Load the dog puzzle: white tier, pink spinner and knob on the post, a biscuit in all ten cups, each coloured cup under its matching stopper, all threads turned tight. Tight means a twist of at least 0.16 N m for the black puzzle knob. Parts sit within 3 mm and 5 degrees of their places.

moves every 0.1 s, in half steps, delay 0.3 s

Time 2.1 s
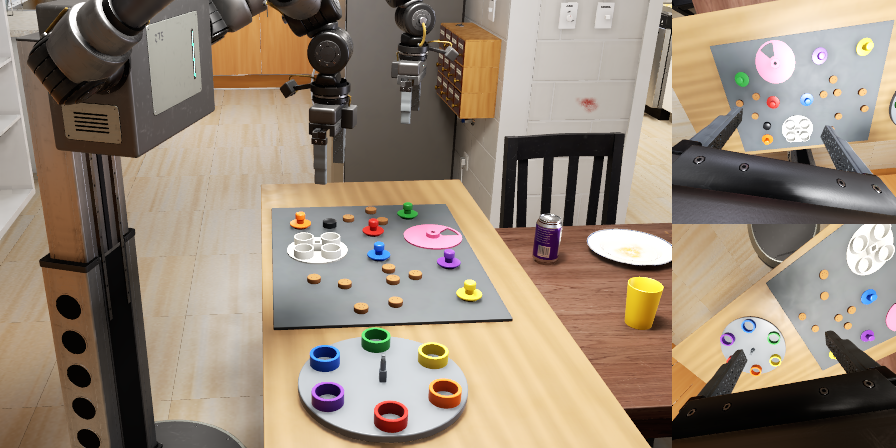C524 R503615575500600500526500597110e466511535 L548615671500600500474500403110e510527717

hold
R500506500 L500506500
R500520500e500520500 L500520500e500520500
R500536500e498536499 L500536500e500536500
R500546500e498546499 L500546500e500546500
R500542500e498544499 L500542500e500544500
R500534500e498536499 L500534500e500536500
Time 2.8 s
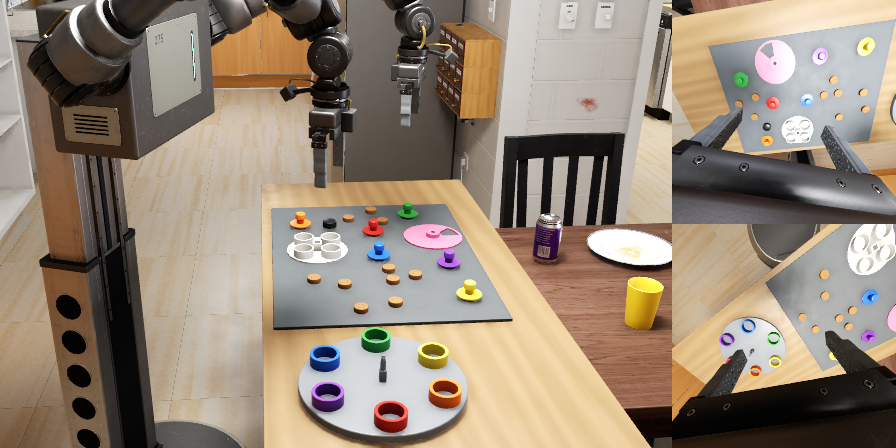C524 R503618575500600500526500597110e466513535 L548618671500600500474500403110e511528717

R498516499 L498516499
hold
hold
hold
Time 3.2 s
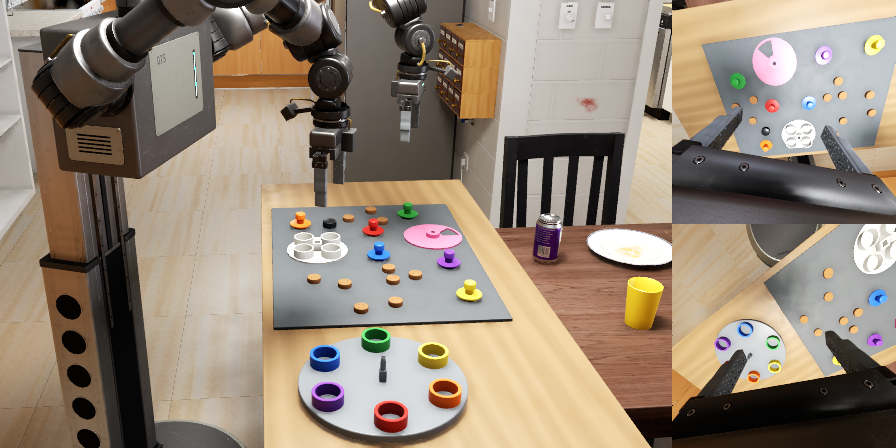C524 R503626575500600500526500597110e466522535 L548626671500600500474500403110e511537717

hold
hold
B500500503
B500500508
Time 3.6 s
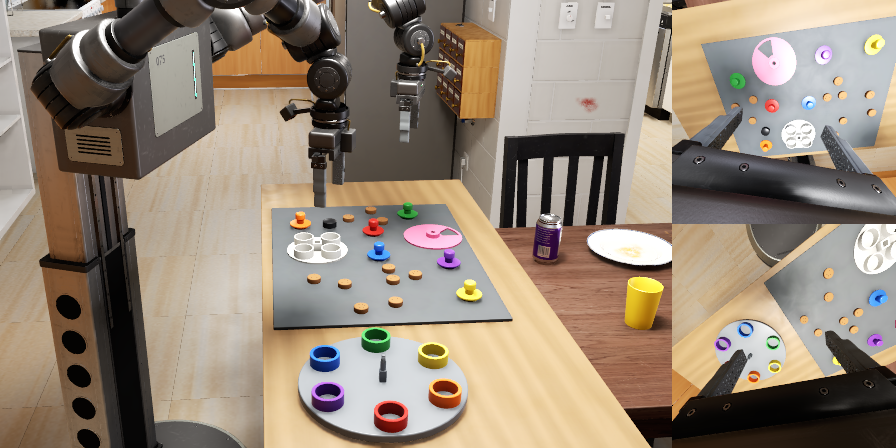C524 R502625575500600500526500597110e466522535 L548625671500600500474500404110e511538717

L499500502 B500500508
B500500506
B499500512
B499500523
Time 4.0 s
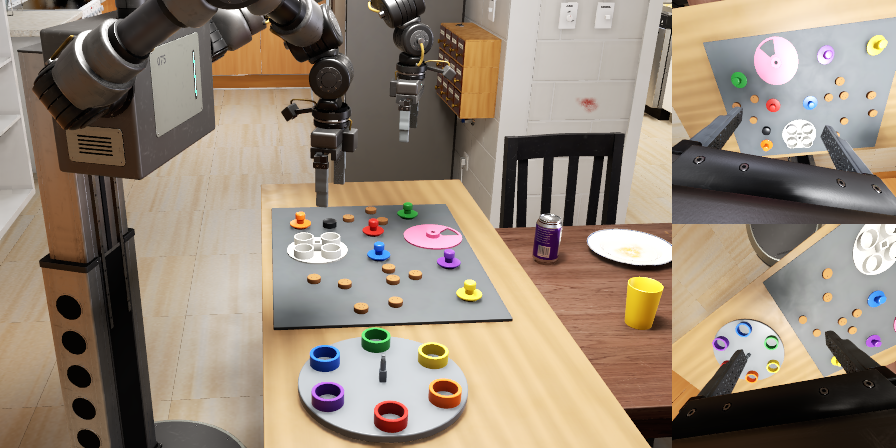C524 R503626576500600500525500597110e467522536 L547625673500600500475500403110e510538718

R499500502 B498500535
L498500505 B497500546
B497500557
R500498504 B496500565
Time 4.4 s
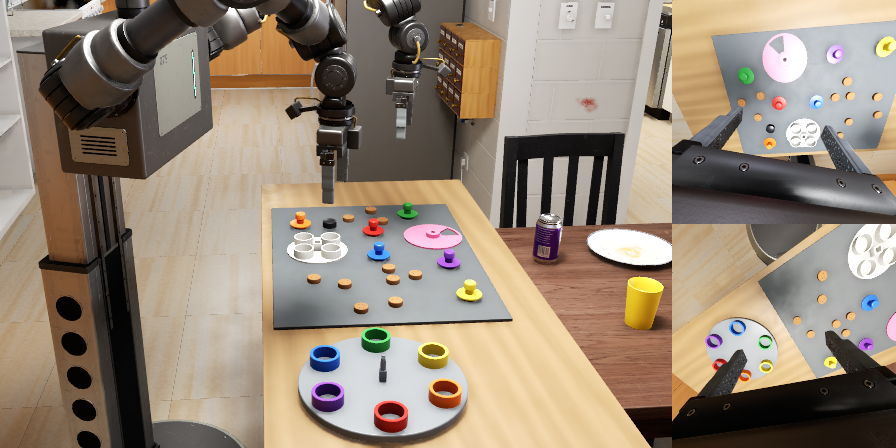C524 R506626581500600500520500598110e470522539 L545626680500600500480500402110e506538723

L498500504 B496500570
B496500574
R498500499 B495500576
B495500577
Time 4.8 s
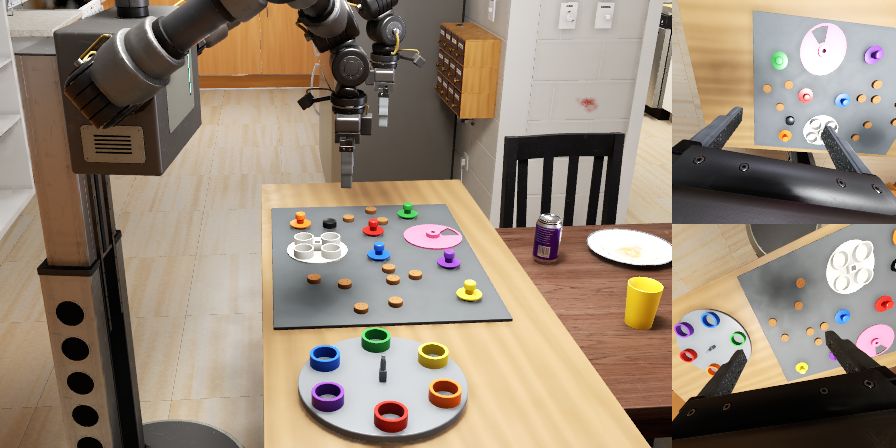C524 R512626603500600500502500600110e483522553 L532626707500600500498500400110e488538740

B496500575
B496500571
B496500566
B496500558
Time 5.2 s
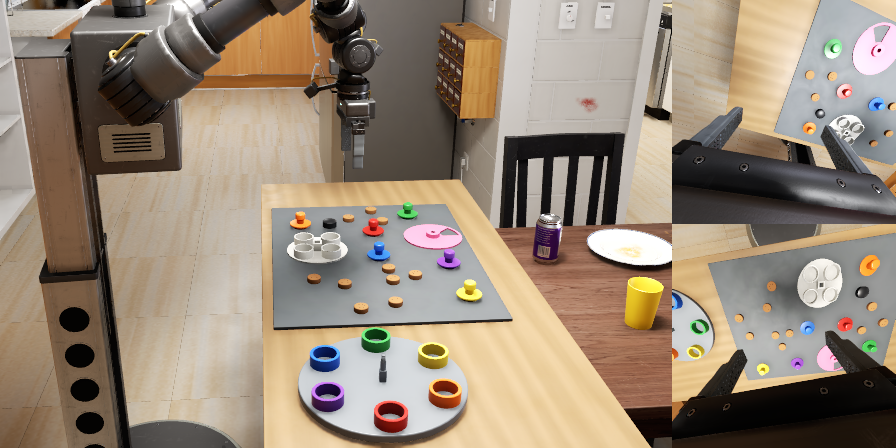C524 R513626631500600500479500598110e497522576 L509626737500600500521500402110e459538759

B497500548
L502498496 B498500537
R502500496 B499500526
B499500514
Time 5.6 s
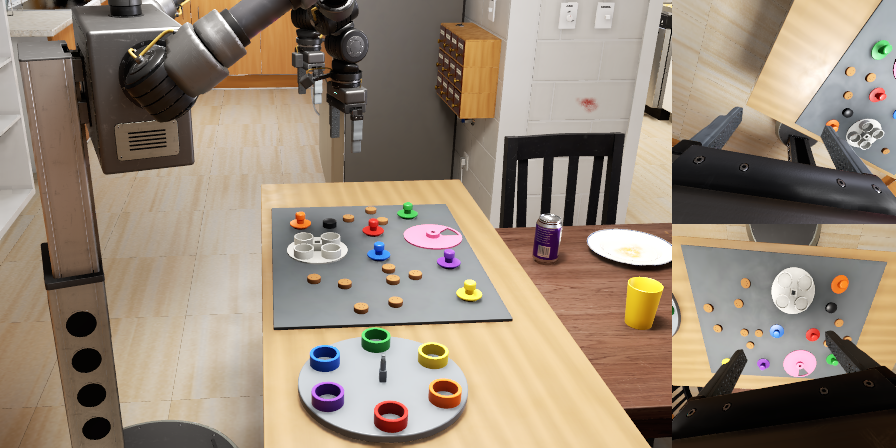C524 R510626654500600500461500592110e505522598 L485626758500600500539500408110e430538770

R502500495 L504500495
hold
hold
R500500500 L500500500
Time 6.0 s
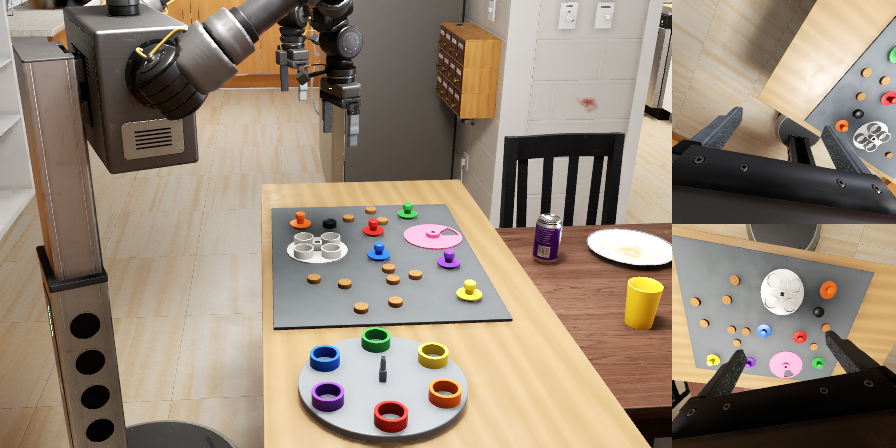C524 R507626662500600500455500589110e507522608 L476626764500600500545500411110e418538773

hold
hold
hold
hold
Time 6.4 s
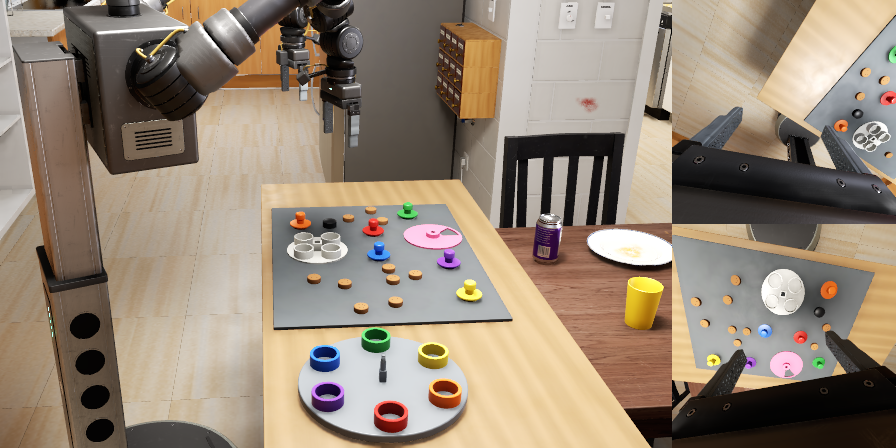C524 R508625661500600500455500589110e507522607 L477626763500600500545500411110e418538772

R495518498500504500466
R489538495500508500500
R485554494500520500500
R485558495500532500500
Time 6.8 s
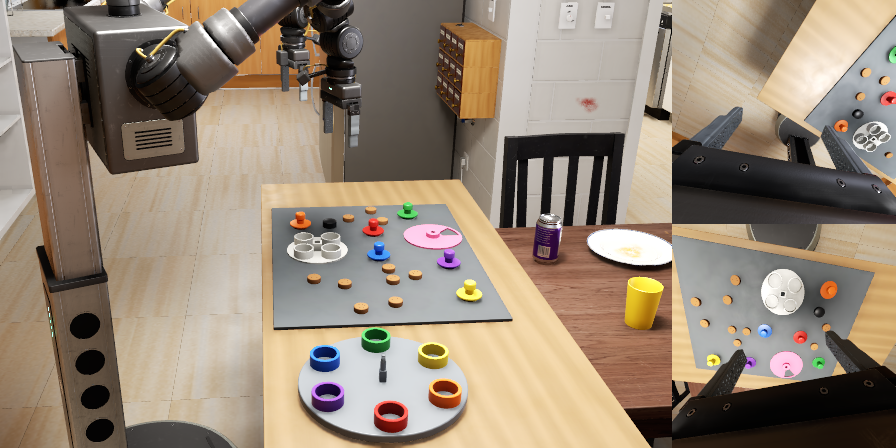C524 R508626661500600500455500589110e507522607 L477626763500600500545500411110e418538772

R485558495500540500500
R485554494500542500500
R485554494500542500500
R485554494500540500500
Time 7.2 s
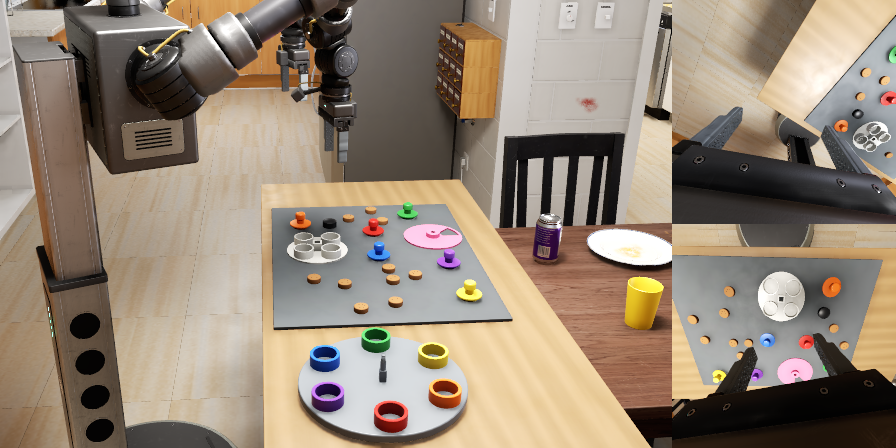C524 R505637660500600500471500596076e510529610 L477626763500600500545500411110e418538772

R485554495500540500500
R485552495500540500500
R485552495500540500500e511540516
R485552494500542500500
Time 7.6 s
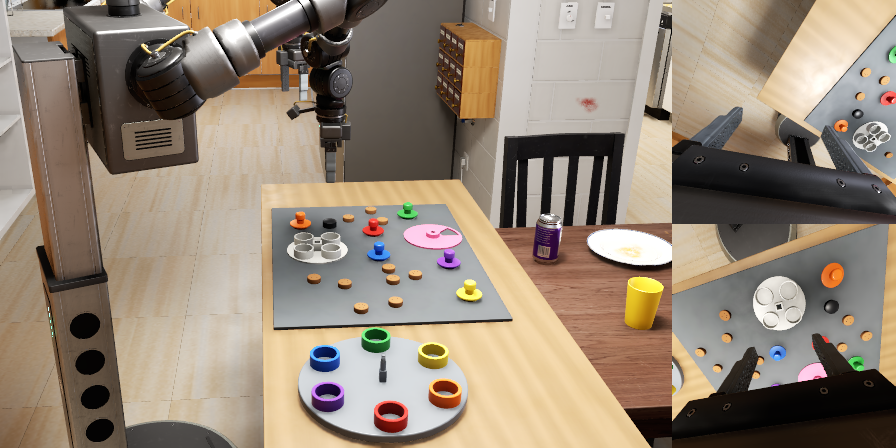C524 R502648659500600500500500600076e514538612 L477626763500600500545500411110e418538772

R485554494501542498500e517558505
R487554494501540498500e522570499
R489554495500540500500e516564503
R491554496500540500500
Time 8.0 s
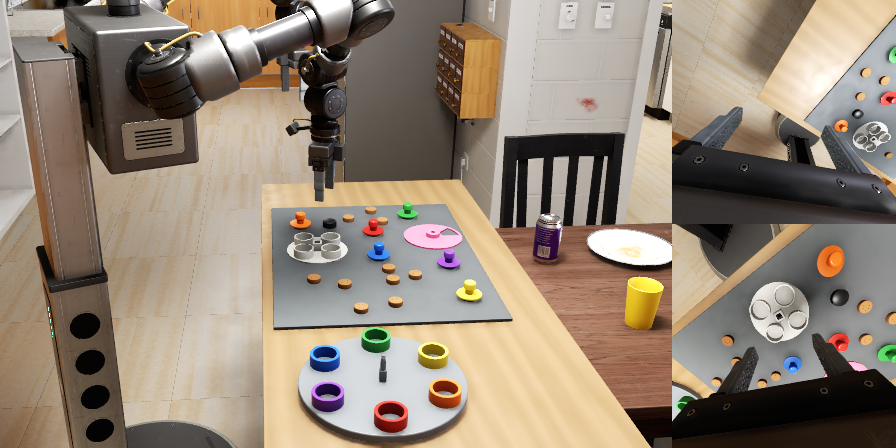C524 R499659658500600500529500596076e517547616 L477626763500600500545500411110e418538772

R491560496500540500500
R490560498500538500500e507570503
R492556499500528500500e508574497
R496548498501516498500
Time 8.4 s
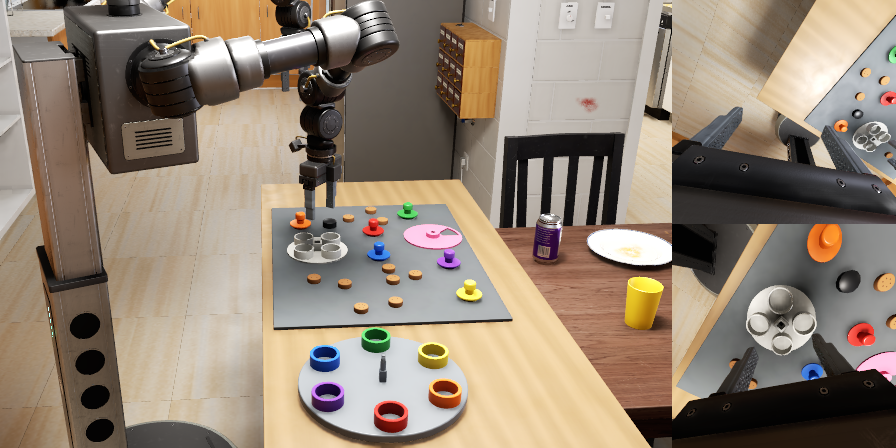C524 R497670657500600500555500583076e520560617 L477626763500600500545500411110e418538773

R499528497
R498512499
R497500501502500501500
hold
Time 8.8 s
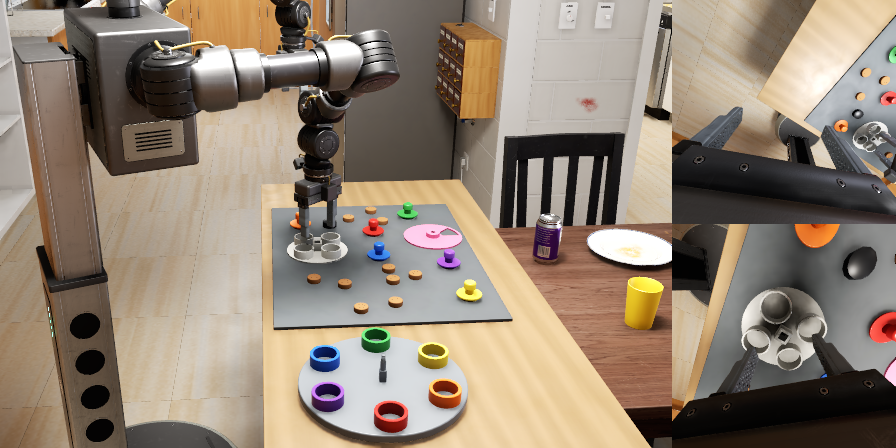C524 R495681657500600500569500572076e521573617 L477626763500600500545500411110e418538772

hold
hold
R500518500
R497534501500498500500
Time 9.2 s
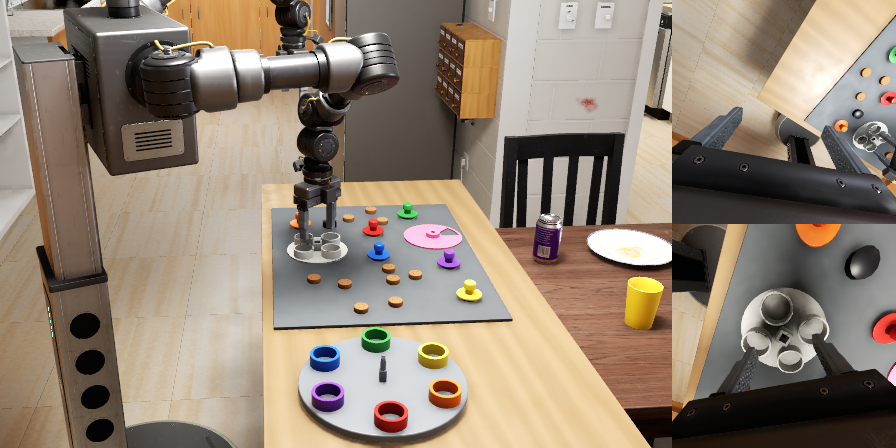C524 R495682657500600500569500572076e521574616 L477626763500600500545500411110e418538772

R497544501
R499540502e497544503
R500526500e499532497
Re500516496
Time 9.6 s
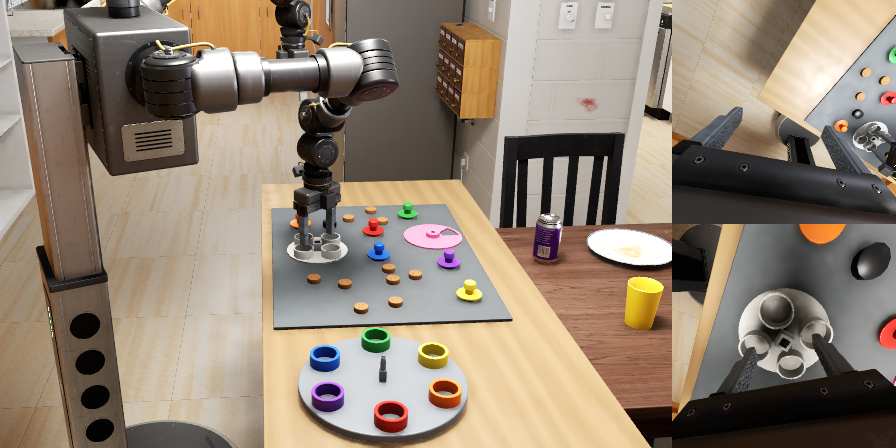C524 R495686657500600500569500573076e521577617 L477626763500600500545500411110e418538772

R500500500
hold
hold
hold
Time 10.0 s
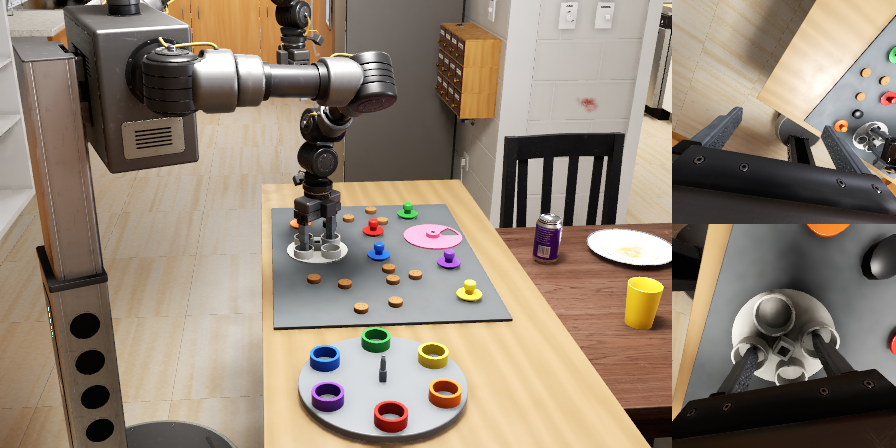C524 R495691657500600500568500573076e521583617 L477626763500600500545500411110e418538773

R500500500500500500460
R500500500500500500460
R500500500500500500460
R500500500500500500460
R500500500500500500490
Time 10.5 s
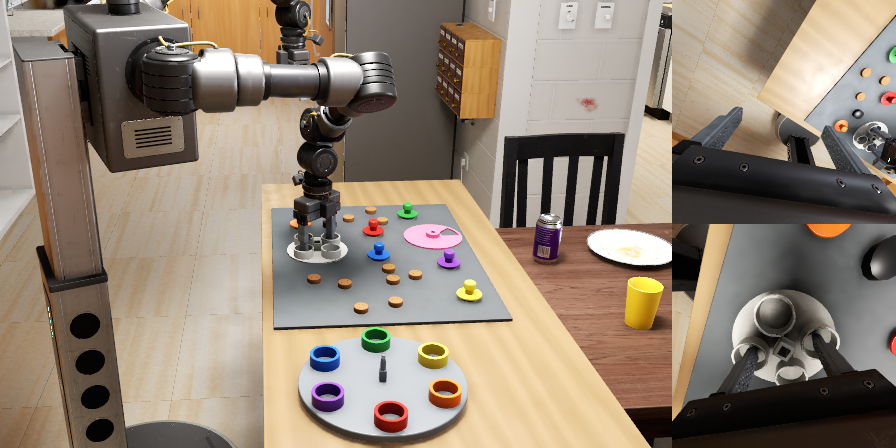C524 R495691657500600500568500573072e521583617 L477626763500600500545500411110e418537773

R500500500500500500490
R498496499500500500490
R500480500
R501460498
R505436489500506500500
R509420475498516499500
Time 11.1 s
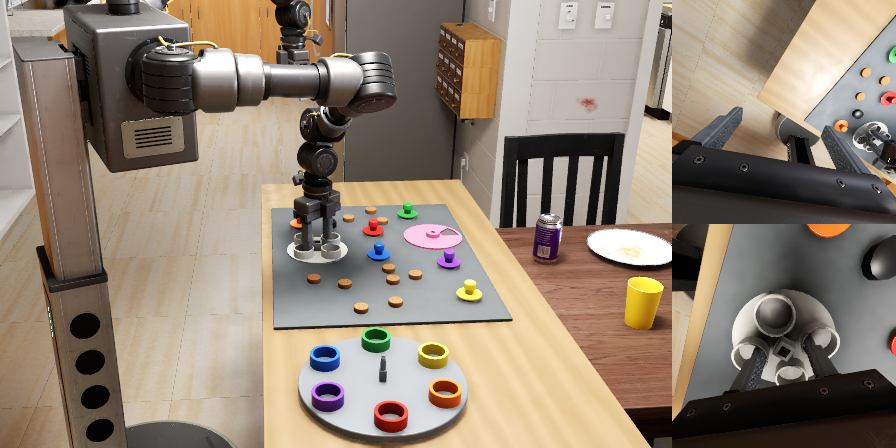C524 R495691657500600500568500573054e521583617 L477626763500600500545500411110e418537773

R513426464500526500500
R517448455500534500500
R522466451499540502500
R523476447497542501500e511476446
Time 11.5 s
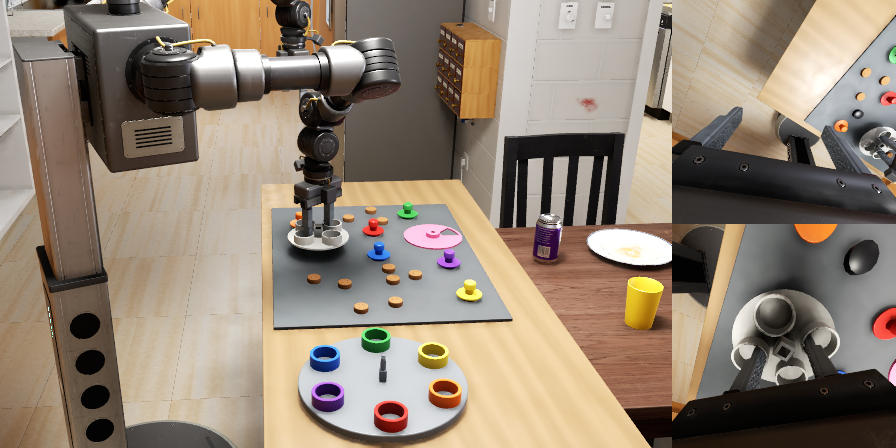C524 R496679655500600500572500569054e523574613 L477626763500600500545500411110e418537773

R523482447500540500500
R522488444500540500500
R522492444500540500500
R521496442500542500500
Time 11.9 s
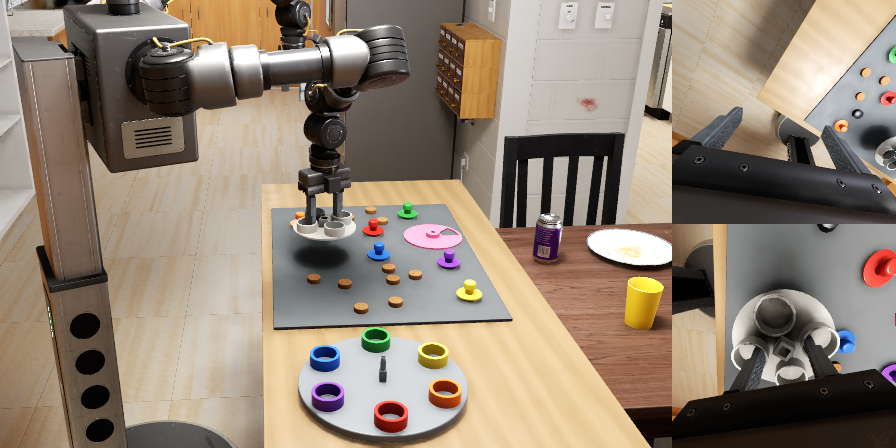C524 R500670645500600500588500548054e526567601 L477626763500600500545500411110e418538773

R523498442500540500500
R524500441498540499500
R524500441498540499500
R521500442500542500500e496496435
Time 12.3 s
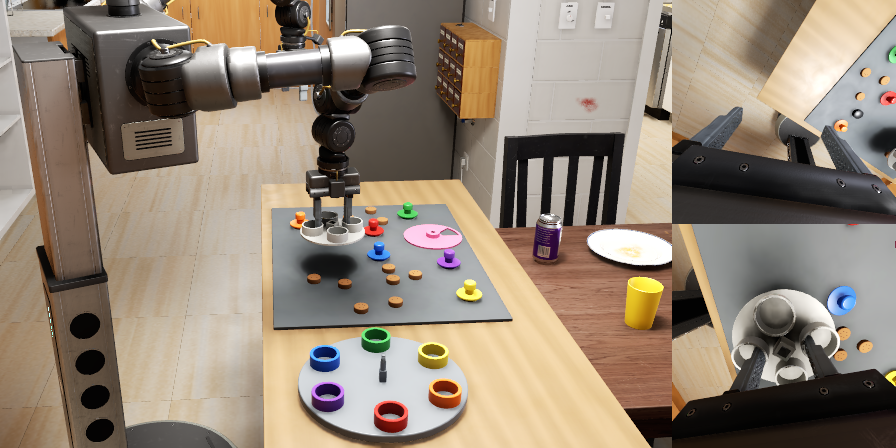C524 R504669634500600501598500521054e527566588 L477626763500600500545500411110e418538772

R520500443500540500500
R519498441500540500500
R519498441500540500500
R519500441500540500500e485522424
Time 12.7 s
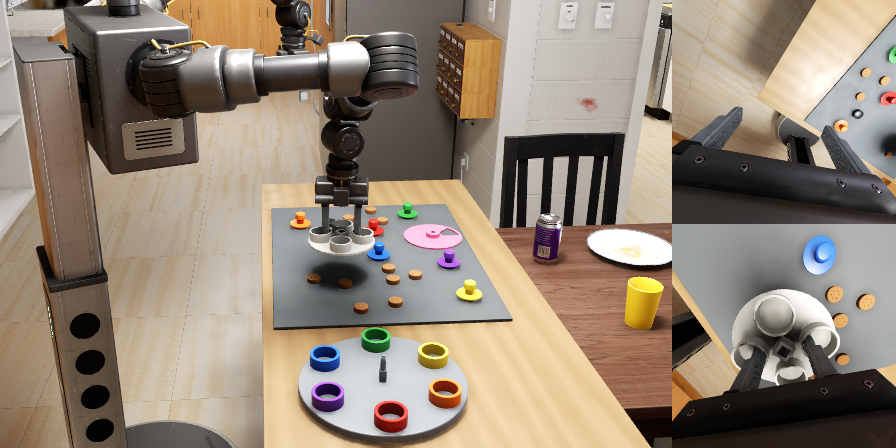C524 R509669622500600500600500491054e527566574 L477626763500600500545500411110e418538772

R519500441498540499500
R518500440500542500500
R517498442500540500500
R515498441500540500500
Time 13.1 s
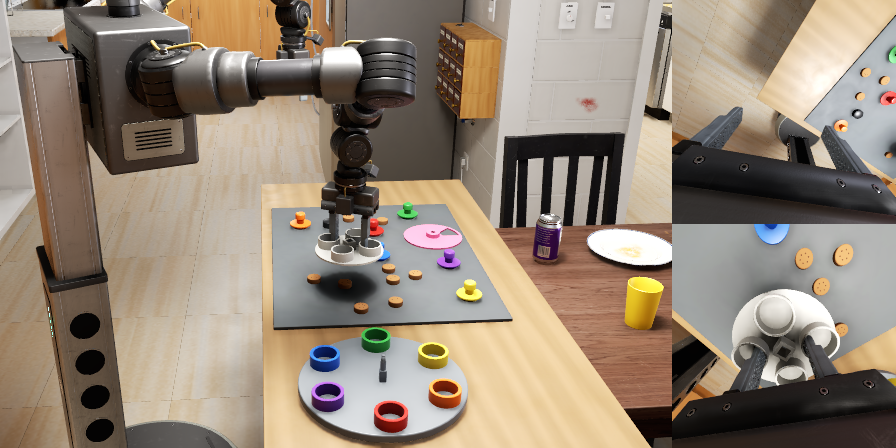C524 R513669610500600500593500463054e525568559 L477626763500600500545500411110e418538772

R515498441498540499500
R514500438498542499500
R514500438500540500500
R514500438500540500500
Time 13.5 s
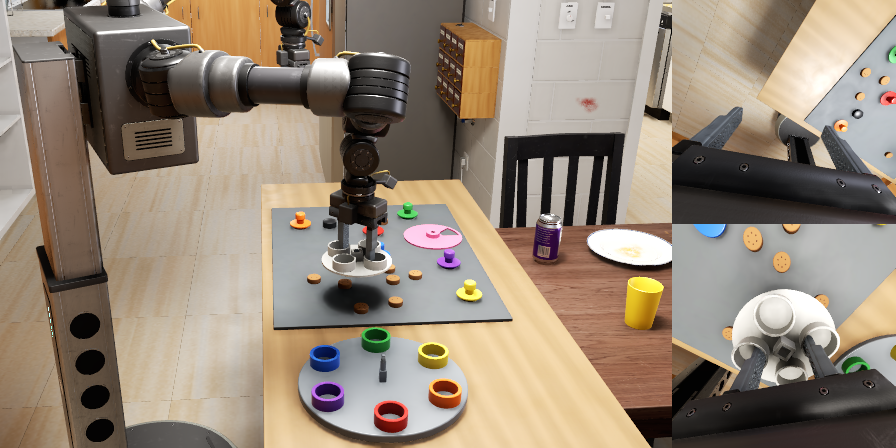C524 R517669598500600500578500438054e520570545 L477626763500600500545500411110e418538772

R513500440500540500500
R511500439500542500500
R509498439500542500500
R509498439498540499500e463502451
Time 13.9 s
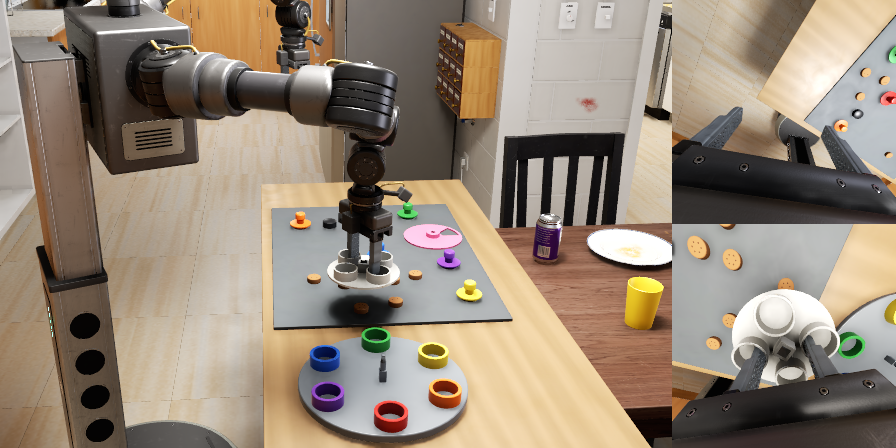C524 R520669585500600500557500418054e514571532 L477626763500600500545500411110e418538772

R509498440498540499500e463502455
R509500439500540500500e460506456
R508500438500542500500e458508456
R508498438500542500500
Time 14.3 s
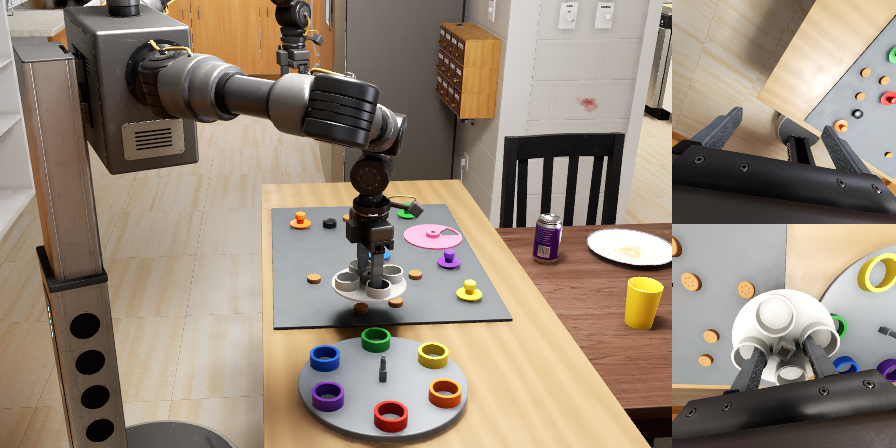C524 R522669572500600500531500405054e506573521 L477626763500600500545500411110e418538772

R505500439498540499500
R505500439498540499500
R505500439500540500500
R503500438500540500500
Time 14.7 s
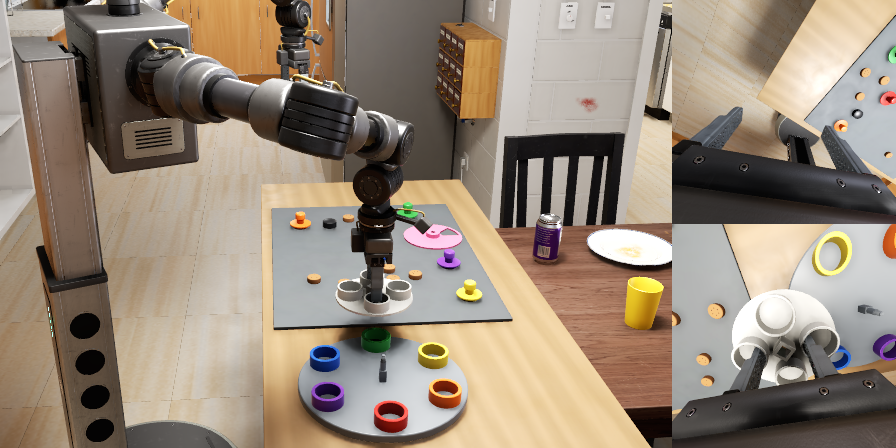C524 R524669560500600500502500400054e497574512 L477626763500600500545500411110e418537773

R503500438500540500500
R503500438498540499500
R503500438498542499500
R503500438500540500500
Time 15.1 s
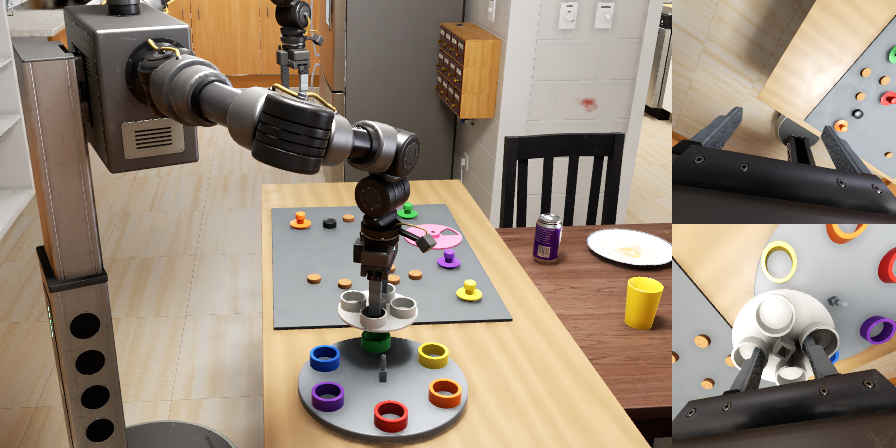C524 R525669547500600500473500404054e489576505 L477626763500600500545500411110e418538773

R505502434500538500500
R505506430498532499500
R503510444498520499500
R502514466
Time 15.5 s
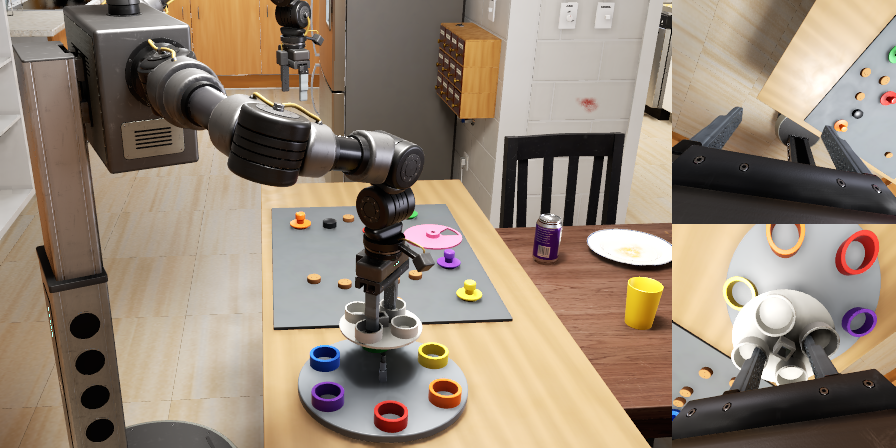C524 R526669534500600500446500416054e481579500 L477626763500600500545500411110e418538773

R502516486500502500500
R502516496
hold
R499502502
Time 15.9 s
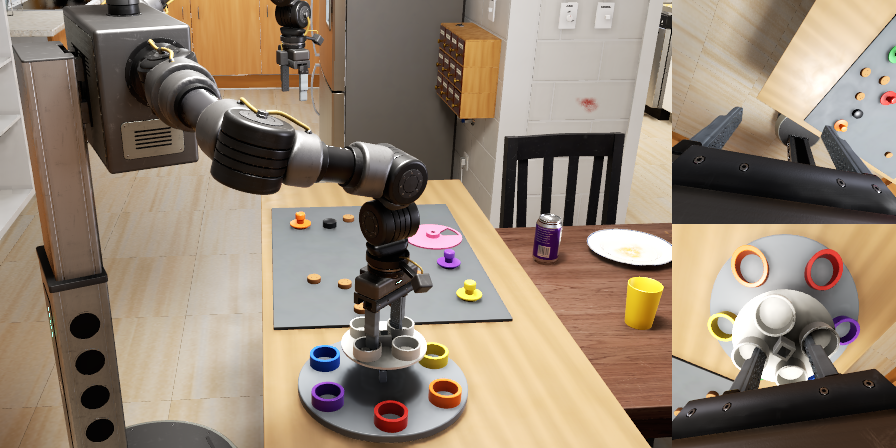C524 R526671523500600500434500425054e477580497 L477626763500600500545500411110e418538773

hold
hold
R498502504500502500500
R498506505
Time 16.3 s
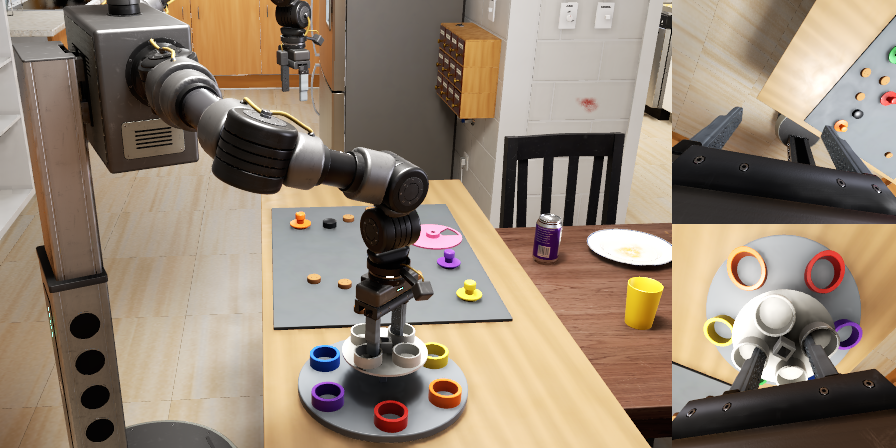C524 R527673522500600500434500425054e477580498 L477626763500600500545500411110e418538773

R498518504
R499530502
R500534500
R500532500
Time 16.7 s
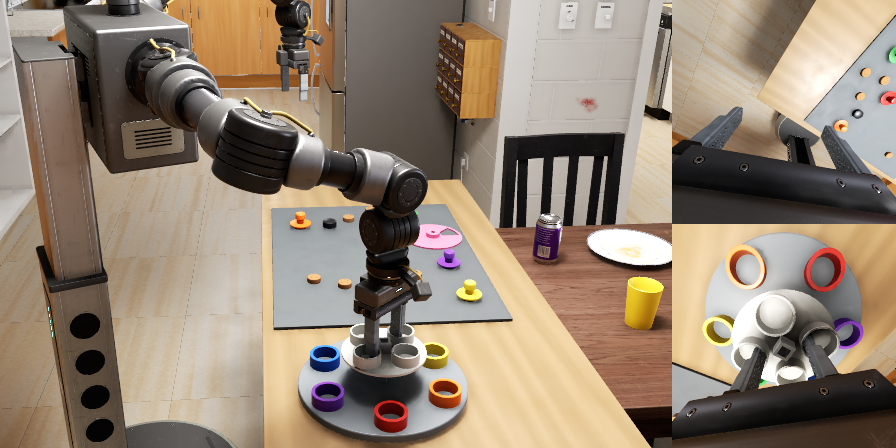C524 R526674523500600500433500426054e477580498 L477626763500600500545500411110e418538773

R500526500
R500518500
R498520499
R498526499
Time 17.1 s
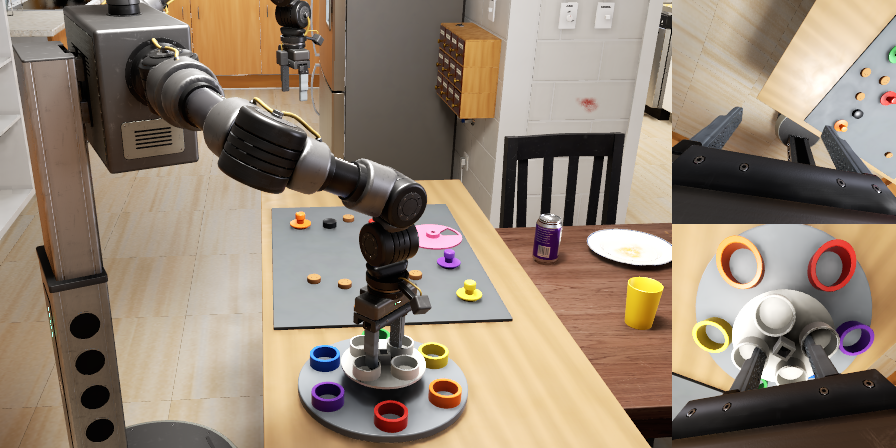C524 R526681523500600500433500426054e480580499 L477626763500600500545500411110e418538773

R500526500
R500522500
R500512500
hold
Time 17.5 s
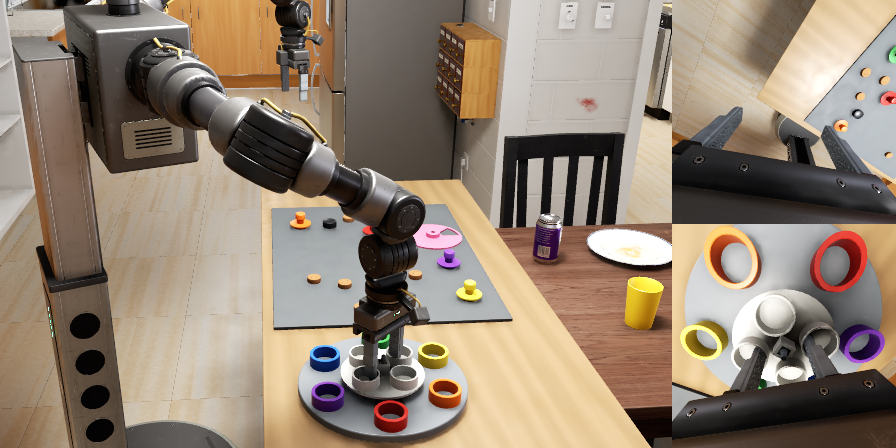C524 R526686523500600500433500426054e482580500 L477626763500600500545500411110e418538773

hold
hold
R498504499500500500510
R500504500500500500508
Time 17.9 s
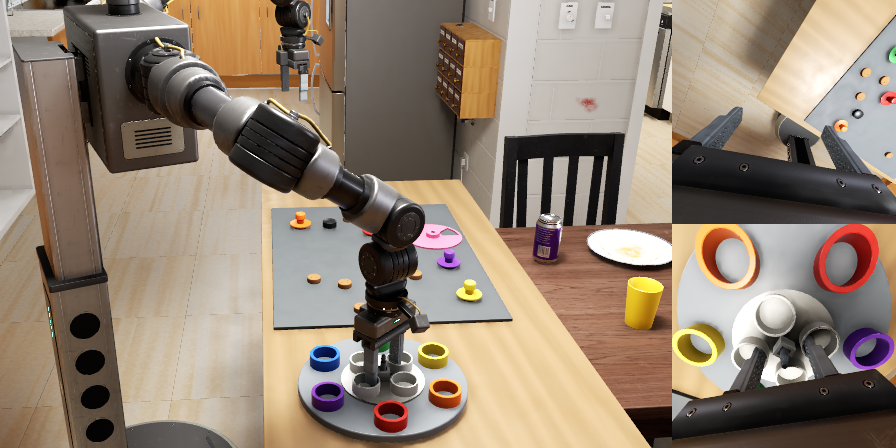C524 R526688523500600500433500426054e484580501 L477626763500600500545500411110e418538773

hold
hold
R500494500
R500480500
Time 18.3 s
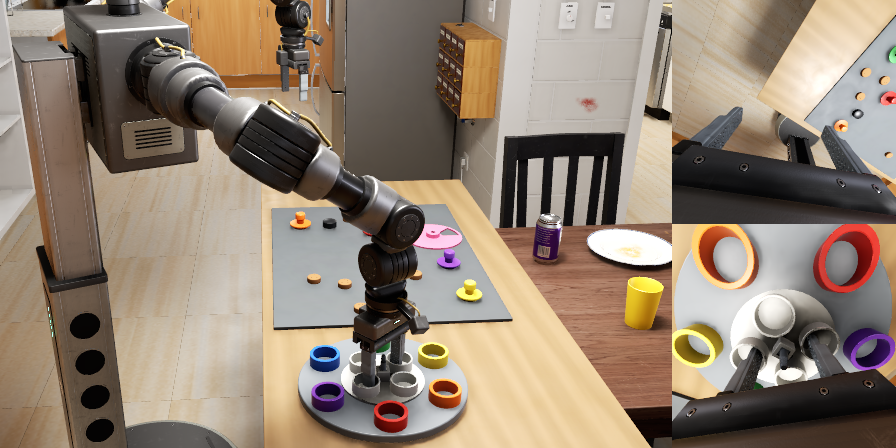C524 R526689523500600500433500426063e484580501 L477626763500600500545500411110e418538773

R499464502
R498444510
R497430523500498500500
R494436550500488500500
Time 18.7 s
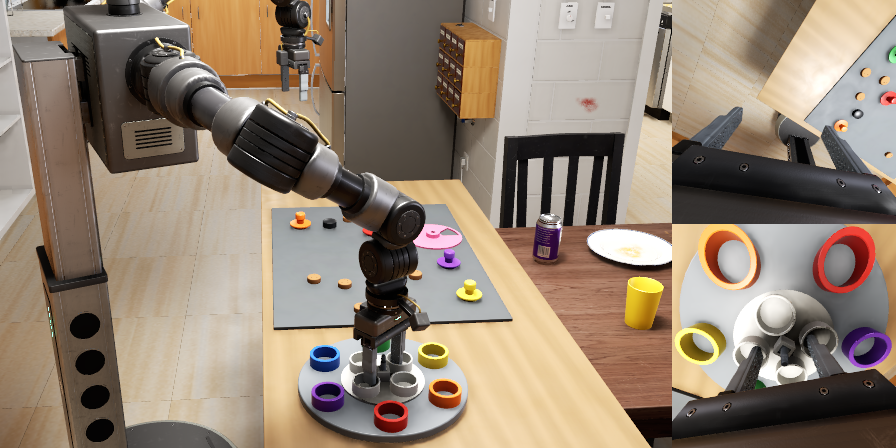C524 R526686523500600500433500426062e483580501 L477626763500600500545500411110e418538773

R490454577500476500500
R490474596500468500500
R490488603499464502500
R488496602499462502500
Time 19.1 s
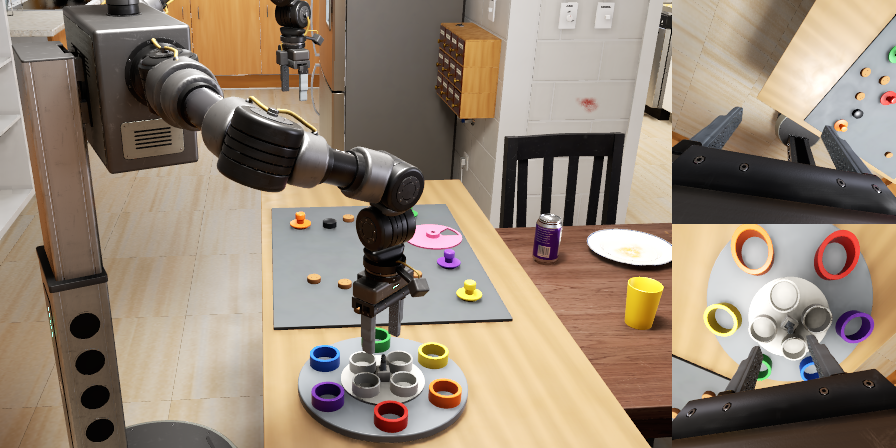C524 R525674530501600500437501422062e479579499 L477626763500600500545500411110e418538773

R487500604502460501500
R485502603502460501500
R487500604500460500500
R487504604500462500500
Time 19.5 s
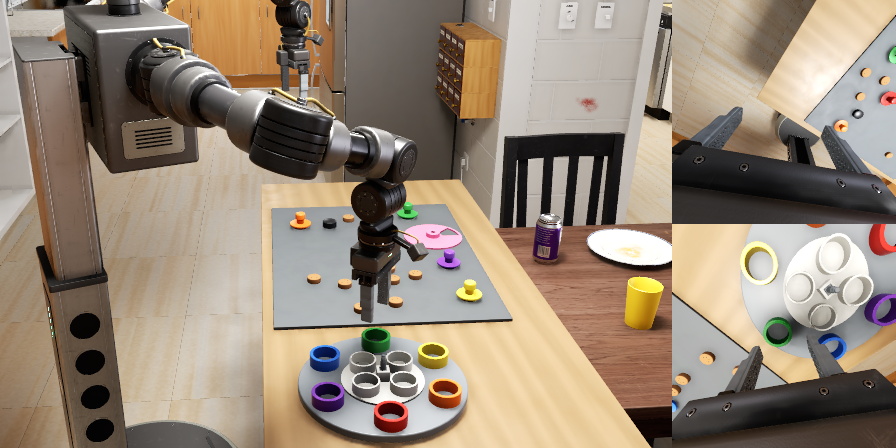C524 R523671550500600499459500409062e489578505 L477626763500600500545500411110e418538773

R488510602502462501500
R489524594502464501500
R491538581500468500500
R495544552500480500500
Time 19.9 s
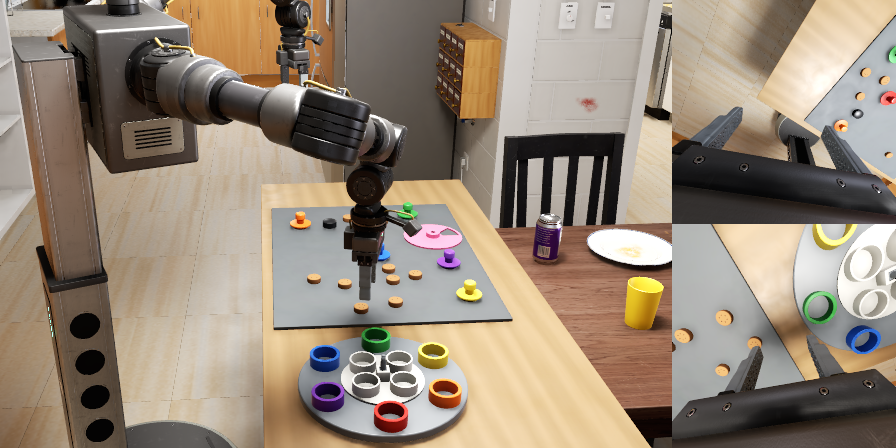C524 R521672572501600500486500401062e503577517 L477626763500600500545500411110e418538773

R495540526
R499524508502498501500
hold
hold
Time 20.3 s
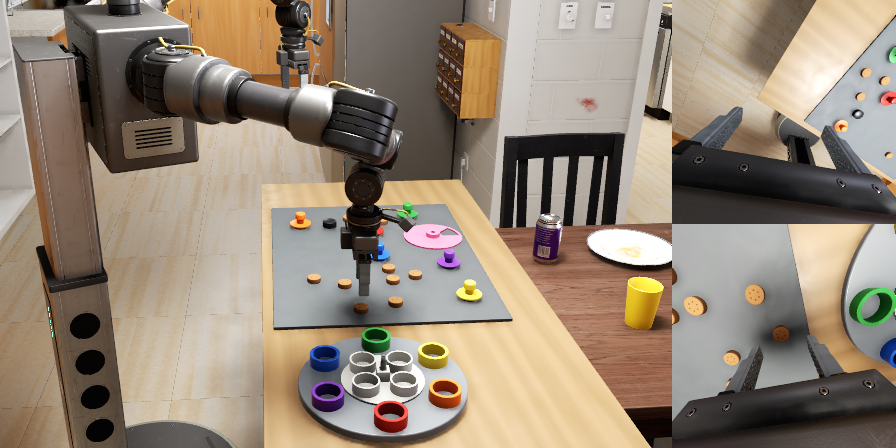C524 R519680586500600500505500400062e514581532 L477626763500600500545500411110e418538773

hold
hold
hold
R498510499
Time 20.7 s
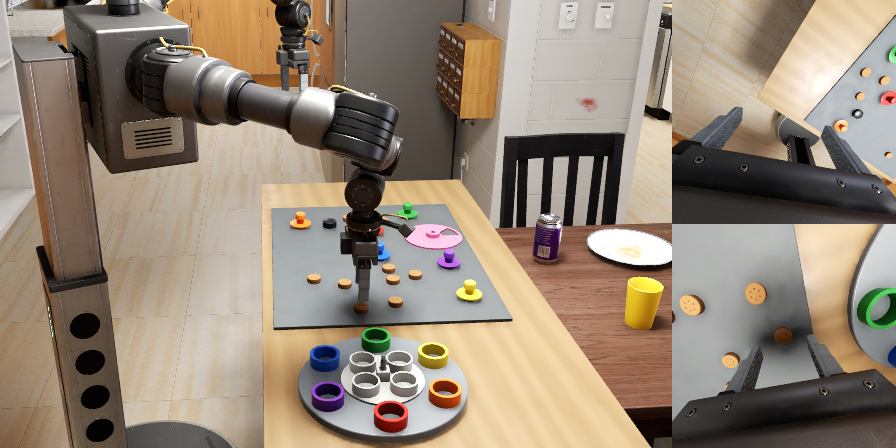C524 R519682586500600500505500400062e515583533 L477626763500600500545500411110e418538773

R497522501
R497536503500498500500
R498542504
R499538502
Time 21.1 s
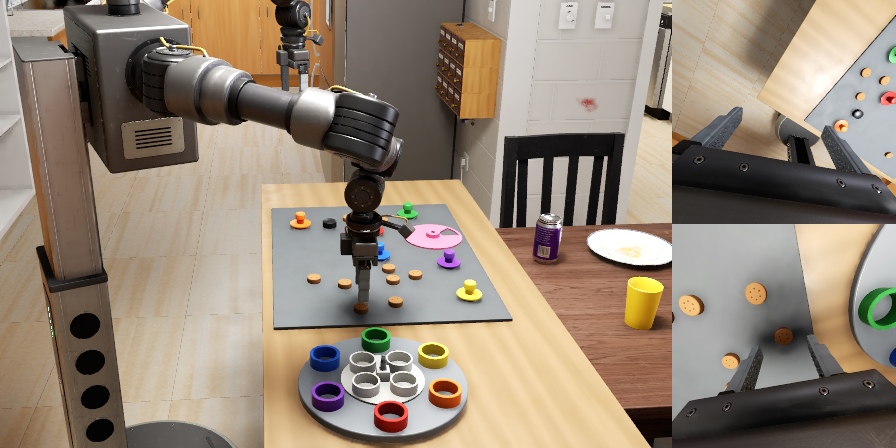C524 R519683586500600500505500400062e515583533 L477626763500600500545500411110e418538773

R500528500
R500514500
hold
hold
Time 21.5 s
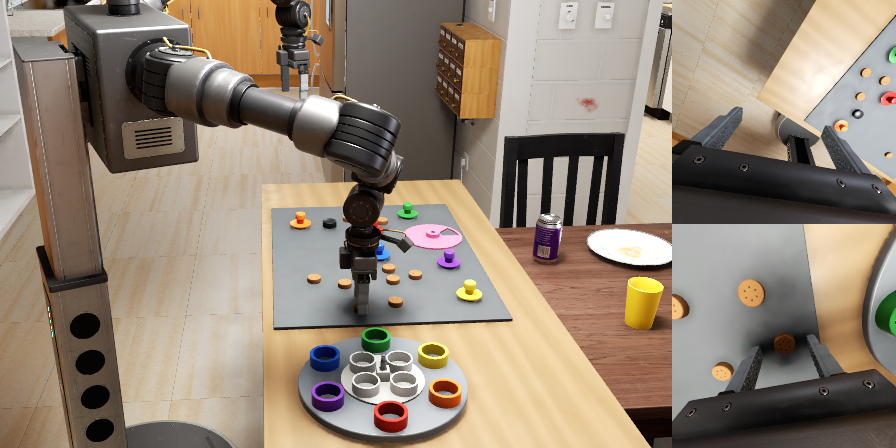C524 R519691587500600500506500400062e515587536 L477626763500600500545500411110e418538773

hold
R500500500
R500500500498500499463
hold
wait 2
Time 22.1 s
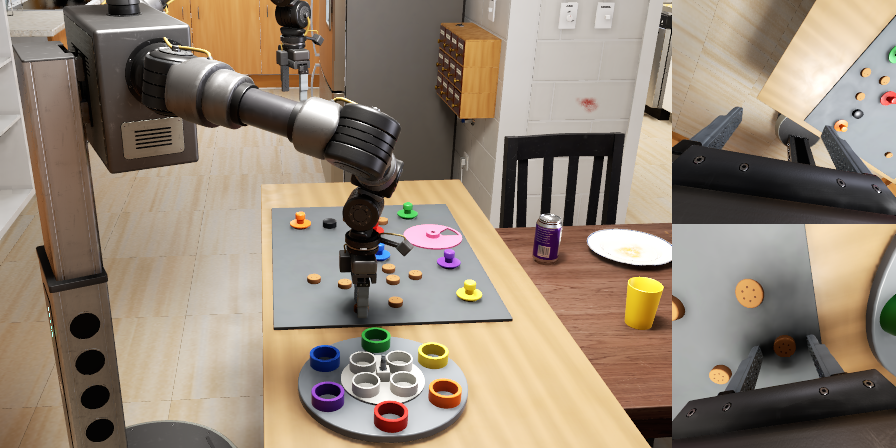C524 R519692587500600500506500400062e515588536 L477626763500600500545500411110e418538773

hold
hold
R500490500
R500472500
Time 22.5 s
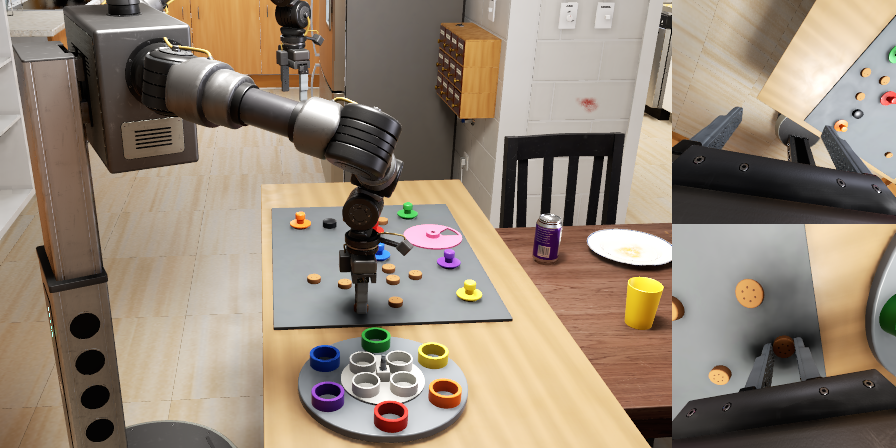C524 R519692587500600500506500400028e516588536 L477626763500600500545500411110e418538773

R499448493
R499422482500502500500e487452466
R501414459502506501500e471448448
R500424430500508500500
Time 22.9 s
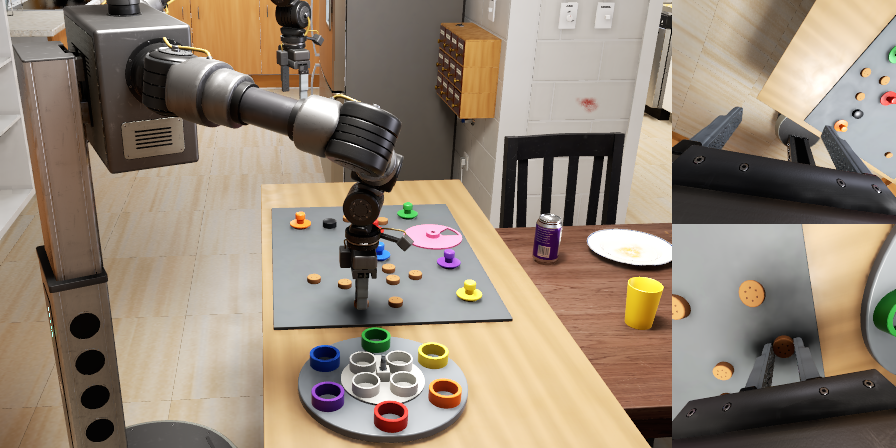C524 R519688587500600500506500400028e516587536 L477626763500600500545500411110e418538773

R498448405500512500500
R499472393500512500500
R499490384499512502500
R501496384499512502500
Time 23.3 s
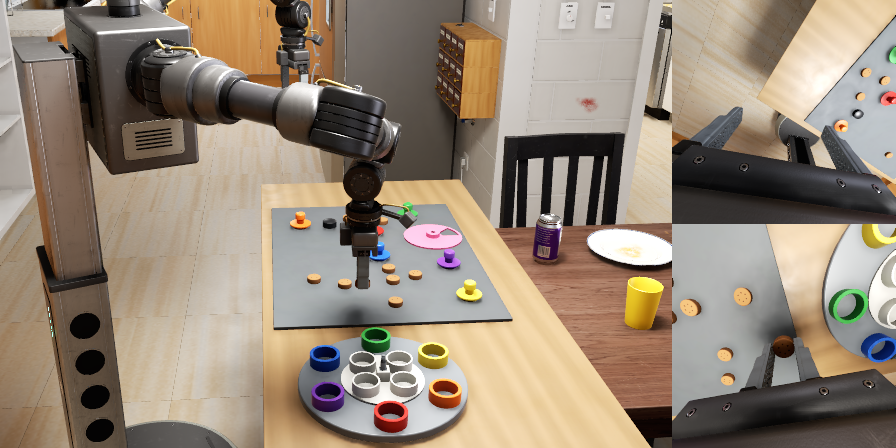C524 R519672577501600500502500400028e509578525 L477626763500600500545500411110e418538772

R501498384500514500500
R501500384500514500500
R499502384498514499500
R500502386498512499500
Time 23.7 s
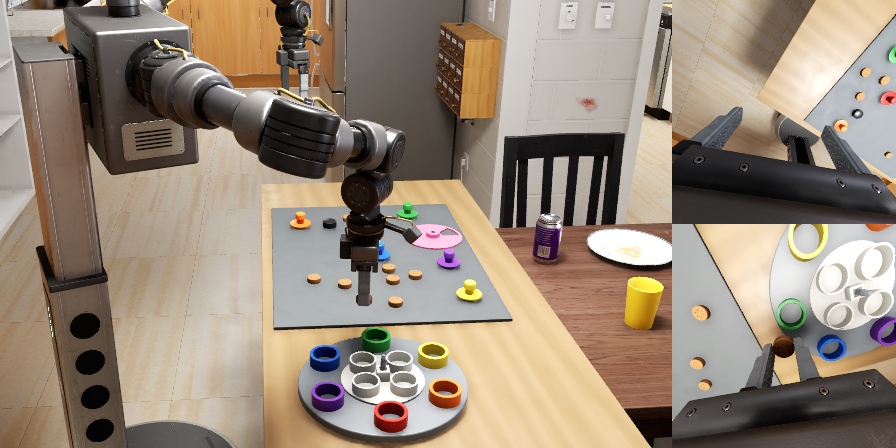C524 R519670553500600500493500400028e492578507 L477626763500600500545500411110e418538772

R501502389498510499500
R500504395500510500500e442510477
R500508419
R499514452
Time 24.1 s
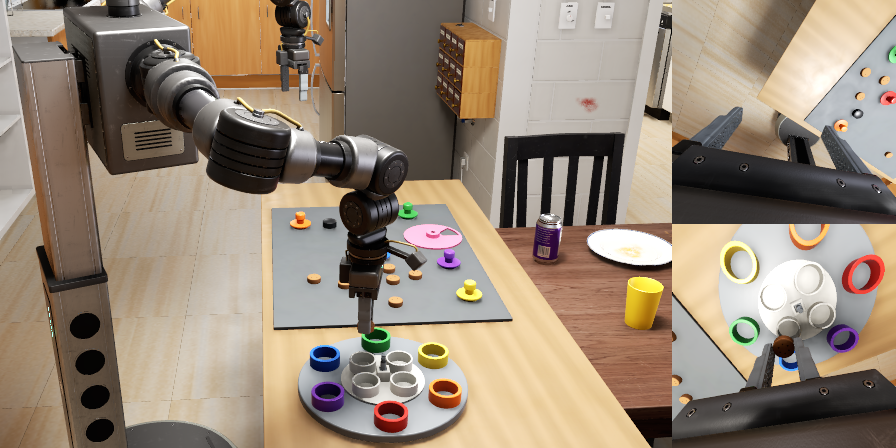C524 R519670530500600500483500401028e475580497 L477626763500600500545500411110e418538772

R500518476
R501518494498502499500
R502512501
hold
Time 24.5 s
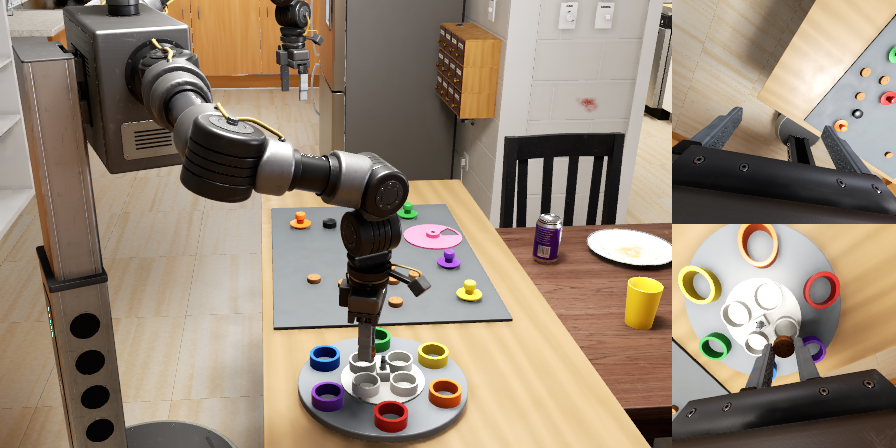C524 R518672515500600501480501402028e467581493 L477626763500600500545500411110e418538773

R500502500
R498500499
hold
R500500500
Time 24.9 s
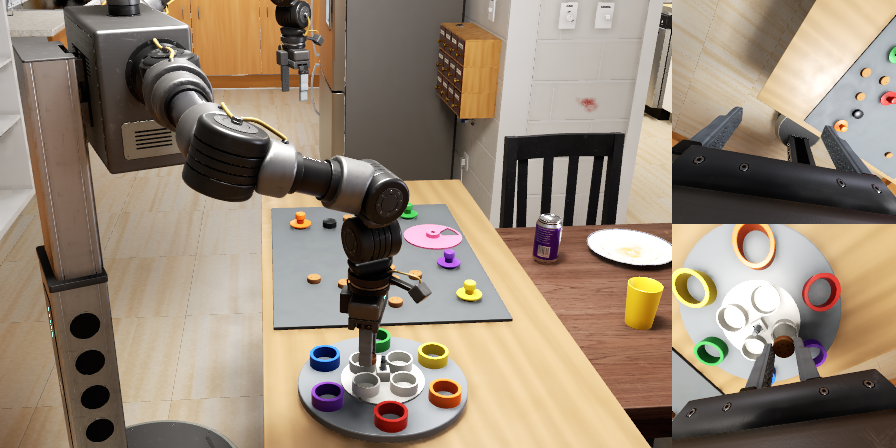C524 R519674515500600500479500402028e468581493 L477626763500600500545500411110e418538773

R500510500
R498522499
R498536499
R499544497
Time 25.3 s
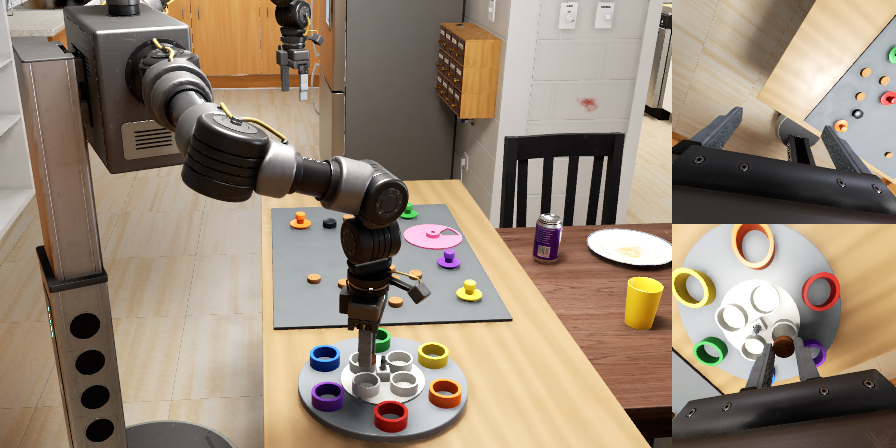C524 R519675515500600500479500402028e468581493 L477626763500600500545500411110e418538773

R501538498
R500524500
R499512502
hold
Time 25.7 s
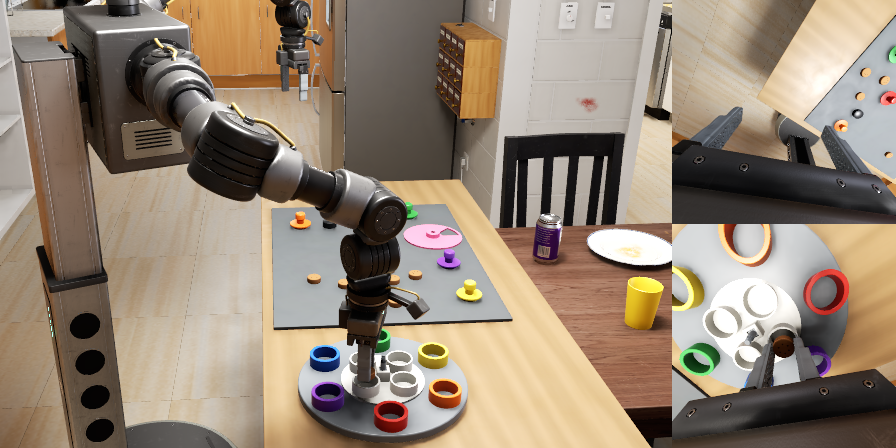C524 R519682514500600500479500402028e470581494 L477626763500600500545500411110e418538773

hold
hold
hold
R500500500500500500503
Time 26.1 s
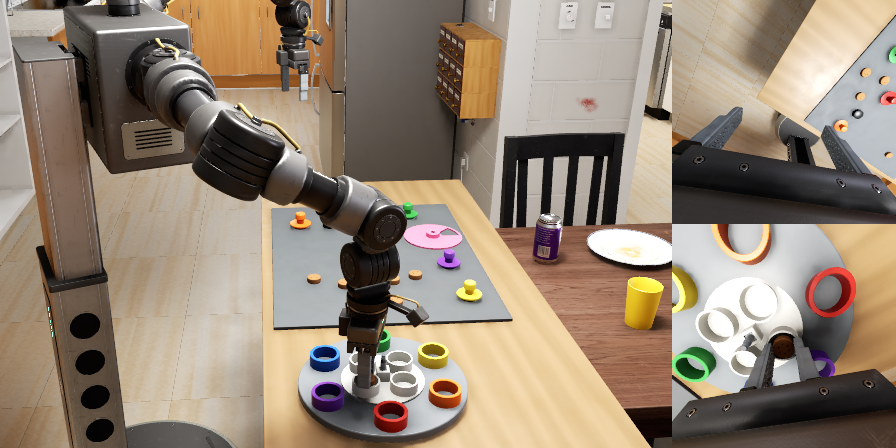C524 R519685514500600500479500402028e472581495 L477626763500600500545500411110e418538773

hold
hold
R500498500
hold
hold
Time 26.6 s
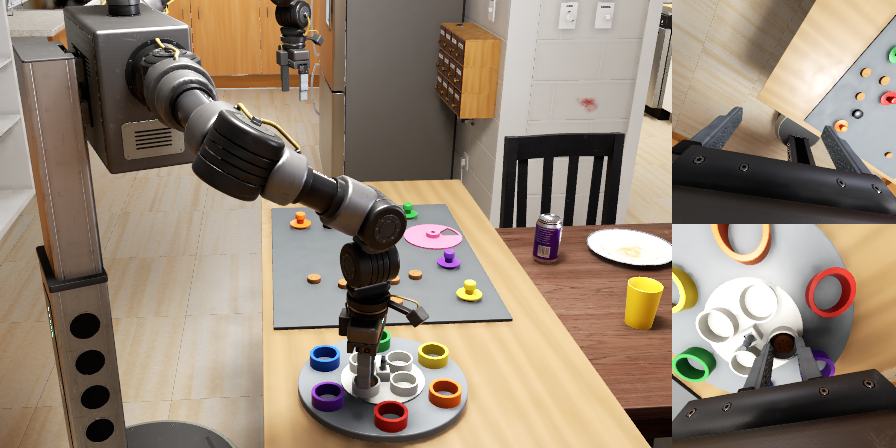C524 R519685514500600500479500402031e472581495 L477626763500600500545500411110e418538773

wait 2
R500482500500500500517
R499462502
R498448514
R496448533500498500500
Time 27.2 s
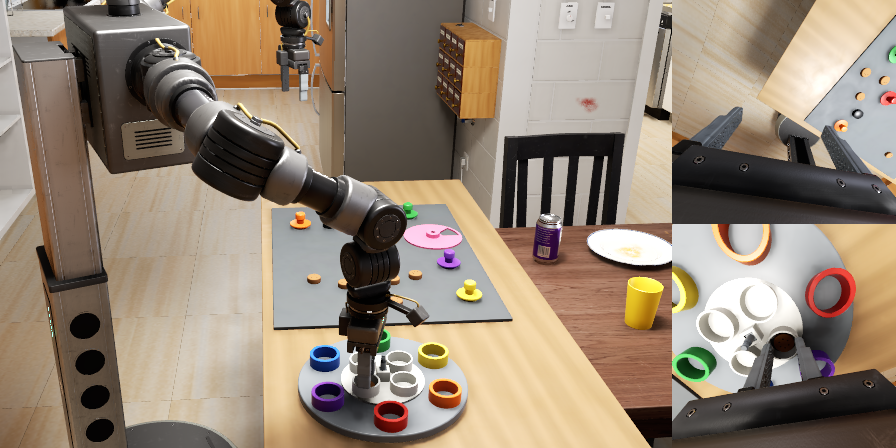C524 R519685514500600500479500402031e472581495 L477626763500600500545500411110e418538773

R494458567500492500500
R493472595500486500500
R493484611499482502500
R491492614499480502500
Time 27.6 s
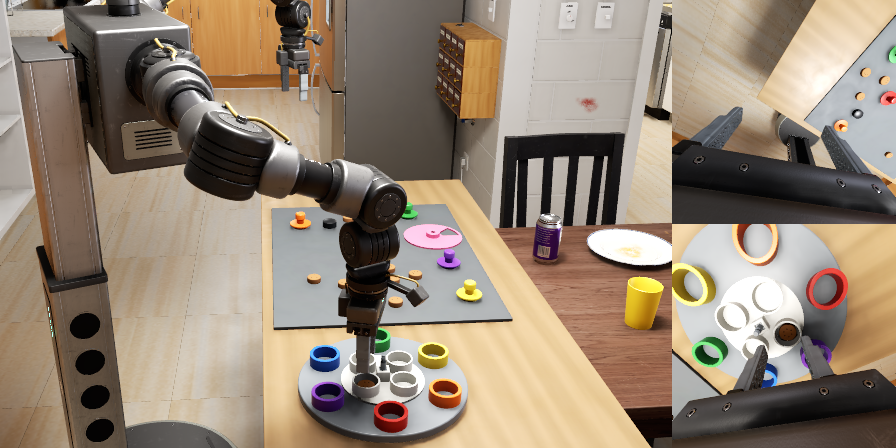C524 R518675517500600500480500402048e469580494 L477626763500600500545500411110e418538773

R490498618500480500500
R488500617502480501500
R488500617502478501500e589492561
R489500615500478500500e592490573
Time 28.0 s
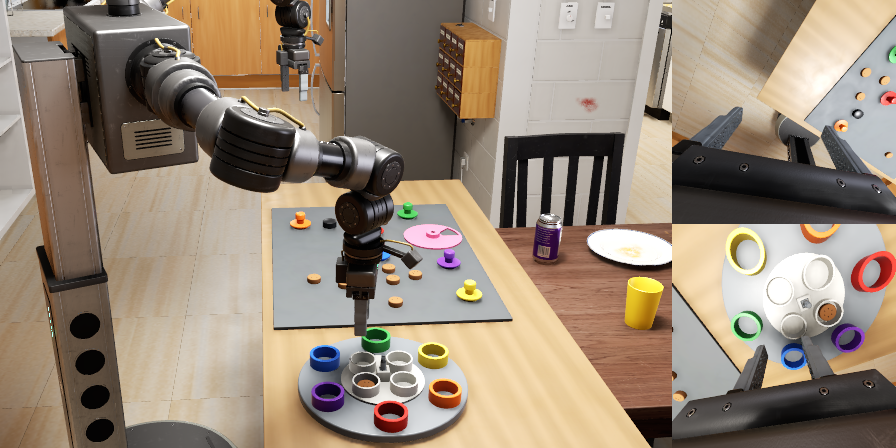C524 R517671538500600500491500400048e478579498 L477626763500600500545500411110e418538773

R492498617500478500500e592492584
R491500616502478501500e588494593
R491500616502478501500
R489500615500480500500
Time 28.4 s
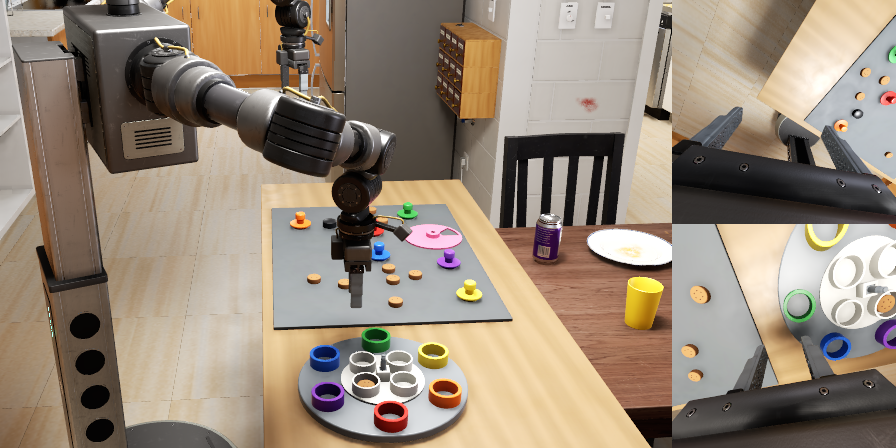C524 R515671562501600500506500400048e496578511 L477626763500600500545500411110e418538773

R489504615500480500500
R490512613502478501500
R492526608502480501500
R493536595500484500500
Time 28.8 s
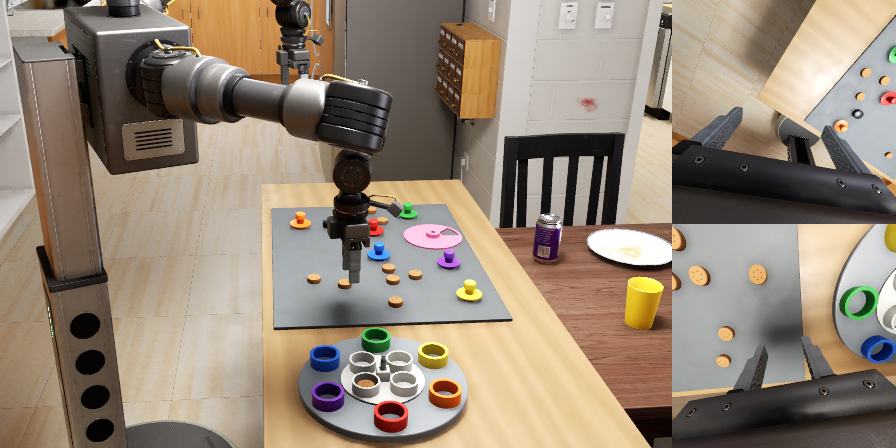C524 R513671586501600500521500402048e514577532 L477626763500600500545500411110e418538772

R495542566500488500500e522526580
R496538533
R498524510
hold
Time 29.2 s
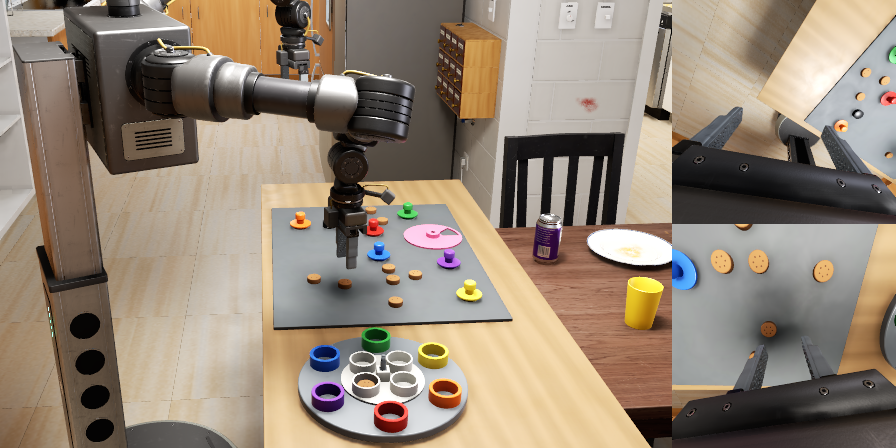C524 R511676608500600500534500406048e524581555 L477626763500600500545500411110e418538772

hold
hold
R500500500
R500506500
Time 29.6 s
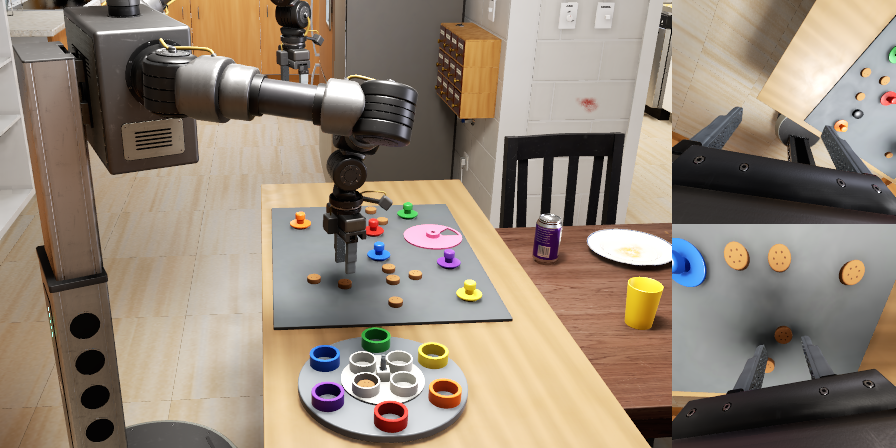C524 R511682613500600500537500407048e526584561 L477626763500600500545500411110e418538772

R500514500
R500528500
R499540502
R499542502
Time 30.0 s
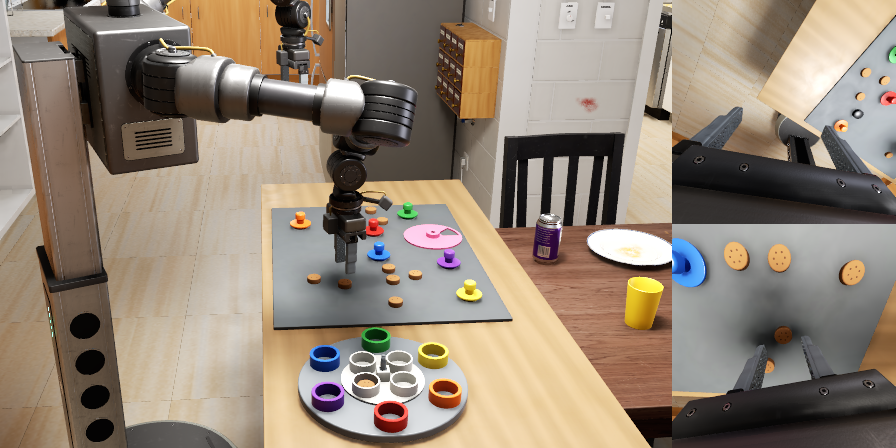C524 R511682613500600500537500407048e526584561 L477626763500600500545500411110e418538772

R500534500
R500520500
R500508500
hold
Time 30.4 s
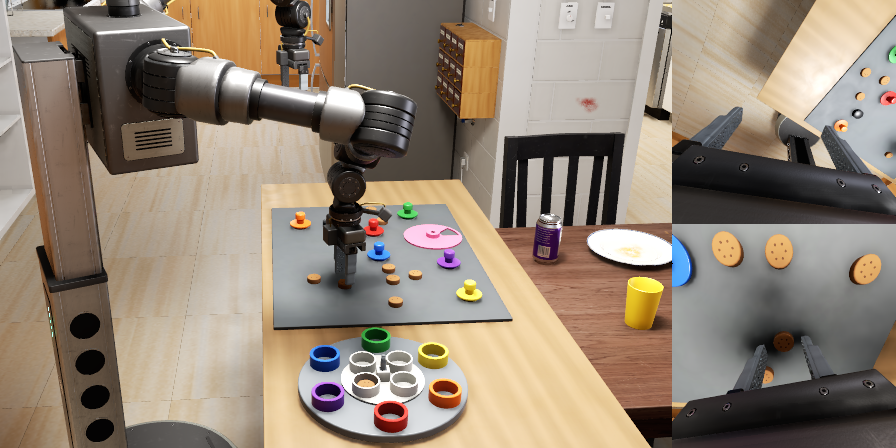C524 R511689613500600500537500407048e525589562 L477626763500600500545500411110e418538772

hold
R500500500500498500477
hold
R500500500500500500500
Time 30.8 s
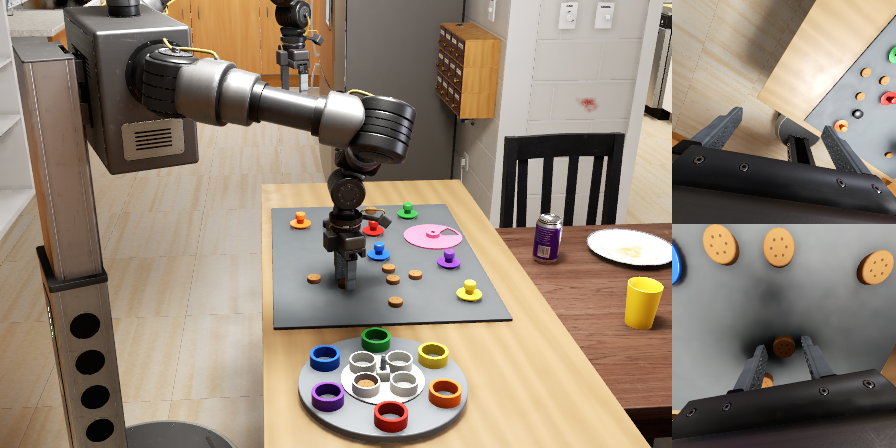C524 R511692613500600500537500407048e525591563 L477626763500600500545500411110e418538772

hold
hold
hold
R500496500
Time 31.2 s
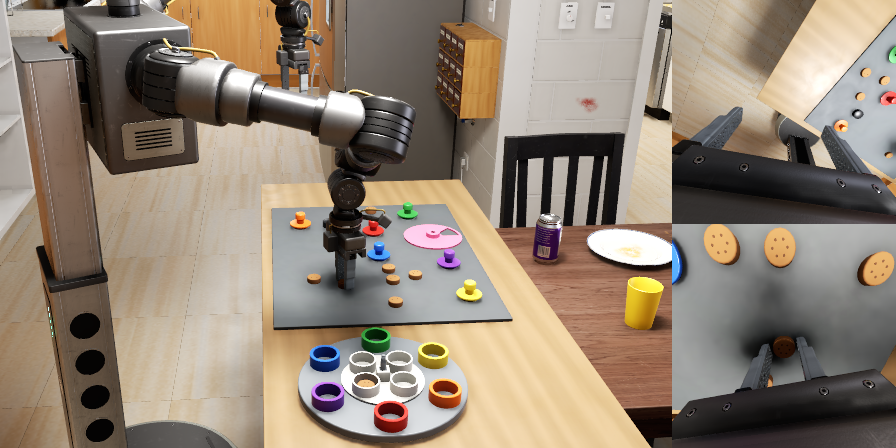C524 R511692613500600500538500407029e525591563 L477626763500600500545500411110e418538772

R500482500
R499462497
R501434487500504500500
R502416470500510500500e496436463
R505420443500520500500
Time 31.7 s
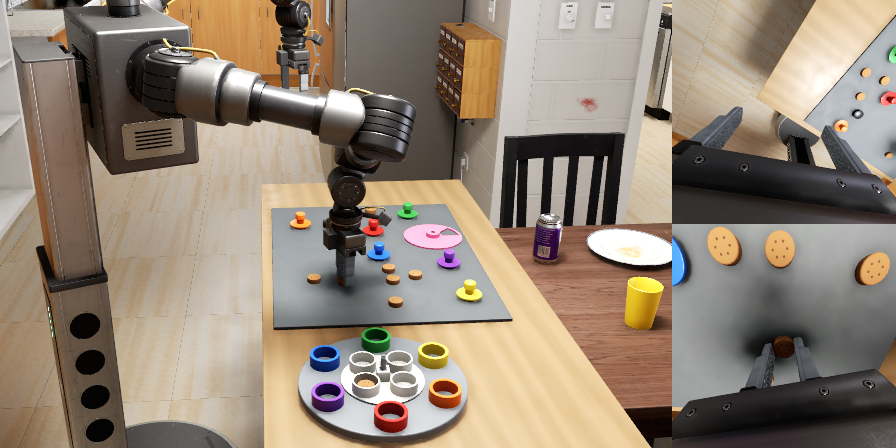C524 R511690613500600500537500407028e525591562 L477626763500600500545500411110e418538772

R506436417500530500500
R507458398499536502500
R509478390499538502500
R510492387499538502500
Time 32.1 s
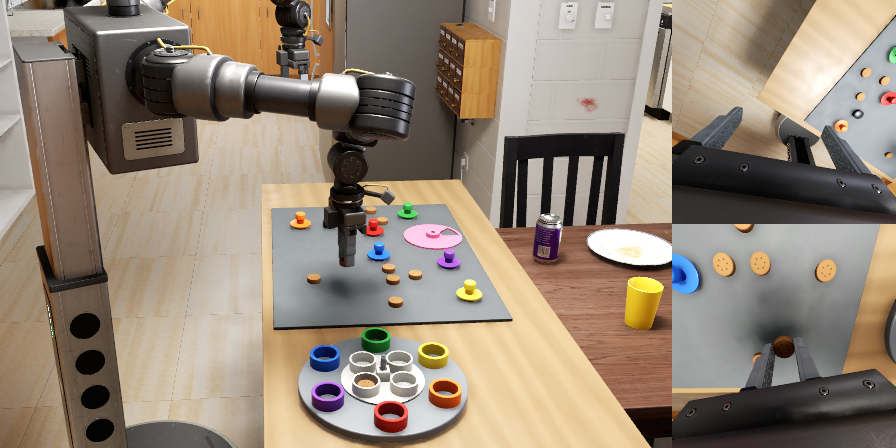C524 R512674605501600500528500404028e524580554 L477626763500600500545500411110e418538772

R510498387500538500500
R510500387500538500500
R508500388498538499500
R509500386498538499500
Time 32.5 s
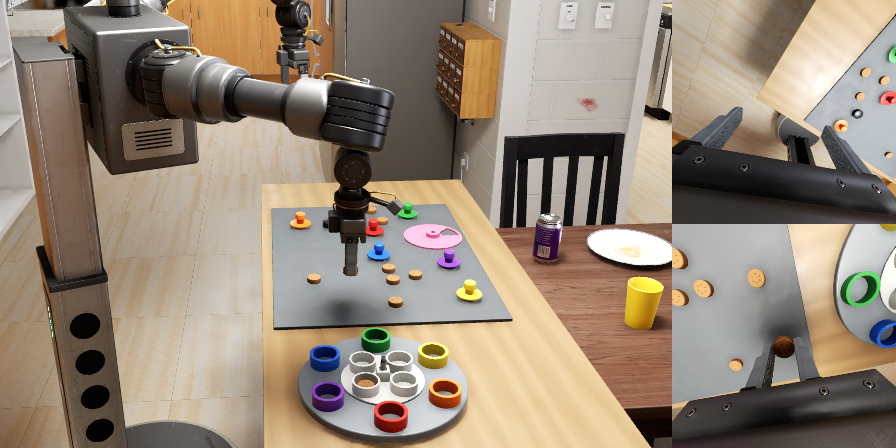C524 R514670582500600500501500400028e513576530 L477626763500600500545500411110e418538772

R510500387500538500500
R510500387500538500500
R510502388498536499500
R510504397498532499500
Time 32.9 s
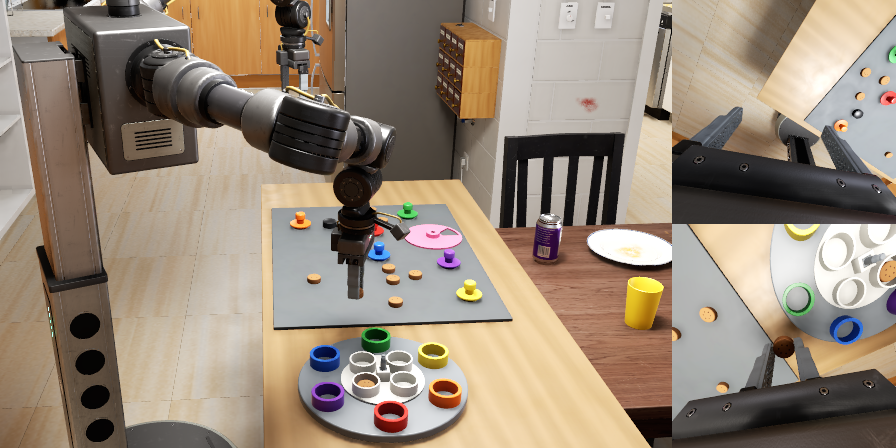C524 R515670559500600500474500403028e495578510 L477626763500600500545500411110e418538772

R509508410500524500500
R506512437500514500500
R502516466
R501516487
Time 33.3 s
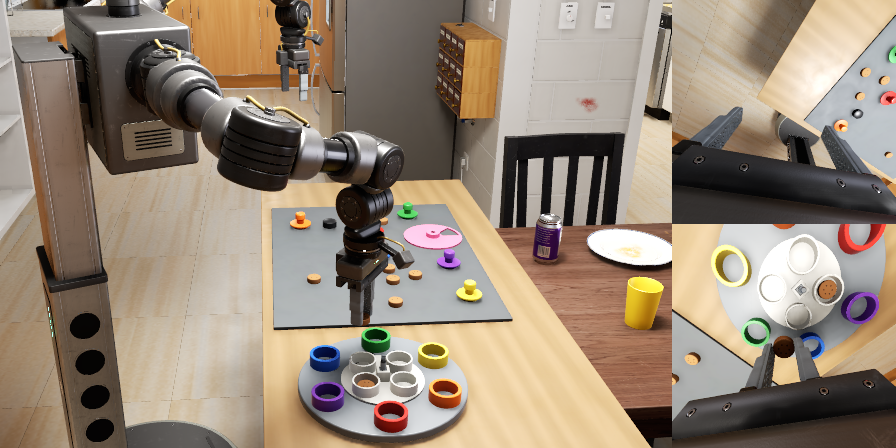C524 R517670537500600500452500412028e479579498 L477626763500600500545500411110e418538772

R501514498
R500510500
hold
hold
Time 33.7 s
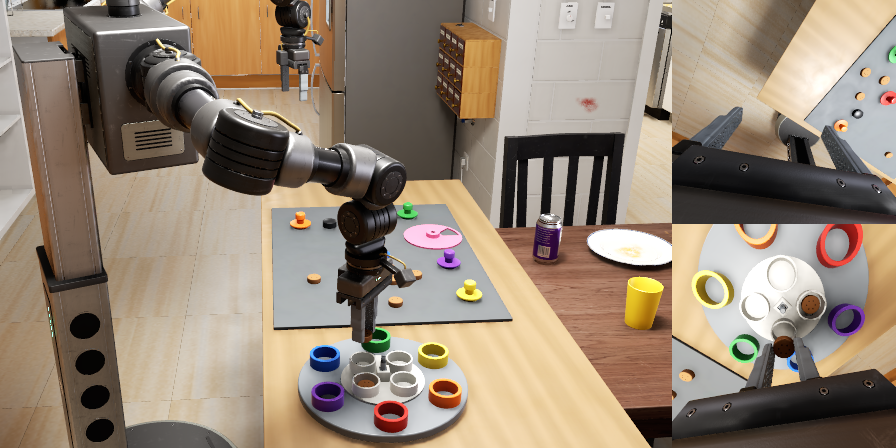C524 R518674530500600501448500414028e474580496 L477626763500600500545500411110e418538772

hold
R499510502
R500522500
R500536500
R500542500
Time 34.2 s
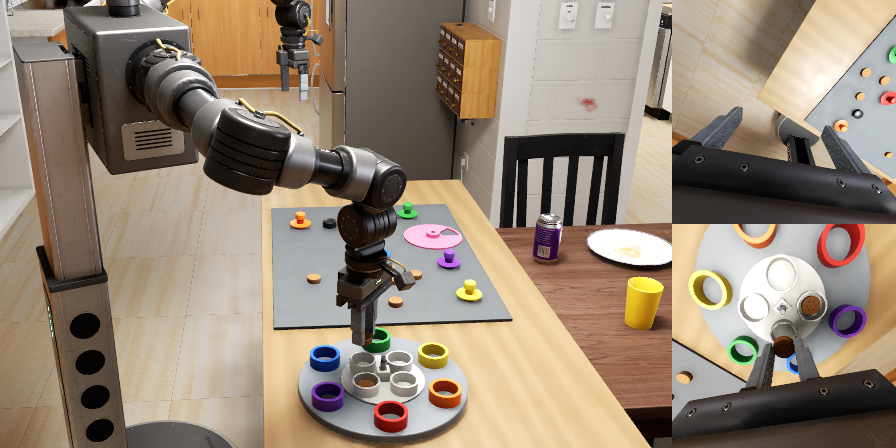C524 R518675530500600500448500414028e475580496 L477626763500600500545500411110e418538772

R500536500
R500524500
R500512500
R498504499
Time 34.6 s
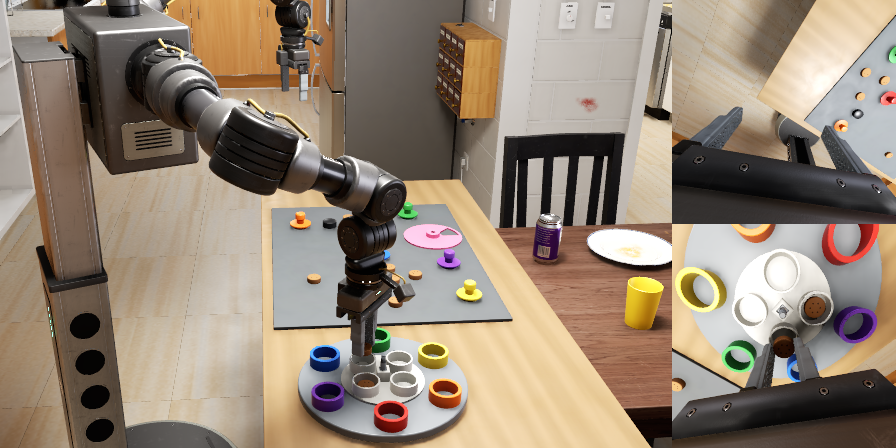C524 R518681530500600500448500414028e478580498 L477626763500600500545500411110e418538772

hold
hold
hold
R500500500500500500503
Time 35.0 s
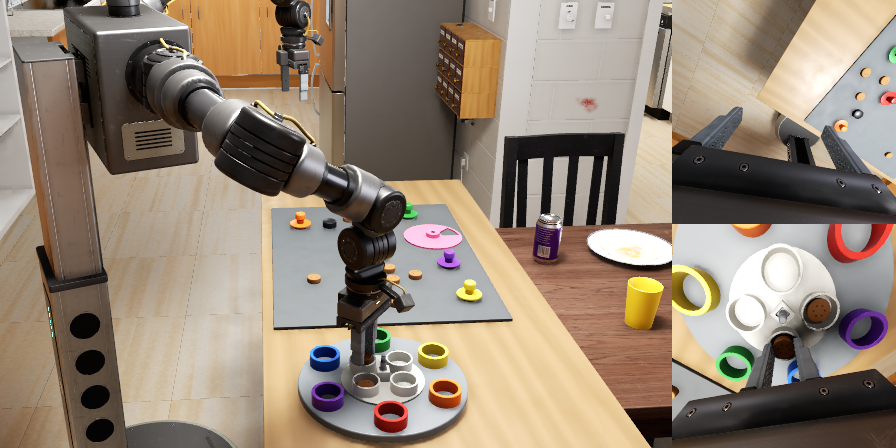C524 R518685530500600500448500414028e479580499 L477626763500600500545500411110e418538772

hold
hold
hold
hold
hold
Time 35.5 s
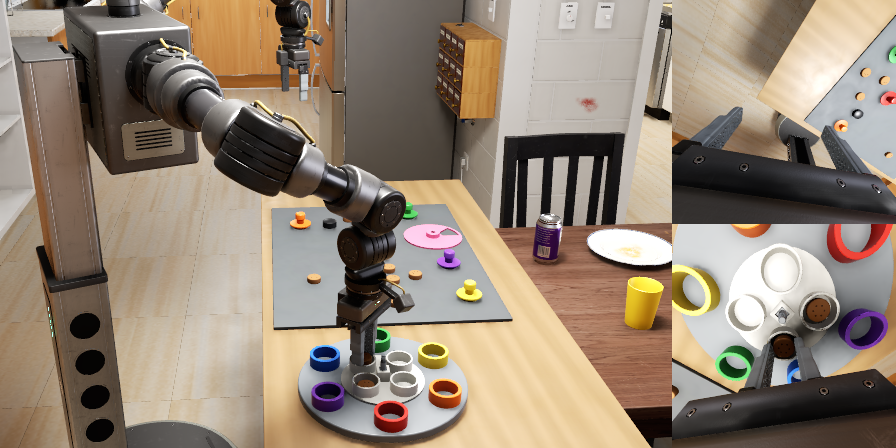C524 R518685530500600500448500414031e479580498 L477626763500600500545500411110e418538772

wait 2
R500480500500500500517
R501460503
R504446517
R510446537500496500500
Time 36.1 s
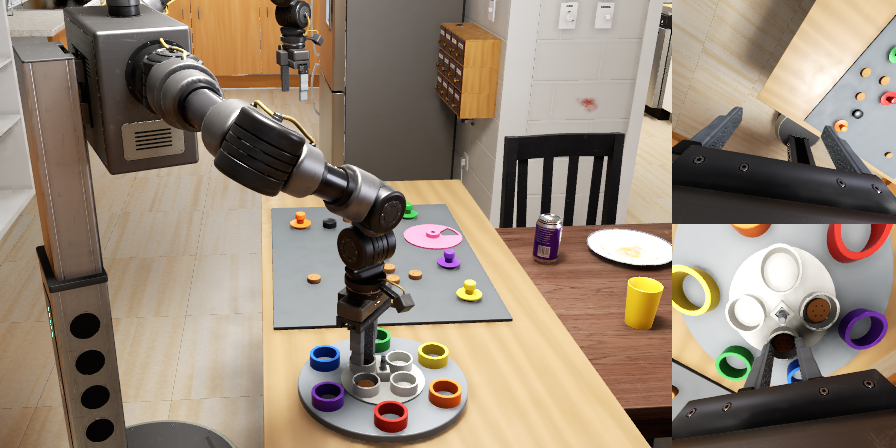C524 R518685530500600500448500414031e479580498 L477626763500600500545500411110e418538772

R520458568500486500500
R530474596500476500500
R535486614499468502500
R533496615499464502500
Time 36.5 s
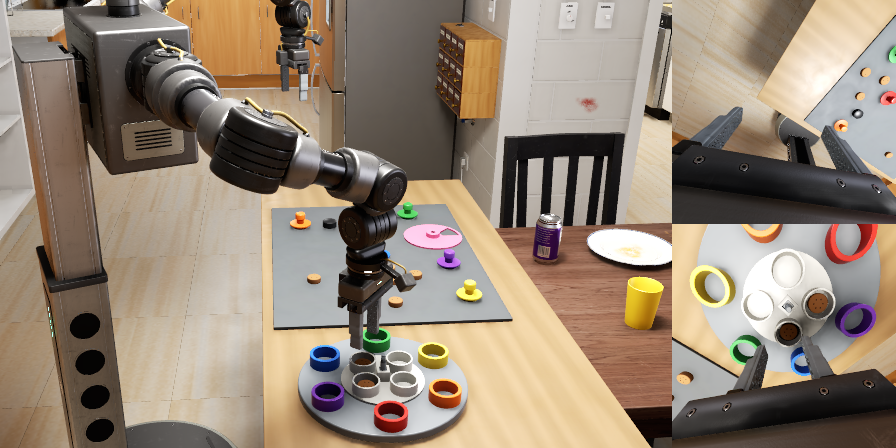C524 R519675534500600500449501414048e478579498 L477626763500600500545500411110e418538772

R528498615500462500500
R517498615500460500500e583494580
R503498617500460500500e578494587
R488500617500460500500e572496590
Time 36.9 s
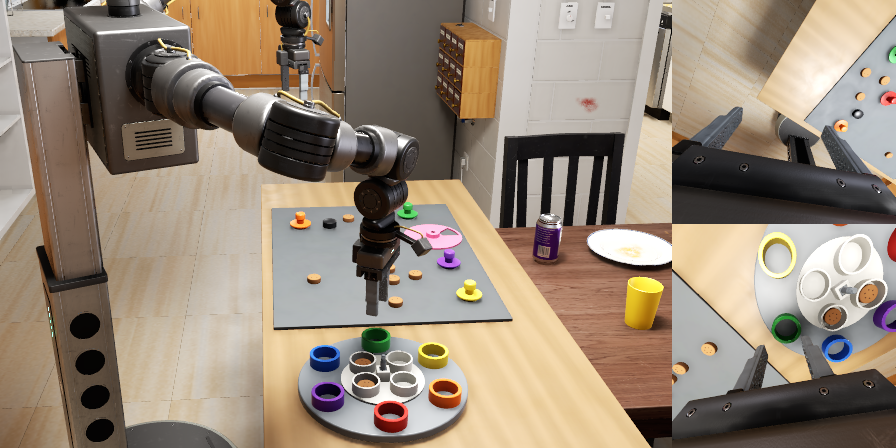C524 R526671555500600500468500405048e494579509 L477626763500600500545500411110e418538772

R469500615500462500500
R453500608500462500500
R433500597502462501500
R420502587502460501500e543492591
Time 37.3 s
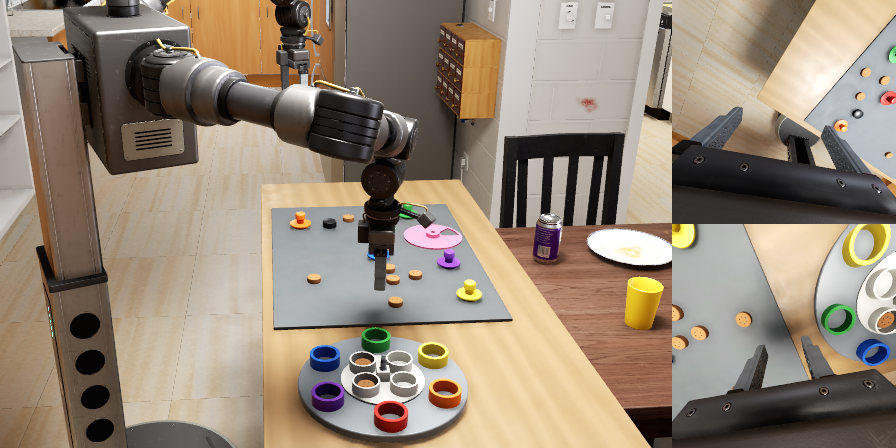C524 R527671579500600500496500400048e510579526 L477626763500600500545500411110e418538772

R414504582502460501500e541488605
R415510579500462500500
R417524575500464500500
R426536568500468500500
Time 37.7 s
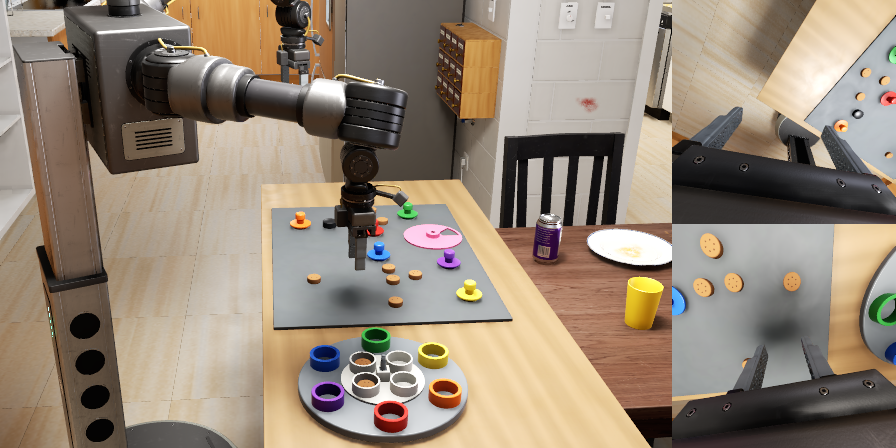C524 R514672600500600500524500403048e521579545 L477626763500600500545500411110e418538772

R447542547502478501500
R472540523
R490526507502498501500
R497510501
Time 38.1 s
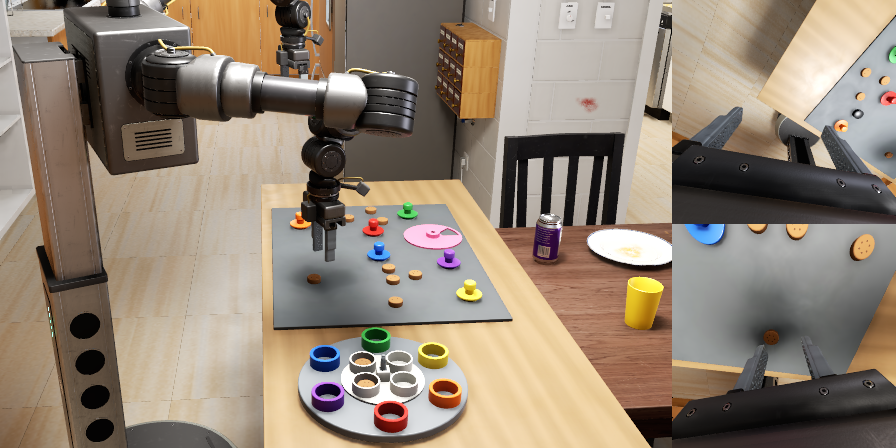C524 R498676615501600500548499412048e527583569 L477626763500600500545500411110e418538772

hold
hold
hold
hold
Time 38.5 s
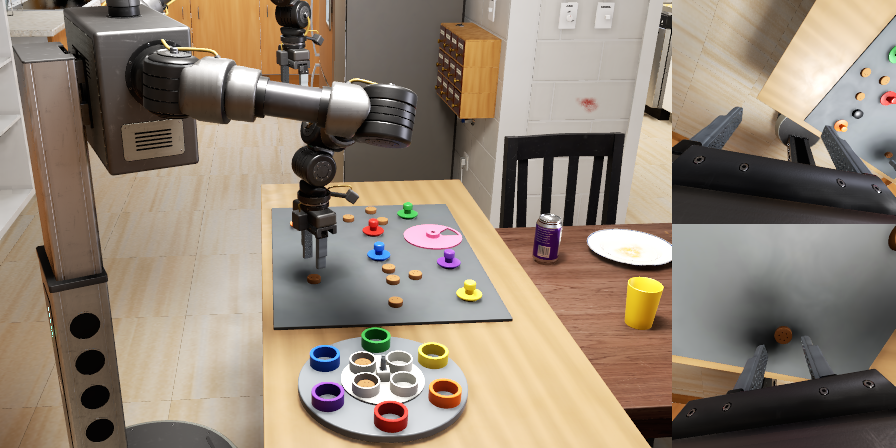C524 R494682618500600500551500414048e527588574 L477626763500600500545500411110e418538772

R500518500500498500500
R499538502
R499548502
R499546502
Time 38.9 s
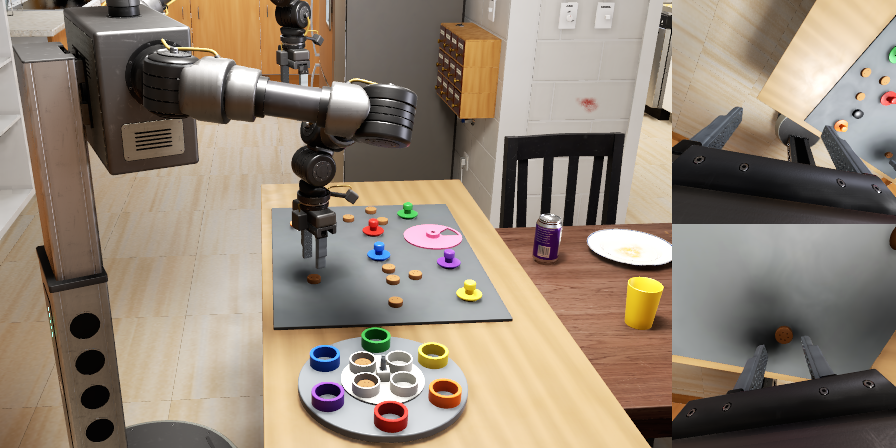C524 R494682618500600500551500414048e527588574 L477626763500600500545500411110e418538772

R500530500
hold
hold
hold
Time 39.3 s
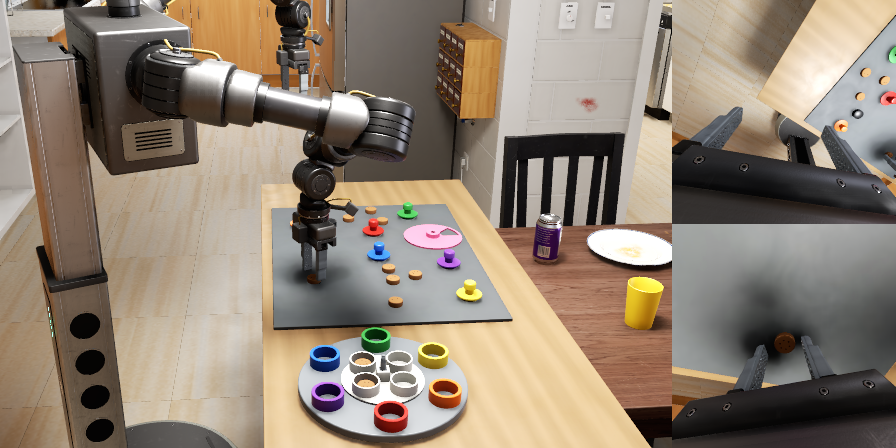C524 R494690619500600500552500415048e526595574 L477626763500600500545500411110e418538772

R500500500500500500477
hold
hold
hold
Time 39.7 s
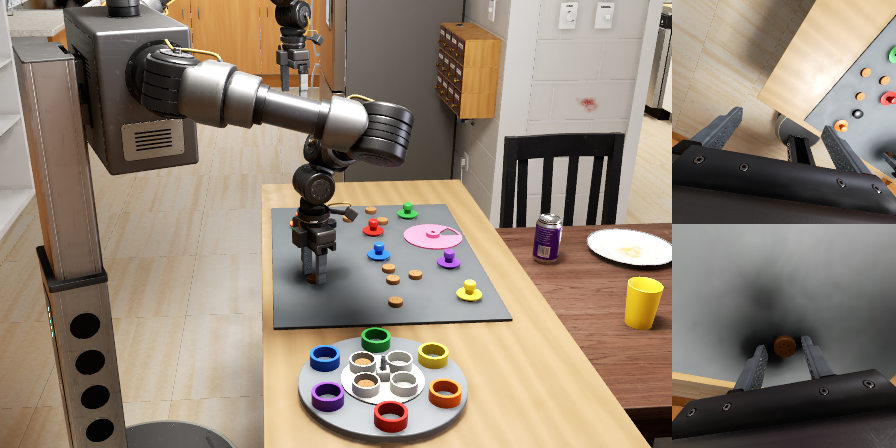C524 R494692619500600500552500415048e526597574 L477626763500600500545500411110e418538772

hold
hold
R500488500
R500470500e504474506
R507446494500502500500e507448499
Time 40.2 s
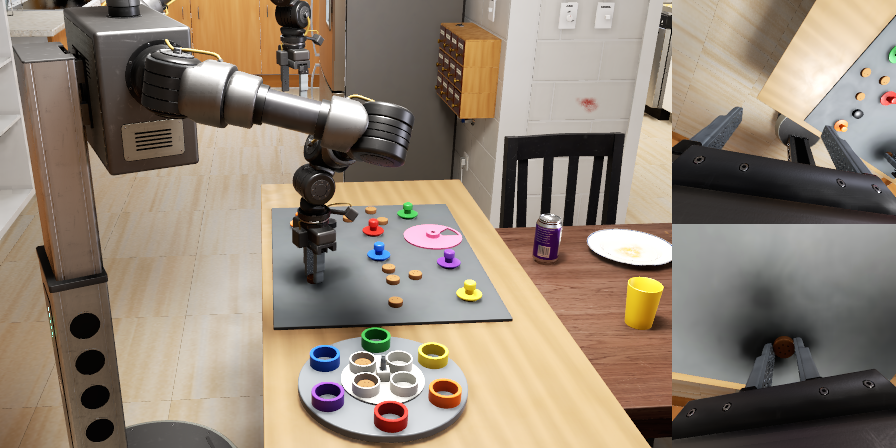C524 R494692619500600500552500415028e526597574 L477626763500600500545500411110e418538772

R515422485500506500500e506430481
R536414472500512500500
R559428456500522500500
R579450441499530502500
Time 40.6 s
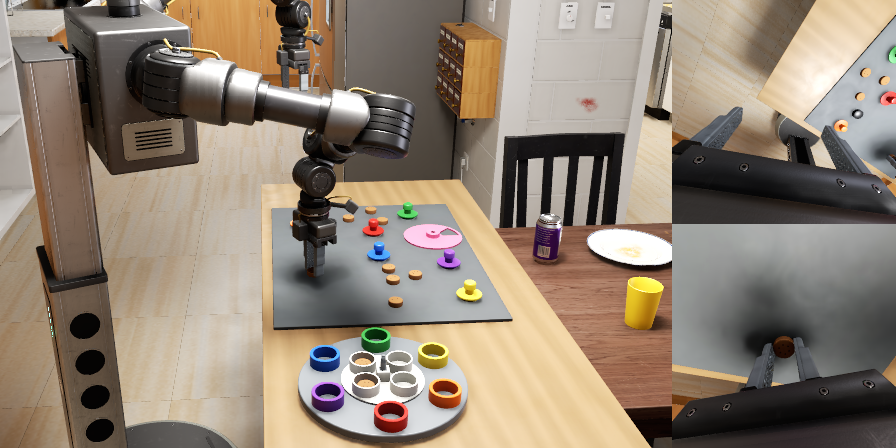C524 R495686618500600500552500414028e527591574 L477626763500600500545500411110e418538772

R591472433499532502500
R595488428500532500500
R592496425498532499500
R585498421498532499500
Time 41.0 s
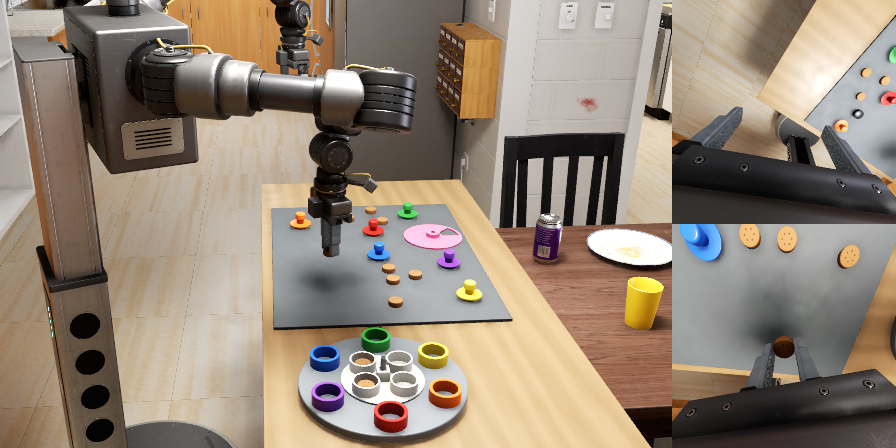C524 R505671610500600500539500408028e525578558 L477626763500600500545500411110e418538773

R580498417500530500500e467490431
R573500410501530498500
R566500400499532497500
R550500395498532499500
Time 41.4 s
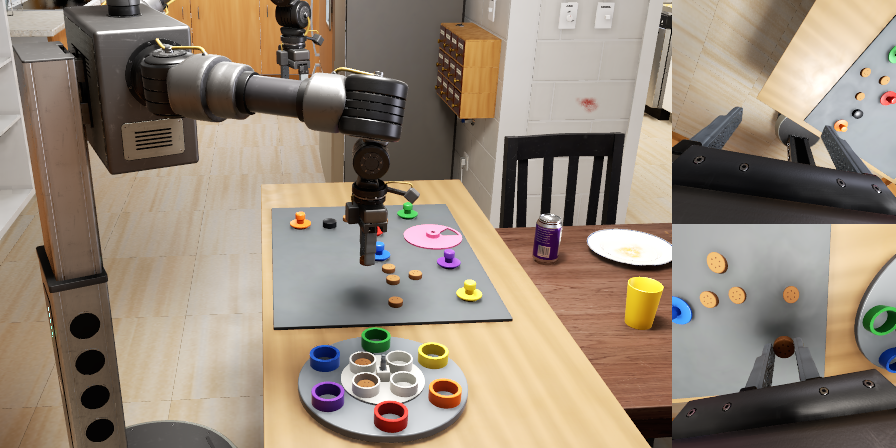C524 R524670595500600500517500401028e519576540 L477626763500600500545500411110e418538773

R542500390500532500500
R528500388500532500500
R514500384499532497500
R501498384498532499500
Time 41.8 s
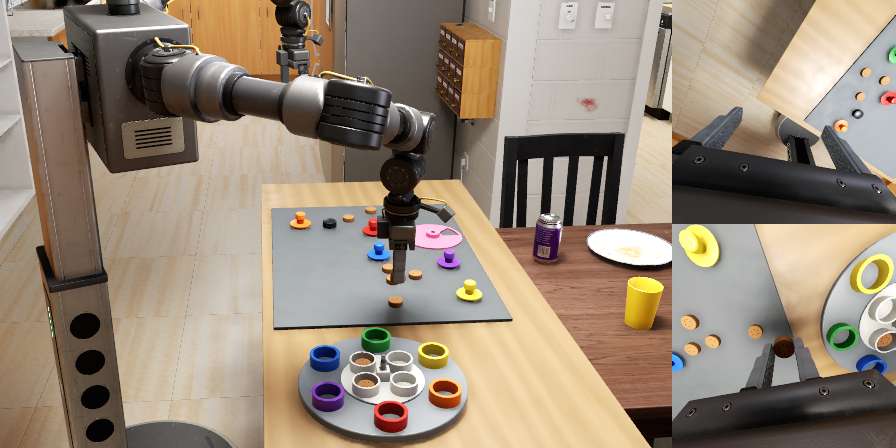C524 R537669575500600500495500400028e511576527 L477626763500600500545500411110e418538773

R490500384498532499500
R483500385500530500500
R480502382500532500500
R480502386500530500500
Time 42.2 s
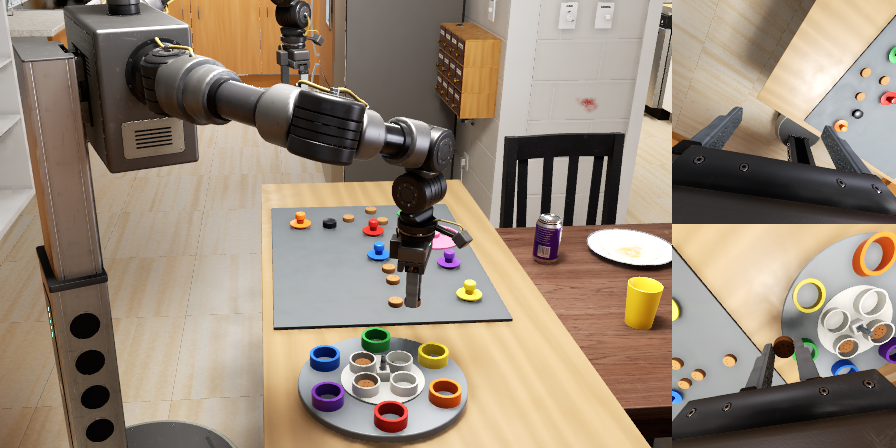C524 R541669551500600500472500404028e500577514 L477626763500600500545500411110e418538773

R482504396498524499500
R485508419498516499500
R490514448
R496518474
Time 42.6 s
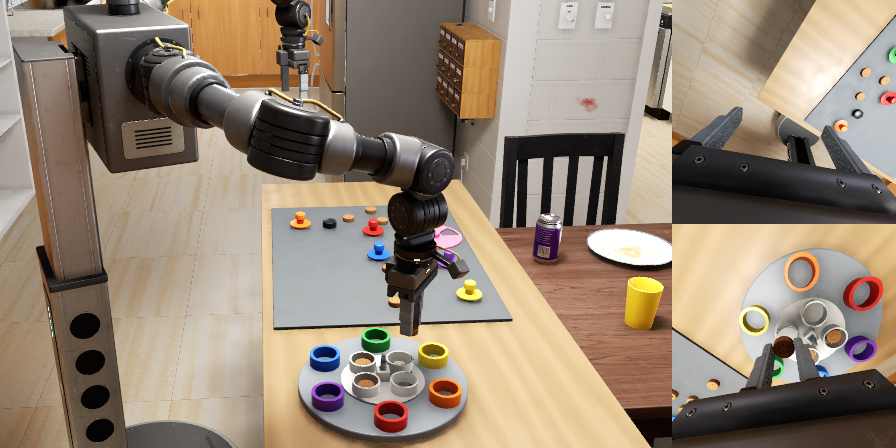C524 R537670528500600501452500412028e487578503 L477626763500600500545500411110e418538773

R500518491
R500512500
R499506502
hold
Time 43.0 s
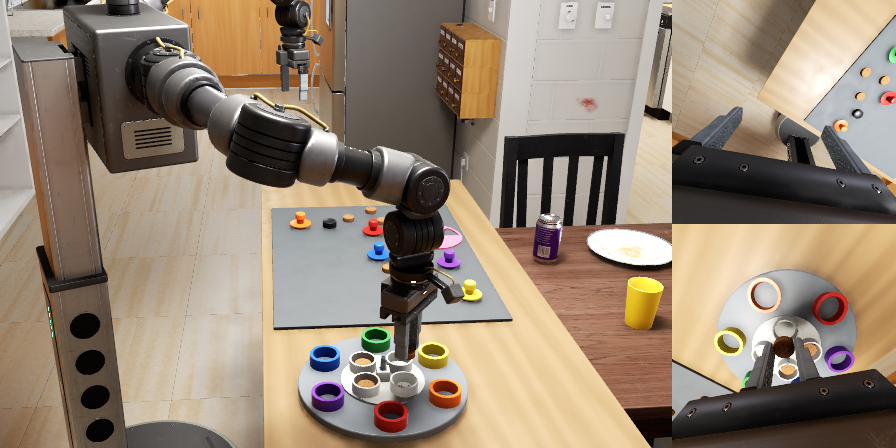C524 R535672515500600500446500416028e482579500 L477626763500600500545500411110e418538773

hold
hold
R500510500
R498524499
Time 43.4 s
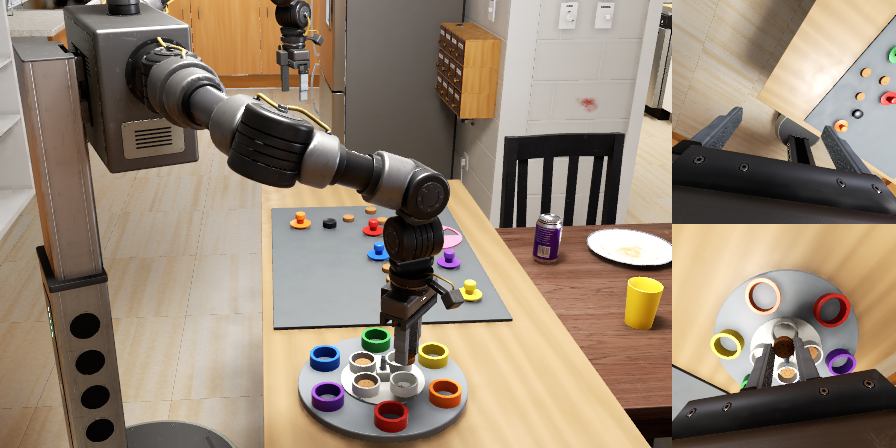C524 R535674515500600500446500416028e482579500 L477626763500600500545500411110e418538773

R498538499
R498544499
R500536500
R500524500
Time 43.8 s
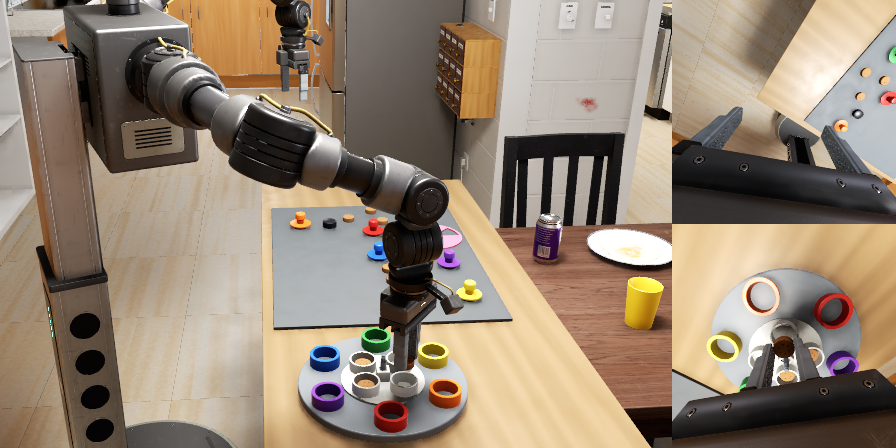C524 R535677515500600500446500416028e483579501 L477626763500600500545500411110e418538773

R500512500
hold
hold
hold
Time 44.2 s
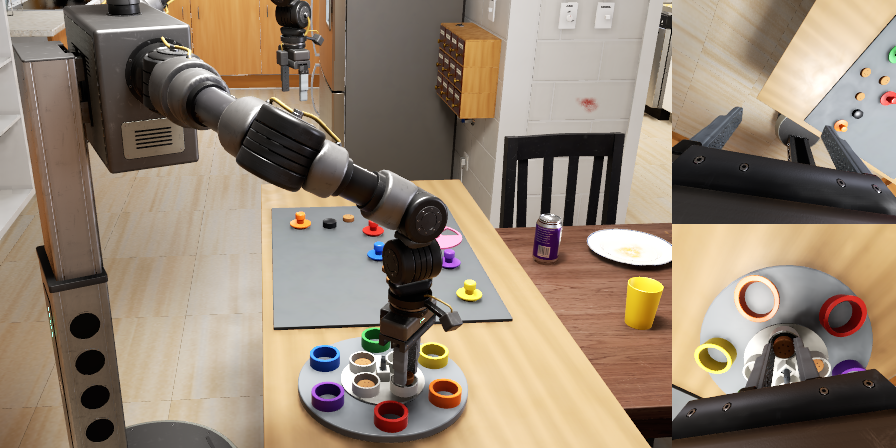C524 R535684515500600500446500416028e486580503 L477626763500600500545500411110e418538773

R500500500500502500503
hold
R500498500500500500500
hold
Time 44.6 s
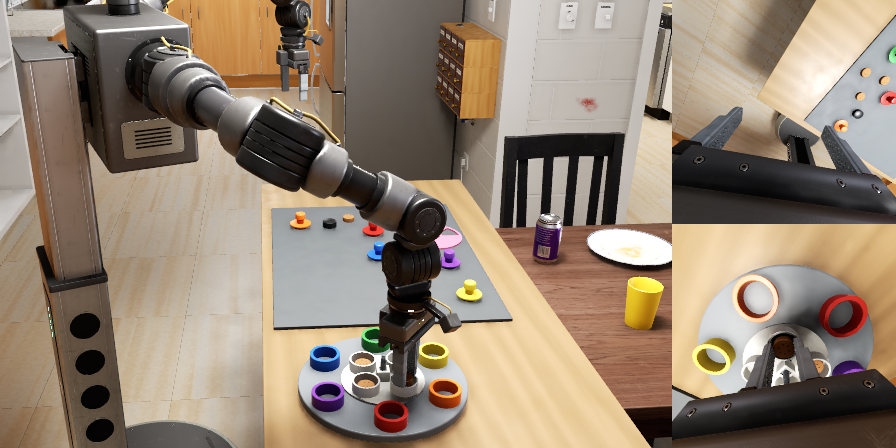C524 R535685515500600500446500416028e486580503 L477626763500600500545500411110e418538773

hold
hold
hold
hold
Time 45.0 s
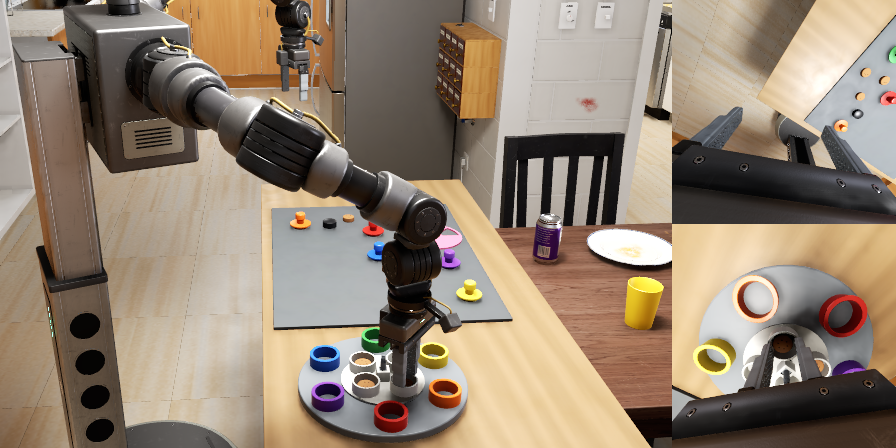C524 R535684515500600500445500416031e486580503 L477626763500600500545500411110e418538773

R500482500500500500517
R499462502
R499446517
R500446539500498500500
R503456573500488500500
R504472600500478500500
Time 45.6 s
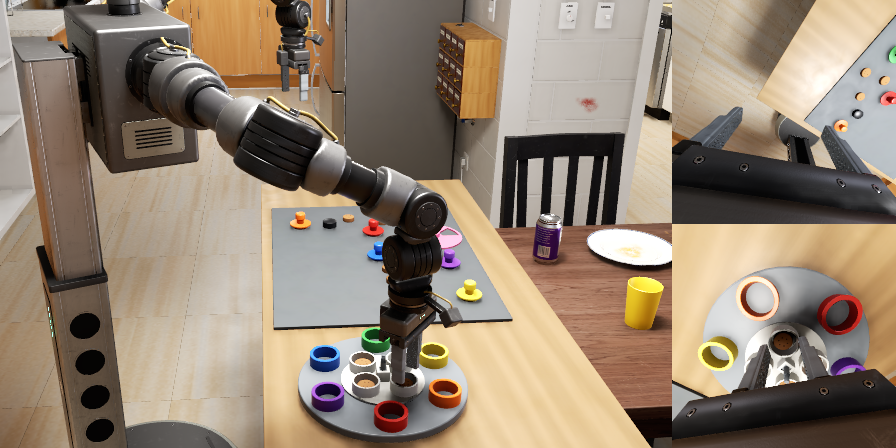C524 R535681515500600500445500416047e484580502 L477626763500600500545500411110e418538773

R504486615499472502500
R502496619499468502500
R502500619500468500500
R502500619502468501500e564494554
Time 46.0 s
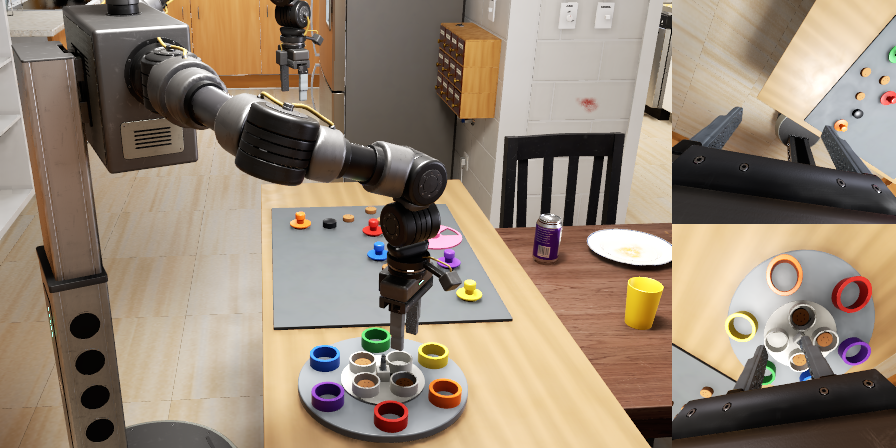C524 R535672528501600500452500412048e486578503 L477626763500600500545500411110e418538773

R502498621502466501500e566494564
R503498622500466500500
R502504619500468500500
R502510619502468501500
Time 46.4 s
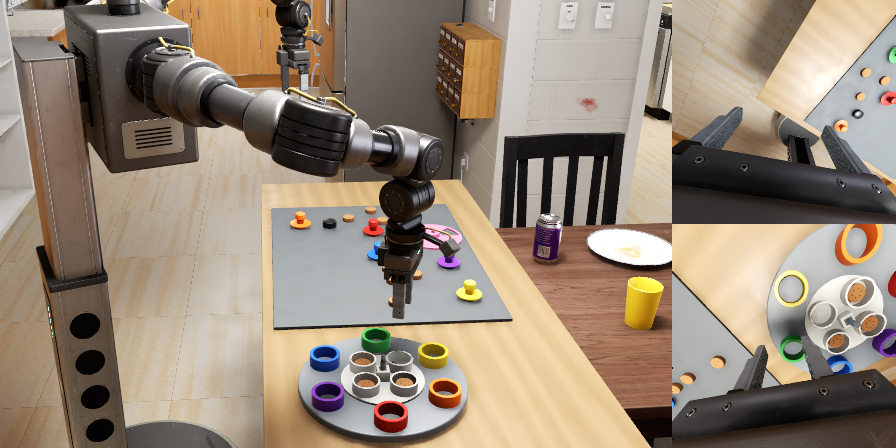C524 R536671553500600500473500404048e498579512 L477626763500600500545500411110e418538773

R502524615502468501500
R502538599500472500500
R501544568500482500500
R502542536500492500500
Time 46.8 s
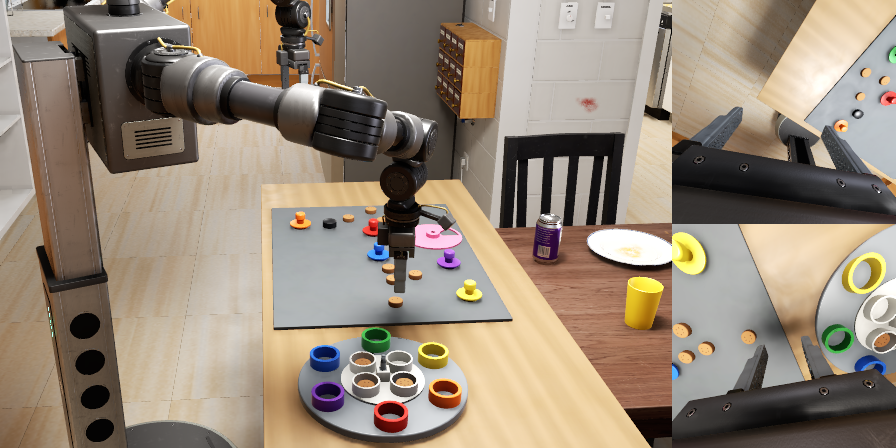C524 R537672578500600500496500400048e512579528 L477626763500600500545500411110e418538773

R500526511
hold
hold
hold
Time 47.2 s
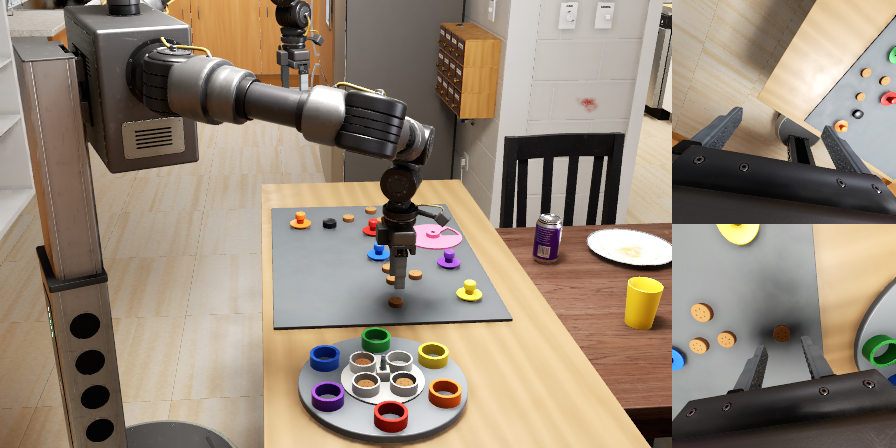C524 R537680593500600499510499401048e519584542 L477626763500600500545500411110e418538773

hold
hold
R500510500
R499520502
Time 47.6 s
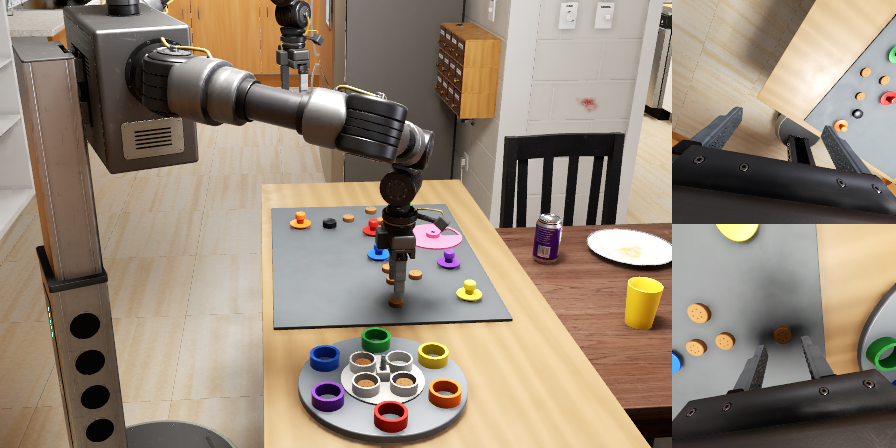C524 R537681593500600500510500401048e519585542 L477626763500600500545500411110e418538773

R499534502500498500500
R499542502
R499540502e502514510
R499528502
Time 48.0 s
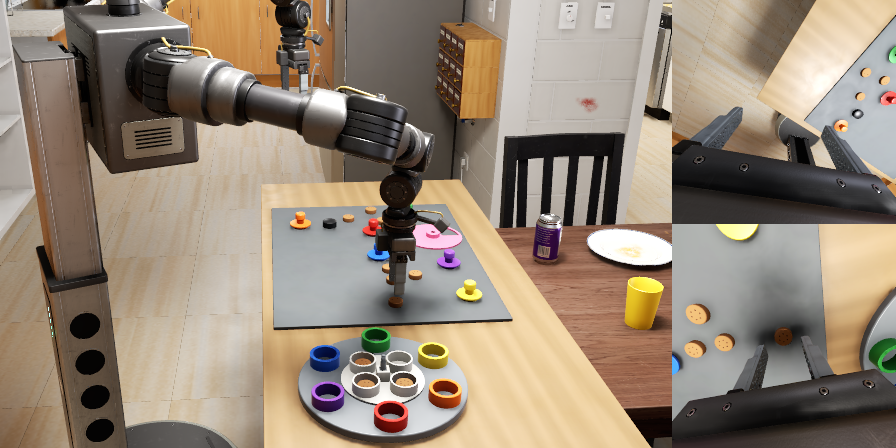C524 R537683593500600500511500401048e519586543 L477626763500600500545500411110e418538773

R500512500
R500504500
hold
hold
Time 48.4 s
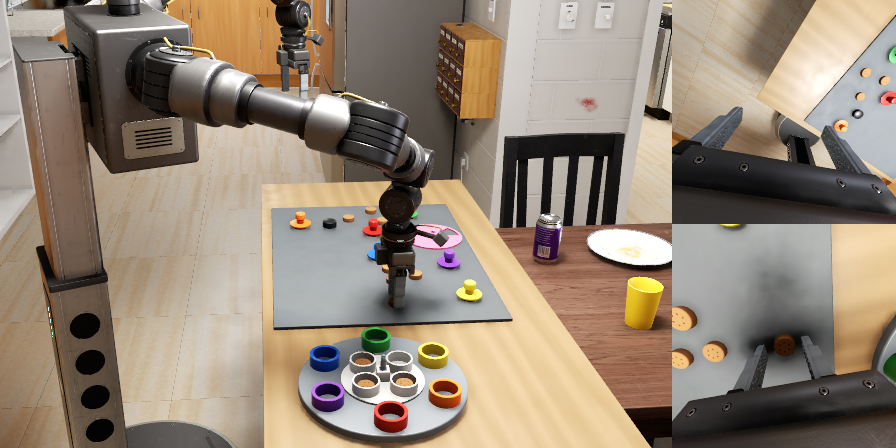C524 R537691594500600500511500401048e520589545 L477626763500600500545500411110e418538773

hold
R500500500500500500478
hold
hold
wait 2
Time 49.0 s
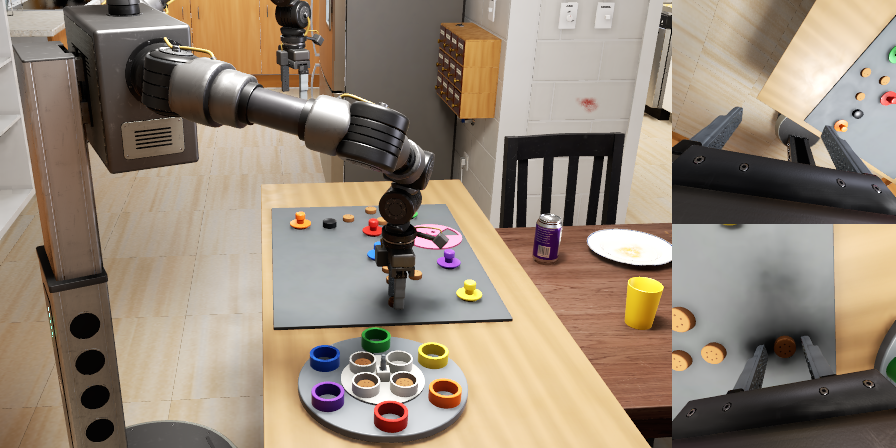C524 R537692594500600500511500401048e520589545 L477626763500600500545500411110e418538773

hold
R500490500
R500472500500500500497
R499444493
R497418481500504500500
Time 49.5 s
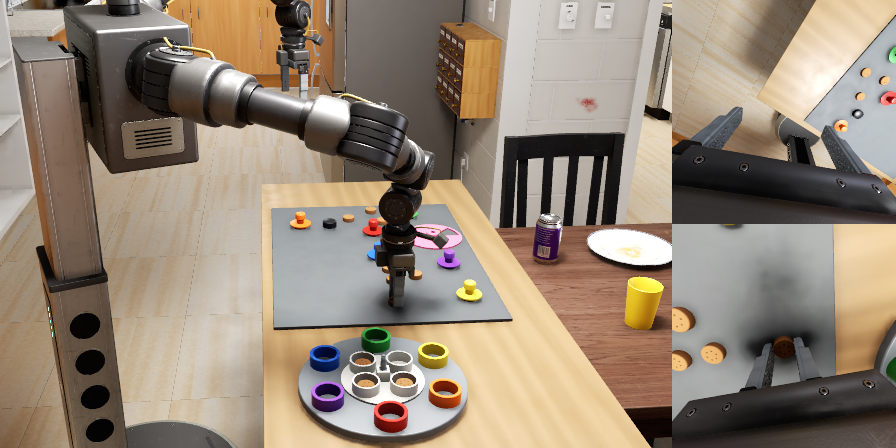C524 R537692594500600500511500401028e520589545 L477626763500600500545500411110e418538773

R496410459500508500500
R496422430500512500500
R494448404500516500500
R495474387500518500500
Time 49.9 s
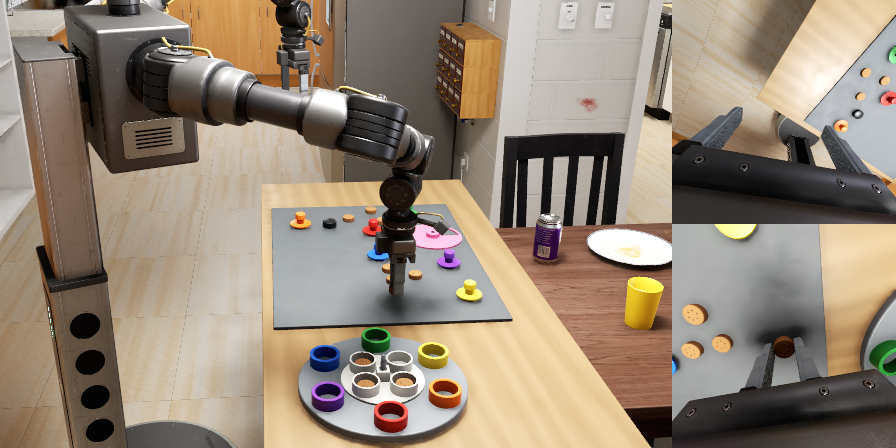C524 R537681592500600500510500401028e519584541 L477626763500600500545500411110e418538773

R495492382499518502500
R495500382499518502500
R494500384500518500500
R495500382500518500500
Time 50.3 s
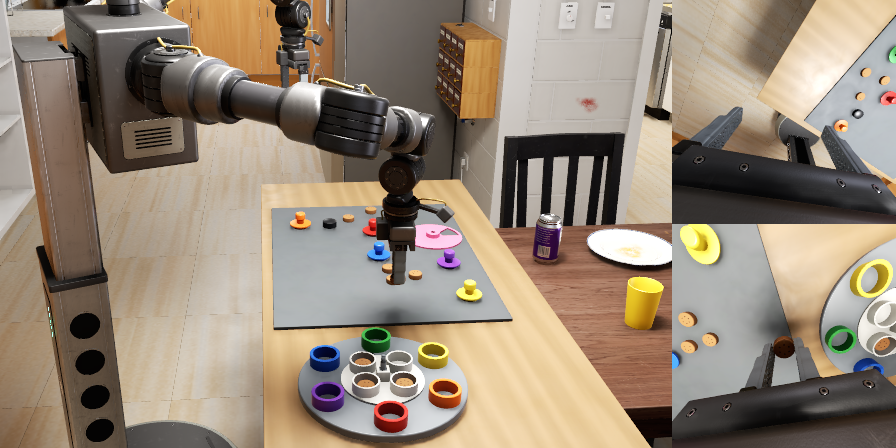C524 R536670574501600500500500400028e509578525 L477626763500600500545500411110e418538773

R495502387500516500500
R495506391500514500500
R496510415500510500500
R497514446
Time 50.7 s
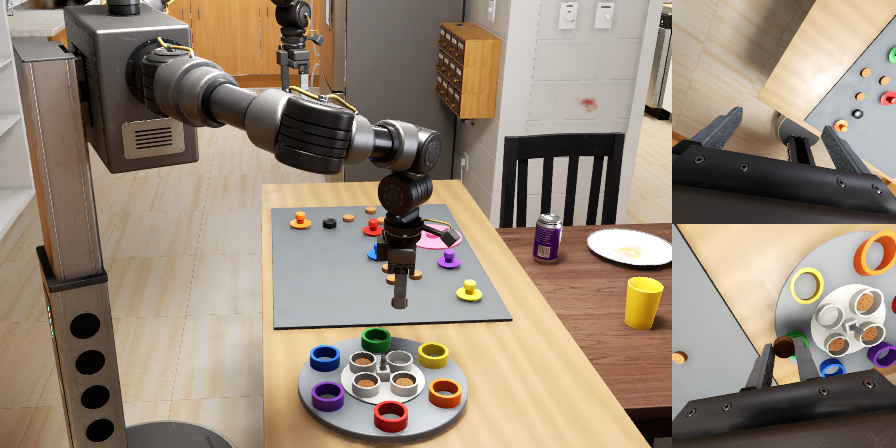C524 R535669550500600500487500401028e495578510 L477626763500600500545500411110e418538773

R500516476498502499500
R501516494
R498514499
hold
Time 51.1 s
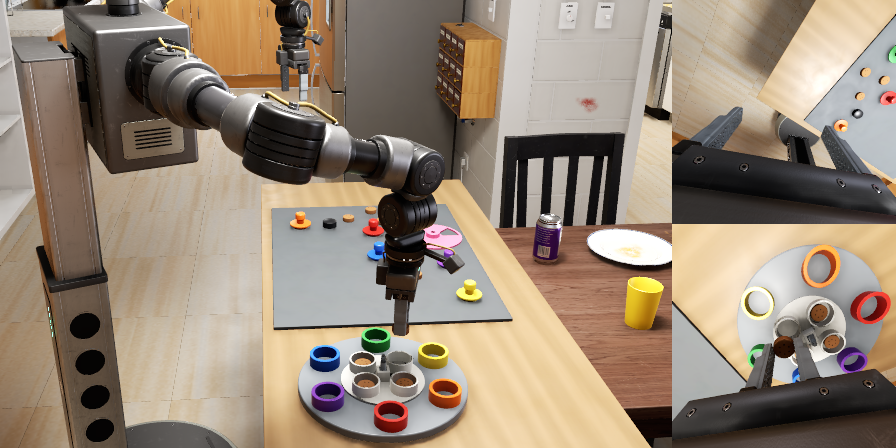C524 R534672532500600501480501402028e487579503 L477625763500600500545500411110e418538773

hold
hold
hold
hold
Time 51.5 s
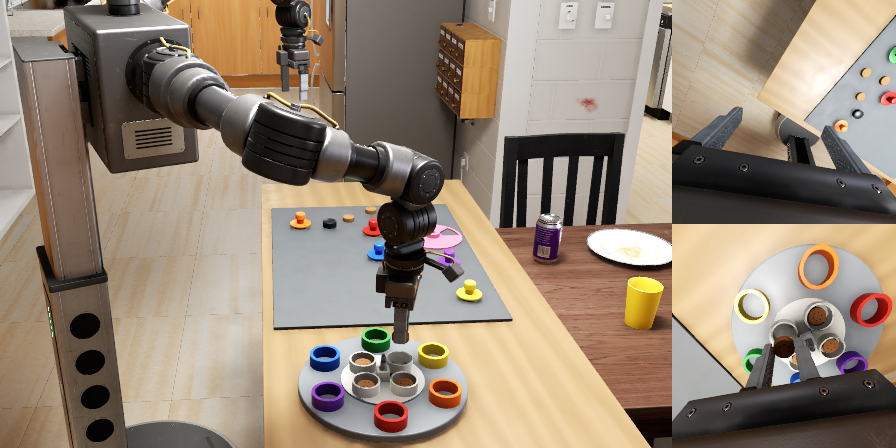C524 R534674531500600500480500402028e487579503 L477626763500600500545500411110e418538773

hold
R500510500
R500524500
R500538500
R501544498
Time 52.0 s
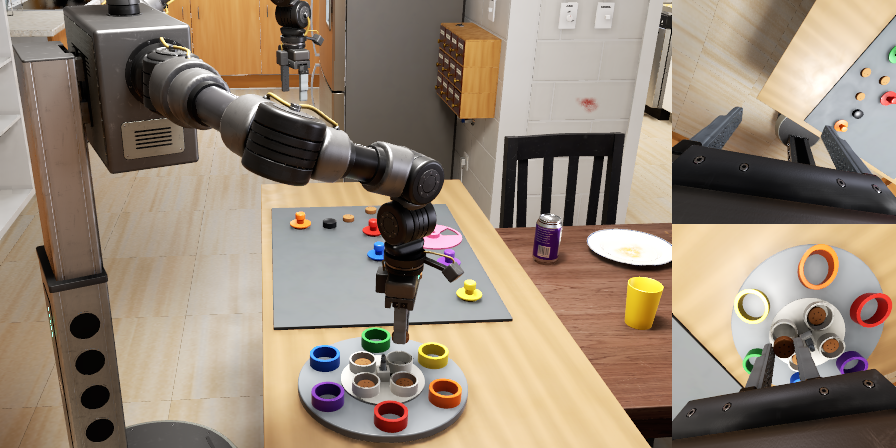C524 R534674531500600500480500402028e487579503 L477626763500600500545500411110e418538773

R501538498
R500526500
R499512502
hold
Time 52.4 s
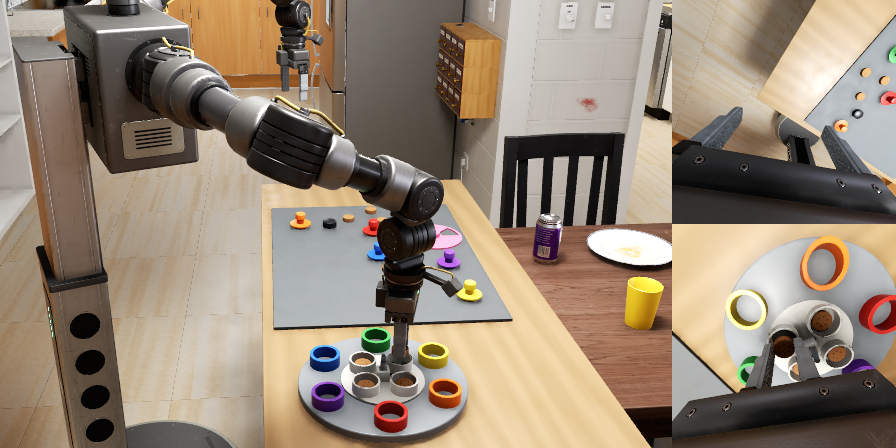C524 R534682531500600500480500402028e489581505 L477626763500600500545500411110e418538773

hold
hold
hold
R500500500500500500503
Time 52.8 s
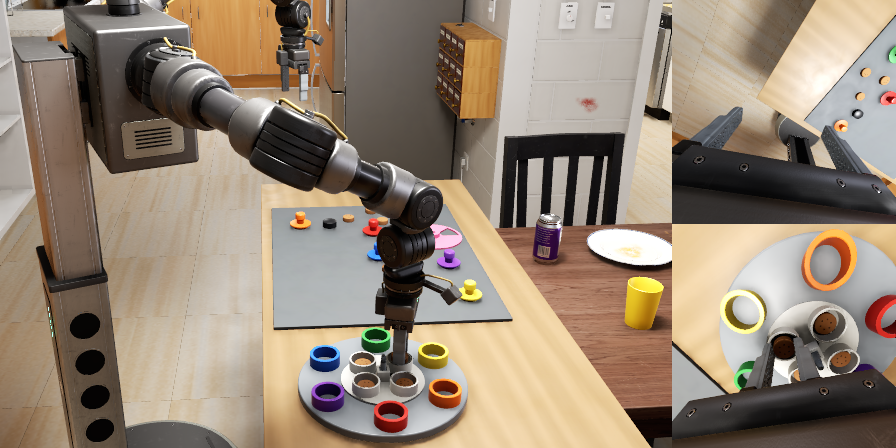C524 R534685531500600500480500402028e490582506 L477626763500600500545500411110e418538773

hold
hold
hold
hold
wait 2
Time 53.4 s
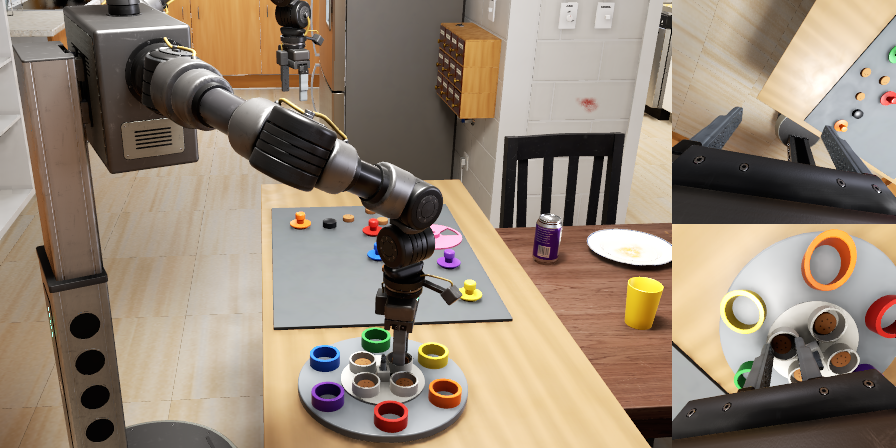C524 R534685531500600500480500402031e490581506 L477626763500600500545500411110e418538773

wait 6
R500498500500500500469
hold
hold
R500500500
hold
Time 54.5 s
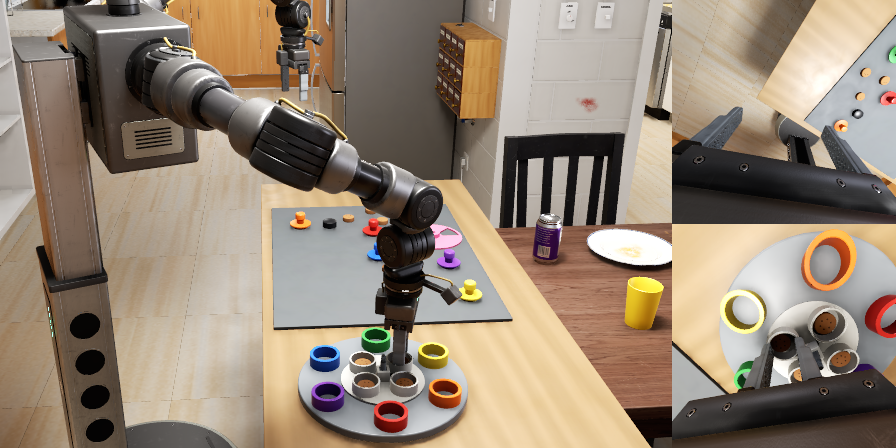C524 R534684531500600500480500402030e490581506 L477626763500600500545500411110e418538773

hold
R499502502
R500508504e509494504
R502512505e511498509
R503512503
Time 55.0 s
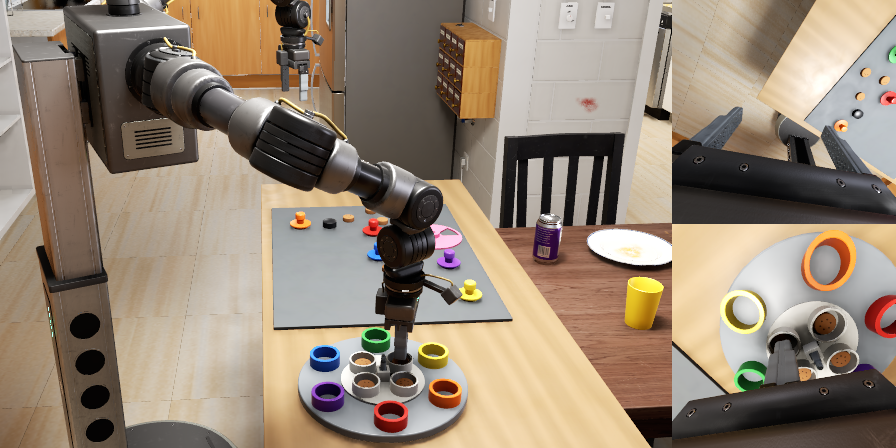C524 R534684531500600500480500402000e490581506 L477626763500600500545500411110e418538773

hold
R500504500
R498502499
R497502497
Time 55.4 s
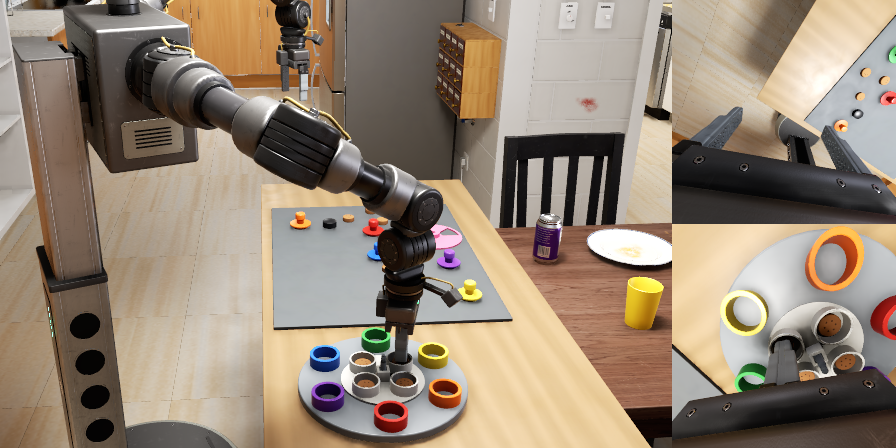C524 R534686532500600500480500402000e491581507 L477626763500600500545500411110e418537773

R496502494
R494502493
hold
R497502497
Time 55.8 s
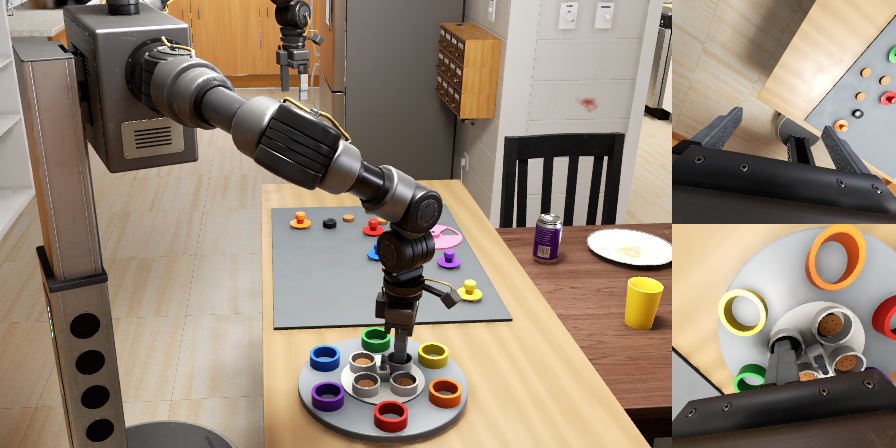C524 R534687532500600500480500402000e491581507 L477626763500600500545500411110e418538773

R499500497
R499496497
R500492500
R504486502
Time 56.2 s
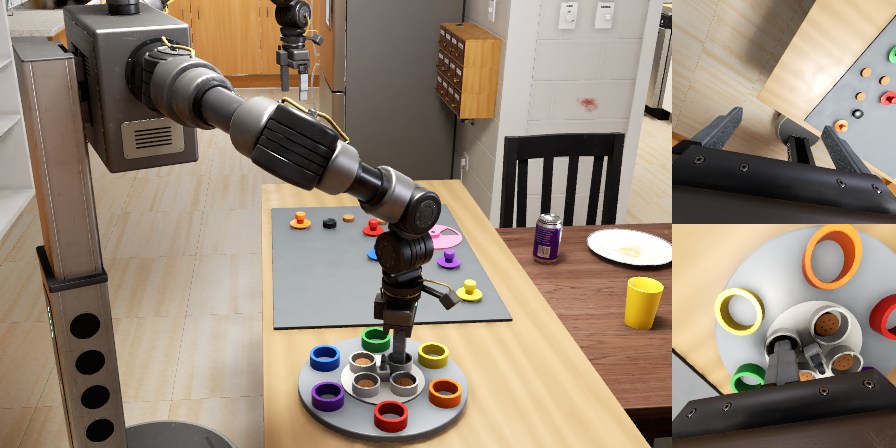C524 R534687531500600500480500402000e491581506 L477626763500600500545500411110e418538773

R505486502
hold
hold
hold
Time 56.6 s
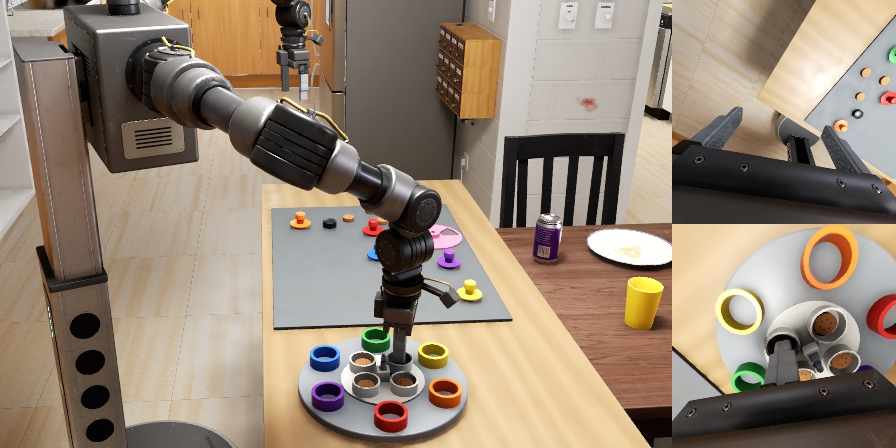C524 R534685531500600500480500402000e490581506 L477626763500600500545500411110e418538773

R500500500500500500531
hold
hold
hold
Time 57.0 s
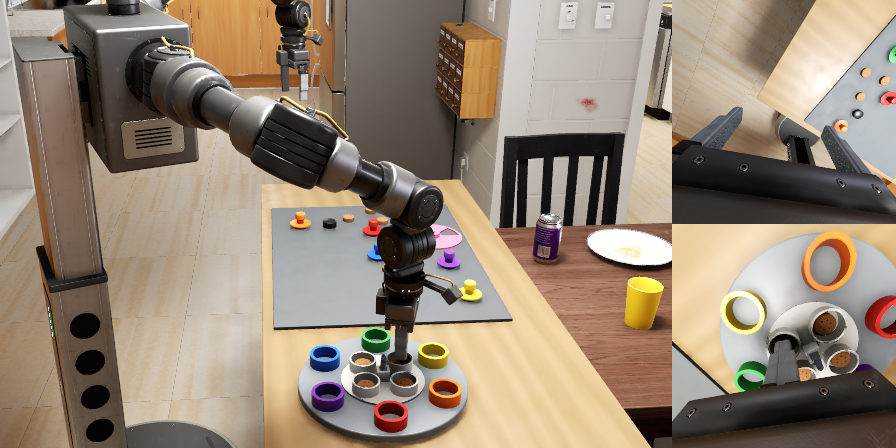C524 R534684531500600500480500402000e490581506 L477626763500600500545500411110e418538773

hold
hold
hold
hold
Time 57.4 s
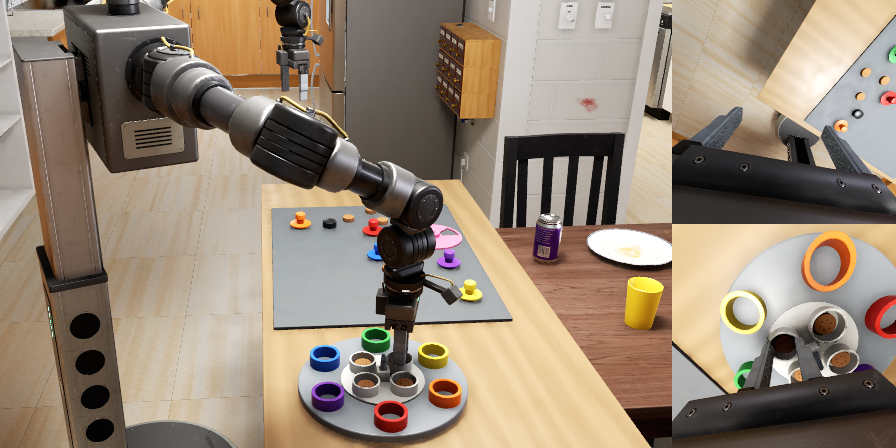C524 R534684531500600500480500402031e490581506 L477626763500600500545500411110e418538773

R497486501
R497472501
R500454500
R500444500
R500448500
R500462500
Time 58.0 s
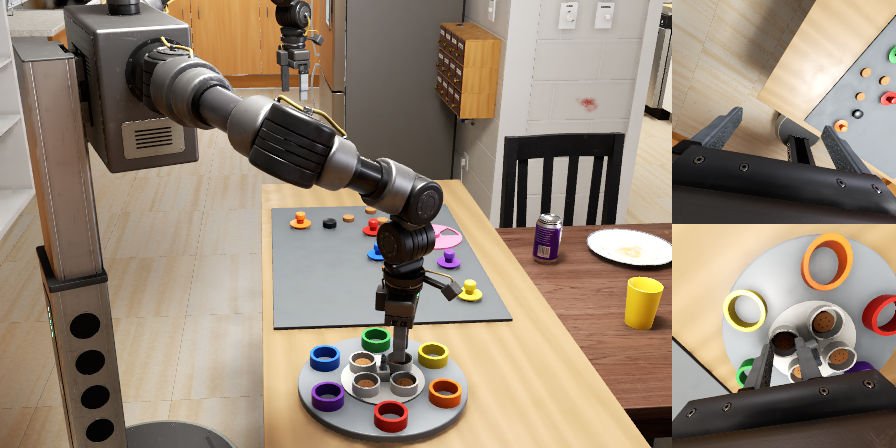C524 R534682531500600500480500402031e489580505 L477626763500600500545500411110e418538773

R500480500
hold
hold
hold
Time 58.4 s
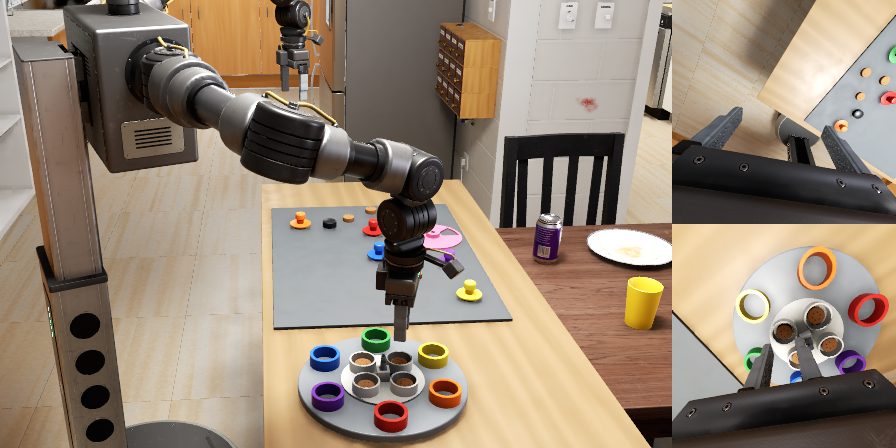C524 R534672531501600500480500402031e486578503 L477626763500600500545500411110e418538773

B500500505
B500500518
R501500503 B500500536
L496502505 B500500552
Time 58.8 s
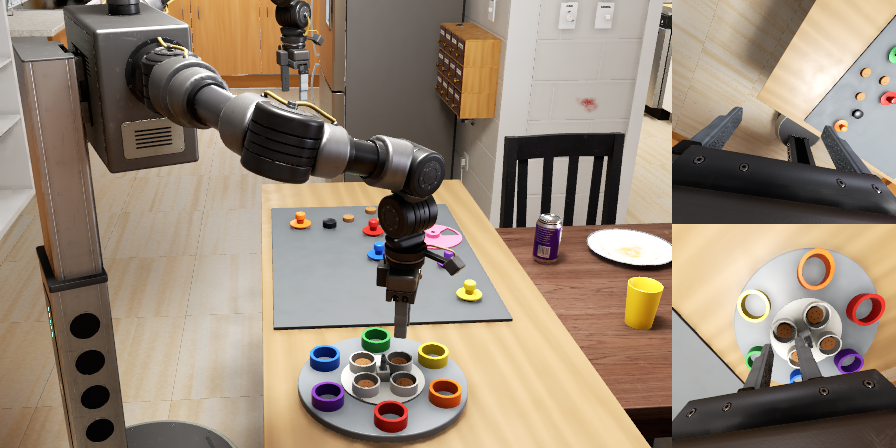C524 R534671531500600500480500402031e486578503 L477626763500600500545500411110e418538773

R499498506 B500500560
B500500561
R499498502 B500500555
B500500544
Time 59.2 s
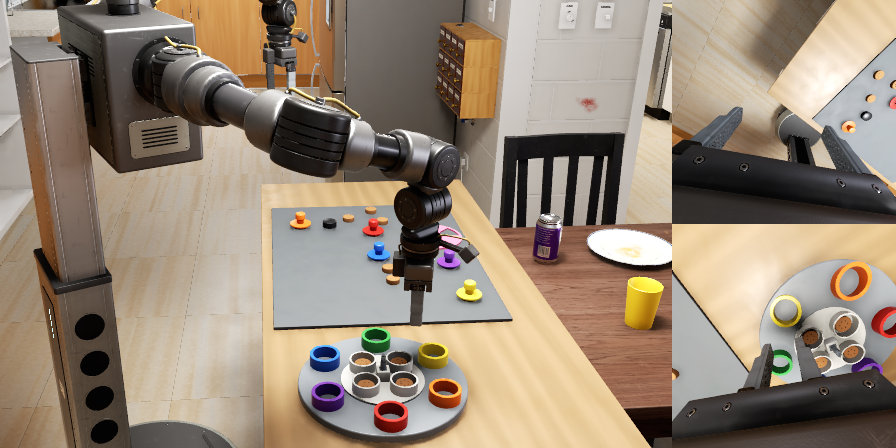C524 R544671546500600500489500401031e498578513 L464625770500600500553500415110e405538775

R500500496 B500500526
R500502496 L503498497
R500502496 L505498498
hold
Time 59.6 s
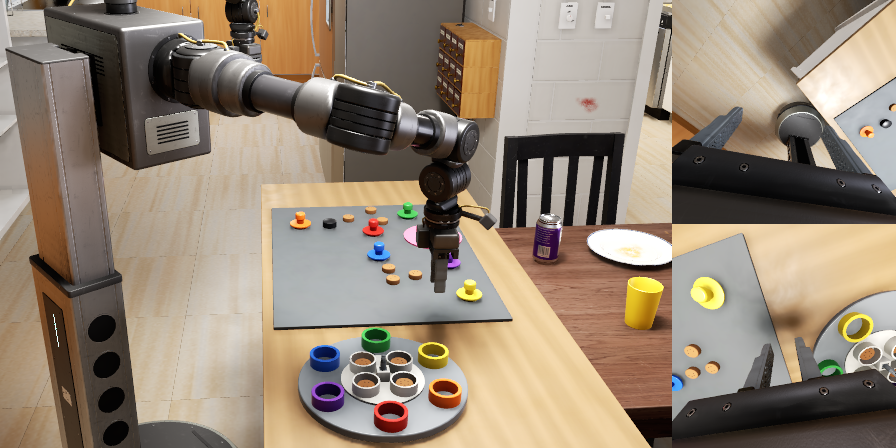C524 R555671574500600500506500400031e517578533 L439626782500600500567500426110e380538776

hold
hold
hold
R500498520500500500517
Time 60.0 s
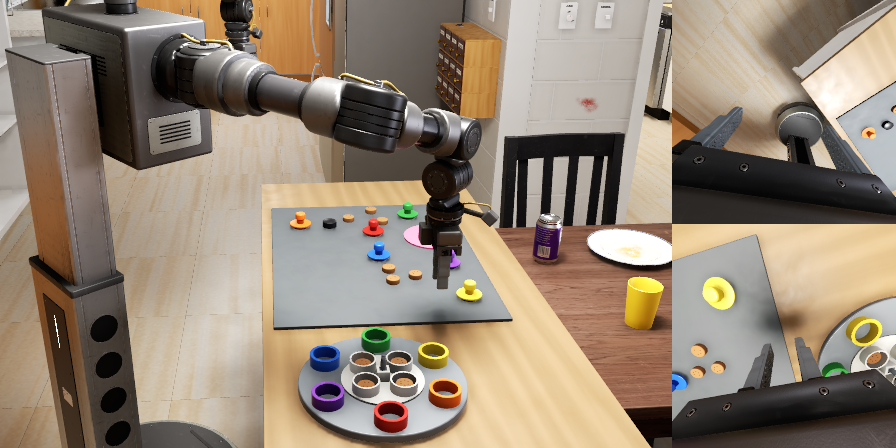C524 R556671575500600500507500400031e518578535 L437626782500600500568500427110e379538775

R504500541500498500500
R509500574500492500500
R510500601500484500500
R512498617500480500500
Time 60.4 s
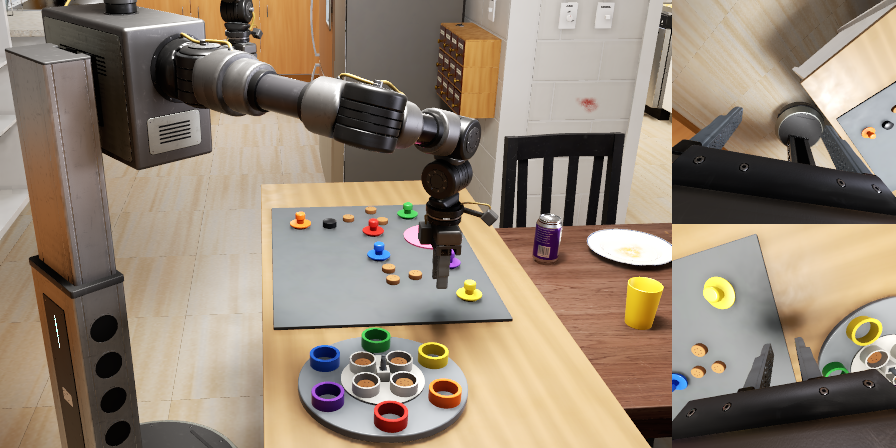C524 R556671577500600500507500400031e518578536 L437626782500600500568500427110e379538775

R511500619500480500500
R511500619500480500500
R509500618500478500500
R511498619500478500500e538494608
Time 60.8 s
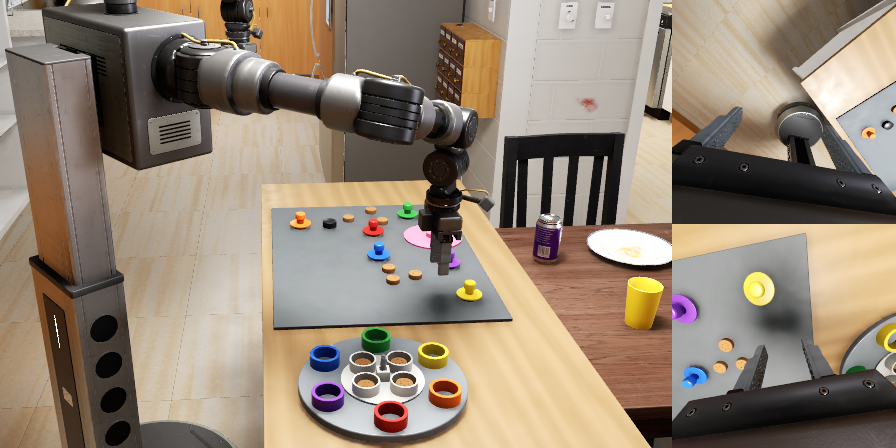C524 R558671595500600500517500401048e527579548 L437626782500600500568500427110e379538775

R510498620500478500500
R512498621501478498500
R510500620501478498500
R510500620500478500500
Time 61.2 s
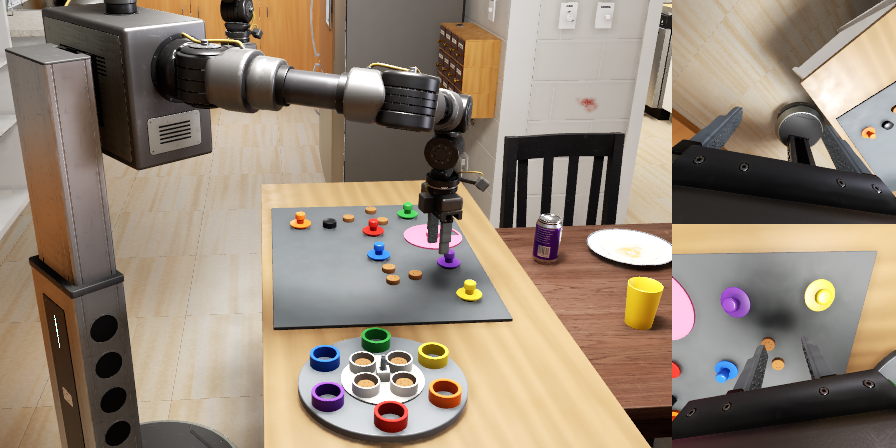C524 R560671619500600500531500405048e536579569 L437626782500600500568500427110e379538775

R511500619500478500500
R511504619500478500500
R512512617501480498500
R510524611501480498500
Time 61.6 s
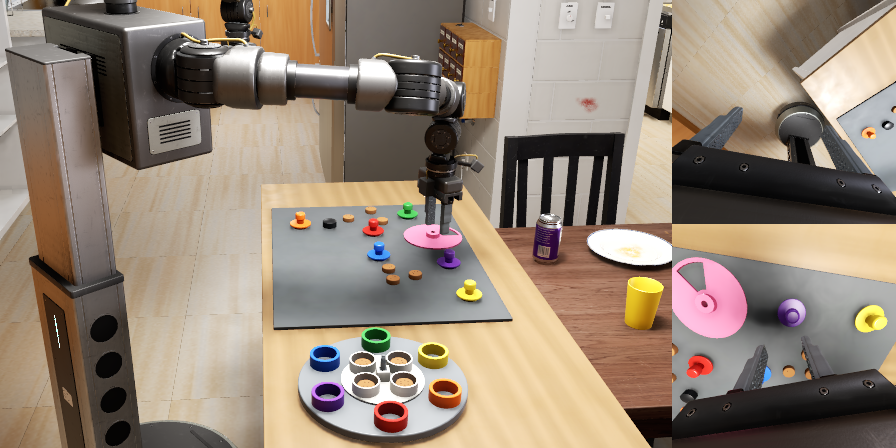C524 R563671644500600500546500411048e540579593 L437626782500600500568500427110e379538776

R510536603501482498500
R507542569501488498500
R504540535
R504526511
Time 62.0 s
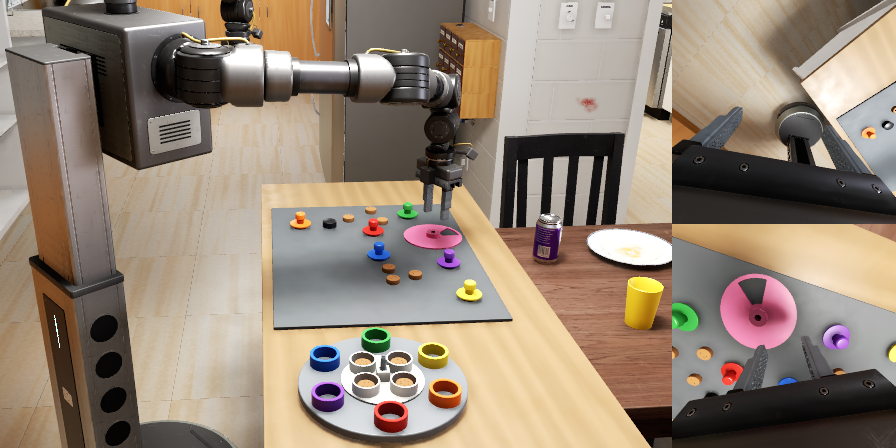C524 R565674668500600500558500419048e537582619 L437626782500600500568500427110e379537776

hold
hold
R501500498500500500500
R500500500
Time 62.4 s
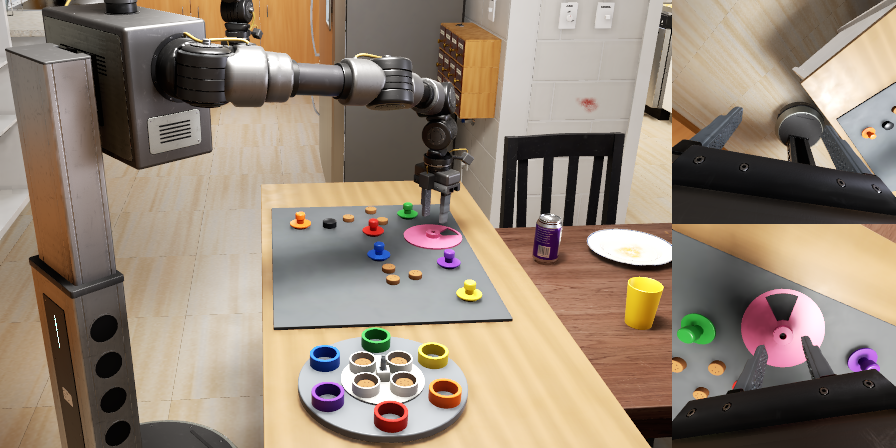C524 R566681678500600500563500422048e532588633 L437626783500600500568500427110e379538775

hold
R498504499
R498514499
R497528501500498500500
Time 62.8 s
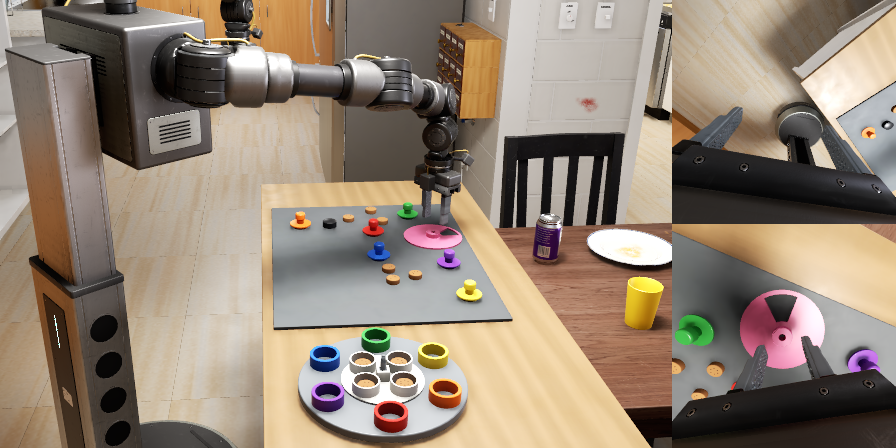C524 R566681678500600500563500422048e532588633 L437626782500600500568500427110e379538776

R497540503
R497544503
R499534502
R500522500
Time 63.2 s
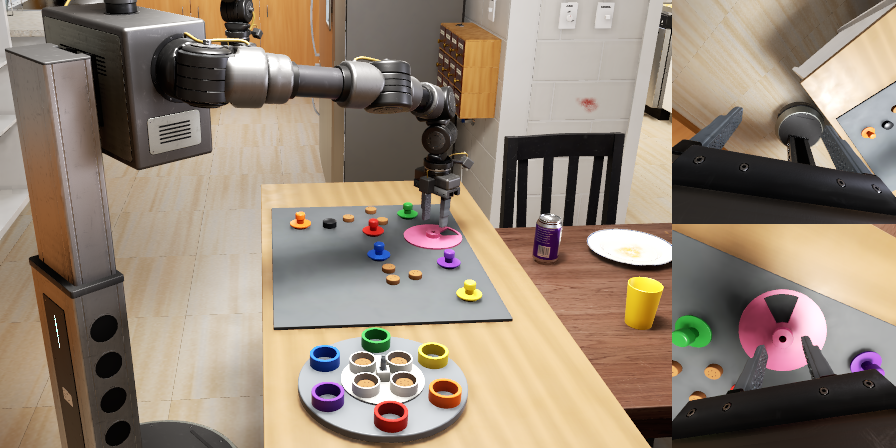C524 R566684678500600500563500422048e531590634 L437626782500600500568500427110e379538775

R501508498
hold
hold
R500500500
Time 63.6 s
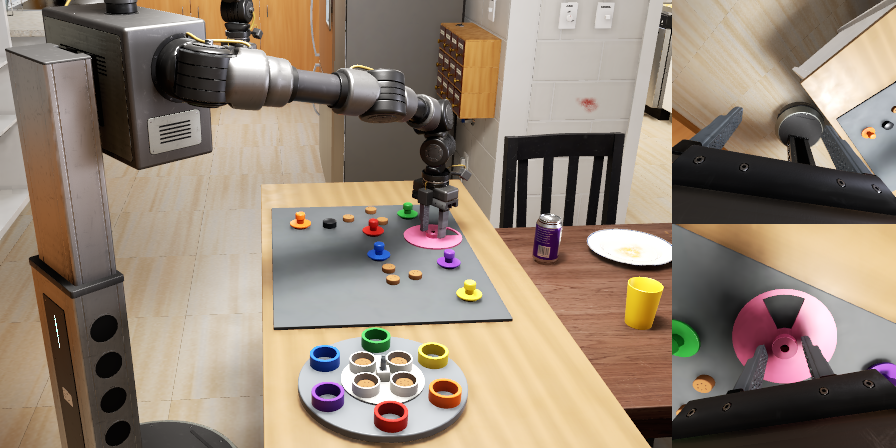C524 R566691678500600500563500423048e529595637 L437626782500600500568500427110e379538775

R500500500500500500460
R500500500500500500460
R500500500500500500460
R500500500500500500466
R500496500
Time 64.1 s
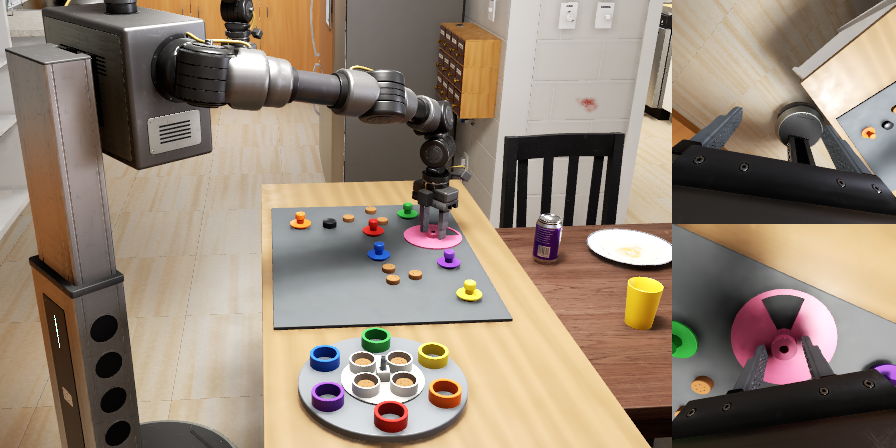C524 R566692678500600500563500423048e529595637 L437626782500600500568500427110e379538775

R500482500
R499460497
R496430485500504500500
R490410467500510500500
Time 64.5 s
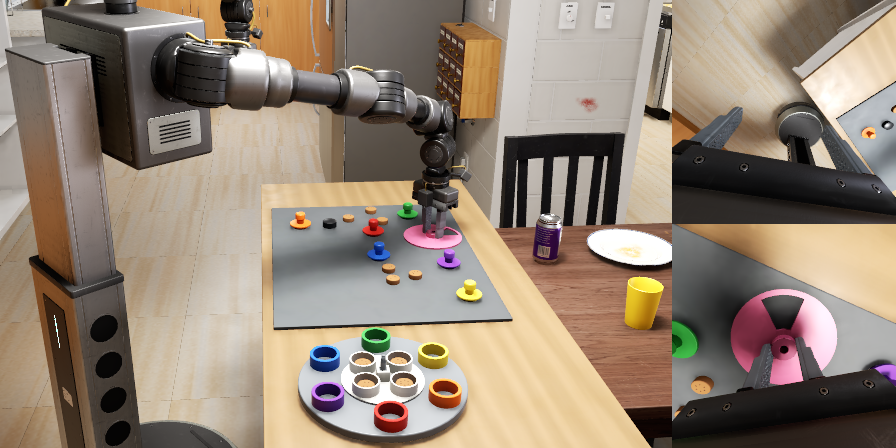C524 R566692678500600500563500423033e528595637 L437626782500600500568500427110e379538775

R485416439500520500500e542436405
R479436414501528503500e538442388
R472460394501534503500e528460371
R471480387499536502500e518478375
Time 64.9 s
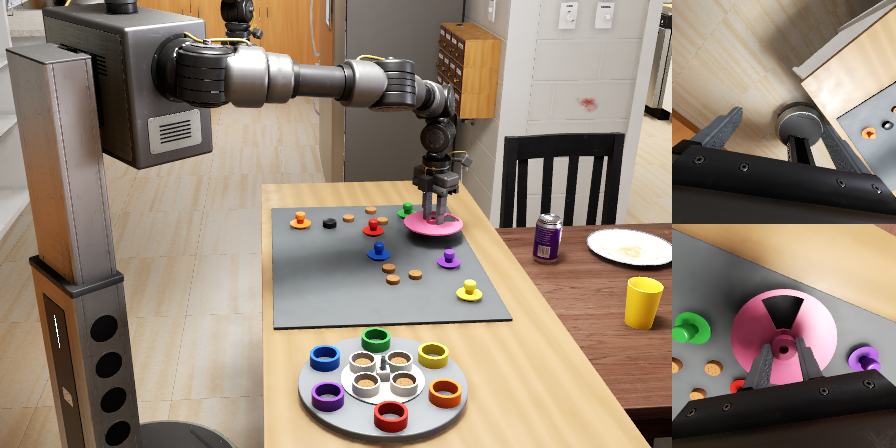C524 R565679675501600500561499421033e534586628 L437626783500600500568500427110e379538776

R471492382499536502500e511494376
R468498383499534502500
R468498383499534502500
R470502384499534502500
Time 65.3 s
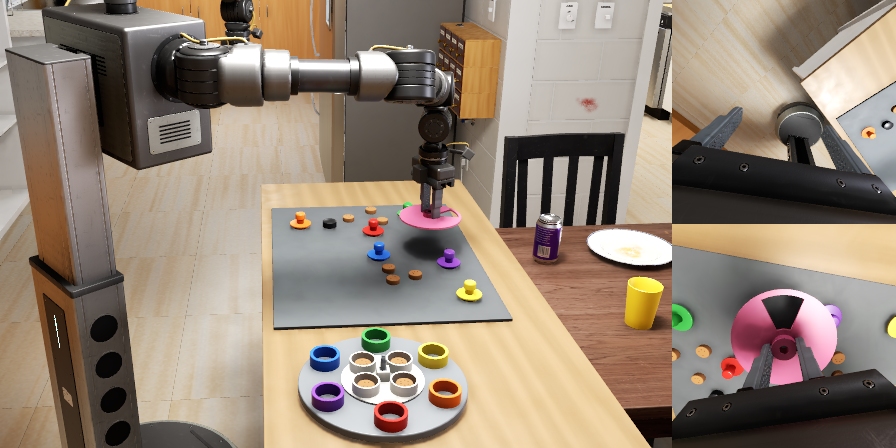C524 R560670656501600500542500409033e540578603 L437626782500600500568500427110e379538775

R470500384499534502500
R470500384500534500500
R472500385500534500500
R470500384500536500500
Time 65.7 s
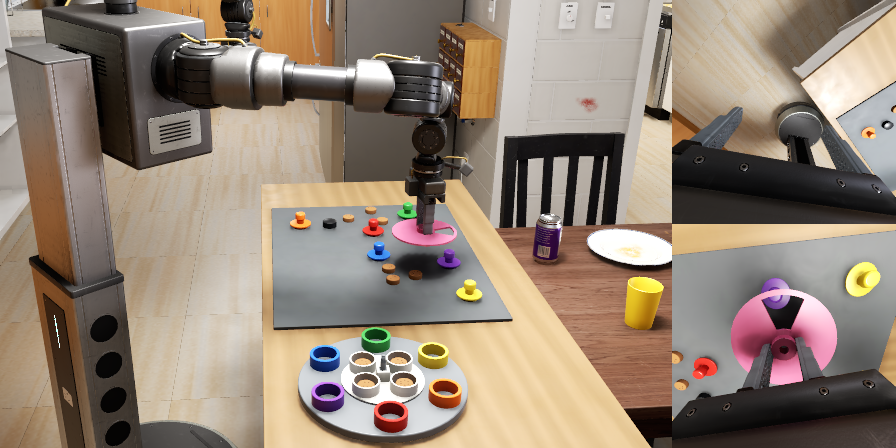C524 R554670632501600500519500402033e539578579 L437626782500600500568500427110e379538775

R469498386499534502500
R469498386499534502500
R471500387500534500500
R470500384500534500500
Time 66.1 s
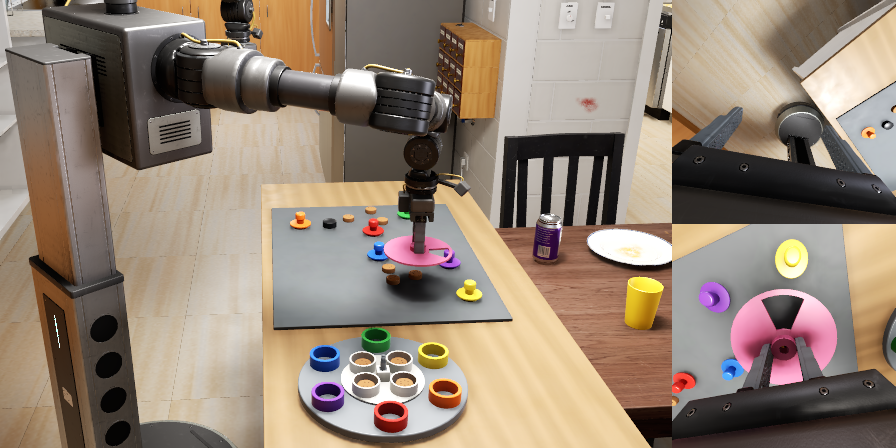C524 R548670609501600500494500400033e531579555 L437626782500600500568500427110e379538775

R471500387500534500500
R469500386500534500500
R471500387500534500500
R471498387499534502500e414498432 Le500500500
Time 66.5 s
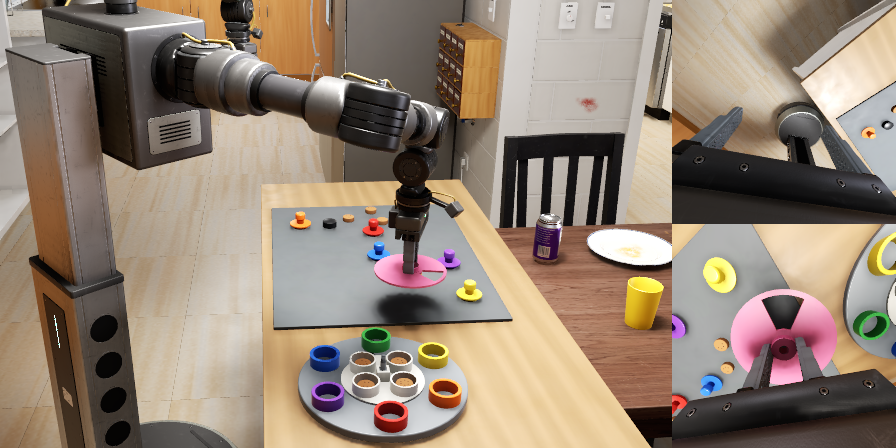C524 R542670585501600500471500404033e518578535 L437626782500600500568500427110e379538775

R471500387499534502500e417496440
R471500387500534500500
R470500384498534499500
R471500387498534499500
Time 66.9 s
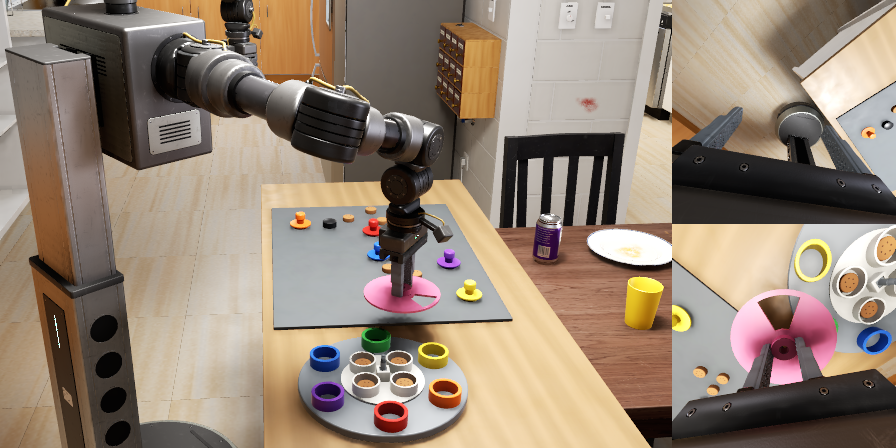C524 R536670562500600500448500415032e500577519 L437626782500600500568500427110e379538775

R472504394498528499500e431492468
R476506404500522500500e442498477
R483510434500514500500e462502483
R491514461
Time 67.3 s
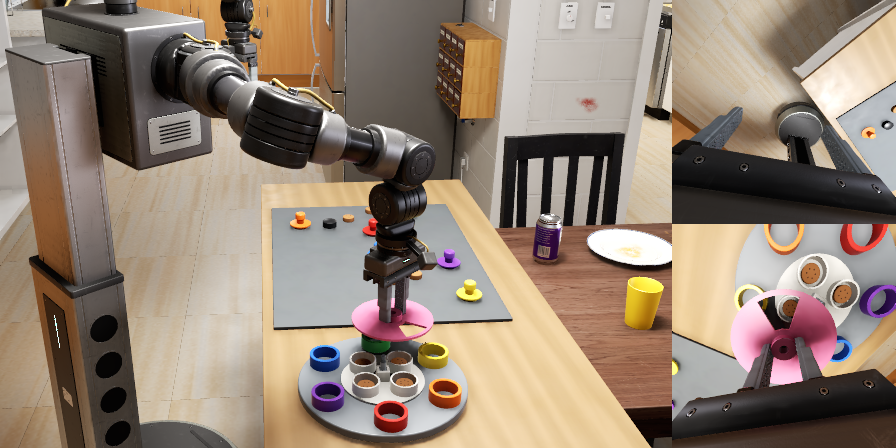C524 R530670538500600500429500430032e484575509 L437626782500600500568500427110e379538775

R498516486
R499516497
R501510503
hold
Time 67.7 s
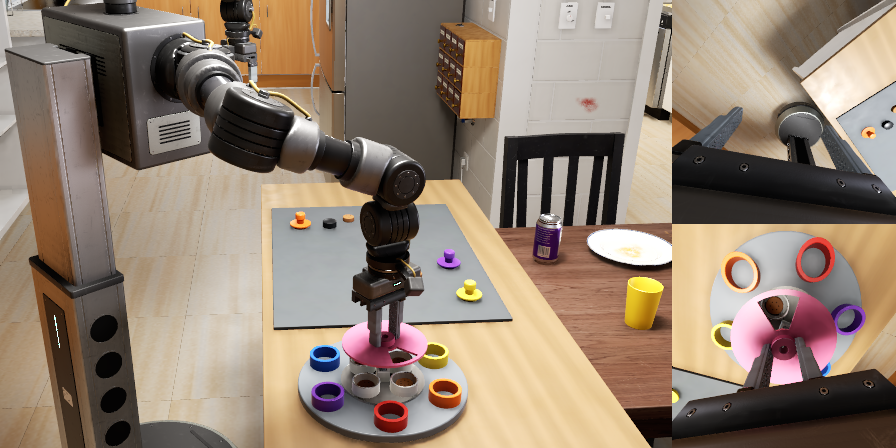C524 R526672524500600500422500438032e475575506 L437625782500600500568500427110e379537776

hold
hold
R498500499
R498504499
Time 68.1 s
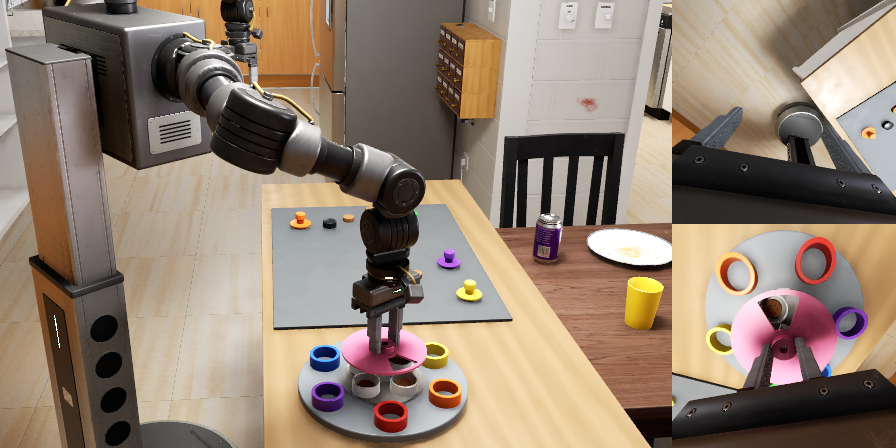C524 R526674523500600500422500438032e476575506 L437626782500600500568500427110e379538776

R498512499
R500518500
R500524500
R500526500
R498524499
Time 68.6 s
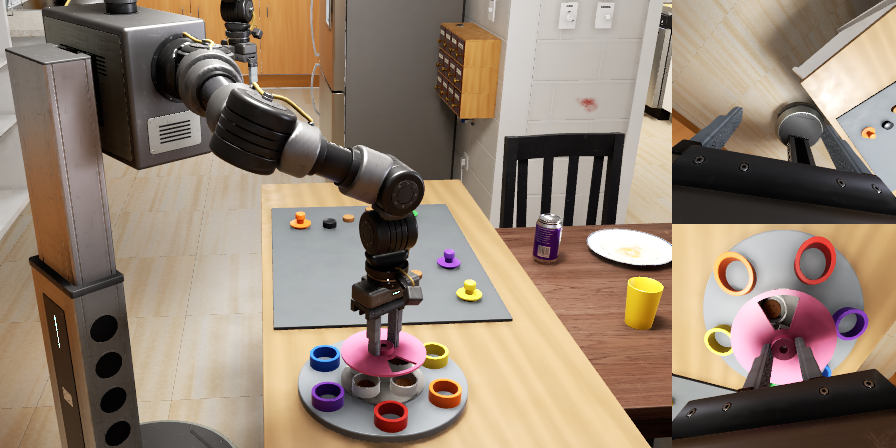C524 R526676523500600500422500438032e476576506 L437626782500600500568500427110e379538776

R498520499
R500516500
R500510500
R500504500
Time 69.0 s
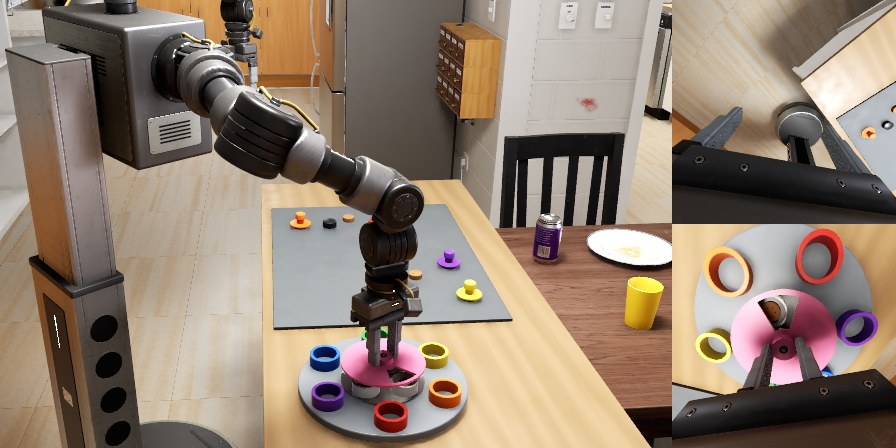C524 R526681523500600500422500438032e478577507 L437626782500600500568500427110e379538776

hold
hold
R500500500500500500516
hold
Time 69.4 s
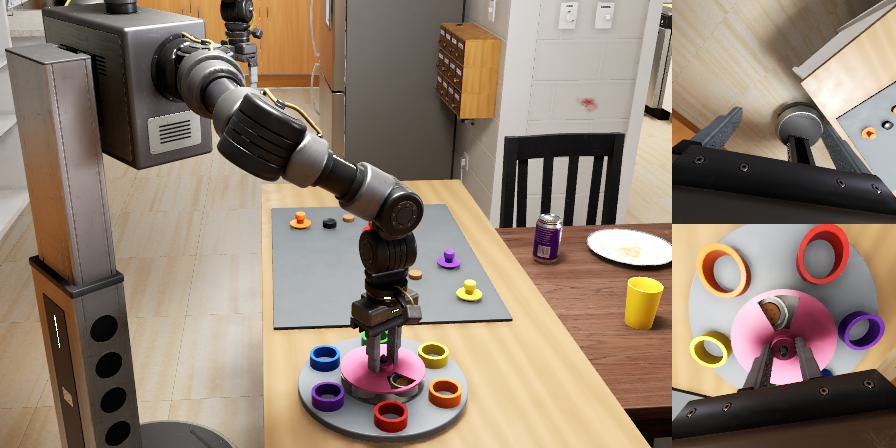C524 R526683523500600500422500438032e479578507 L437626782500600500568500427110e379538776

hold
hold
hold
hold
R498490499
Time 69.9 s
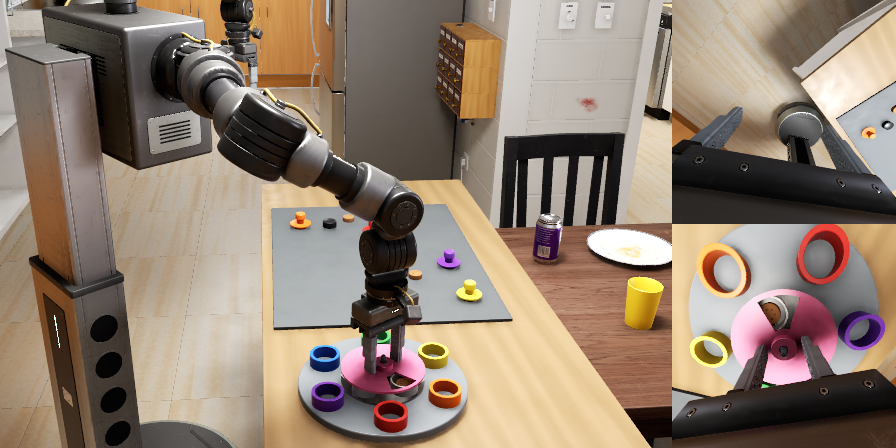C524 R526683523500600500422500438048e479578507 L437626782500600500568500427110e379538776

R498472499
R501456512e487494494
R505450533500498500500e495494498
R512456562500490500500
R514470592500478500500
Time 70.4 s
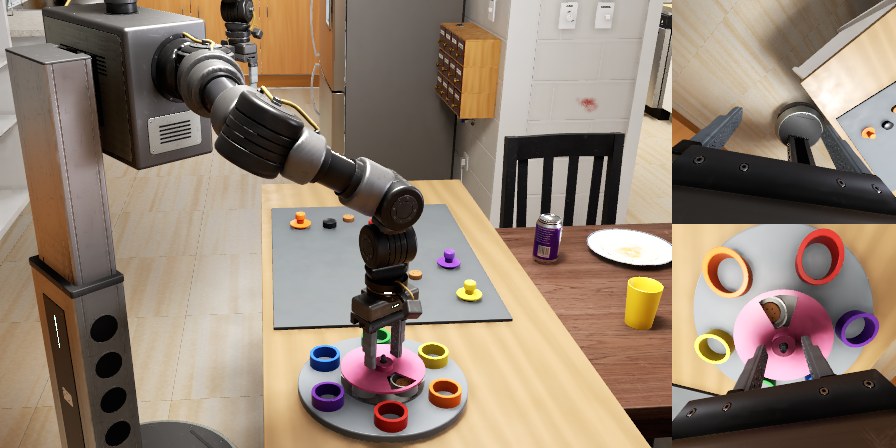C524 R526680523500600500422500438048e478577507 L437626782500600500568500427110e379538776

R521484612500468500500
R521492616499462502500
R520496618501460503500
R517500616502460501500
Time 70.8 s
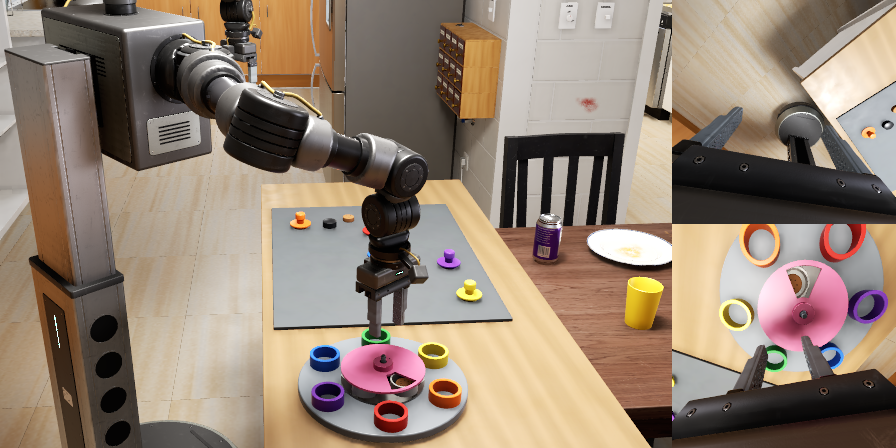C524 R528672537501600500429500430048e481576508 L437626782500600500568500427110e379538775

R514500618500460500500
R510500616500462500500
R507500619500460500500
R504500620500460500500
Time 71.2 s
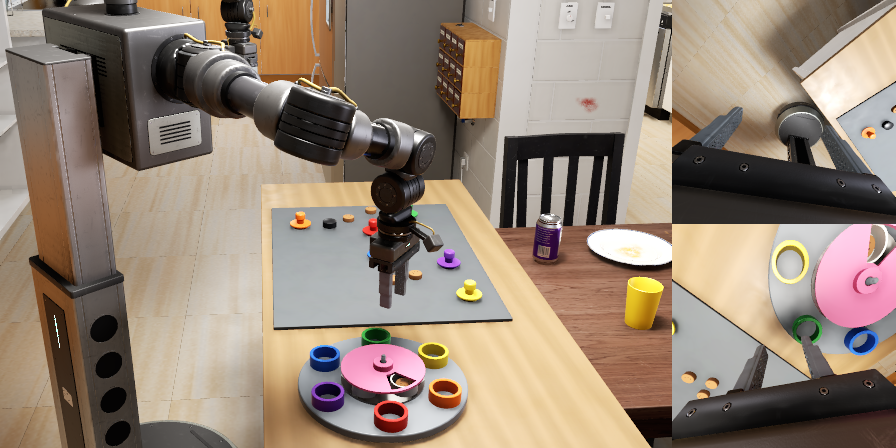C524 R533671561500600500451500413048e497576516 L437626782500600500568500427110e379538775

R500500620502460501500
R498498619502460501500e575506592
R492498617500460500500e570498599
R490498618500460500500e564500607
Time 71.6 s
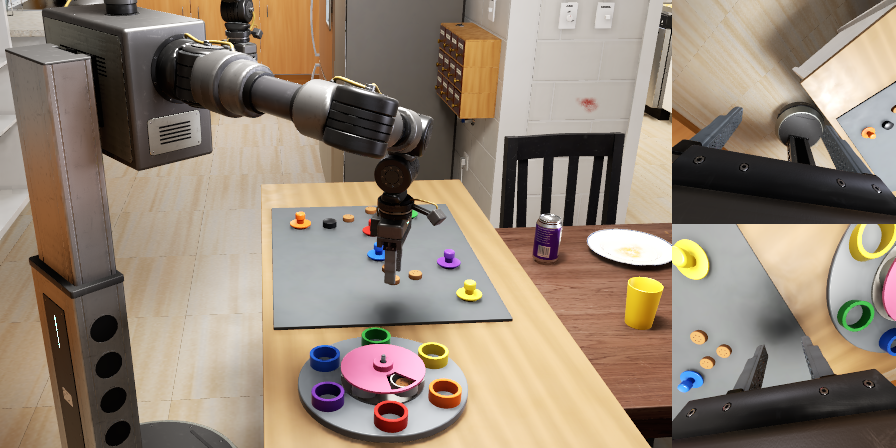C524 R534671586500600500477500403048e514579531 L437626782500600500568500427110e379538775

R483500617500460500500
R481500618500462500500
R475500616500462500500e543492621
R471500616502460501500e534488626
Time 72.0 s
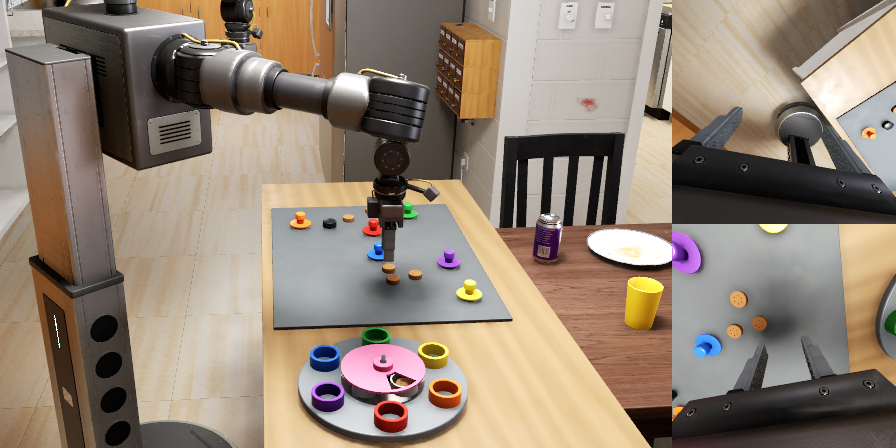C524 R532671610500600500506500400048e529579551 L437626782500600500568500427110e379538775

R471498612500460500500e524490624
R464498613500460500500e516486627
R459500613502460501500e506482630
R456500610502462501500e498488624
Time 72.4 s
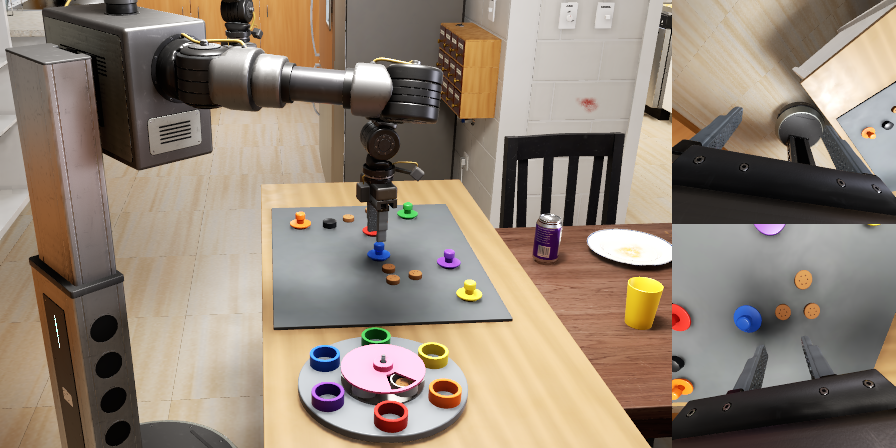C524 R527671634500600500533500406048e538579576 L437626782500600500568500427110e379538775

R453498606500462500500
R450500605500460500500
R449502606501460498500
R447508606503460499500
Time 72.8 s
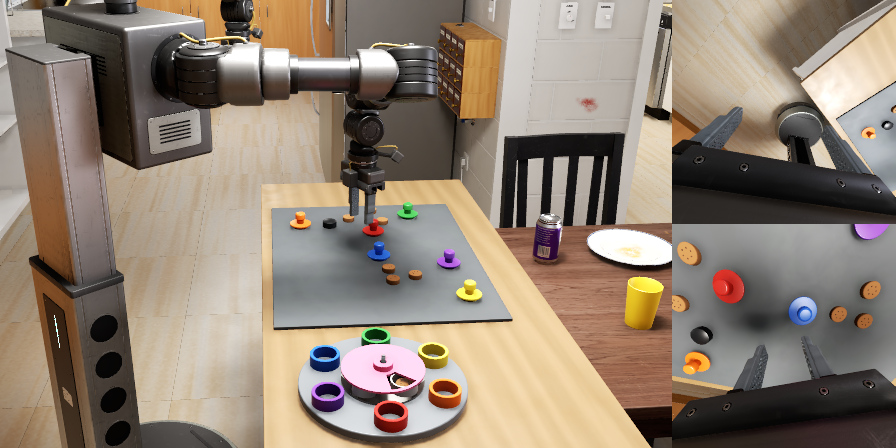C524 R519671657500600500558500419048e540576603 L437626782500600500568500427110e379537775

R447518601502462501500
R452530595500464500500e455518603
R463540573500474500500e458522580
R478540545502486501500
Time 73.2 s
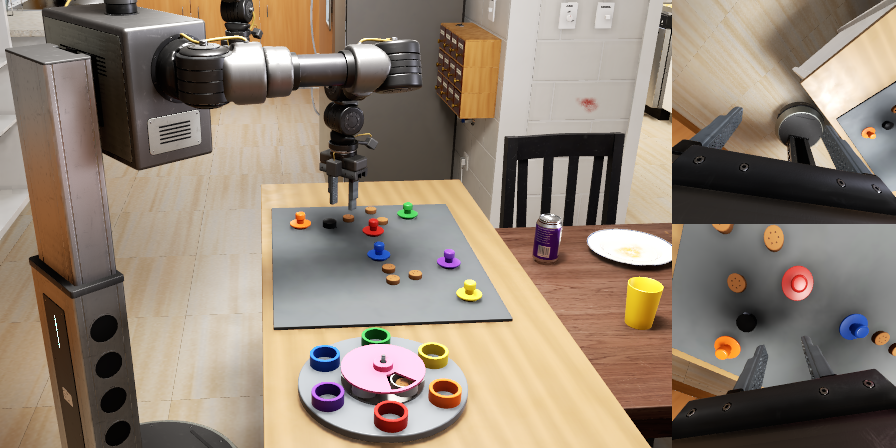C524 R509672678500600500579500439048e535578627 L437626782500600500568500427110e379538775

R490532518502494501500
R499520502
hold
hold
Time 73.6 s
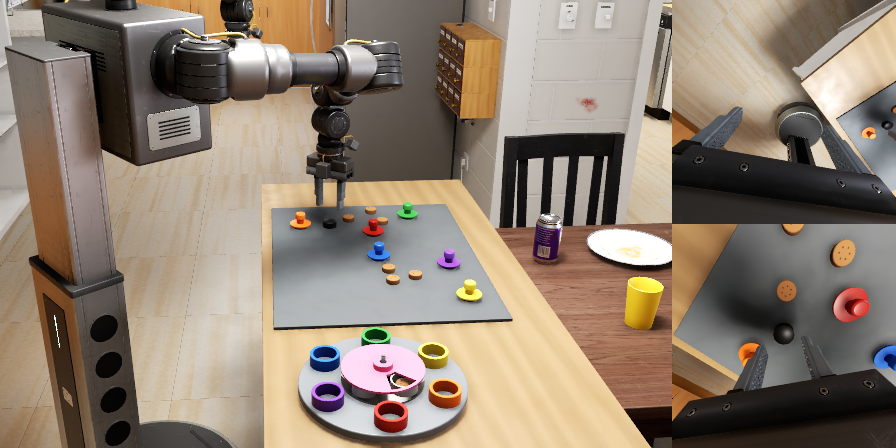C524 R502680692500600500588500452048e527582644 L437626783500600500568500427110e379537776

hold
hold
hold
R501510498
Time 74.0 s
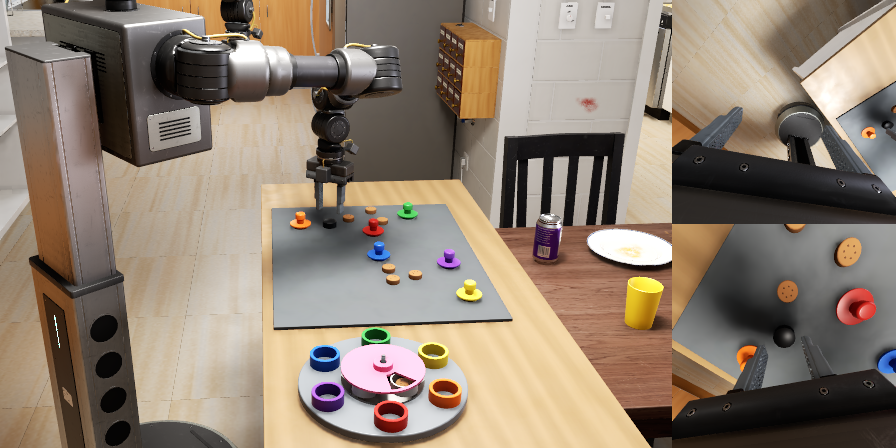C524 R502681692500600500588500452048e526584644 L437626782500600500568500427110e379537776

R499522497
R498538499
R498544499501500498500
R500542500
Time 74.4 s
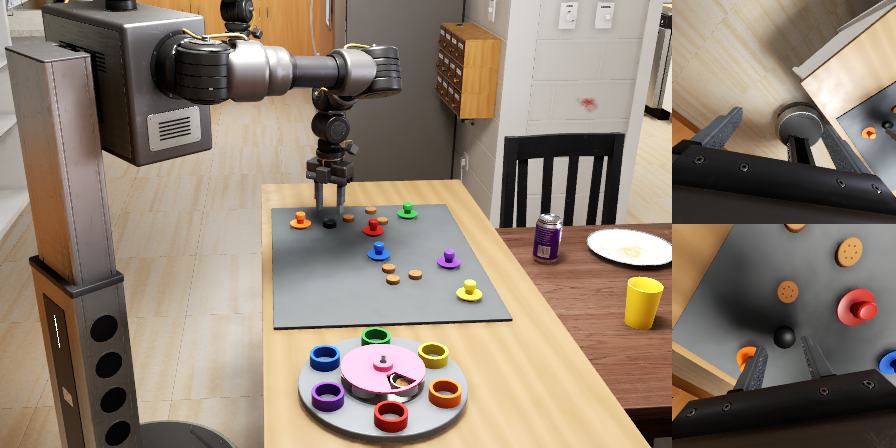C524 R502683692500600500588500452048e526584644 L437626782500600500568500427110e379537776

R500530500
R501516498
hold
hold
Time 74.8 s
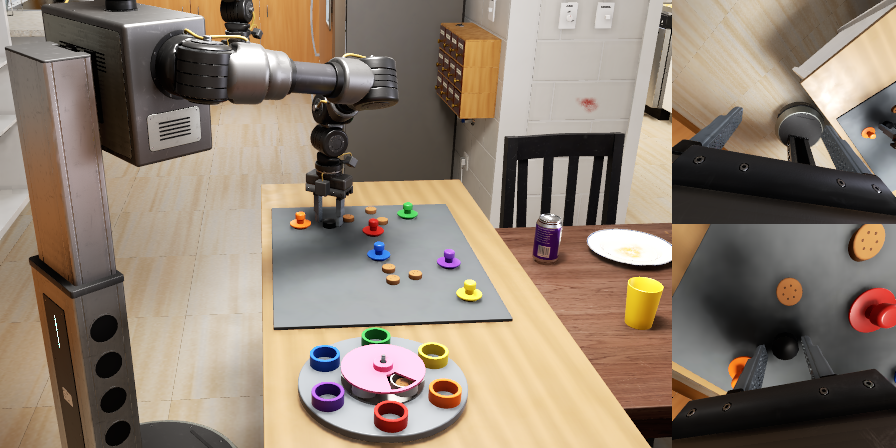C524 R501691692500600500588500452048e525590645 L437626782500600500568500427110e379537776

hold
R500500500500500500460
R500500500500500500460
R500500500500500500460
R500500500500500500490
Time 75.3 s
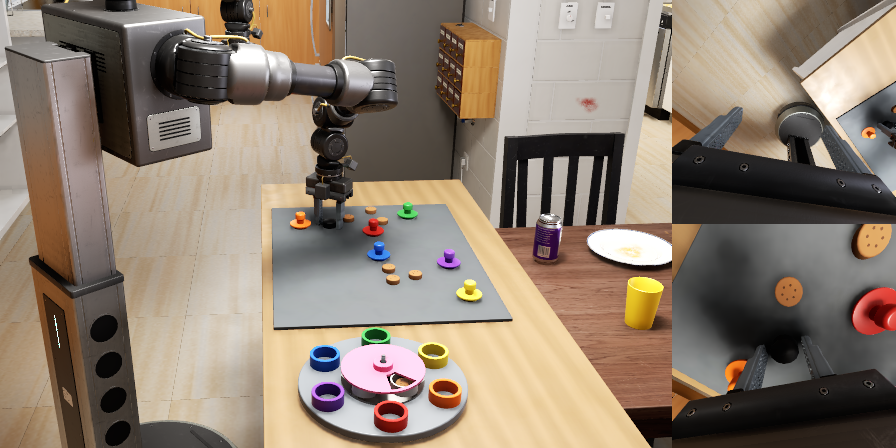C524 R502692692501600500588500452048e525591645 L437626782500600500568500427110e379537776

R500496500500500500490
R500480500500500500490
R501458498
R506430485
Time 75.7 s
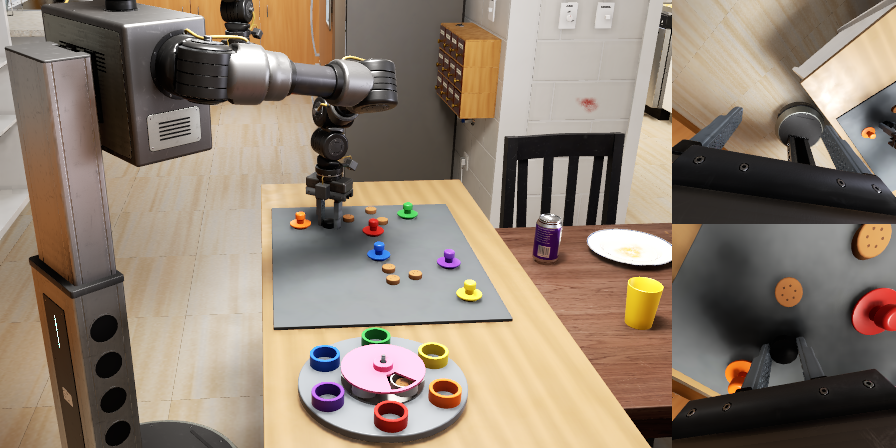C524 R502692692501600500588500452035e525591645 L437626782500600500568500427110e379537776

R516412470500498500500
R529418443499494502500
R541436417499490502500
R550462402499490502500
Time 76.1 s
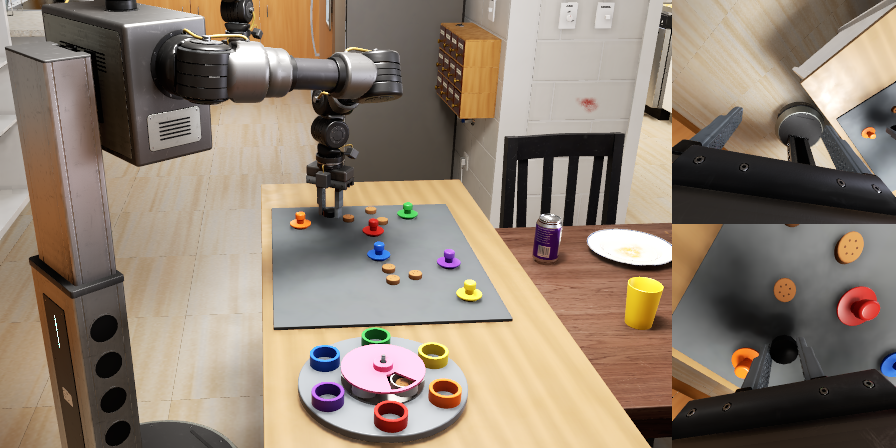C524 R503682690501600501588500452035e527586643 L437626783500600500568500427110e379537776

R554482393497490501500e538474394
R553494390497490501500
R550498391500490500500
R548500390500490500500
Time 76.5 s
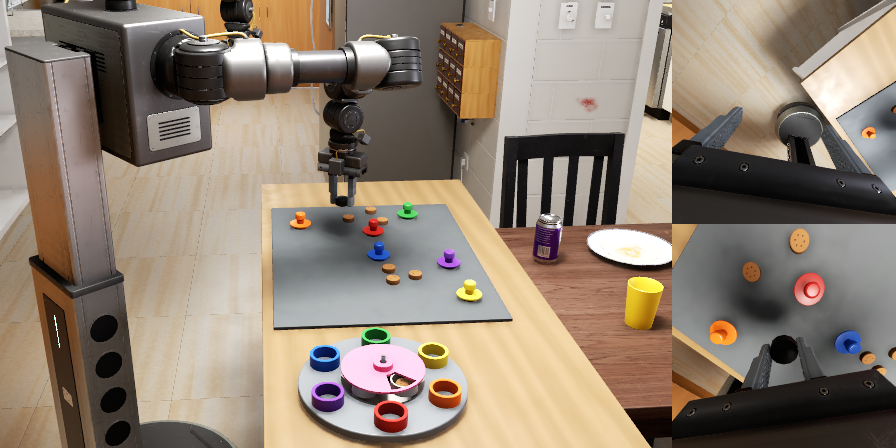C524 R511670673500600501591500458035e535576627 L437626782500600500568500427110e379537776

R545500389500488500500
R541500387500488500500
R538500388500490500500e492496379
R535500386498490499500e483496379
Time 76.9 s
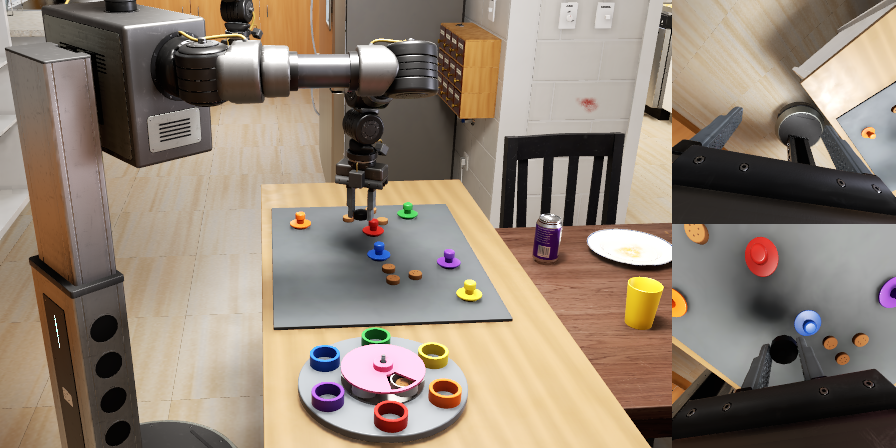C524 R521670651500600500594500465035e540574603 L437626782500600500568500427110e379537776

R529500384498490499500e473496381
R525502382498490499500e466504378
R524498382500490500500e454504377
R519500382500490500500e446506380
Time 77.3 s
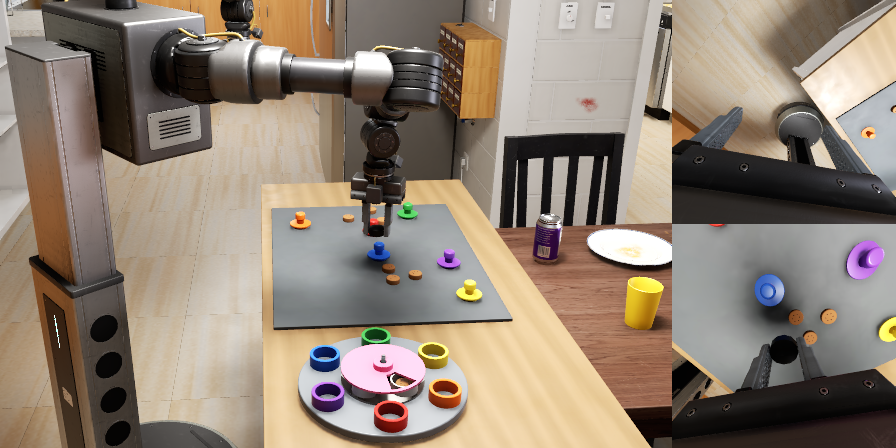C524 R529670627500600500596500473035e538573577 L437626782500600500568500427110e379536776

R515500382500490500500
R511500380500490500500
R505500380500490500500
R499500382498490499500
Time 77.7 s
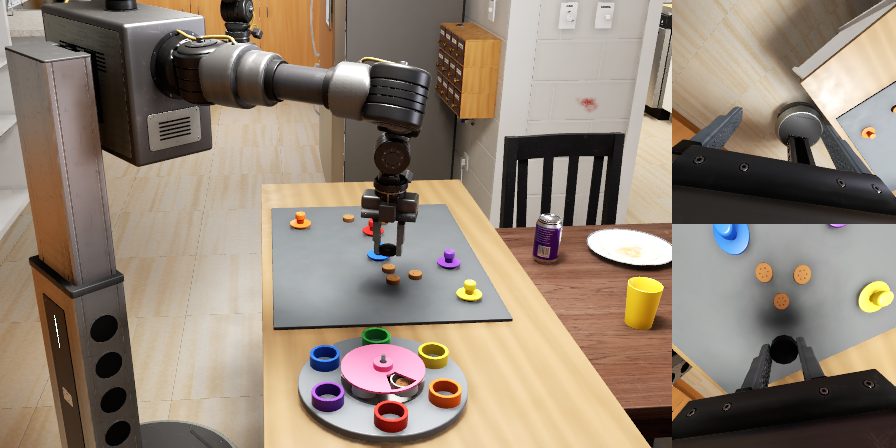C524 R533670603500600501598500479035e529574552 L437626782500600500568500427110e379537776

R498500381498490499500
R492500383500490500500
R489500381500490500500e414502432
R484500382498490499500e418490442
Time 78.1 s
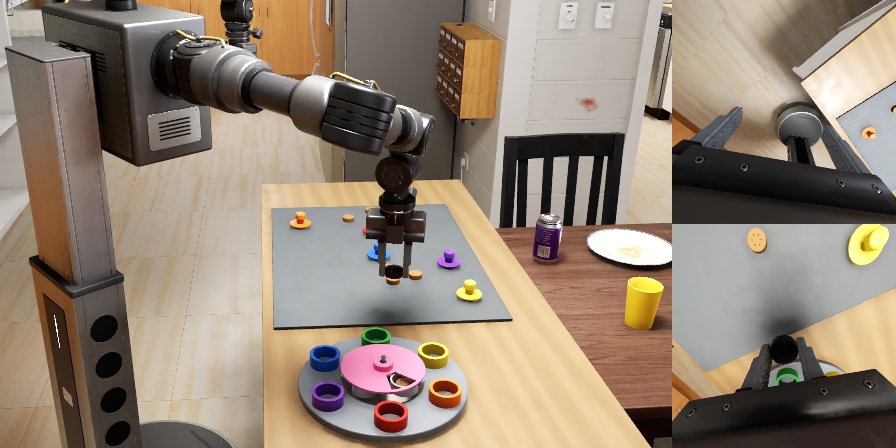C524 R534670579500600500599500487035e513577530 L437626782500600500568500427110e379537776

R482500381498490499500e421476450
R482500383500490500500
R480500382500490500500
R482504387498490499500
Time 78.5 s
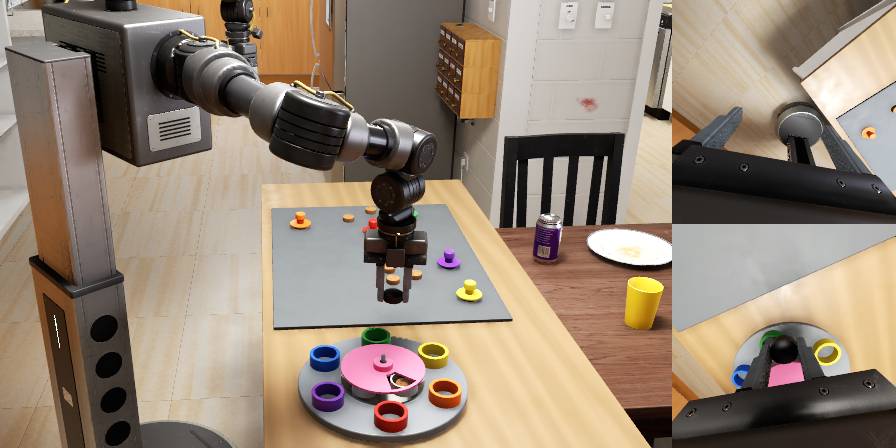C524 R532670554500600500600500494035e495578515 L437626782500600500568500427110e379537776

R483506401498492499500
R486512428
R492514459e482504492
R498516484e495508496
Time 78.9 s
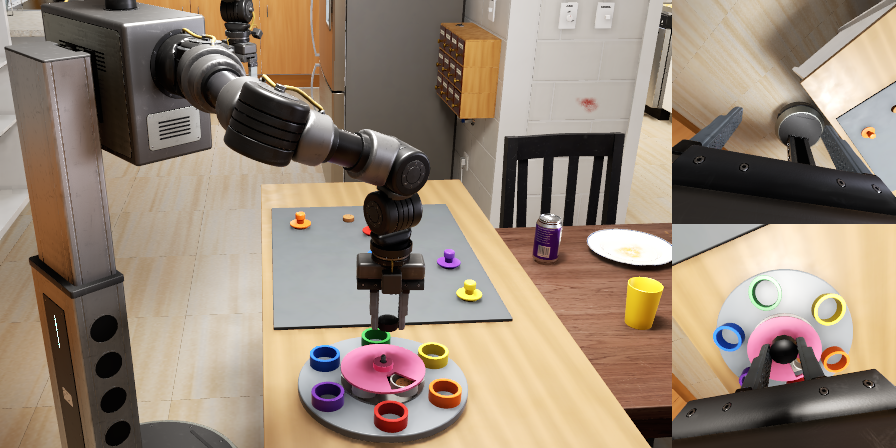C524 R528671531500600500600500501035e481573508 L437626782500600500568500427110e379537776

R500516496500500500500e501510498
hold
R499504502
hold
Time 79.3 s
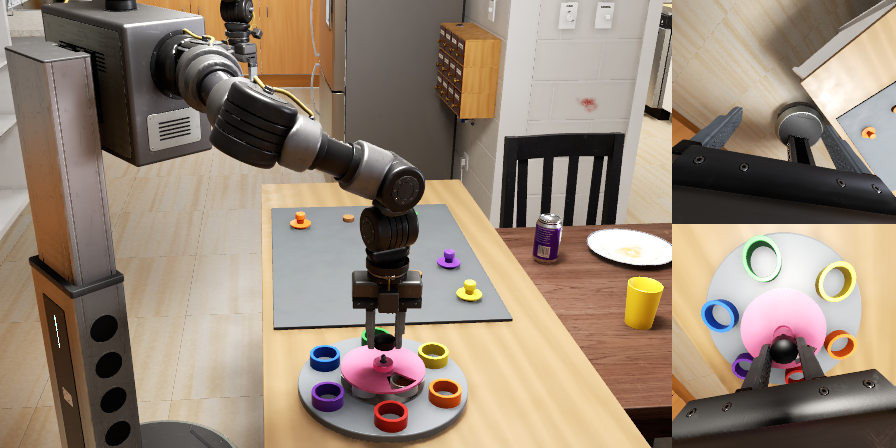C524 R526674523500600500600500502035e476573506 L437626782500600500568500427110e379537776

hold
R500500500
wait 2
R500502500
R500506500
R500508500
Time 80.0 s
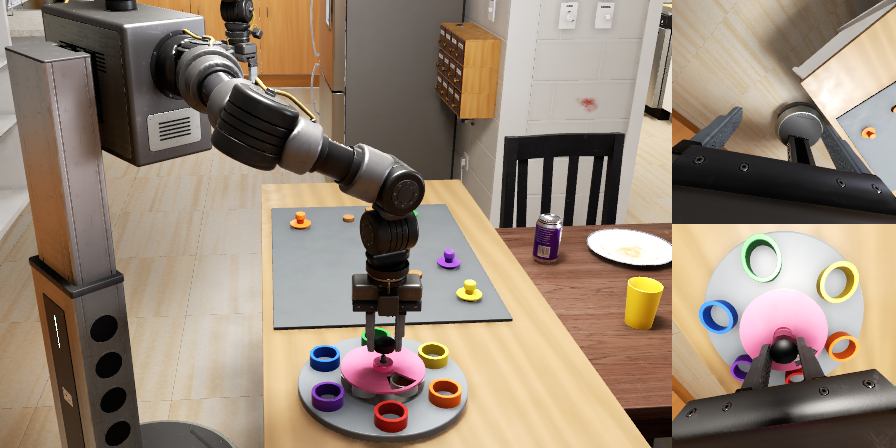C524 R526675523500600500600500502035e477574506 L437626782500600500568500427110e379537776

R500512500
R498514499
R500514500
R500510500
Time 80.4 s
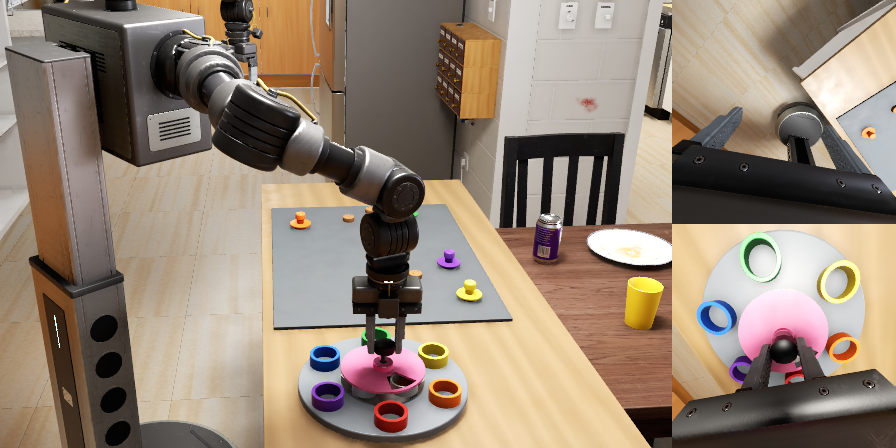C524 R526676523500600500600500502035e477574506 L437626782500600500568500427110e379537776

R500508500
hold
hold
hold
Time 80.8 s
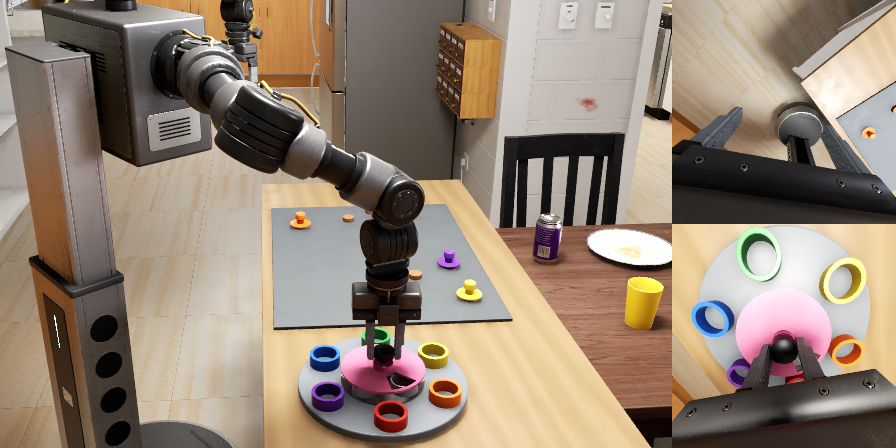C524 R526679523500600500600500502035e478575507 L437626782500600500568500427110e379537776

R500504500500544500500
R500504500500588500500e488518497
R500504500500612500500
R500504500500614500500e488528497
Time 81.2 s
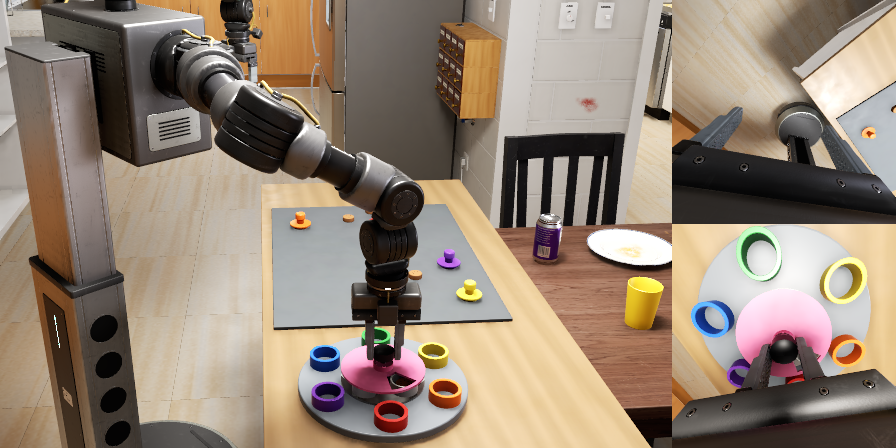C524 R526679523500600500600500499035e478575507 L437626782500600500568500427110e379537776

R500504500500614500500
R500504500500614500500e490526498
R500504500500614500500e486530498
R500504500500614500500
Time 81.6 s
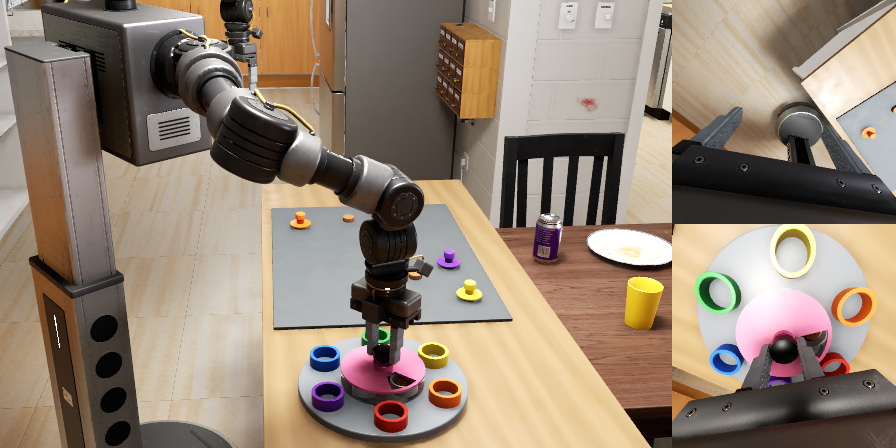C524 R526679523500600500572500431035e476579506 L437626782500600500568500427110e379537776

R500504500500614500500e502502501
R500504500500616500500
R500504500500616500500
R500504500500616500500e500502500
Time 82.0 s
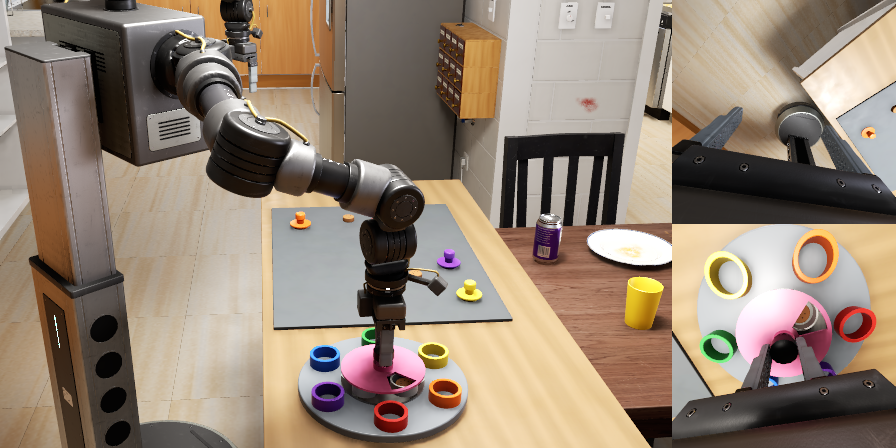C524 R526679523500600500501500400035e474584506 L437626782500600500568500427110e379537776

R500504500500614500500
R500504500500614500500e500496500
R500504500502614501500
R500504500500614500500e500498500
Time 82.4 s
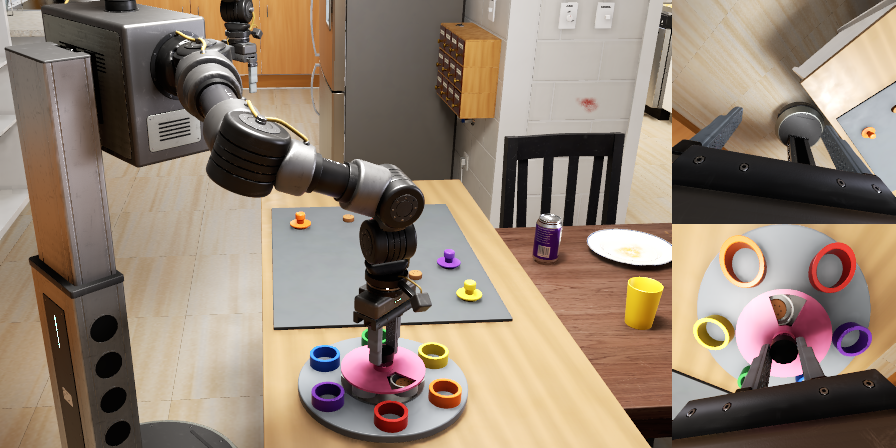C524 R526679523500600500428500431035e474584506 L437626782500600500568500427110e379537776

R500504500500614500500
R500504500500614500500
R500504500500614500500e500498500
R500504500501616498500
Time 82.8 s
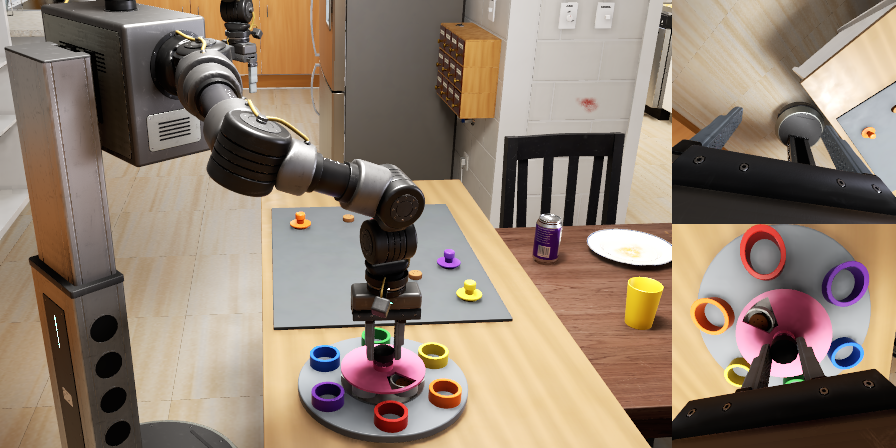C524 R526679523500600500400500504035e474584506 L437626782500600500568500427110e379537776

R500504500500616500500e500496500
R500504500500614500500
R500504500500614500500
R500504500500614500500e498496499
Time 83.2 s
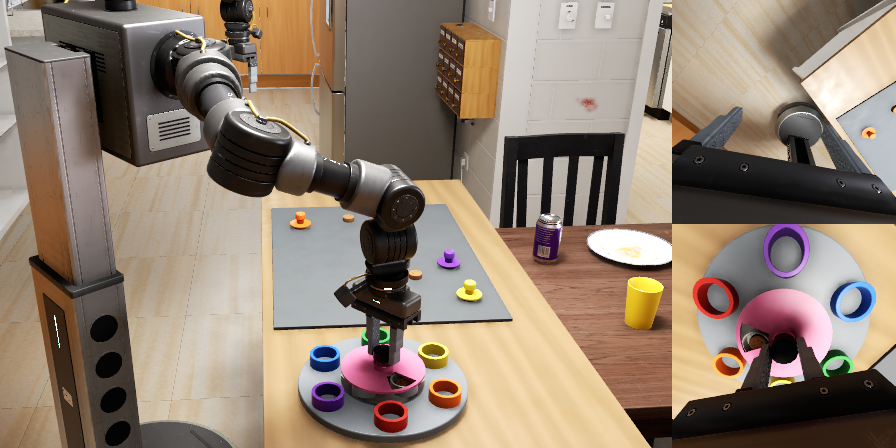C524 R526679523500600500433500575035e474584506 L437626782500600500568500427110e379537776

R500504500500614500500
R500504500500616500500
R500504500500616500500e494510499
R500504500500606500500e500500500
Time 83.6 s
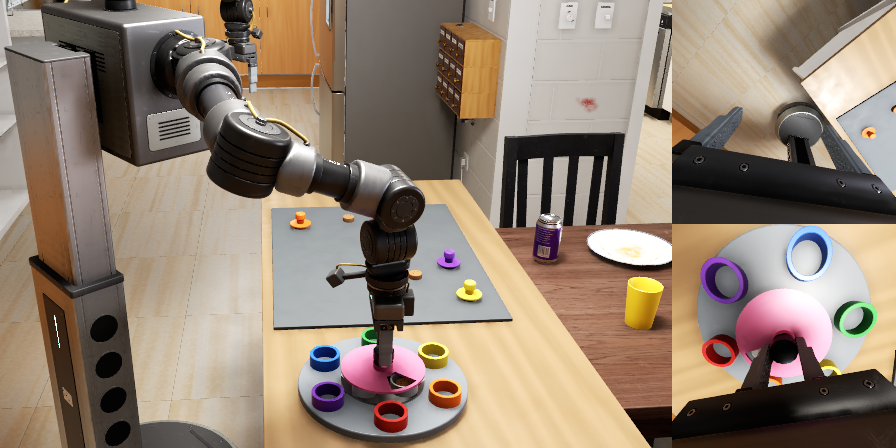C524 R526679523500600500507500600035e474584506 L437626782500600500568500427110e379537776

R500504500500570500500
R500504500500530500500
hold
hold
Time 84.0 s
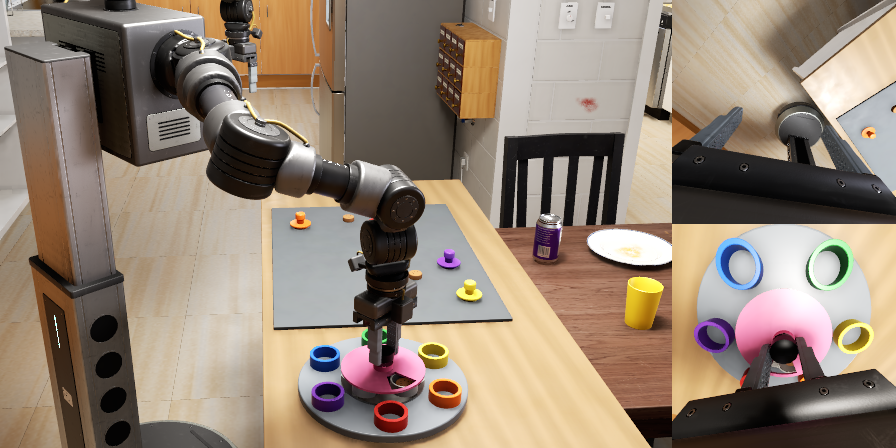C524 R526679523500600500573500568035e474585506 L437626782500600500568500427110e379537776

R500504500500500500510
R499504502500500500509
hold
hold
R500500500500492500500
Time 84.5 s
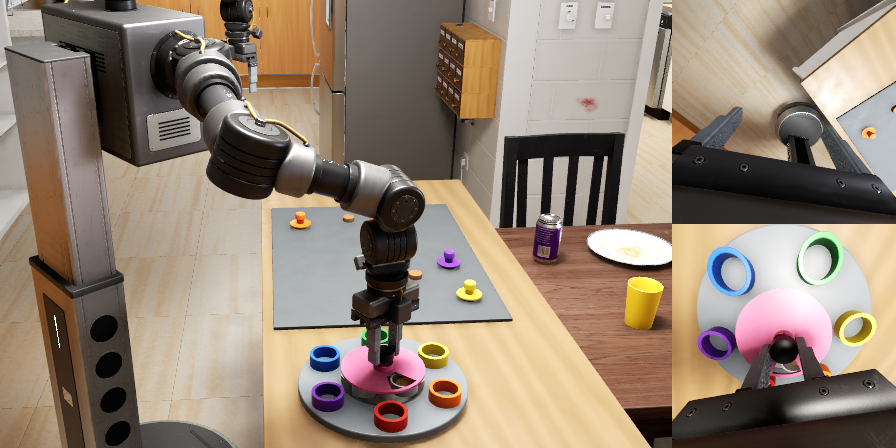C524 R526679523500600500577500564035e474585506 L437626782500600500568500427110e379537776

R500498500500456500500
R500498500500414500500
R500500500500392500500e506478501
R500500500500386500500
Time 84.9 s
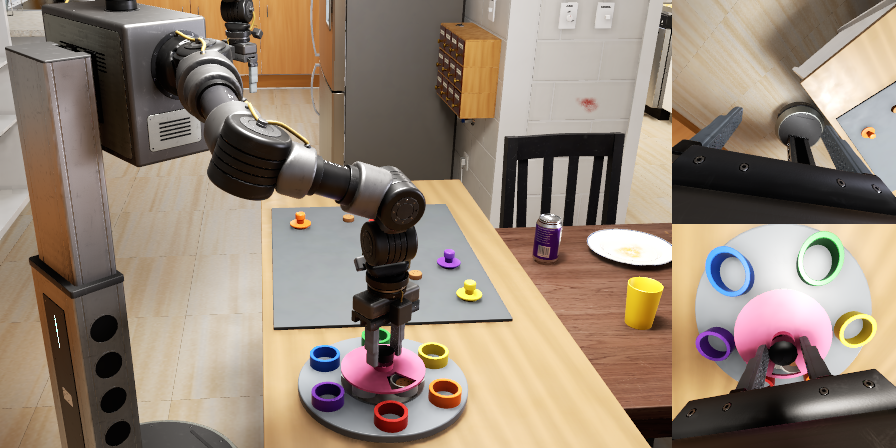C524 R526680523500600500576500565044e474585506 L437626782500600500568500427110e379537776

R500500500500386500500
R498500499500388500500e510480502
R498498499500388500500
R499498502500386500500
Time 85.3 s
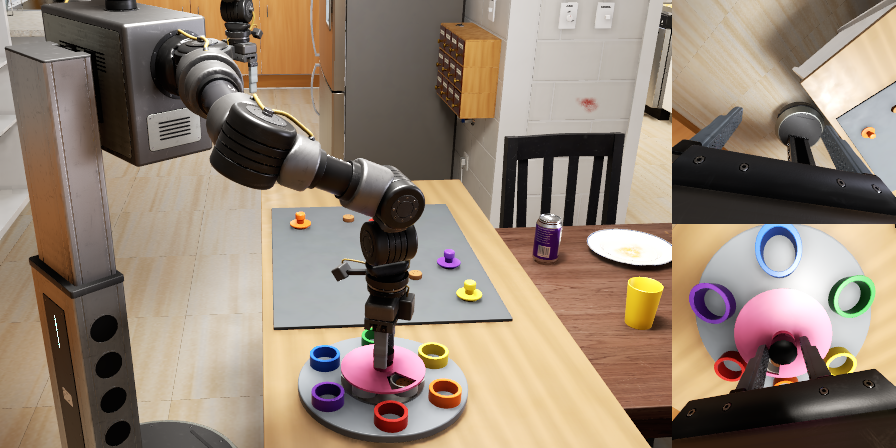C524 R526680523500600500518500598044e476580506 L437626782500600500568500427110e379537776

R499500502500386500500e512480503
R500500500500386500500
R498500499500386500500
R500498500500386500500e511484505
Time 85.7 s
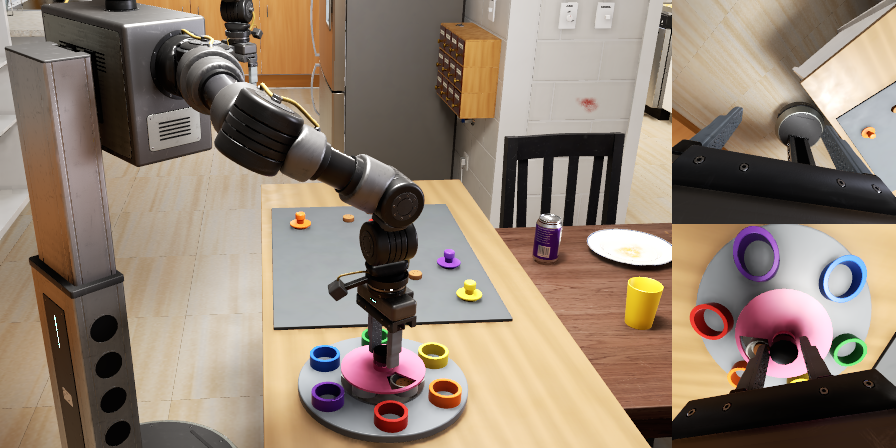C524 R526680523500600500442500581044e478575507 L437626782500600500568500427110e379537776

R498500499501386498500
R499500497501386498500
R498500499500386500500
R500498500500388500500e514484508
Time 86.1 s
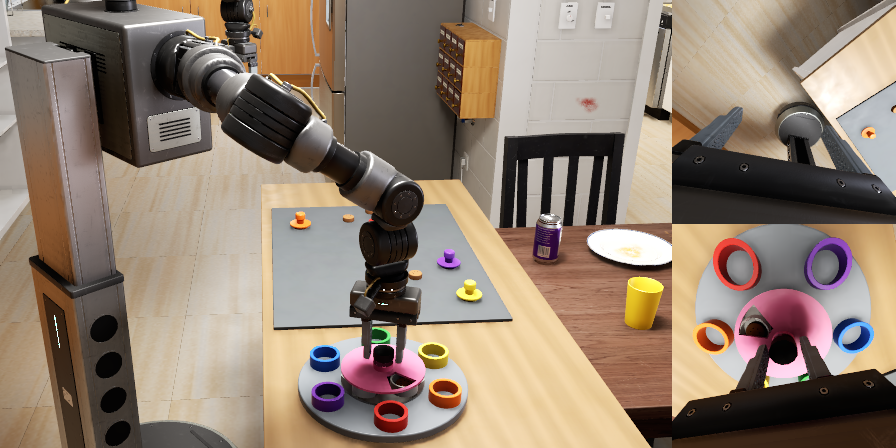C524 R526680523500600500401500514044e481571508 L437626782500600500568500427110e379537776

R502498501500388500500
R500500500500386500500e507488503
R500500500501386498500
R500500500501386498500
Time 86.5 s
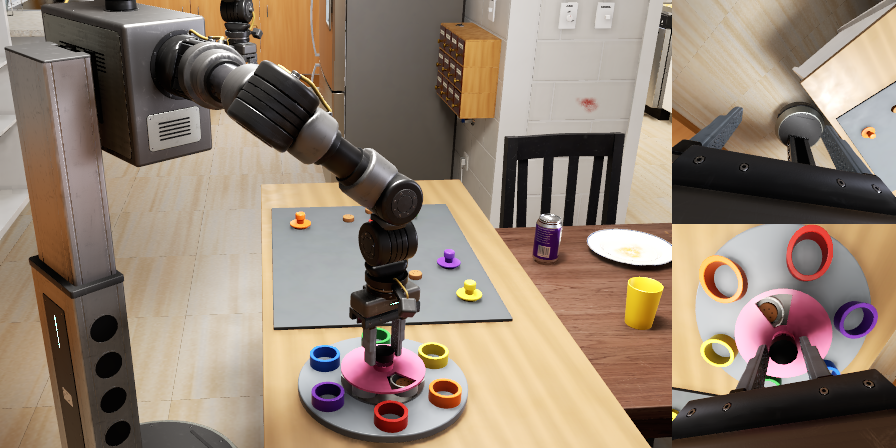C524 R526680523500600500421500438044e483567509 L437626782500600500568500427110e379537776

R501500498498388499500e510488507
R500498500500388500500
R500498500500386500500
R500498500500386500500
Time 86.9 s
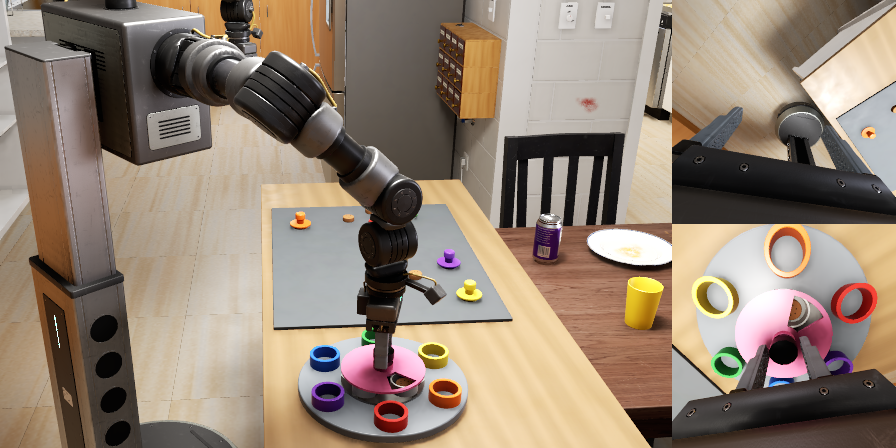C524 R526680523500600500490500400044e486564511 L437626782500600500568500427110e379537776

R500500500500388500500e510490507
R500500500500394500500
R500500500500432500500
R500500500500472500500
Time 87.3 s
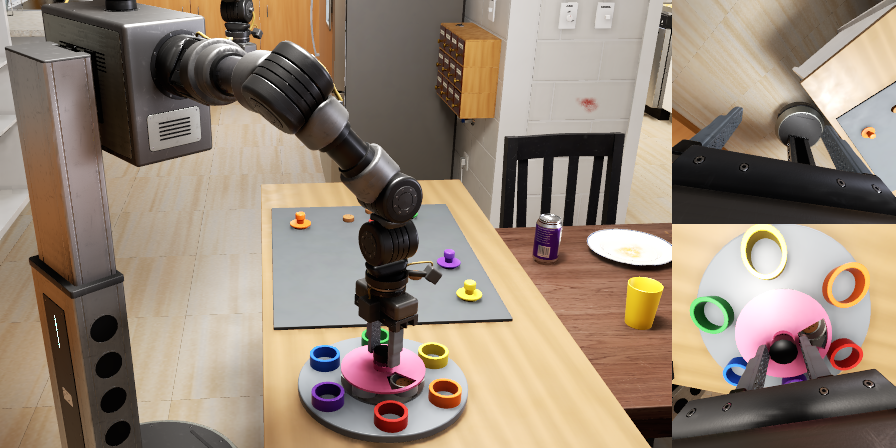C524 R526679523500600500565500424044e488561512 L437626782500600500568500427110e379537776

hold
hold
hold
R498500499500500500481
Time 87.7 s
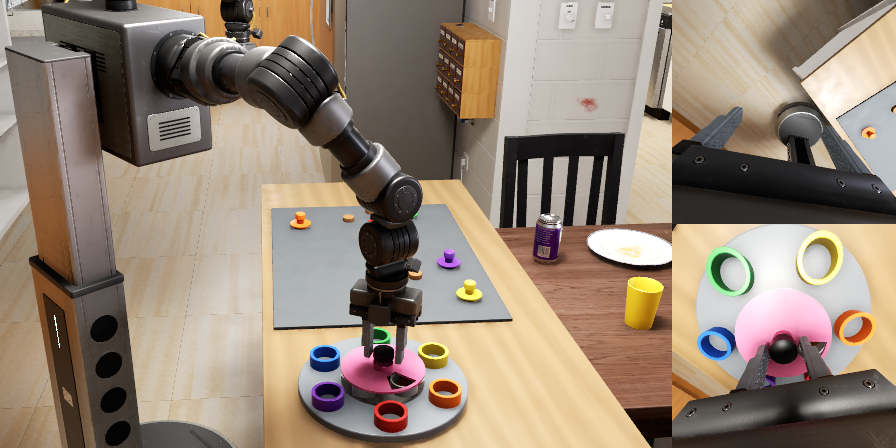C524 R526679523500600500594500465044e490560513 L437626782500600500568500427110e379537776

hold
hold
hold
hold
hold
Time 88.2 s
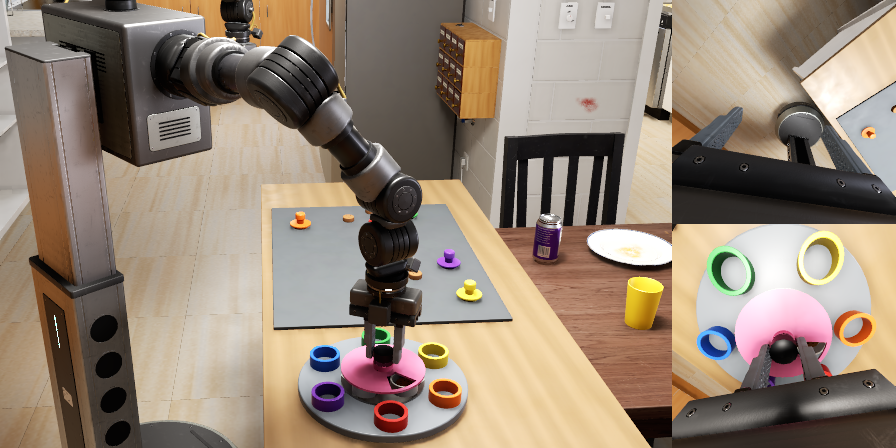C524 R526679523500600500594500465035e490560513 L437626782500600500568500427110e379537776

R502500501500524500500
R500500500500566500500
R500500500500598500500e488510493
R500500500500610500500
R500500500500612500500e483518488
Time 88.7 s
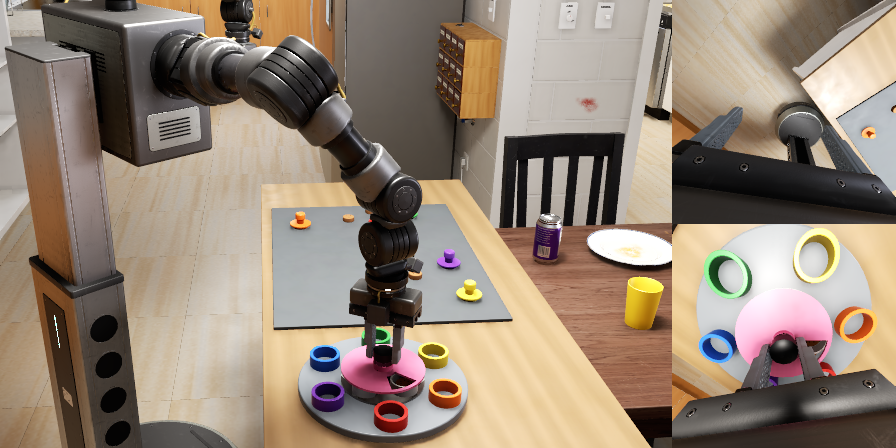C524 R526679523500600500589500455035e490560513 L437626782500600500568500427110e379537776

R500500500500612500500
R500500500500610500500
R501500498500610500500
R501500498500612500500e484516491
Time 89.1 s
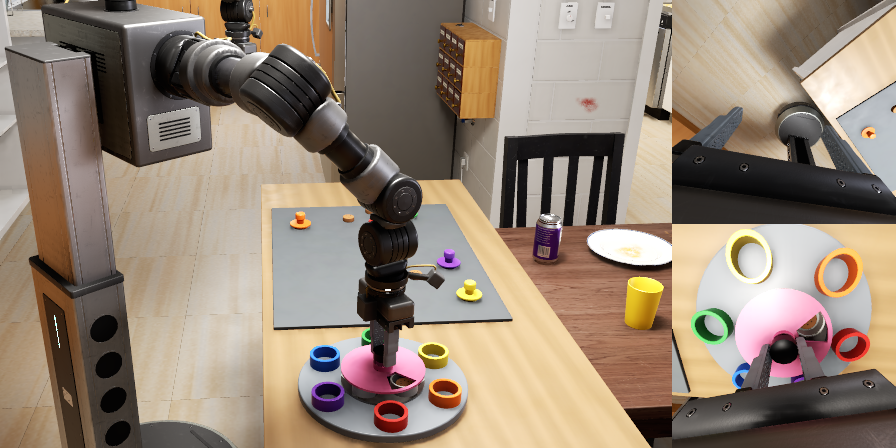C524 R526679523500600500533500405035e487563512 L437625782500600500568500427110e379537776

R501500498500610500500
R501500498500610500500
R501500498500610500500e484514491
R500500500500612500500
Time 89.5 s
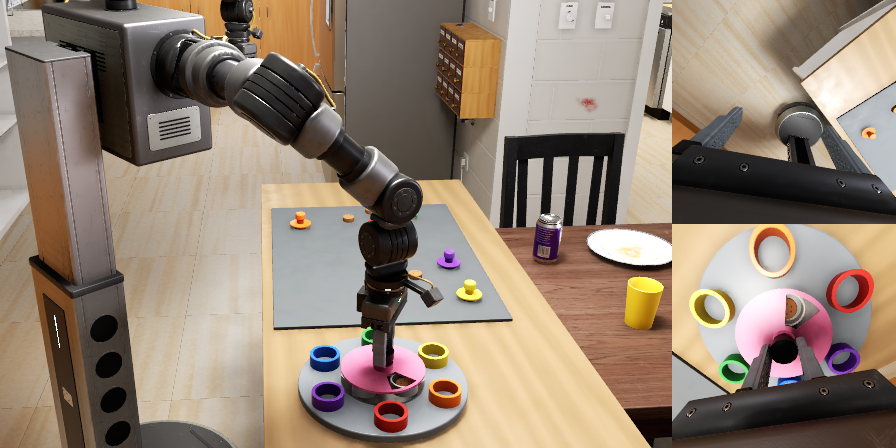C524 R526680523500600500456500410035e485565510 L437626782500600500568500427110e379537776

R500500500500610500500
R500500500500610500500e487522494
R498500499500610500500
R498500499500612500500
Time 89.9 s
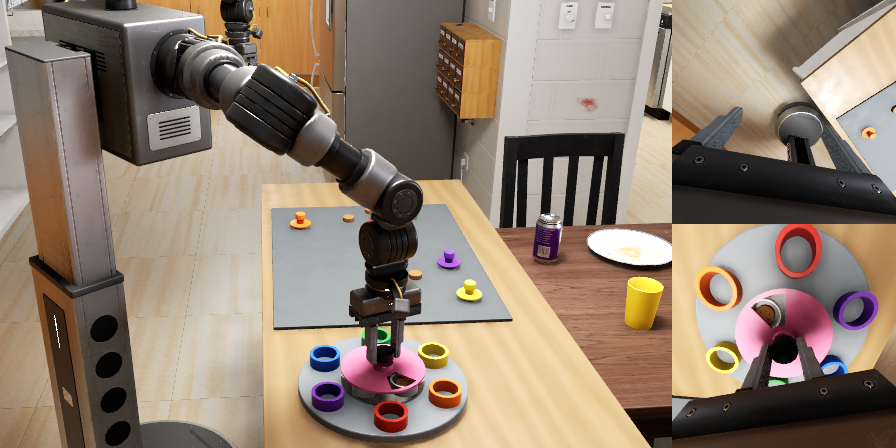C524 R526680523500600500406500467035e482569509 L437626782500600500568500427110e379537776

R498500499500612500500e488520493
R498500499500610500500
R498500499500610500500
R498500499500610500500e486520496
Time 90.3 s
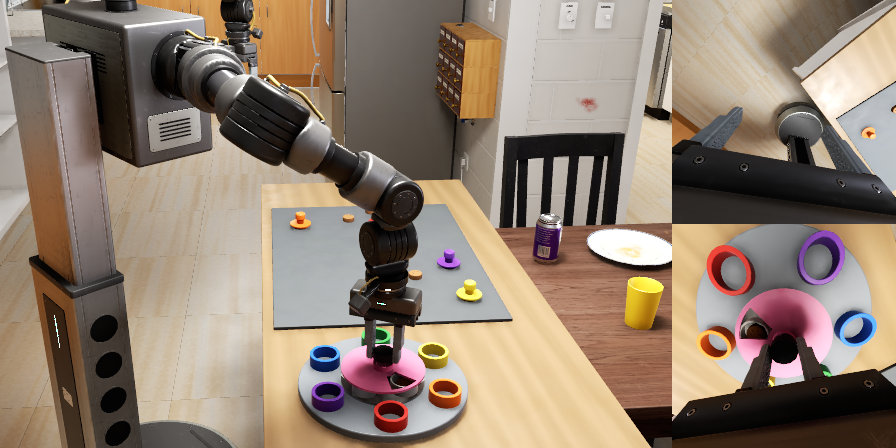C524 R526680523500600500410500543035e480572508 L437626782500600500568500427110e379537776

R497500501500610500500
R499500502500612500500e488526497
R499500502500610500500
R499500502500610500500
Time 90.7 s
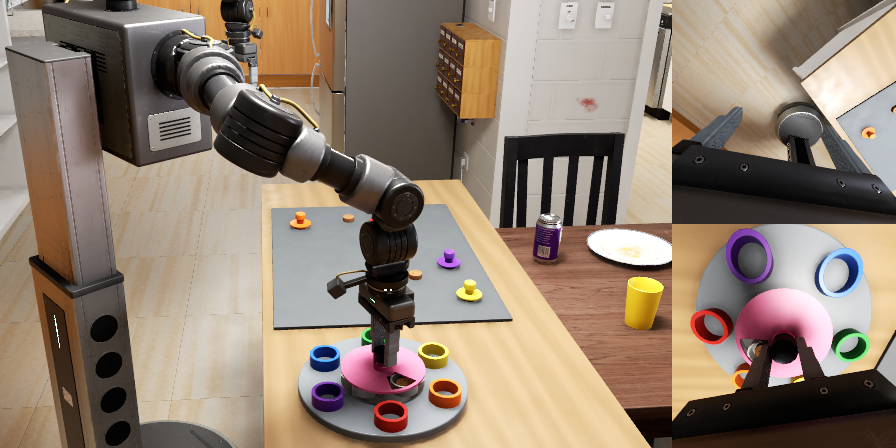C524 R526680523500600500467500594035e478576507 L437626782500600500568500427110e379537776

R499500502500610500500e492524499
R499500502500588500500
R499500502500546500500
hold
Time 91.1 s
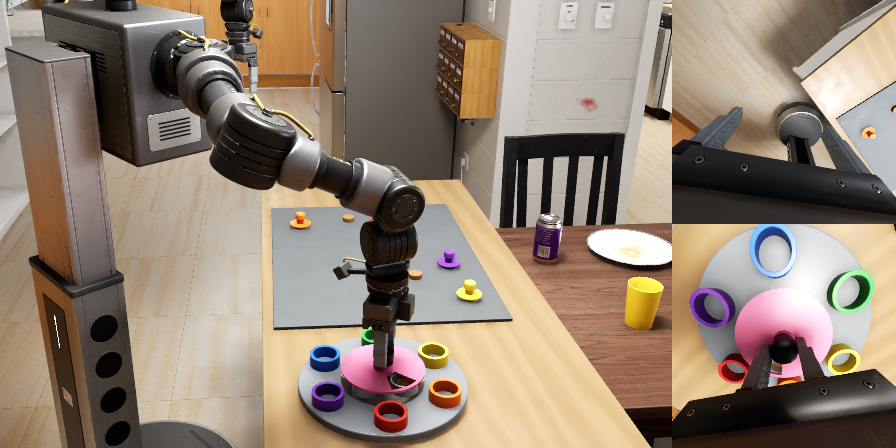C524 R526680523500600500543500590035e476581506 L437626782500600500568500427110e379537776

hold
hold
R499500502500500500510
R499500502500500500509
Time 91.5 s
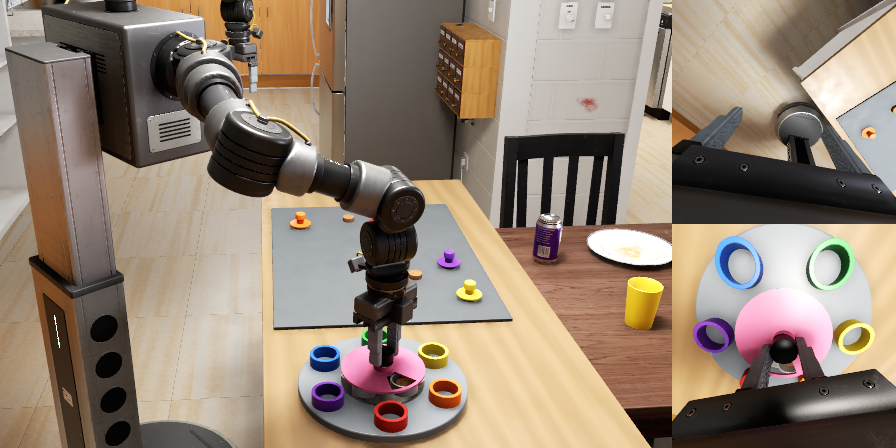C524 R526680523500600500568500573035e475584506 L437626782500600500568500427110e379537776

hold
hold
R500500500500474500500
R500500500500432500500
R500500500500400500500e508482501
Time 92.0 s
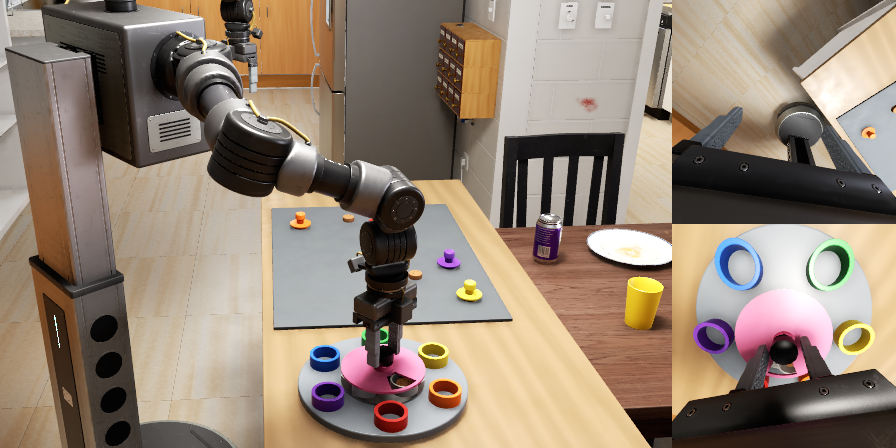C524 R526680523500600500568500573044e475584506 L437626782500600500568500427110e379537776

R500500500500388500500
R499500502500388500500
R499498502500388500500e508480501 Le502500501
R500498500500386500500
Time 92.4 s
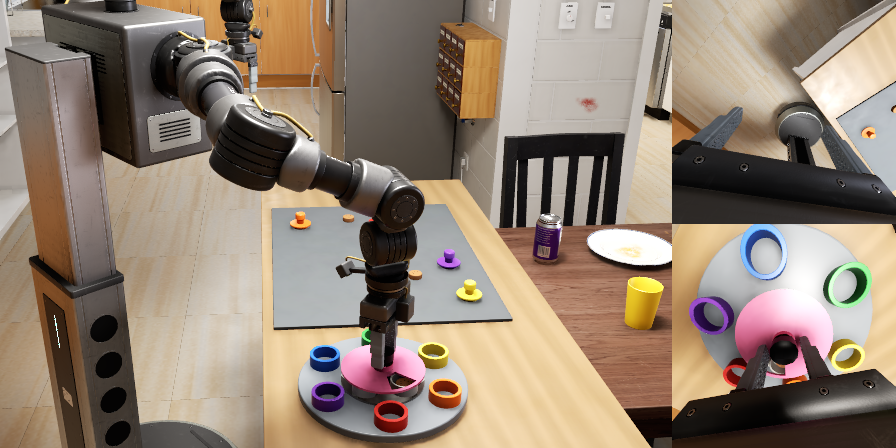C524 R526680523500600500534500594044e476581506 L437626782500600500568500427110e379537776

R500500500500386500500
R500500500500386500500e512480503
R500500500500386500500
R498500499500388500500
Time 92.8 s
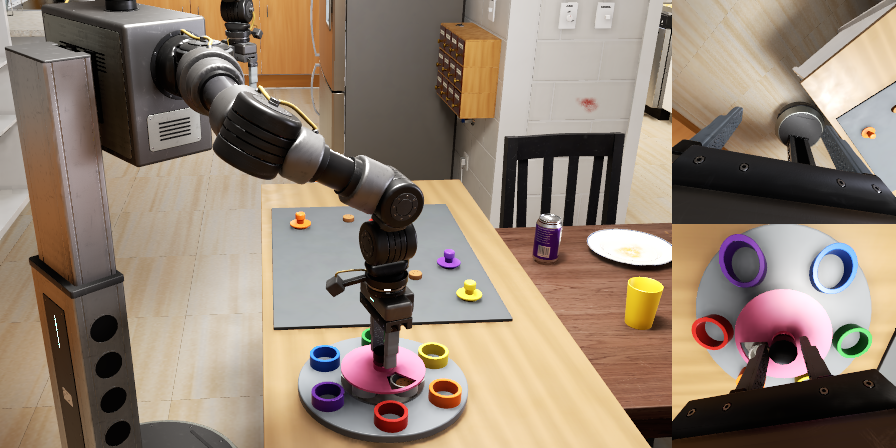C524 R526680523500600500456500590044e478577507 L437626782500600500568500427110e379537776

R498500499500386500500e511482505
R500498500500386500500
R500498500500386500500
R498500499500386500500e507482503
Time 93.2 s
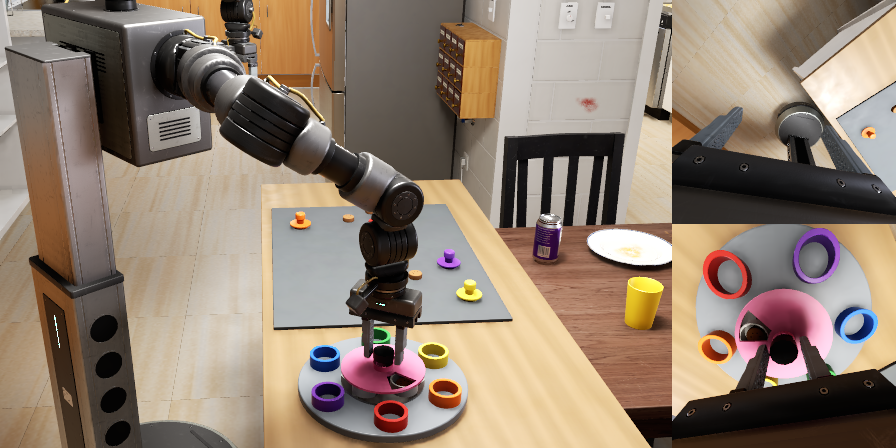C524 R526680523500600500405500531044e480572508 L437626782500600500568500427110e379537776

R500500500501386498500
R500500500501388498500
R498500499500386500500e514482508
R500500500498386499500
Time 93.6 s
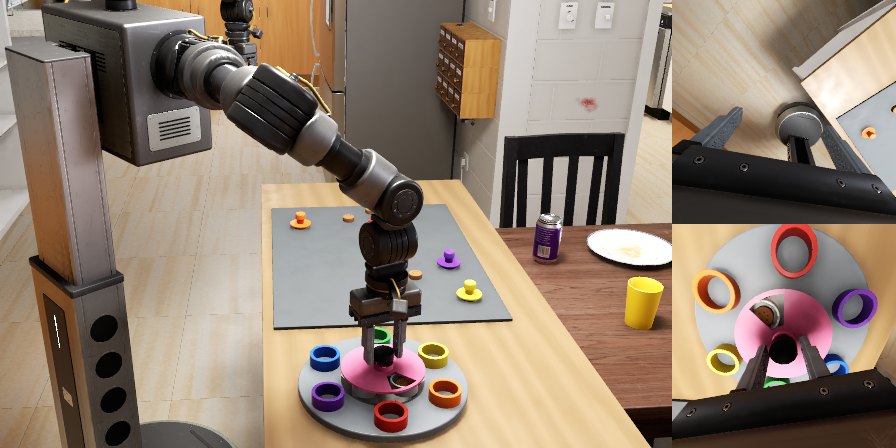C524 R526680523500600500412500452044e483568509 L437626782500600500568500427110e379537776

R500500500500386500500e510486507
R500498500500386500500
R501498498500386500500e510490507
R501500498500388500500
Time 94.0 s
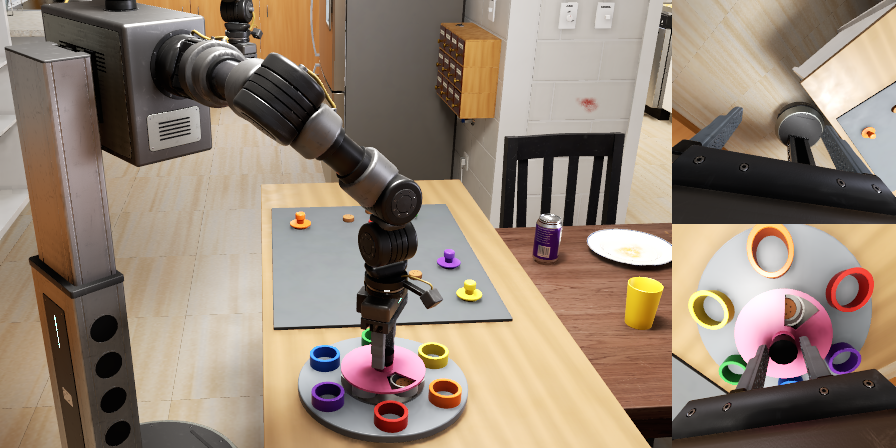C524 R526680523500600500474500404044e485565510 L437626782500600500568500427110e379537776

R500500500500388500500
R500500500500388500500e510488507
R500500500500388500500
R500500500500410500500
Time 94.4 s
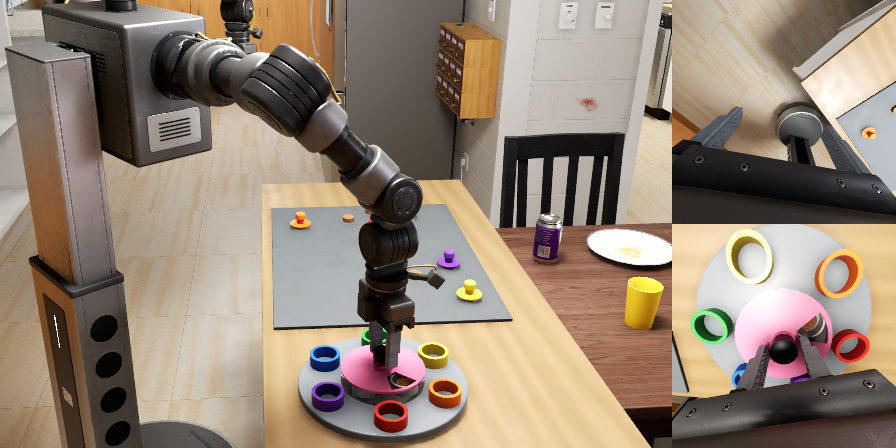C524 R526680523500600500552500414044e488562512 L437626782500600500568500427110e379537776

R499500502500452500500
hold
hold
hold
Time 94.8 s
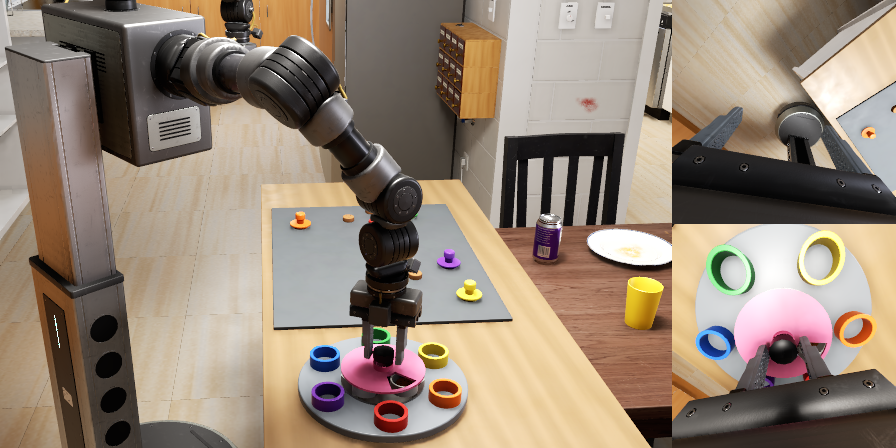C524 R526680523500600500596500472044e490560514 L437626782500600500568500427110e379537776

R499500497500500500481
hold
hold
R500498500
hold
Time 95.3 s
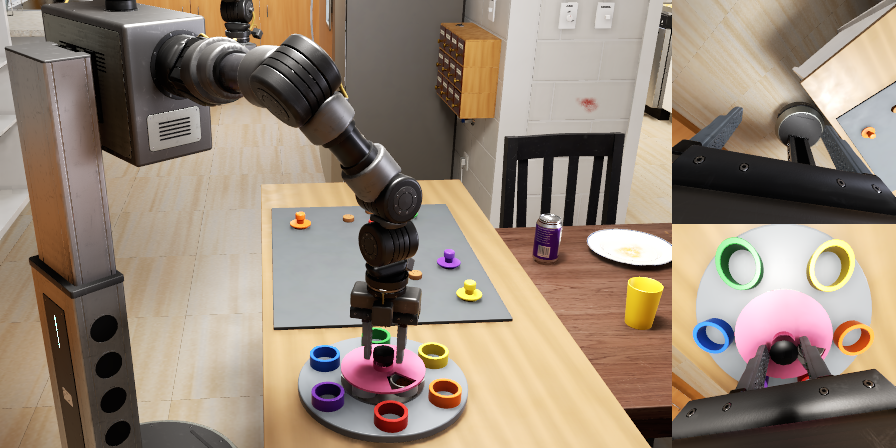C524 R526680523500600500598500478044e491560514 L437626782500600500568500427110e379537776

hold
R500498500500524500500
R500498500500568500500e490508493
R500498500500600500500
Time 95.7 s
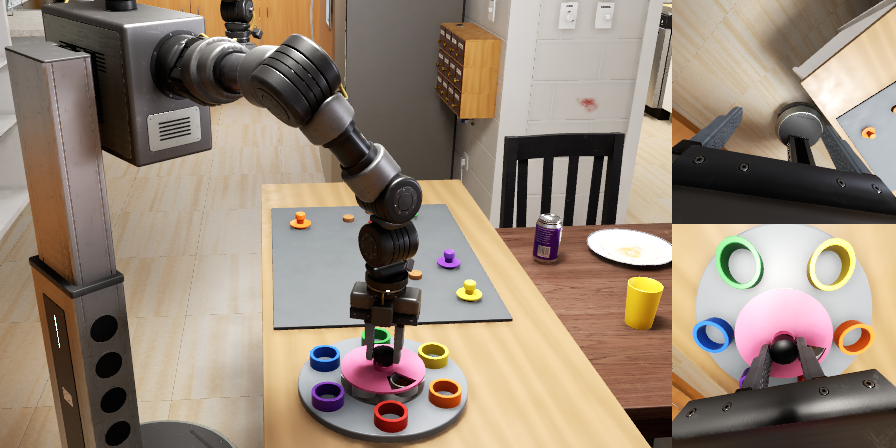C524 R526680523500600500598500478035e491560514 L437626782500600500568500427110e379537776

R500498500500612500500
R500498500500612500500e483516488
R500498500500612500500
R500500500500614500500
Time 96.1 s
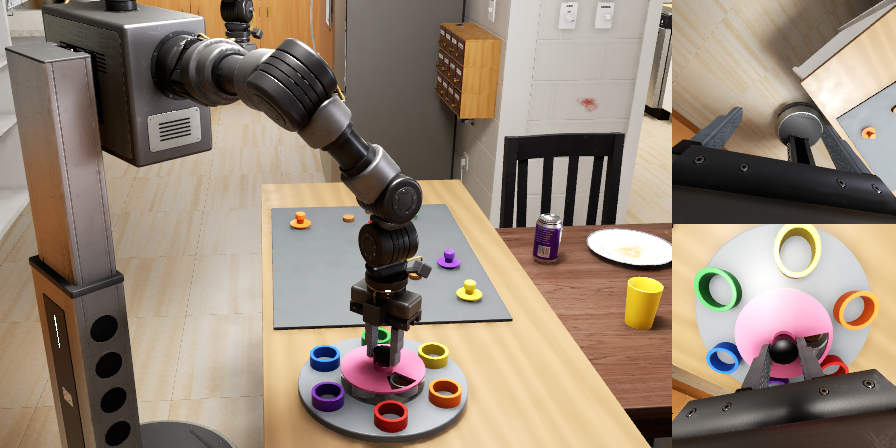C524 R526680523500600500575500434035e489561513 L437626782500600500568500427110e379537776

R500500500500614500500
R500500500500614500500e484516491
R500500500500614500500
R500500500500614500500
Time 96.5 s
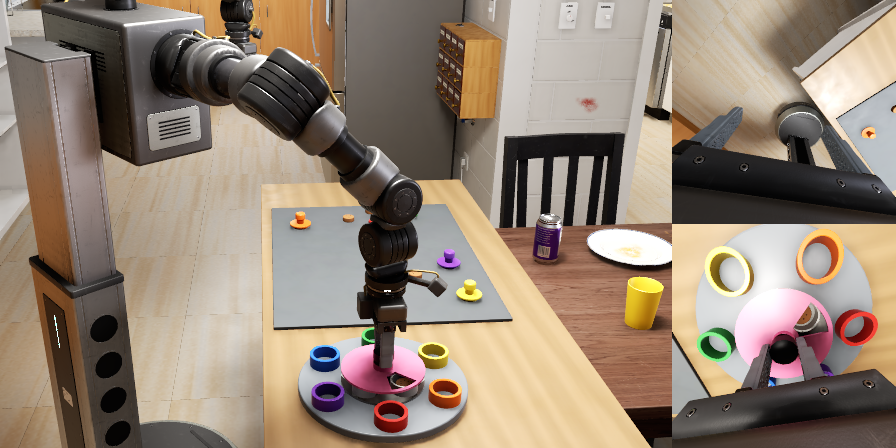C524 R526680523500600500505500400035e487564511 L437626782500600500568500427110e379537776

R500500500500612500500e484514491
R500500500500612500500
R498500499500612500500
R498500499500614500500e487522494
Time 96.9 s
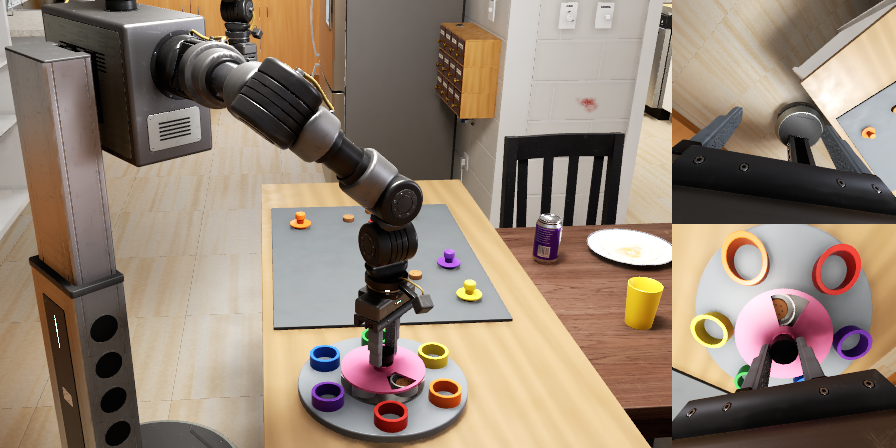C524 R526680523500600500431500428035e484567510 L437626782500600500568500427110e379537776

R498500499500614500500
R498500499500614500500
R498500499500614500500e489518495
R498500499500614500500
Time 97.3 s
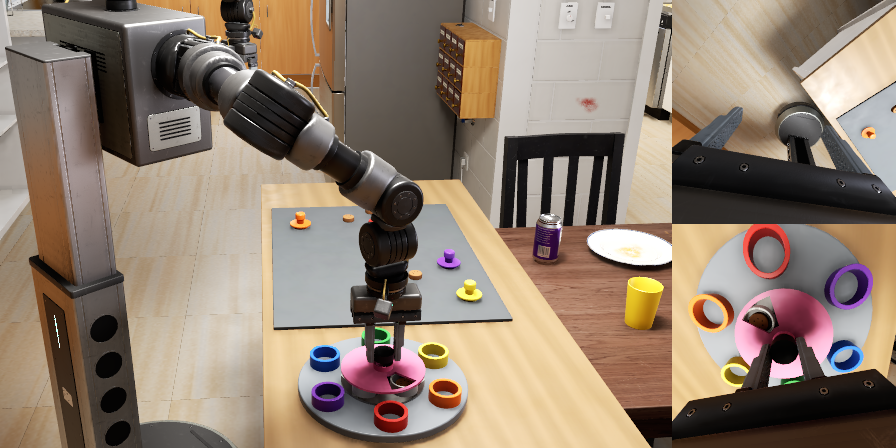C524 R526680523500600500400500499035e481570508 L437626782500600500568500427110e379537776

R498500499500614500500e489522495
R497500501500614500500
R497500501500612500500e485526495
R497500501500612500500
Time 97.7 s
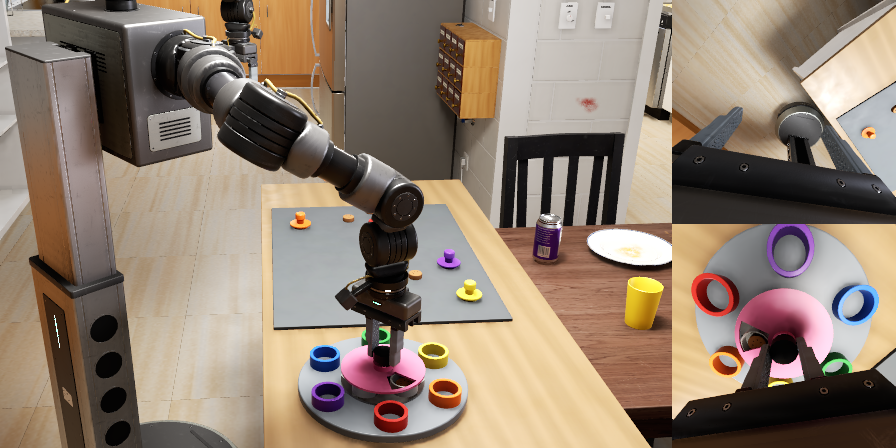C524 R526680523500600500430500572035e479574507 L437626782500600500568500427110e379537776

R497500501500614500500
R497500501500614500500e492524499
R497500501500614500500
R499500502500590500500
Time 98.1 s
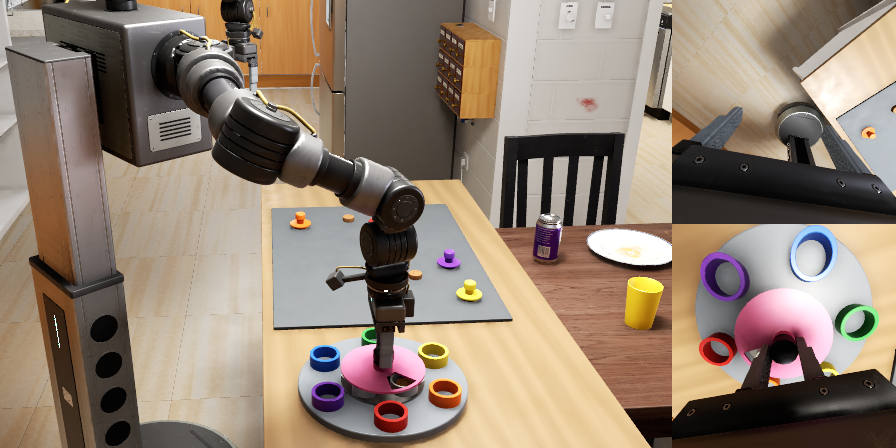C524 R526680523500600500503500600035e477579506 L438626782500600500568500427110e379537776

R499500502500546500500
hold
hold
hold
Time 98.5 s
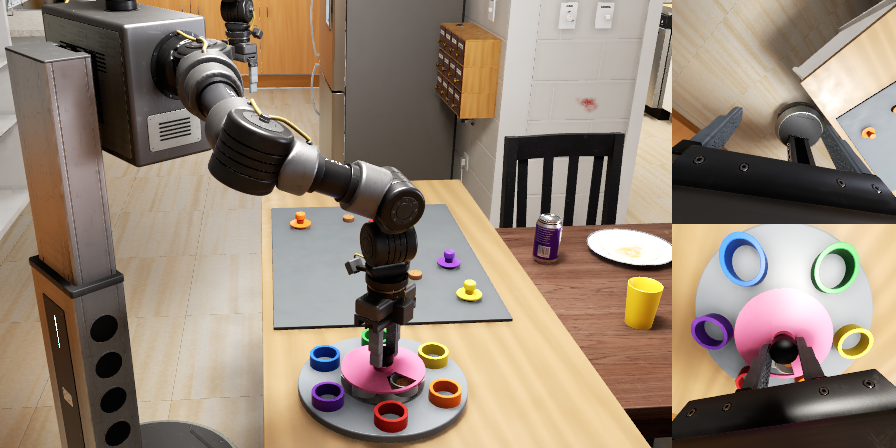C524 R526680523500600500566500575035e475583506 L437626782500600500568500427110e379537776

R499500502500500500510
R499500502500500500509
hold
hold
hold
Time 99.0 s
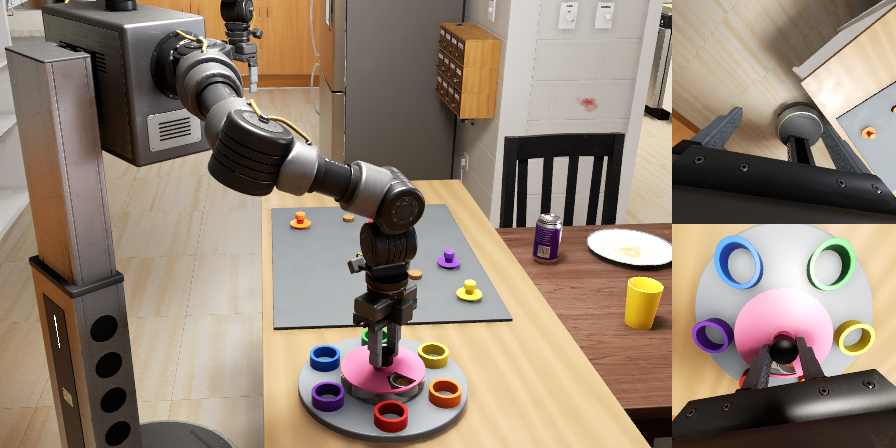C524 R526680523500600500568500573035e475583506 L437626782500600500568500427110e379537776

hold
R500500500500474500500e500500500
R500500500500432500500
R500498500500400500500
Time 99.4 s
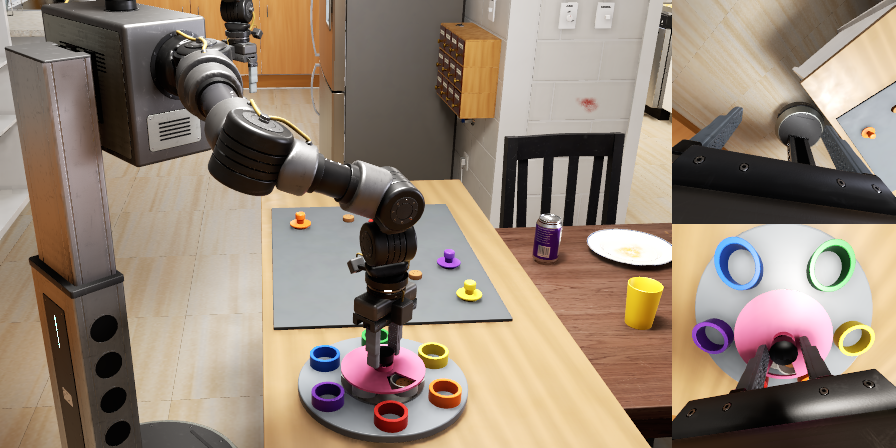C524 R526680523500600500568500574044e475583506 L437626782500600500568500427110e379537776

R499498502500388500500e508480501
R499500502500388500500
R500500500500388500500
R498500499500386500500e512478503
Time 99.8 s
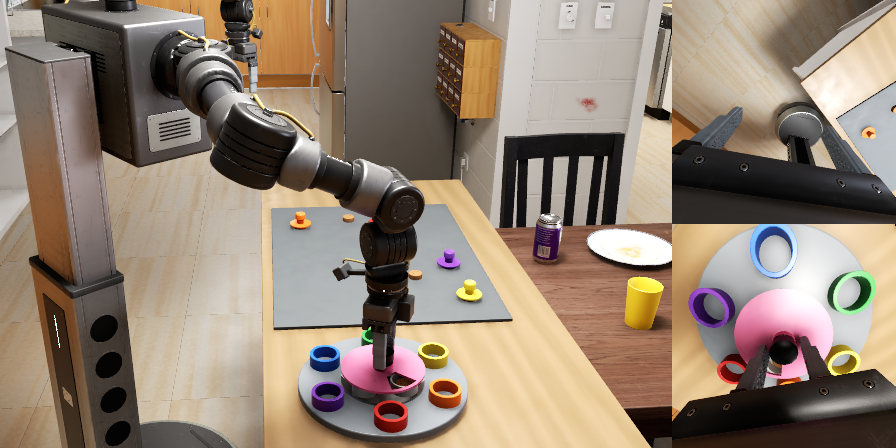C524 R526680523500600500523500597044e476581506 L437626782500600500568500427110e379537776

R500500500500384500500
R500498500500386500500
R500498500500386500500e510480502
R497500501500388500500
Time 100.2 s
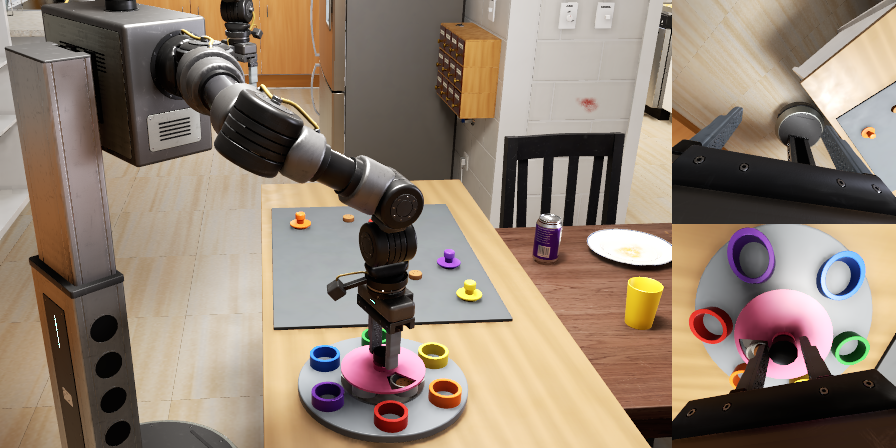C524 R526680523500600500446500584044e478577507 L437626782500600500568500427110e379537776

R498500499500386500500
R498500499500386500500e511482505
R500500500500388500500
R500500500500388500500
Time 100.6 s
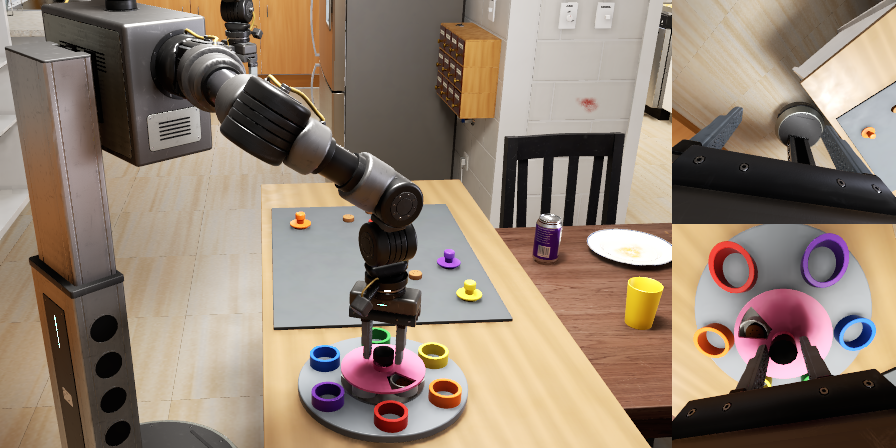C524 R526680523500600500402500520044e480572508 L437626782500600500568500427110e379537776

R501500498500388500500e507484503
R500498500501388498500
R500498500501386498500
R500500500500386500500e512484507
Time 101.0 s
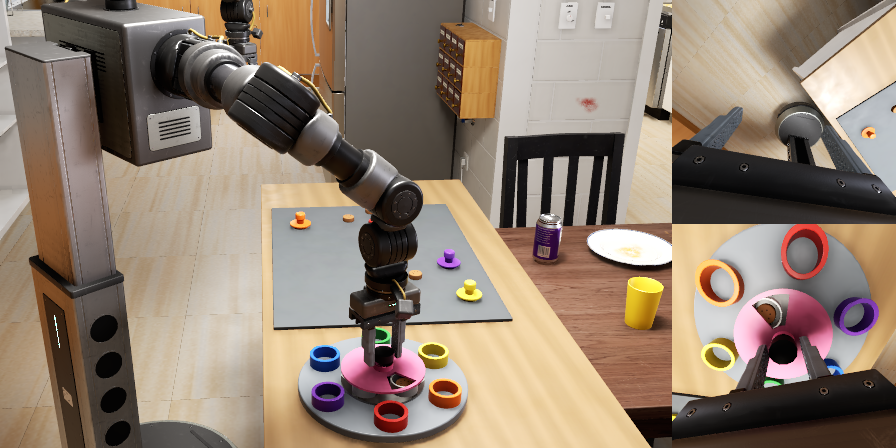C524 R526680523500600500418500443044e483568509 L437626782500600500568500427110e379537776

R500500500500386500500
R500500500500388500500
R501498498500386500500e512484507
R500500500500386500500
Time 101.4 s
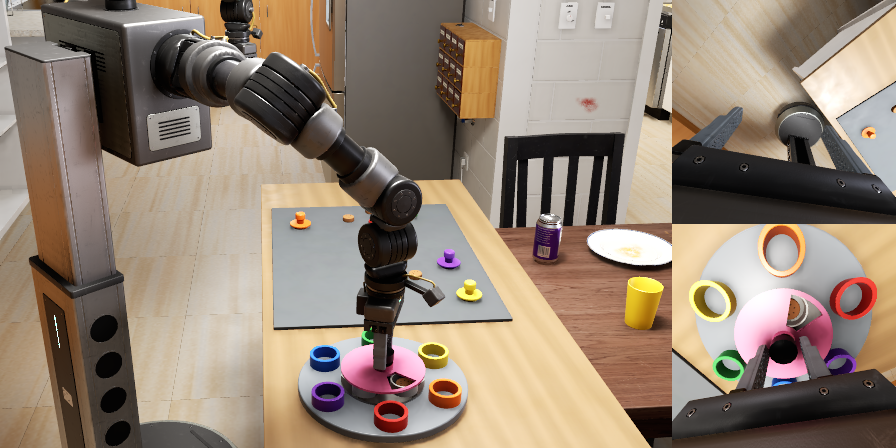C524 R526680523500600500484500401044e485565510 L437626782500600500568500427110e379537776

R500500500500388500500e510488507
R500500500500386500500
R502500501501386498500
R500500500500410500500e507490505
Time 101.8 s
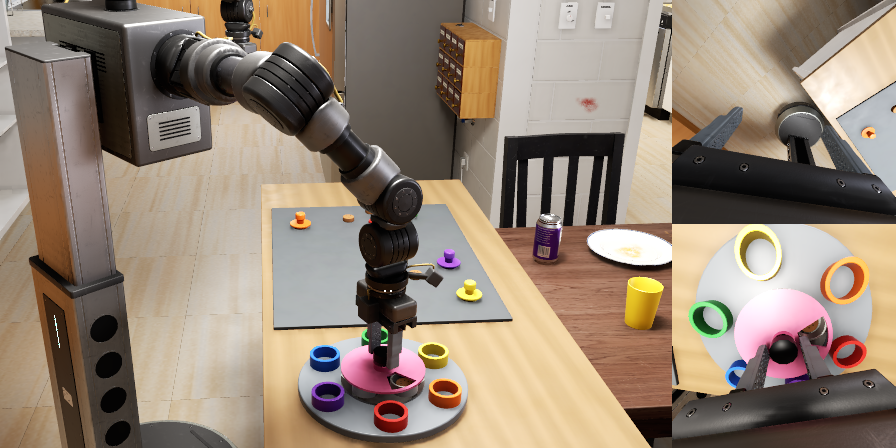C524 R526680523500600500560500420044e488562512 L437626782500600500568500427110e379537776

R500500500500454500500
hold
hold
hold
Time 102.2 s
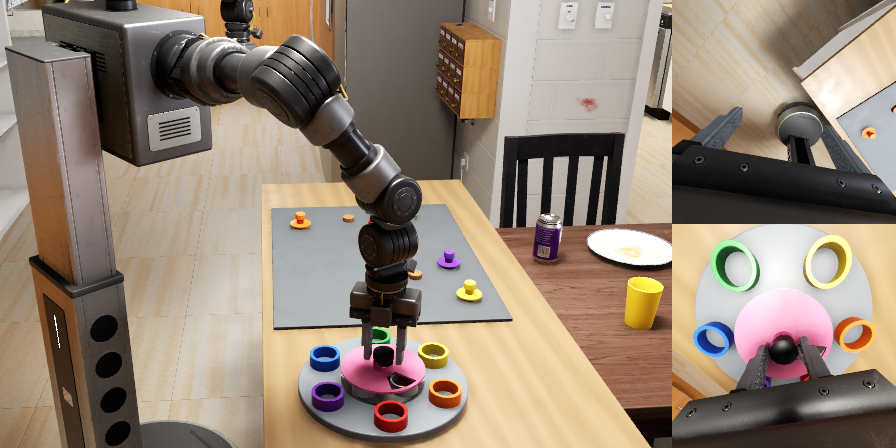C524 R526680523500600500597500477044e490560514 L437626782500600500568500427110e379537776

R500498500500502500481
hold
R499500502500500500500
R500500500
R500500500500506500500
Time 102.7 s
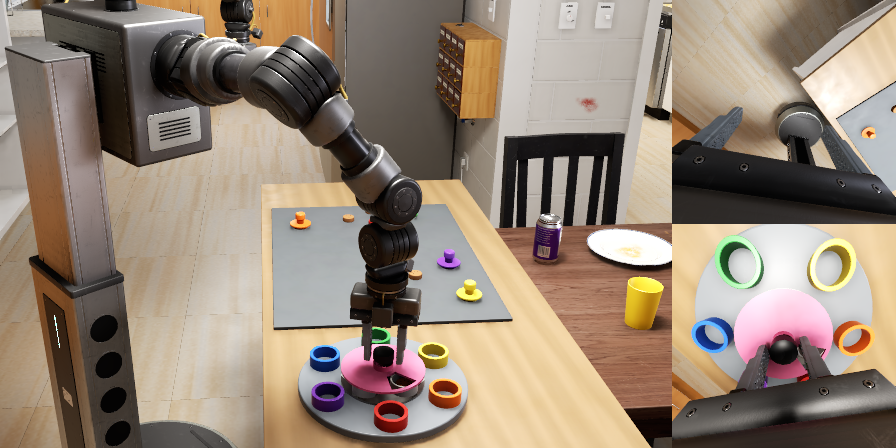C524 R526680523500600500598500479044e490560514 L437626782500600500568500427110e379537776

R500500500500542500500
R500500500500582500500
R500500500500602500500e485516489
R500500500500608500500
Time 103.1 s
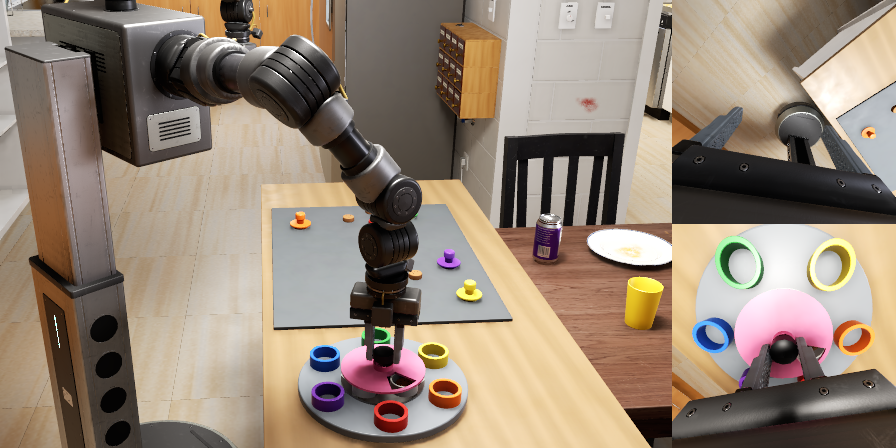C524 R526680523500600500597500477035e490560514 L437626782500600500568500427110e379537776

R500500500500608500500
R500500500500608500500
R500500500500608500500e488514493
R500500500500608500500
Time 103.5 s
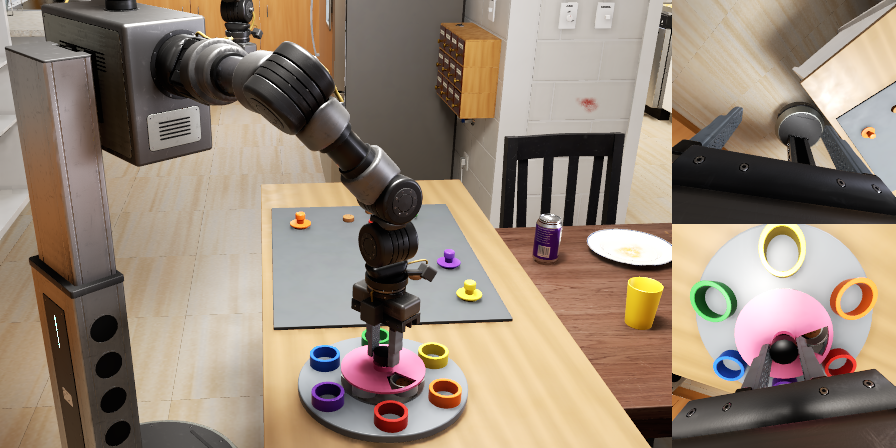C524 R526680523500600500564500423035e488562512 L437626782500600500568500427110e379537776

R500500500500608500500
R498500499500608500500e484516491
R498500499500608500500
R498500499500608500500
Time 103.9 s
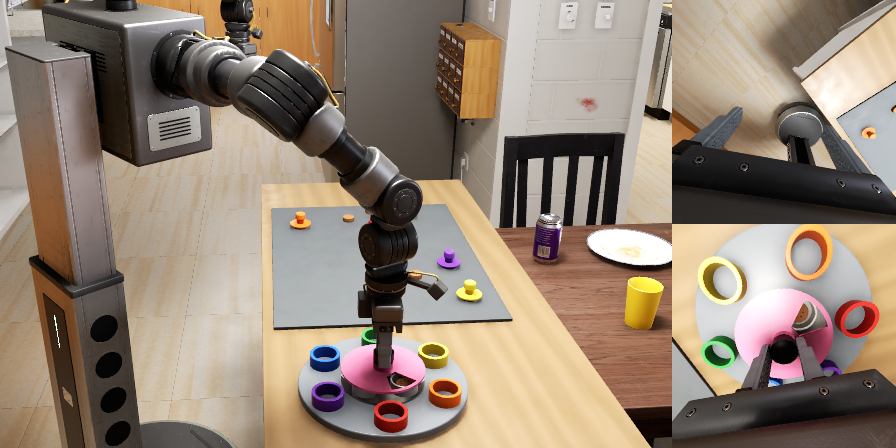C524 R526680523500600500493500400035e486564511 L437626782500600500568500427110e379537776

R498500499500608500500e486514492
R498500499500604500500
R498500499500586500500
R498500499500566500500
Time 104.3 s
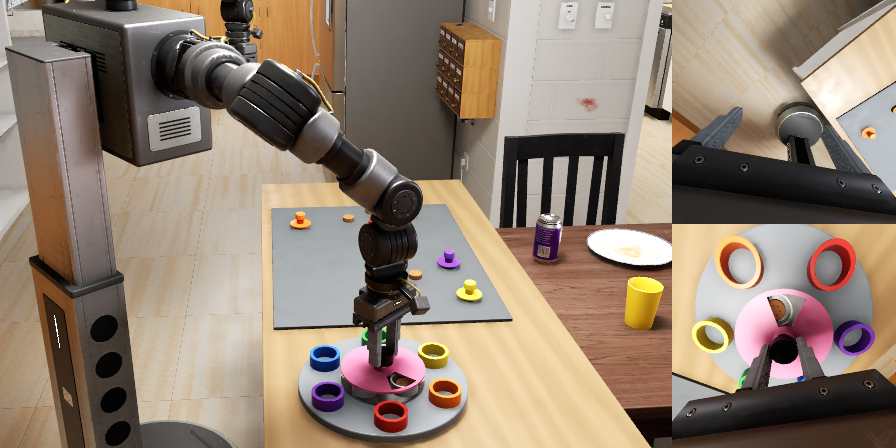C524 R526680523500600500426500433035e483567509 L437626782500600500568500427110e379537776

R498500499500554500500e489514495
R498500499500548500500
R498500499500542500500
R498500499500538500500
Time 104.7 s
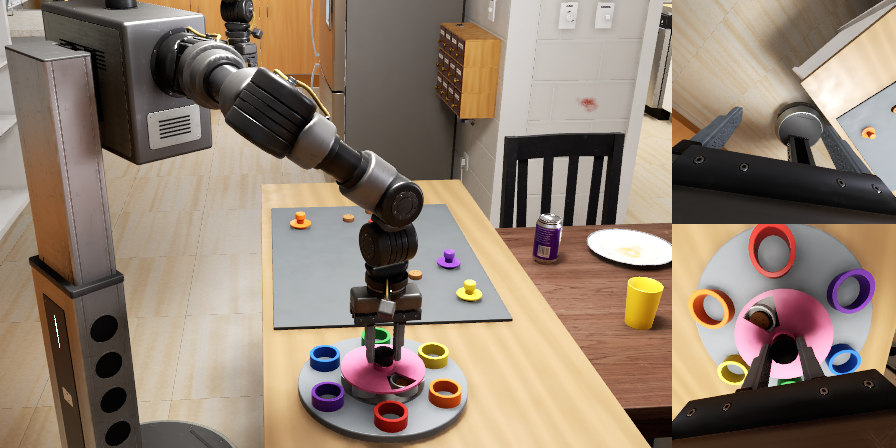C524 R526680523500600500401500488035e482570508 L437626782500600500568500427110e379537776

R498500499500524500500
hold
hold
R497500501500502500513
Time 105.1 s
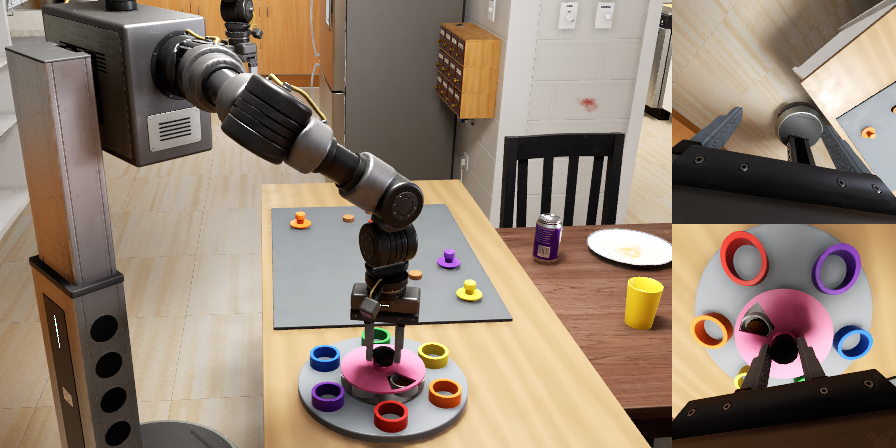C524 R526680523500600500401500517036e481572508 L437626782500600500568500427110e379537776

hold
hold
hold
hold
hold
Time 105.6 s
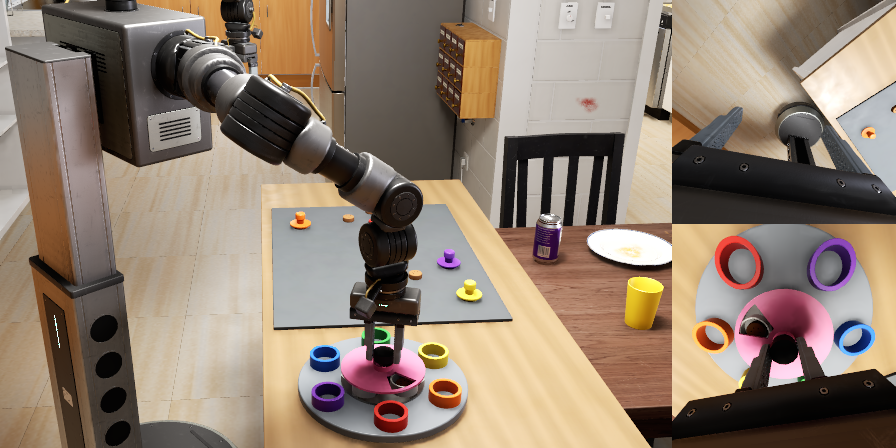C524 R526680523501600500402500522035e480572508 L437626782500600500568500427110e379537776

hold
hold
R502498501
R500482500
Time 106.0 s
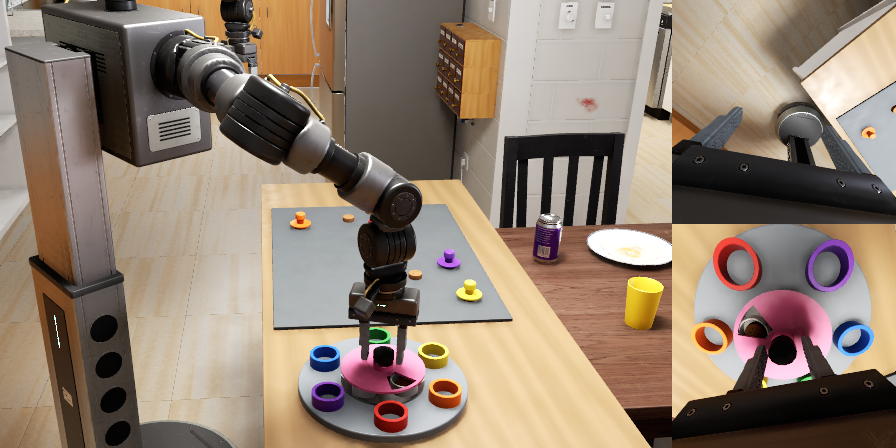C524 R526680523500600500402500522048e480572508 L437626782500600500568500427110e379537776

R500466504
R499462522500498500500
R501468546500496500500
R505478574500484500500
R505488594500472500500e538508517
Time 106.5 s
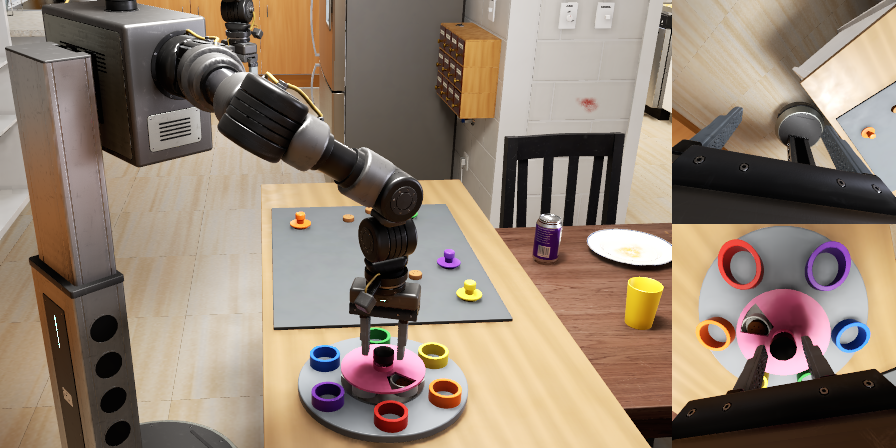C524 R526677523500600500402500522048e479571507 L437626782500600500568500427110e379537776

R505494598499462502500e549514522
R505498594500460500500
R505498592500458500500
R502500590500458500500
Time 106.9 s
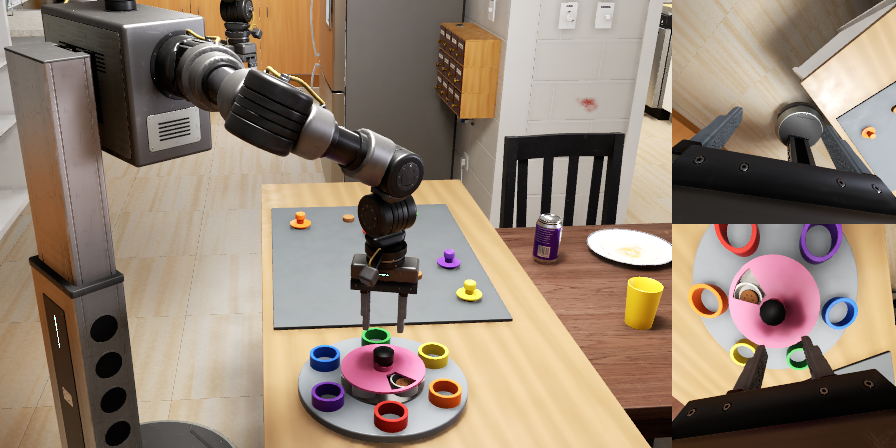C524 R527672537501600500401501511048e483570509 L437626782500600500568500427110e379537776

R504500591502460501500
R504500591502460501500
R504500589500460500500
R506500590500458500500
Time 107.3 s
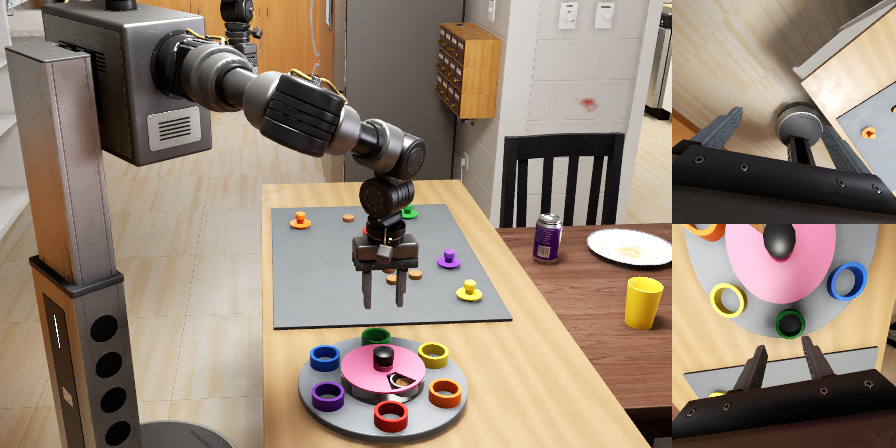C524 R528671556501600500402501482048e494572515 L437626782500600500568500427110e379537776

R504500591500458500500
R504500591500460500500
R504500591500460500500
R505500592500458500500
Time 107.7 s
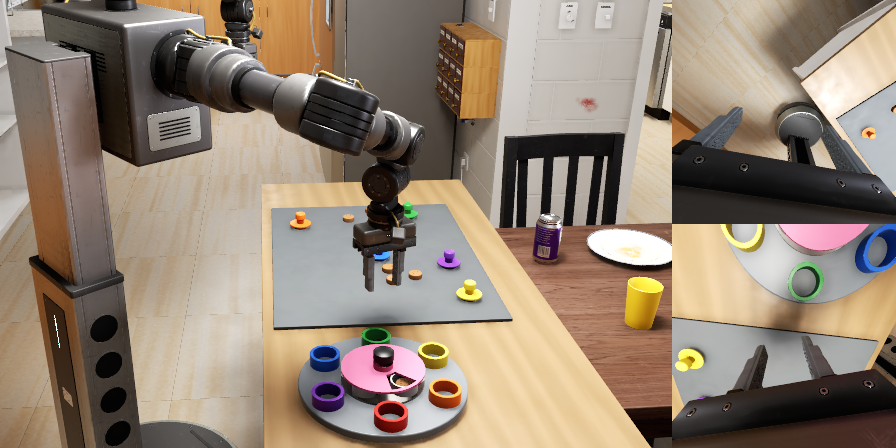C524 R529672574501600500411501454048e508575524 L437626782500600500568500427110e379537776

R504498589500458500500
R504498591500460500500
R504500589500460500500e550506585
R505500592500460500500
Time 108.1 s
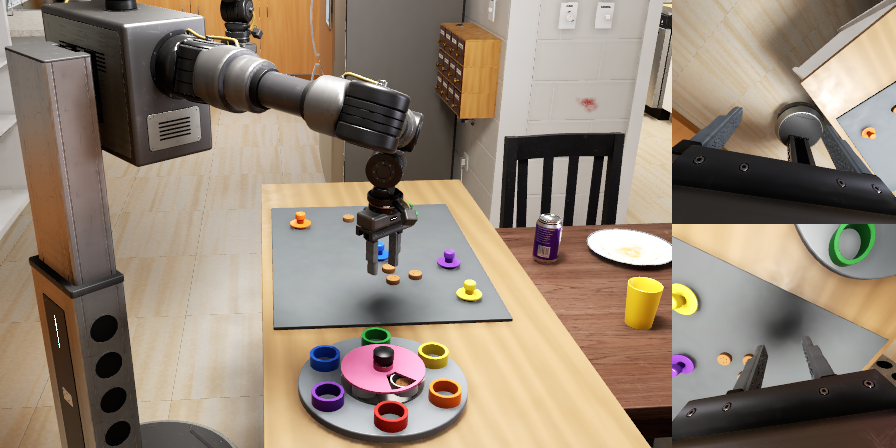C524 R530672593501600500428501431048e521579538 L437626782500600500568500427110e379537776

R504498591500458500500
R503498593500458500500e537494595
R504500591500458500500e532492597
R506500590500460500500e526486595
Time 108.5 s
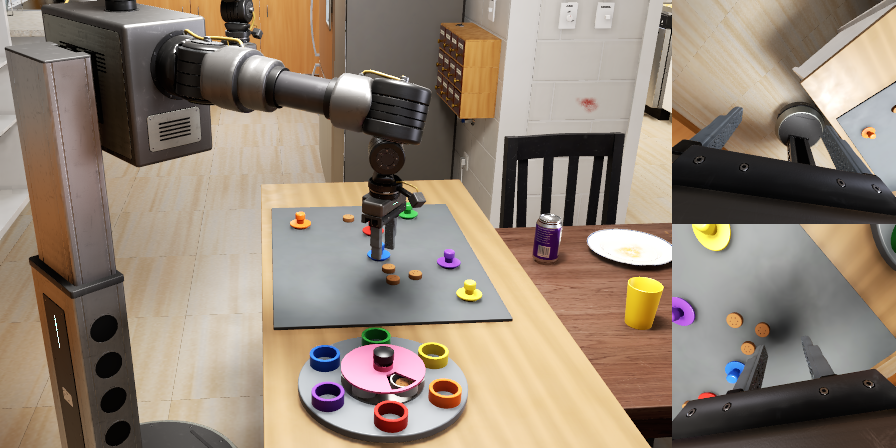C524 R531672612500600500451500413048e531581556 L437626782500600500568500427110e379537776

R504500591500460500500e521484597
R505498592500460500500e515488596
R504500589500460500500e509496594
R504500589500458500500e504498589
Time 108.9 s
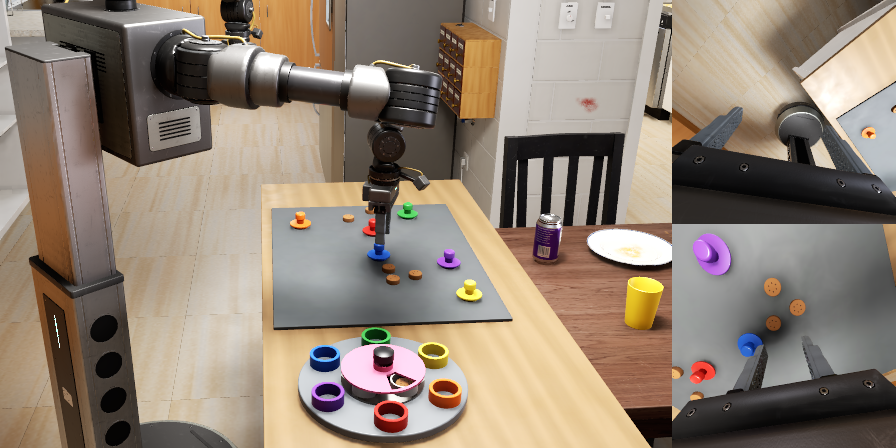C524 R532672631500600500479500402048e538580575 L437626782500600500568500427110e379537776

R504500591503458499500e501498588
R504498591503460499500
R504498591500460500500
R504498589500460500500
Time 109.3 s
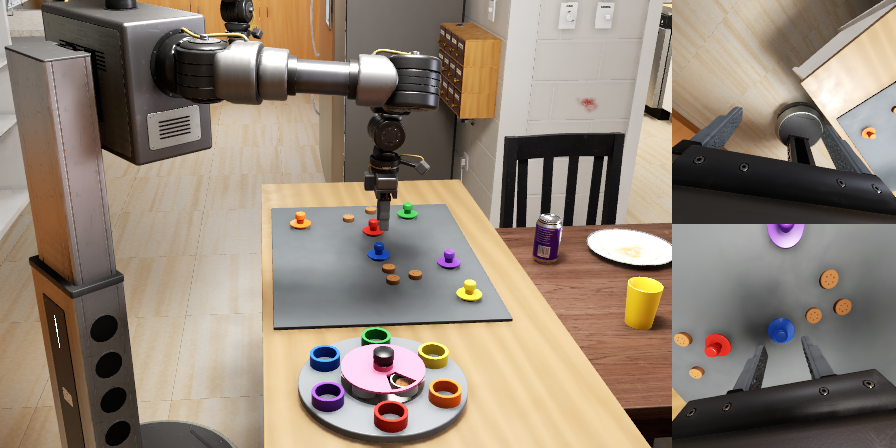C524 R533672649500600499508499400048e540578595 L437626782500600500568500427110e379537776

R505500592501458498500
R505504592501458498500
R504508591500460500500
R503512587500460500500
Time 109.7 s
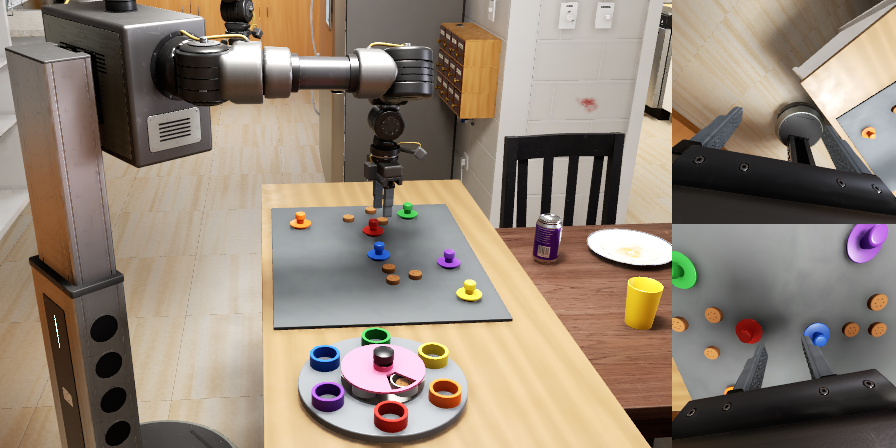C524 R534671668500600500536500407048e538577613 L437626782500600500568500427110e379537776

R504522585503462499500
R505532579503466499500
R504540556501476498500
R502540531501488498500
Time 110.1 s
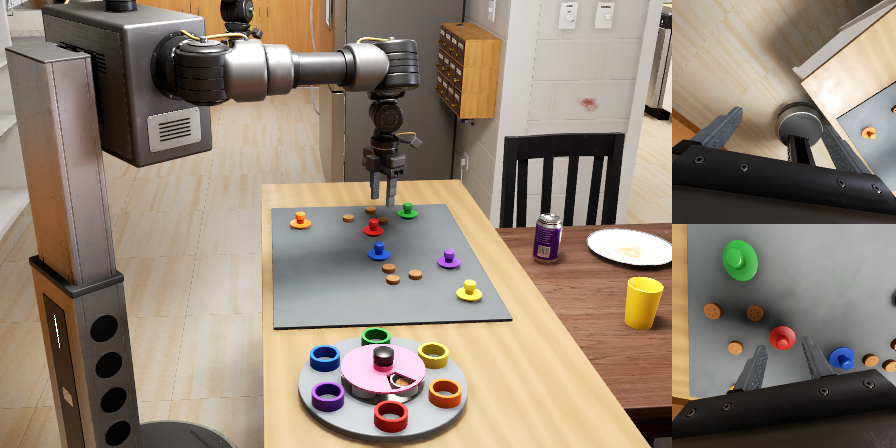C524 R535673687500600499562500422048e533578632 L437626782500600500568500427110e379537776

R501526512500496500500
hold
hold
hold
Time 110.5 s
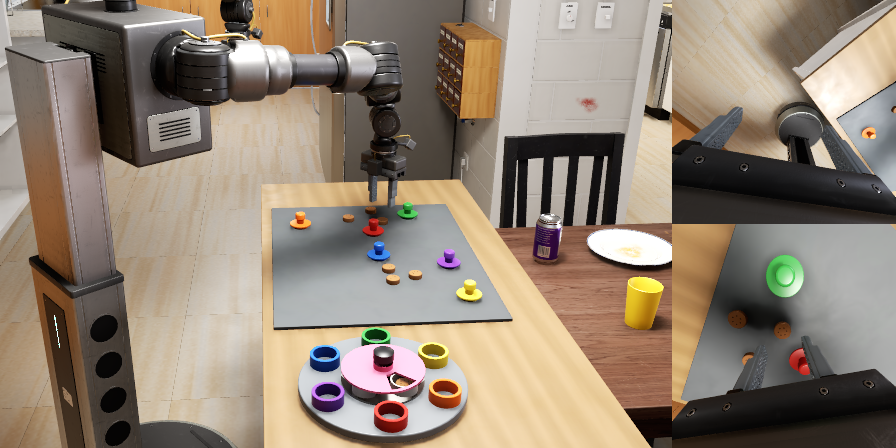C524 R535680699500600500575500434048e526583645 L437626783500600500568500427110e379537776

hold
R500510500
R502520501
R502534501
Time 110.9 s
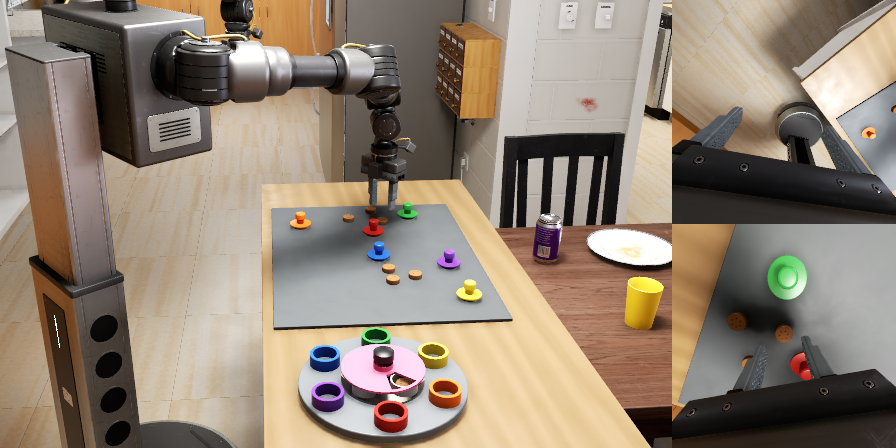C524 R535681699500600500575500434048e525584646 L437626782500600500568500427110e379537776

R502542501
R500540500
R502528501
R500514500
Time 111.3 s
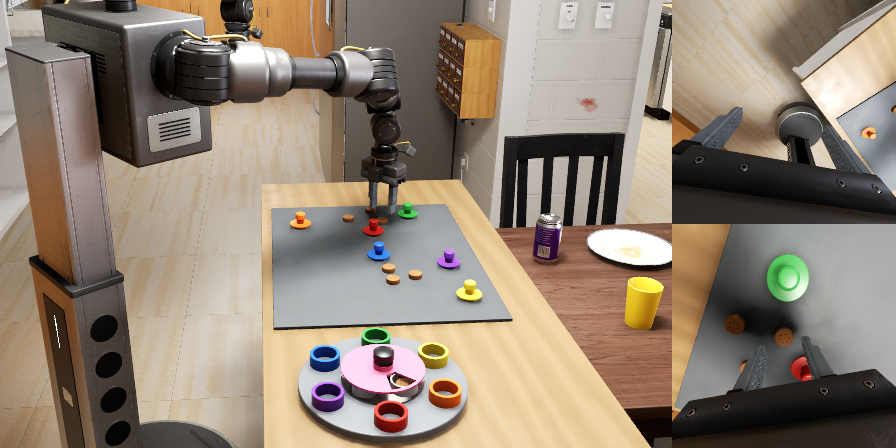C524 R536685700500600500575500434048e524587647 L437626782500600500568500427110e379537776

hold
hold
R501500498501500498477
hold
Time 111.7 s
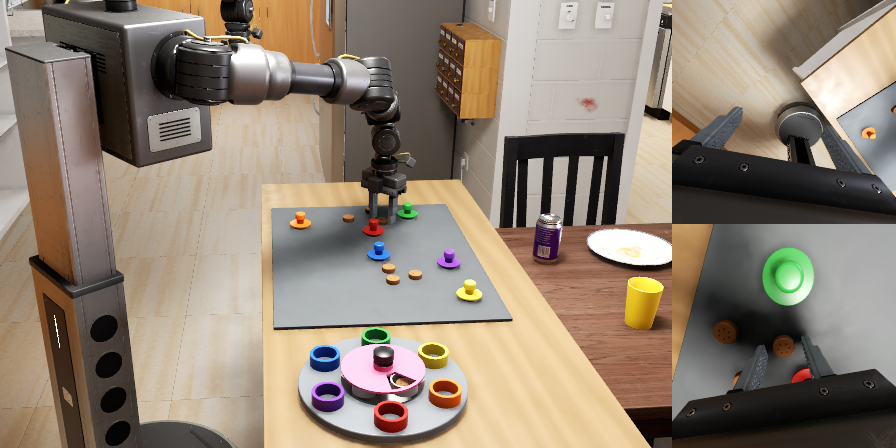C524 R536692700500600500575500434048e523591648 L437626782500600500568500427110e379537776

hold
hold
hold
hold
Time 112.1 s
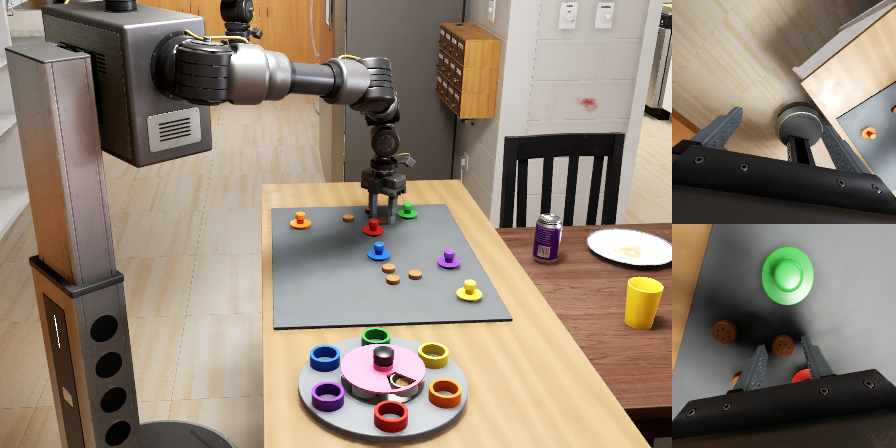C524 R536692699501600500575499434042e523591648 L437626782500600500568500427110e379537776

R500496500
R500480500
R499458497
R500432485500504500500
R502416466499508502500
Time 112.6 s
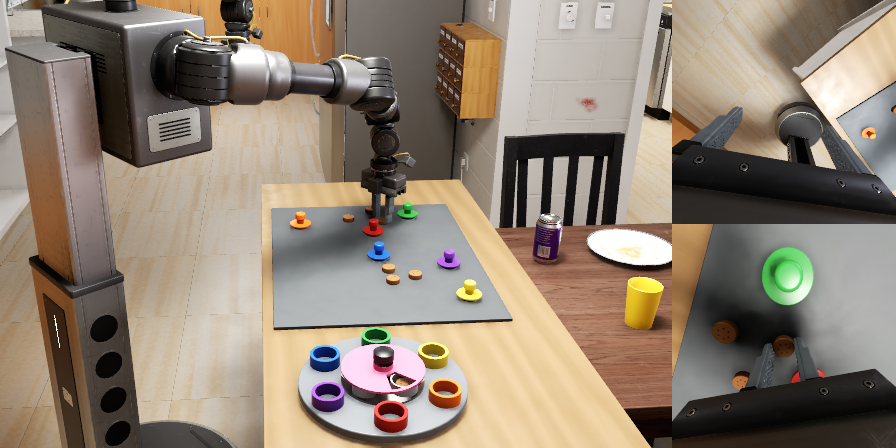C524 R536691699501600500575500434028e523591648 L437626782500600500568500427110e379537776

R507418435499516502500
R508436407500524500500
R509462390500528500500
R510480382499530502500
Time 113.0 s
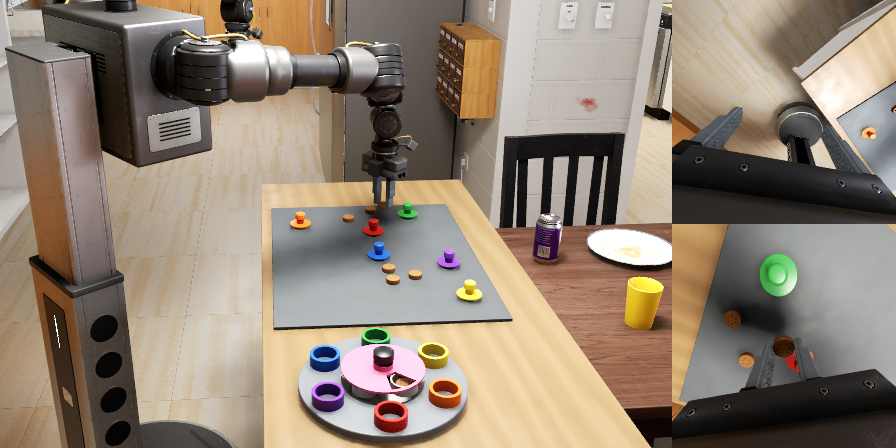C524 R536677695501600500573500431028e528583642 L437626783500600500568500427110e379537776

R512494379499530502500
R511498380499530502500
R508502381499530502500e513496386 Le500500500
R508502381499530502500e506492387
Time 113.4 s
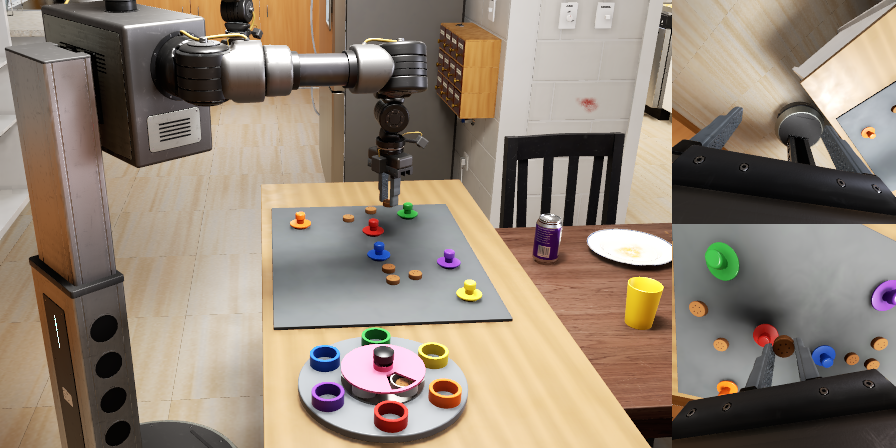C524 R538670673501600500558500418028e537577620 L437626782500600500568500427110e379537776

R509500380500528500500
R511500380500530500500
R510500382499530502500
R510500382499528502500
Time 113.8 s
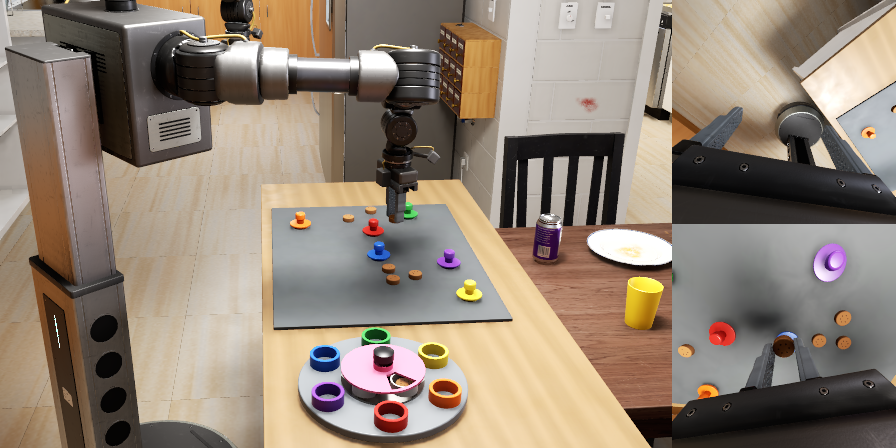C524 R540670649500600501539500408028e540576596 L437626782500600500568500427110e379537776

R509500380498528499500
R508500381498528499500
R508500381500530500500
R510500382500530500500
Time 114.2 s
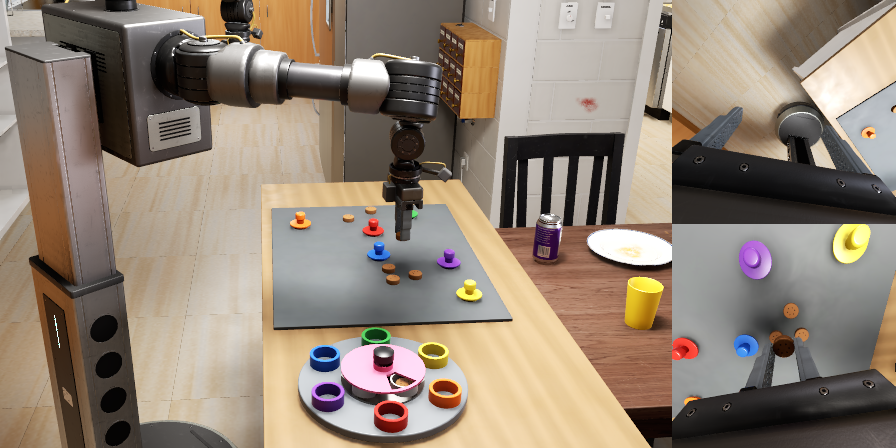C524 R542670624500600501520501402028e537576572 L437626782500600500568500427110e379537776

R510500382500530500500
R511500380499530502500
R510500382499528502500
R510500382500528500500
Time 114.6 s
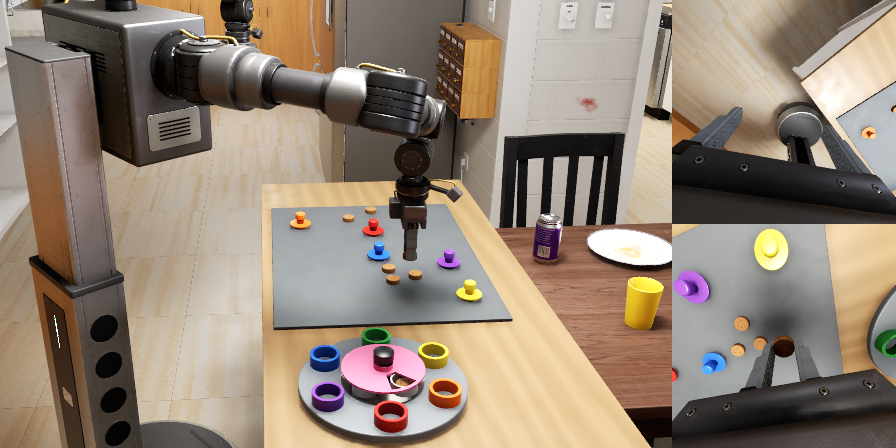C524 R544670600501600501499501400028e528577550 L437626782500600500568500427110e379537776

R510500382500530500500
R510500382498530499500e437504440
R510500382498528499500e441508450
R509500384500528500500e446508454
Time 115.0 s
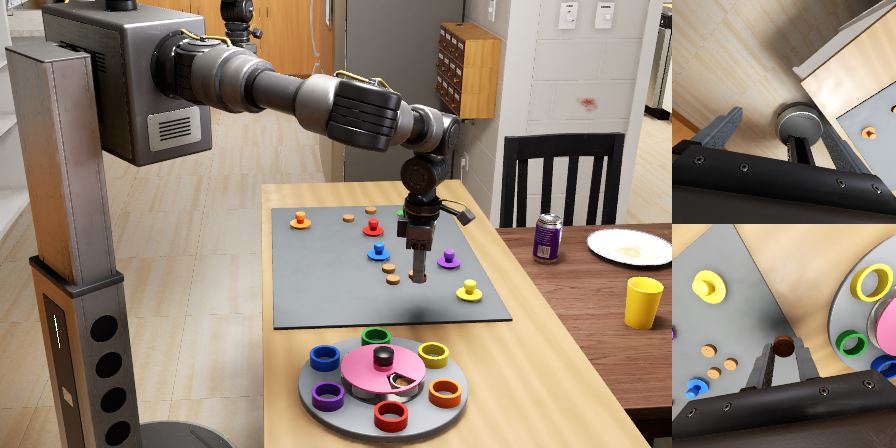C524 R546670576500600501478501402028e516577532 L437626782500600500568500427110e379537776

R511500391500524500500e456504465
R509502399498520499500
R507504429498512499500
R503508458
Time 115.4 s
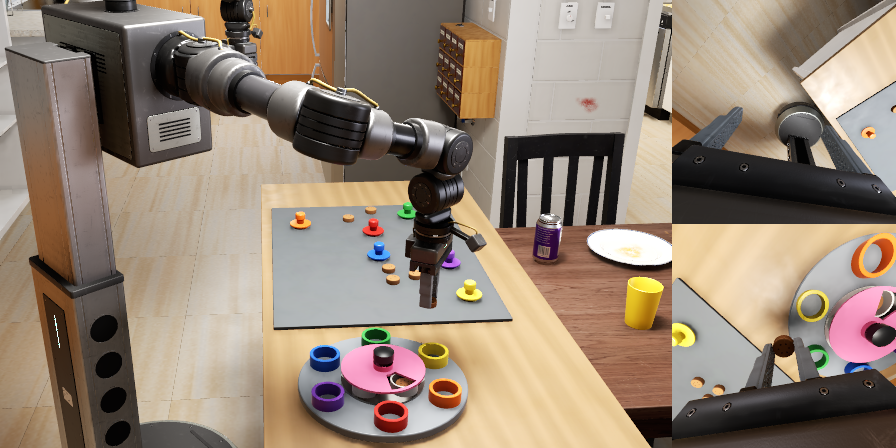C524 R548670552500600501459501409028e503578521 L437626782500600500568500427110e379537776

R501512483
R501514494
R500510500
hold
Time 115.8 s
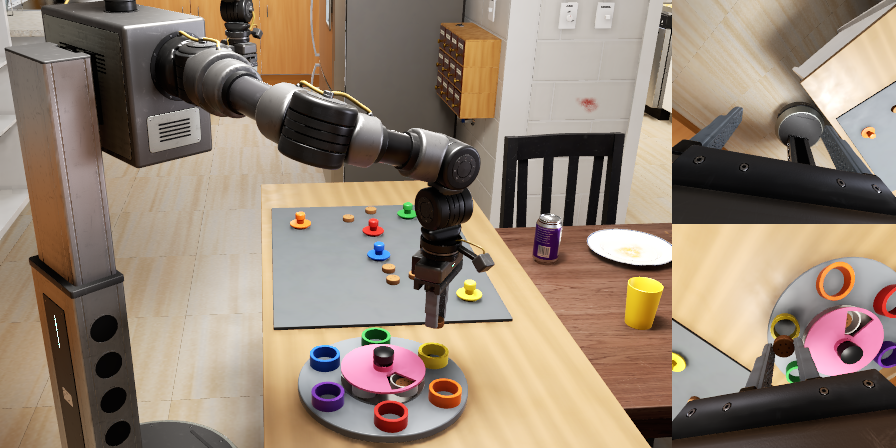C524 R550671538500600500452500412028e498578517 L437626782500600500568500427110e379537776

hold
hold
R499512502e498516499
R499526502
R499542502
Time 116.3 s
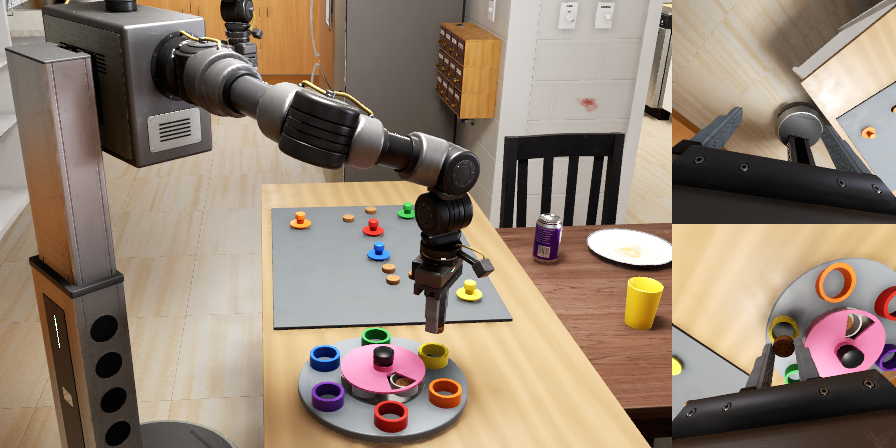C524 R550673538500600500452500412028e499578517 L437626782500600500568500427110e379537776

R500550500
R498546499
R498530499
R499512502
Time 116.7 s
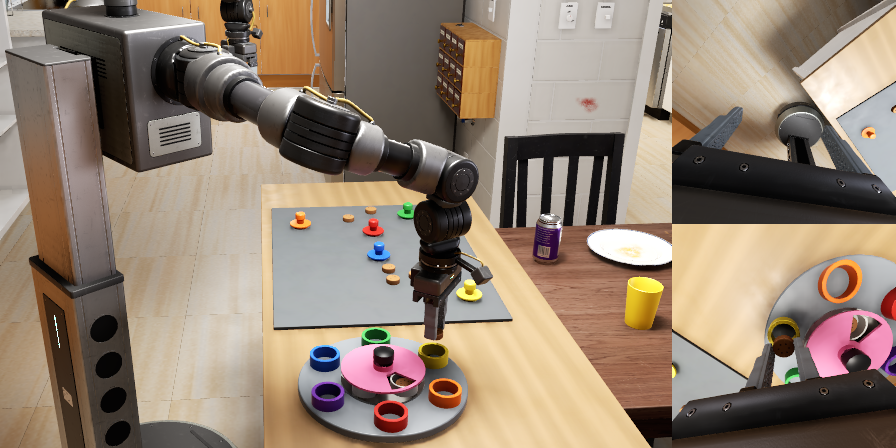C524 R549678538500600500452500412028e500580518 L437625782500600500568500427110e378538775

R500504500
hold
hold
hold
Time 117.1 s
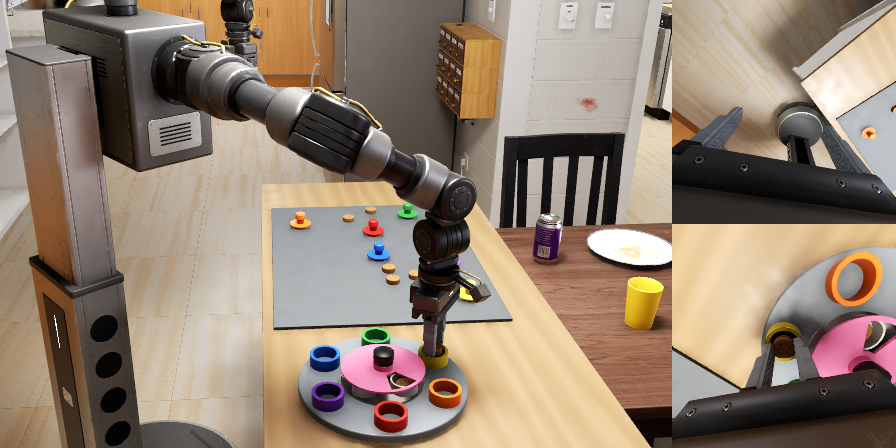C524 R549685538500600500452500412028e502580520 L437626782500600500568500427110e379538775

R500498500500500500503
hold
hold
R498500499
hold
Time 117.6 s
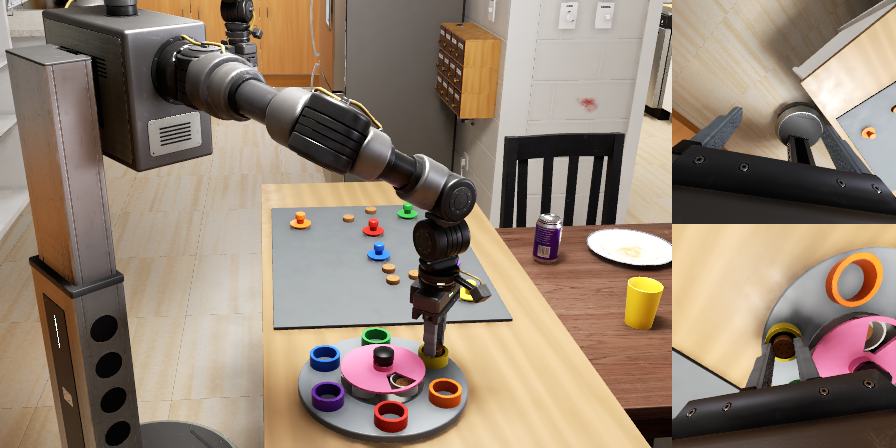C524 R550685538500600500452500412028e502580520 L437626782500600500568500427110e379538775

hold
hold
hold
hold
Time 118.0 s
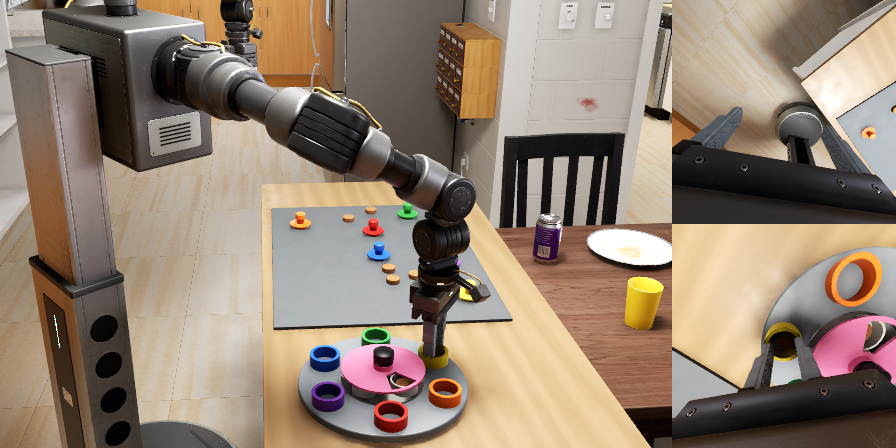C524 R549685538500600500452500412031e502580520 L437626782500600500568500427110e379538775

hold
hold
hold
hold
R500500500500500500469
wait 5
R500504500
R499512497
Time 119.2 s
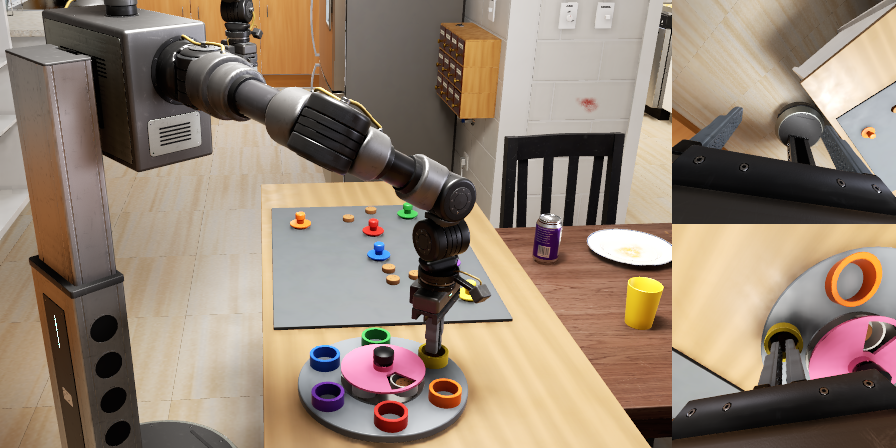C524 R549685538500600500452500412000e502580520 L437626782500600500568500427110e379538775

R498516495
R499516497
R500510500
hold
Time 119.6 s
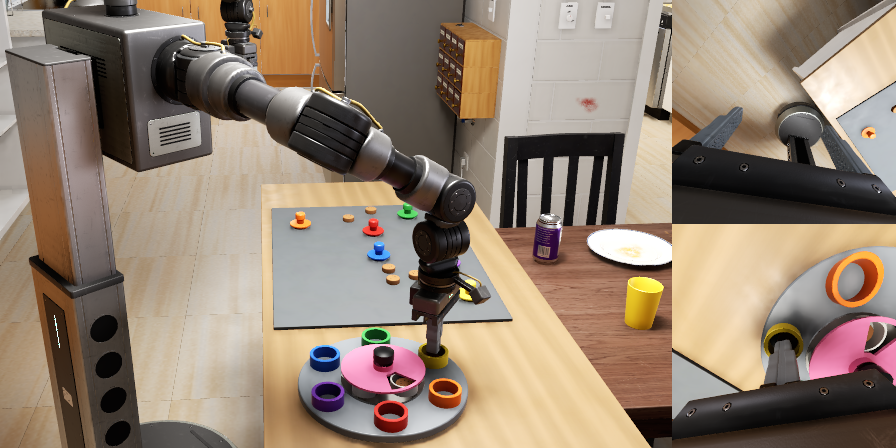C524 R549686538500600500452500412000e503580520 L437626782500600500568500427110e379538775

R500502500
R503502503
R504502506
R503502508
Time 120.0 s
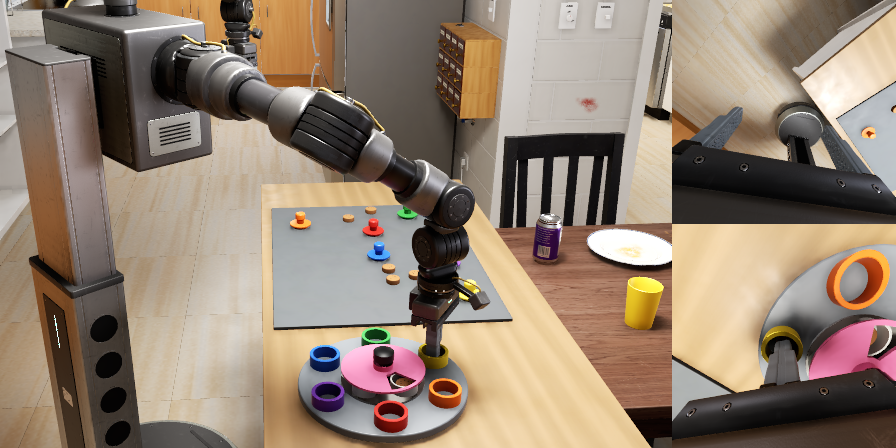C524 R549688538500600500452500412000e504581521 L437626782500600500568500427110e379538775

R502502505
hold
R502500501
R500498500
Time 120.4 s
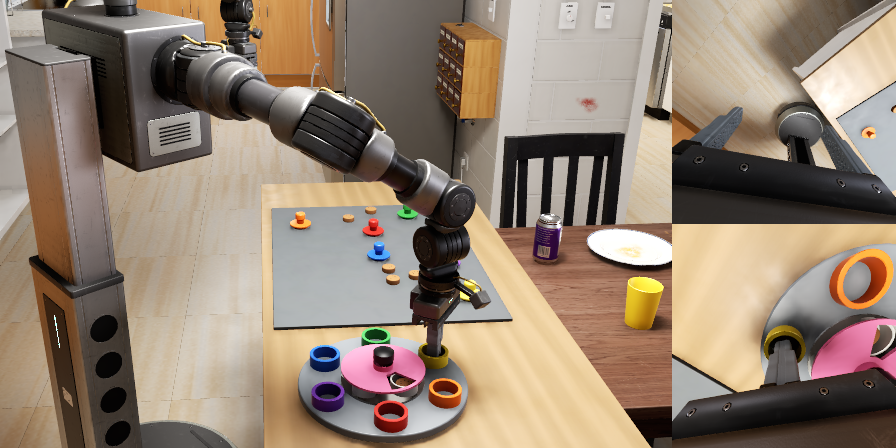C524 R550688539500600500452500412000e504581522 L437626782500600500568500427110e379538775

R498490499
R495482496
R495482496
R497490497
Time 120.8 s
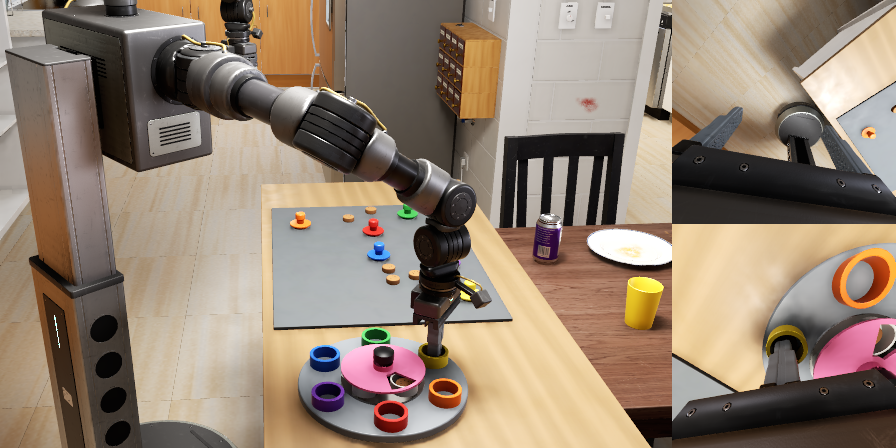C524 R550688539500600500452500412000e504581522 L437626782500600500568500427110e379538775

R500496500
hold
hold
R500500500500500500531
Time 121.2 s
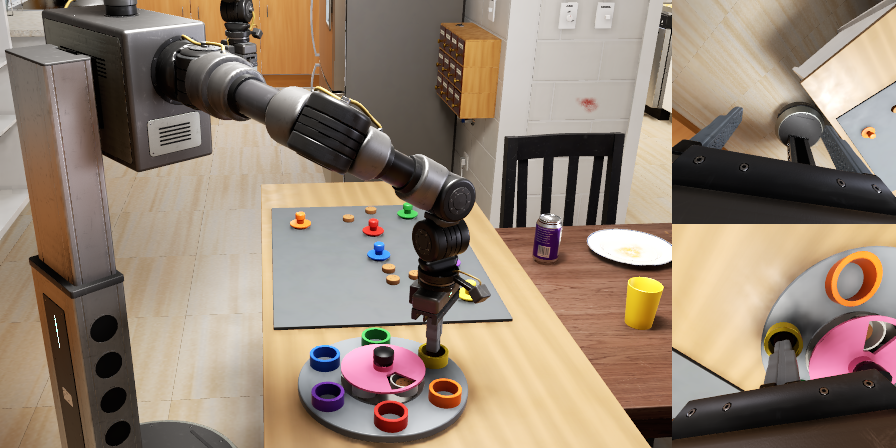C524 R549685538500600500452500412000e502580520 L437626782500600500568500427110e379538775

hold
hold
hold
hold
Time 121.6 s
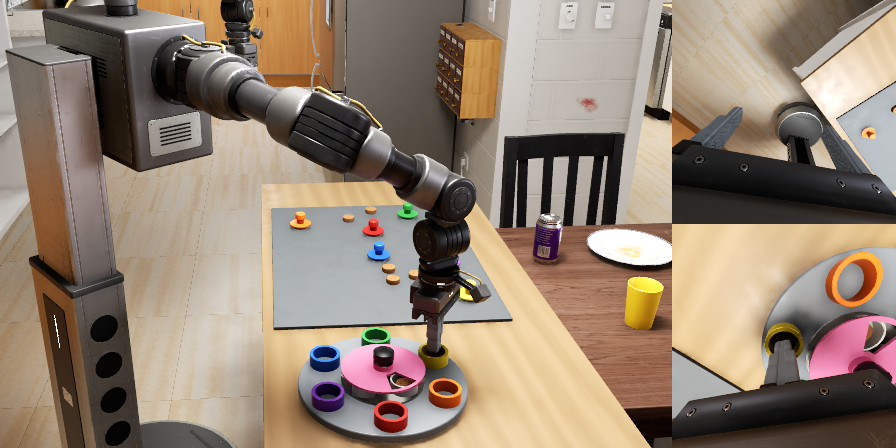C524 R550685538500600500452500412001e502580520 L437626782500600500568500427110e379538775

hold
hold
hold
R500482500500500500517
R500464504
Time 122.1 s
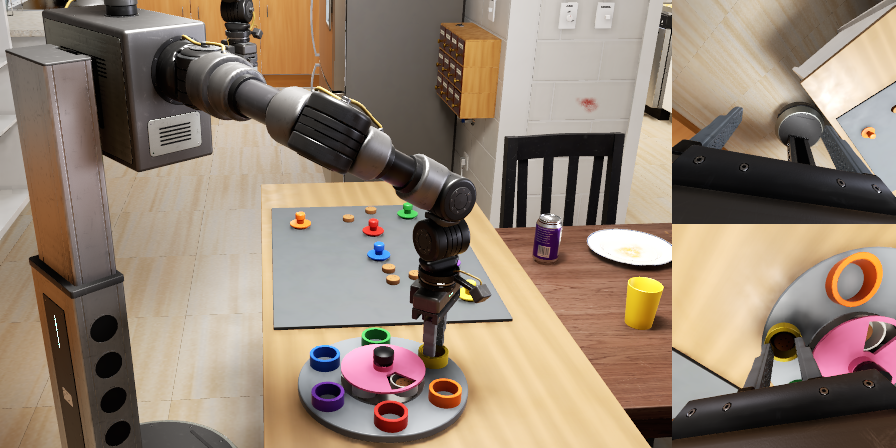C524 R550685538500600500452500412031e502580520 L437626782500600500568500427110e379538775

R498450523500498500500
R498446549500494500500
R499454578500486500500
R500470598500476500500
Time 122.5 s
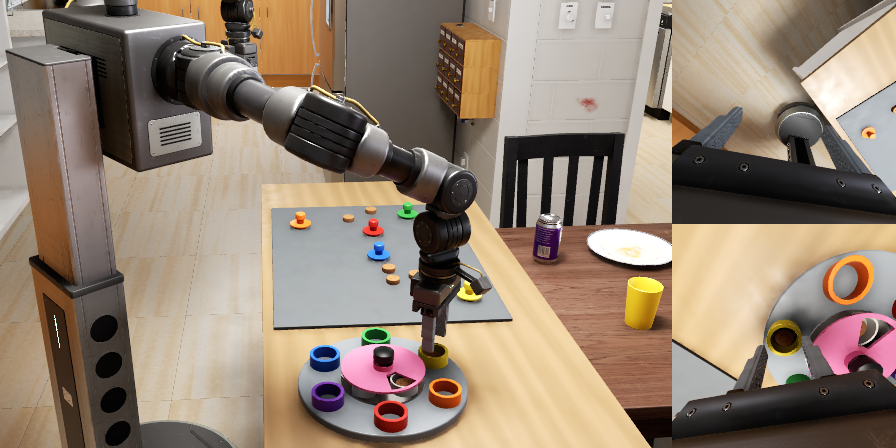C524 R549680539500600500452500412048e501580519 L437626782500600500568500427110e379538775

R502484610500470500500
R501494612499470502500
R502498610499470502500
R501500612502470501500
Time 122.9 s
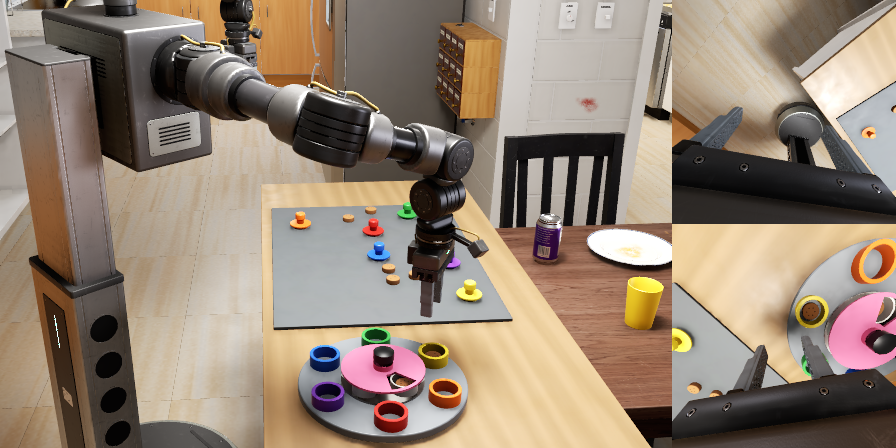C524 R549672556501600500464500407048e504579521 L437626782500600500568500427110e379538775

R499498611502470501500
R498498613500470500500e562496573
R500500614500470500500e560492581
R501502612500470500500
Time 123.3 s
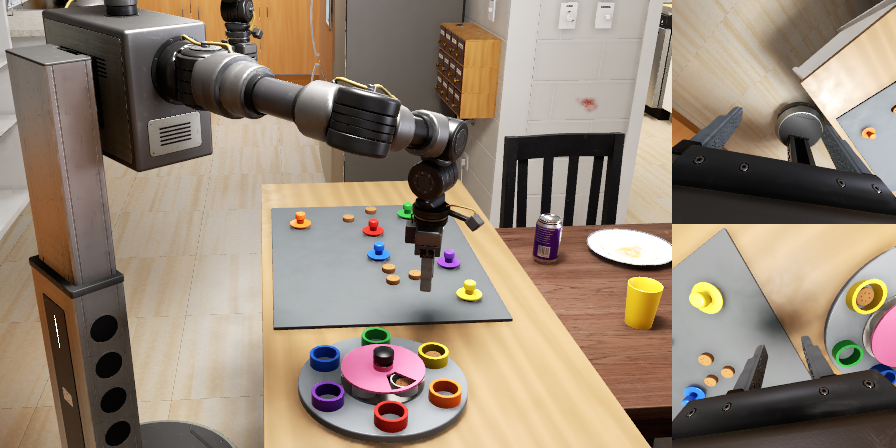C524 R550671578500600500484500401048e515579532 L437626782500600500568500427110e379538775

R499506611500470500500
R500512609500470500500
R501526601502472501500
R500536590502476501500
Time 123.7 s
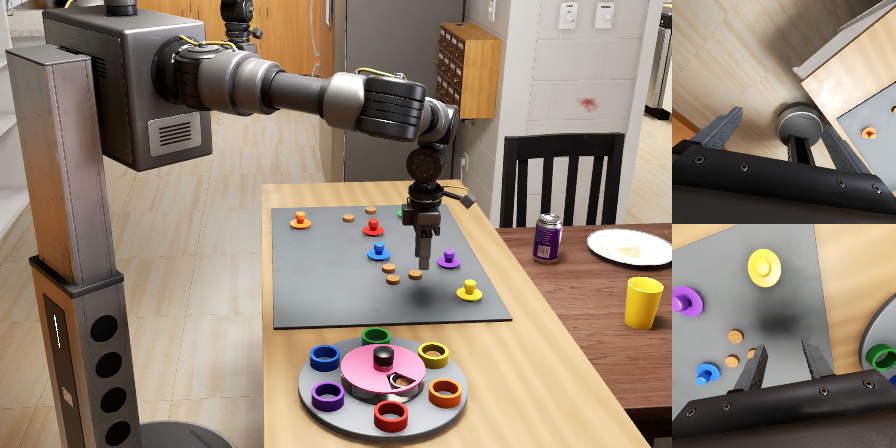C524 R550672602500600500506500400048e527578548 L437626782500600500568500427110e379538775

R499540561501484498500
R500538530
R500524509
hold
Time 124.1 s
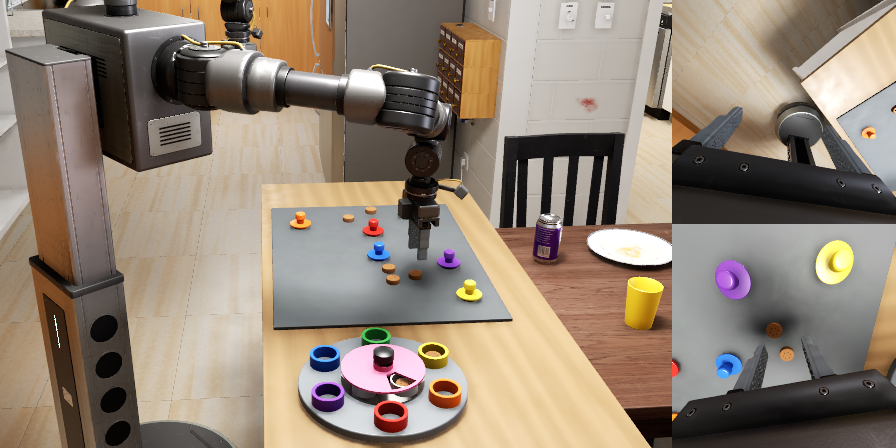C524 R550677622500600500524500403048e536581567 L437626782500600500568500427110e379538775

hold
hold
hold
hold
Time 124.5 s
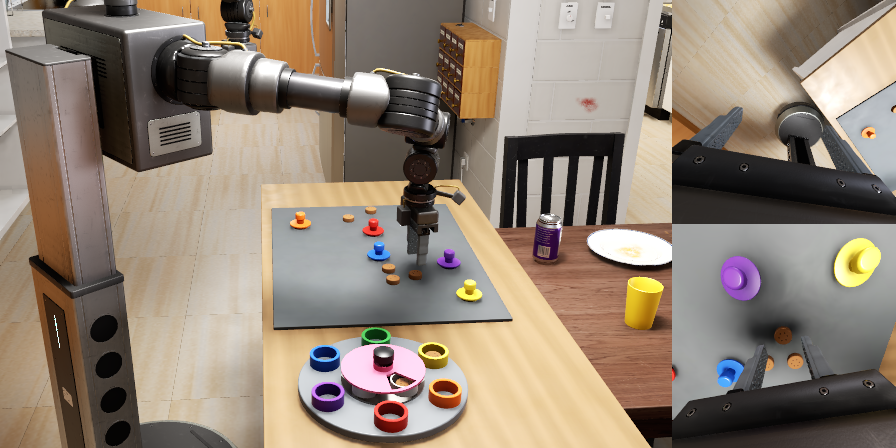C524 R550682624501600500526500403048e537583572 L437626782500600500568500427110e379538775

R500508500
R499520502
R497534501499498502500
R499542502
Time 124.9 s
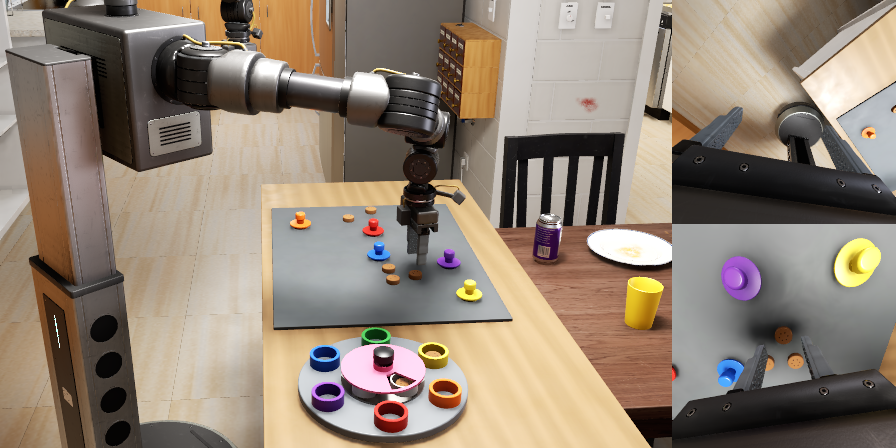C524 R550682624501600500526500403048e537583572 L437626782500600500568500427110e379538775

R499540502
R500528500
R500514500
hold
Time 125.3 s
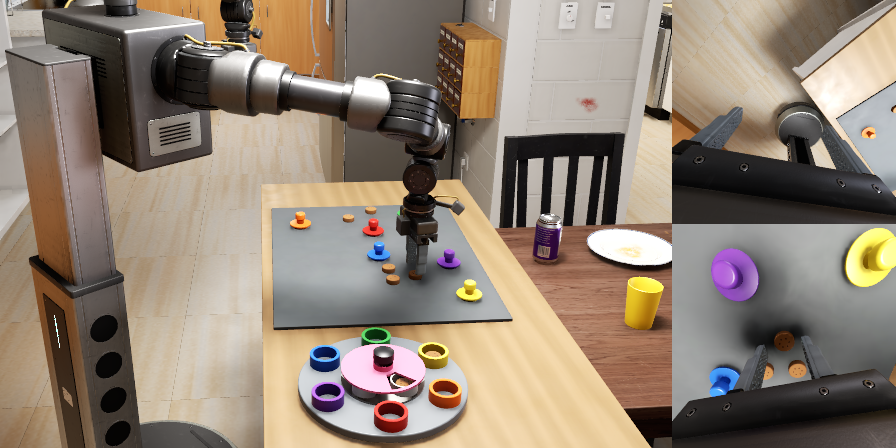C524 R550689624500600500526500404048e537586574 L437626782500600500568500427110e379538775

hold
hold
hold
R500500500500500500477
hold
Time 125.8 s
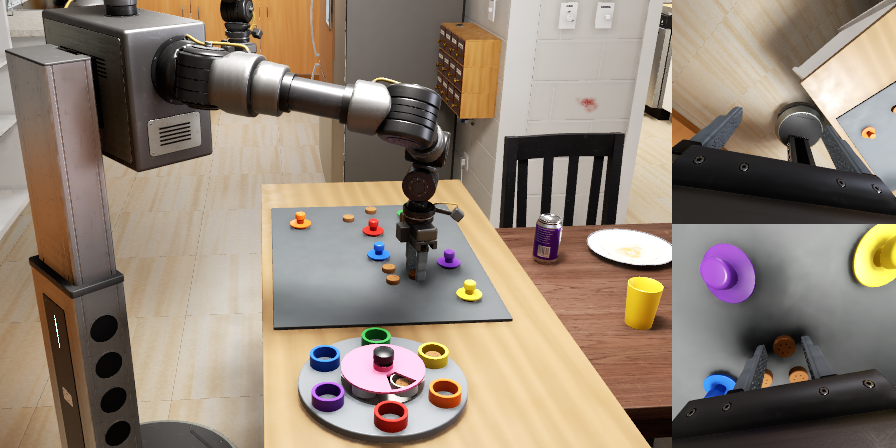C524 R550692624500600500526500404048e537589575 L437626782500600500568500427110e379538775

hold
hold
R500496500
R500480500e501484494
R499458497e500474489
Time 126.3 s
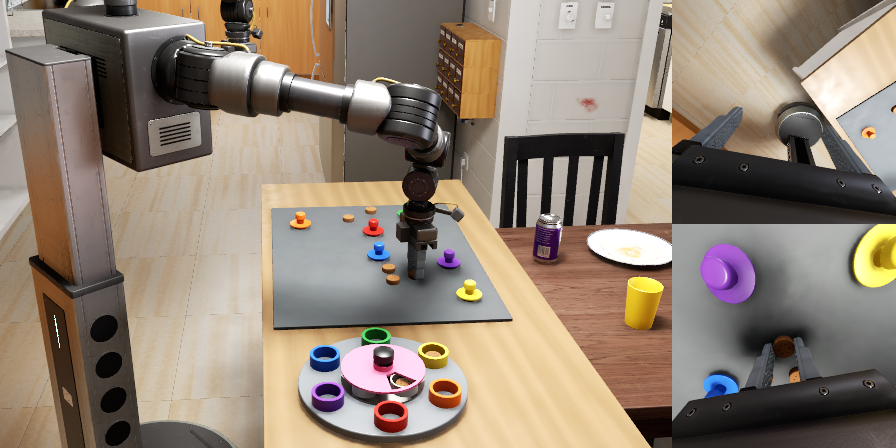C524 R550692624500600500526500404028e537589575 L437626782500600500568500427110e379538775

R498432484500504500500e496464470
R500412465500508500500e488456447
R500420435500518500500e477462422
R501436409500524500500e469472408
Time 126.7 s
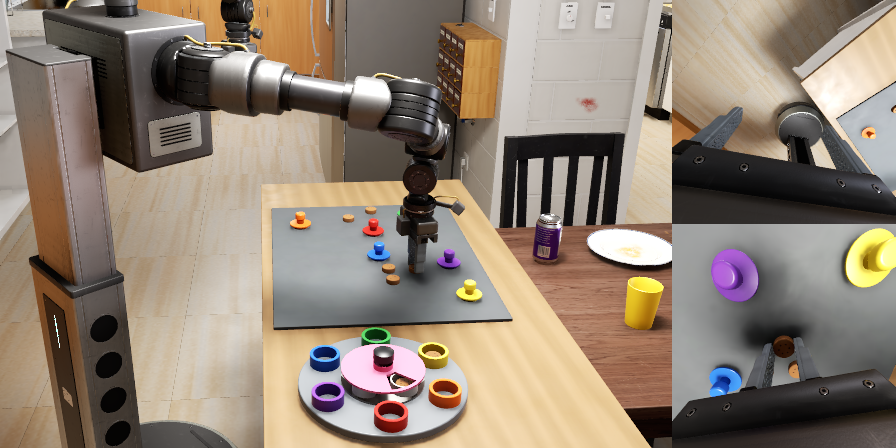C524 R550686624500600500526500403028e537586574 L437626782500600500568500427110e378538775

R500464391500528500500
R501482383499530502500
R503494379499530502500
R502498381500530500500
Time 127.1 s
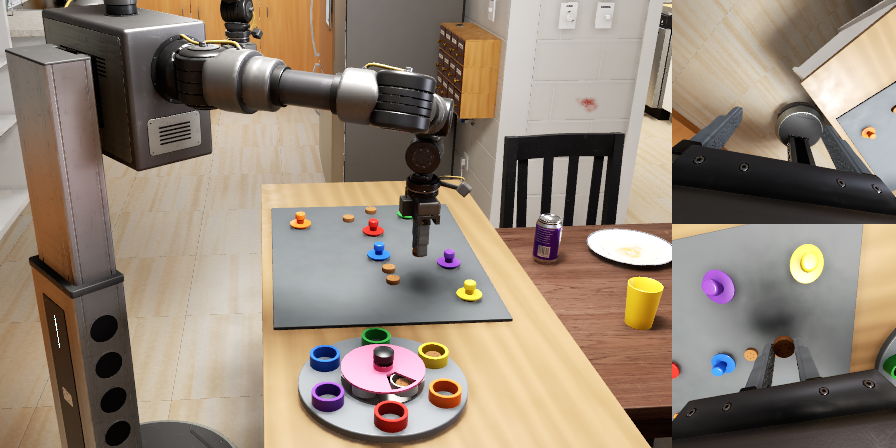C524 R550671610501600500513500401028e533578559 L437626782500600500568500427110e379538775

R499500382500530500500
R500500380500530500500
R500500380500528500500
R501502383498528499500
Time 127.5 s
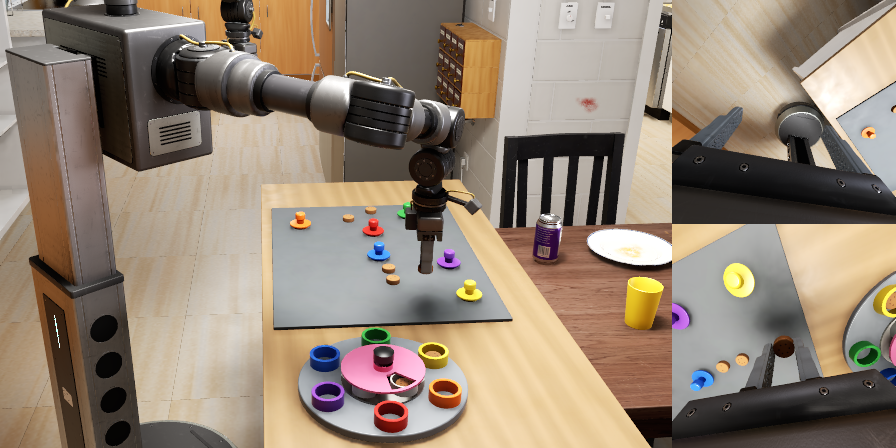C524 R551670585500600501492501400028e522578540 L437626782500600500568500427110e379538775

R504500382498528499500e445510452
R503500383500530500500
R501500383500530500500e453498462
R499500382498528499500e463480471
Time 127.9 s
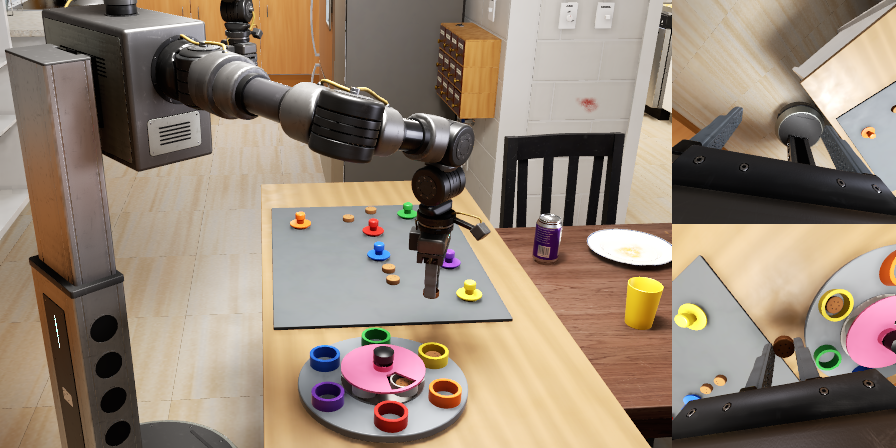C524 R551670560500600500472500404028e509579525 L437626782500600500568500427110e379538775

R502500381498528499500
R502500381500528500500
R503500388500526500500
R501500398498520499500
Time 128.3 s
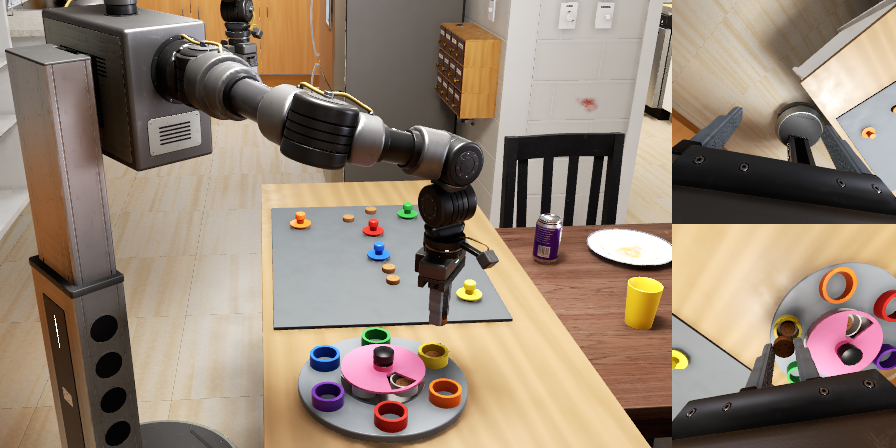C524 R551670536500600500452501412028e499578518 L437625782500600500568500427110e379538775

R502504426498512499500
R500508456
R501512483
R500514496
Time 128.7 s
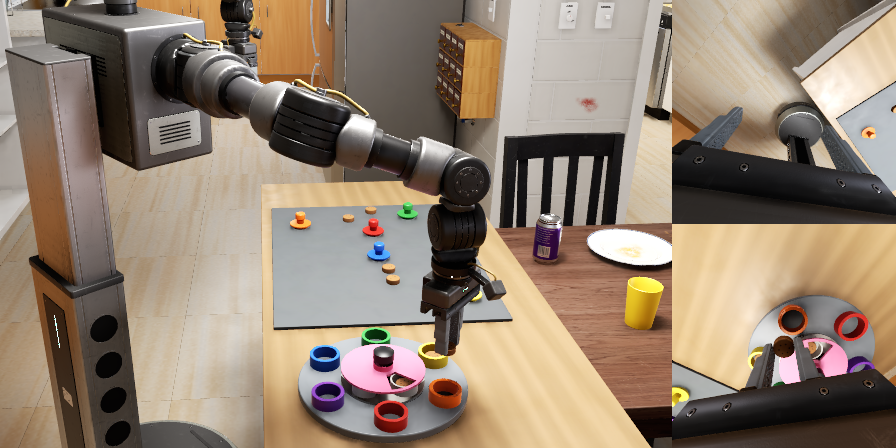C524 R551670514500600501439501421028e495576515 L437626782500600500568500427110e379538776

hold
hold
R500500500
hold
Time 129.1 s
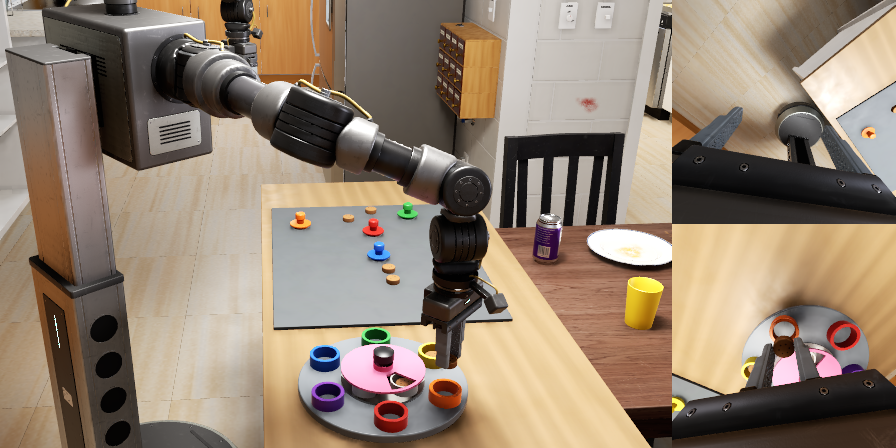C524 R551673510500600500438500422028e496577516 L437626782500600500568500427110e379538775

hold
R499514502
R499528502
R500544500
R500552500
R498544499
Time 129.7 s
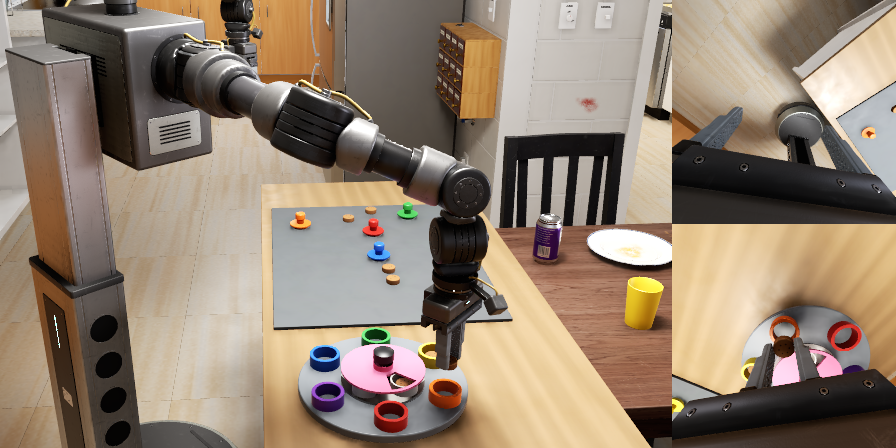C524 R551674510500600500438500422028e496577516 L437626782500600500568500427110e379538775

R500530500e508514506
R498514499e502510501
hold
hold
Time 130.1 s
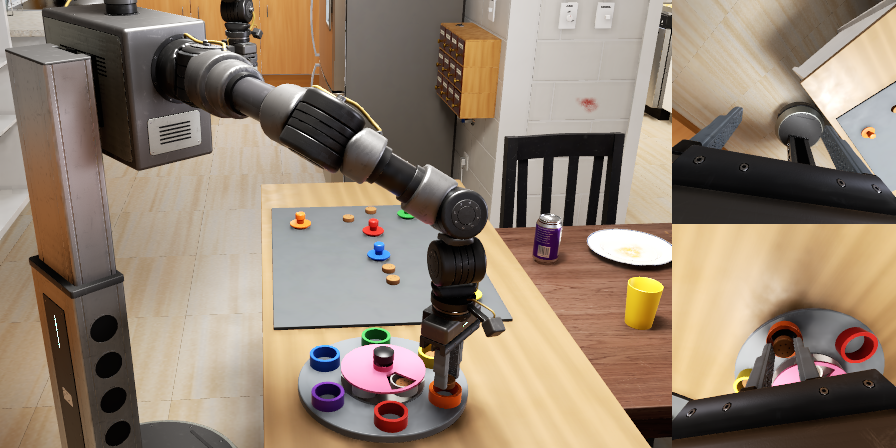C524 R551683510500600500438500422028e500579519 L437626782500600500568500427110e379538775

hold
hold
R500500500500500500503
hold
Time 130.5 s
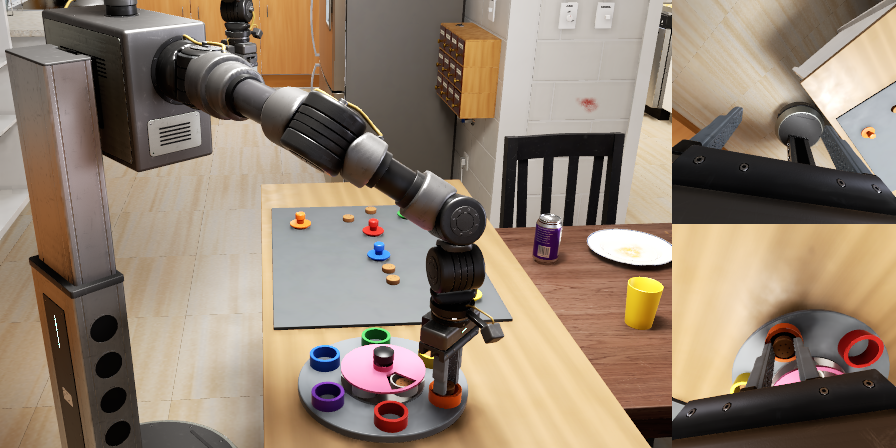C524 R551685510500600500438500422028e500580519 L437626782500600500568500427110e378538775

hold
hold
hold
hold
hold
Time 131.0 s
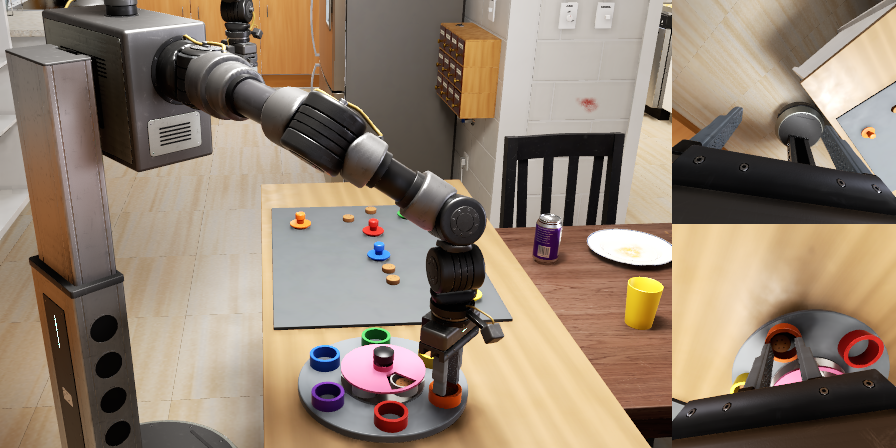C524 R551685510500600500438500422031e500580519 L437626782500600500568500427110e379538775

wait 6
R500500500500500500469
hold
hold
hold
hold
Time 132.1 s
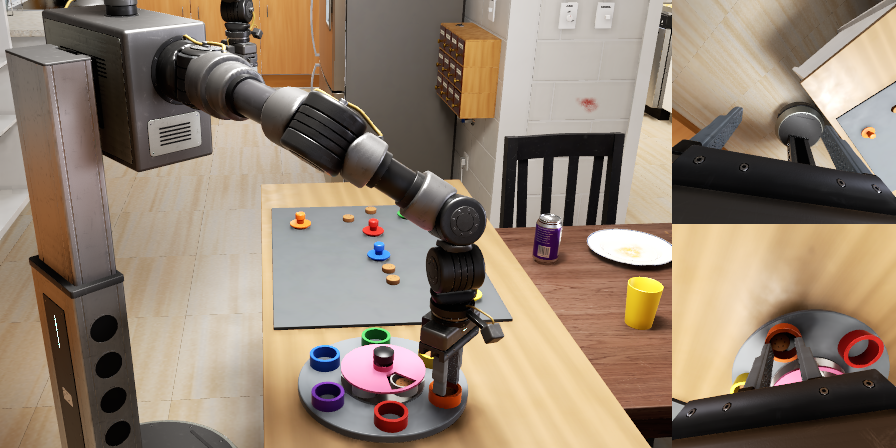C524 R551685510500600500438500422031e500580519 L437626782500600500568500427110e379538775

hold
R501502503
R505510504
R507516505
R504516502
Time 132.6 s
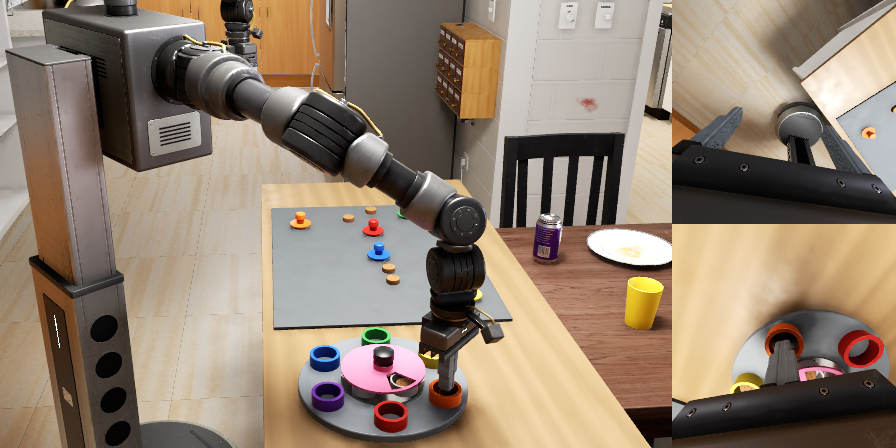C524 R551685510500600500438500422000e500580519 L437626782500600500568500427110e379538775

R500510500
hold
R497502501
R496502498
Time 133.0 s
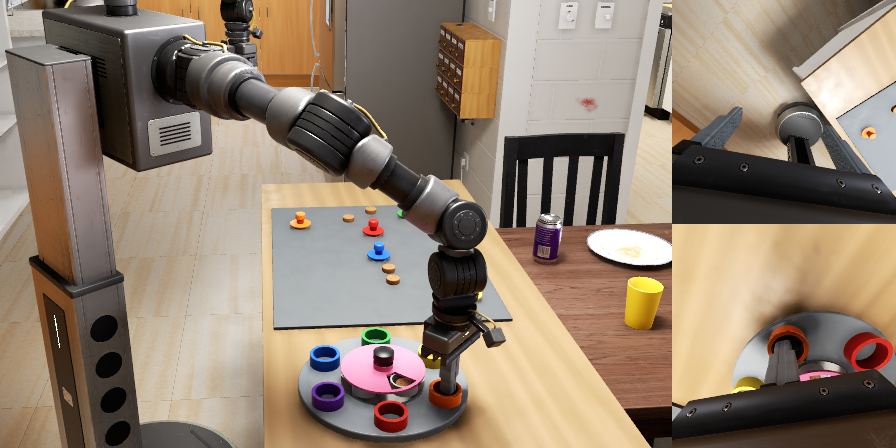C524 R552688511500600500438500422000e503581520 L437626782500600500568500427110e378538775

R493502495
R492502494
hold
R495502498
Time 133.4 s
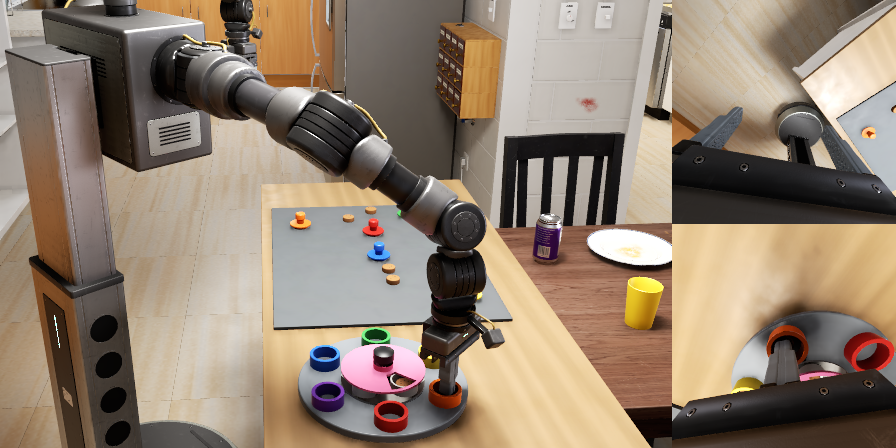C524 R552688511500600500438500422000e503581520 L437626782500600500568500427110e379538775

hold
R499498497
R501492498
R503484499
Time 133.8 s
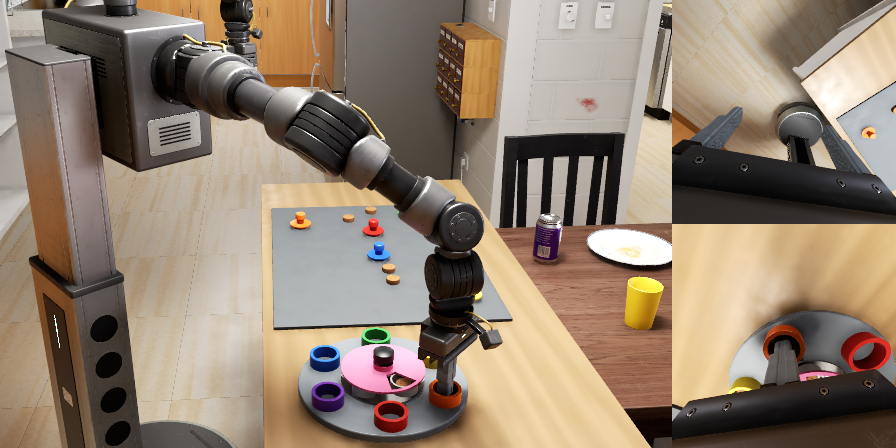C524 R551688510500600500438500422000e502580520 L437626782500600500568500427110e379538775

R502482501
hold
hold
hold
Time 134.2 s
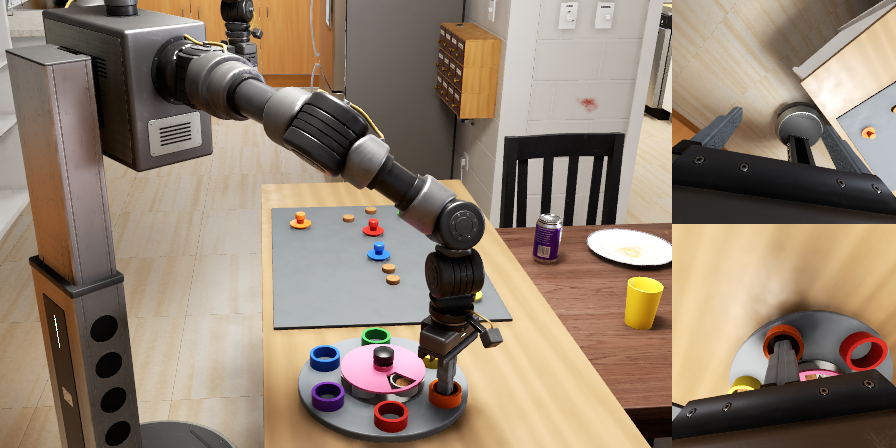C524 R551687510500600500438500422000e501580519 L437626782500600500568500427110e379538775

hold
hold
R500498500500500500531
hold
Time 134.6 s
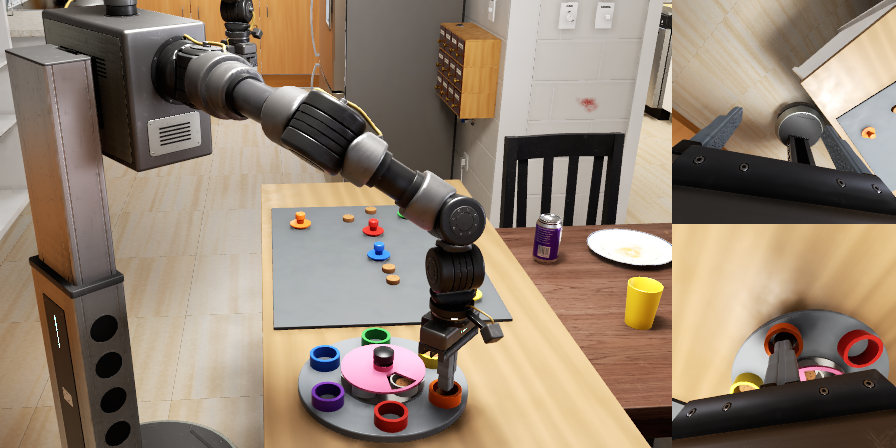C524 R551685510500600500438500422000e500580519 L437626782500600500568500427110e379538775

hold
hold
hold
hold
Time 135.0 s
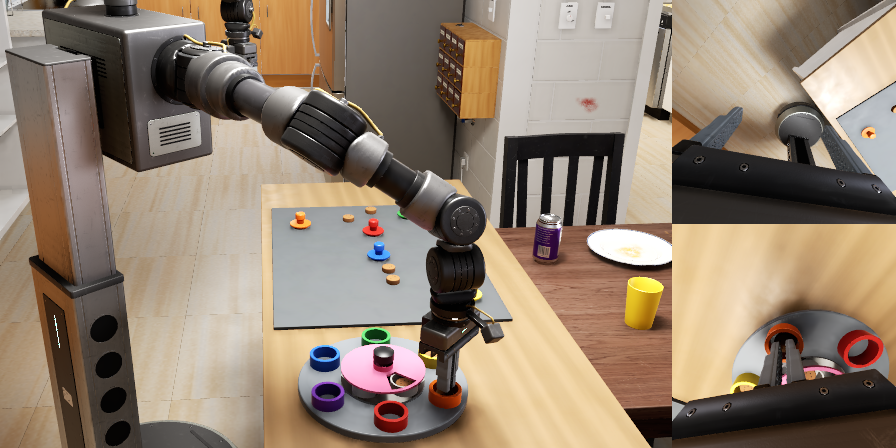C524 R551685510500600500438500422014e501580519 L437626782500600500568500427110e379538775

hold
R499500502
hold
hold
hold
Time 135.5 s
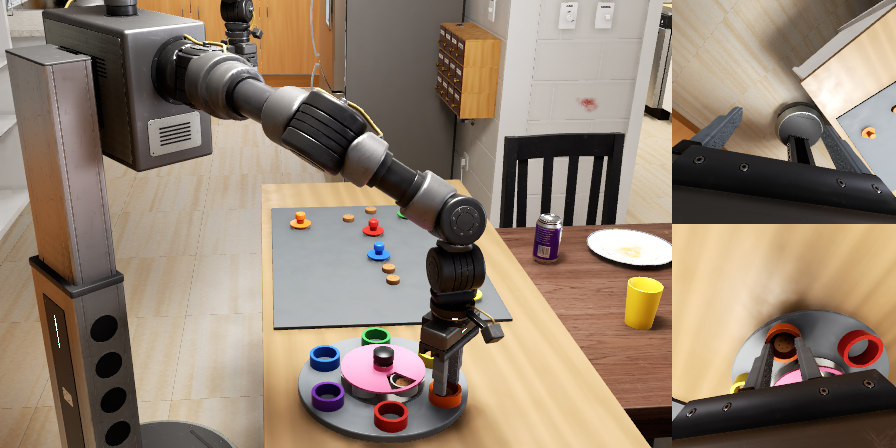C524 R551685510500600500438500422031e501580519 L437626782500600500568500427110e379538775

R500482500500500500517
R500464504
R496450524500498500500
R492444547500496500500
R489452576500486500500
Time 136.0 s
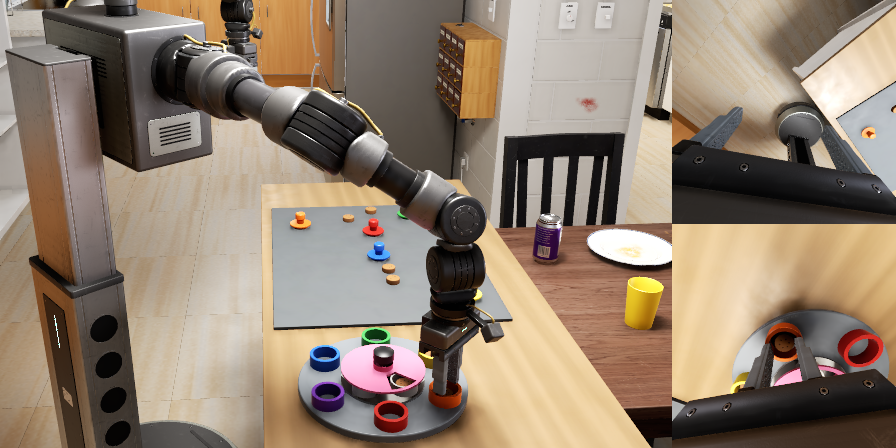C524 R551684510500600500438500422031e500579518 L437626782500600500568500427110e379538775

R486468597500478500500e491500492
R485484609499474502500e505506502
R486494612502472501500
R486500612502472501500
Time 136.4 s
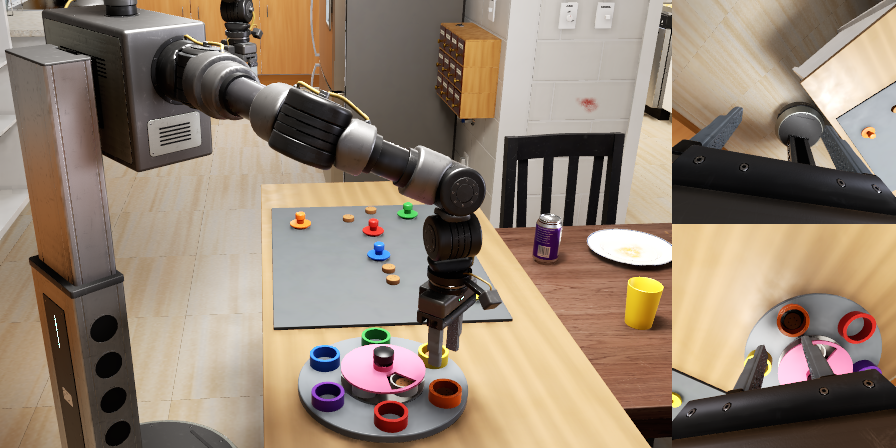C524 R550674519501600500441500419048e495577515 L437626782500600500568500427110e379538775

R486500612502472501500
R485498614500470500500
R484500611499472502500
R484500611499472502500
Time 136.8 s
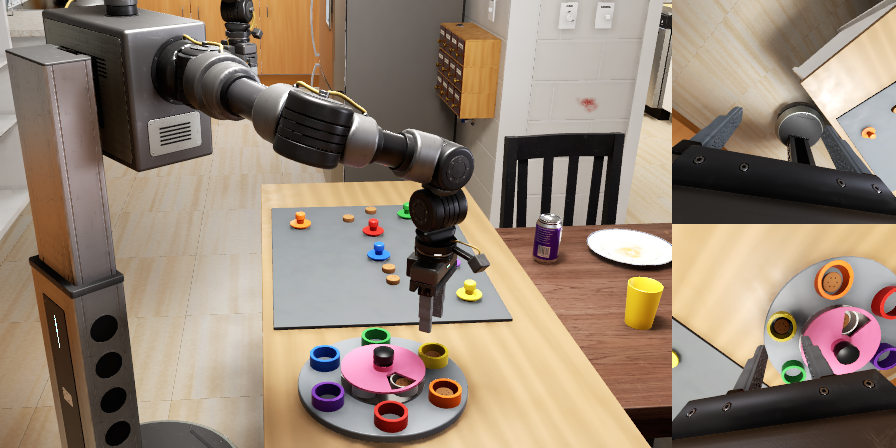C524 R547672541501600500458500409048e497578517 L437626782500600500568500427110e379538775

R484500611502472501500
R484500611502472501500
R484500611502472501500
R487500610500472500500
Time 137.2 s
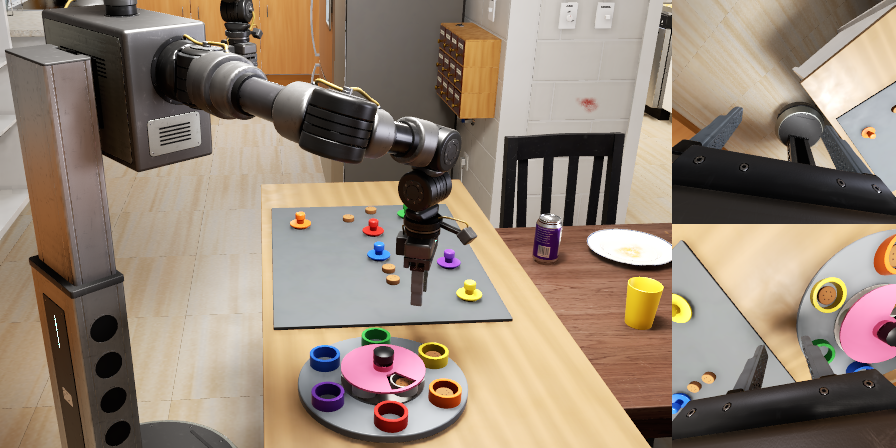C524 R544671565500600499477499403048e507578524 L437626782500600500568500427110e379538775

R485502609500472500500
R484506611500472500500e561504586
R487512610500472500500
R488524602500474500500
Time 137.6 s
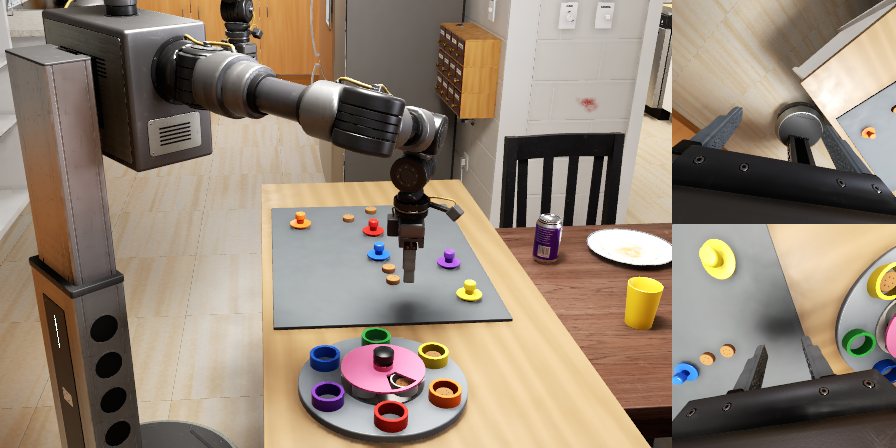C524 R541671587500600500497500400048e519580536 L437626782500600500568500427110e379538775

R486538588502478501500
R491542560502486501500
R495536531
R498522510500498500500
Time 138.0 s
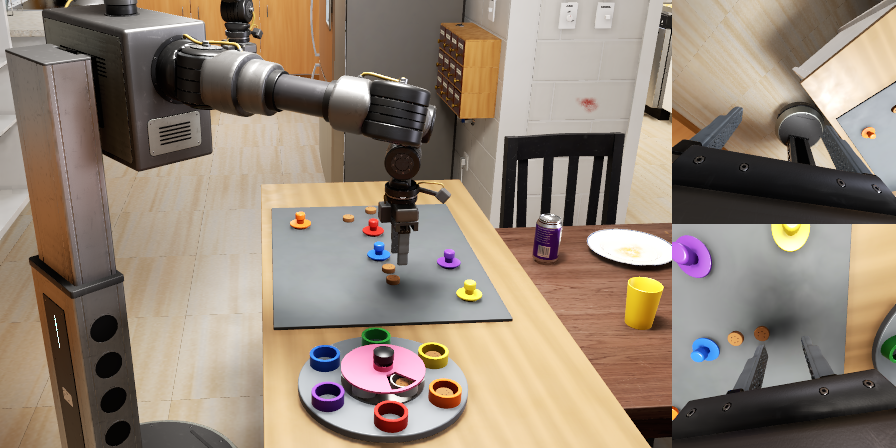C524 R539674609501600500516500401048e531582555 L437626782500600500568500427110e379538775

hold
hold
hold
R500500500
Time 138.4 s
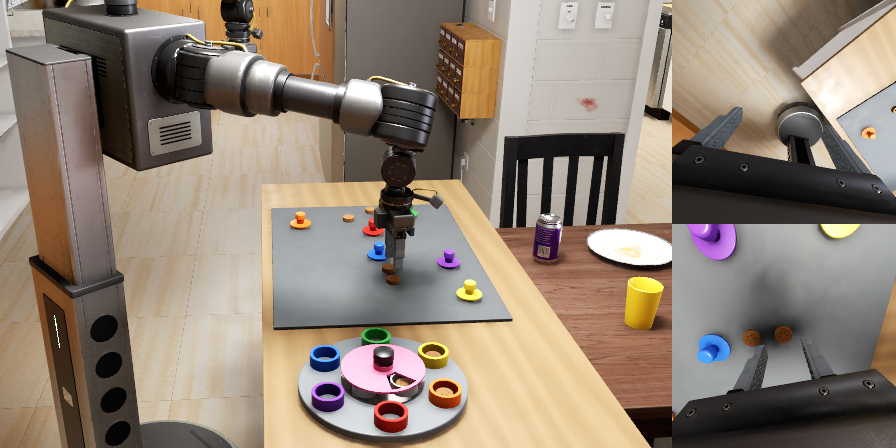C524 R537681618500600500523500403048e534586564 L437626782500600500568500427110e379538775

R500504500500498500500
R500512500500492500500
R500516500500484500500
R500518500500476500500
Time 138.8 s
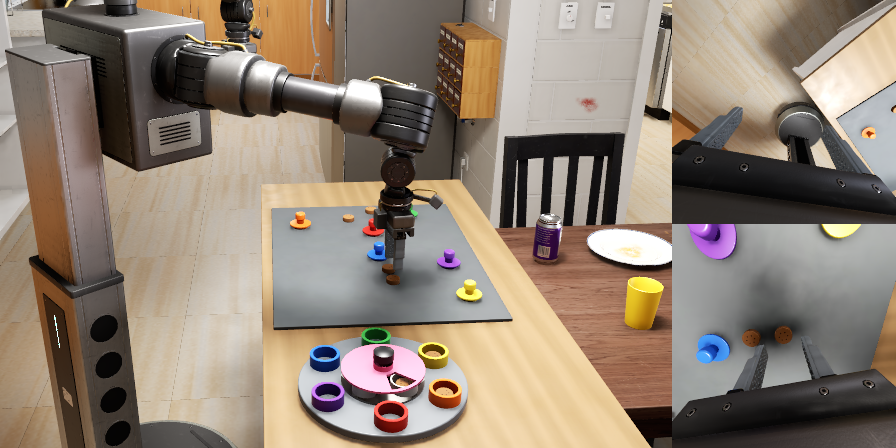C524 R537681618500600500523500403048e534586564 L437626782500600500568500427110e379538775

R499520502500470500500
R499522502500470500500
R499524502500478500500
R500530500500488500500e502508505
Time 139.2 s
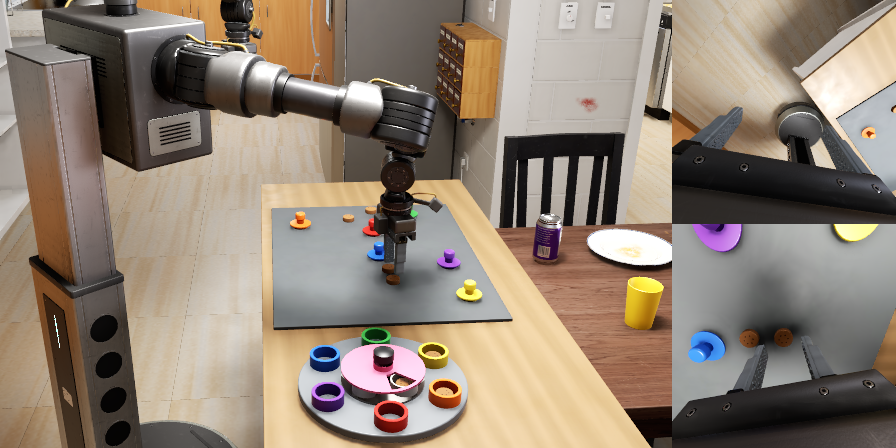C524 R537684618500600500533500406048e534587564 L437626782500600500568500427110e379538775

R499526497e502506510
R500514500
hold
hold
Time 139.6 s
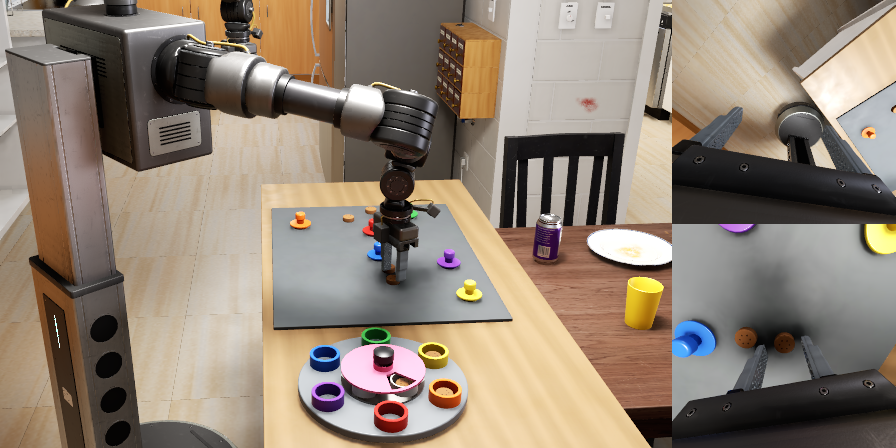C524 R537690618500600500548500412048e535589566 L437626782500600500568500427110e379538775

hold
R500500500501500498477
hold
hold
hold
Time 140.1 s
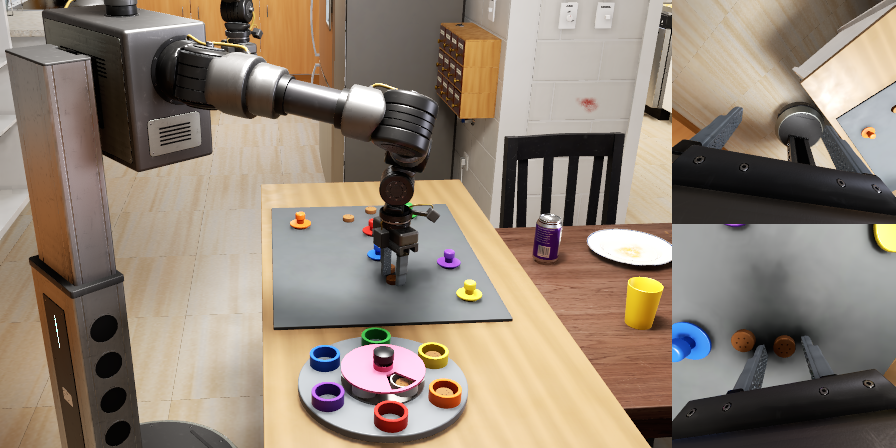C524 R537692618500600500548500412048e535590567 L437626782500600500568500427110e379538775

R498490499
R498472499
R500446491500502500500
R498420479500506500500
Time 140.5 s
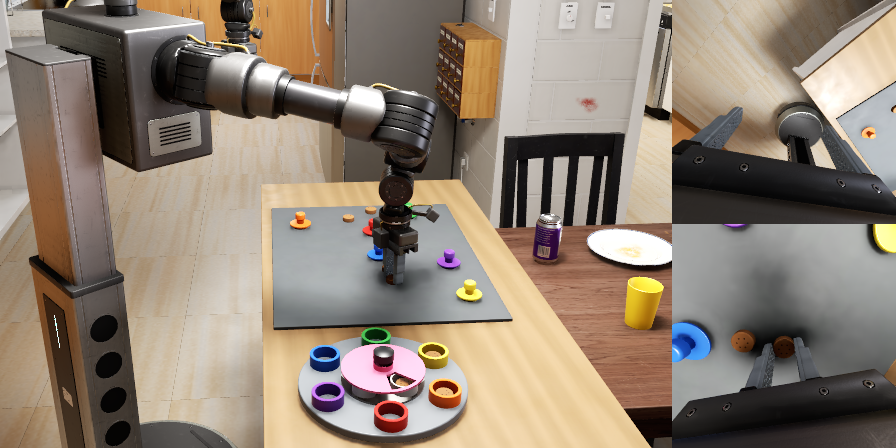C524 R537692618501600500548500412028e535590567 L437626782500600500568500427110e379538775

R496414455499516502500
R494426425499528502500
R491450400499536502500
R493472388500540500500
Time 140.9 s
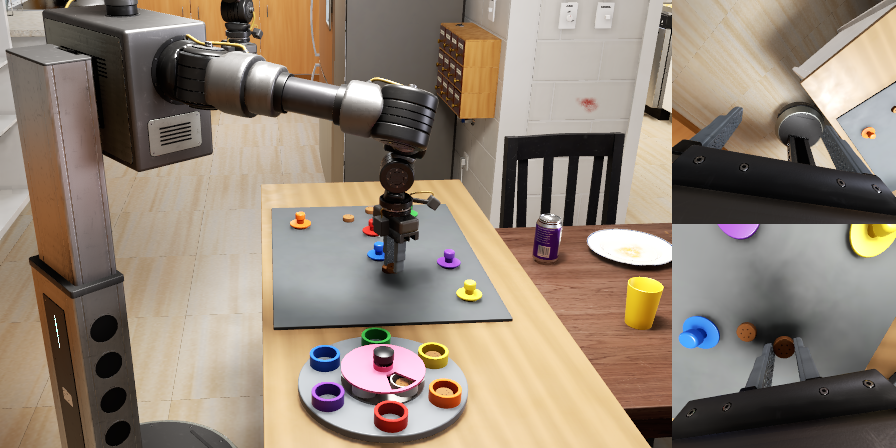C524 R537682616501600500546500411028e534585562 L437626782500600500568500427110e379538775

R491488382500540500500
R491496382500538500500
R491498382499538502500
R492500383500540500500
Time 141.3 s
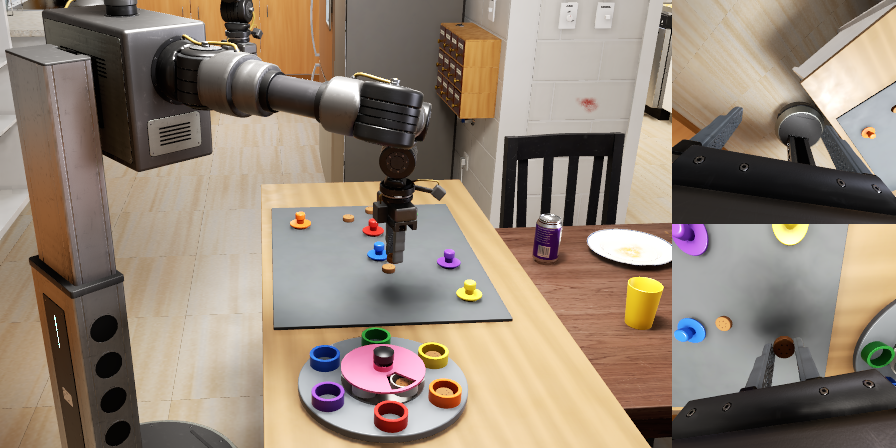C524 R536670598501600500525500403028e524580543 L437626782500600500568500427110e379538775

R492500385500540500500e415496430
R490502384500538500500e419494436
R491500382500538500500e420486443
R492500383498538499500
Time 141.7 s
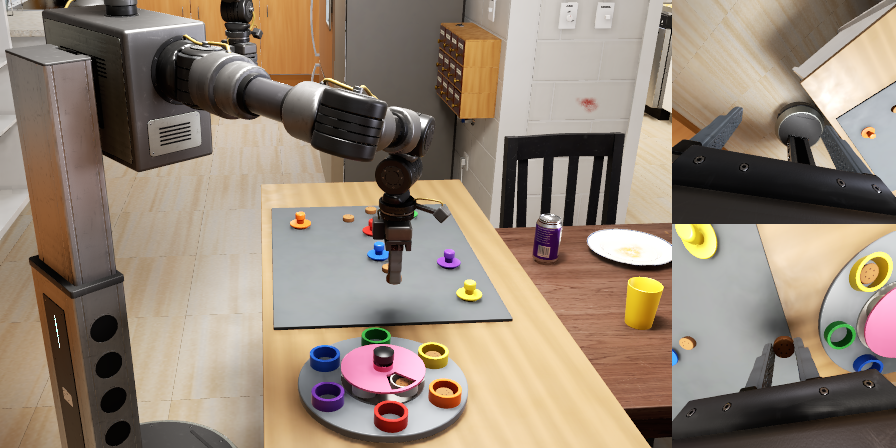C524 R534670574500600501497501400028e508578524 L437626782500600500568500427110e378538775

R492500383498540499500
R490500384500538500500
R492498385500538500500
R492500383500538500500e452494481
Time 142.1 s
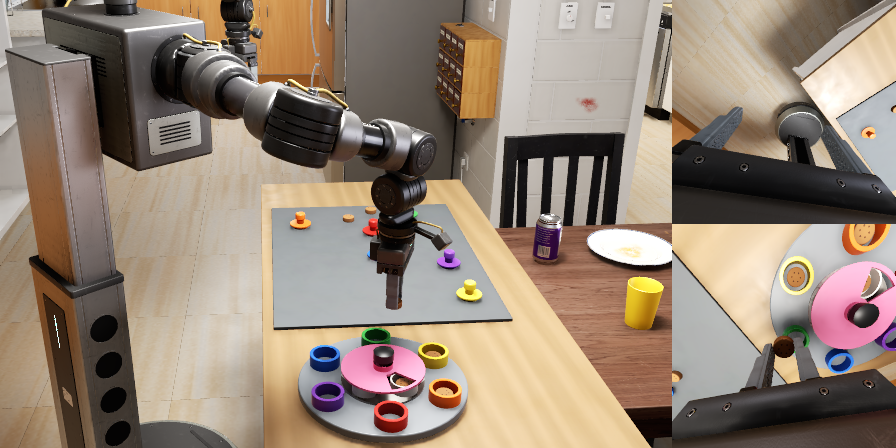C524 R532670550500600501470501405028e491576513 L437625782500600500568500427110e379538775

R492500383498540499500e460500487
R492500385498540499500e464500487
R493500388498536499500e477498492
R492500394500528500500e490498498
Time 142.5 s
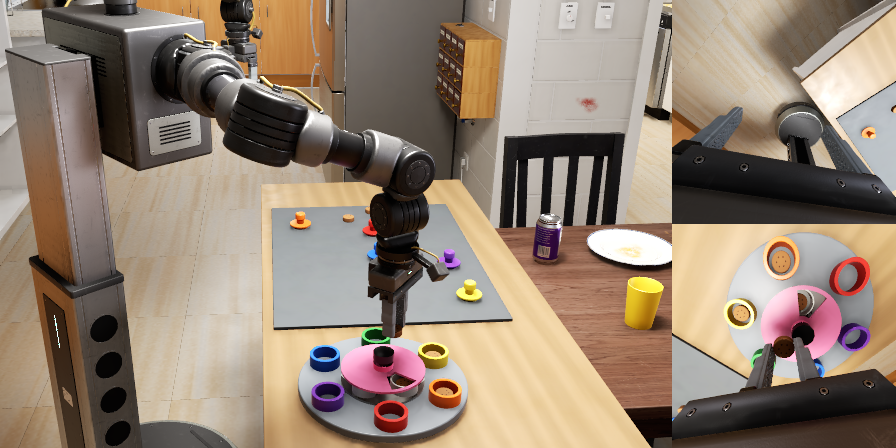C524 R530670526500600501445501416028e479574507 L437626782500600500568500427110e379538775

R493504416500520500500e496500498
R495506446498510499500e498506499
R499510473e502508501
R500514491e504510502
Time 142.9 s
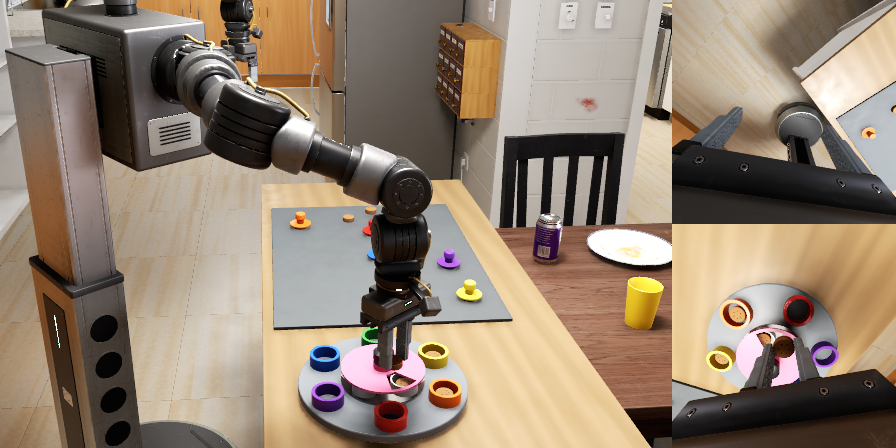C524 R529670503500600501426501433028e474574505 L437626782500600500568500427110e379538775

R500512500e504504502
hold
hold
hold
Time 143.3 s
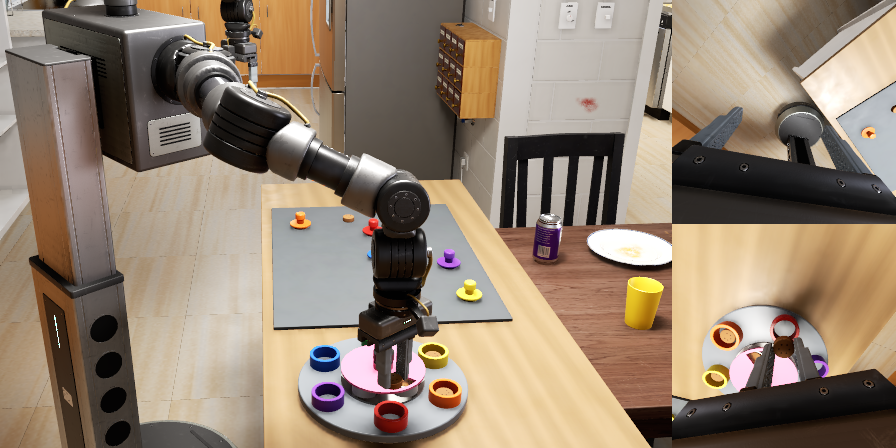C524 R528672495500600500423500436028e474575505 L437625782500600500568500427110e379538775

hold
R500512500
R501528498
R501544498
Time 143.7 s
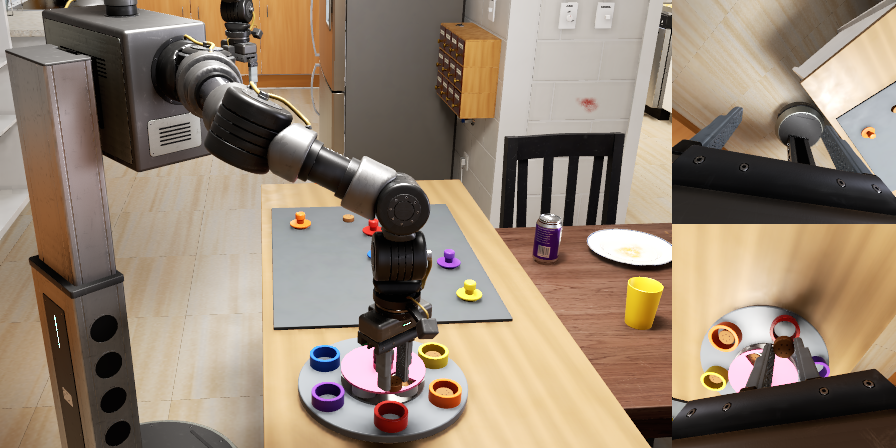C524 R528673495500600500423500436028e474575506 L437626782500600500568500427110e378538775

R501550498
R500544500
R498530499
R499514502
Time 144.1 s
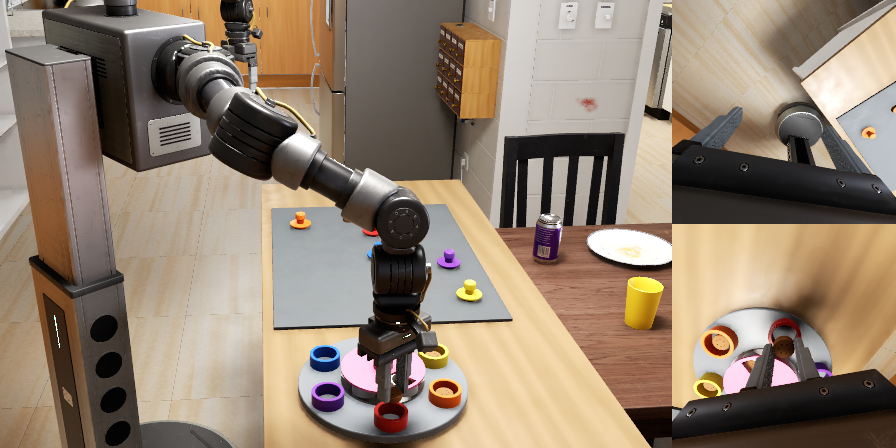C524 R528679495500600500423500436028e476577506 L437626782500600500568500427110e378538775

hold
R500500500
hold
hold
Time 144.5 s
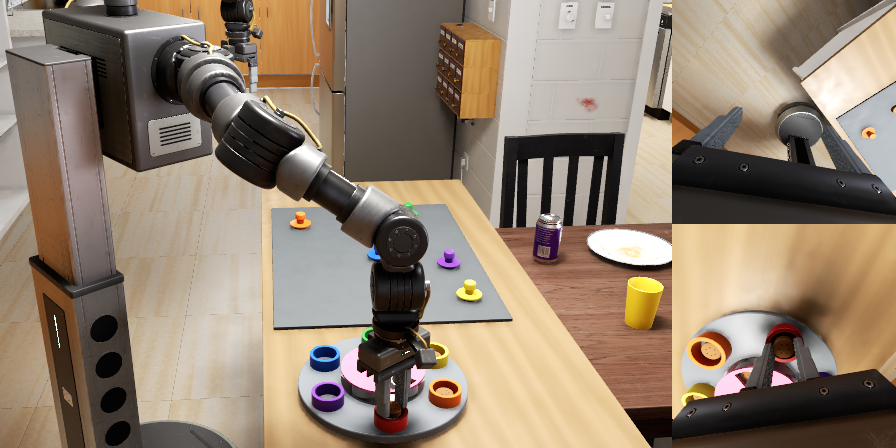C524 R528685495500600500423500436028e478581507 L437626782500600500568500427110e379538775

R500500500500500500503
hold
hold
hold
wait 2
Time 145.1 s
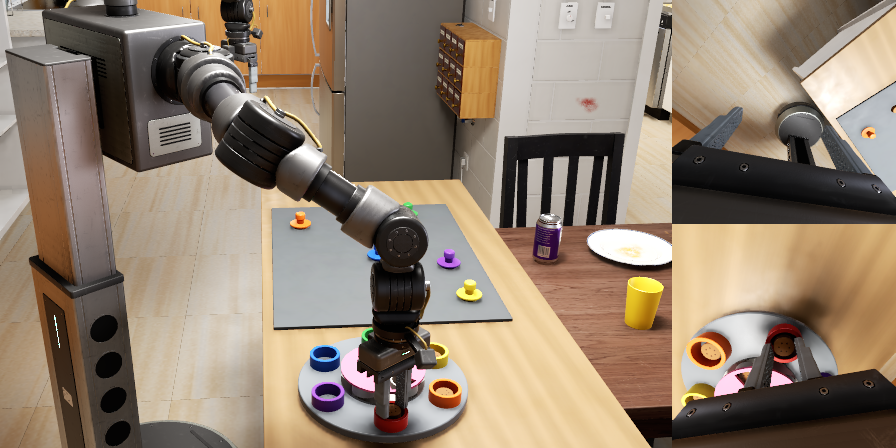C524 R528685495500600500423500436031e478581507 L437626782500600500568500427110e379538775

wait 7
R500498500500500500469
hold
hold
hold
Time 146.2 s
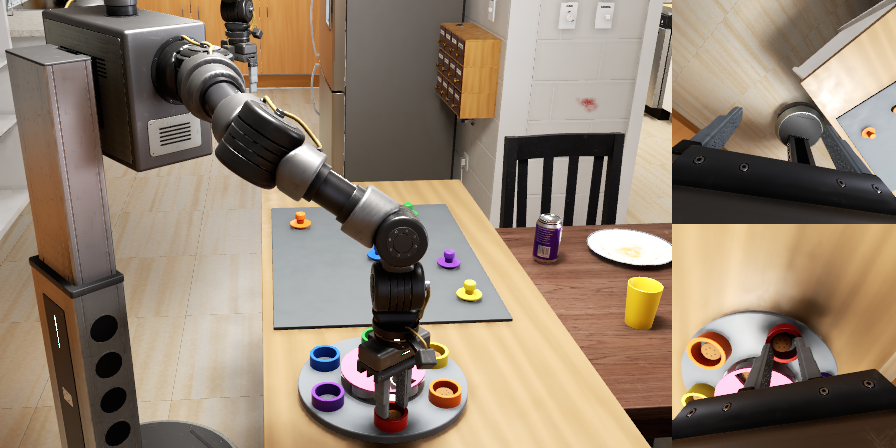C524 R528685495500600500423500436031e478581507 L437626782500600500568500427110e379538775

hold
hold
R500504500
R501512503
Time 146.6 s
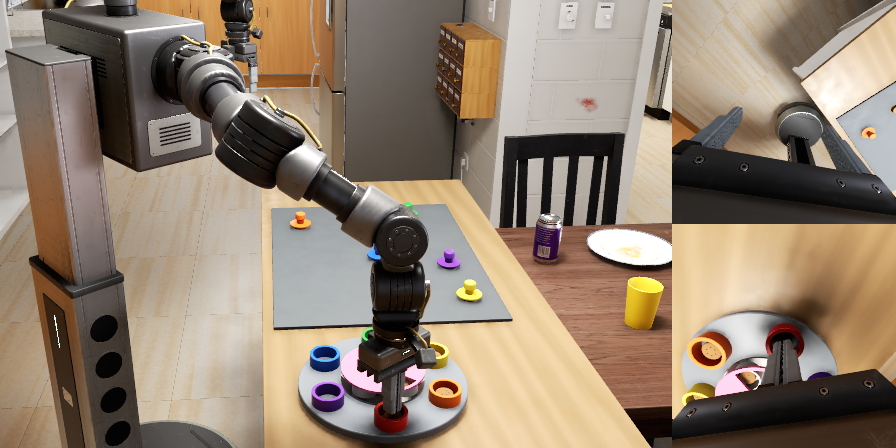C524 R528685495500600500423500436000e478580507 L437626782500600500568500427110e379538775

R503516503
R501514503
R500510500
hold
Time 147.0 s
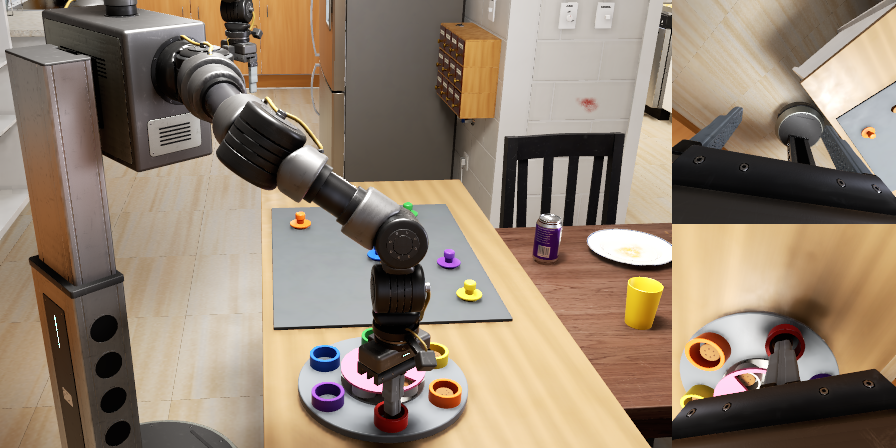C524 R528686495500600500423500436000e479581507 L437626782500600500568500427110e379538775

hold
R498502499
R496502498
R495502498
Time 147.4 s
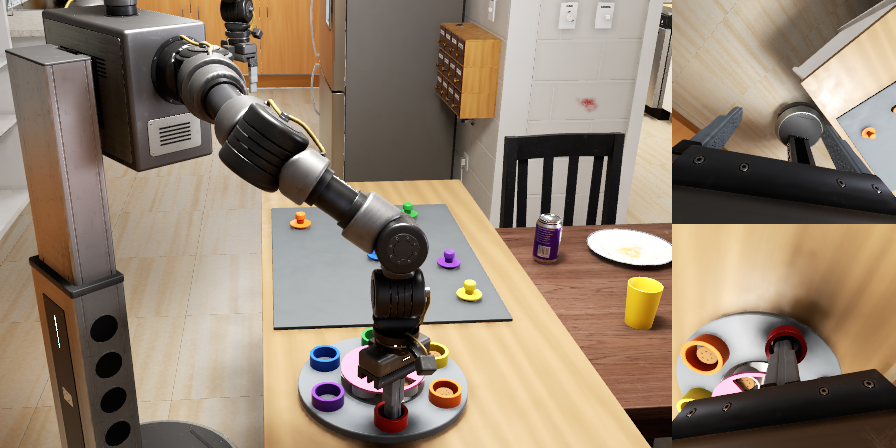C524 R528688495500600500423500436000e479582508 L437626782500600500568500427110e379538775

hold
R496502498
R498500499
R499496497
R501490498
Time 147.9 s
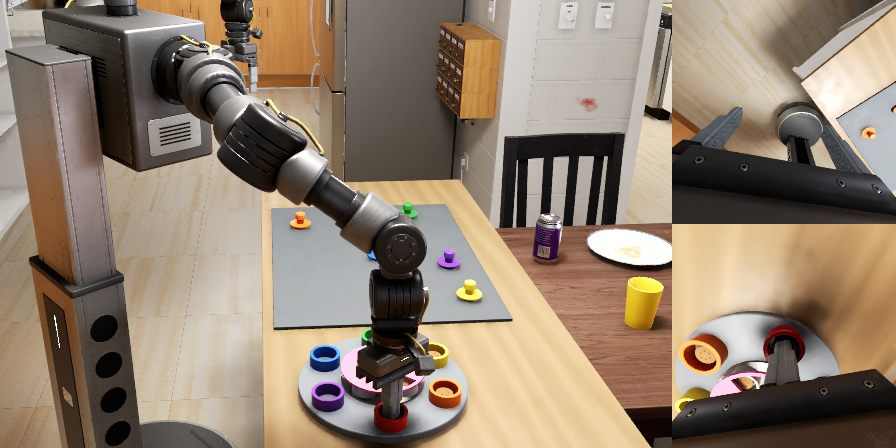C524 R528688495501600500423500436000e479582507 L437626782500600500568500427110e379538775

R502484501
R502484501
R502490501
hold
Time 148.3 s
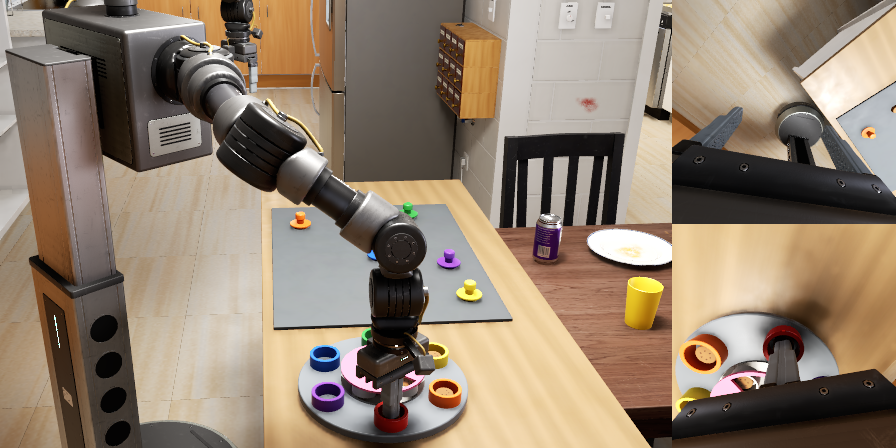C524 R528687495500600500423500436000e479581507 L437626782500600500568500427110e379538775

hold
R500500500500500500531
hold
hold
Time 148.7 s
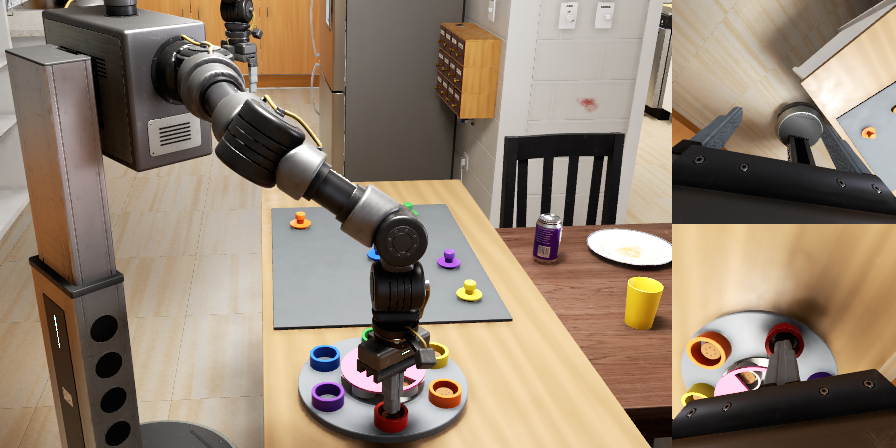C524 R528685495500600500423500436000e478580507 L437626782500600500568500427110e379538775

hold
hold
hold
hold
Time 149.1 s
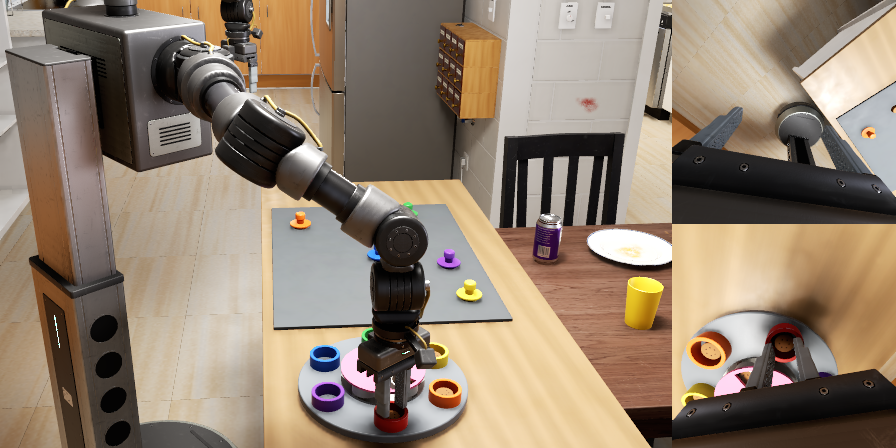C524 R528685495500600500423500436031e478580507 L437626782500600500568500427110e379538775

hold
R500480500500500500517e493498495
R500462504
R500448526500498500500
R503444554500494500500
R504452585502484501500
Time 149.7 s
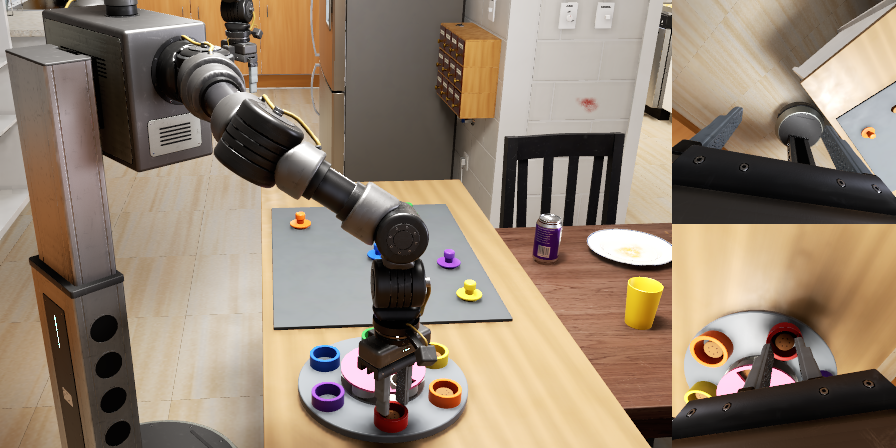C524 R528683495500600500423500436034e478580507 L437626782500600500568500427110e379538775

R505470603502474501500
R507486614500468500500e514498504
R506496616500468500500e525508509
R508498617502468501500
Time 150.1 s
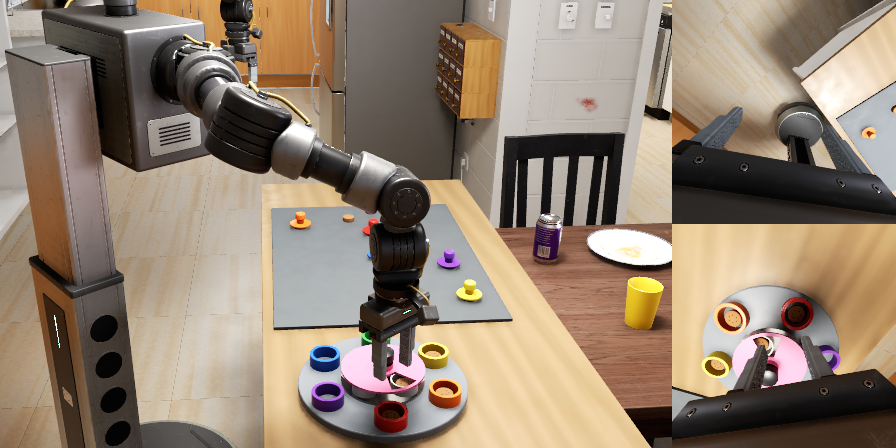C524 R529672507501600500428501430048e474575506 L437626782500600500568500427110e379538775

R507500614501468503500
R505500618499468502500
R505500618500468500500
R506498616502470501500e568512534
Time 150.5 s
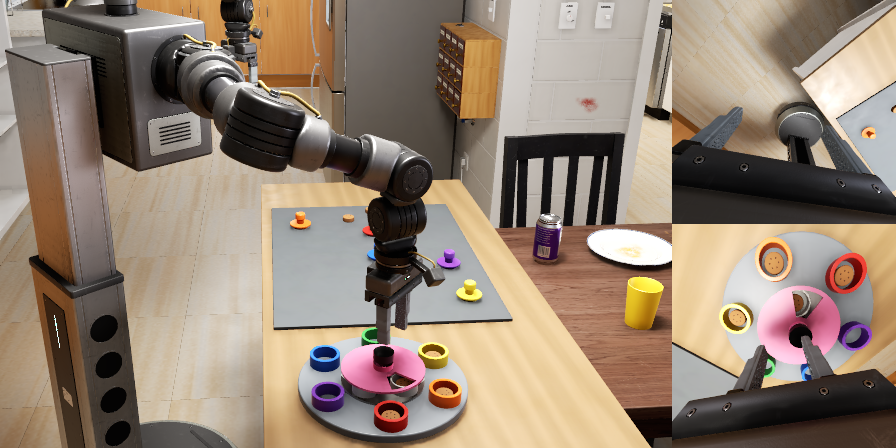C524 R530671531501600500446500416048e479575507 L437626782500600500568500427110e379538775

R506500616502470501500e571514542
R508500617502468501500e578514552
R506500616500468500500
R507498614500468500500
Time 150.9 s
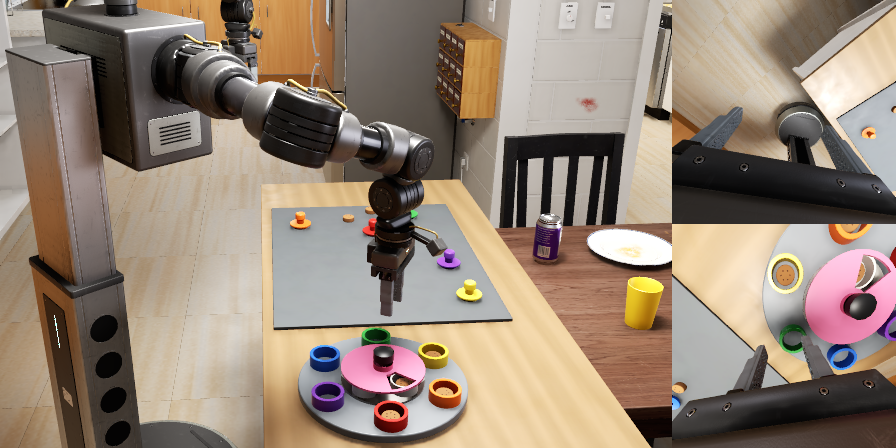C524 R531671555500600500466500406048e492576513 L437626782500600500568500427110e379538775

R506500616500468500500
R506500616500468500500
R505500613500468500500
R506500616502468501500
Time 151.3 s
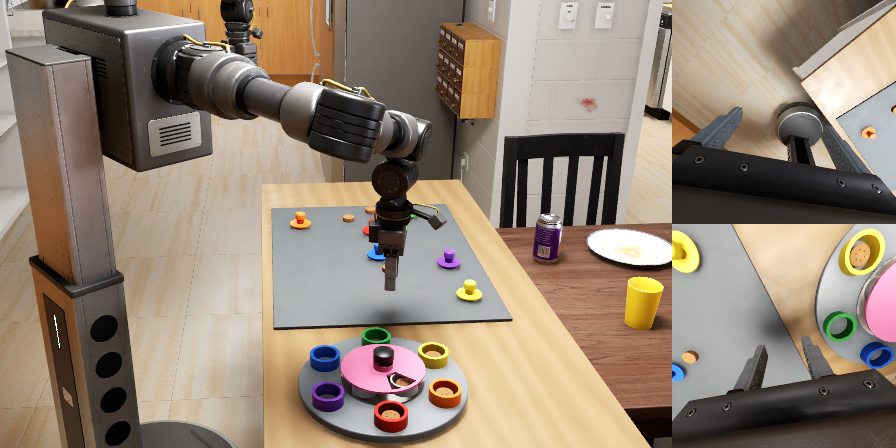C524 R533671578500600500488500401048e509579525 L437626782500600500568500427110e379538775

R506500616502470501500
R506504616500470500500e559504609
R507512614500468500500e551506612
R507524608500470500500e540514607
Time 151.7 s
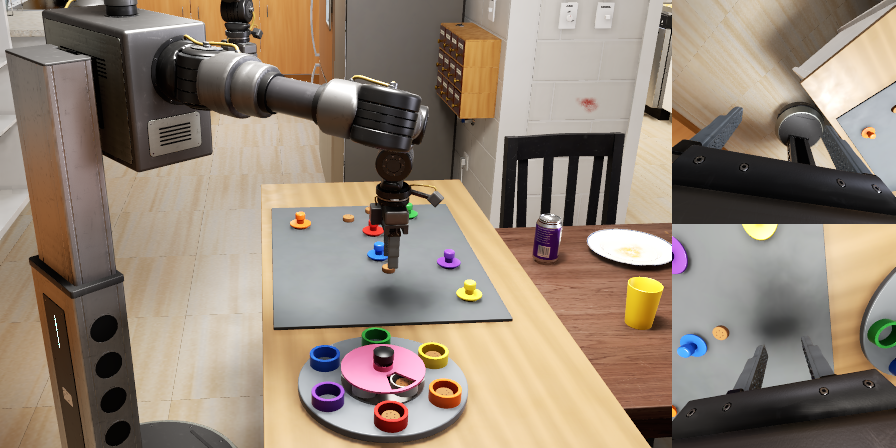C524 R534671602500600500510500401048e525581544 L437626782500600500568500427110e379538775

R505536594500474500500e529522598
R503542563501484498500e517520566
R501540533503492499500
R500524509
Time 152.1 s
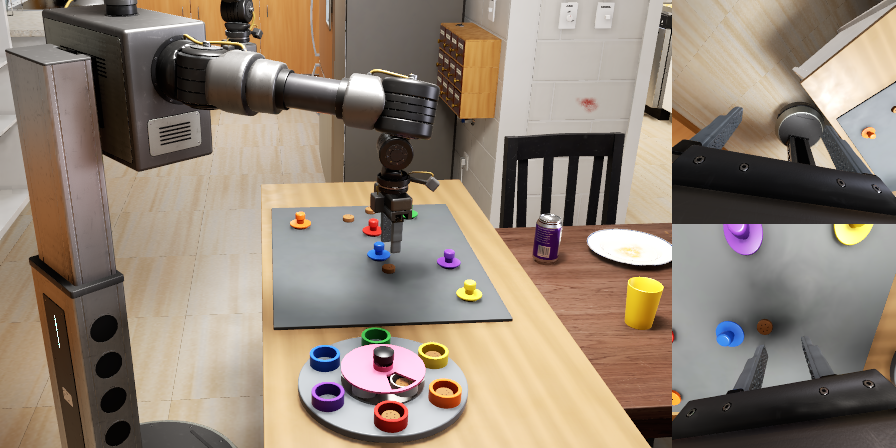C524 R536675625500600500531500405048e535583567 L437626782500600500568500427110e379538775

hold
hold
hold
hold
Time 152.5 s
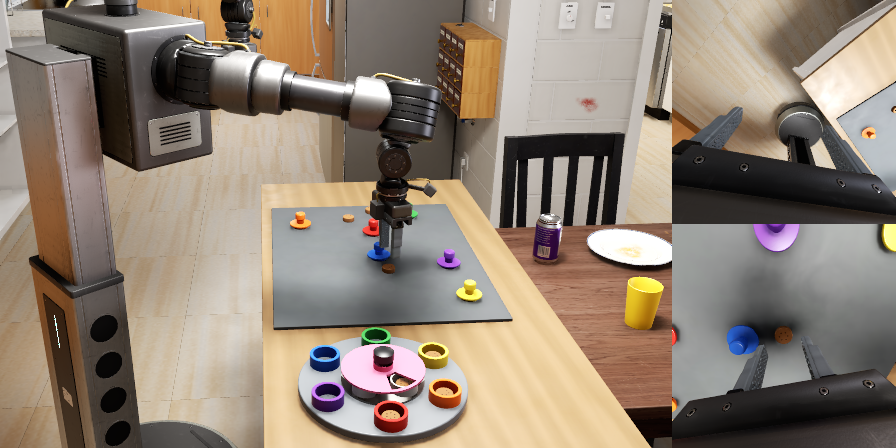C524 R536681631500600500537500407048e538587577 L437626782500600500568500427110e379538775

R499510502
R499520502
R497534501
R500542500
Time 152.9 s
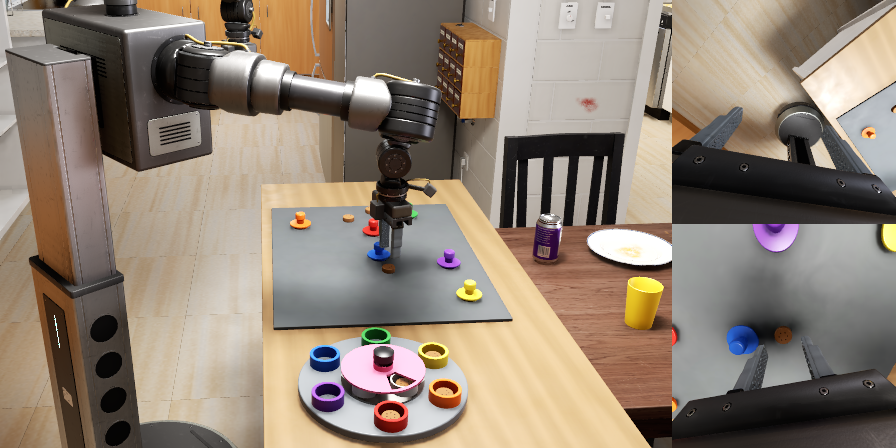C524 R536681631500600501537500407048e538587576 L437626782500600500568500427110e379538775

R500540500
R499528502
R499514502
R500504500
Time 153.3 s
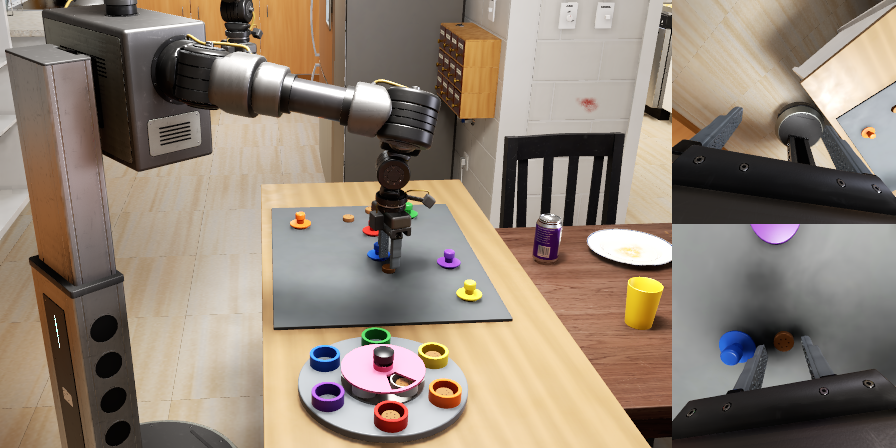C524 R536689632500600500537500407048e537590578 L437626782500600500568500427110e379538775

hold
hold
R500500500498500499477
hold
hold
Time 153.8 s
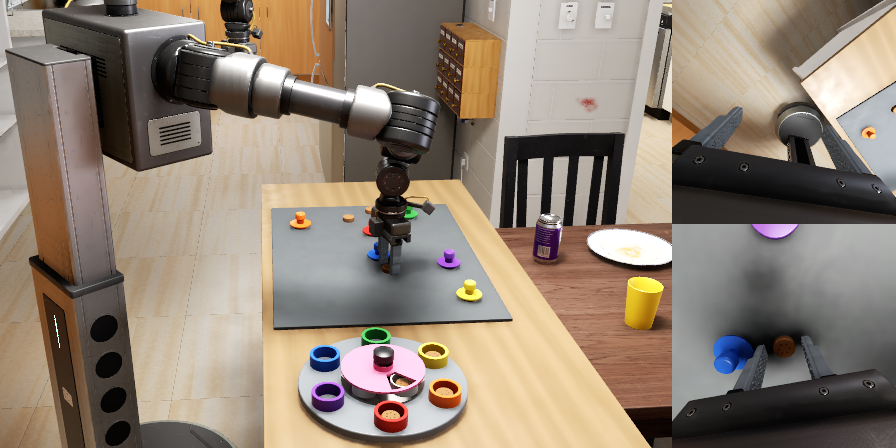C524 R536692632500600501537500407048e537592579 L437626782500600500568500427110e379538775

hold
hold
hold
R498490499
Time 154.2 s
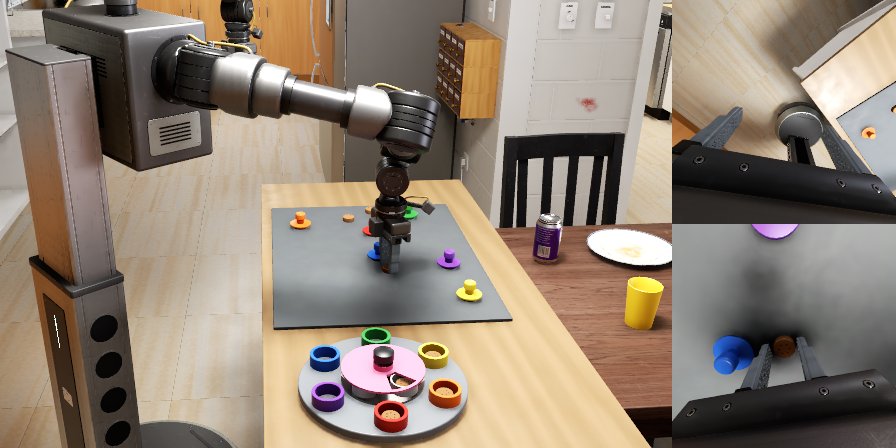C524 R536692632500600500537500407029e537593579 L437626782500600500568500427110e379538775

R498474499
R499448493
R498424484502504501500
R494416460500514500500
R490426432500526500500
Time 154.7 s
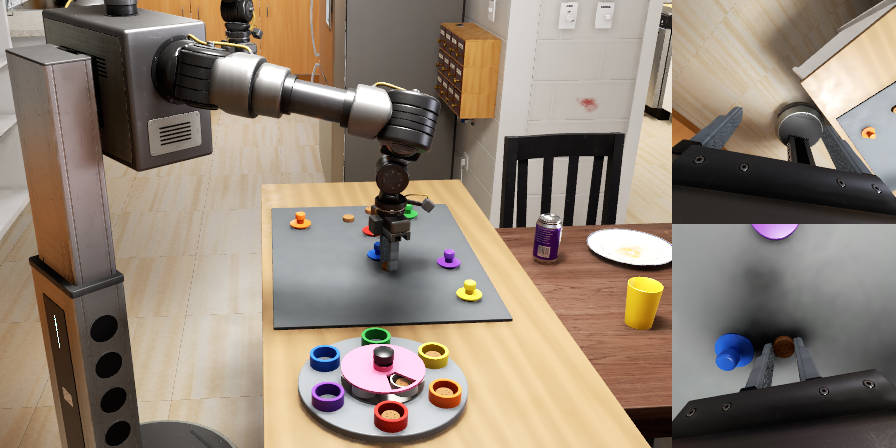C524 R535689632500600500537500407028e537591579 L437626782500600500568500427110e379538775

R487446409499534502500
R487468396499536502500
R486484389500538500500
R484496386500538500500
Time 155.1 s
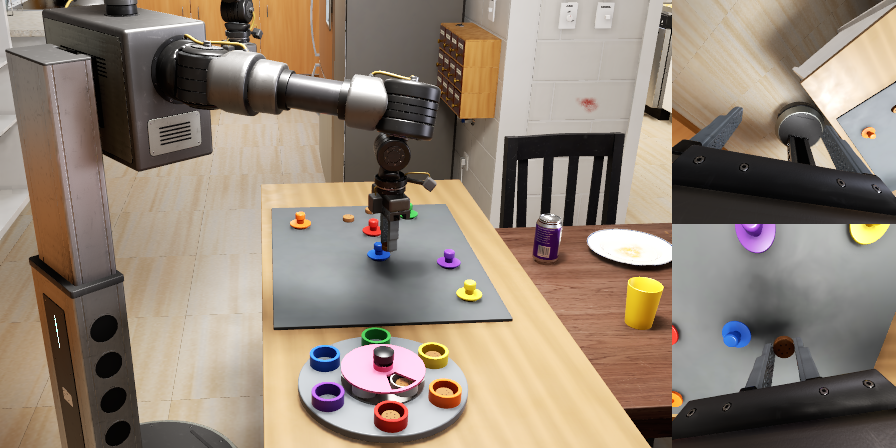C524 R535674624501600500528500404028e536584568 L437626783500600500568500427110e379538775

R484500386499538502500
R486500389499536502500
R486500389500536500500
R486500389500536500500
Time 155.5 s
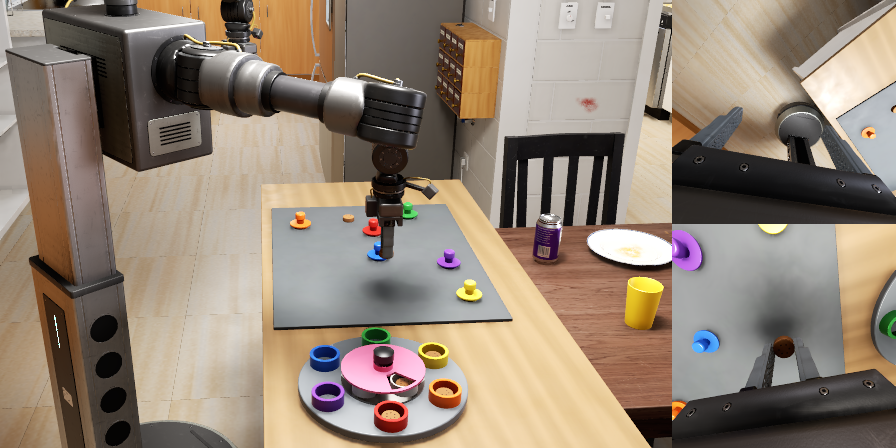C524 R532670602501600501502501400028e526581545 L437626782500600500568500427110e379538775

R486500389500536500500e413494420 Le500502500
R484500386497538501500
R485500395500534500500
R487500400500526500500e422478453
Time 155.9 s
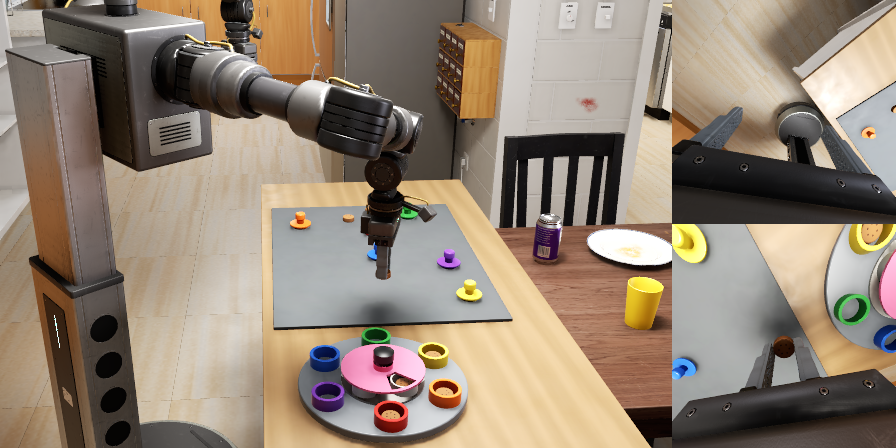C524 R529670579500600501476501403028e510578526 L437626782500600500568500427110e379538775

R490502423500516500500e443480466
R495506452498508499500e472486485
R497512477e491494496
R501514494e500504500
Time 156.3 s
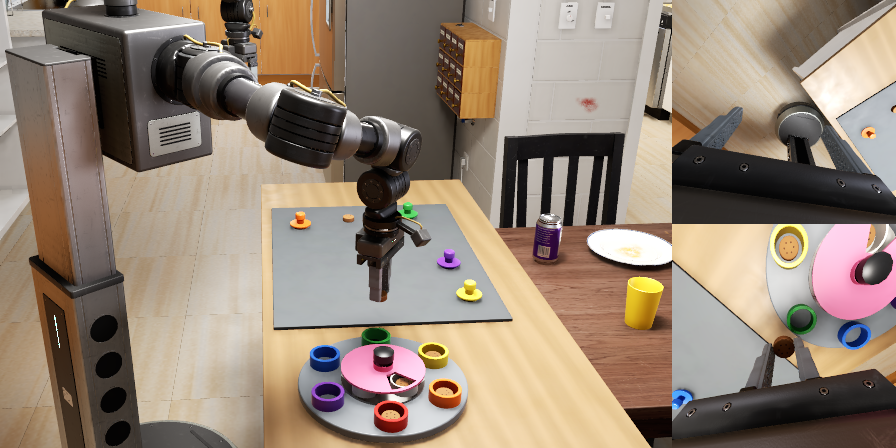C524 R526670557500600501454501411028e492576513 L437626782500600500568500427110e378538775

R500512500e502506501
R500506500e502502501
hold
hold
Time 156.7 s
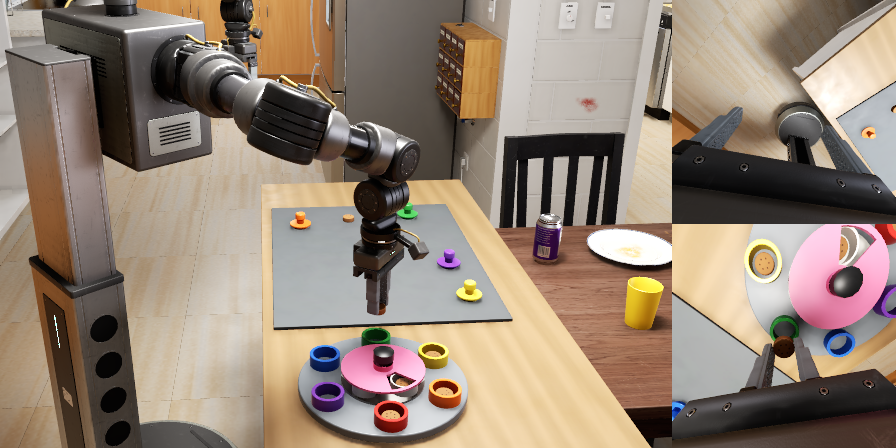C524 R525672551500600500451500413028e488574511 L437626782500600500568500427110e378538775

hold
hold
hold
hold
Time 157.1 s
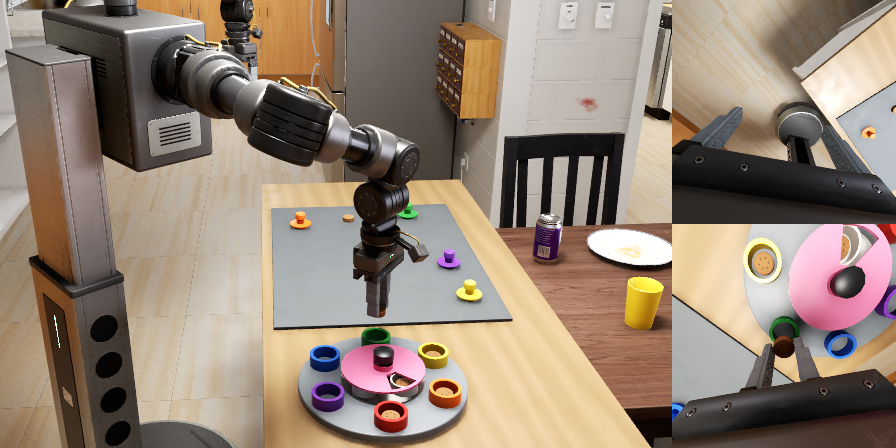C524 R525673551500600500451500413028e489575511 L437626782500600500568500427110e378538775

R501500503
hold
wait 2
R498512499
R498526499
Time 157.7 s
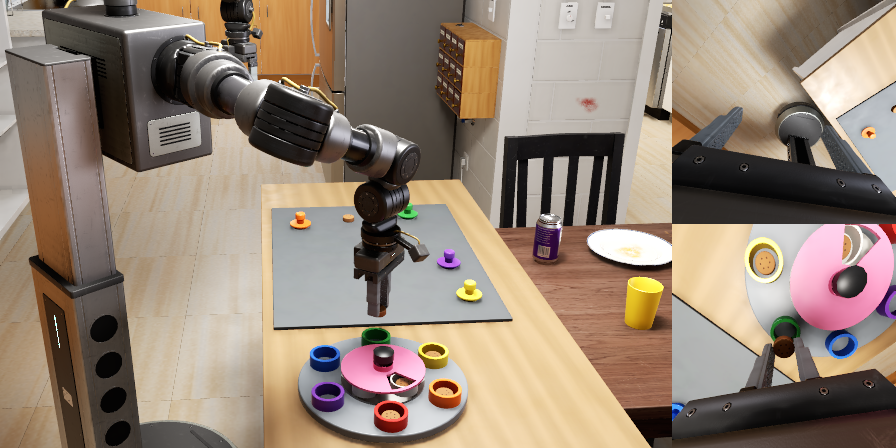C524 R525673551500600500451500413028e489575512 L437626782500600500568500427110e378538775

R498544499
R498552499
R499546497
R499530497
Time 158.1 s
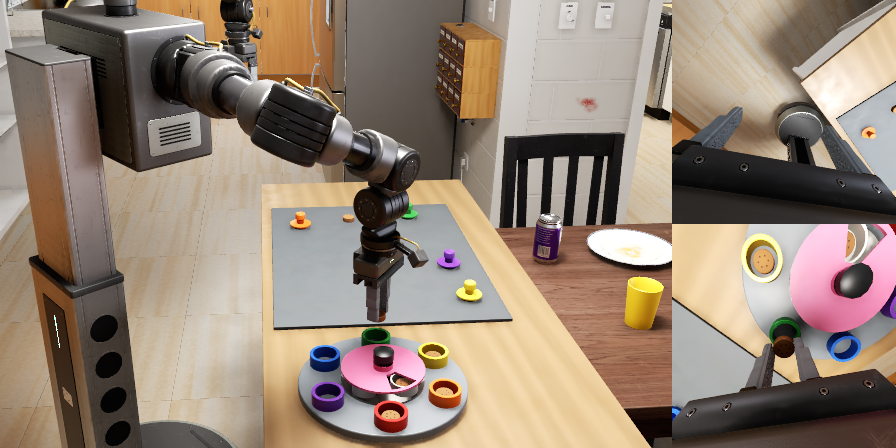C524 R525676551500600500451500413028e490575512 L437626782500600500568500427110e378538775

R498514499
hold
hold
hold
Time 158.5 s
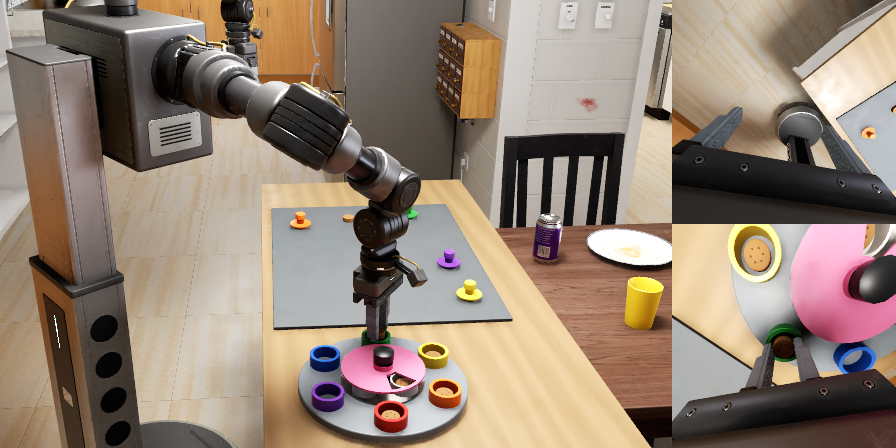C524 R525685551500600500451500413028e494576514 L437626782500600500568500427110e378538775

hold
R500500500500500500503
hold
hold
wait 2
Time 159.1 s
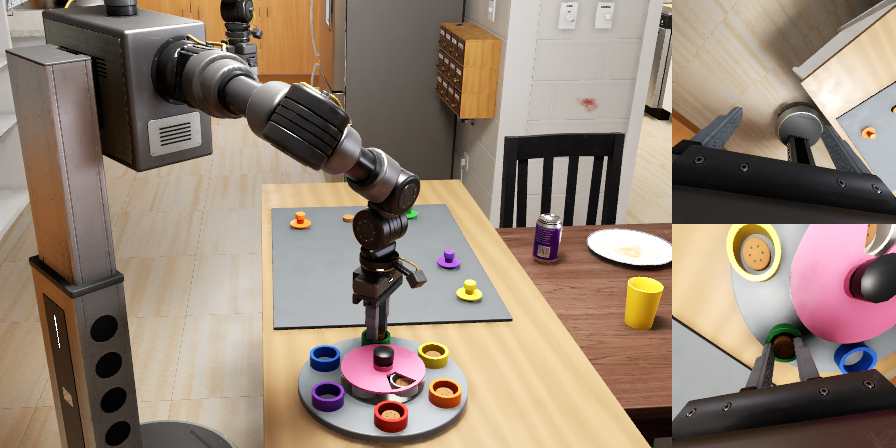C524 R525685551500600500451500413028e494576514 L437626782500600500568500427110e378538775

hold
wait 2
R499480502500500500517
R499460506
R501446529500496500500
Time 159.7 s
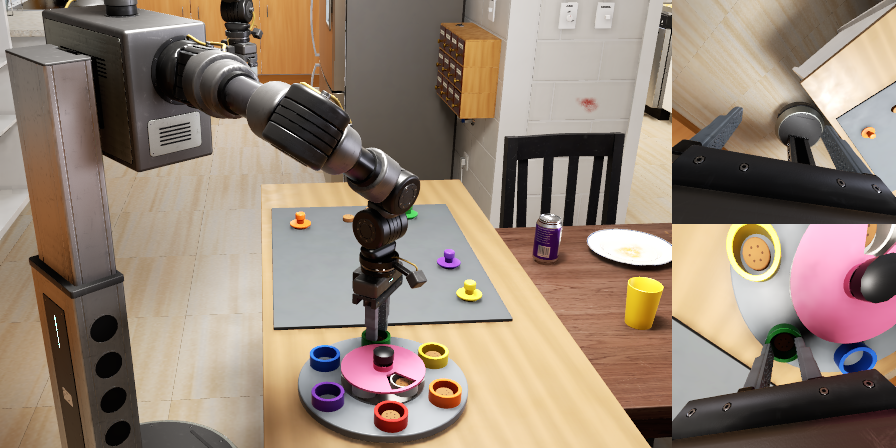C524 R525685551500600500451500413031e494576515 L437626782500600500568500427110e378538775

R501442557500492500500e514504508
R503454589500482500500
R505472609500474500500
R504488620499470502500
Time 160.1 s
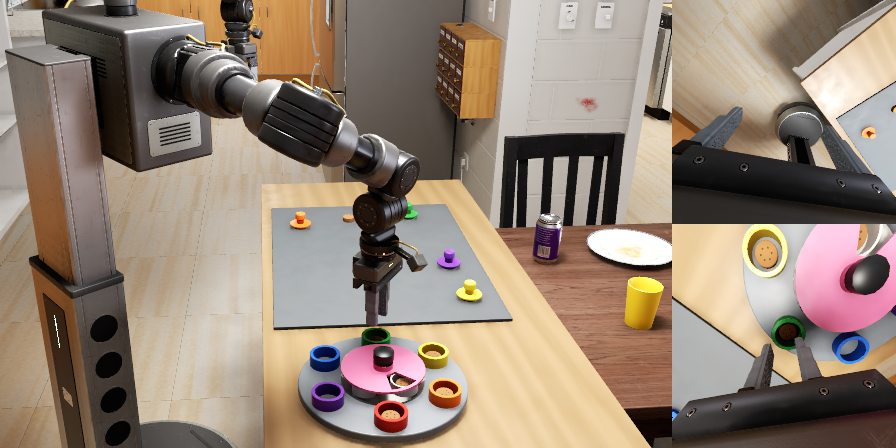C524 R525677554501600500453500412031e492575514 L437626782500600500568500427110e379538775

R504496620499470502500
R504498620500468500500
R502498621500468500500
R501498618500470500500
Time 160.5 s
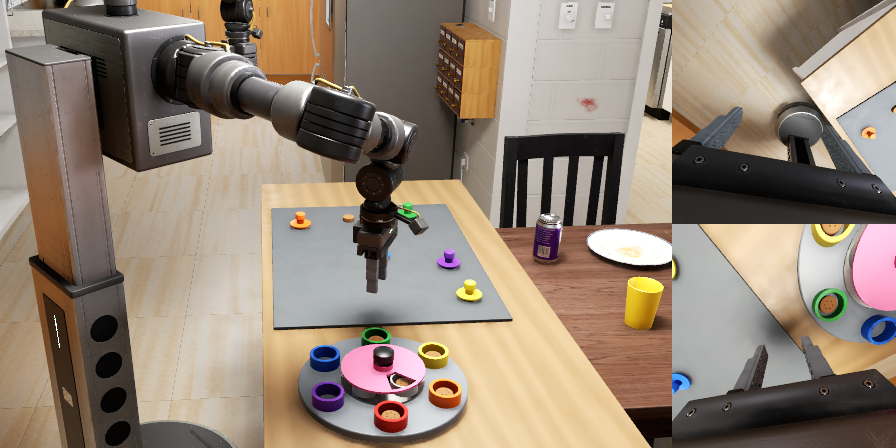C524 R526671576500600500469500405048e505577522 L437626782500600500568500427110e378538775

R502500621500470500500e576508614
R503500622502468501500
R504500620500468500500e559492624
R502500619500468500500e550484629
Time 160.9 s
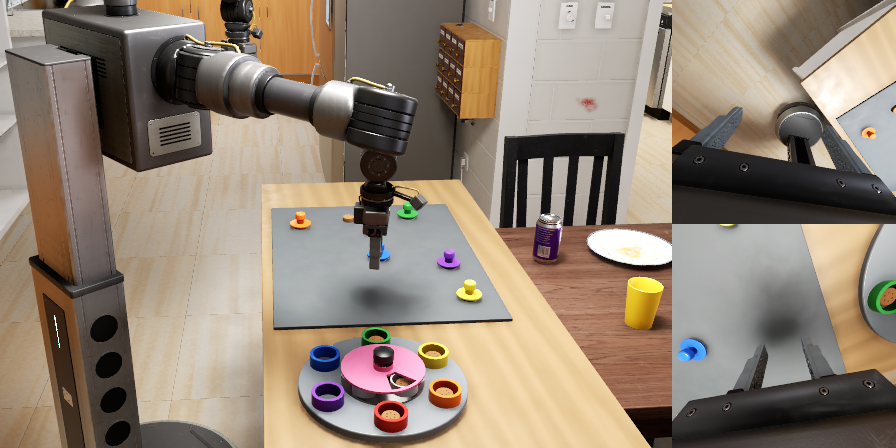C524 R526671601501600500490500400048e523581542 L437626782500600500568500427110e379538775

R504498620500470500500e540482629
R502498619500470500500e528492626
R502498619500468500500e519486626
R502500619500468500500e512480627
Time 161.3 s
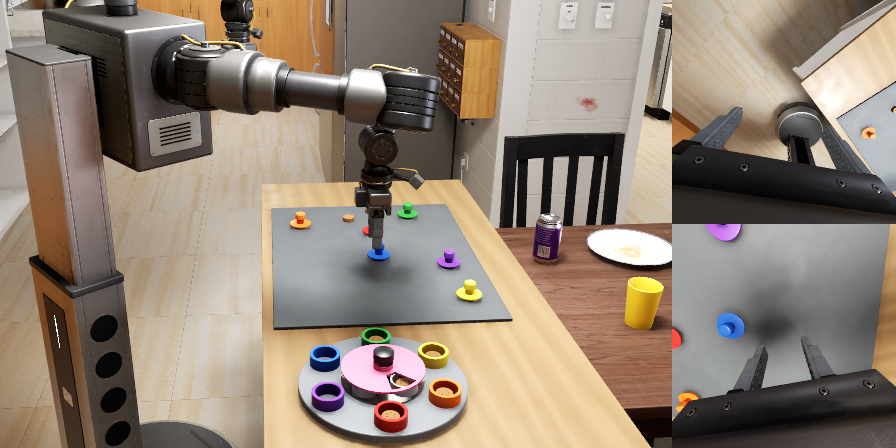C524 R527671625500600500513500401048e536580567 L437626782500600500568500427110e379538775

R505500618503468499500e501482618
R504498620503470499500
R502498619500470500500
R502498619500468500500
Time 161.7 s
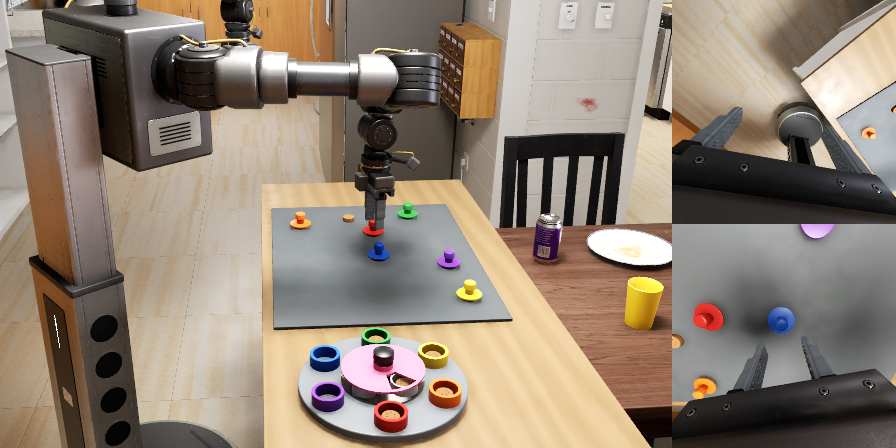C524 R528671650500600500535500406048e540577594 L437626782500600500568500427110e379538775

R502500619500468500500
R503500617501470498500
R502502619501470498500
R503504617503468499500
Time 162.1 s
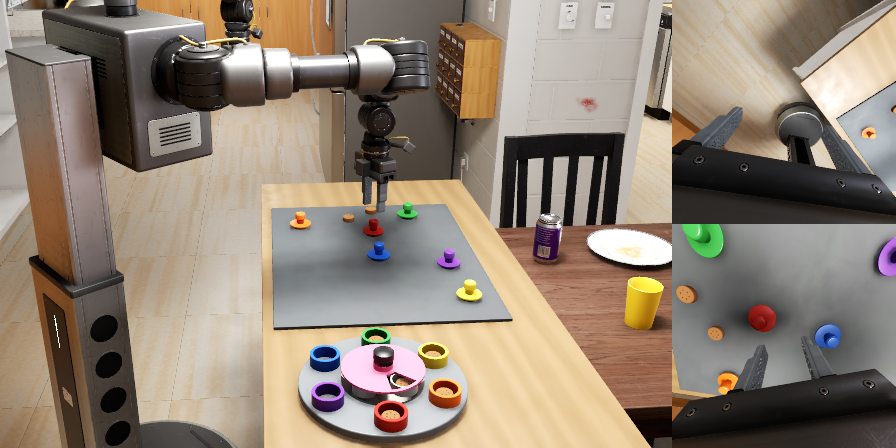C524 R529671675500600500555500416048e538576618 L437626782500600500568500427110e378538775

R503510617502468501500
R506524612501472498500
R504536600501476498500
R503542569501482498500
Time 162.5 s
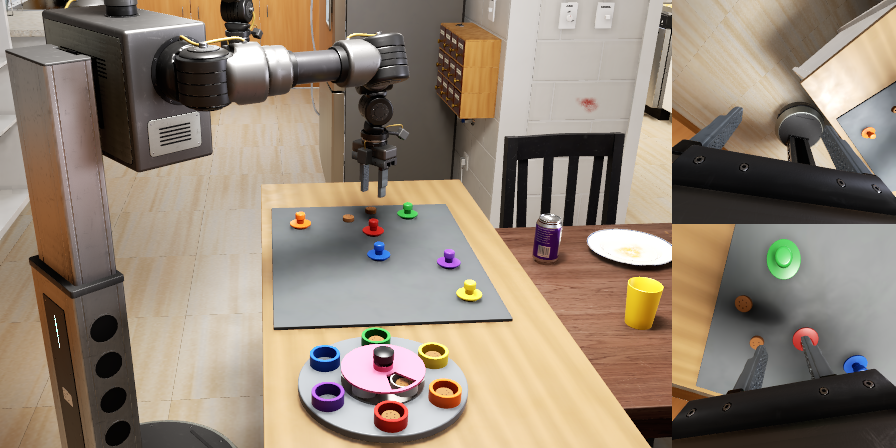C524 R529672699500600500572500431048e529577641 L437626782500600500568500427110e378538775

R502540536
R502528510
hold
hold
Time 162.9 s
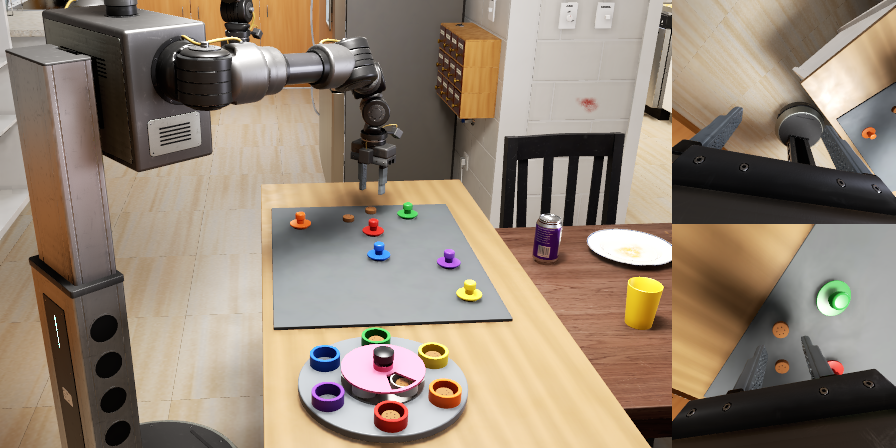C524 R529679717500600499582500443048e513584662 L437626783500600500568500427110e378538775

hold
hold
hold
hold
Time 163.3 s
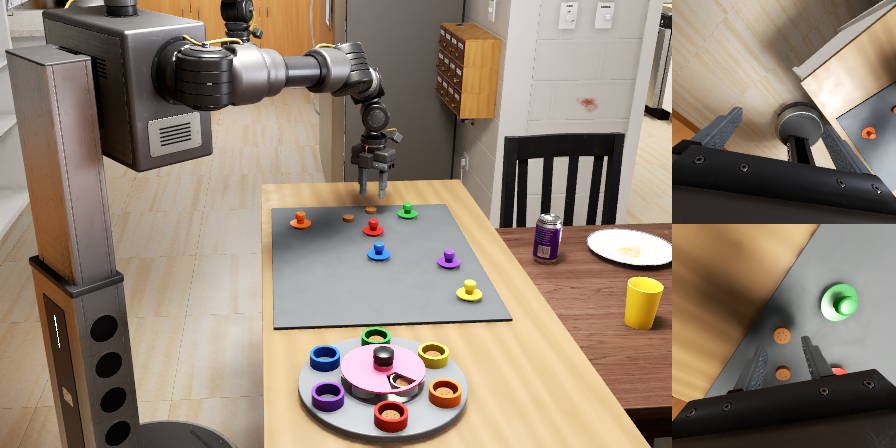C524 R530681717500600500582500443048e511587664 L437626782500600500568500427110e378538775

R501500498
hold
hold
hold
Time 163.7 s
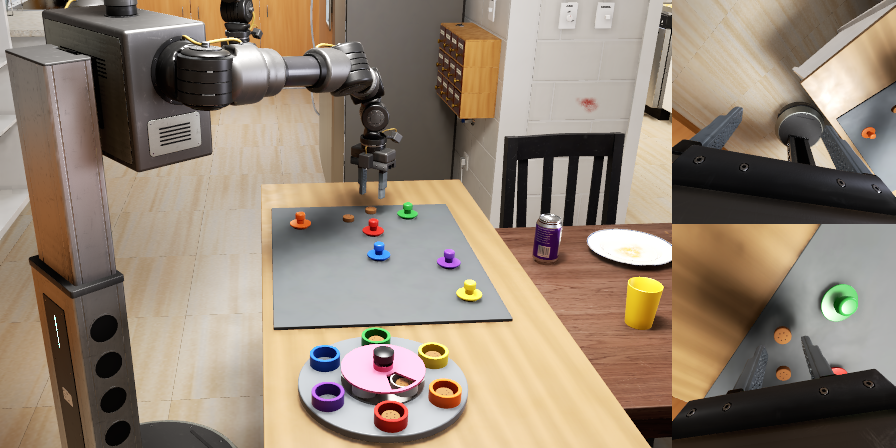C524 R530681717500600500582500443048e511587664 L437626782500600500568500427110e378538775

R498510499
R496522500500498500500
R496536500
R497542501
R497540501
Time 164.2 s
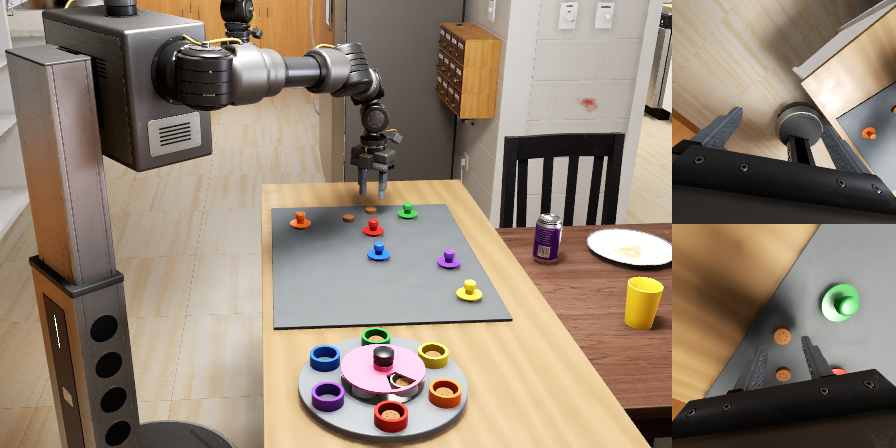C524 R530683717500600500582500443048e511587664 L437626782500600500568500427110e378538775

R499530502
R500514500
R500504500
hold
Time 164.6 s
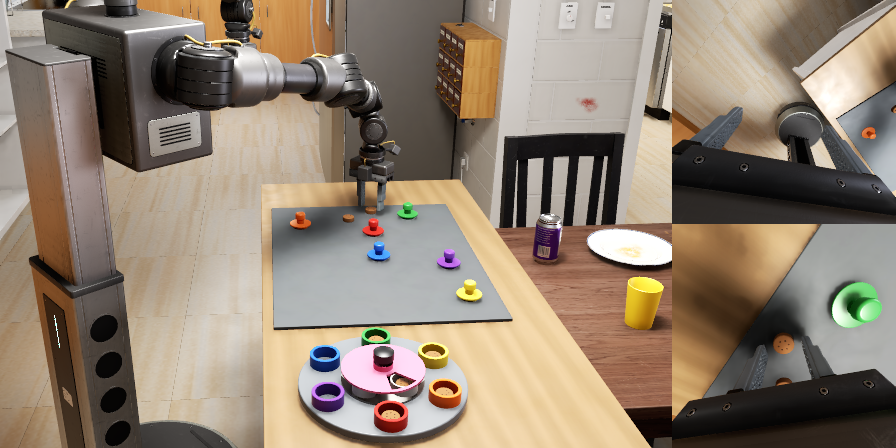C524 R529690717500600500582500443048e507593666 L437626782500600500568500427110e378538775

hold
R500500500500500500477
hold
hold
hold
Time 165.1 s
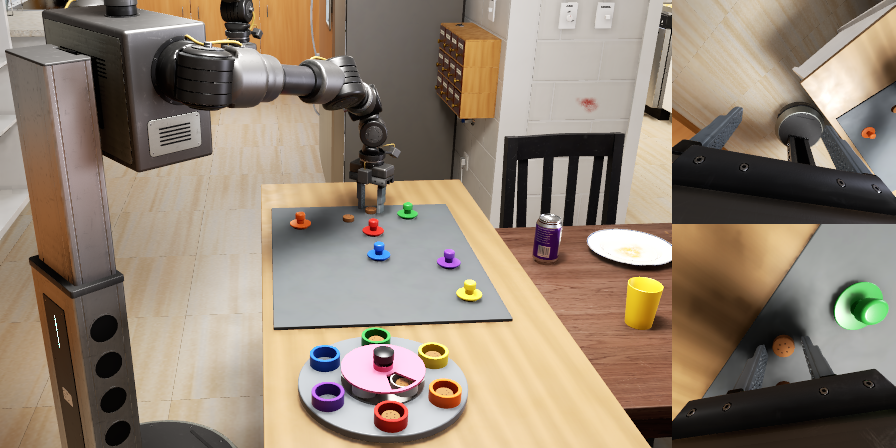C524 R529692717500600500582500443048e506595666 L437626782500600500568500427110e378538775

hold
hold
R500490500
R500470500
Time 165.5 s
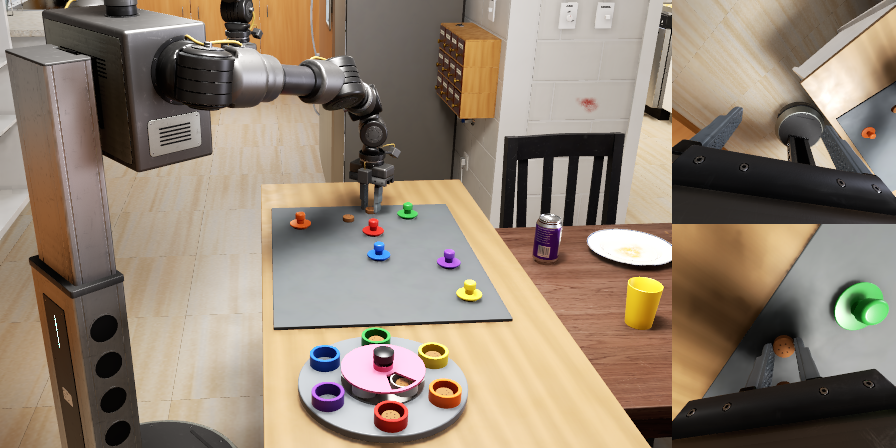C524 R529692717500600500582500443028e506595666 L437626782500600500568500427110e378538775

R503442493500502500500
R508418477500506500500
R521412452500514500500
R533424425500522500500
R542448405499530502500
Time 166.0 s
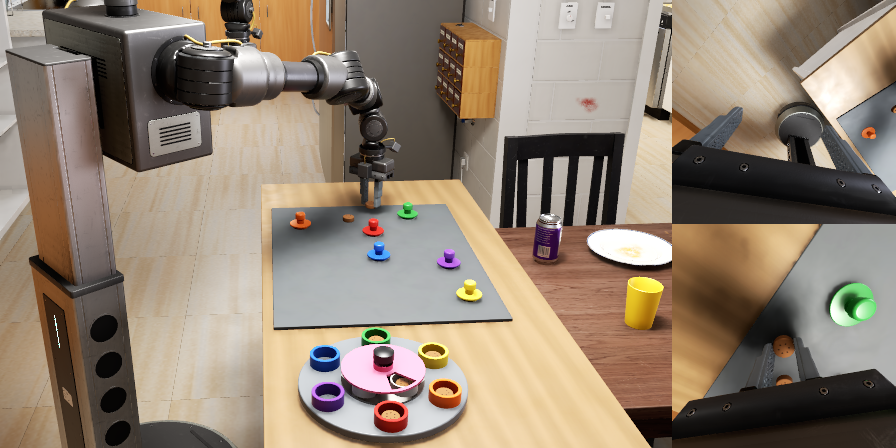C524 R529686717500600500582500443028e509590664 L437626783500600500568500427110e378538775

R545472393501532503500
R546490389499532502500
R545498389499530502500
R542500385500532500500
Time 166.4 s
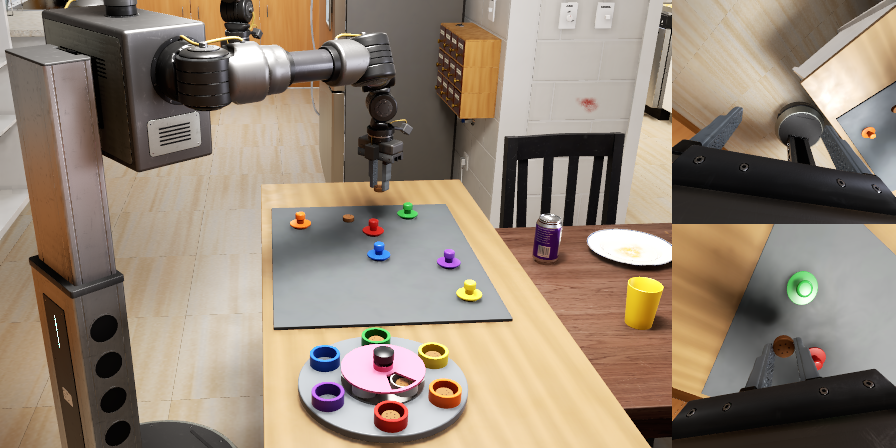C524 R535671704501600500573499432028e524578648 L437626782500600500568500427110e378538775

R537500385500532500500
R532500383499532502500e529496390
R527500383499530502500e521494391
R523500383500530500500e514494388
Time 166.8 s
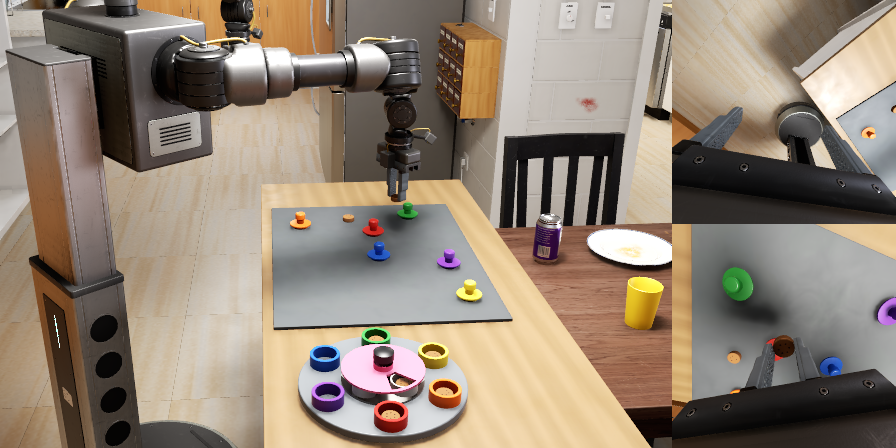C524 R544670681501600501556500417028e535577625 L437626782500600500568500427110e378538775

R519500382500530500500
R513500381499532502500
R507500381499532502500
R500500380498530499500
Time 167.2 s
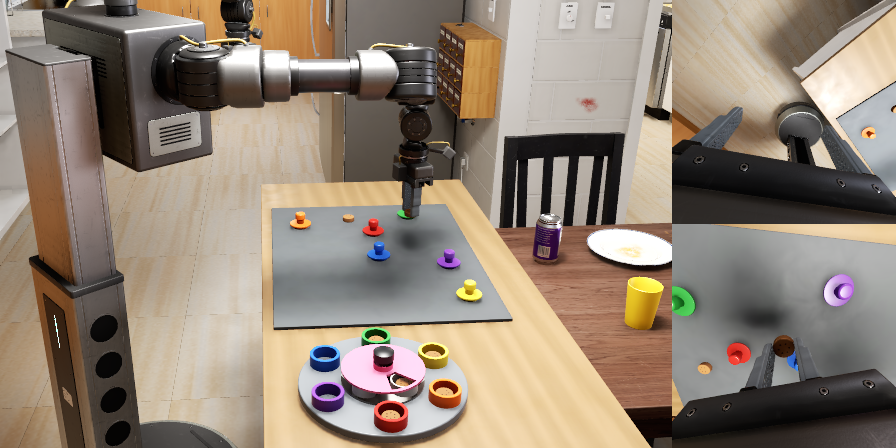C524 R550670657501600501537500407028e540577602 L437626782500600500568500427110e378538775

R494500379498530499500
R487500381500532500500
R479500384499532502500
R475500384499530502500
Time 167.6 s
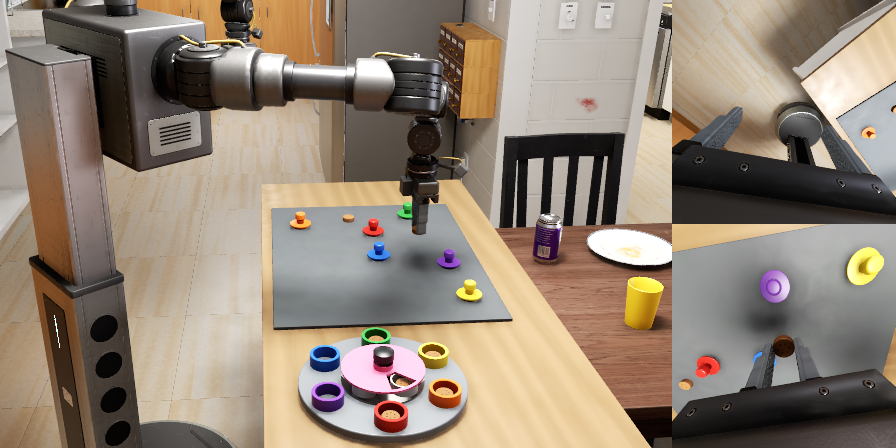C524 R552670633500600501515500401028e539577578 L437626782500600500568500427110e378538775

R469500386500530500500
R461500385500532500500
R454500390500530500500
R449500392500530500500
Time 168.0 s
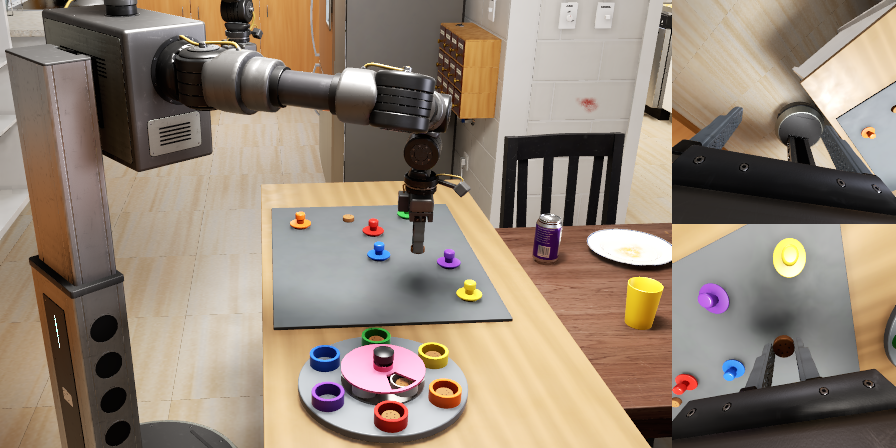C524 R548670609500600500493500400028e531578555 L437626782500600500568500427110e378538775

R446500395499530502500
R438500396499532502500e409506414
R434500401500532500500
R428500405500532500500e400490423
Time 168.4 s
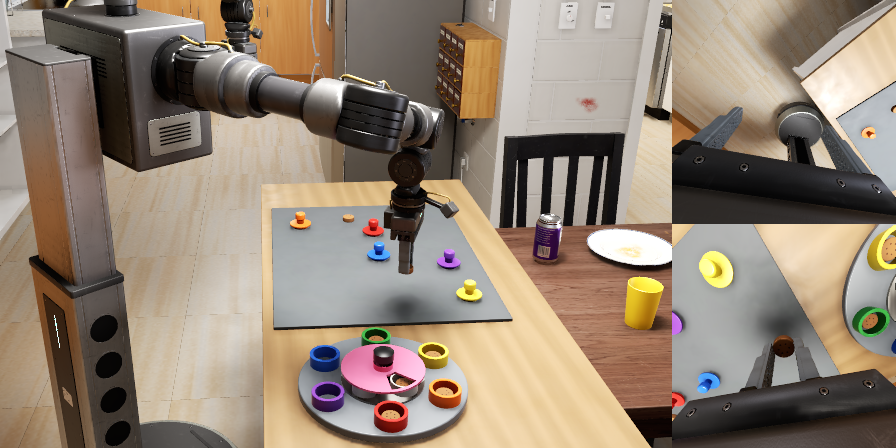C524 R539670586501600501471501404028e517579534 L437626782500600500568500427110e378538775

R425500406499530502500e401466437 Le500500500
R425498406499530502500e400458445
R425498408500530500500
R425500412500530500500
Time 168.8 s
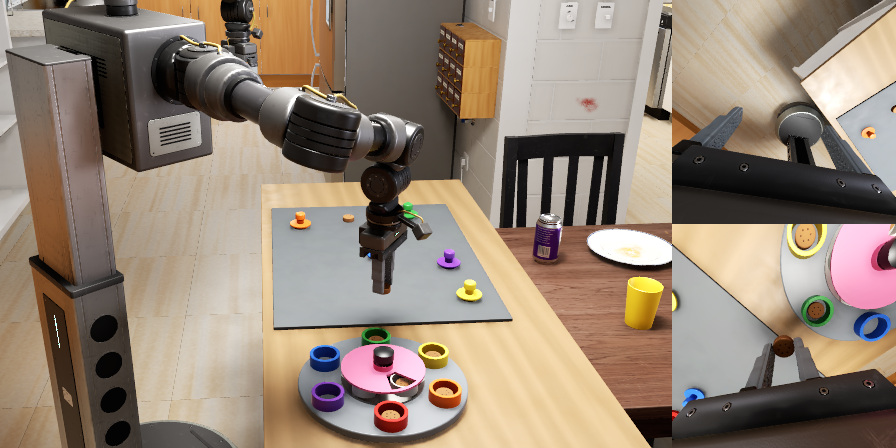C524 R526670565500600501450501413028e497579516 L437626782500600500568500427110e379538775

R427502418500526500500
R440504432500518500500e409488478
R461506454e438496486
R481510479e470502493
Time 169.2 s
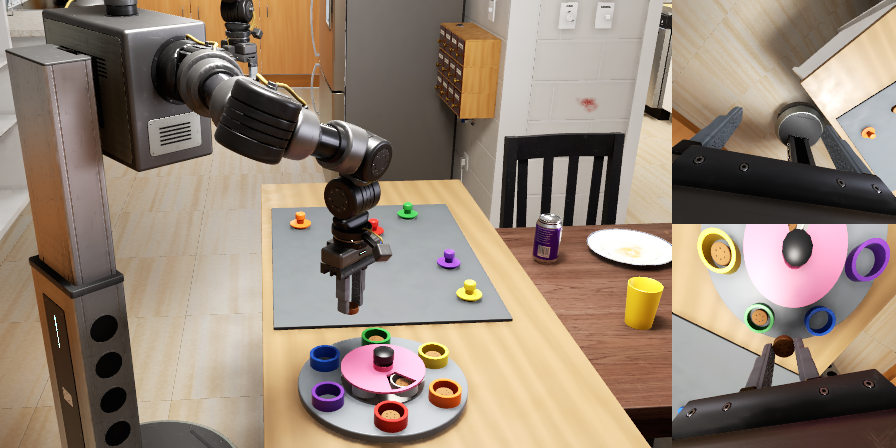C524 R510670546500600500433500426028e475572506 L437626782500600500568500427110e379538775

R495514491e494508499
R501514498e504512502
R502506501e504502500
Re504496500
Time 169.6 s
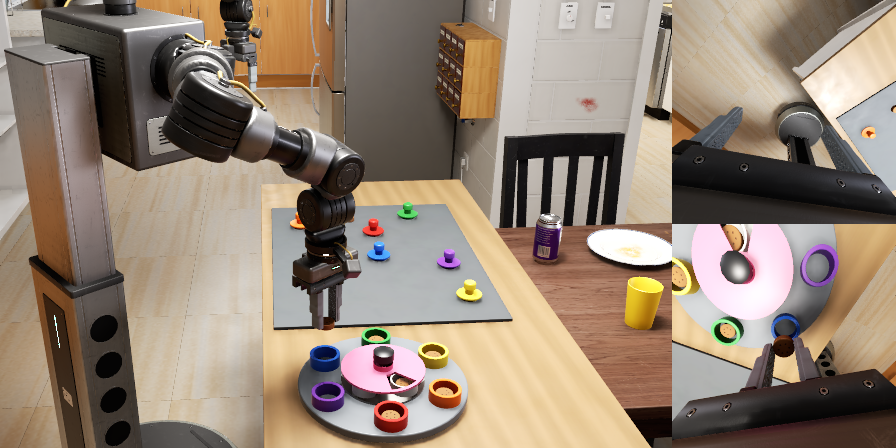C524 R501671536500600501427501432028e461570503 L437625782500600500568500427110e379538776

hold
hold
R500498500
hold
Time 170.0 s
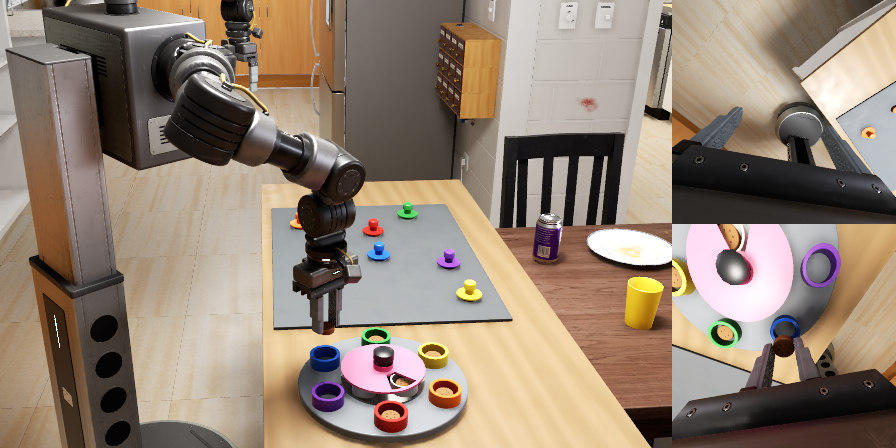C524 R501673536500600501427501431028e462571503 L437625782500600500568500427110e379538776

R498506499
R498520499
R498536499
R500548500e513532501
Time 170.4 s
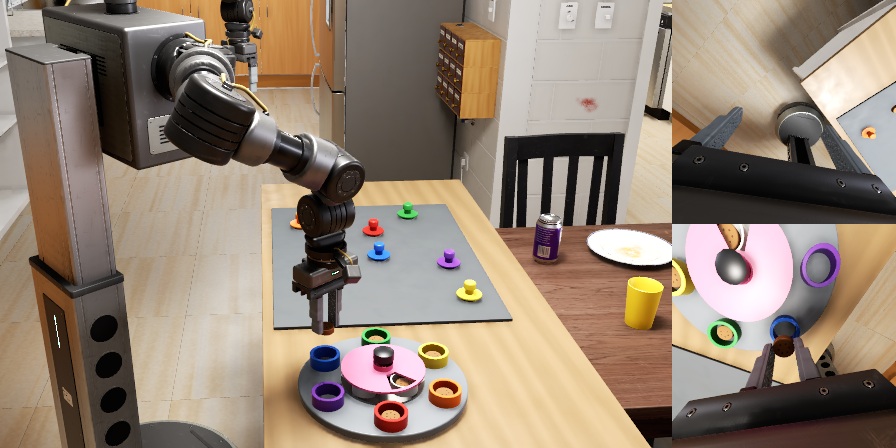C524 R501673536500600500427500431028e462571503 L437626782500600500568500427110e379538776

R500548500
R500538500
R498522499
hold
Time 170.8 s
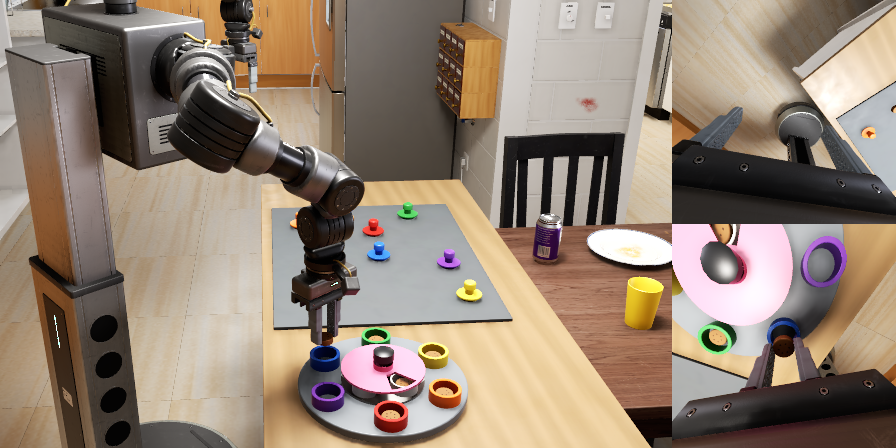C524 R501679536500600500427500432028e463574503 L437626782500600500568500427110e379538776

hold
hold
hold
R500500500500500500503
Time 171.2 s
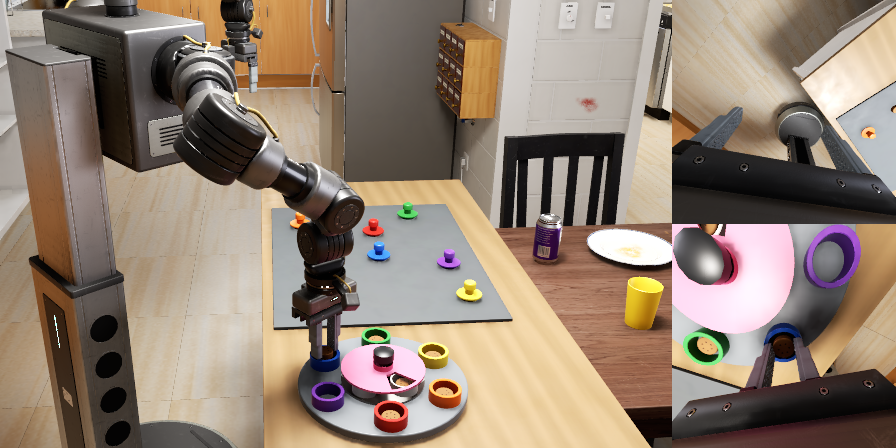C524 R501685535500600500427500431028e465578503 L437626782500600500568500427110e378538775

hold
hold
hold
hold
hold
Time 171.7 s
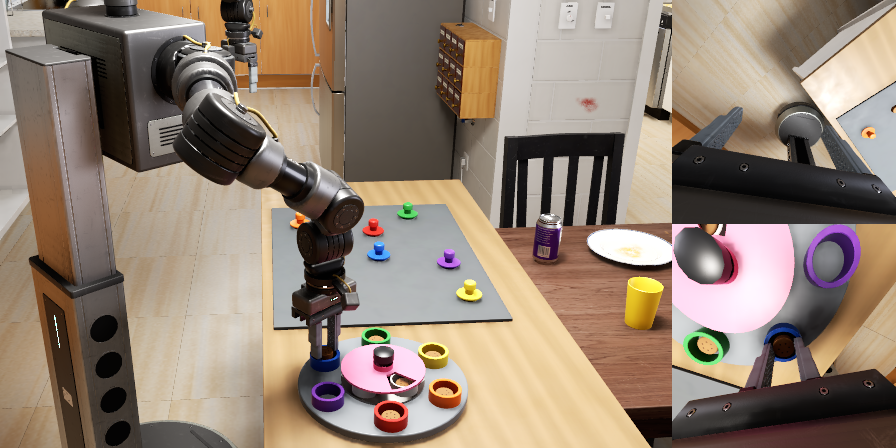C524 R501685535500600500427500431031e465577503 L437626782500600500568500427110e378538775

hold
hold
R502482501500500500517
R505462504
R519446521500498500500
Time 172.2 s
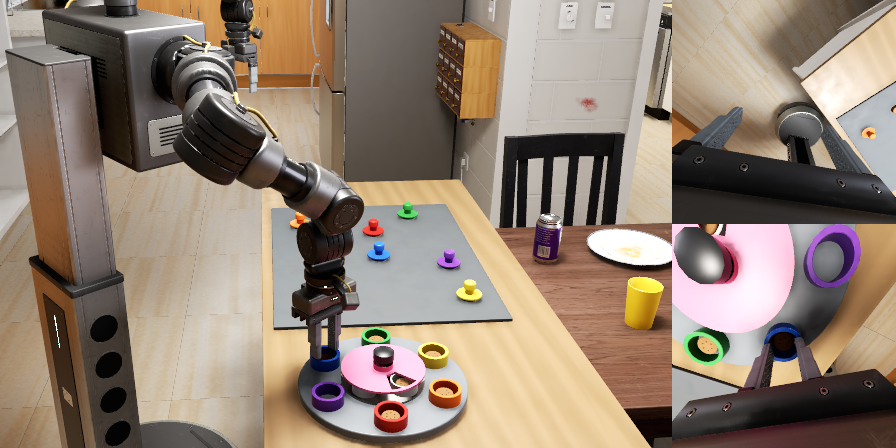C524 R501685535500600500427500431031e465578503 L437626782500600500568500427110e378538775

R535442544500492500500e541484511
R558454567500482500500e577496523
R571472582499472502500e602508532
R579488589499466502500e620514546
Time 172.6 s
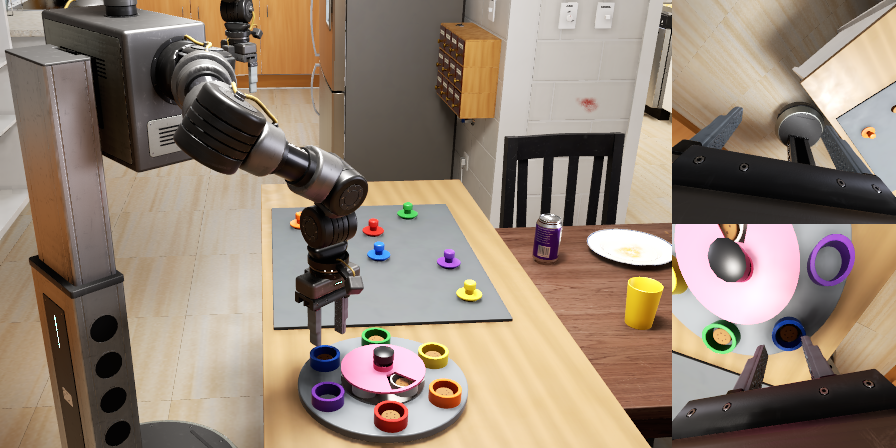C524 R503677538500600501428501431048e465574503 L437626782500600500568500427110e379538775

R581496590500466500500e615516553
R575500592500466500500e611518560
R570498594500468500500
R566498599500466500500
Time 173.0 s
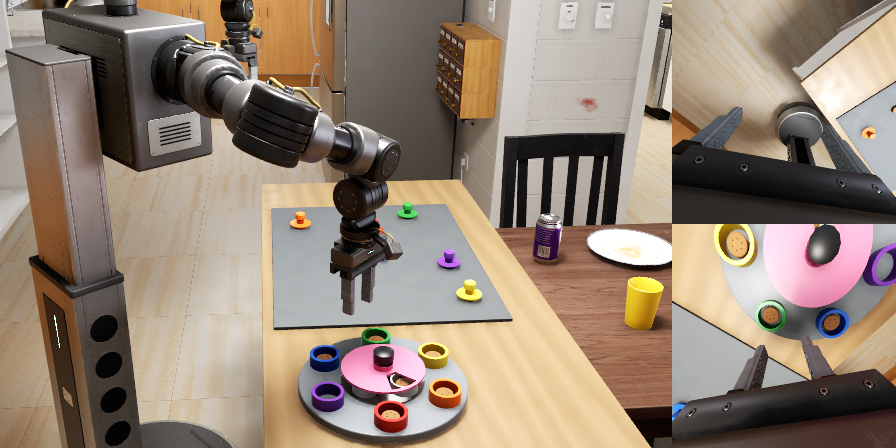C524 R518671554500600500443500418048e483574509 L437626782500600500568500427110e378538775

R564500602501466498500
R558500602501466498500
R554500607500468500500
R547500608498468499500
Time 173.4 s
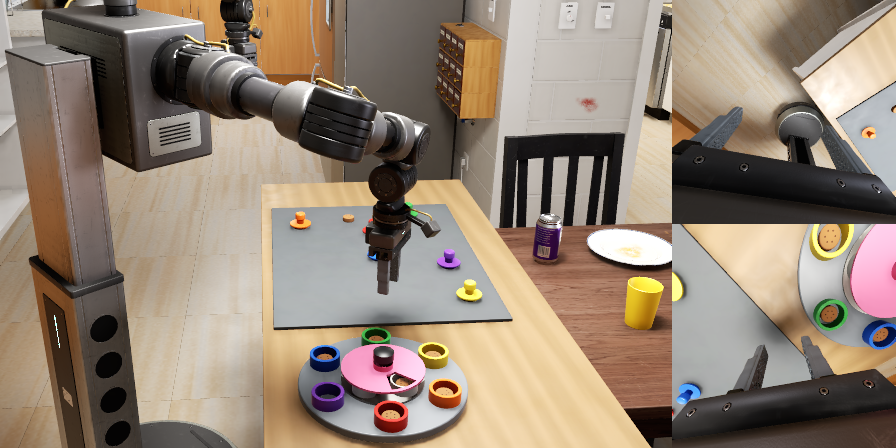C524 R532671574500600500464500407048e506578523 L437626782500600500568500427110e378538775

R540498614500466500500e568506598
R531498614501466498500
R525498616501466498500
R515500616500466500500
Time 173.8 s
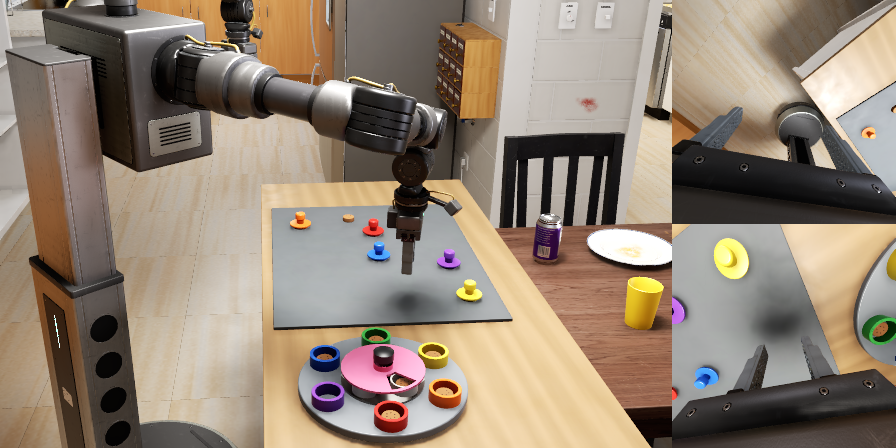C524 R543671596500600500487500401048e522581541 L437626782500600500568500427110e378538775

R507500619500468500500e540494612
R498500619500468500500e534486616
R490498618501466498500e526482614
R482498616501466498500e519482615
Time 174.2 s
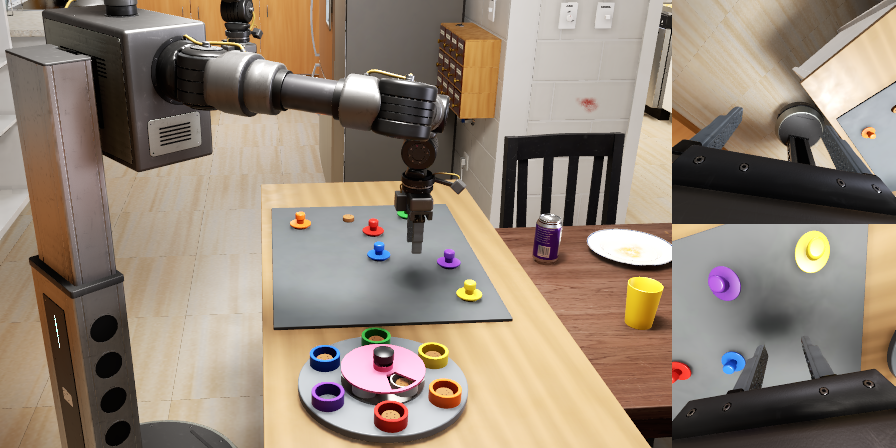C524 R548671620500600500511500401048e534582562 L437626782500600500568500427110e378538775

R473498615500468500500e512486617
R465500614500468500500
R460500611500466500500
R454498609501466498500
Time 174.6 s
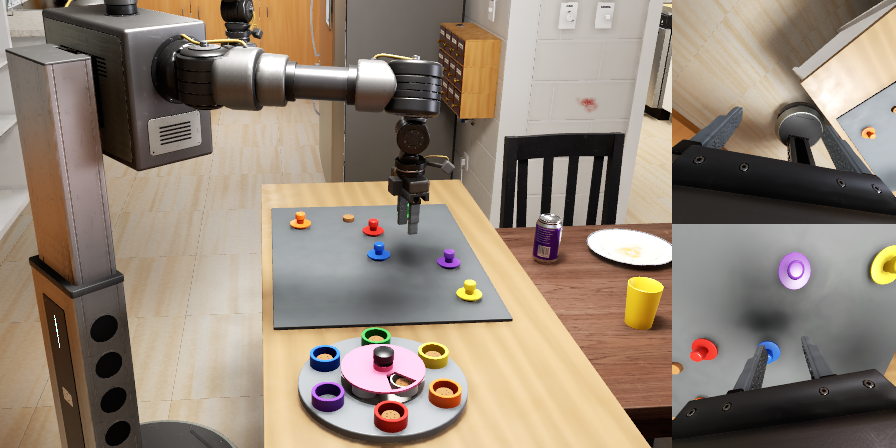C524 R545671644500600500534500406048e540579586 L437626782500600500568500427110e379538775

R447500606503466499500
R441500605502466501500
R438502602500468500500e470488609
R437506599500468500500e463482610
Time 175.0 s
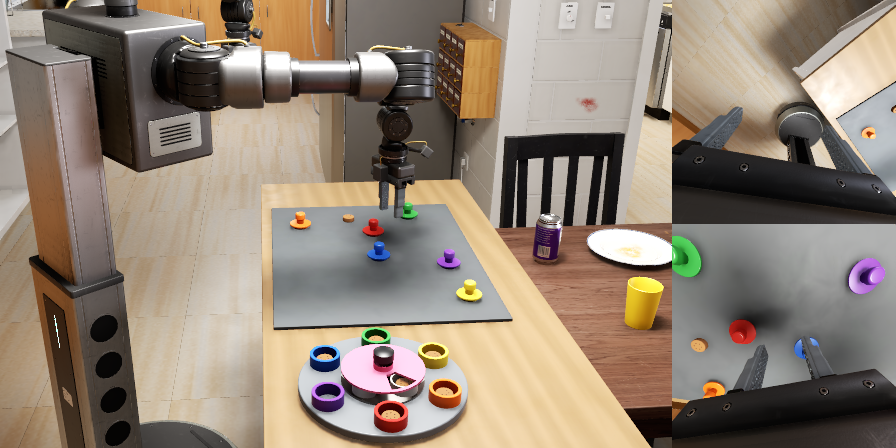C524 R537671667500600500556499417048e539579609 L437626782500600500568500427110e378538775

R438510597500468500500e458492606
R440522592500468500500e452508599
R446536583500472500500e450526589
R463542558502482501500e463532560
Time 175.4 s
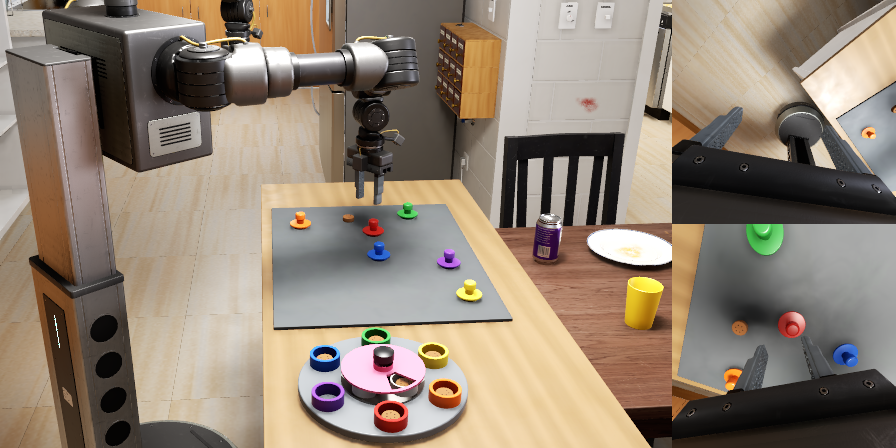C524 R524672688500600500573500432048e533577631 L437626782500600500568500427110e378538775

R483540530503492499500
R496524509
hold
R501500498500500500500
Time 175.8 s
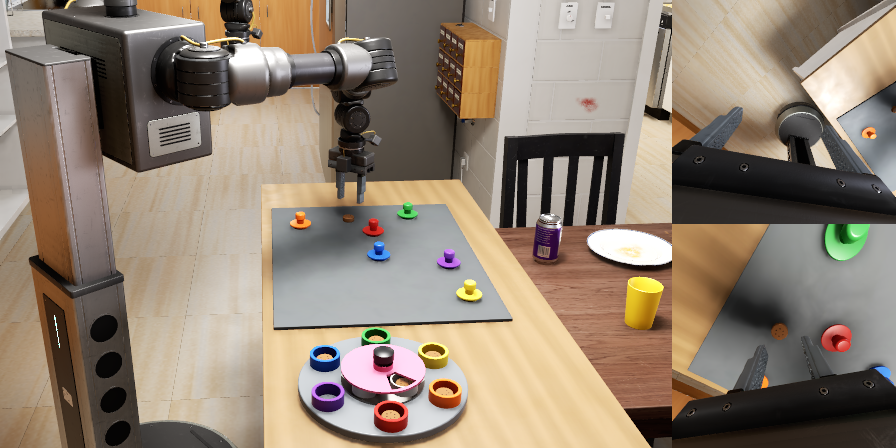C524 R515679703500600499584500445048e524581649 L437626783500600500568500427110e378538775

hold
hold
R497510501
R497520501
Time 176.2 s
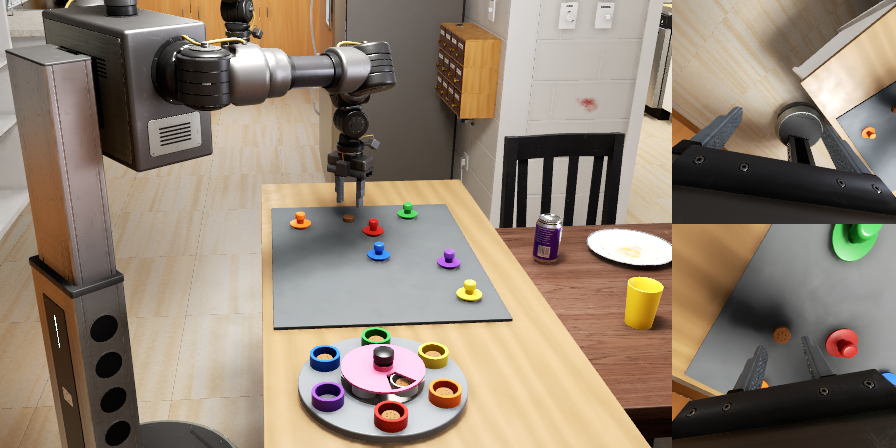C524 R515681703500600500584500446048e523583650 L437626782500600500568500427110e379538775

R496534500
R497542501502498501500
R497540501
R499528502
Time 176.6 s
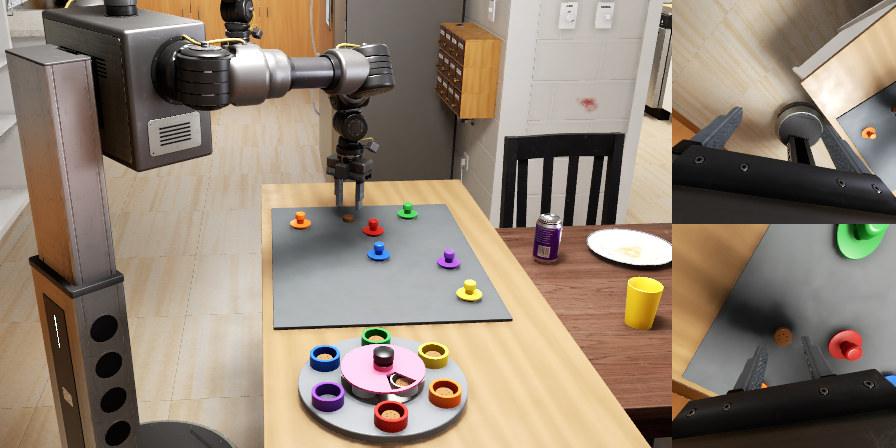C524 R514684703500600500584500446048e522585651 L437626782500600500568500427110e378538775

R500514500
hold
R500500500
hold
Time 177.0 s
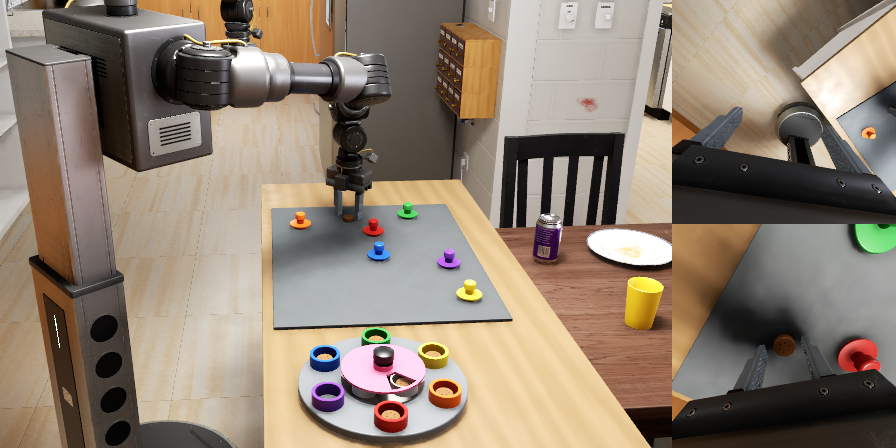C524 R514691704500600500584500446048e521590652 L437626782500600500568500427110e378538775

hold
R500500500500500500477
hold
hold
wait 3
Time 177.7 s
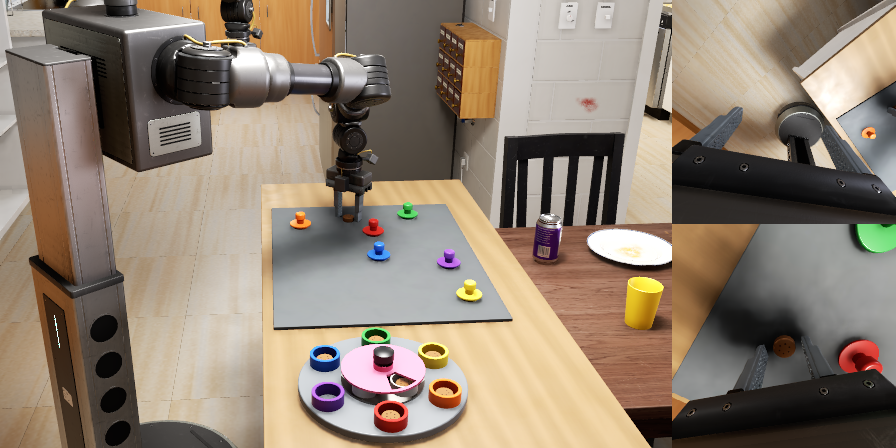C524 R514692704500600500584500446048e521590652 L437626782500600500568500427110e378538775

R500490500
R501472498
R503446493500502500500
R507420479498506499500
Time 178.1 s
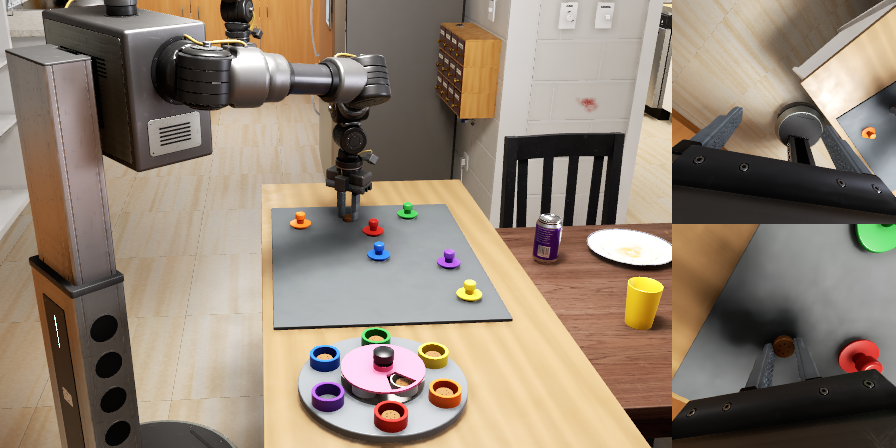C524 R514692704500600500584500446028e521590652 L437626782500600500568500427110e378538775

R517414457498514499500
R527424429499524502500
R537450407499530502500
R544470395499534502500e550474397
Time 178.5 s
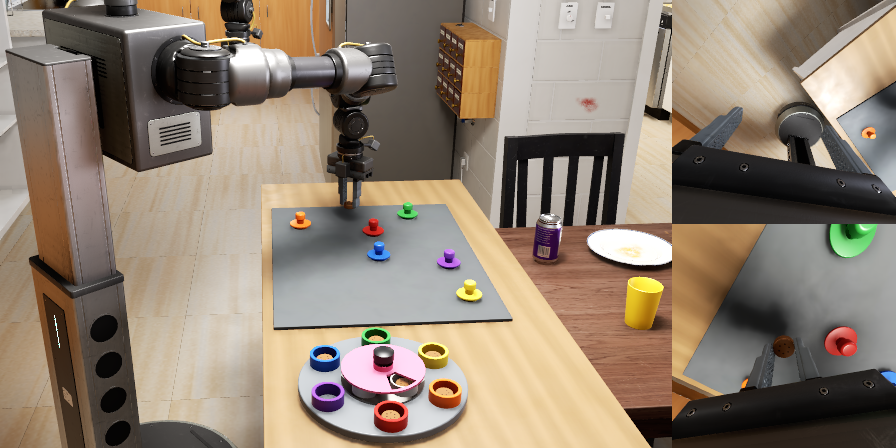C524 R515679701501600500583500444028e524584649 L437626783500600500568500427110e378538775

R544488390499534502500
R541496391500532500500
R538500388498532499500
R536500389498532499500
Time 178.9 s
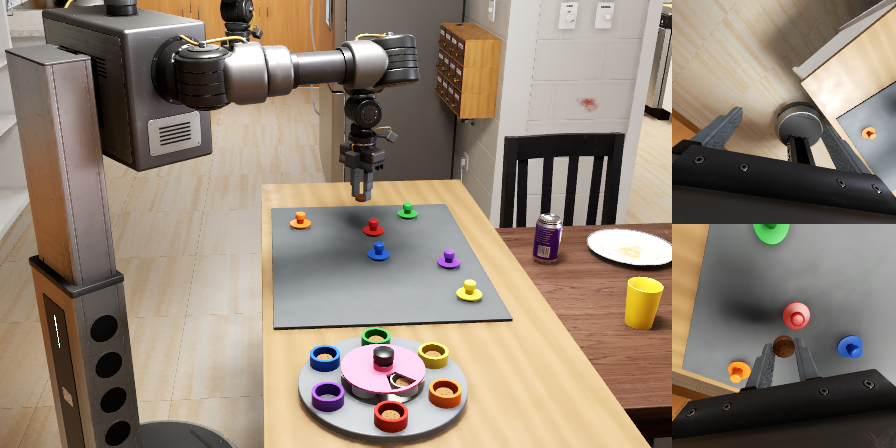C524 R523670682500600501569500428028e533576631 L437626782500600500568500427110e378538775

R534500388499534502500
R530500387500534500500
R526500387500532500500
R522500385500532500500e492496385 Le498500499
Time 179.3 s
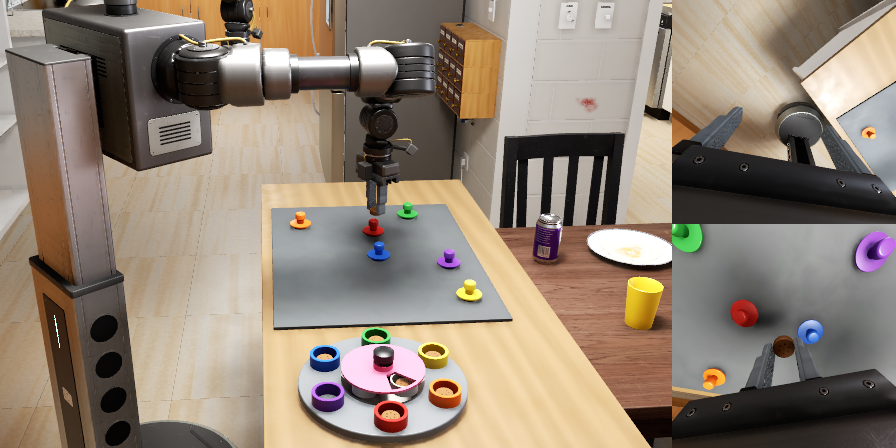C524 R530670660500600500551500414028e539576608 L437626782500600500568500427110e378538776

R518500384499532502500e485492384
R514498384499532502500e474500386
R509500384498534499500e472504385
R506500382498534499500
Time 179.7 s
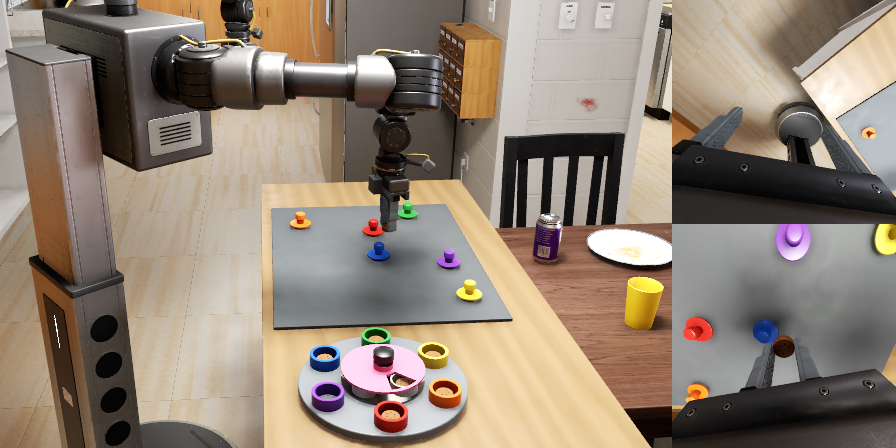C524 R536670636500600501529501404028e539576584 L437626782500600500568500427110e378538775

R503498383500532500500
R497500383500532500500
R492500383500534500500
R487500385500532500500
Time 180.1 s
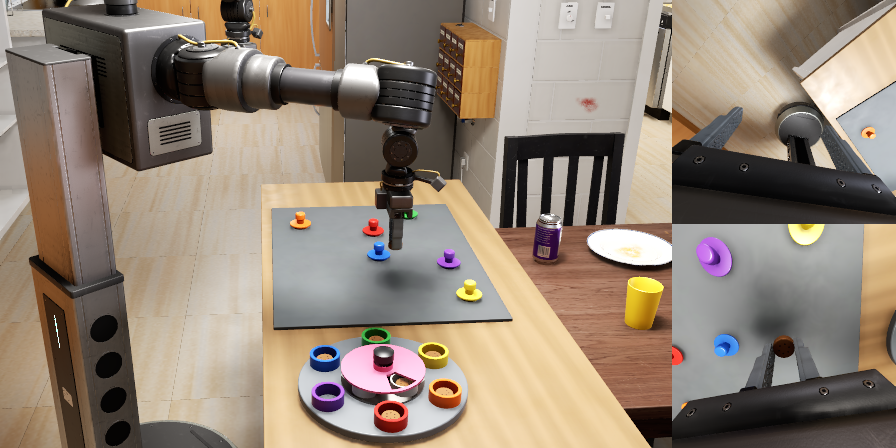C524 R537669612500600500506500400028e533576560 L437626782500600500568500427110e378538775

R483500385498532499500
R479500384498532499500
R475500388500534500500
R470502389499534502500
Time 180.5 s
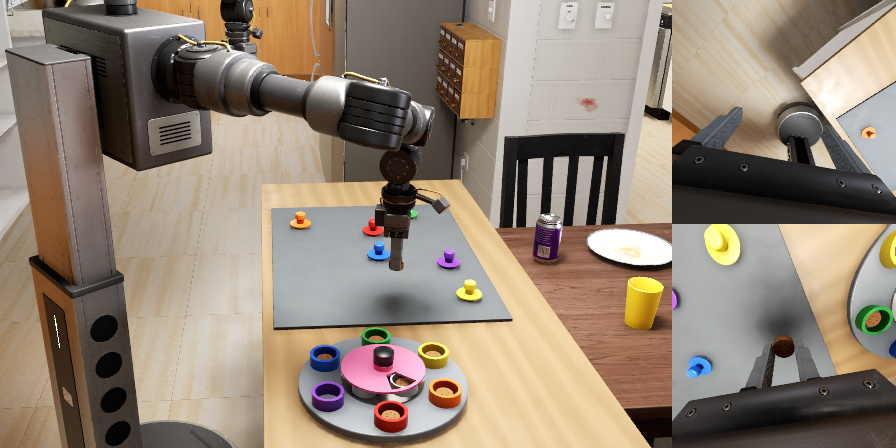C524 R536670588500600501482501402028e520578537 L437626782500600500568500427110e379538775

R467502387499534502500e410488432
R464500388500532500500e408474440 Le498500499
R460498388498532499500e404474445
R455498393498532499500e403486453
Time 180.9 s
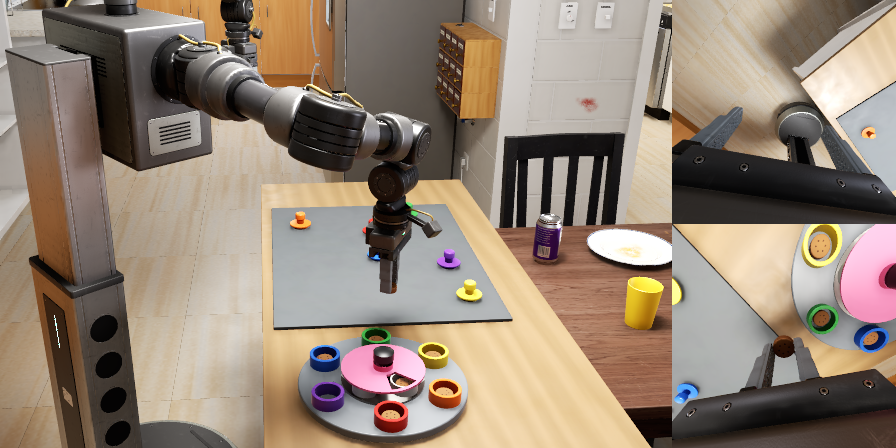C524 R530670565500600500459500409028e502580520 L437626782500600500568500427110e379538775

R452498396500532500500
R448500394500534500500
R447500396500532500500
R445500397498534499500e407492479
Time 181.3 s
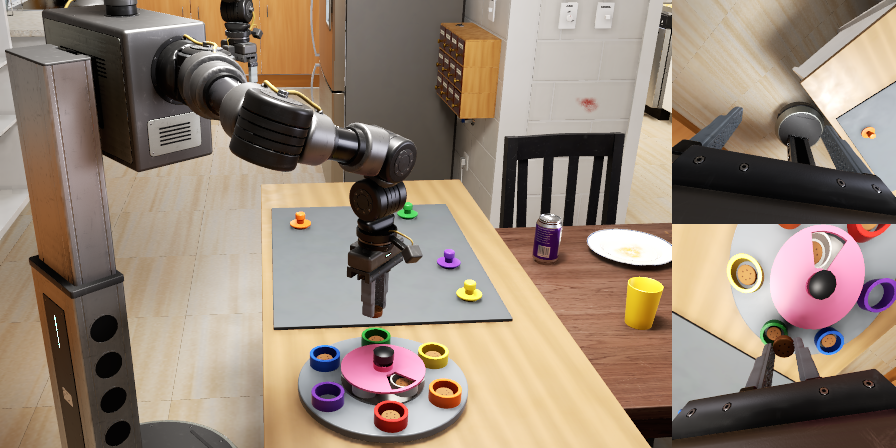C524 R522670543500600500440500420028e482576508 L437626782500600500568500427110e379538775

R447500402498530499500e413494484
R447500407500526500500e422498490
R459502425500516500500
R475508452500508500500
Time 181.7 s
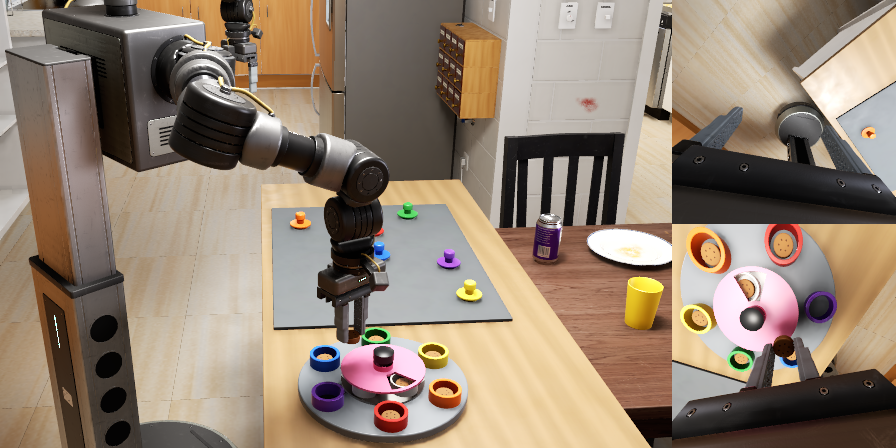C524 R511670521500600500423500437028e463573503 L437626782500600500568500427110e378538775

R489512475
R497514492
R500512500
hold
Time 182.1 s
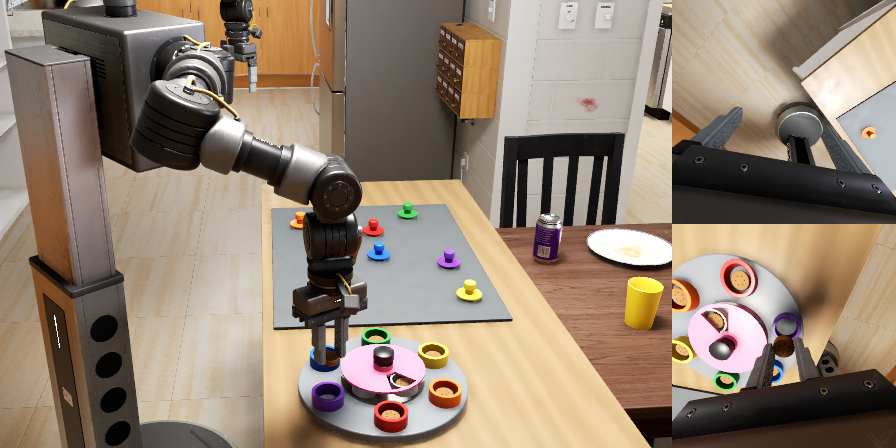C524 R503671508500600500416501445028e450572501 L437626782500600500568500427110e378538775

hold
hold
R500512500
R500528500
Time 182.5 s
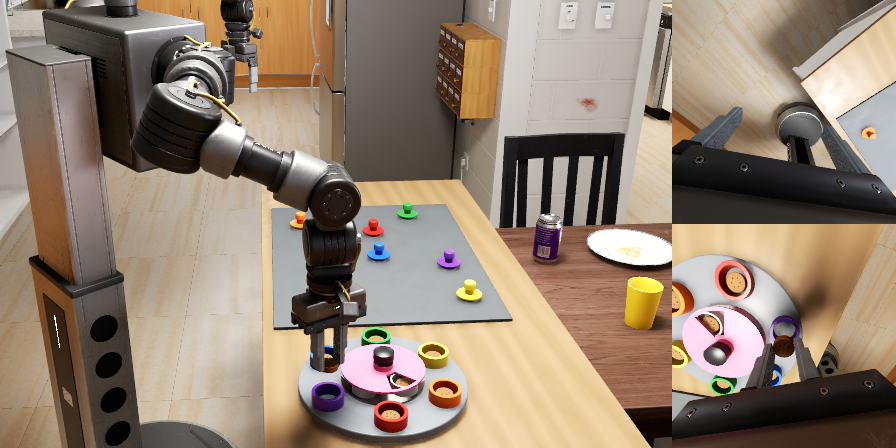C524 R503673507500600500416500445028e450573501 L437626782500600500568500427110e378538775

R500544500
R498552499
R497546501
R499530502
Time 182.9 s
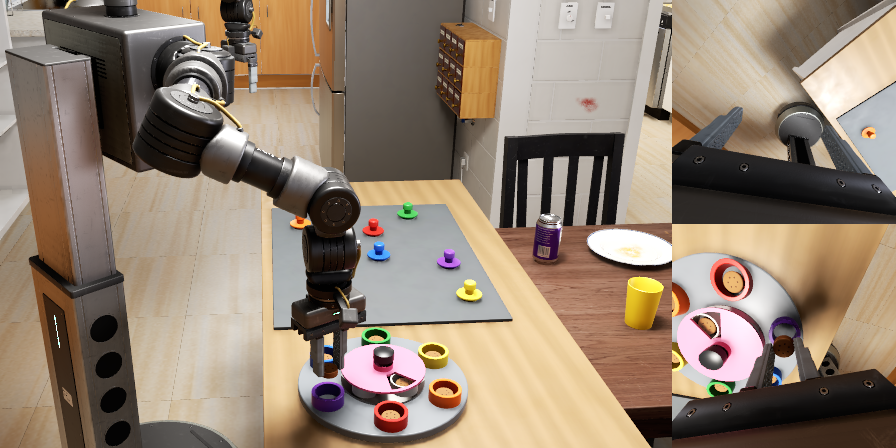C524 R503676507500600500416500445028e451575501 L437626782500600500568500427110e378538775

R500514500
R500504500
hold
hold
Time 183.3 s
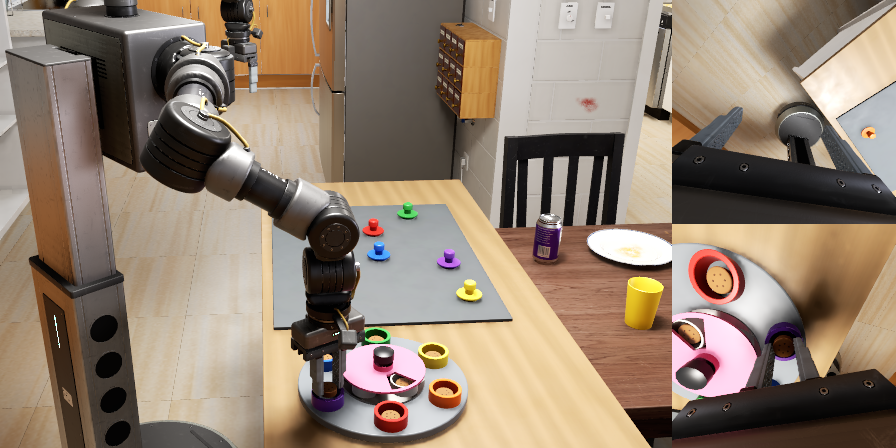C524 R503685507500600500416500445028e453580501 L437626782500600500568500427110e378538775

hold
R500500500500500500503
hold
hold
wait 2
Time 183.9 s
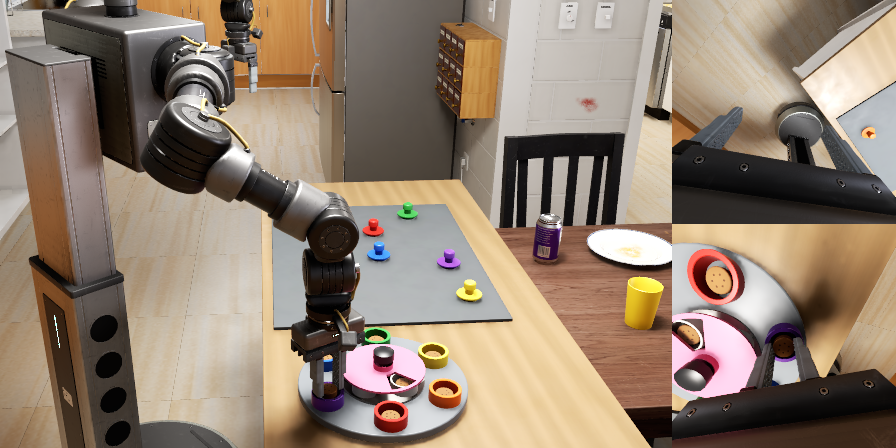C524 R503685507500600500416500445030e453580501 L437626782500600500568500427110e378538775

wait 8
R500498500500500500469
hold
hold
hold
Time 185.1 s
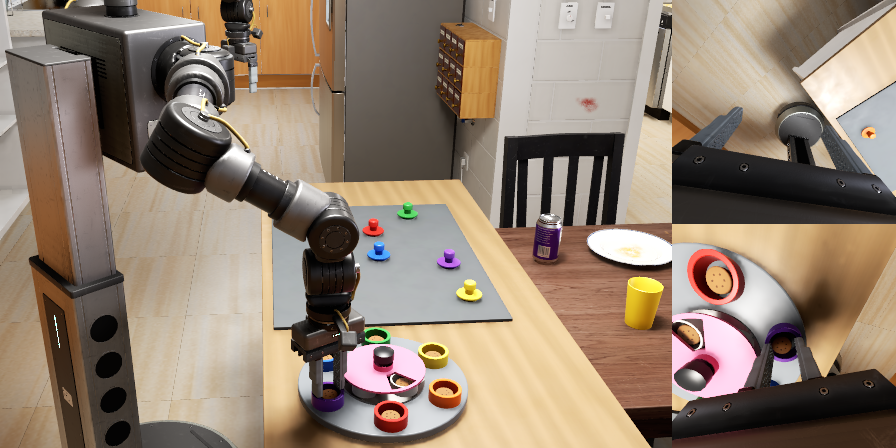C524 R503685508500600500416500445031e453580501 L437626782500600500568500427110e378538775

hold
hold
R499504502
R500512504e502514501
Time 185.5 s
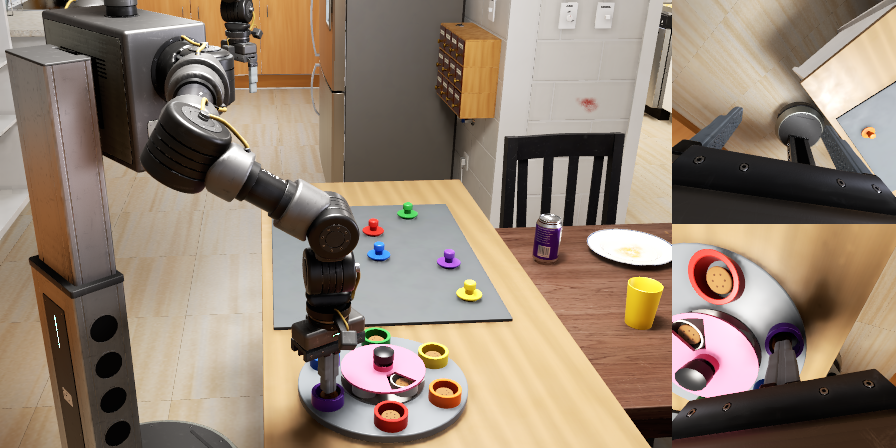C524 R503685508500600500416500445000e453580501 L437626782500600500568500427110e378538775

R502516505e504520502
R503514503
R502510501
hold
hold
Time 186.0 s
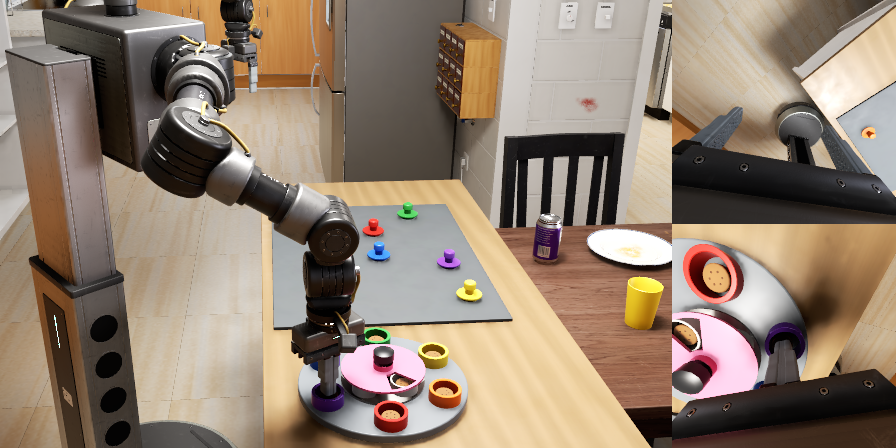C524 R503687508500600500416500445000e453582501 L437626782500600500568500427110e379538775

R497502497
R496502494
R497502492
R497502492
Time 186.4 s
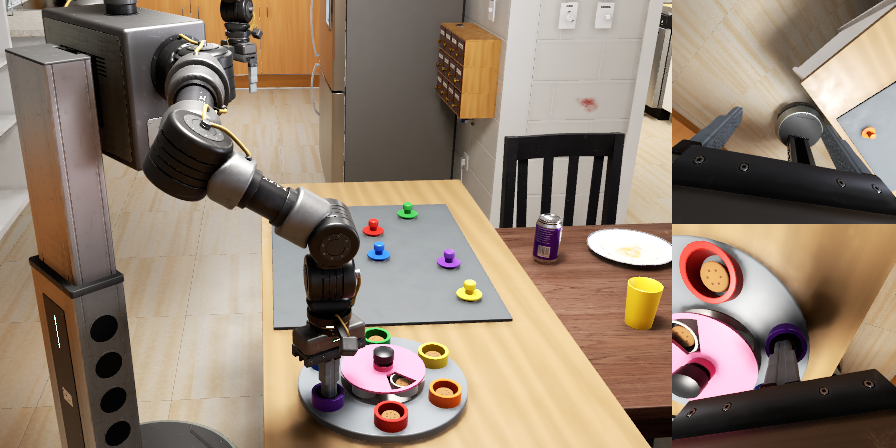C524 R503688508500600500417500445000e454583502 L437626782500600500568500427110e379538775

hold
R499500497
R499496497
R500490500
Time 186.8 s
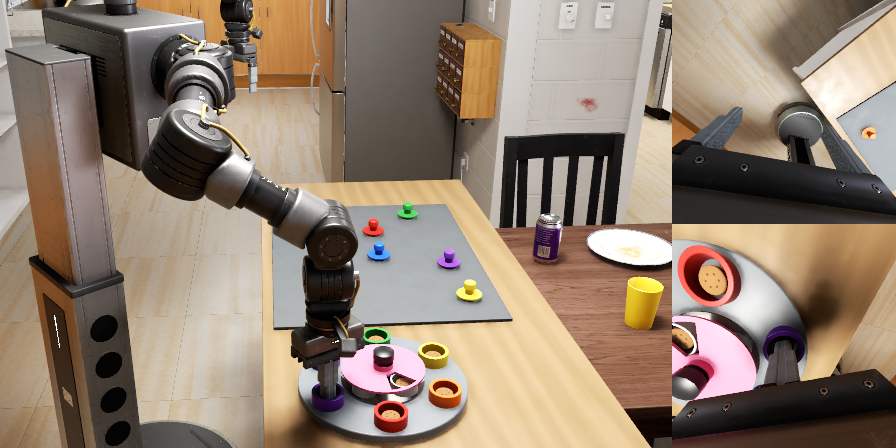C524 R503688507500600500416500445000e453583502 L437626782500600500568500427110e379538775

R500484504
R500484504
R501490503
hold
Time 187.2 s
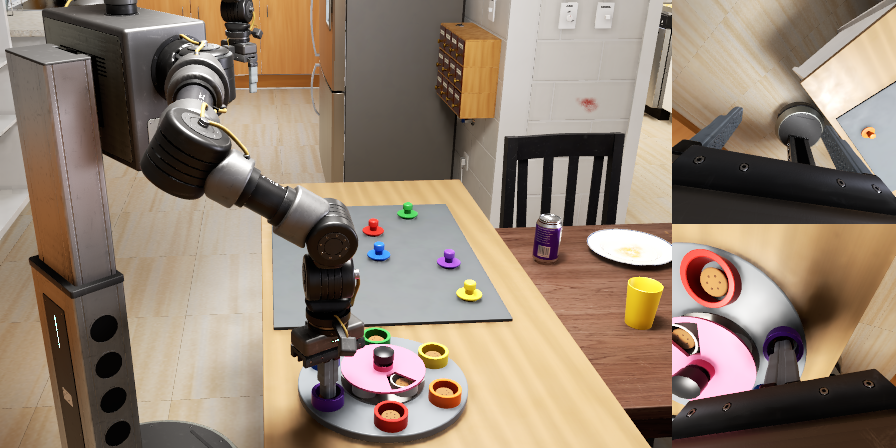C524 R503687507500600500417500445000e453582501 L437626782500600500568500427110e379538775

R500500500
hold
R500500500500500500531
hold
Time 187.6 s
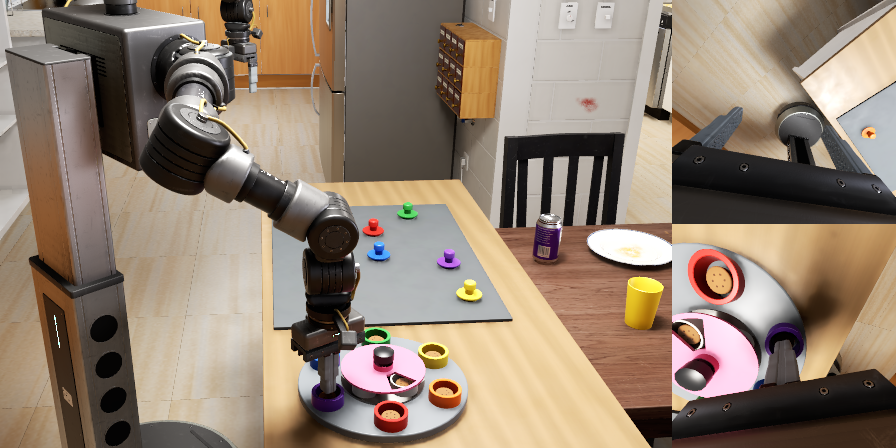C524 R503685508500600500416500445000e453581501 L437626782500600500568500427110e379538775

hold
hold
hold
hold
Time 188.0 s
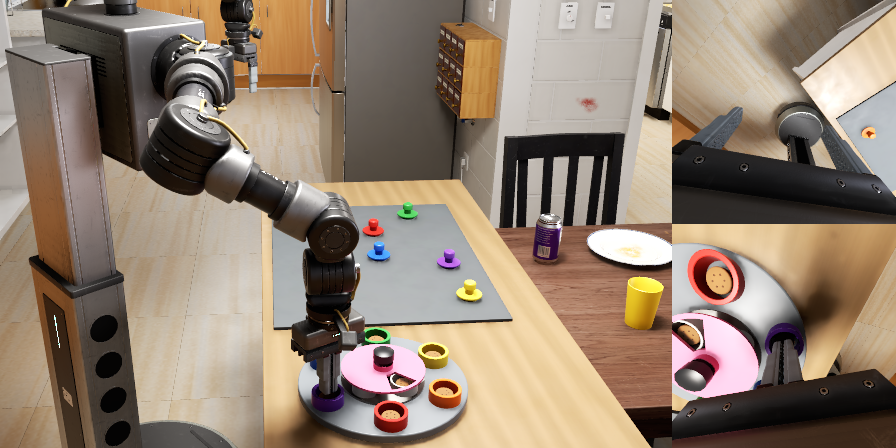C524 R503685507500600500416500445010e453581501 L437626782500600500568500427110e379538775

hold
hold
R499480502500500500515
R502460505
R512446523500496500500
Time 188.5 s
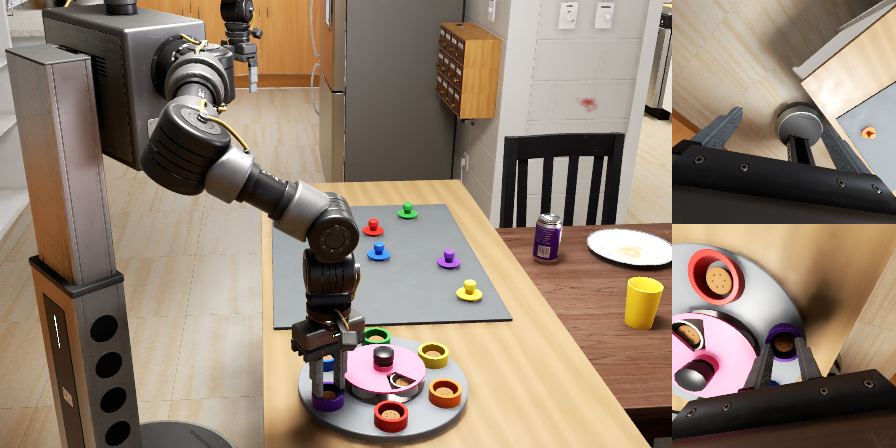C524 R503685507500600500416500445031e453581501 L437626782500600500568500427110e379538775

R525442548500492500500e519474502 Le501500498
R541452575498484499500e543484506
R552470591498476499500e566494509 Le501498498
R561486601498472499500e584502513
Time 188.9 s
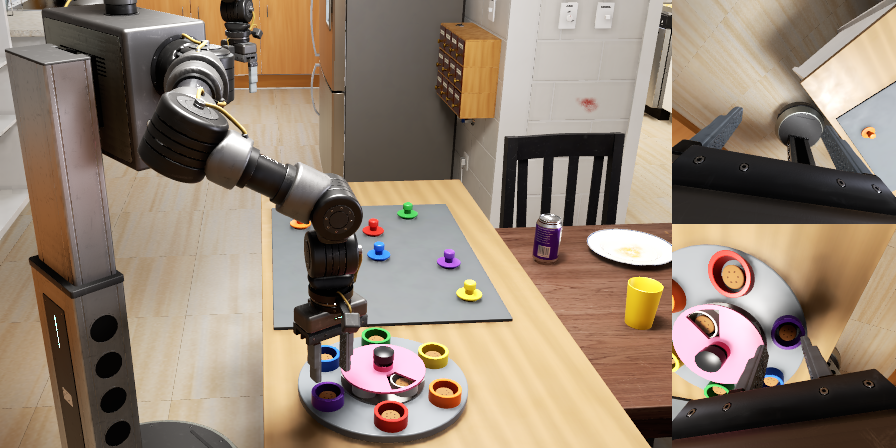C524 R505677511501600500417501444046e453576501 L437626782500600500568500427110e379538775

R560496603498472499500e593510521
R557498604498470499500e601510529
R554500607499470497500e600510535
R552498606499470497500e600508540
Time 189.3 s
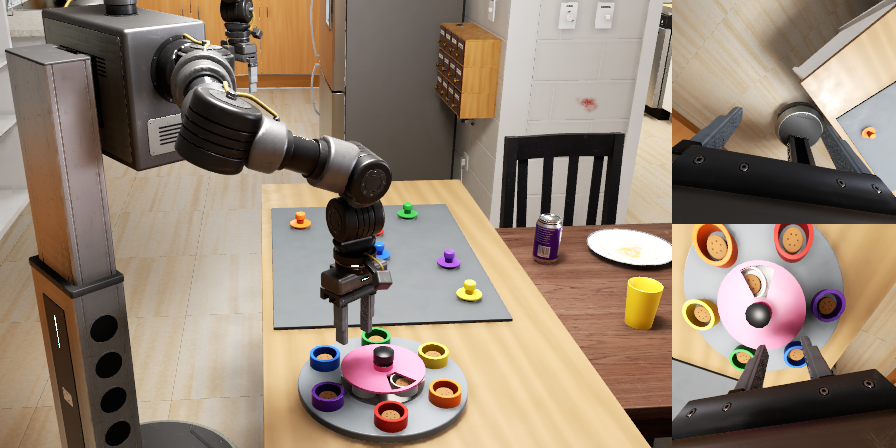C524 R515671529501600499428500431046e464575503 L437626782500600500568500427110e379537775

R549500607499472497500e601510549
R549500607499470497500e601510558
R548500609499470497500e598510565
R544500609499470497500
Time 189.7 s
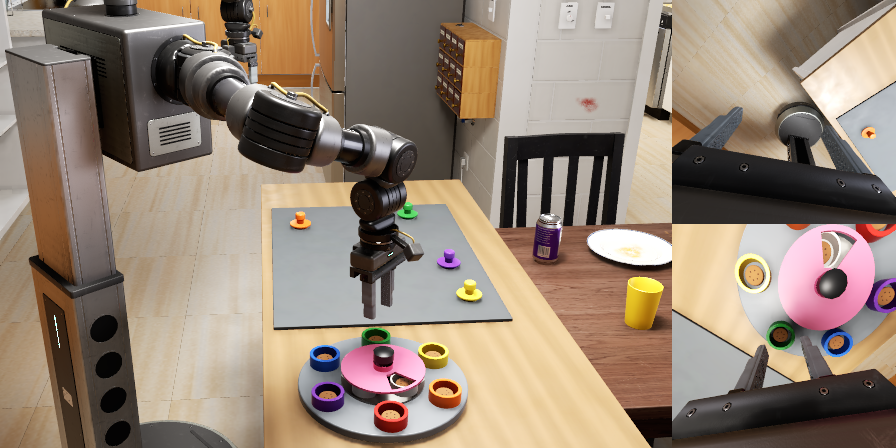C524 R526671550503600498444500417046e485576510 L437626782500600500568500427110e379538775

R543500611499472497500
R539500611499472497500
R538498613499470497500
R536498612499470497500
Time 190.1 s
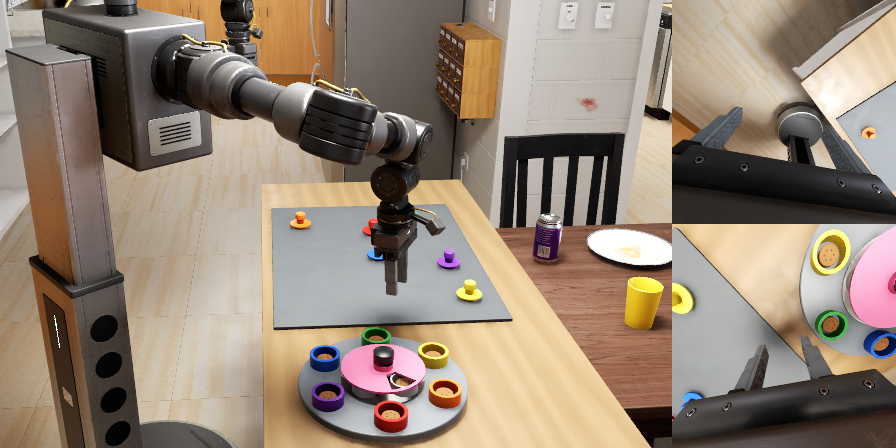C524 R536671573505600498463500407046e506578523 L437626782500600500568500427110e379537775

R533500613501472498500
R531500614502472496500
R526500614502470496500e552502601
R524498615500470496500e546498603
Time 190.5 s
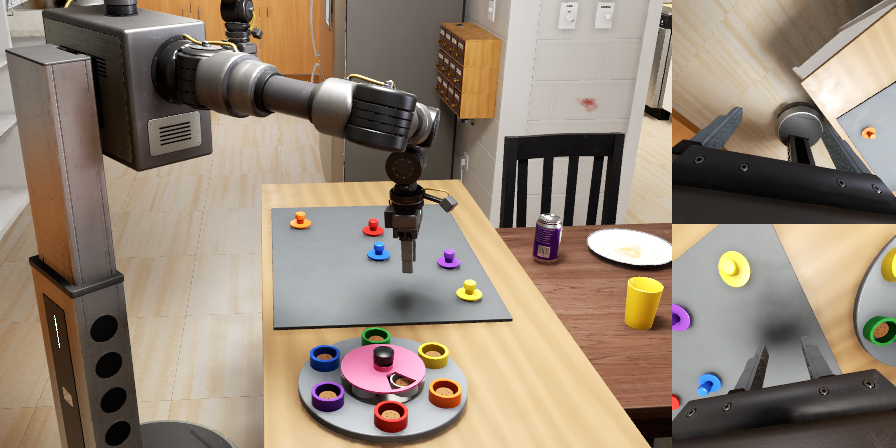C524 R544671596507600498483499402046e523580541 L437626782500600500568500427110e379538775

R523498617500470496500e540498607
R521500616502472496500
R519498615501472498500
R516500618501470498500
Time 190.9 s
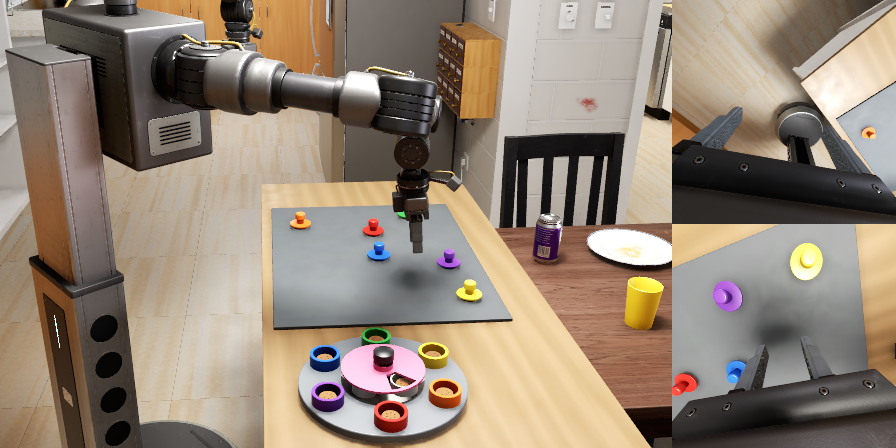C524 R549671620510600500504500400046e534581561 L437626782500600500568500427110e379537775

R514500618502470496500
R509500618502470496500
R507498619502472496500
R505498618502472496500
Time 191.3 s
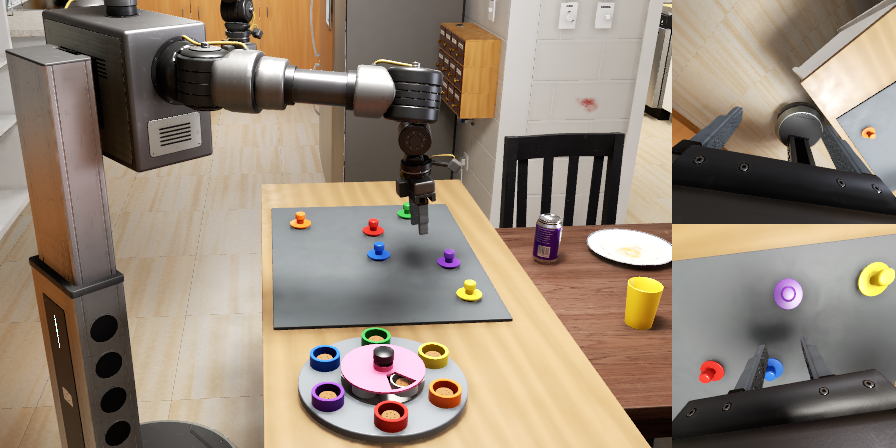C524 R553671644511599503524500403046e539581583 L437626782500600500568500427110e379538775

R503498617502470496500
R499500617502470496500
R498500619503470497500e475494607
R496504618503472497500
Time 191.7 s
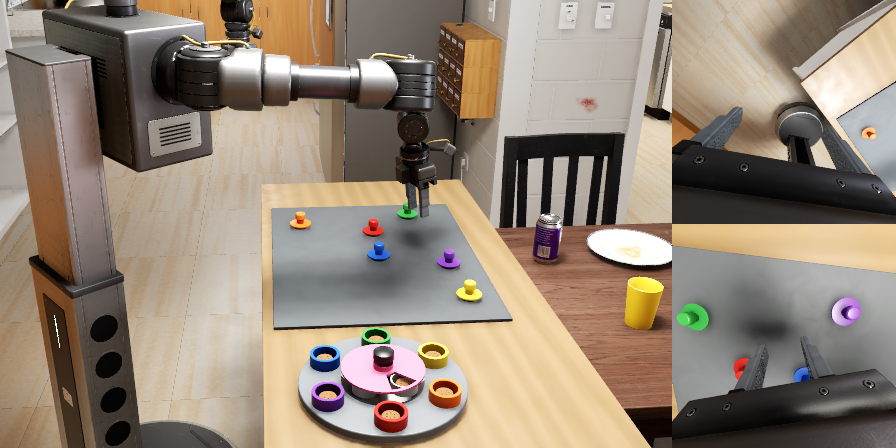C524 R555671668512599506544500410046e540582605 L437626782500600500568500427110e379538775

R498510619503472497500
R497526612502472496500
R498536600502476496500
R497542566502484496500
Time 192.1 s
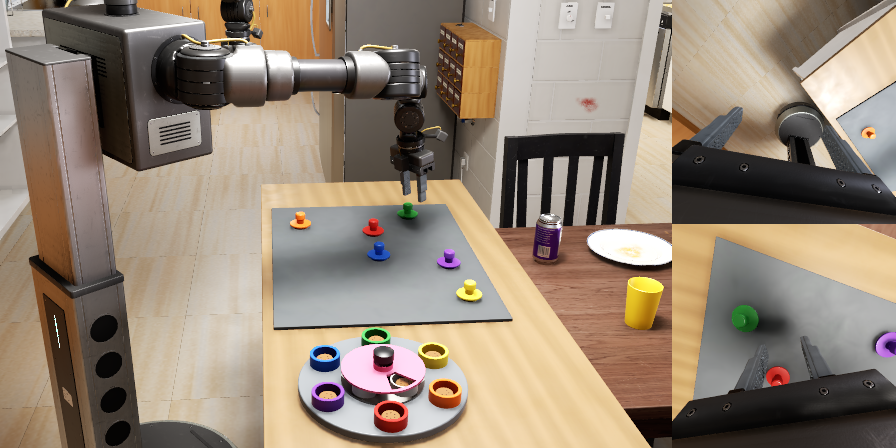C524 R554672693512599510562500421046e535582628 L437626782500600500568500427110e379537775

R499540532
R502526510503498499500
hold
hold
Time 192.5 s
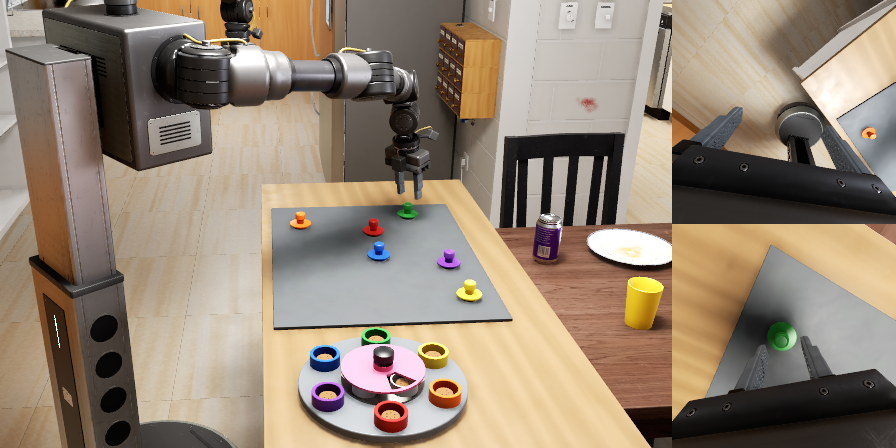C524 R554679710512599512572500431046e523587649 L437626783500600500568500427110e379537775

hold
hold
R496514500
R494528499
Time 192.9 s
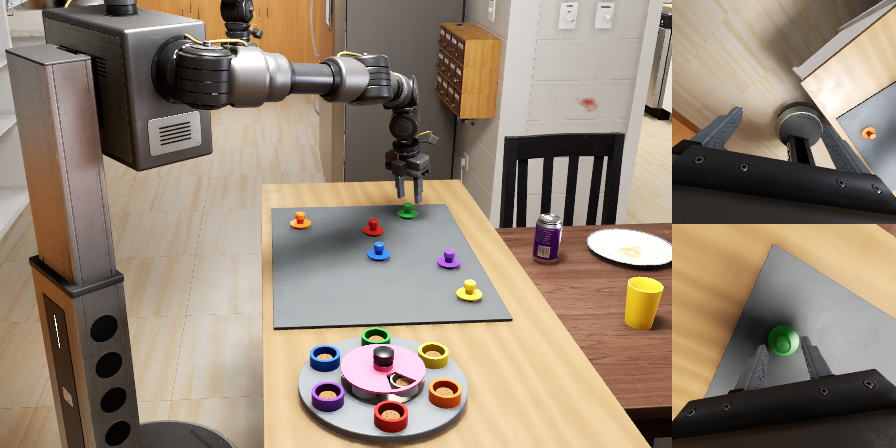C524 R554681711512598513573500431046e522590650 L437626782500600500568500427110e379537775

R496536498
R500534500
R499522502
hold
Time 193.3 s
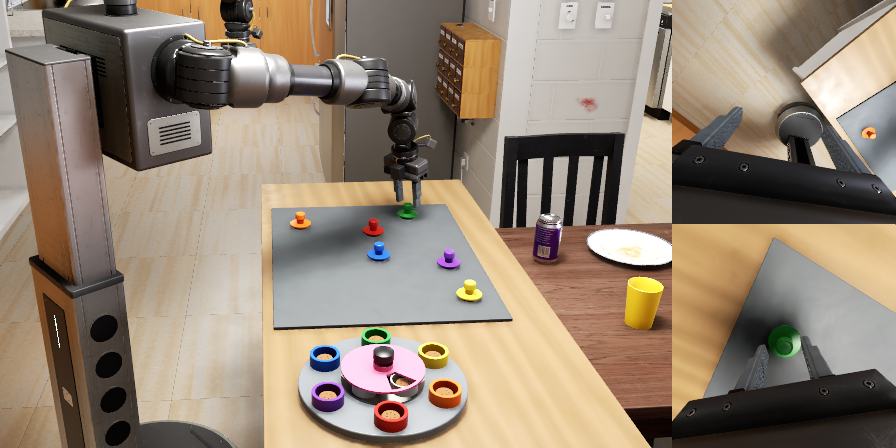C524 R553685711512598513573500431046e521591651 L437626782500600500568500427110e379538775

hold
hold
hold
hold
R500500500500500500460
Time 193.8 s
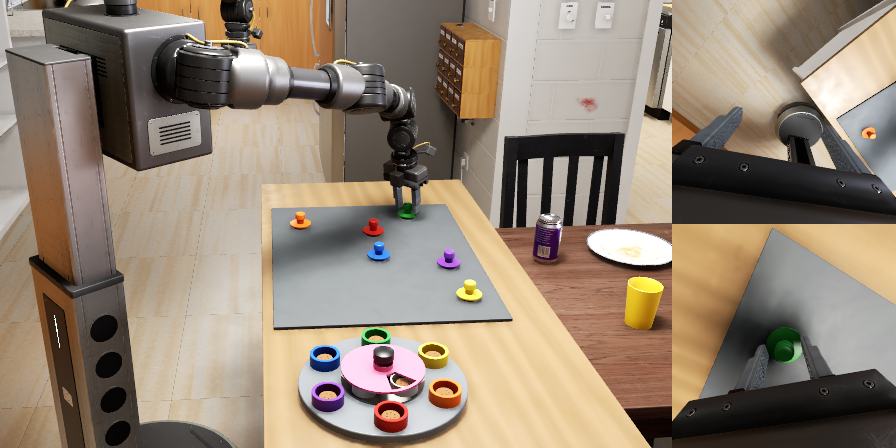C524 R553688711512598513573500431046e519595652 L437626782500600500568500427110e379537775

R500500500500500500460
R498500499500500500460
R498500499500500500460
hold
hold
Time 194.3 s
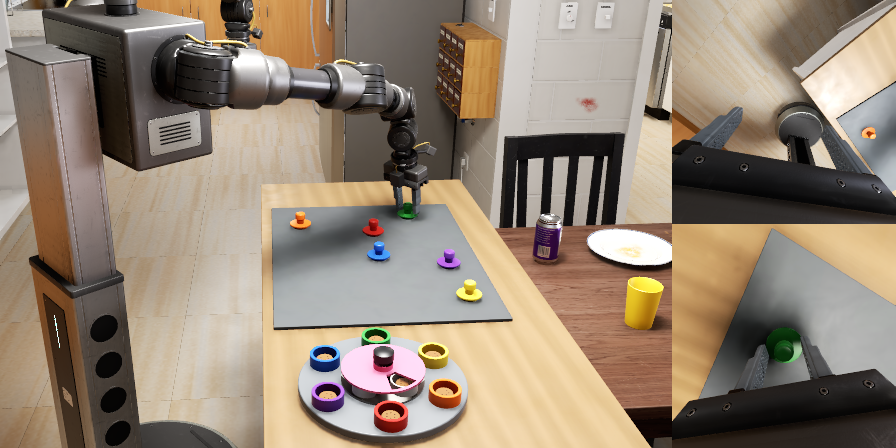C524 R553688711512598513573500431041e520595652 L437626782500600500568500427110e379538775

R500490500
R501470498
R502444490500502500500
R500418476500504500500
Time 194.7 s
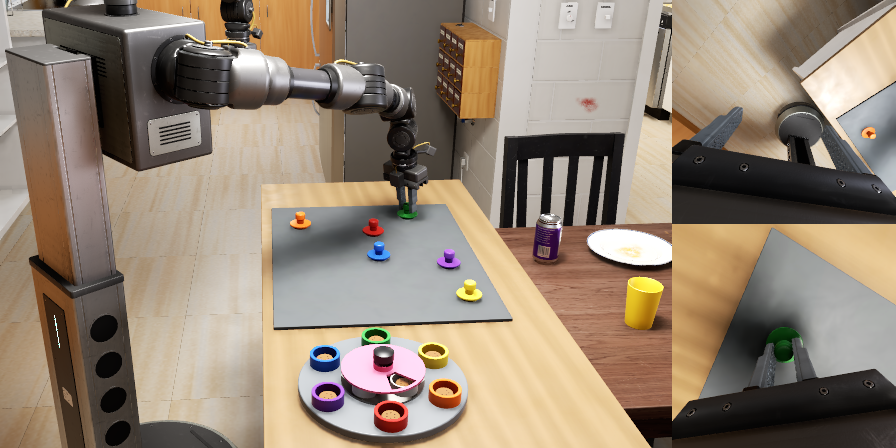C524 R553688711512598513573500431023e520595652 L437626782500600500568500427110e379537775

R500412450500512500500
R502426420499520502500
R504450397499526502500
R503472383499530502500
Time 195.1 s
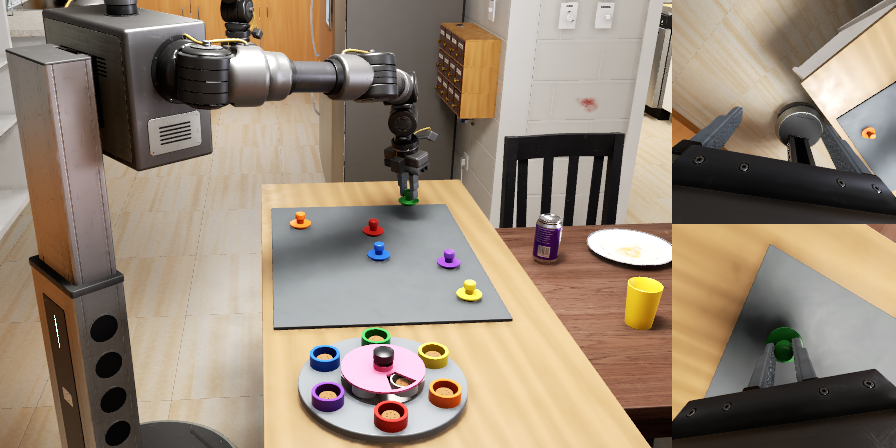C524 R553676708513598513571500430023e525587647 L437626783500600500568500427110e379538775

R501490378499530502500
R502498376499530502500
R499500377499528502500e521496391
R495502378499530502500e515494397
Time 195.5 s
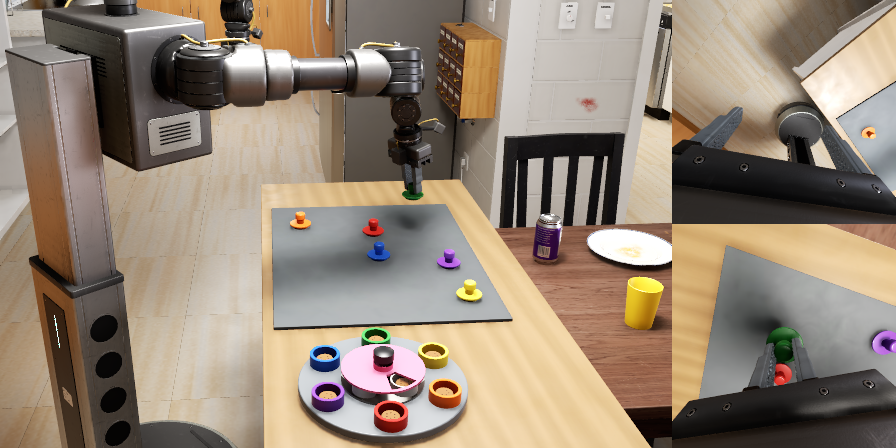C524 R554666687515598510557500418023e535580626 L437626782500600500568500427110e379538775

R492500379499528502500e507486398
R492500379497528501500e503480399
R490500380499528502500e496486400
R484502382499530502500
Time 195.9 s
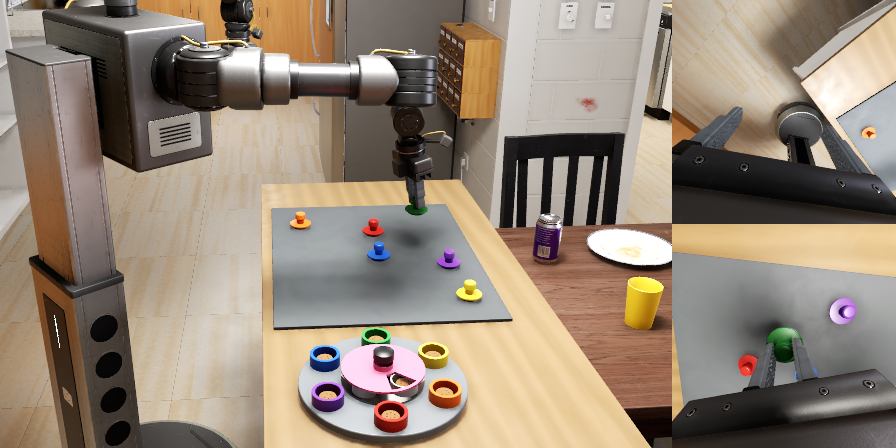C524 R554666662516598507539500408023e540579603 L437626782500600500568500427110e379538775

R482500383500530500500
R479502379498528499500
R476500380498528499500
R475500384499528502500
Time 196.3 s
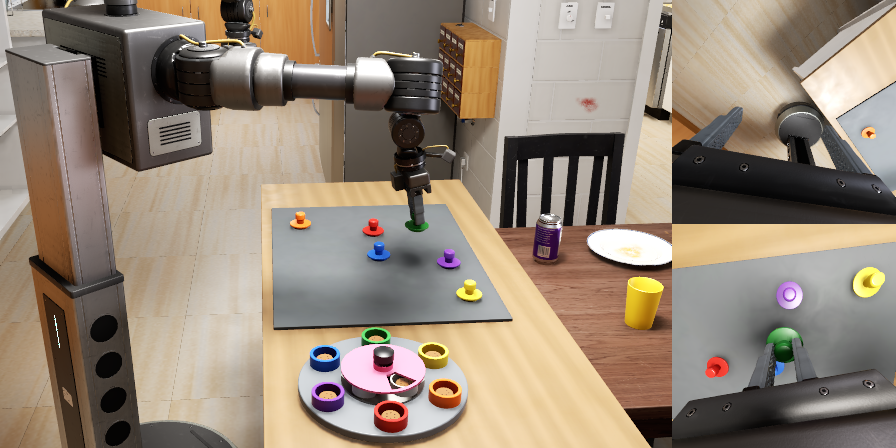C524 R551666638517599504519500402023e539577582 L437626782500600500568500427110e379537775

R471500382499530502500
R468500383500528500500
R466498384500528500500
R461500385500528500500
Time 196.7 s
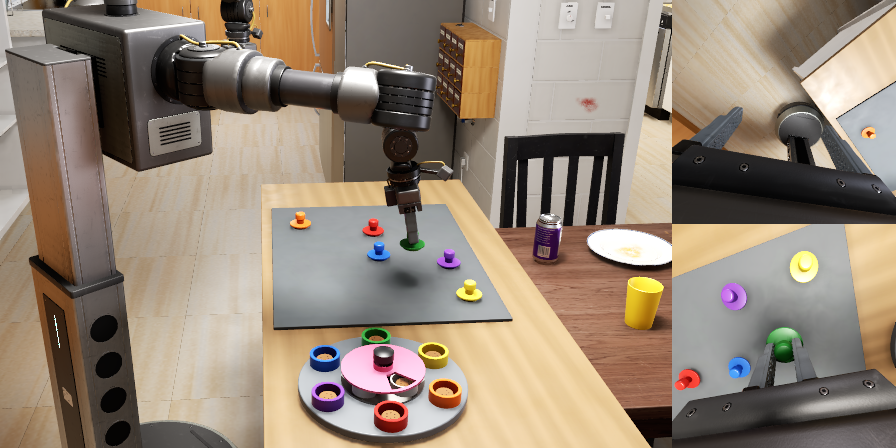C524 R546667613517599500499500400023e533578560 L437626782500600500568500427110e379538775

R460500388499528502500
R456500387499530502500
R455500389500530500500
R453500392500528500500
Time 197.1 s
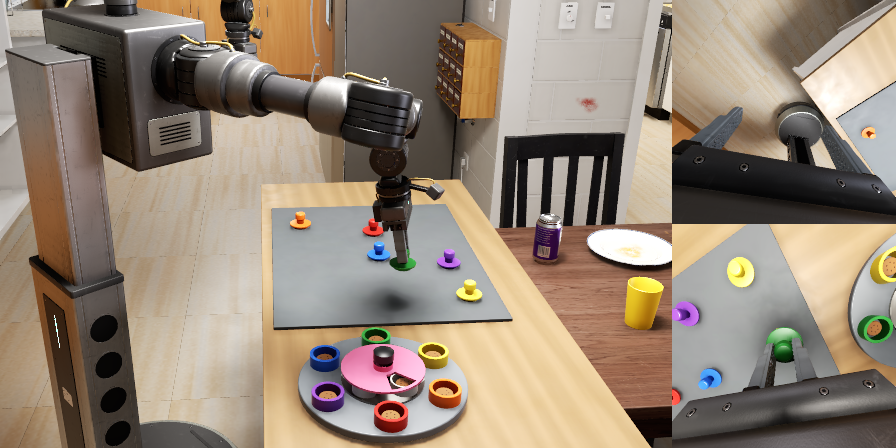C524 R539666590517598497479501402023e521579539 L437626782500600500568500427110e379538775

R453500394500526500500e405482428
R455500397498522499500e408460442
R465502417498516499500e430456461
R479504447
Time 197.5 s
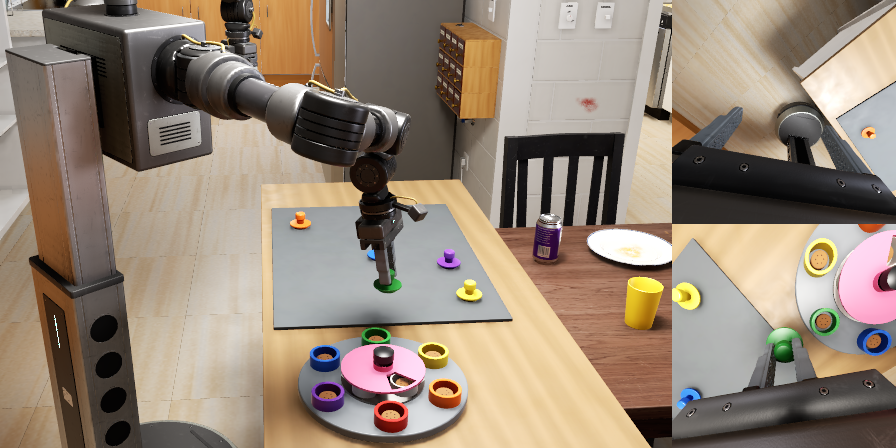C524 R530667567516599494459501409023e503578520 L437626782500600500568500427110e379538775

R490510474
R498514490
R499514497
hold
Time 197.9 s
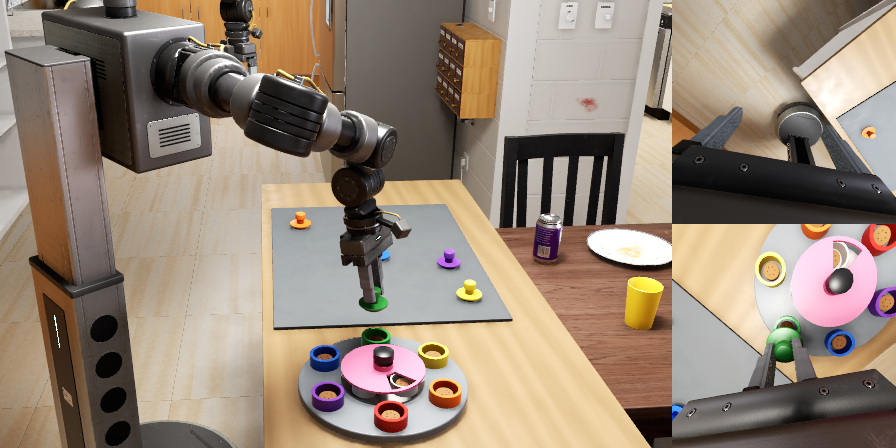C524 R523667552515598492451500413023e488571511 L437626782500600500568500427110e378538775

R500502500500502500500
hold
hold
R503514499
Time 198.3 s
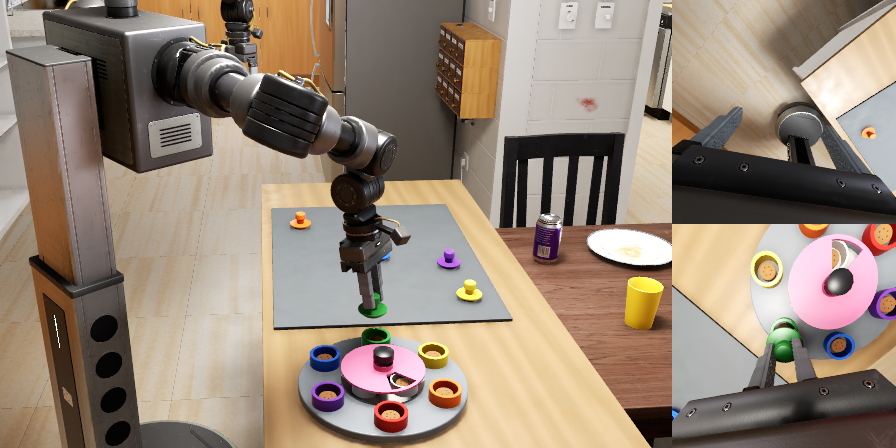C524 R523670551515598492451500413023e487571511 L437626782500600500568500427110e378538775

R506528496
R509544495
R509548495
R505540498
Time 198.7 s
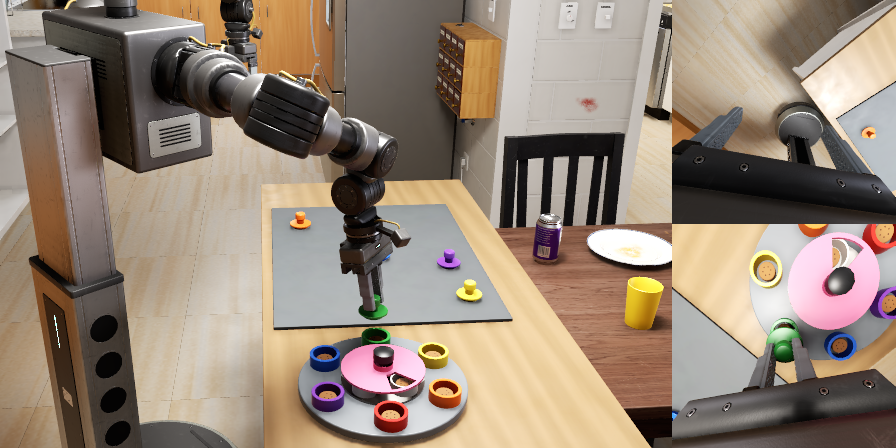C524 R524671551515598491450500413023e487572511 L437626782500600500568500427110e379538775

R503526499
R500516500
R500514500
hold
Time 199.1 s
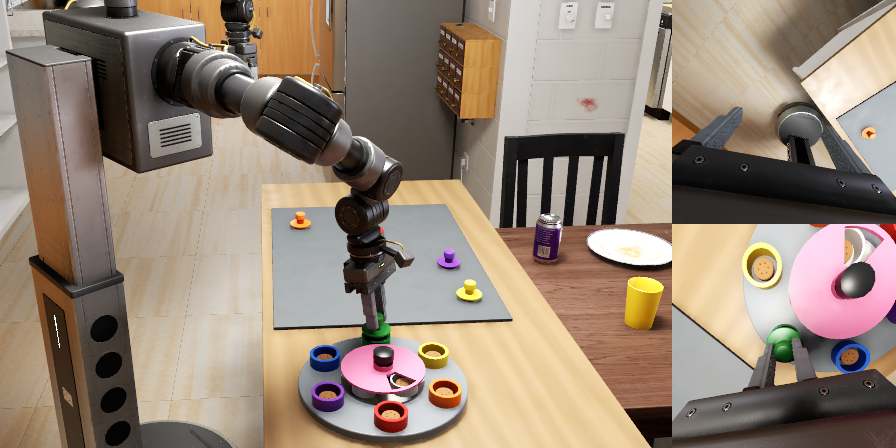C524 R525680551515598491450500413023e492573513 L437626782500600500568500427110e378538775

hold
R500502500
hold
hold
R500502500500500500523
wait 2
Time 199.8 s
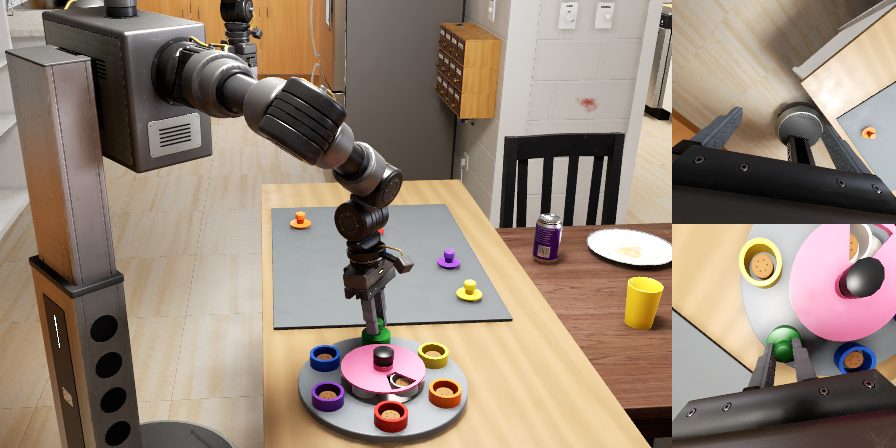C524 R525682551515598491450500413023e493574514 L437626782500600500568500427110e378538775

hold
R500488500
R500472500
R502458510500498500500
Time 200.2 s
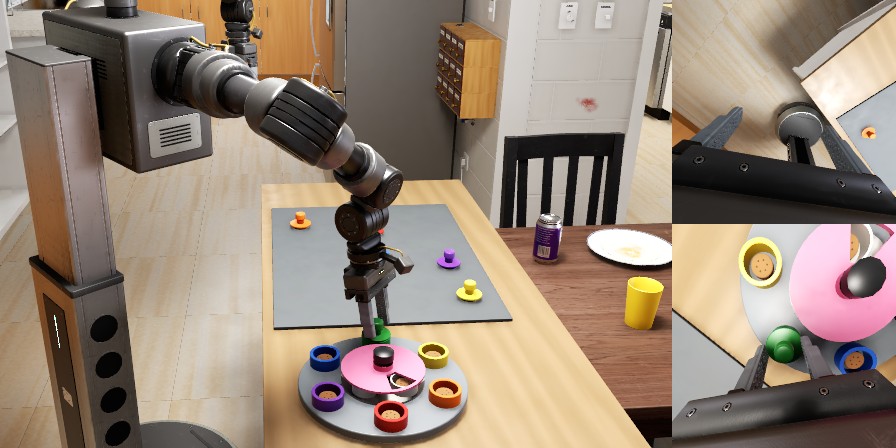C524 R525683551515598491450500413046e493574514 L437626782500600500568500427110e378538775

R511454529
R523462558501492503500
R537474586500480504500
R545486603502470505500
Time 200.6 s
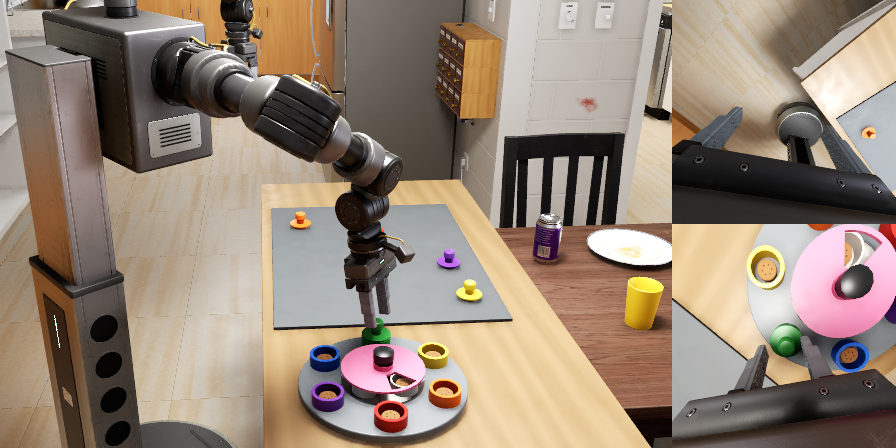C524 R526676552515598492451500413046e491573513 L437626782500600500568500427110e379538775

R548494610502464505500
R543498611502462505500
R538498613502462505500
R531500614501462507500e580518587
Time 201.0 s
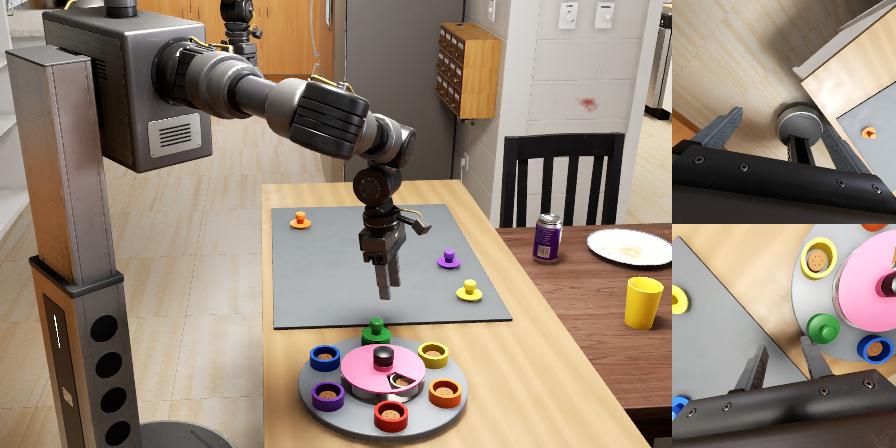C524 R533671569514599495465500406046e502576520 L437626782500600500568500427110e378538775

R523500617499462506500
R512498617500462504500
R499500617500462504500
R489500615499464506500e553508604
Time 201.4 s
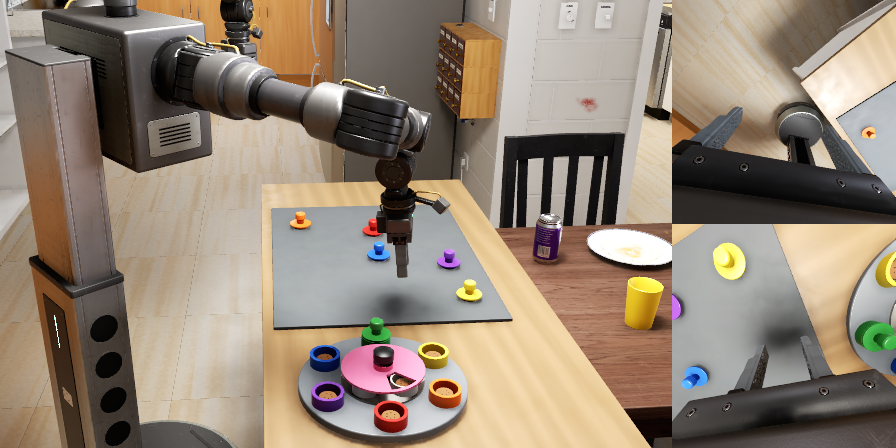C524 R540671593510600499491500400046e519581536 L437625782500600500568500427110e379538775

R477500617499462506500e549490611
R472502614499462506500e543484617
R471506612498462505500e534490617
R469518606498464505500e526492621
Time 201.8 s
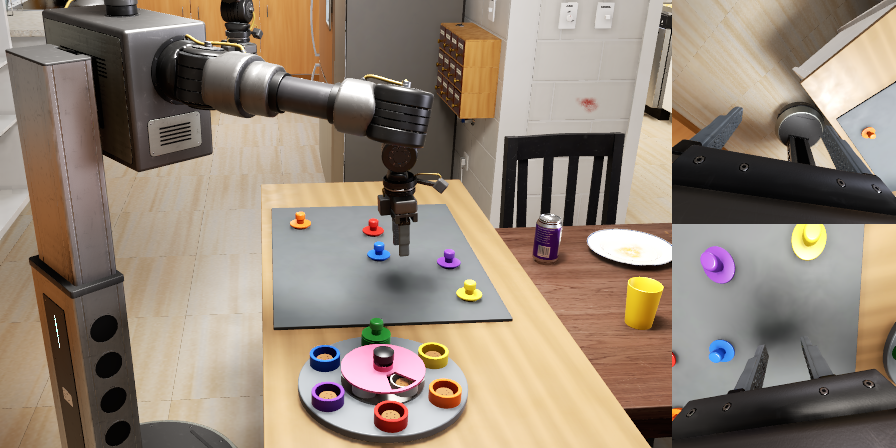C524 R540671617506600501518500402046e531583557 L437626782500600500568500427110e379538775

R471530601498466504500e517500616
R476540579498474504500e508512591
R485542548501486503500
R494534519
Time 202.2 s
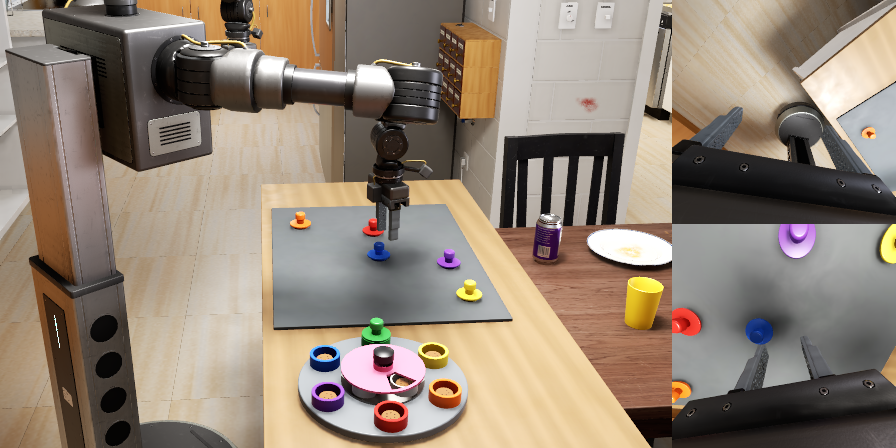C524 R534674639502600500543499410046e539581581 L437626782500600500568500427110e379538775

hold
R498504499500500500500
hold
hold
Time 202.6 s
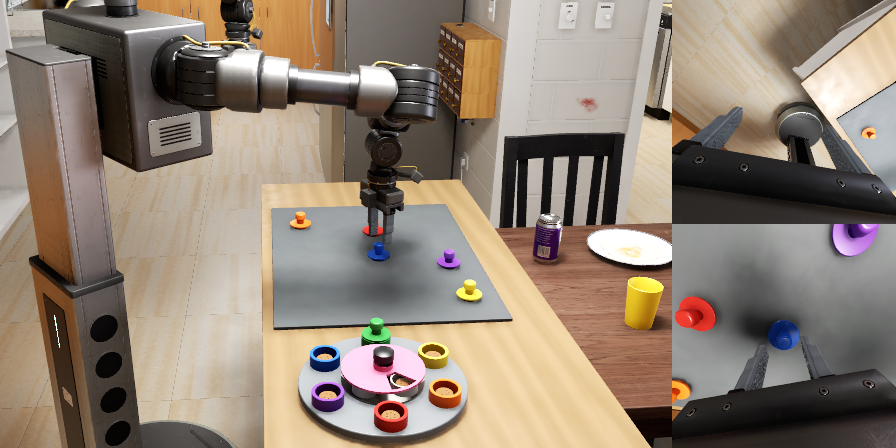C524 R531681649500600500552500414046e540584595 L437626783500600500568500427110e379538775

hold
hold
R500512500
R497526501500498500500
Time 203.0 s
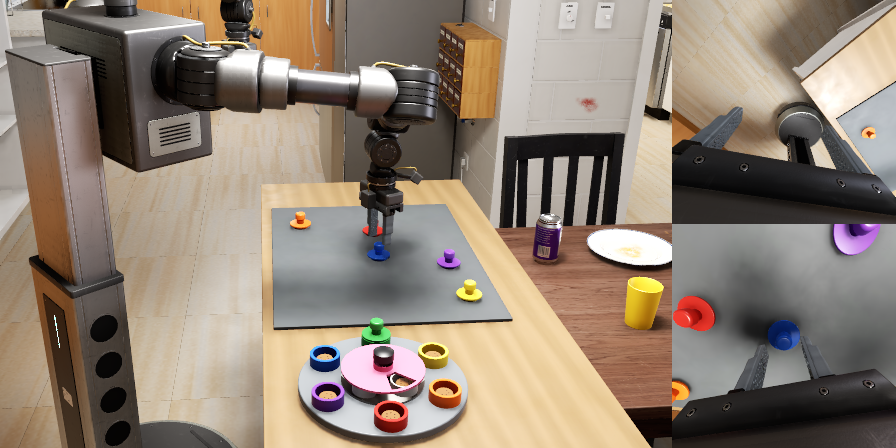C524 R531682649500600500552500414046e540585595 L437626782500600500568500427110e379538775

R497534501
R500532500
R500520500
hold
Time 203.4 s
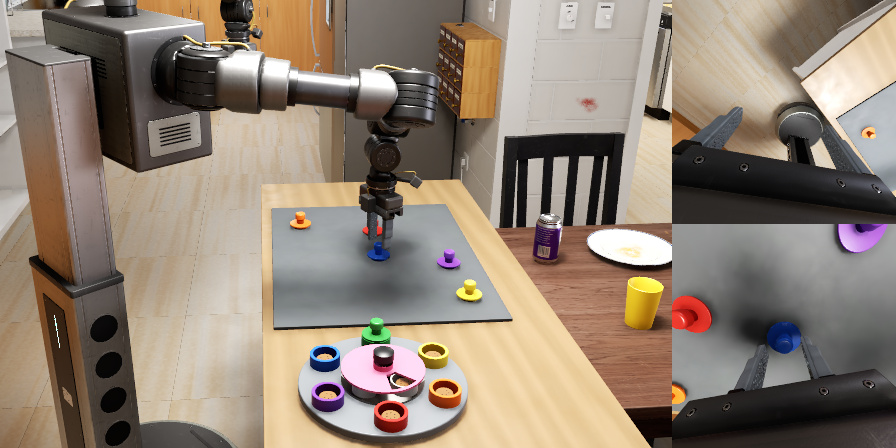C524 R531685649500600500552500415046e540586596 L437626782500600500568500427110e379538775

hold
hold
hold
R500498500500500500460
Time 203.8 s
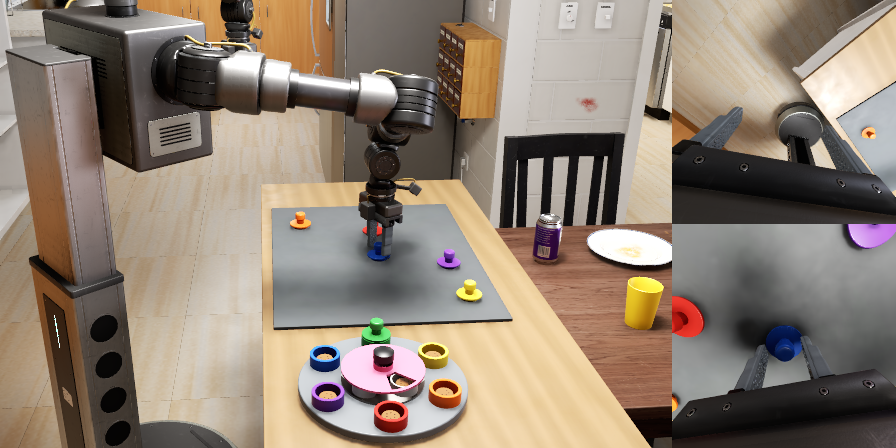C524 R531689649500600500552500415046e539589597 L437626782500600500568500427110e379538775

R500500500500500500460
R500500500500500500460
R500500500500500500463
hold
hold
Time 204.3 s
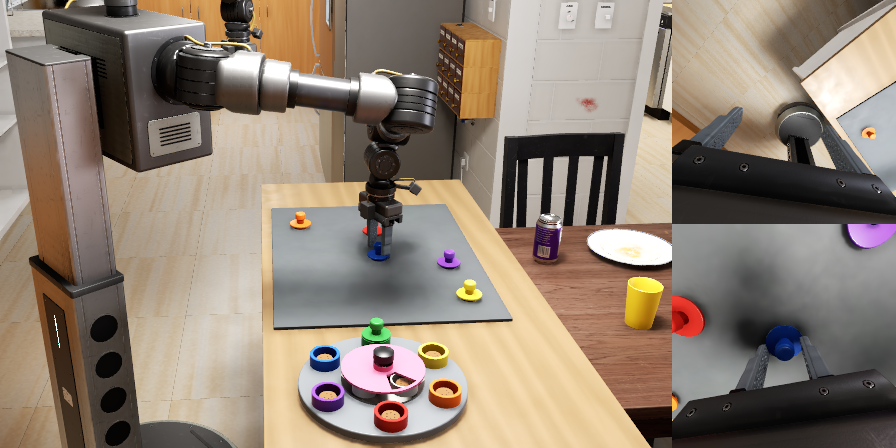C524 R531688649500600500552500415037e539589597 L437626782500600500568500427110e379538775

R500490500
R500472500
R501444492500502500500
R503418477500508500500
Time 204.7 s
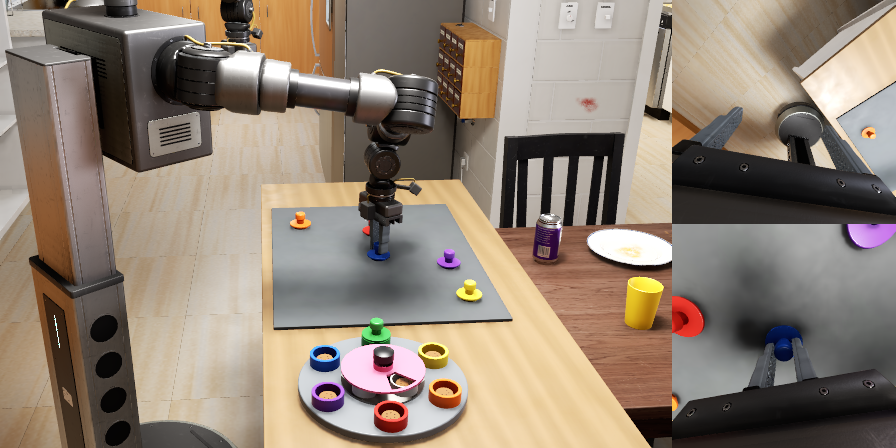C524 R531688649500600500552500415023e539589597 L437626782500600500568500427110e379538775

R508414451500516500500
R514428423500528500500e496444415
R519452401499536502500e487450400
R523472388499538502500
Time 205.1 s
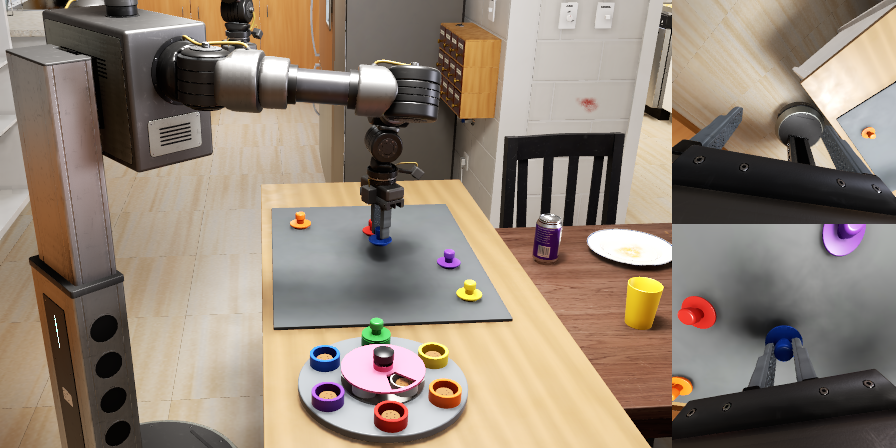C524 R532676646500600500549500413023e540583593 L437626783500600500568500427110e379538775

R521490383499538502500
R518496384500538500500
R512500383498538499500
R506500382498538499500
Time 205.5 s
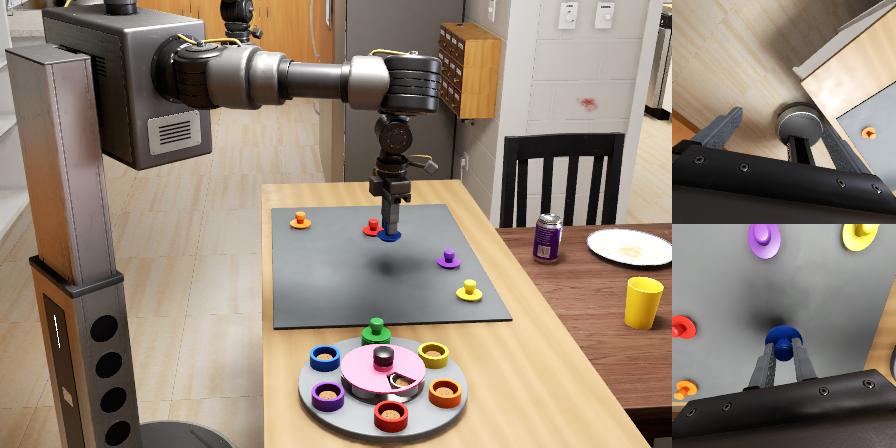C524 R536667625500600500527500404023e537574573 L437626782500600500568500427110e379537775

R497500383500540500500
R488498383500538500500
R479500384500538500500
R468500388498538499500
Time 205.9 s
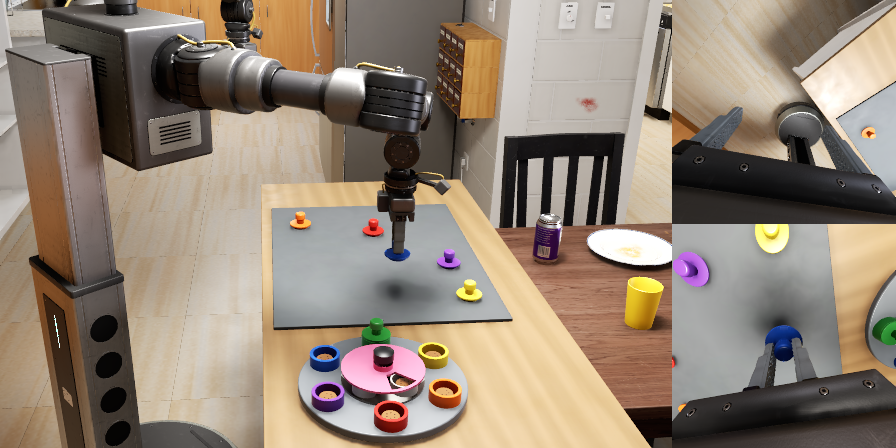C524 R538667601500600500500500400023e528576549 L437626782500600500568500427110e379537775

R457500389498538499500
R448500394500538500500
R439500399499538502500e400488425
R431500404499540502500e400462439 Le501500498
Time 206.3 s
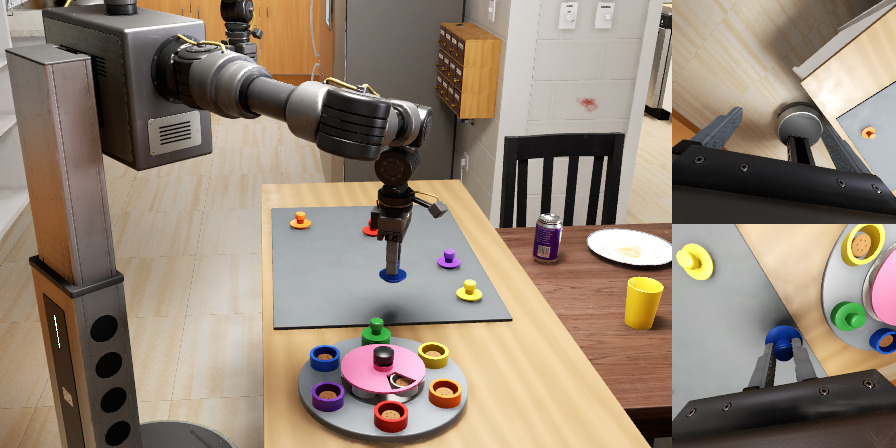C524 R533667578500600500472500404023e511579528 L437626782500600500568500427110e379537775

R426500409500538500500e399444447
R424498410500538500500e392450453
R427498413500534500500e391464461
R428500416500530500500e391476470
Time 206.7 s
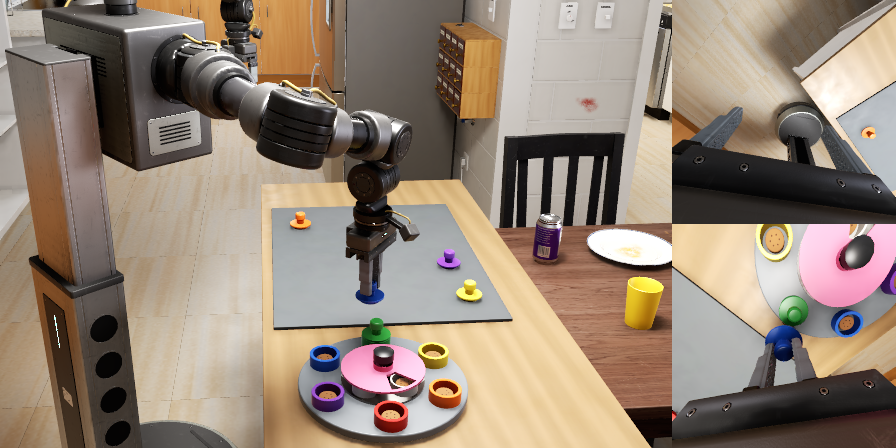C524 R520667557500600500447500415023e491576513 L437626782500600500568500427110e379537775

R442504433500522500500e409484478
R462506457e442494488
R483510479e476504496
R494516493
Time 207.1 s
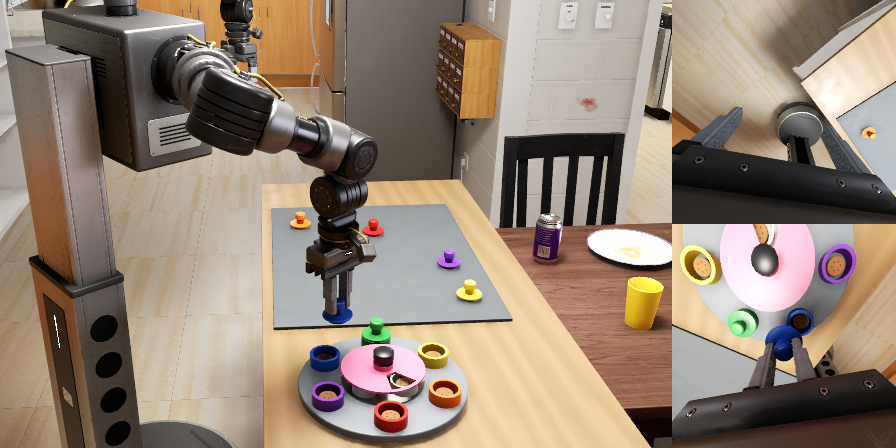C524 R505667540500600500429500430023e468568504 L437626782500600500568500427110e379538775

R498514499
R500506500
hold
hold
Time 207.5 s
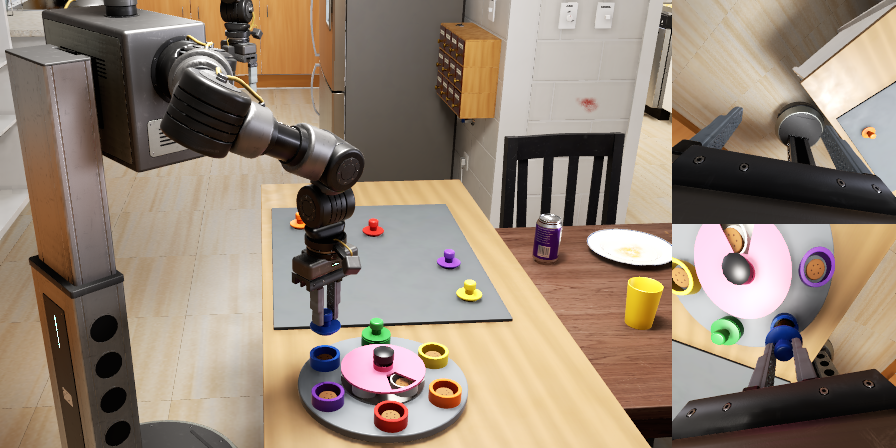C524 R501669536500600500427500432023e461568503 L437626782500600500568500427110e379538775

hold
hold
hold
R500514500
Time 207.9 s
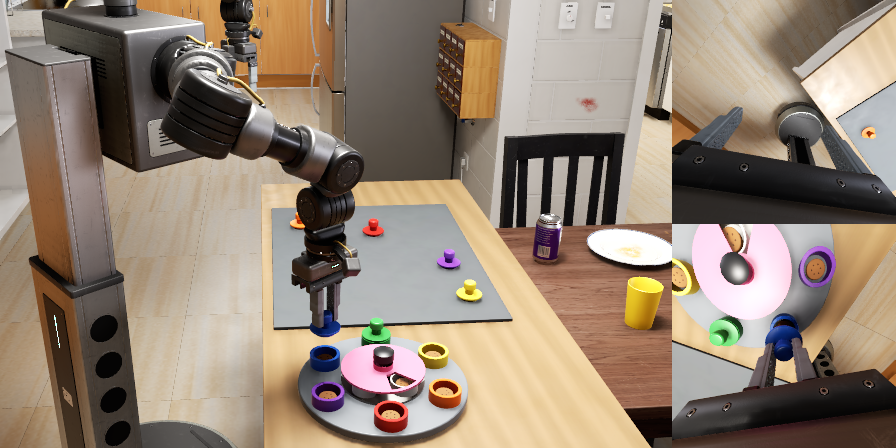C524 R501670536500600500427500431023e461569503 L437626782500600500568500427110e379538775

R500528500
R501542498
R499548497
R499540497
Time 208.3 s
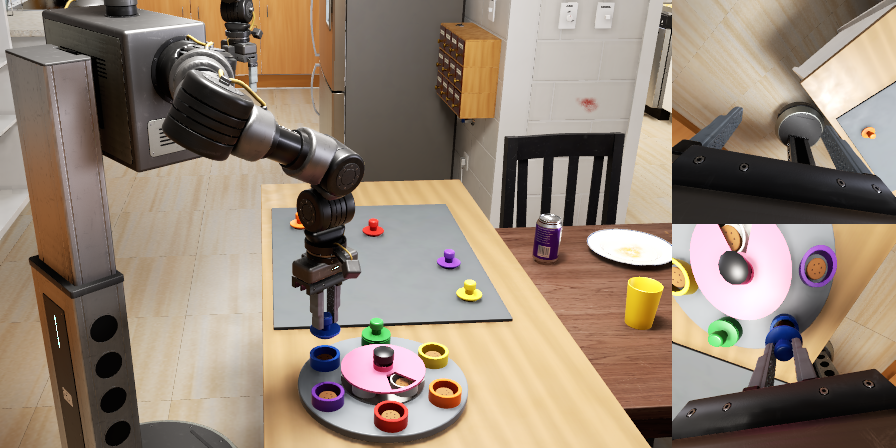C524 R501672536500600500427500432023e461569503 L437626782500600500568500427110e379538775

R500526500
R500518500
R499514502e500512500
R499508502e501512498
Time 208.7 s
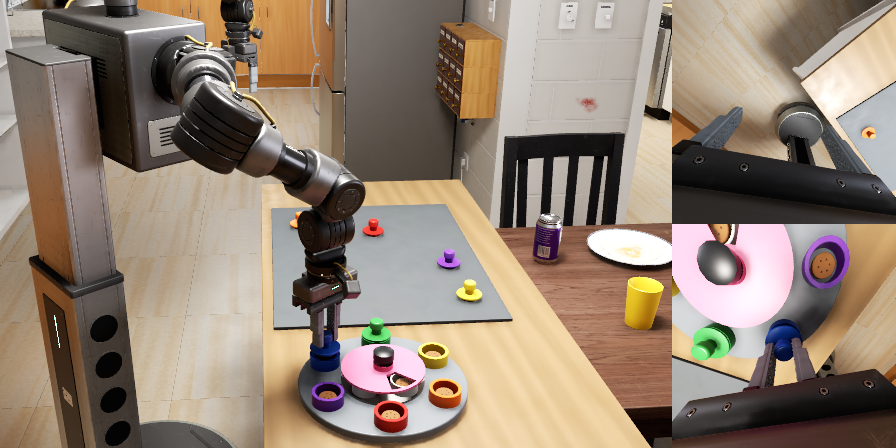C524 R501680535500600500427500431023e464573503 L437626782500600500568500427110e379538775

hold
hold
R500502500500500500523
hold
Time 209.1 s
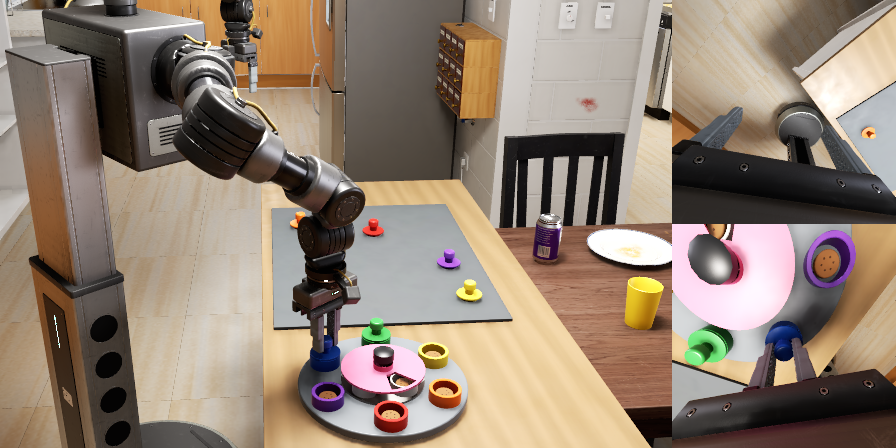C524 R501682535500600500427500431023e465576503 L437626782500600500568500427110e379537775

hold
hold
hold
hold
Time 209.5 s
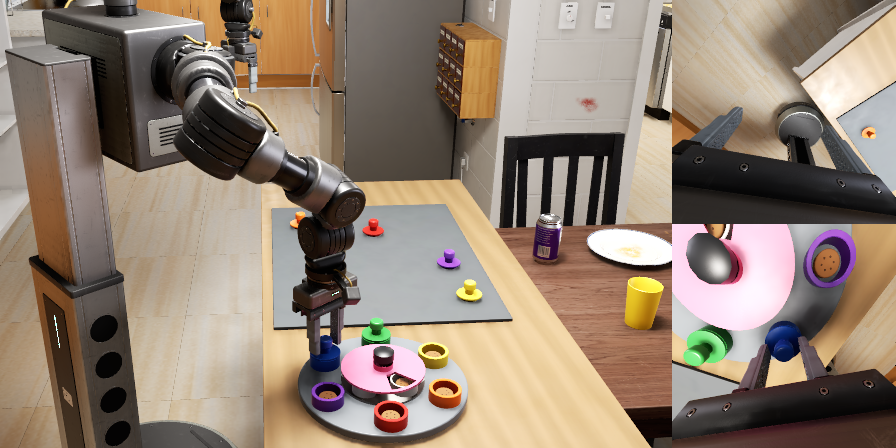C524 R501683536500600500427500431046e465576503 L437626782500600500568500427110e379538775

R498490499
R500472500
R508458508
R520454524
R539462546500492500500
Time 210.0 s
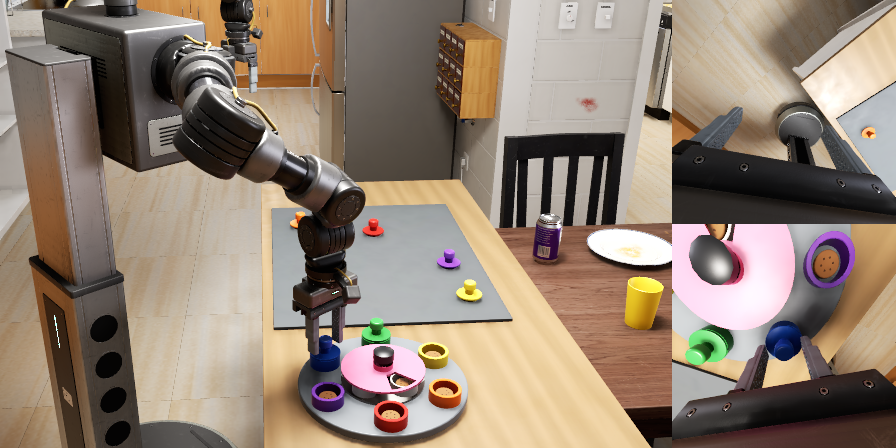C524 R501681535500600500427500431046e465575503 L437626782500600500568500427110e379537775

R559474570500482500500e582506523
R572486584500472500500e605520535
R577494588500468500500
R576498590500464500500
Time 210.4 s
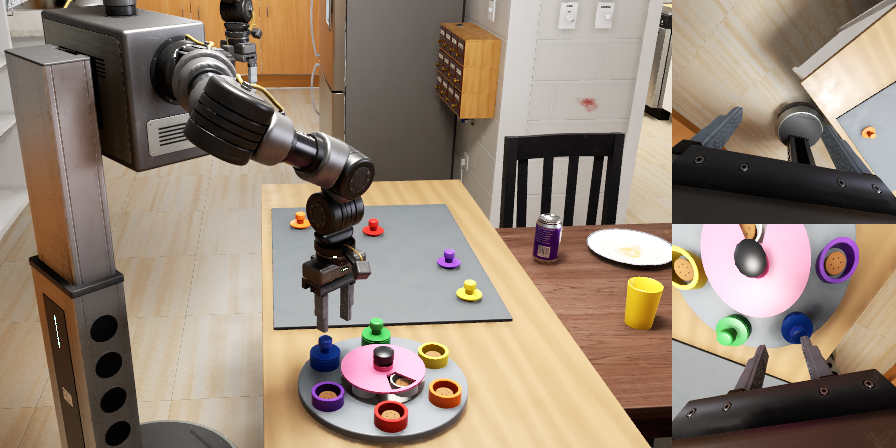C524 R507673542500600500430500429046e468571504 L437626782500600500568500427110e379537775

R572498590500464500500
R568498593500464500500
R567500597500464500500
R562500602500464500500
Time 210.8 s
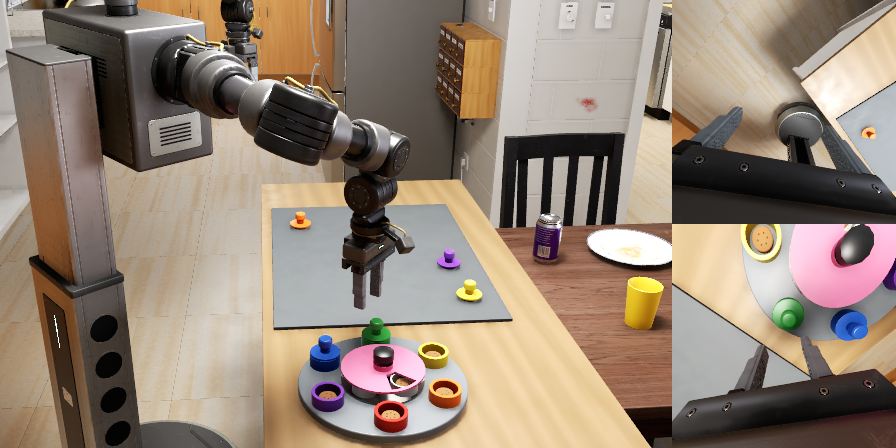C524 R522671560500600500448500415046e490575512 L437626782500600500568500427110e379537775

R557500604500464500500
R550500605500464500500
R542500608501466498500
R532498610501466498500e566506594
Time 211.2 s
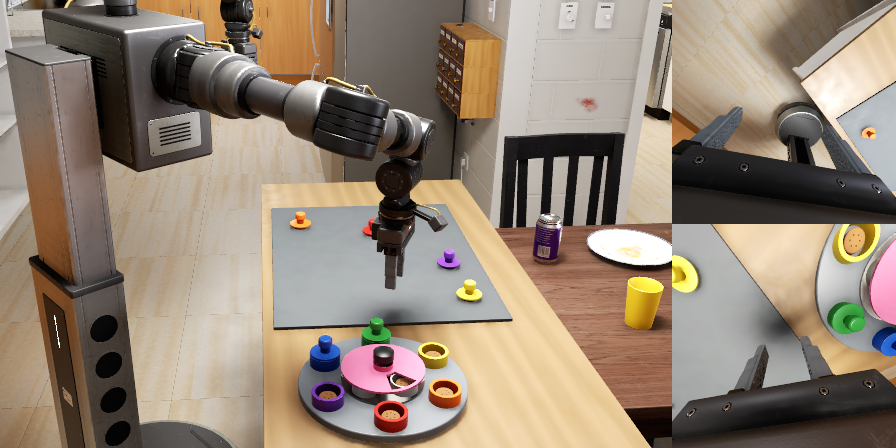C524 R536671580500600500471500404046e511578527 L437626782500600500568500427110e379537775

R526498614500464500500
R517498615498464499500
R504500615500464500500e546502605
R492500617501464498500e540490607 Le501506503
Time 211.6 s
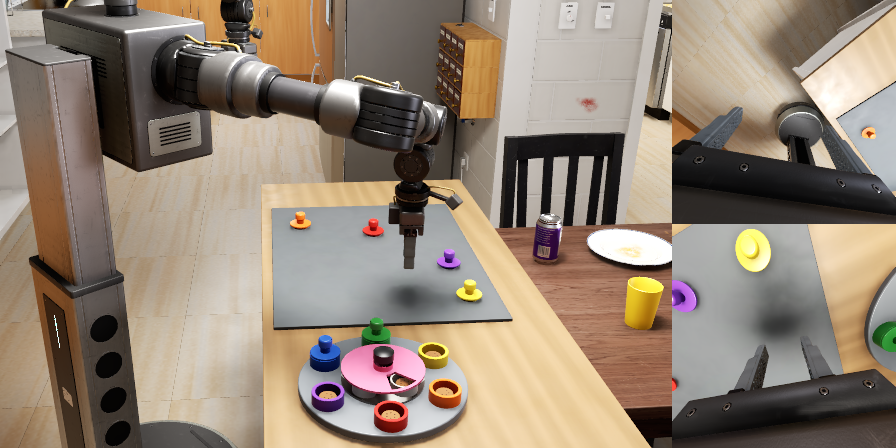C524 R544671602500600500496500400046e526581546 L437626782500600500568500427110e379537775

R480500616501464498500e535478614
R466498612501464498500e526484610
R457496608500466500500e518492608
R446500603500466500500
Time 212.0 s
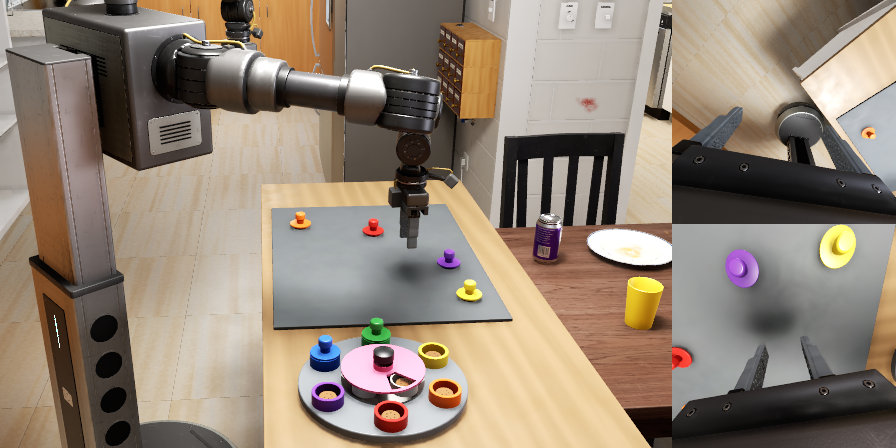C524 R544672626500600500522500402046e536581568 L437626782500600500568500427110e379537775

R438502597500464500500e505494607
R429500593502464501500e500484605
R425498587502466501500e494486602
R420498583500466500500
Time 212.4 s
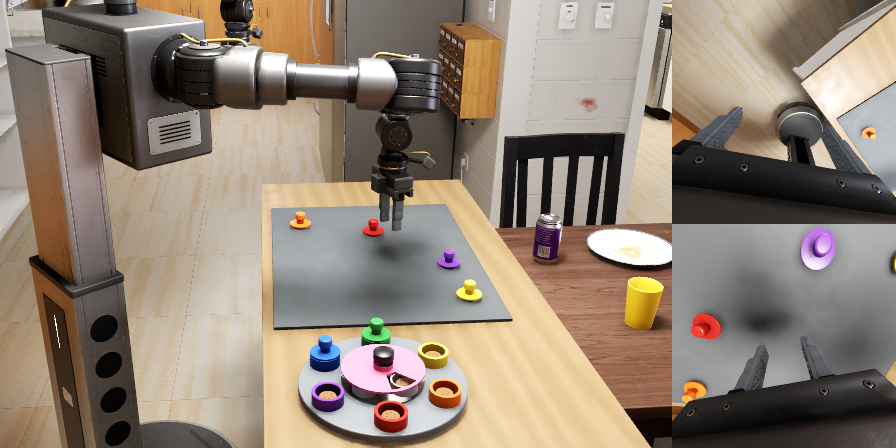C524 R535671648500600500545499411046e540579590 L437626782500600500568500427110e379538776

R413500580500464500500
R410500576500464500500
R410500572500464500500
R409504569500464500500
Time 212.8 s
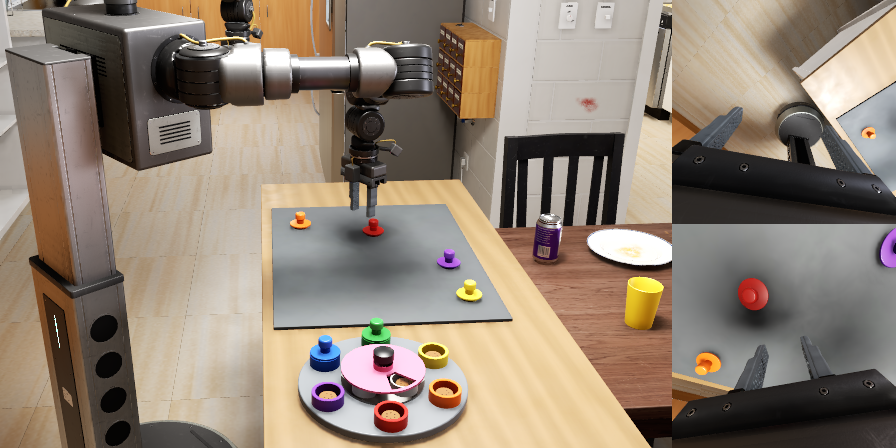C524 R519671666500600500566499425046e539577612 L437626782500600500568500427110e379538775

R404508569502464501500e456508601
R408518565502466501500e451510596
R416530561500470500500
R433538547499476502500
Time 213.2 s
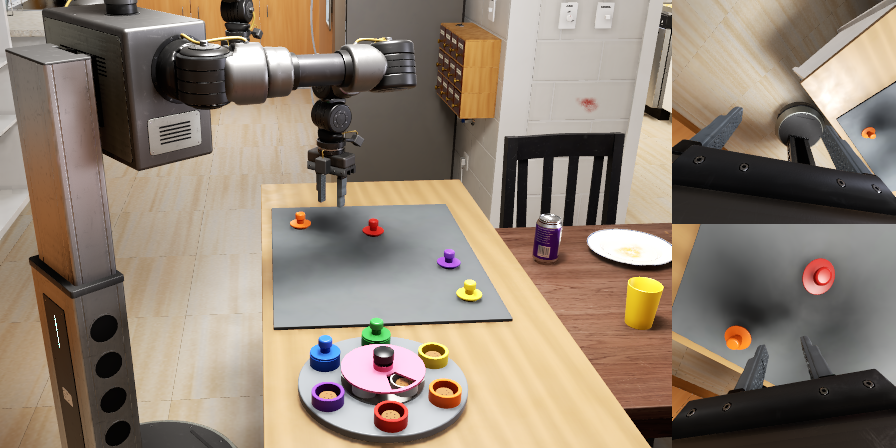C524 R500672681501600500583499445046e533579633 L437626782500600500568500427110e379538775

R461540529499486502500
R484534512502494501500
hold
R501504498
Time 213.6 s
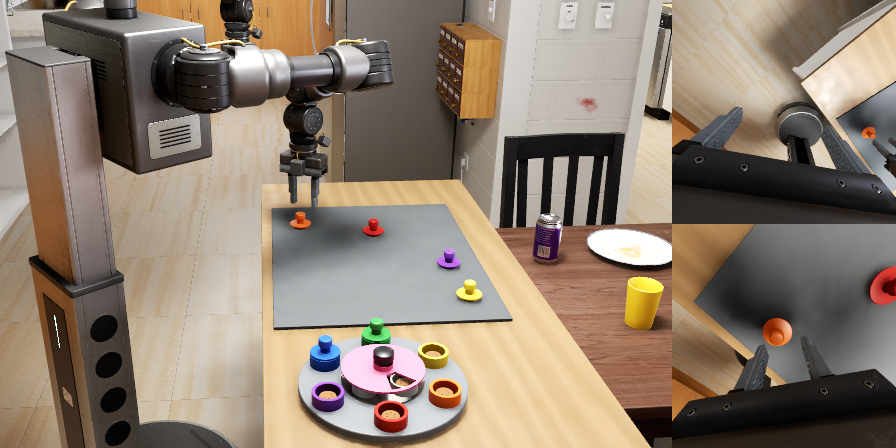C524 R485678692500600499593500462046e522582651 L437626783500600500568500427110e378539775

hold
hold
R498512499
R496526498
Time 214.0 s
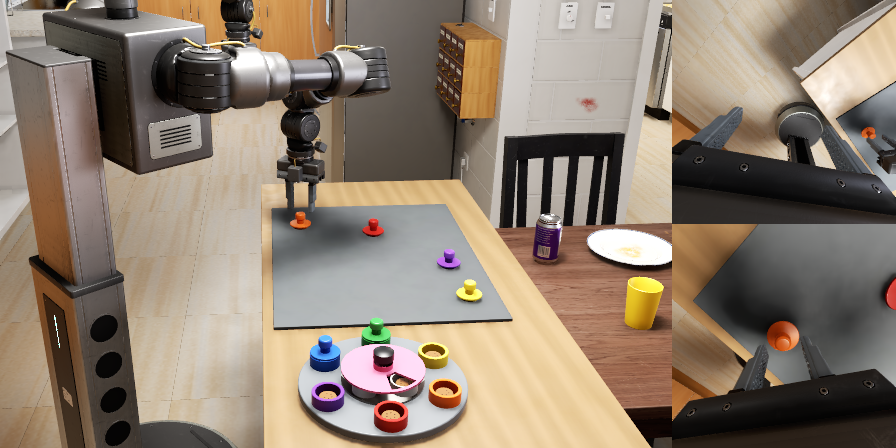C524 R484682693500600500593500463046e521586653 L437626782500600500568500427110e378539775

R496532498
R498530499
R500520500
hold
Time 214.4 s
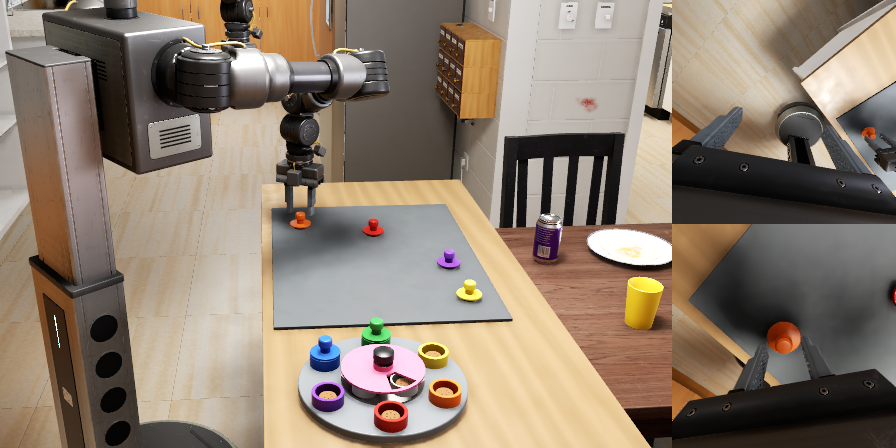C524 R483685693500600500593500463046e520588653 L437626782500600500568500427110e378539775

R500500500
hold
hold
R500500500500500500460
R500500500500500500460
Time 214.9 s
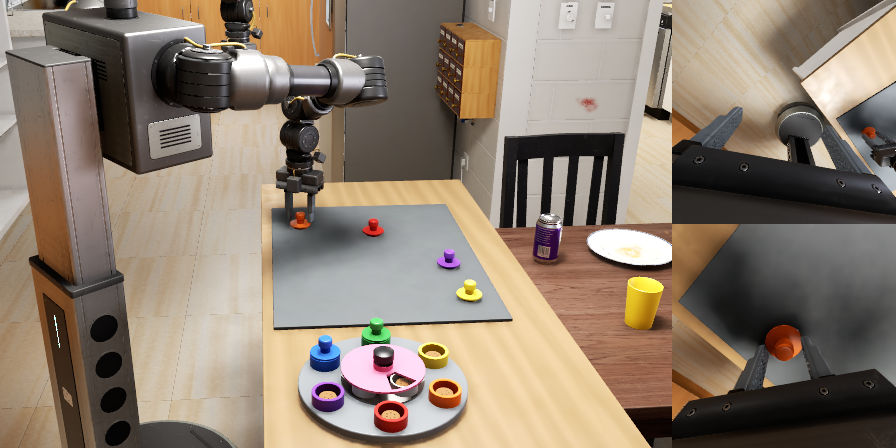C524 R483688693500600500593500463046e520591653 L437626782500600500568500427110e378539775

R500500500500500500460
R500498500500500500460
R500498500500500500470
hold
R500490500
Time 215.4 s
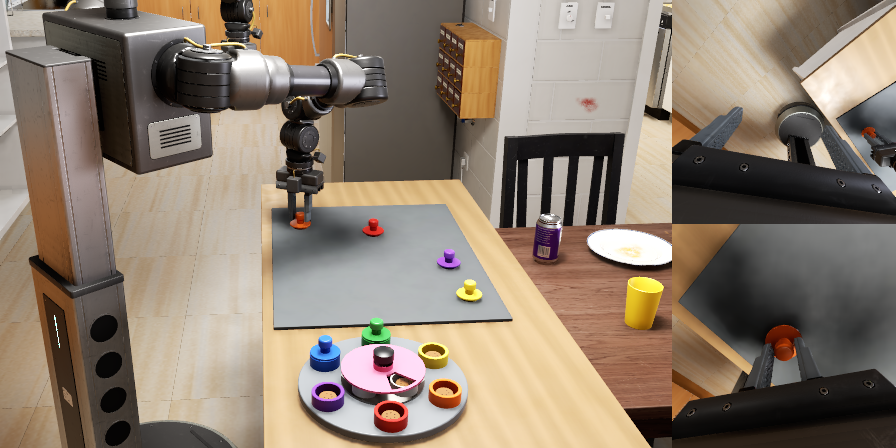C524 R483688693500600500593500463024e520591653 L437626782500600500568500427110e378539775

R500472500
R506446492500502500500
R513420480500506500500e521434483
R528412460500514500500e529412465
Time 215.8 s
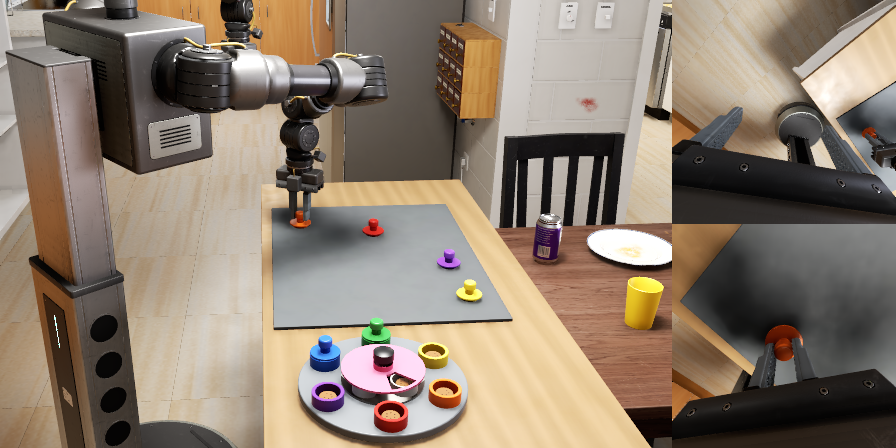C524 R483687693500600500593500463023e520591653 L437626782500600500568500427110e378539775

R545424437498524499500e539420441
R562448418497530501500e549446414
R568476405499532502500
R572486405499532502500
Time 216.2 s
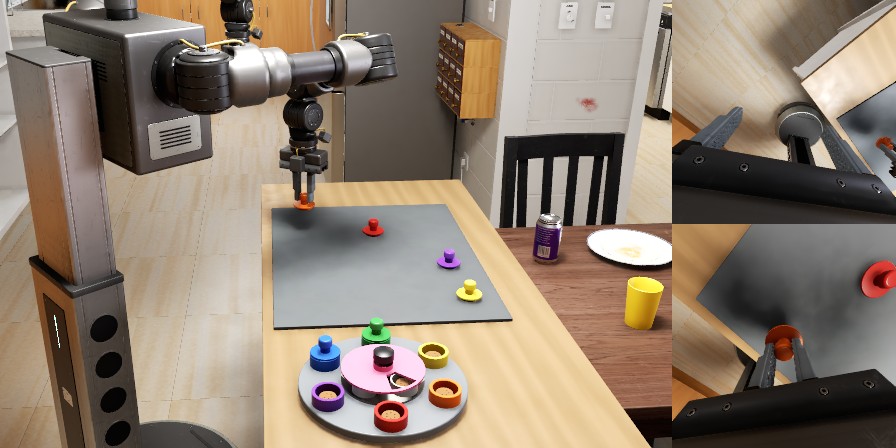C524 R487671688501600501590500457023e524579649 L437625783500600500568500427110e378539775

R571498402498532499500
R569500402498534499500
R565500402500534500500e526496376
R562498398500534500500
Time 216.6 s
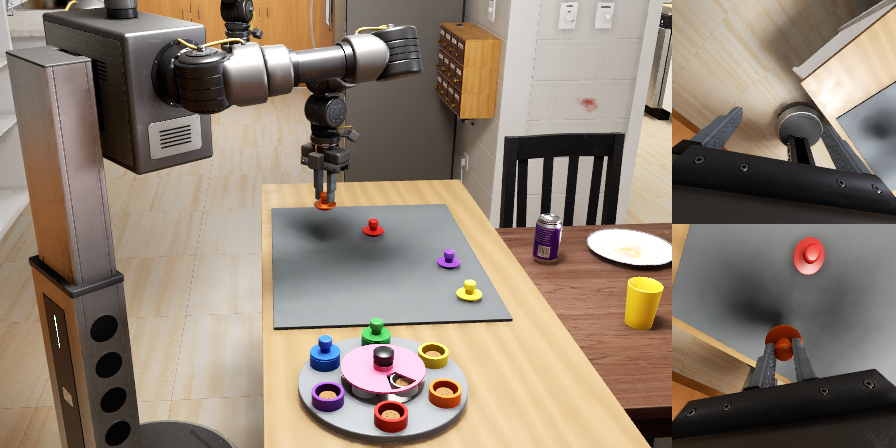C524 R501666669500600500578500438023e534571629 L437626782500600500568500427110e378539775

R560500398500532500500
R558500397500532500500
R558500397500532500500
R555500395498532499500
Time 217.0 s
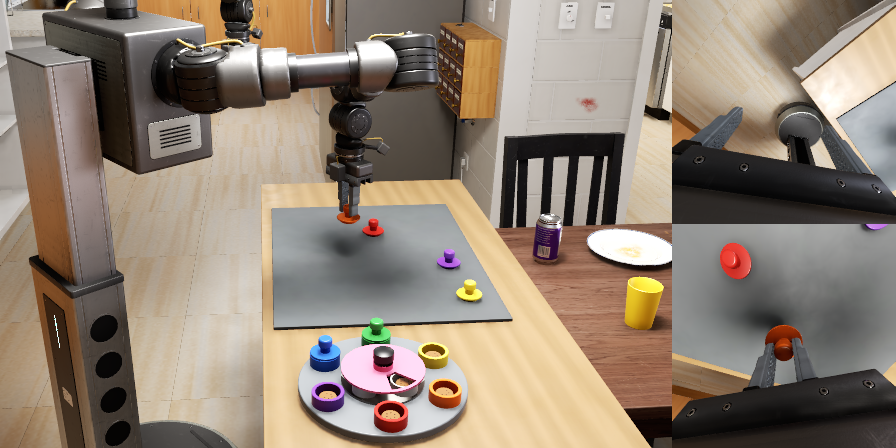C524 R514666648500600500561500421023e540571603 L437626782500600500568500427110e378539775

R551500394498532499500e473500377
R547500392498532499500
R547498394500532500500
R545500389500534500500
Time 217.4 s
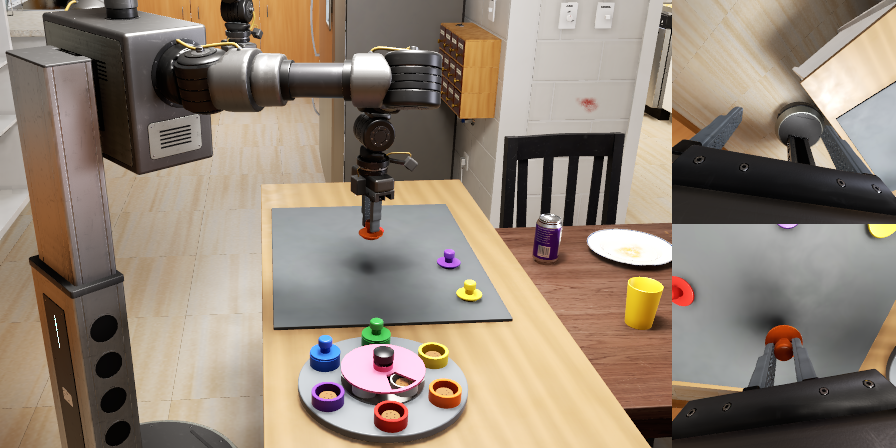C524 R526666627500600500541500409023e538573576 L437626782500600500568500427110e378539775

R542500390500534500500
R537500385498532499500
R535498386498532499500
R533500386498534499500
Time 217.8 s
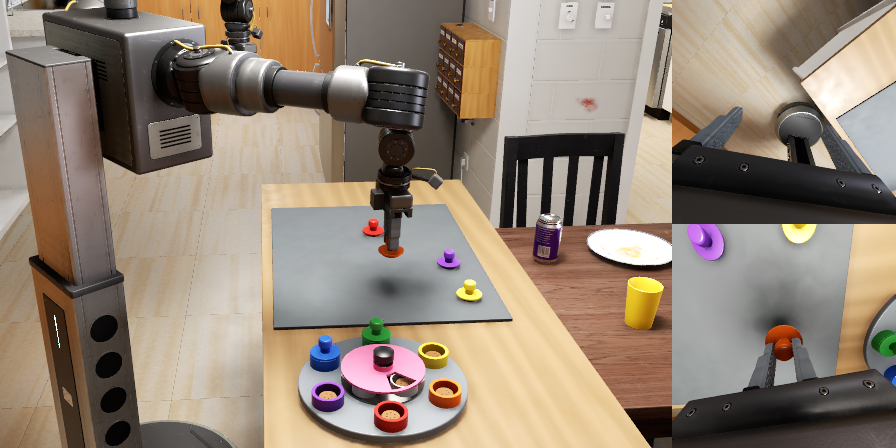C524 R536666604500600501519501402023e529575551 L437626782500600500568500427110e378539775

R530500387498534499500
R527500385498532499500
R525500384498532499500
R521500383498532499500e445498452
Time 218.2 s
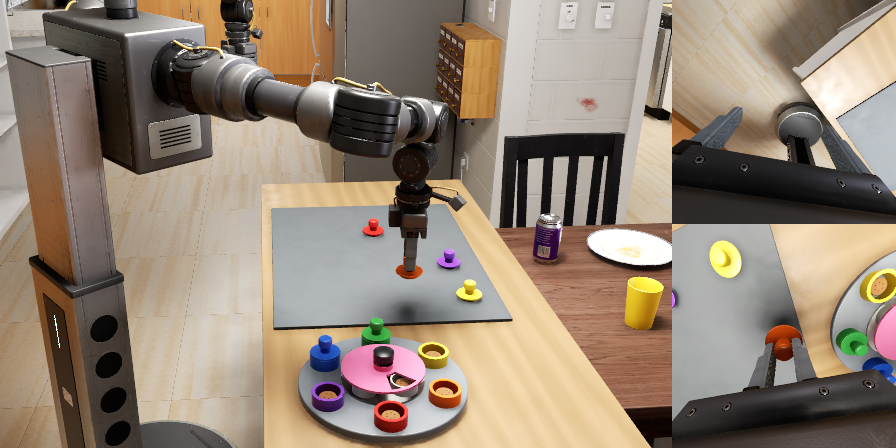C524 R543666581500600500495500400023e516579533 L437626782500600500568500427110e378539775

R518500384499532497500e450484459
R516500380498534499500e455472467
R513500381498534499500e464466473
R511498380500532500500e471462481
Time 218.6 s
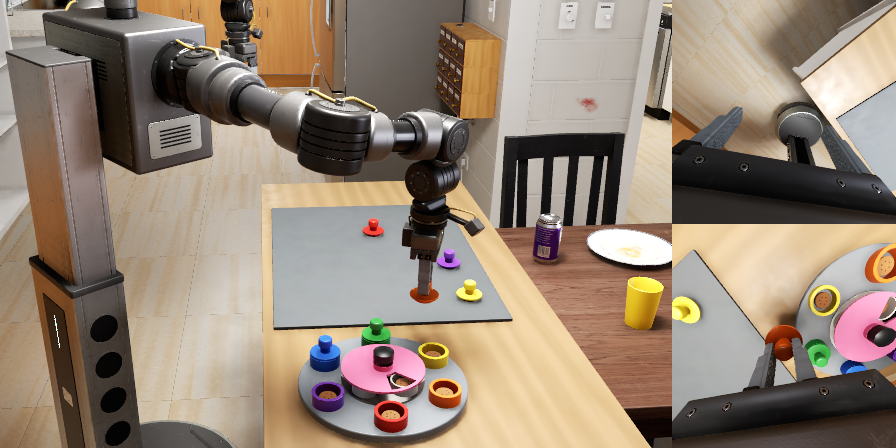C524 R547666557500600500473500404023e504582522 L437626782500600500568500427110e378539775

R510498382498532499500
R510498387499530497500
R509502390498526499500
R506502413498518499500
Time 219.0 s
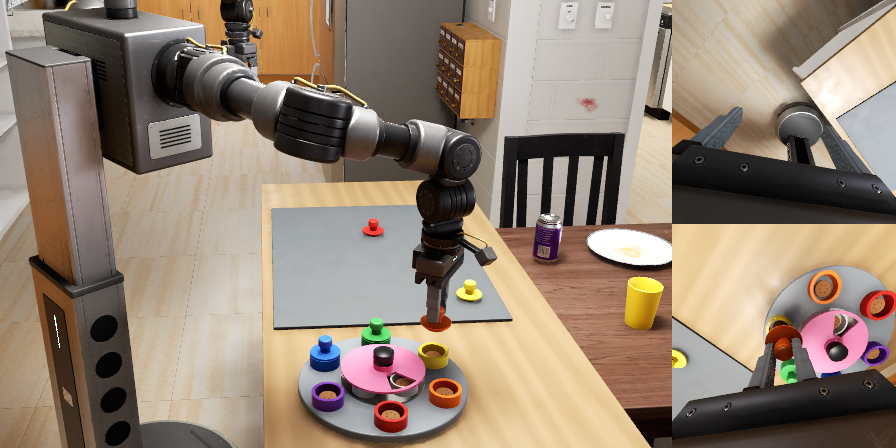C524 R550666533499600501451500413023e497576516 L437626782500600500568500427110e378539775

R505506443
R501510472
R500514491500500500500
R500512500
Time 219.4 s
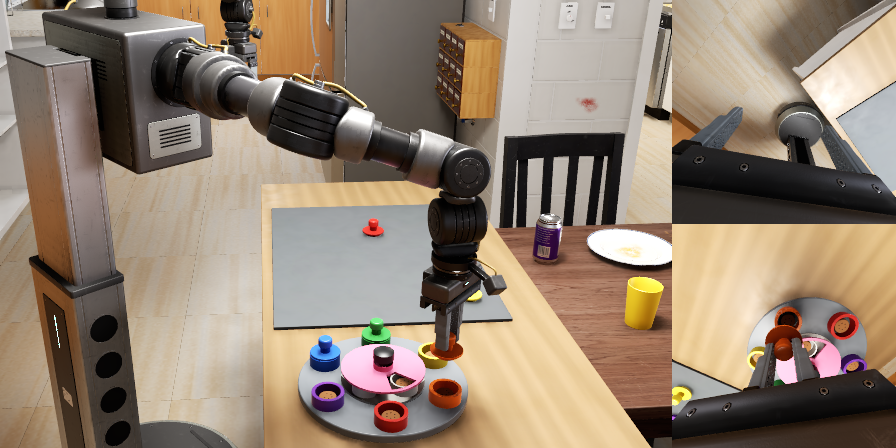C524 R551667512500600500438500422023e495574515 L437626782500600500568500427110e378539775

R500508500
hold
hold
hold
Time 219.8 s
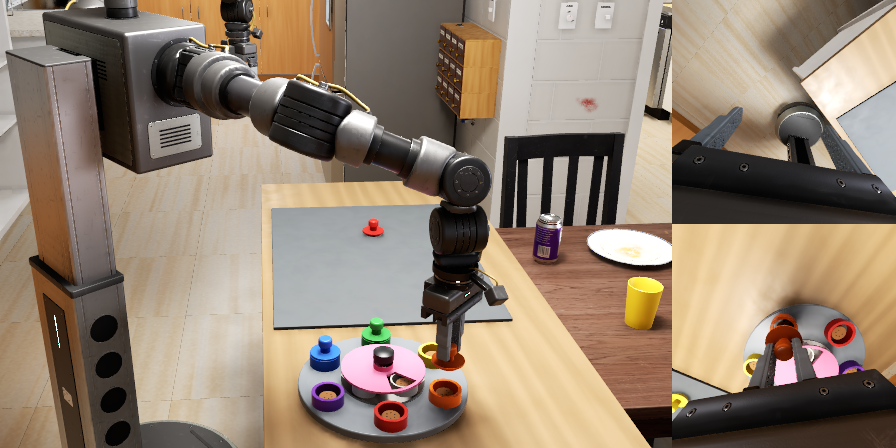C524 R551669510500600500437500422023e496574516 L437626782500600500568500427110e378539775

R499512502
R499528502
R499544502
R500550500
R498540499
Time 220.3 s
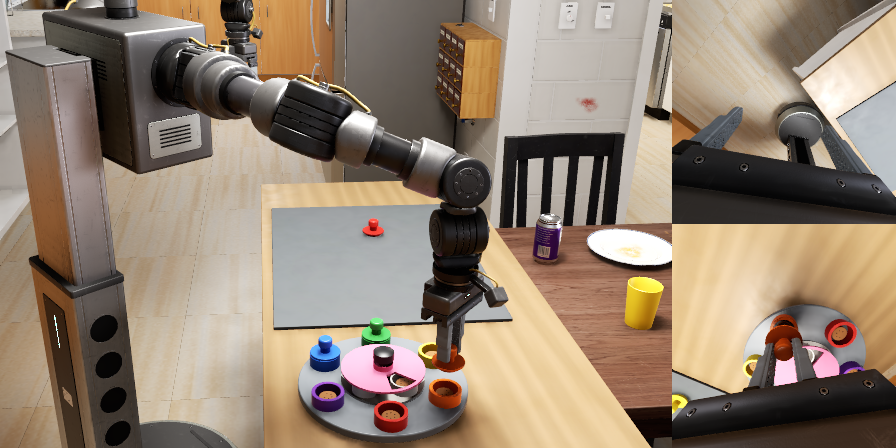C524 R551670510500600500437500422023e496575516 L437626782500600500568500427110e378539775

R498526499
R499516502
R499512502
R498508499
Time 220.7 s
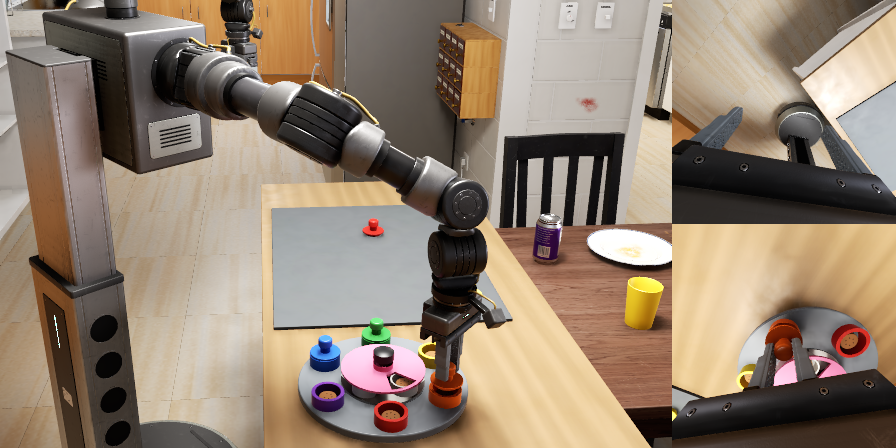C524 R551679510500600500437500422023e499577518 L437626782500600500568500427110e378539775

hold
hold
R500500500500500500523
hold
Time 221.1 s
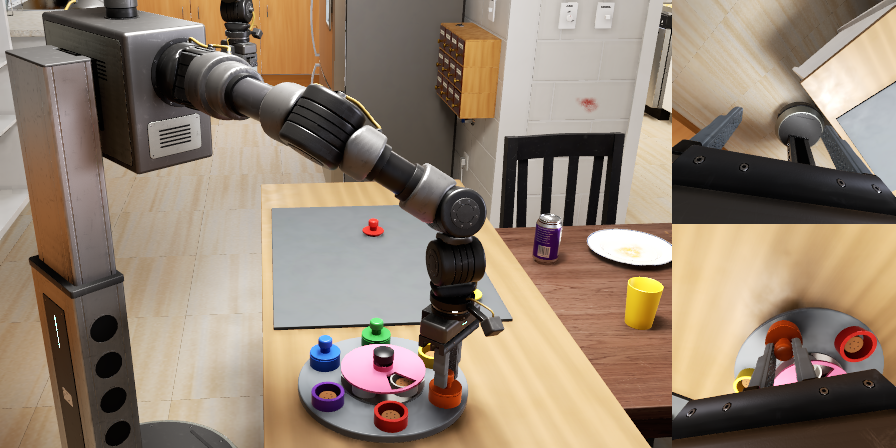C524 R551682510500600500437500422023e500577518 L437626782500600500568500427110e378539775

hold
hold
R500496500
R500482500
R499468502e484498491
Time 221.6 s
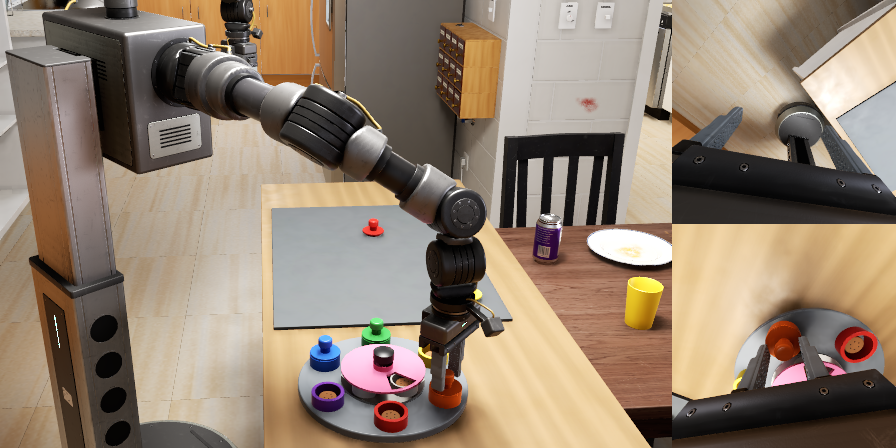C524 R551682510500600500437500422046e500577518 L437626782500600500568500427110e378539775

R504458517
R510458537500498500500
R518466564500492500500
R524476589500486500500
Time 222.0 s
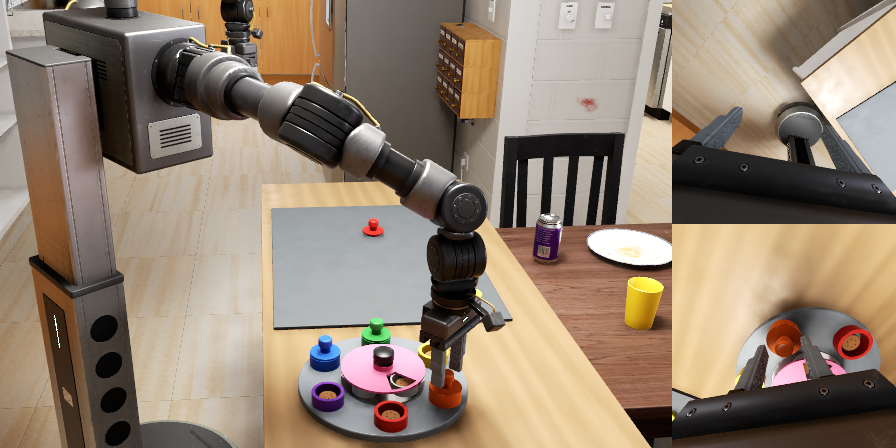C524 R551679510500600500437500422046e498577517 L437626782500600500568500427110e378539775

R528488604500480500500
R530494607499474502500
R529498609501472503500
R530500607502474501500
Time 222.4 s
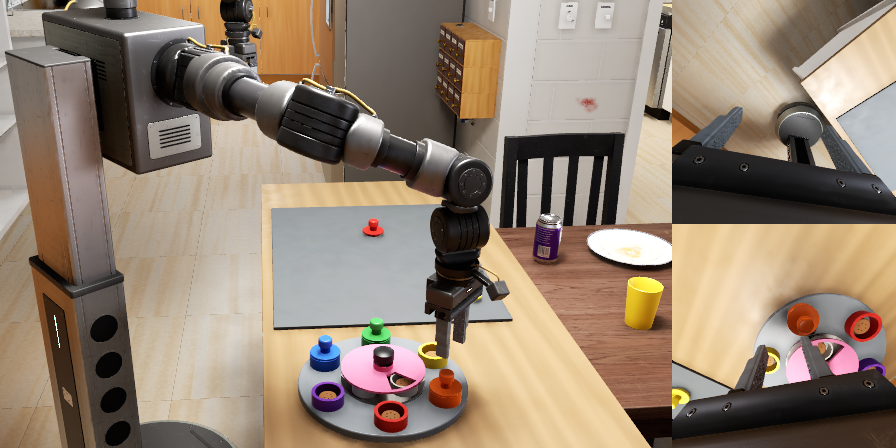C524 R554672522501600500441500419046e499576518 L437626782500600500568500427110e378539775

R530500607500474500500
R529500609500474500500
R530500607500474500500
R530500607500474500500
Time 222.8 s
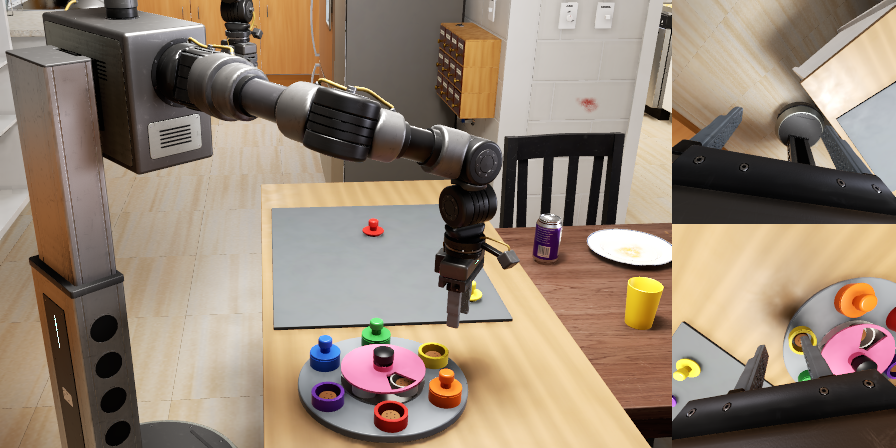C524 R561671544500600500457500410046e508578525 L437626782500600500568500427110e378539775

R529500609500474500500
R530502607500474500500
R530508607500474500500e551508579
R528514604500474500500
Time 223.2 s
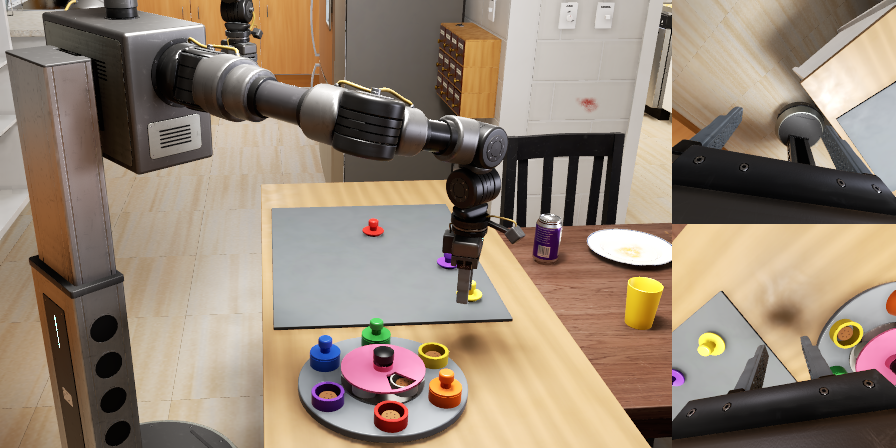C524 R567671566500600500475500403046e519582536 L437626782500600500568500427110e378539775

R527524597501476498500
R522536584501480498500
R514540557500486500500
R508536527
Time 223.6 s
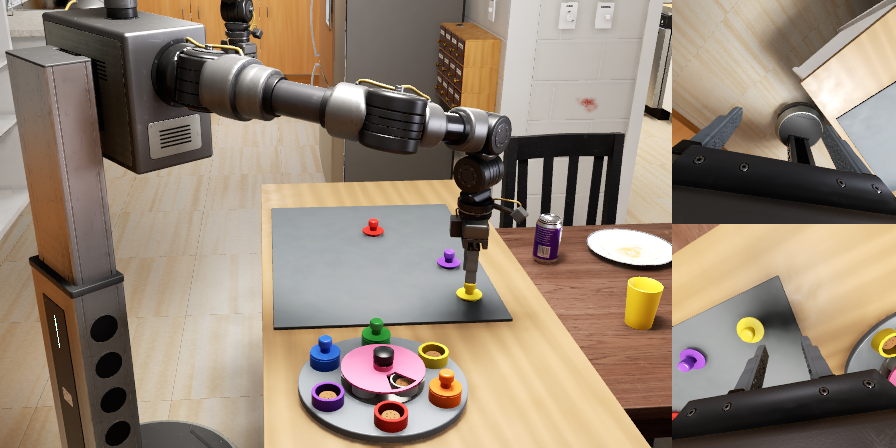C524 R573673588500600500493500400046e529584552 L437626782500600500568500427110e378539775

R502524510
hold
hold
hold
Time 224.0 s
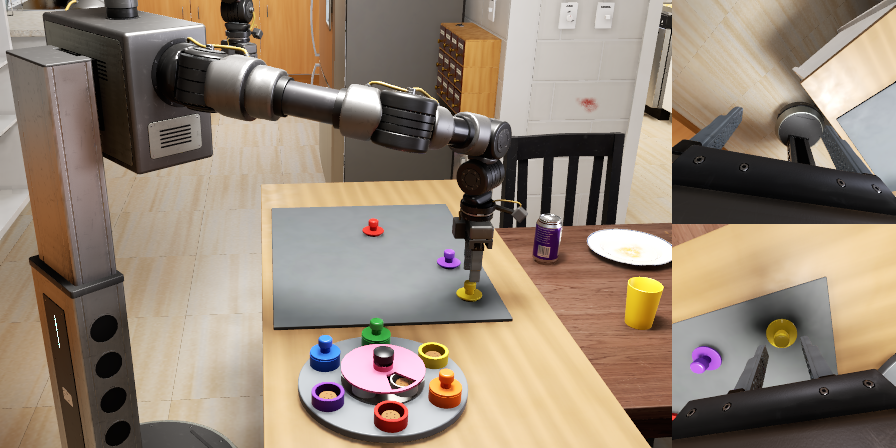C524 R576680601500600500504500400046e534588564 L437626783500600500568500427110e378539775

hold
hold
R499512502
R499526502500498500500
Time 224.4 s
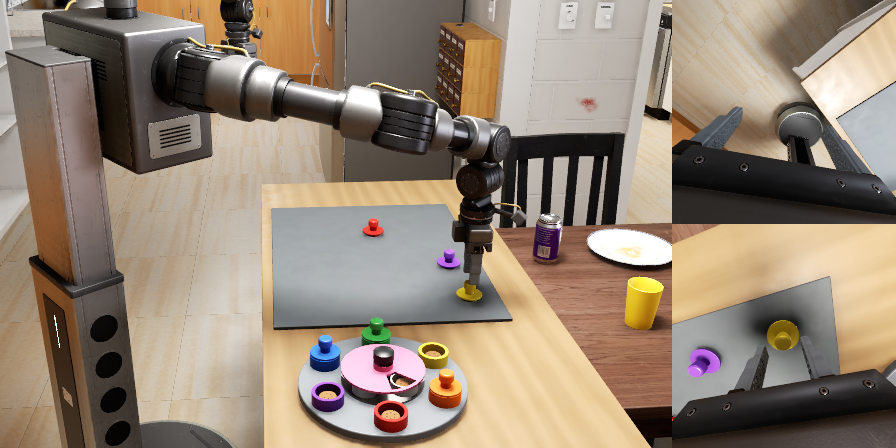C524 R576681601500600500504500400046e534589565 L437626782500600500568500427110e378539775

R499534502
R500530500
R499518502
hold
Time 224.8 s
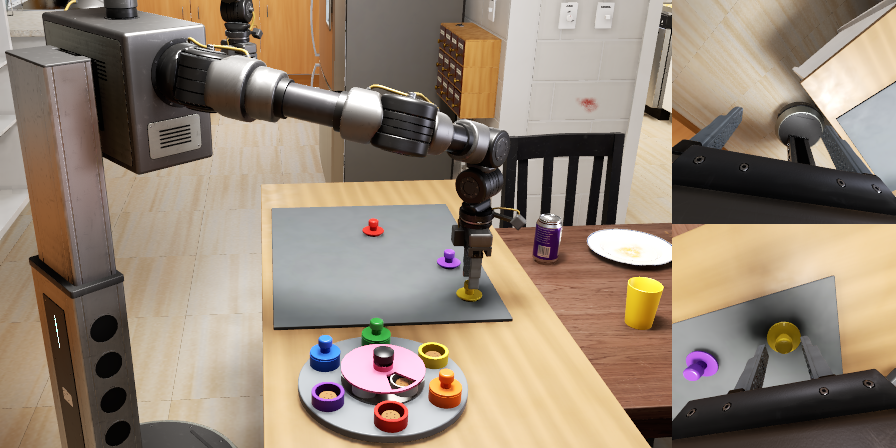C524 R576685601500600500504500400046e534590566 L437626782500600500568500427110e378539775

hold
R498500499
hold
R500500500500500500460
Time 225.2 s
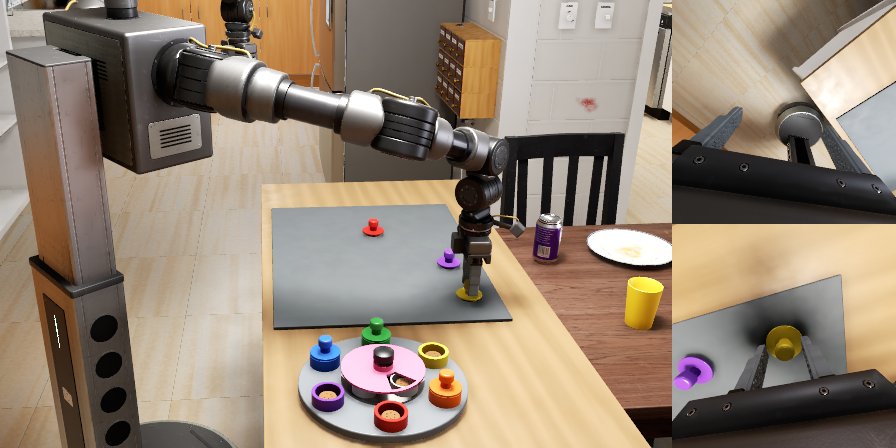C524 R576688602500600500505500400046e534592567 L437626782500600500568500427110e378539775

R500500500500500500460
R500500500500500500460
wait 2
R500498500500500500460
hold
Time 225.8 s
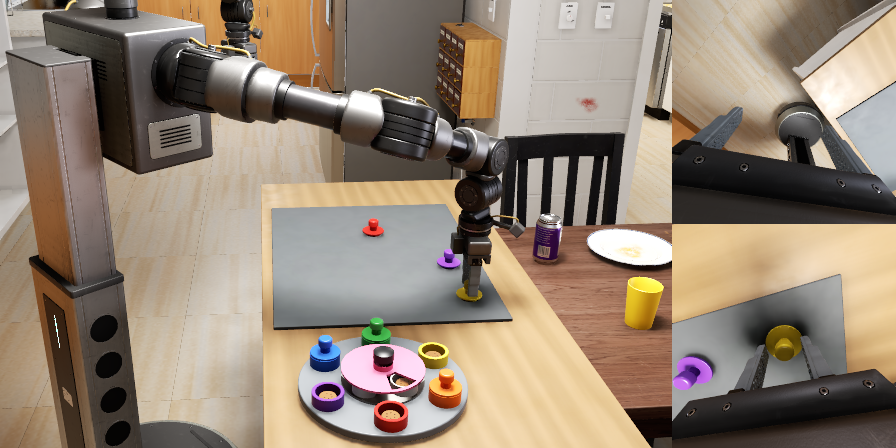C524 R576688602500600500504500400046e534592567 L437626782500600500568500427110e378539775

hold
R500490500
R500474500
R498450495501502498500
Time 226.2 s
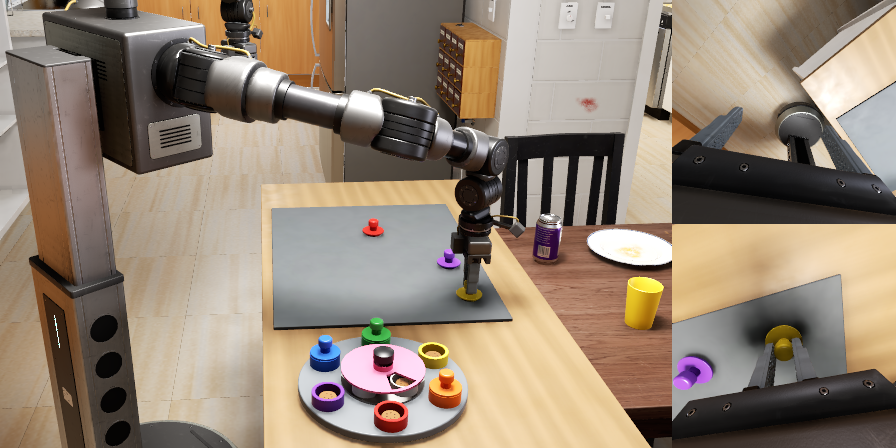C524 R576688602500600500504500400023e534592567 L437626782500600500568500427110e378539775

R493424486500504500500
R485414465500510500500e485450450
R475420443502518501500e477452433
R465444421501524503500
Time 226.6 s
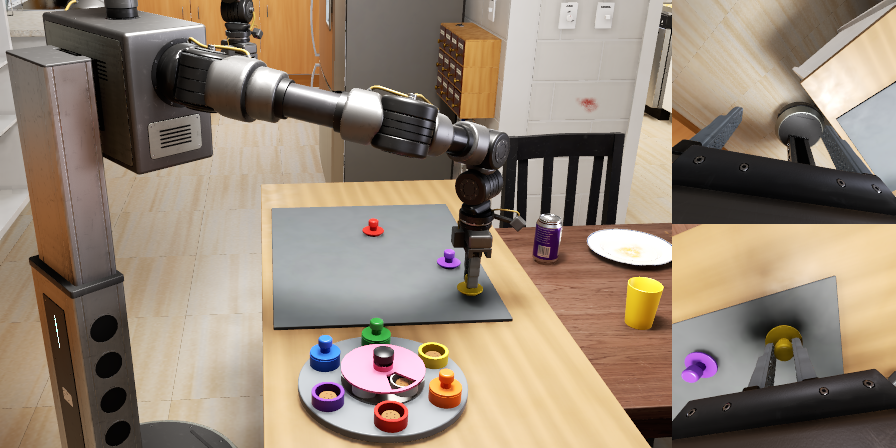C524 R576683601501600500504500400023e534590565 L437626782500600500568500427110e378539775

R460468406499526502500
R458488396499526502500
R458496396500526500500
R457500398500526500500
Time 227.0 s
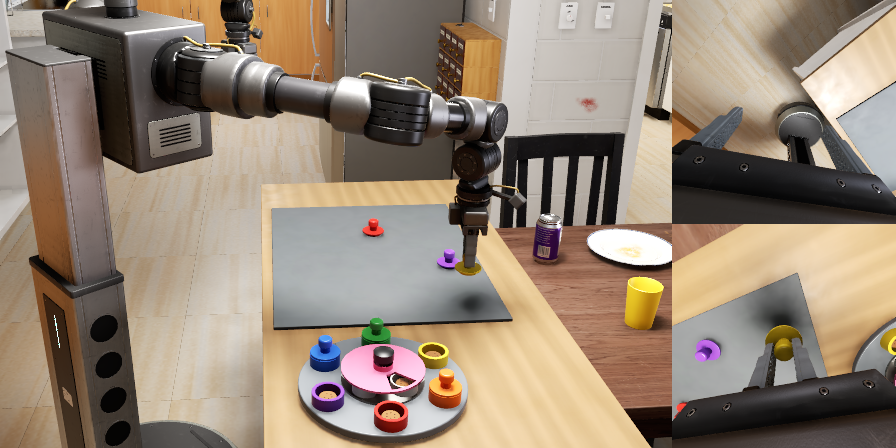C524 R572668591501600500493501400023e529581551 L437626782500600500568500427110e378538775

R457500398500526500500
R455500397499526502500
R456498396500528500500e434496436
R458500401500524500500e434492442
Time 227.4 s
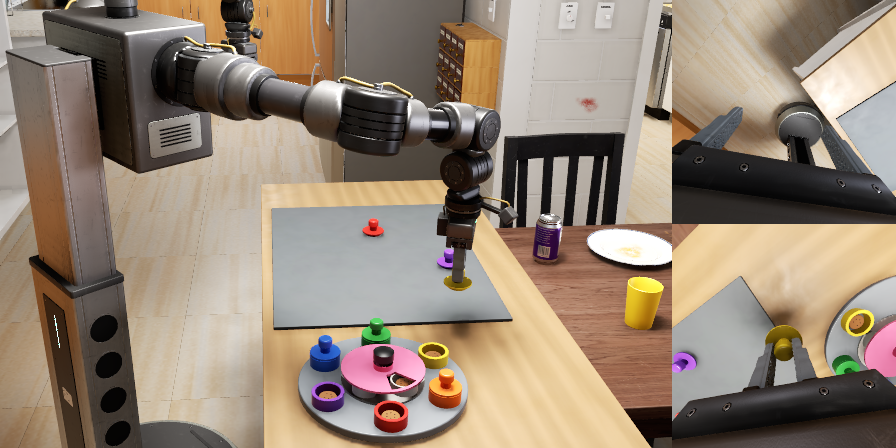C524 R563666570501600500474500403023e517580534 L437626782500600500568500427110e378538775

R461502409500518500500e441484455
R470502428499512502500e459480469
R483506455e479486484
R495510482500502500500
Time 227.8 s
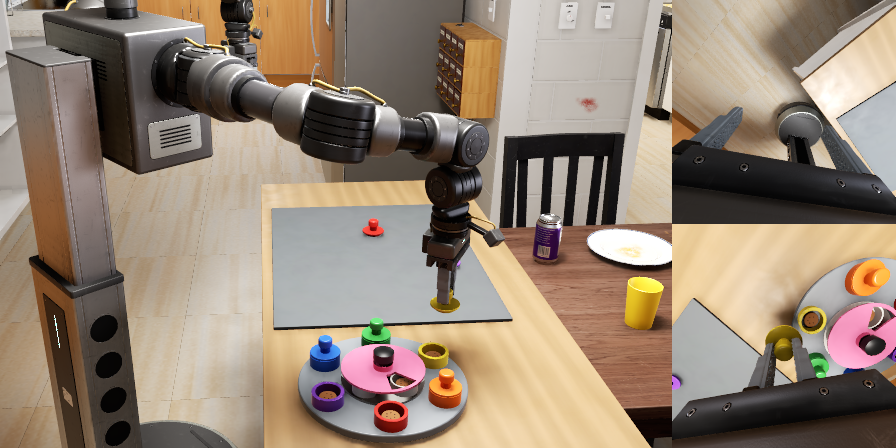C524 R554666549501600500457500410023e504578521 L437626782500600500568500427110e378539775

R498514495
R500512500
R498506499
hold
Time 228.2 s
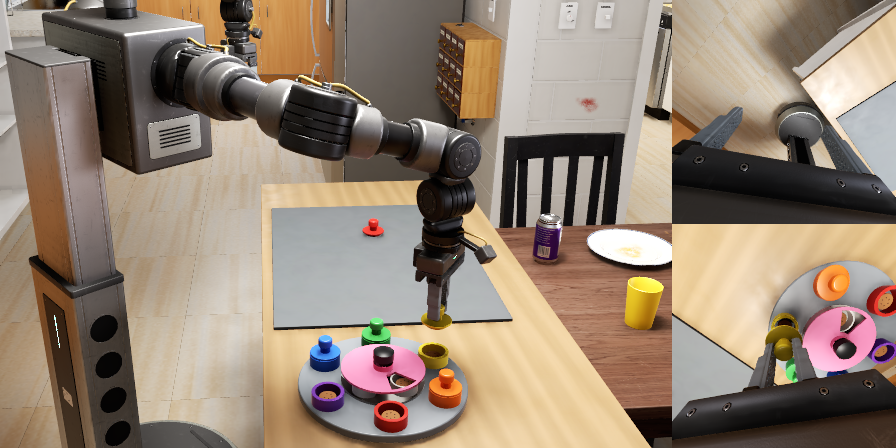C524 R550667538500600500452500412023e498575517 L437625782500600500568500427110e378539775

hold
hold
R500514500
R500530500
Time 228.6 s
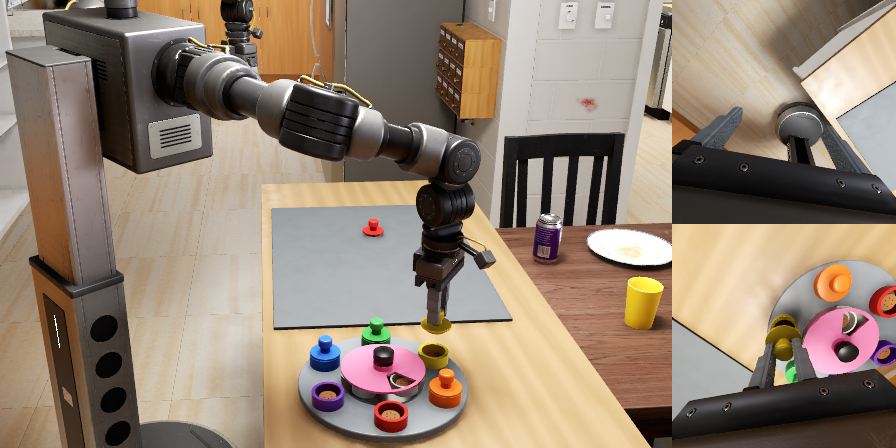C524 R550669538500600500452500412023e498575517 L437626782500600500568500427110e378539775

R498544499
R498548499
R500540500
R500526500
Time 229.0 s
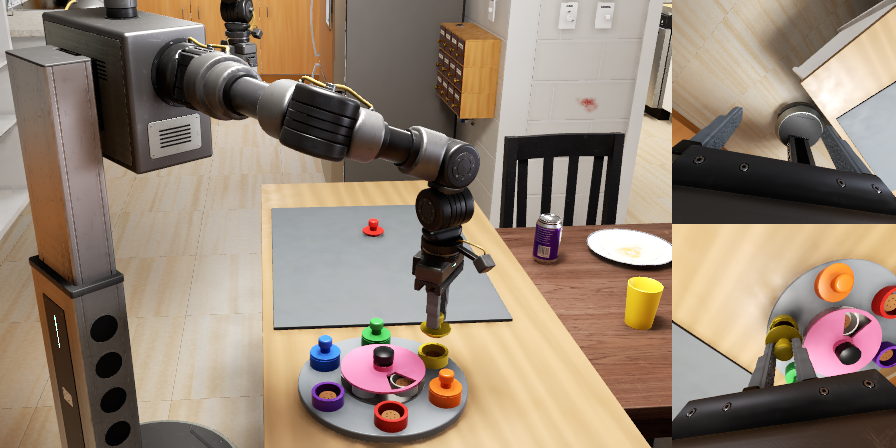C524 R550672538500600500452500412023e499576518 L437626782500600500568500427110e378539775

R499518502
R499514502
hold
hold
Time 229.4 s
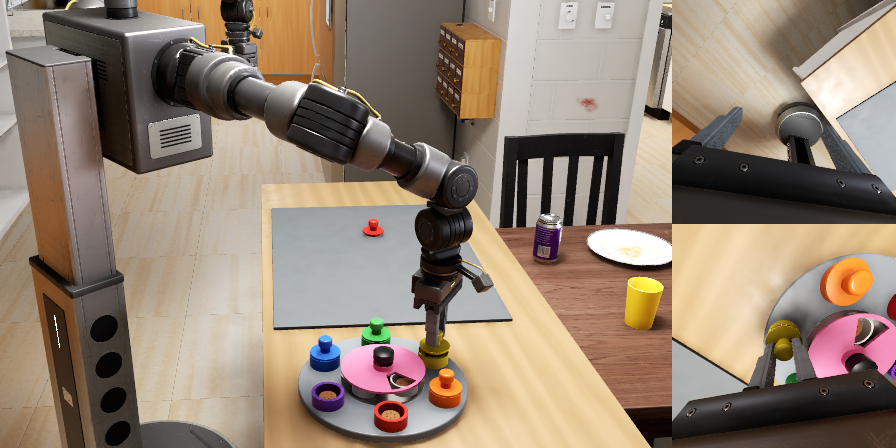C524 R550680538500600500452500412023e502577520 L437626782500600500568500427110e378539775

hold
R501500498500500500523
hold
hold
hold
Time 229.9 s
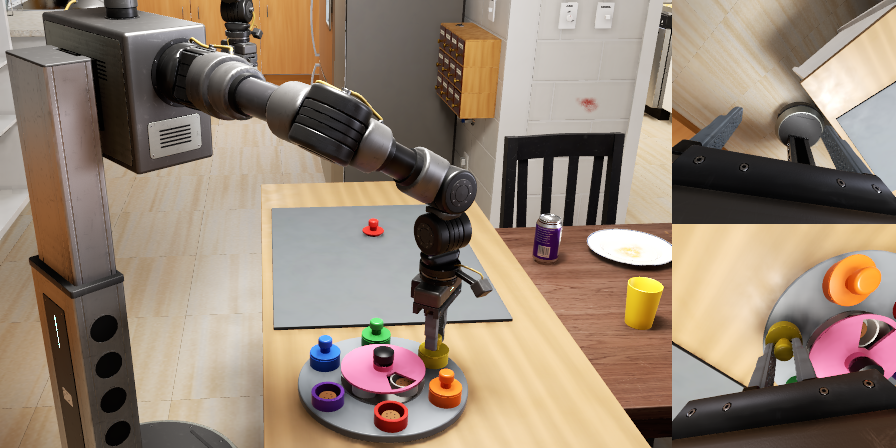C524 R550682538500600500452500412023e503577520 L437626782500600500568500427110e378539775

hold
hold
R497490501
R497472501
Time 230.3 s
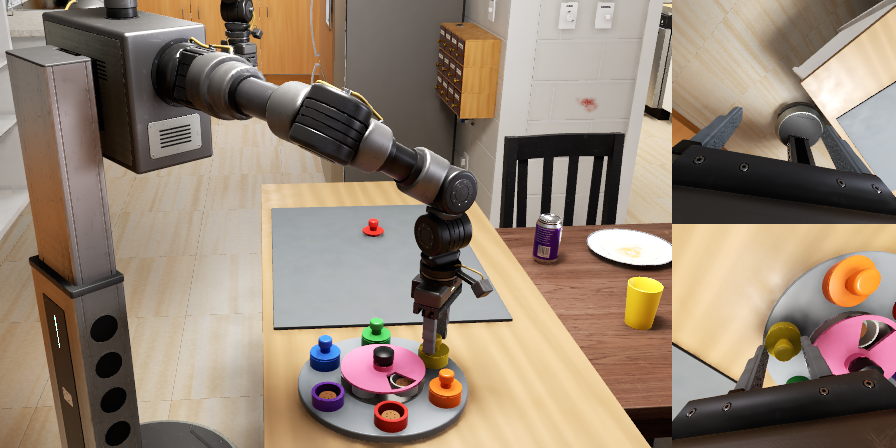C524 R550682538500600500452500412046e503577520 L437626782500600500568500427110e378539775

R501458512
R507454534500498500500
R514462563500492500500
R519474591500484500500
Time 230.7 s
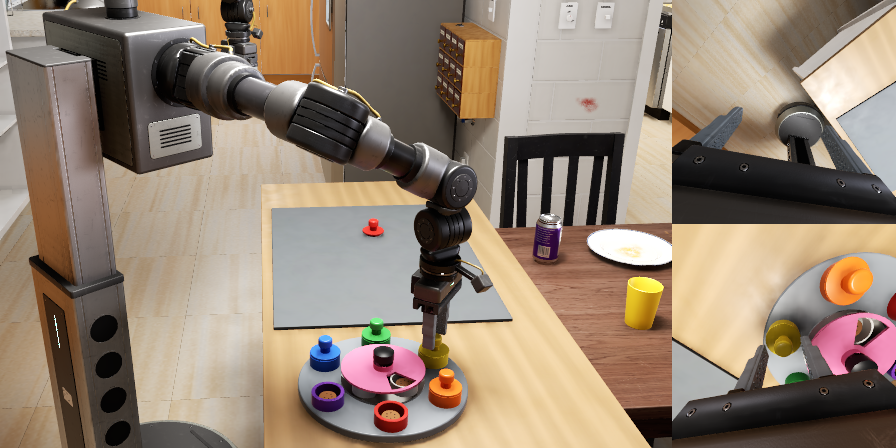C524 R550679538500600500452500413046e502577520 L437626782500600500568500427110e378539775

R524486609500478500500
R525494616500474500500
R525498618500470500500
R524500615500470500500
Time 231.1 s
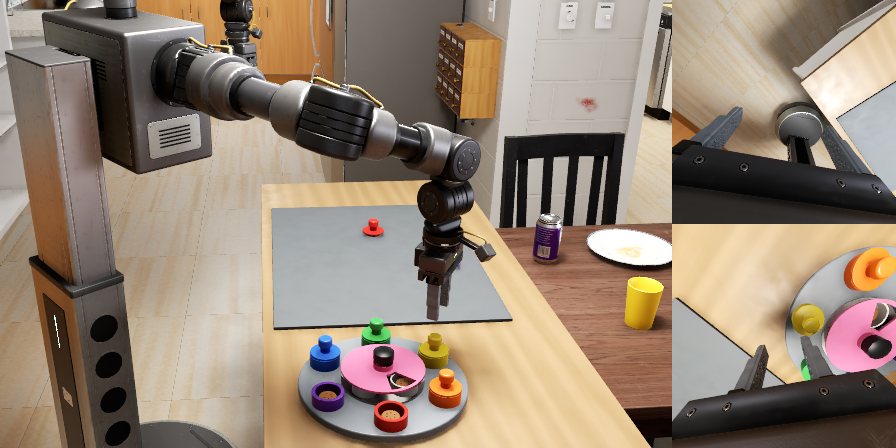C524 R553672552500600500458500409046e505577522 L437626782500600500568500427110e378539775

R524500615500470500500
R523500617500470500500
R523500617500470500500e557512584
R524500615500470500500
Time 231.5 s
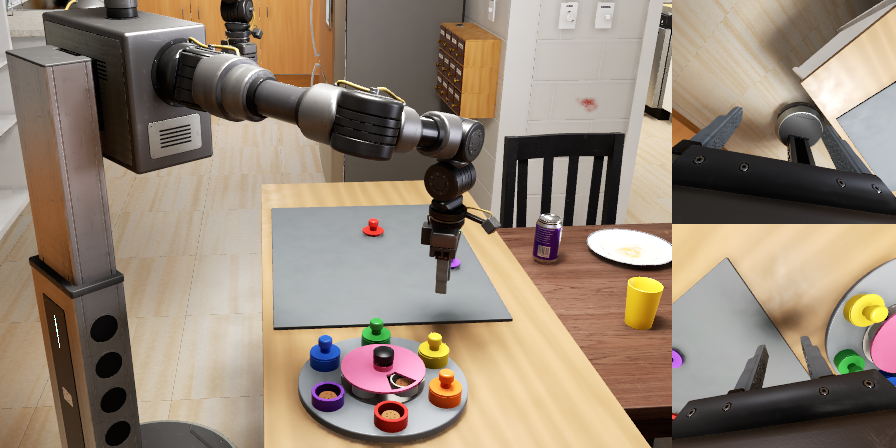C524 R558671576500600500478500402046e517581533 L437626782500600500568500427110e378539775

R525498616500470500500e550502596
R523500617500472500500e546488603
R523502617500472500500e541476610
R524506615500470500500e533482613
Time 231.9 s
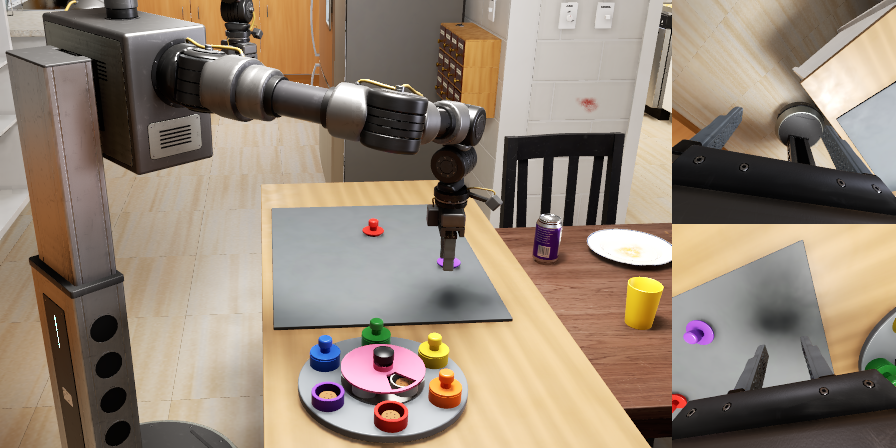C524 R563671600500600500499500400046e528584551 L437626782500600500568500427110e378539775

R523516611500470500500e526496614
R522530604501474498500
R517540580501480498500
R510544548
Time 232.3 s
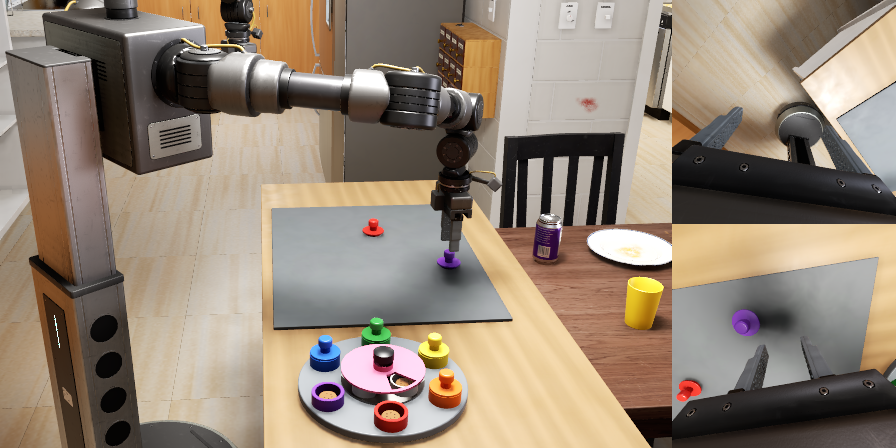C524 R568672624500600500520500402046e537581573 L437626782500600500568500427110e378539775

R504534521500496500500
R500516504
hold
hold
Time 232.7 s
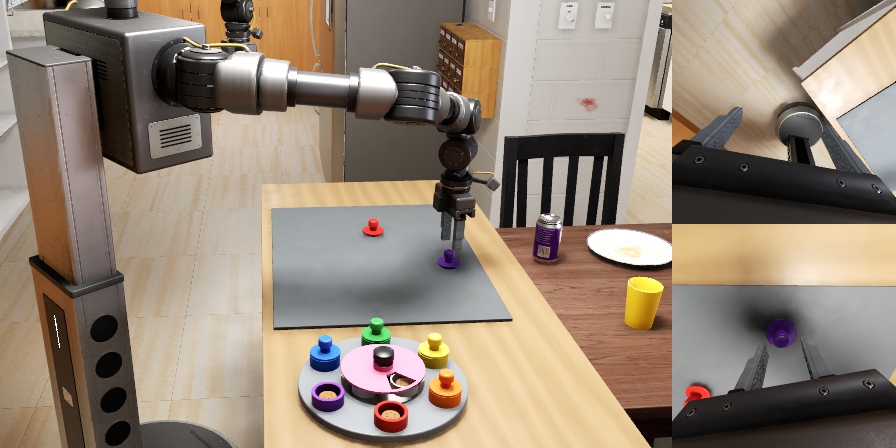C524 R571680638500600500532500405046e540585592 L437626783500600500568500427110e378539775

hold
R499514502
R497526503501498498500
R495534502
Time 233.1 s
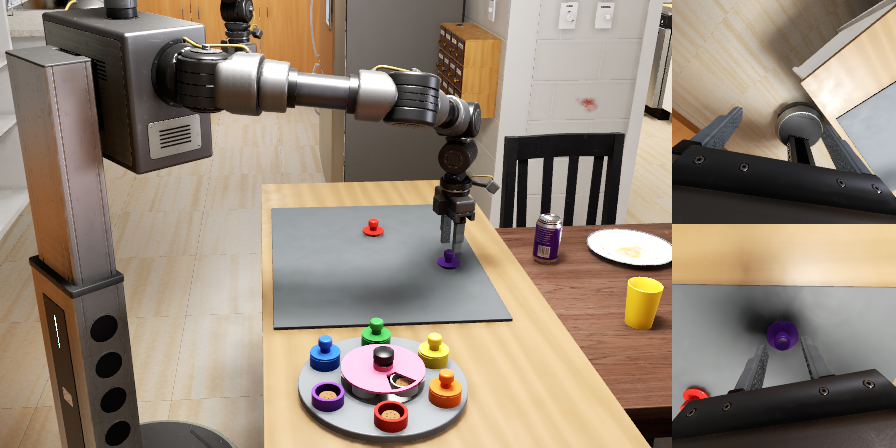C524 R571681638500600500532500405046e540586593 L437626782500600500568500427110e378539775

R497532501
R500520500
hold
hold
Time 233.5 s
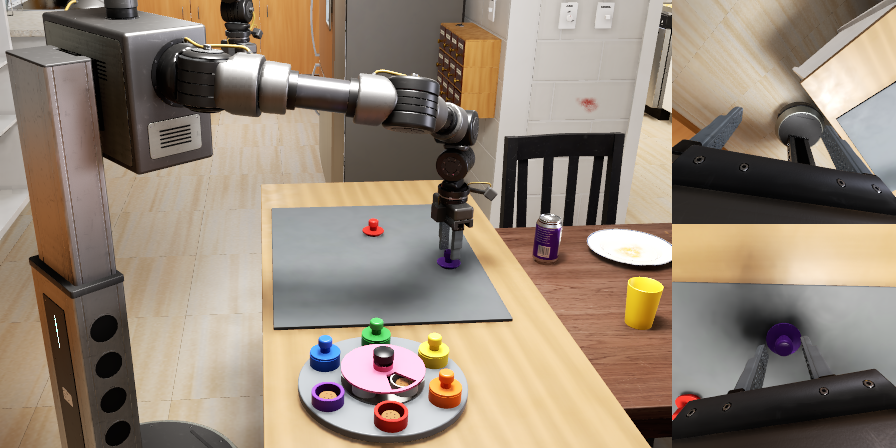C524 R570686639501600500533500406046e540588594 L437626782500600500568500427110e378539775

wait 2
R500500500500500500460
R500500500500500500460
R500500500500500500460
hold
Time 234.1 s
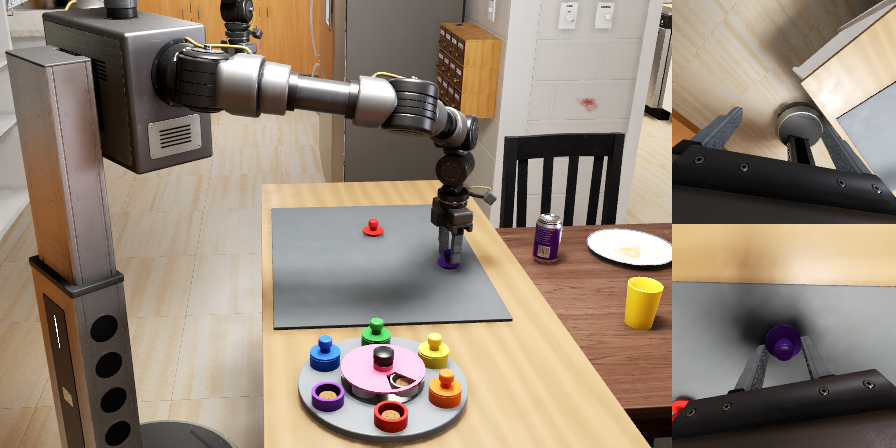C524 R570688639501600500533500406046e539590595 L437626782500600500568500427110e378539775

R500496500
R498482499
R499460497
R493432486500504500500
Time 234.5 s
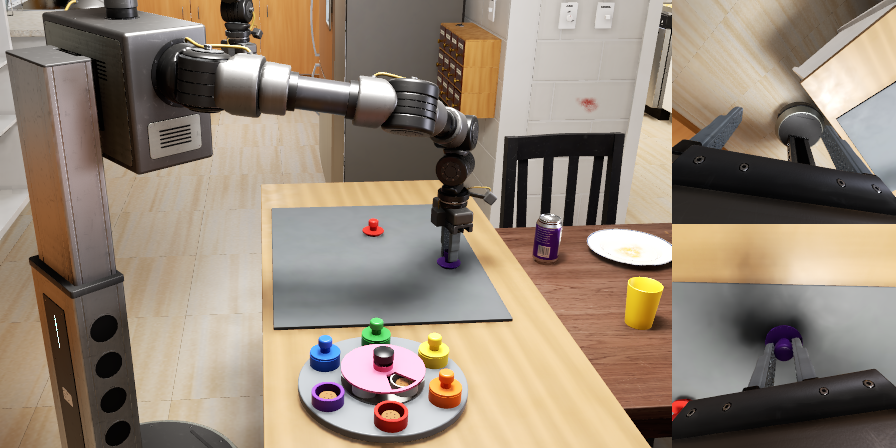C524 R570688639501600500533500406023e539590595 L437626782500600500568500427110e378539775

R484414471499510502500
R471418446499518502500e496446429
R458434421499526502500e487450405
R449460403499530502500e478472392
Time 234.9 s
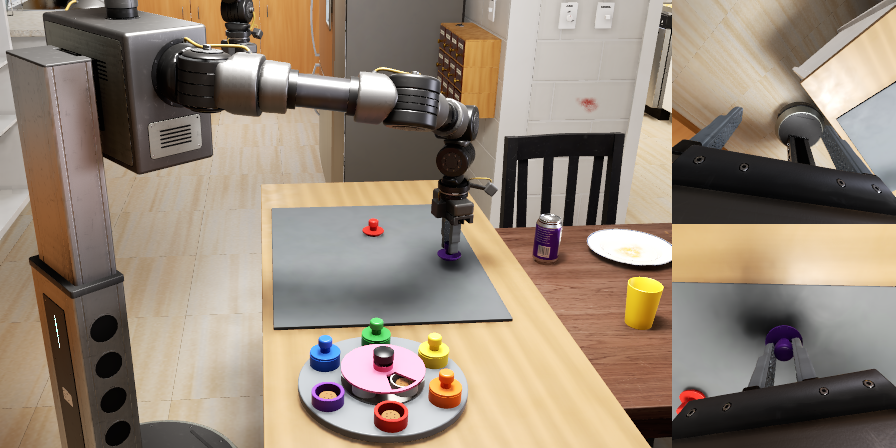C524 R570681638501600500532500405023e540586591 L437626782500600500568500427110e378539775

R446482395499532502500e472492385
R446494393499532502500
R446498393499532502500
R446500395500530500500
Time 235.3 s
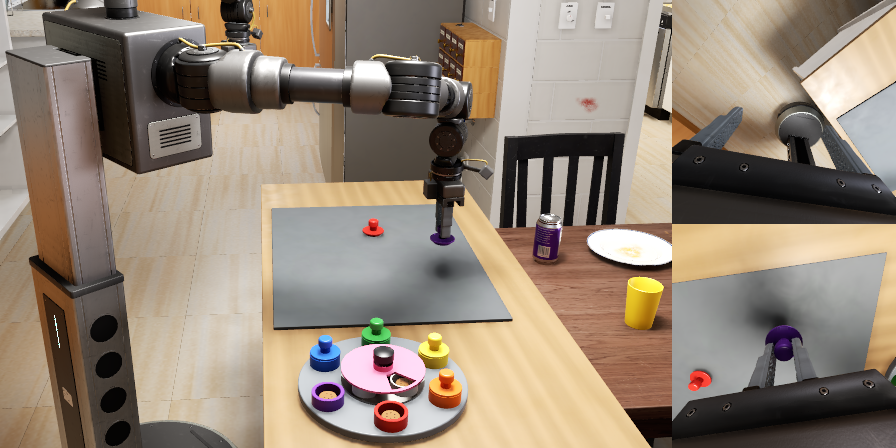C524 R562667624501600500516500401023e537577573 L437626782500600500568500427110e378539775

R446500395500530500500
R446500395500530500500
R444502394501532503500
R446502395499532502500
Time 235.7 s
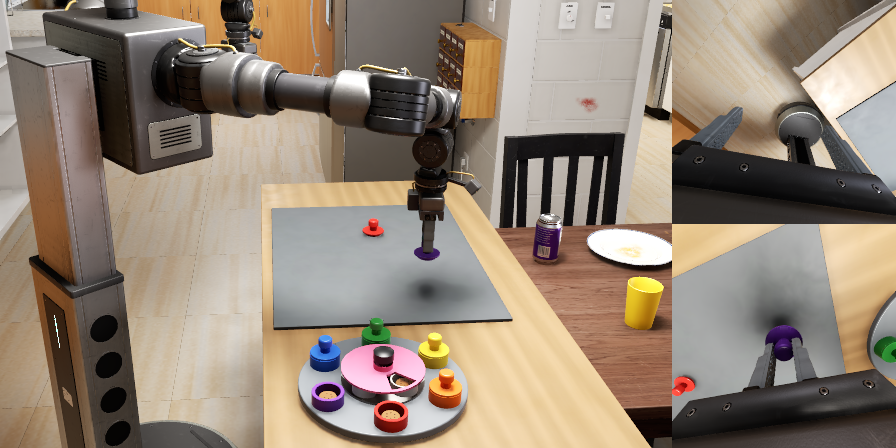C524 R552666602501600500494500400023e528578550 L437626782500600500568500427110e378539775

R447500396499530502500
R446500395500530500500
R444500394500532500500e404486425 Le500500500
R446500395500532500500e404464436
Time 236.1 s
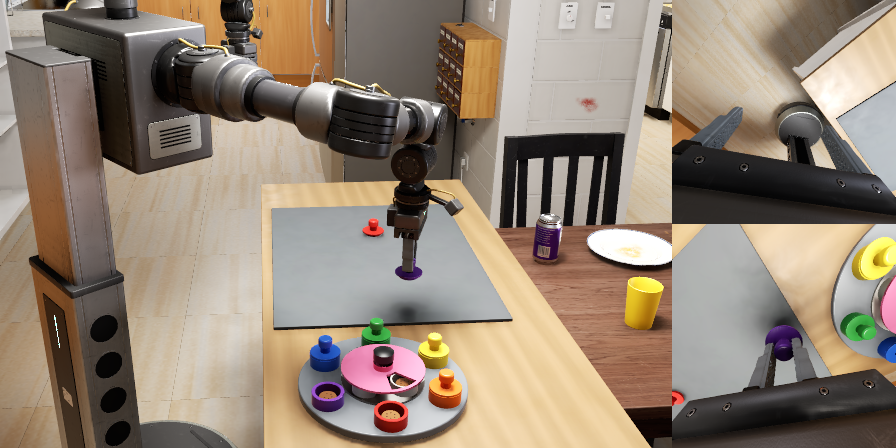C524 R540667581500600500472501404023e513580530 L437626782500600500568500427110e378539775

R447500396499530502500e411446448
R447498396500530500500e408446455
R447498396500530500500
R447498396500530500500
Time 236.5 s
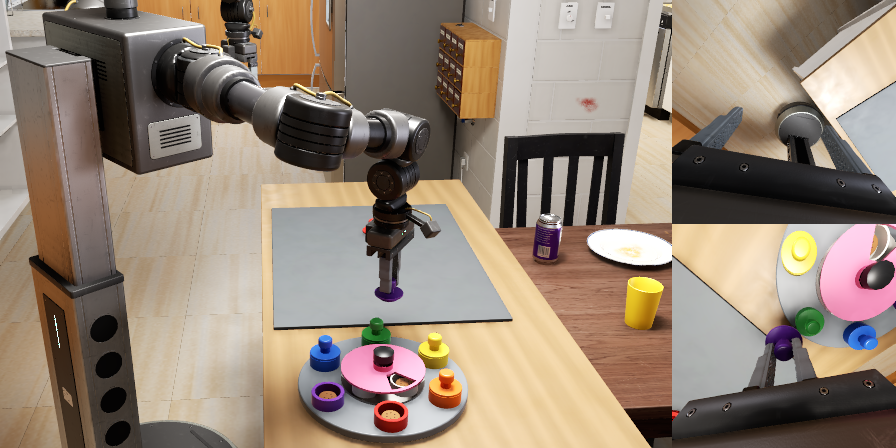C524 R529667559500600500451501413023e494577515 L437626782500600500568500427110e378539775

R446500393500532500500
R446500395500532500500e408484477
R447500396498530499500e410492482
R450500404498526499500e422494488
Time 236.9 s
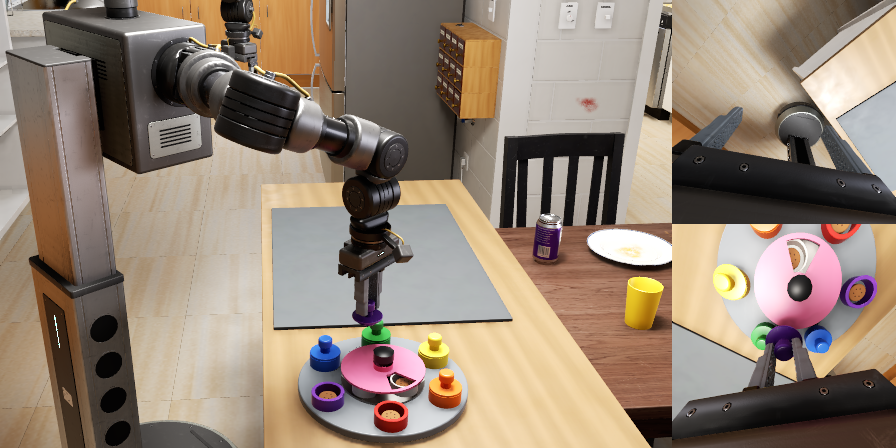C524 R518667538500600500434500425023e475568506 L437626782500600500568500427110e378539775

R455502413500520500500e440496493
R468504438500512500500
R479510463
R494512484
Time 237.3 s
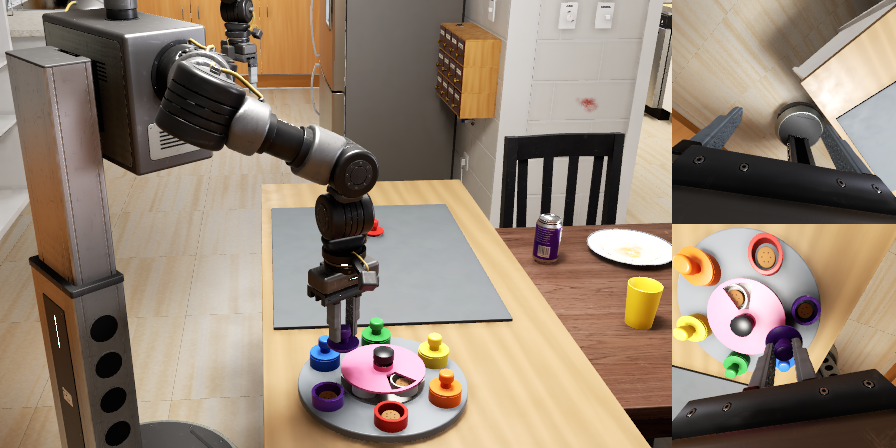C524 R508667517500600500419500441023e457566503 L437626782500600500568500427110e378539775

R498514495
R500510500
hold
hold
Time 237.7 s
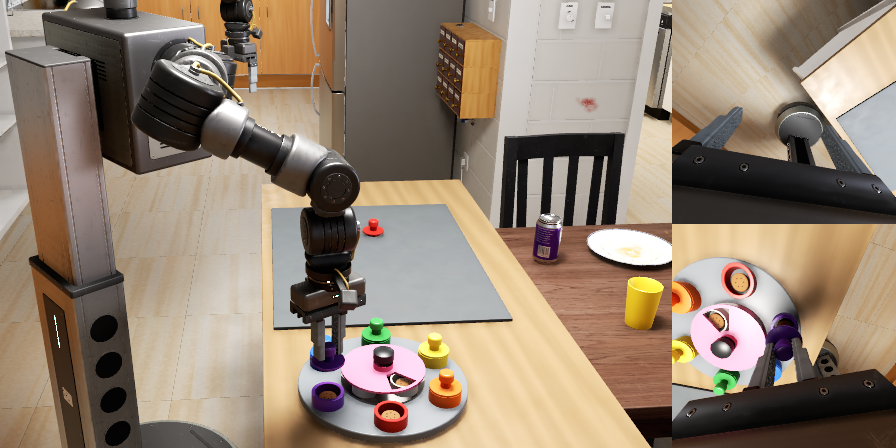C524 R503668507500600500416501445023e451566502 L437626782500600500568500427110e378539775

hold
R499512502
R499528502
R500542500
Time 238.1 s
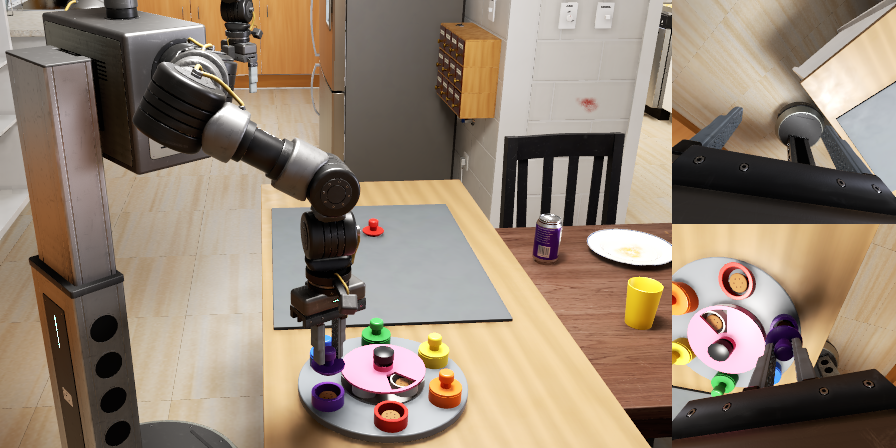C524 R503670507500600500416500445023e452566502 L437626782500600500568500427110e378539775

R500548500
R500540500
R500526500
R500516500
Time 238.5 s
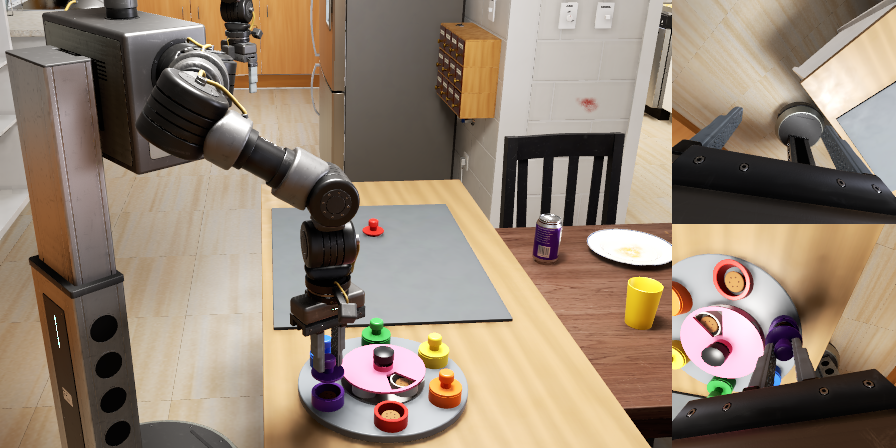C524 R503675507500600500416500445023e453569502 L437626782500600500568500427110e378539775

R497514501
hold
R500504500
hold
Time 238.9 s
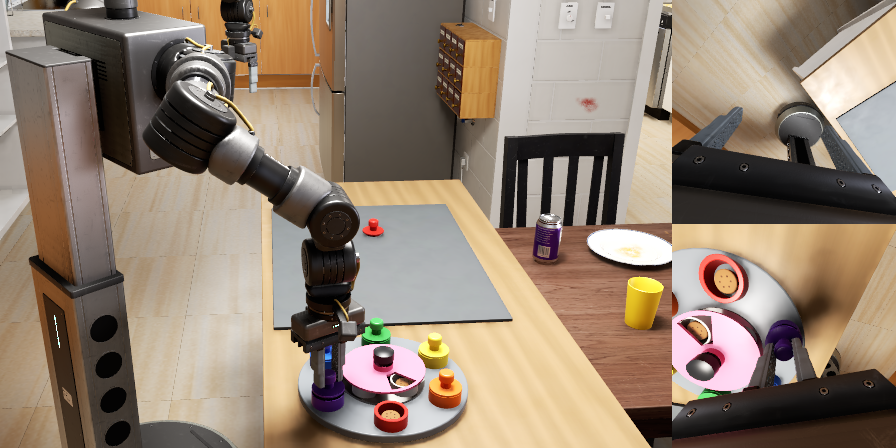C524 R503681507500600500416500445023e455573502 L437626782500600500568500427110e378539775

hold
R501502498500500500523
hold
hold
hold
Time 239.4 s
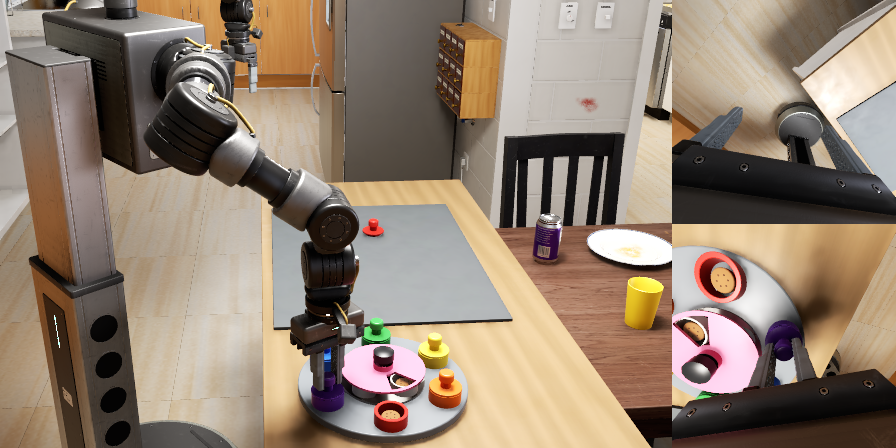C524 R503682508500600500416500445023e455574502 L437626782500600500568500427110e378539775

hold
hold
R499488502
R499472502e489488500
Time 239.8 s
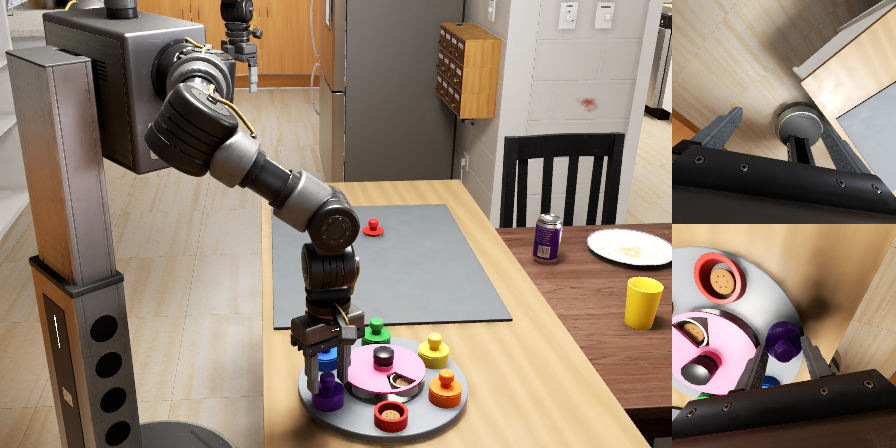C524 R503683507500600500416500445046e455574502 L437626782500600500568500427110e378539775

R502460510e491482500
R510456526
R522462554500494500500
R534474581500484500500
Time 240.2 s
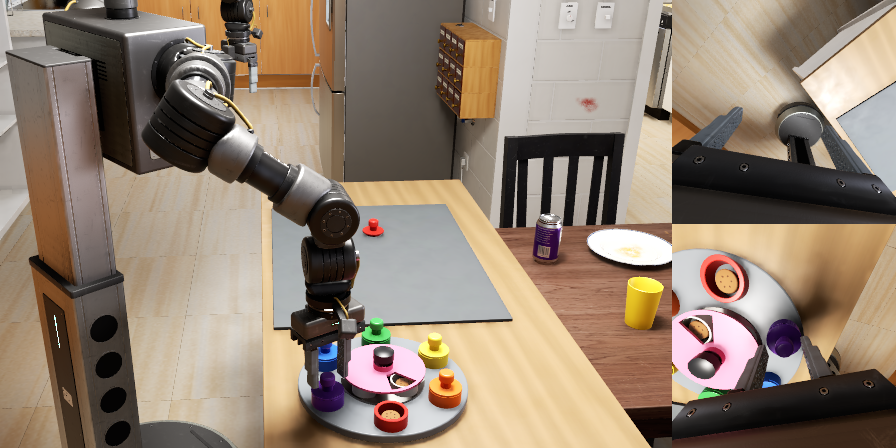C524 R503679508500600500416500445046e454573502 L437626782500600500568500427110e378539775

R542484597502474501500e563502510
R546492605502468501500e573508512
R544498604500466500500e583514519
R543500606500466500500e590516524
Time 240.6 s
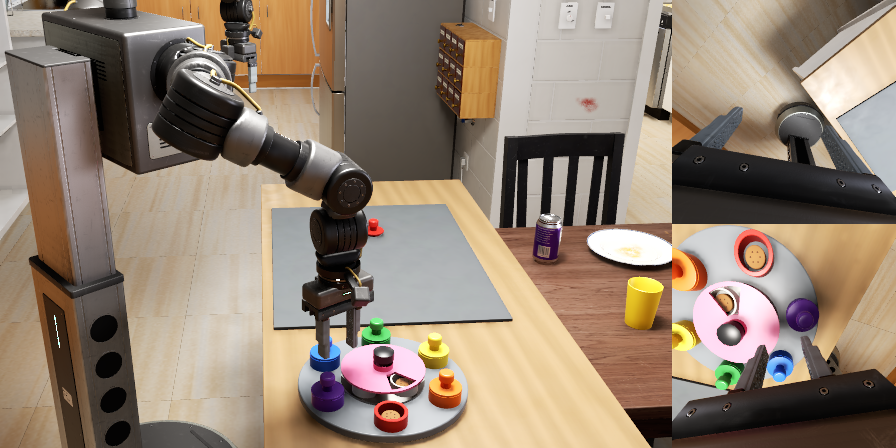C524 R508672520501600500421500439046e458569502 L437626782500600500568500427110e378539775

R540500607500466500500e592518529
R539498609500466500500e597518538
R537500610500466500500e598518545
R534500611500466500500e599524554
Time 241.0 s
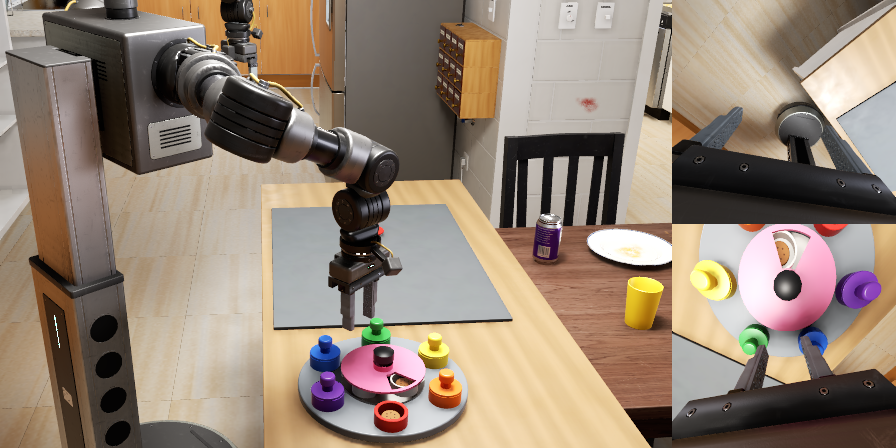C524 R517671541501600500437500422046e475571506 L437626782500600500568500427110e378539775

R532500610500466500500
R528500611500466500500
R525500612500466500500
R523500611500466500500
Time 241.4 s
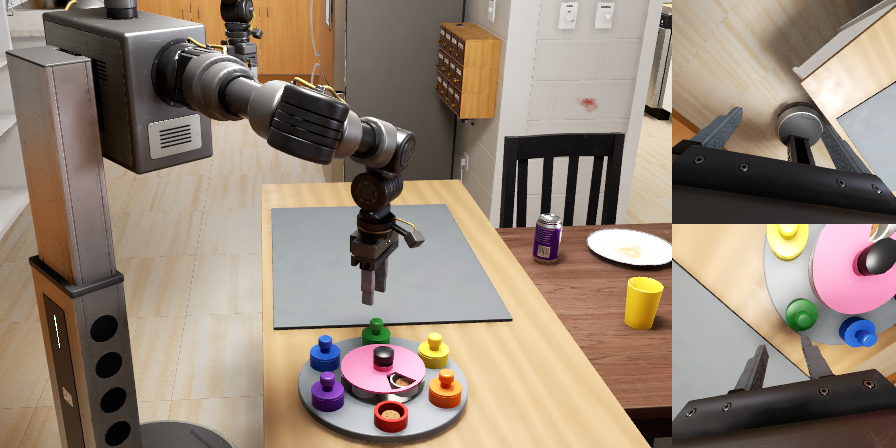C524 R525671564501600500458500409046e495575515 L437626782500600500568500427110e378539775

R521500612500466500500
R519498615500466500500
R516498614500466500500
R511500614500466500500e563512604
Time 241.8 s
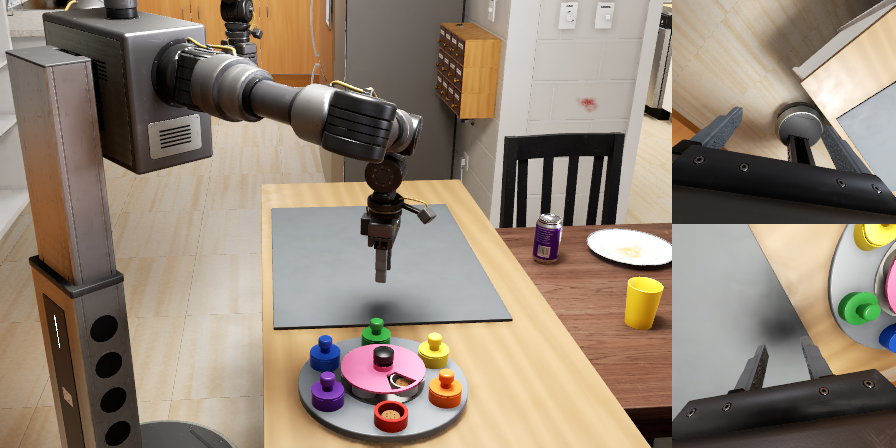C524 R530671587501600500481500402046e514580530 L437626782500600500568500427110e378539775

R507500612500466500500e557494608
R507498614500466500500e552478615
R506498616500466500500e545472622
R502500615500466500500e535476620
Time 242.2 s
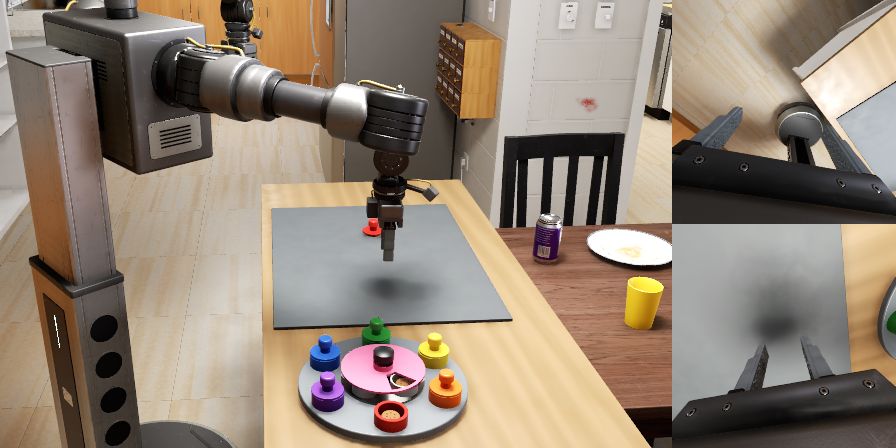C524 R533671610500600500505500400046e528584551 L437626782500600500568500427110e378539775

R498500613502468501500e527478617
R494500613500466500500e517480621
R493496615501466498500e509486620
R491500614501466498500e502496615
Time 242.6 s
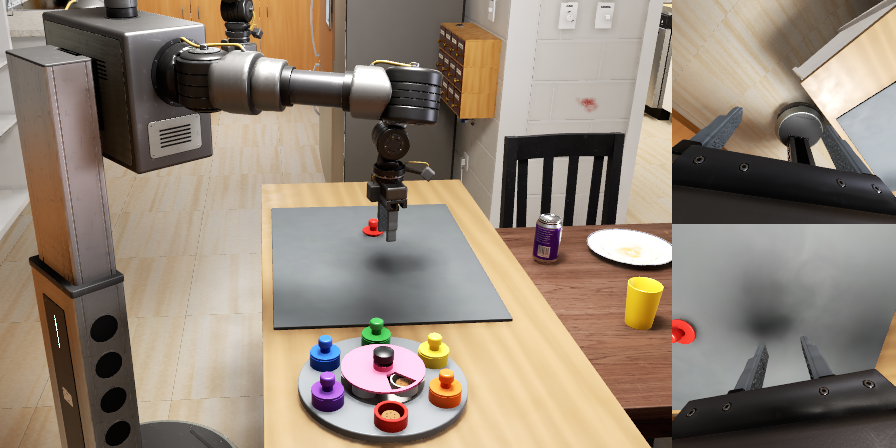C524 R534671634500600500529500404046e538580575 L437626782500600500568500427110e378538775

R489502615502466501500e492500612
R488510613500466500500e488506613
R487518608500468500500e480512609
R488530602501470498500e475518601 Le499500502
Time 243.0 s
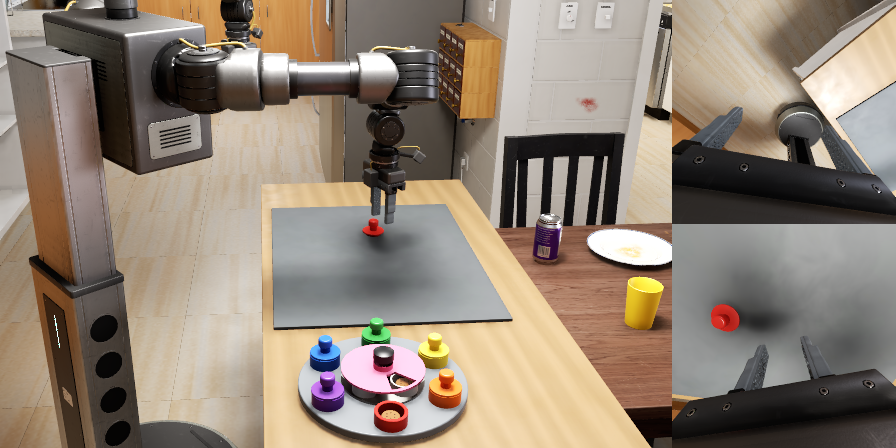C524 R532671657500600500551500414046e540577600 L437625782500600500568500427110e378539775

R491540579503478499500
R495542546503488499500
R499532517
R501516503500498500500
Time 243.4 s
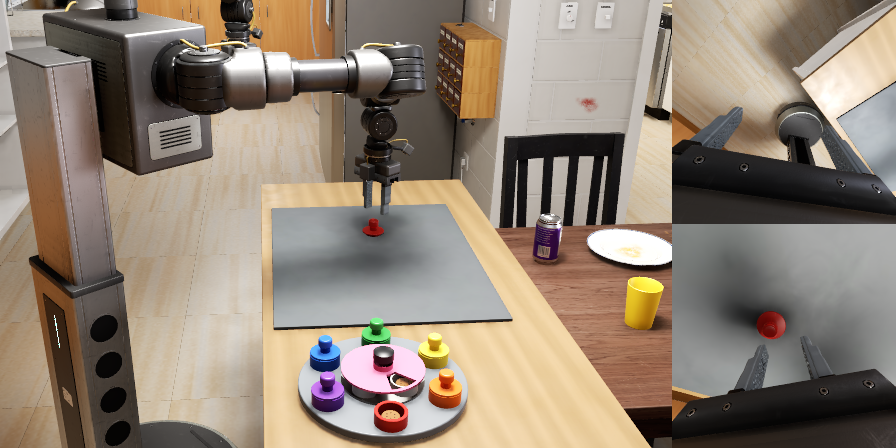C524 R530676679500600500569500428046e536579623 L437626782500600500568500427110e378539775

R501504498500500500500
hold
hold
R496512498
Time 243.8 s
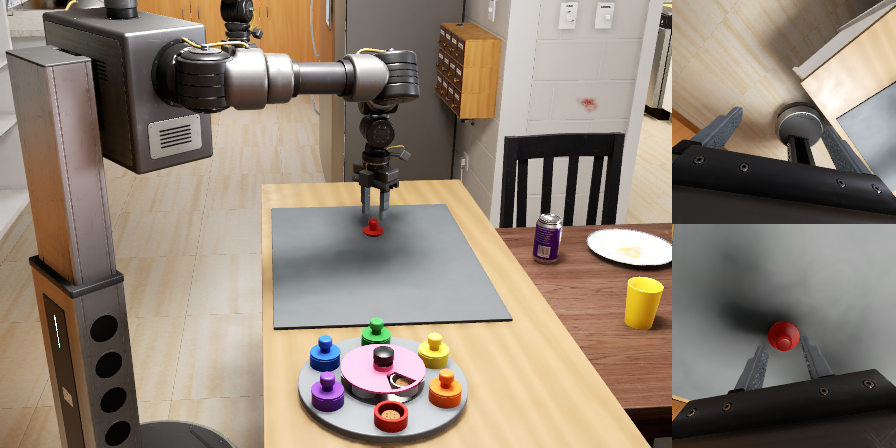C524 R530681683500600500572500431046e534584630 L437626782500600500568500427110e378539775

R495526498
R497534497
R501532498
R500522500
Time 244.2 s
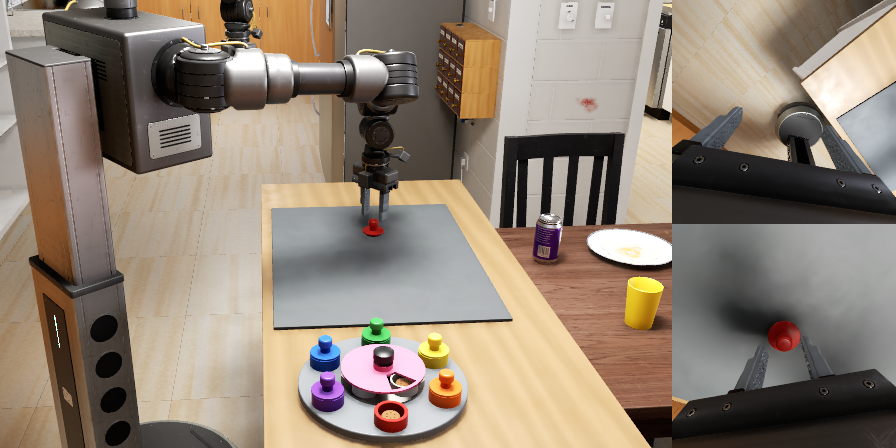C524 R529683683500600500572500430046e534584629 L437626782500600500568500427110e378539775

hold
hold
hold
R501498498500500500460
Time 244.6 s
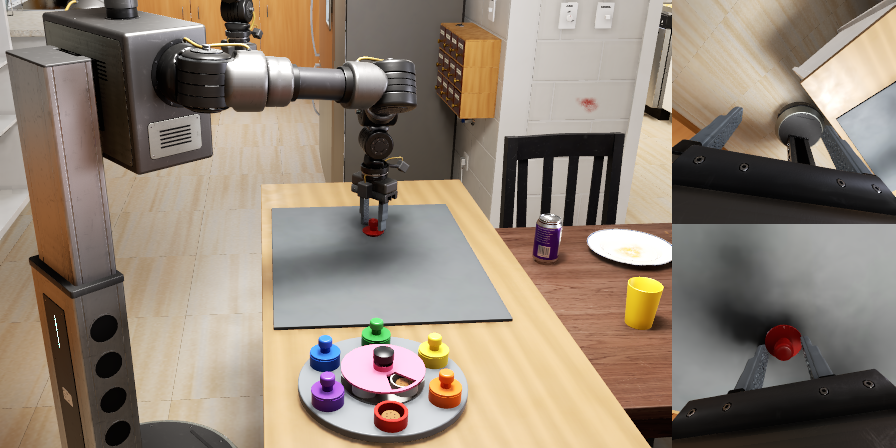C524 R529688683500600500572500430046e533588630 L437626782500600500568500427110e378539775

R501500498500500500460
R500500500500500500460
R500500500500500500460
R500498500500500500472
hold
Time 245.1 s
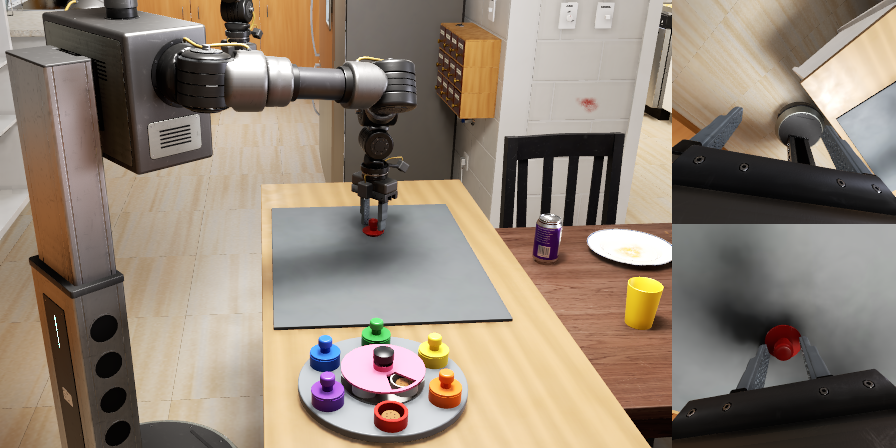C524 R529688683500600500572500430035e533588630 L437626782500600500568500427110e378539775

R498490499
R498472499
R500444491500502500500
R500418476500506500500
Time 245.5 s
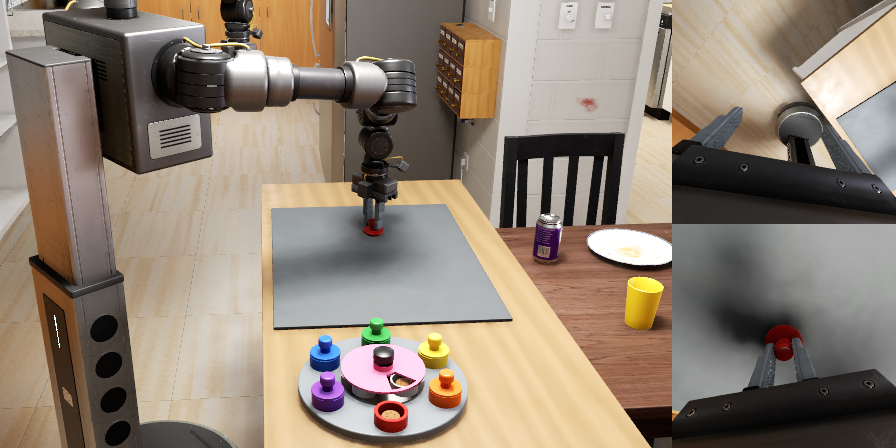C524 R529688683500600500572500430023e533588630 L437626782500600500568500427110e378539775

R499414452500512500500
R500426421499522502500e525448417
R499450397499530502500
R499472384499532502500
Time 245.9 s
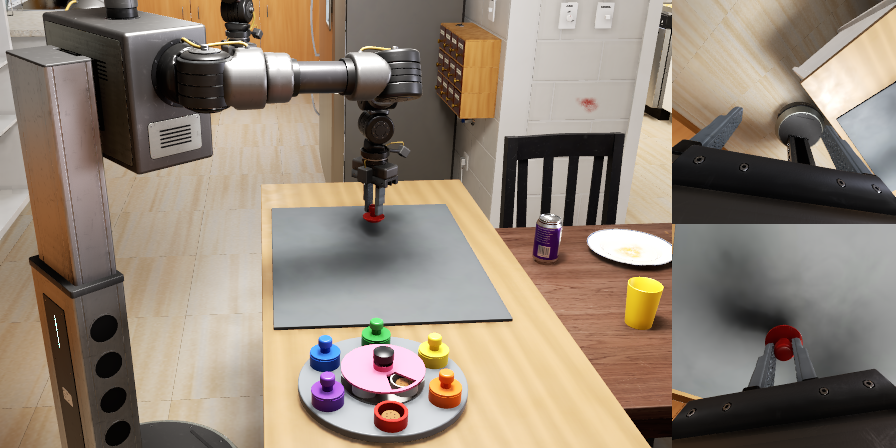C524 R529676680501600500570500428023e535582626 L437626783500600500568500427110e378539775

R498490379499532502500
R499498377499532502500
R499500377498532499500
R498500379498532499500
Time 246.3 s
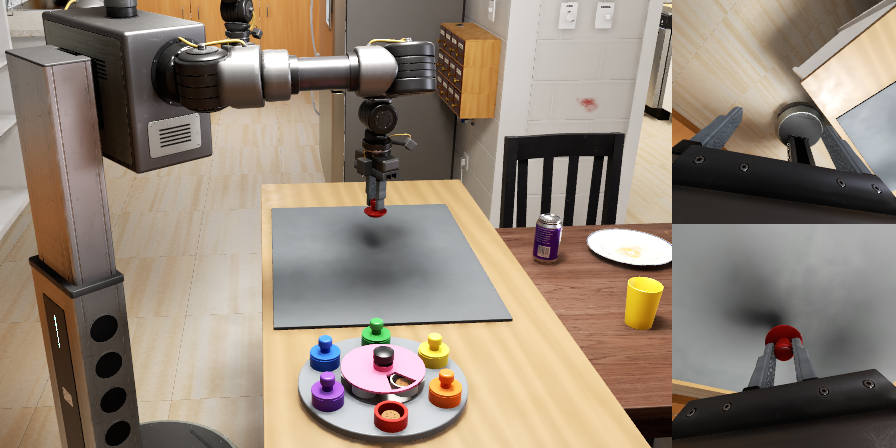C524 R529666659500600501554500416023e539575607 L437626782500600500568500427110e378539775

R498500381500530500500
R498500379499532502500
R499500382499532502500
R499500382500530500500
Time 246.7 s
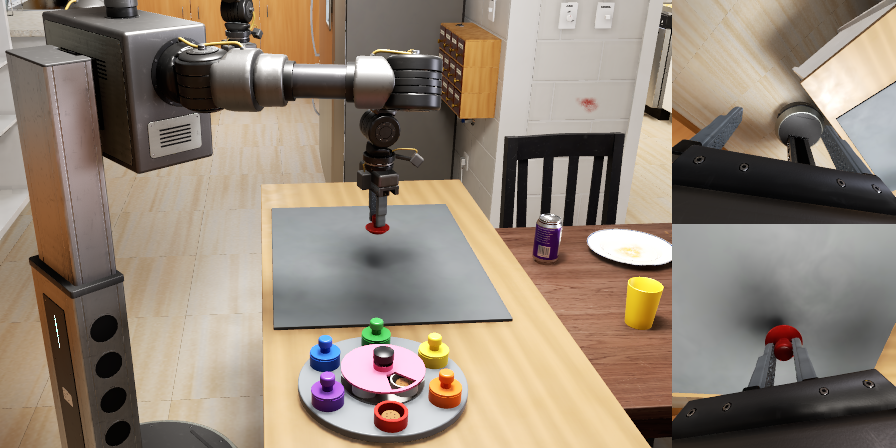C524 R529666634501600500533500406023e539576582 L437626782500600500568500427110e378539775

R500500380500530500500
R499500382500532500500
R498500379498532499500
R498500379498532499500
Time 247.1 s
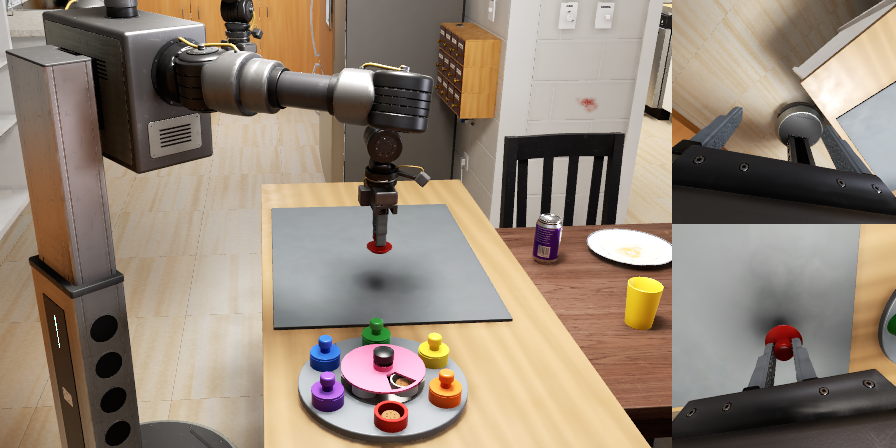C524 R529666610500600501512501401023e531577556 L437626782500600500568500427110e378539775

R498500381499532502500e407518403
R499500382499530502500e407518413
R499502382500530500500e407502422
R499500382498530499500e413478435
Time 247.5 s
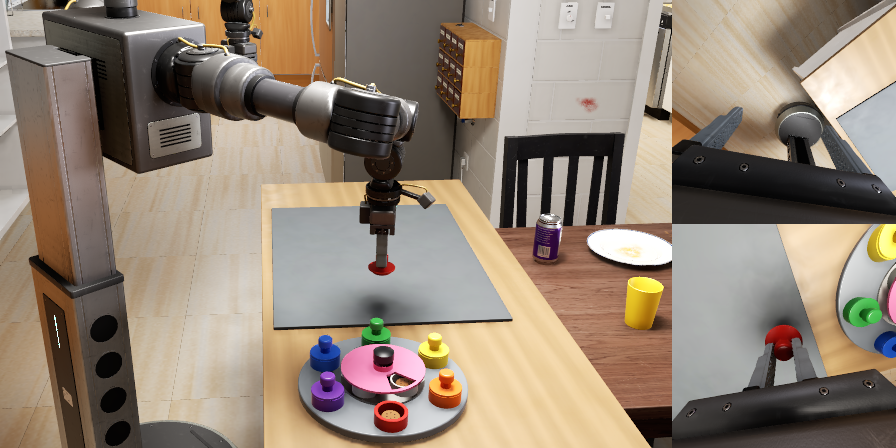C524 R528666585500600500489500401023e516579532 L437626782500600500568500427110e378539775

R498500379498532499500e419460447 Le500500500
R500498380498532499500e428450460
R500498380498532499500
R501498383500532500500
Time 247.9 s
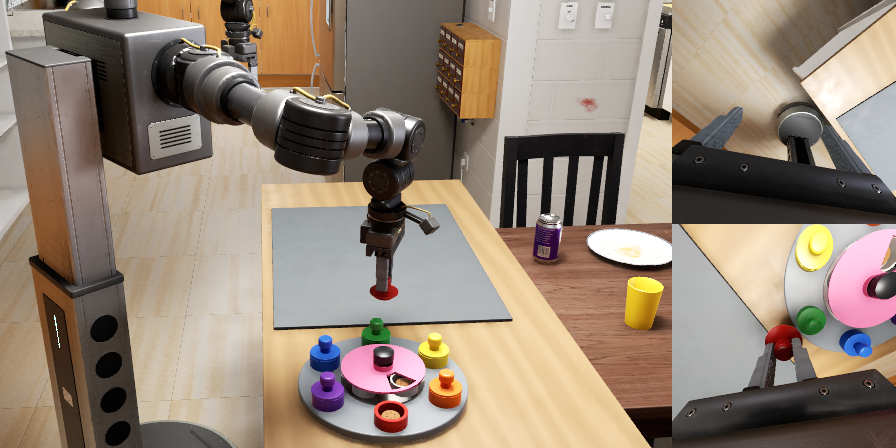C524 R528667561500600501468500405023e496580516 L437626782500600500568500427110e378539775

R499500382500532500500
R498500379500532500500
R498500379498530499500e460494487
R499500382499530497500e467498490
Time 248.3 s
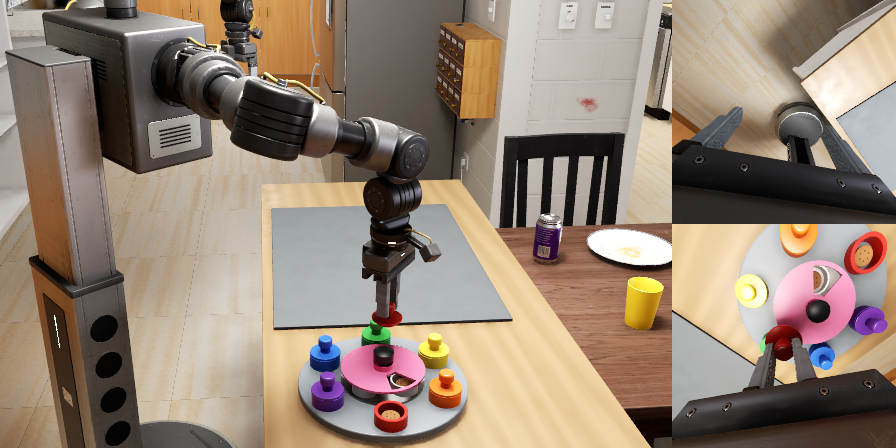C524 R528667536500600501447500415023e482572509 L437626782500600500568500427110e378539775

R501500384498528499500e479500493
R500500391498526499500e493500497
R500504410498518499500
R502508442
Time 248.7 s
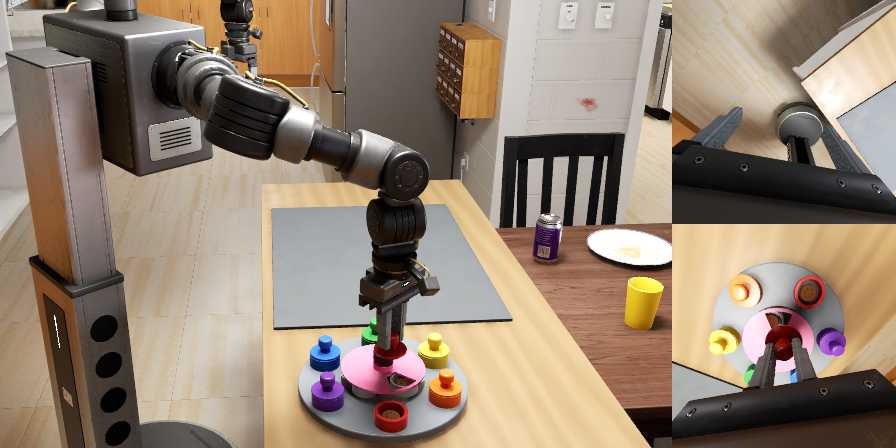C524 R528667511500600501430501429023e474571506 L437626782500600500568500427110e378540775

R499510471
R500514491
R500512500500500500500
hold
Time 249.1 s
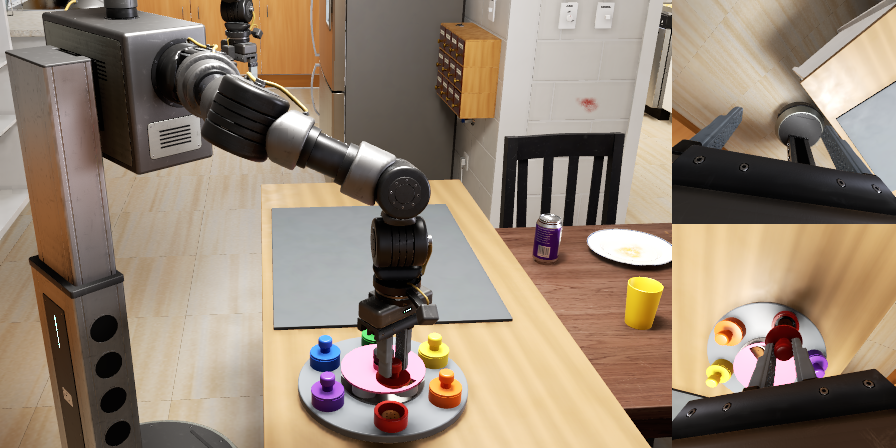C524 R528668495500600500423501436023e473571506 L437626782500600500568500427110e378539775

hold
hold
R498514499
R497528501
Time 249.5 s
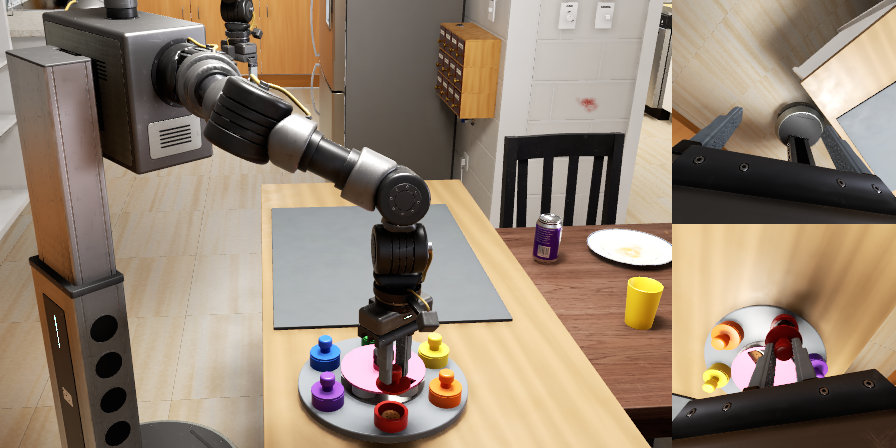C524 R528670495500600500423500436023e474572506 L437626782500600500568500427110e378539775

R499542502
R501548503
R500540500
R500526500
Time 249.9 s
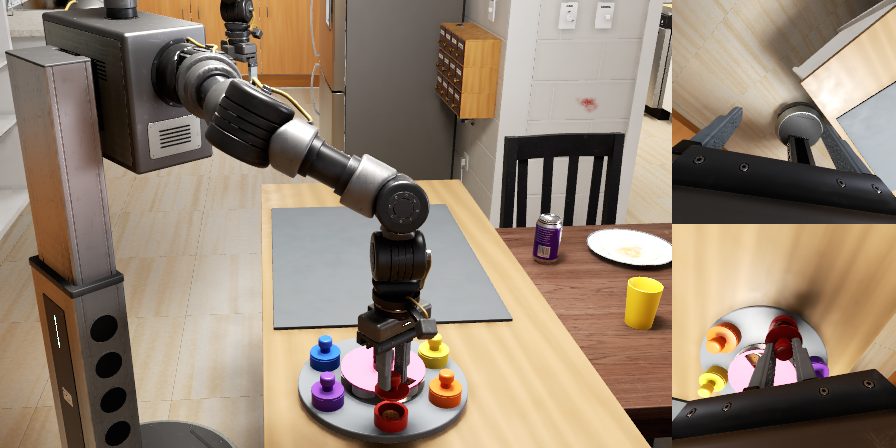C524 R528673495500600500423500436023e475573506 L437626782500600500568500427110e378539775

R500516500
R499514502
hold
hold
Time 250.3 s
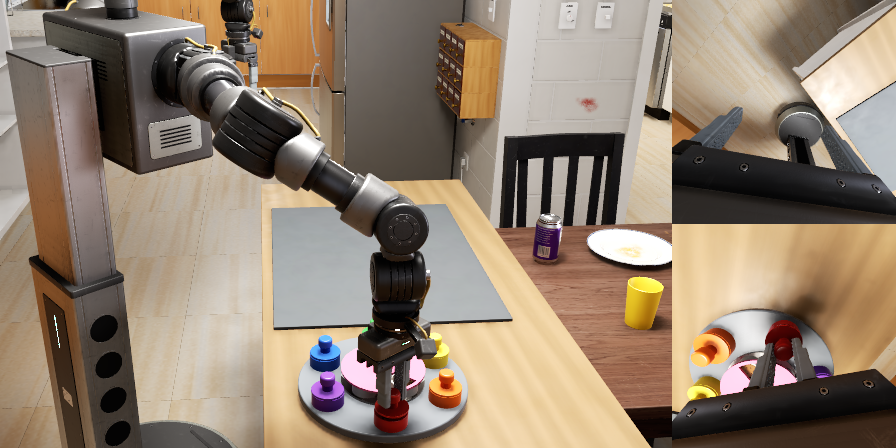C524 R528681495500600500423500436023e477577507 L437626782500600500568500427110e378539775

hold
R498502499500500500523
hold
hold
hold
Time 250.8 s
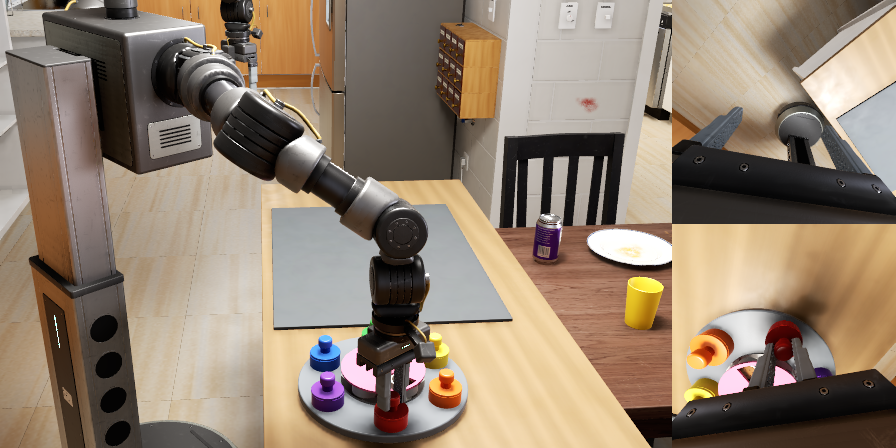C524 R528682495500600500423500436023e478577507 L437626782500600500568500427110e378539775

R500490500
R500474500e489494495
R497452503
R495428507
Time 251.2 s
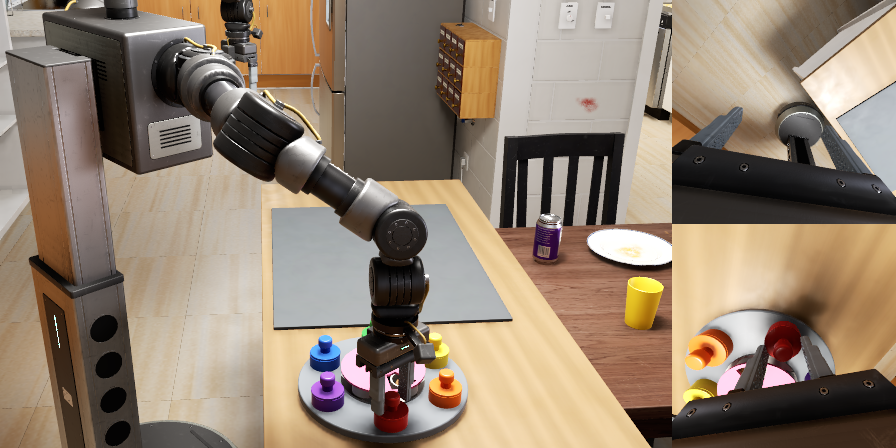C524 R528682495500600500423500436046e478578507 L437626782500600500568500427110e378539775

R485414515
R473410532
R463416545
R458422551e449440497
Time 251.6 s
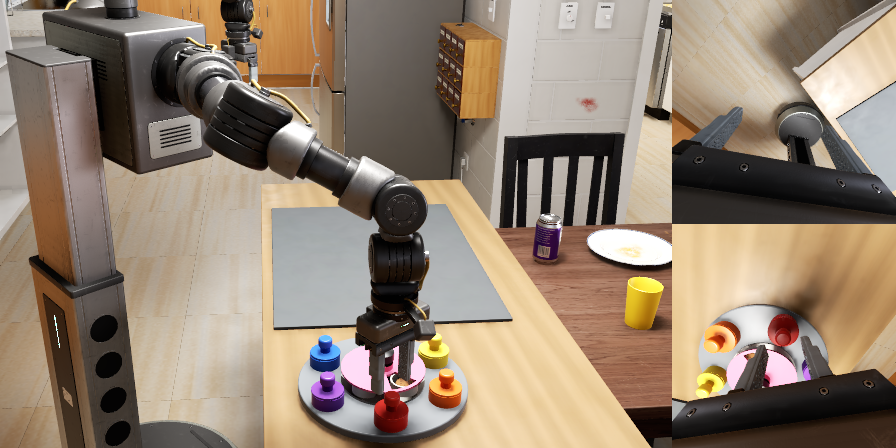C524 R527671496501600500423501436046e474573506 L437626782500600500568500427110e378539775

R462438547e460442502
R471454537e473446506
R483474523e489464506
R493490510
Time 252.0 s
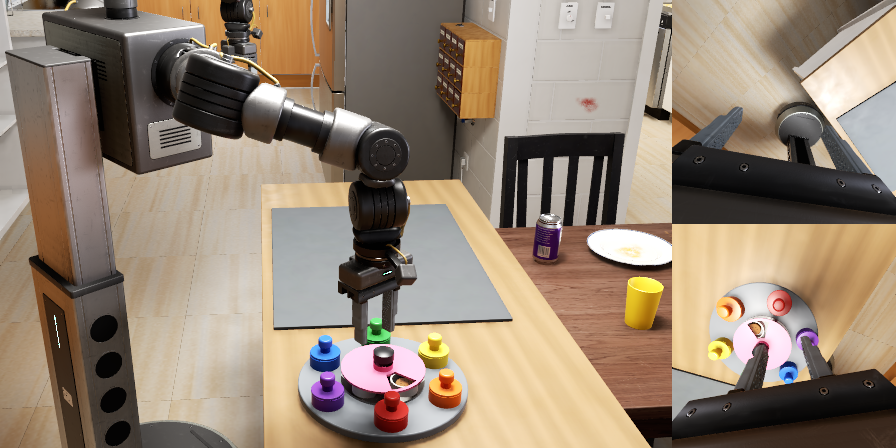C524 R520654504501600500423500436046e464563504 L437626782500600500568500427110e378539775

hold
hold
R498500499
hold
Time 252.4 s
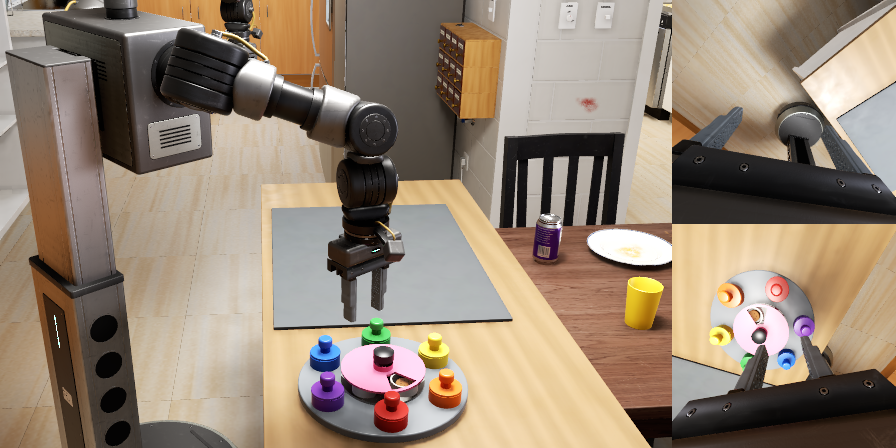C524 R517650509501600500423500436046e461555505 L437626782500600500568500427110e378539775

hold
hold
hold
hold
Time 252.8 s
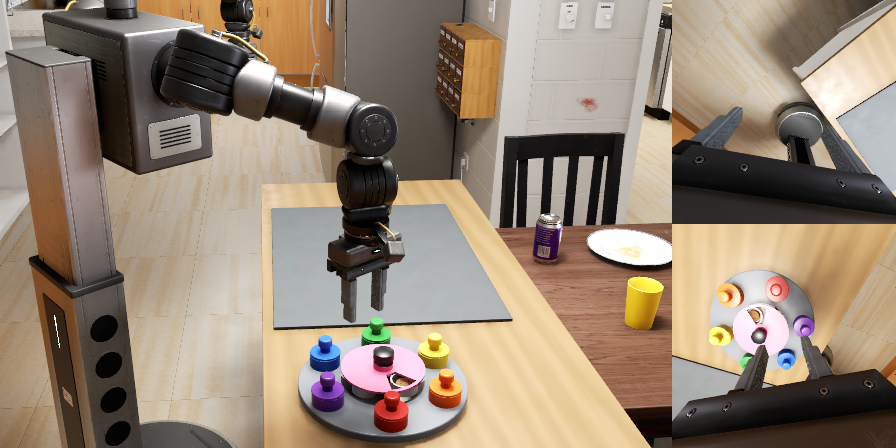C524 R516650508500600500423500436046e461555505 L437626782500600500568500427110e378539775

hold
hold
hold
hold
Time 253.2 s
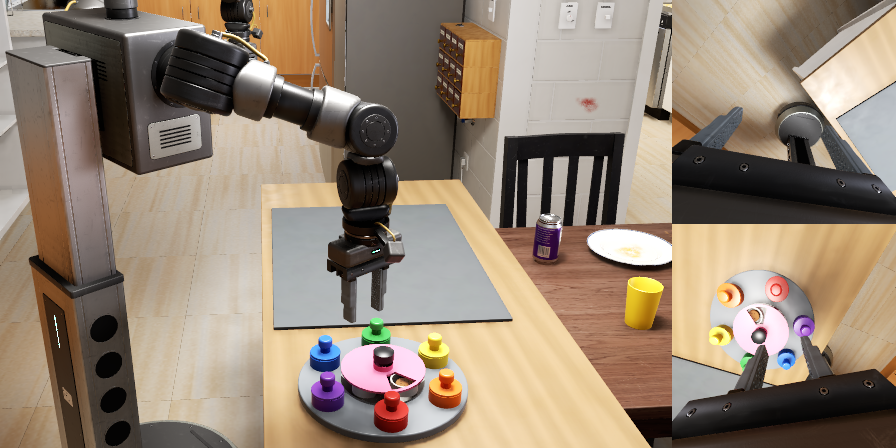C524 R517650508500600500423500436046e461555505 L437626782500600500568500427110e378539775

hold
hold
hold
hold
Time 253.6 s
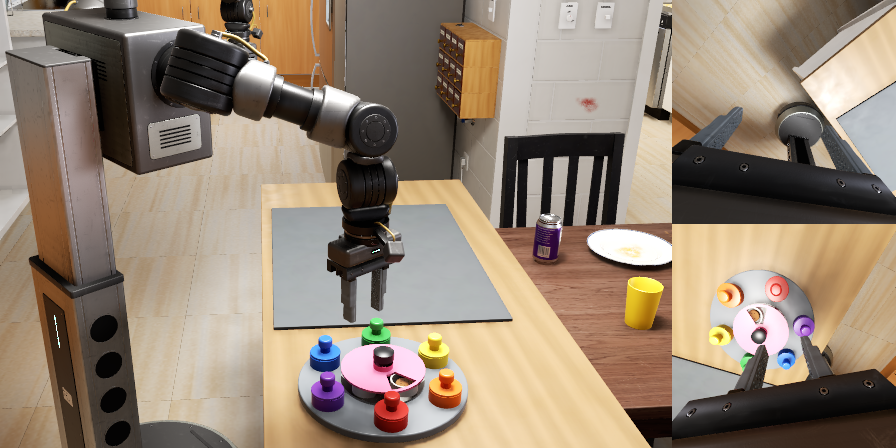C524 R516650508500600500423500436046e461555505 L437626782500600500568500427110e378539775

done
